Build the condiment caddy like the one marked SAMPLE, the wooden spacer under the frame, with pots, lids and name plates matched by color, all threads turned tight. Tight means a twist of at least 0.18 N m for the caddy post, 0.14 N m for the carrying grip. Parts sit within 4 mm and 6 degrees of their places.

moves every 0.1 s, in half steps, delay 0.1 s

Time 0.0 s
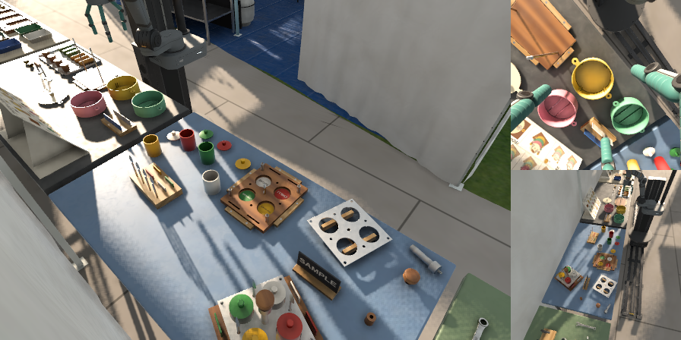C545 R344649605500600500567500574128e359608652

hold
B501500499
B503500498
B506500496
B509500494
B512500491
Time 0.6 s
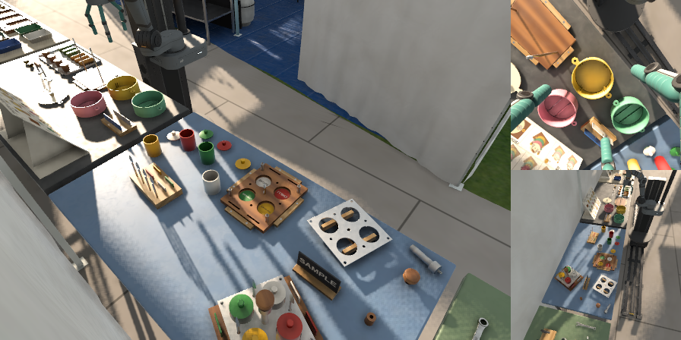C545 R344648604500600500568500574128e360608650

B515500489
B519500487
B522501485
B525501483
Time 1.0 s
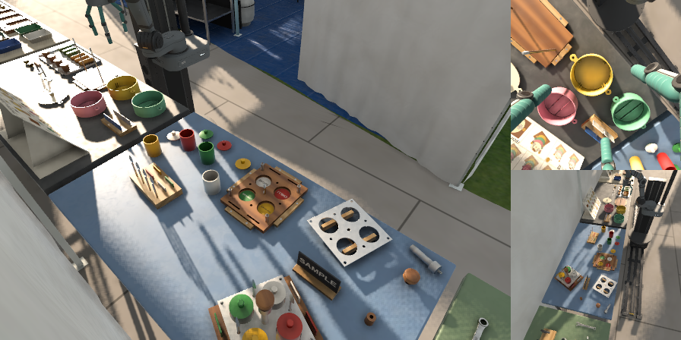C545 R346648601500600500570500571128e363608646

B528501481
B531502479
B534503477
B537503476
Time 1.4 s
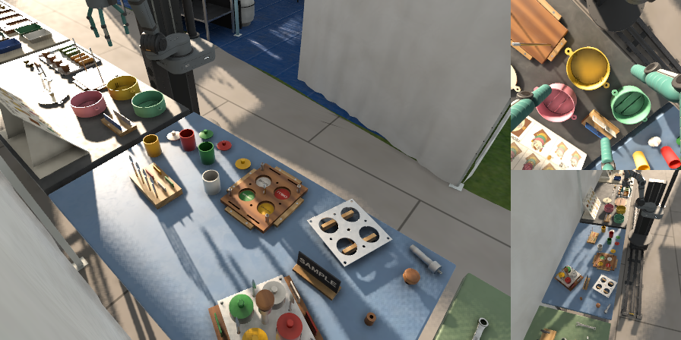C545 R349648594500600500574500567128e370608638

B540504474
B542506472
B545507470
B549508469
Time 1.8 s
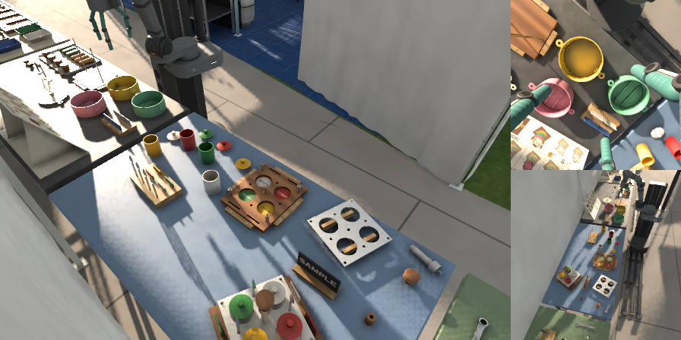C545 R354649587500600500579500562128e376608630

B552510467
B554512466
B556514465
B558516464
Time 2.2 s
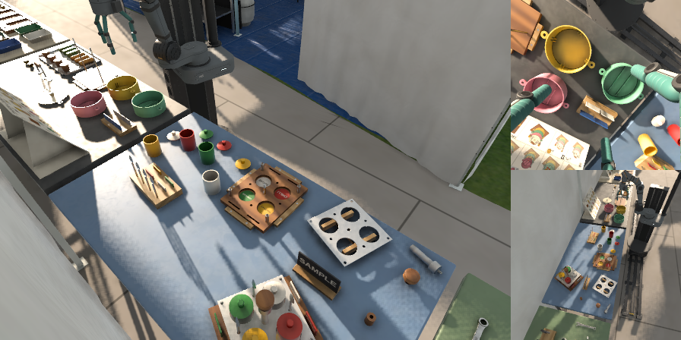C545 R361649576500600500584500554128e388608617

B560518462
B562521461
B564523460
B565526460
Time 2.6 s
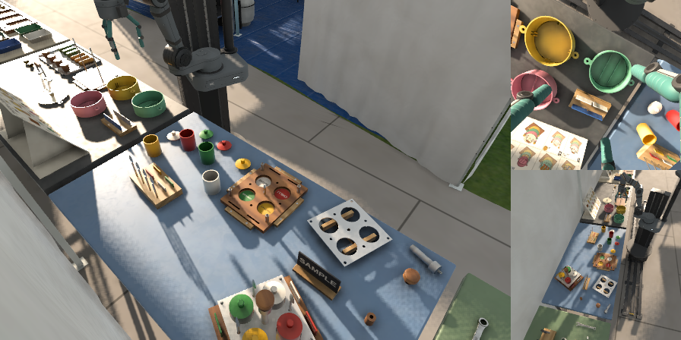C545 R371649565500600500590500544128e402608602

B565529459
B565531458
B565534457
B566536457
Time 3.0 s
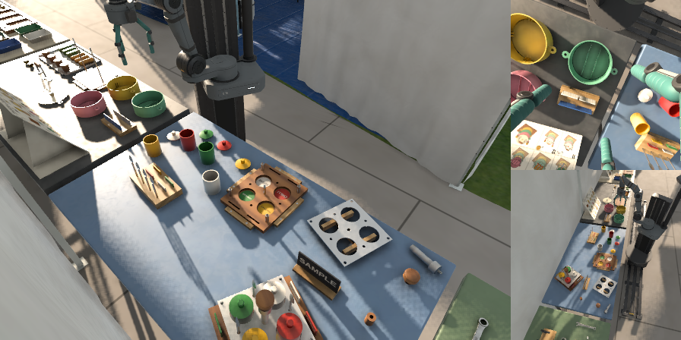C545 R385649551500600500595500531128e424608582

B565538457
B564542457
B563544457
B562545456
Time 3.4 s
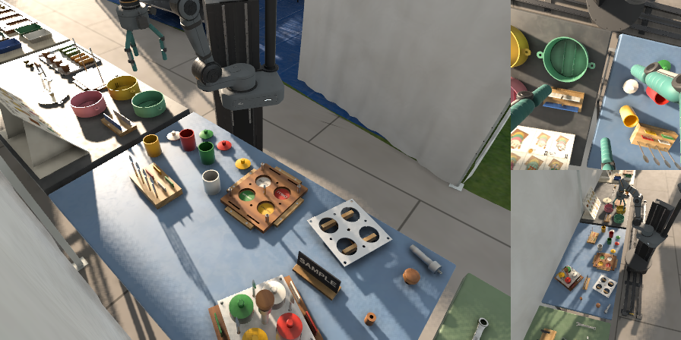C545 R398649540500600500598500519128e438608569

B559547456
B557549457
B555550458
B553551458
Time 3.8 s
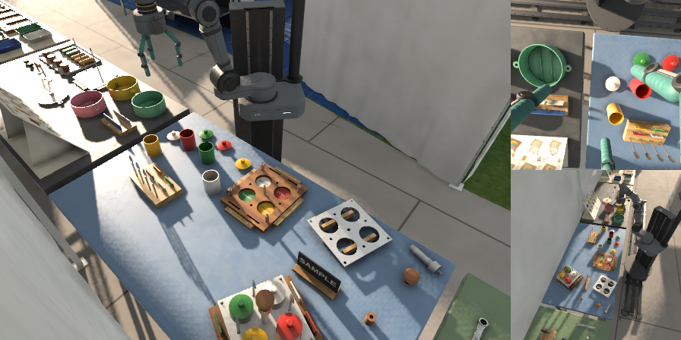C545 R417648529500600500600500505128e463608549

B550552458
B547552459
B545552460
B541552461
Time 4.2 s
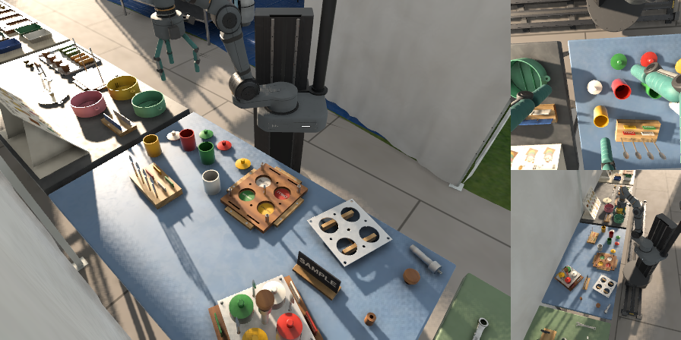C545 R434648519500600500600500492128e482608534

B538552461
B536551462
B533550464
B530548465
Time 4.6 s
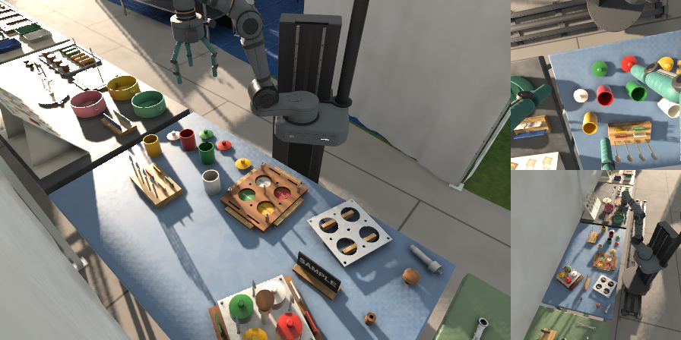C545 R450648512500600500598500481128e500608522

B528546466
B525545468
B522543470
B519541471
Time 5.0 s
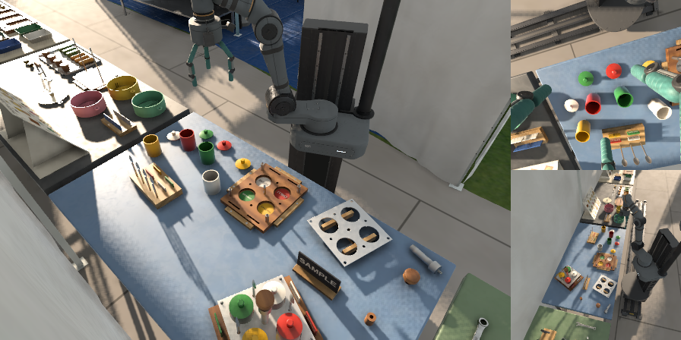C545 R463649507500600500596500472128e511608515

B517538472
B516535474
B514533476
B512531478
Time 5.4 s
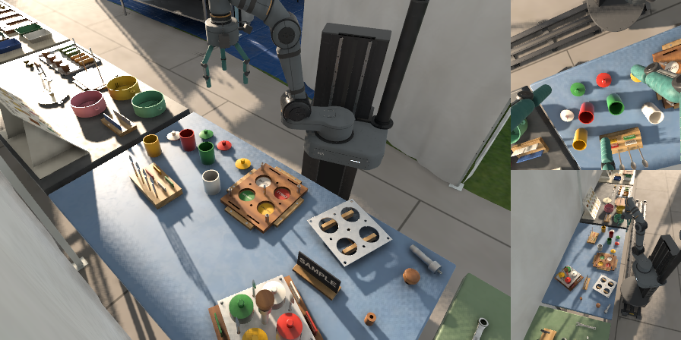C545 R475648504500600500593500464128e524608507

B510528480
B509525481
B507522483
B506520486
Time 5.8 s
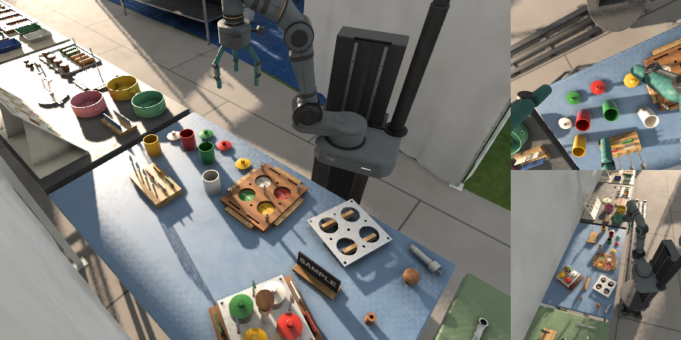C545 R485648501500600500591500458128e535608501

B505517488
B504514490
B503510492
B502508494
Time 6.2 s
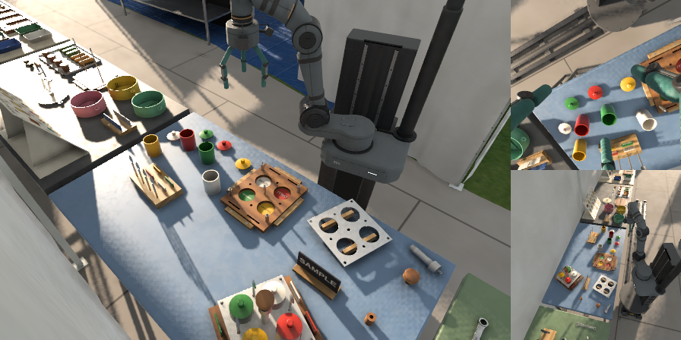C545 R490648500500600500589500455128e539608498

B501505496
hold
hold
hold
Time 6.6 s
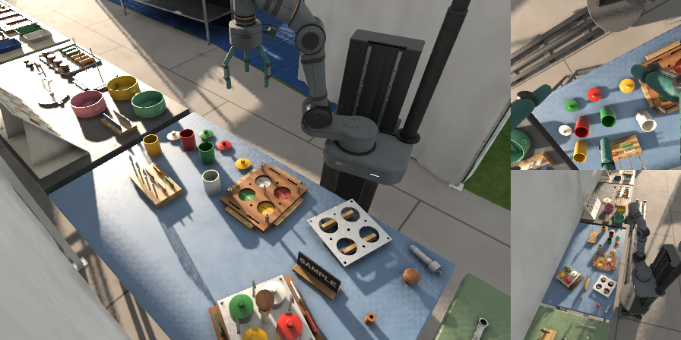C545 R492648500500600500589500454128e541608498

hold
hold
R512502479
R527506457500500500460
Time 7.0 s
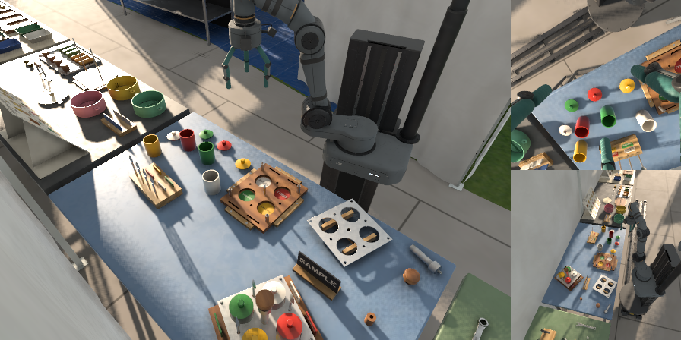C545 R492649500500600500589500454128e542607497

R542512431500500500460
R551520418500500500460
R554524411500500500460
R556524409498500500460
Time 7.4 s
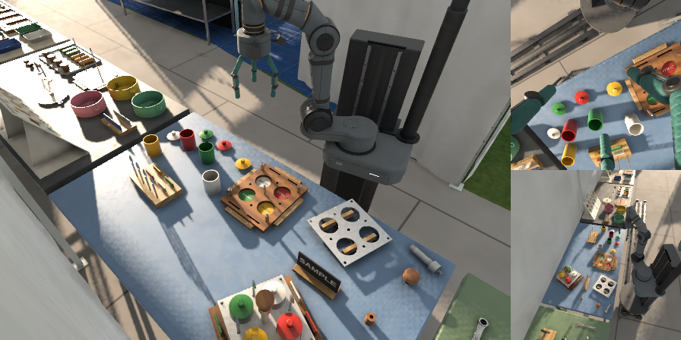C545 R502652485499600500589501454109e555606489

R556522411498500498460
R555522415498500498460
R542518431498500498460
R532514446498500498464e510502517
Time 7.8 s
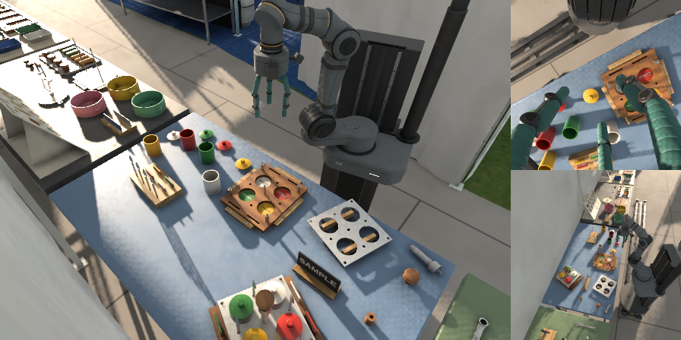C545 R514657466499600500589500454073e565607484

R527512457e492500539
R527512459e488500536
R537516439e487502524
R549520420e485502510
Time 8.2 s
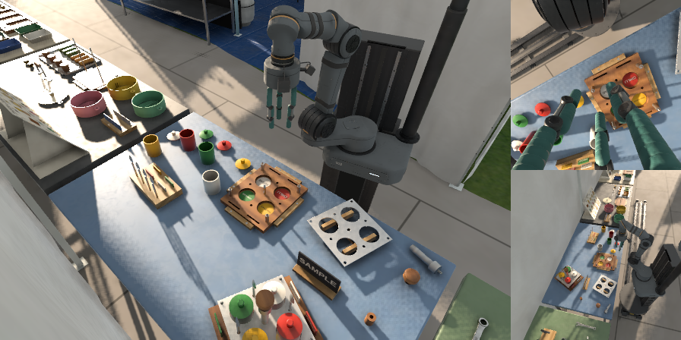C545 R520660456500600500588500453042e563607491

R554522411498500500500e485500494
R556524409e482498484
R556524409496500498500e475496477
R554524411e472496467
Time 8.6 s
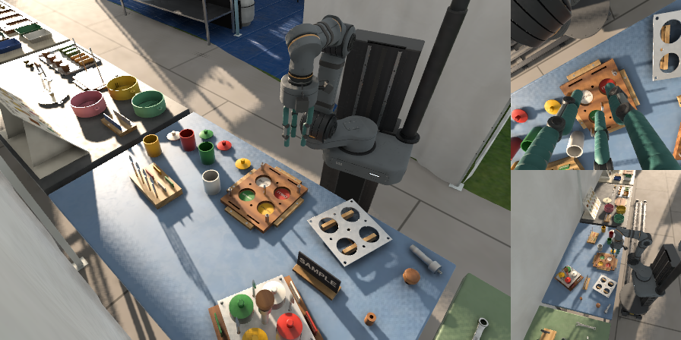C545 R532665437499600500589501453042e558607487

R554524411e475496457
R556524409e486496445
R556524409e495498438
R556524409496500500500
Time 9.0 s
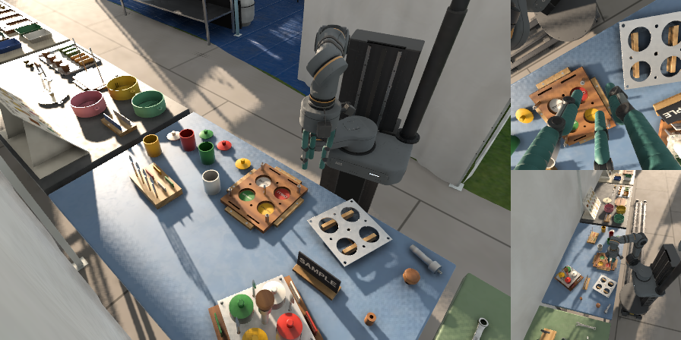C545 R544671418499600499588500453042e554606474

R554522407
R552522407
R549524406496500498500
R545526406
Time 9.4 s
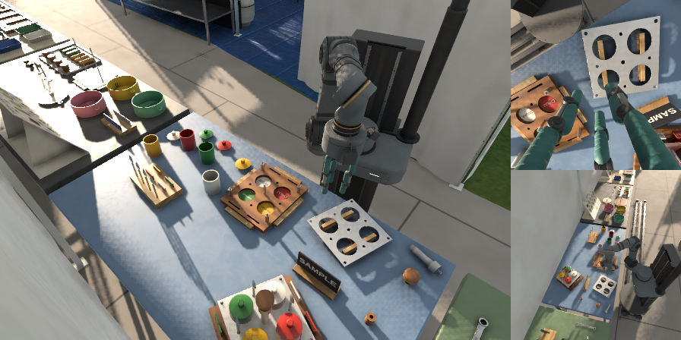C545 R555675401499600499588500453042e556607461

R543526404
R541524403
R535524399496500500500
R530526398
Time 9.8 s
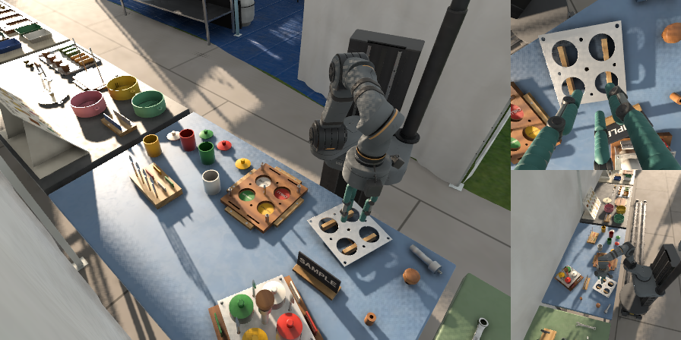C545 R565680381500600498588500453042e561610441

R524526396
R516526395496498500500
R506526393
R495526392494500501500
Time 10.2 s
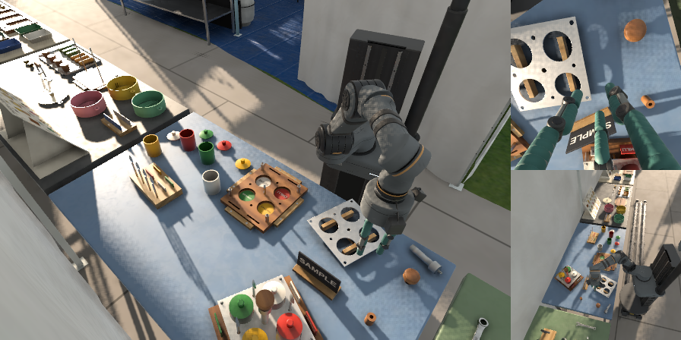C545 R572687356500600498589499454042e568620414

R485528393
R482528395
R481532410
R485534427
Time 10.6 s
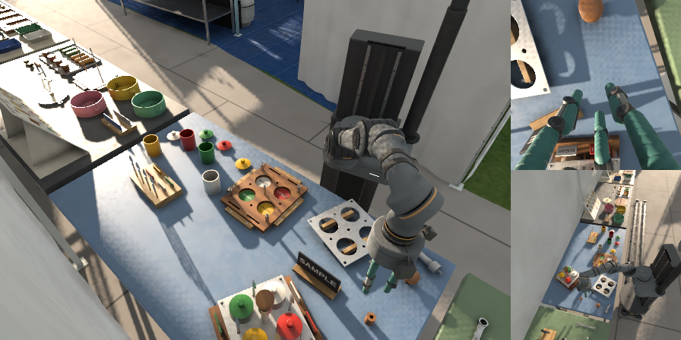C545 R571693334500600497589498454042e572636392

R489530455
R491528479
R491518493
R494506497
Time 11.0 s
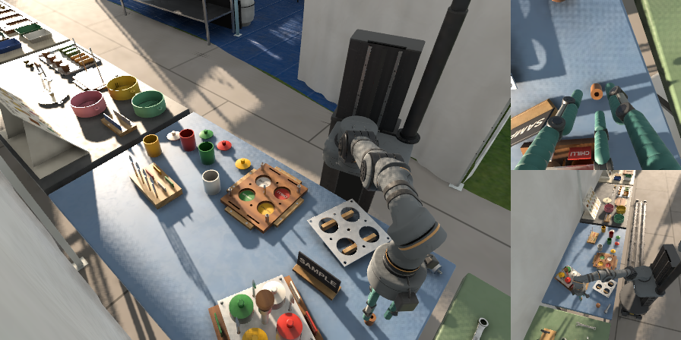C545 R569700327499600496589499454042e573643386

hold
hold
hold
hold
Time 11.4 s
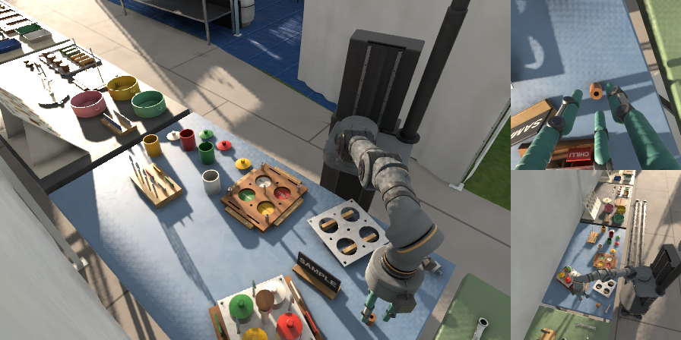C545 R569700326499600495589499454042e573643386

hold
R498500498
hold
R498500500
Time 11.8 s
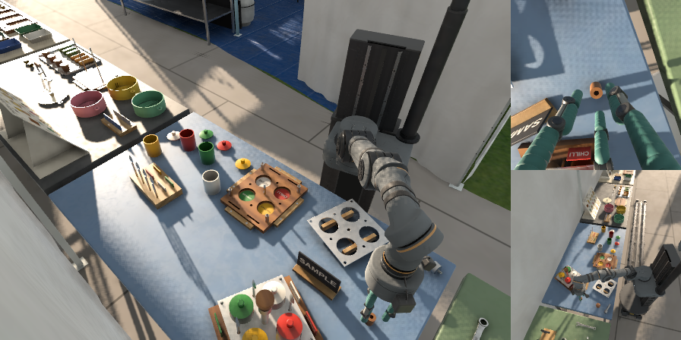C545 R569700326499600495589498454042e573644386

hold
hold
R502516500
R504532500
R504538500
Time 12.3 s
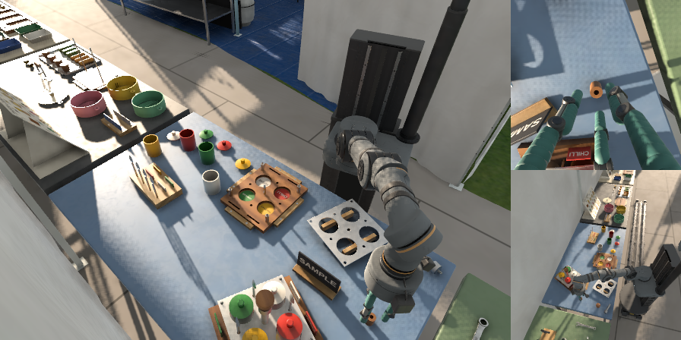C545 R569702326499600495589499454042e572643387

R502536500
R500528498
R498518498
R500510498
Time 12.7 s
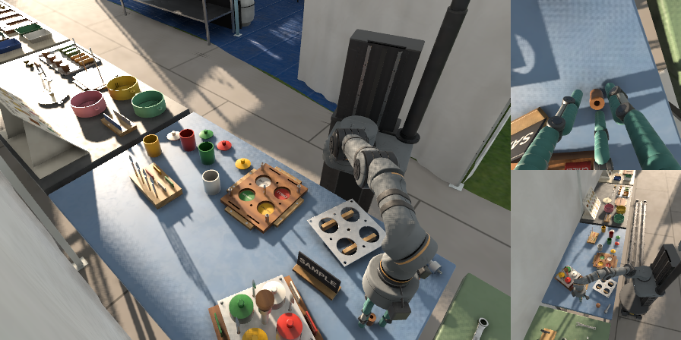C545 R569709326499600495589499454042e570644388

hold
hold
R500500500500500500460
R500500500500500500460
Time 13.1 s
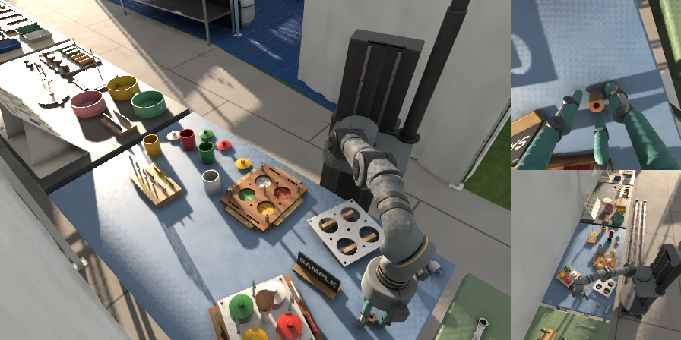C545 R569710326499600495589499454042e570644388

R500500500500500500460
hold
hold
hold
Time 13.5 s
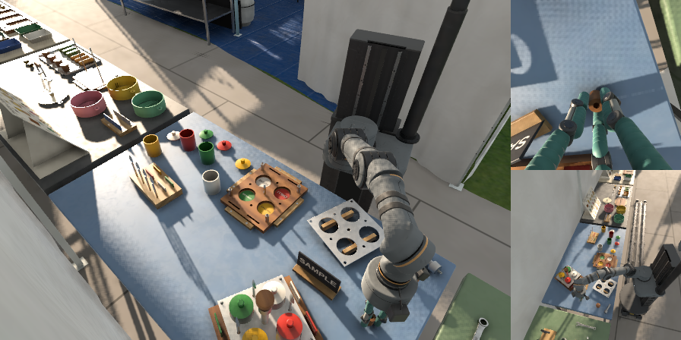C545 R569710326499600495589499454020e570644388

hold
hold
hold
hold
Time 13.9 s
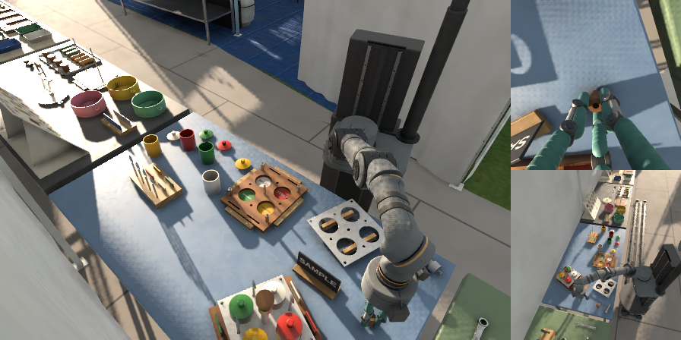C545 R569710326499600495589499454020e570644388

hold
hold
R502500502
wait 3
R495478513
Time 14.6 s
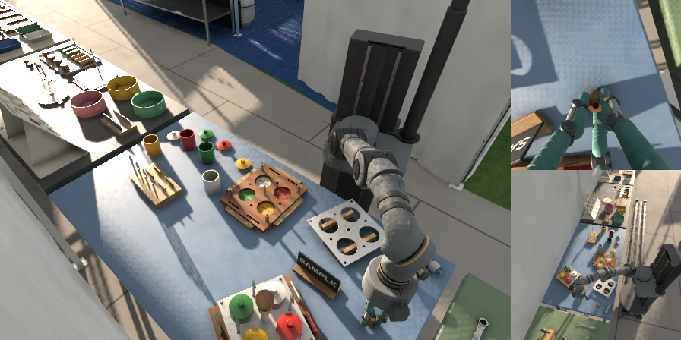C545 R570710326499600495589499454020e570644388

R494456531
R487452564
R481466593
R472476606e463424601
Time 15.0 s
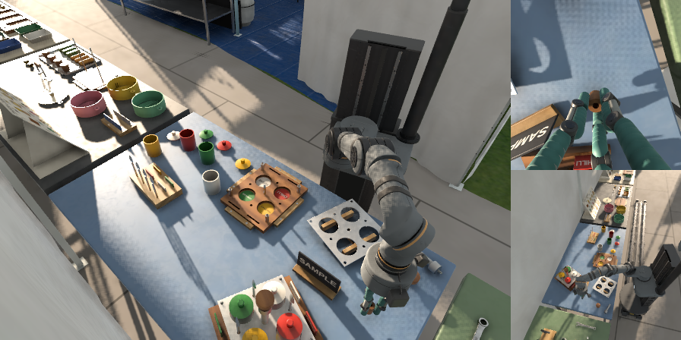C545 R568702336498600494589499454019e566632402

R464482609504500498500
R458484604
R449484601
R443486597506500497500
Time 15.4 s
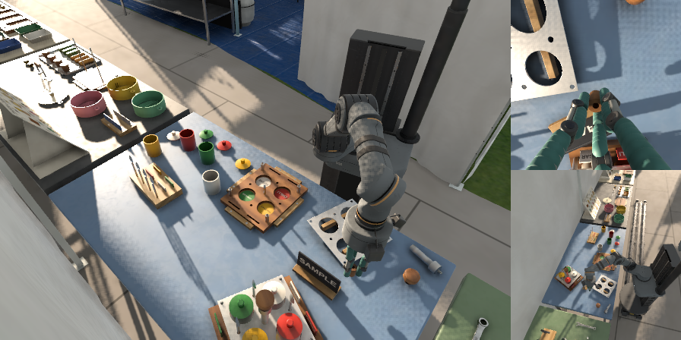C545 R560699355499600494589498454019e560621418

R440486594
R438486592
R434484592504500500500
R432484590
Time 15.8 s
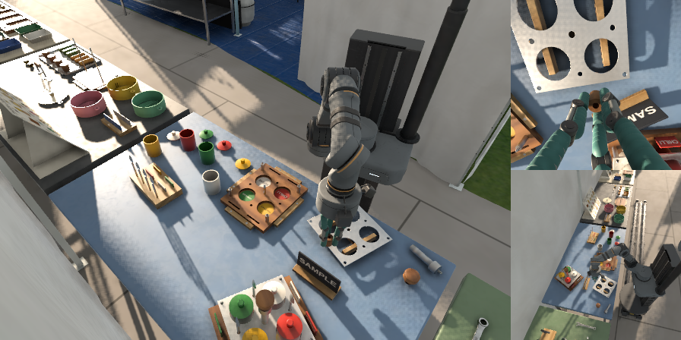C545 R547696376500600496589498454019e553614437

R430486589
R430486587504500502500
R430484587
R430484587504502500500
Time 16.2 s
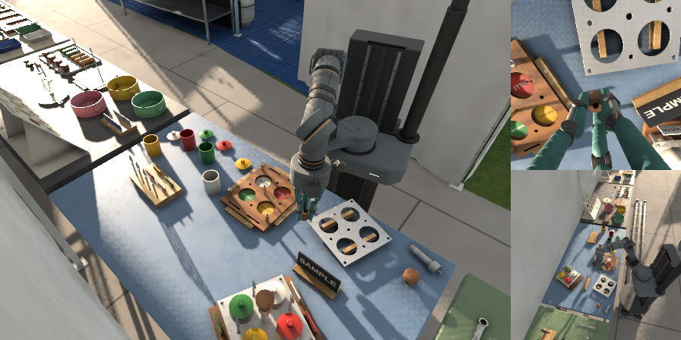C545 R532692395500600497589499454019e548610454

R428486587
R428488587504500500500
R432490587
R439496578
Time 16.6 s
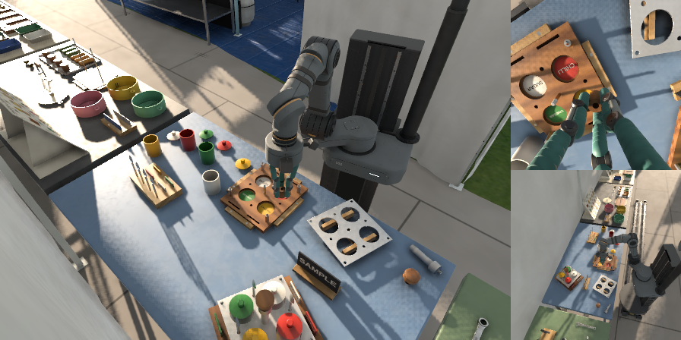C545 R515689416500600498589499454019e544608469

R449504564
R466516540
R486522518
R496516504
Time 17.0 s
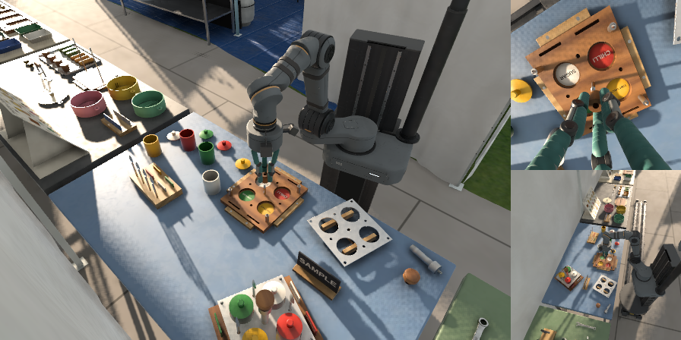C545 R506691428500600499589499454019e542608474

R500506500502500500500
hold
hold
hold
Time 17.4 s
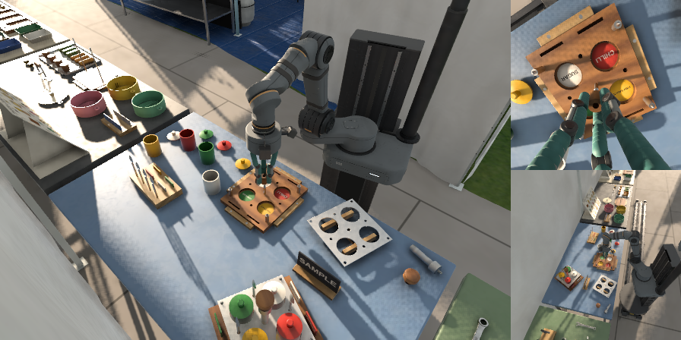C545 R505692428500600500589500454019e542608473

R500504500
R502508500500500502500
R504510500
R504510500
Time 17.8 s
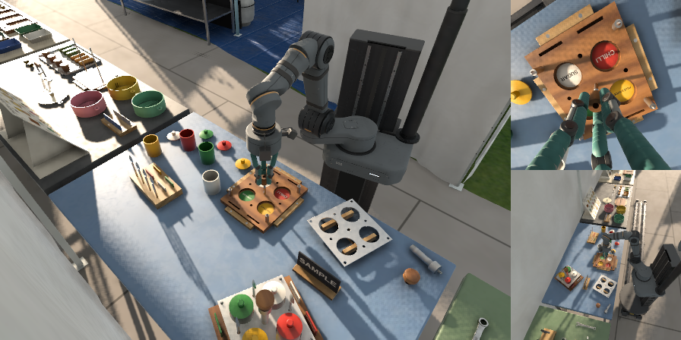C545 R506693428500600500589500454019e542608473

R502510498
R500510500
R500510500
R500512500
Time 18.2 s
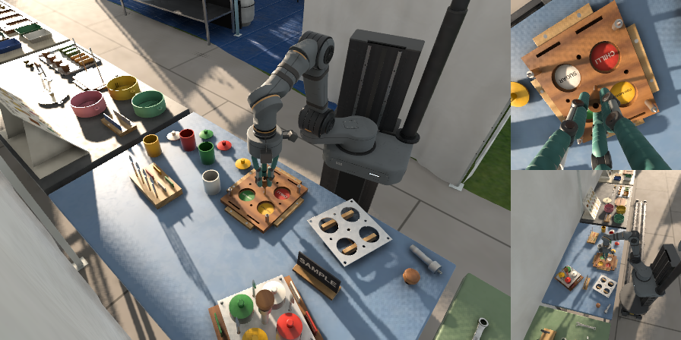C545 R506696428500600500589501454019e542608473

R500512500
R500510500
R500510500
R500510500
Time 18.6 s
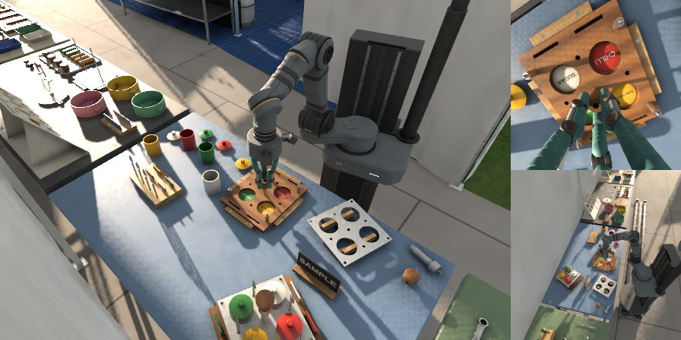C545 R506698428500600500589500454019e541608473

R500510500
R500510500
R500510500
R500512500
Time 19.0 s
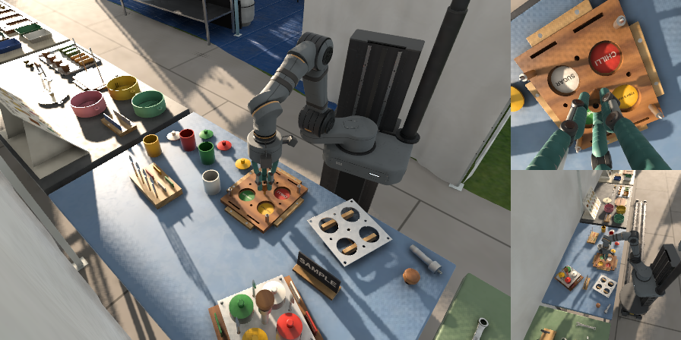C545 R506700428500600500589501454019e541609472

R500512500
R500510500
R500510500
R500510500
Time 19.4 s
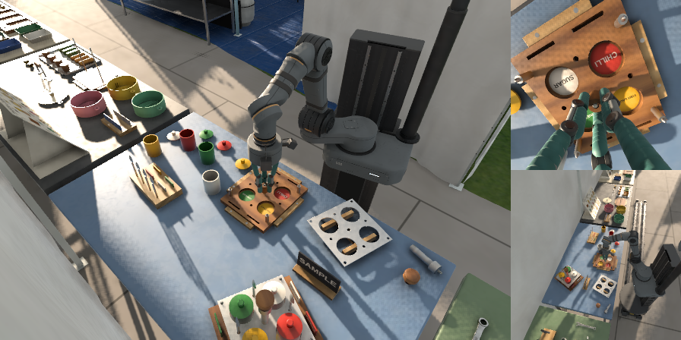C545 R506703428500600500589500454019e540609471

R500510500e495504505
R500510500
R500510500498500500500
R500510500
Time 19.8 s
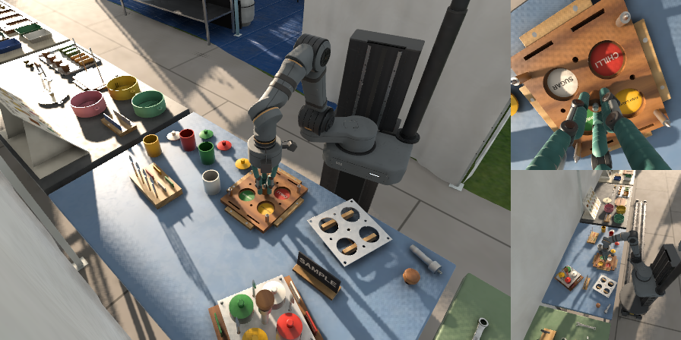C545 R506705428500600500589501454019e539610471

R500506500
hold
hold
R500500500500500500514
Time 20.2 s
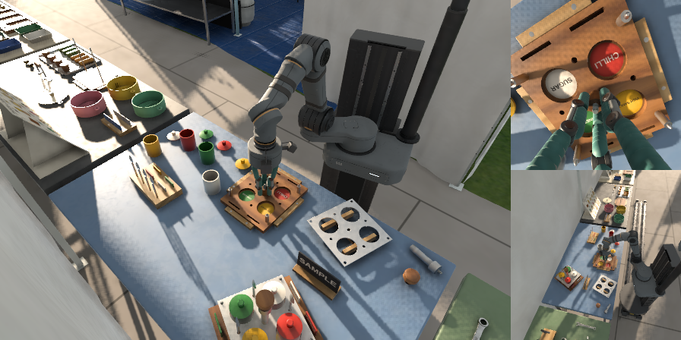C545 R506706428499600500589500454019e539610472

hold
hold
hold
hold
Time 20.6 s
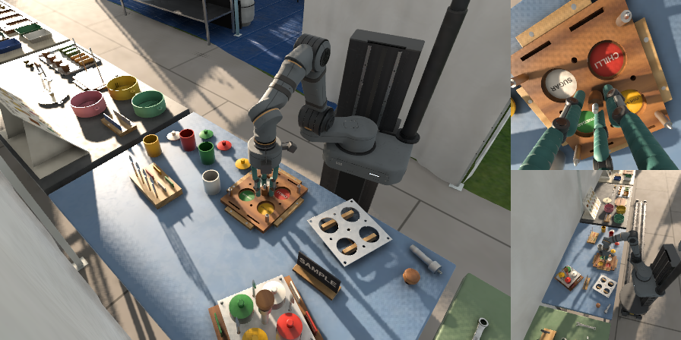C545 R506706428499600500589500454034e539610472

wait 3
R500474500
R504448498
R522438479
R543442457502502500522
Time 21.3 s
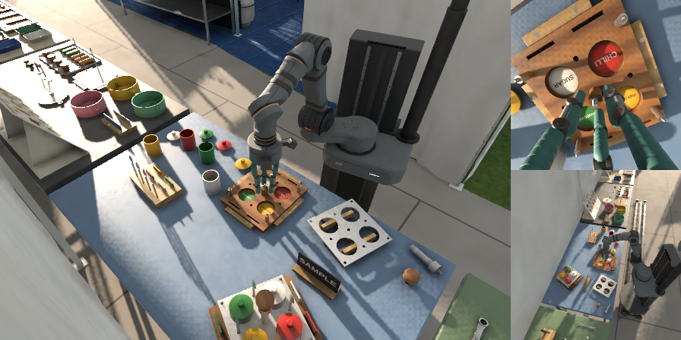C545 R506701428499600499589500454034e541609473

R563462434
R576482423502504498500
R579494420
R579500418500502500500
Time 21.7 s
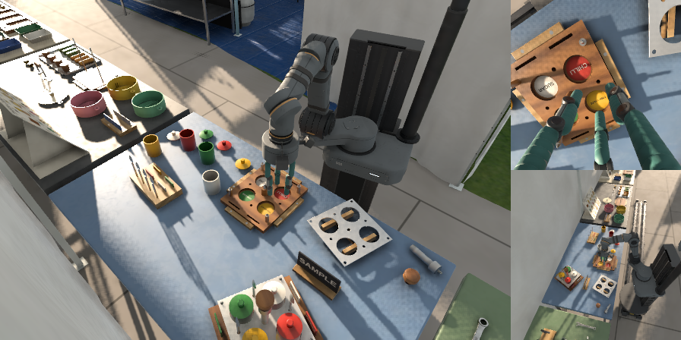C545 R518692415499600500588500452047e545608467

R581502420500502500500
R581504420500504498500
R579506420
R576508423500502498500
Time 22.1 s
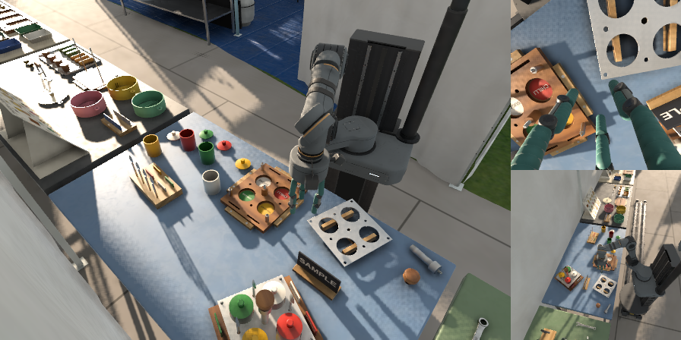C545 R538692396500600501586501449056e551610451

R569512432
R556518443498502500500
R532524466498502500500
R513526486
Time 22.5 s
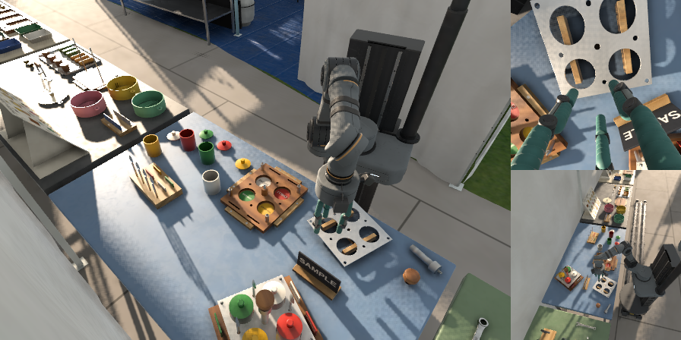C545 R551695384500600502586501448056e555612441

R502518500
hold
hold
hold
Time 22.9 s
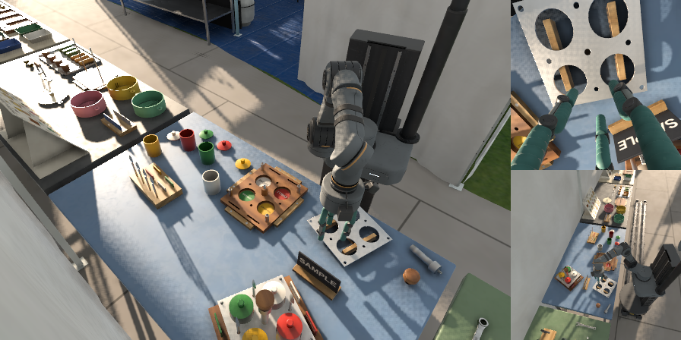C545 R553699382500600501585501448056e555612439

R500518500
R502534500
R502538498e493512495
R502534500
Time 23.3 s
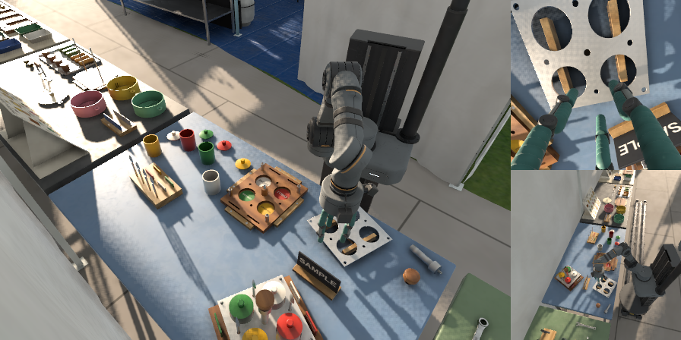C545 R553702382500600501586500448056e555613438

R500526500
R502520500
R500510500
hold
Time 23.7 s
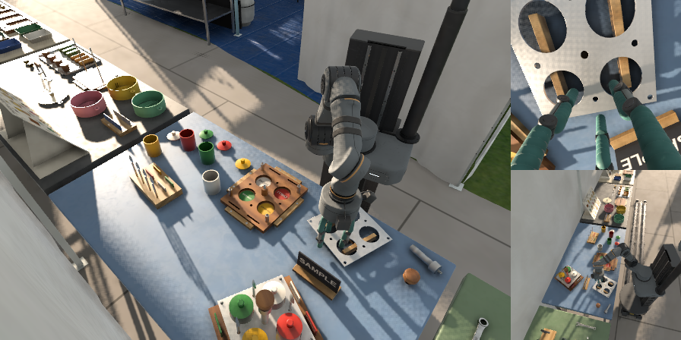C545 R553709382500600501586501448056e554615437

hold
R500500500500500498460
R500500500500500498460
R500500500500500500460
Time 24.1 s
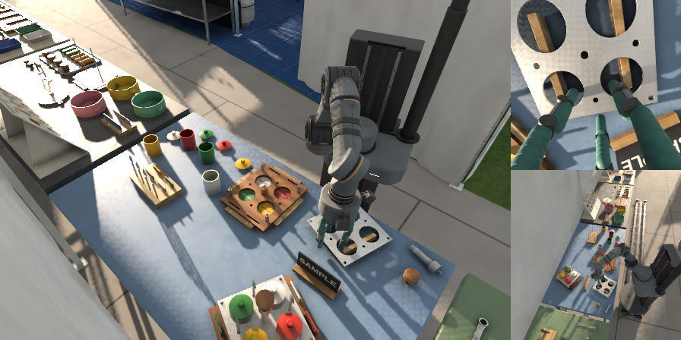C545 R553709382501600501586500448051e554615437

R500500500500500500460
R500500500500500500460
R500500500
hold
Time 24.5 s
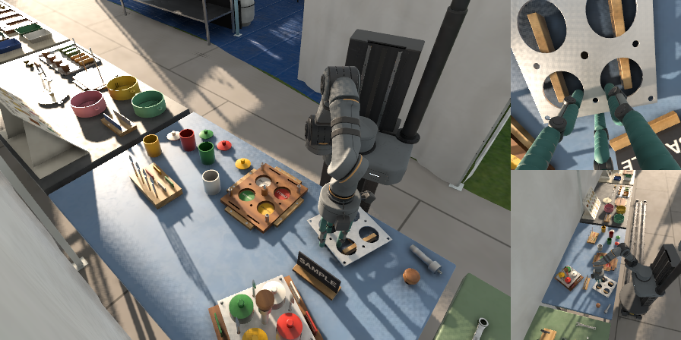C545 R553709382501600501586500448039e554615437

hold
hold
hold
R491480505500496500500
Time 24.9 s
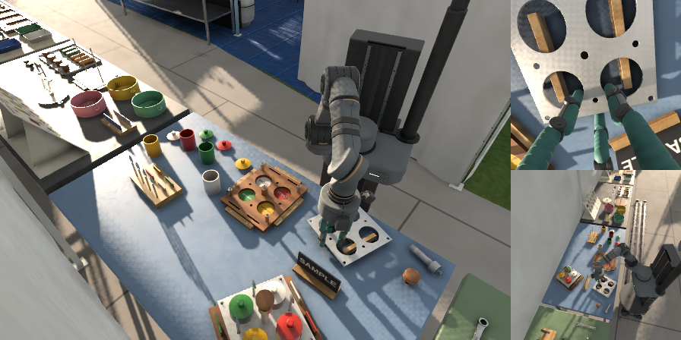C545 R553709382501600501586500448039e554615437

R476460515500494500500
R449456530500490500500
R424462543500488500500
R413472550500488500500
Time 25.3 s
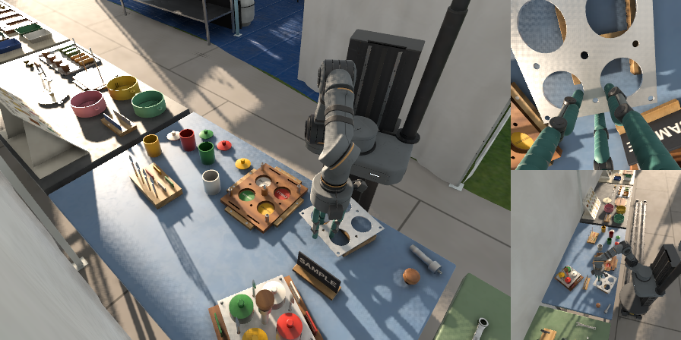C545 R543700388500600500589500455039e550612444

R412478553500486500500
R412482553502486500500
R409484551502488500500
R409486551500488500500
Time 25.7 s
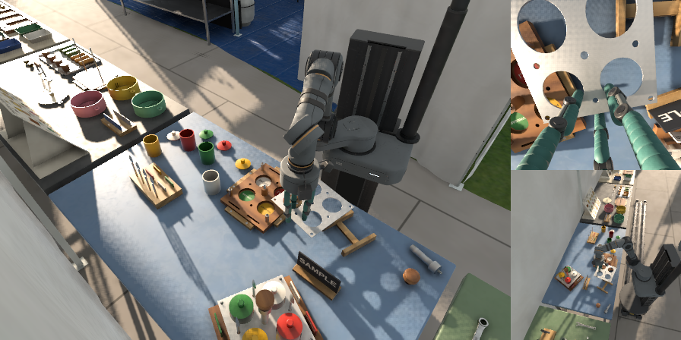C545 R526696397501600500593500463039e545611451

R410484553500486500500
R412486553500486500500
R413490550502488502500
R423496545502488502500
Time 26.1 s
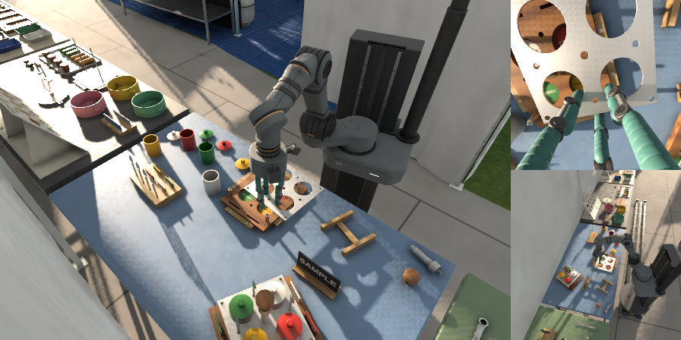C545 R506694408501600500596499473039e538612457

R436504538500490500500
R461516525500494500500
R485520510
R498514500
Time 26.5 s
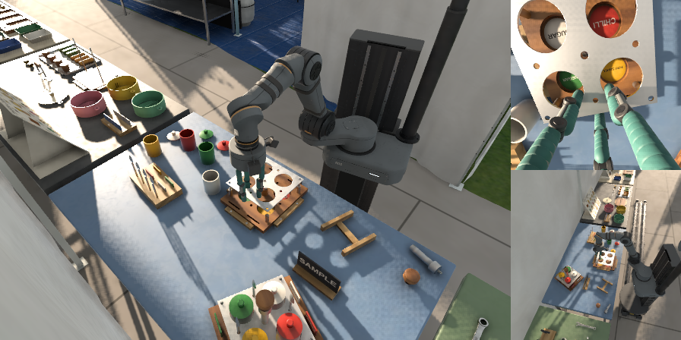C545 R494696415501600500598499479039e532613460

hold
hold
hold
R502502500502500500500
R502506500504498498500
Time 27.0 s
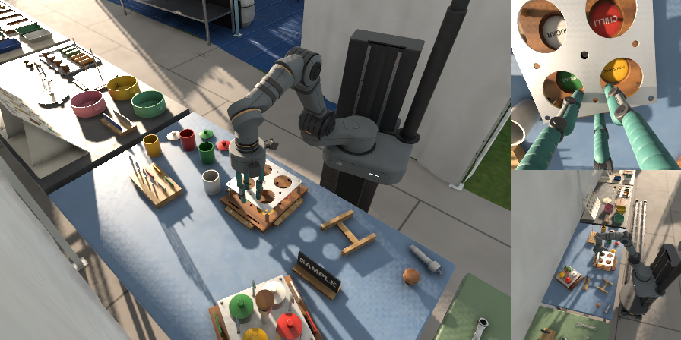C545 R494697415500600500598500479039e532614459

R502510500504498498500
R500510500
R500510502
R500510502
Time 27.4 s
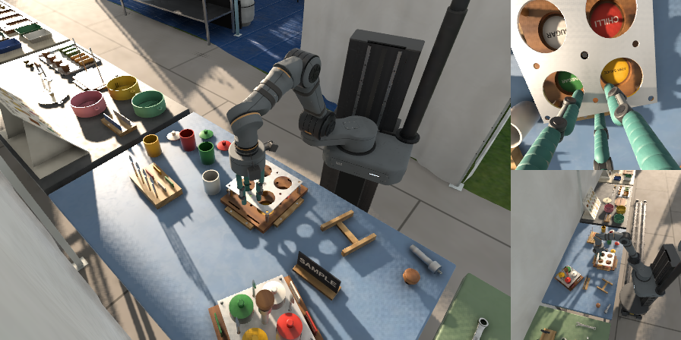C545 R495699415501600502598499480039e531614458

R500510500
R502510500502500500500
R502510500
R500512500
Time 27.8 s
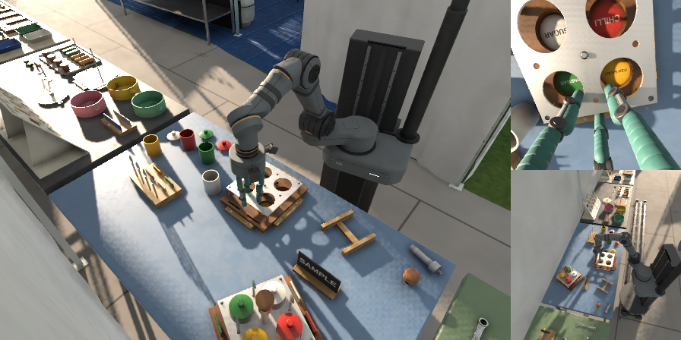C545 R495701415501600502598499479039e531615458

R500508500
hold
hold
R500502500500500500515
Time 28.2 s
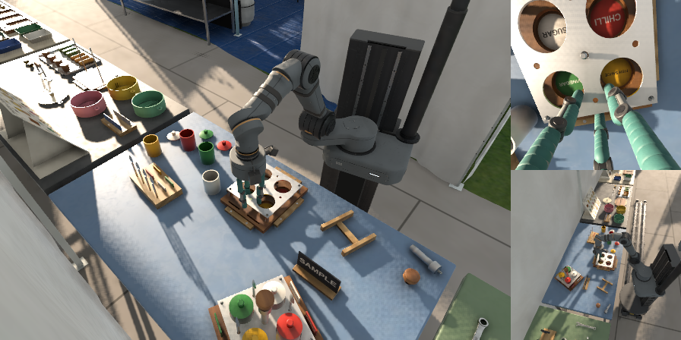C545 R495703415501600502598500479039e530615458

hold
hold
hold
hold
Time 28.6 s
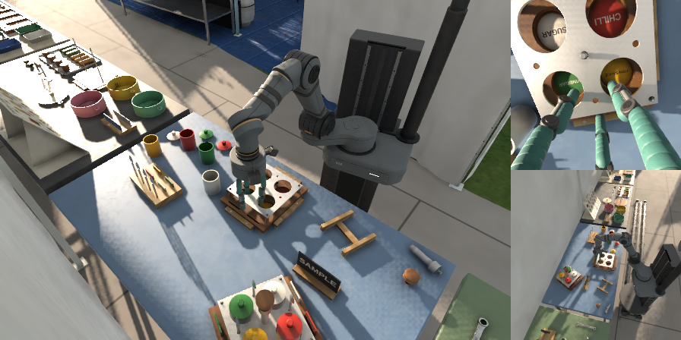C545 R495703415501600502598500479054e530615458

hold
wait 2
R504476498
R513452494500500500506
R544452481500502500500
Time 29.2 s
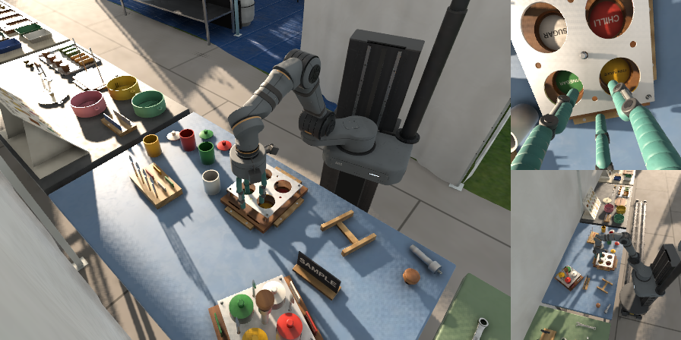C545 R495699415501600502598500480054e531614458

R577468467500504500500e536490500
R596484459500504500500
R598492460500504500500
R600498460500504498500
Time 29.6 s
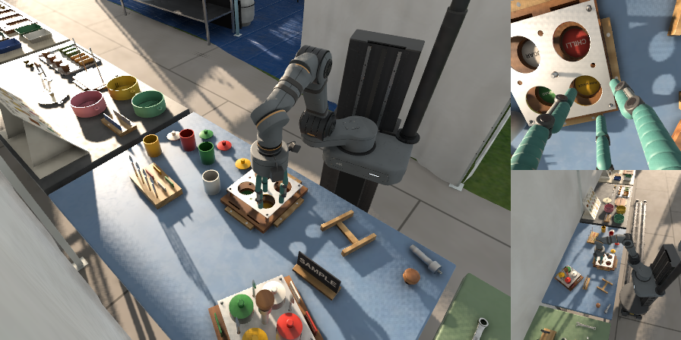C545 R512693408500600501597500477060e538612458

R600500458502504498500
R600500458500504498500
R600500458500504498500
R600500458
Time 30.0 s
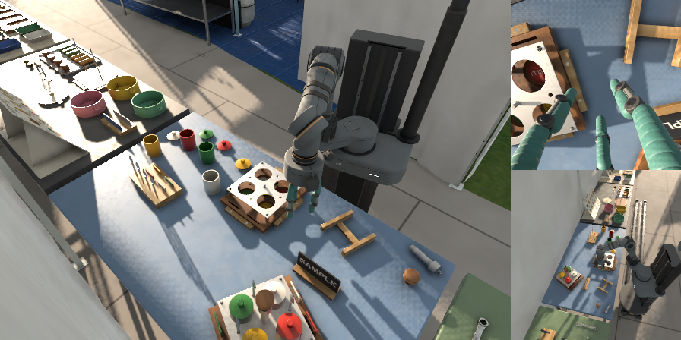C545 R534693399500600501597500474060e547610455

R600500458500504500500
R600502458
R600500458498504498500
R598500458498504498500
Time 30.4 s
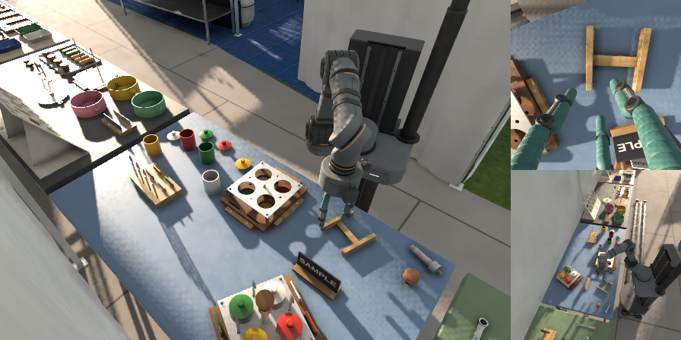C545 R555693390500600502596500471060e555610448

R598500458
R600500458500502500500
R600500458500504500500
R598500458500504498500
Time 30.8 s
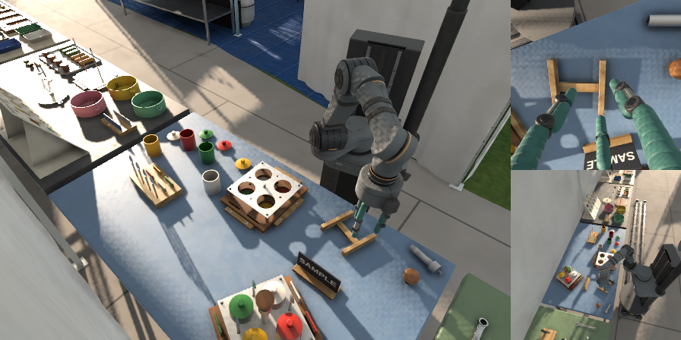C545 R577693382500600501595501469060e564611439

R598500458498504498500
R598502458498504498500e549520452
R600502460498504500500
R598504460
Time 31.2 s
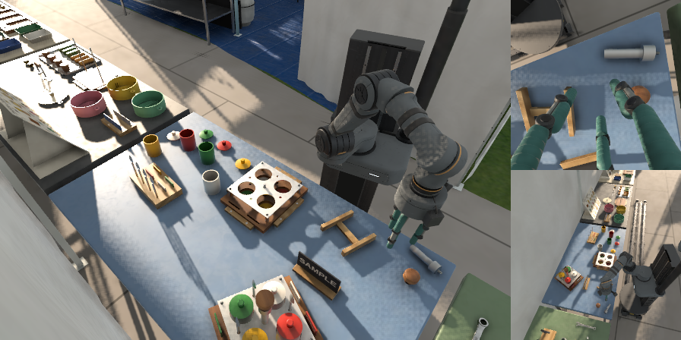C545 R601693372500600501594500465060e578615425

R596506459498502498500
R582512464498504498500
R565518472
R538524483
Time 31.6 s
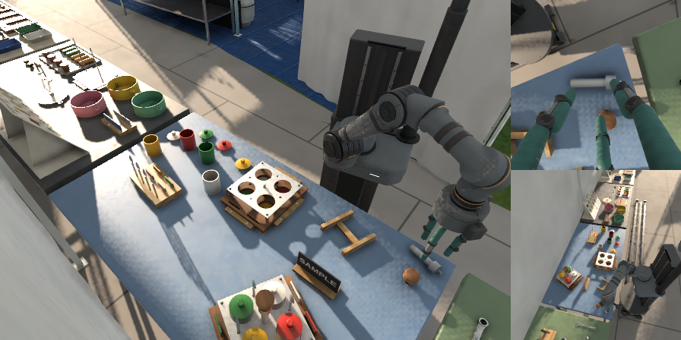C545 R619696365500600501593500463060e590620415

R515524492
R500516500
hold
R500500500
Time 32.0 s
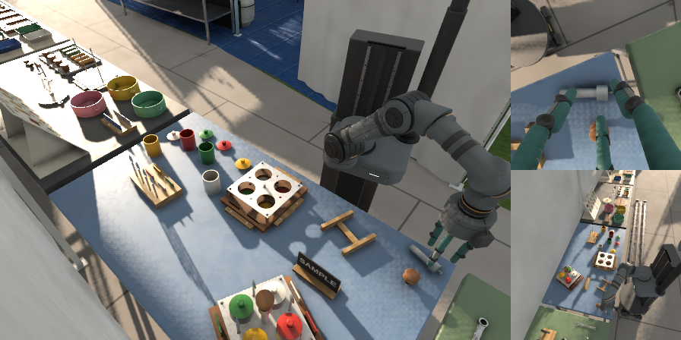C545 R621699364500600500593500463060e592621414

hold
R500502498500502500500
R501518492500504500500
R504536485500506500500
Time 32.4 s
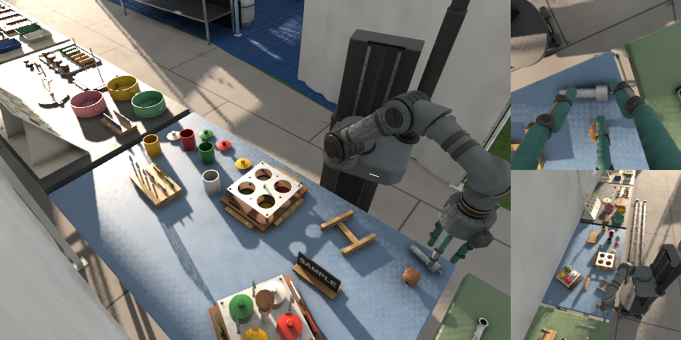C545 R622701363501600500592500462060e592622414

R505546489
R502544496
R500534500
R500524500
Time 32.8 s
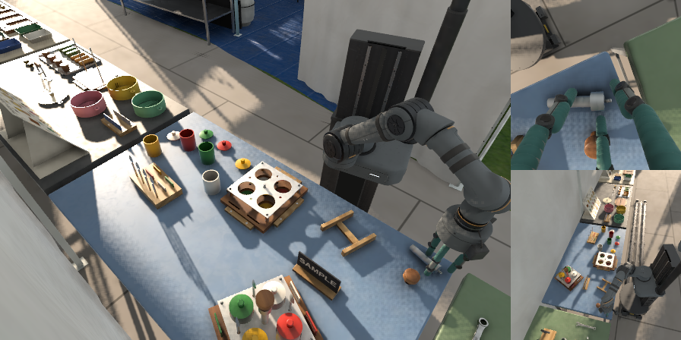C545 R622710361500600500592500460060e593625411

R500514500
hold
hold
R500500500500500500460
R500500500500500500460
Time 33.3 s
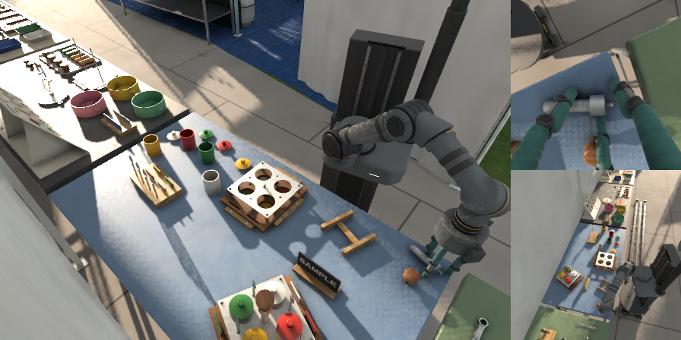C545 R622712361500600500592500460060e592625411

R500500500500500500460
R500500500500500500460
R500500500500500500460
R500500500500500500460
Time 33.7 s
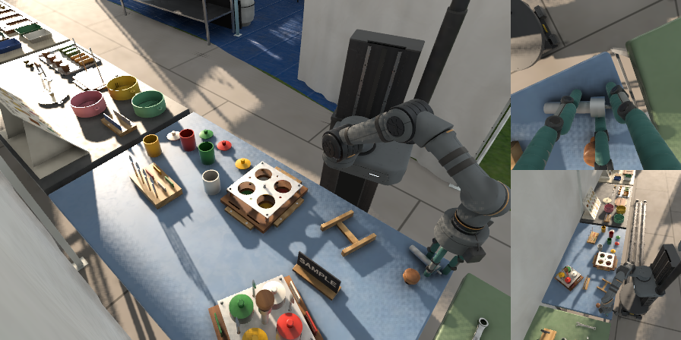C545 R622712361500600500592500460038e592625411

hold
hold
hold
hold
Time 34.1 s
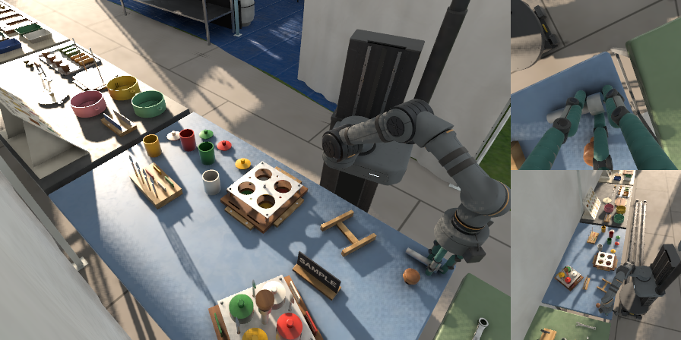C545 R622712361500600500592500460032e592625411

hold
hold
R494474503494500497500
R483450510487500493500
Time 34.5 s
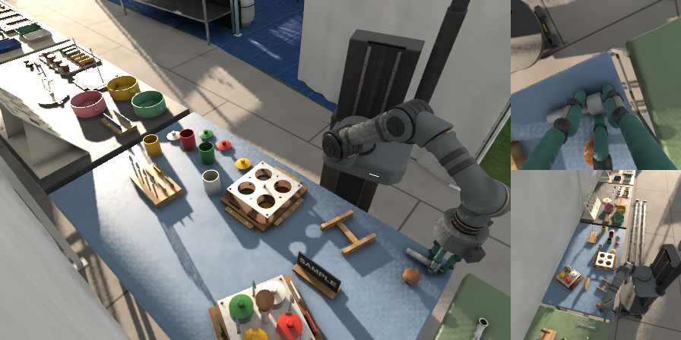C545 R622710361501600498592498460031e591624413

R455442527481500490500
R430450542476500487500
R417462550476498483500
R414472554476498483500
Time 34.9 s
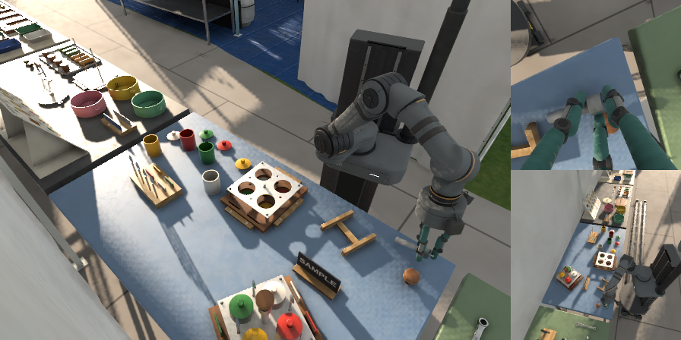C545 R609699369511598481591482462031e574613434

R412478555474500485500
R412480555474500485500
R412480555474498485500
R412482553476498485500
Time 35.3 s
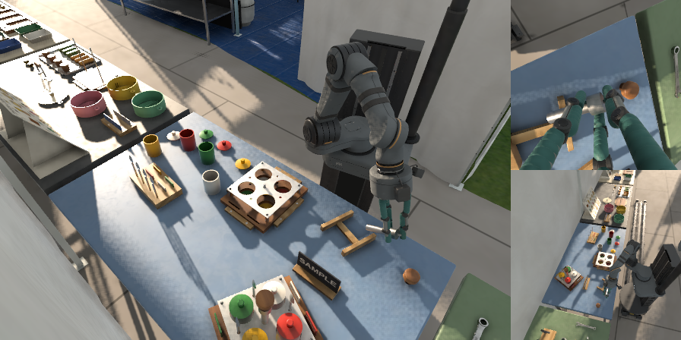C545 R590695381523589461588464469031e558608462

R415482552476498485500
R417482550476498485500
R419484548476498487500
R419484548476498487500
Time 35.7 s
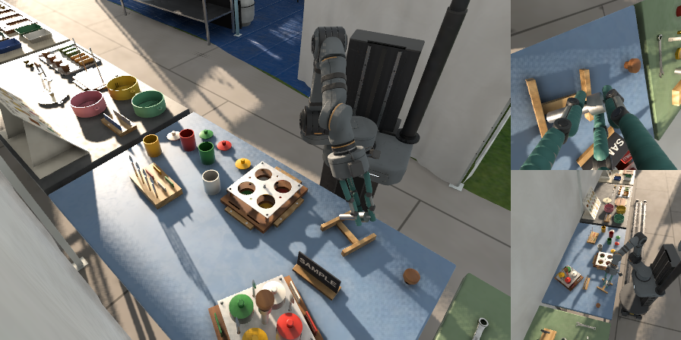C545 R573692391532579448584450476031e553607479

R417482548474498485500
R413480550472498485500
R412480553472500485500
R412480553472500487500
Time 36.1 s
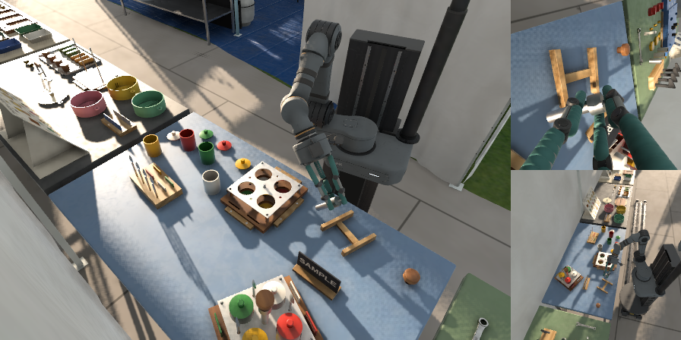C545 R553687403542561432576436489031e549607492

R412480553472498487500
R412482555472496485500
R412482557472498485500
R412482557472498485500
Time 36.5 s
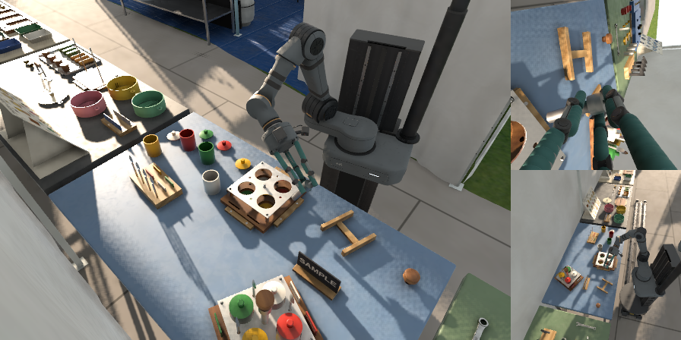C545 R533683414548540422568427504031e534612494

R414482554472498485500e403544511
R414486554472496485500e401552514
R421492549474496485500
R431500544478498486500
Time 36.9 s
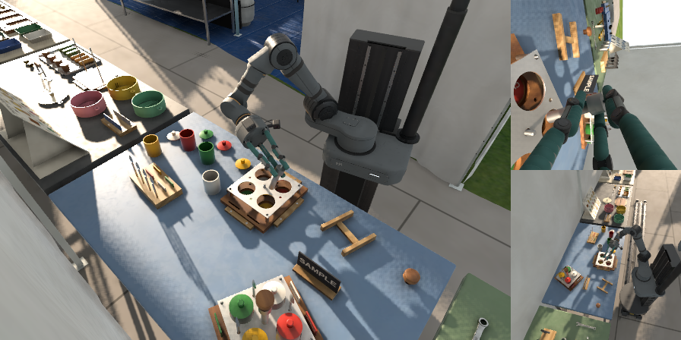C545 R514679426552517416559422521031e514623499

R453510530485498492500
R479522512491498495500
R498522502
hold
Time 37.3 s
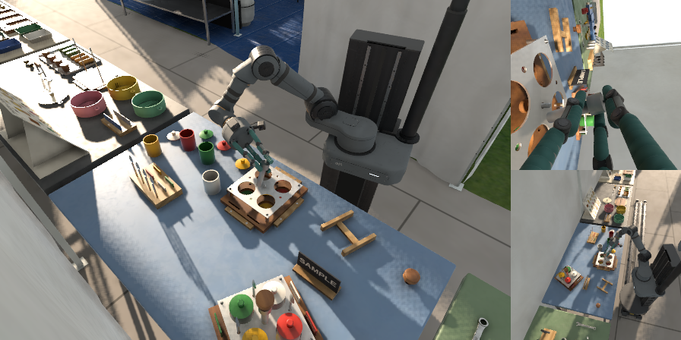C545 R507682431553507415555421527031e506631501

hold
hold
hold
hold
R500502498
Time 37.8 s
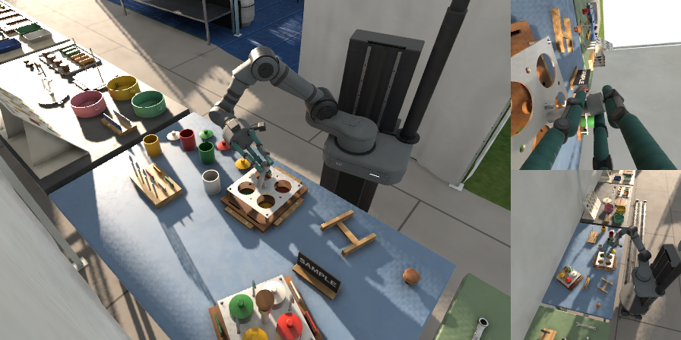C545 R507682431553508416555421527031e506632501

R500506498
R500508498498500500500
R502510500
R502510500
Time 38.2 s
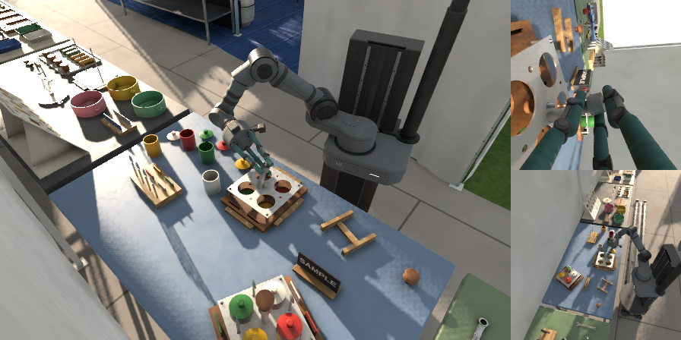C545 R507684430553507415555422528031e505633500

R500500500
hold
hold
hold
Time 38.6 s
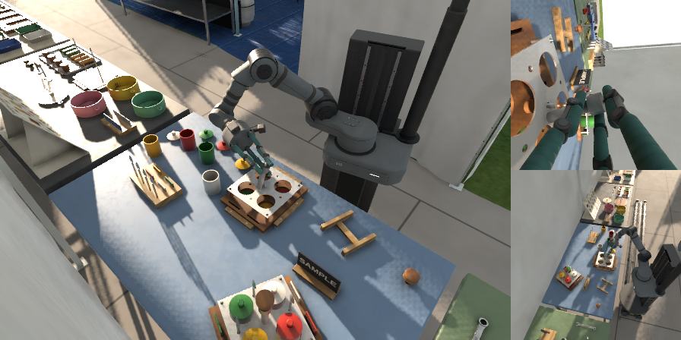C545 R507684430553508416555422528031e505633500

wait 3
R502504502502500498500
R502510502
R500500500500500500500
R502500500502498500500
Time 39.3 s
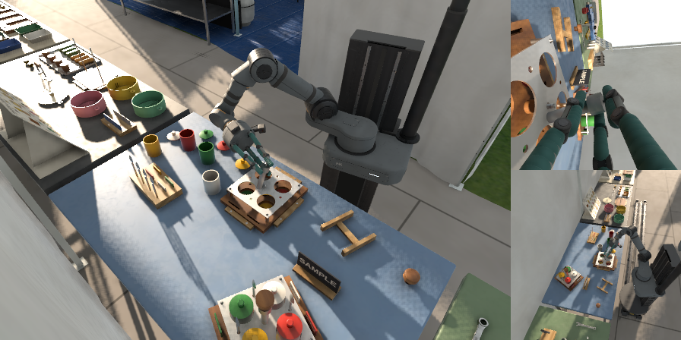C545 R507684430552507415555421528031e505633500

hold
hold
R500500500
hold
hold
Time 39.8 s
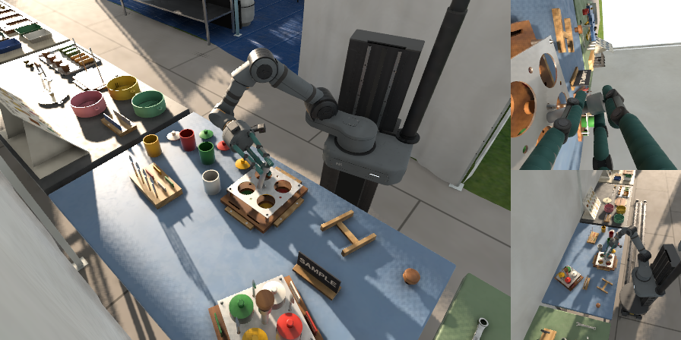C545 R507684430553508416555421528031e505633500

hold
R500502500
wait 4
R500504500
R500504502
R502502502502500500500
R502502498
hold
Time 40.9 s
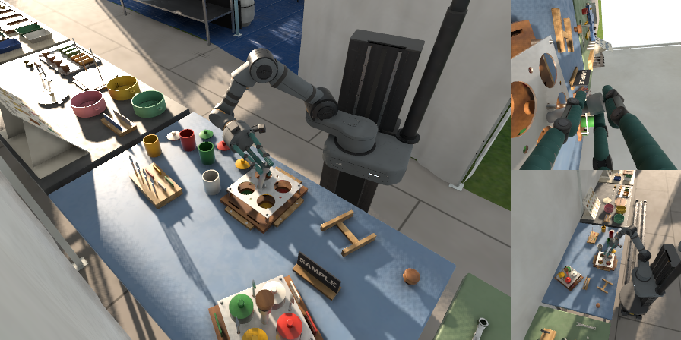C545 R507684430553507416555421528031e505633500

hold
R500504498
R498504498
R498502500
hold
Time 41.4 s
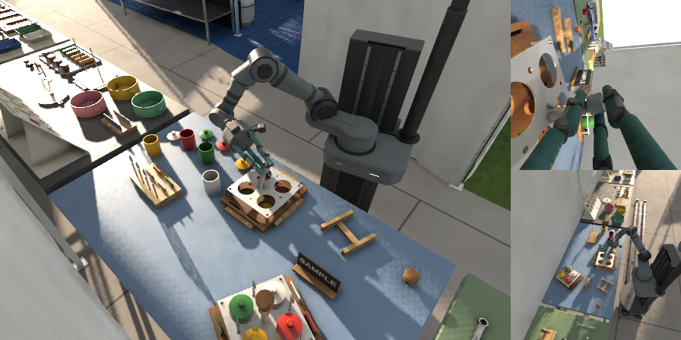C545 R507684430553508416554421527031e505633500

R496502500
R496502502
R500502504
hold
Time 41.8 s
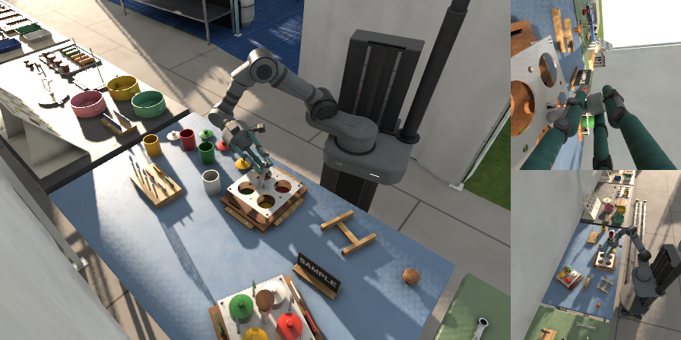C545 R507684430553507416554421527031e505633500

R502504504
R504502504
R504502502
R504502500
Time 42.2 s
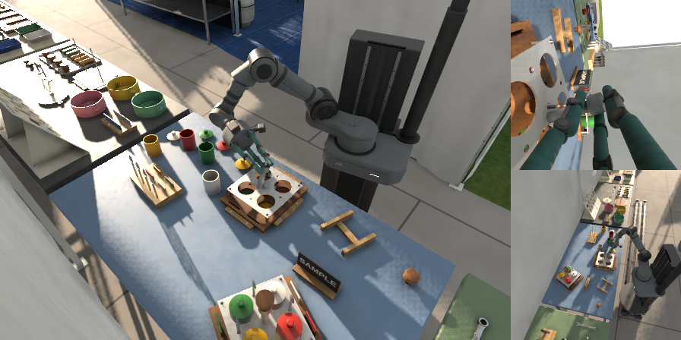C545 R507684431553507415555421528031e505633501

R504504496
R504502496
R503502494
R503502492
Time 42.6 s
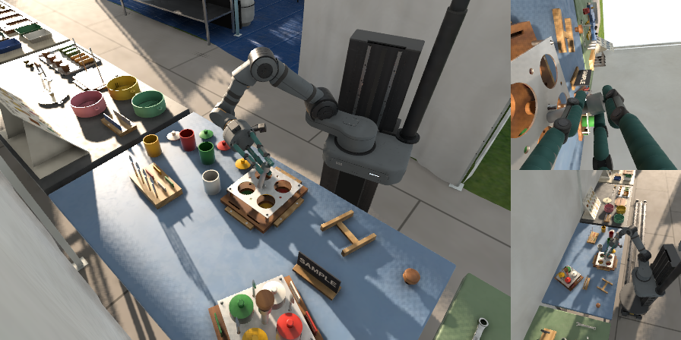C545 R507684431553508415555421527031e505632501

R503502492
R500502496
R498502498
R496502498
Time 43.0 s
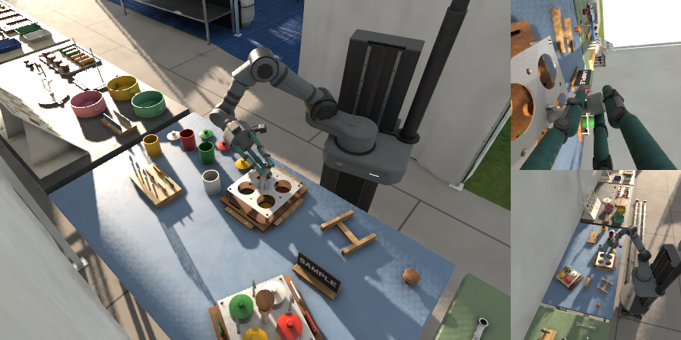C545 R508684429553508416555421527031e505633500

R494502499
R492502501
R494502503
R496502504
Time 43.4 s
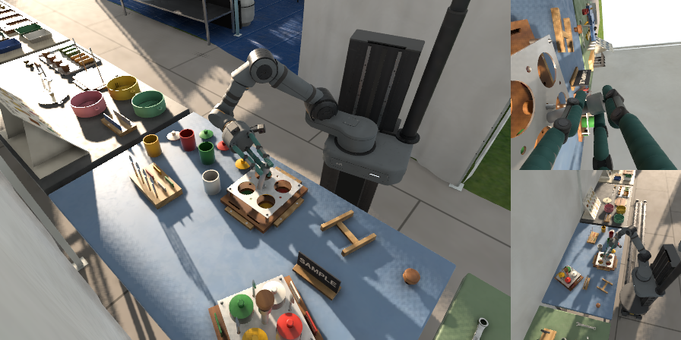C545 R507684429553508416554421527031e504633500

R497502506
hold
R498504504
R500502504
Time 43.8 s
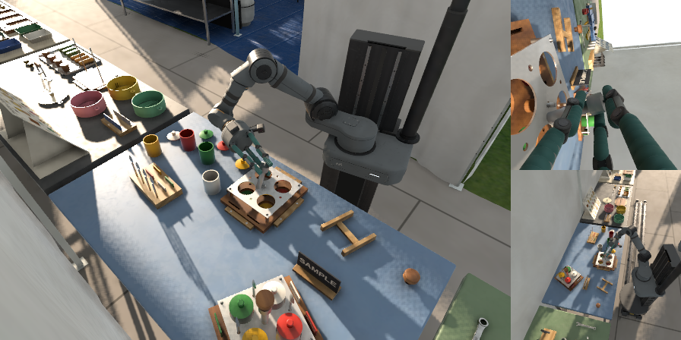C545 R506684430553507416555421528031e504633500

R501502506
R503504506
hold
R504502502
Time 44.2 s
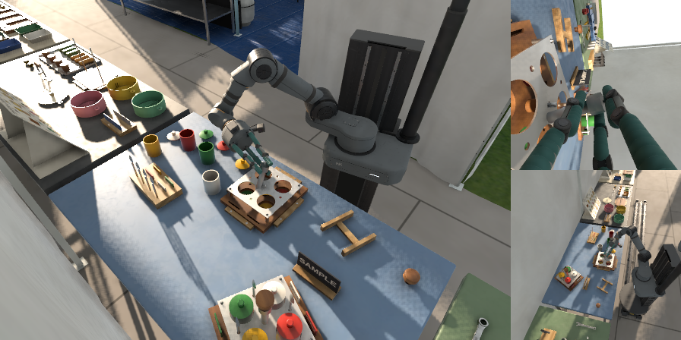C545 R507684431553507415555421528031e504633501

R504502502
R506502501
hold
R504502500
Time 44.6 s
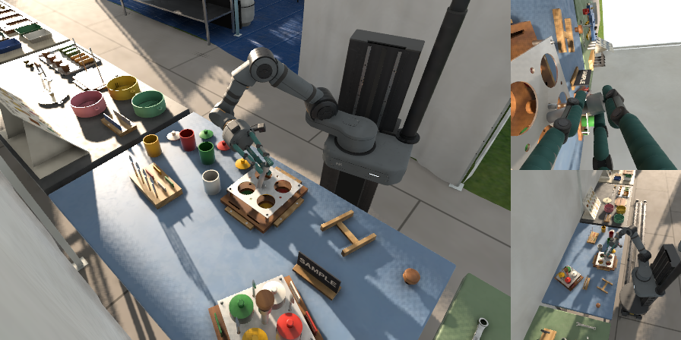C545 R507684431553508415555421527031e505633501

R506502497
R505502495
hold
R505502493
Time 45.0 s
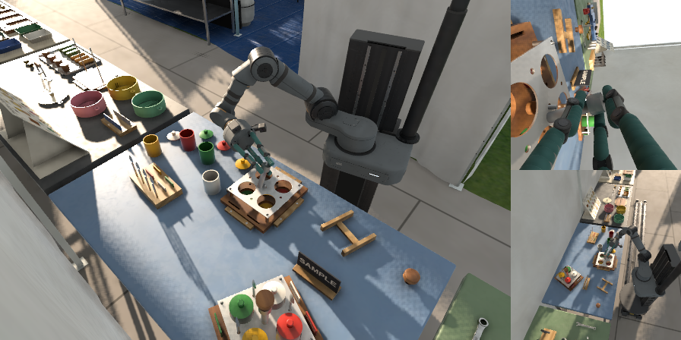C545 R508684431553508415555421527031e505632501

R505502491
hold
R502502496
R501502494
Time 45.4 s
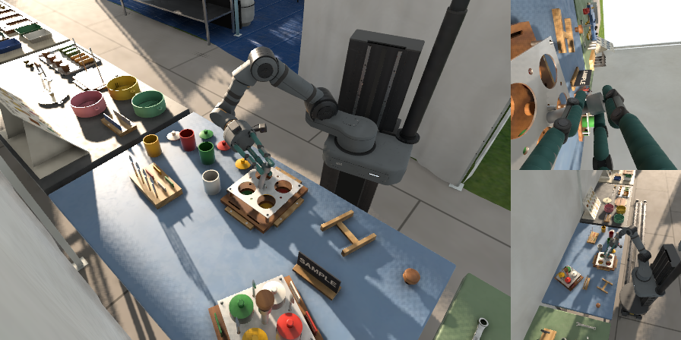C545 R508684430553508415555421527031e505632500

R499502494
hold
R496502496
R496502498
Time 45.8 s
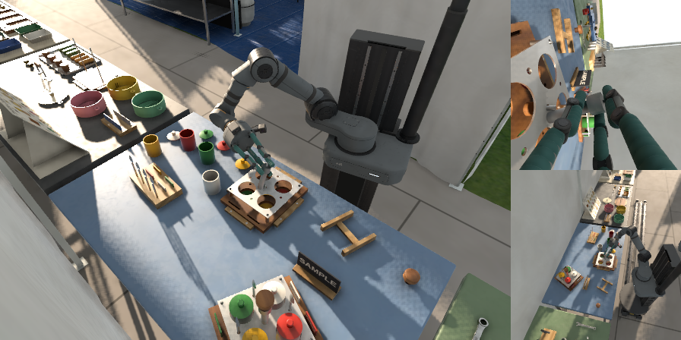C545 R508684429553508416555421527031e505633500

R494502501
R494502503
R494502503
R494502503
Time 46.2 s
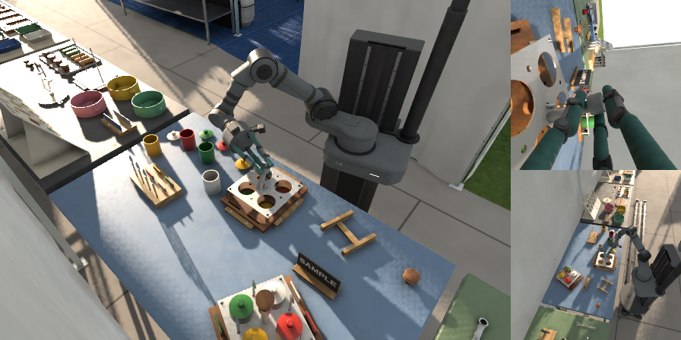C545 R507684429553508416554421527031e504633500

R495502505
R497502506
hold
R500504504
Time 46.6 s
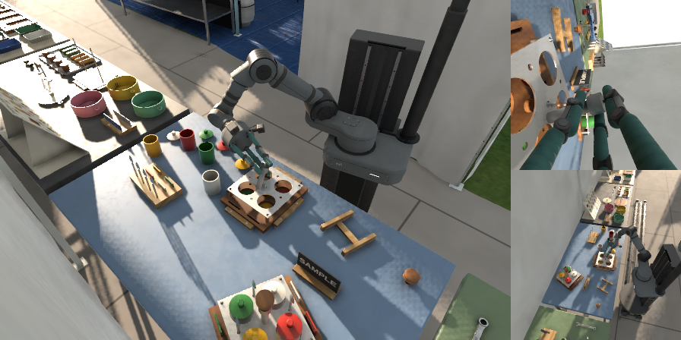C545 R506684430553507416554421528031e504633500

R500502504
R503502506
R504502504
R506504503
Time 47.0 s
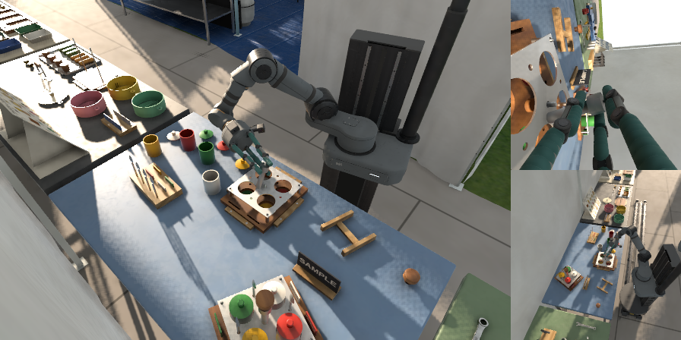C545 R507684431553507416555421528031e505633501

R506502501
R506502497
hold
R504502496502500498500
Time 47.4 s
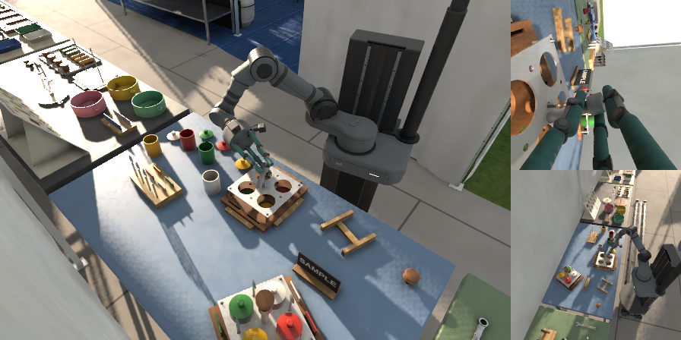C545 R507684431553508415556421527031e505632501

R502502496500502498500
R503502494
R504502496500496498500
R502502498500492498500
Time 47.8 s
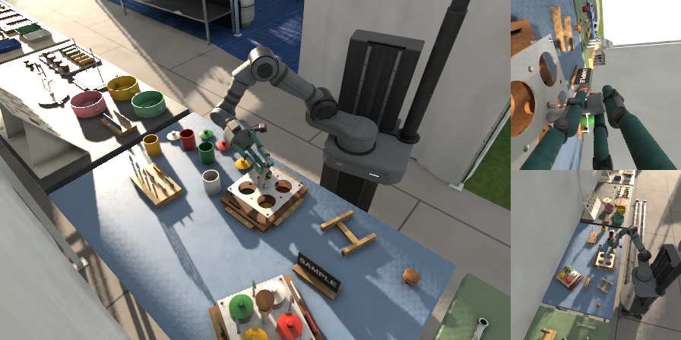C545 R507684430552508415555421526031e505632500

R500502498
R500502496500504500500
R500502496500508500500
R498502500500504500500
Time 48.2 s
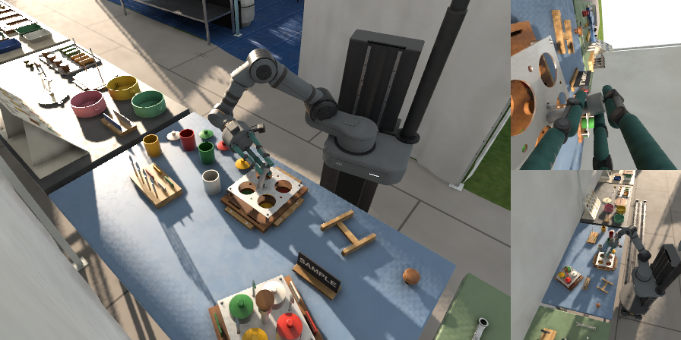C545 R507684430552508415555421527031e505632500

R498502502500496500500
R498502502500492500500
R498502502
R496502502500502500500
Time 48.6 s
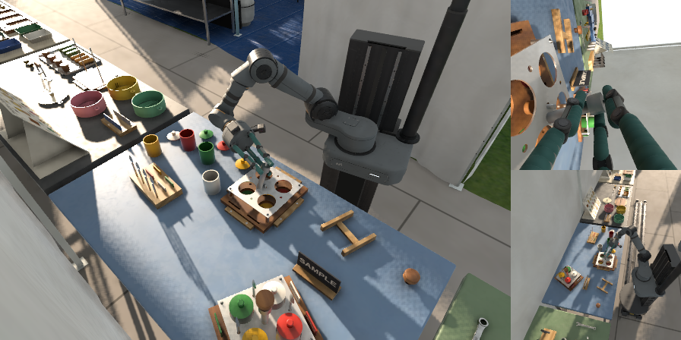C545 R507684430554507416554421528031e504633500

R498502502502508500500
R500502502
R500502504502498502500
R500502504500492500500
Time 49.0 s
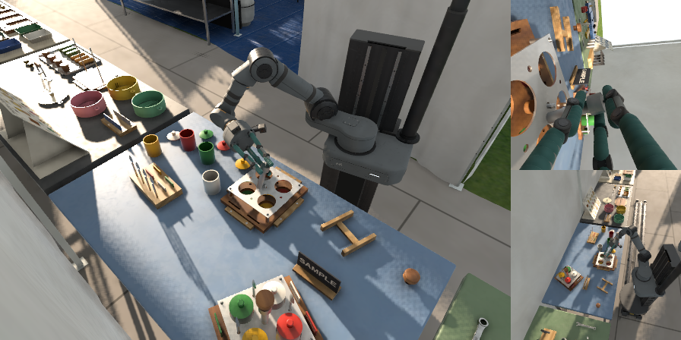C545 R507684430552507415555421527031e505633501

R502502500
R502502498502500500500
R502502496502506500500
R501502494500506500500
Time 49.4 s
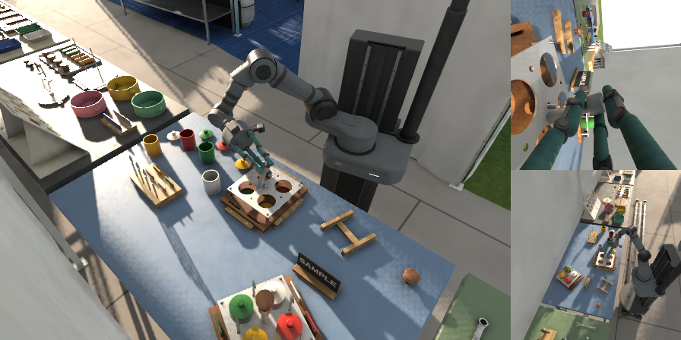C545 R507684430554508416555421527031e505633500

R502502496500500500500
R502502496500494500500
R500502496500492498500
R498502496498498498500
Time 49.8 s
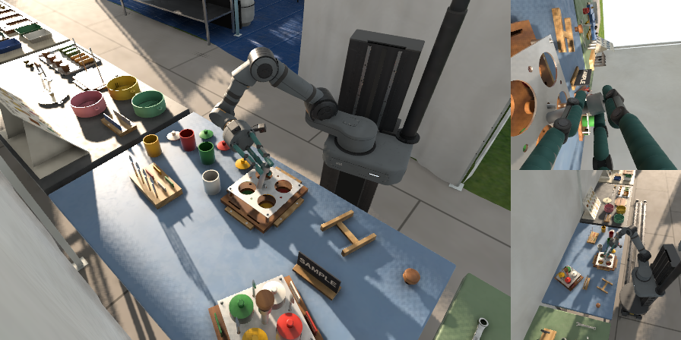C545 R507684430554508416555421527031e504633500

R500502496498506500500
R500502496500508500500
R500500500500502500500
R500502502500494500500
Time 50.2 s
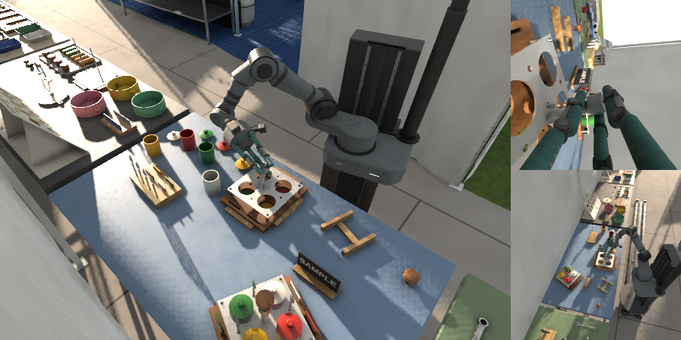C545 R507684430551508415555421526031e505632500

R500502504500492500500
R500502504
R500502504502504500500
R500502504502508500500
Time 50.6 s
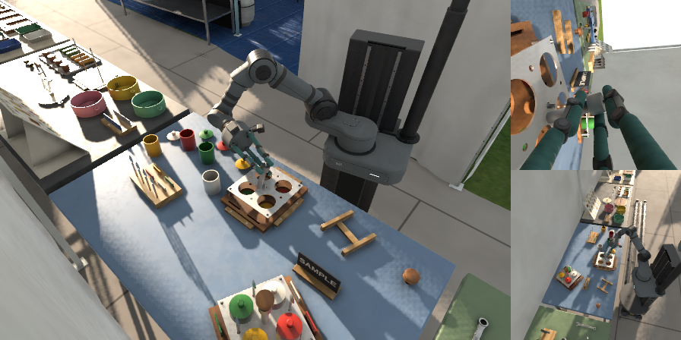C545 R507684430555507416554421529031e504633500

R502502504
R502502504502498500500
R502502502502492500500
R504502500
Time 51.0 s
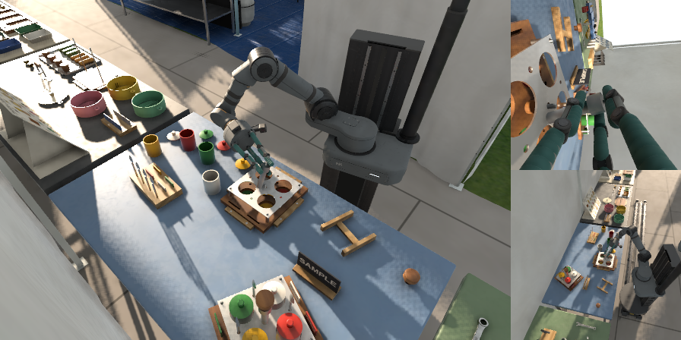C545 R507684431553508416555421528031e504633500

R502502498502500498500
R502502496500506498500
R501502494500506498500
R503502494500500500500
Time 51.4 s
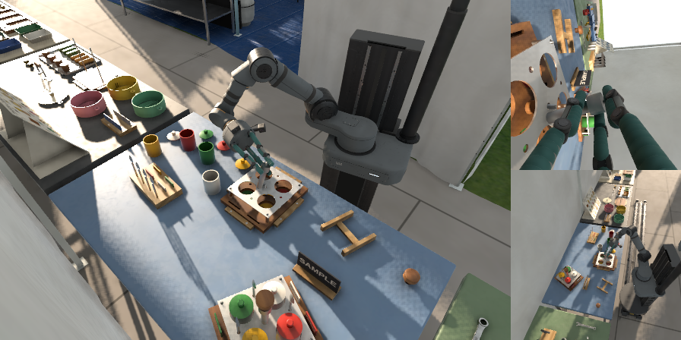C545 R507684430552508415555421527031e505632500

R501502494500492500500
R499502494
R497502494
R497502494498506500500
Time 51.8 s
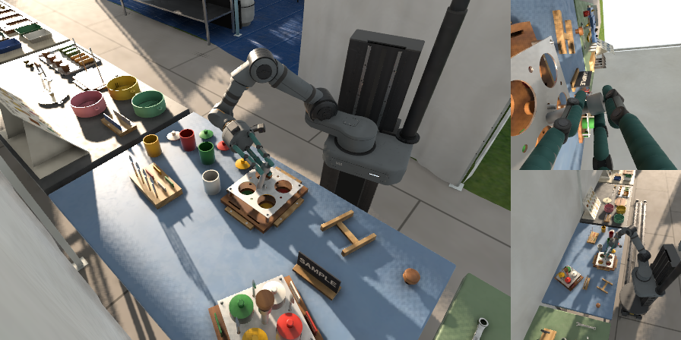C545 R507684430555508417554421528031e504633499

R496502496498508500500
R498502502500502500500
R496502504500494500500
R496502504500492500500
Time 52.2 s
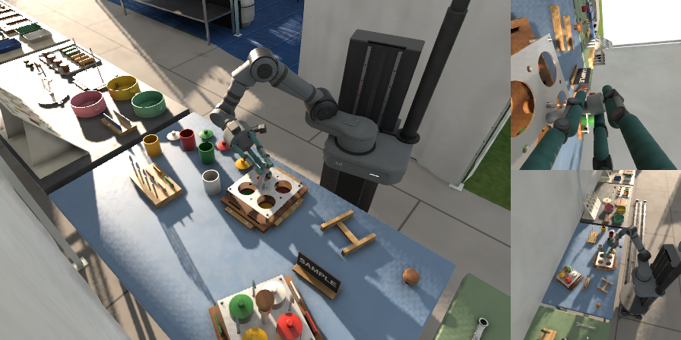C545 R507684430553507415555421527031e504633500

R497502506502498500500
R499502506502506500500
R499502506502508500500
R501502506
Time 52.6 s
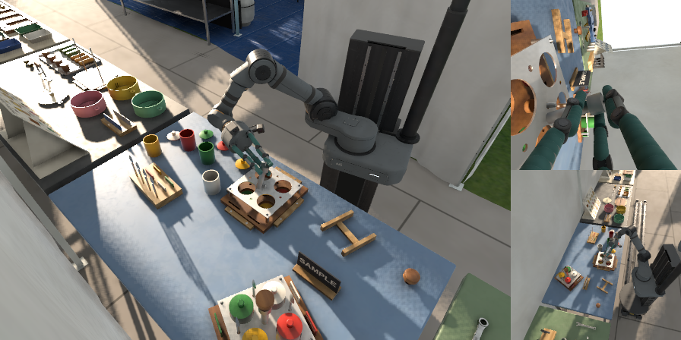C545 R507684430553507415554421528031e504633500

R501502506502496502500
R502502504502492500500
R502502502
R502502502502502500500
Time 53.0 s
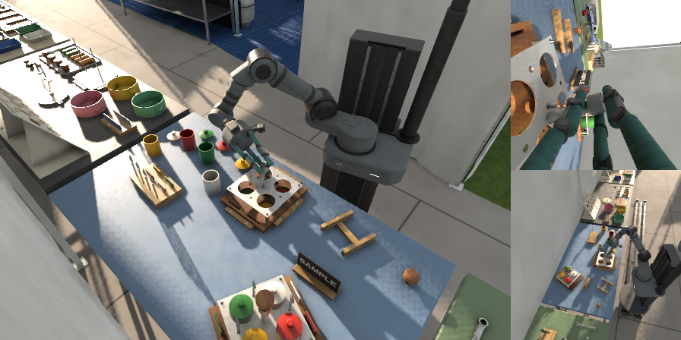C545 R507684431555507417554421529031e504634500

R504502502502508500500
R504502500
R506502497502498500500
R506502497502492500500
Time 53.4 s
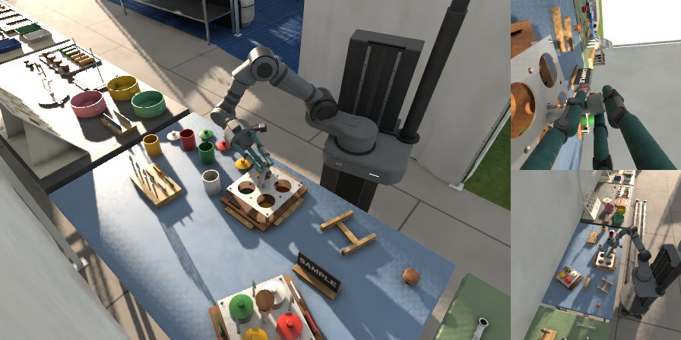C545 R507684431551508415555421526031e505632501

R505502495500492498500
R503502494500500498500
R501502494500506498500
R501502494500506498500
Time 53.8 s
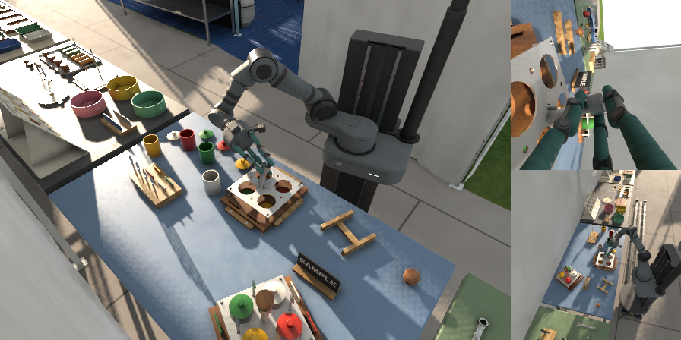C545 R508684430553508416555421527031e505632500

R502502496500500498500
R499502494500494500500
R499502494498492500500
R499502494498498500500
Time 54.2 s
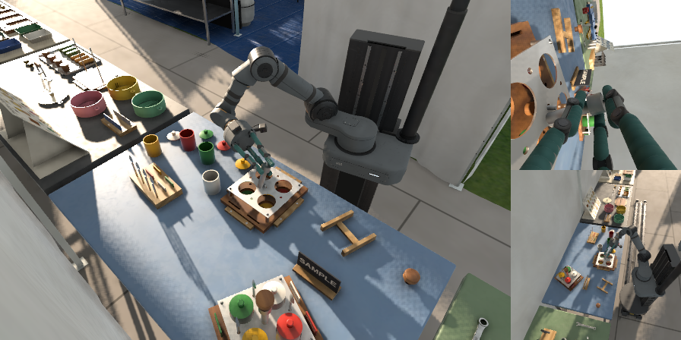C545 R508684430554508416554421527031e504633499

R499500492500504500500
R497500494500506500500
R498500496
R498502502498496500500
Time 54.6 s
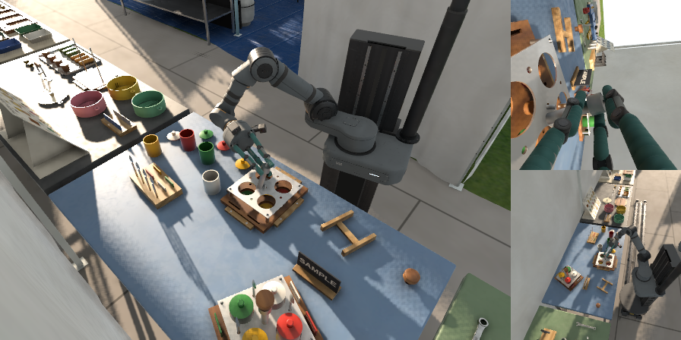C545 R507684429552508415555421526031e505632499

R496502504500492500500
R495502505500496500500
R496502502500504500500
R496502502502508500500
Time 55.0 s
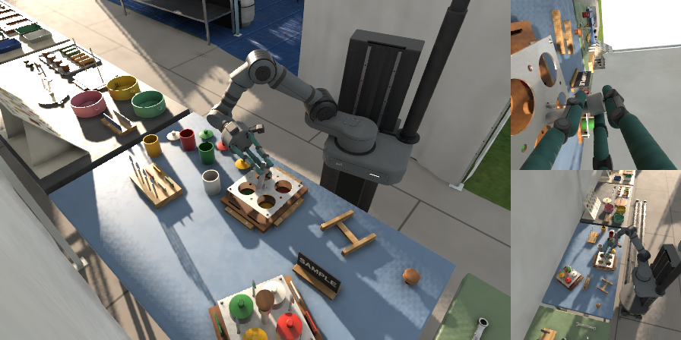C545 R507684430555507417554421529031e504634499

R496502504502506502500
R496502504502498502500
R497502506502492500500
R498502504
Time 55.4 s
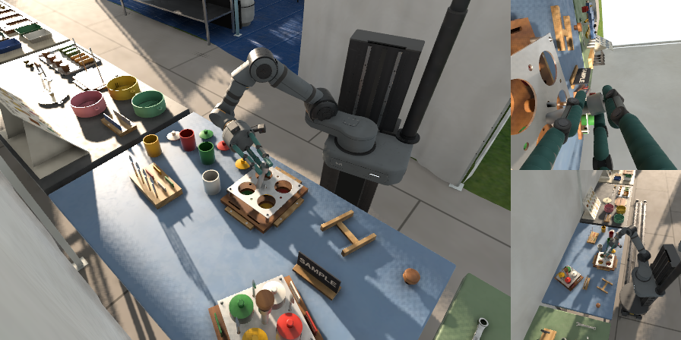C545 R507684430553508415555421527031e504633500

R500502502500502500500
R502502500500508500500
R502502502502506500500
R502502504502500500500
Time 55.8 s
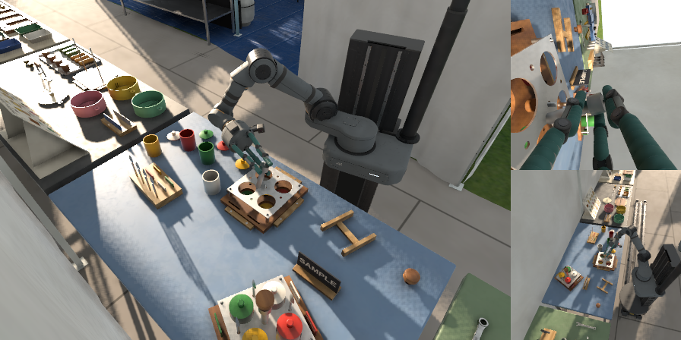C545 R506684430552507415555421527031e504633500

R502502502502492500500
R504502502
hold
R504502500500506498500
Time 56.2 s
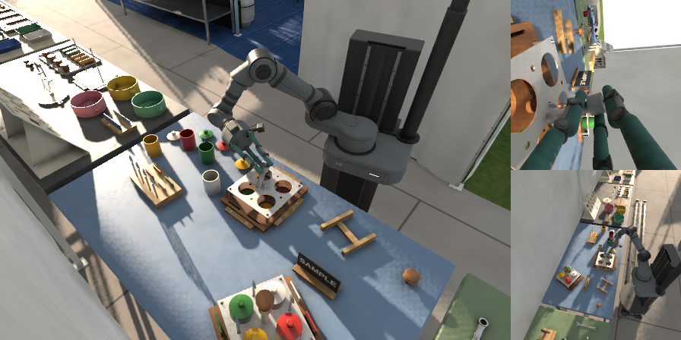C545 R507684431555508417555421528031e504633500

R504502498500508498500
R504502498502502498500
R504502498502496500500
R502502498
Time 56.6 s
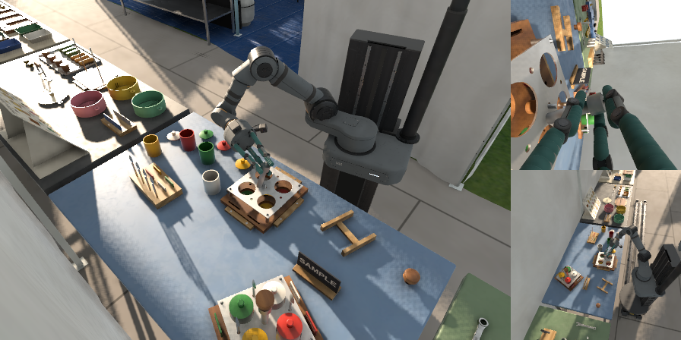C545 R507684431551508414555421526031e505632501

hold
hold
R502504498
R502508498500498498500
R502512496
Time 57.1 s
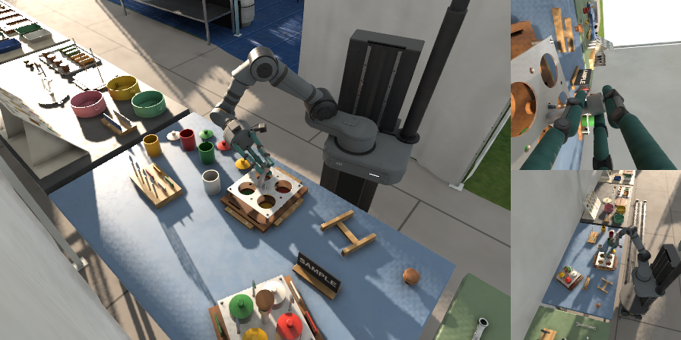C545 R507684431552508415555421527031e505632500

R500500498500500500500
hold
hold
R500500500
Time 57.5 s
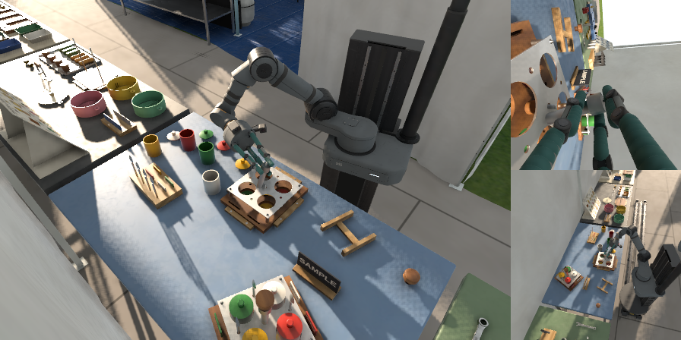C545 R507684430552508415555421527031e505632500

hold
hold
R498488498501498494500
R496478496505498489500
R497474494507498487500
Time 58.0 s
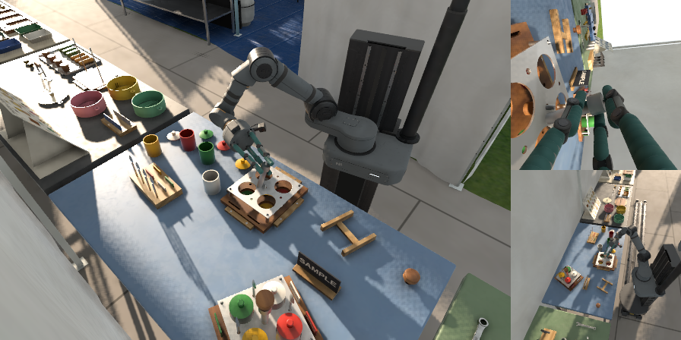C545 R507682430553507416552418526031e505631500

R499480494506500485500
R501488492508500483500
R501494492510500479500
R501496490509500477500
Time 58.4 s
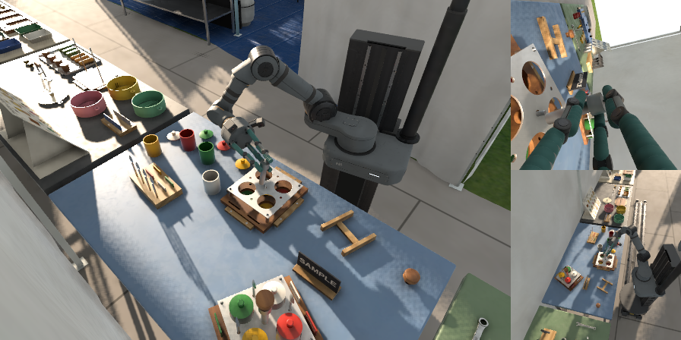C545 R507679429555506416543412521031e506630499

R501498492510500479500
hold
R502500498502502496500
hold
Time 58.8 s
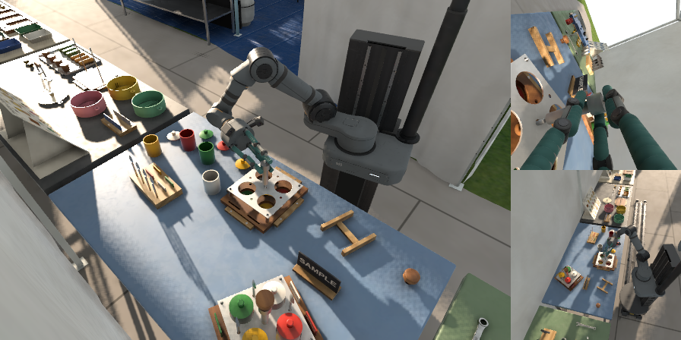C545 R507678427555505417532407516031e505631497

R500500500500500500500
hold
hold
R500504502500500502500
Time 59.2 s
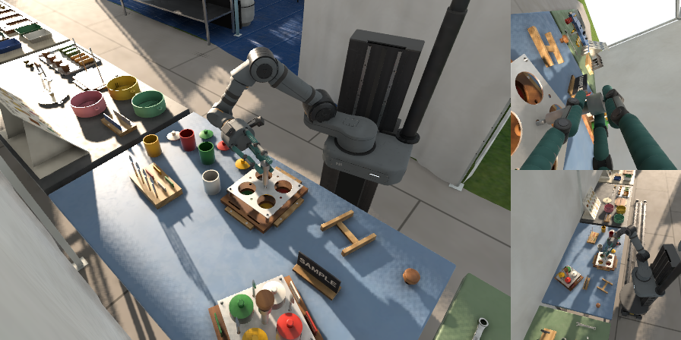C545 R507678427555505416532406516031e505631497

R500508502
R498510502
R498510500
R500510500
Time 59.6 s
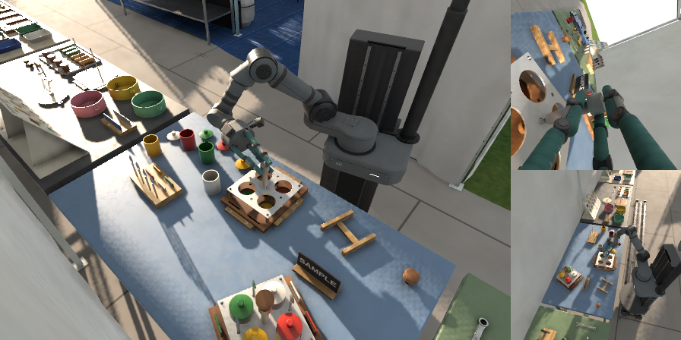C545 R507680428555505416532407516031e504631497

R500510500
R500510500
R500510500
hold
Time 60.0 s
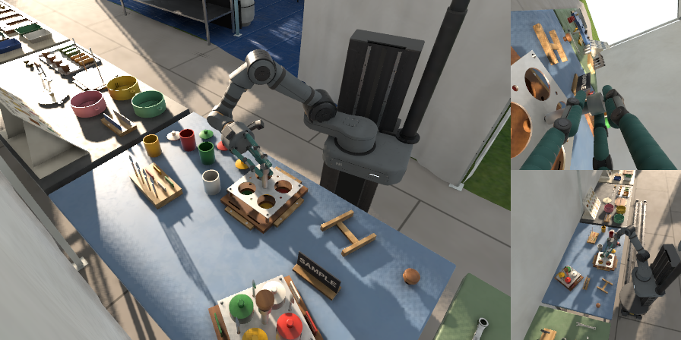C545 R507682427555505416533407516031e503633497

R500500500500500500500
hold
hold
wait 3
R500500500502500500515
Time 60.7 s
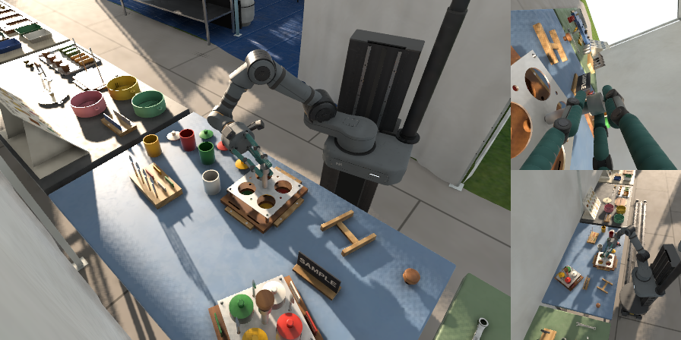C545 R507682427555505416533407516031e503633497

hold
hold
hold
hold
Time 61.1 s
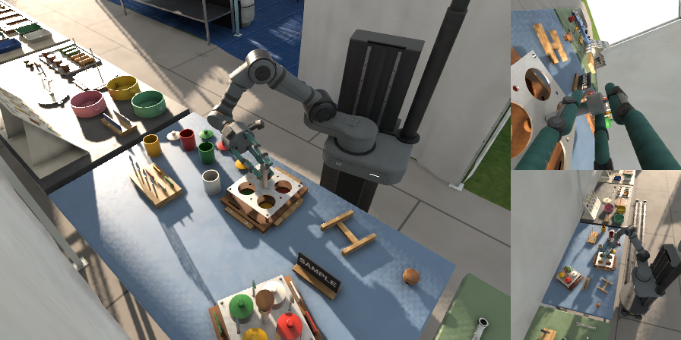C545 R507682428555506416533407515046e503633497

hold
R497500506500498502504
R487498524503496506500
R478496535507494511500
R479492531510494513500
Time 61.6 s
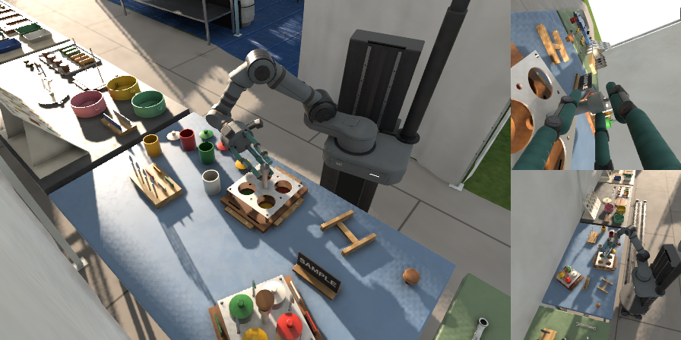C545 R506682429556507417534407515046e503633498

R486490518510492515500
R495490505514490520500
R498490500517486526500
R500488498519484528500
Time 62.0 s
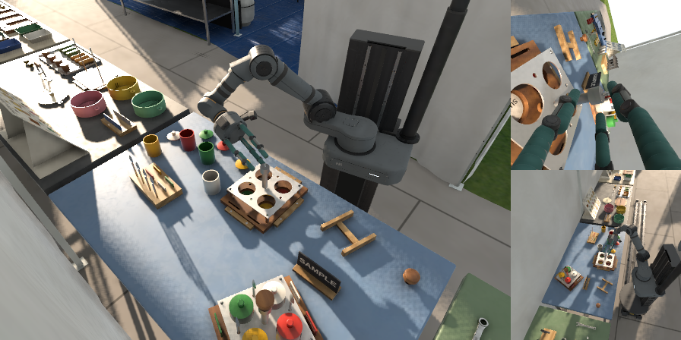C545 R502680434559525423547412508050e507627498

R500490496519486528500
R502490496519486528500
R502490496517486528500
R502490496517484528500
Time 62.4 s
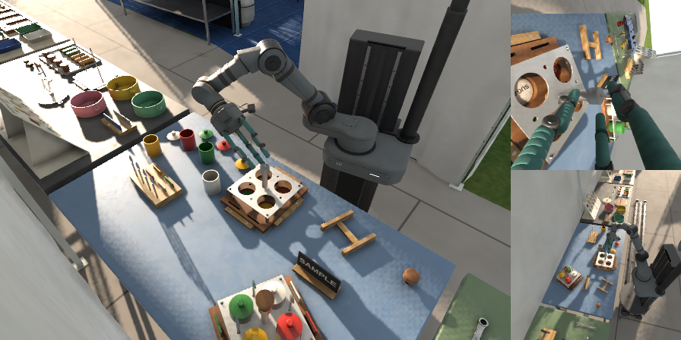C545 R503678434559548435565424503050e513621494

R504490496519484528500
R503492494519486528500
R503492494519486528500
R503492494519484528500
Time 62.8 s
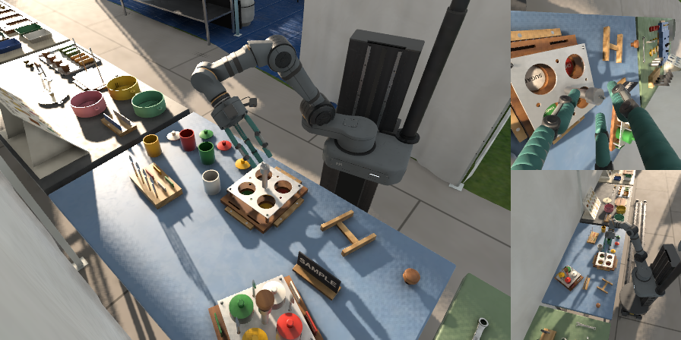C545 R503676433553568450579439501050e520617488

R505492493519484528500
R505494491519486528500
R505494491519486528500
R507496491519484528500
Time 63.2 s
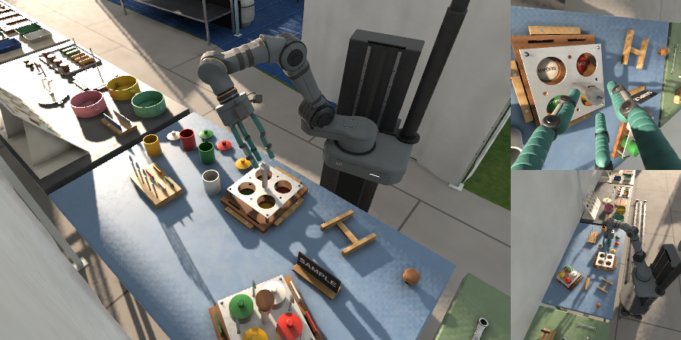C545 R504674431543583464589455503050e525614484

R507498491519484528500
R507498493519486528500
R507498493519486528500
R507500491519484528500
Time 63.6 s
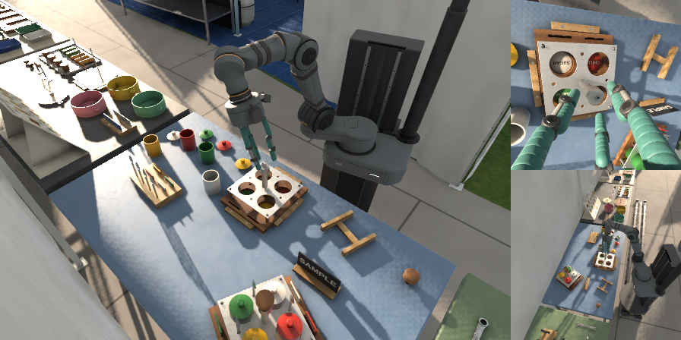C545 R505673430527594481596475508050e532611479

R507500491519484528500
R507500491519486528500
R507500493517488524500
R504500496510492515500
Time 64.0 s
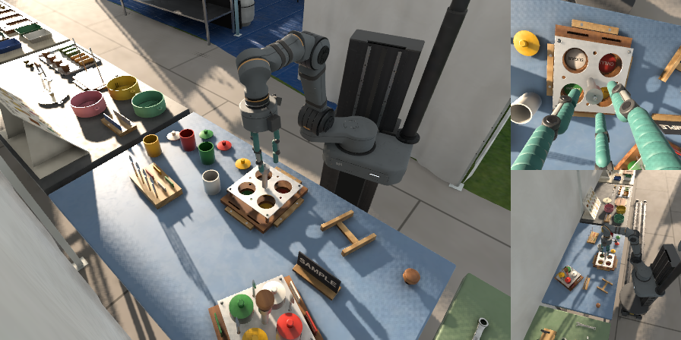C545 R506673428507600496598494517050e540609474

hold
hold
hold
R498514500
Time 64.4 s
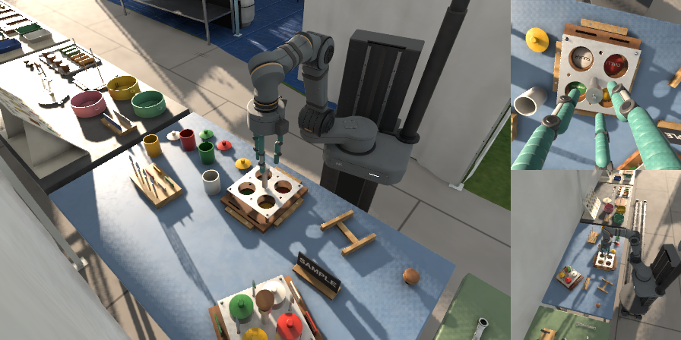C545 R507673427500600501598500520050e542609473

R494530503
R496536502
R498532500
R500524500500500500500
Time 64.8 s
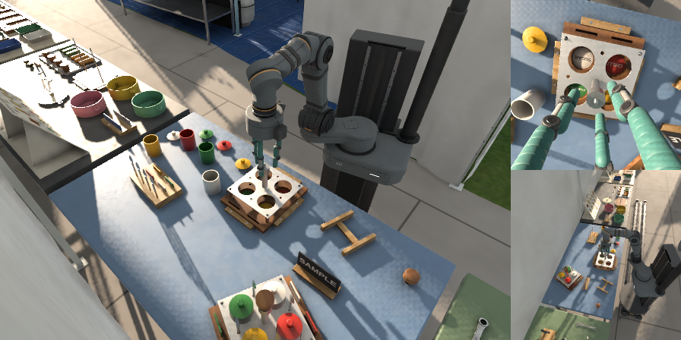C545 R506678428500600501598499520050e541609474

R500518502
R500510500
hold
hold
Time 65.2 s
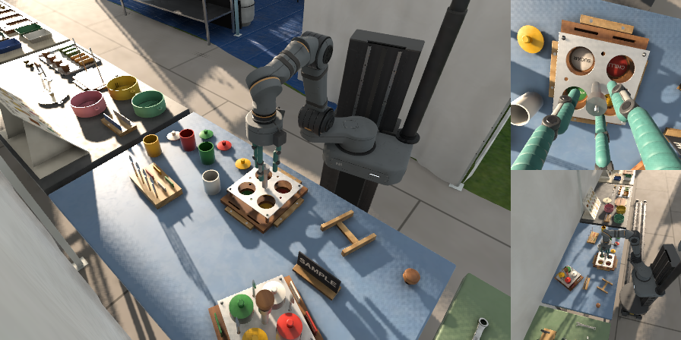C545 R506683428500600501598499520050e541609474

R500500500500500500460
R500500502500500500460
R500500502500500500460
R500500500500500500460
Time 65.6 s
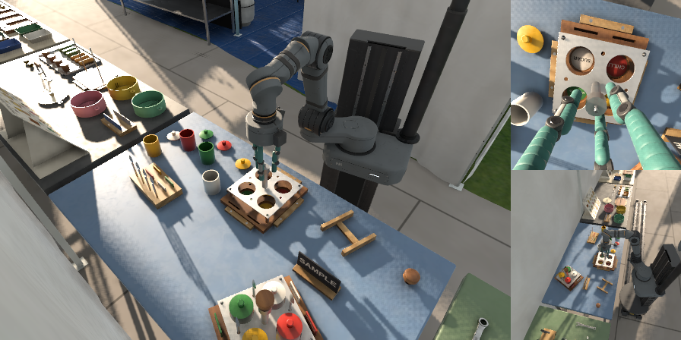C545 R506683428500600501598499520040e541609474

R500500500500500500464
hold
hold
hold
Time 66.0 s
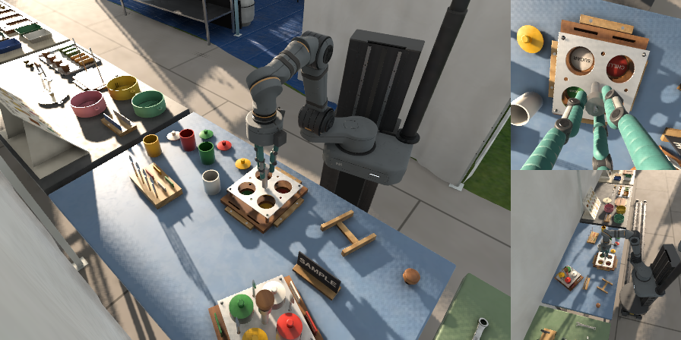C545 R506683428500600501598500520029e541609474

hold
hold
R500500500500544500500
R500500500502588500500e496502500
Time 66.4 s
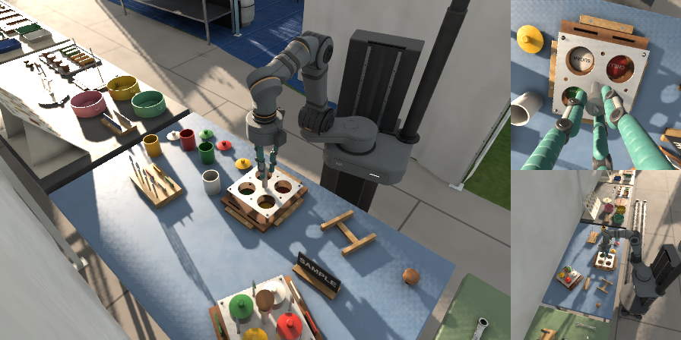C545 R506683428500600501599500516028e541609474

R500500500502604500500
R500500500500606502500
R500500500502606502500
R500500500502606502500
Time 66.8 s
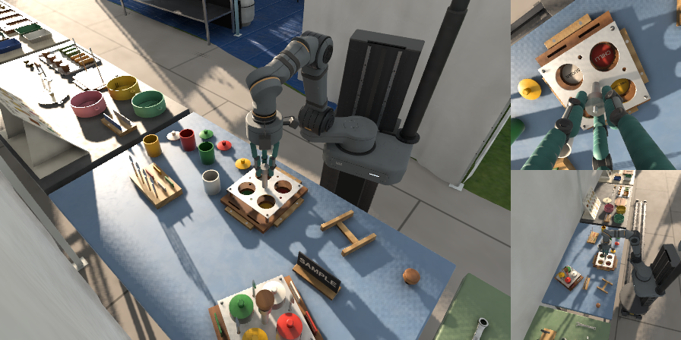C545 R506683428501600501575500434028e541609474

R500500500502606502500
R500500500502606502500
R500500500502606502500
R500500500502606502500
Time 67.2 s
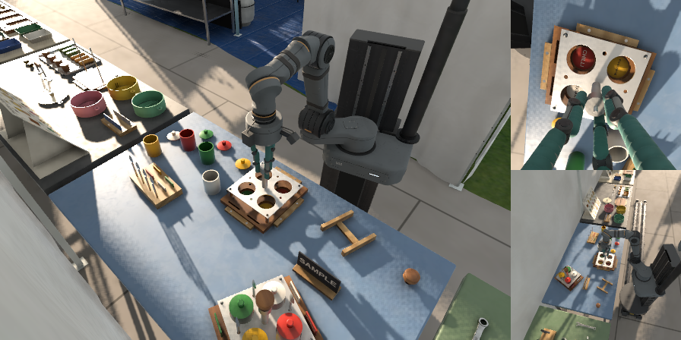C545 R506683428501600500506500400028e543608473

R500500500502606502500e502500496
R500500500504606502500
R500500500504606502500
R500500500502606502500
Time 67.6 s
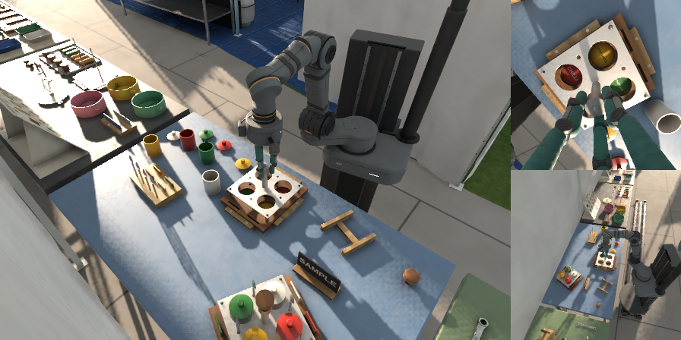C545 R506683428501600500440501420028e543608473

R500500500502606502500
R500500500502606502500
R500500500502604502500e501500494
R500500500504604502500
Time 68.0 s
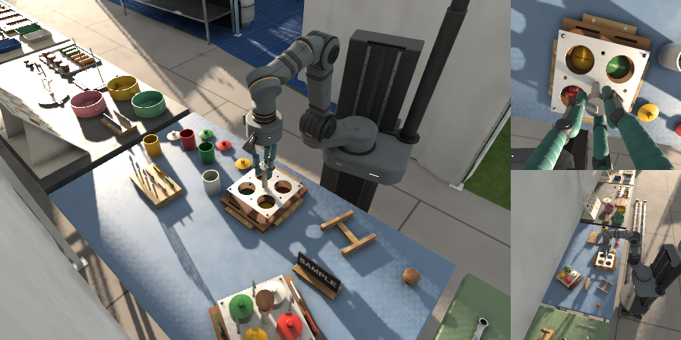C545 R506683428501600500400501496028e545607471

R500500500502606502500
R500500500502606502500
R500500500504606500500
R500500500504598500500
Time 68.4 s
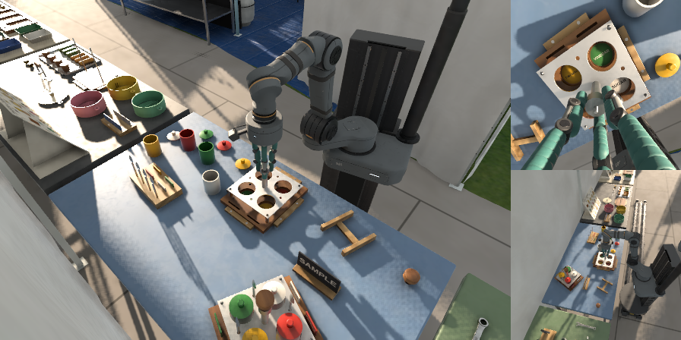C545 R506683428501600500427500569028e547607469

R500500500502562500500
R500500500502522500500
hold
R500500500502500500500
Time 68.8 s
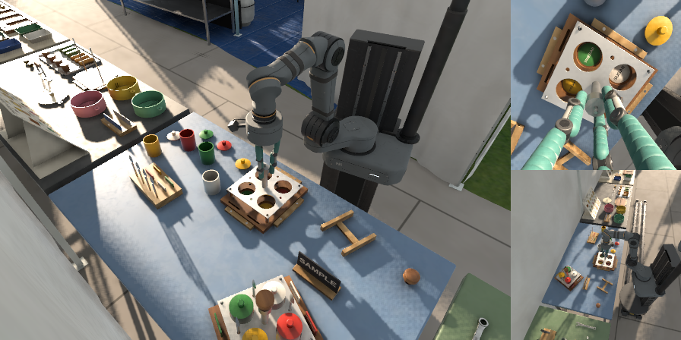C545 R506683428501600500449500586028e548607468

hold
R500500500502492500510
R500500500502454500500
R500500500502412500500e487502510
R500500500500392498500
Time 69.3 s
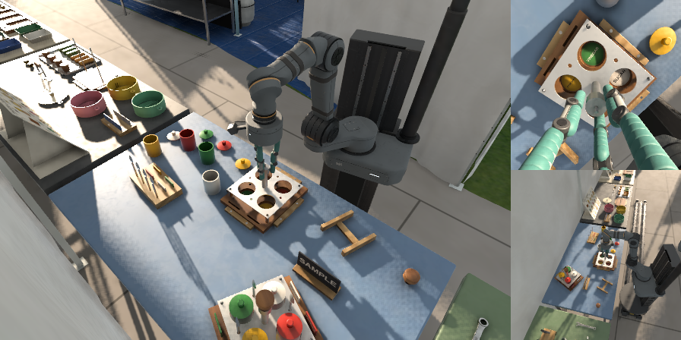C545 R506683428500600501430500572037e548607469

R500500502500390498500
R500500500498390498500
R500500500498390498500
R500500502500390498500
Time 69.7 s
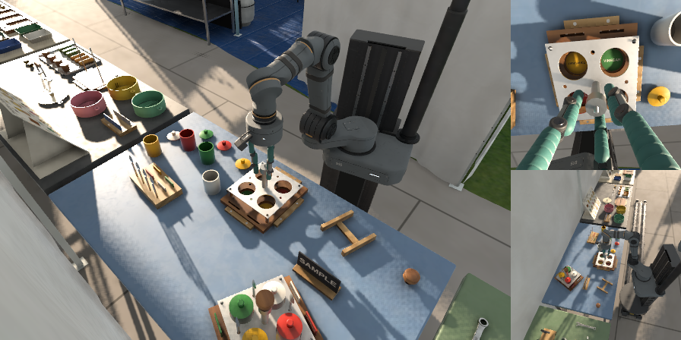C545 R506683428501600501400501497039e545608471

R500500500500390498500
R500500498498390498500
R500500500498388498500
R500500502498388498500
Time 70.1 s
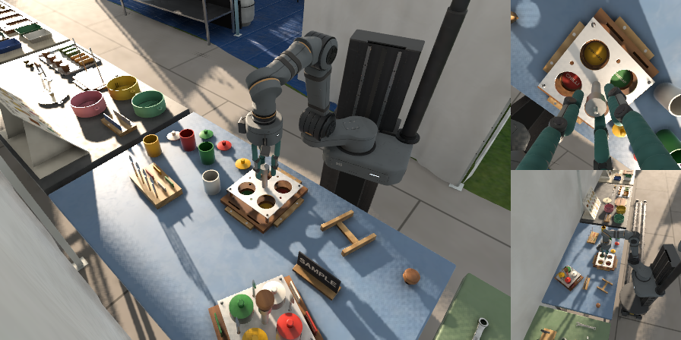C545 R506683428501600501435501424039e544608472

R500500500498390498500
R500500500498390500500
R500500500500390500500
R500500500500390498500e489504505
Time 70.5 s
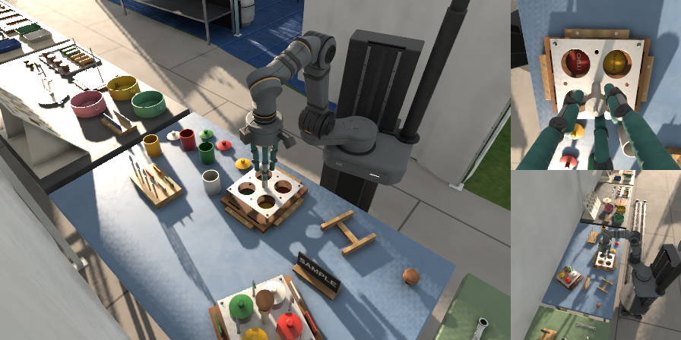C545 R506683428500600501513501401039e543608473

R498500498500390498500
R498500500498390498500
R502500500498390498500
R502500500500388498500
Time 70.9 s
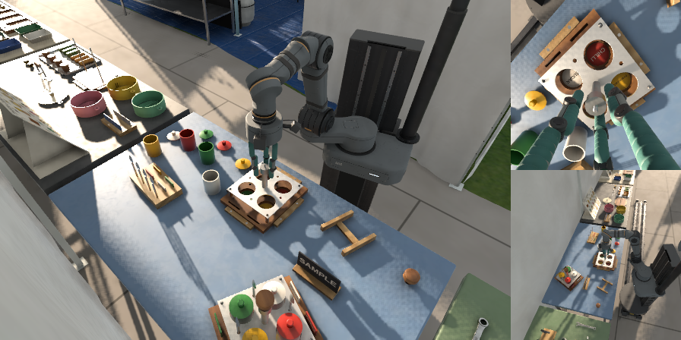C545 R506683428500600501582500442039e541609474

R500500500500388498500
R498500500500390498500
R500500500500390498500
R500500500500390500500
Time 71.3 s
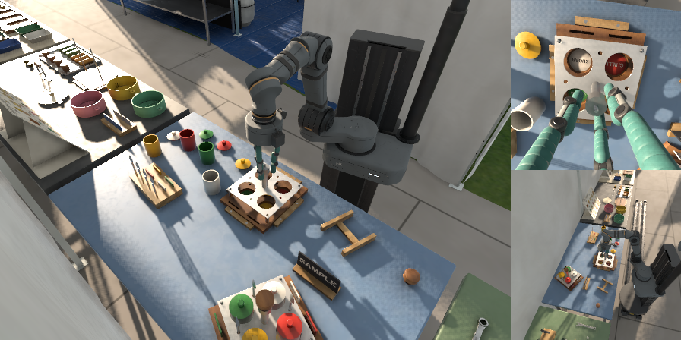C545 R506683428501600501598499522039e541609474

R500500500498390500500
R500500500498390498500
R500500500500390498461
R500500500500388498500
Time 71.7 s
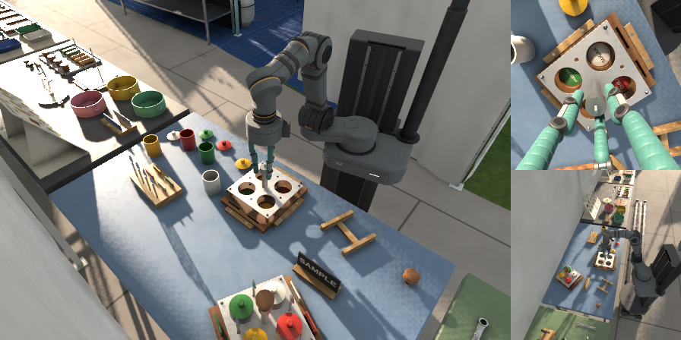C545 R506683428501600501550499587039e541609475

R500500500500396500500
R500500500500436500500
R500500500500478500500
hold
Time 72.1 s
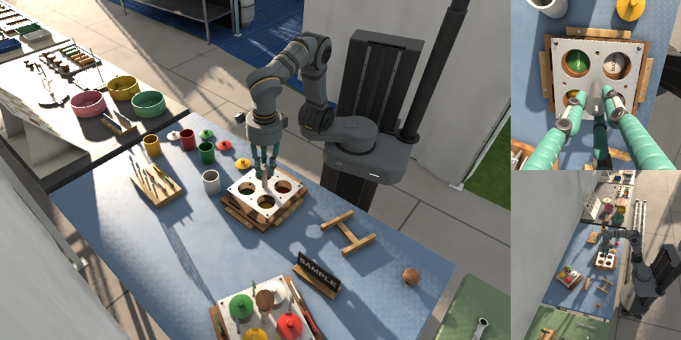C545 R506683428501600501492499600029e540609475

R500500500500500500500
hold
hold
R500500500500544500500
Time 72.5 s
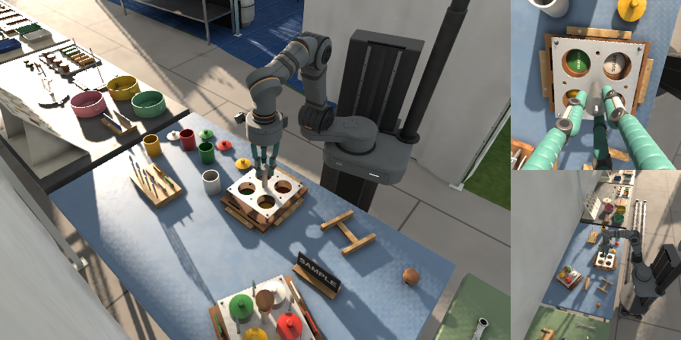C545 R506683428501600501492499600029e540609475

R500500500500588502500e496504502
R500500500502604502500
R500500500500604500500
R500500500502606502500
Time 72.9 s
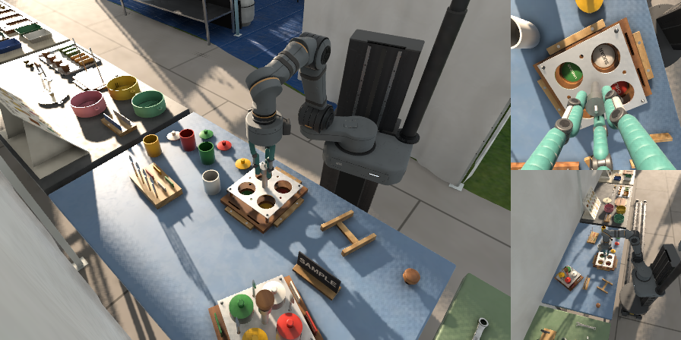C545 R506683428501600501551499586028e540610475

R500500500502606502500
R500500500502604502500
R500500500502604502500
R500500500502606502500
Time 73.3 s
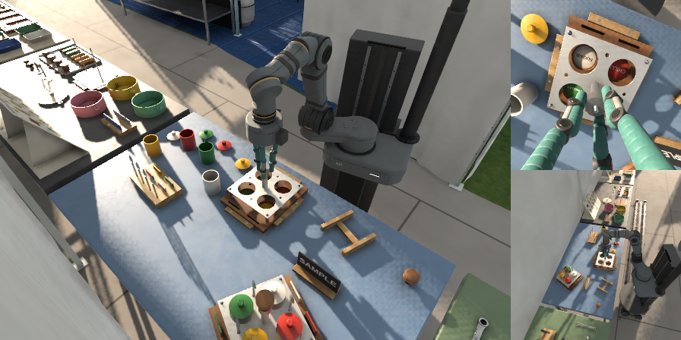C545 R506683428501600500599499515028e541609475

R500500500502606502500
R500500500502604502500
R500500500502604502500
R500500500502606502500e498502496
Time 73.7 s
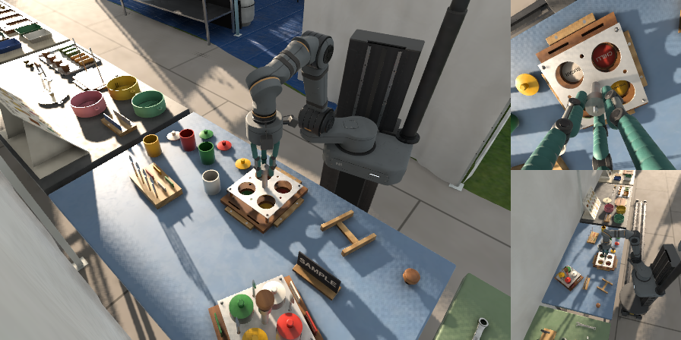C545 R506683428501600500580500440028e542608474

R500500500502606500500
R500500500502604500500
R500500500502604500500
R500500500502606500500
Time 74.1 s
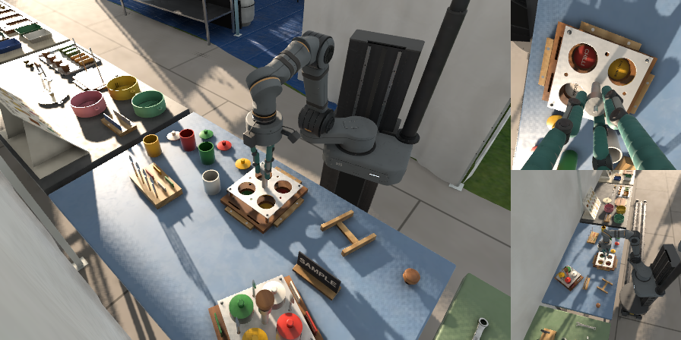C545 R506683428501600500514500401028e542608474

R500500500504606500500
R500500500504606500500
R500500500502606500500
R500500500502604502500e500498496
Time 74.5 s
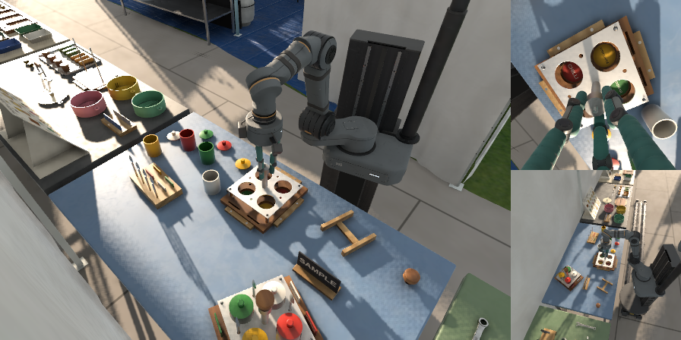C545 R506683428501600500439501421028e544608473

R500500500504604502500
R500500500502606500500
R500500500502606502500
R500500500502604502500
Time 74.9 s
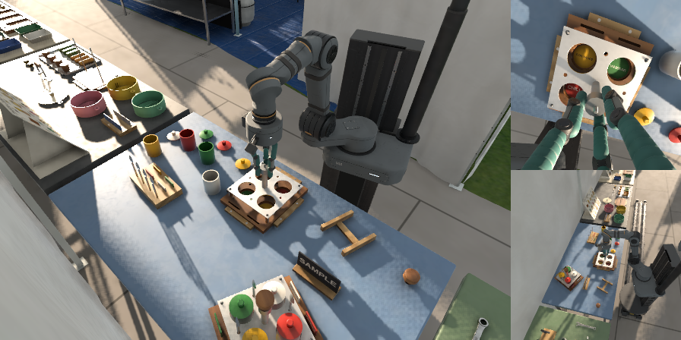C545 R506683428501600500401501487028e544607472

R500500500502604500500
R500500500502606502500
R500500500504606502500
R500500500504604500500e503500492
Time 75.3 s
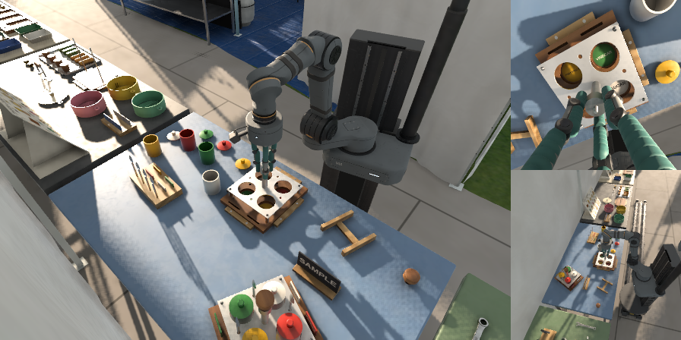C545 R506683428501600500421500562028e547607470

R500500500502596502500
R500500500502562500500
hold
hold
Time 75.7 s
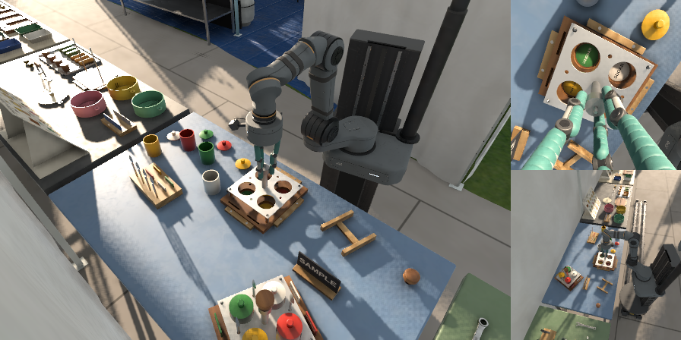C545 R506683428501600500458500591028e547607469

R500500502502500500500
hold
hold
R500500500502454500511
R500500500502408500500
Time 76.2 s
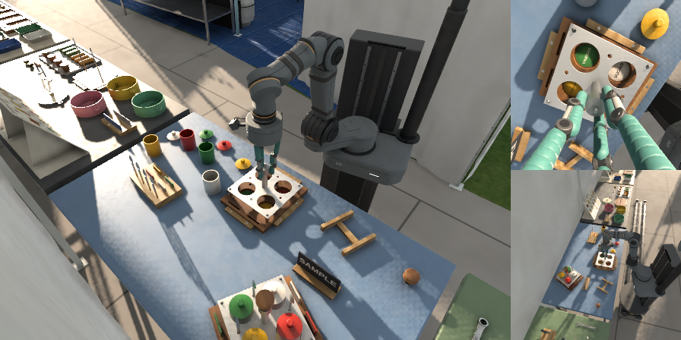C545 R506683428500600500446500584029e547607469

R500500500500390500500
R500500500500388498500
R500500500500388498500
R500500500500390498500
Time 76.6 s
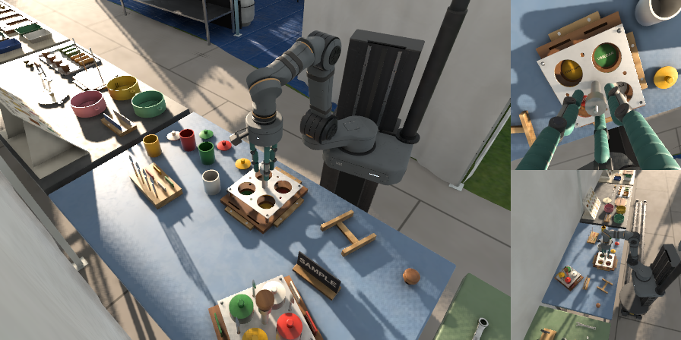C545 R506683428501600501401500517039e545607470

R500500500498390498500e489504513
R500500502498390498500
R500500502498390498500
R500500498500390498500
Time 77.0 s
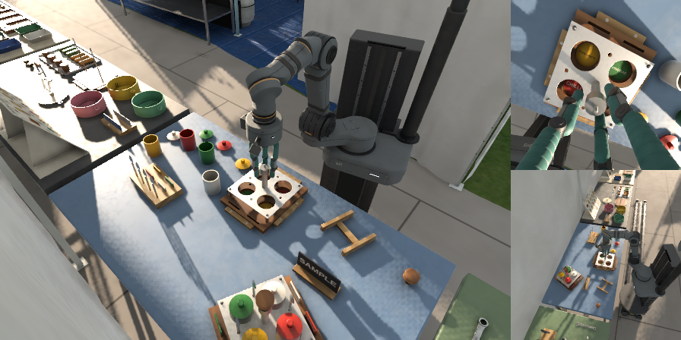C545 R506683428501600501421501439039e543608472

R500500498500388500500
R500500500498388498500
R500500502498390498500
R500500500498390498500
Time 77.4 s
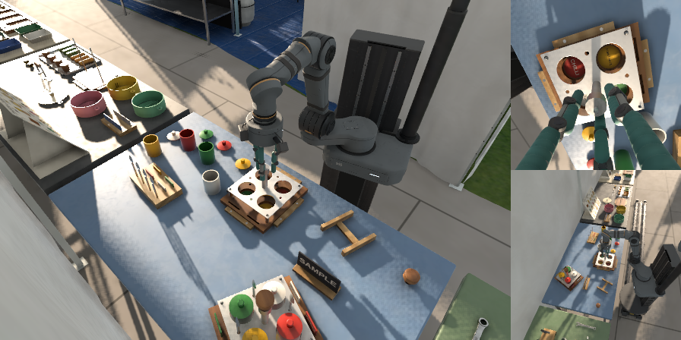C545 R506683428501600501493501400039e543608473

R500500500500390498500
R500500500500390498500
R498500500500390498500
R500500500498390498500
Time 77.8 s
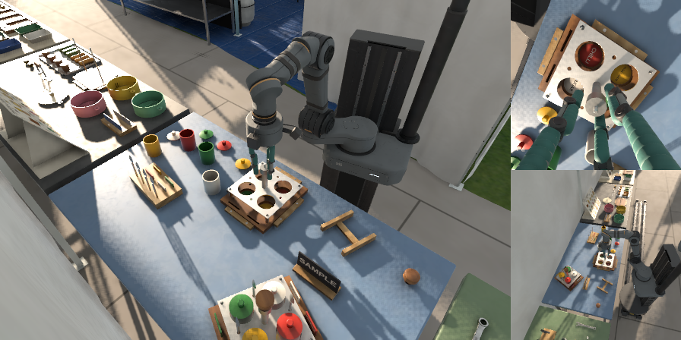C545 R506683428501600501569501427039e542609473

R500500500498390498500
R500500500500388498500
R500500500500388500500
R500502500500390500500
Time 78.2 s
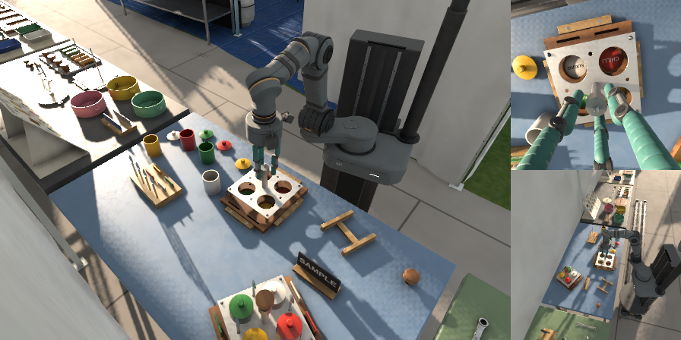C545 R506683428501600501600499492039e541609474

R500500500500390498500
R500500500500390498500
R500500500500390498500e493504507
R500500500498390498461
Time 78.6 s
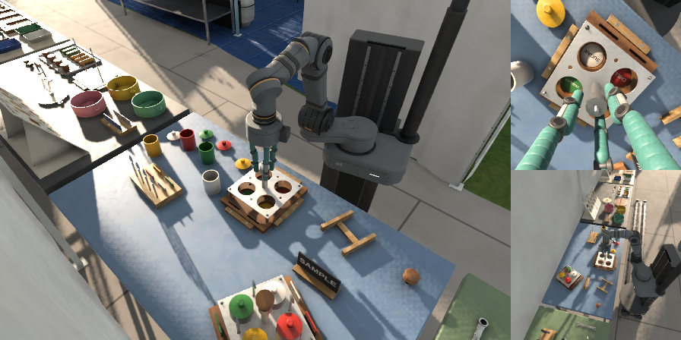C545 R506683428500600501573499568039e541609474

R500500500498390498500
R500500500500396498500
R500500500500434500500
hold
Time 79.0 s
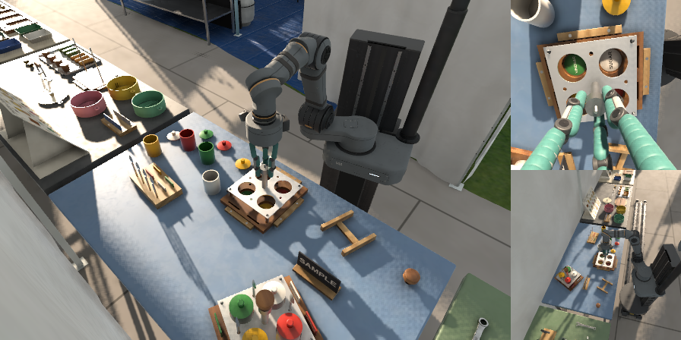C545 R506683428501600501505499600029e540610475

hold
hold
hold
R500500500500500500500
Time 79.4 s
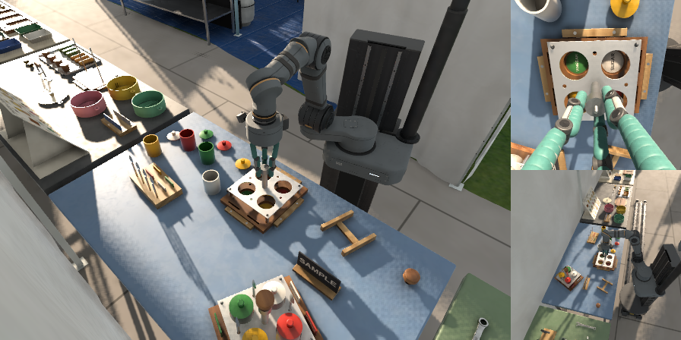C545 R506683428500600501501499600028e540610475

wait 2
R500500500500546500500
R500500500500592500500
R500500500502610502500
R500500500502610502500
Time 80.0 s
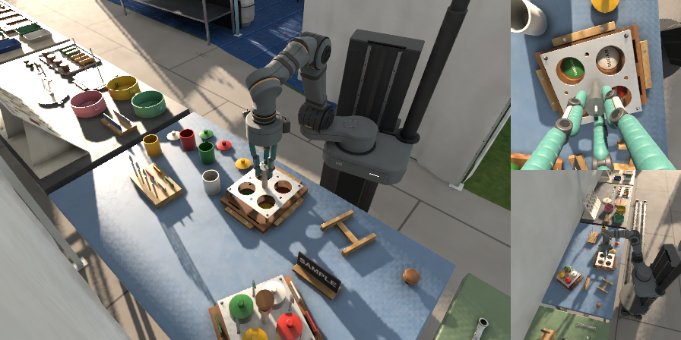C545 R506683428501600501534499594028e540609475

R500500500502610502500
R500500500502610502500
R500500500502610502500e498504500
R500500500502610502500
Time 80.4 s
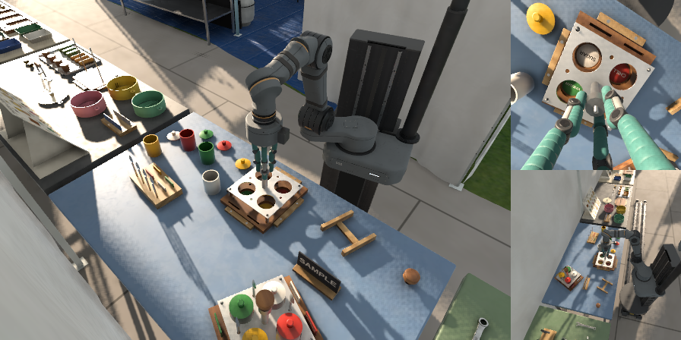C545 R506683428501600500596499528028e541609475

R500500500502610502500
R500500500502612502500
R500500500502610502500
R500500500502610500500
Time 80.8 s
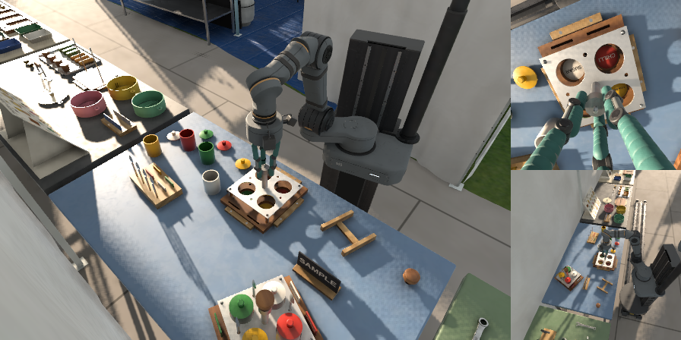C545 R506683428500600500586500448028e541609474

R500500500502610500500
R500500500502610502500
R500500500504610502500
R500500500504612500500
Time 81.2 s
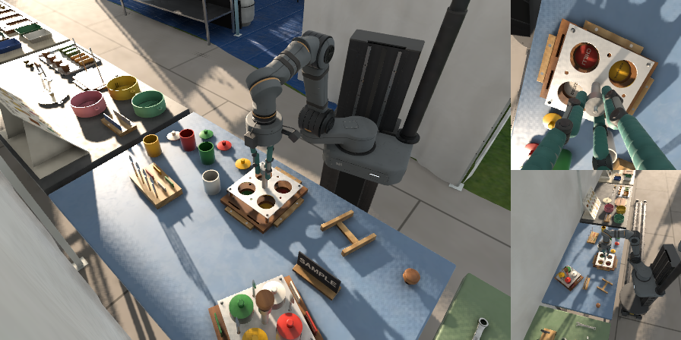C545 R506683428500600500520500402028e542608473

R500500500502612500500e500500498
R500500500502610502500
R500500500502610502500
R500500500502610502500
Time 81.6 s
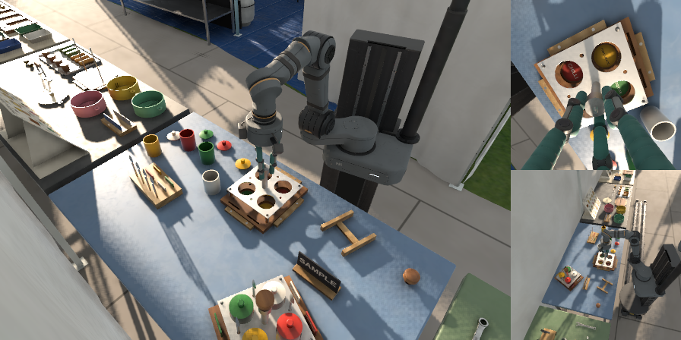C545 R506683428501600500450501414028e543608473

R500500500502610502500
R500500500502610500500
R500500500504610500500e501500494
R500500500504610502500
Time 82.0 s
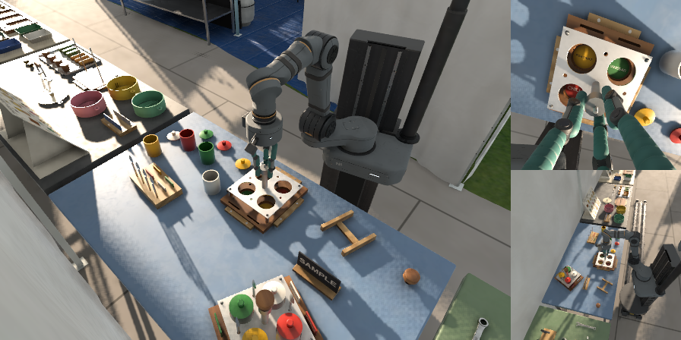C545 R506683428501600500401501489028e545608472

R500500500502612500500
R500500500502612502500
R500500500504610502500
R500500500504602500500
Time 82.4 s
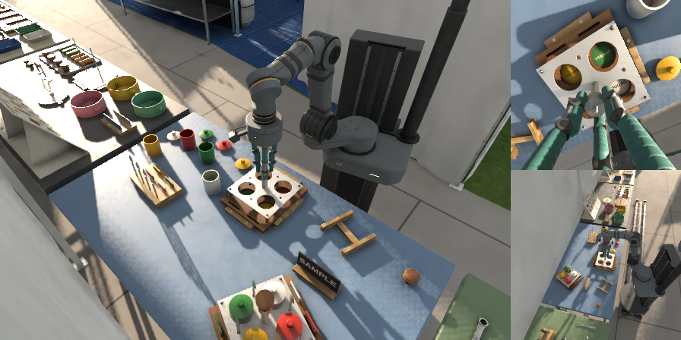C545 R506684428501600500419500558028e546607470

R500500500502564500500
R500500500502522500500
hold
R500500500502500500500
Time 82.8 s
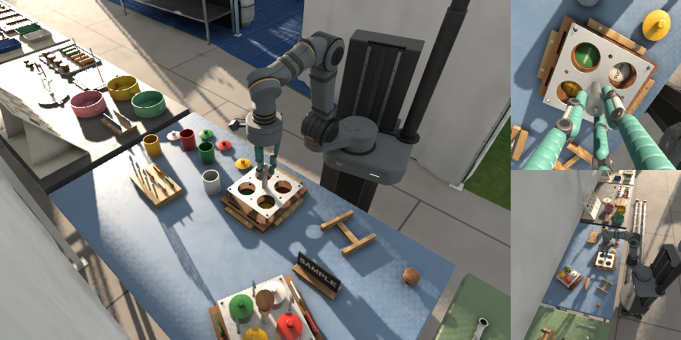C545 R506684428501600500456500590028e548607469

hold
R500500500502492500511e492500503
R500500500502454500500e489502507
R500500502502412500500
R500500500500394498500
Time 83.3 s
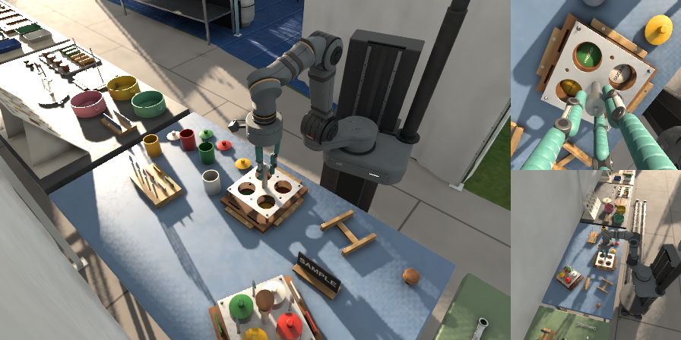C545 R506684428500600501443500582034e546607470

R500500500500390498500
R500500500498388498500
R500500500498388498500
R500500500500390498500
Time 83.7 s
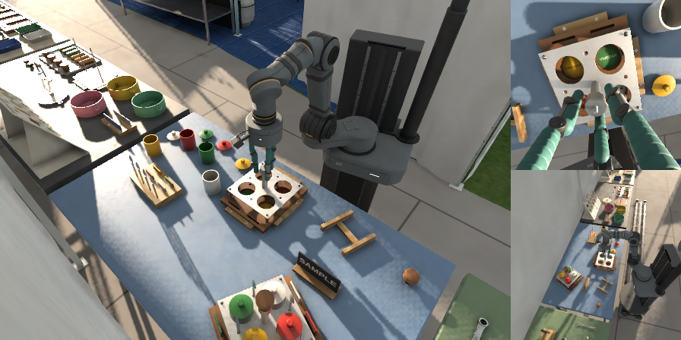C545 R506683428501600501400501504039e544608471

R500500500500390500500
R500500500498390498500
R500500502498390498500
R500500500498390498500
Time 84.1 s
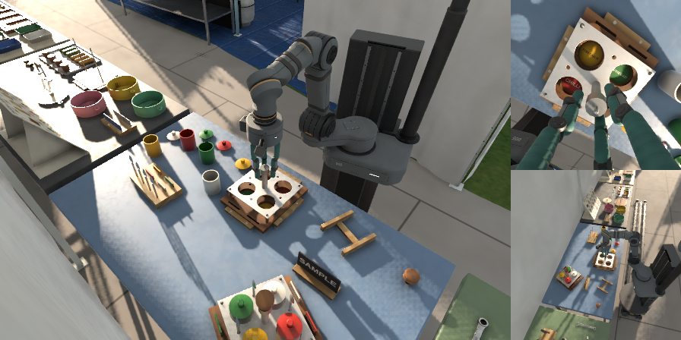C545 R506684428500600501422501437039e544608472

R500500500500390498500
R500500500500390498500e489504507
R500500500498390498500
R500500502498388498500
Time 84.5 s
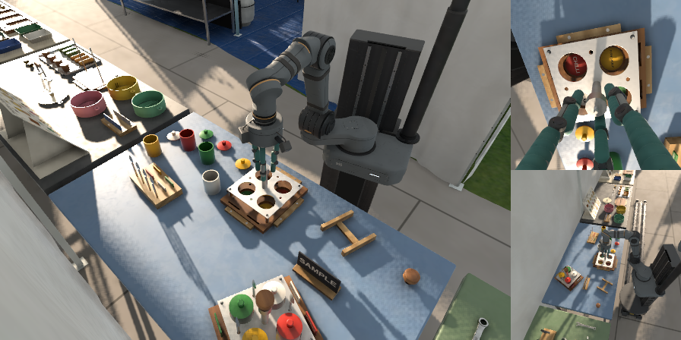C545 R506684428501600501504501400039e542609474

R500500498498388498500
R500500498500390498500
R500500500500390500500
R500500500500390500500
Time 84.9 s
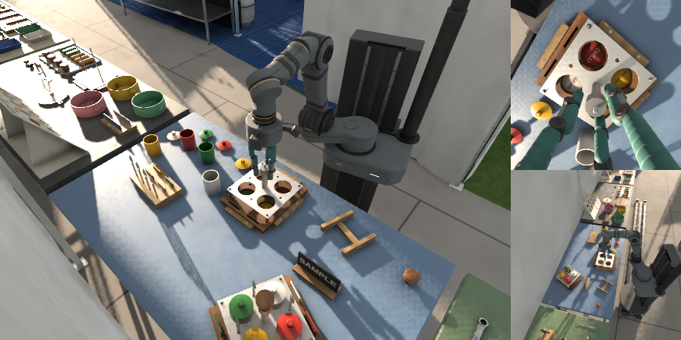C545 R506683428501600501570500429039e541609474

R500500500500390498500
R498500500500390498500
R498500500500388498500
R500500500500388498500
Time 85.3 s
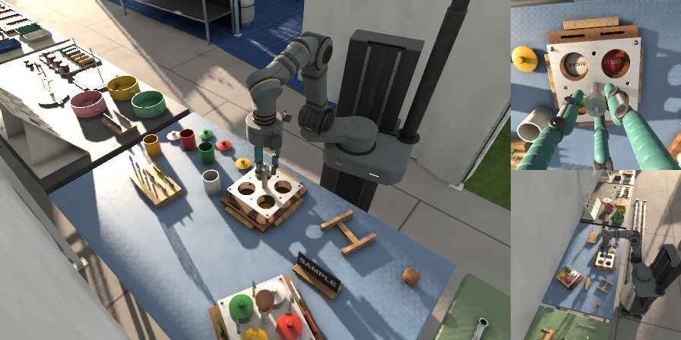C545 R506683428500600501599499514039e541609474

R502500500498390498500
R500500500498390498500
R500500502500390500461
R500500500500390500500
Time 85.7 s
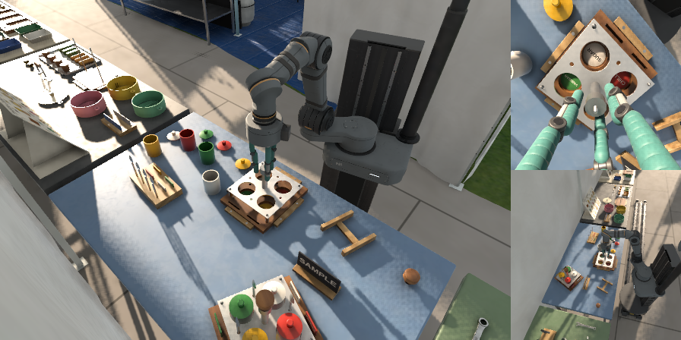C545 R506683428501600501556499583039e541609475

R500500500500396498500
R500500500500436498500
R500500500500478500500
hold
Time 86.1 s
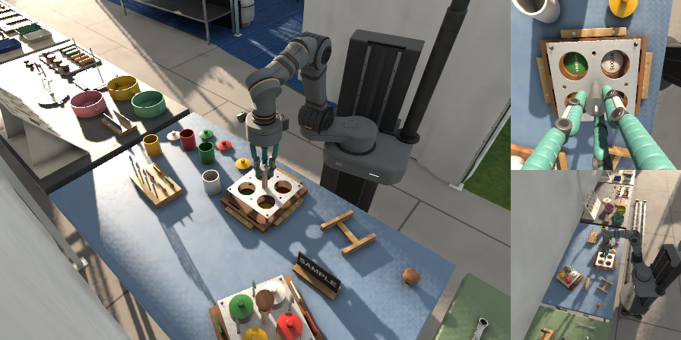C545 R506683428501600501500499600029e540609475

R500500500500500500500
hold
hold
R500500500500546500500e496504502
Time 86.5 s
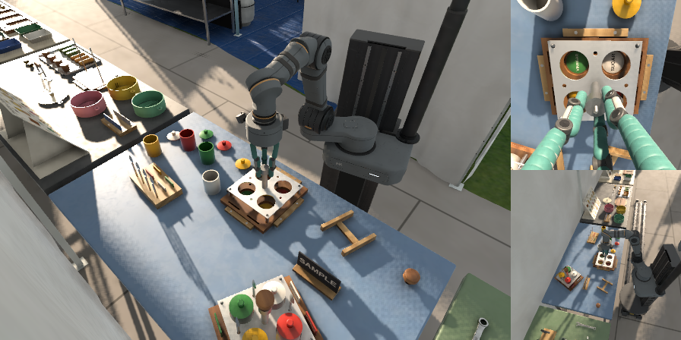C545 R506683428501600501499499600028e540609475

R500500500500592502500
R500500500502610502500
R500500500502612502500
R500500500502612502500
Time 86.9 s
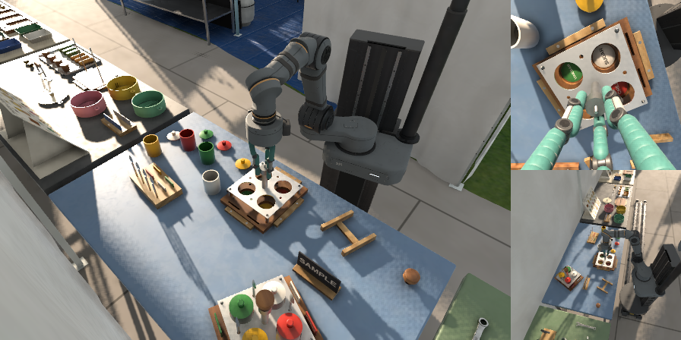C545 R506683428501600501560499580028e540610475

R500500500502610502500
R500500500502610502500
R500500500502610502500
R500500500502612502500e498502500
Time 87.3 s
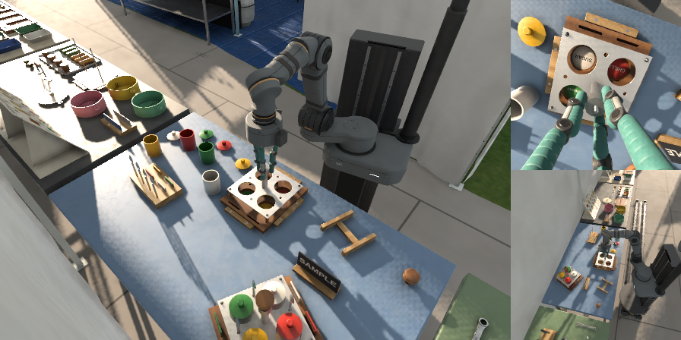C545 R506684428501600500598499520028e541609474

R500500500502612502500
R500500500502610502500
R500500500502610502500
R500500500502612502500
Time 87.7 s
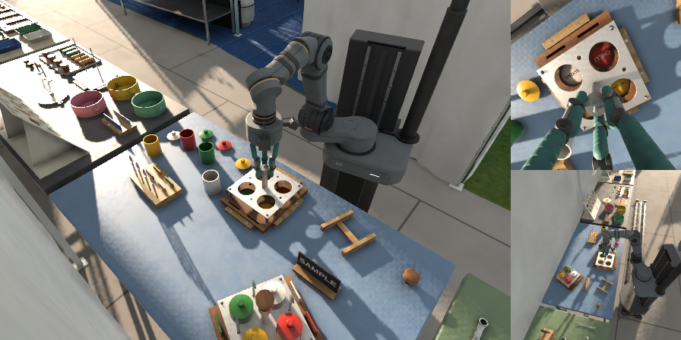C545 R506684428501600500581500441028e541609475

R500500502502612502500
R500500502504610500500
R500500502504610500500
R500500500502612502500e500500496
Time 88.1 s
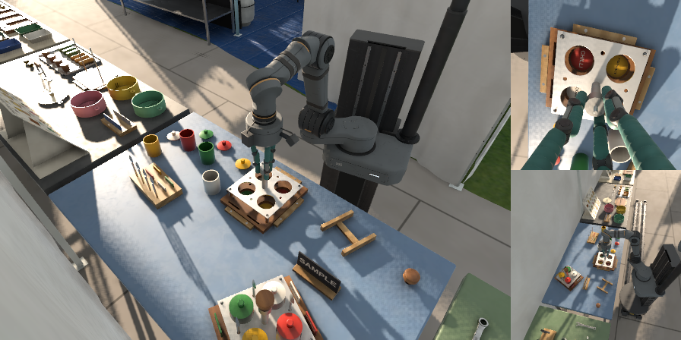C545 R506684428501600500500500400028e543608473

R500500500504612502500
R500500500502610500500
R500500500502610500500
R500500500502612500500
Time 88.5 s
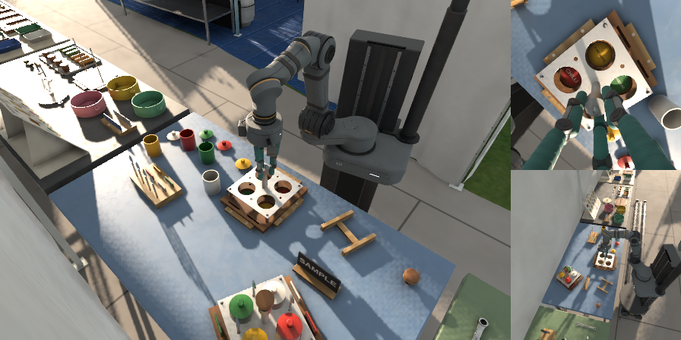C545 R506684428501600500426501433028e543608473

R500500500502612502500
R500500500502610502500
R500500500502610502500e503498494
R500500500502612502500
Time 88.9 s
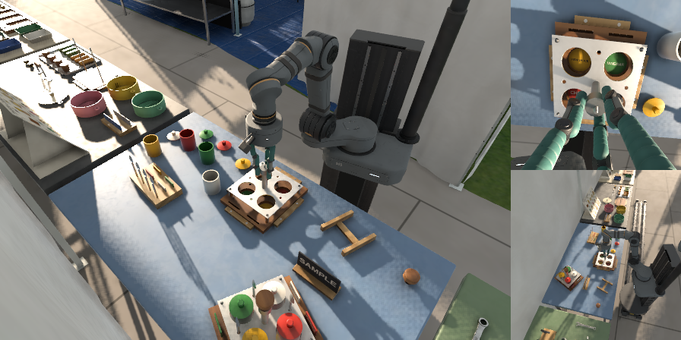C545 R506684428501600500400501500028e545608472

R500500500502612502500
R500500500504610500500
R500500500504602500500
R500500500504564500500
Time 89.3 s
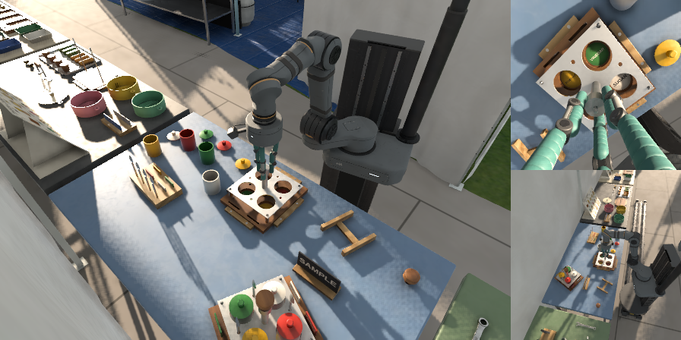C545 R506684428501600500440500580028e547607470

R500500500502524500500
hold
R500500500502500500500
R500500500502492500511
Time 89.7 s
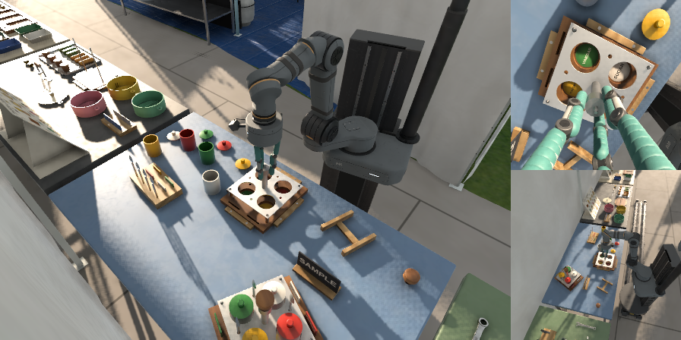C545 R506684428501600500457500590028e547607469

R500500500502454500500e491502505
R500500500502412500500
R500500502500392498500
R500500500500390498500
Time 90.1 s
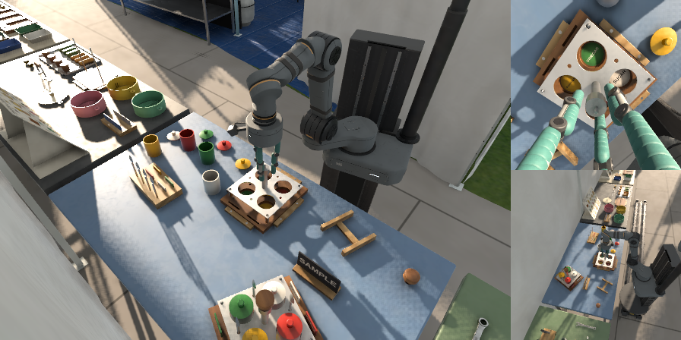C545 R506684428500600501429499571039e546607470

R500500500498390498500
R500500500498390498500
R500500500498390498500
R500500500500388500500
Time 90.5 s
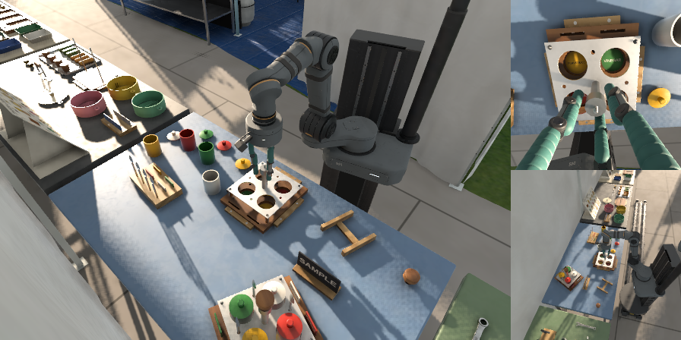C545 R506684428501600501401501485039e544608471

R500500500500388500500
R500500500498390498500
R500500500498390498500e489504509
R500500500500390498500
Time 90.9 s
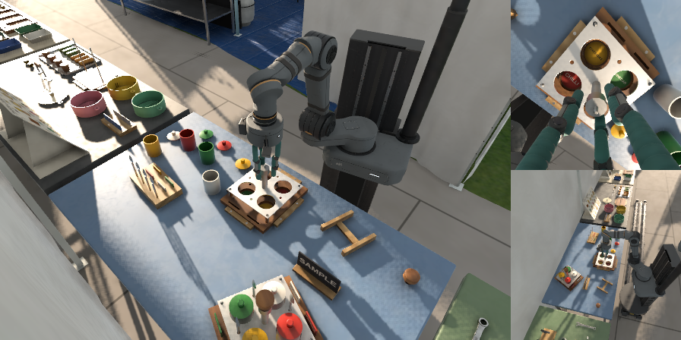C545 R506684428500600501436501423039e543608472

R500500500500390498500
R500500500498390498500
R500500500498390498500
R500500502500390498500
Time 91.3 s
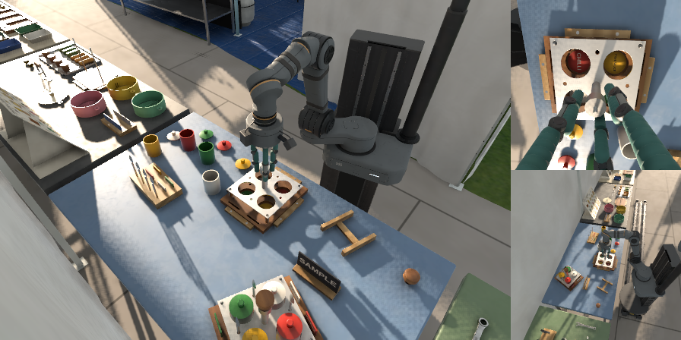C545 R506684428500600501524501403039e542609474

R500500500500390498500
R500500500500390498500
R500500500500390498500
R500500500500388498500
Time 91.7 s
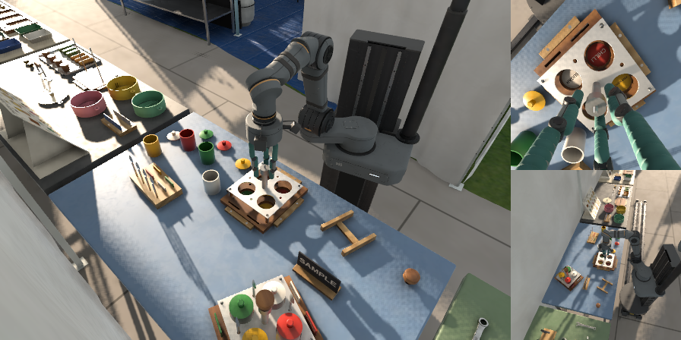C545 R506684428501600501588500452039e541609474

R500502500498388498500
R500500500498390498500
R500500500500390500500
R498500498500390500500
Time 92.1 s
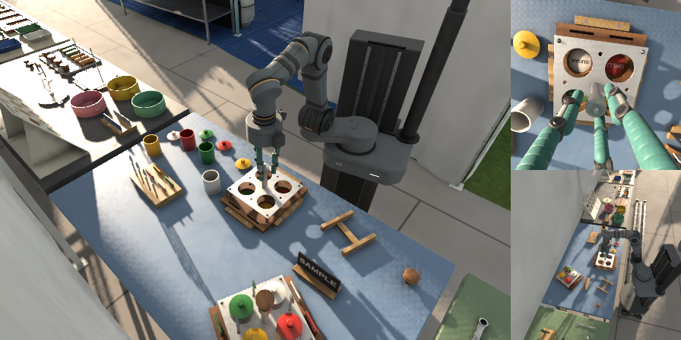C545 R506684428501600501594499533039e541609474

R500500500500390498500
R500500502500390498461
R500500500498390498500
R500500500498396498500
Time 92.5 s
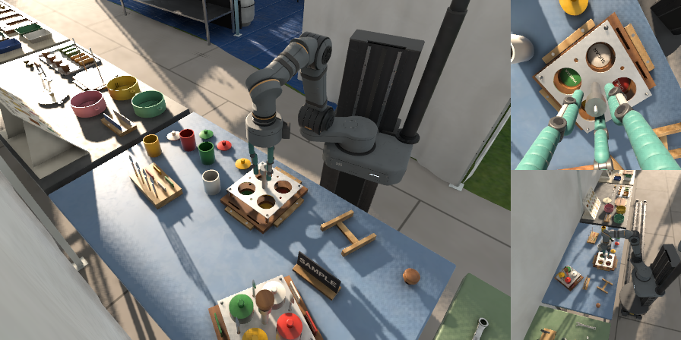C545 R506684428501600501549498587039e541609474

R500500500500436500500
R500500500500478500500
hold
R500500500500500500500
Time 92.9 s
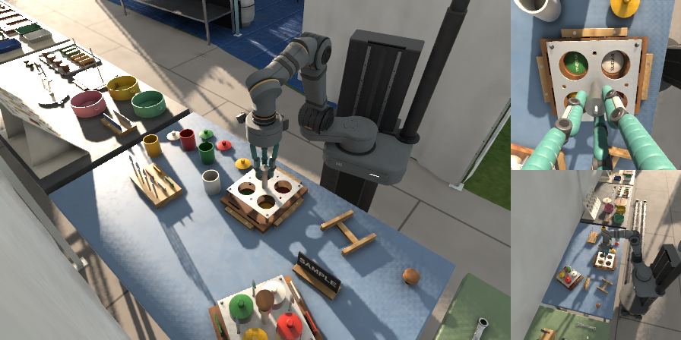C545 R506684428501600501501499600029e540610475

hold
hold
R500500500500542502500e496504502
R500500500502586502500
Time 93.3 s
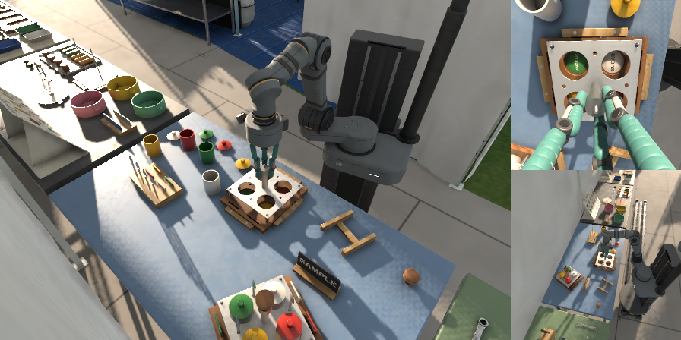C545 R506684428501600501504499600028e540610475

R500500500500602502500
R500500500502602502500
R500500500502600502500
R500500500502600502500
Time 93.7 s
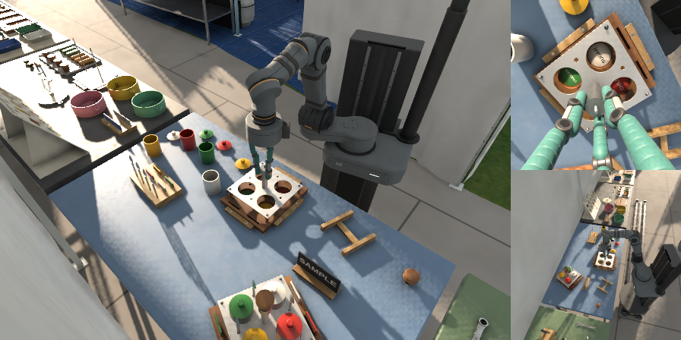C545 R506684428501600501565499576028e540610475

R500500500502602502500
R500500500502602502500
R500500500504602502500
R500500500504602502500e498500496
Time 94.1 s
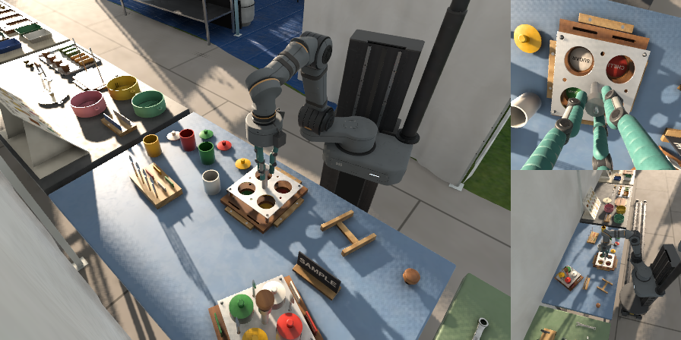C545 R506684428501600500600499501028e541609475

R500500500504602502500
R500500500502602500500
R500500500502602500500
R500500500502602502500
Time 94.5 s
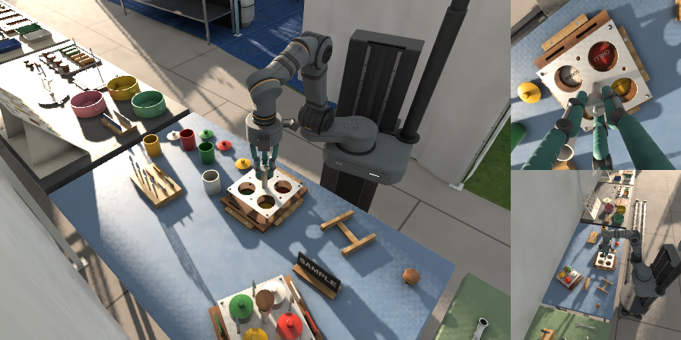C545 R506684428501600501579500439028e541609474

R500500502502602502500
R500500502502600502500
R500500502502602502500
R500500500502602502500e500502498
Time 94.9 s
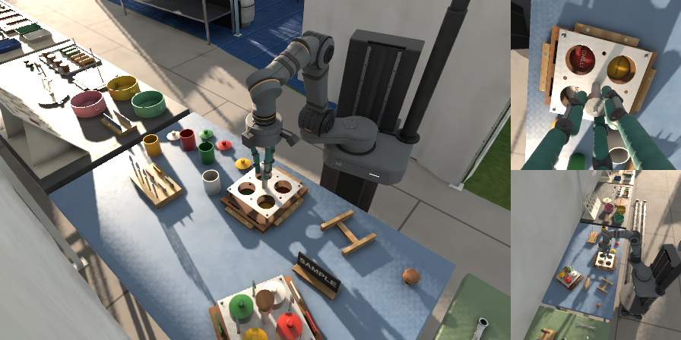C545 R506684428501600501515500401028e542608474

R500500500502602502500
R500500500502596502500
R500500500502572502500
R500500500502548500500
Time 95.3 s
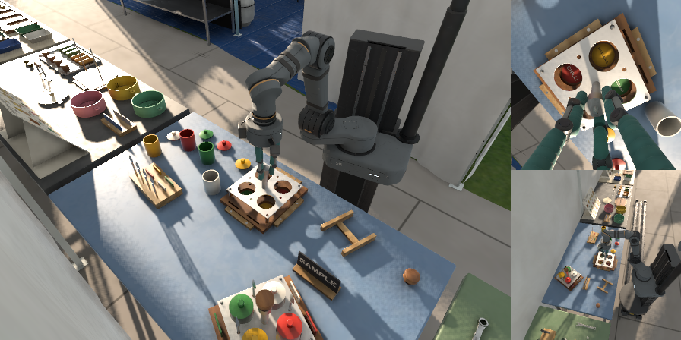C545 R506684428501600501443501418028e542608473

R500500500502536500500
R500500500502534500500
R500500500502534500500
R500500500502532500500
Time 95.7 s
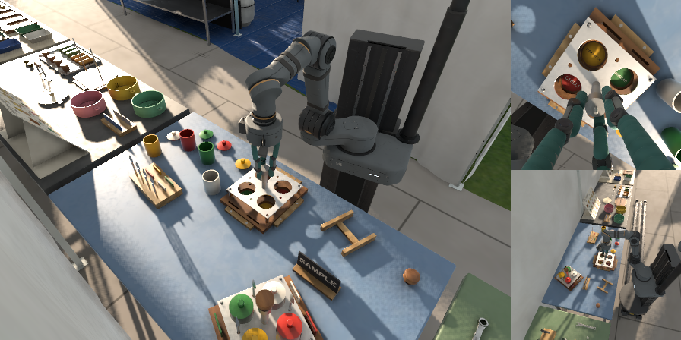C545 R506684428501600500421501439028e543608473

R500500500502524500500
R500500500500496500500
hold
hold
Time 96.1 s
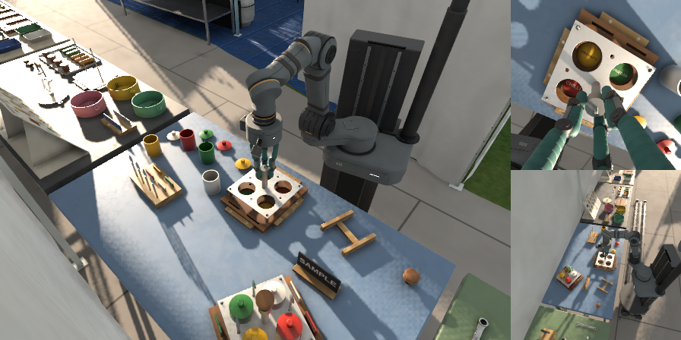C545 R506684428501600501413501450028e543608473

hold
hold
R500500500500508500500
R500500500500516500500
R500500500500514500500
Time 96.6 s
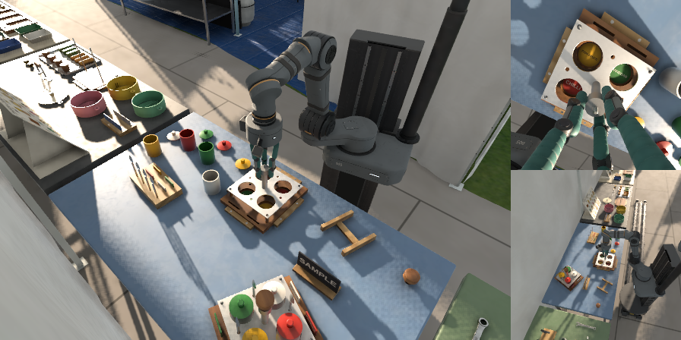C545 R506684428501600501412501452028e543608472

R500500500500508500500
hold
hold
R500500500500502500514
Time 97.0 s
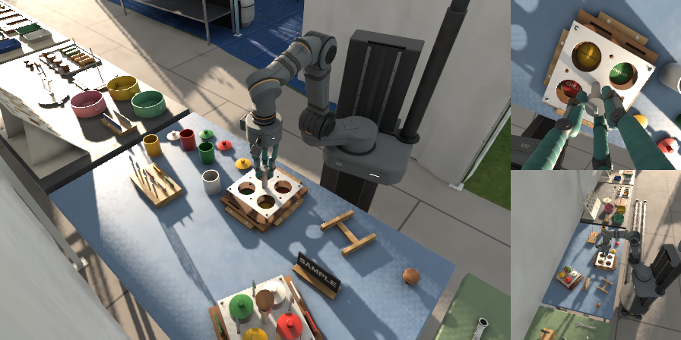C545 R506684428501600500411501454028e543608472

hold
hold
hold
hold
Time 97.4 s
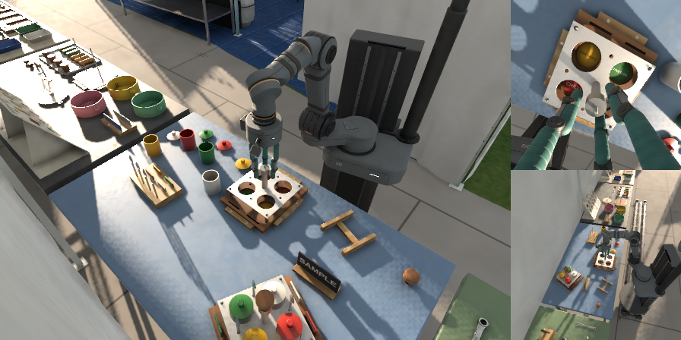C545 R506684428501600500411501455042e543608472

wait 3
R500474500
R502450498
R513452488500492500500
R529468476500480500518
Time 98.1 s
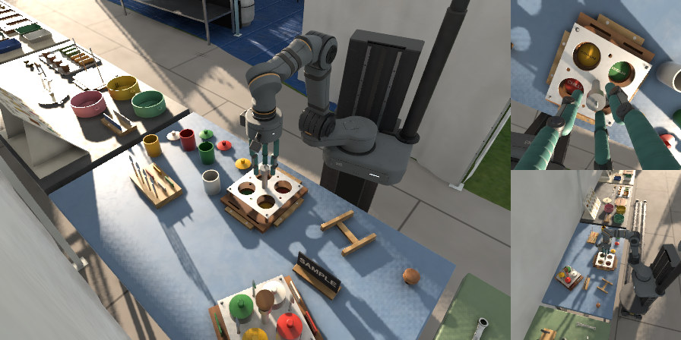C545 R506677427501600500411501454042e544608472

R555490455502466500500
R575508439502452500500
R586516429500446500500
R586516429500446498500
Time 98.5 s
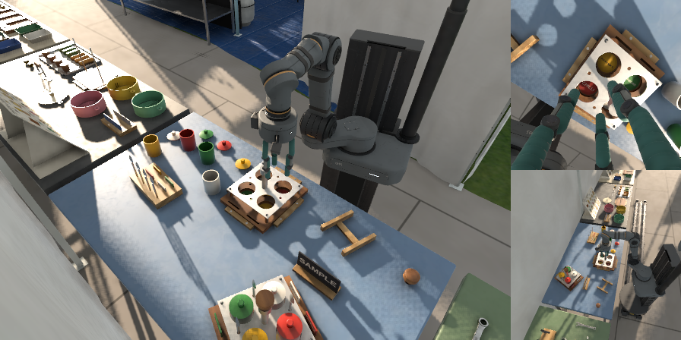C545 R519676417500600501428501431060e548607467

R585516432500446498500
R584516430500446498500
R586516429498446498500
R586516429498446498500
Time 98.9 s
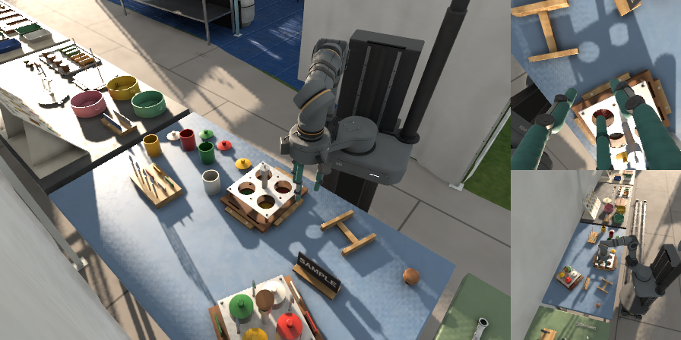C545 R538680402500600502461502408060e552608457

R585516432498446500500
R585516432498446500500
R584516430498446498500
R584516430500446498500e528520432
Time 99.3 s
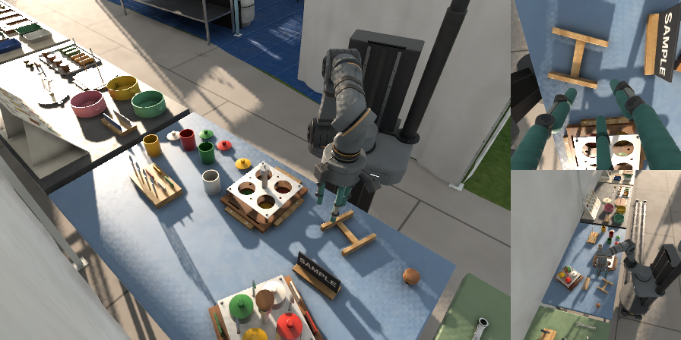C545 R557683387500600501502501400060e558610443

R584516430500446498500
R585516432498446498500
R585516432498448498500
R584516430498446498500
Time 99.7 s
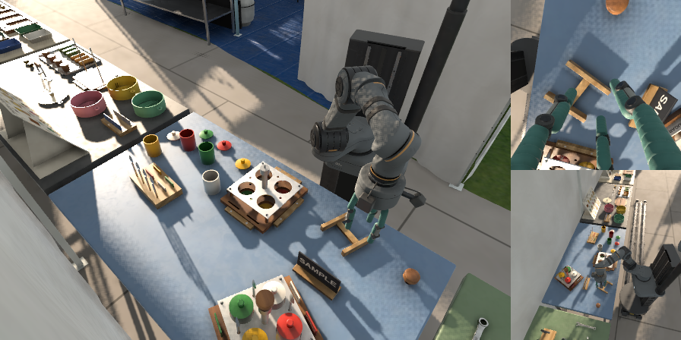C545 R573686374500600502537502407060e565614431

R582518428498446498500
R581522432498448498500
R572526441498454500500
R559528451498460500500
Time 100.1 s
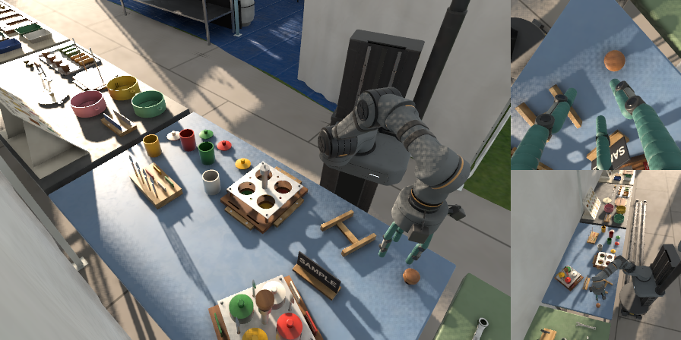C545 R594691358500600502574501432060e579622412

R533530470498476498500
R511528489496490498500
R498516498
hold
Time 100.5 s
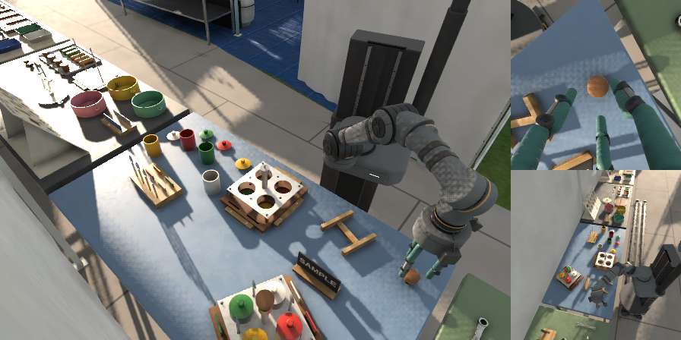C545 R601697353500600502583501445060e583625408

hold
R506518499500500500500
R512536499
R510544497
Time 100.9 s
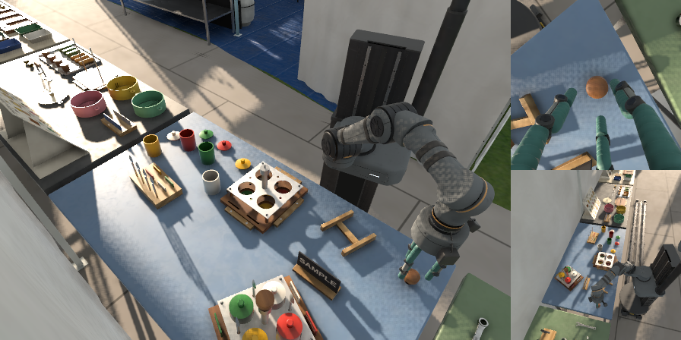C545 R601699353500600501584500445060e582625408

R502542498
R500534500
R500524500
R500512500
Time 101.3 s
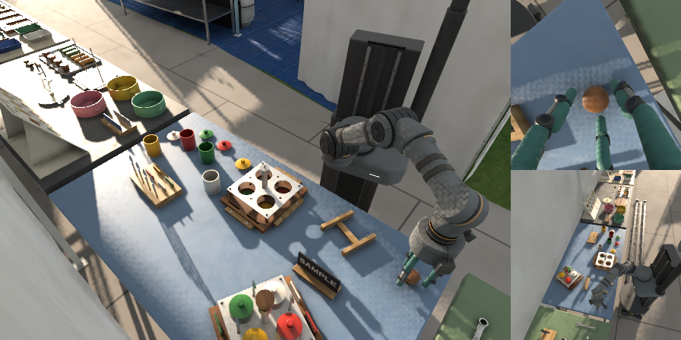C545 R602708352500600501584501445060e583628407

hold
hold
R500500500500498500460
R500500500500498500460
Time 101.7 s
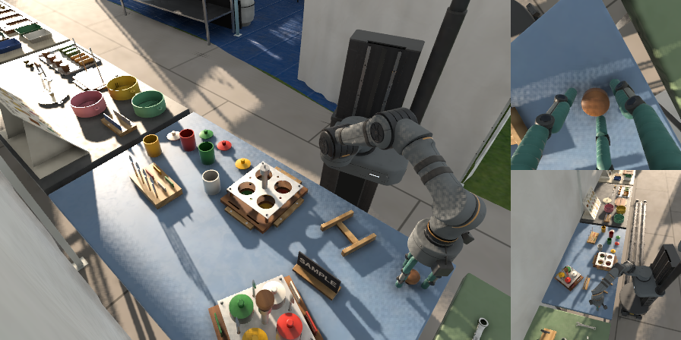C545 R602709352500600501584501445060e582628407

R500500500500500500460
R500500500500500500460
R500500500500500500460
R500500500500500500461
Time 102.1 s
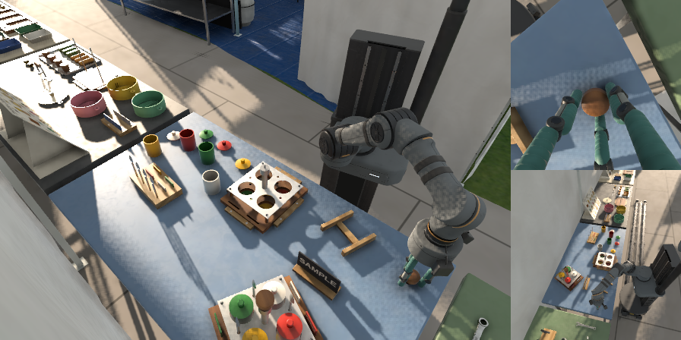C545 R602709352500600501584501446039e582628407

hold
hold
hold
hold
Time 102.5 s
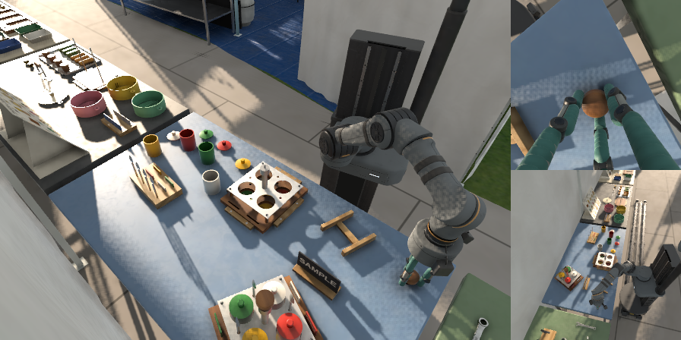C545 R602709352500600501584501446038e582628407

R491478507500490500500
R480456516500480500500
R456446535500468498500
R436452552502456500500
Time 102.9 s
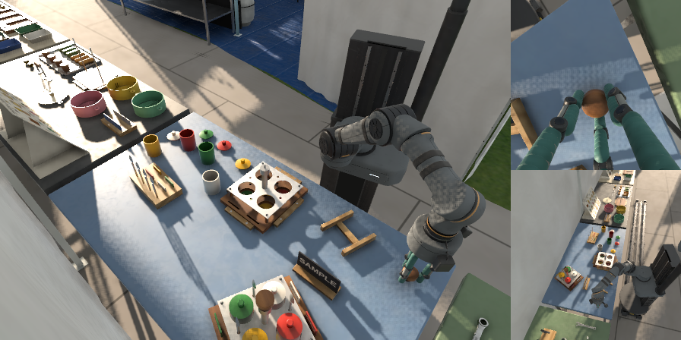C545 R599703355500600500589500455037e579623412

R423458561502452500500
R421464566502452500500
R421468566502450500500
R421468566504450500500
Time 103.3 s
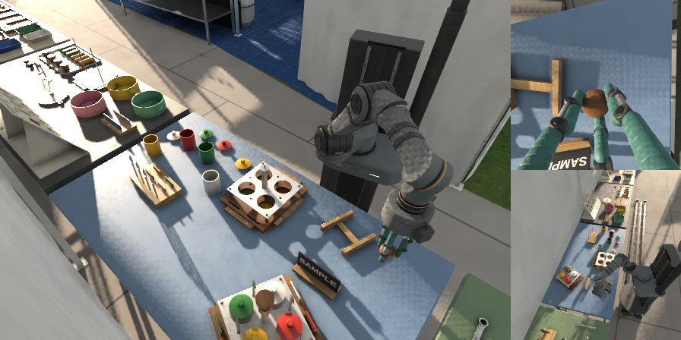C545 R582694368500600499599500489037e568615427

R421468566504450500500
R419470566502452502500
R419470566502452502500
R421468564502450500500
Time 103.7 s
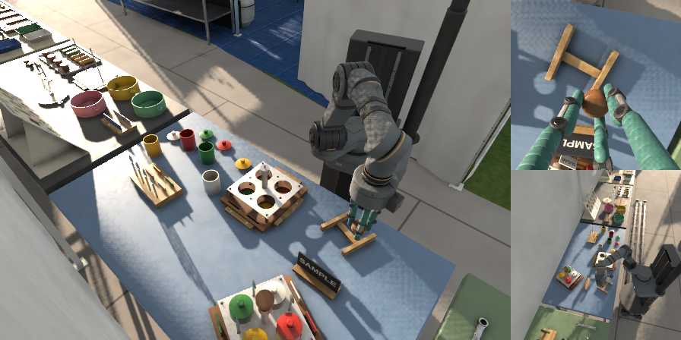C545 R567688380500600500598500521037e561612439

R421468564502450500500
R419470564502450502500
R419470566502452502500
R419470566502452500500
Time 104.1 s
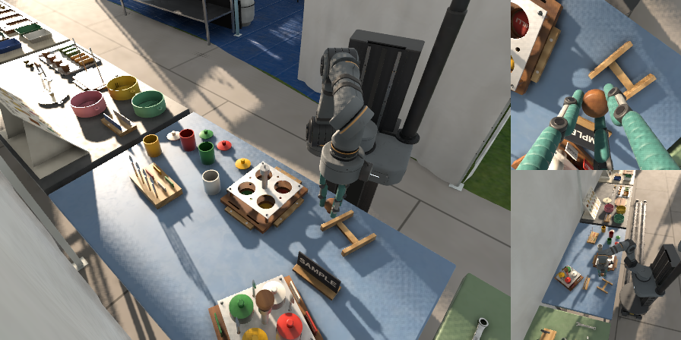C545 R548681395500600500580500559037e553608455

R419468566502450500500
R419468564502450500500
R419470564502452502500
R419470564502452502500
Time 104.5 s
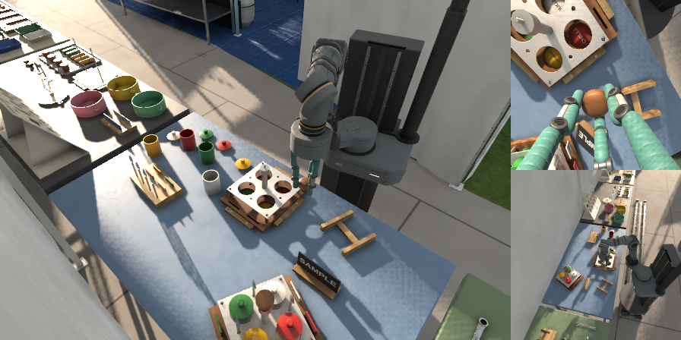C545 R530674409501600500553500585037e549608465

R419470564502452500500
R421474564502452500500
R428482557502456500500
R439492547500464502500
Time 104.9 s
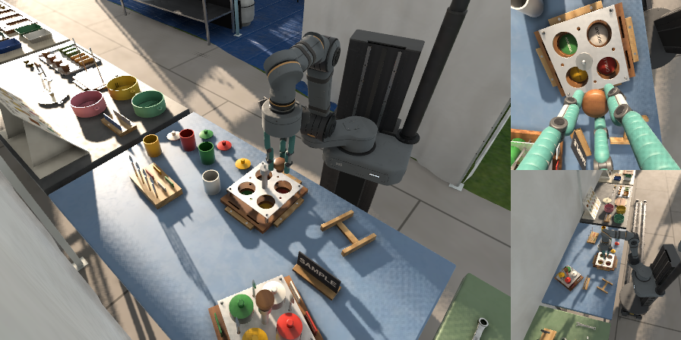C545 R515668421501600500524499597037e545608469

R461508529500476502500
R485520512e491502513
R496516500500496502500
R500506500
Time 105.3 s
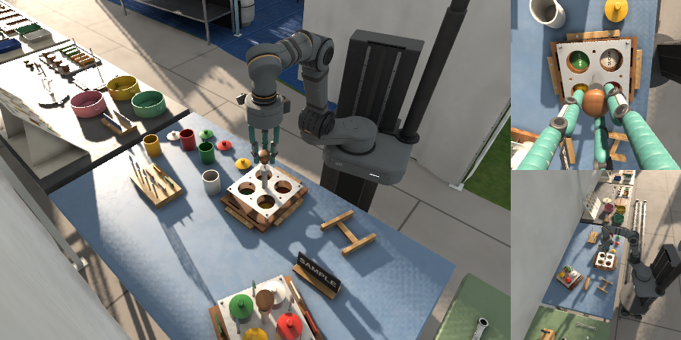C545 R506670428500600501506499600037e541609472

hold
hold
hold
R500504500
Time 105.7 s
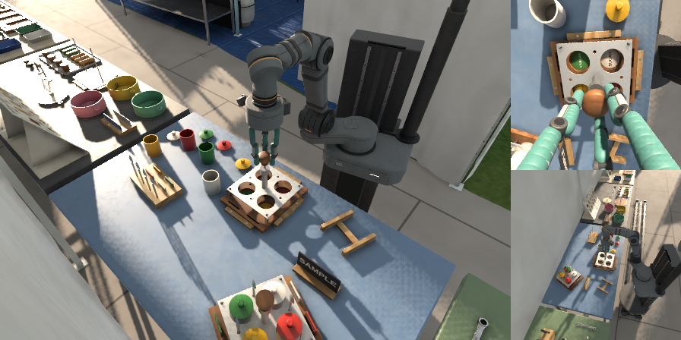C545 R506670428500600500505500600037e541609473

R500508500
R502510502
R502510500
R500508500
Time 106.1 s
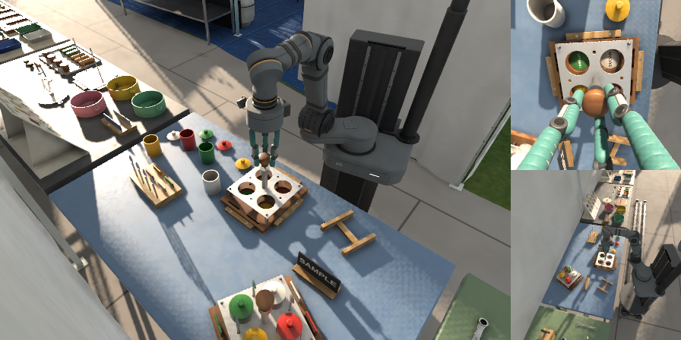C545 R506672428500600501505499600037e541609473

R500510500
R500510500
R500510500
R500506500
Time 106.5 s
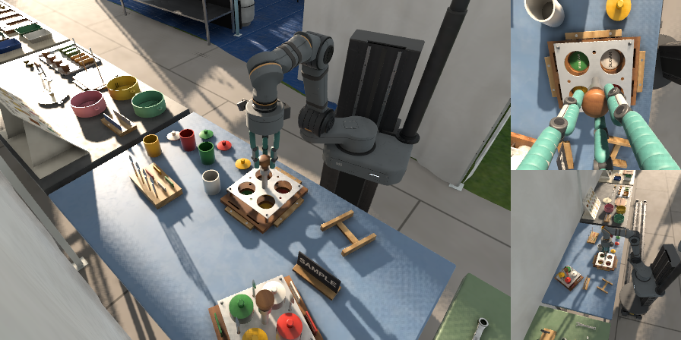C545 R506674428500600500505500600037e542609474

R500500500
hold
hold
hold
hold
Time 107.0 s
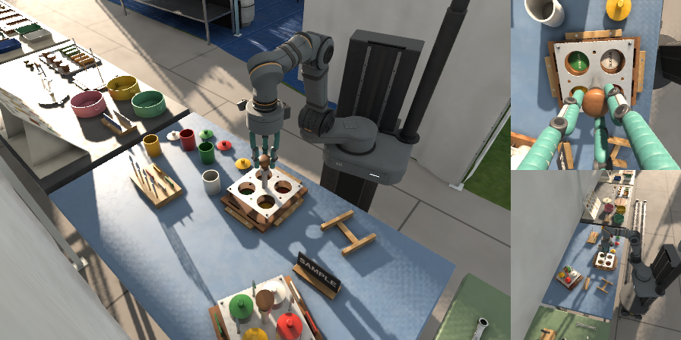C545 R506674428500600500505500600037e542609474

hold
R500500500500544500500
R500500500500588500500
R500500500500602500500
R500500500500602500500
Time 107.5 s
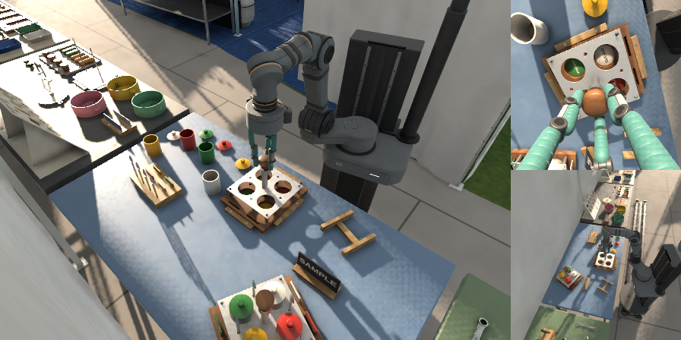C545 R506674428500600500545500589037e542609473

R500500500500604500500
R500500500500606500500
R500500500500604502500
R500500500500604502500
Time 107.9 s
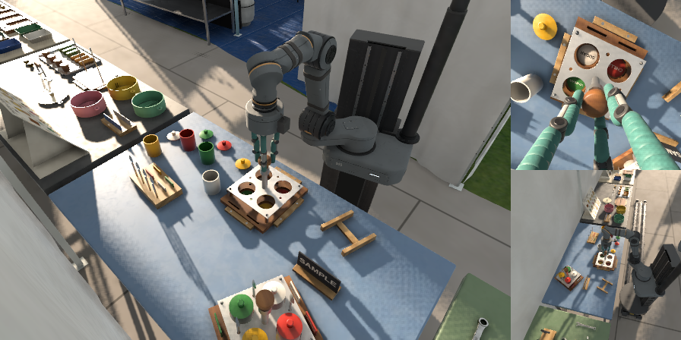C545 R506674428500600500595500531037e543608473

R500500500500604500500
R500500500502604500500e502500496
R500500500502604502500
R500500500502604502500
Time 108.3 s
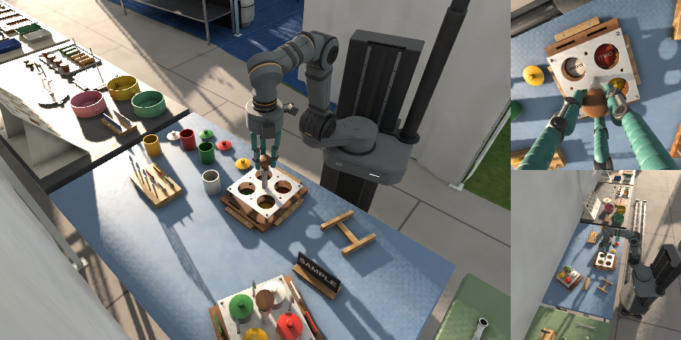C545 R506674428500600500585500447037e545608471

R500500500502606502500
R500500500502606502500
R500500500502604500500
R500500500500604500500
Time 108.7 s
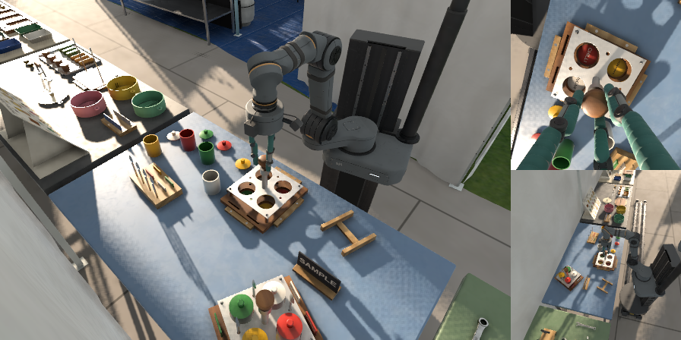C545 R506674428500600500531500405037e546607470

R500500500502604502500
R502500500502604502500e507500493
R500500500500604502500
R500500500500604502500
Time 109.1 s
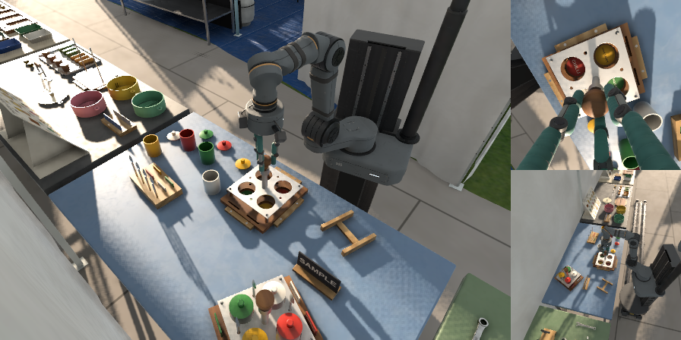C545 R506674428500600500446500416037e548607468

R500500500502604502500
R500500500500604502500
R502500500500604502500
R500500500502606502500
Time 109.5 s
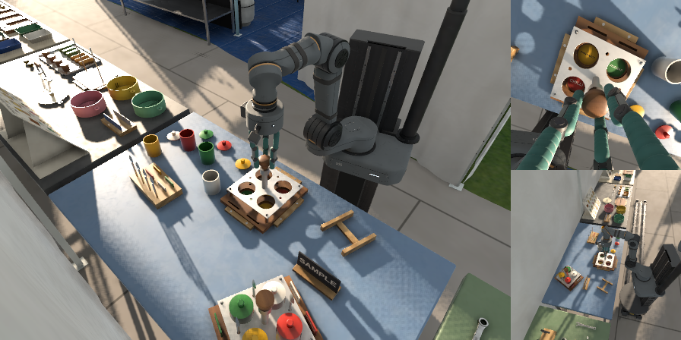C545 R506674428500600500402500478037e551607465

R500500500502606502500
R500500500502604502500
R500500500502604502500
R500500500502604502500e509500487
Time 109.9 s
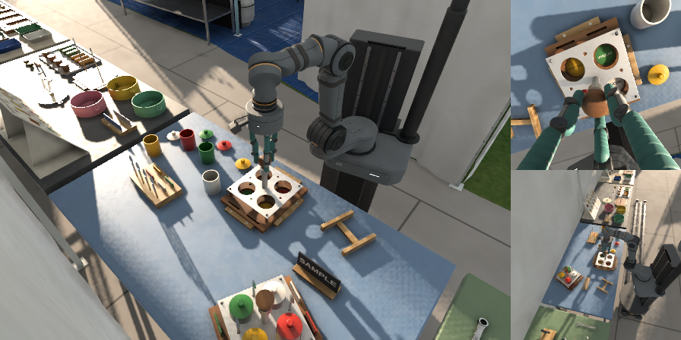C545 R506674428500600500416500554037e554607461

R500502500502604502500
R500502500502596502500
R500502500502560502500
R500500500502522502500
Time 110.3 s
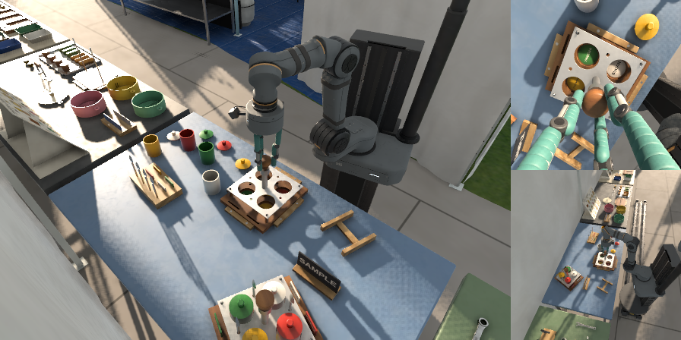C545 R506674428500600500463500593037e555607459

hold
hold
R500502500500454500511
R500502500500408500500
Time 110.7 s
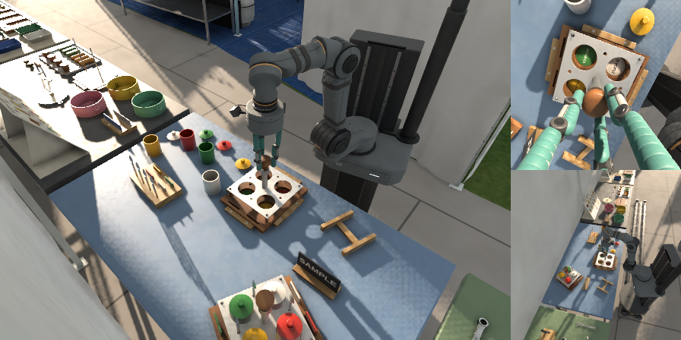C545 R506674428500600500456500590039e555607459

R500500500502390500500
R500498500502390500500
R500500500500390498500e484500522
R500500502500390498500
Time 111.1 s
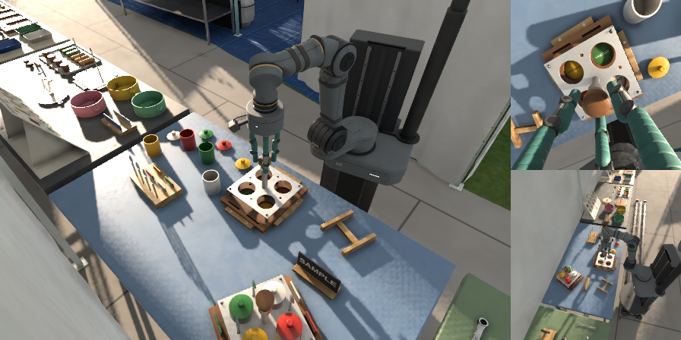C545 R506674428500600501404500528049e553607462

R500500502500390500500
R500500498498390500500
R500500498498388498500
R498500500500390498500
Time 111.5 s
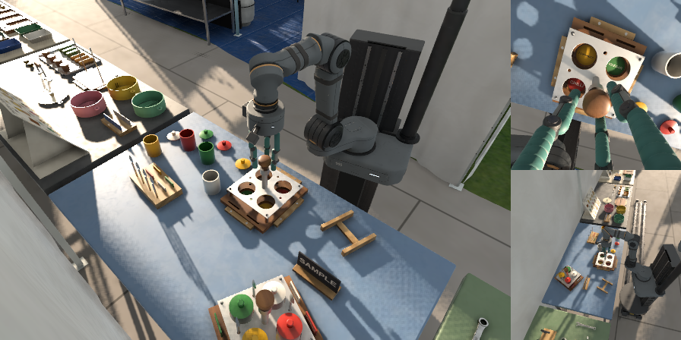C545 R506674428500600501415500447049e550607466

R500500500500390498500
R502500500500390498500
R500500500500390500500
R498500500500390500500
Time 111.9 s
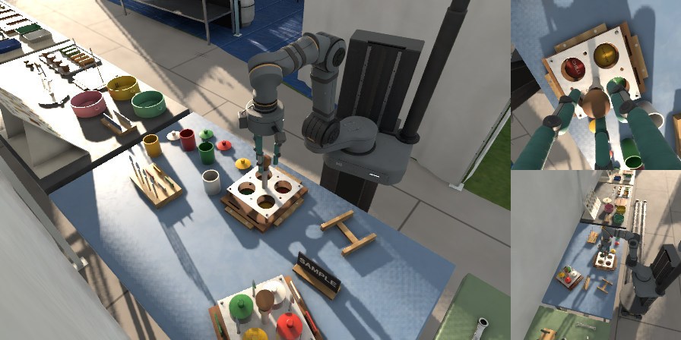C545 R506674428500600501471501404049e548607468

R500500500500390498500
R500500500500390498500
R500500500500390498500
R500500500500390498500e486502514
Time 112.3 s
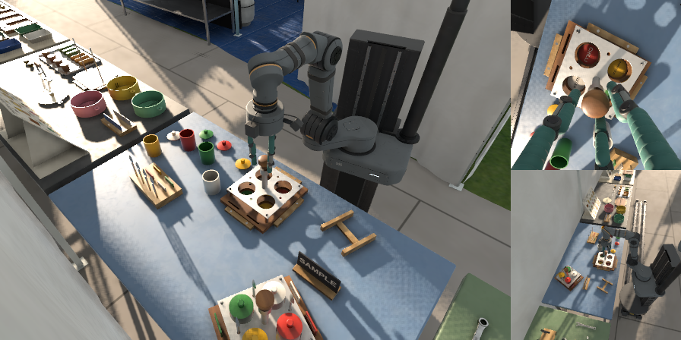C545 R506674428500600501552501414049e546607470

R500500500500390498500
R498500502500390498500
R500500500498388500500
R500500500498388500500
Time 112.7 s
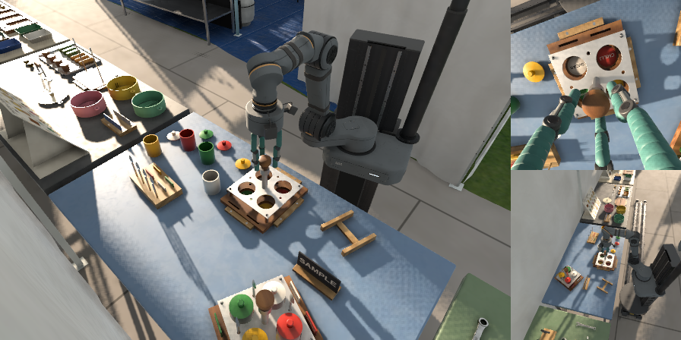C545 R506674428500600501598500480049e544608472

R500500500500390498500
R500500500502390498500
R500502500500390500500
R500500500500390500460
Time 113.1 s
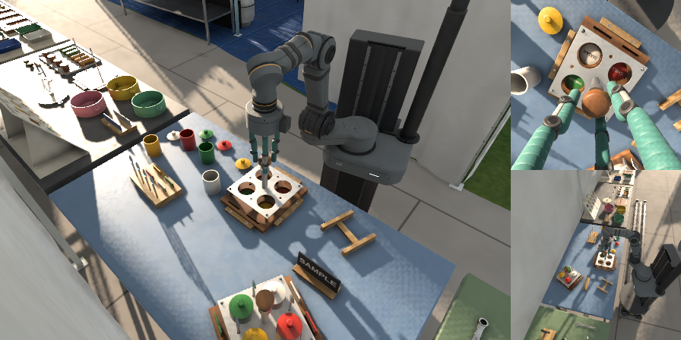C545 R506674428500600500574500568049e543608473

R500500500500390500460
R500500498500396500460
R500500500500436500460
R500500500500478500490
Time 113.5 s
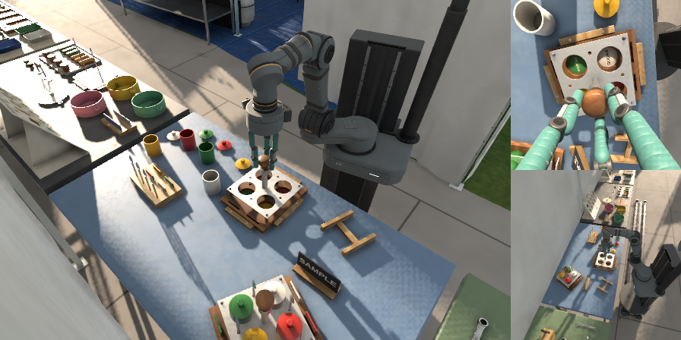C545 R506674428500600500516500599038e542608474

R500500500500496500490
R500500500500500500490
hold
hold
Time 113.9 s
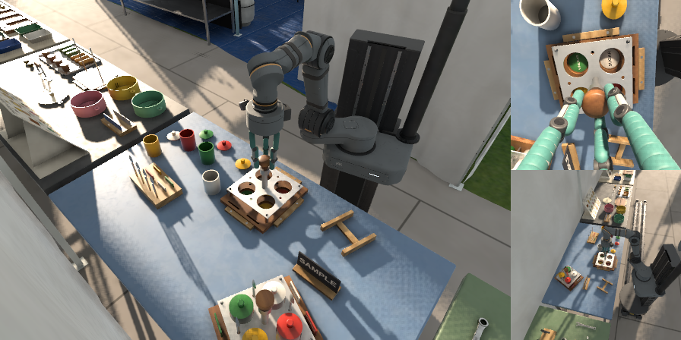C545 R506674428500600500512500599037e542608474

hold
R500500500500546500500
R500500500500592500500
R500500500500610500500
R500500500500610500500e500502500
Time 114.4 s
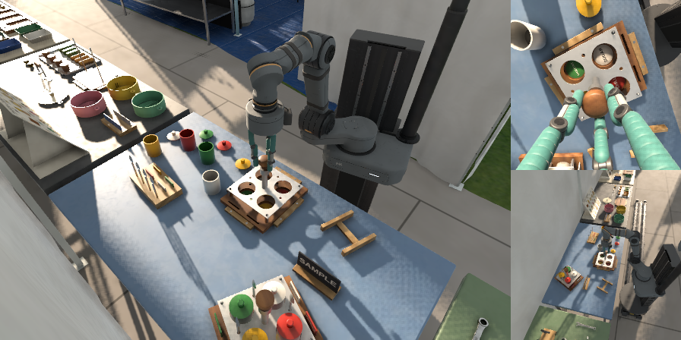C545 R506674428500600501553500585037e543608473

R500500500500610500500
R500500500500610500500
R500500500500612502500
R500500500500612502500
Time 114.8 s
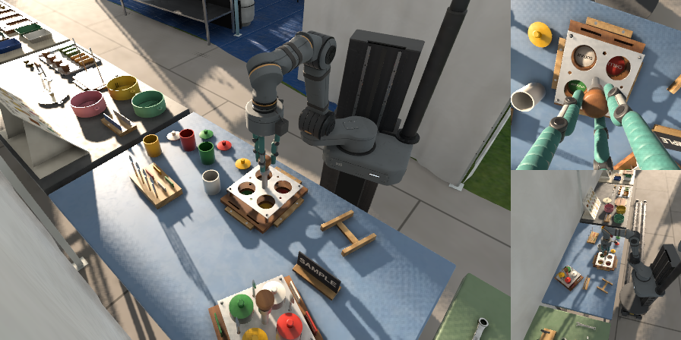C545 R506674428500600500600500507037e544608472

R500500500500610500500
R500500500500610502500
R500500500502610502500
R500500500500610500500
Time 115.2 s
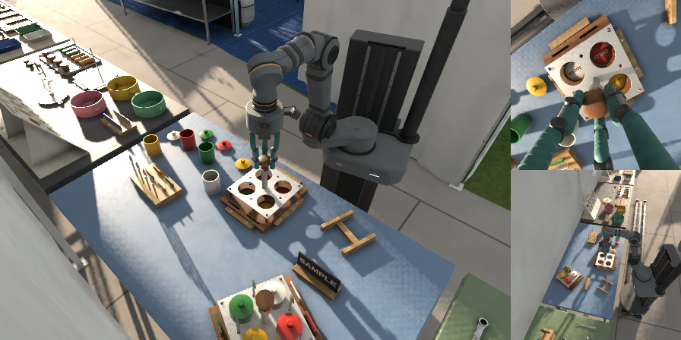C545 R506674428500600500573500431037e545608471

R500500500500610502500e505498495
R500500500502610500500
R500500500500612500500
R500500500500612502500
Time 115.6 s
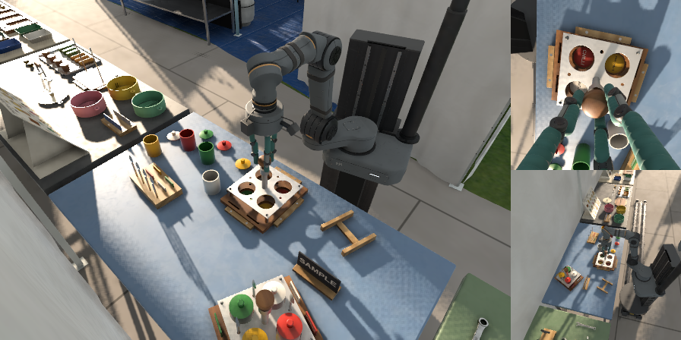C545 R506674428500600500498500400037e547607469

R500500500500610500500
R500500500500610500500
R502500500502610502500
R500500500502610502500
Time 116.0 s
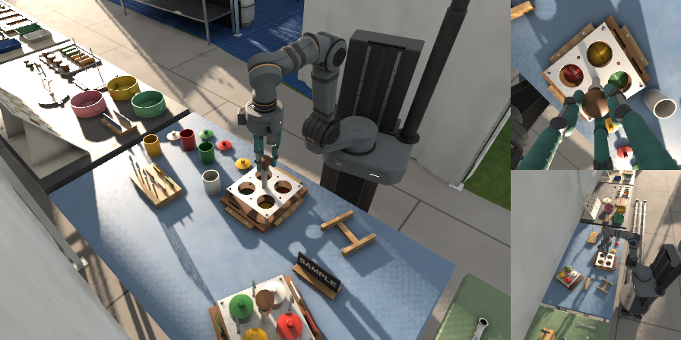C545 R506674428500600500432500427037e549607467

R500500500502610500500e507500489
R500500500502610500500
R500500500502610502500
R500500500502610502500
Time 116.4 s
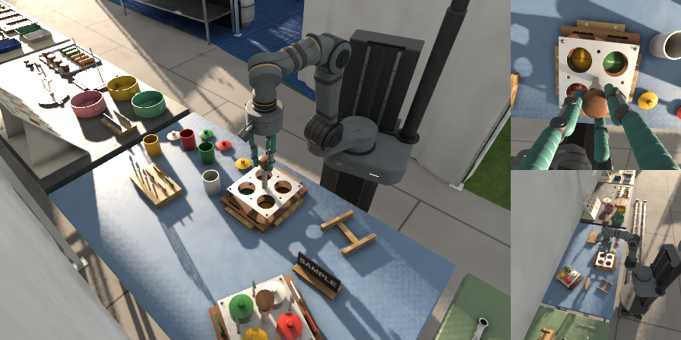C545 R506674428500600500400500501037e551607465

R500500500502612500500
R500500500502612500500
R500500500502610500500
R500500500502602500500e507500487
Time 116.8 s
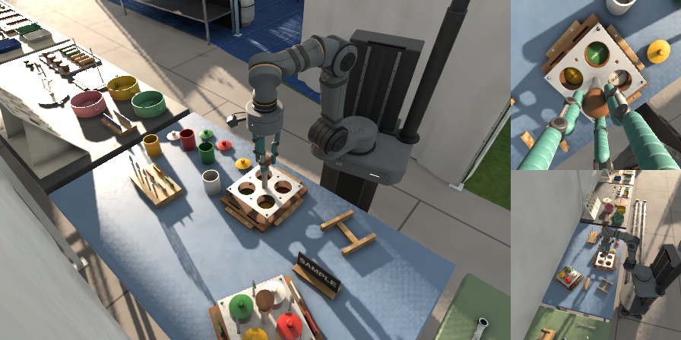C545 R506674428500600500434500575037e554607461

R500500500502564500500
hold
hold
R500500500502500500500
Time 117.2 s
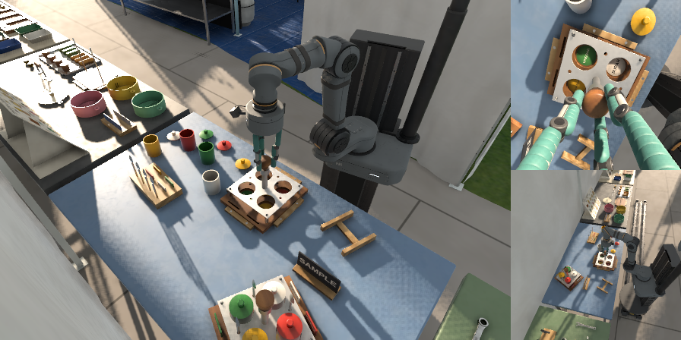C545 R506674428500600500467500594037e555607459

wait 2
R500500500502454500511
R500500500502408500500
R500500500502390500500
R500500500500390498500
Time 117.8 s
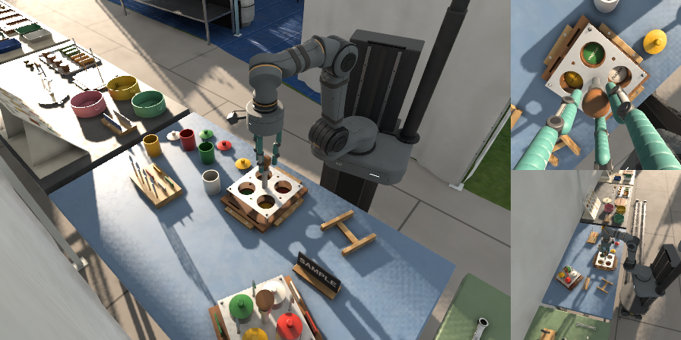C545 R506674428499600501430499571048e554607460

R500500500500390498500
R500500500500390500500
R500500500500390500500e486500522
R500500500500390498500
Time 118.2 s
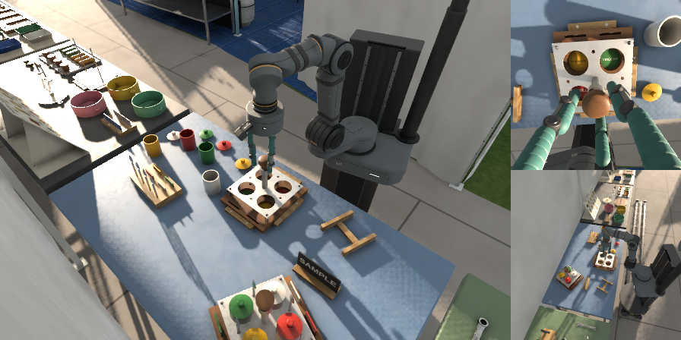C545 R506674428499600501400499496049e552607463

R500500502500388498500
R500500500498388498500
R500500500498390498500
R500500500500390498500
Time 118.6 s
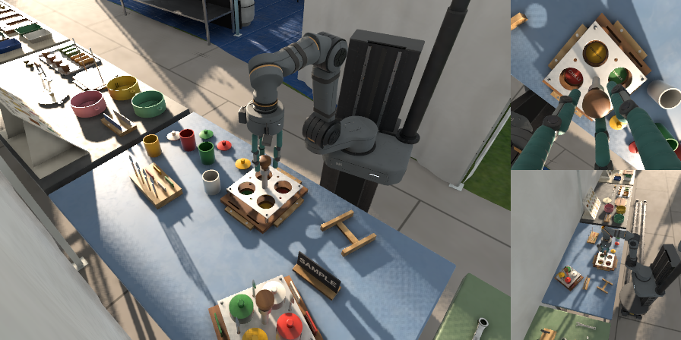C545 R506674428500600501436500423049e549607467

R500500500500390500500
R500500500500390500500
R500500500500390498500
R500500500500390498500
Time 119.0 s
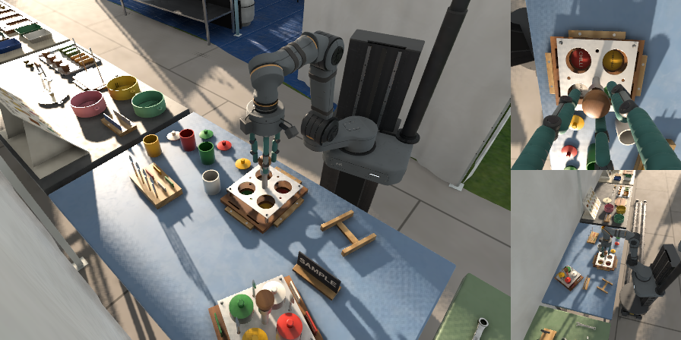C545 R506674428499600501524501403049e547607470

R500500500500390498500
R500500500500390498500
R500500500500390498500
R500500500500390500500
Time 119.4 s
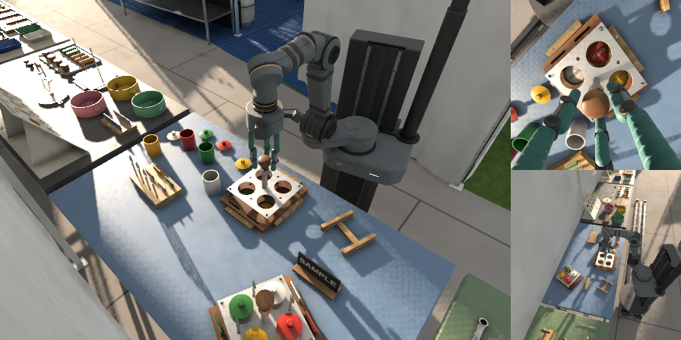C545 R506674428500600501588500452049e545607471

R500500500500390500500
R500500500500390498500
R500500500500390498500
R500500500500388500500
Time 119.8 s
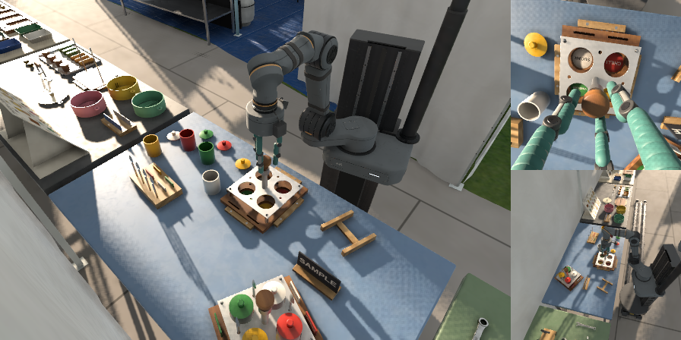C545 R506674428500600501597500523049e544608472

R500500500500388500500
R500500500500390498460
R498502500500390498460
R498500500500398500460
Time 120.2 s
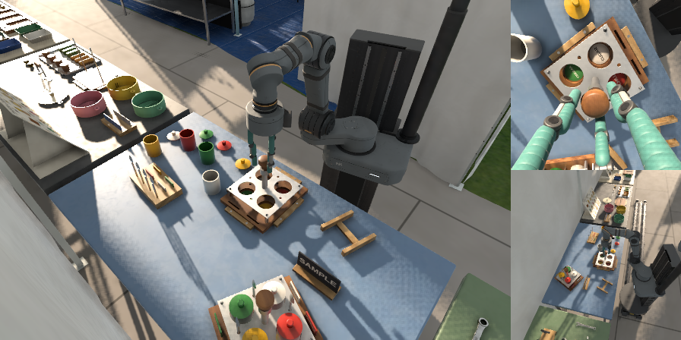C545 R506674428500600501548499587045e543608473

R500500500500436500460
R500500500500476500500
hold
hold
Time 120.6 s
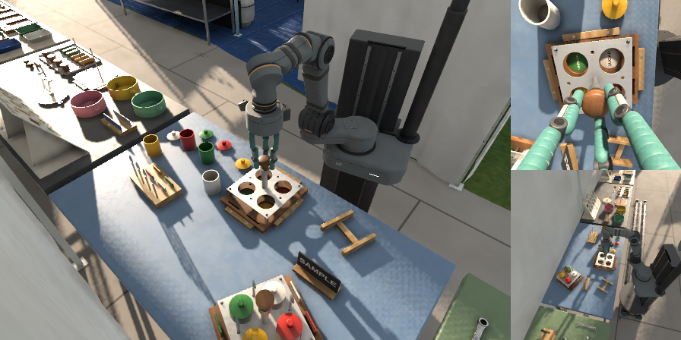C545 R506674428500600501511499599038e542608473

R500500500500544502500e498502504
R500500500500588502500
R500500500500604500500
R500500500500604500500
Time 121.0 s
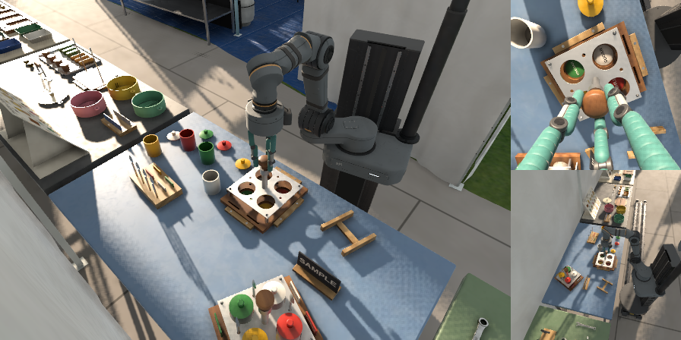C545 R506674428500600501558499581037e542608473

R500500500500604502500
R500500500500602502500
R500500500500602502500
R500500500500604502500
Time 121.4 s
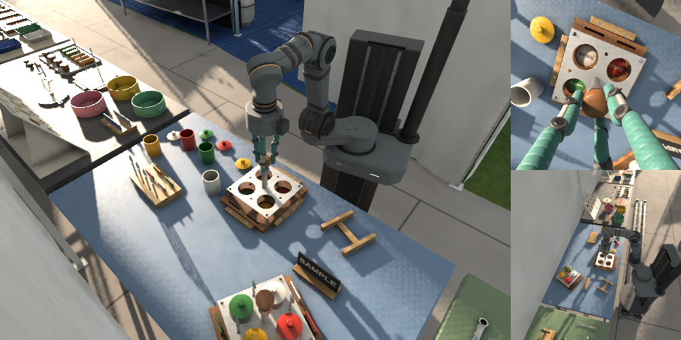C545 R506674428500600500599500517037e543608472

R500500500500604502500
R500500500502604502500
R500500500502604502500e504500498
R500500500502604502500
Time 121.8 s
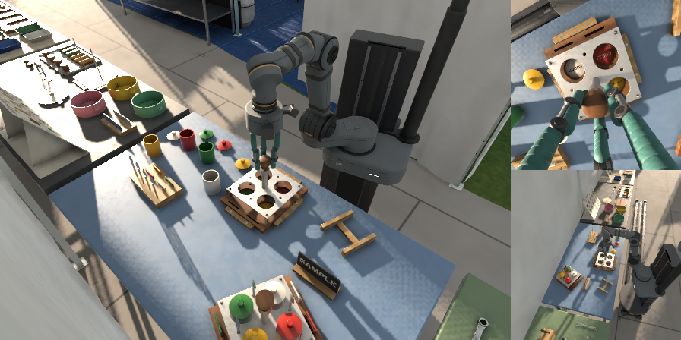C545 R506675428500600500582500442037e545608472

R500500500500602502500
R500500500502602502500
R500500500502604500500
R500500500500604502500
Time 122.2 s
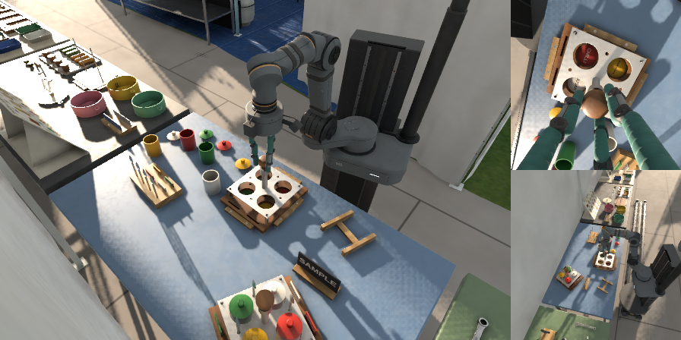C545 R506675428500600500518500402037e546607470

R500500500502604502500
R500500500502604500500
R500500500502602502500
R500500500502602502500
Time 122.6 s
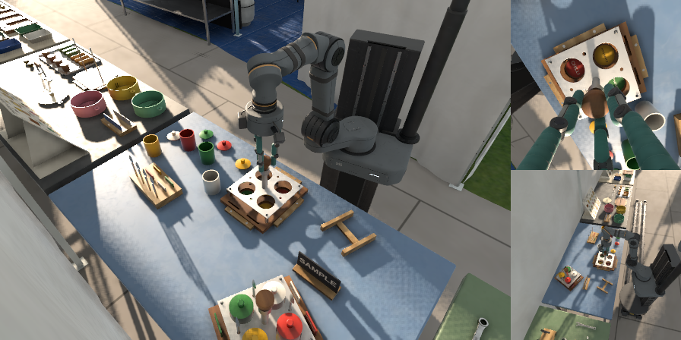C545 R506675428500600500444500417037e549607468

R500500500502604500500e507500491
R500500500502604502500
R500500500502604500500
R502500500502604500500
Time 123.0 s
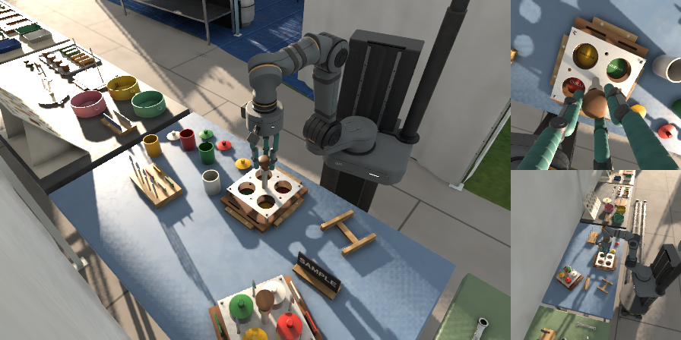C545 R506675428500600500402500481037e551607465

R502500500502604502500
R502500500502602500500
R502500500502602500500
R502500500502604500500e509500487
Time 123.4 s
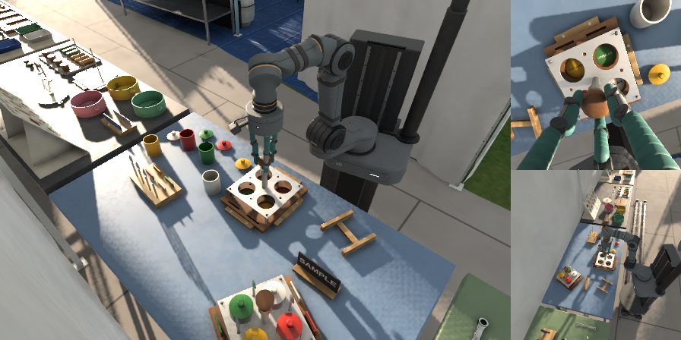C545 R506675428500600500412500547037e553607463

R502500500502604500500
R502500500502596500500
R502500500502560500500
R500500500502522500500
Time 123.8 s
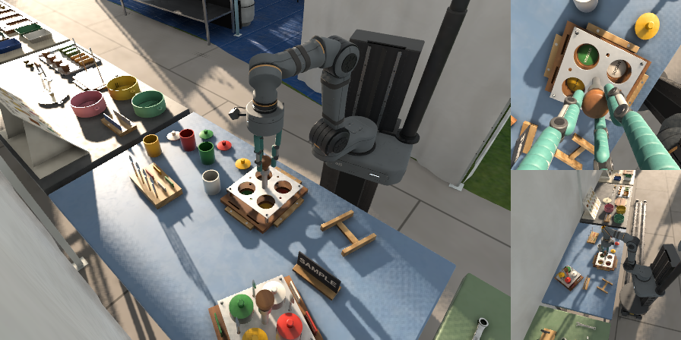C545 R506675428500600500467500594037e556607459

hold
hold
R502500500502452500511
R502500500502406500500
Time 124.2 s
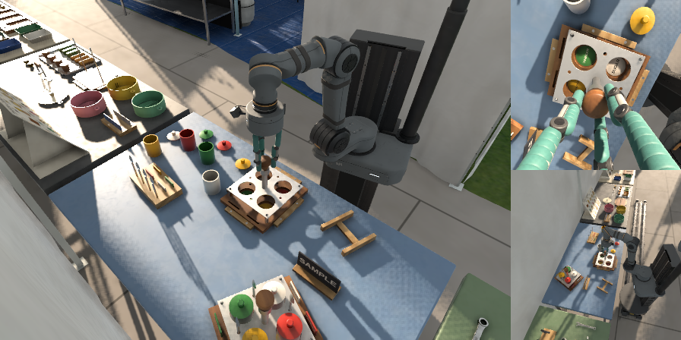C545 R506675428499600500456500590038e555607460

R500500500502390498500
R498500500500390498500e482500520
R500500500500390500500
R500500502500390500500
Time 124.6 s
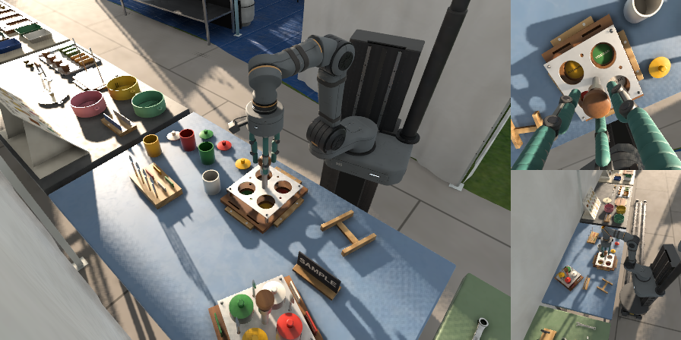C545 R506675428500600501404499528049e552607463

R500500500500390498500
R500500500500390498500
R500500500498390498500
R500500500498388498500
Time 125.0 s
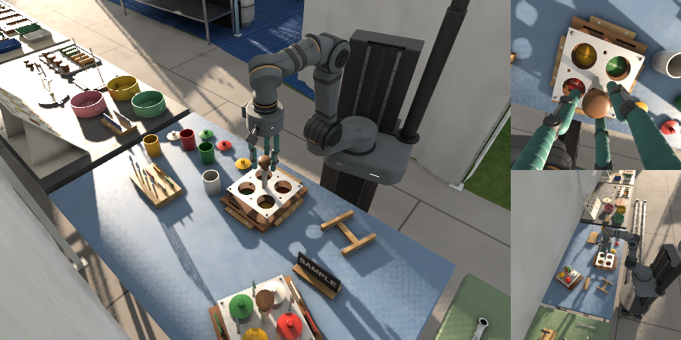C545 R506675428500600501415500448049e550607466

R500500500500388500500
R500500500500390500500e486502516
R500500500500390498500
R498500500500390498500
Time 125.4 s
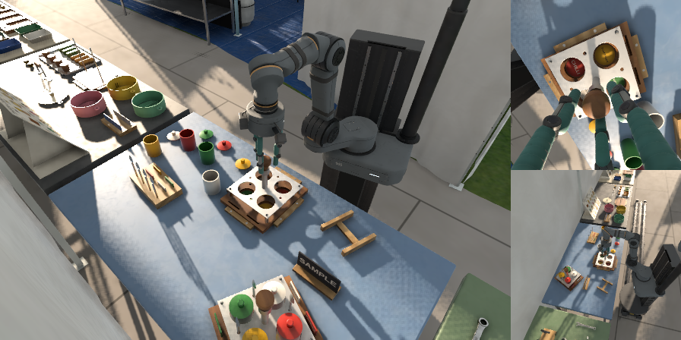C545 R506675428499600501471501404049e548607468

R500500500500390498500
R500500500500390498500
R500500500498390498500
R500500500498390498500
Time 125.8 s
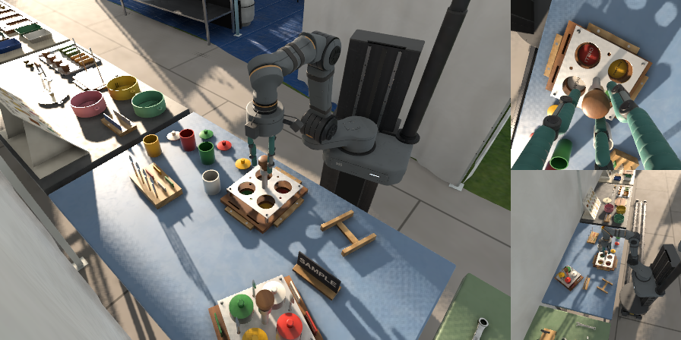C545 R506675428500600501552501414049e546607470

R500500500500390500500
R500500500500390500500
R500500500500390500500
R500500500500390498500
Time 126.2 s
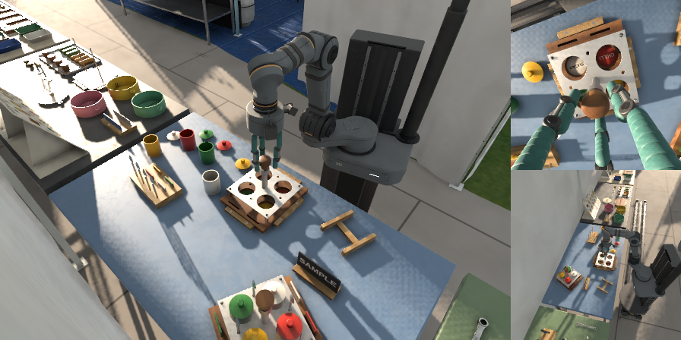C545 R506675428500600500600501490049e544608472

R500500500500388498500
R498500500500388500500
R500500500500390500500
R500500500500390500460
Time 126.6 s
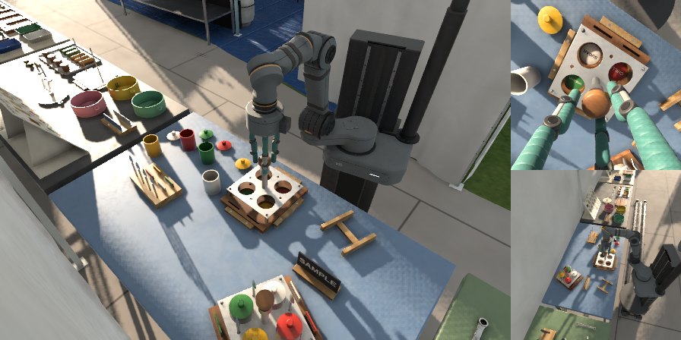C545 R506675428500600500574500567049e543608473

R500500500500390500460
R500500500500398500460
R500500500500436500460
R500500500500476500461
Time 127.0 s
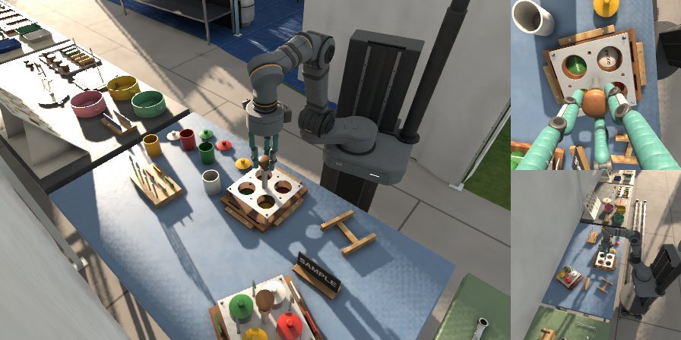C545 R506675428500600500514500599038e542608474

hold
hold
hold
hold
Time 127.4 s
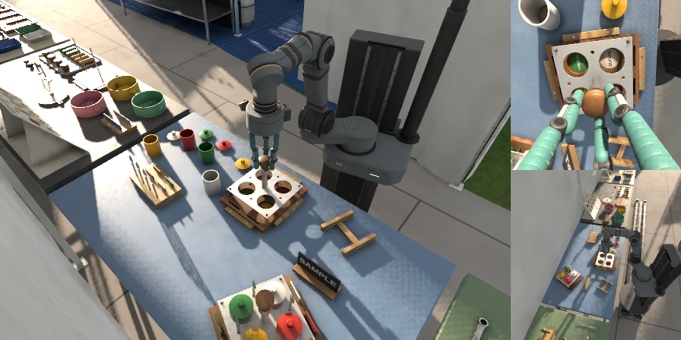C545 R506675428500600500512500599037e542608474

R500500500500548500500
R500500500500594500500e498500498
R500500500500610500500
R500500500500610500500
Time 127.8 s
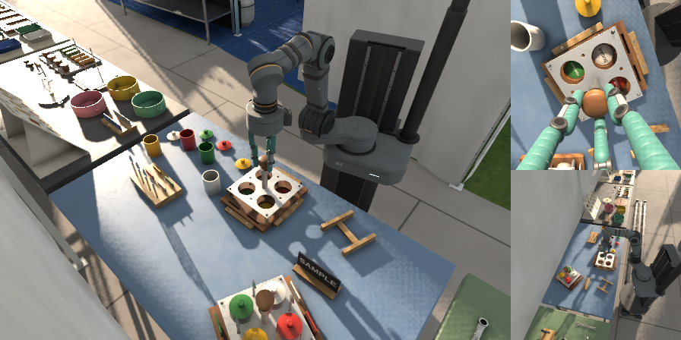C545 R506675428500600500554500584037e542608474

R500500500500610500500
R500500500500610500500
R500500500500610500500
R500500500500610500500
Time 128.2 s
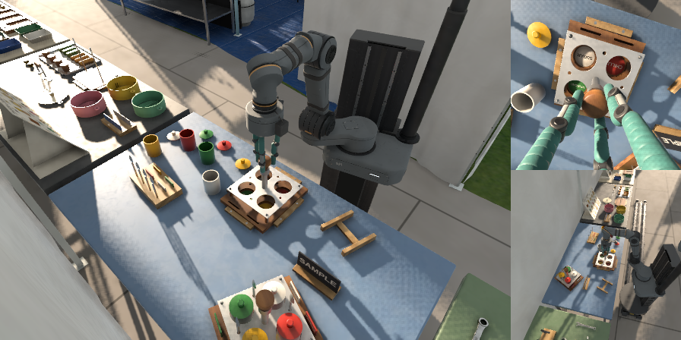C545 R506675428500600500600500507037e544608473

R500500500500610500500
R500500500502610502500e502500498
R500500500502610500500
R500500500500610500500
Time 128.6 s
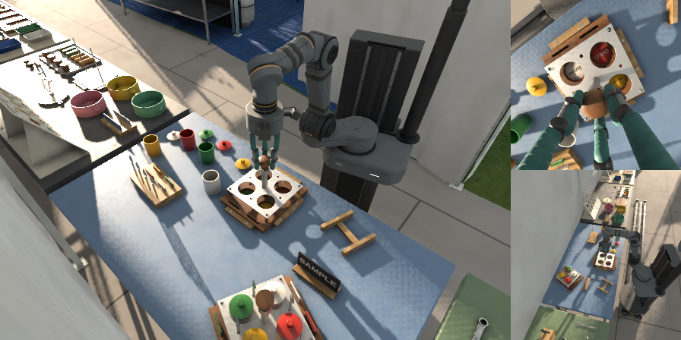C545 R506675428500600501579501439037e544608472

R500500500500610502500
R500500500500612500500
R502500500500612500500
R502500500500610502500
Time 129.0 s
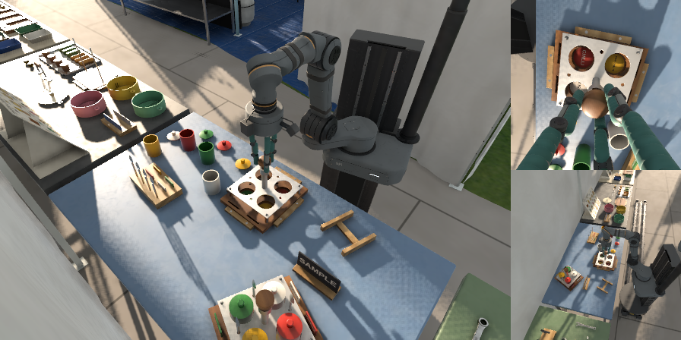C545 R506675428500600500498500400037e547607470

R502502500500610502500
R500502500502610502500
R500502500502610502500
R502502500502610502500
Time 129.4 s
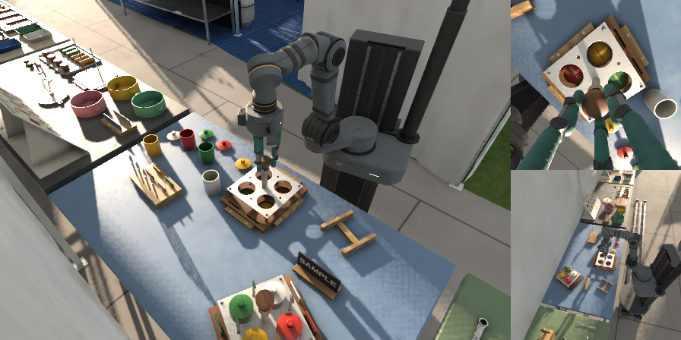C545 R506675428500600500425500434037e549607467

R502502500502610502500e509500491
R502502500502610502500
R500502500502610500500
R500502500502610500500
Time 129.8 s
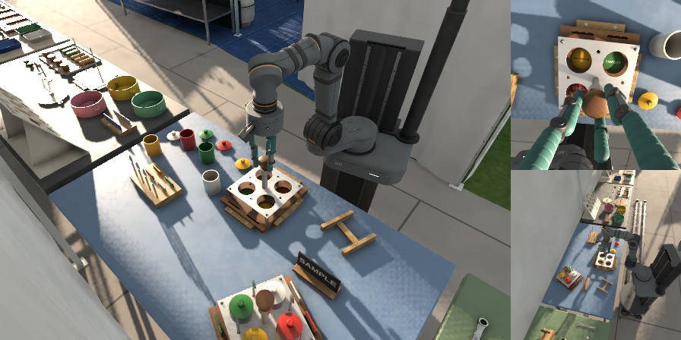C545 R506675428500600500400500501037e551607466

R500502500502610500500
R500502500502610500500
R500502500502612500500
R500502500502604500500
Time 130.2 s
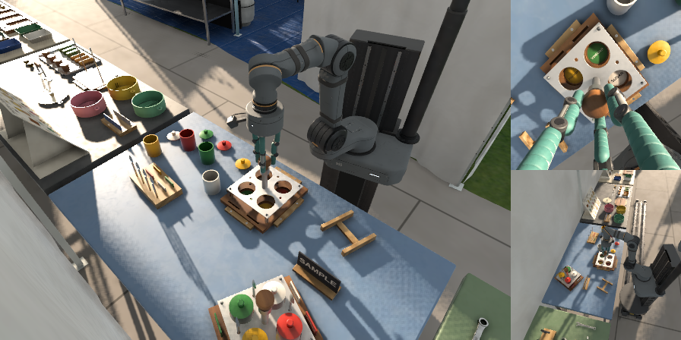C545 R506675428500600500433500574037e554607462

R500502500502564500500
R500502500502522500500
hold
hold
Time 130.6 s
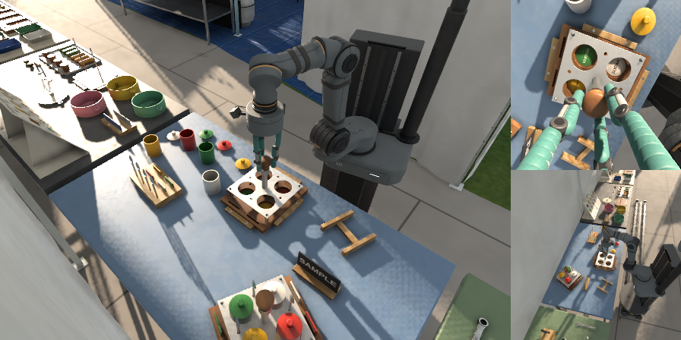C545 R506675428500600500467500594037e555607459

R500502500502456500511e491500511
R500502500502414500500
R500500500500398500500
R500498500500398498500
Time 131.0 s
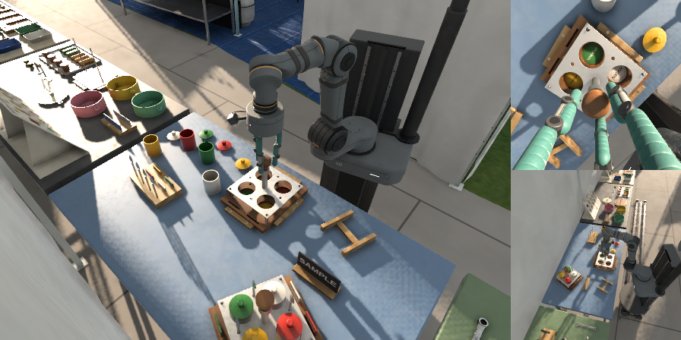C545 R506675428499600501425499567049e554607462

R500500500500398498500
R500500500500398500500
R500500500500398500500
R500500500500400498500
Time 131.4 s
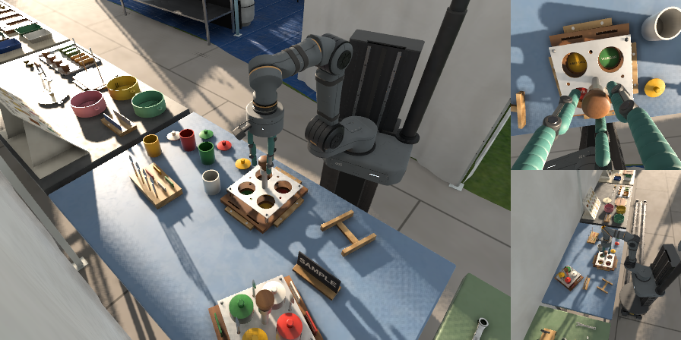C545 R506675428499600501400499506049e552607464

R500500500500400498500e484500518
R500500500498398498500
R500500500498398498500
R500500500500400500500
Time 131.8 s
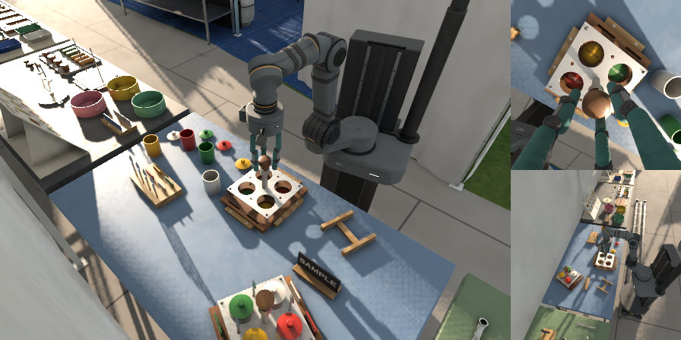C545 R506675428500600501424500435049e549607467

R500500500500400500500
R500500500500398498500
R500500500500398498500
R500500500500398498500
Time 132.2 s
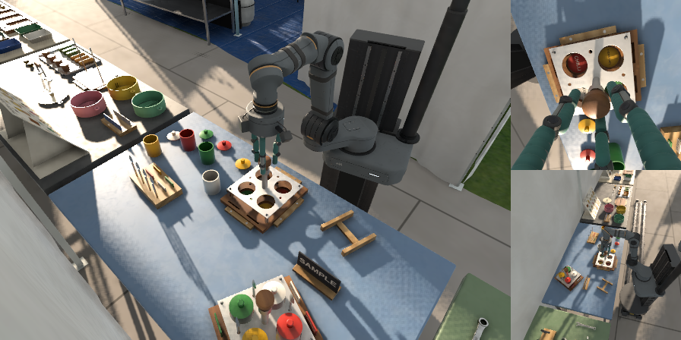C545 R506675428500600501500501400049e547607470

R500500500500398498500
R500500500498400500460
R498500500498400500460
R500500500500406498460
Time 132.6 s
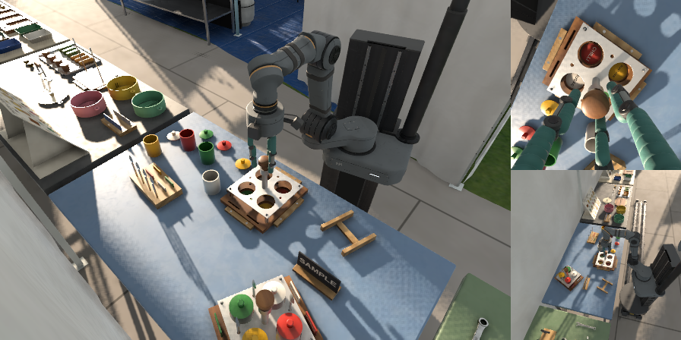C545 R506675428499600500562501421046e546607471

R500500500502440498460
R500500500500478500490
R500500500500498500490
R500500500500502500490
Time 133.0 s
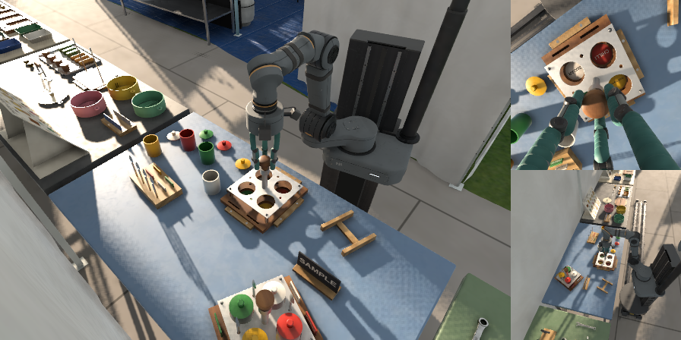C545 R506675428500600500586500449038e545608472

hold
hold
hold
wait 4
R500502500500544500500
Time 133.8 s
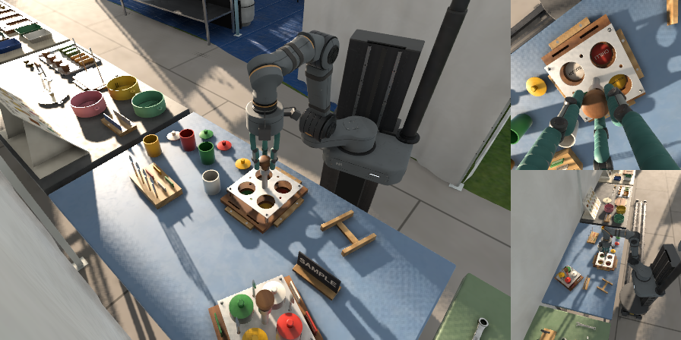C545 R506675428500600500585500448037e545608472

R500502500500590500500e502500498
R500502500500608500500
R500502500500608502500
R500502500500608502500
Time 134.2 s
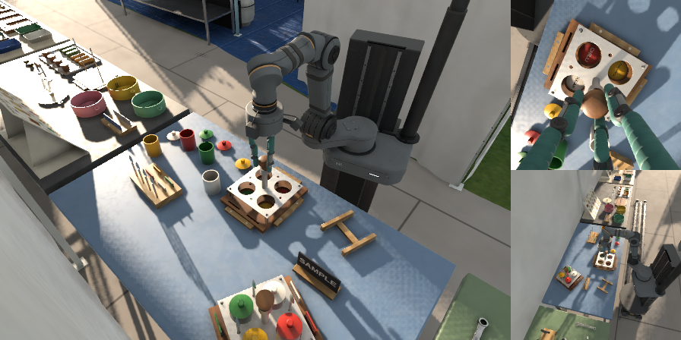C545 R506675428500600500538500408037e545607471

R500502500500608500500
R500502500500608500500
R500502500500608502500
R500502500502608502500e507500491
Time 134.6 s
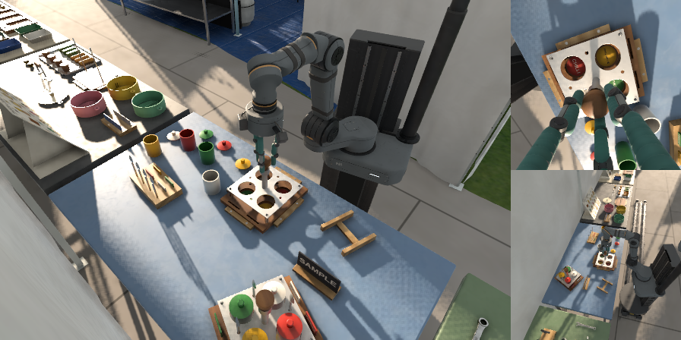C545 R506675428500600500459500409037e548607469

R500502500502602502500
R500502500500576502500
R500502500502550500500
R500502500502538500500
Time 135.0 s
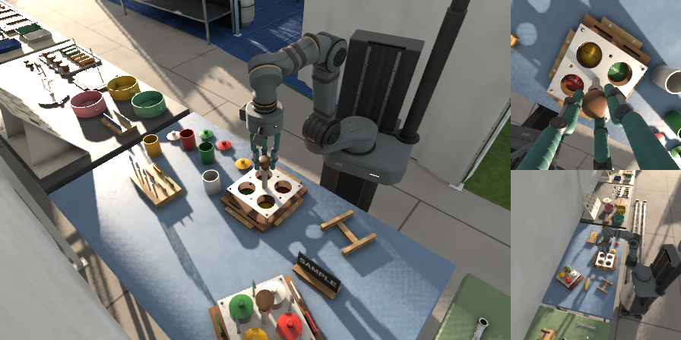C545 R506675428500600500410500455037e549607467

R500502500500534502500
R500502500502534500500
R500500500502534500500
R500500500500534502500
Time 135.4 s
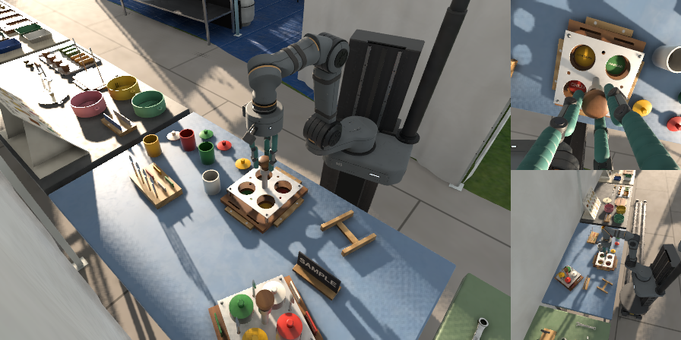C545 R506675428500600500402500480037e550607466

R500500500500534502500
R500500500502534500500
R500500500502532500500
R500500500502524502500
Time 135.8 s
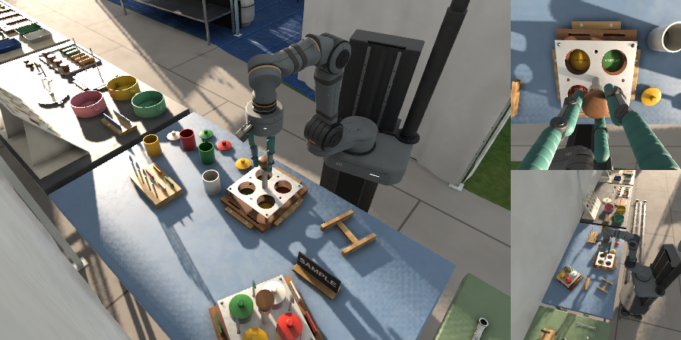C545 R506675428500600500400500505037e551607465

R500500500502518502500
R500500500500514500500
R500500500500496500500
hold
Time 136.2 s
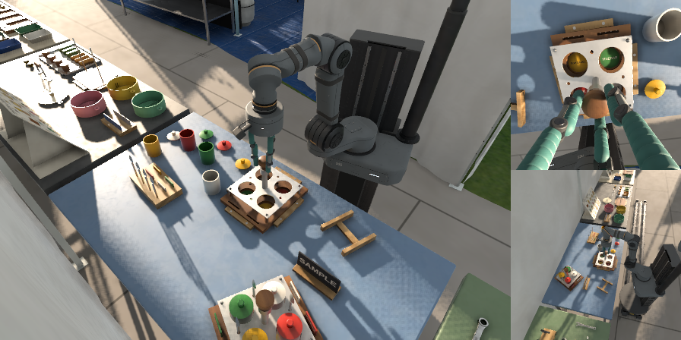C545 R506675428500600500401500512037e552607464

hold
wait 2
R500500500500498500514
hold
hold
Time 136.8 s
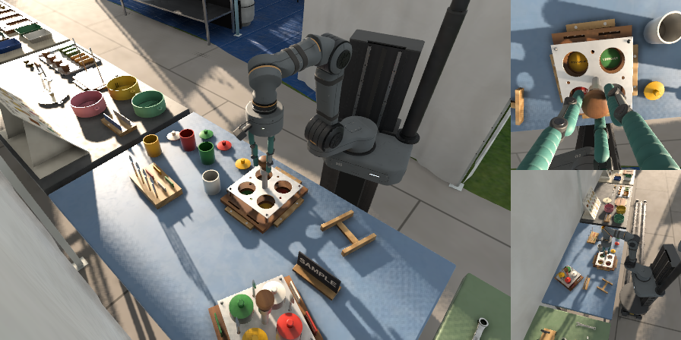C545 R506675428500600500401500510038e551607464

hold
hold
hold
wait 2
R500474500
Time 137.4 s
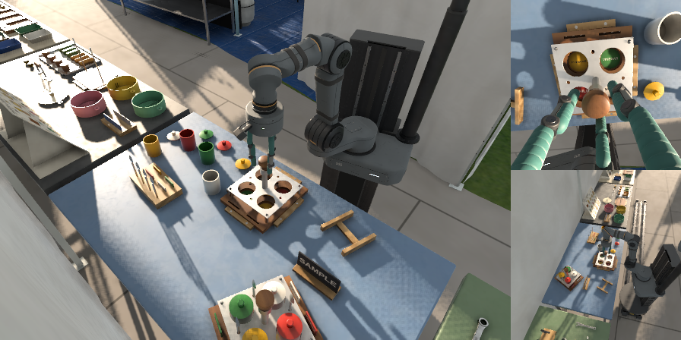C545 R506675428500600500400500509052e551607464

R500448498500496500500
R497438490500476500500
R491444479500456500520
R481470460500440500500
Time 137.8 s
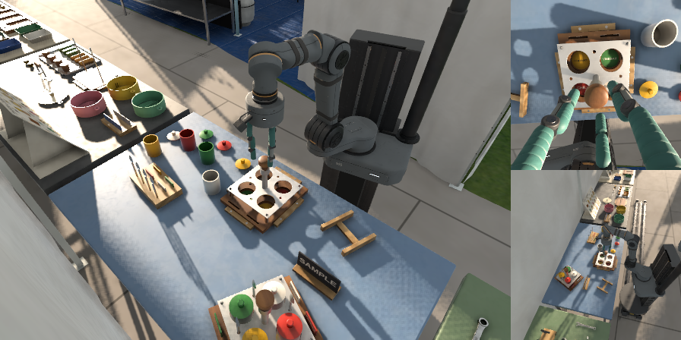C545 R506664427500600500400500498052e548607462

R475500442502432500500
R474522437502430498500
R474534437500430498500
R475538441498430500500
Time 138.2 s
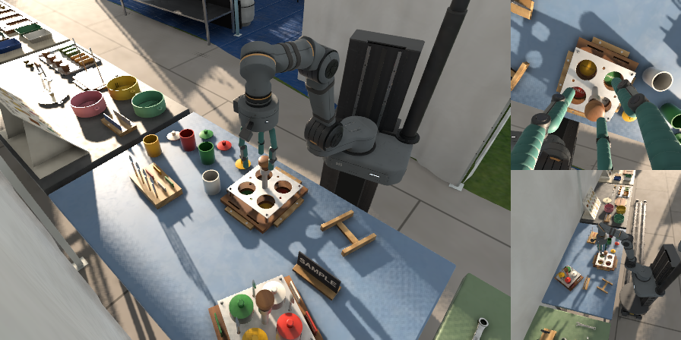C545 R501664416500600501410501456071e541610454

R475540442498430502500
R475542442498430502500
R475542442498430500500
R475542442498430500500
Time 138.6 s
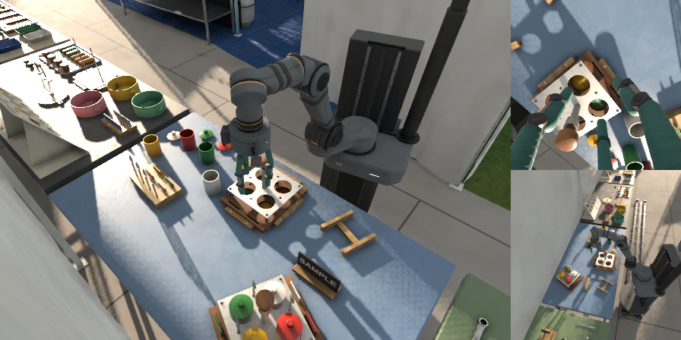C545 R496674403500600501450501414072e532616443

R475542442498430500500
R478544446498430500500
R478546450498434500500
R483540462498446500500
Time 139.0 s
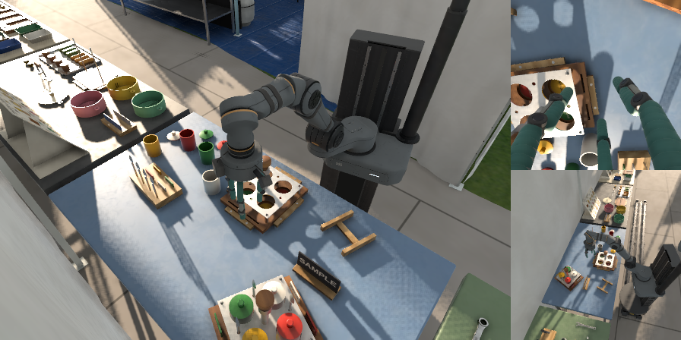C545 R491682392500600501493501400072e528621435

R489532477498462502500
R495516491498480502500
R498504496498494500500
hold
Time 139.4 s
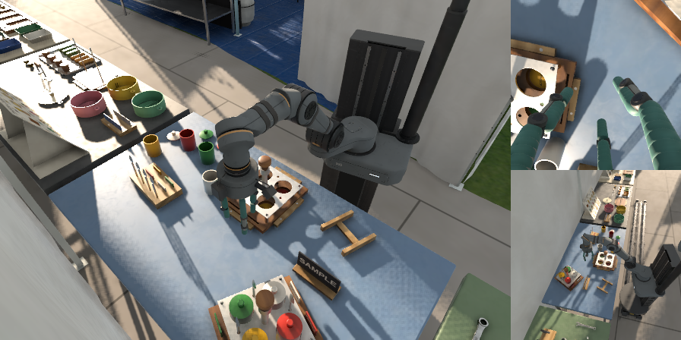C545 R489689387500600501523501403072e526625431

hold
hold
B499494500
B496484500
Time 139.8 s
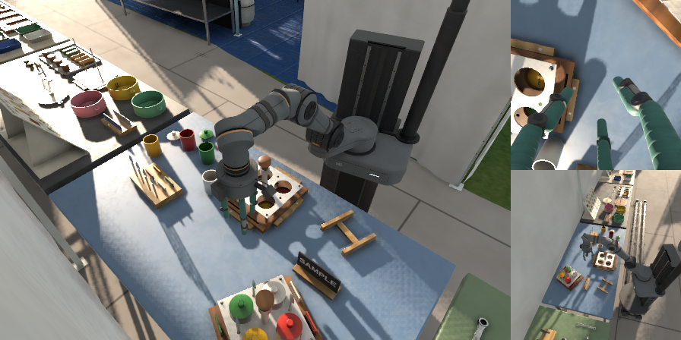C545 R489689386500600501523501403072e525625431

B493473500
B490463500
B488454500
B487447500
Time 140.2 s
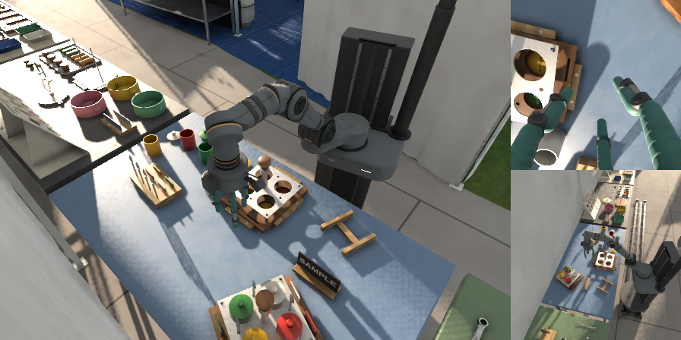C545 R481689393499600501523501403072e518625438

B485441500
B483437500
B483436500
B484437500
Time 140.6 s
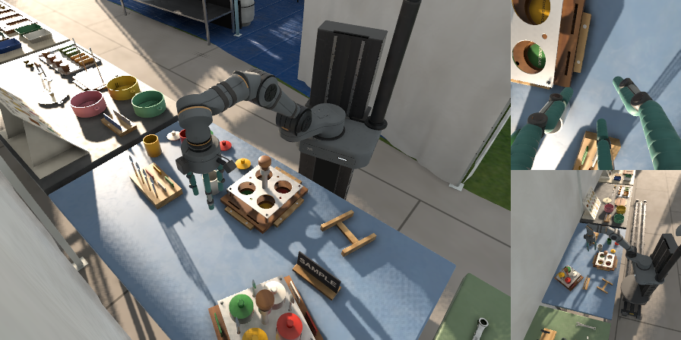C545 R459689414500600501523501403072e493625461

B484439500
B485443500
B487449500
B489458500
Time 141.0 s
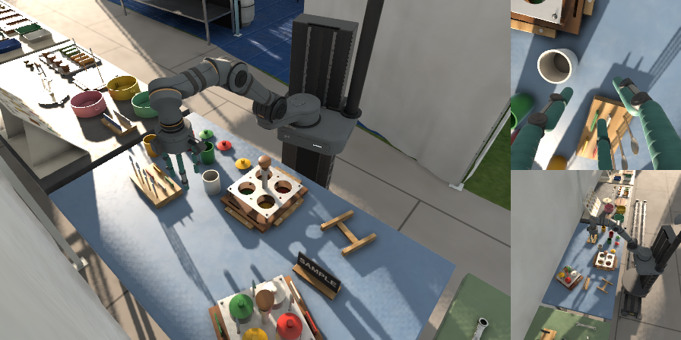C545 R439688432500600500523500403072e474625478

B491467500
B494477500
B497487500
hold
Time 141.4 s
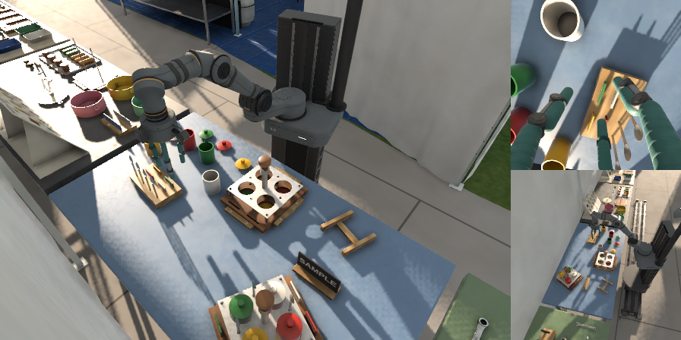C545 R429689441500600500523500403072e466625486

hold
hold
hold
hold
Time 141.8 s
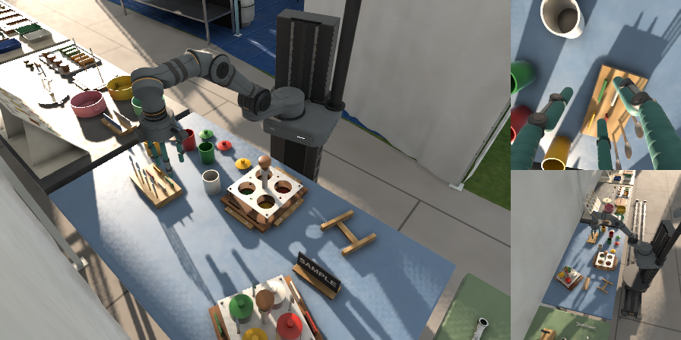C545 R430689441500600500523501403072e466625486

hold
hold
R500526504
R499554508
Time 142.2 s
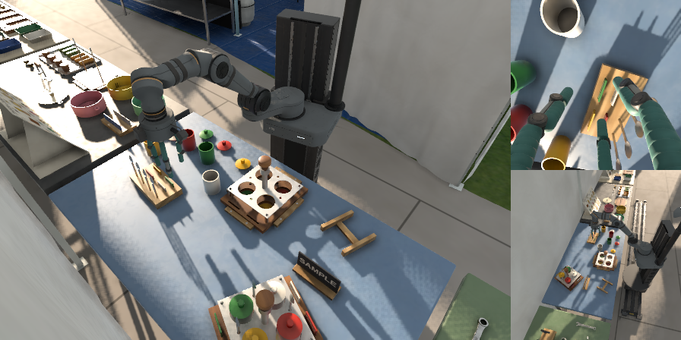C545 R429691441500600501523501403072e466625486

R499562508
R499556506
R500544504
R500530502
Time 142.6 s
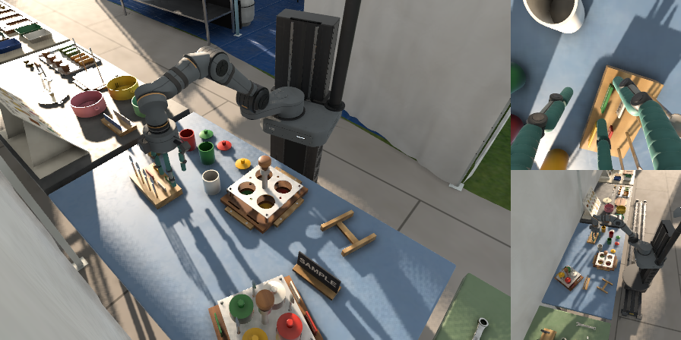C545 R429703443500600501523501403072e465625489

R500514500
R500504500
hold
R500500500500500500477
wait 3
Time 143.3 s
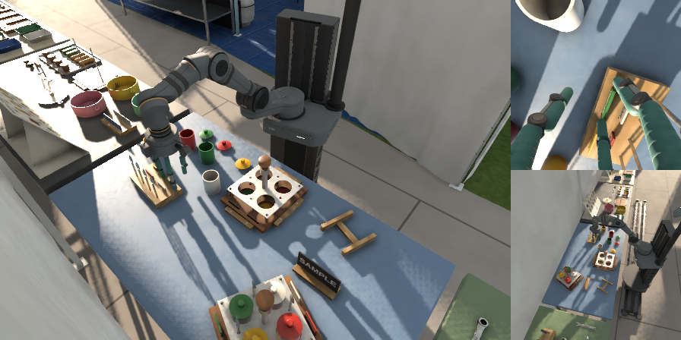C545 R429705443500600501523501403072e465625489

hold
hold
hold
hold
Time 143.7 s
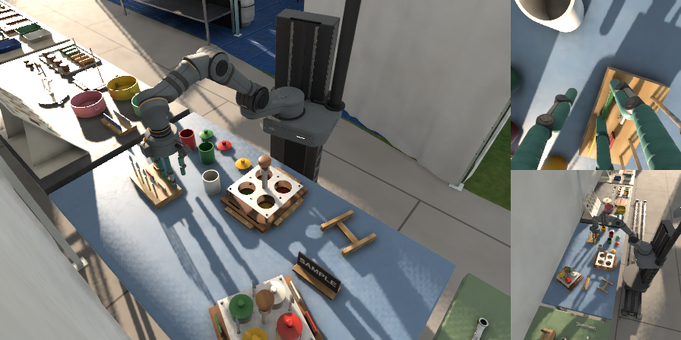C545 R429705443500600501523501403059e465625489

hold
hold
hold
hold
R500482500
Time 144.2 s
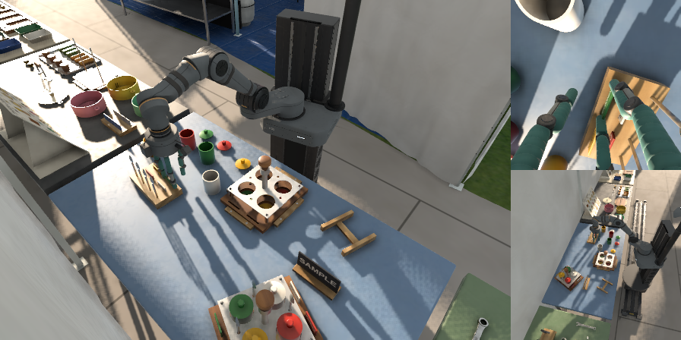C545 R429705443500600501523501403058e465625489

R502462500
R513452494
R529454487
R556460475500498500500
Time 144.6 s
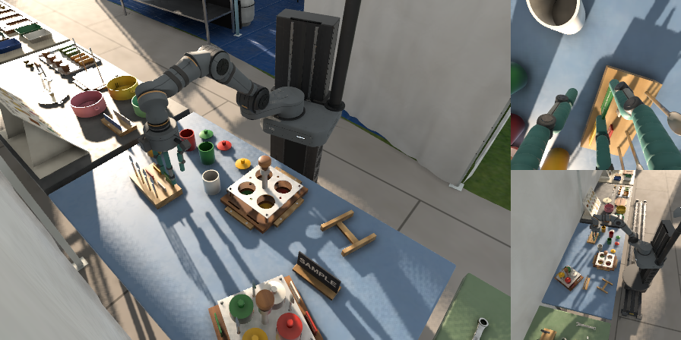C545 R430698442500600500523500403058e466624489

R579468467500496500500
R590476461
R592482459502498500500
R592484459502496500500
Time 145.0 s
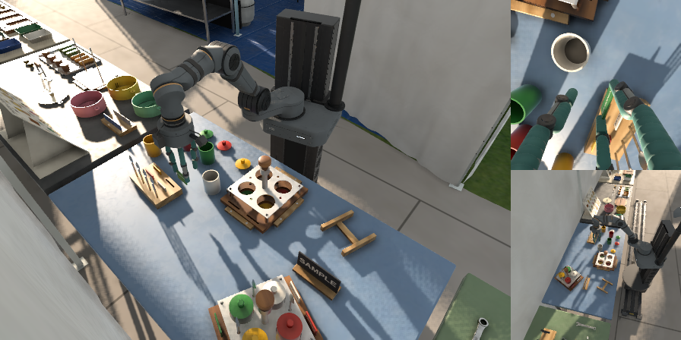C545 R448690435499600500525500403058e478619486

R592486461
R592488461500496498500
R592494461e538500481
R590508461500496498500e536502480
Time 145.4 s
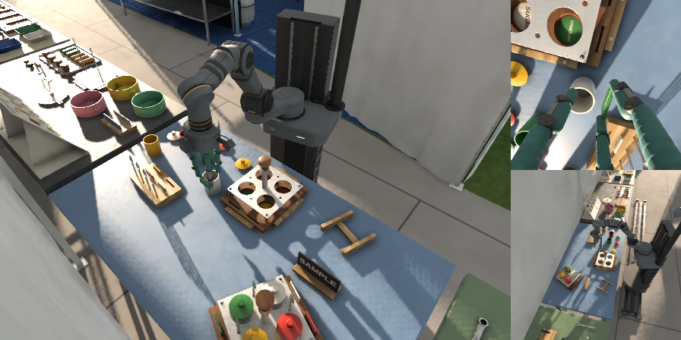C545 R468688426499600500527501404058e488618481

R582524462e534504480
R561542473
R534552484498498500500
R513546494498498498500
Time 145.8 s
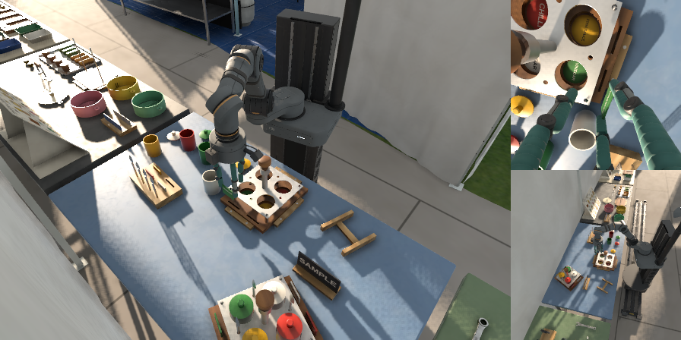C545 R484694420499600501529501404058e494619477

R502532500
R498516500
hold
hold
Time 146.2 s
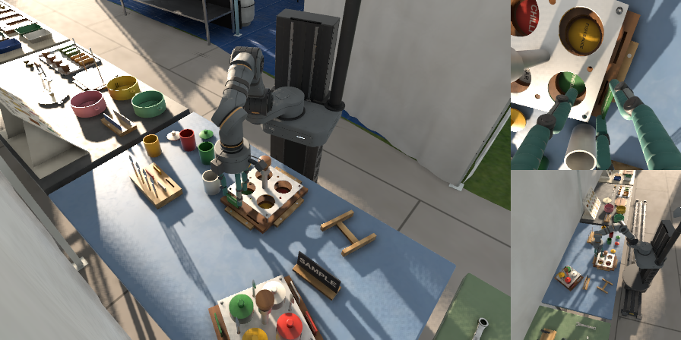C545 R484700419500600500529500404058e493619477

hold
R500504502
R500508504502500500500
R502510504502500498500
R502512504502500498500
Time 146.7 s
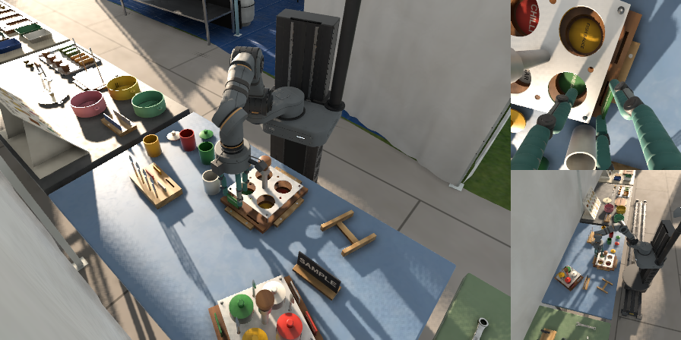C545 R485701420500600501529501404058e493619477

R500512502
R500510500
R500510500
R500510500
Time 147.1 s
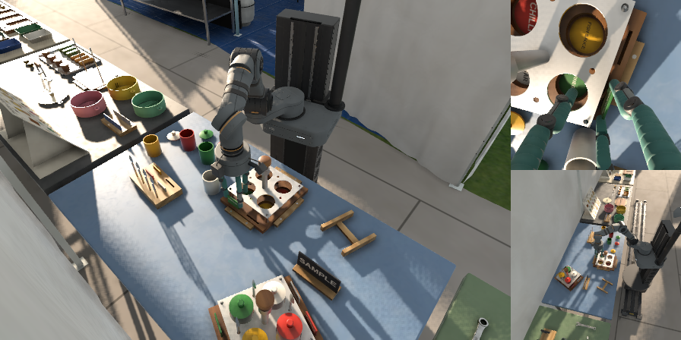C545 R485703420501600501530501404058e493620477

hold
hold
R500500500500500500510
R500500500500500500509
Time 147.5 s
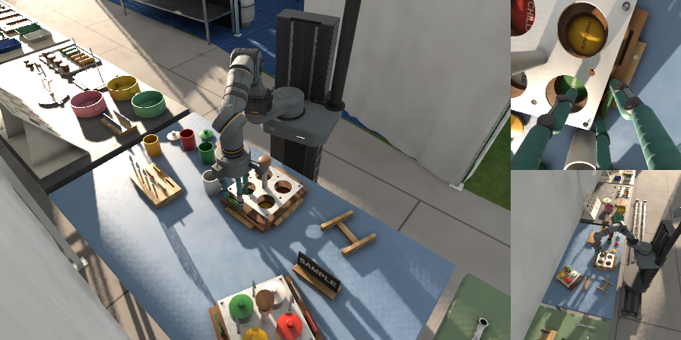C545 R485705420501600501529501404058e493620476

hold
hold
hold
hold
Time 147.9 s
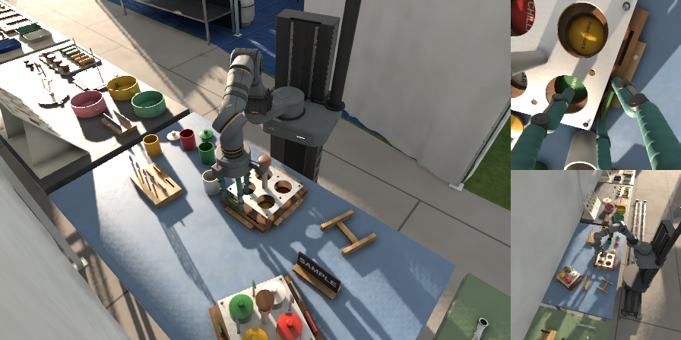C545 R485705420501600501529501404067e493620477

R498474500
R490448503
R466440518500502500500
R438450535500502500505
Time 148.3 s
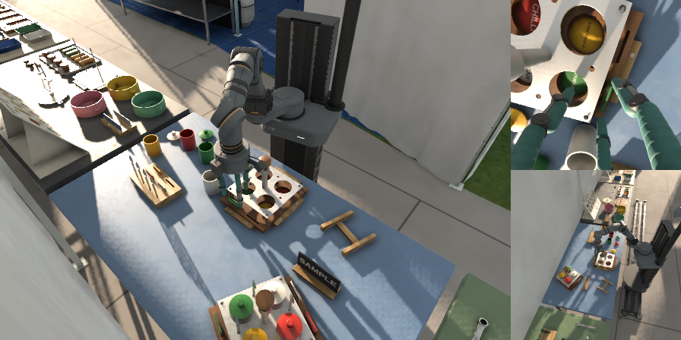C545 R484699420501600501529501404067e493619478

R415466548500502500500
R406482553502504500500
R404494554
R401498552500502502500
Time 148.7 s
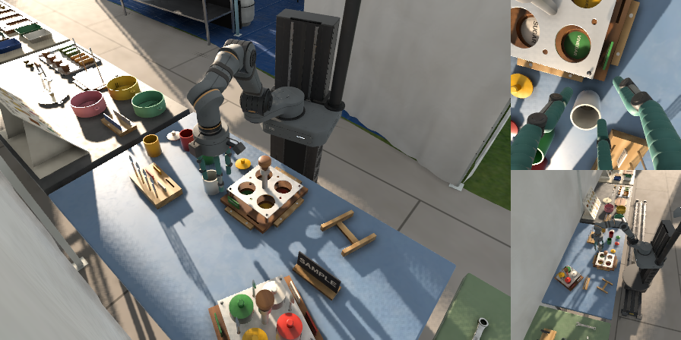C545 R467691430501600501528501404072e486617484

R402500554500504502500
R404498554
R404498554500502500500
R404500554500502502500
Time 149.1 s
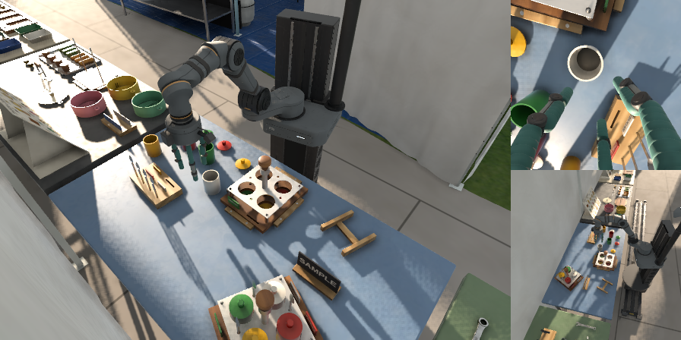C545 R446691441501600501526501403072e476618490

R402502554500504502500
R405504551
R417510546498502502500
R432516538498502502500
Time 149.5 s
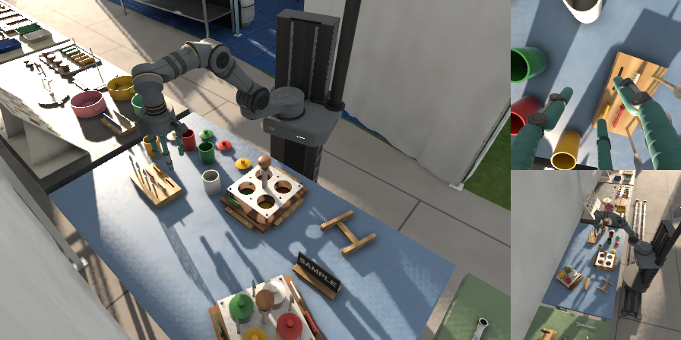C545 R423691453501600501524501403072e462623495

R458522523500502502500e471518513
R485526506
R498516498
R502506498
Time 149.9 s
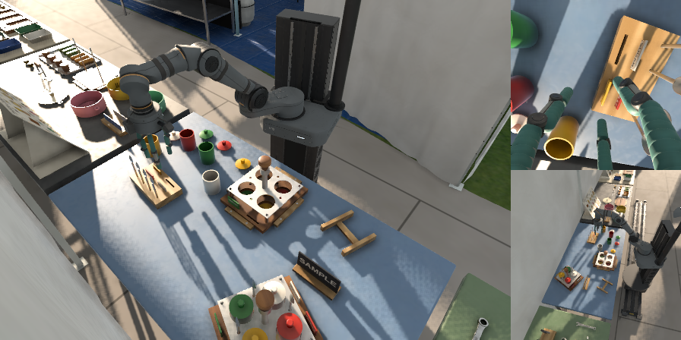C545 R415696457500600501523501403072e458625497

R500500500
hold
R500502500
R502522500
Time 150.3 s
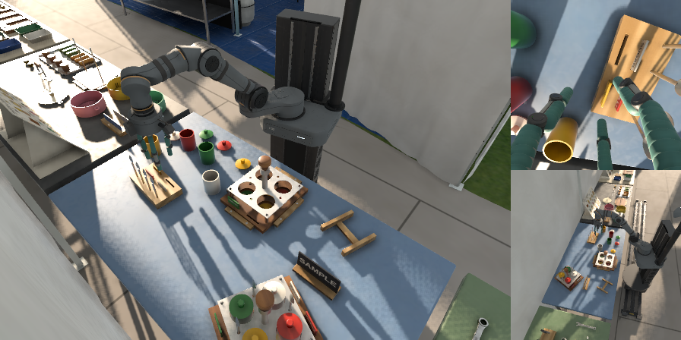C545 R415696457500600501523501403072e459625497

R502540500
R500542500
R500530500
R500516500498500500500
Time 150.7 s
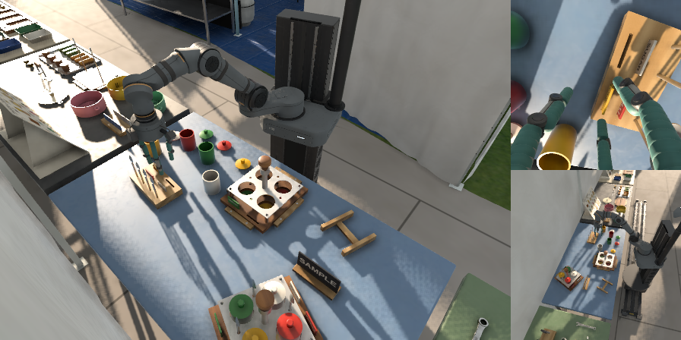C545 R415703457500600501523501403072e458626497

hold
hold
R500500500500500500477
hold
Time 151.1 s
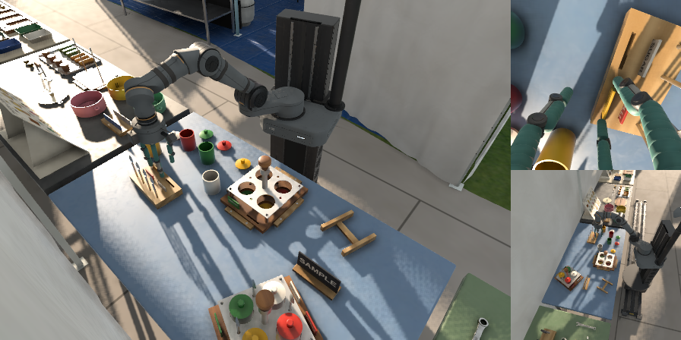C545 R415705457500600500523500403072e458626498

hold
hold
hold
hold
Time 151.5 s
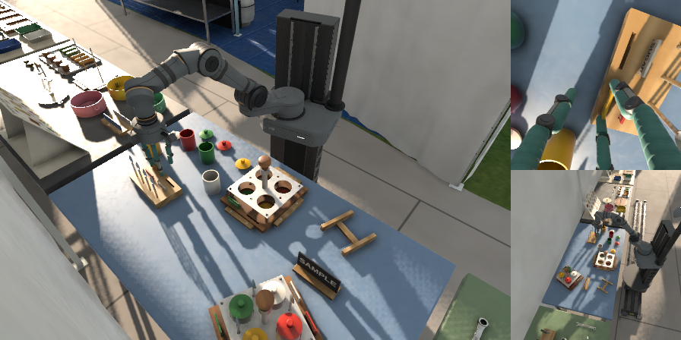C545 R415705457500600500523500403059e458626498

hold
hold
hold
hold
R500480500
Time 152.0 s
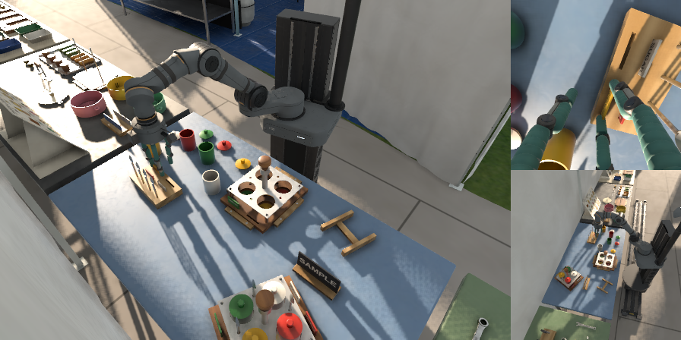C545 R415705457500600500523500403058e458626498

R502460498
R513448492
R526448483
R550456464502498500500
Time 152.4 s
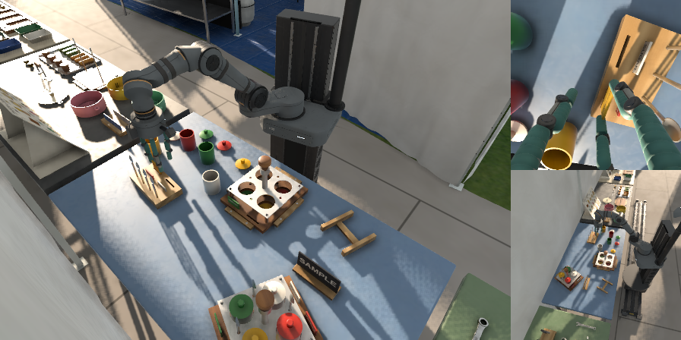C545 R416698457500600500523500403058e459624497

R572472447
R586486440502498500500
R588496439500498500500
R586500440
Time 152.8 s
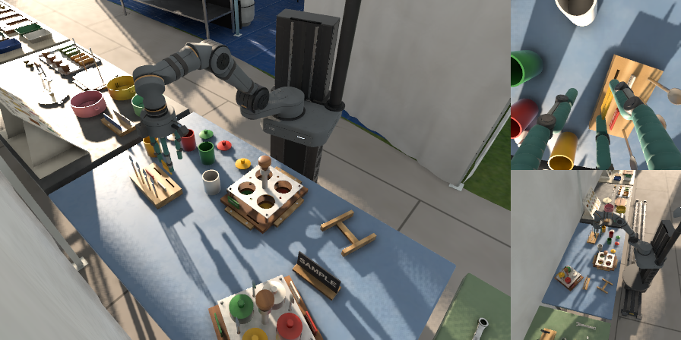C545 R433691445499600501524501403058e471620491

R586502440500498498500
R586502440
R588502439500496500500
R588502439
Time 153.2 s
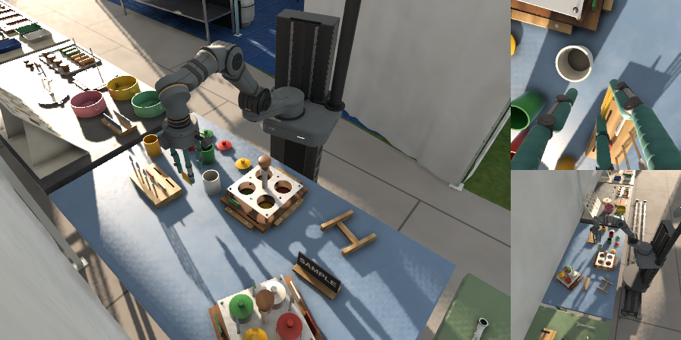C545 R449691434500600500525501403058e477620486

R588502441e536508464
R586502442500498498500
R586502442
R590502443498498498500
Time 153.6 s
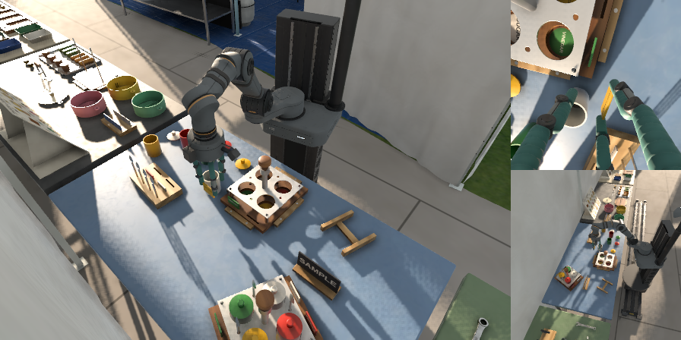C545 R468691421499600501527501404058e486621477

R590502445498498500500
R591502451498496500500
R590508459
R575522473
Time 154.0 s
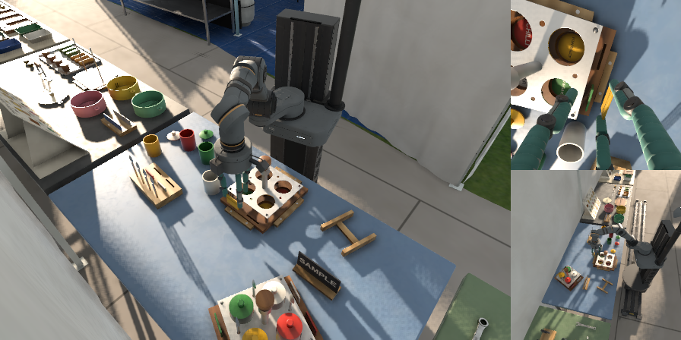C545 R491692409499600500529500404058e499623466

R553536488
R526540495
R506532499500498498500
R500516500
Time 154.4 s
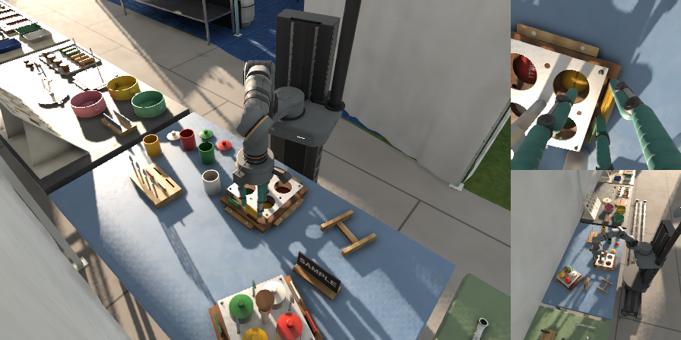C545 R500700406499600500529500404058e502625465

hold
hold
hold
R500502500
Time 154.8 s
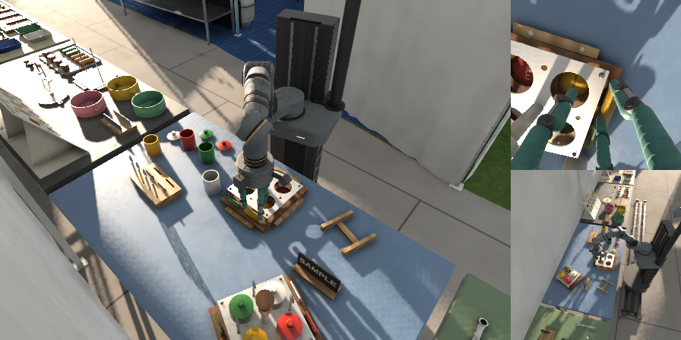C545 R500701406500600500530500405058e502625465

R500506500500502500500
R500510500502502498500
R500510500
R498512500
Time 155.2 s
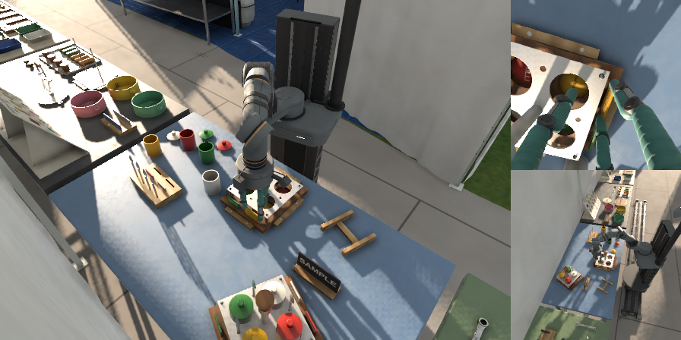C545 R500702406501600501529501404058e501625464

R498512500
R500510500
hold
hold
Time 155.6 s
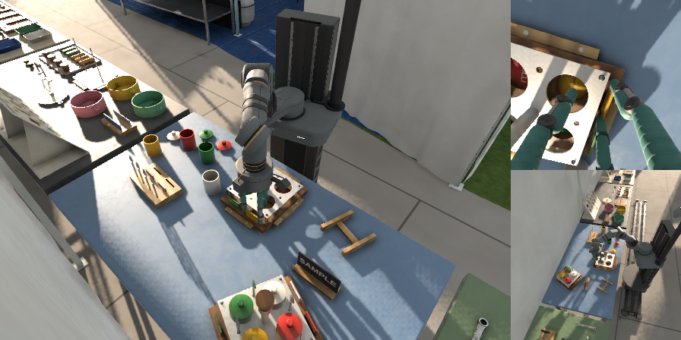C545 R500704406501600501529501404058e501626464

hold
R500500500
R500500500500500500510
R500500500500500500509
hold
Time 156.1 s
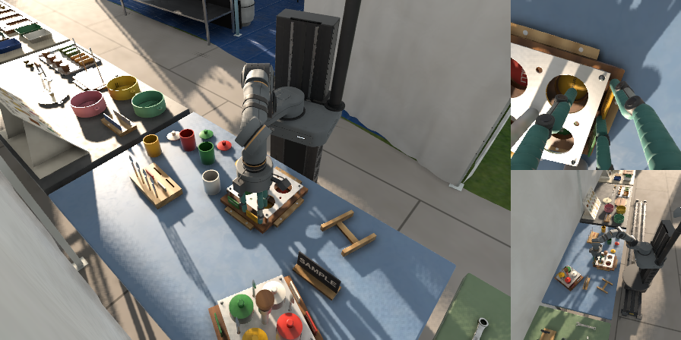C545 R500704406501600501529501404066e501626464

hold
hold
hold
R500496500
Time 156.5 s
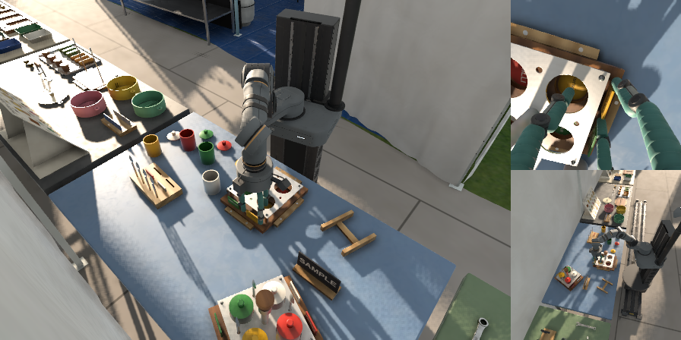C545 R500704406501600501529501404067e501626464

R498476500
R492456503
R466454516500502500500
R437462528500502502505
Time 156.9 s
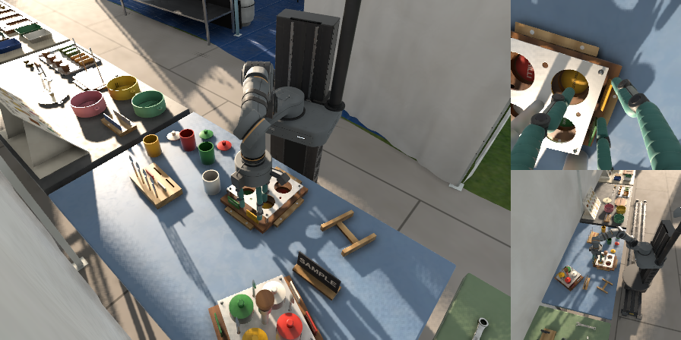C545 R499698407501600500529500404067e501624465

R414474536
R410484539500502500500
R406492541
R406494539500502500500
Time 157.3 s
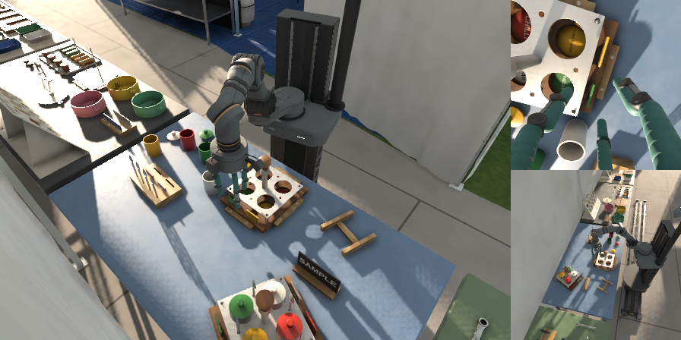C545 R481693414500600500527500404072e494622471

R406494539500504500500e448506524
R406494539
R406496541
R408496539500502502500
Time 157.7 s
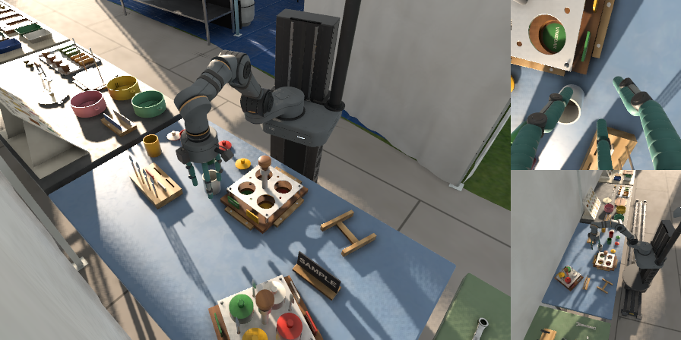C545 R460692423501600500526500403072e483622477

R408496539500504502500
R406496539
R408498539
R412502538500502500500
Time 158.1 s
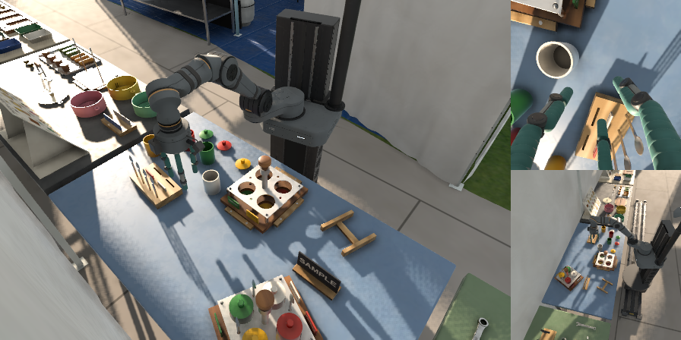C545 R440691431500600500524500403072e473625480

R421508533
R439516525500502502500
R465522514
R489524505
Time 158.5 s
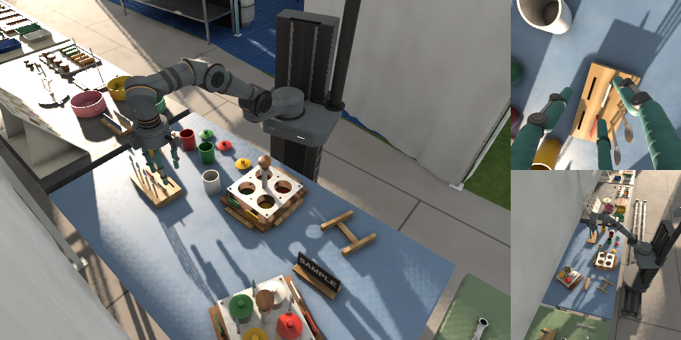C545 R424694438500600500523500403072e462630481

R500516498
hold
hold
hold
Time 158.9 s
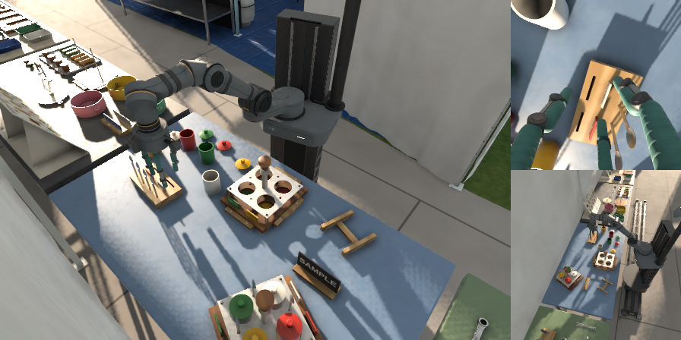C545 R424696437500600500523500403072e462630482

R498520500
R498542500
R498544500
R500530498
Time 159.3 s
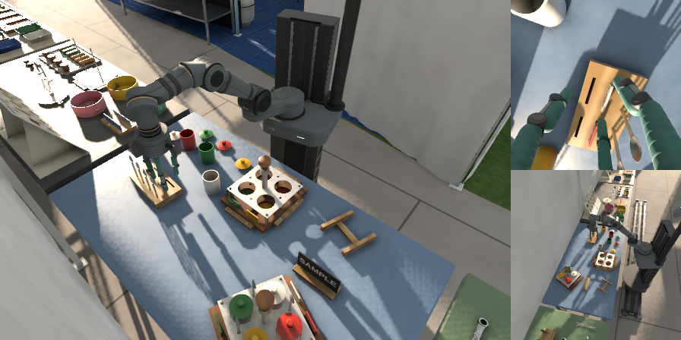C545 R424703437500600500523500403072e462630482

R500514500
hold
R500500500
R500500500500500500477
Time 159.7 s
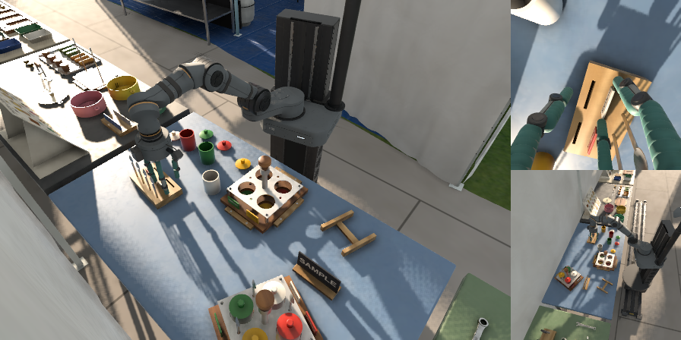C545 R423705437499600500523500403072e462630483

hold
R500500500
hold
hold
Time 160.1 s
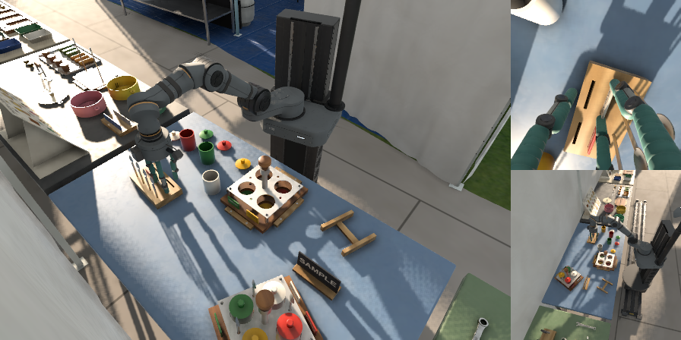C545 R424705437499600500523500403059e462630483

hold
hold
hold
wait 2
R500482500
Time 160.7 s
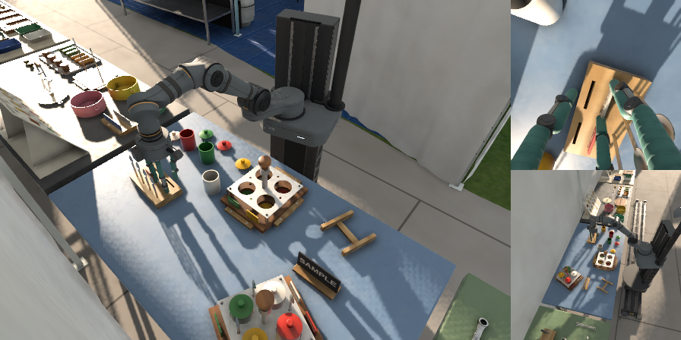C545 R424705437499600500523500403058e462630483

R500460500
R502442500
R508436503
R535440508
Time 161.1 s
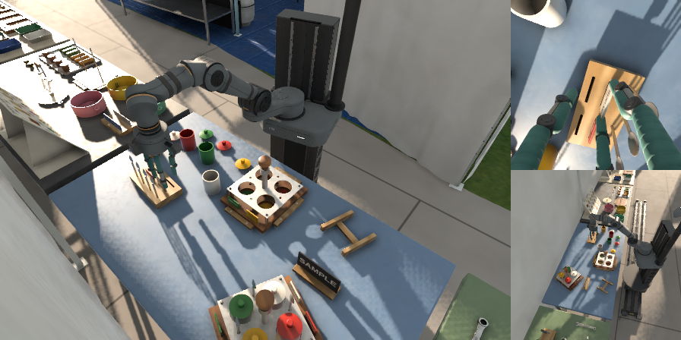C545 R424695437499600499523500403058e463629482

R566450512502498500500
R591470518e558446546
R601490520502498498500
R604498524500498498500
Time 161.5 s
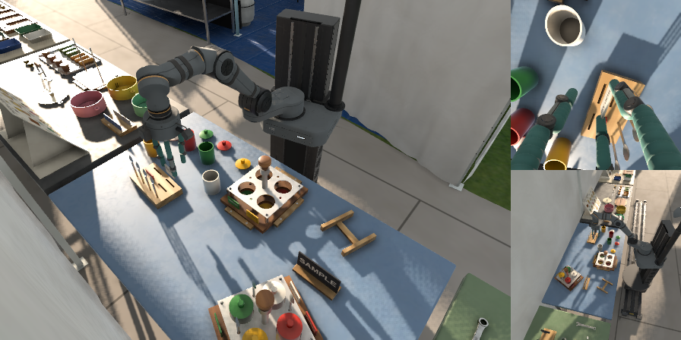C545 R439686440498600500524500403058e474619490

R605498522500498498500
R605496522
R605498520502498496500
R603498520
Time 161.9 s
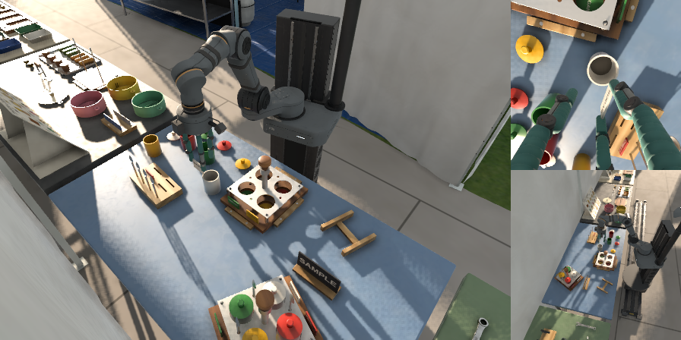C545 R461686446498600499525500403058e487611501

R603498520502498498500
R605498520
R605498520502498498500
R603498520502498498500
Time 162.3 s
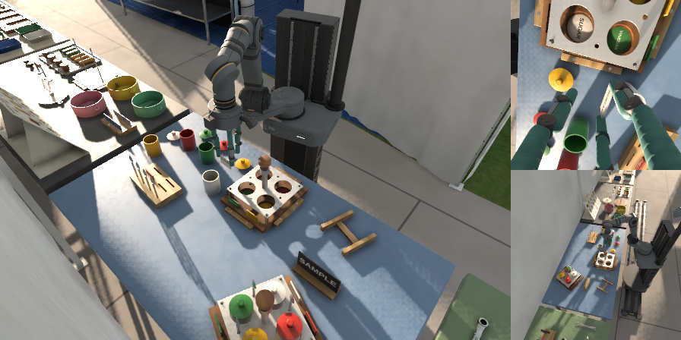C545 R481686450499600499526499403058e495608508

R603498520502498498500
R605498520502498498500
R603500520502498498500
R595514519
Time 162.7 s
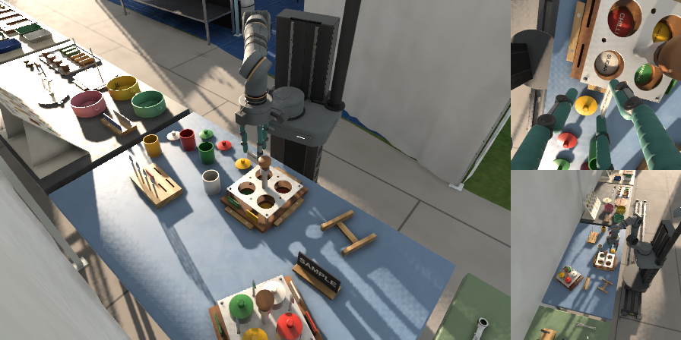C545 R503685455499600499528500404058e502607514

R582532517502498498500
R552552510
R521562504500498498500
R502552500
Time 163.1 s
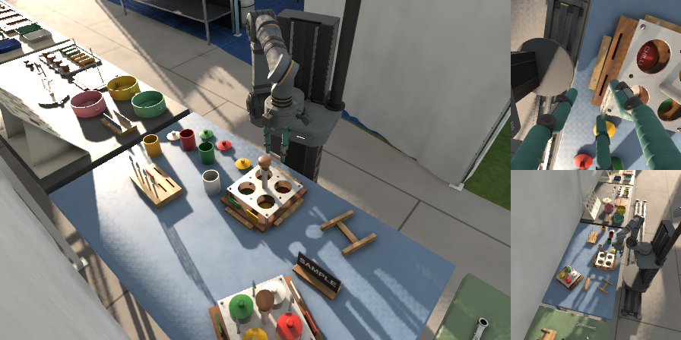C545 R520692458499600500529501404058e505607514

R498534498
R498516500
R500506500
hold
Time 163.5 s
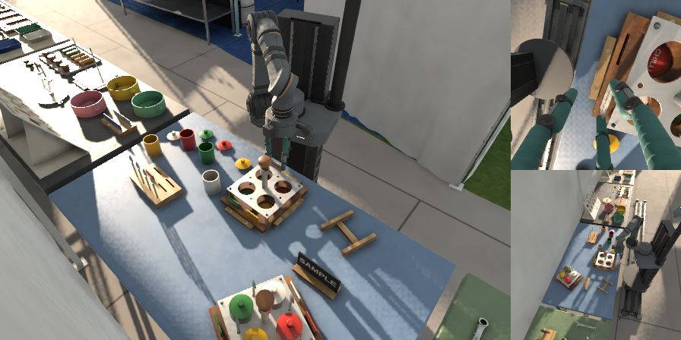C545 R520700458500600500529500404058e505607512

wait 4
R500500498
hold
hold
hold
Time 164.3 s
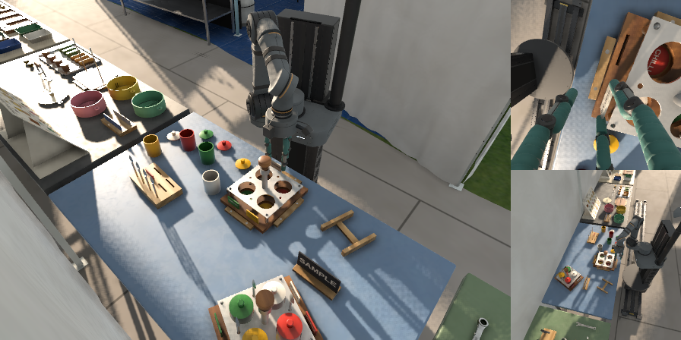C545 R520700458500600500529500404058e506607512

hold
R496504500500500502500
R494508501
R496510500
R496510502
R498510502
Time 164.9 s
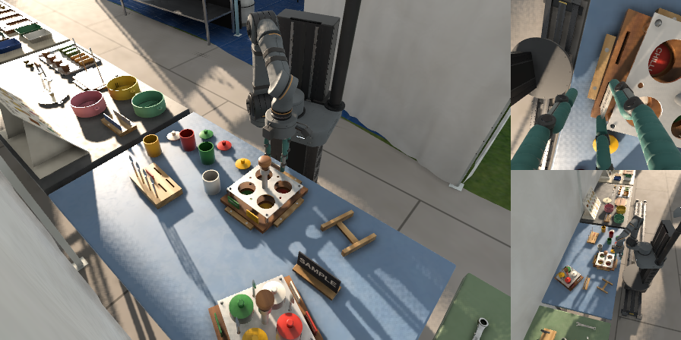C545 R519702458499600500529500404058e506607511

R500510500
R500510500
R500508500
hold
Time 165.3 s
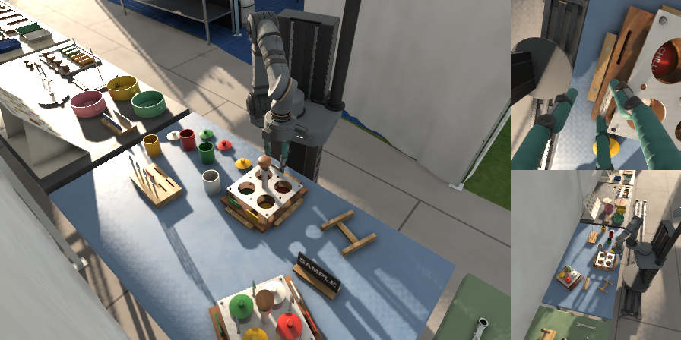C545 R519704458499600500529500404058e506607510

hold
hold
R500500500500500502510
R500500500500500502509
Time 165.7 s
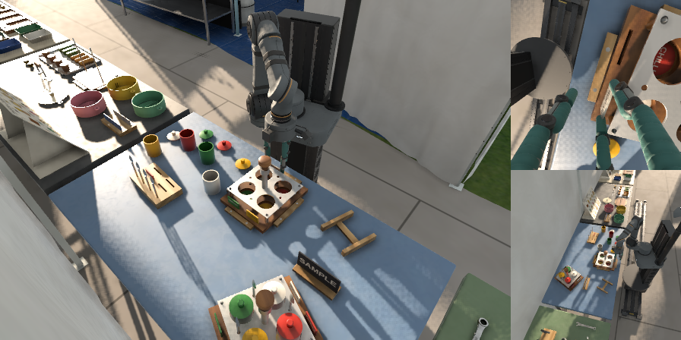C545 R519704458499600500529500404059e506607510

R500500500500500500500
hold
hold
hold
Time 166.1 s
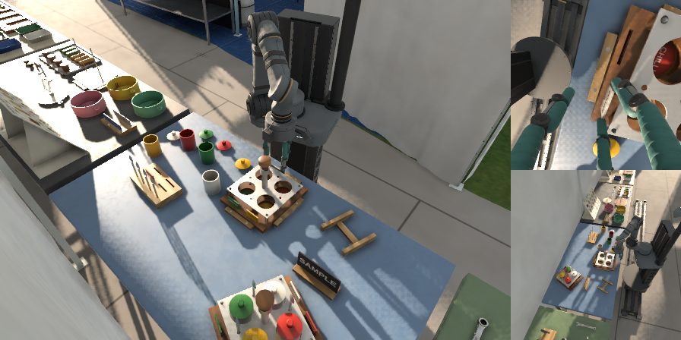C545 R519704458499600500529500404067e506607510

hold
R498476500
R490452499
R460450499
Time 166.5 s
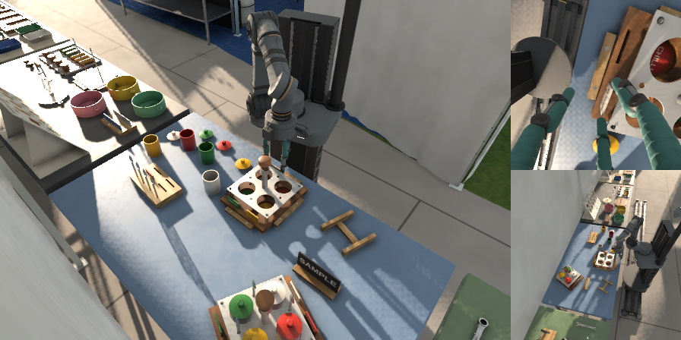C545 R519701458499600500529500404067e506607511

R425462497500502500505
R403476495
R395488494502502500500
R393494494
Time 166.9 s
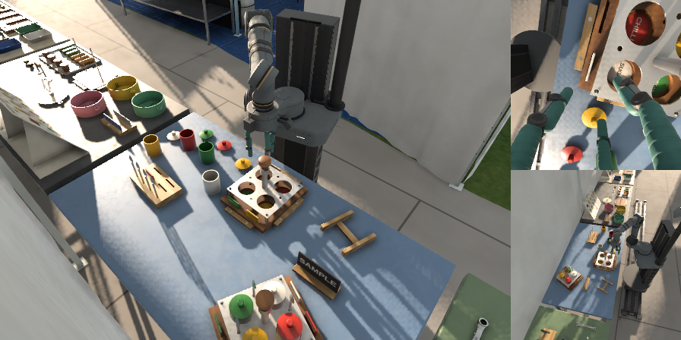C545 R500693457500600500528500404072e501607514

R393496494500502502500
R395496496
R395496496498502502500e458508485
R393496494
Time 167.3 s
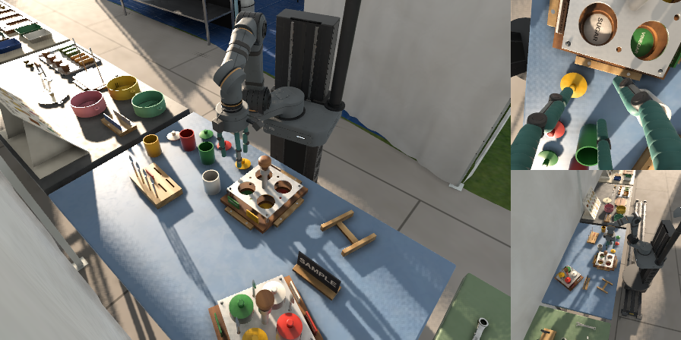C545 R477692456500600500527500404072e493608511

R393496496500502500500
R395496494
R397498494498502502500
R395498496498504502500
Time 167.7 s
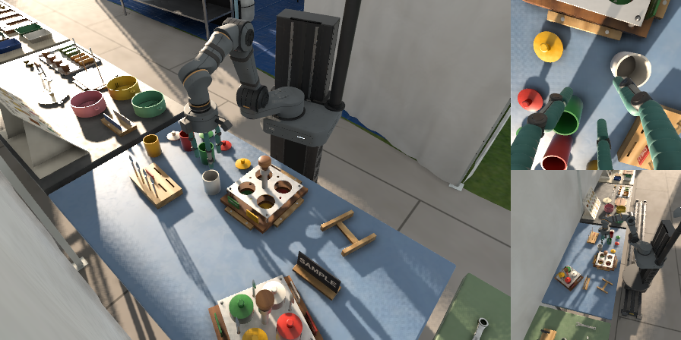C545 R454692454501600500526500403072e483611505

R395496496
R395496494
R395498494
R395500494500502502500
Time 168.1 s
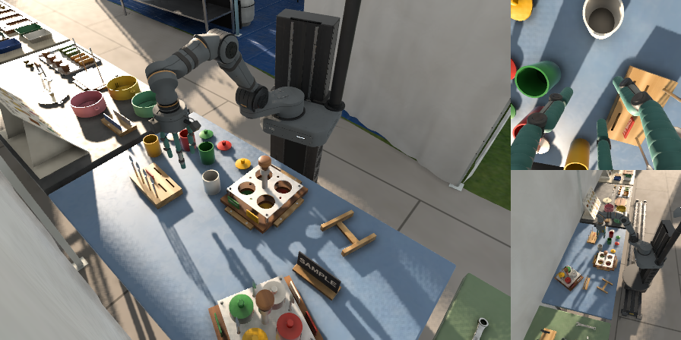C545 R431691453501600500525500403072e469618498

R399502494
R411510492498502502500
R429516494
R459522495
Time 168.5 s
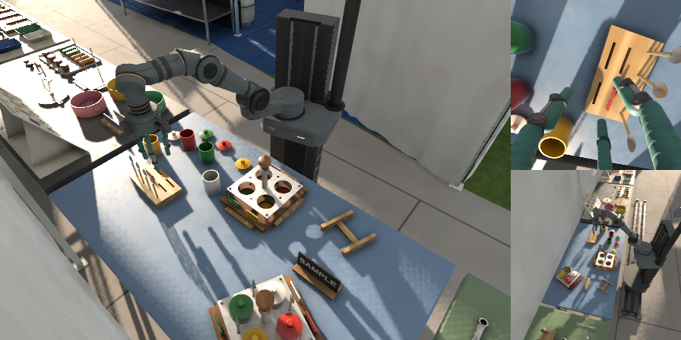C545 R413692452501600500523500403072e457628491

R485524496
R500514498
R500502500500502502500
hold
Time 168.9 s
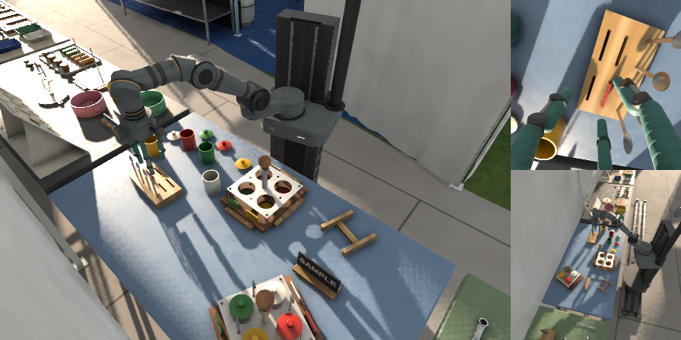C545 R410696452500600500523500403072e454632490

hold
R500522498
R500542500
R498542500
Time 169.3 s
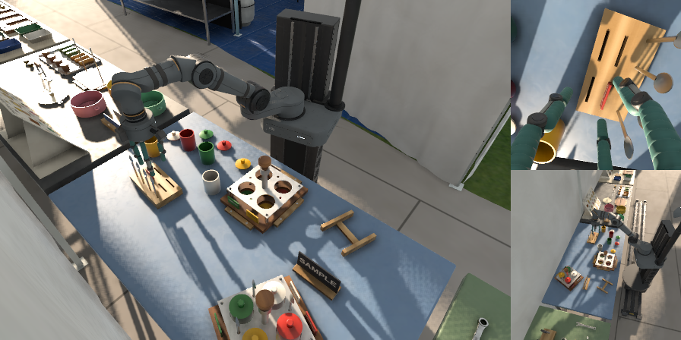C545 R410699452500600500522500403072e454632490

R498530500
R500516500
hold
hold
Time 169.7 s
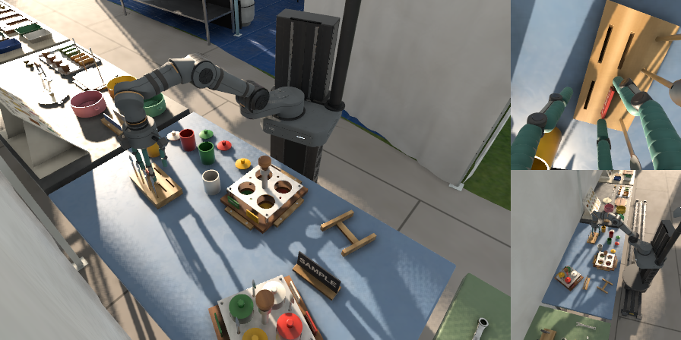C545 R410705452500600500522500403072e454632491

R500500500500500500477
hold
R500500500
hold
hold
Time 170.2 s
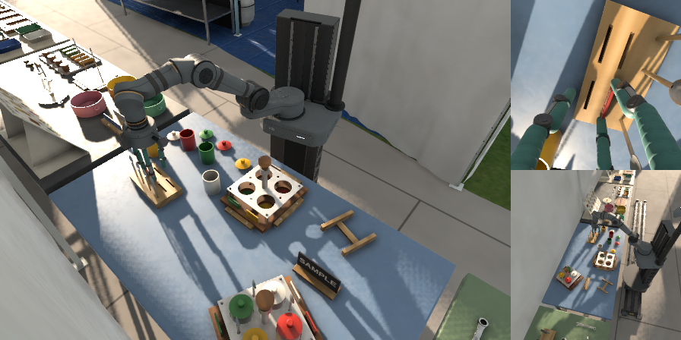C545 R410705452500600500522500403060e454632491

hold
hold
hold
hold
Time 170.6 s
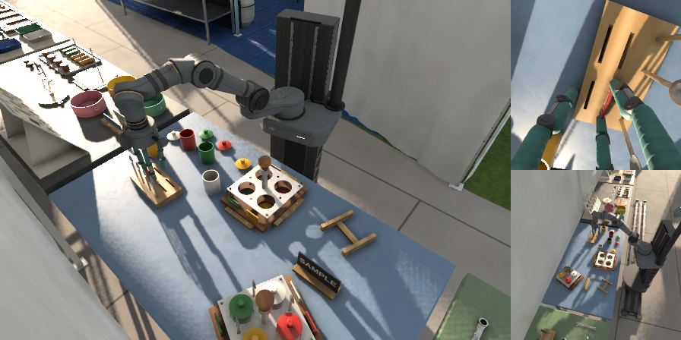C545 R410705452500600500522500403058e454632491

hold
R500480500
R504460500
R523450503
R545454505500498500500
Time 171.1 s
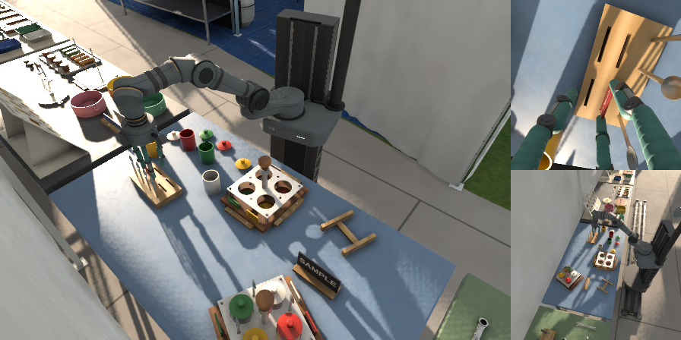C545 R411699452500600500522500403058e455630491

R573464508
R596476511e565444541
R608486512502498500500e570448544
R610490511
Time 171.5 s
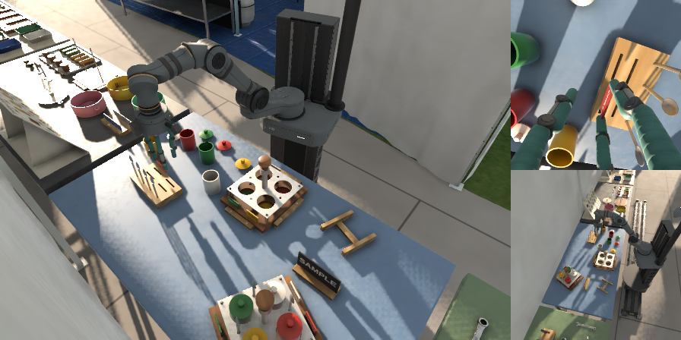C545 R425692453499600500523500403058e465620497

R610494509
R610494507502498496500
R609494505
R611494501
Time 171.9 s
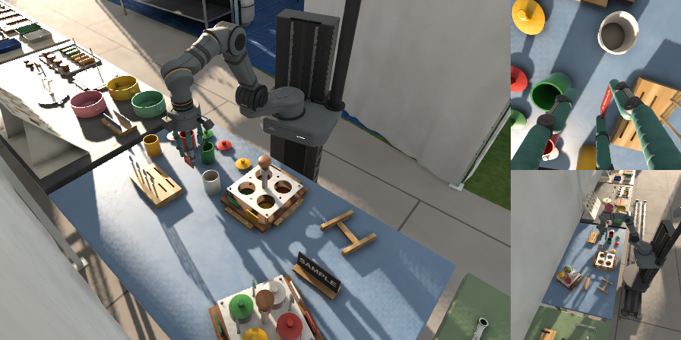C545 R451691456499600500525500403058e484610507

R610494497500498498500
R610492495
R610492493502498498500
R609494489
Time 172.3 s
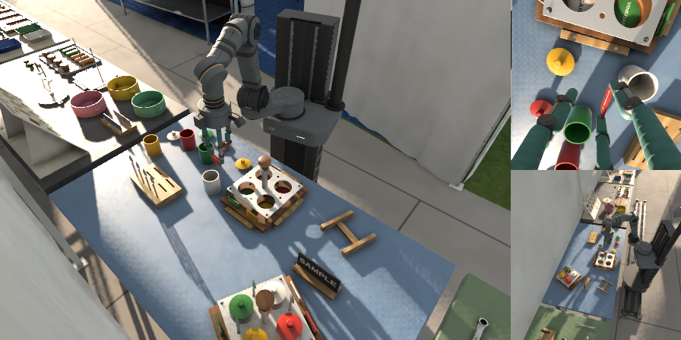C545 R472689456499600499526499403058e492608512

R609494483502498498500
R609494481
R606494480500498498500
R606494476
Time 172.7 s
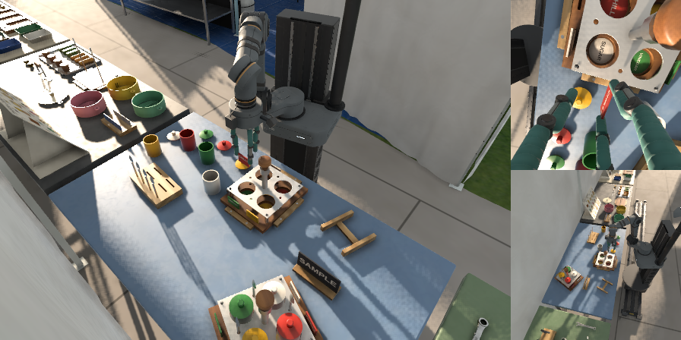C545 R495688453499600500527500404058e500607512

R606496474500498498500
R605500472
R604512474500498498500e529504456
R596526475500496500500
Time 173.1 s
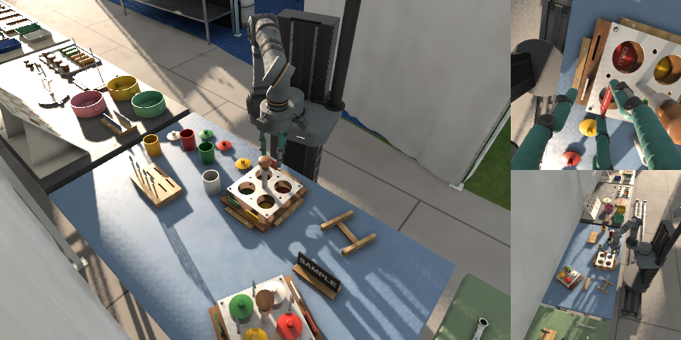C545 R521688447499600500528500404058e509607503

R570546482
R545558489
R520552496
R504536498
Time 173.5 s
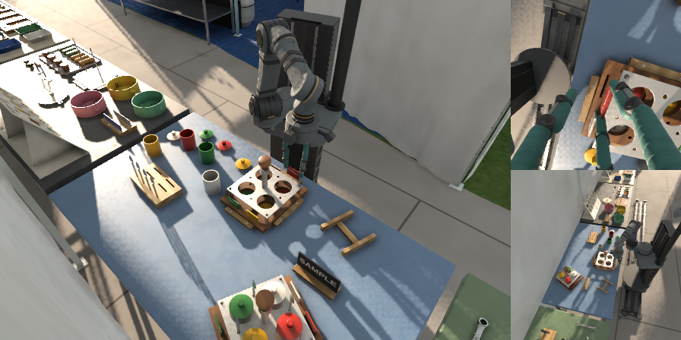C545 R535696444498600501529501404058e513608497

R498518500
hold
R500500500
hold
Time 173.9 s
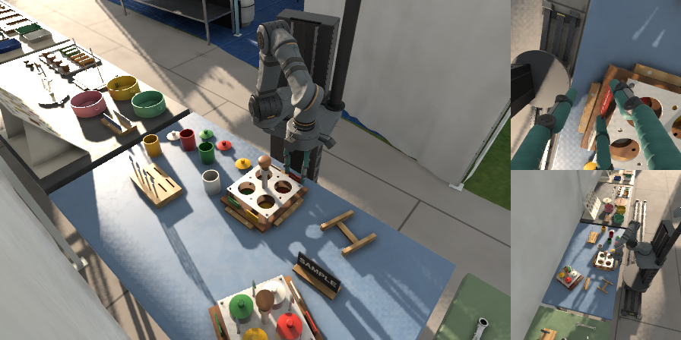C545 R535701444499600500530500404058e514608496

R500500498500500496500
R498502498498500484500
R498502498497498474500
R498504498497498476500
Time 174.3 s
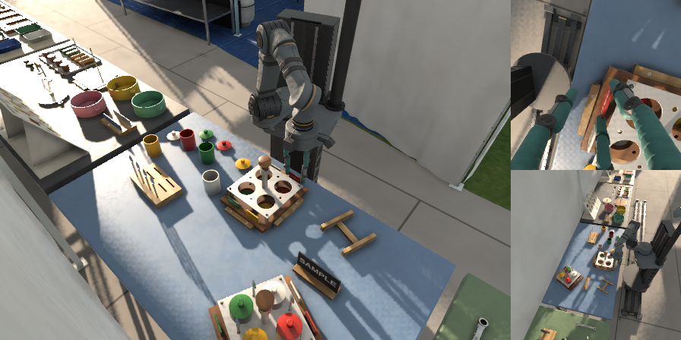C545 R535701444504600500530498404058e512608496

R500504498496500486500
R502508498
R504502498502500504500
hold
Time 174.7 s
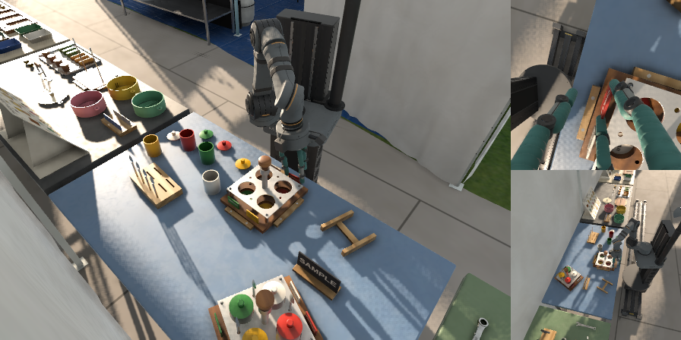C545 R535701444515599497529493405058e509608499

hold
hold
hold
hold
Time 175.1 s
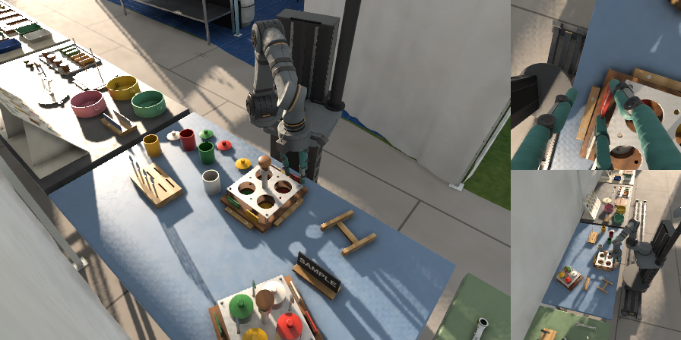C545 R535701443513599499530495405058e509608498

R500502500500500500500
R500502502500500496500
R500504502
R500508502
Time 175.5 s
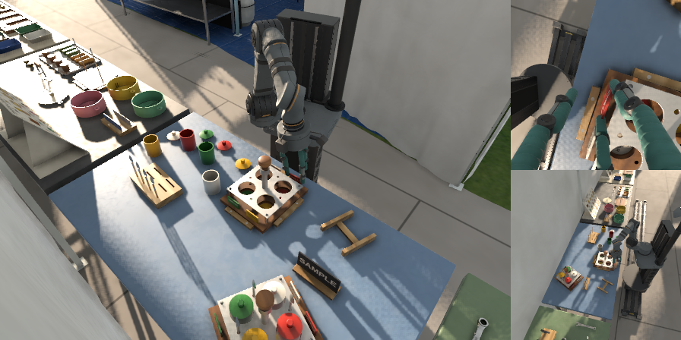C545 R535701444515599498530493405058e509608498

hold
R500500500500500500500
hold
hold
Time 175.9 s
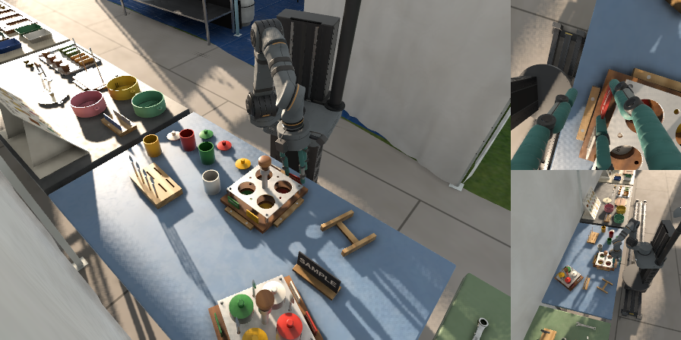C545 R535701444515599498530493405058e509608499

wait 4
R502502502
R502504502
hold
R500504502502500498500
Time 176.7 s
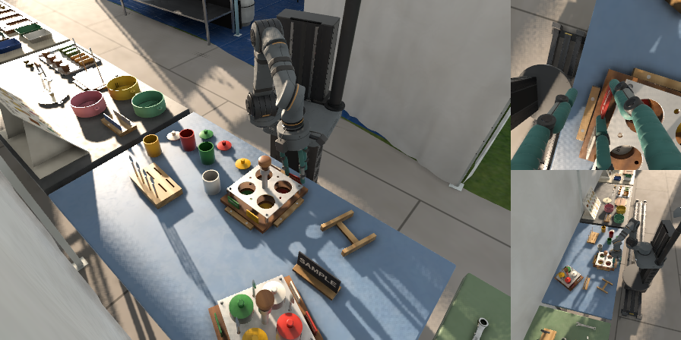C545 R535701444514599497530493405058e509608499

hold
R502504500
R502504502
R502504504
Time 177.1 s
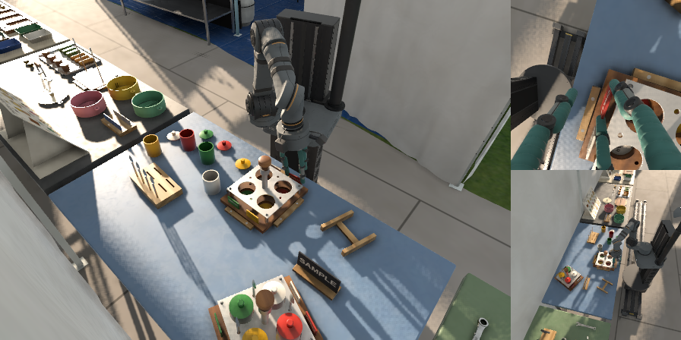C545 R535701444515599498530493405058e509608498

R502504502
R504504500
hold
R502502500
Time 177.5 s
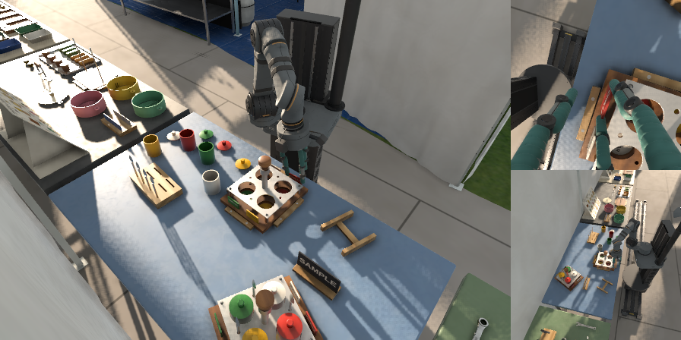C545 R535701444515599498530493405058e509608498

R500504500
hold
R498504500
R496504500
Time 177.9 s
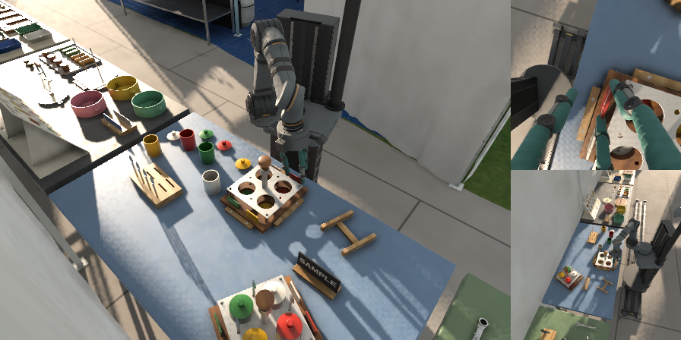C545 R535701444515599498530493405058e509608498

R496502502
R496504504
hold
R502504504
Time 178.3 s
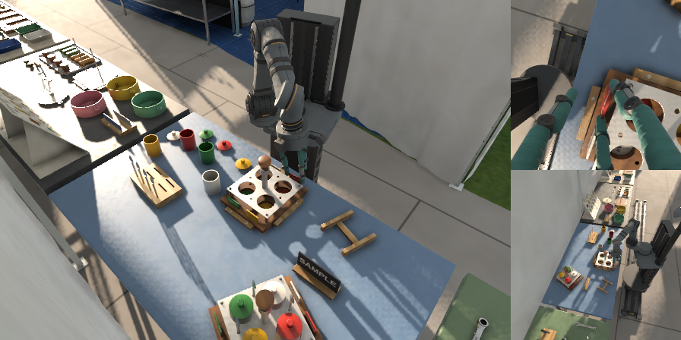C545 R535701444515599498530493405058e508608499

hold
R504504502
R506504501
R508502501
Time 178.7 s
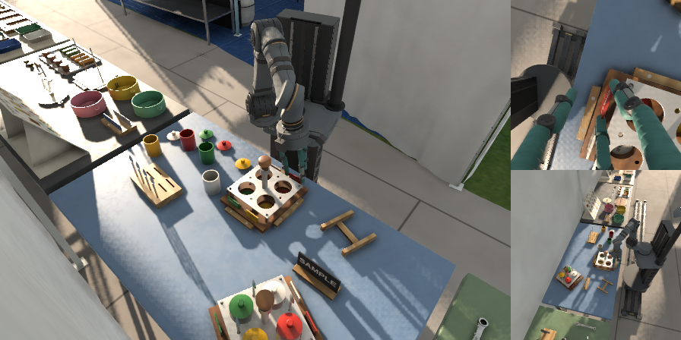C545 R535701444515599497530493405058e509608499

R508504499
R506504497
R502504496
R499502492
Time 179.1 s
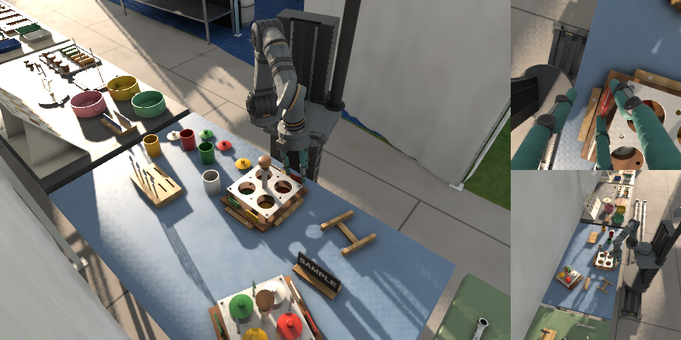C545 R536701444514599498529494405058e509608498

hold
R497504492
R493504495
R491504495
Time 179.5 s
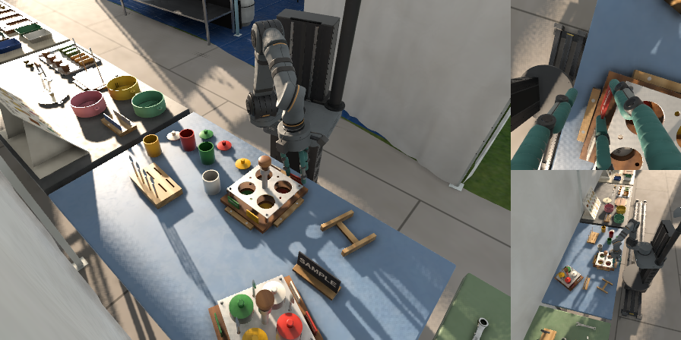C545 R536701443515599499529494405058e509608497

R492502497
R492502499
R500502500
hold
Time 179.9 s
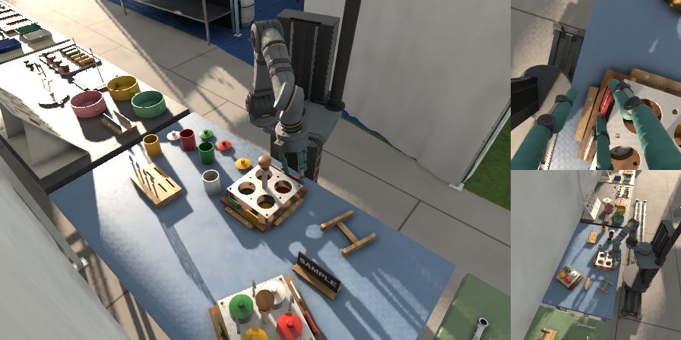C545 R535702443516599498529494405058e508608498

R502504500
hold
R500504500
hold
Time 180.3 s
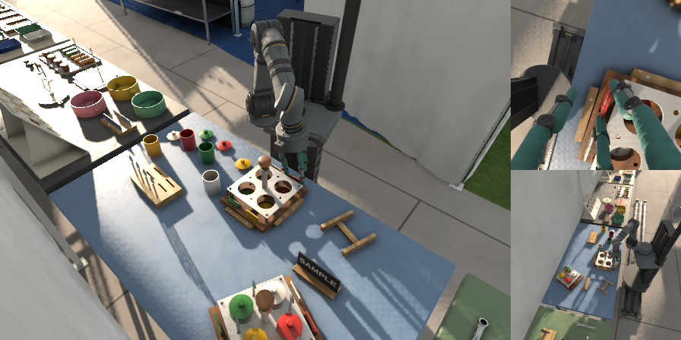C545 R535702443515599498530494405058e509608497

R500504500
R500504500
hold
R500506500
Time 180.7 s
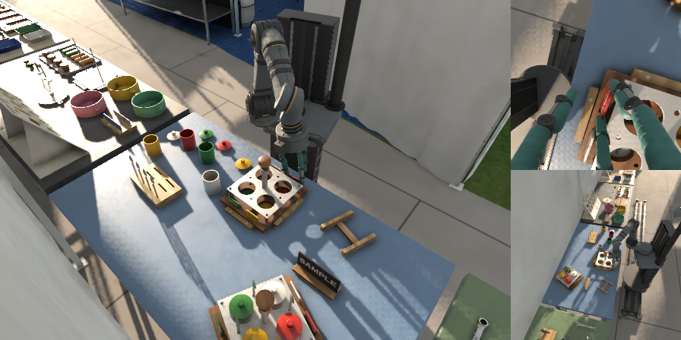C545 R535703443515599498529493405058e509608497

hold
hold
R500504500500500500500
hold
R500504498500500500500
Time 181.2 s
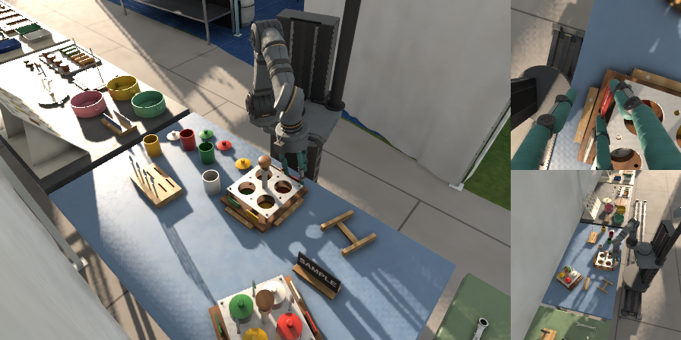C545 R535703443516599497529492405058e508608498

R500500500
hold
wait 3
R500500500500500500510
R500500500500500500509
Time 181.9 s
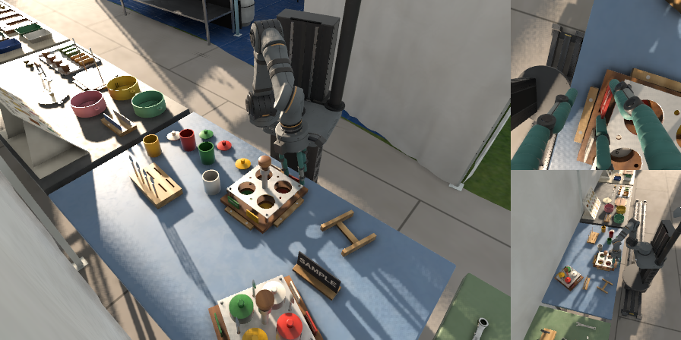C545 R535703443516599497529492405058e508608498

hold
hold
hold
hold
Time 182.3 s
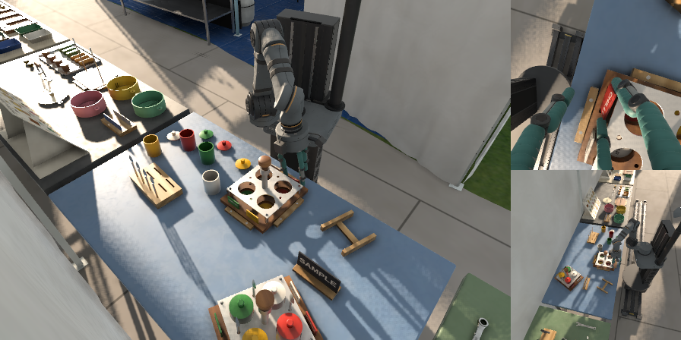C545 R535703443516599497529492405067e508608498

hold
hold
hold
R498502500
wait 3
R500504500496502500496
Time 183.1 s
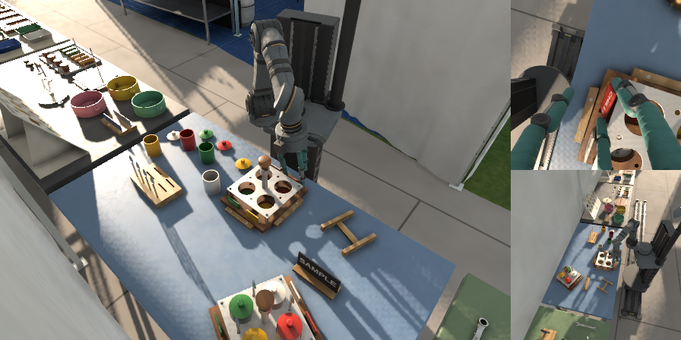C545 R535703443516599497529492405067e508608498

R500506500492504499500
R500508500492504499500
R500508500492504499500
R500504500
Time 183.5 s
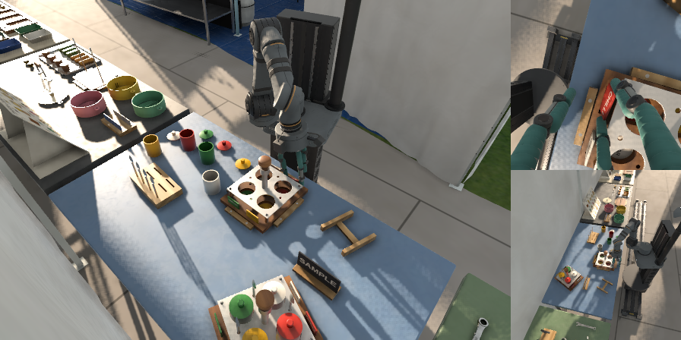C545 R535704443516598492527487404063e508608502

hold
hold
R500500500500502500492
hold
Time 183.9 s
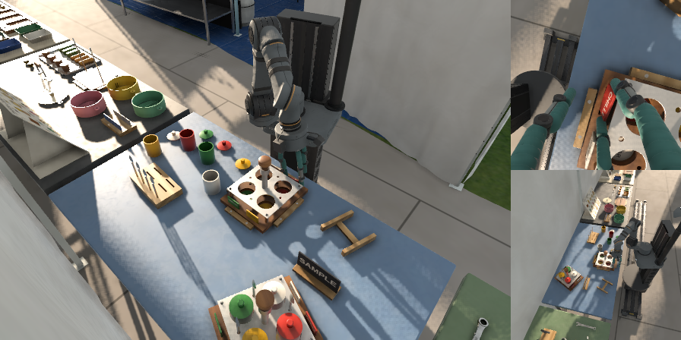C545 R535704443516598490526486405063e507608502

hold
hold
hold
R500502500500500500495
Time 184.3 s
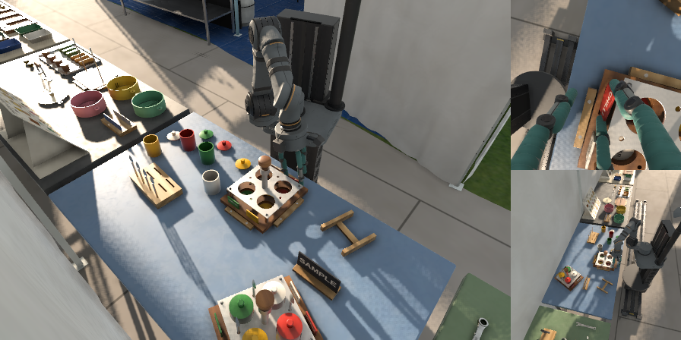C545 R535704443516598489525486404059e507607502

hold
hold
R502500502495500505500
R502500504489500509500
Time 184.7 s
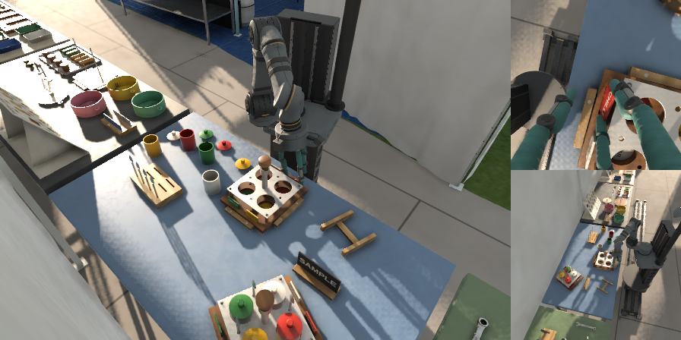C545 R535704443515598489525485404059e507607502

R505500505487498514500
R502500504489498513500
R504498502496500515500
R502496502502500518500
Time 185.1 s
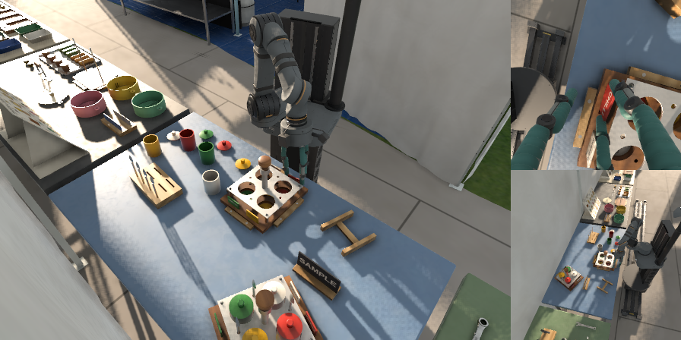C545 R535705444506598480528479406058e508607507

R502496500504500520500
R502498500506500517500
R500500502506502517500
R500498502506502517500
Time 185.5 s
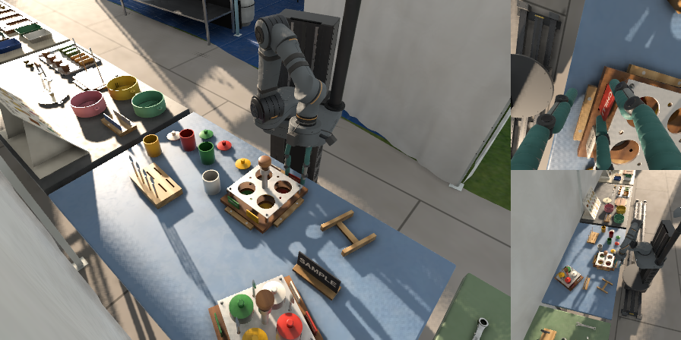C545 R536704444493598484530486405058e513607503

R500498502503500512500
R500500500
hold
hold
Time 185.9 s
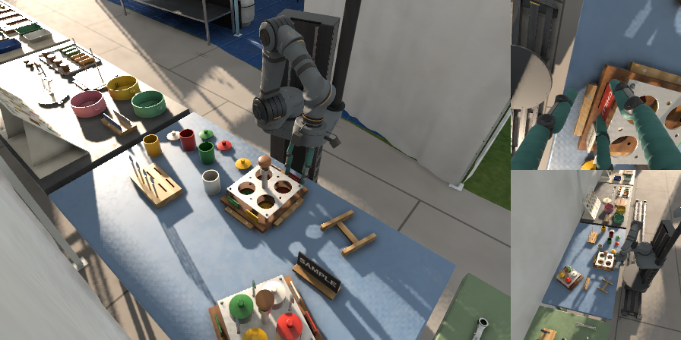C545 R535704444486598486530490405058e516607500

hold
R500504500500500502500
R500508500
R500510500500502502500
R500510500
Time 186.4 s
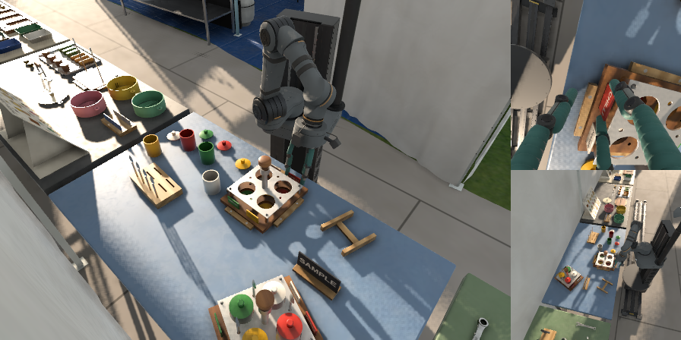C545 R536704444485598486530491405058e517607499

R500510500500500500500
R500508500
hold
R500502500
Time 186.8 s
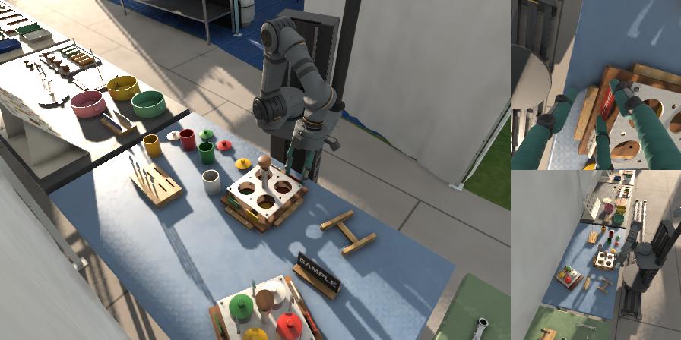C545 R536707444485598486530491405058e517607498

hold
hold
R500502500500500500510
R500502500500500500508
hold
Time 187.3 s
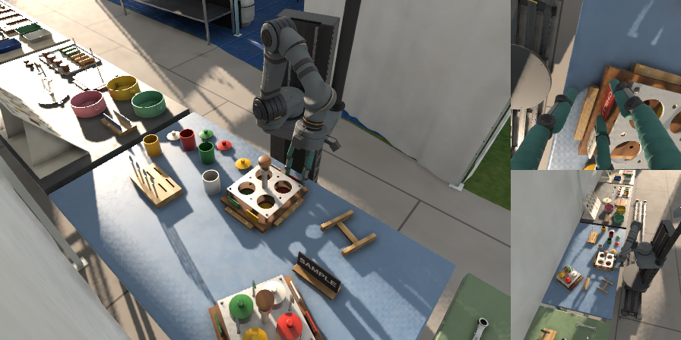C545 R536707444485598486530491405062e518607498

hold
hold
hold
hold
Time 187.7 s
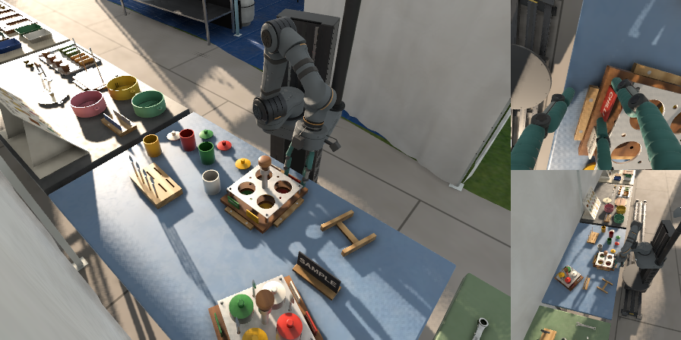C545 R536707444485598486530491405067e518607498

hold
R500494500
R504476504
R501456508
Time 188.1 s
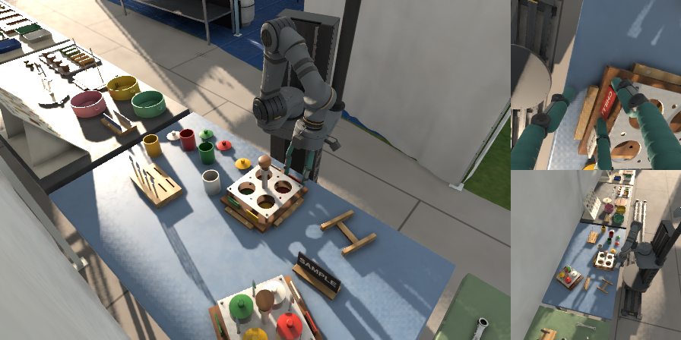C545 R536705445485598486530491405067e517607499

R476448515502500498500
R444452521504500498507
R416464524504500498500
R405478527504500498500
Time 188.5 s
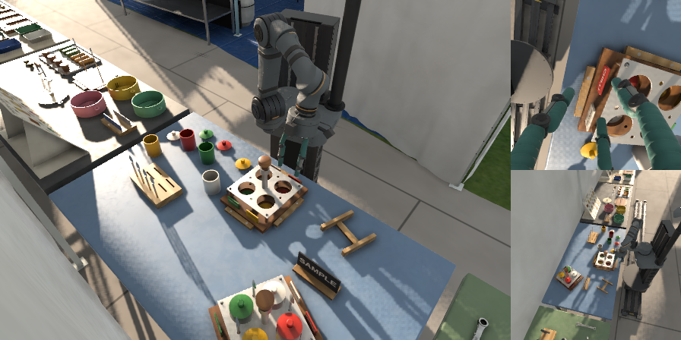C545 R528695448486598487530491405068e512607506

R399488532504500498500
R397490532504500498500
R397490530504500498500
R399492530
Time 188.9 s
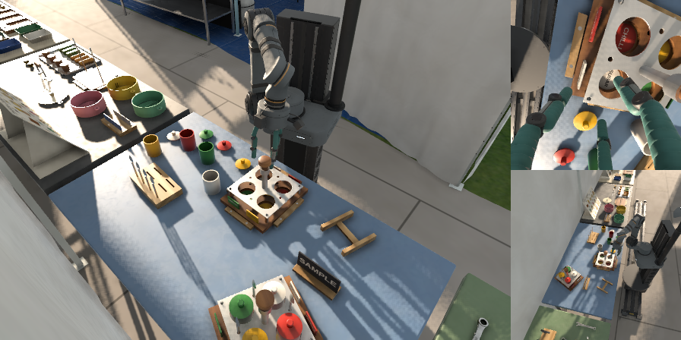C545 R506692454489599489530493405074e503607518

R399492530504500500500
R399490530504500498500
R399492530
R399492532504500500500
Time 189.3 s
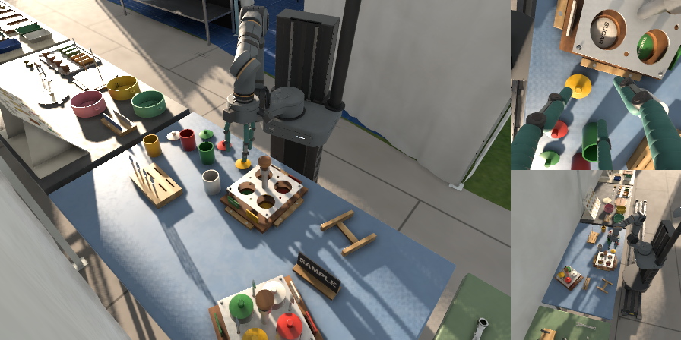C545 R484690461492599491530494405074e499607524

R399490532504500500500
R399492530504500498500
R397492530
R397492530502500500500
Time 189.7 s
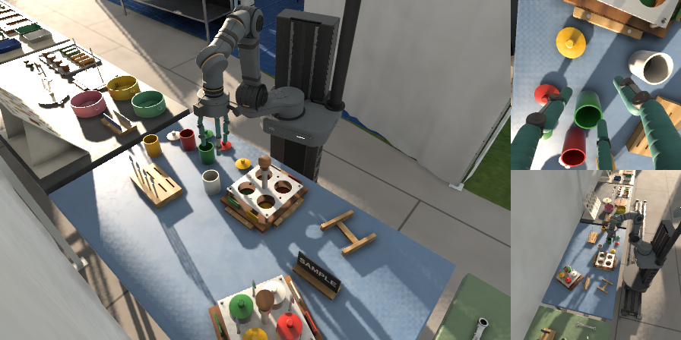C545 R459688468494600494530496405074e491607524

R399492532502500500500
R399492532504500498500
R399492530
R399492530502500500500
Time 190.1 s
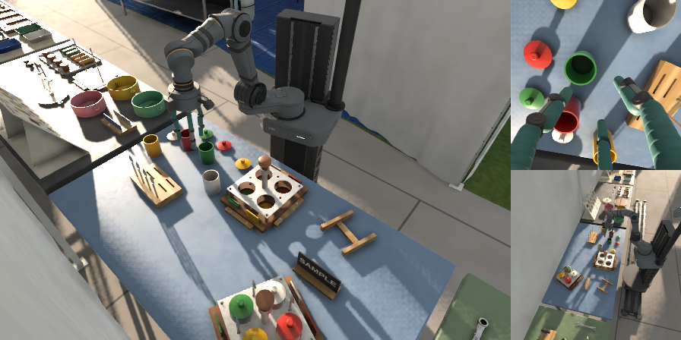C545 R440686474497600496530497405074e483608521

R399492532504500500500
R399492530504502500500
R399494530504502500500
R401498530502500498500
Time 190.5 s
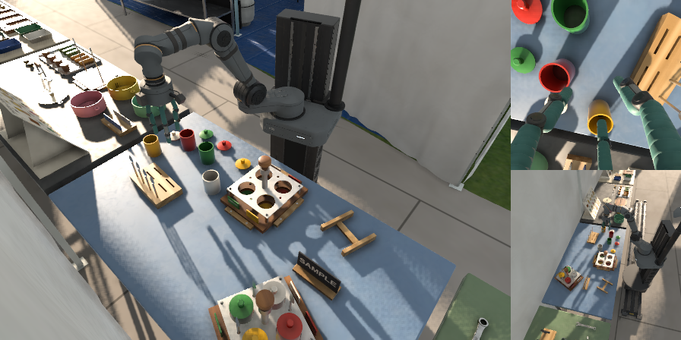C545 R415684481499600499530499404074e464616516

R412504526
R428514521502500500500
R459520511
R486524500
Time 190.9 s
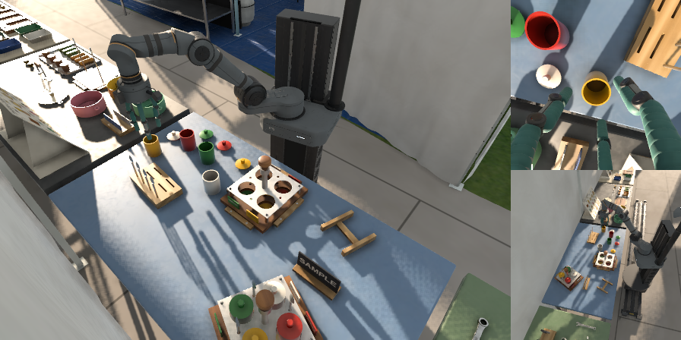C545 R400686485501600499530499405074e452624513

R500514498
R500504498
hold
hold
R502518500
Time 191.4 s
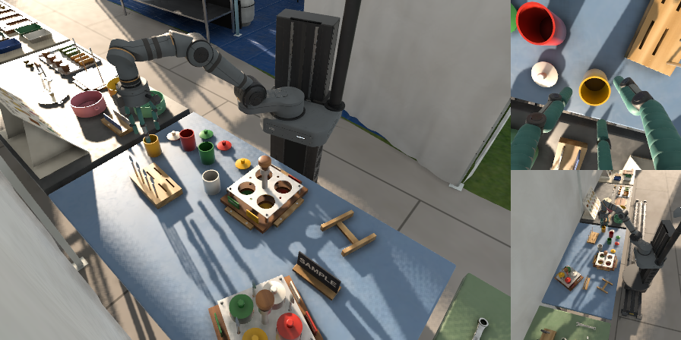C545 R400689485500600500530499405074e451625513

R504536500e503498512
R504542502e503498512
R502536502e501500508
R502528498e500500504
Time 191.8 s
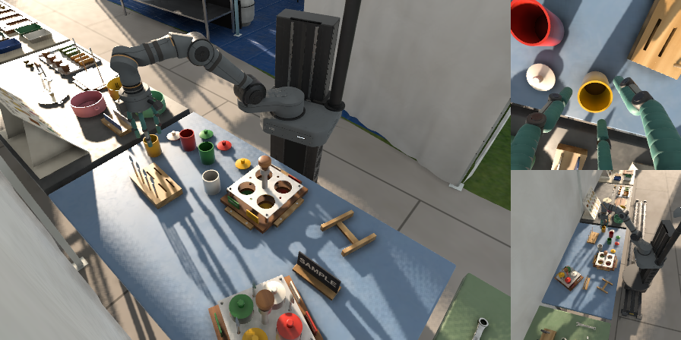C545 R400695485500600500530500405074e451624515

R500522500e500500504
Re500500502
R500502500
hold
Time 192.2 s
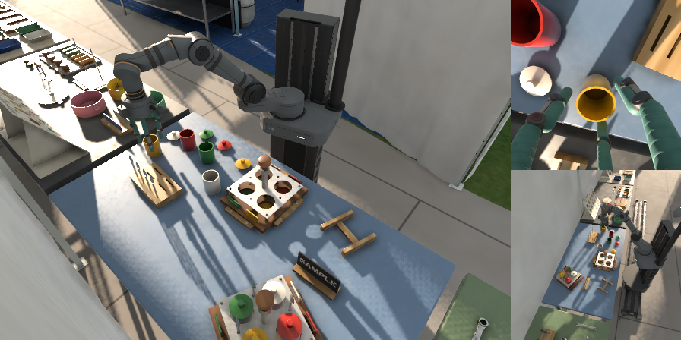C545 R400700486500600500530500405074e451625515

R500500498500500500460
R500500500500500500460
R500500500500500500460
R500500500500500500460
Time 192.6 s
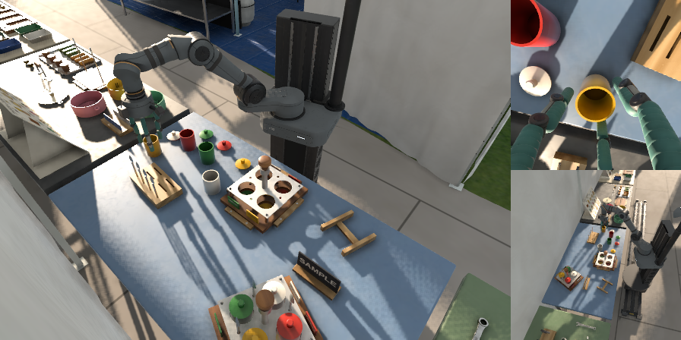C545 R400700485500600500530500405066e451625515

R500500500500500500460
R500500500500500500490
R500500500500500500490
R500500500500500500490
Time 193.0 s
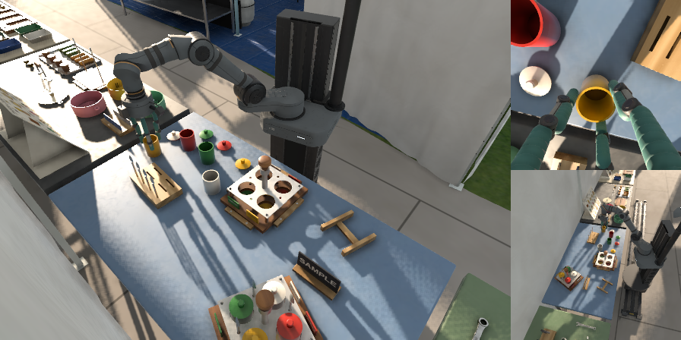C545 R400700485500600500530499405054e451625515

hold
hold
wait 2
R504474498
R513448490
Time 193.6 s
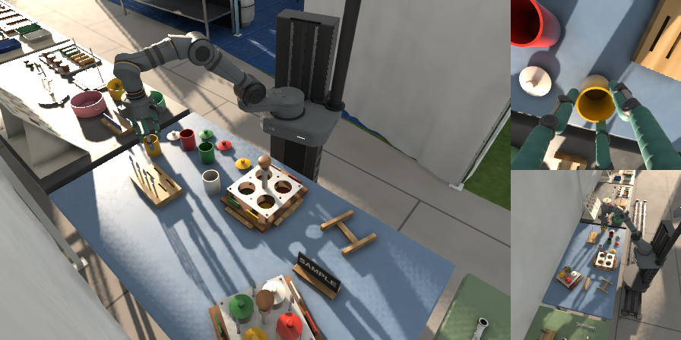C545 R401698485500600499530499405054e452624515

R537438472
R559444451502500500500
R575458437
R583474432
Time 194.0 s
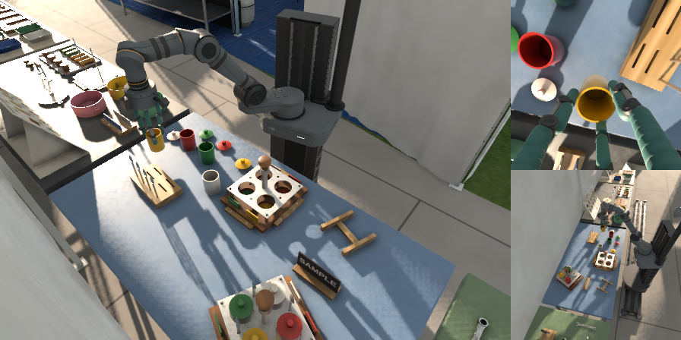C545 R412686476499600500530500404054e460620511

R585484432
R585488432
R585490432e539490475
R587490431e537492474
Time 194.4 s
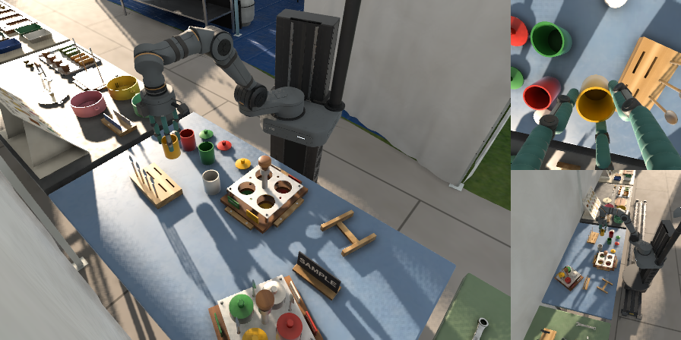C545 R430683461499600500530500405054e470616505

R585490432e537494470
R585492432
R585492432
R585490432
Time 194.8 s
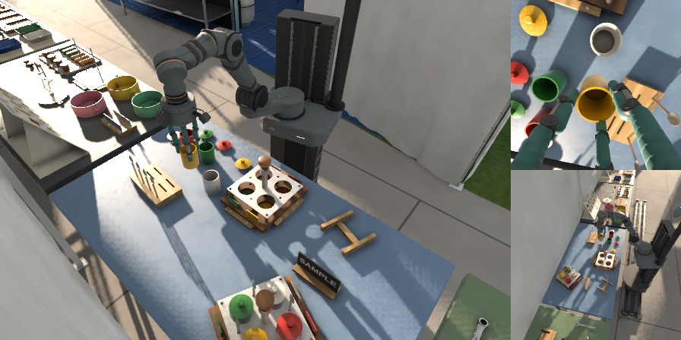C545 R447682449500600500530500404054e476615500

R585488432
R585490432
R585490432
R585490434
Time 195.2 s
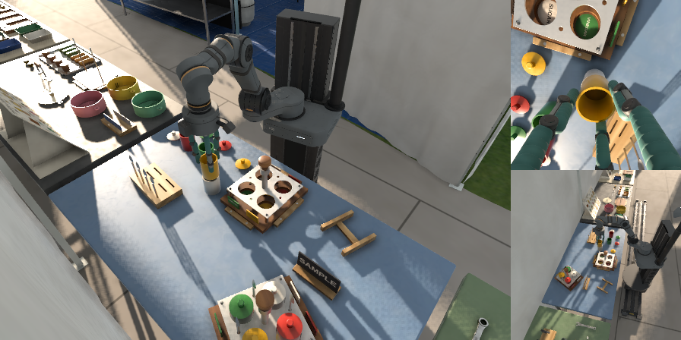C545 R468679432500600500530500405054e487616487

R587490435
R587492435
R589492437500498500500
R590490443
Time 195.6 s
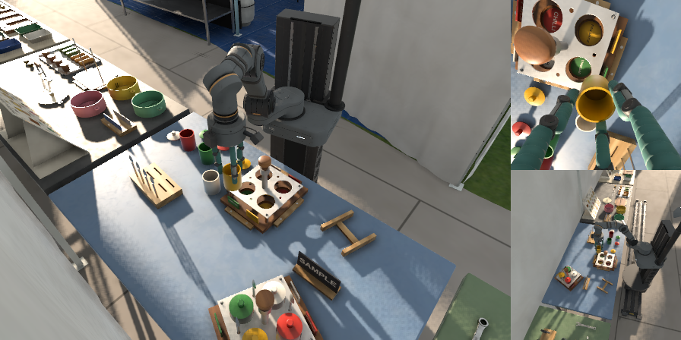C545 R487677419500600500530500405054e496618475

R594492461
R592498479e542504483
R570524498
R539550508
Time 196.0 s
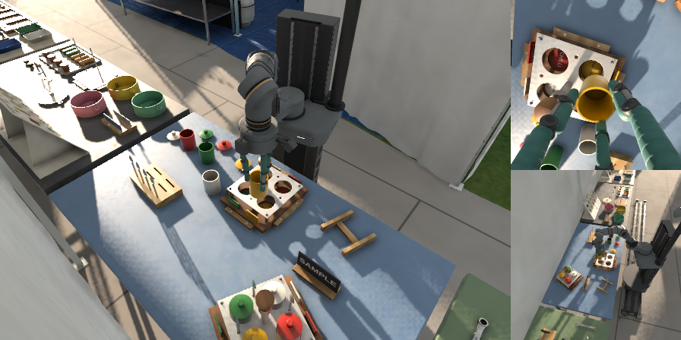C545 R504677413499600500531501405054e504620469

R515550508
R502536504
R500518500
R500506500
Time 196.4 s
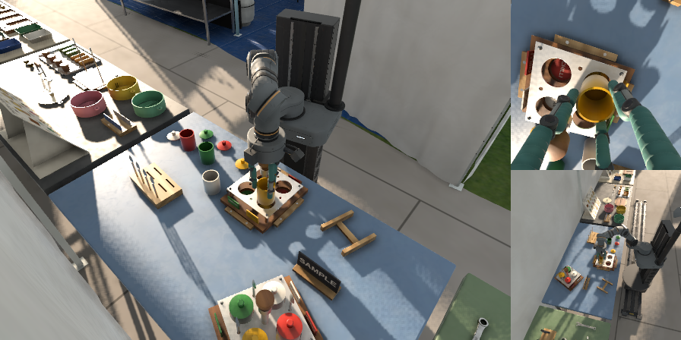C545 R508686414500600500530500405054e505619473

hold
hold
R498500500
R498504498
R500508496
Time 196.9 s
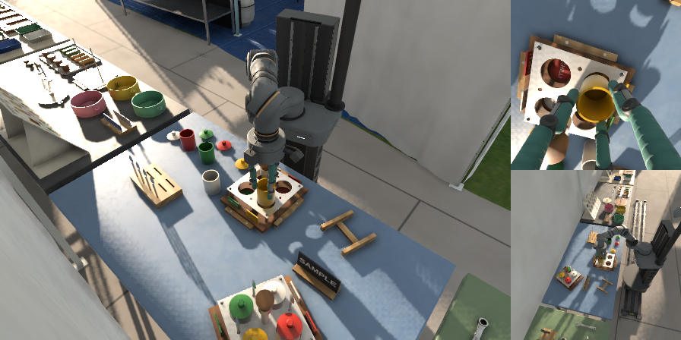C545 R507687414500600500530500405054e504620473

R500510498
R500510500
R500510500
R500510500
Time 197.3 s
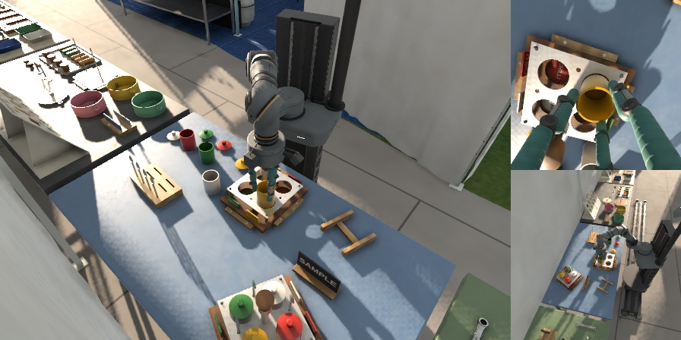C545 R507689414500600500530500405054e504620472

R500510500
R500510500
R500510500
R500512500
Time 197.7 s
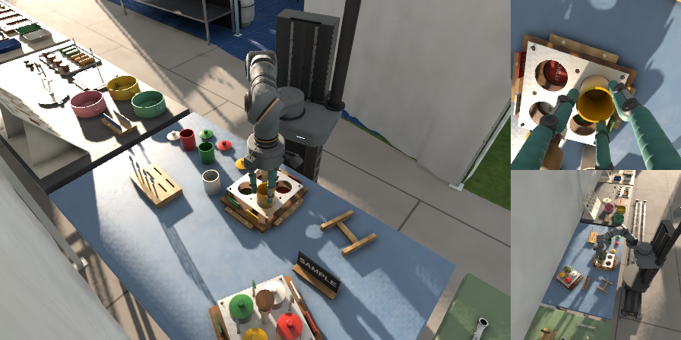C545 R507691414500600500531500405054e504620473

R500512500
R500510500
R500510500
R500510500
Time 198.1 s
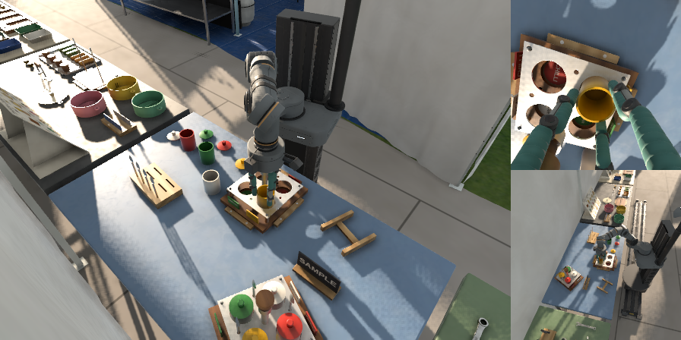C545 R507694414500600500531500405054e504621473

R500510500
R500510500
R500510500
R500510500
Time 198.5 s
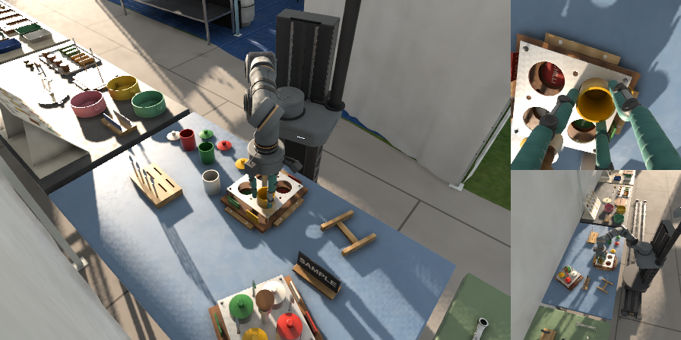C545 R508696414500600500531500405054e503621472

R498510500
R500510500
R500506500
hold
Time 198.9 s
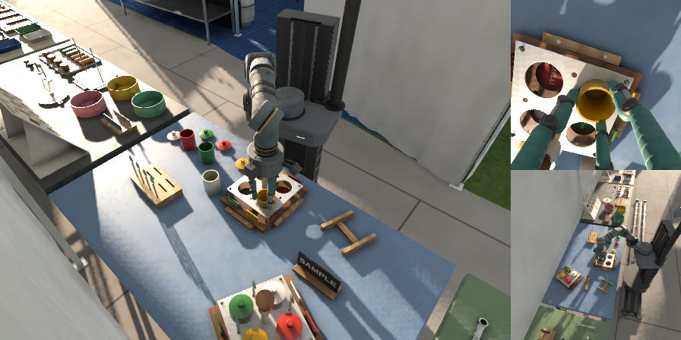C545 R507698414500600500530500405054e503621472

R500502500
hold
R500502500500500500511
hold
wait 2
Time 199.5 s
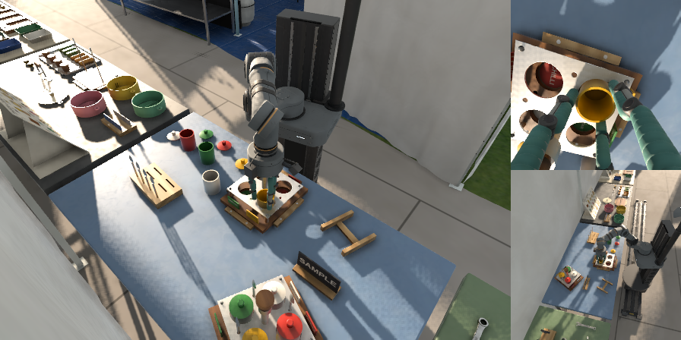C545 R507698414500600500530500405062e503621473

hold
hold
R500474500
R500446500
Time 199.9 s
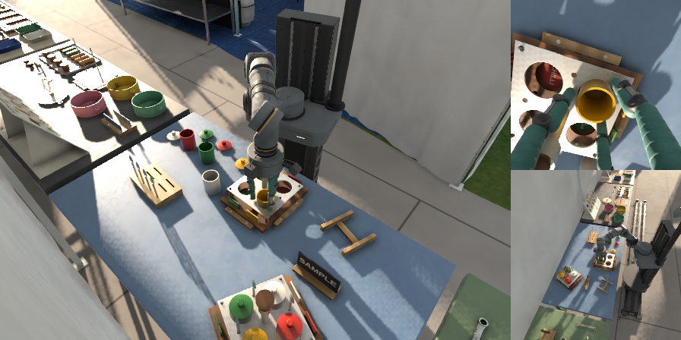C545 R507697414500600500531500405065e503621473

R502422500
R504408500
R510398497500498502500
R514398496502496502509
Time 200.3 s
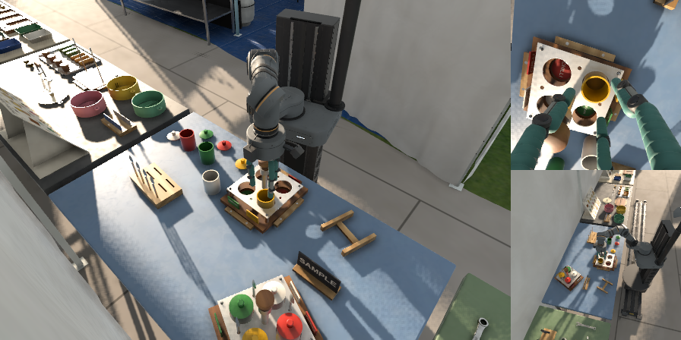C545 R508677414500600499531499405065e506618471

R517422508
R511452525502498500500
R474472553
R440484573502498502500
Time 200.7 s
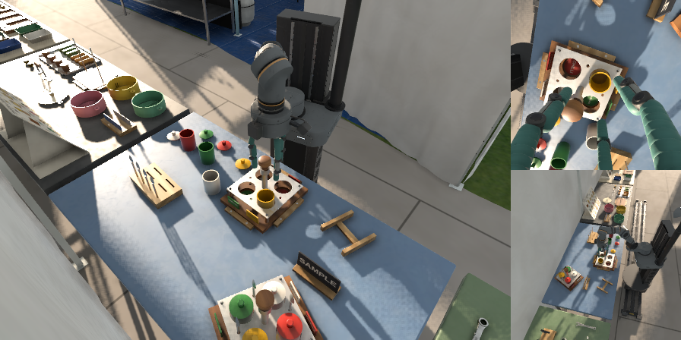C545 R508664419500600499533499406074e509616473

R423490583502498500500
R423492581500496500500
R423492581e457484578
R423492580502498500500e460488569
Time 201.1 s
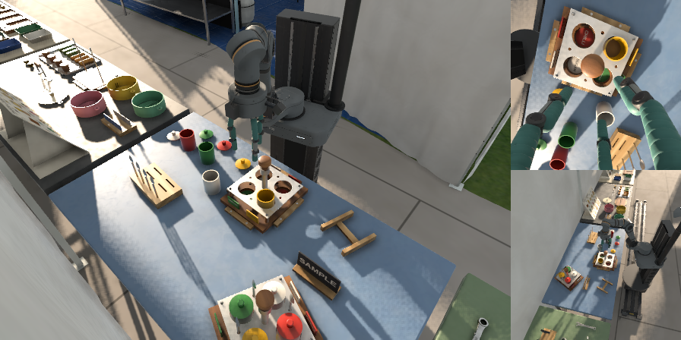C545 R494663434500600499535499406074e502611487

R421492580
R420492578502498500500
R423494580
R421494580502498500500
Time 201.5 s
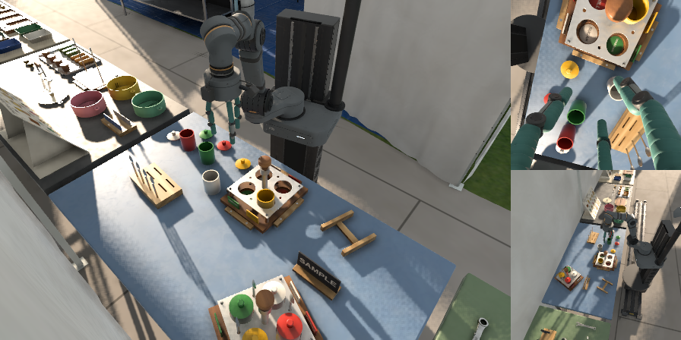C545 R474661453500600499536499407074e493608506

R420492578
R420492578502498502500
R422492578502496502500
R423494580
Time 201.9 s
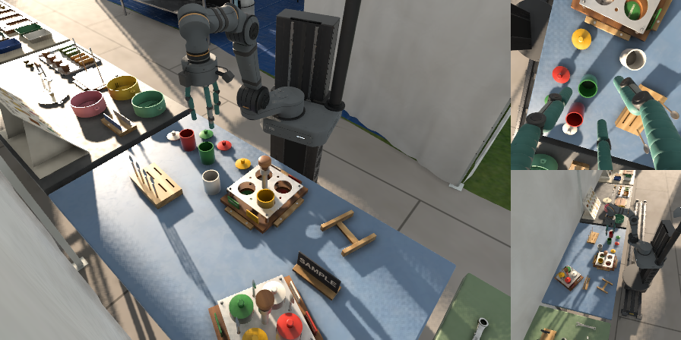C545 R457659470500600499539499408074e488608515

R421498580
R422506578502498500500
R428528573
R435552564500498502500
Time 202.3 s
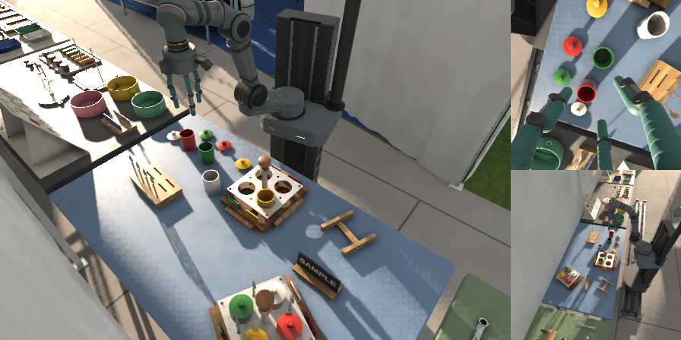C545 R440661487500600500540500408074e482608523

R453576546500498502500
R473594527500498502500e498500530
R489594511500498502500
R496580502
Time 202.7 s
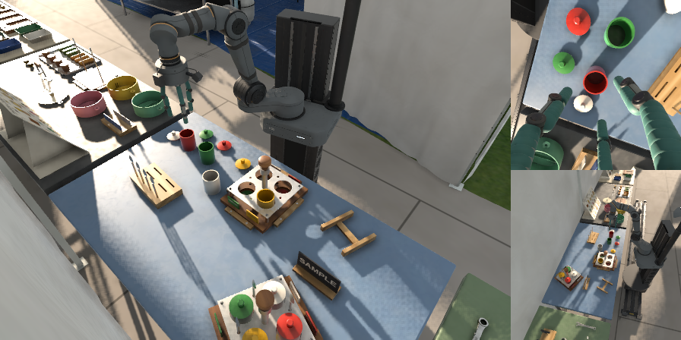C545 R433677494500600501542500409074e480608528

R502558498
R502538496
R502518498
hold
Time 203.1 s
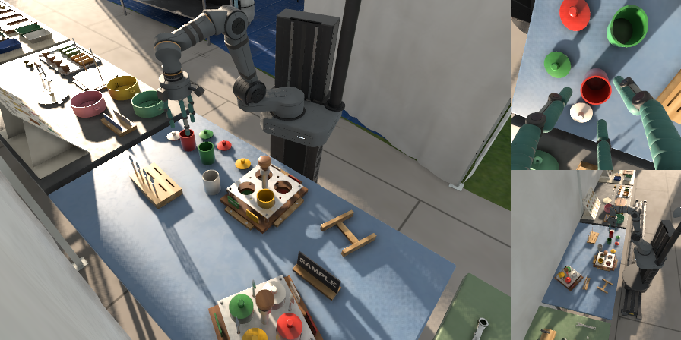C545 R433689494500600500542500409074e480608529

hold
R500500500
R500504500500498500500
R502518500
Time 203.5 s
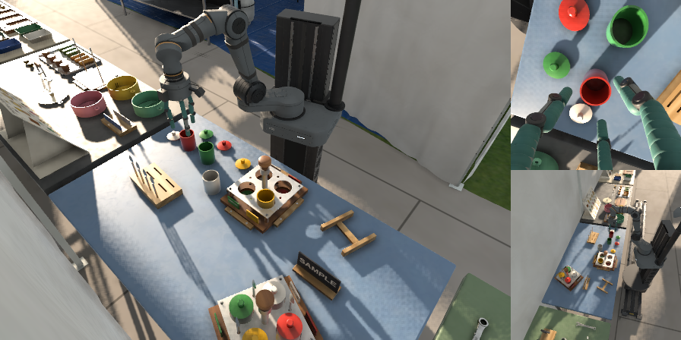C545 R433689494500600500542500409074e480608529

R504534500
R502542500
R500540500
R500530500
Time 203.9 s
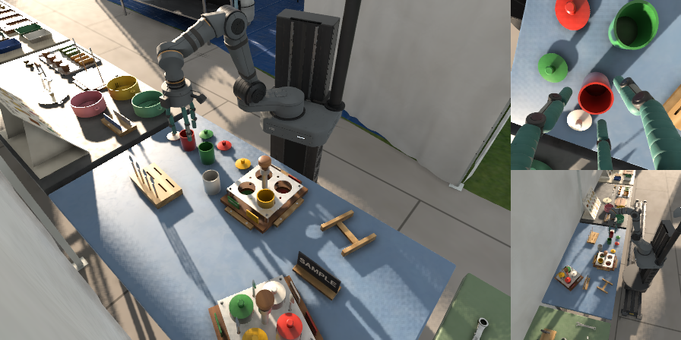C545 R433696494500600500543500410074e479609528

R500520500
R500510500
hold
hold
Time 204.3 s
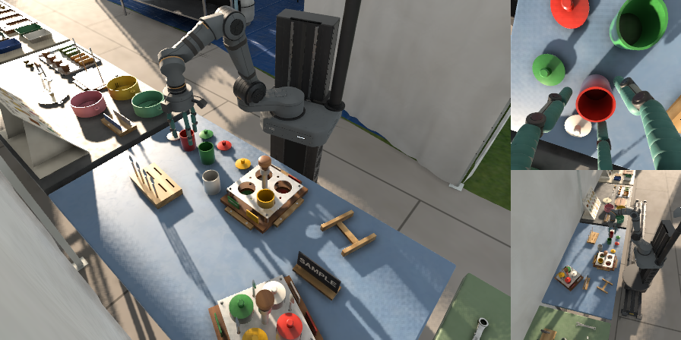C545 R433700494500600500543500410074e478609528

R502500500500498500460
R502500500500498500460
R500500500500500500460
R500500500500500500460
R500500500500500500460
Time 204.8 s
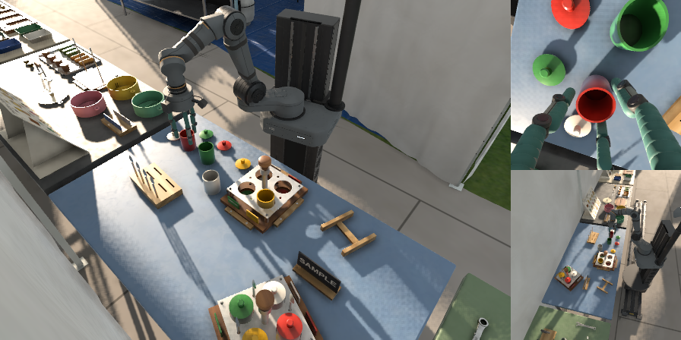C545 R433700494499600500543500410061e479609528

R500500500500500500490
R500500500500500500490
R500500500500500500490
hold
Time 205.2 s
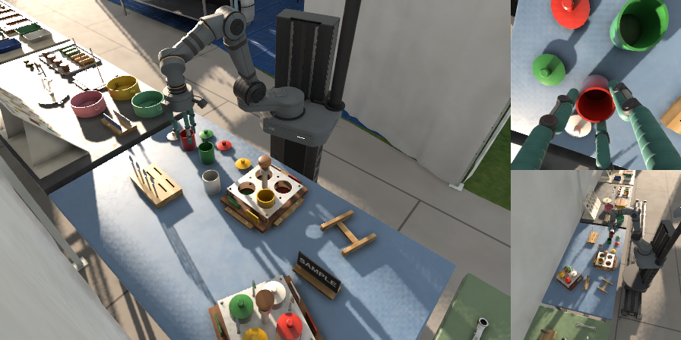C545 R433700494499600500543500410054e478609528

hold
R500472500500494500500
R502442500500488500500
R511416495500480500500
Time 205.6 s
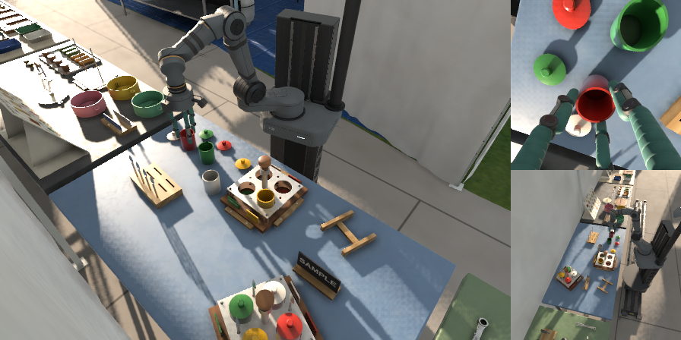C545 R433696494499600500546500411054e480608529

R527406487500472498500
R549414474500468498500
R572436463502470500500
R590462457502470500500
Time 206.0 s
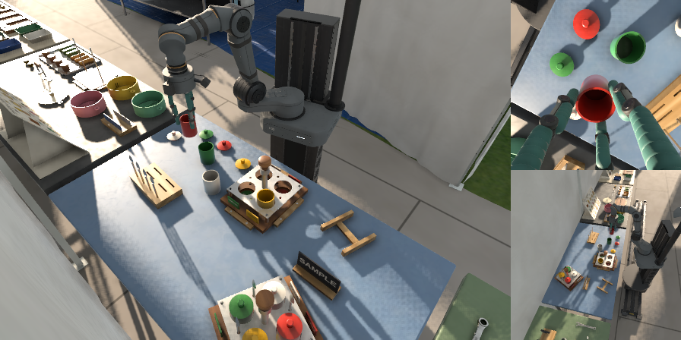C545 R441678490499600499563500422054e487607530

R597484454502468498500
R599500454502468498500
R601506452500470498500
R601506452500470498500e518500500
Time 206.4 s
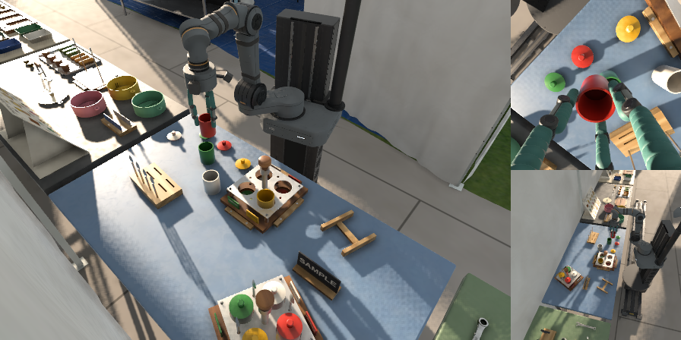C545 R459675482499600500577501437054e493607530

R601504452500470498500
R599506452500470498500
R599506450500470498500
R599506450500468498500
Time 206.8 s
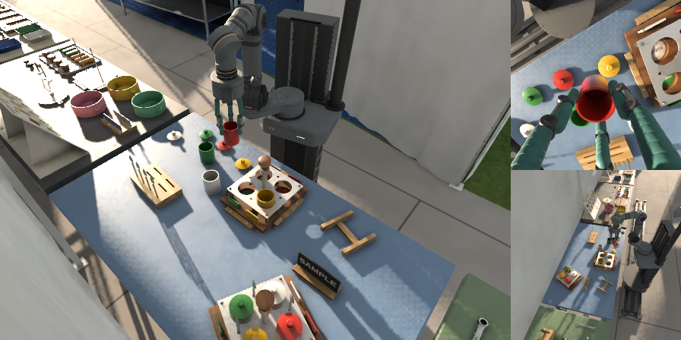C545 R484676470499600500591501458054e498607527

R597506448500468498500
R596506444500470498500
R594506441500470498500
R589508437498470498500
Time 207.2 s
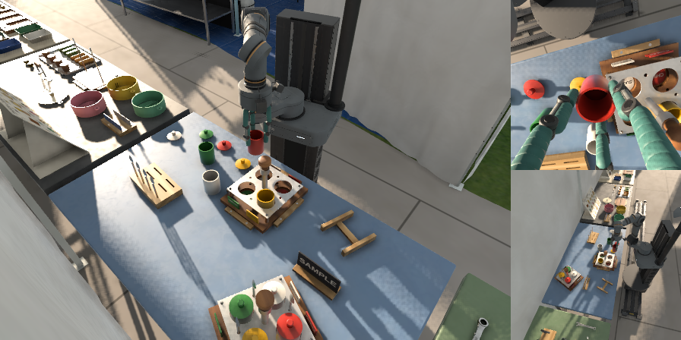C545 R505678459499600501598501480054e502607516

R582508430498470498500
R561506416498470498500
R537508407500470498500
R514516410498474498500
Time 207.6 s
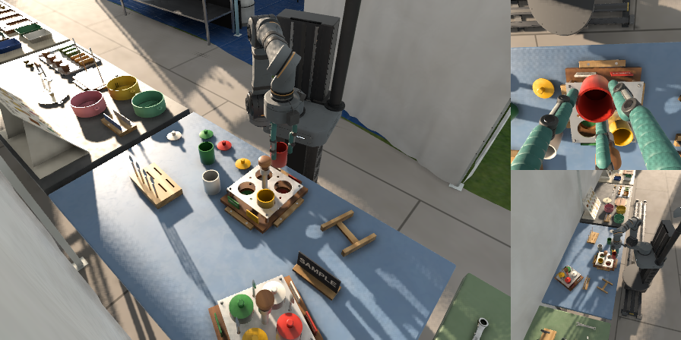C545 R521679443499600501600501503054e509608497

R499522424496478498500
R494526452496486498500
R495526478498492500500
R495516495498498500500
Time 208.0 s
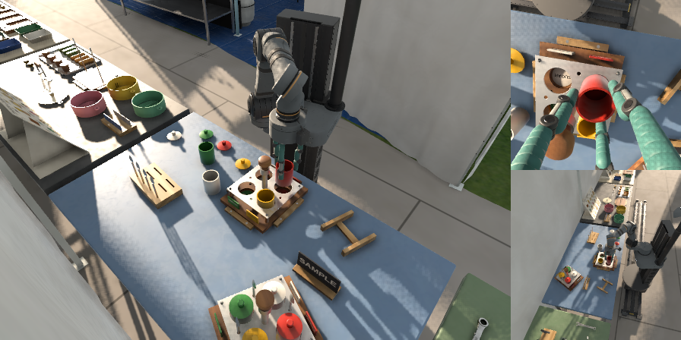C545 R522685430500600500598500517054e510611487

R496504500
hold
hold
hold
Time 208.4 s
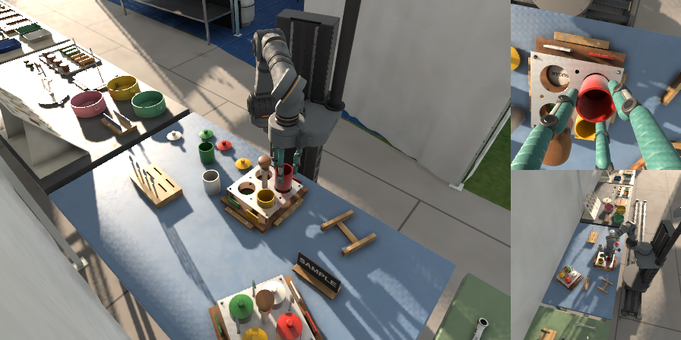C545 R522686429500600500598500518054e510611487

R500504500
R500508500500500502500
R500510500
R500510500
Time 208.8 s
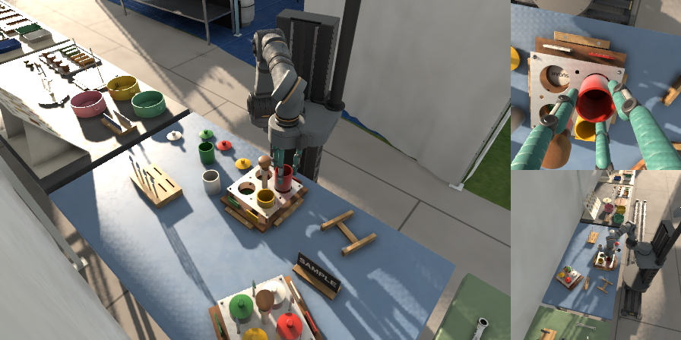C545 R522687429499600500598501518054e510611487

R500510500498500500500
R500510500
R500510500
R498510498
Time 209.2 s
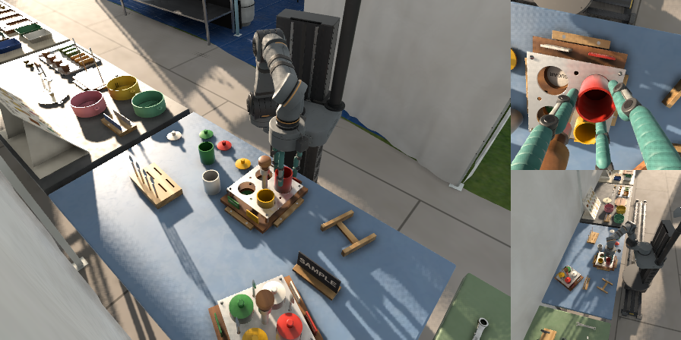C545 R522689429499600499598501518054e510611488

R498510500
R500510500
R500510500
R500510500
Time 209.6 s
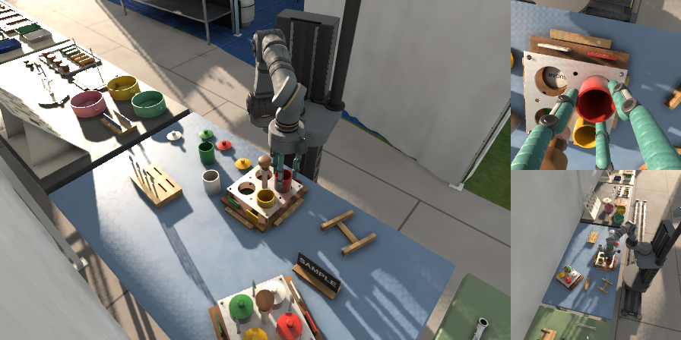C545 R522692429499600499598501518054e510611487

R500510500
R500510502
R500510500
R500510500
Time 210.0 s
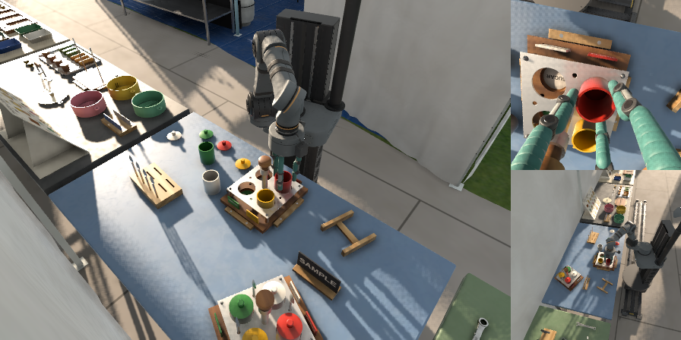C545 R522694429499600499598501518054e510611487

R500510500
R500510500
R500510500
R500510500
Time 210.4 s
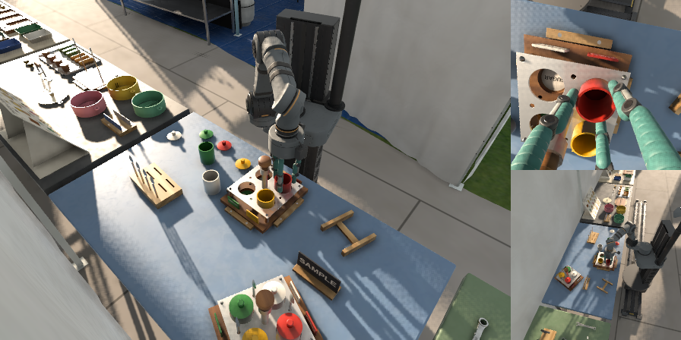C545 R522697429499600499598501518054e510612487

R500510500
R500508500
R500504500
R500502500
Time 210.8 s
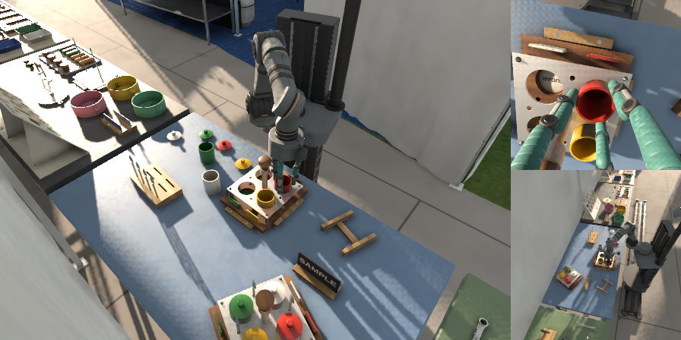C545 R522698429499600499598501518054e510612486

hold
hold
R500500500500500500511
hold
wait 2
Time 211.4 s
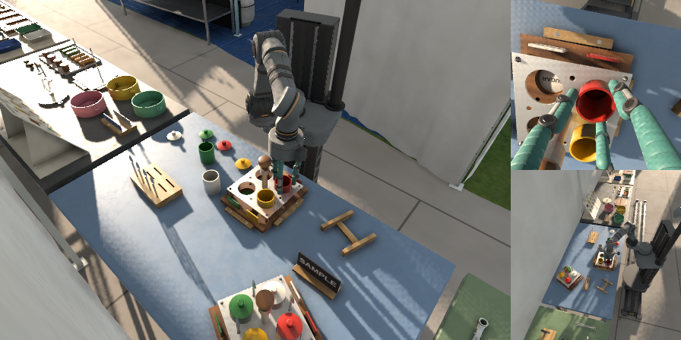C545 R522698429499600499598501518059e510612486

hold
hold
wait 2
R500478500
R500454504
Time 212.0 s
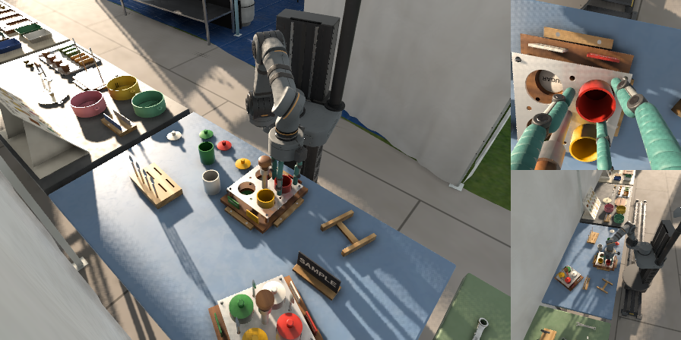C545 R522698429499600499598501518065e510612486

R501442524
R501446546502500500509
R496464573
R488484590
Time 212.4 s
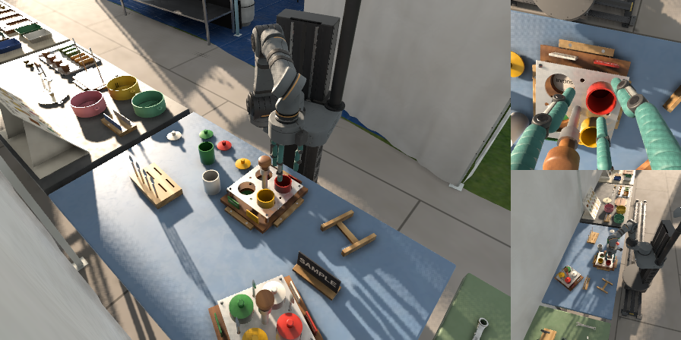C545 R521686438500600499598501518069e508608497

R462494587
R436496574
R419498562
R410498553
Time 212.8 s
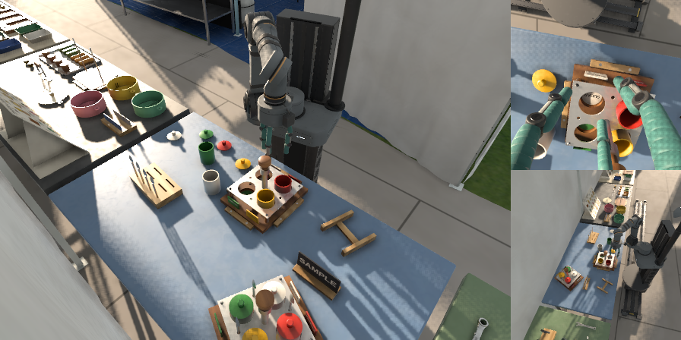C545 R509685455500600498598501518074e501607514

R404498543
R402498538
R401498534e473500523
R401498534
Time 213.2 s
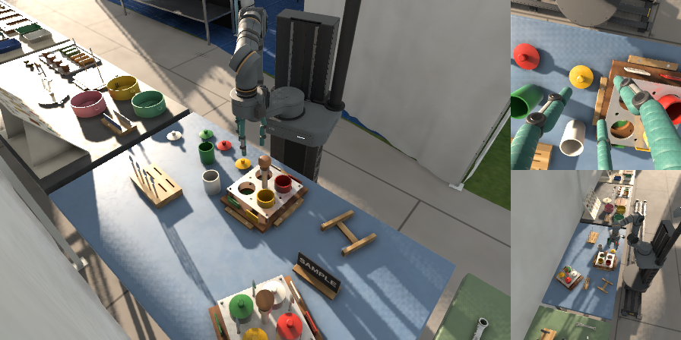C545 R491684462500600499598500518074e498607521

R401496532
R403498529
R403500529
R405502531
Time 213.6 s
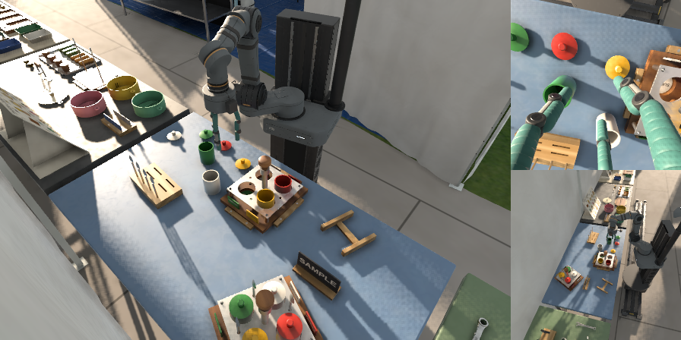C545 R467684469500600500598500518074e491607524

R417510528
R434518520
R463524510
R488524503
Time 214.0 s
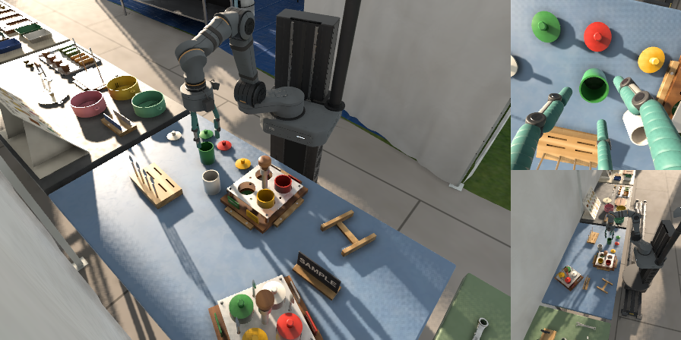C545 R453687474500600500598500518074e485608523

R502514500
R502504500
R500500500500500500500
R500500500
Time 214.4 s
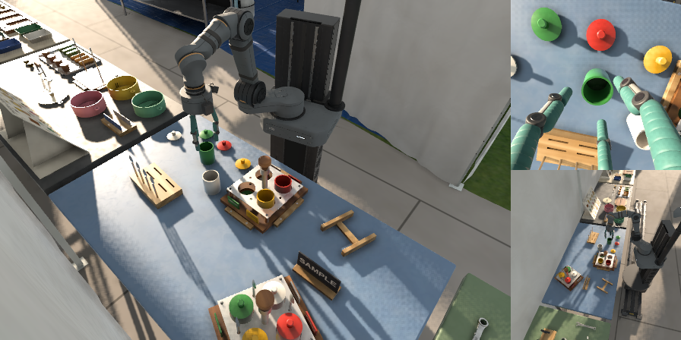C545 R453689474500600500598500518074e485608523

R500502500
R504518502
R506534501
R504540502
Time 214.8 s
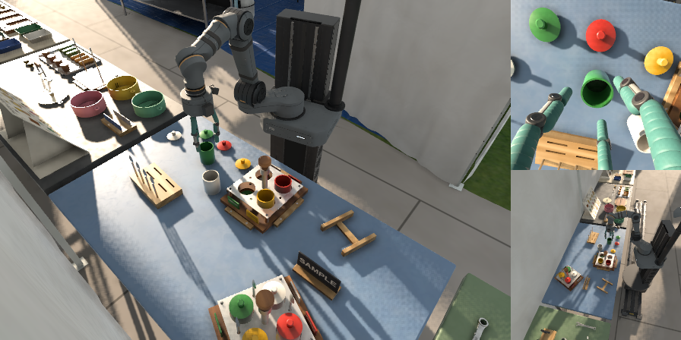C545 R454693474500600500598500518074e485608523

R502538502
R500530500
R500520500500500500500
R500510500
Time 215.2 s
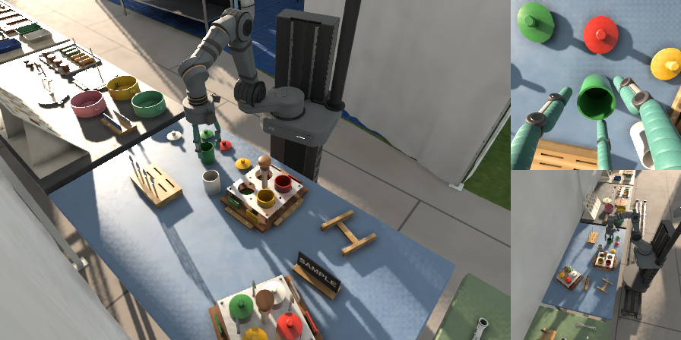C545 R454699474500600500598500518074e484608522

hold
hold
R502500500500500500460
R502500500500500500460
R500500500500500500460
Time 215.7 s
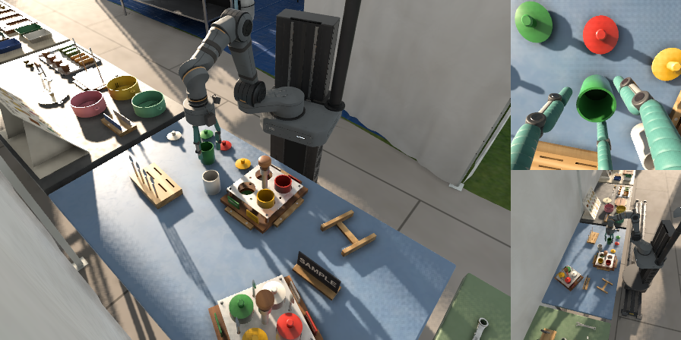C545 R454700474500600500598500518070e484608522

R500500500500500500460
R500500500500500500460
R500500500500500500460
R500500500500500500490
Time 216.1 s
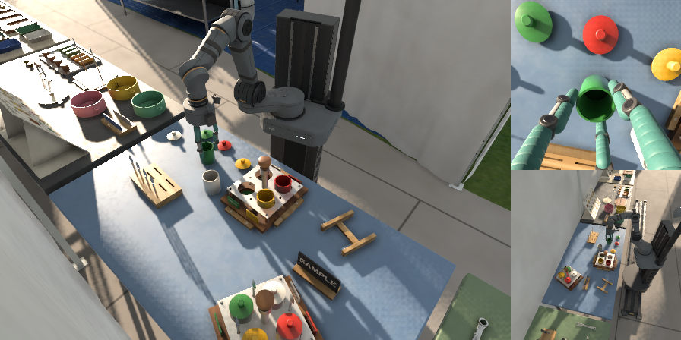C545 R454700474500600500598500518054e484608522

R500500500500500500490
R500500500500500500490
hold
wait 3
R509478489500494500500
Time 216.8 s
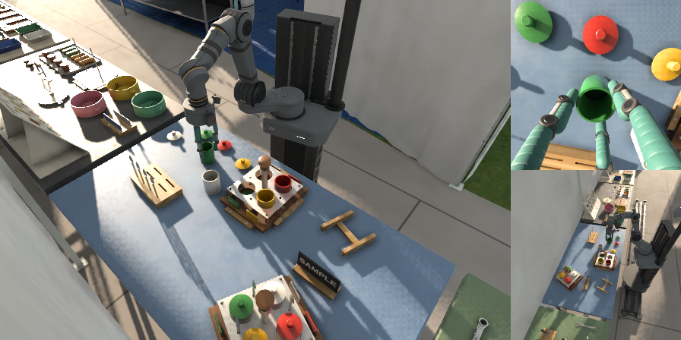C545 R454700474500600500598500518054e484608522

R519458476500486500500
R539452451500478500500
R556458429500470500500
R567468416502468500500
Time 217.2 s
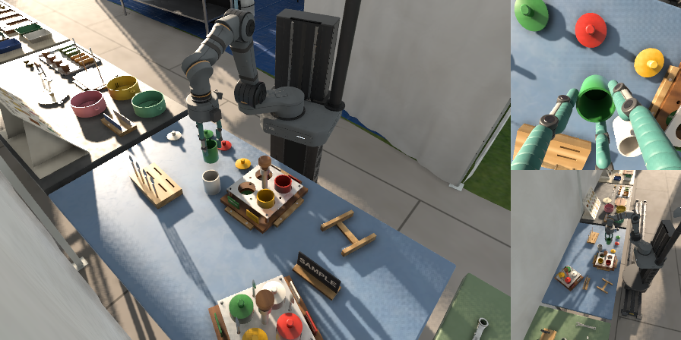C545 R460692467500600500595500530054e486608520

R568474413500468500500
R567478416500468500500
R569478417500466500500
R569480415498468500500
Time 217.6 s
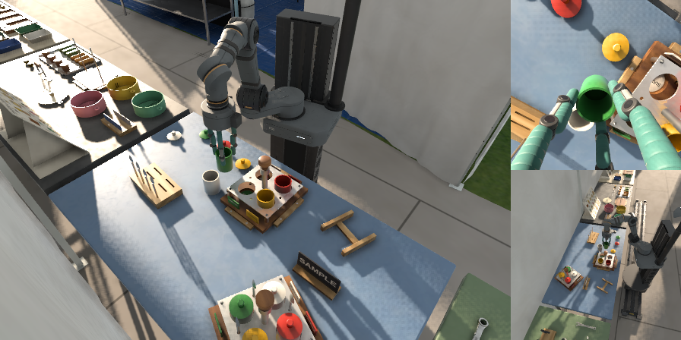C545 R475686449500600501585500552054e490609507

R567482416498468500500
R560488425498472498500
R549498438500476498500
R530512462498484500500
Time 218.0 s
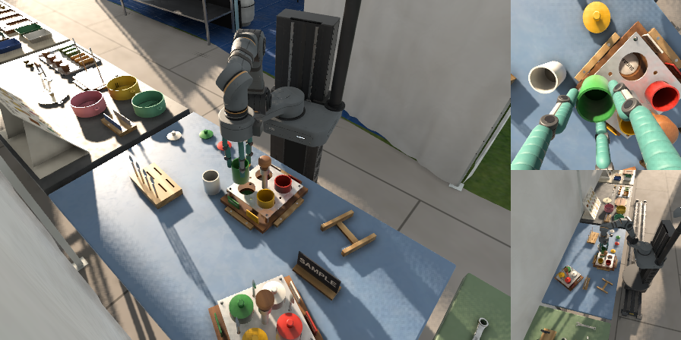C545 R489683432500600501571500570054e495612492

R514520482498492500500
R504514496
hold
hold
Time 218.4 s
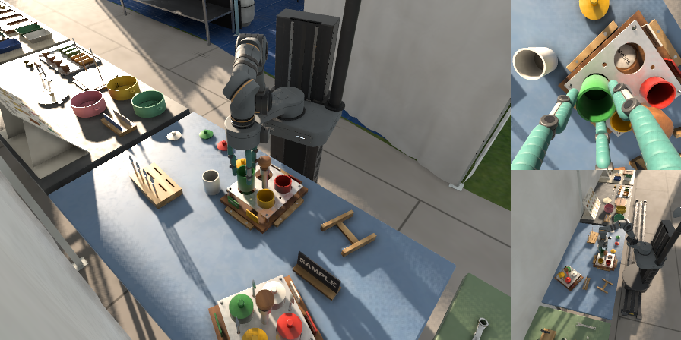C545 R492686428500600500567500574054e497614487

hold
hold
R500502500
R502504500
R502508500498500500500
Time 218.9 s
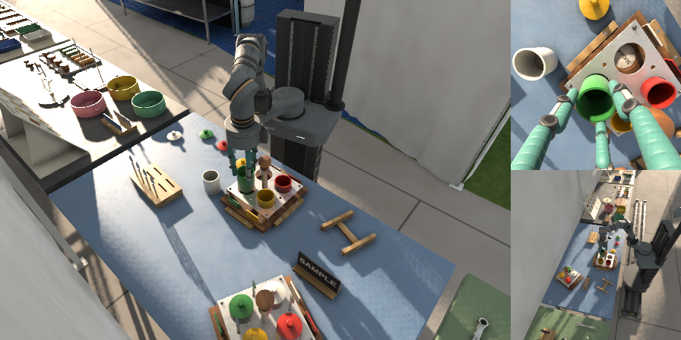C545 R492686428500600500567500574054e497614487

R502510500
R500510500
R500510500
R500510500
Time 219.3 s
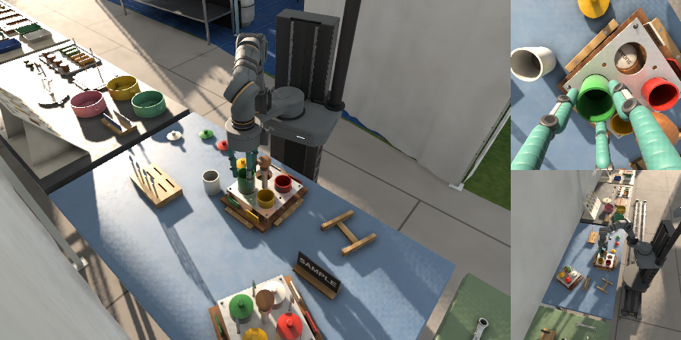C545 R492689428500600499567501574054e497614487

R500510500
R500510500
R500510500
R500508500
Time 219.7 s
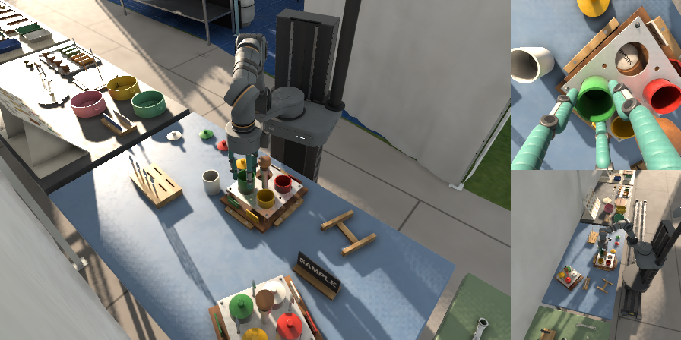C545 R492691428500600499567501574054e496614487

R500508500
R500510500
R500512500
R500510500
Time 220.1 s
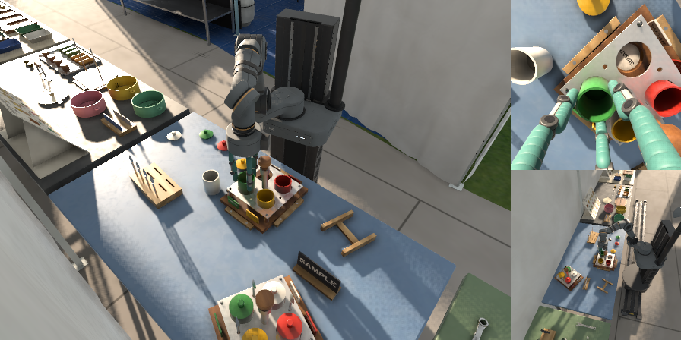C545 R492693428500600499567501574054e496614487

R500508500
R500510500
R500510500
R500510500
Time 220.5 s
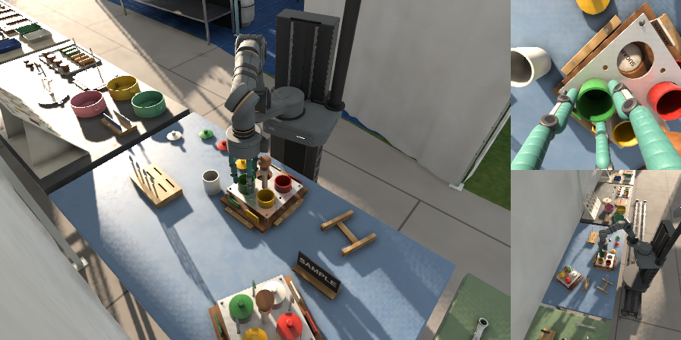C545 R492695428500600499567501574054e496614487

R500510500
R500510500
R500510500
R500510502
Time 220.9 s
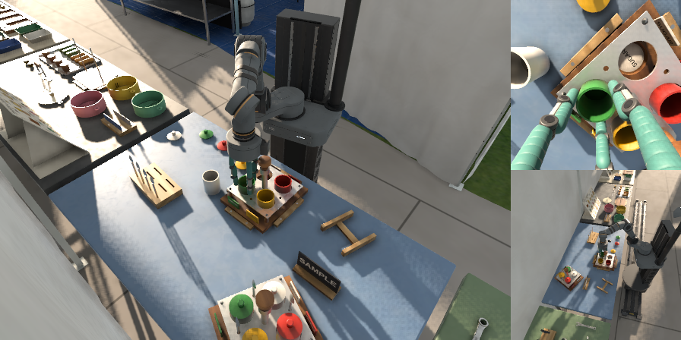C545 R492697428500600499567501574054e496615487

hold
hold
hold
R498502500500500500511
hold
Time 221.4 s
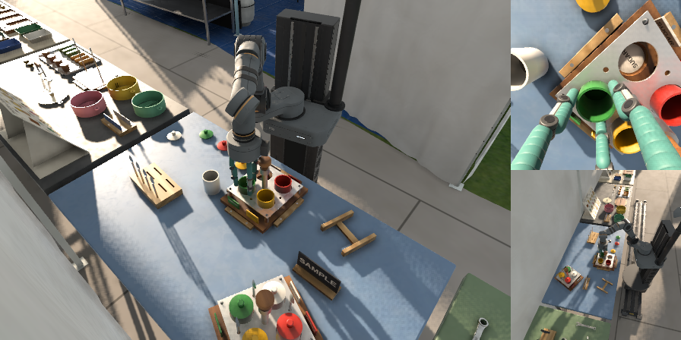C545 R492698428500600499567501574055e496615487

hold
hold
hold
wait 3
R502476500
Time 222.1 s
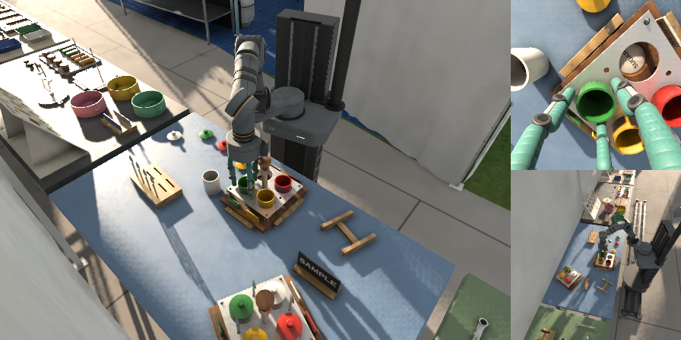C545 R492698428500600499567501574065e496615487

R498452500500504500500
R481444506500522500500
R457448513500544500509e483500508
R436462518502558500500
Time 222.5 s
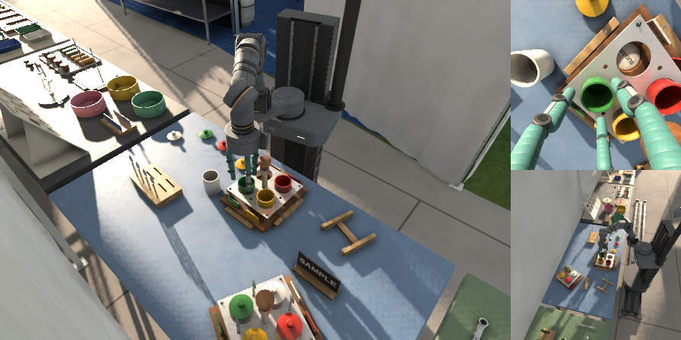C545 R489689429500600499575501566065e495614489

R422478523502564500500
R416490524500566500500
R416496524500564502500
R422504523502560502500
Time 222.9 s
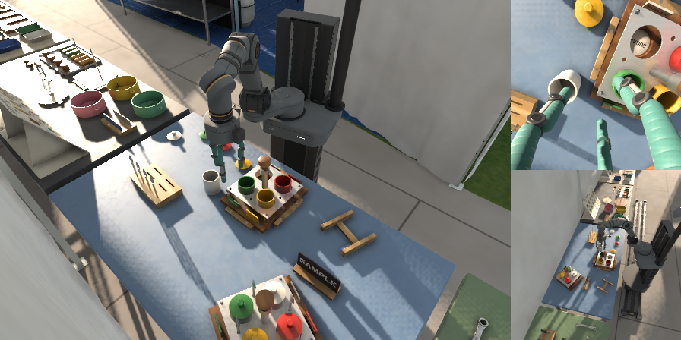C545 R475684433500600499595500530074e490614490

R434514520500552500500
R461522511500532500500
R487524506500514500500
R500516498
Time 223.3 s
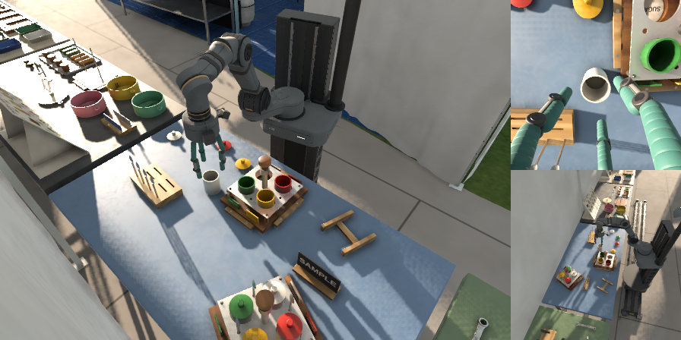C545 R461688437500600500600500492074e483615491

hold
R500500500
hold
R500502500
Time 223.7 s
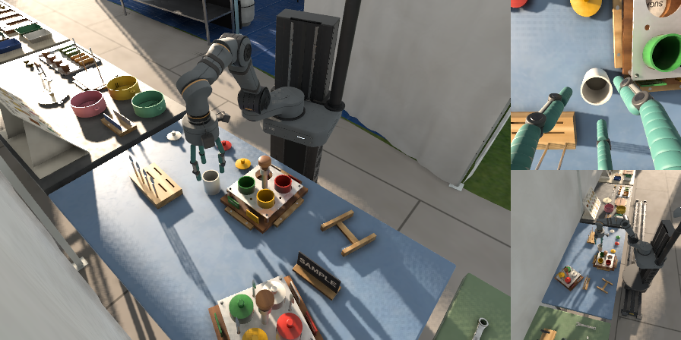C545 R461689437500600500600500492074e483615491

R502518502
R507534505
R504540504
R502536502
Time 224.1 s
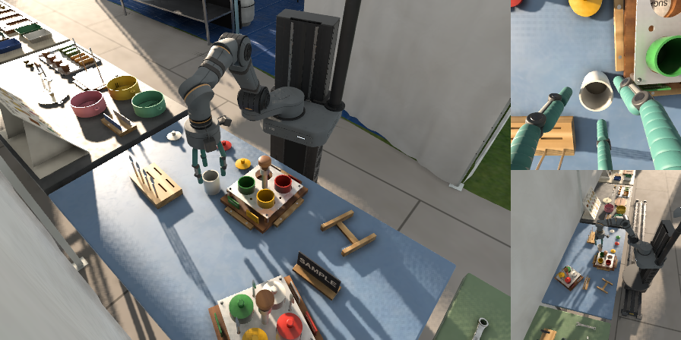C545 R462694437500600500600500492074e483615492

R500530500
R500522500
hold
R500502500
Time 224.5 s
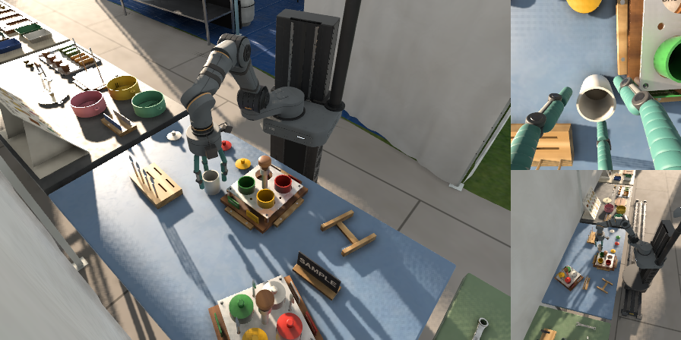C545 R462700437500600500600500492074e483616492

hold
R500500500500500502460
R500500500500500502460
R500500500500500500460
R500500500500500500460
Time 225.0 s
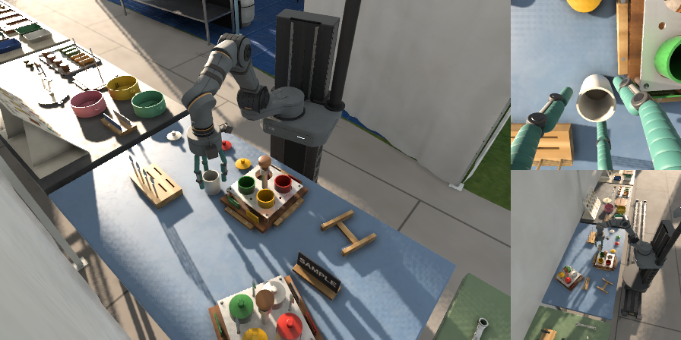C545 R462700437499600500600501492066e483616492

R500500500500500500460
R500500500500500500460
R500500500500500500490
R500500500500500500490
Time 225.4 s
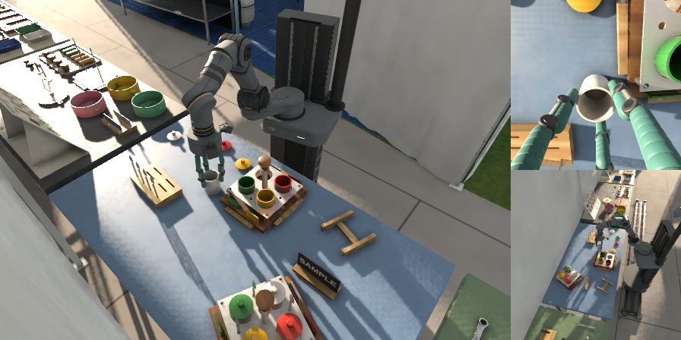C545 R462700437499600500600501492054e483616492

R500500500500500500490
hold
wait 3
R504478502500504500500
R510454503500508500500
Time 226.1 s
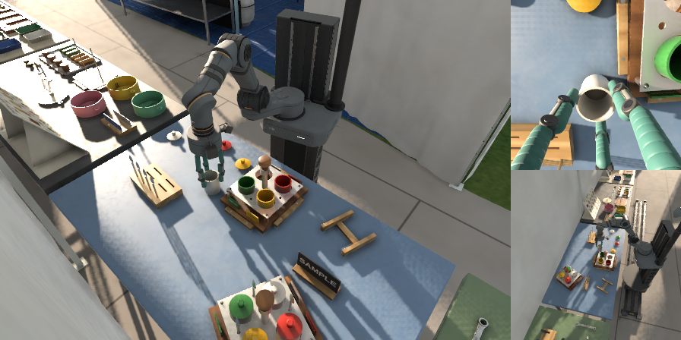C545 R462700437499600500600501491054e484616492

R531438508500514500500
R556438516500518500500
R577450523500520500500
R590468526502520498500
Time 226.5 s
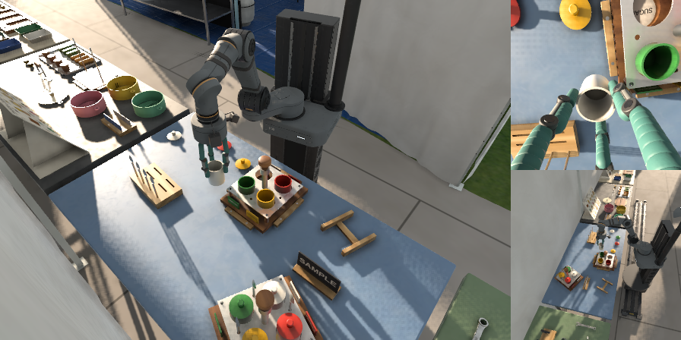C545 R470687440499600499598501480054e490611498

R594480525502520498500
R595486521502520498500e530488531
R596486515502520498500
R591488505502518498500
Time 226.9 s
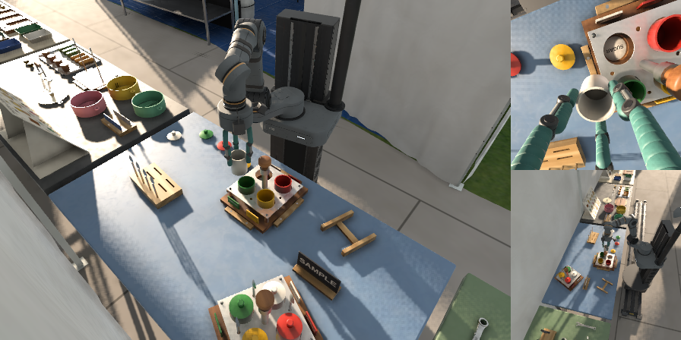C545 R488683445499600499594501467054e496609504

R579500491502516498500
R561512485502514500500
R533520488500508500500
R511522495498504498500
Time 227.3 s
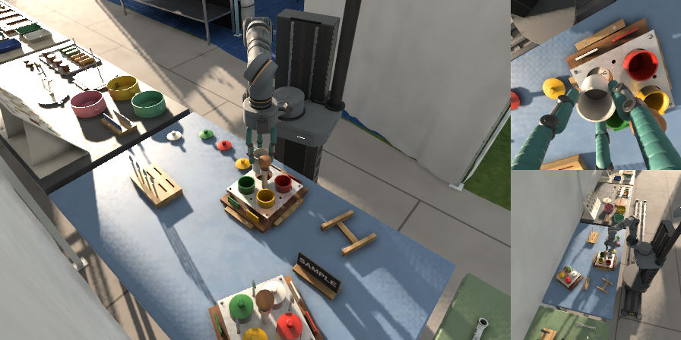C545 R506683444499600501589501455054e502608502

R500516500
hold
hold
hold
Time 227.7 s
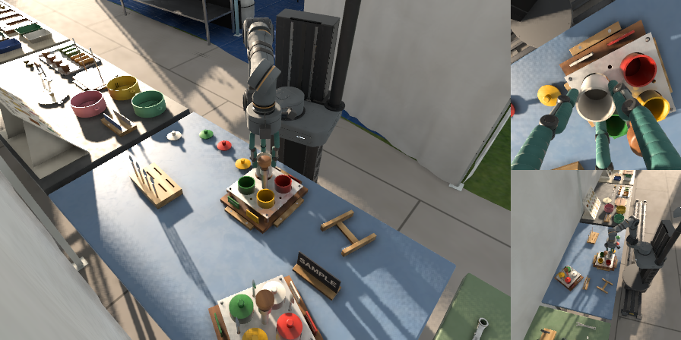C545 R506686444500600500589500454054e502608502

R500500500
R500506500500500502500
R500510500
R500510500502500502500
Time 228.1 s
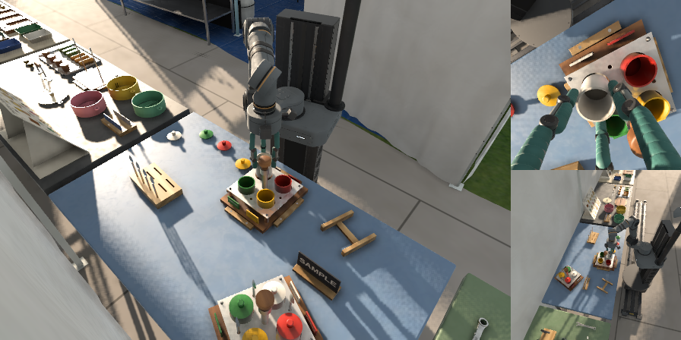C545 R506687443499600500589501454054e502608502

R498510500
R498510498
R500510500
R502510500
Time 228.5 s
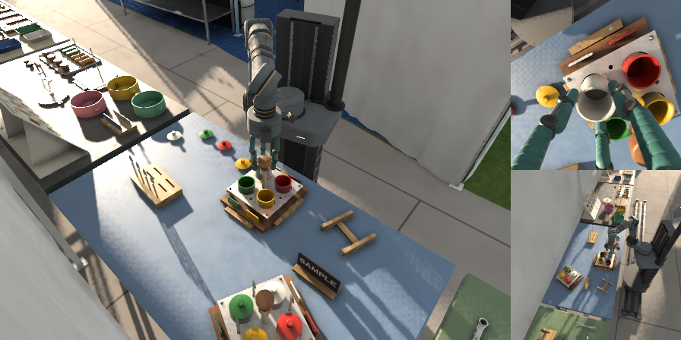C545 R506689443499600501589502454054e502608501

R500510500
R500510500
R500510502
R500510500
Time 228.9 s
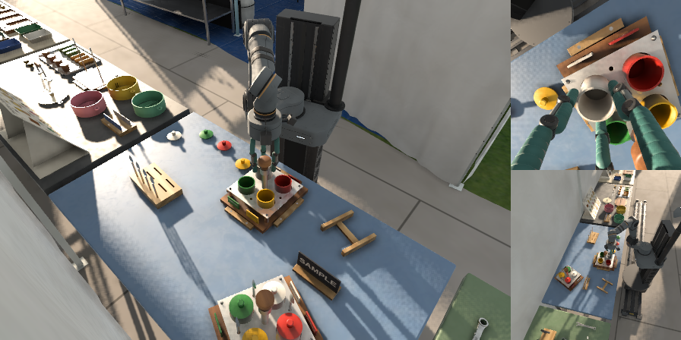C545 R506691443499600501589501454054e502608501

R500510500
R500510500
R500510500
R500510500
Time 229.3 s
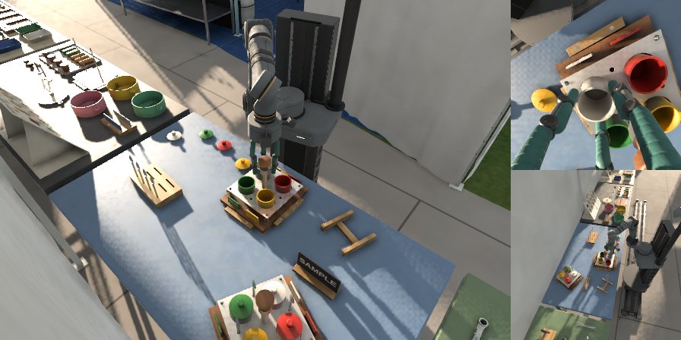C545 R506694443499600501589502454054e502608501

R500510500
R500510500
R500510500
R500508500
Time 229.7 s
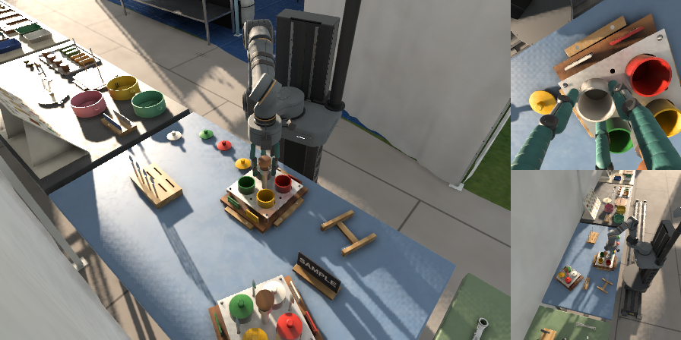C545 R506696443499600501589502454054e502609500

R500508500
R500510500
R500508500
hold
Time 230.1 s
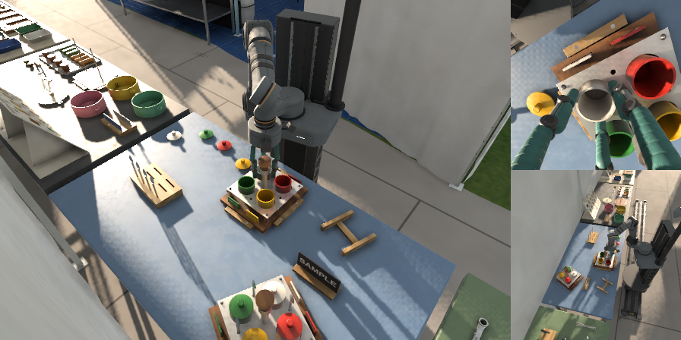C545 R506698443499600501589501454054e502609500

R500502500
hold
hold
R500502500500500500511
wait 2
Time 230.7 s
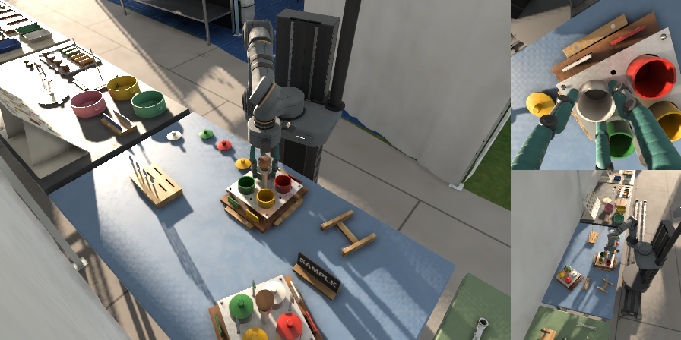C545 R506698443499600500589501454060e502609500

hold
hold
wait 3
R500476500
R496450502
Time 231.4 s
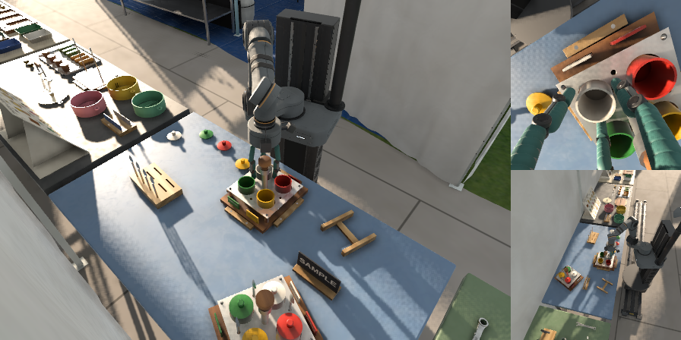C545 R506698443499600501589501454065e502609500

R474446519
R448458538500500502471
R426476555500500500500
R415492562
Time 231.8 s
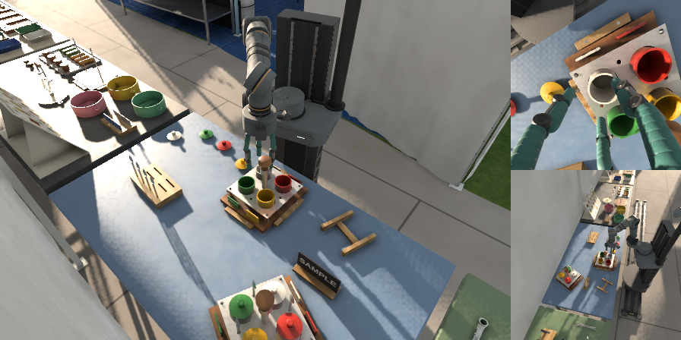C545 R499688449498600500589501454061e499607509

R411502565
R411506565
R411508565
R411508565
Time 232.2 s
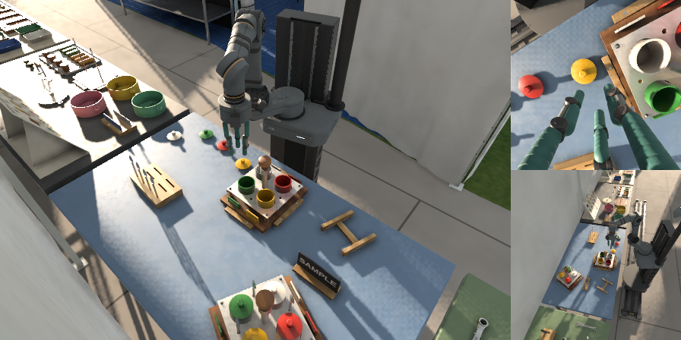C545 R479688462499600500589500454036e494607521

R411508565
R411506565
R411506565e471502530
R411506565
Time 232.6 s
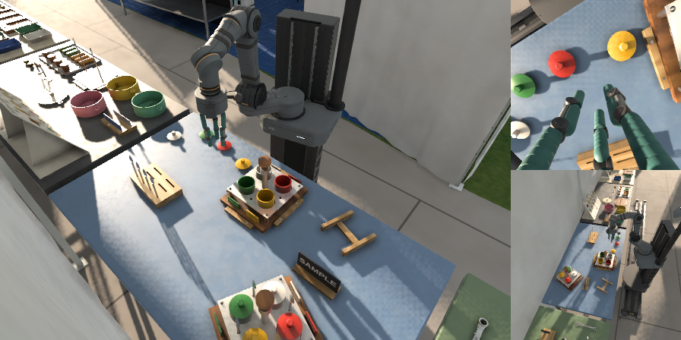C545 R460690476499600500589501454036e489607528

R411508565
R411508565
R411508565
R411508565
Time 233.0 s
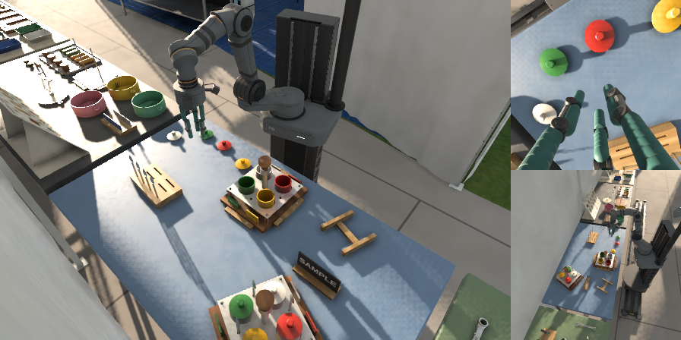C545 R440691490500600500589500454036e481608531

R411510565500500500500
R415512562
R424516555
R439522545
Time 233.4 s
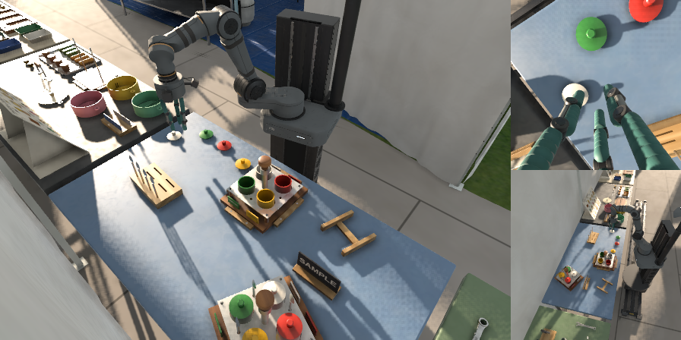C545 R421694504501600500589499454036e470611533

R463528525
R487528508
R498516500
hold
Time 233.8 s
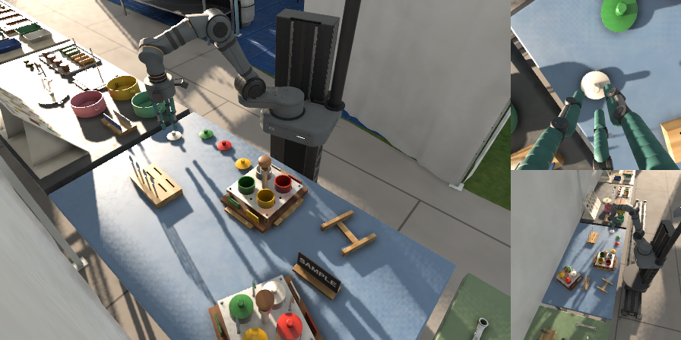C545 R415699508500600500589500454036e466613534

hold
hold
R506522499
R508544501
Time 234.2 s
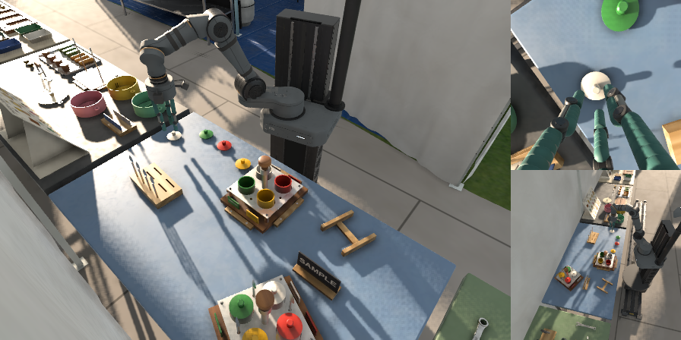C545 R415699508500600500589500454036e466613534

R506544503
R502532502
R500518500
R500506500
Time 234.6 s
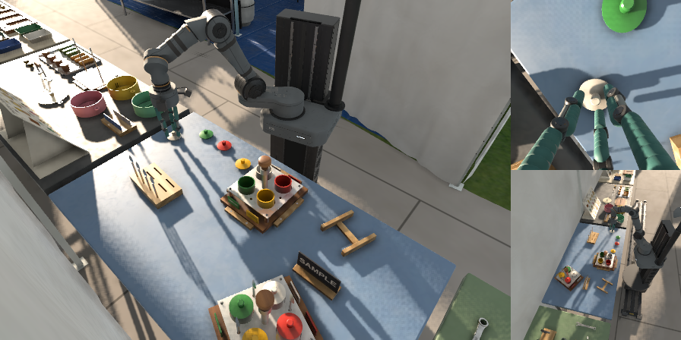C545 R416708509500600500589500454036e465614534

hold
R500498500500500500464
R500500500
hold
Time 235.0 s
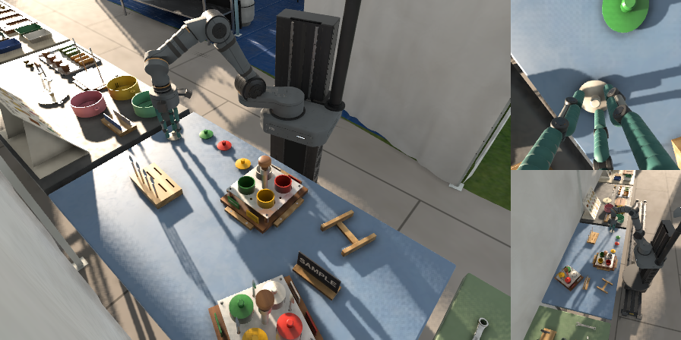C545 R416708509500600500589500454036e465614534

hold
hold
hold
hold
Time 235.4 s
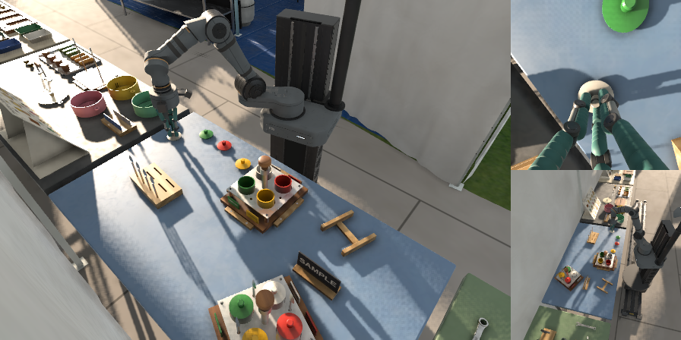C545 R416708509500600500589500454015e465614534

hold
hold
hold
R509480493
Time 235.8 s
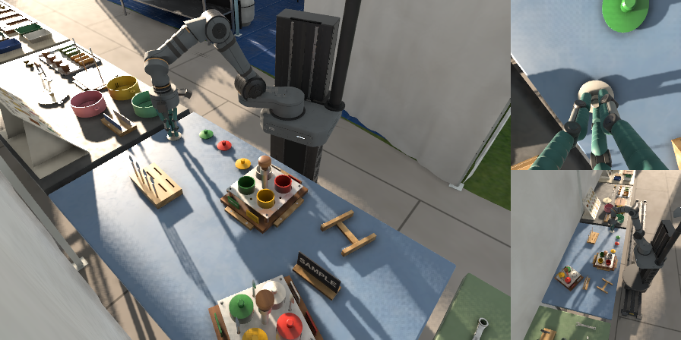C545 R416709509500600500589500454014e465614534

R522460483
R548454464
R569462450500500500500
R580472440
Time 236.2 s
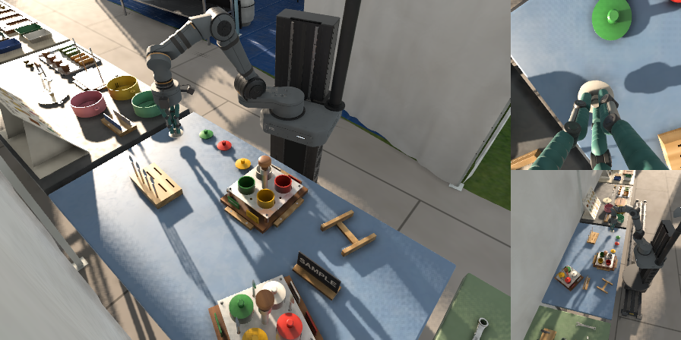C545 R423701503499600500589501454014e474610533

R583478438e543490493
R583482438
R582482440
R583482438
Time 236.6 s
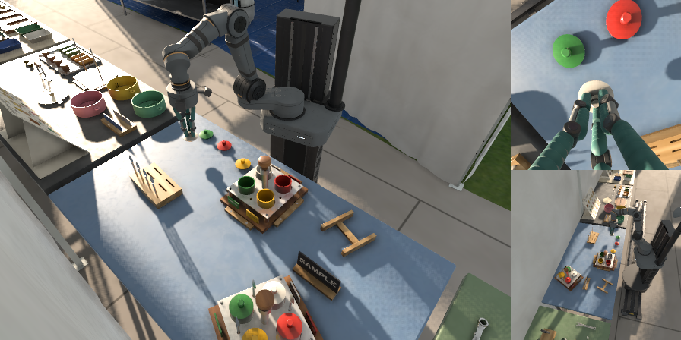C545 R439697492498600500589502454014e481608532

R583484438
R583484438
R583482438
R584482440
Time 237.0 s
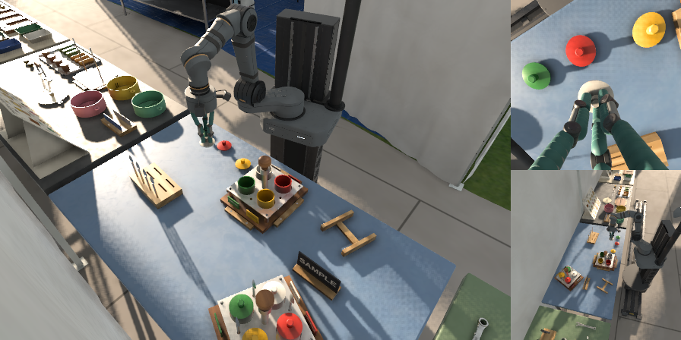C545 R457693479499600500589501454014e489607528

R581482438
R583484438
R583484438
R583482438
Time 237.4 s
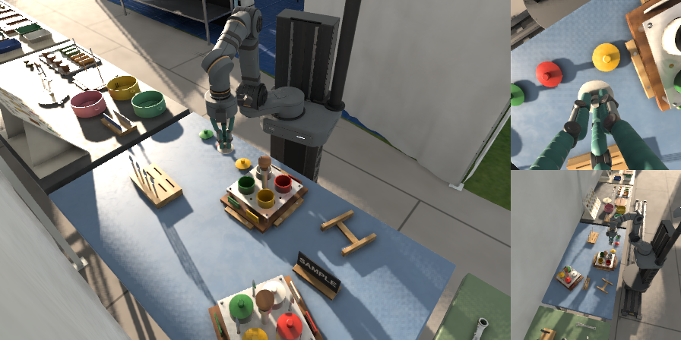C545 R475689466499600500589501454014e493607522

R582482440
R582486440
R580488440
R572496445500500500500
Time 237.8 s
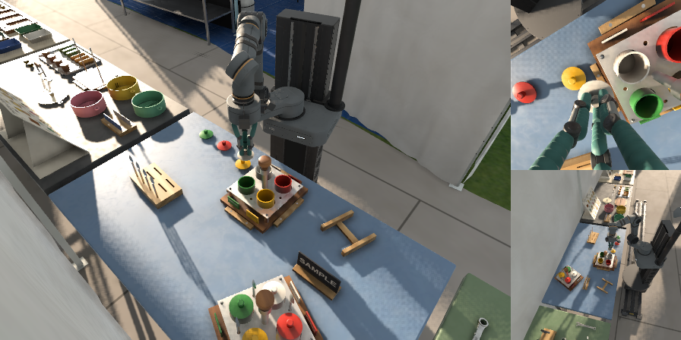C545 R493685453499600500589501454014e498607511

R559504457
R535514474
R513520488
R502516500
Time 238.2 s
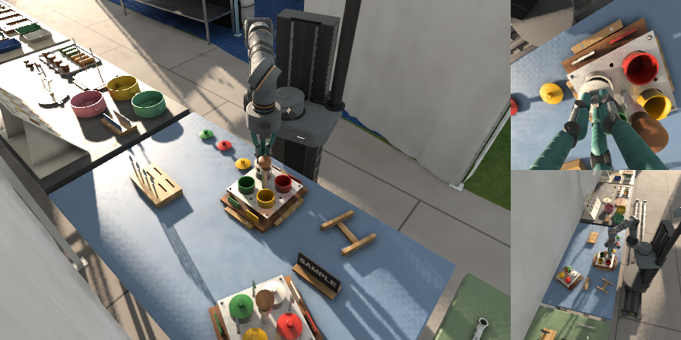C545 R506687443499600501589502454014e503608501

hold
hold
hold
hold
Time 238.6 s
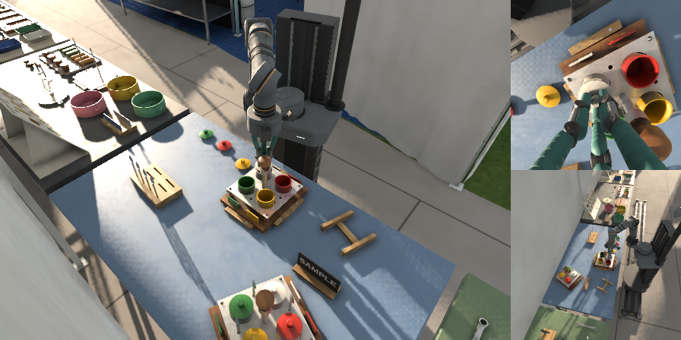C545 R506688443499600500589501454014e502608502

R500504500
R500508500
R500510500
R500508500
R500508500
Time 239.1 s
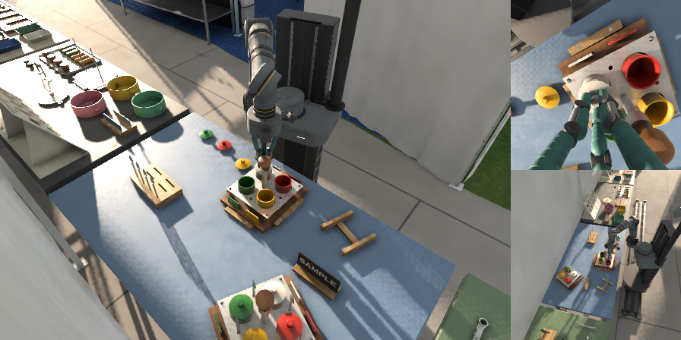C545 R506689443499600500589501454014e502608502

R500508500
R500506500
hold
hold
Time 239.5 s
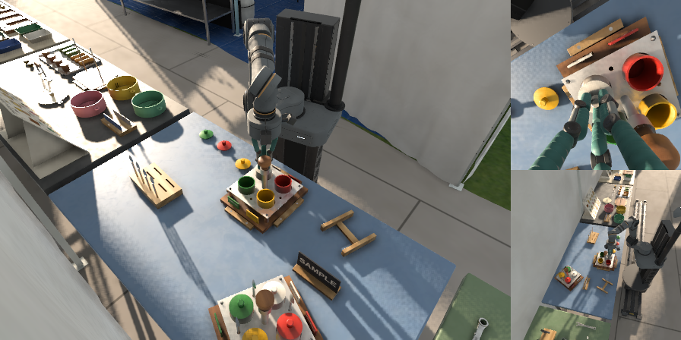C545 R506691443499600500589501454014e502608501

R500500500500500498513
hold
hold
hold
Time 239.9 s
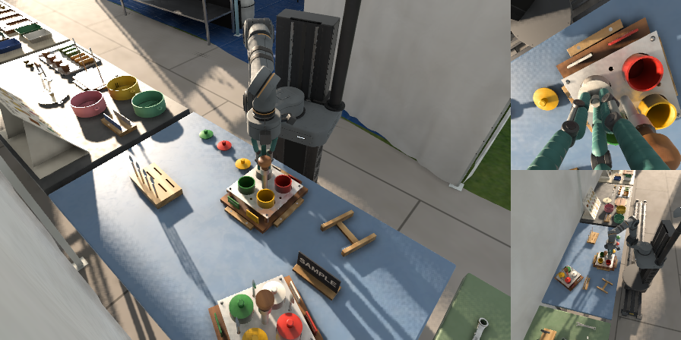C545 R506691443500600500589500454025e502608502

hold
hold
R498474502
R493452509
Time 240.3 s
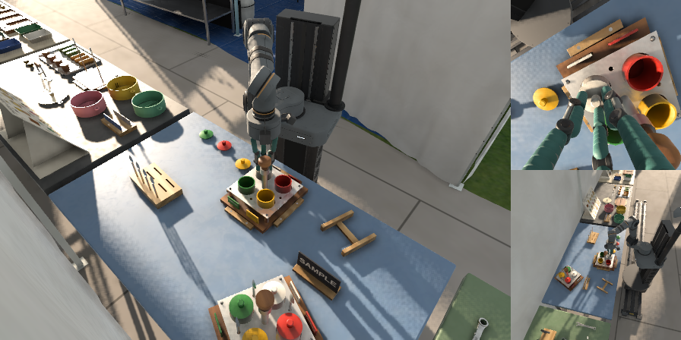C545 R506689444500600500589500454027e502608502

R472458534500498500500
R447478563500496502509
R431494579e471496576
R429506583500496500500
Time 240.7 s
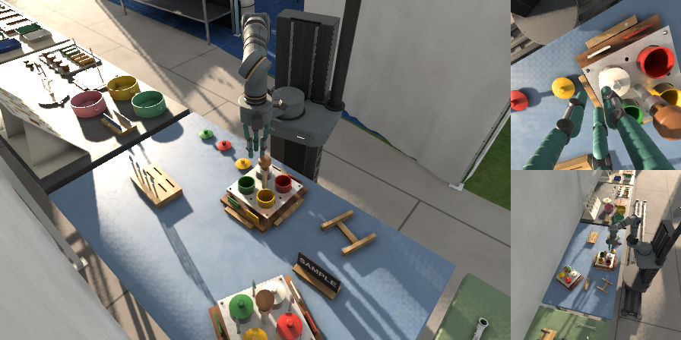C545 R496683455499600499590500455031e498607514

R429512583502496500500
R431514583502496500500
R431516583502496500500
R431516583502496500500
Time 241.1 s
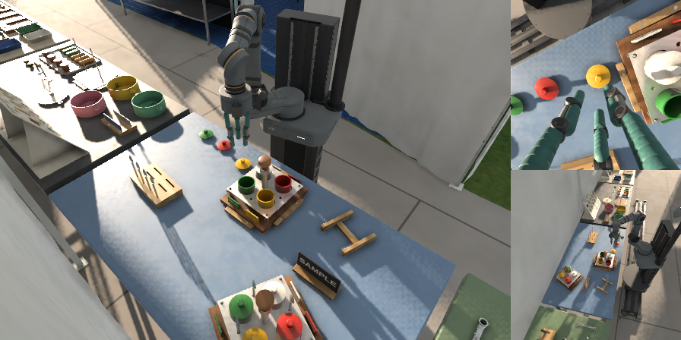C545 R481686473500600499591500459036e495607530

R429516581502496502500
R429516581502496502500
R431514583502496500500
R431516583500496500500
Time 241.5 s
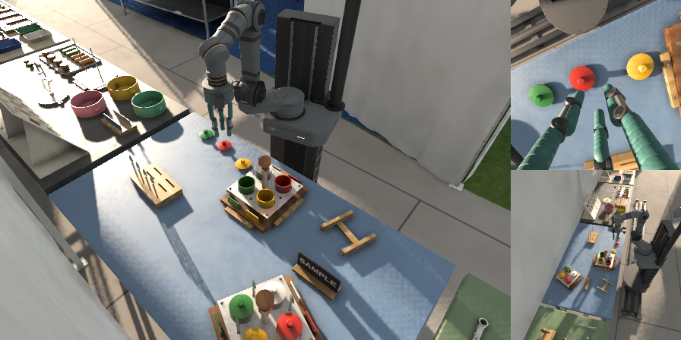C545 R467689488500600499592500461036e495607539

R431518583500496502500
R431520579502496502500
R439524567502496502500
R452528554
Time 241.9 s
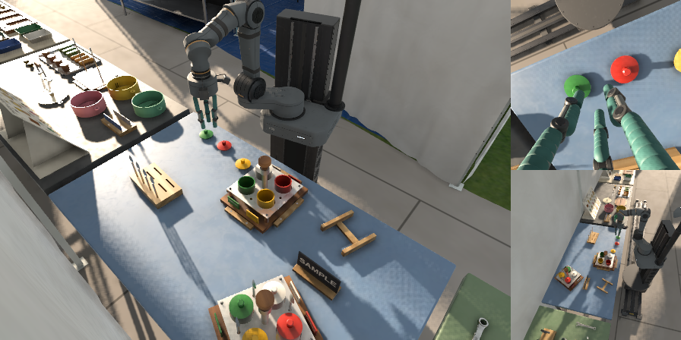C545 R452693505501600499593499464036e494607545

R474530533500498502500
R491528511
R498516500
hold
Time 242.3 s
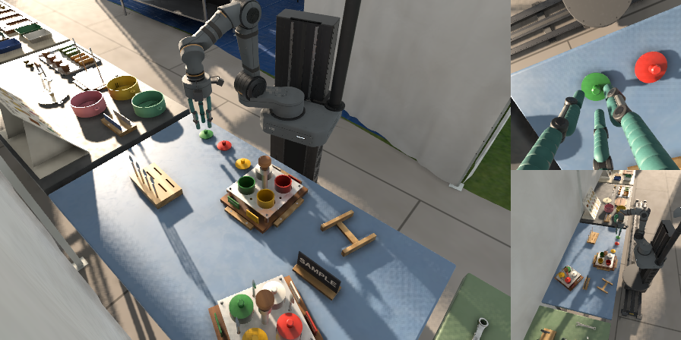C545 R447700511500600499594500466036e491607546

hold
hold
hold
R504522500
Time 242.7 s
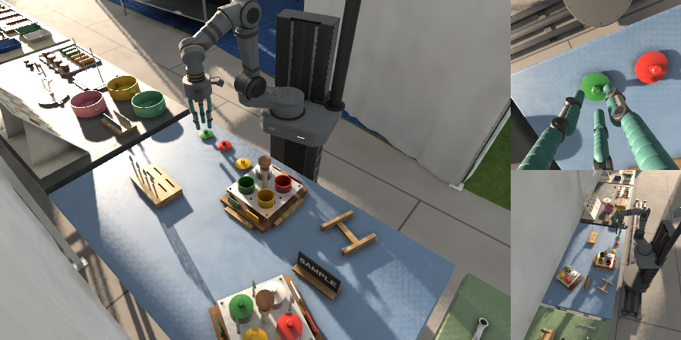C545 R447700511500600499594500465036e491607546

R506542501502500500500
R504544502
R502532500
R502518502
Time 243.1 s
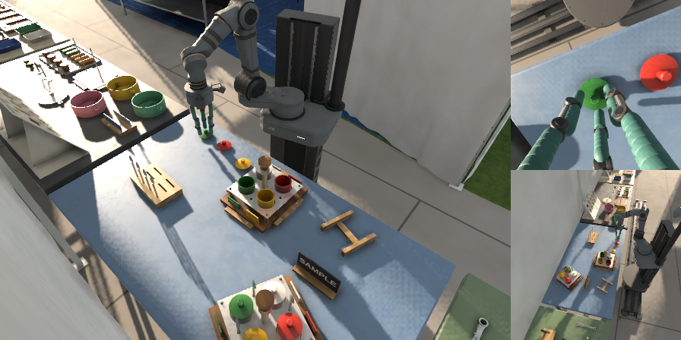C545 R448708511500600501594500465036e489607544

hold
hold
R498498500500500502464
hold
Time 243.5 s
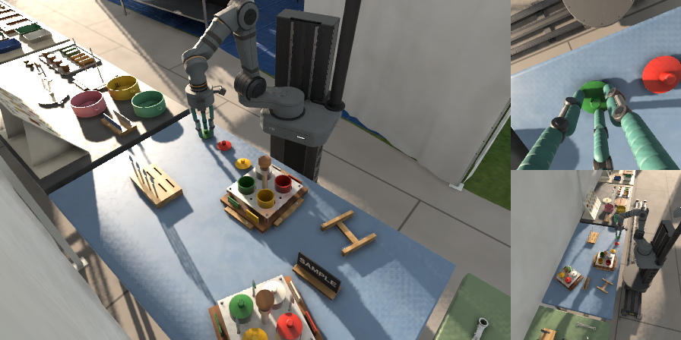C545 R448709511499600500594501465036e489607544

hold
hold
hold
hold
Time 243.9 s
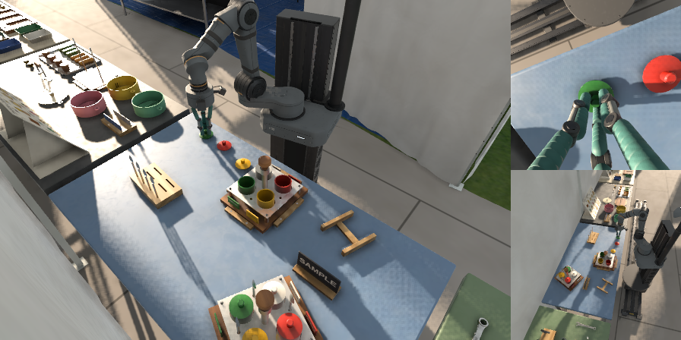C545 R448709511499600500594501465015e489607544

hold
hold
hold
hold
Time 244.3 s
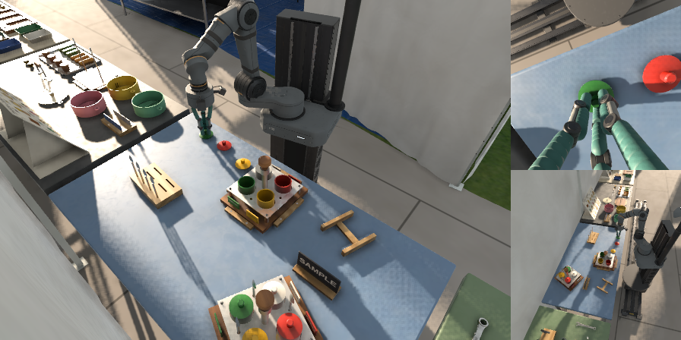C545 R448709511499600500594501465014e489607544

R507478487500492500500
R515458472500484500500
R530452444500478500500
R541460421500470498500
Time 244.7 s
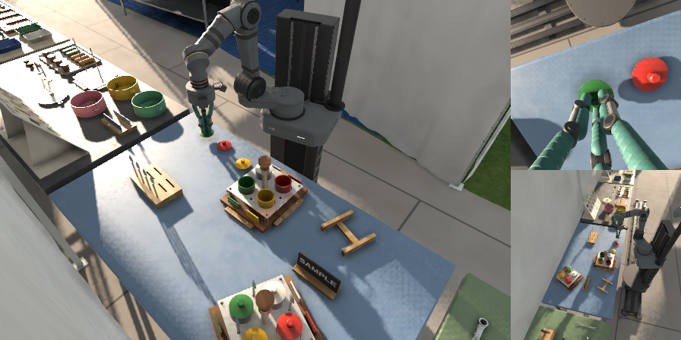C545 R452702505499600500597501475014e492607544

R547468406500466498500
R549474404500466498500
R549476404500468498500
R549478404500466500500
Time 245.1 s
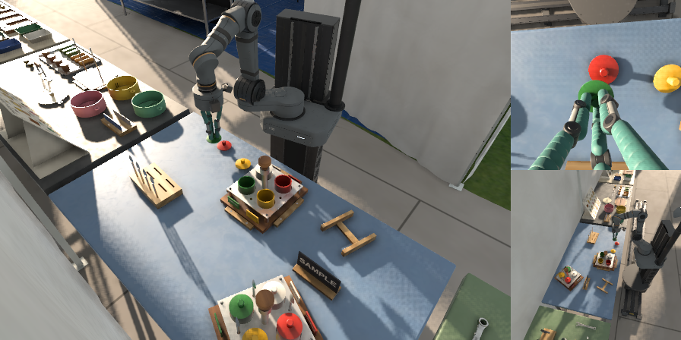C545 R462695485499600501600501500014e491607534

R549478404498466500500
R549478406498466498500
R549478406498468498500
R549478404500468500500
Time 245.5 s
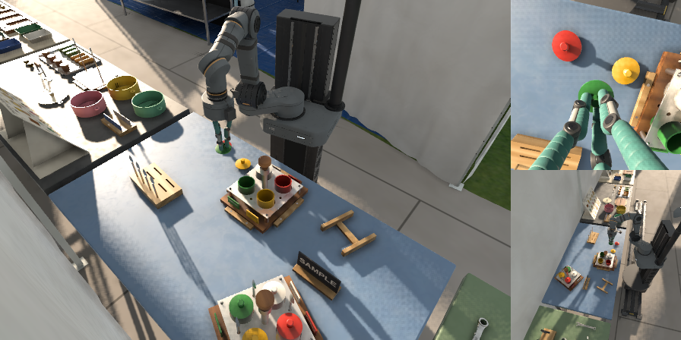C545 R473690464500600500597500525014e491608520

R549478404500466500500
R547480406498466500500
R547480406498468498500
R547482406498468498500
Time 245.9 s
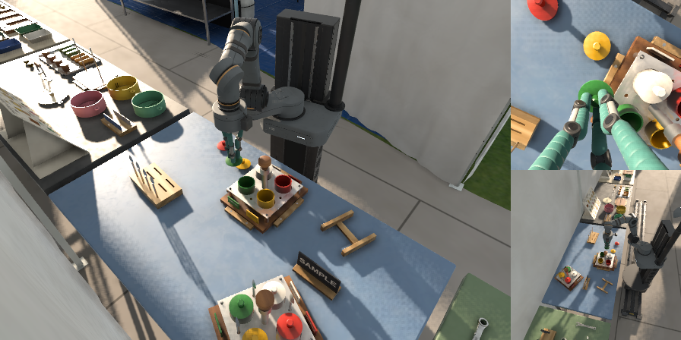C545 R483686446499600501589500546014e492609506

R542490415498470500500
R536500429498476502500
R523512457498484500500
R508520481498492500500
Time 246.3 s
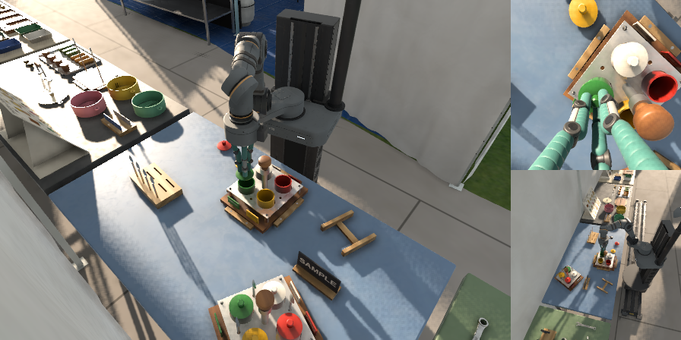C545 R492685429499600501577500564014e497614487

R500514496
R500504500
hold
hold
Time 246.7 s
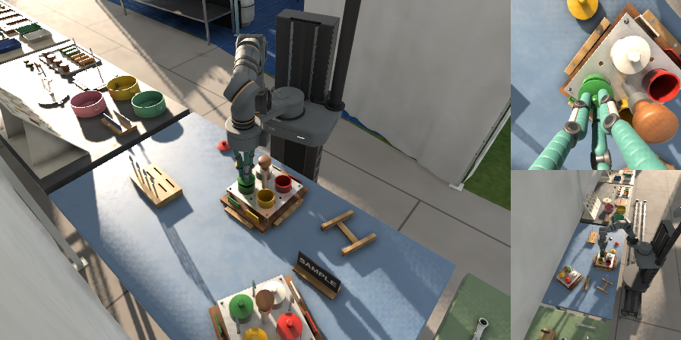C545 R492687428499600500577501564014e497614487

hold
R500504500
R500508500
R500510502
R500510502
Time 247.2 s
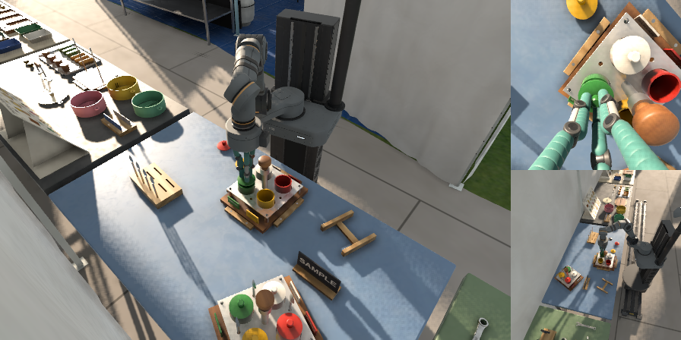C545 R492688428499600500577500564014e497614487

R500508500
R500508500
R500508500
R500508500
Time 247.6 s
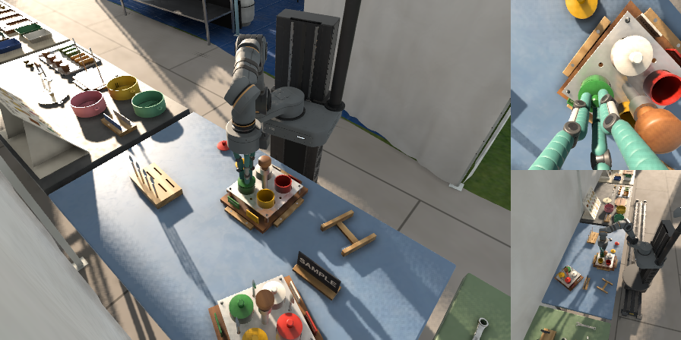C545 R492690428499600500577501564014e496614487

R500506500
hold
hold
R500502500502500498513
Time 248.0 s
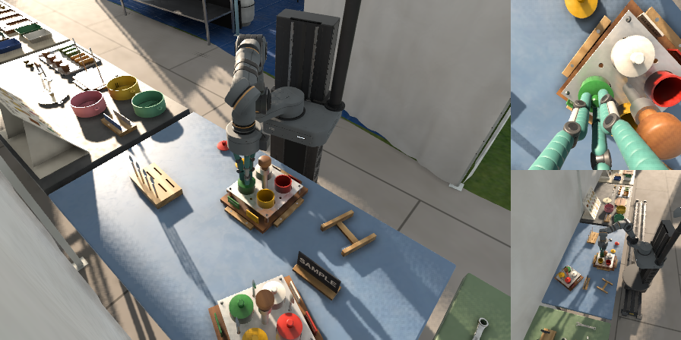C545 R492691428499600500577501564014e496614487

hold
R500500500500500500500
hold
R500500500
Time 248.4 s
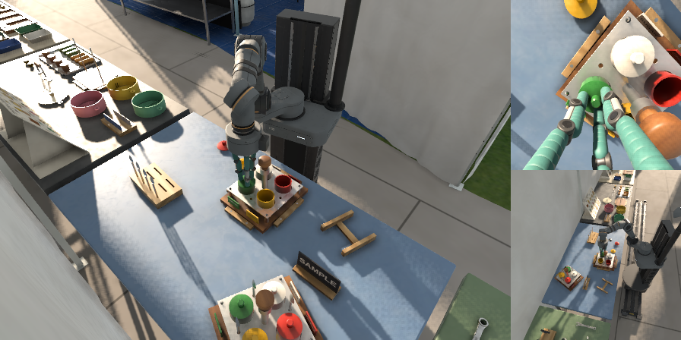C545 R492691428500600500577500564027e496614487

hold
hold
hold
R500476500
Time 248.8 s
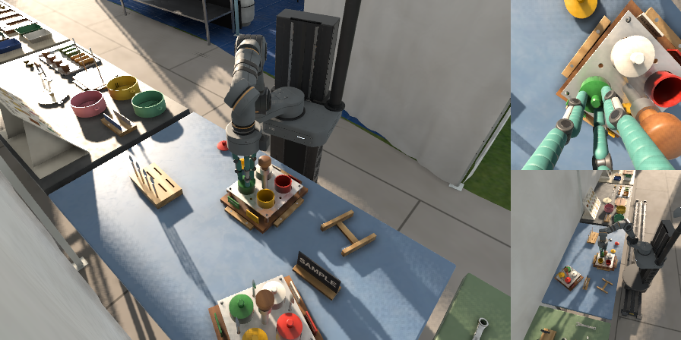C545 R492691428500600500577500564027e496614487

R497456506500504500500
R488460536500512500500e490490535
R476476567500520500509
R466492589500524500500
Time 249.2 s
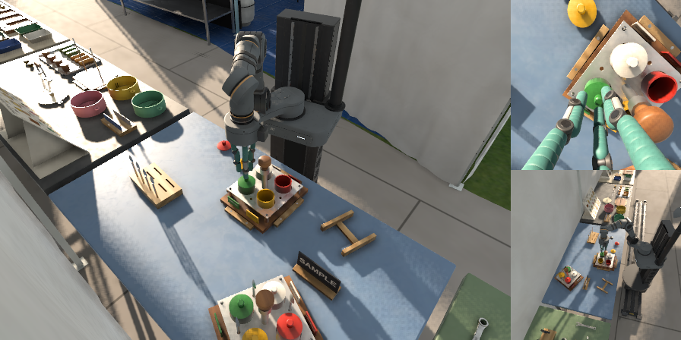C545 R491684433499600500580501560027e496613490

R465506593502526500500
R467514593502526498500
R465516593502526498500
R465518593502526500500
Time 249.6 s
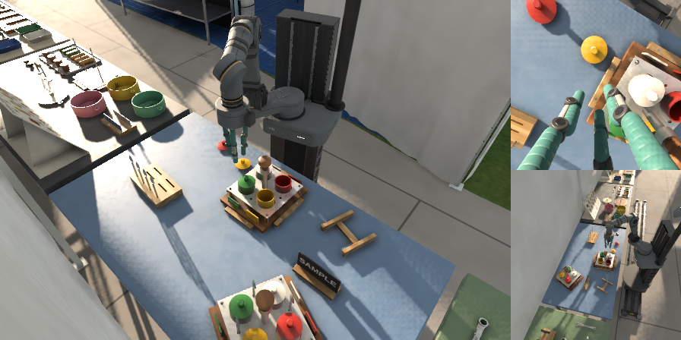C545 R481686455500600499591500541036e492608514

R467518593502526500500
R467518593502526500500
R465518593502524500500
R466520591502524500500
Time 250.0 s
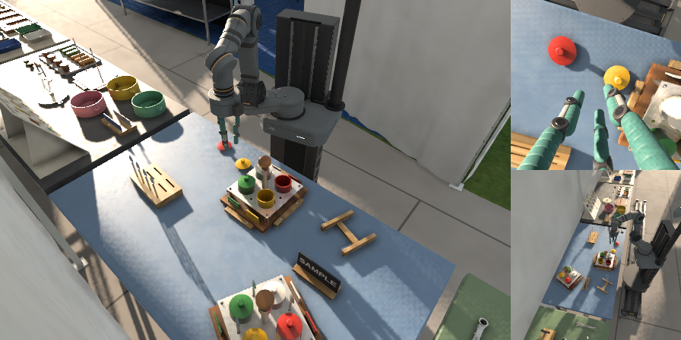C545 R475690473500600499597500525036e492607527

R468522586502524500500
R472526574502522500500
R478530557502518500500
R487530530502510500500
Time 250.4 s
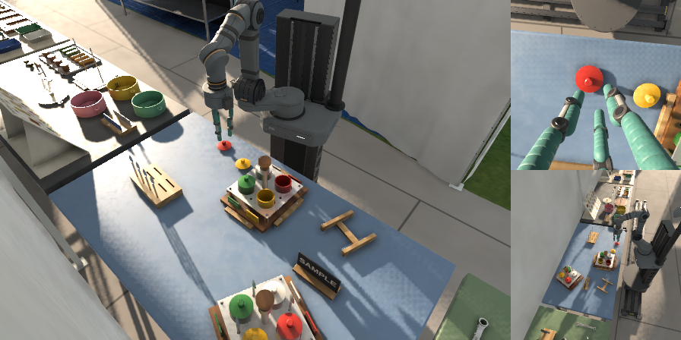C545 R468695490500600500600500508036e494607540

R497524510500504500500
R500514502500502502500
R500504500
hold
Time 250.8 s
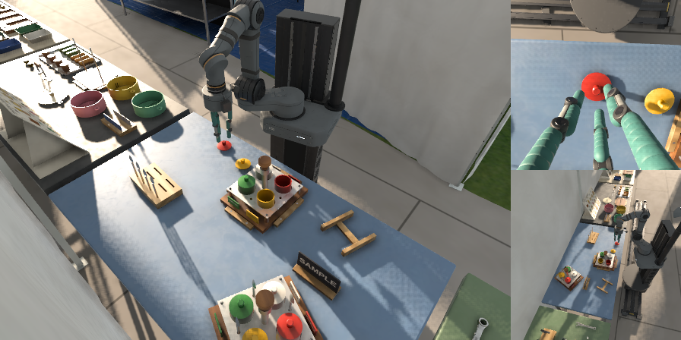C545 R467700493500600500600500504036e494607542

hold
R502522502
R506544503
R504546502
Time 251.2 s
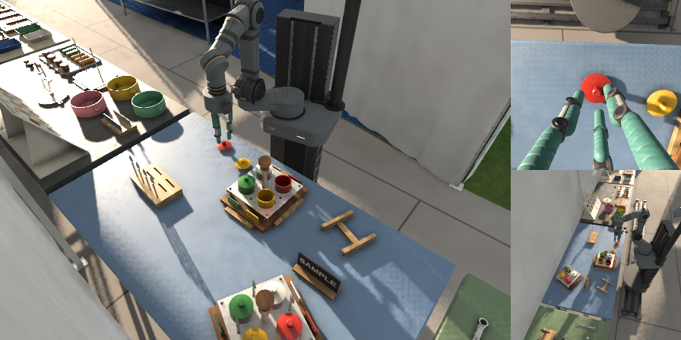C545 R468704493500600500600500504036e494607540

R502532500
R500516500500500500500
hold
R500500500
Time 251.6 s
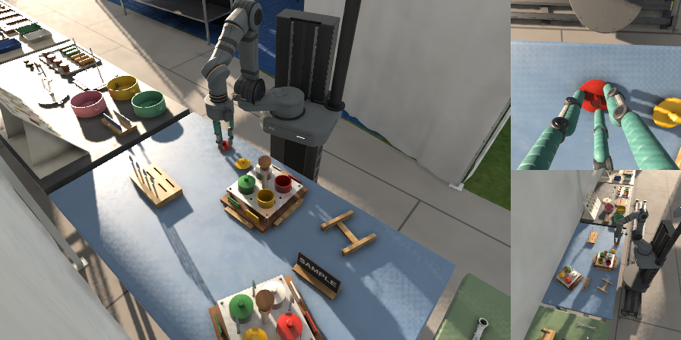C545 R468709493500600500600500504036e493607538

R500500500500500500464
hold
hold
hold
hold
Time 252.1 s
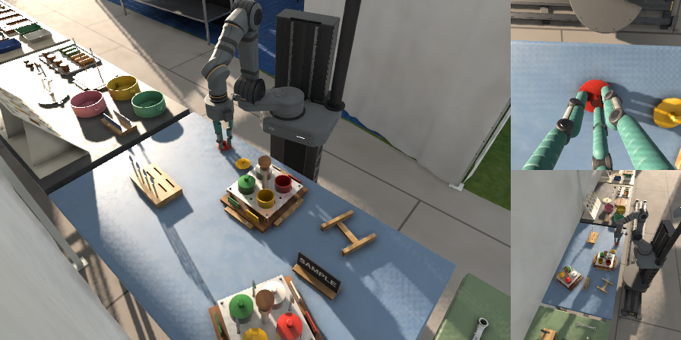C545 R468709493500600500600500504019e493607538

hold
hold
hold
hold
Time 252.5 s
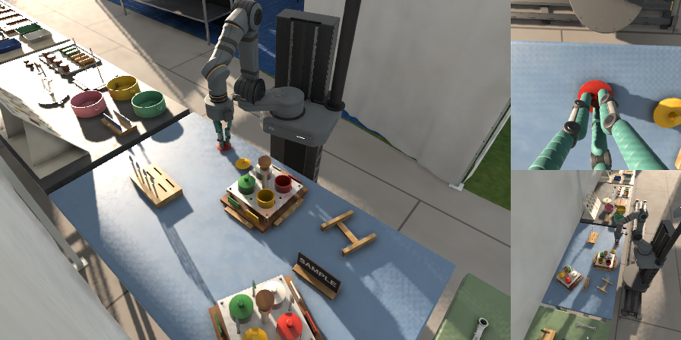C545 R468709493500600500600500504014e493607538

hold
R509478493
R524456483
R548450464
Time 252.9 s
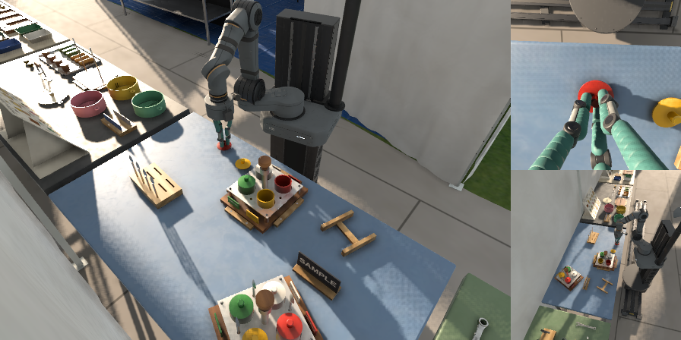C545 R468707493500600500600500504014e493607539

R568458448e499500490
R581466438e491500477
R585470438e494500464
R585472436e499500456
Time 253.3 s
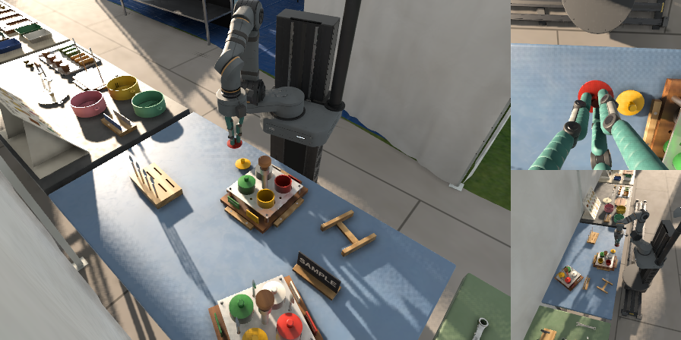C545 R484697481499600501600501504014e494607536

R583474434
R583474432
R580474430
R578474428
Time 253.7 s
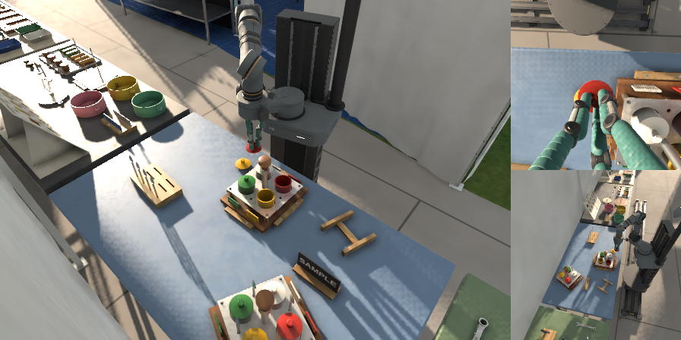C545 R500692469499600501600501504014e495607526

R574474427
R570474423
R561474418
R542474409
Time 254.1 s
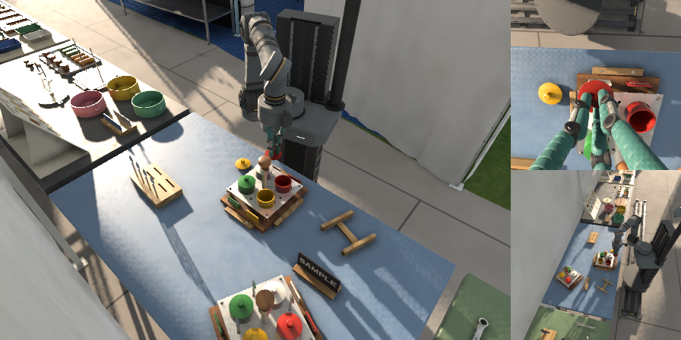C545 R516686453500600501600500504014e501608509

R521480405
R506500415
R498518432
R495528460
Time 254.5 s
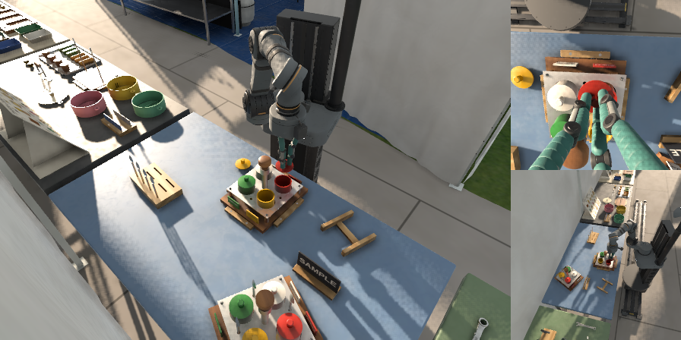C545 R523683433500600502600500504014e508613487

R496528484
R496518498
hold
hold
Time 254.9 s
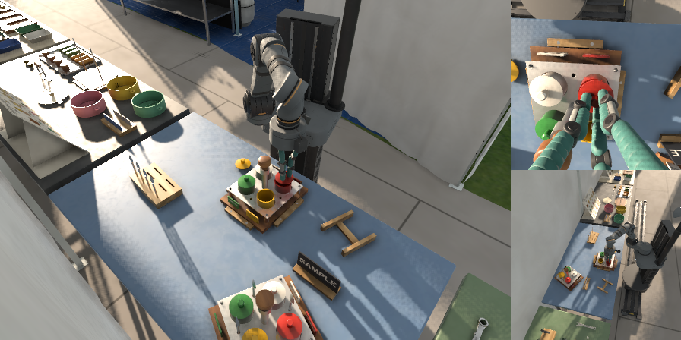C545 R522687429500600501600500504014e508613486

hold
R498502500
R498506500
R498508502
R498508502
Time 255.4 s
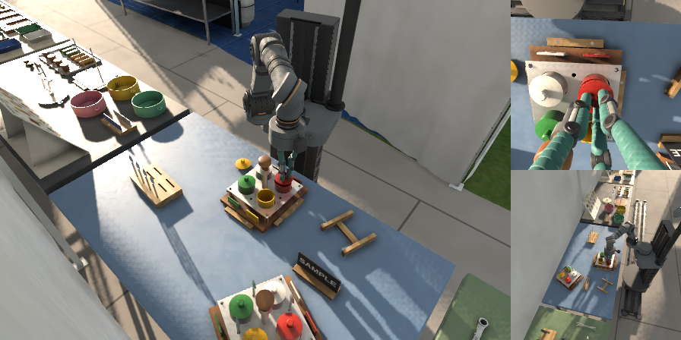C545 R522688429500600500600500504014e508613486

R498508500
R498510500
R500510500
R500508500
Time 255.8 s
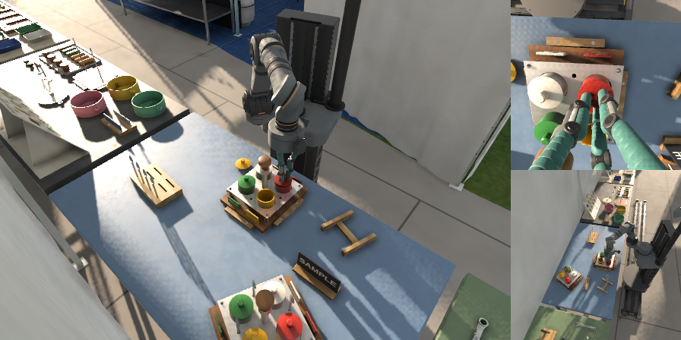C545 R522690429500600500600500504014e508613486

R500506500
hold
hold
R500502500500500500513
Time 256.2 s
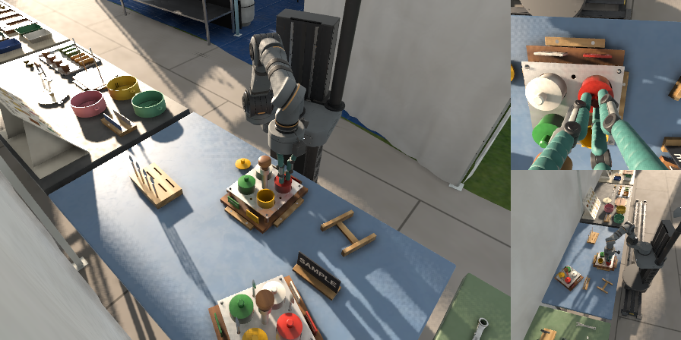C545 R522691429500600500600500504014e508613486

hold
hold
hold
hold
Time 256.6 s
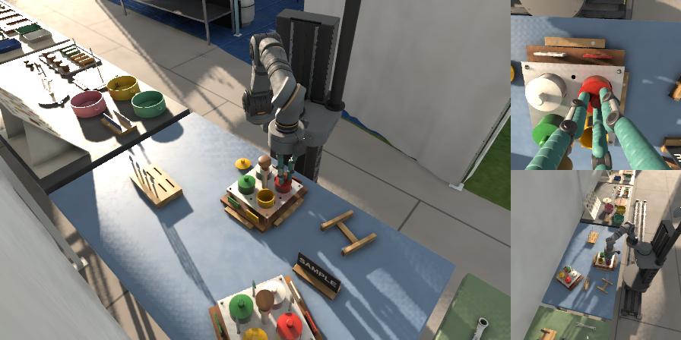C545 R522691429500600500600500504027e508613487

hold
hold
hold
R500474502500502500500
R501452508500508500509
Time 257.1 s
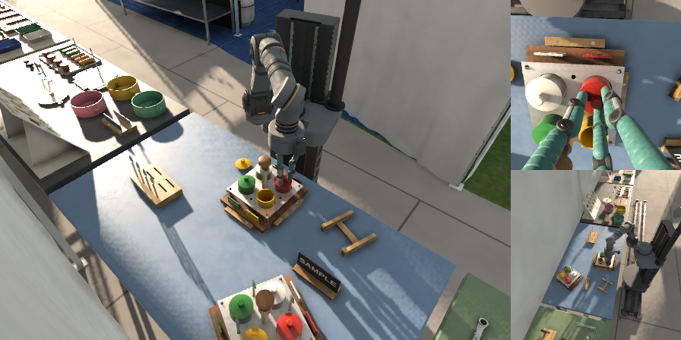C545 R522691429500600500600500504027e508613486

R502456532500520500500
R501476560500532500500
R497496575500538500500
R493510577500540500500
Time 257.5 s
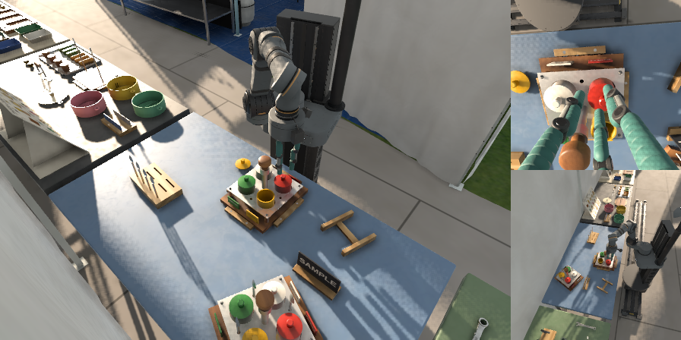C545 R522683438500600499599500487036e506609498

R478516571502538500500
R463518565502538500500
R448518556502538500500
R439518547502538500500
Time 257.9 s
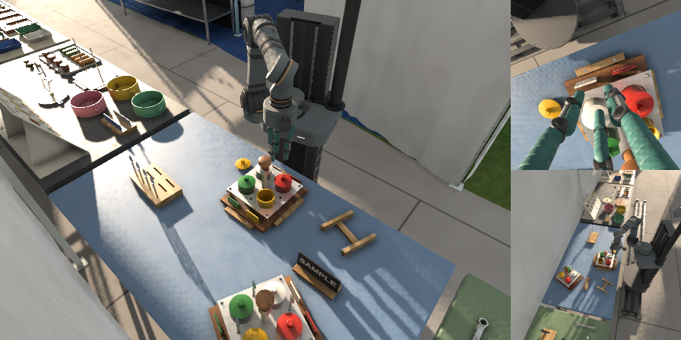C545 R517686451500600499592500462036e502607509

R432518538502538500500
R427518533502538500500
R427518529500538500500
R429520528500538500500
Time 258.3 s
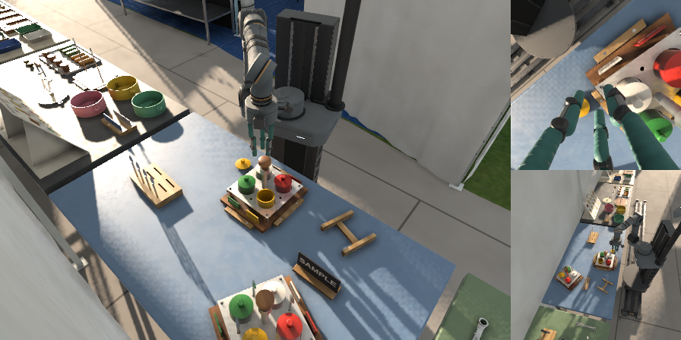C545 R502690460500600500578500437036e497607518

R433524526500536500500e480502518
R440530523500534502500
R461532515500522502500
R487528506500510502500
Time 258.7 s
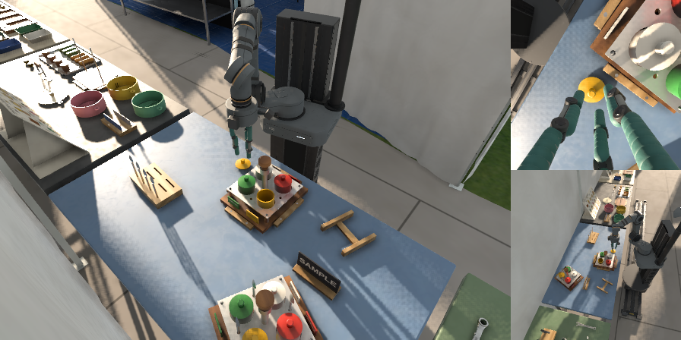C545 R488696466500600500558500418036e493607523

R500518500
hold
hold
hold
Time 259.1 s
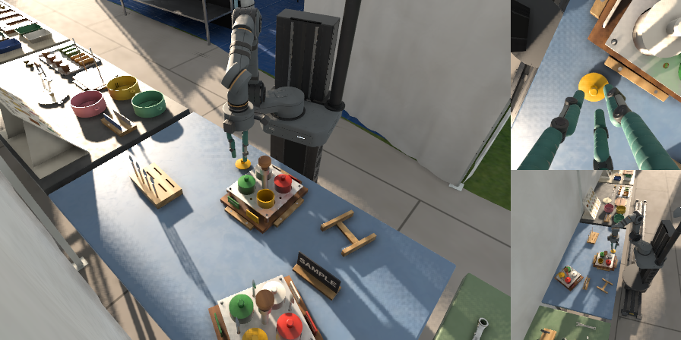C545 R486700466499600500554500416036e493607522

R504520504
R507540505
R504542504
R502532502500500498500
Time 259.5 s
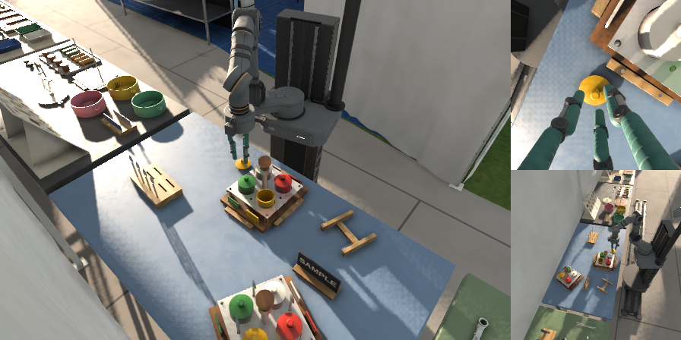C545 R487705467499600500554501416036e493608520

R500518502
hold
hold
R500498500500500500464
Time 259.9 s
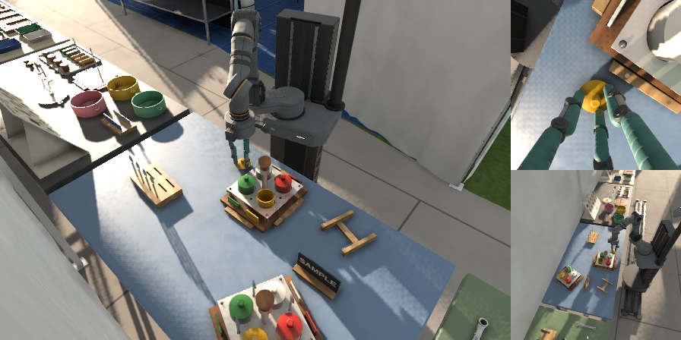C545 R487709467500600500554500416036e492608519

hold
hold
hold
hold
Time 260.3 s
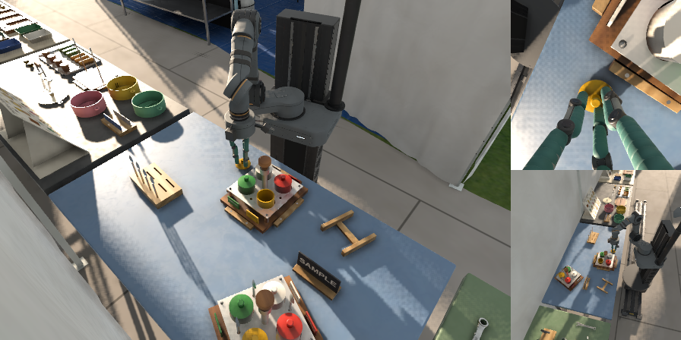C545 R487708467500600500554500416017e492608519

hold
hold
hold
hold
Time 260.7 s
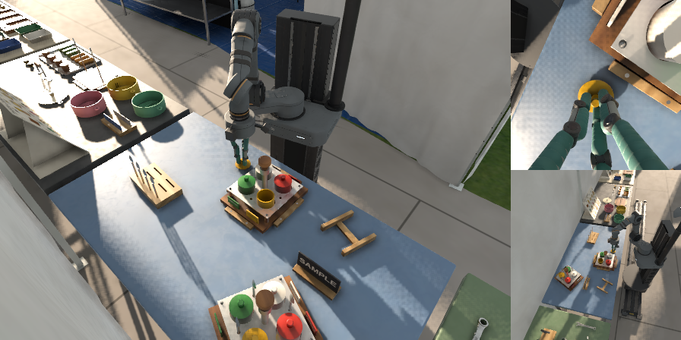C545 R487709467500600500554500416014e492608519

hold
R500476500500502500500
R500446498500504500500
R501422490500506500500
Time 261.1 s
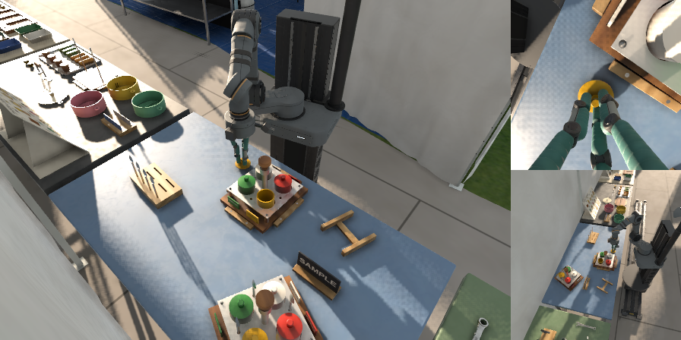C545 R487705467500600500553500415014e493607522

R499410478500508500500
R497414456502508502500
R495426436502508502500
R494450416502508500500
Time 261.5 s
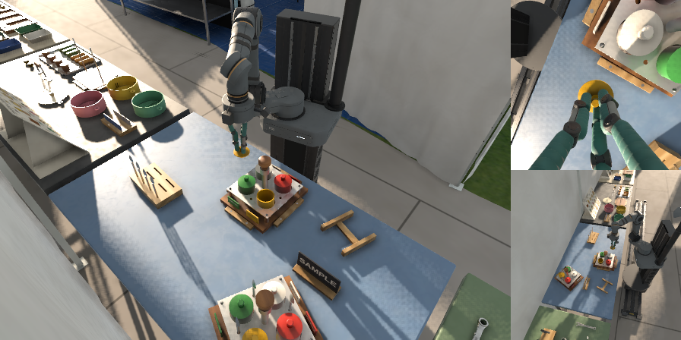C545 R487688462500600499549499413014e494607521

R493472404500508500500
R494488396500508502500
R498494394498508502500
R504498395498510502500
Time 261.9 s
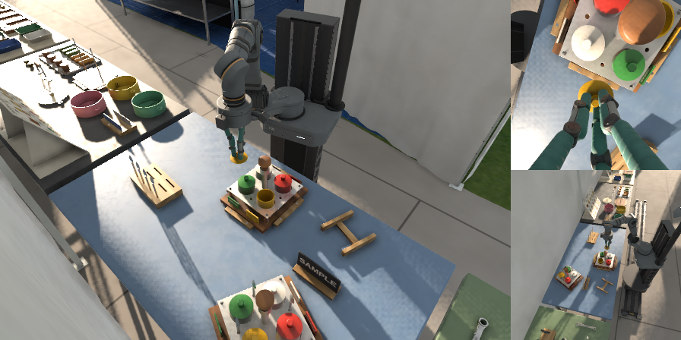C545 R486680440500600501543501410014e494612495

R510498396498510500500
R527498400498508500500
R546498408498508502500
R569498438498508502500
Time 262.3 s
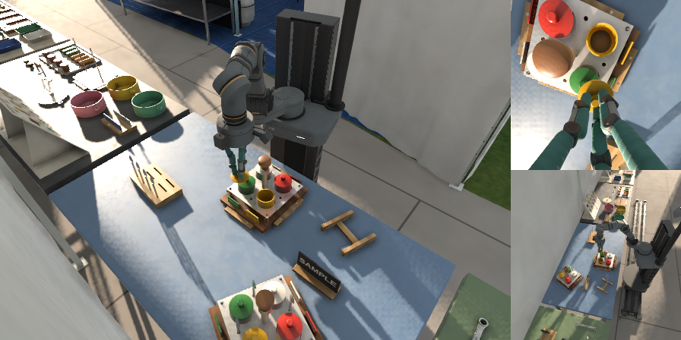C545 R490680419500600501537501407014e498619473

R583500468498508502500
R572516494498506500500e527502503
R551534506498506498500
R525540507
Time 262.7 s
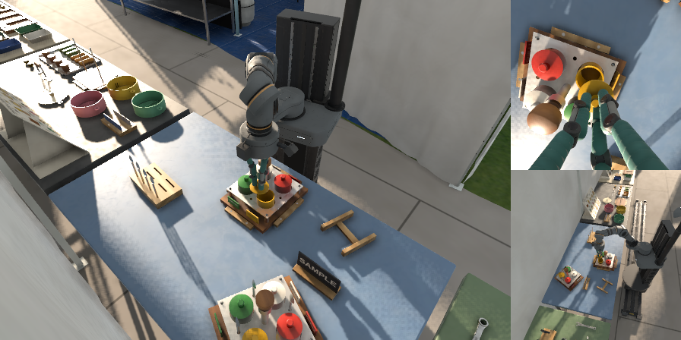C545 R506682413499600500531501405014e504620471

R508530503500502498500
R502516500
R498506500
hold
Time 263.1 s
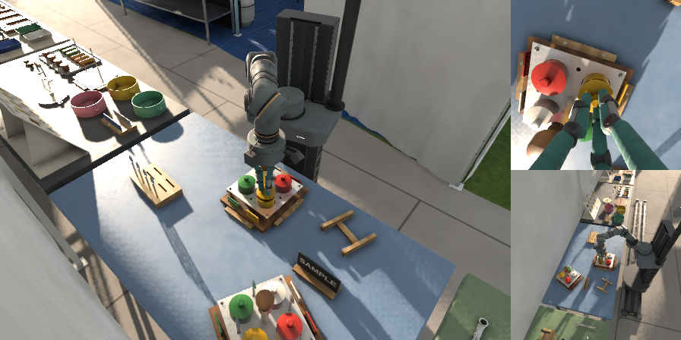C545 R508687414500600500530500405014e504621472

R500500500
hold
hold
hold
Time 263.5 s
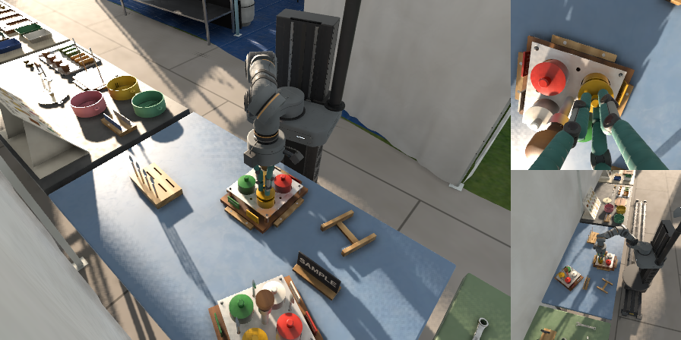C545 R507687414500600500530500405014e504621472

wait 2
R502502500
R502506500
R500510500
R500512500
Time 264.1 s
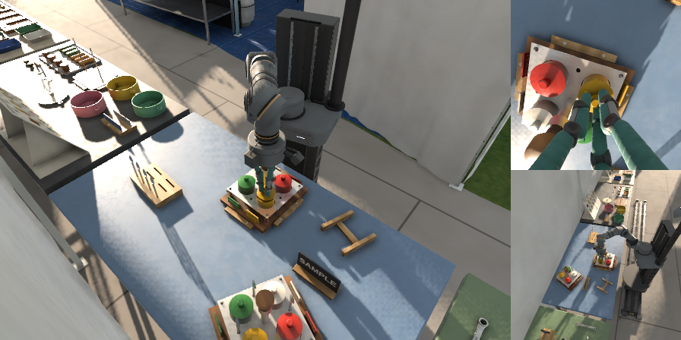C545 R508688414500600500530500405014e504621472

R500512500
R500510500
R500508500
hold
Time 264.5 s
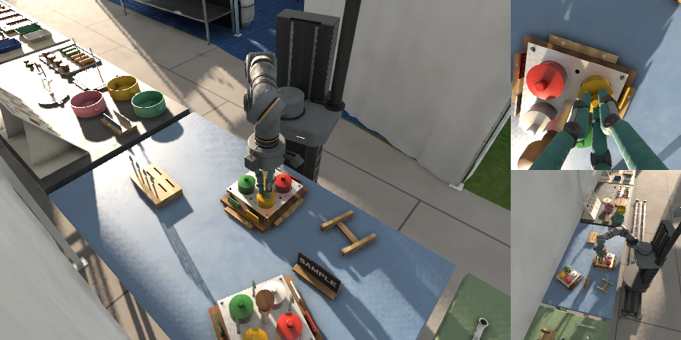C545 R508691414500600500530500405014e504621472

hold
hold
R500500500500500500513
hold
hold
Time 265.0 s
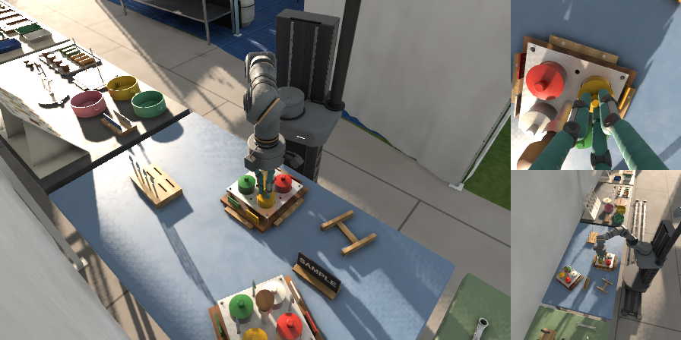C545 R508691414500600500530500405020e503621472

hold
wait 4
R500498500
R500490500e498492500
R500480500e498480500
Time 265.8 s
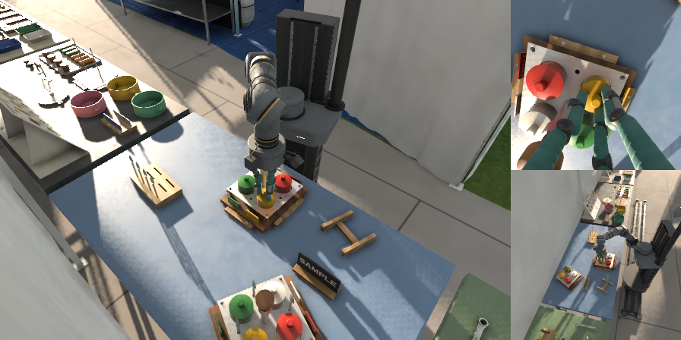C545 R508691414500600500530500405027e503621472

R500470500e500468500
R500460500e500460500
R500450500e500454500
R500442500e502452500
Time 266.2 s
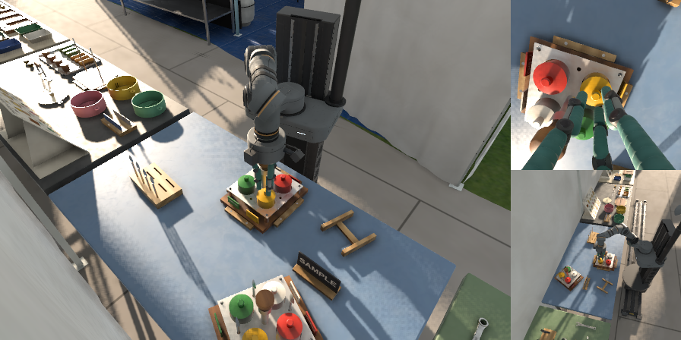C545 R508684414500600500530500405027e503615472

R500450500e502454500
R500458500e500458500
R500460500e500460500
R500458500e500458500
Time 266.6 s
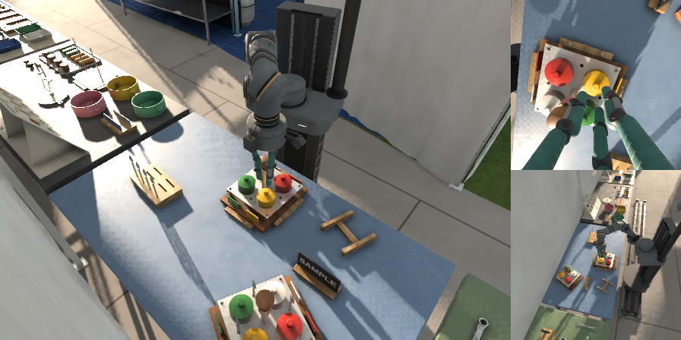C545 R508672414500600500530500405027e504603472

R500456500e500456500
R500456500e500456500
R498456500e500456500
R498458500e500458500
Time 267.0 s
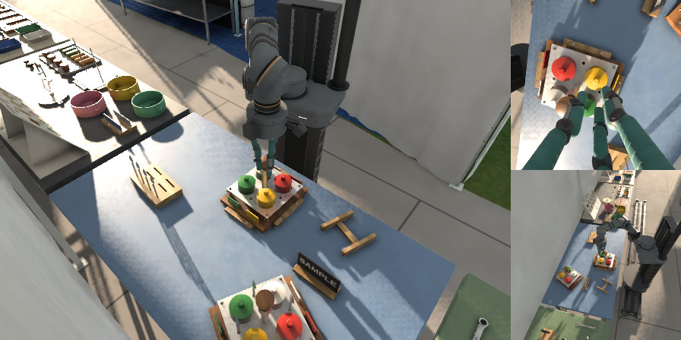C545 R508664414500600500530500405027e504596472

R500462500e500460500
R502462500e500460500
R500458500e500458500
R500456500e500458500
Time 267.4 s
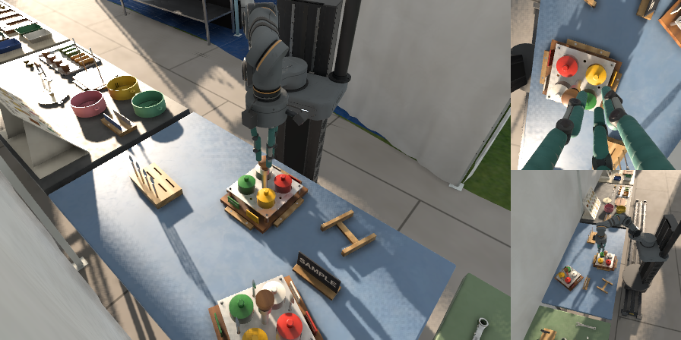C545 R508654414500600500530500405027e504584472

R500460500e500458500
R500460500e500458500
R500460500e500458500
R500464500e498460500
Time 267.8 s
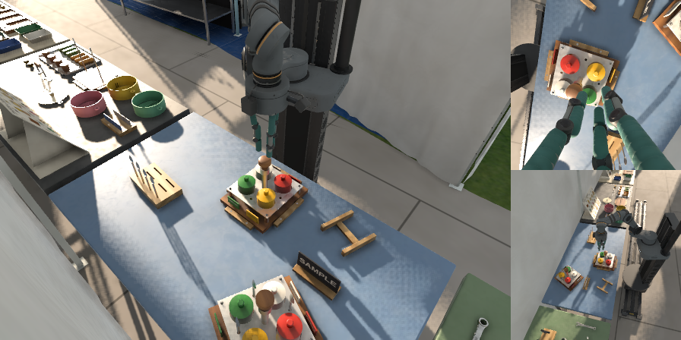C545 R508645414500600500530500405027e504575472

R500474500e498462500
R500484500e498478500
Re500492500
hold
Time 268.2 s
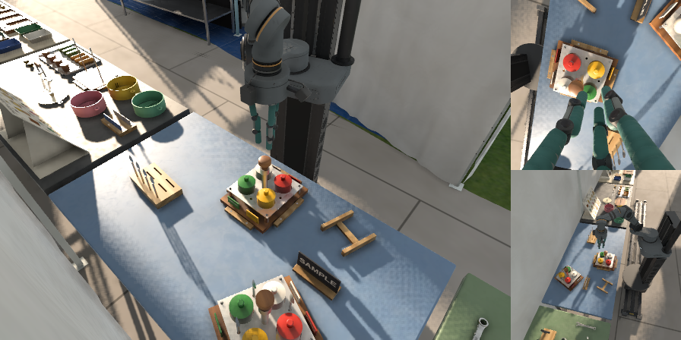C545 R508640414500600500530500405027e503570472

hold
R475502507500494500500
R448506516500488500500
R422514525500482500500
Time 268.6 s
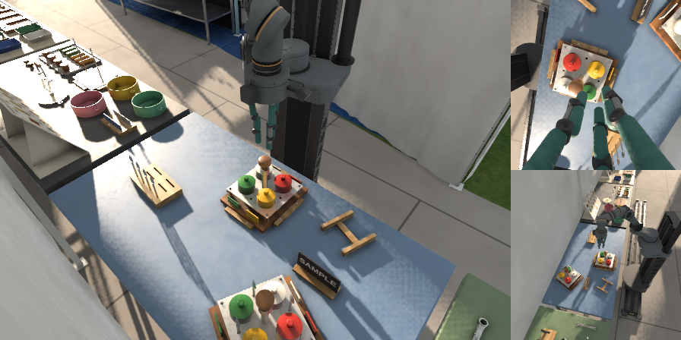C545 R506640414500600500532500405027e502570473

R407522531500478500500
R399526534500476498500
R399528534500474500500
R399528532500474500500
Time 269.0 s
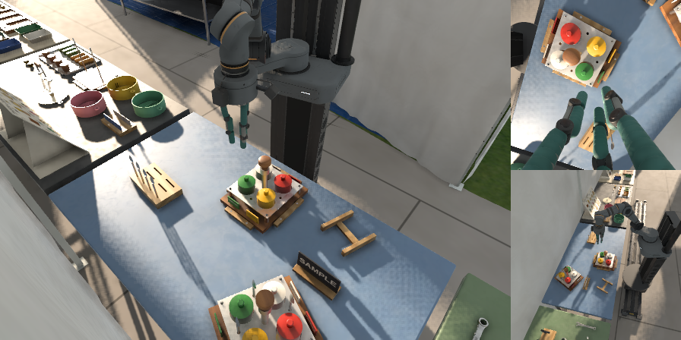C545 R487644420500600500546500411027e492569479

R399526532500476500500
R399526532500476500500
R399526534500476500500
R399526532500476502500
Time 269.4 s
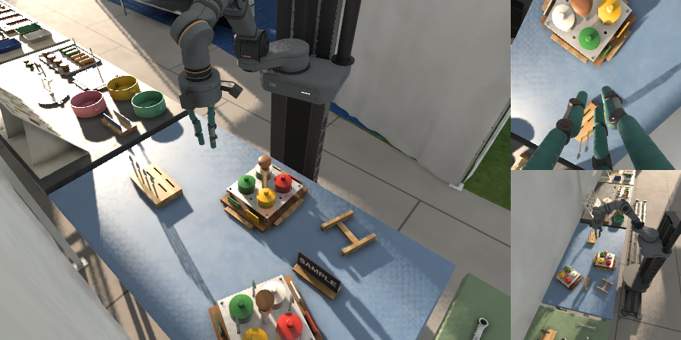C545 R462651428501600500564500423027e479572484

R399528532500476502500
R401528532498476500500e443528513
R399526532498476500500
R399526534500476502500
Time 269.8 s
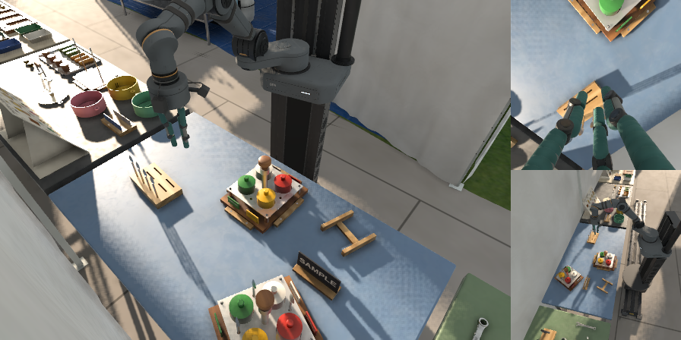C545 R441657434501600500577499436027e467577486

R399528532500476502500
R401528530500474502500
R399528532498474502500
R401530532498476502500
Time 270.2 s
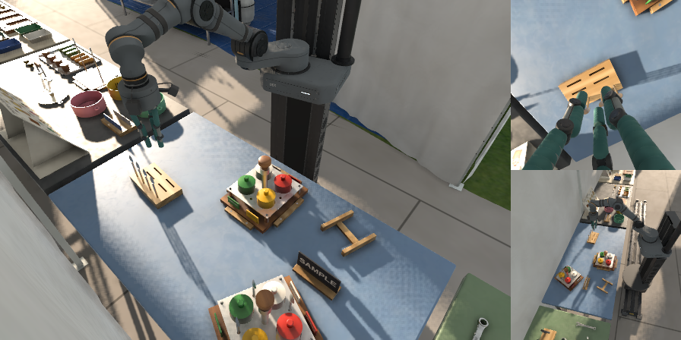C545 R421662440501600500586500450027e457583486

R403532531500476502500
R416534526500478502500
R434536518498482502500
R461534511500488502500
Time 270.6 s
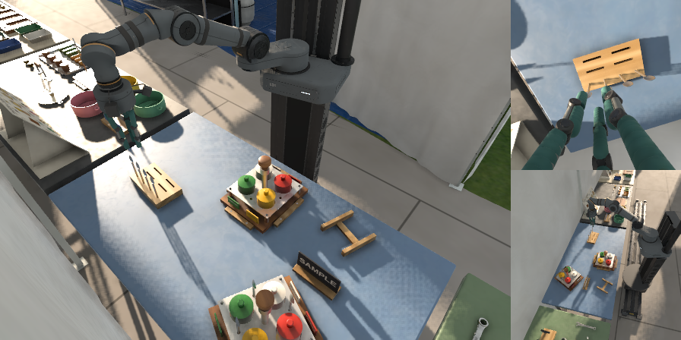C545 R399670447501600500594499467027e443599485

R484528504
R498516496
hold
hold
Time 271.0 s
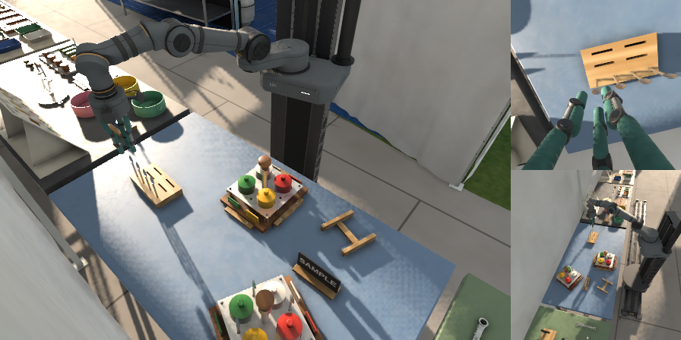C545 R396676448500600500596500471027e442602485

hold
hold
hold
R500520500
R500538500498500500500
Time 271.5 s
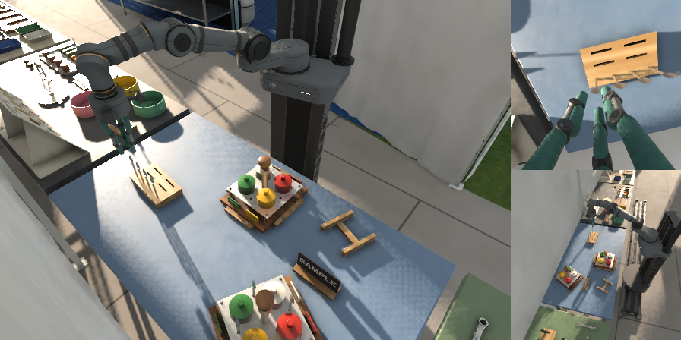C545 R396675448500600500596500471027e442602485

R500546500
R500542500
R500534500e495516505
R500524500e494514503
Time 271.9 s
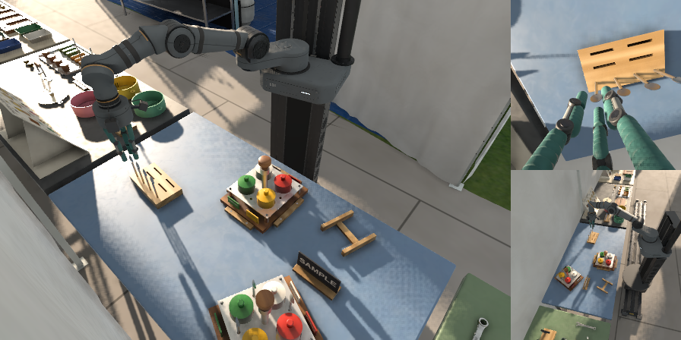C545 R396684448500600500596500471027e441604486

R498512500e496508500
Re500500502
hold
R500498500500500500473
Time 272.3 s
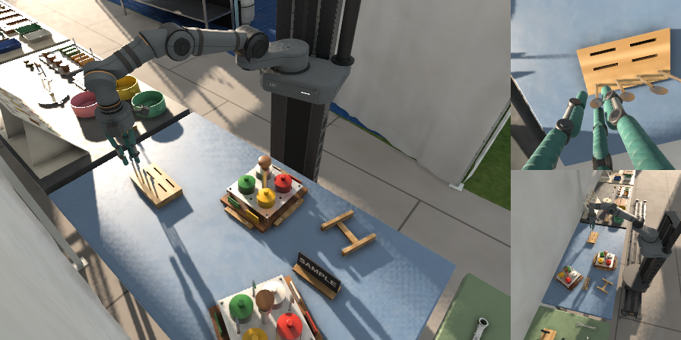C545 R396688448500600499596500471027e440606486

R500500500
hold
hold
hold
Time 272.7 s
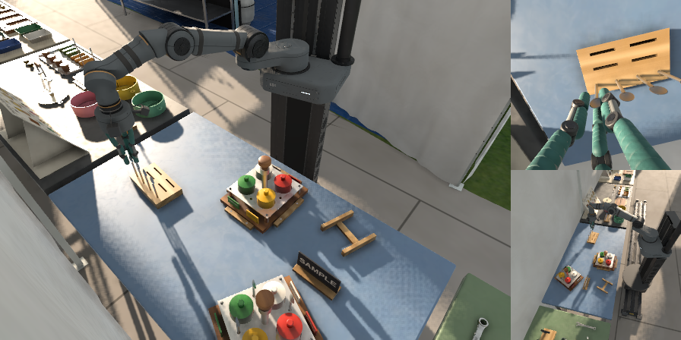C545 R396688448500600500596500471011e440606486

hold
hold
hold
hold
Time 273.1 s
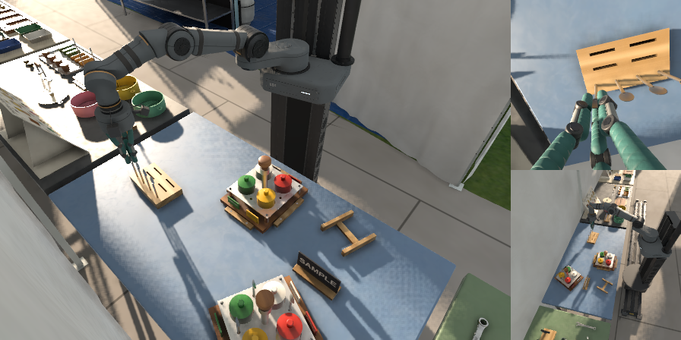C545 R396688448500600500596500471010e440606486

hold
R500480500
R504458500
R519448492500498500500
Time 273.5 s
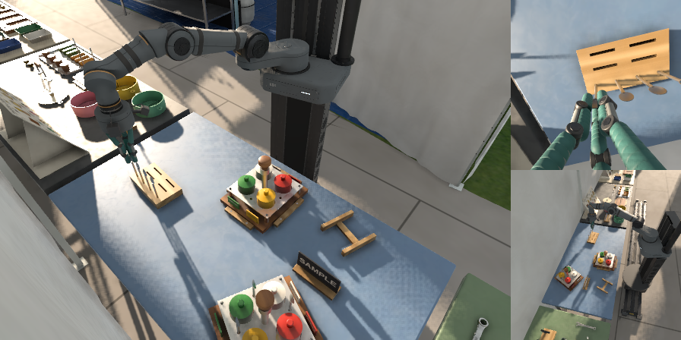C545 R396685448500600499596500471009e441603486

R542450481
R569460470
R590470461502498500500
R600478456e555460490
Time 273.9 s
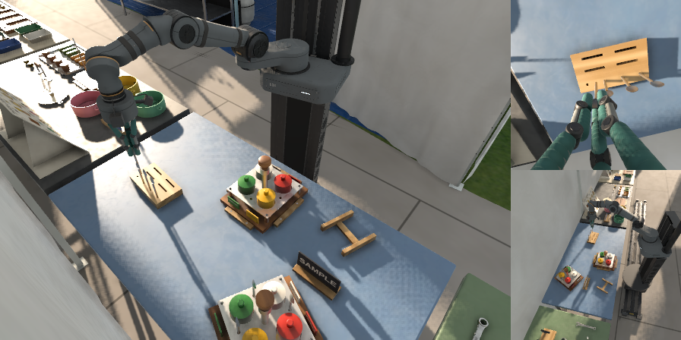C545 R404676444500600499596500471009e447595486

R602482456
R600486458500498498500
R602488460
R604486460
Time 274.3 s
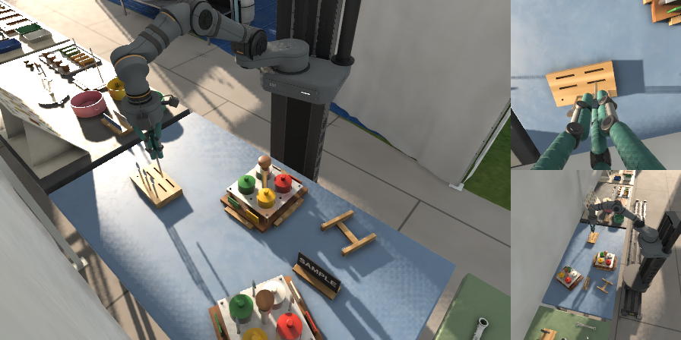C545 R429671434499600499596501473009e462585483

R604486462502498498500
R605486466
R603486470
R606486474500498500500
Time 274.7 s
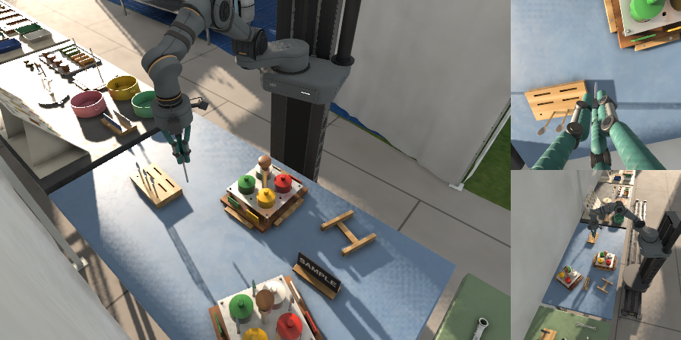C545 R452669426499600500597501474009e474580480

R606486476
R608486477500498498500e551490492
R609486481500498498500e550494494
R607486485500498498500
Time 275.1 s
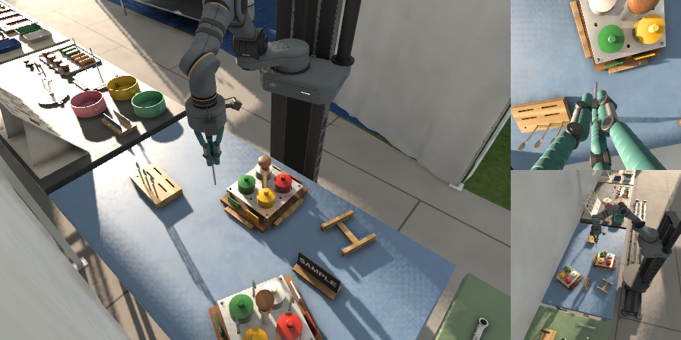C545 R475666421499600500597501475009e486577478

R608486489
R610488491500498500500
R610492491502498500500
R610504491
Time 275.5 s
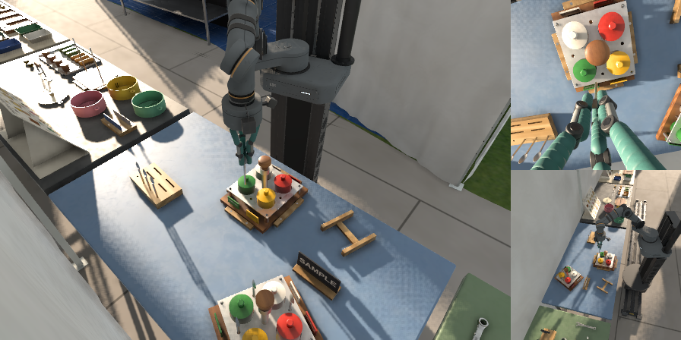C545 R496663420499600499597501476009e495574477

R602518492500498498500
R578540495
R550556496500498500500
R522552497
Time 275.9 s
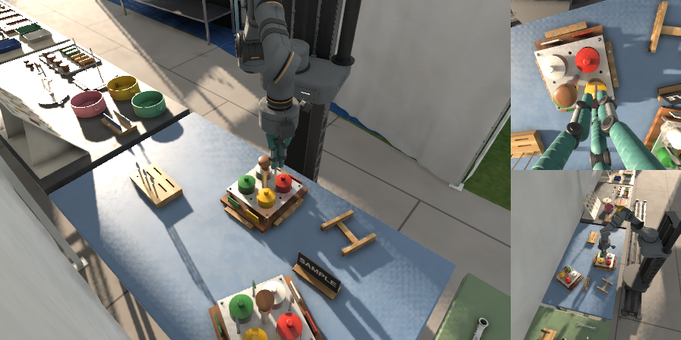C545 R518669418499600500597501478009e507577472

R506538499
R498518500
hold
hold
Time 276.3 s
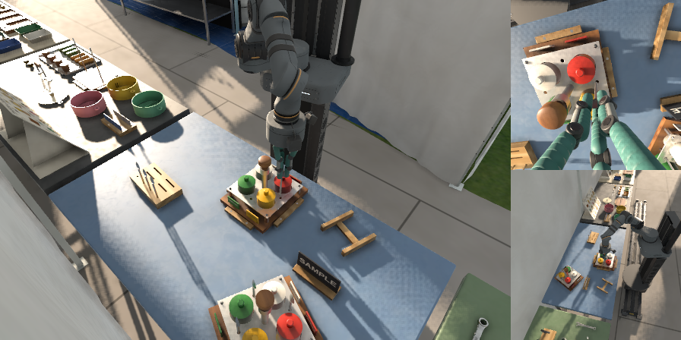C545 R520675418499600500598501478009e507579471

R500500500
hold
R500504498500500498500
R502508496
R500510496
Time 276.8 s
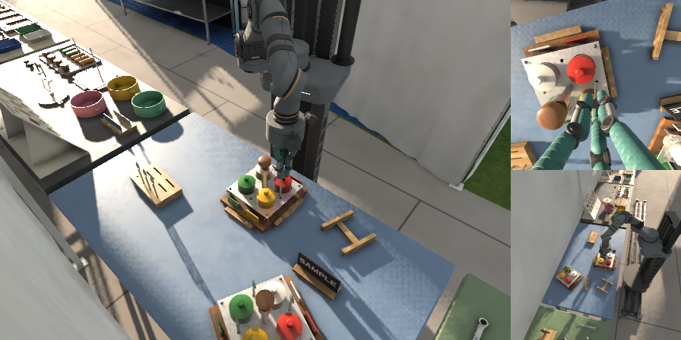C545 R520676418500600500598500478009e507580471

R500512498
R500512500
R500512502
R500510500
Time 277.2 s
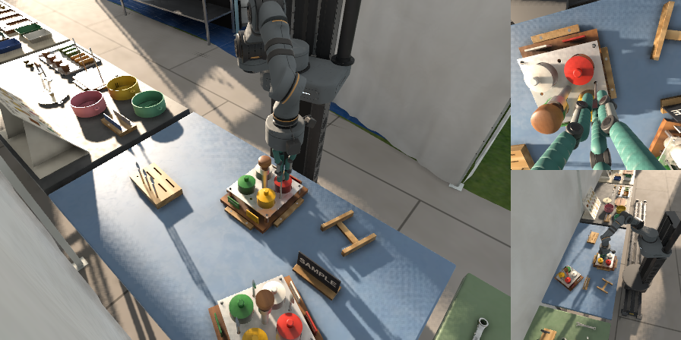C545 R520679418500600500598500478009e507581470

R500510500
R500510500
R500512500
R500512500
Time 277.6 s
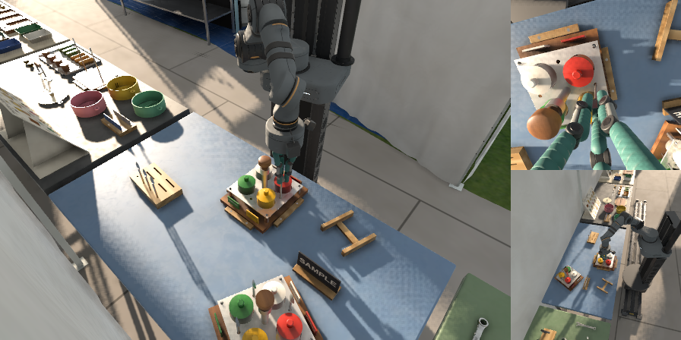C545 R520681418500600500598500478009e507581470

R500512500
R500512500
R500510500
R500510500
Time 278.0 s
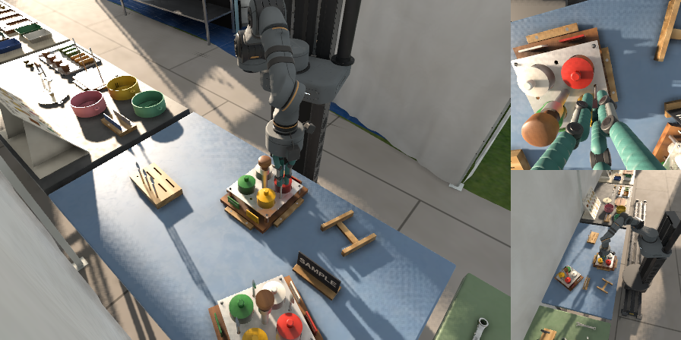C545 R520684418500600500598500478009e508583469

R500512500e498514502
R500512500e498514502
R500510500e500510498
R500510500e500506498
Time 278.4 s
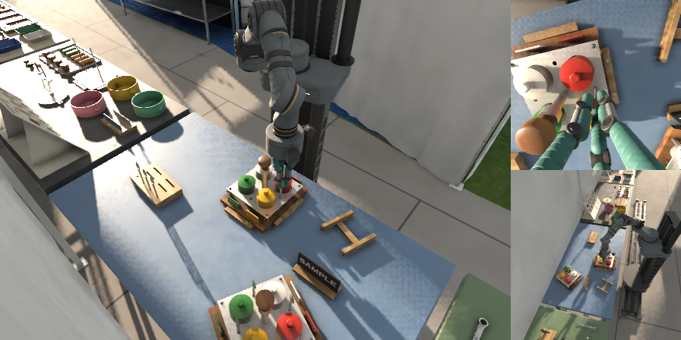C545 R520686418500600500598500478009e507585469

R500512500e501504494
hold
R500500500
hold
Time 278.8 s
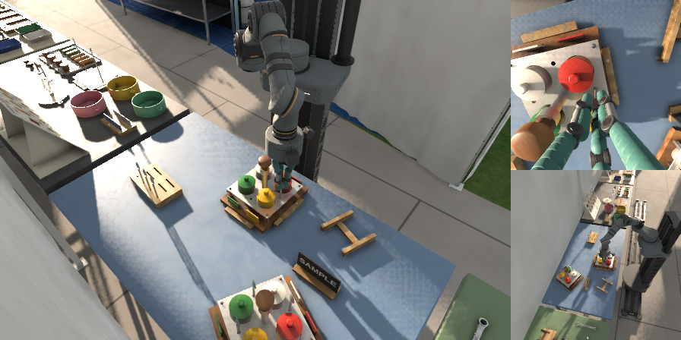C545 R520687418500600500598500478009e507586468

hold
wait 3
R500500500500500500520
hold
hold
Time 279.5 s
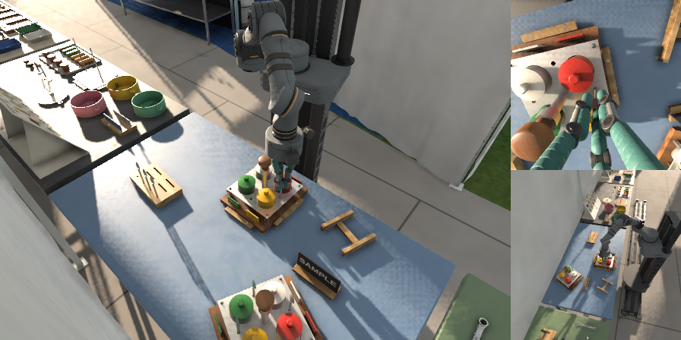C545 R520687418500600500598500478014e507586468

hold
hold
hold
hold
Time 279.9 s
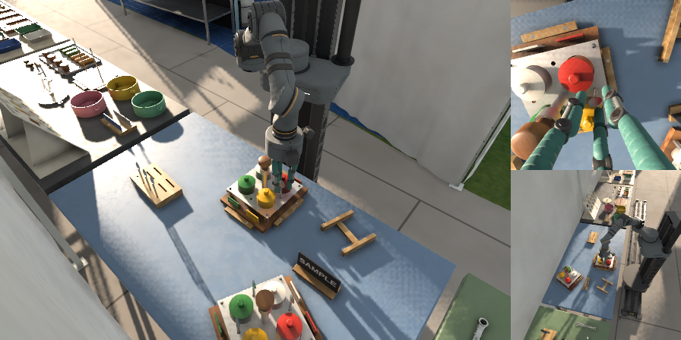C545 R520687418500600500598500478030e507586468

hold
hold
R500474500
R498450498
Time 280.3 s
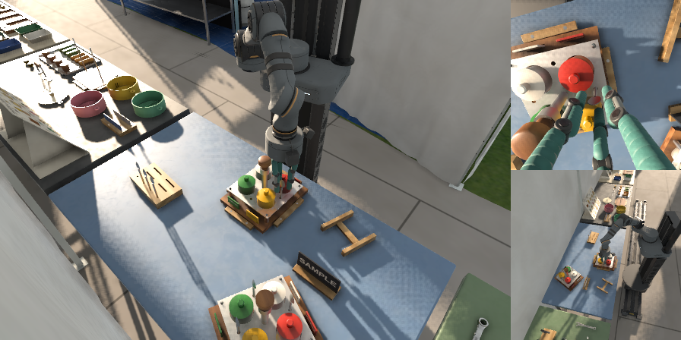C545 R520686418500600500598500478030e507584469

R482438488
R463442474502502500496
R434462465
R410484468
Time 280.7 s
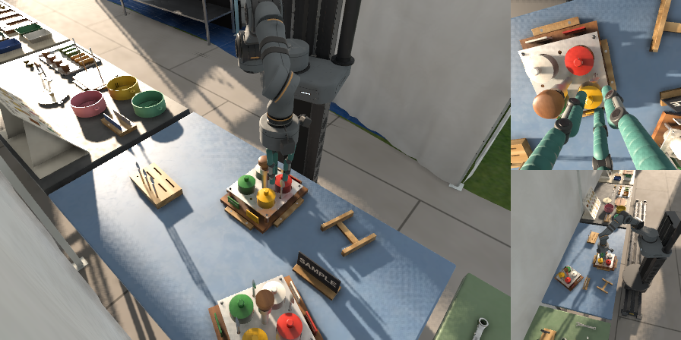C545 R512674413500600500597500477026e503581468

R394494488500502500500
R390496507
R390496521498502502500
R390496527
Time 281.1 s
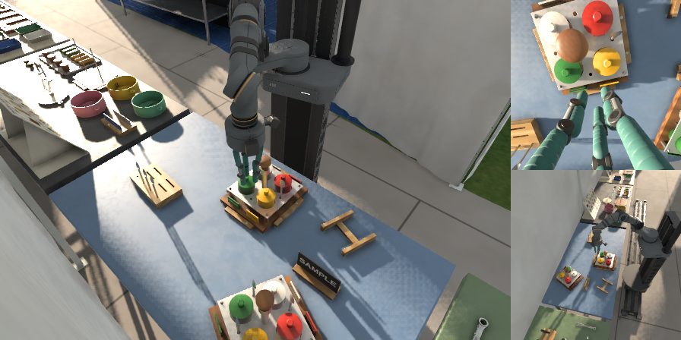C545 R492673412501600500597499476026e495582468

R393496531500502500500e442502523
R395496530e442508525
R393496533500502502500
R395496534500504502500
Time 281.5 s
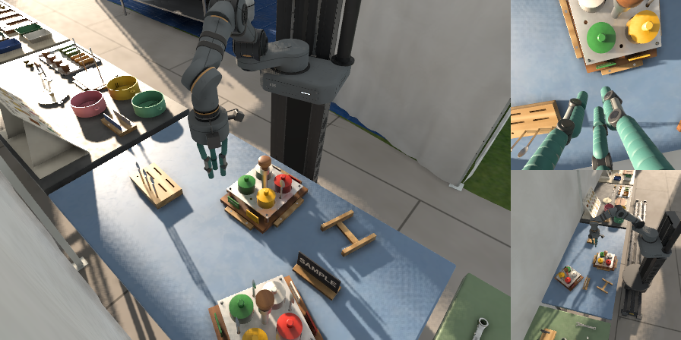C545 R468672418501600500597499475026e482582473

R398498536
R396498536
R394496537500502500500
R396496536
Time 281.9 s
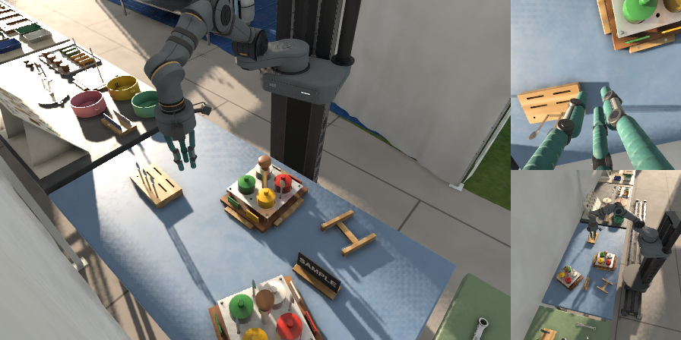C545 R443671427501600500596499473026e467584478

R398496536500502502500
R395496534500502502500
R396498536
R397502534500502502500
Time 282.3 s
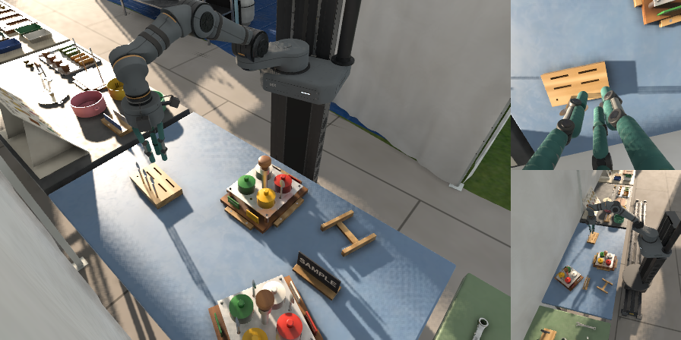C545 R423670434501600500596500472026e459588480

R409508531500502502500
R426516525
R455524513
R482526504
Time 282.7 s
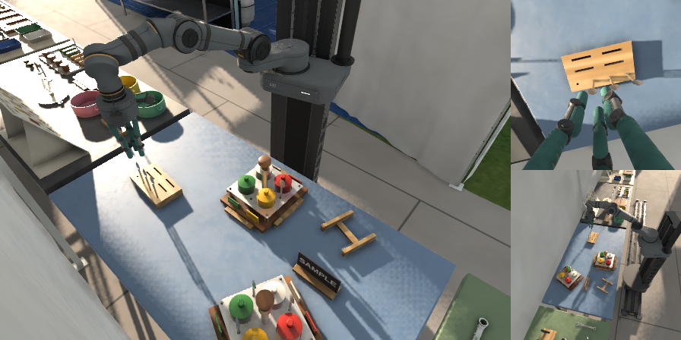C545 R405673440501600500596499471026e448598480

R498516500
R500506500
hold
hold
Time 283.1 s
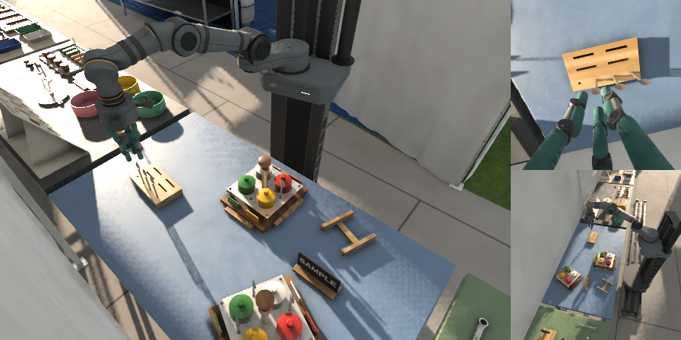C545 R404676440500600501596500472026e446600480

R500518498
R498538498498502500500
R498546498e493518507
R498542500e493520507
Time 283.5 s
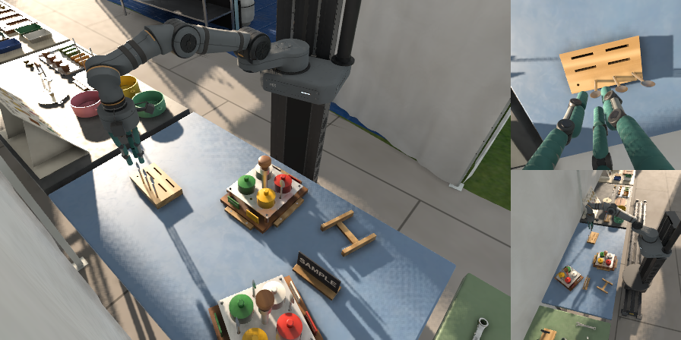C545 R404682440500600500596500471026e445602481

R498532500
R500522500
R502512498
R500504500
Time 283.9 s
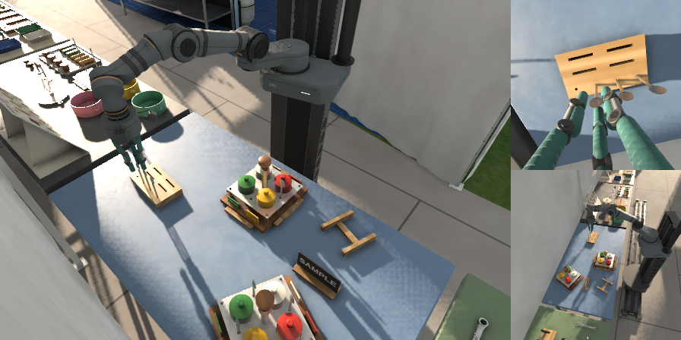C545 R404687440500600500596500471026e445605481

hold
R498498500500500500474
R500500500
hold
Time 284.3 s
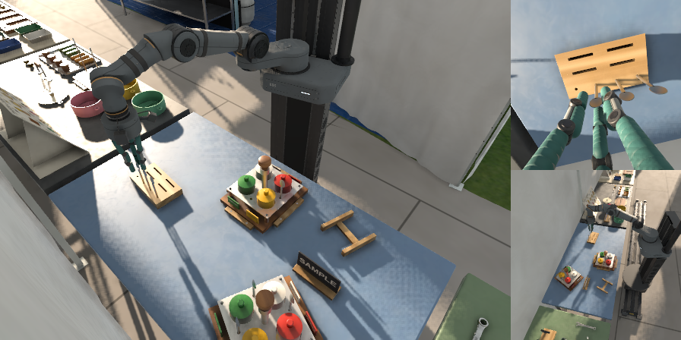C545 R403688440500600500596500471019e445605481

R500500500
hold
hold
hold
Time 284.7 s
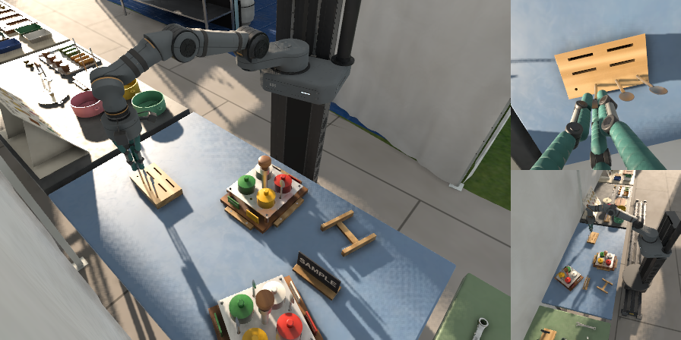C545 R403688440500600500596500471010e445605481

hold
hold
hold
R500480500
R502460500
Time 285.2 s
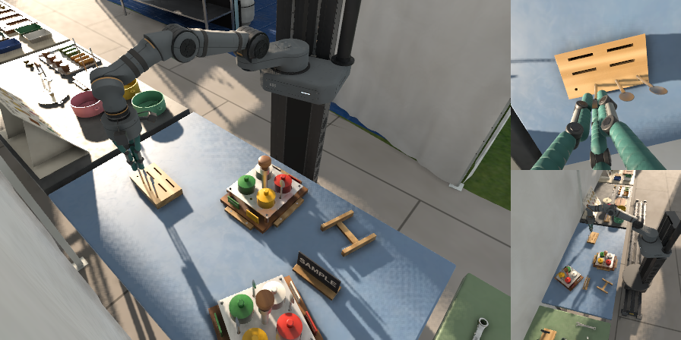C545 R403688440500600500596500471009e445605481

R512446501
R530446499
R562458499502498500500
R591472501
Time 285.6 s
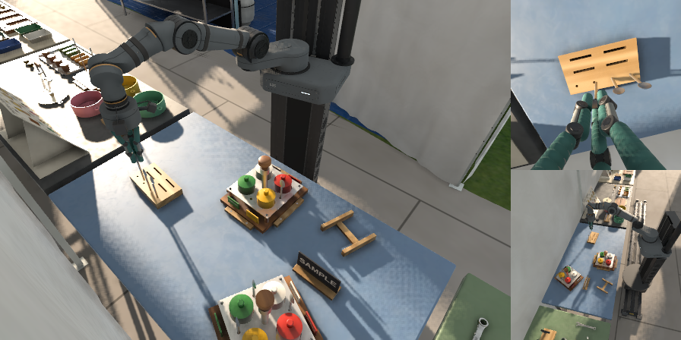C545 R406677440499600499596500471009e448597482

R605480502
R605484502500498498500
R605486500e553460522
R605486500502498498500
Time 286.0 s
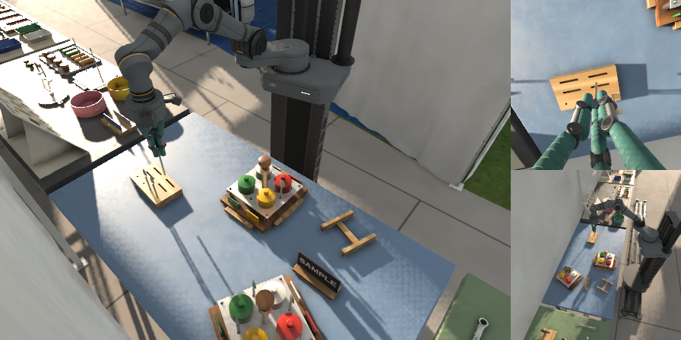C545 R430672440499600499596501473009e463581489

R607484500
R605484500502498498500
R605486500
R605486500
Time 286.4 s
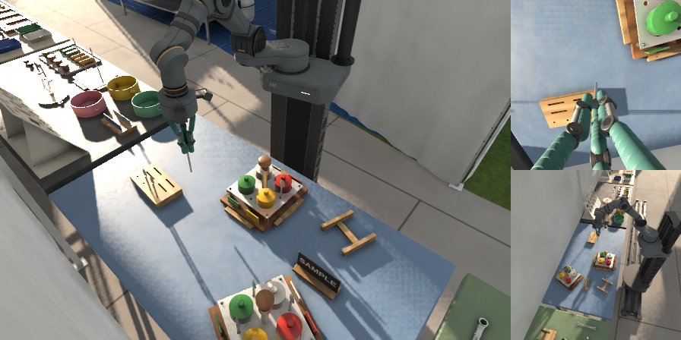C545 R453669440499600500596501474009e475573492

R604486498502498498500
R604486498
R605486500500498498500
R605484500500498498500
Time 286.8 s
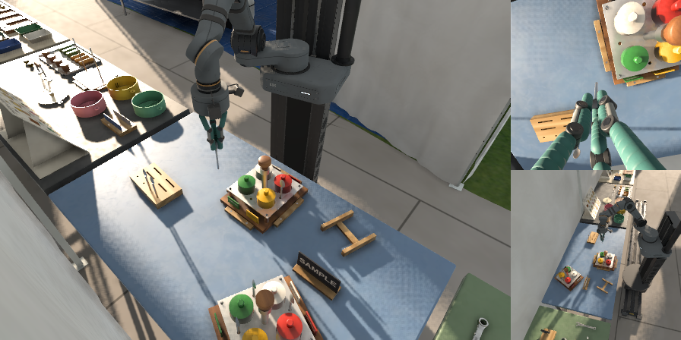C545 R475666440499600500597501475009e487568494

R603484500
R605486500502498498500
R605486500
R603488500502498500500e542500497
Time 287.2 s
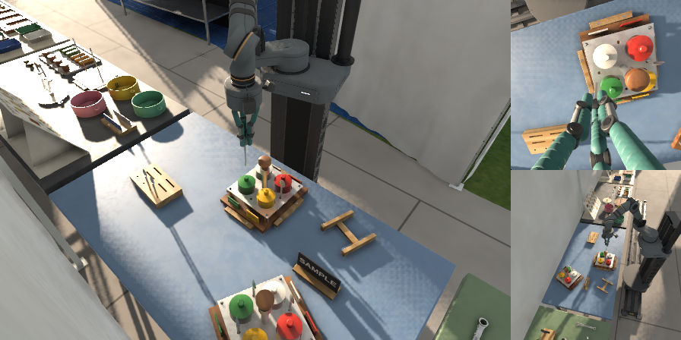C545 R498663441500600500597500476009e496565495

R599502501
R587522500500498498500
R552548498
R520562498
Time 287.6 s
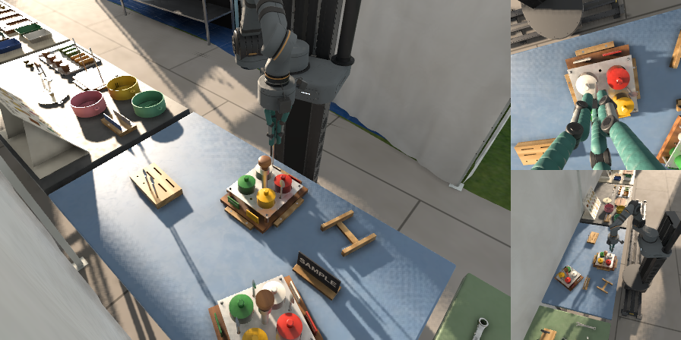C545 R516664441499600500597501477009e503566493

R502554500
R496536500
R498516502
hold
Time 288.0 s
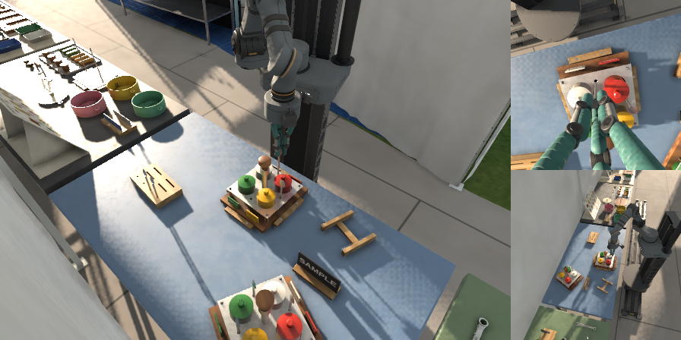C545 R519675441500600500597500477009e505570489

hold
R498500500
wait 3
R498500500
hold
hold
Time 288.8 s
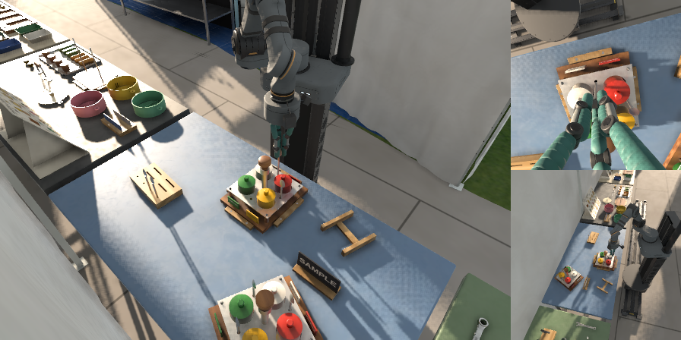C545 R519675441500600500597500477009e505570489

hold
R500502500500498500500
R502506500502498502500
R502510500
R502512500
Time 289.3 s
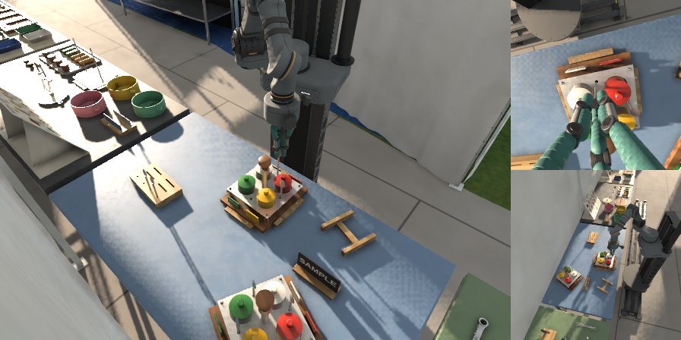C545 R519676441499600501598501478009e505570488

R500512502
R500512502
R500512500
R500512500
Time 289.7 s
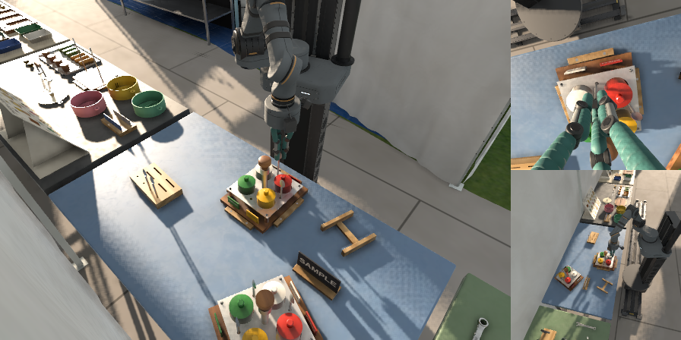C545 R519679441499600501598501478009e506572487

R500510500
R500510500
R500512500
R500512500
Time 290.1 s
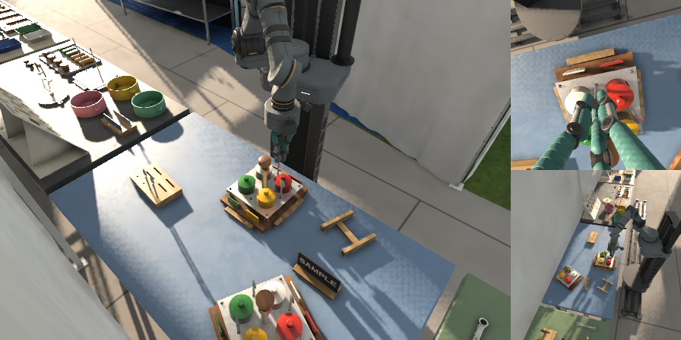C545 R519681441499600501598501478009e506572486

R500510500
R500510500
R500512500
R500512500
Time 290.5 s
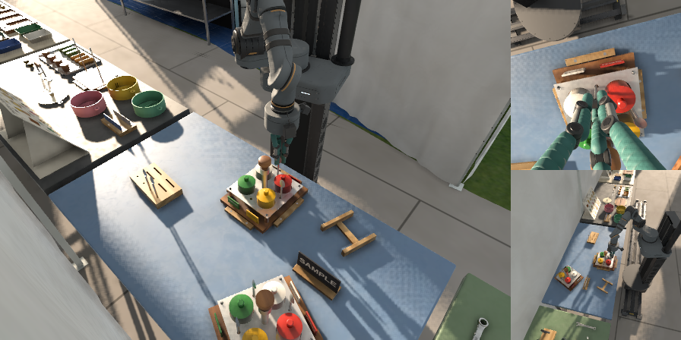C545 R519684441499600501598501478009e506574485

R500510500
R500510500
R500512500
R500512500
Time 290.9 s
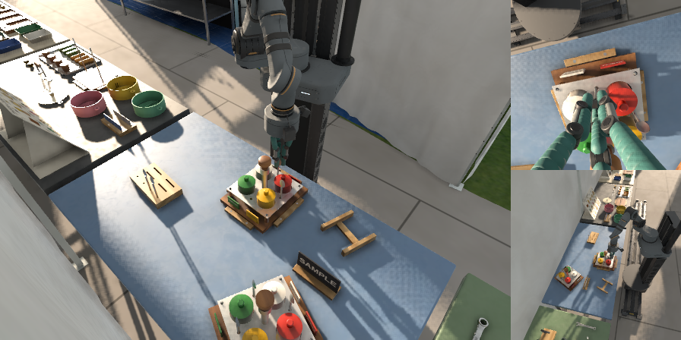C545 R519687441499600501598501478009e506575484

R500508500
hold
hold
R500502500500500500520
hold
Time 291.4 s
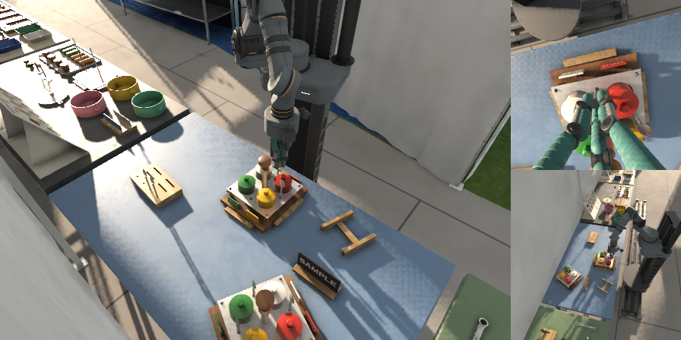C545 R519688441499600501598501478009e507575483

hold
R500500500
hold
hold
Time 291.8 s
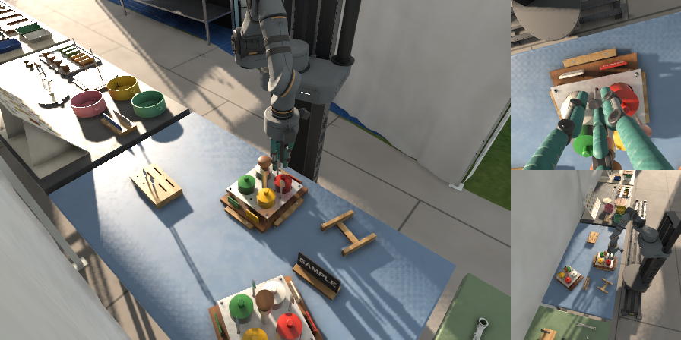C545 R519688441499600501598501478030e507576483

hold
hold
R500474500
R496448502
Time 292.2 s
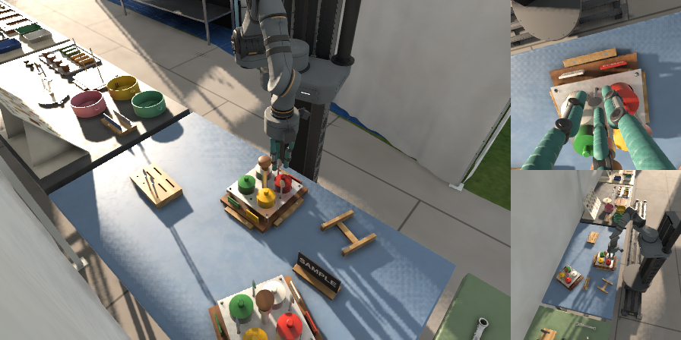C545 R519687441499600501598501478029e507576483

R481438510
R460442523500502500496
R431460530
R407482531
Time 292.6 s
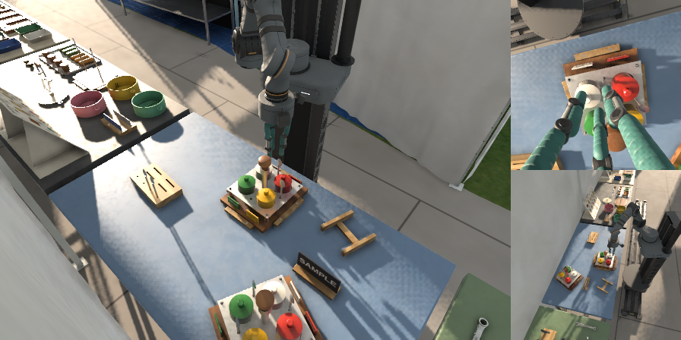C545 R510674445499600500597501477026e501568493

R393494518502502500500
R389496501
R390498491500502500500
R390496487e449516498
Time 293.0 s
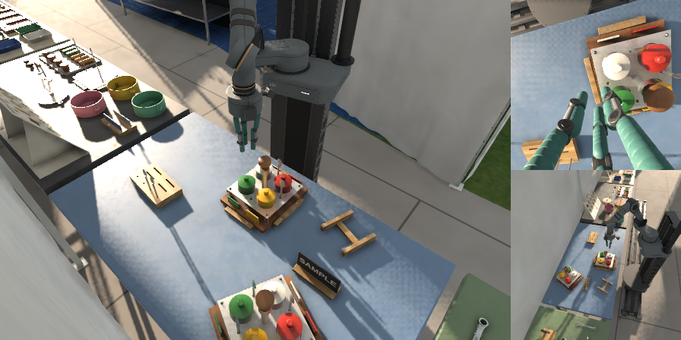C545 R487673446500600501597500476025e490568496

R389496485500502502500e451520492
R389496485500504502500e450522486
R393496478
R391496479
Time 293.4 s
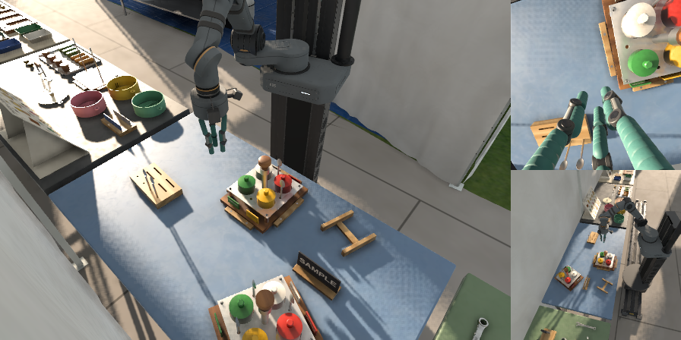C545 R463672442500600501597500474025e478573493

R393496478498502502500
R391496479
R391496479498502502500
R393498476
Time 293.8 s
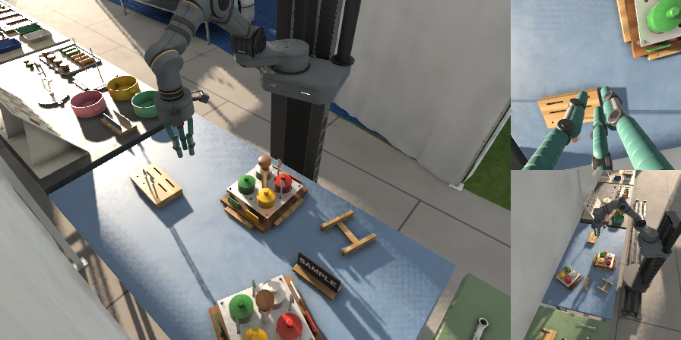C545 R440671438500600501596500473025e466580487

R393500476498502502500
R393502478
R405508481498502502500
R423514483
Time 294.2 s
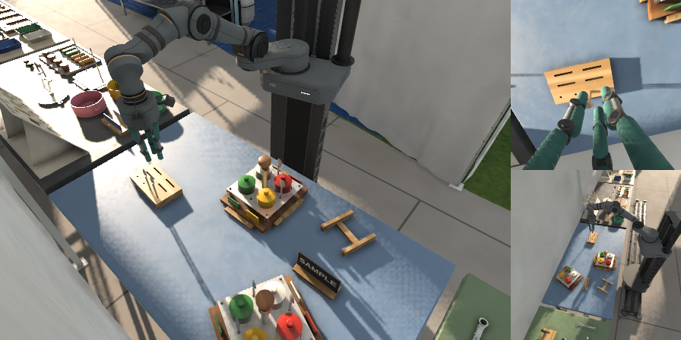C545 R417671433501600500596499472025e454593479

R454522489
R481526494
R496516496
R500506498500502502500
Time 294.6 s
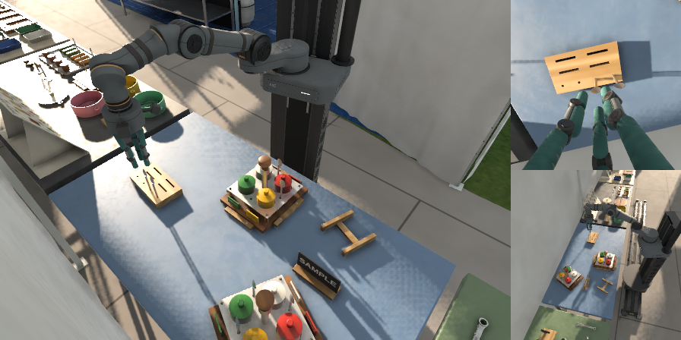C545 R411676432500600500596500472025e451600475

hold
R500500498500500500500
hold
hold
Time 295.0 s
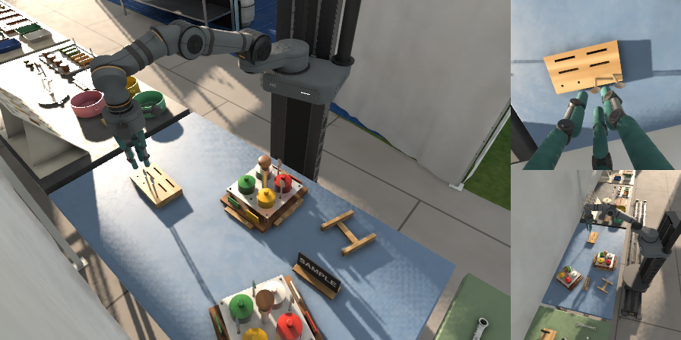C545 R411676431500600500596500471025e451600475

R502518502
R502538502
R500546502
R500540500
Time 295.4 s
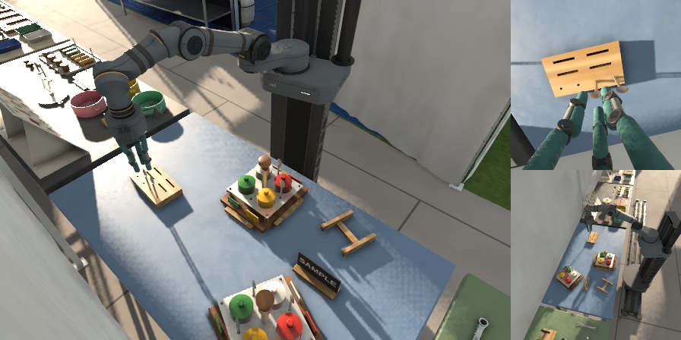C545 R411682432500600500596500471025e450601476

R500532500
R500522500
R500512500
hold
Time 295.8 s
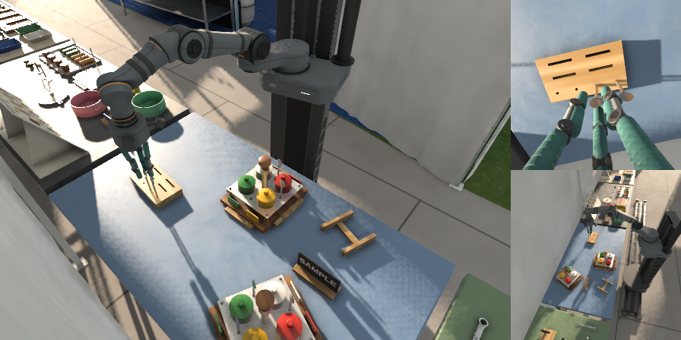C545 R411687432500600500596500471025e449603476

hold
R500500500500500500474
hold
hold
hold
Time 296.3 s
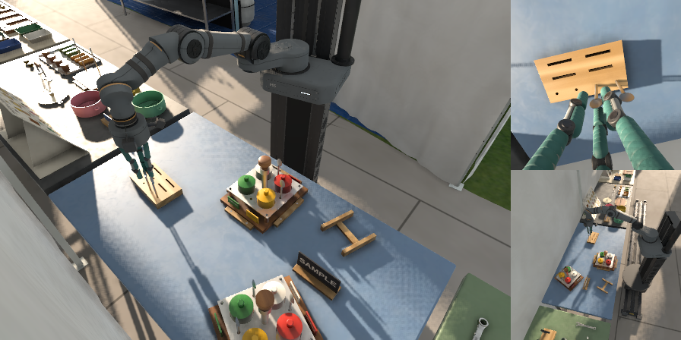C545 R411687432500600500596500471022e449603476

hold
hold
hold
hold
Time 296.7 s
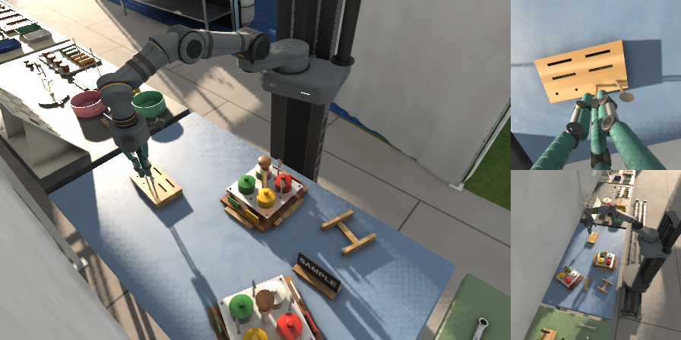C545 R411687432500600500596500471010e449603476

hold
hold
R500480500
R504460500
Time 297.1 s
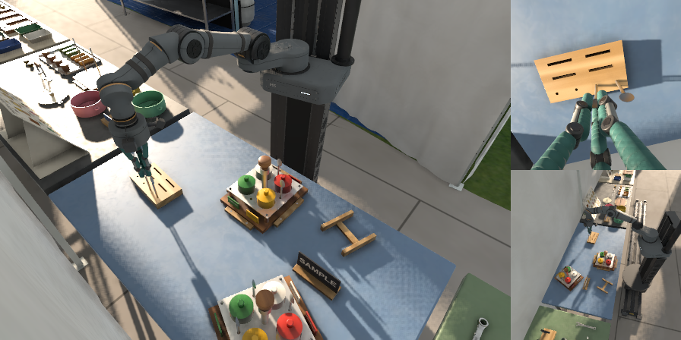C545 R411687432500600500596500471009e450603476

R522448495e517470508
R547452490500498500500e527460509
R575462487
R597476485500498500500
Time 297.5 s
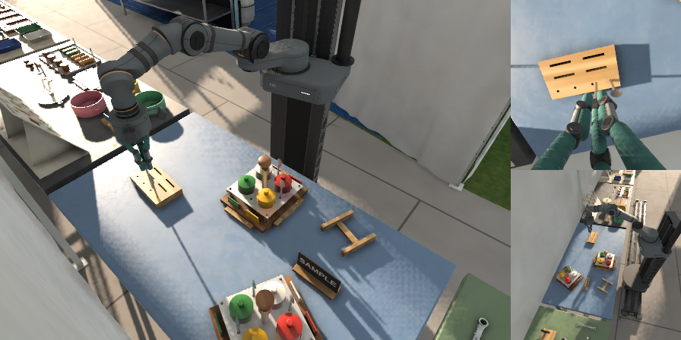C545 R418677430499600499596501472009e456594478

R607486482
R609490481502498498500
R608490479502496498500
R606492480
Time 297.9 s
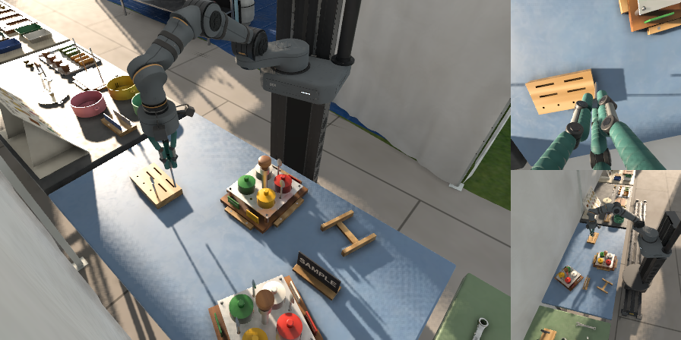C545 R441674427499600500596501473009e469584478

R607492482500498498500e550486498
R609492481500498498500e552488498
R609492481500498498500
R608492479502498498500
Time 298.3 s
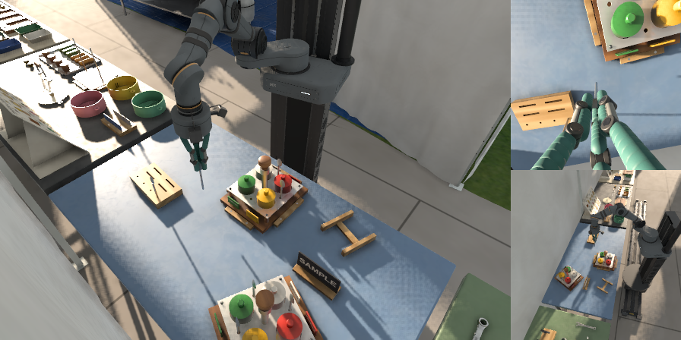C545 R464672423499600499597501475009e480580478

R608494479502496498500
R604496480
R595502483500498500500
R579510487500498500500
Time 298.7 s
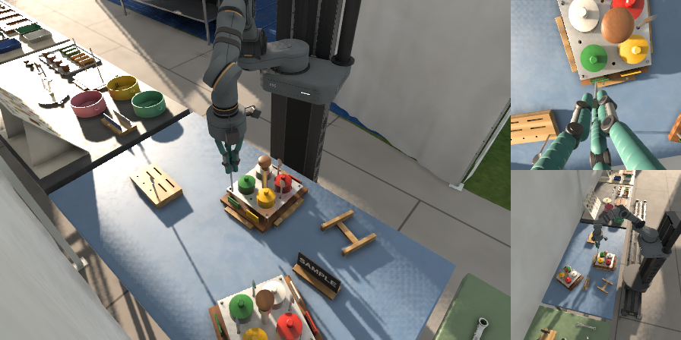C545 R485671419499600500597501477009e489579475

R547520492
R520524496
R504516500
hold
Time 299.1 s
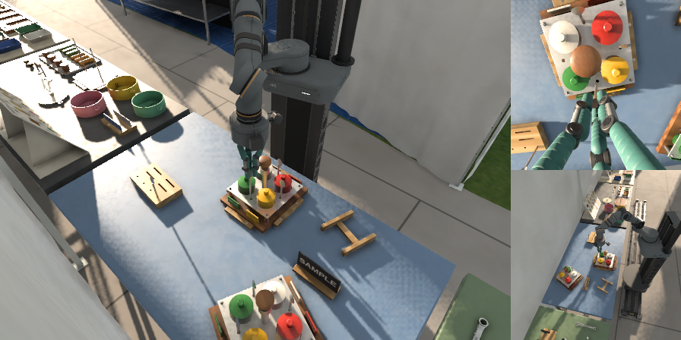C545 R497675417499600500597501478009e495580472

R500500500
hold
hold
R500504498
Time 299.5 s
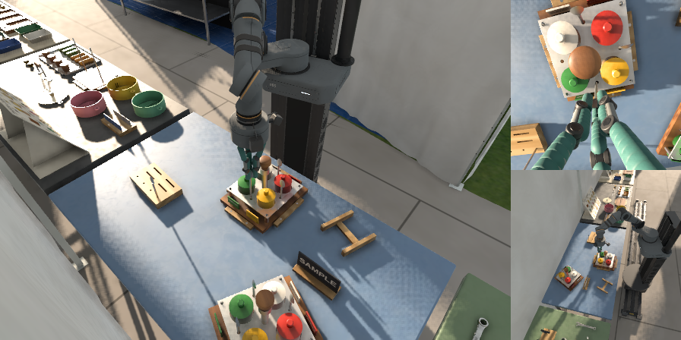C545 R497675417499600500597500478009e495580472

R500508496
R502510496
R502512498
R500512500
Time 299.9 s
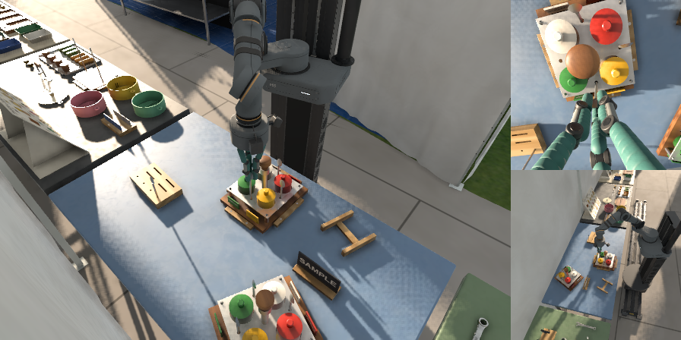C545 R497677417500600500597500478009e495581471

R498510500
R498510500
R500512500
R500512500
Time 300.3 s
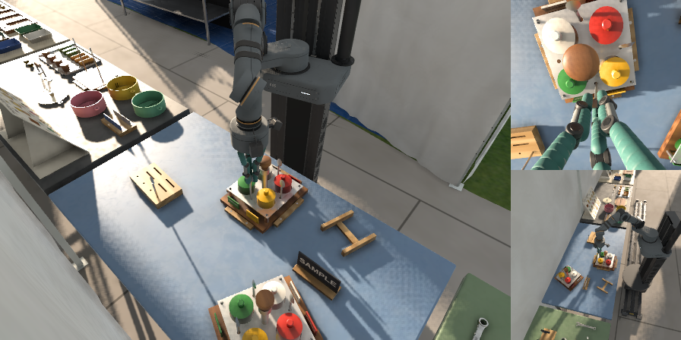C545 R497680417500600500597500478009e495582471

R500510500
R500510500
R500512500
R500512500
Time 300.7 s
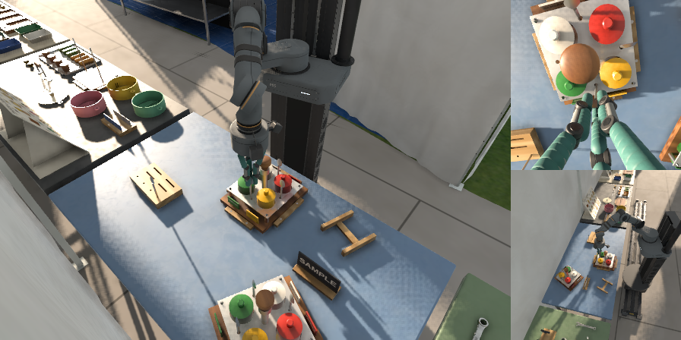C545 R497682417499600500597501478009e495583470

R500510500
R500510500
R500512500
R500512500
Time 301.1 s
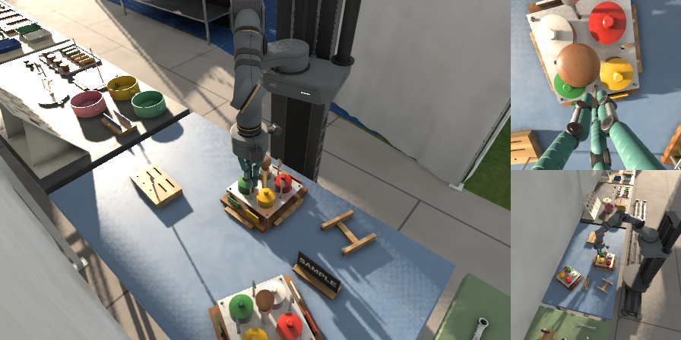C545 R497685417499600500597501478009e495585469

R500512500
R500510500
R500510502
hold
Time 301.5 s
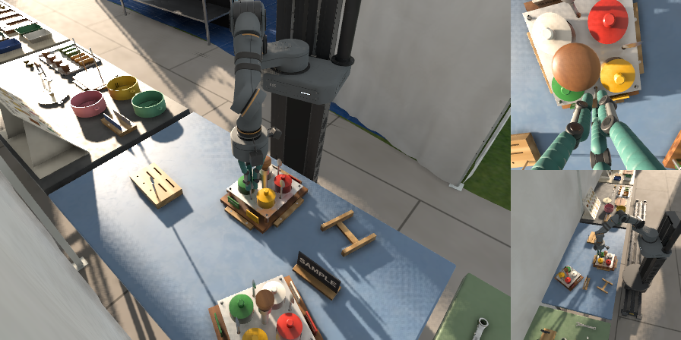C545 R497687417500600500597500478009e495586469

R500502500
hold
hold
R500502500500500500520
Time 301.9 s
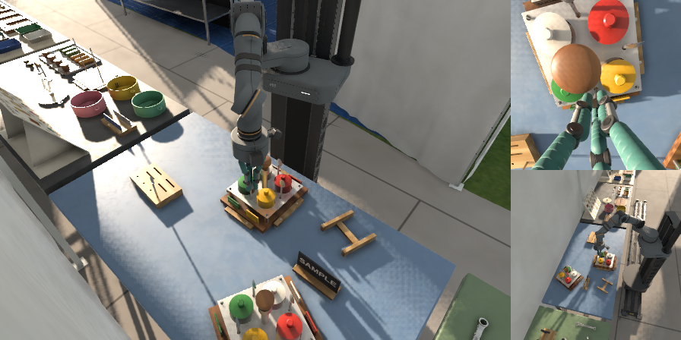C545 R497687417499600500597501478009e495586469

hold
hold
hold
hold
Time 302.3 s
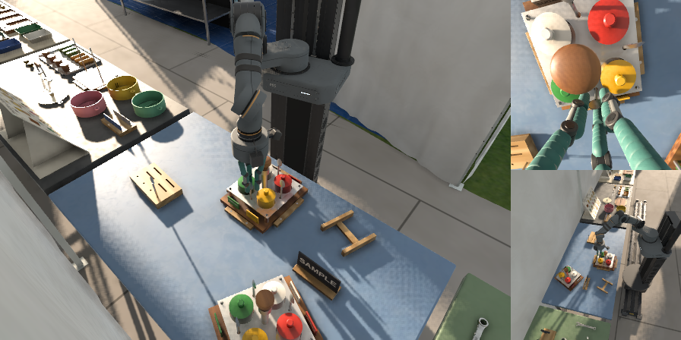C545 R497688417499600500597501478028e495586469

hold
hold
hold
R500496500
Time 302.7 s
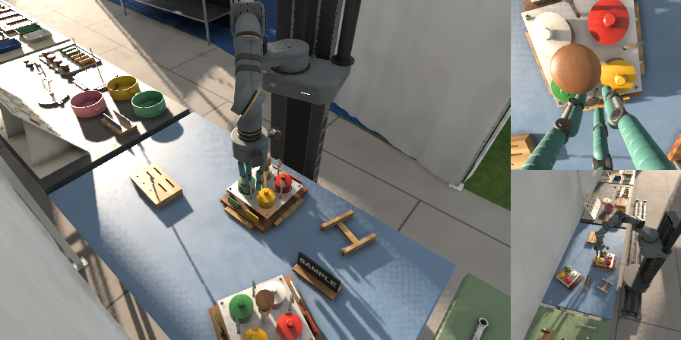C545 R497688417499600500597501478030e495586469

R500478500
R496456500
R482444502
R462446504502502500496
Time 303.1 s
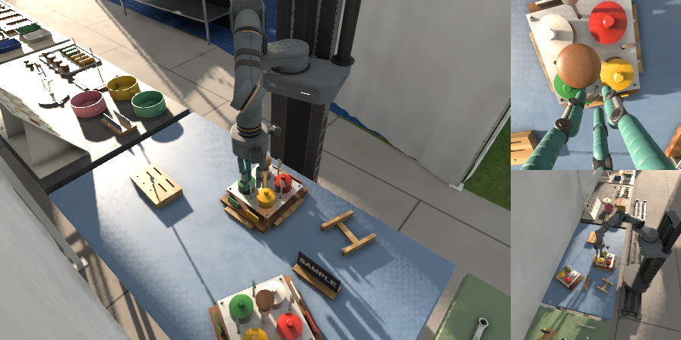C545 R496681417499600500598500478030e494582471

R434460506e467492512
R412474506500502500500e455500513
R399486512500504500500e449504508
R397492512e448508506
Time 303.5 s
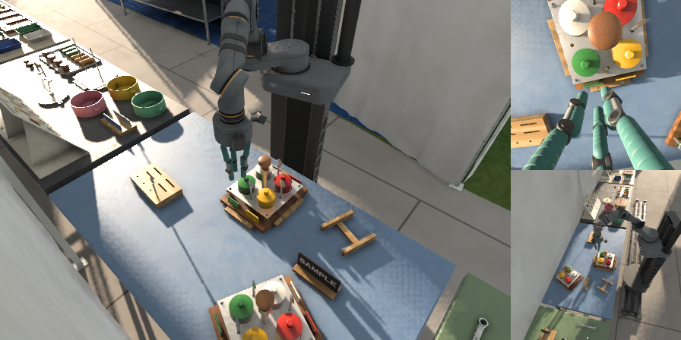C545 R483674418500600500597500477026e488581473

R398494510500502500500e448512504
R400494508e450514502
R398494510500502502500e452516500
R398494510500502502500e451520498
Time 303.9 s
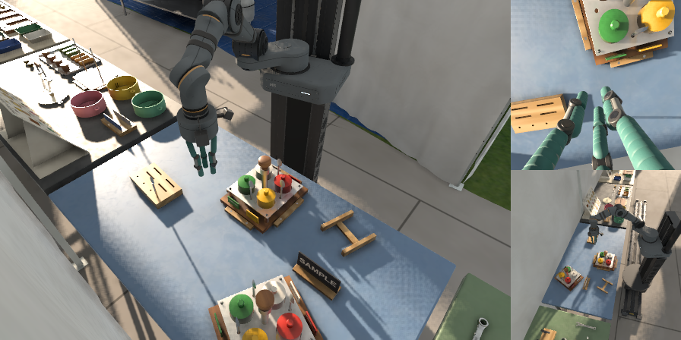C545 R461672420500600500597500475026e477583474

R398494510500502500500e449524496
R398496510500504500500e449530494
R400498510e450536490
R404500509500502502500e452542487
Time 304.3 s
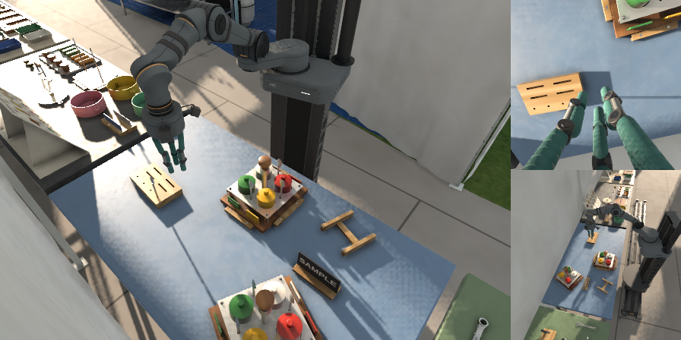C545 R436670422501600501596500473026e463590473

R416508508
R432516506498502502500
R460522503
R486524500
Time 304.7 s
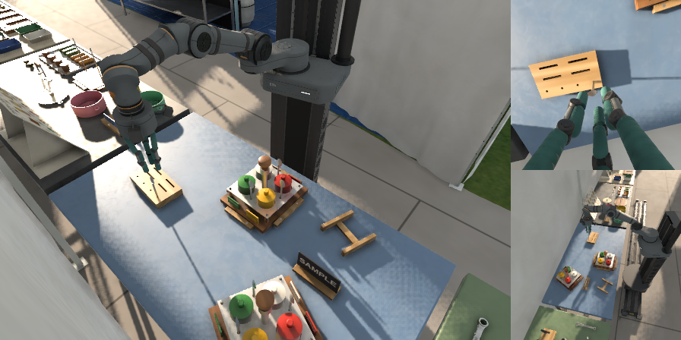C545 R420673424501600500596500471026e455599470

R500514498500500502500
R500504498
hold
hold
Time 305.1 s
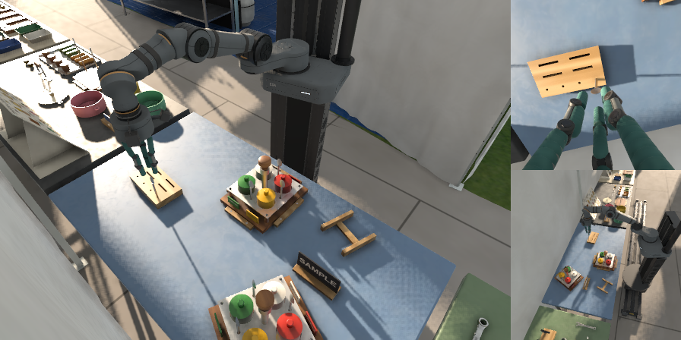C545 R419675423500600500596500471026e455600470

R500520500
R500540500
R500546498
R500542498
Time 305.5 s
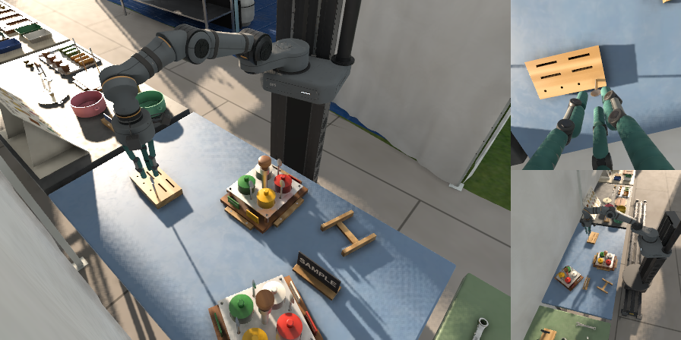C545 R419681423500600500596500472026e454602470

R500534500
R500524502
R500512500
hold
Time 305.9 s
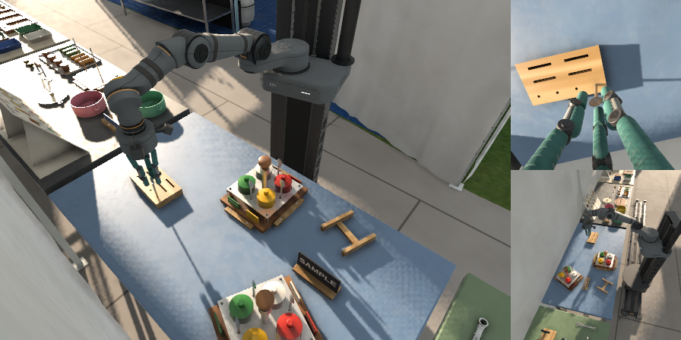C545 R419687423500600500596500471026e454604470

R500500500
R500500500500500500474
hold
hold
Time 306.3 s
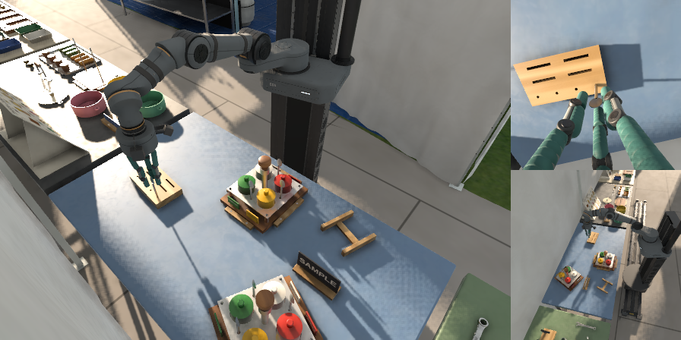C545 R419688423500600500596500471021e454605470

hold
hold
hold
hold
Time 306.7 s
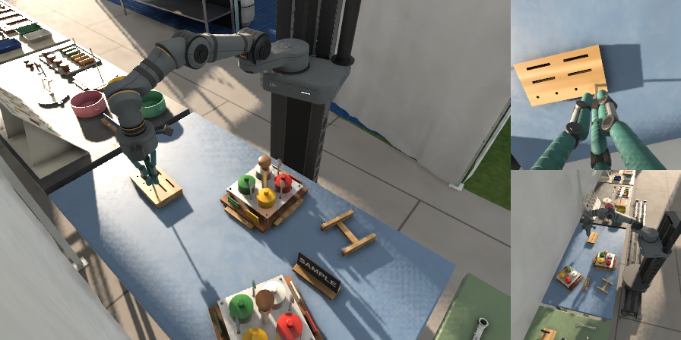C545 R419688423500600500596500471010e454605470

hold
hold
hold
R500480500
R502462500
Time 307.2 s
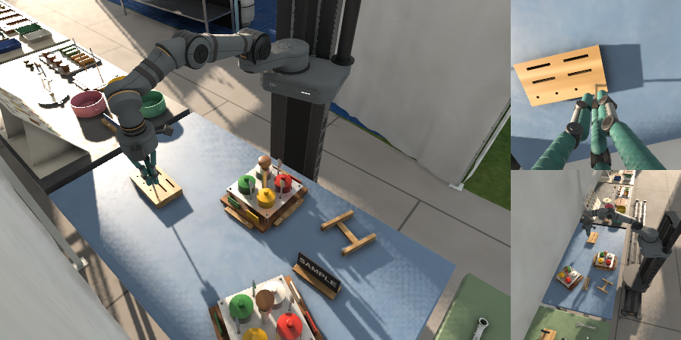C545 R419688423500600500596500471010e454605470

R515452504
R535454508
R562462515500498500500
R587472518e545440537
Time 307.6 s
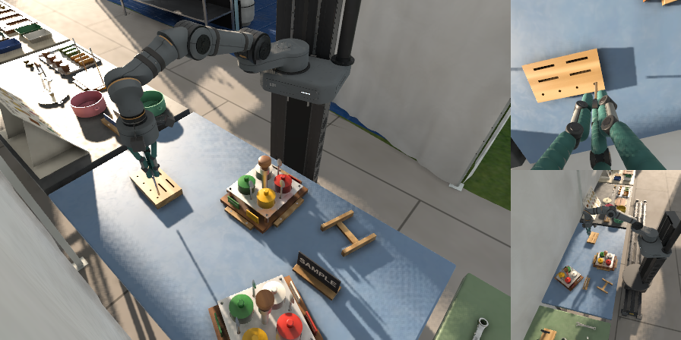C545 R422679424499600500596501471009e457597472

R599482521500498498500e547450539
R601488522502498498500e550452534
R601492522502498498500e552454530
R601492520502498498500e552460530
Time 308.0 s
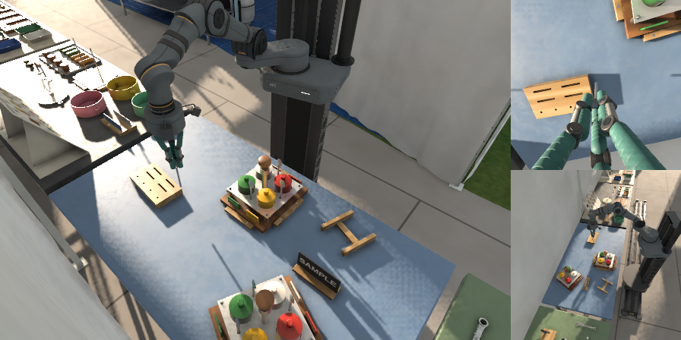C545 R445674429499600499596501473009e470582482

R601492520502498498500
R601490520502496498500
R601492520
R601492520
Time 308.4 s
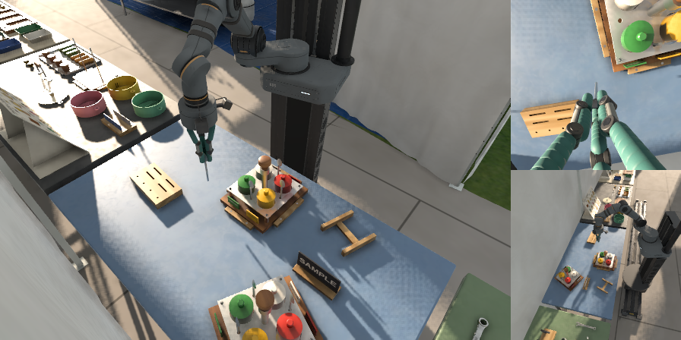C545 R464672433499600499597501475009e479576487

R599494521502498498500
R595498521
R585504518500498498500
R570510514
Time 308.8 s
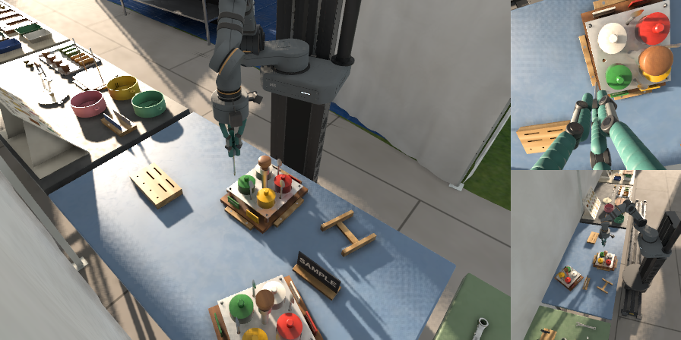C545 R488671439499600500597501476009e491570492

R541518509
R517522504502498500500
R502516500
hold
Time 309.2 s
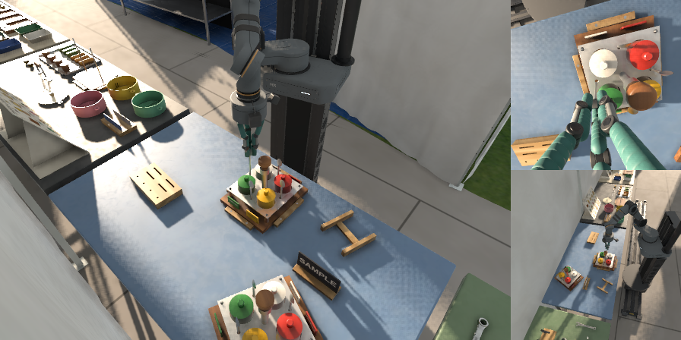C545 R496675440499600500597501478009e494571491

hold
hold
R500502500
R500506498
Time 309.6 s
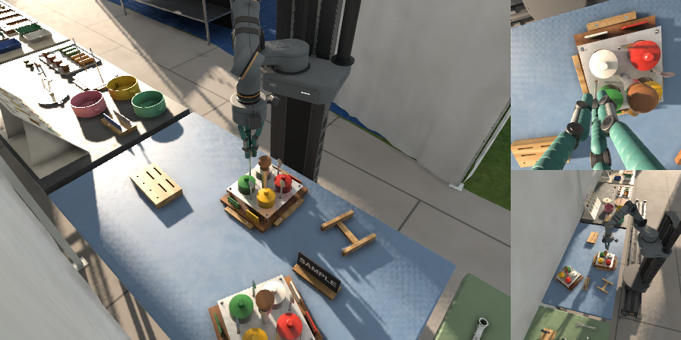C545 R496675440499600500597501478009e494571491

R500510498
R500512498
R500512500
R500512502
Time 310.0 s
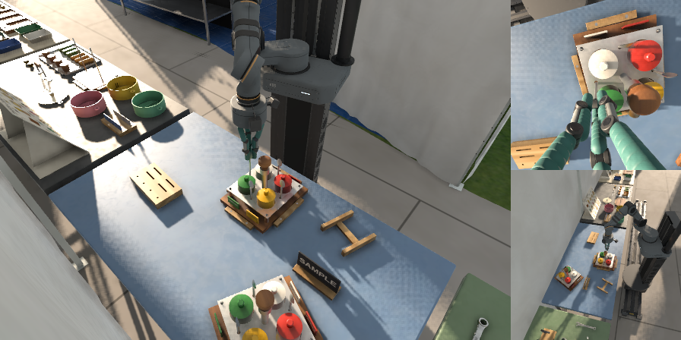C545 R496678440499600500597501478009e494572490

R500510500
R500510500
R498512500
R498512500
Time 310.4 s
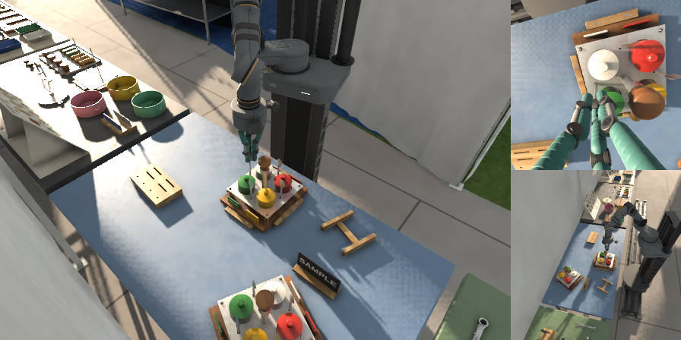C545 R496680440499600500597501478009e494573489

R500510500
R500510500
R500512500
R500512500
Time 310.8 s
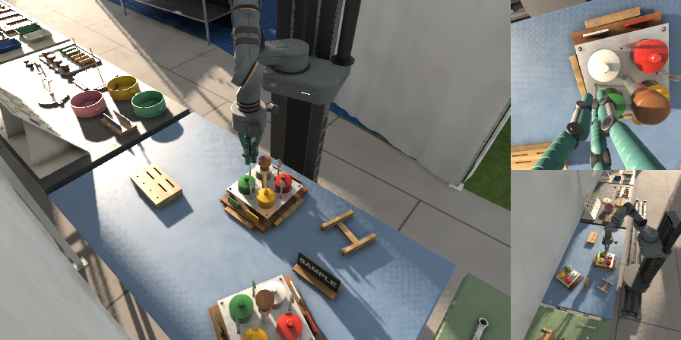C545 R495682440499600500597501478009e494574488

R500512500e498510504
R500510500
R500510502
R500512500
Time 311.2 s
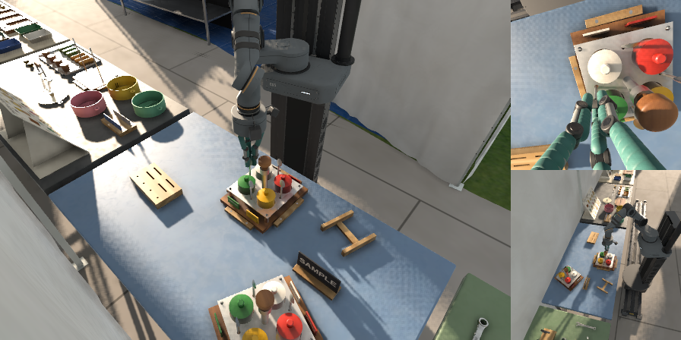C545 R495685440499600500597501478009e494576487

R500512500
R500512500
R500508500
hold
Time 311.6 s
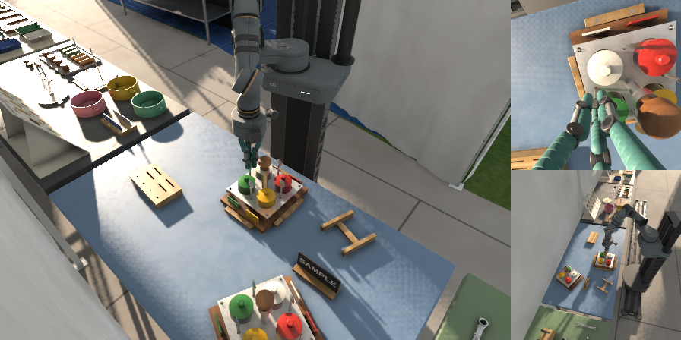C545 R496687440499600500597501478009e494577486

hold
R500502500500500500520
hold
hold
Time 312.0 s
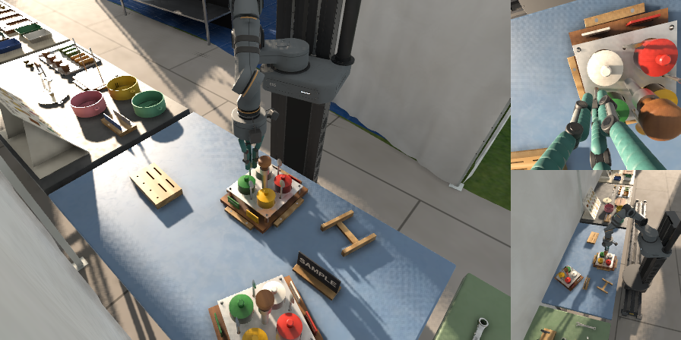C545 R496688440499600500597501478012e494577486

hold
hold
hold
hold
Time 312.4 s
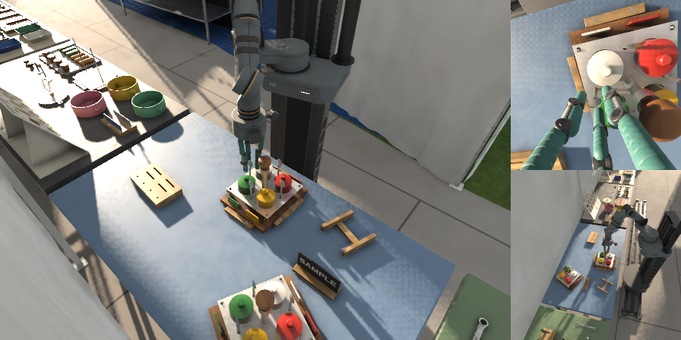C545 R496688440499600500597501478030e494577486

hold
R500474500
R500446500500500500530
R500426500
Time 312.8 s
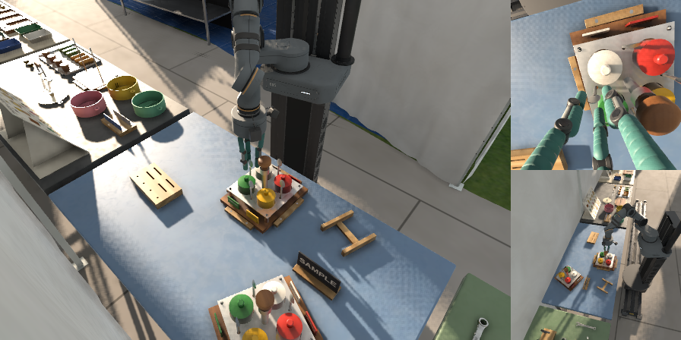C545 R496682440499600500597501478030e494574489

R500418500
R500424500
R500436500
R502456500
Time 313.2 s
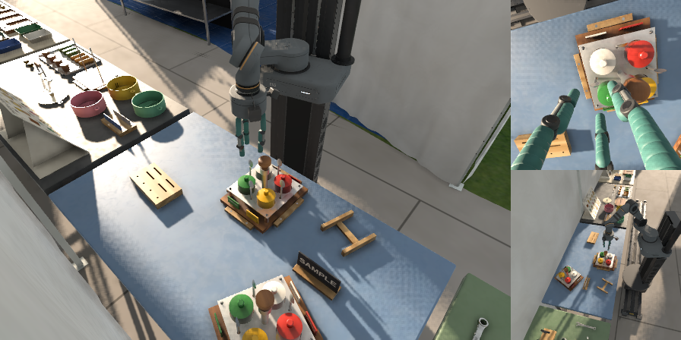C545 R495666440499600499597500478059e494568495

R500474498
R500488498
hold
hold
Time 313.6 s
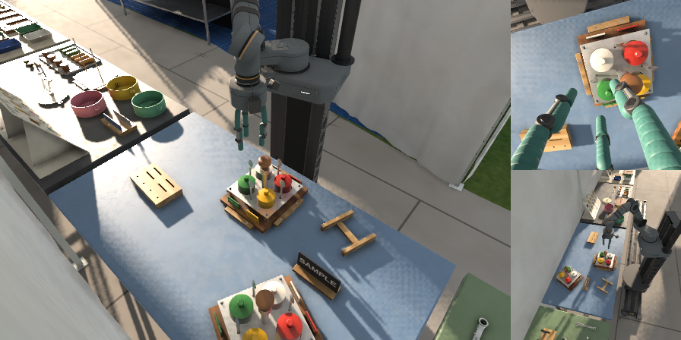C545 R496662440499600500597501478060e494567495

hold
R487490526
R472476552
R458466575
R453462584
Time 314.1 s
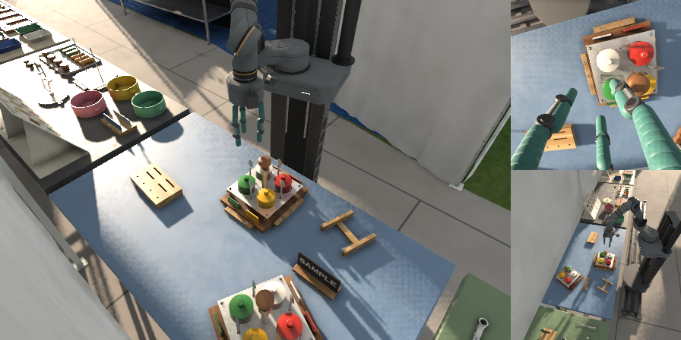C545 R491659447499600500597501478060e492563505

R459466577
R465472562
R475482545
R483488530
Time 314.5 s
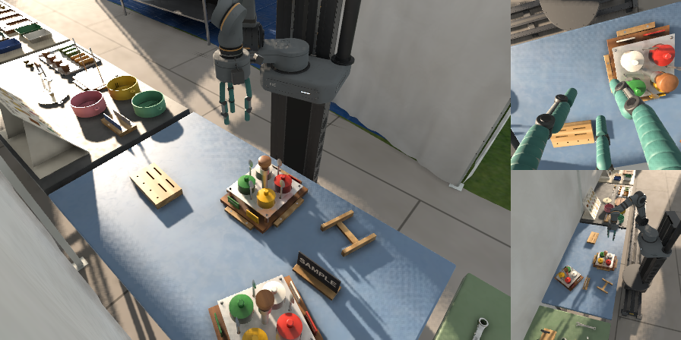C545 R484653461499600499598500478060e490559517

R491494513
hold
hold
hold
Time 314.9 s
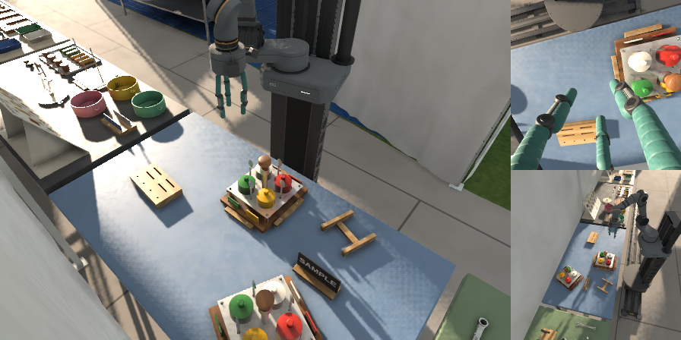C545 R481651465499600500597501478060e489558521

hold
hold
hold
hold
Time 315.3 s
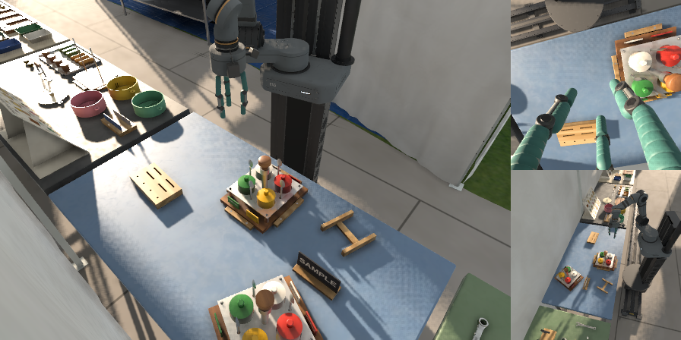C545 R481651465499600500597501478060e489558521

hold
hold
hold
hold
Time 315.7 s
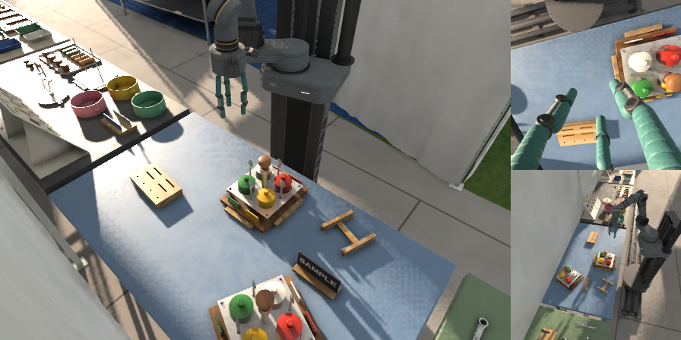C545 R481651465499600500597501478060e489558521

done
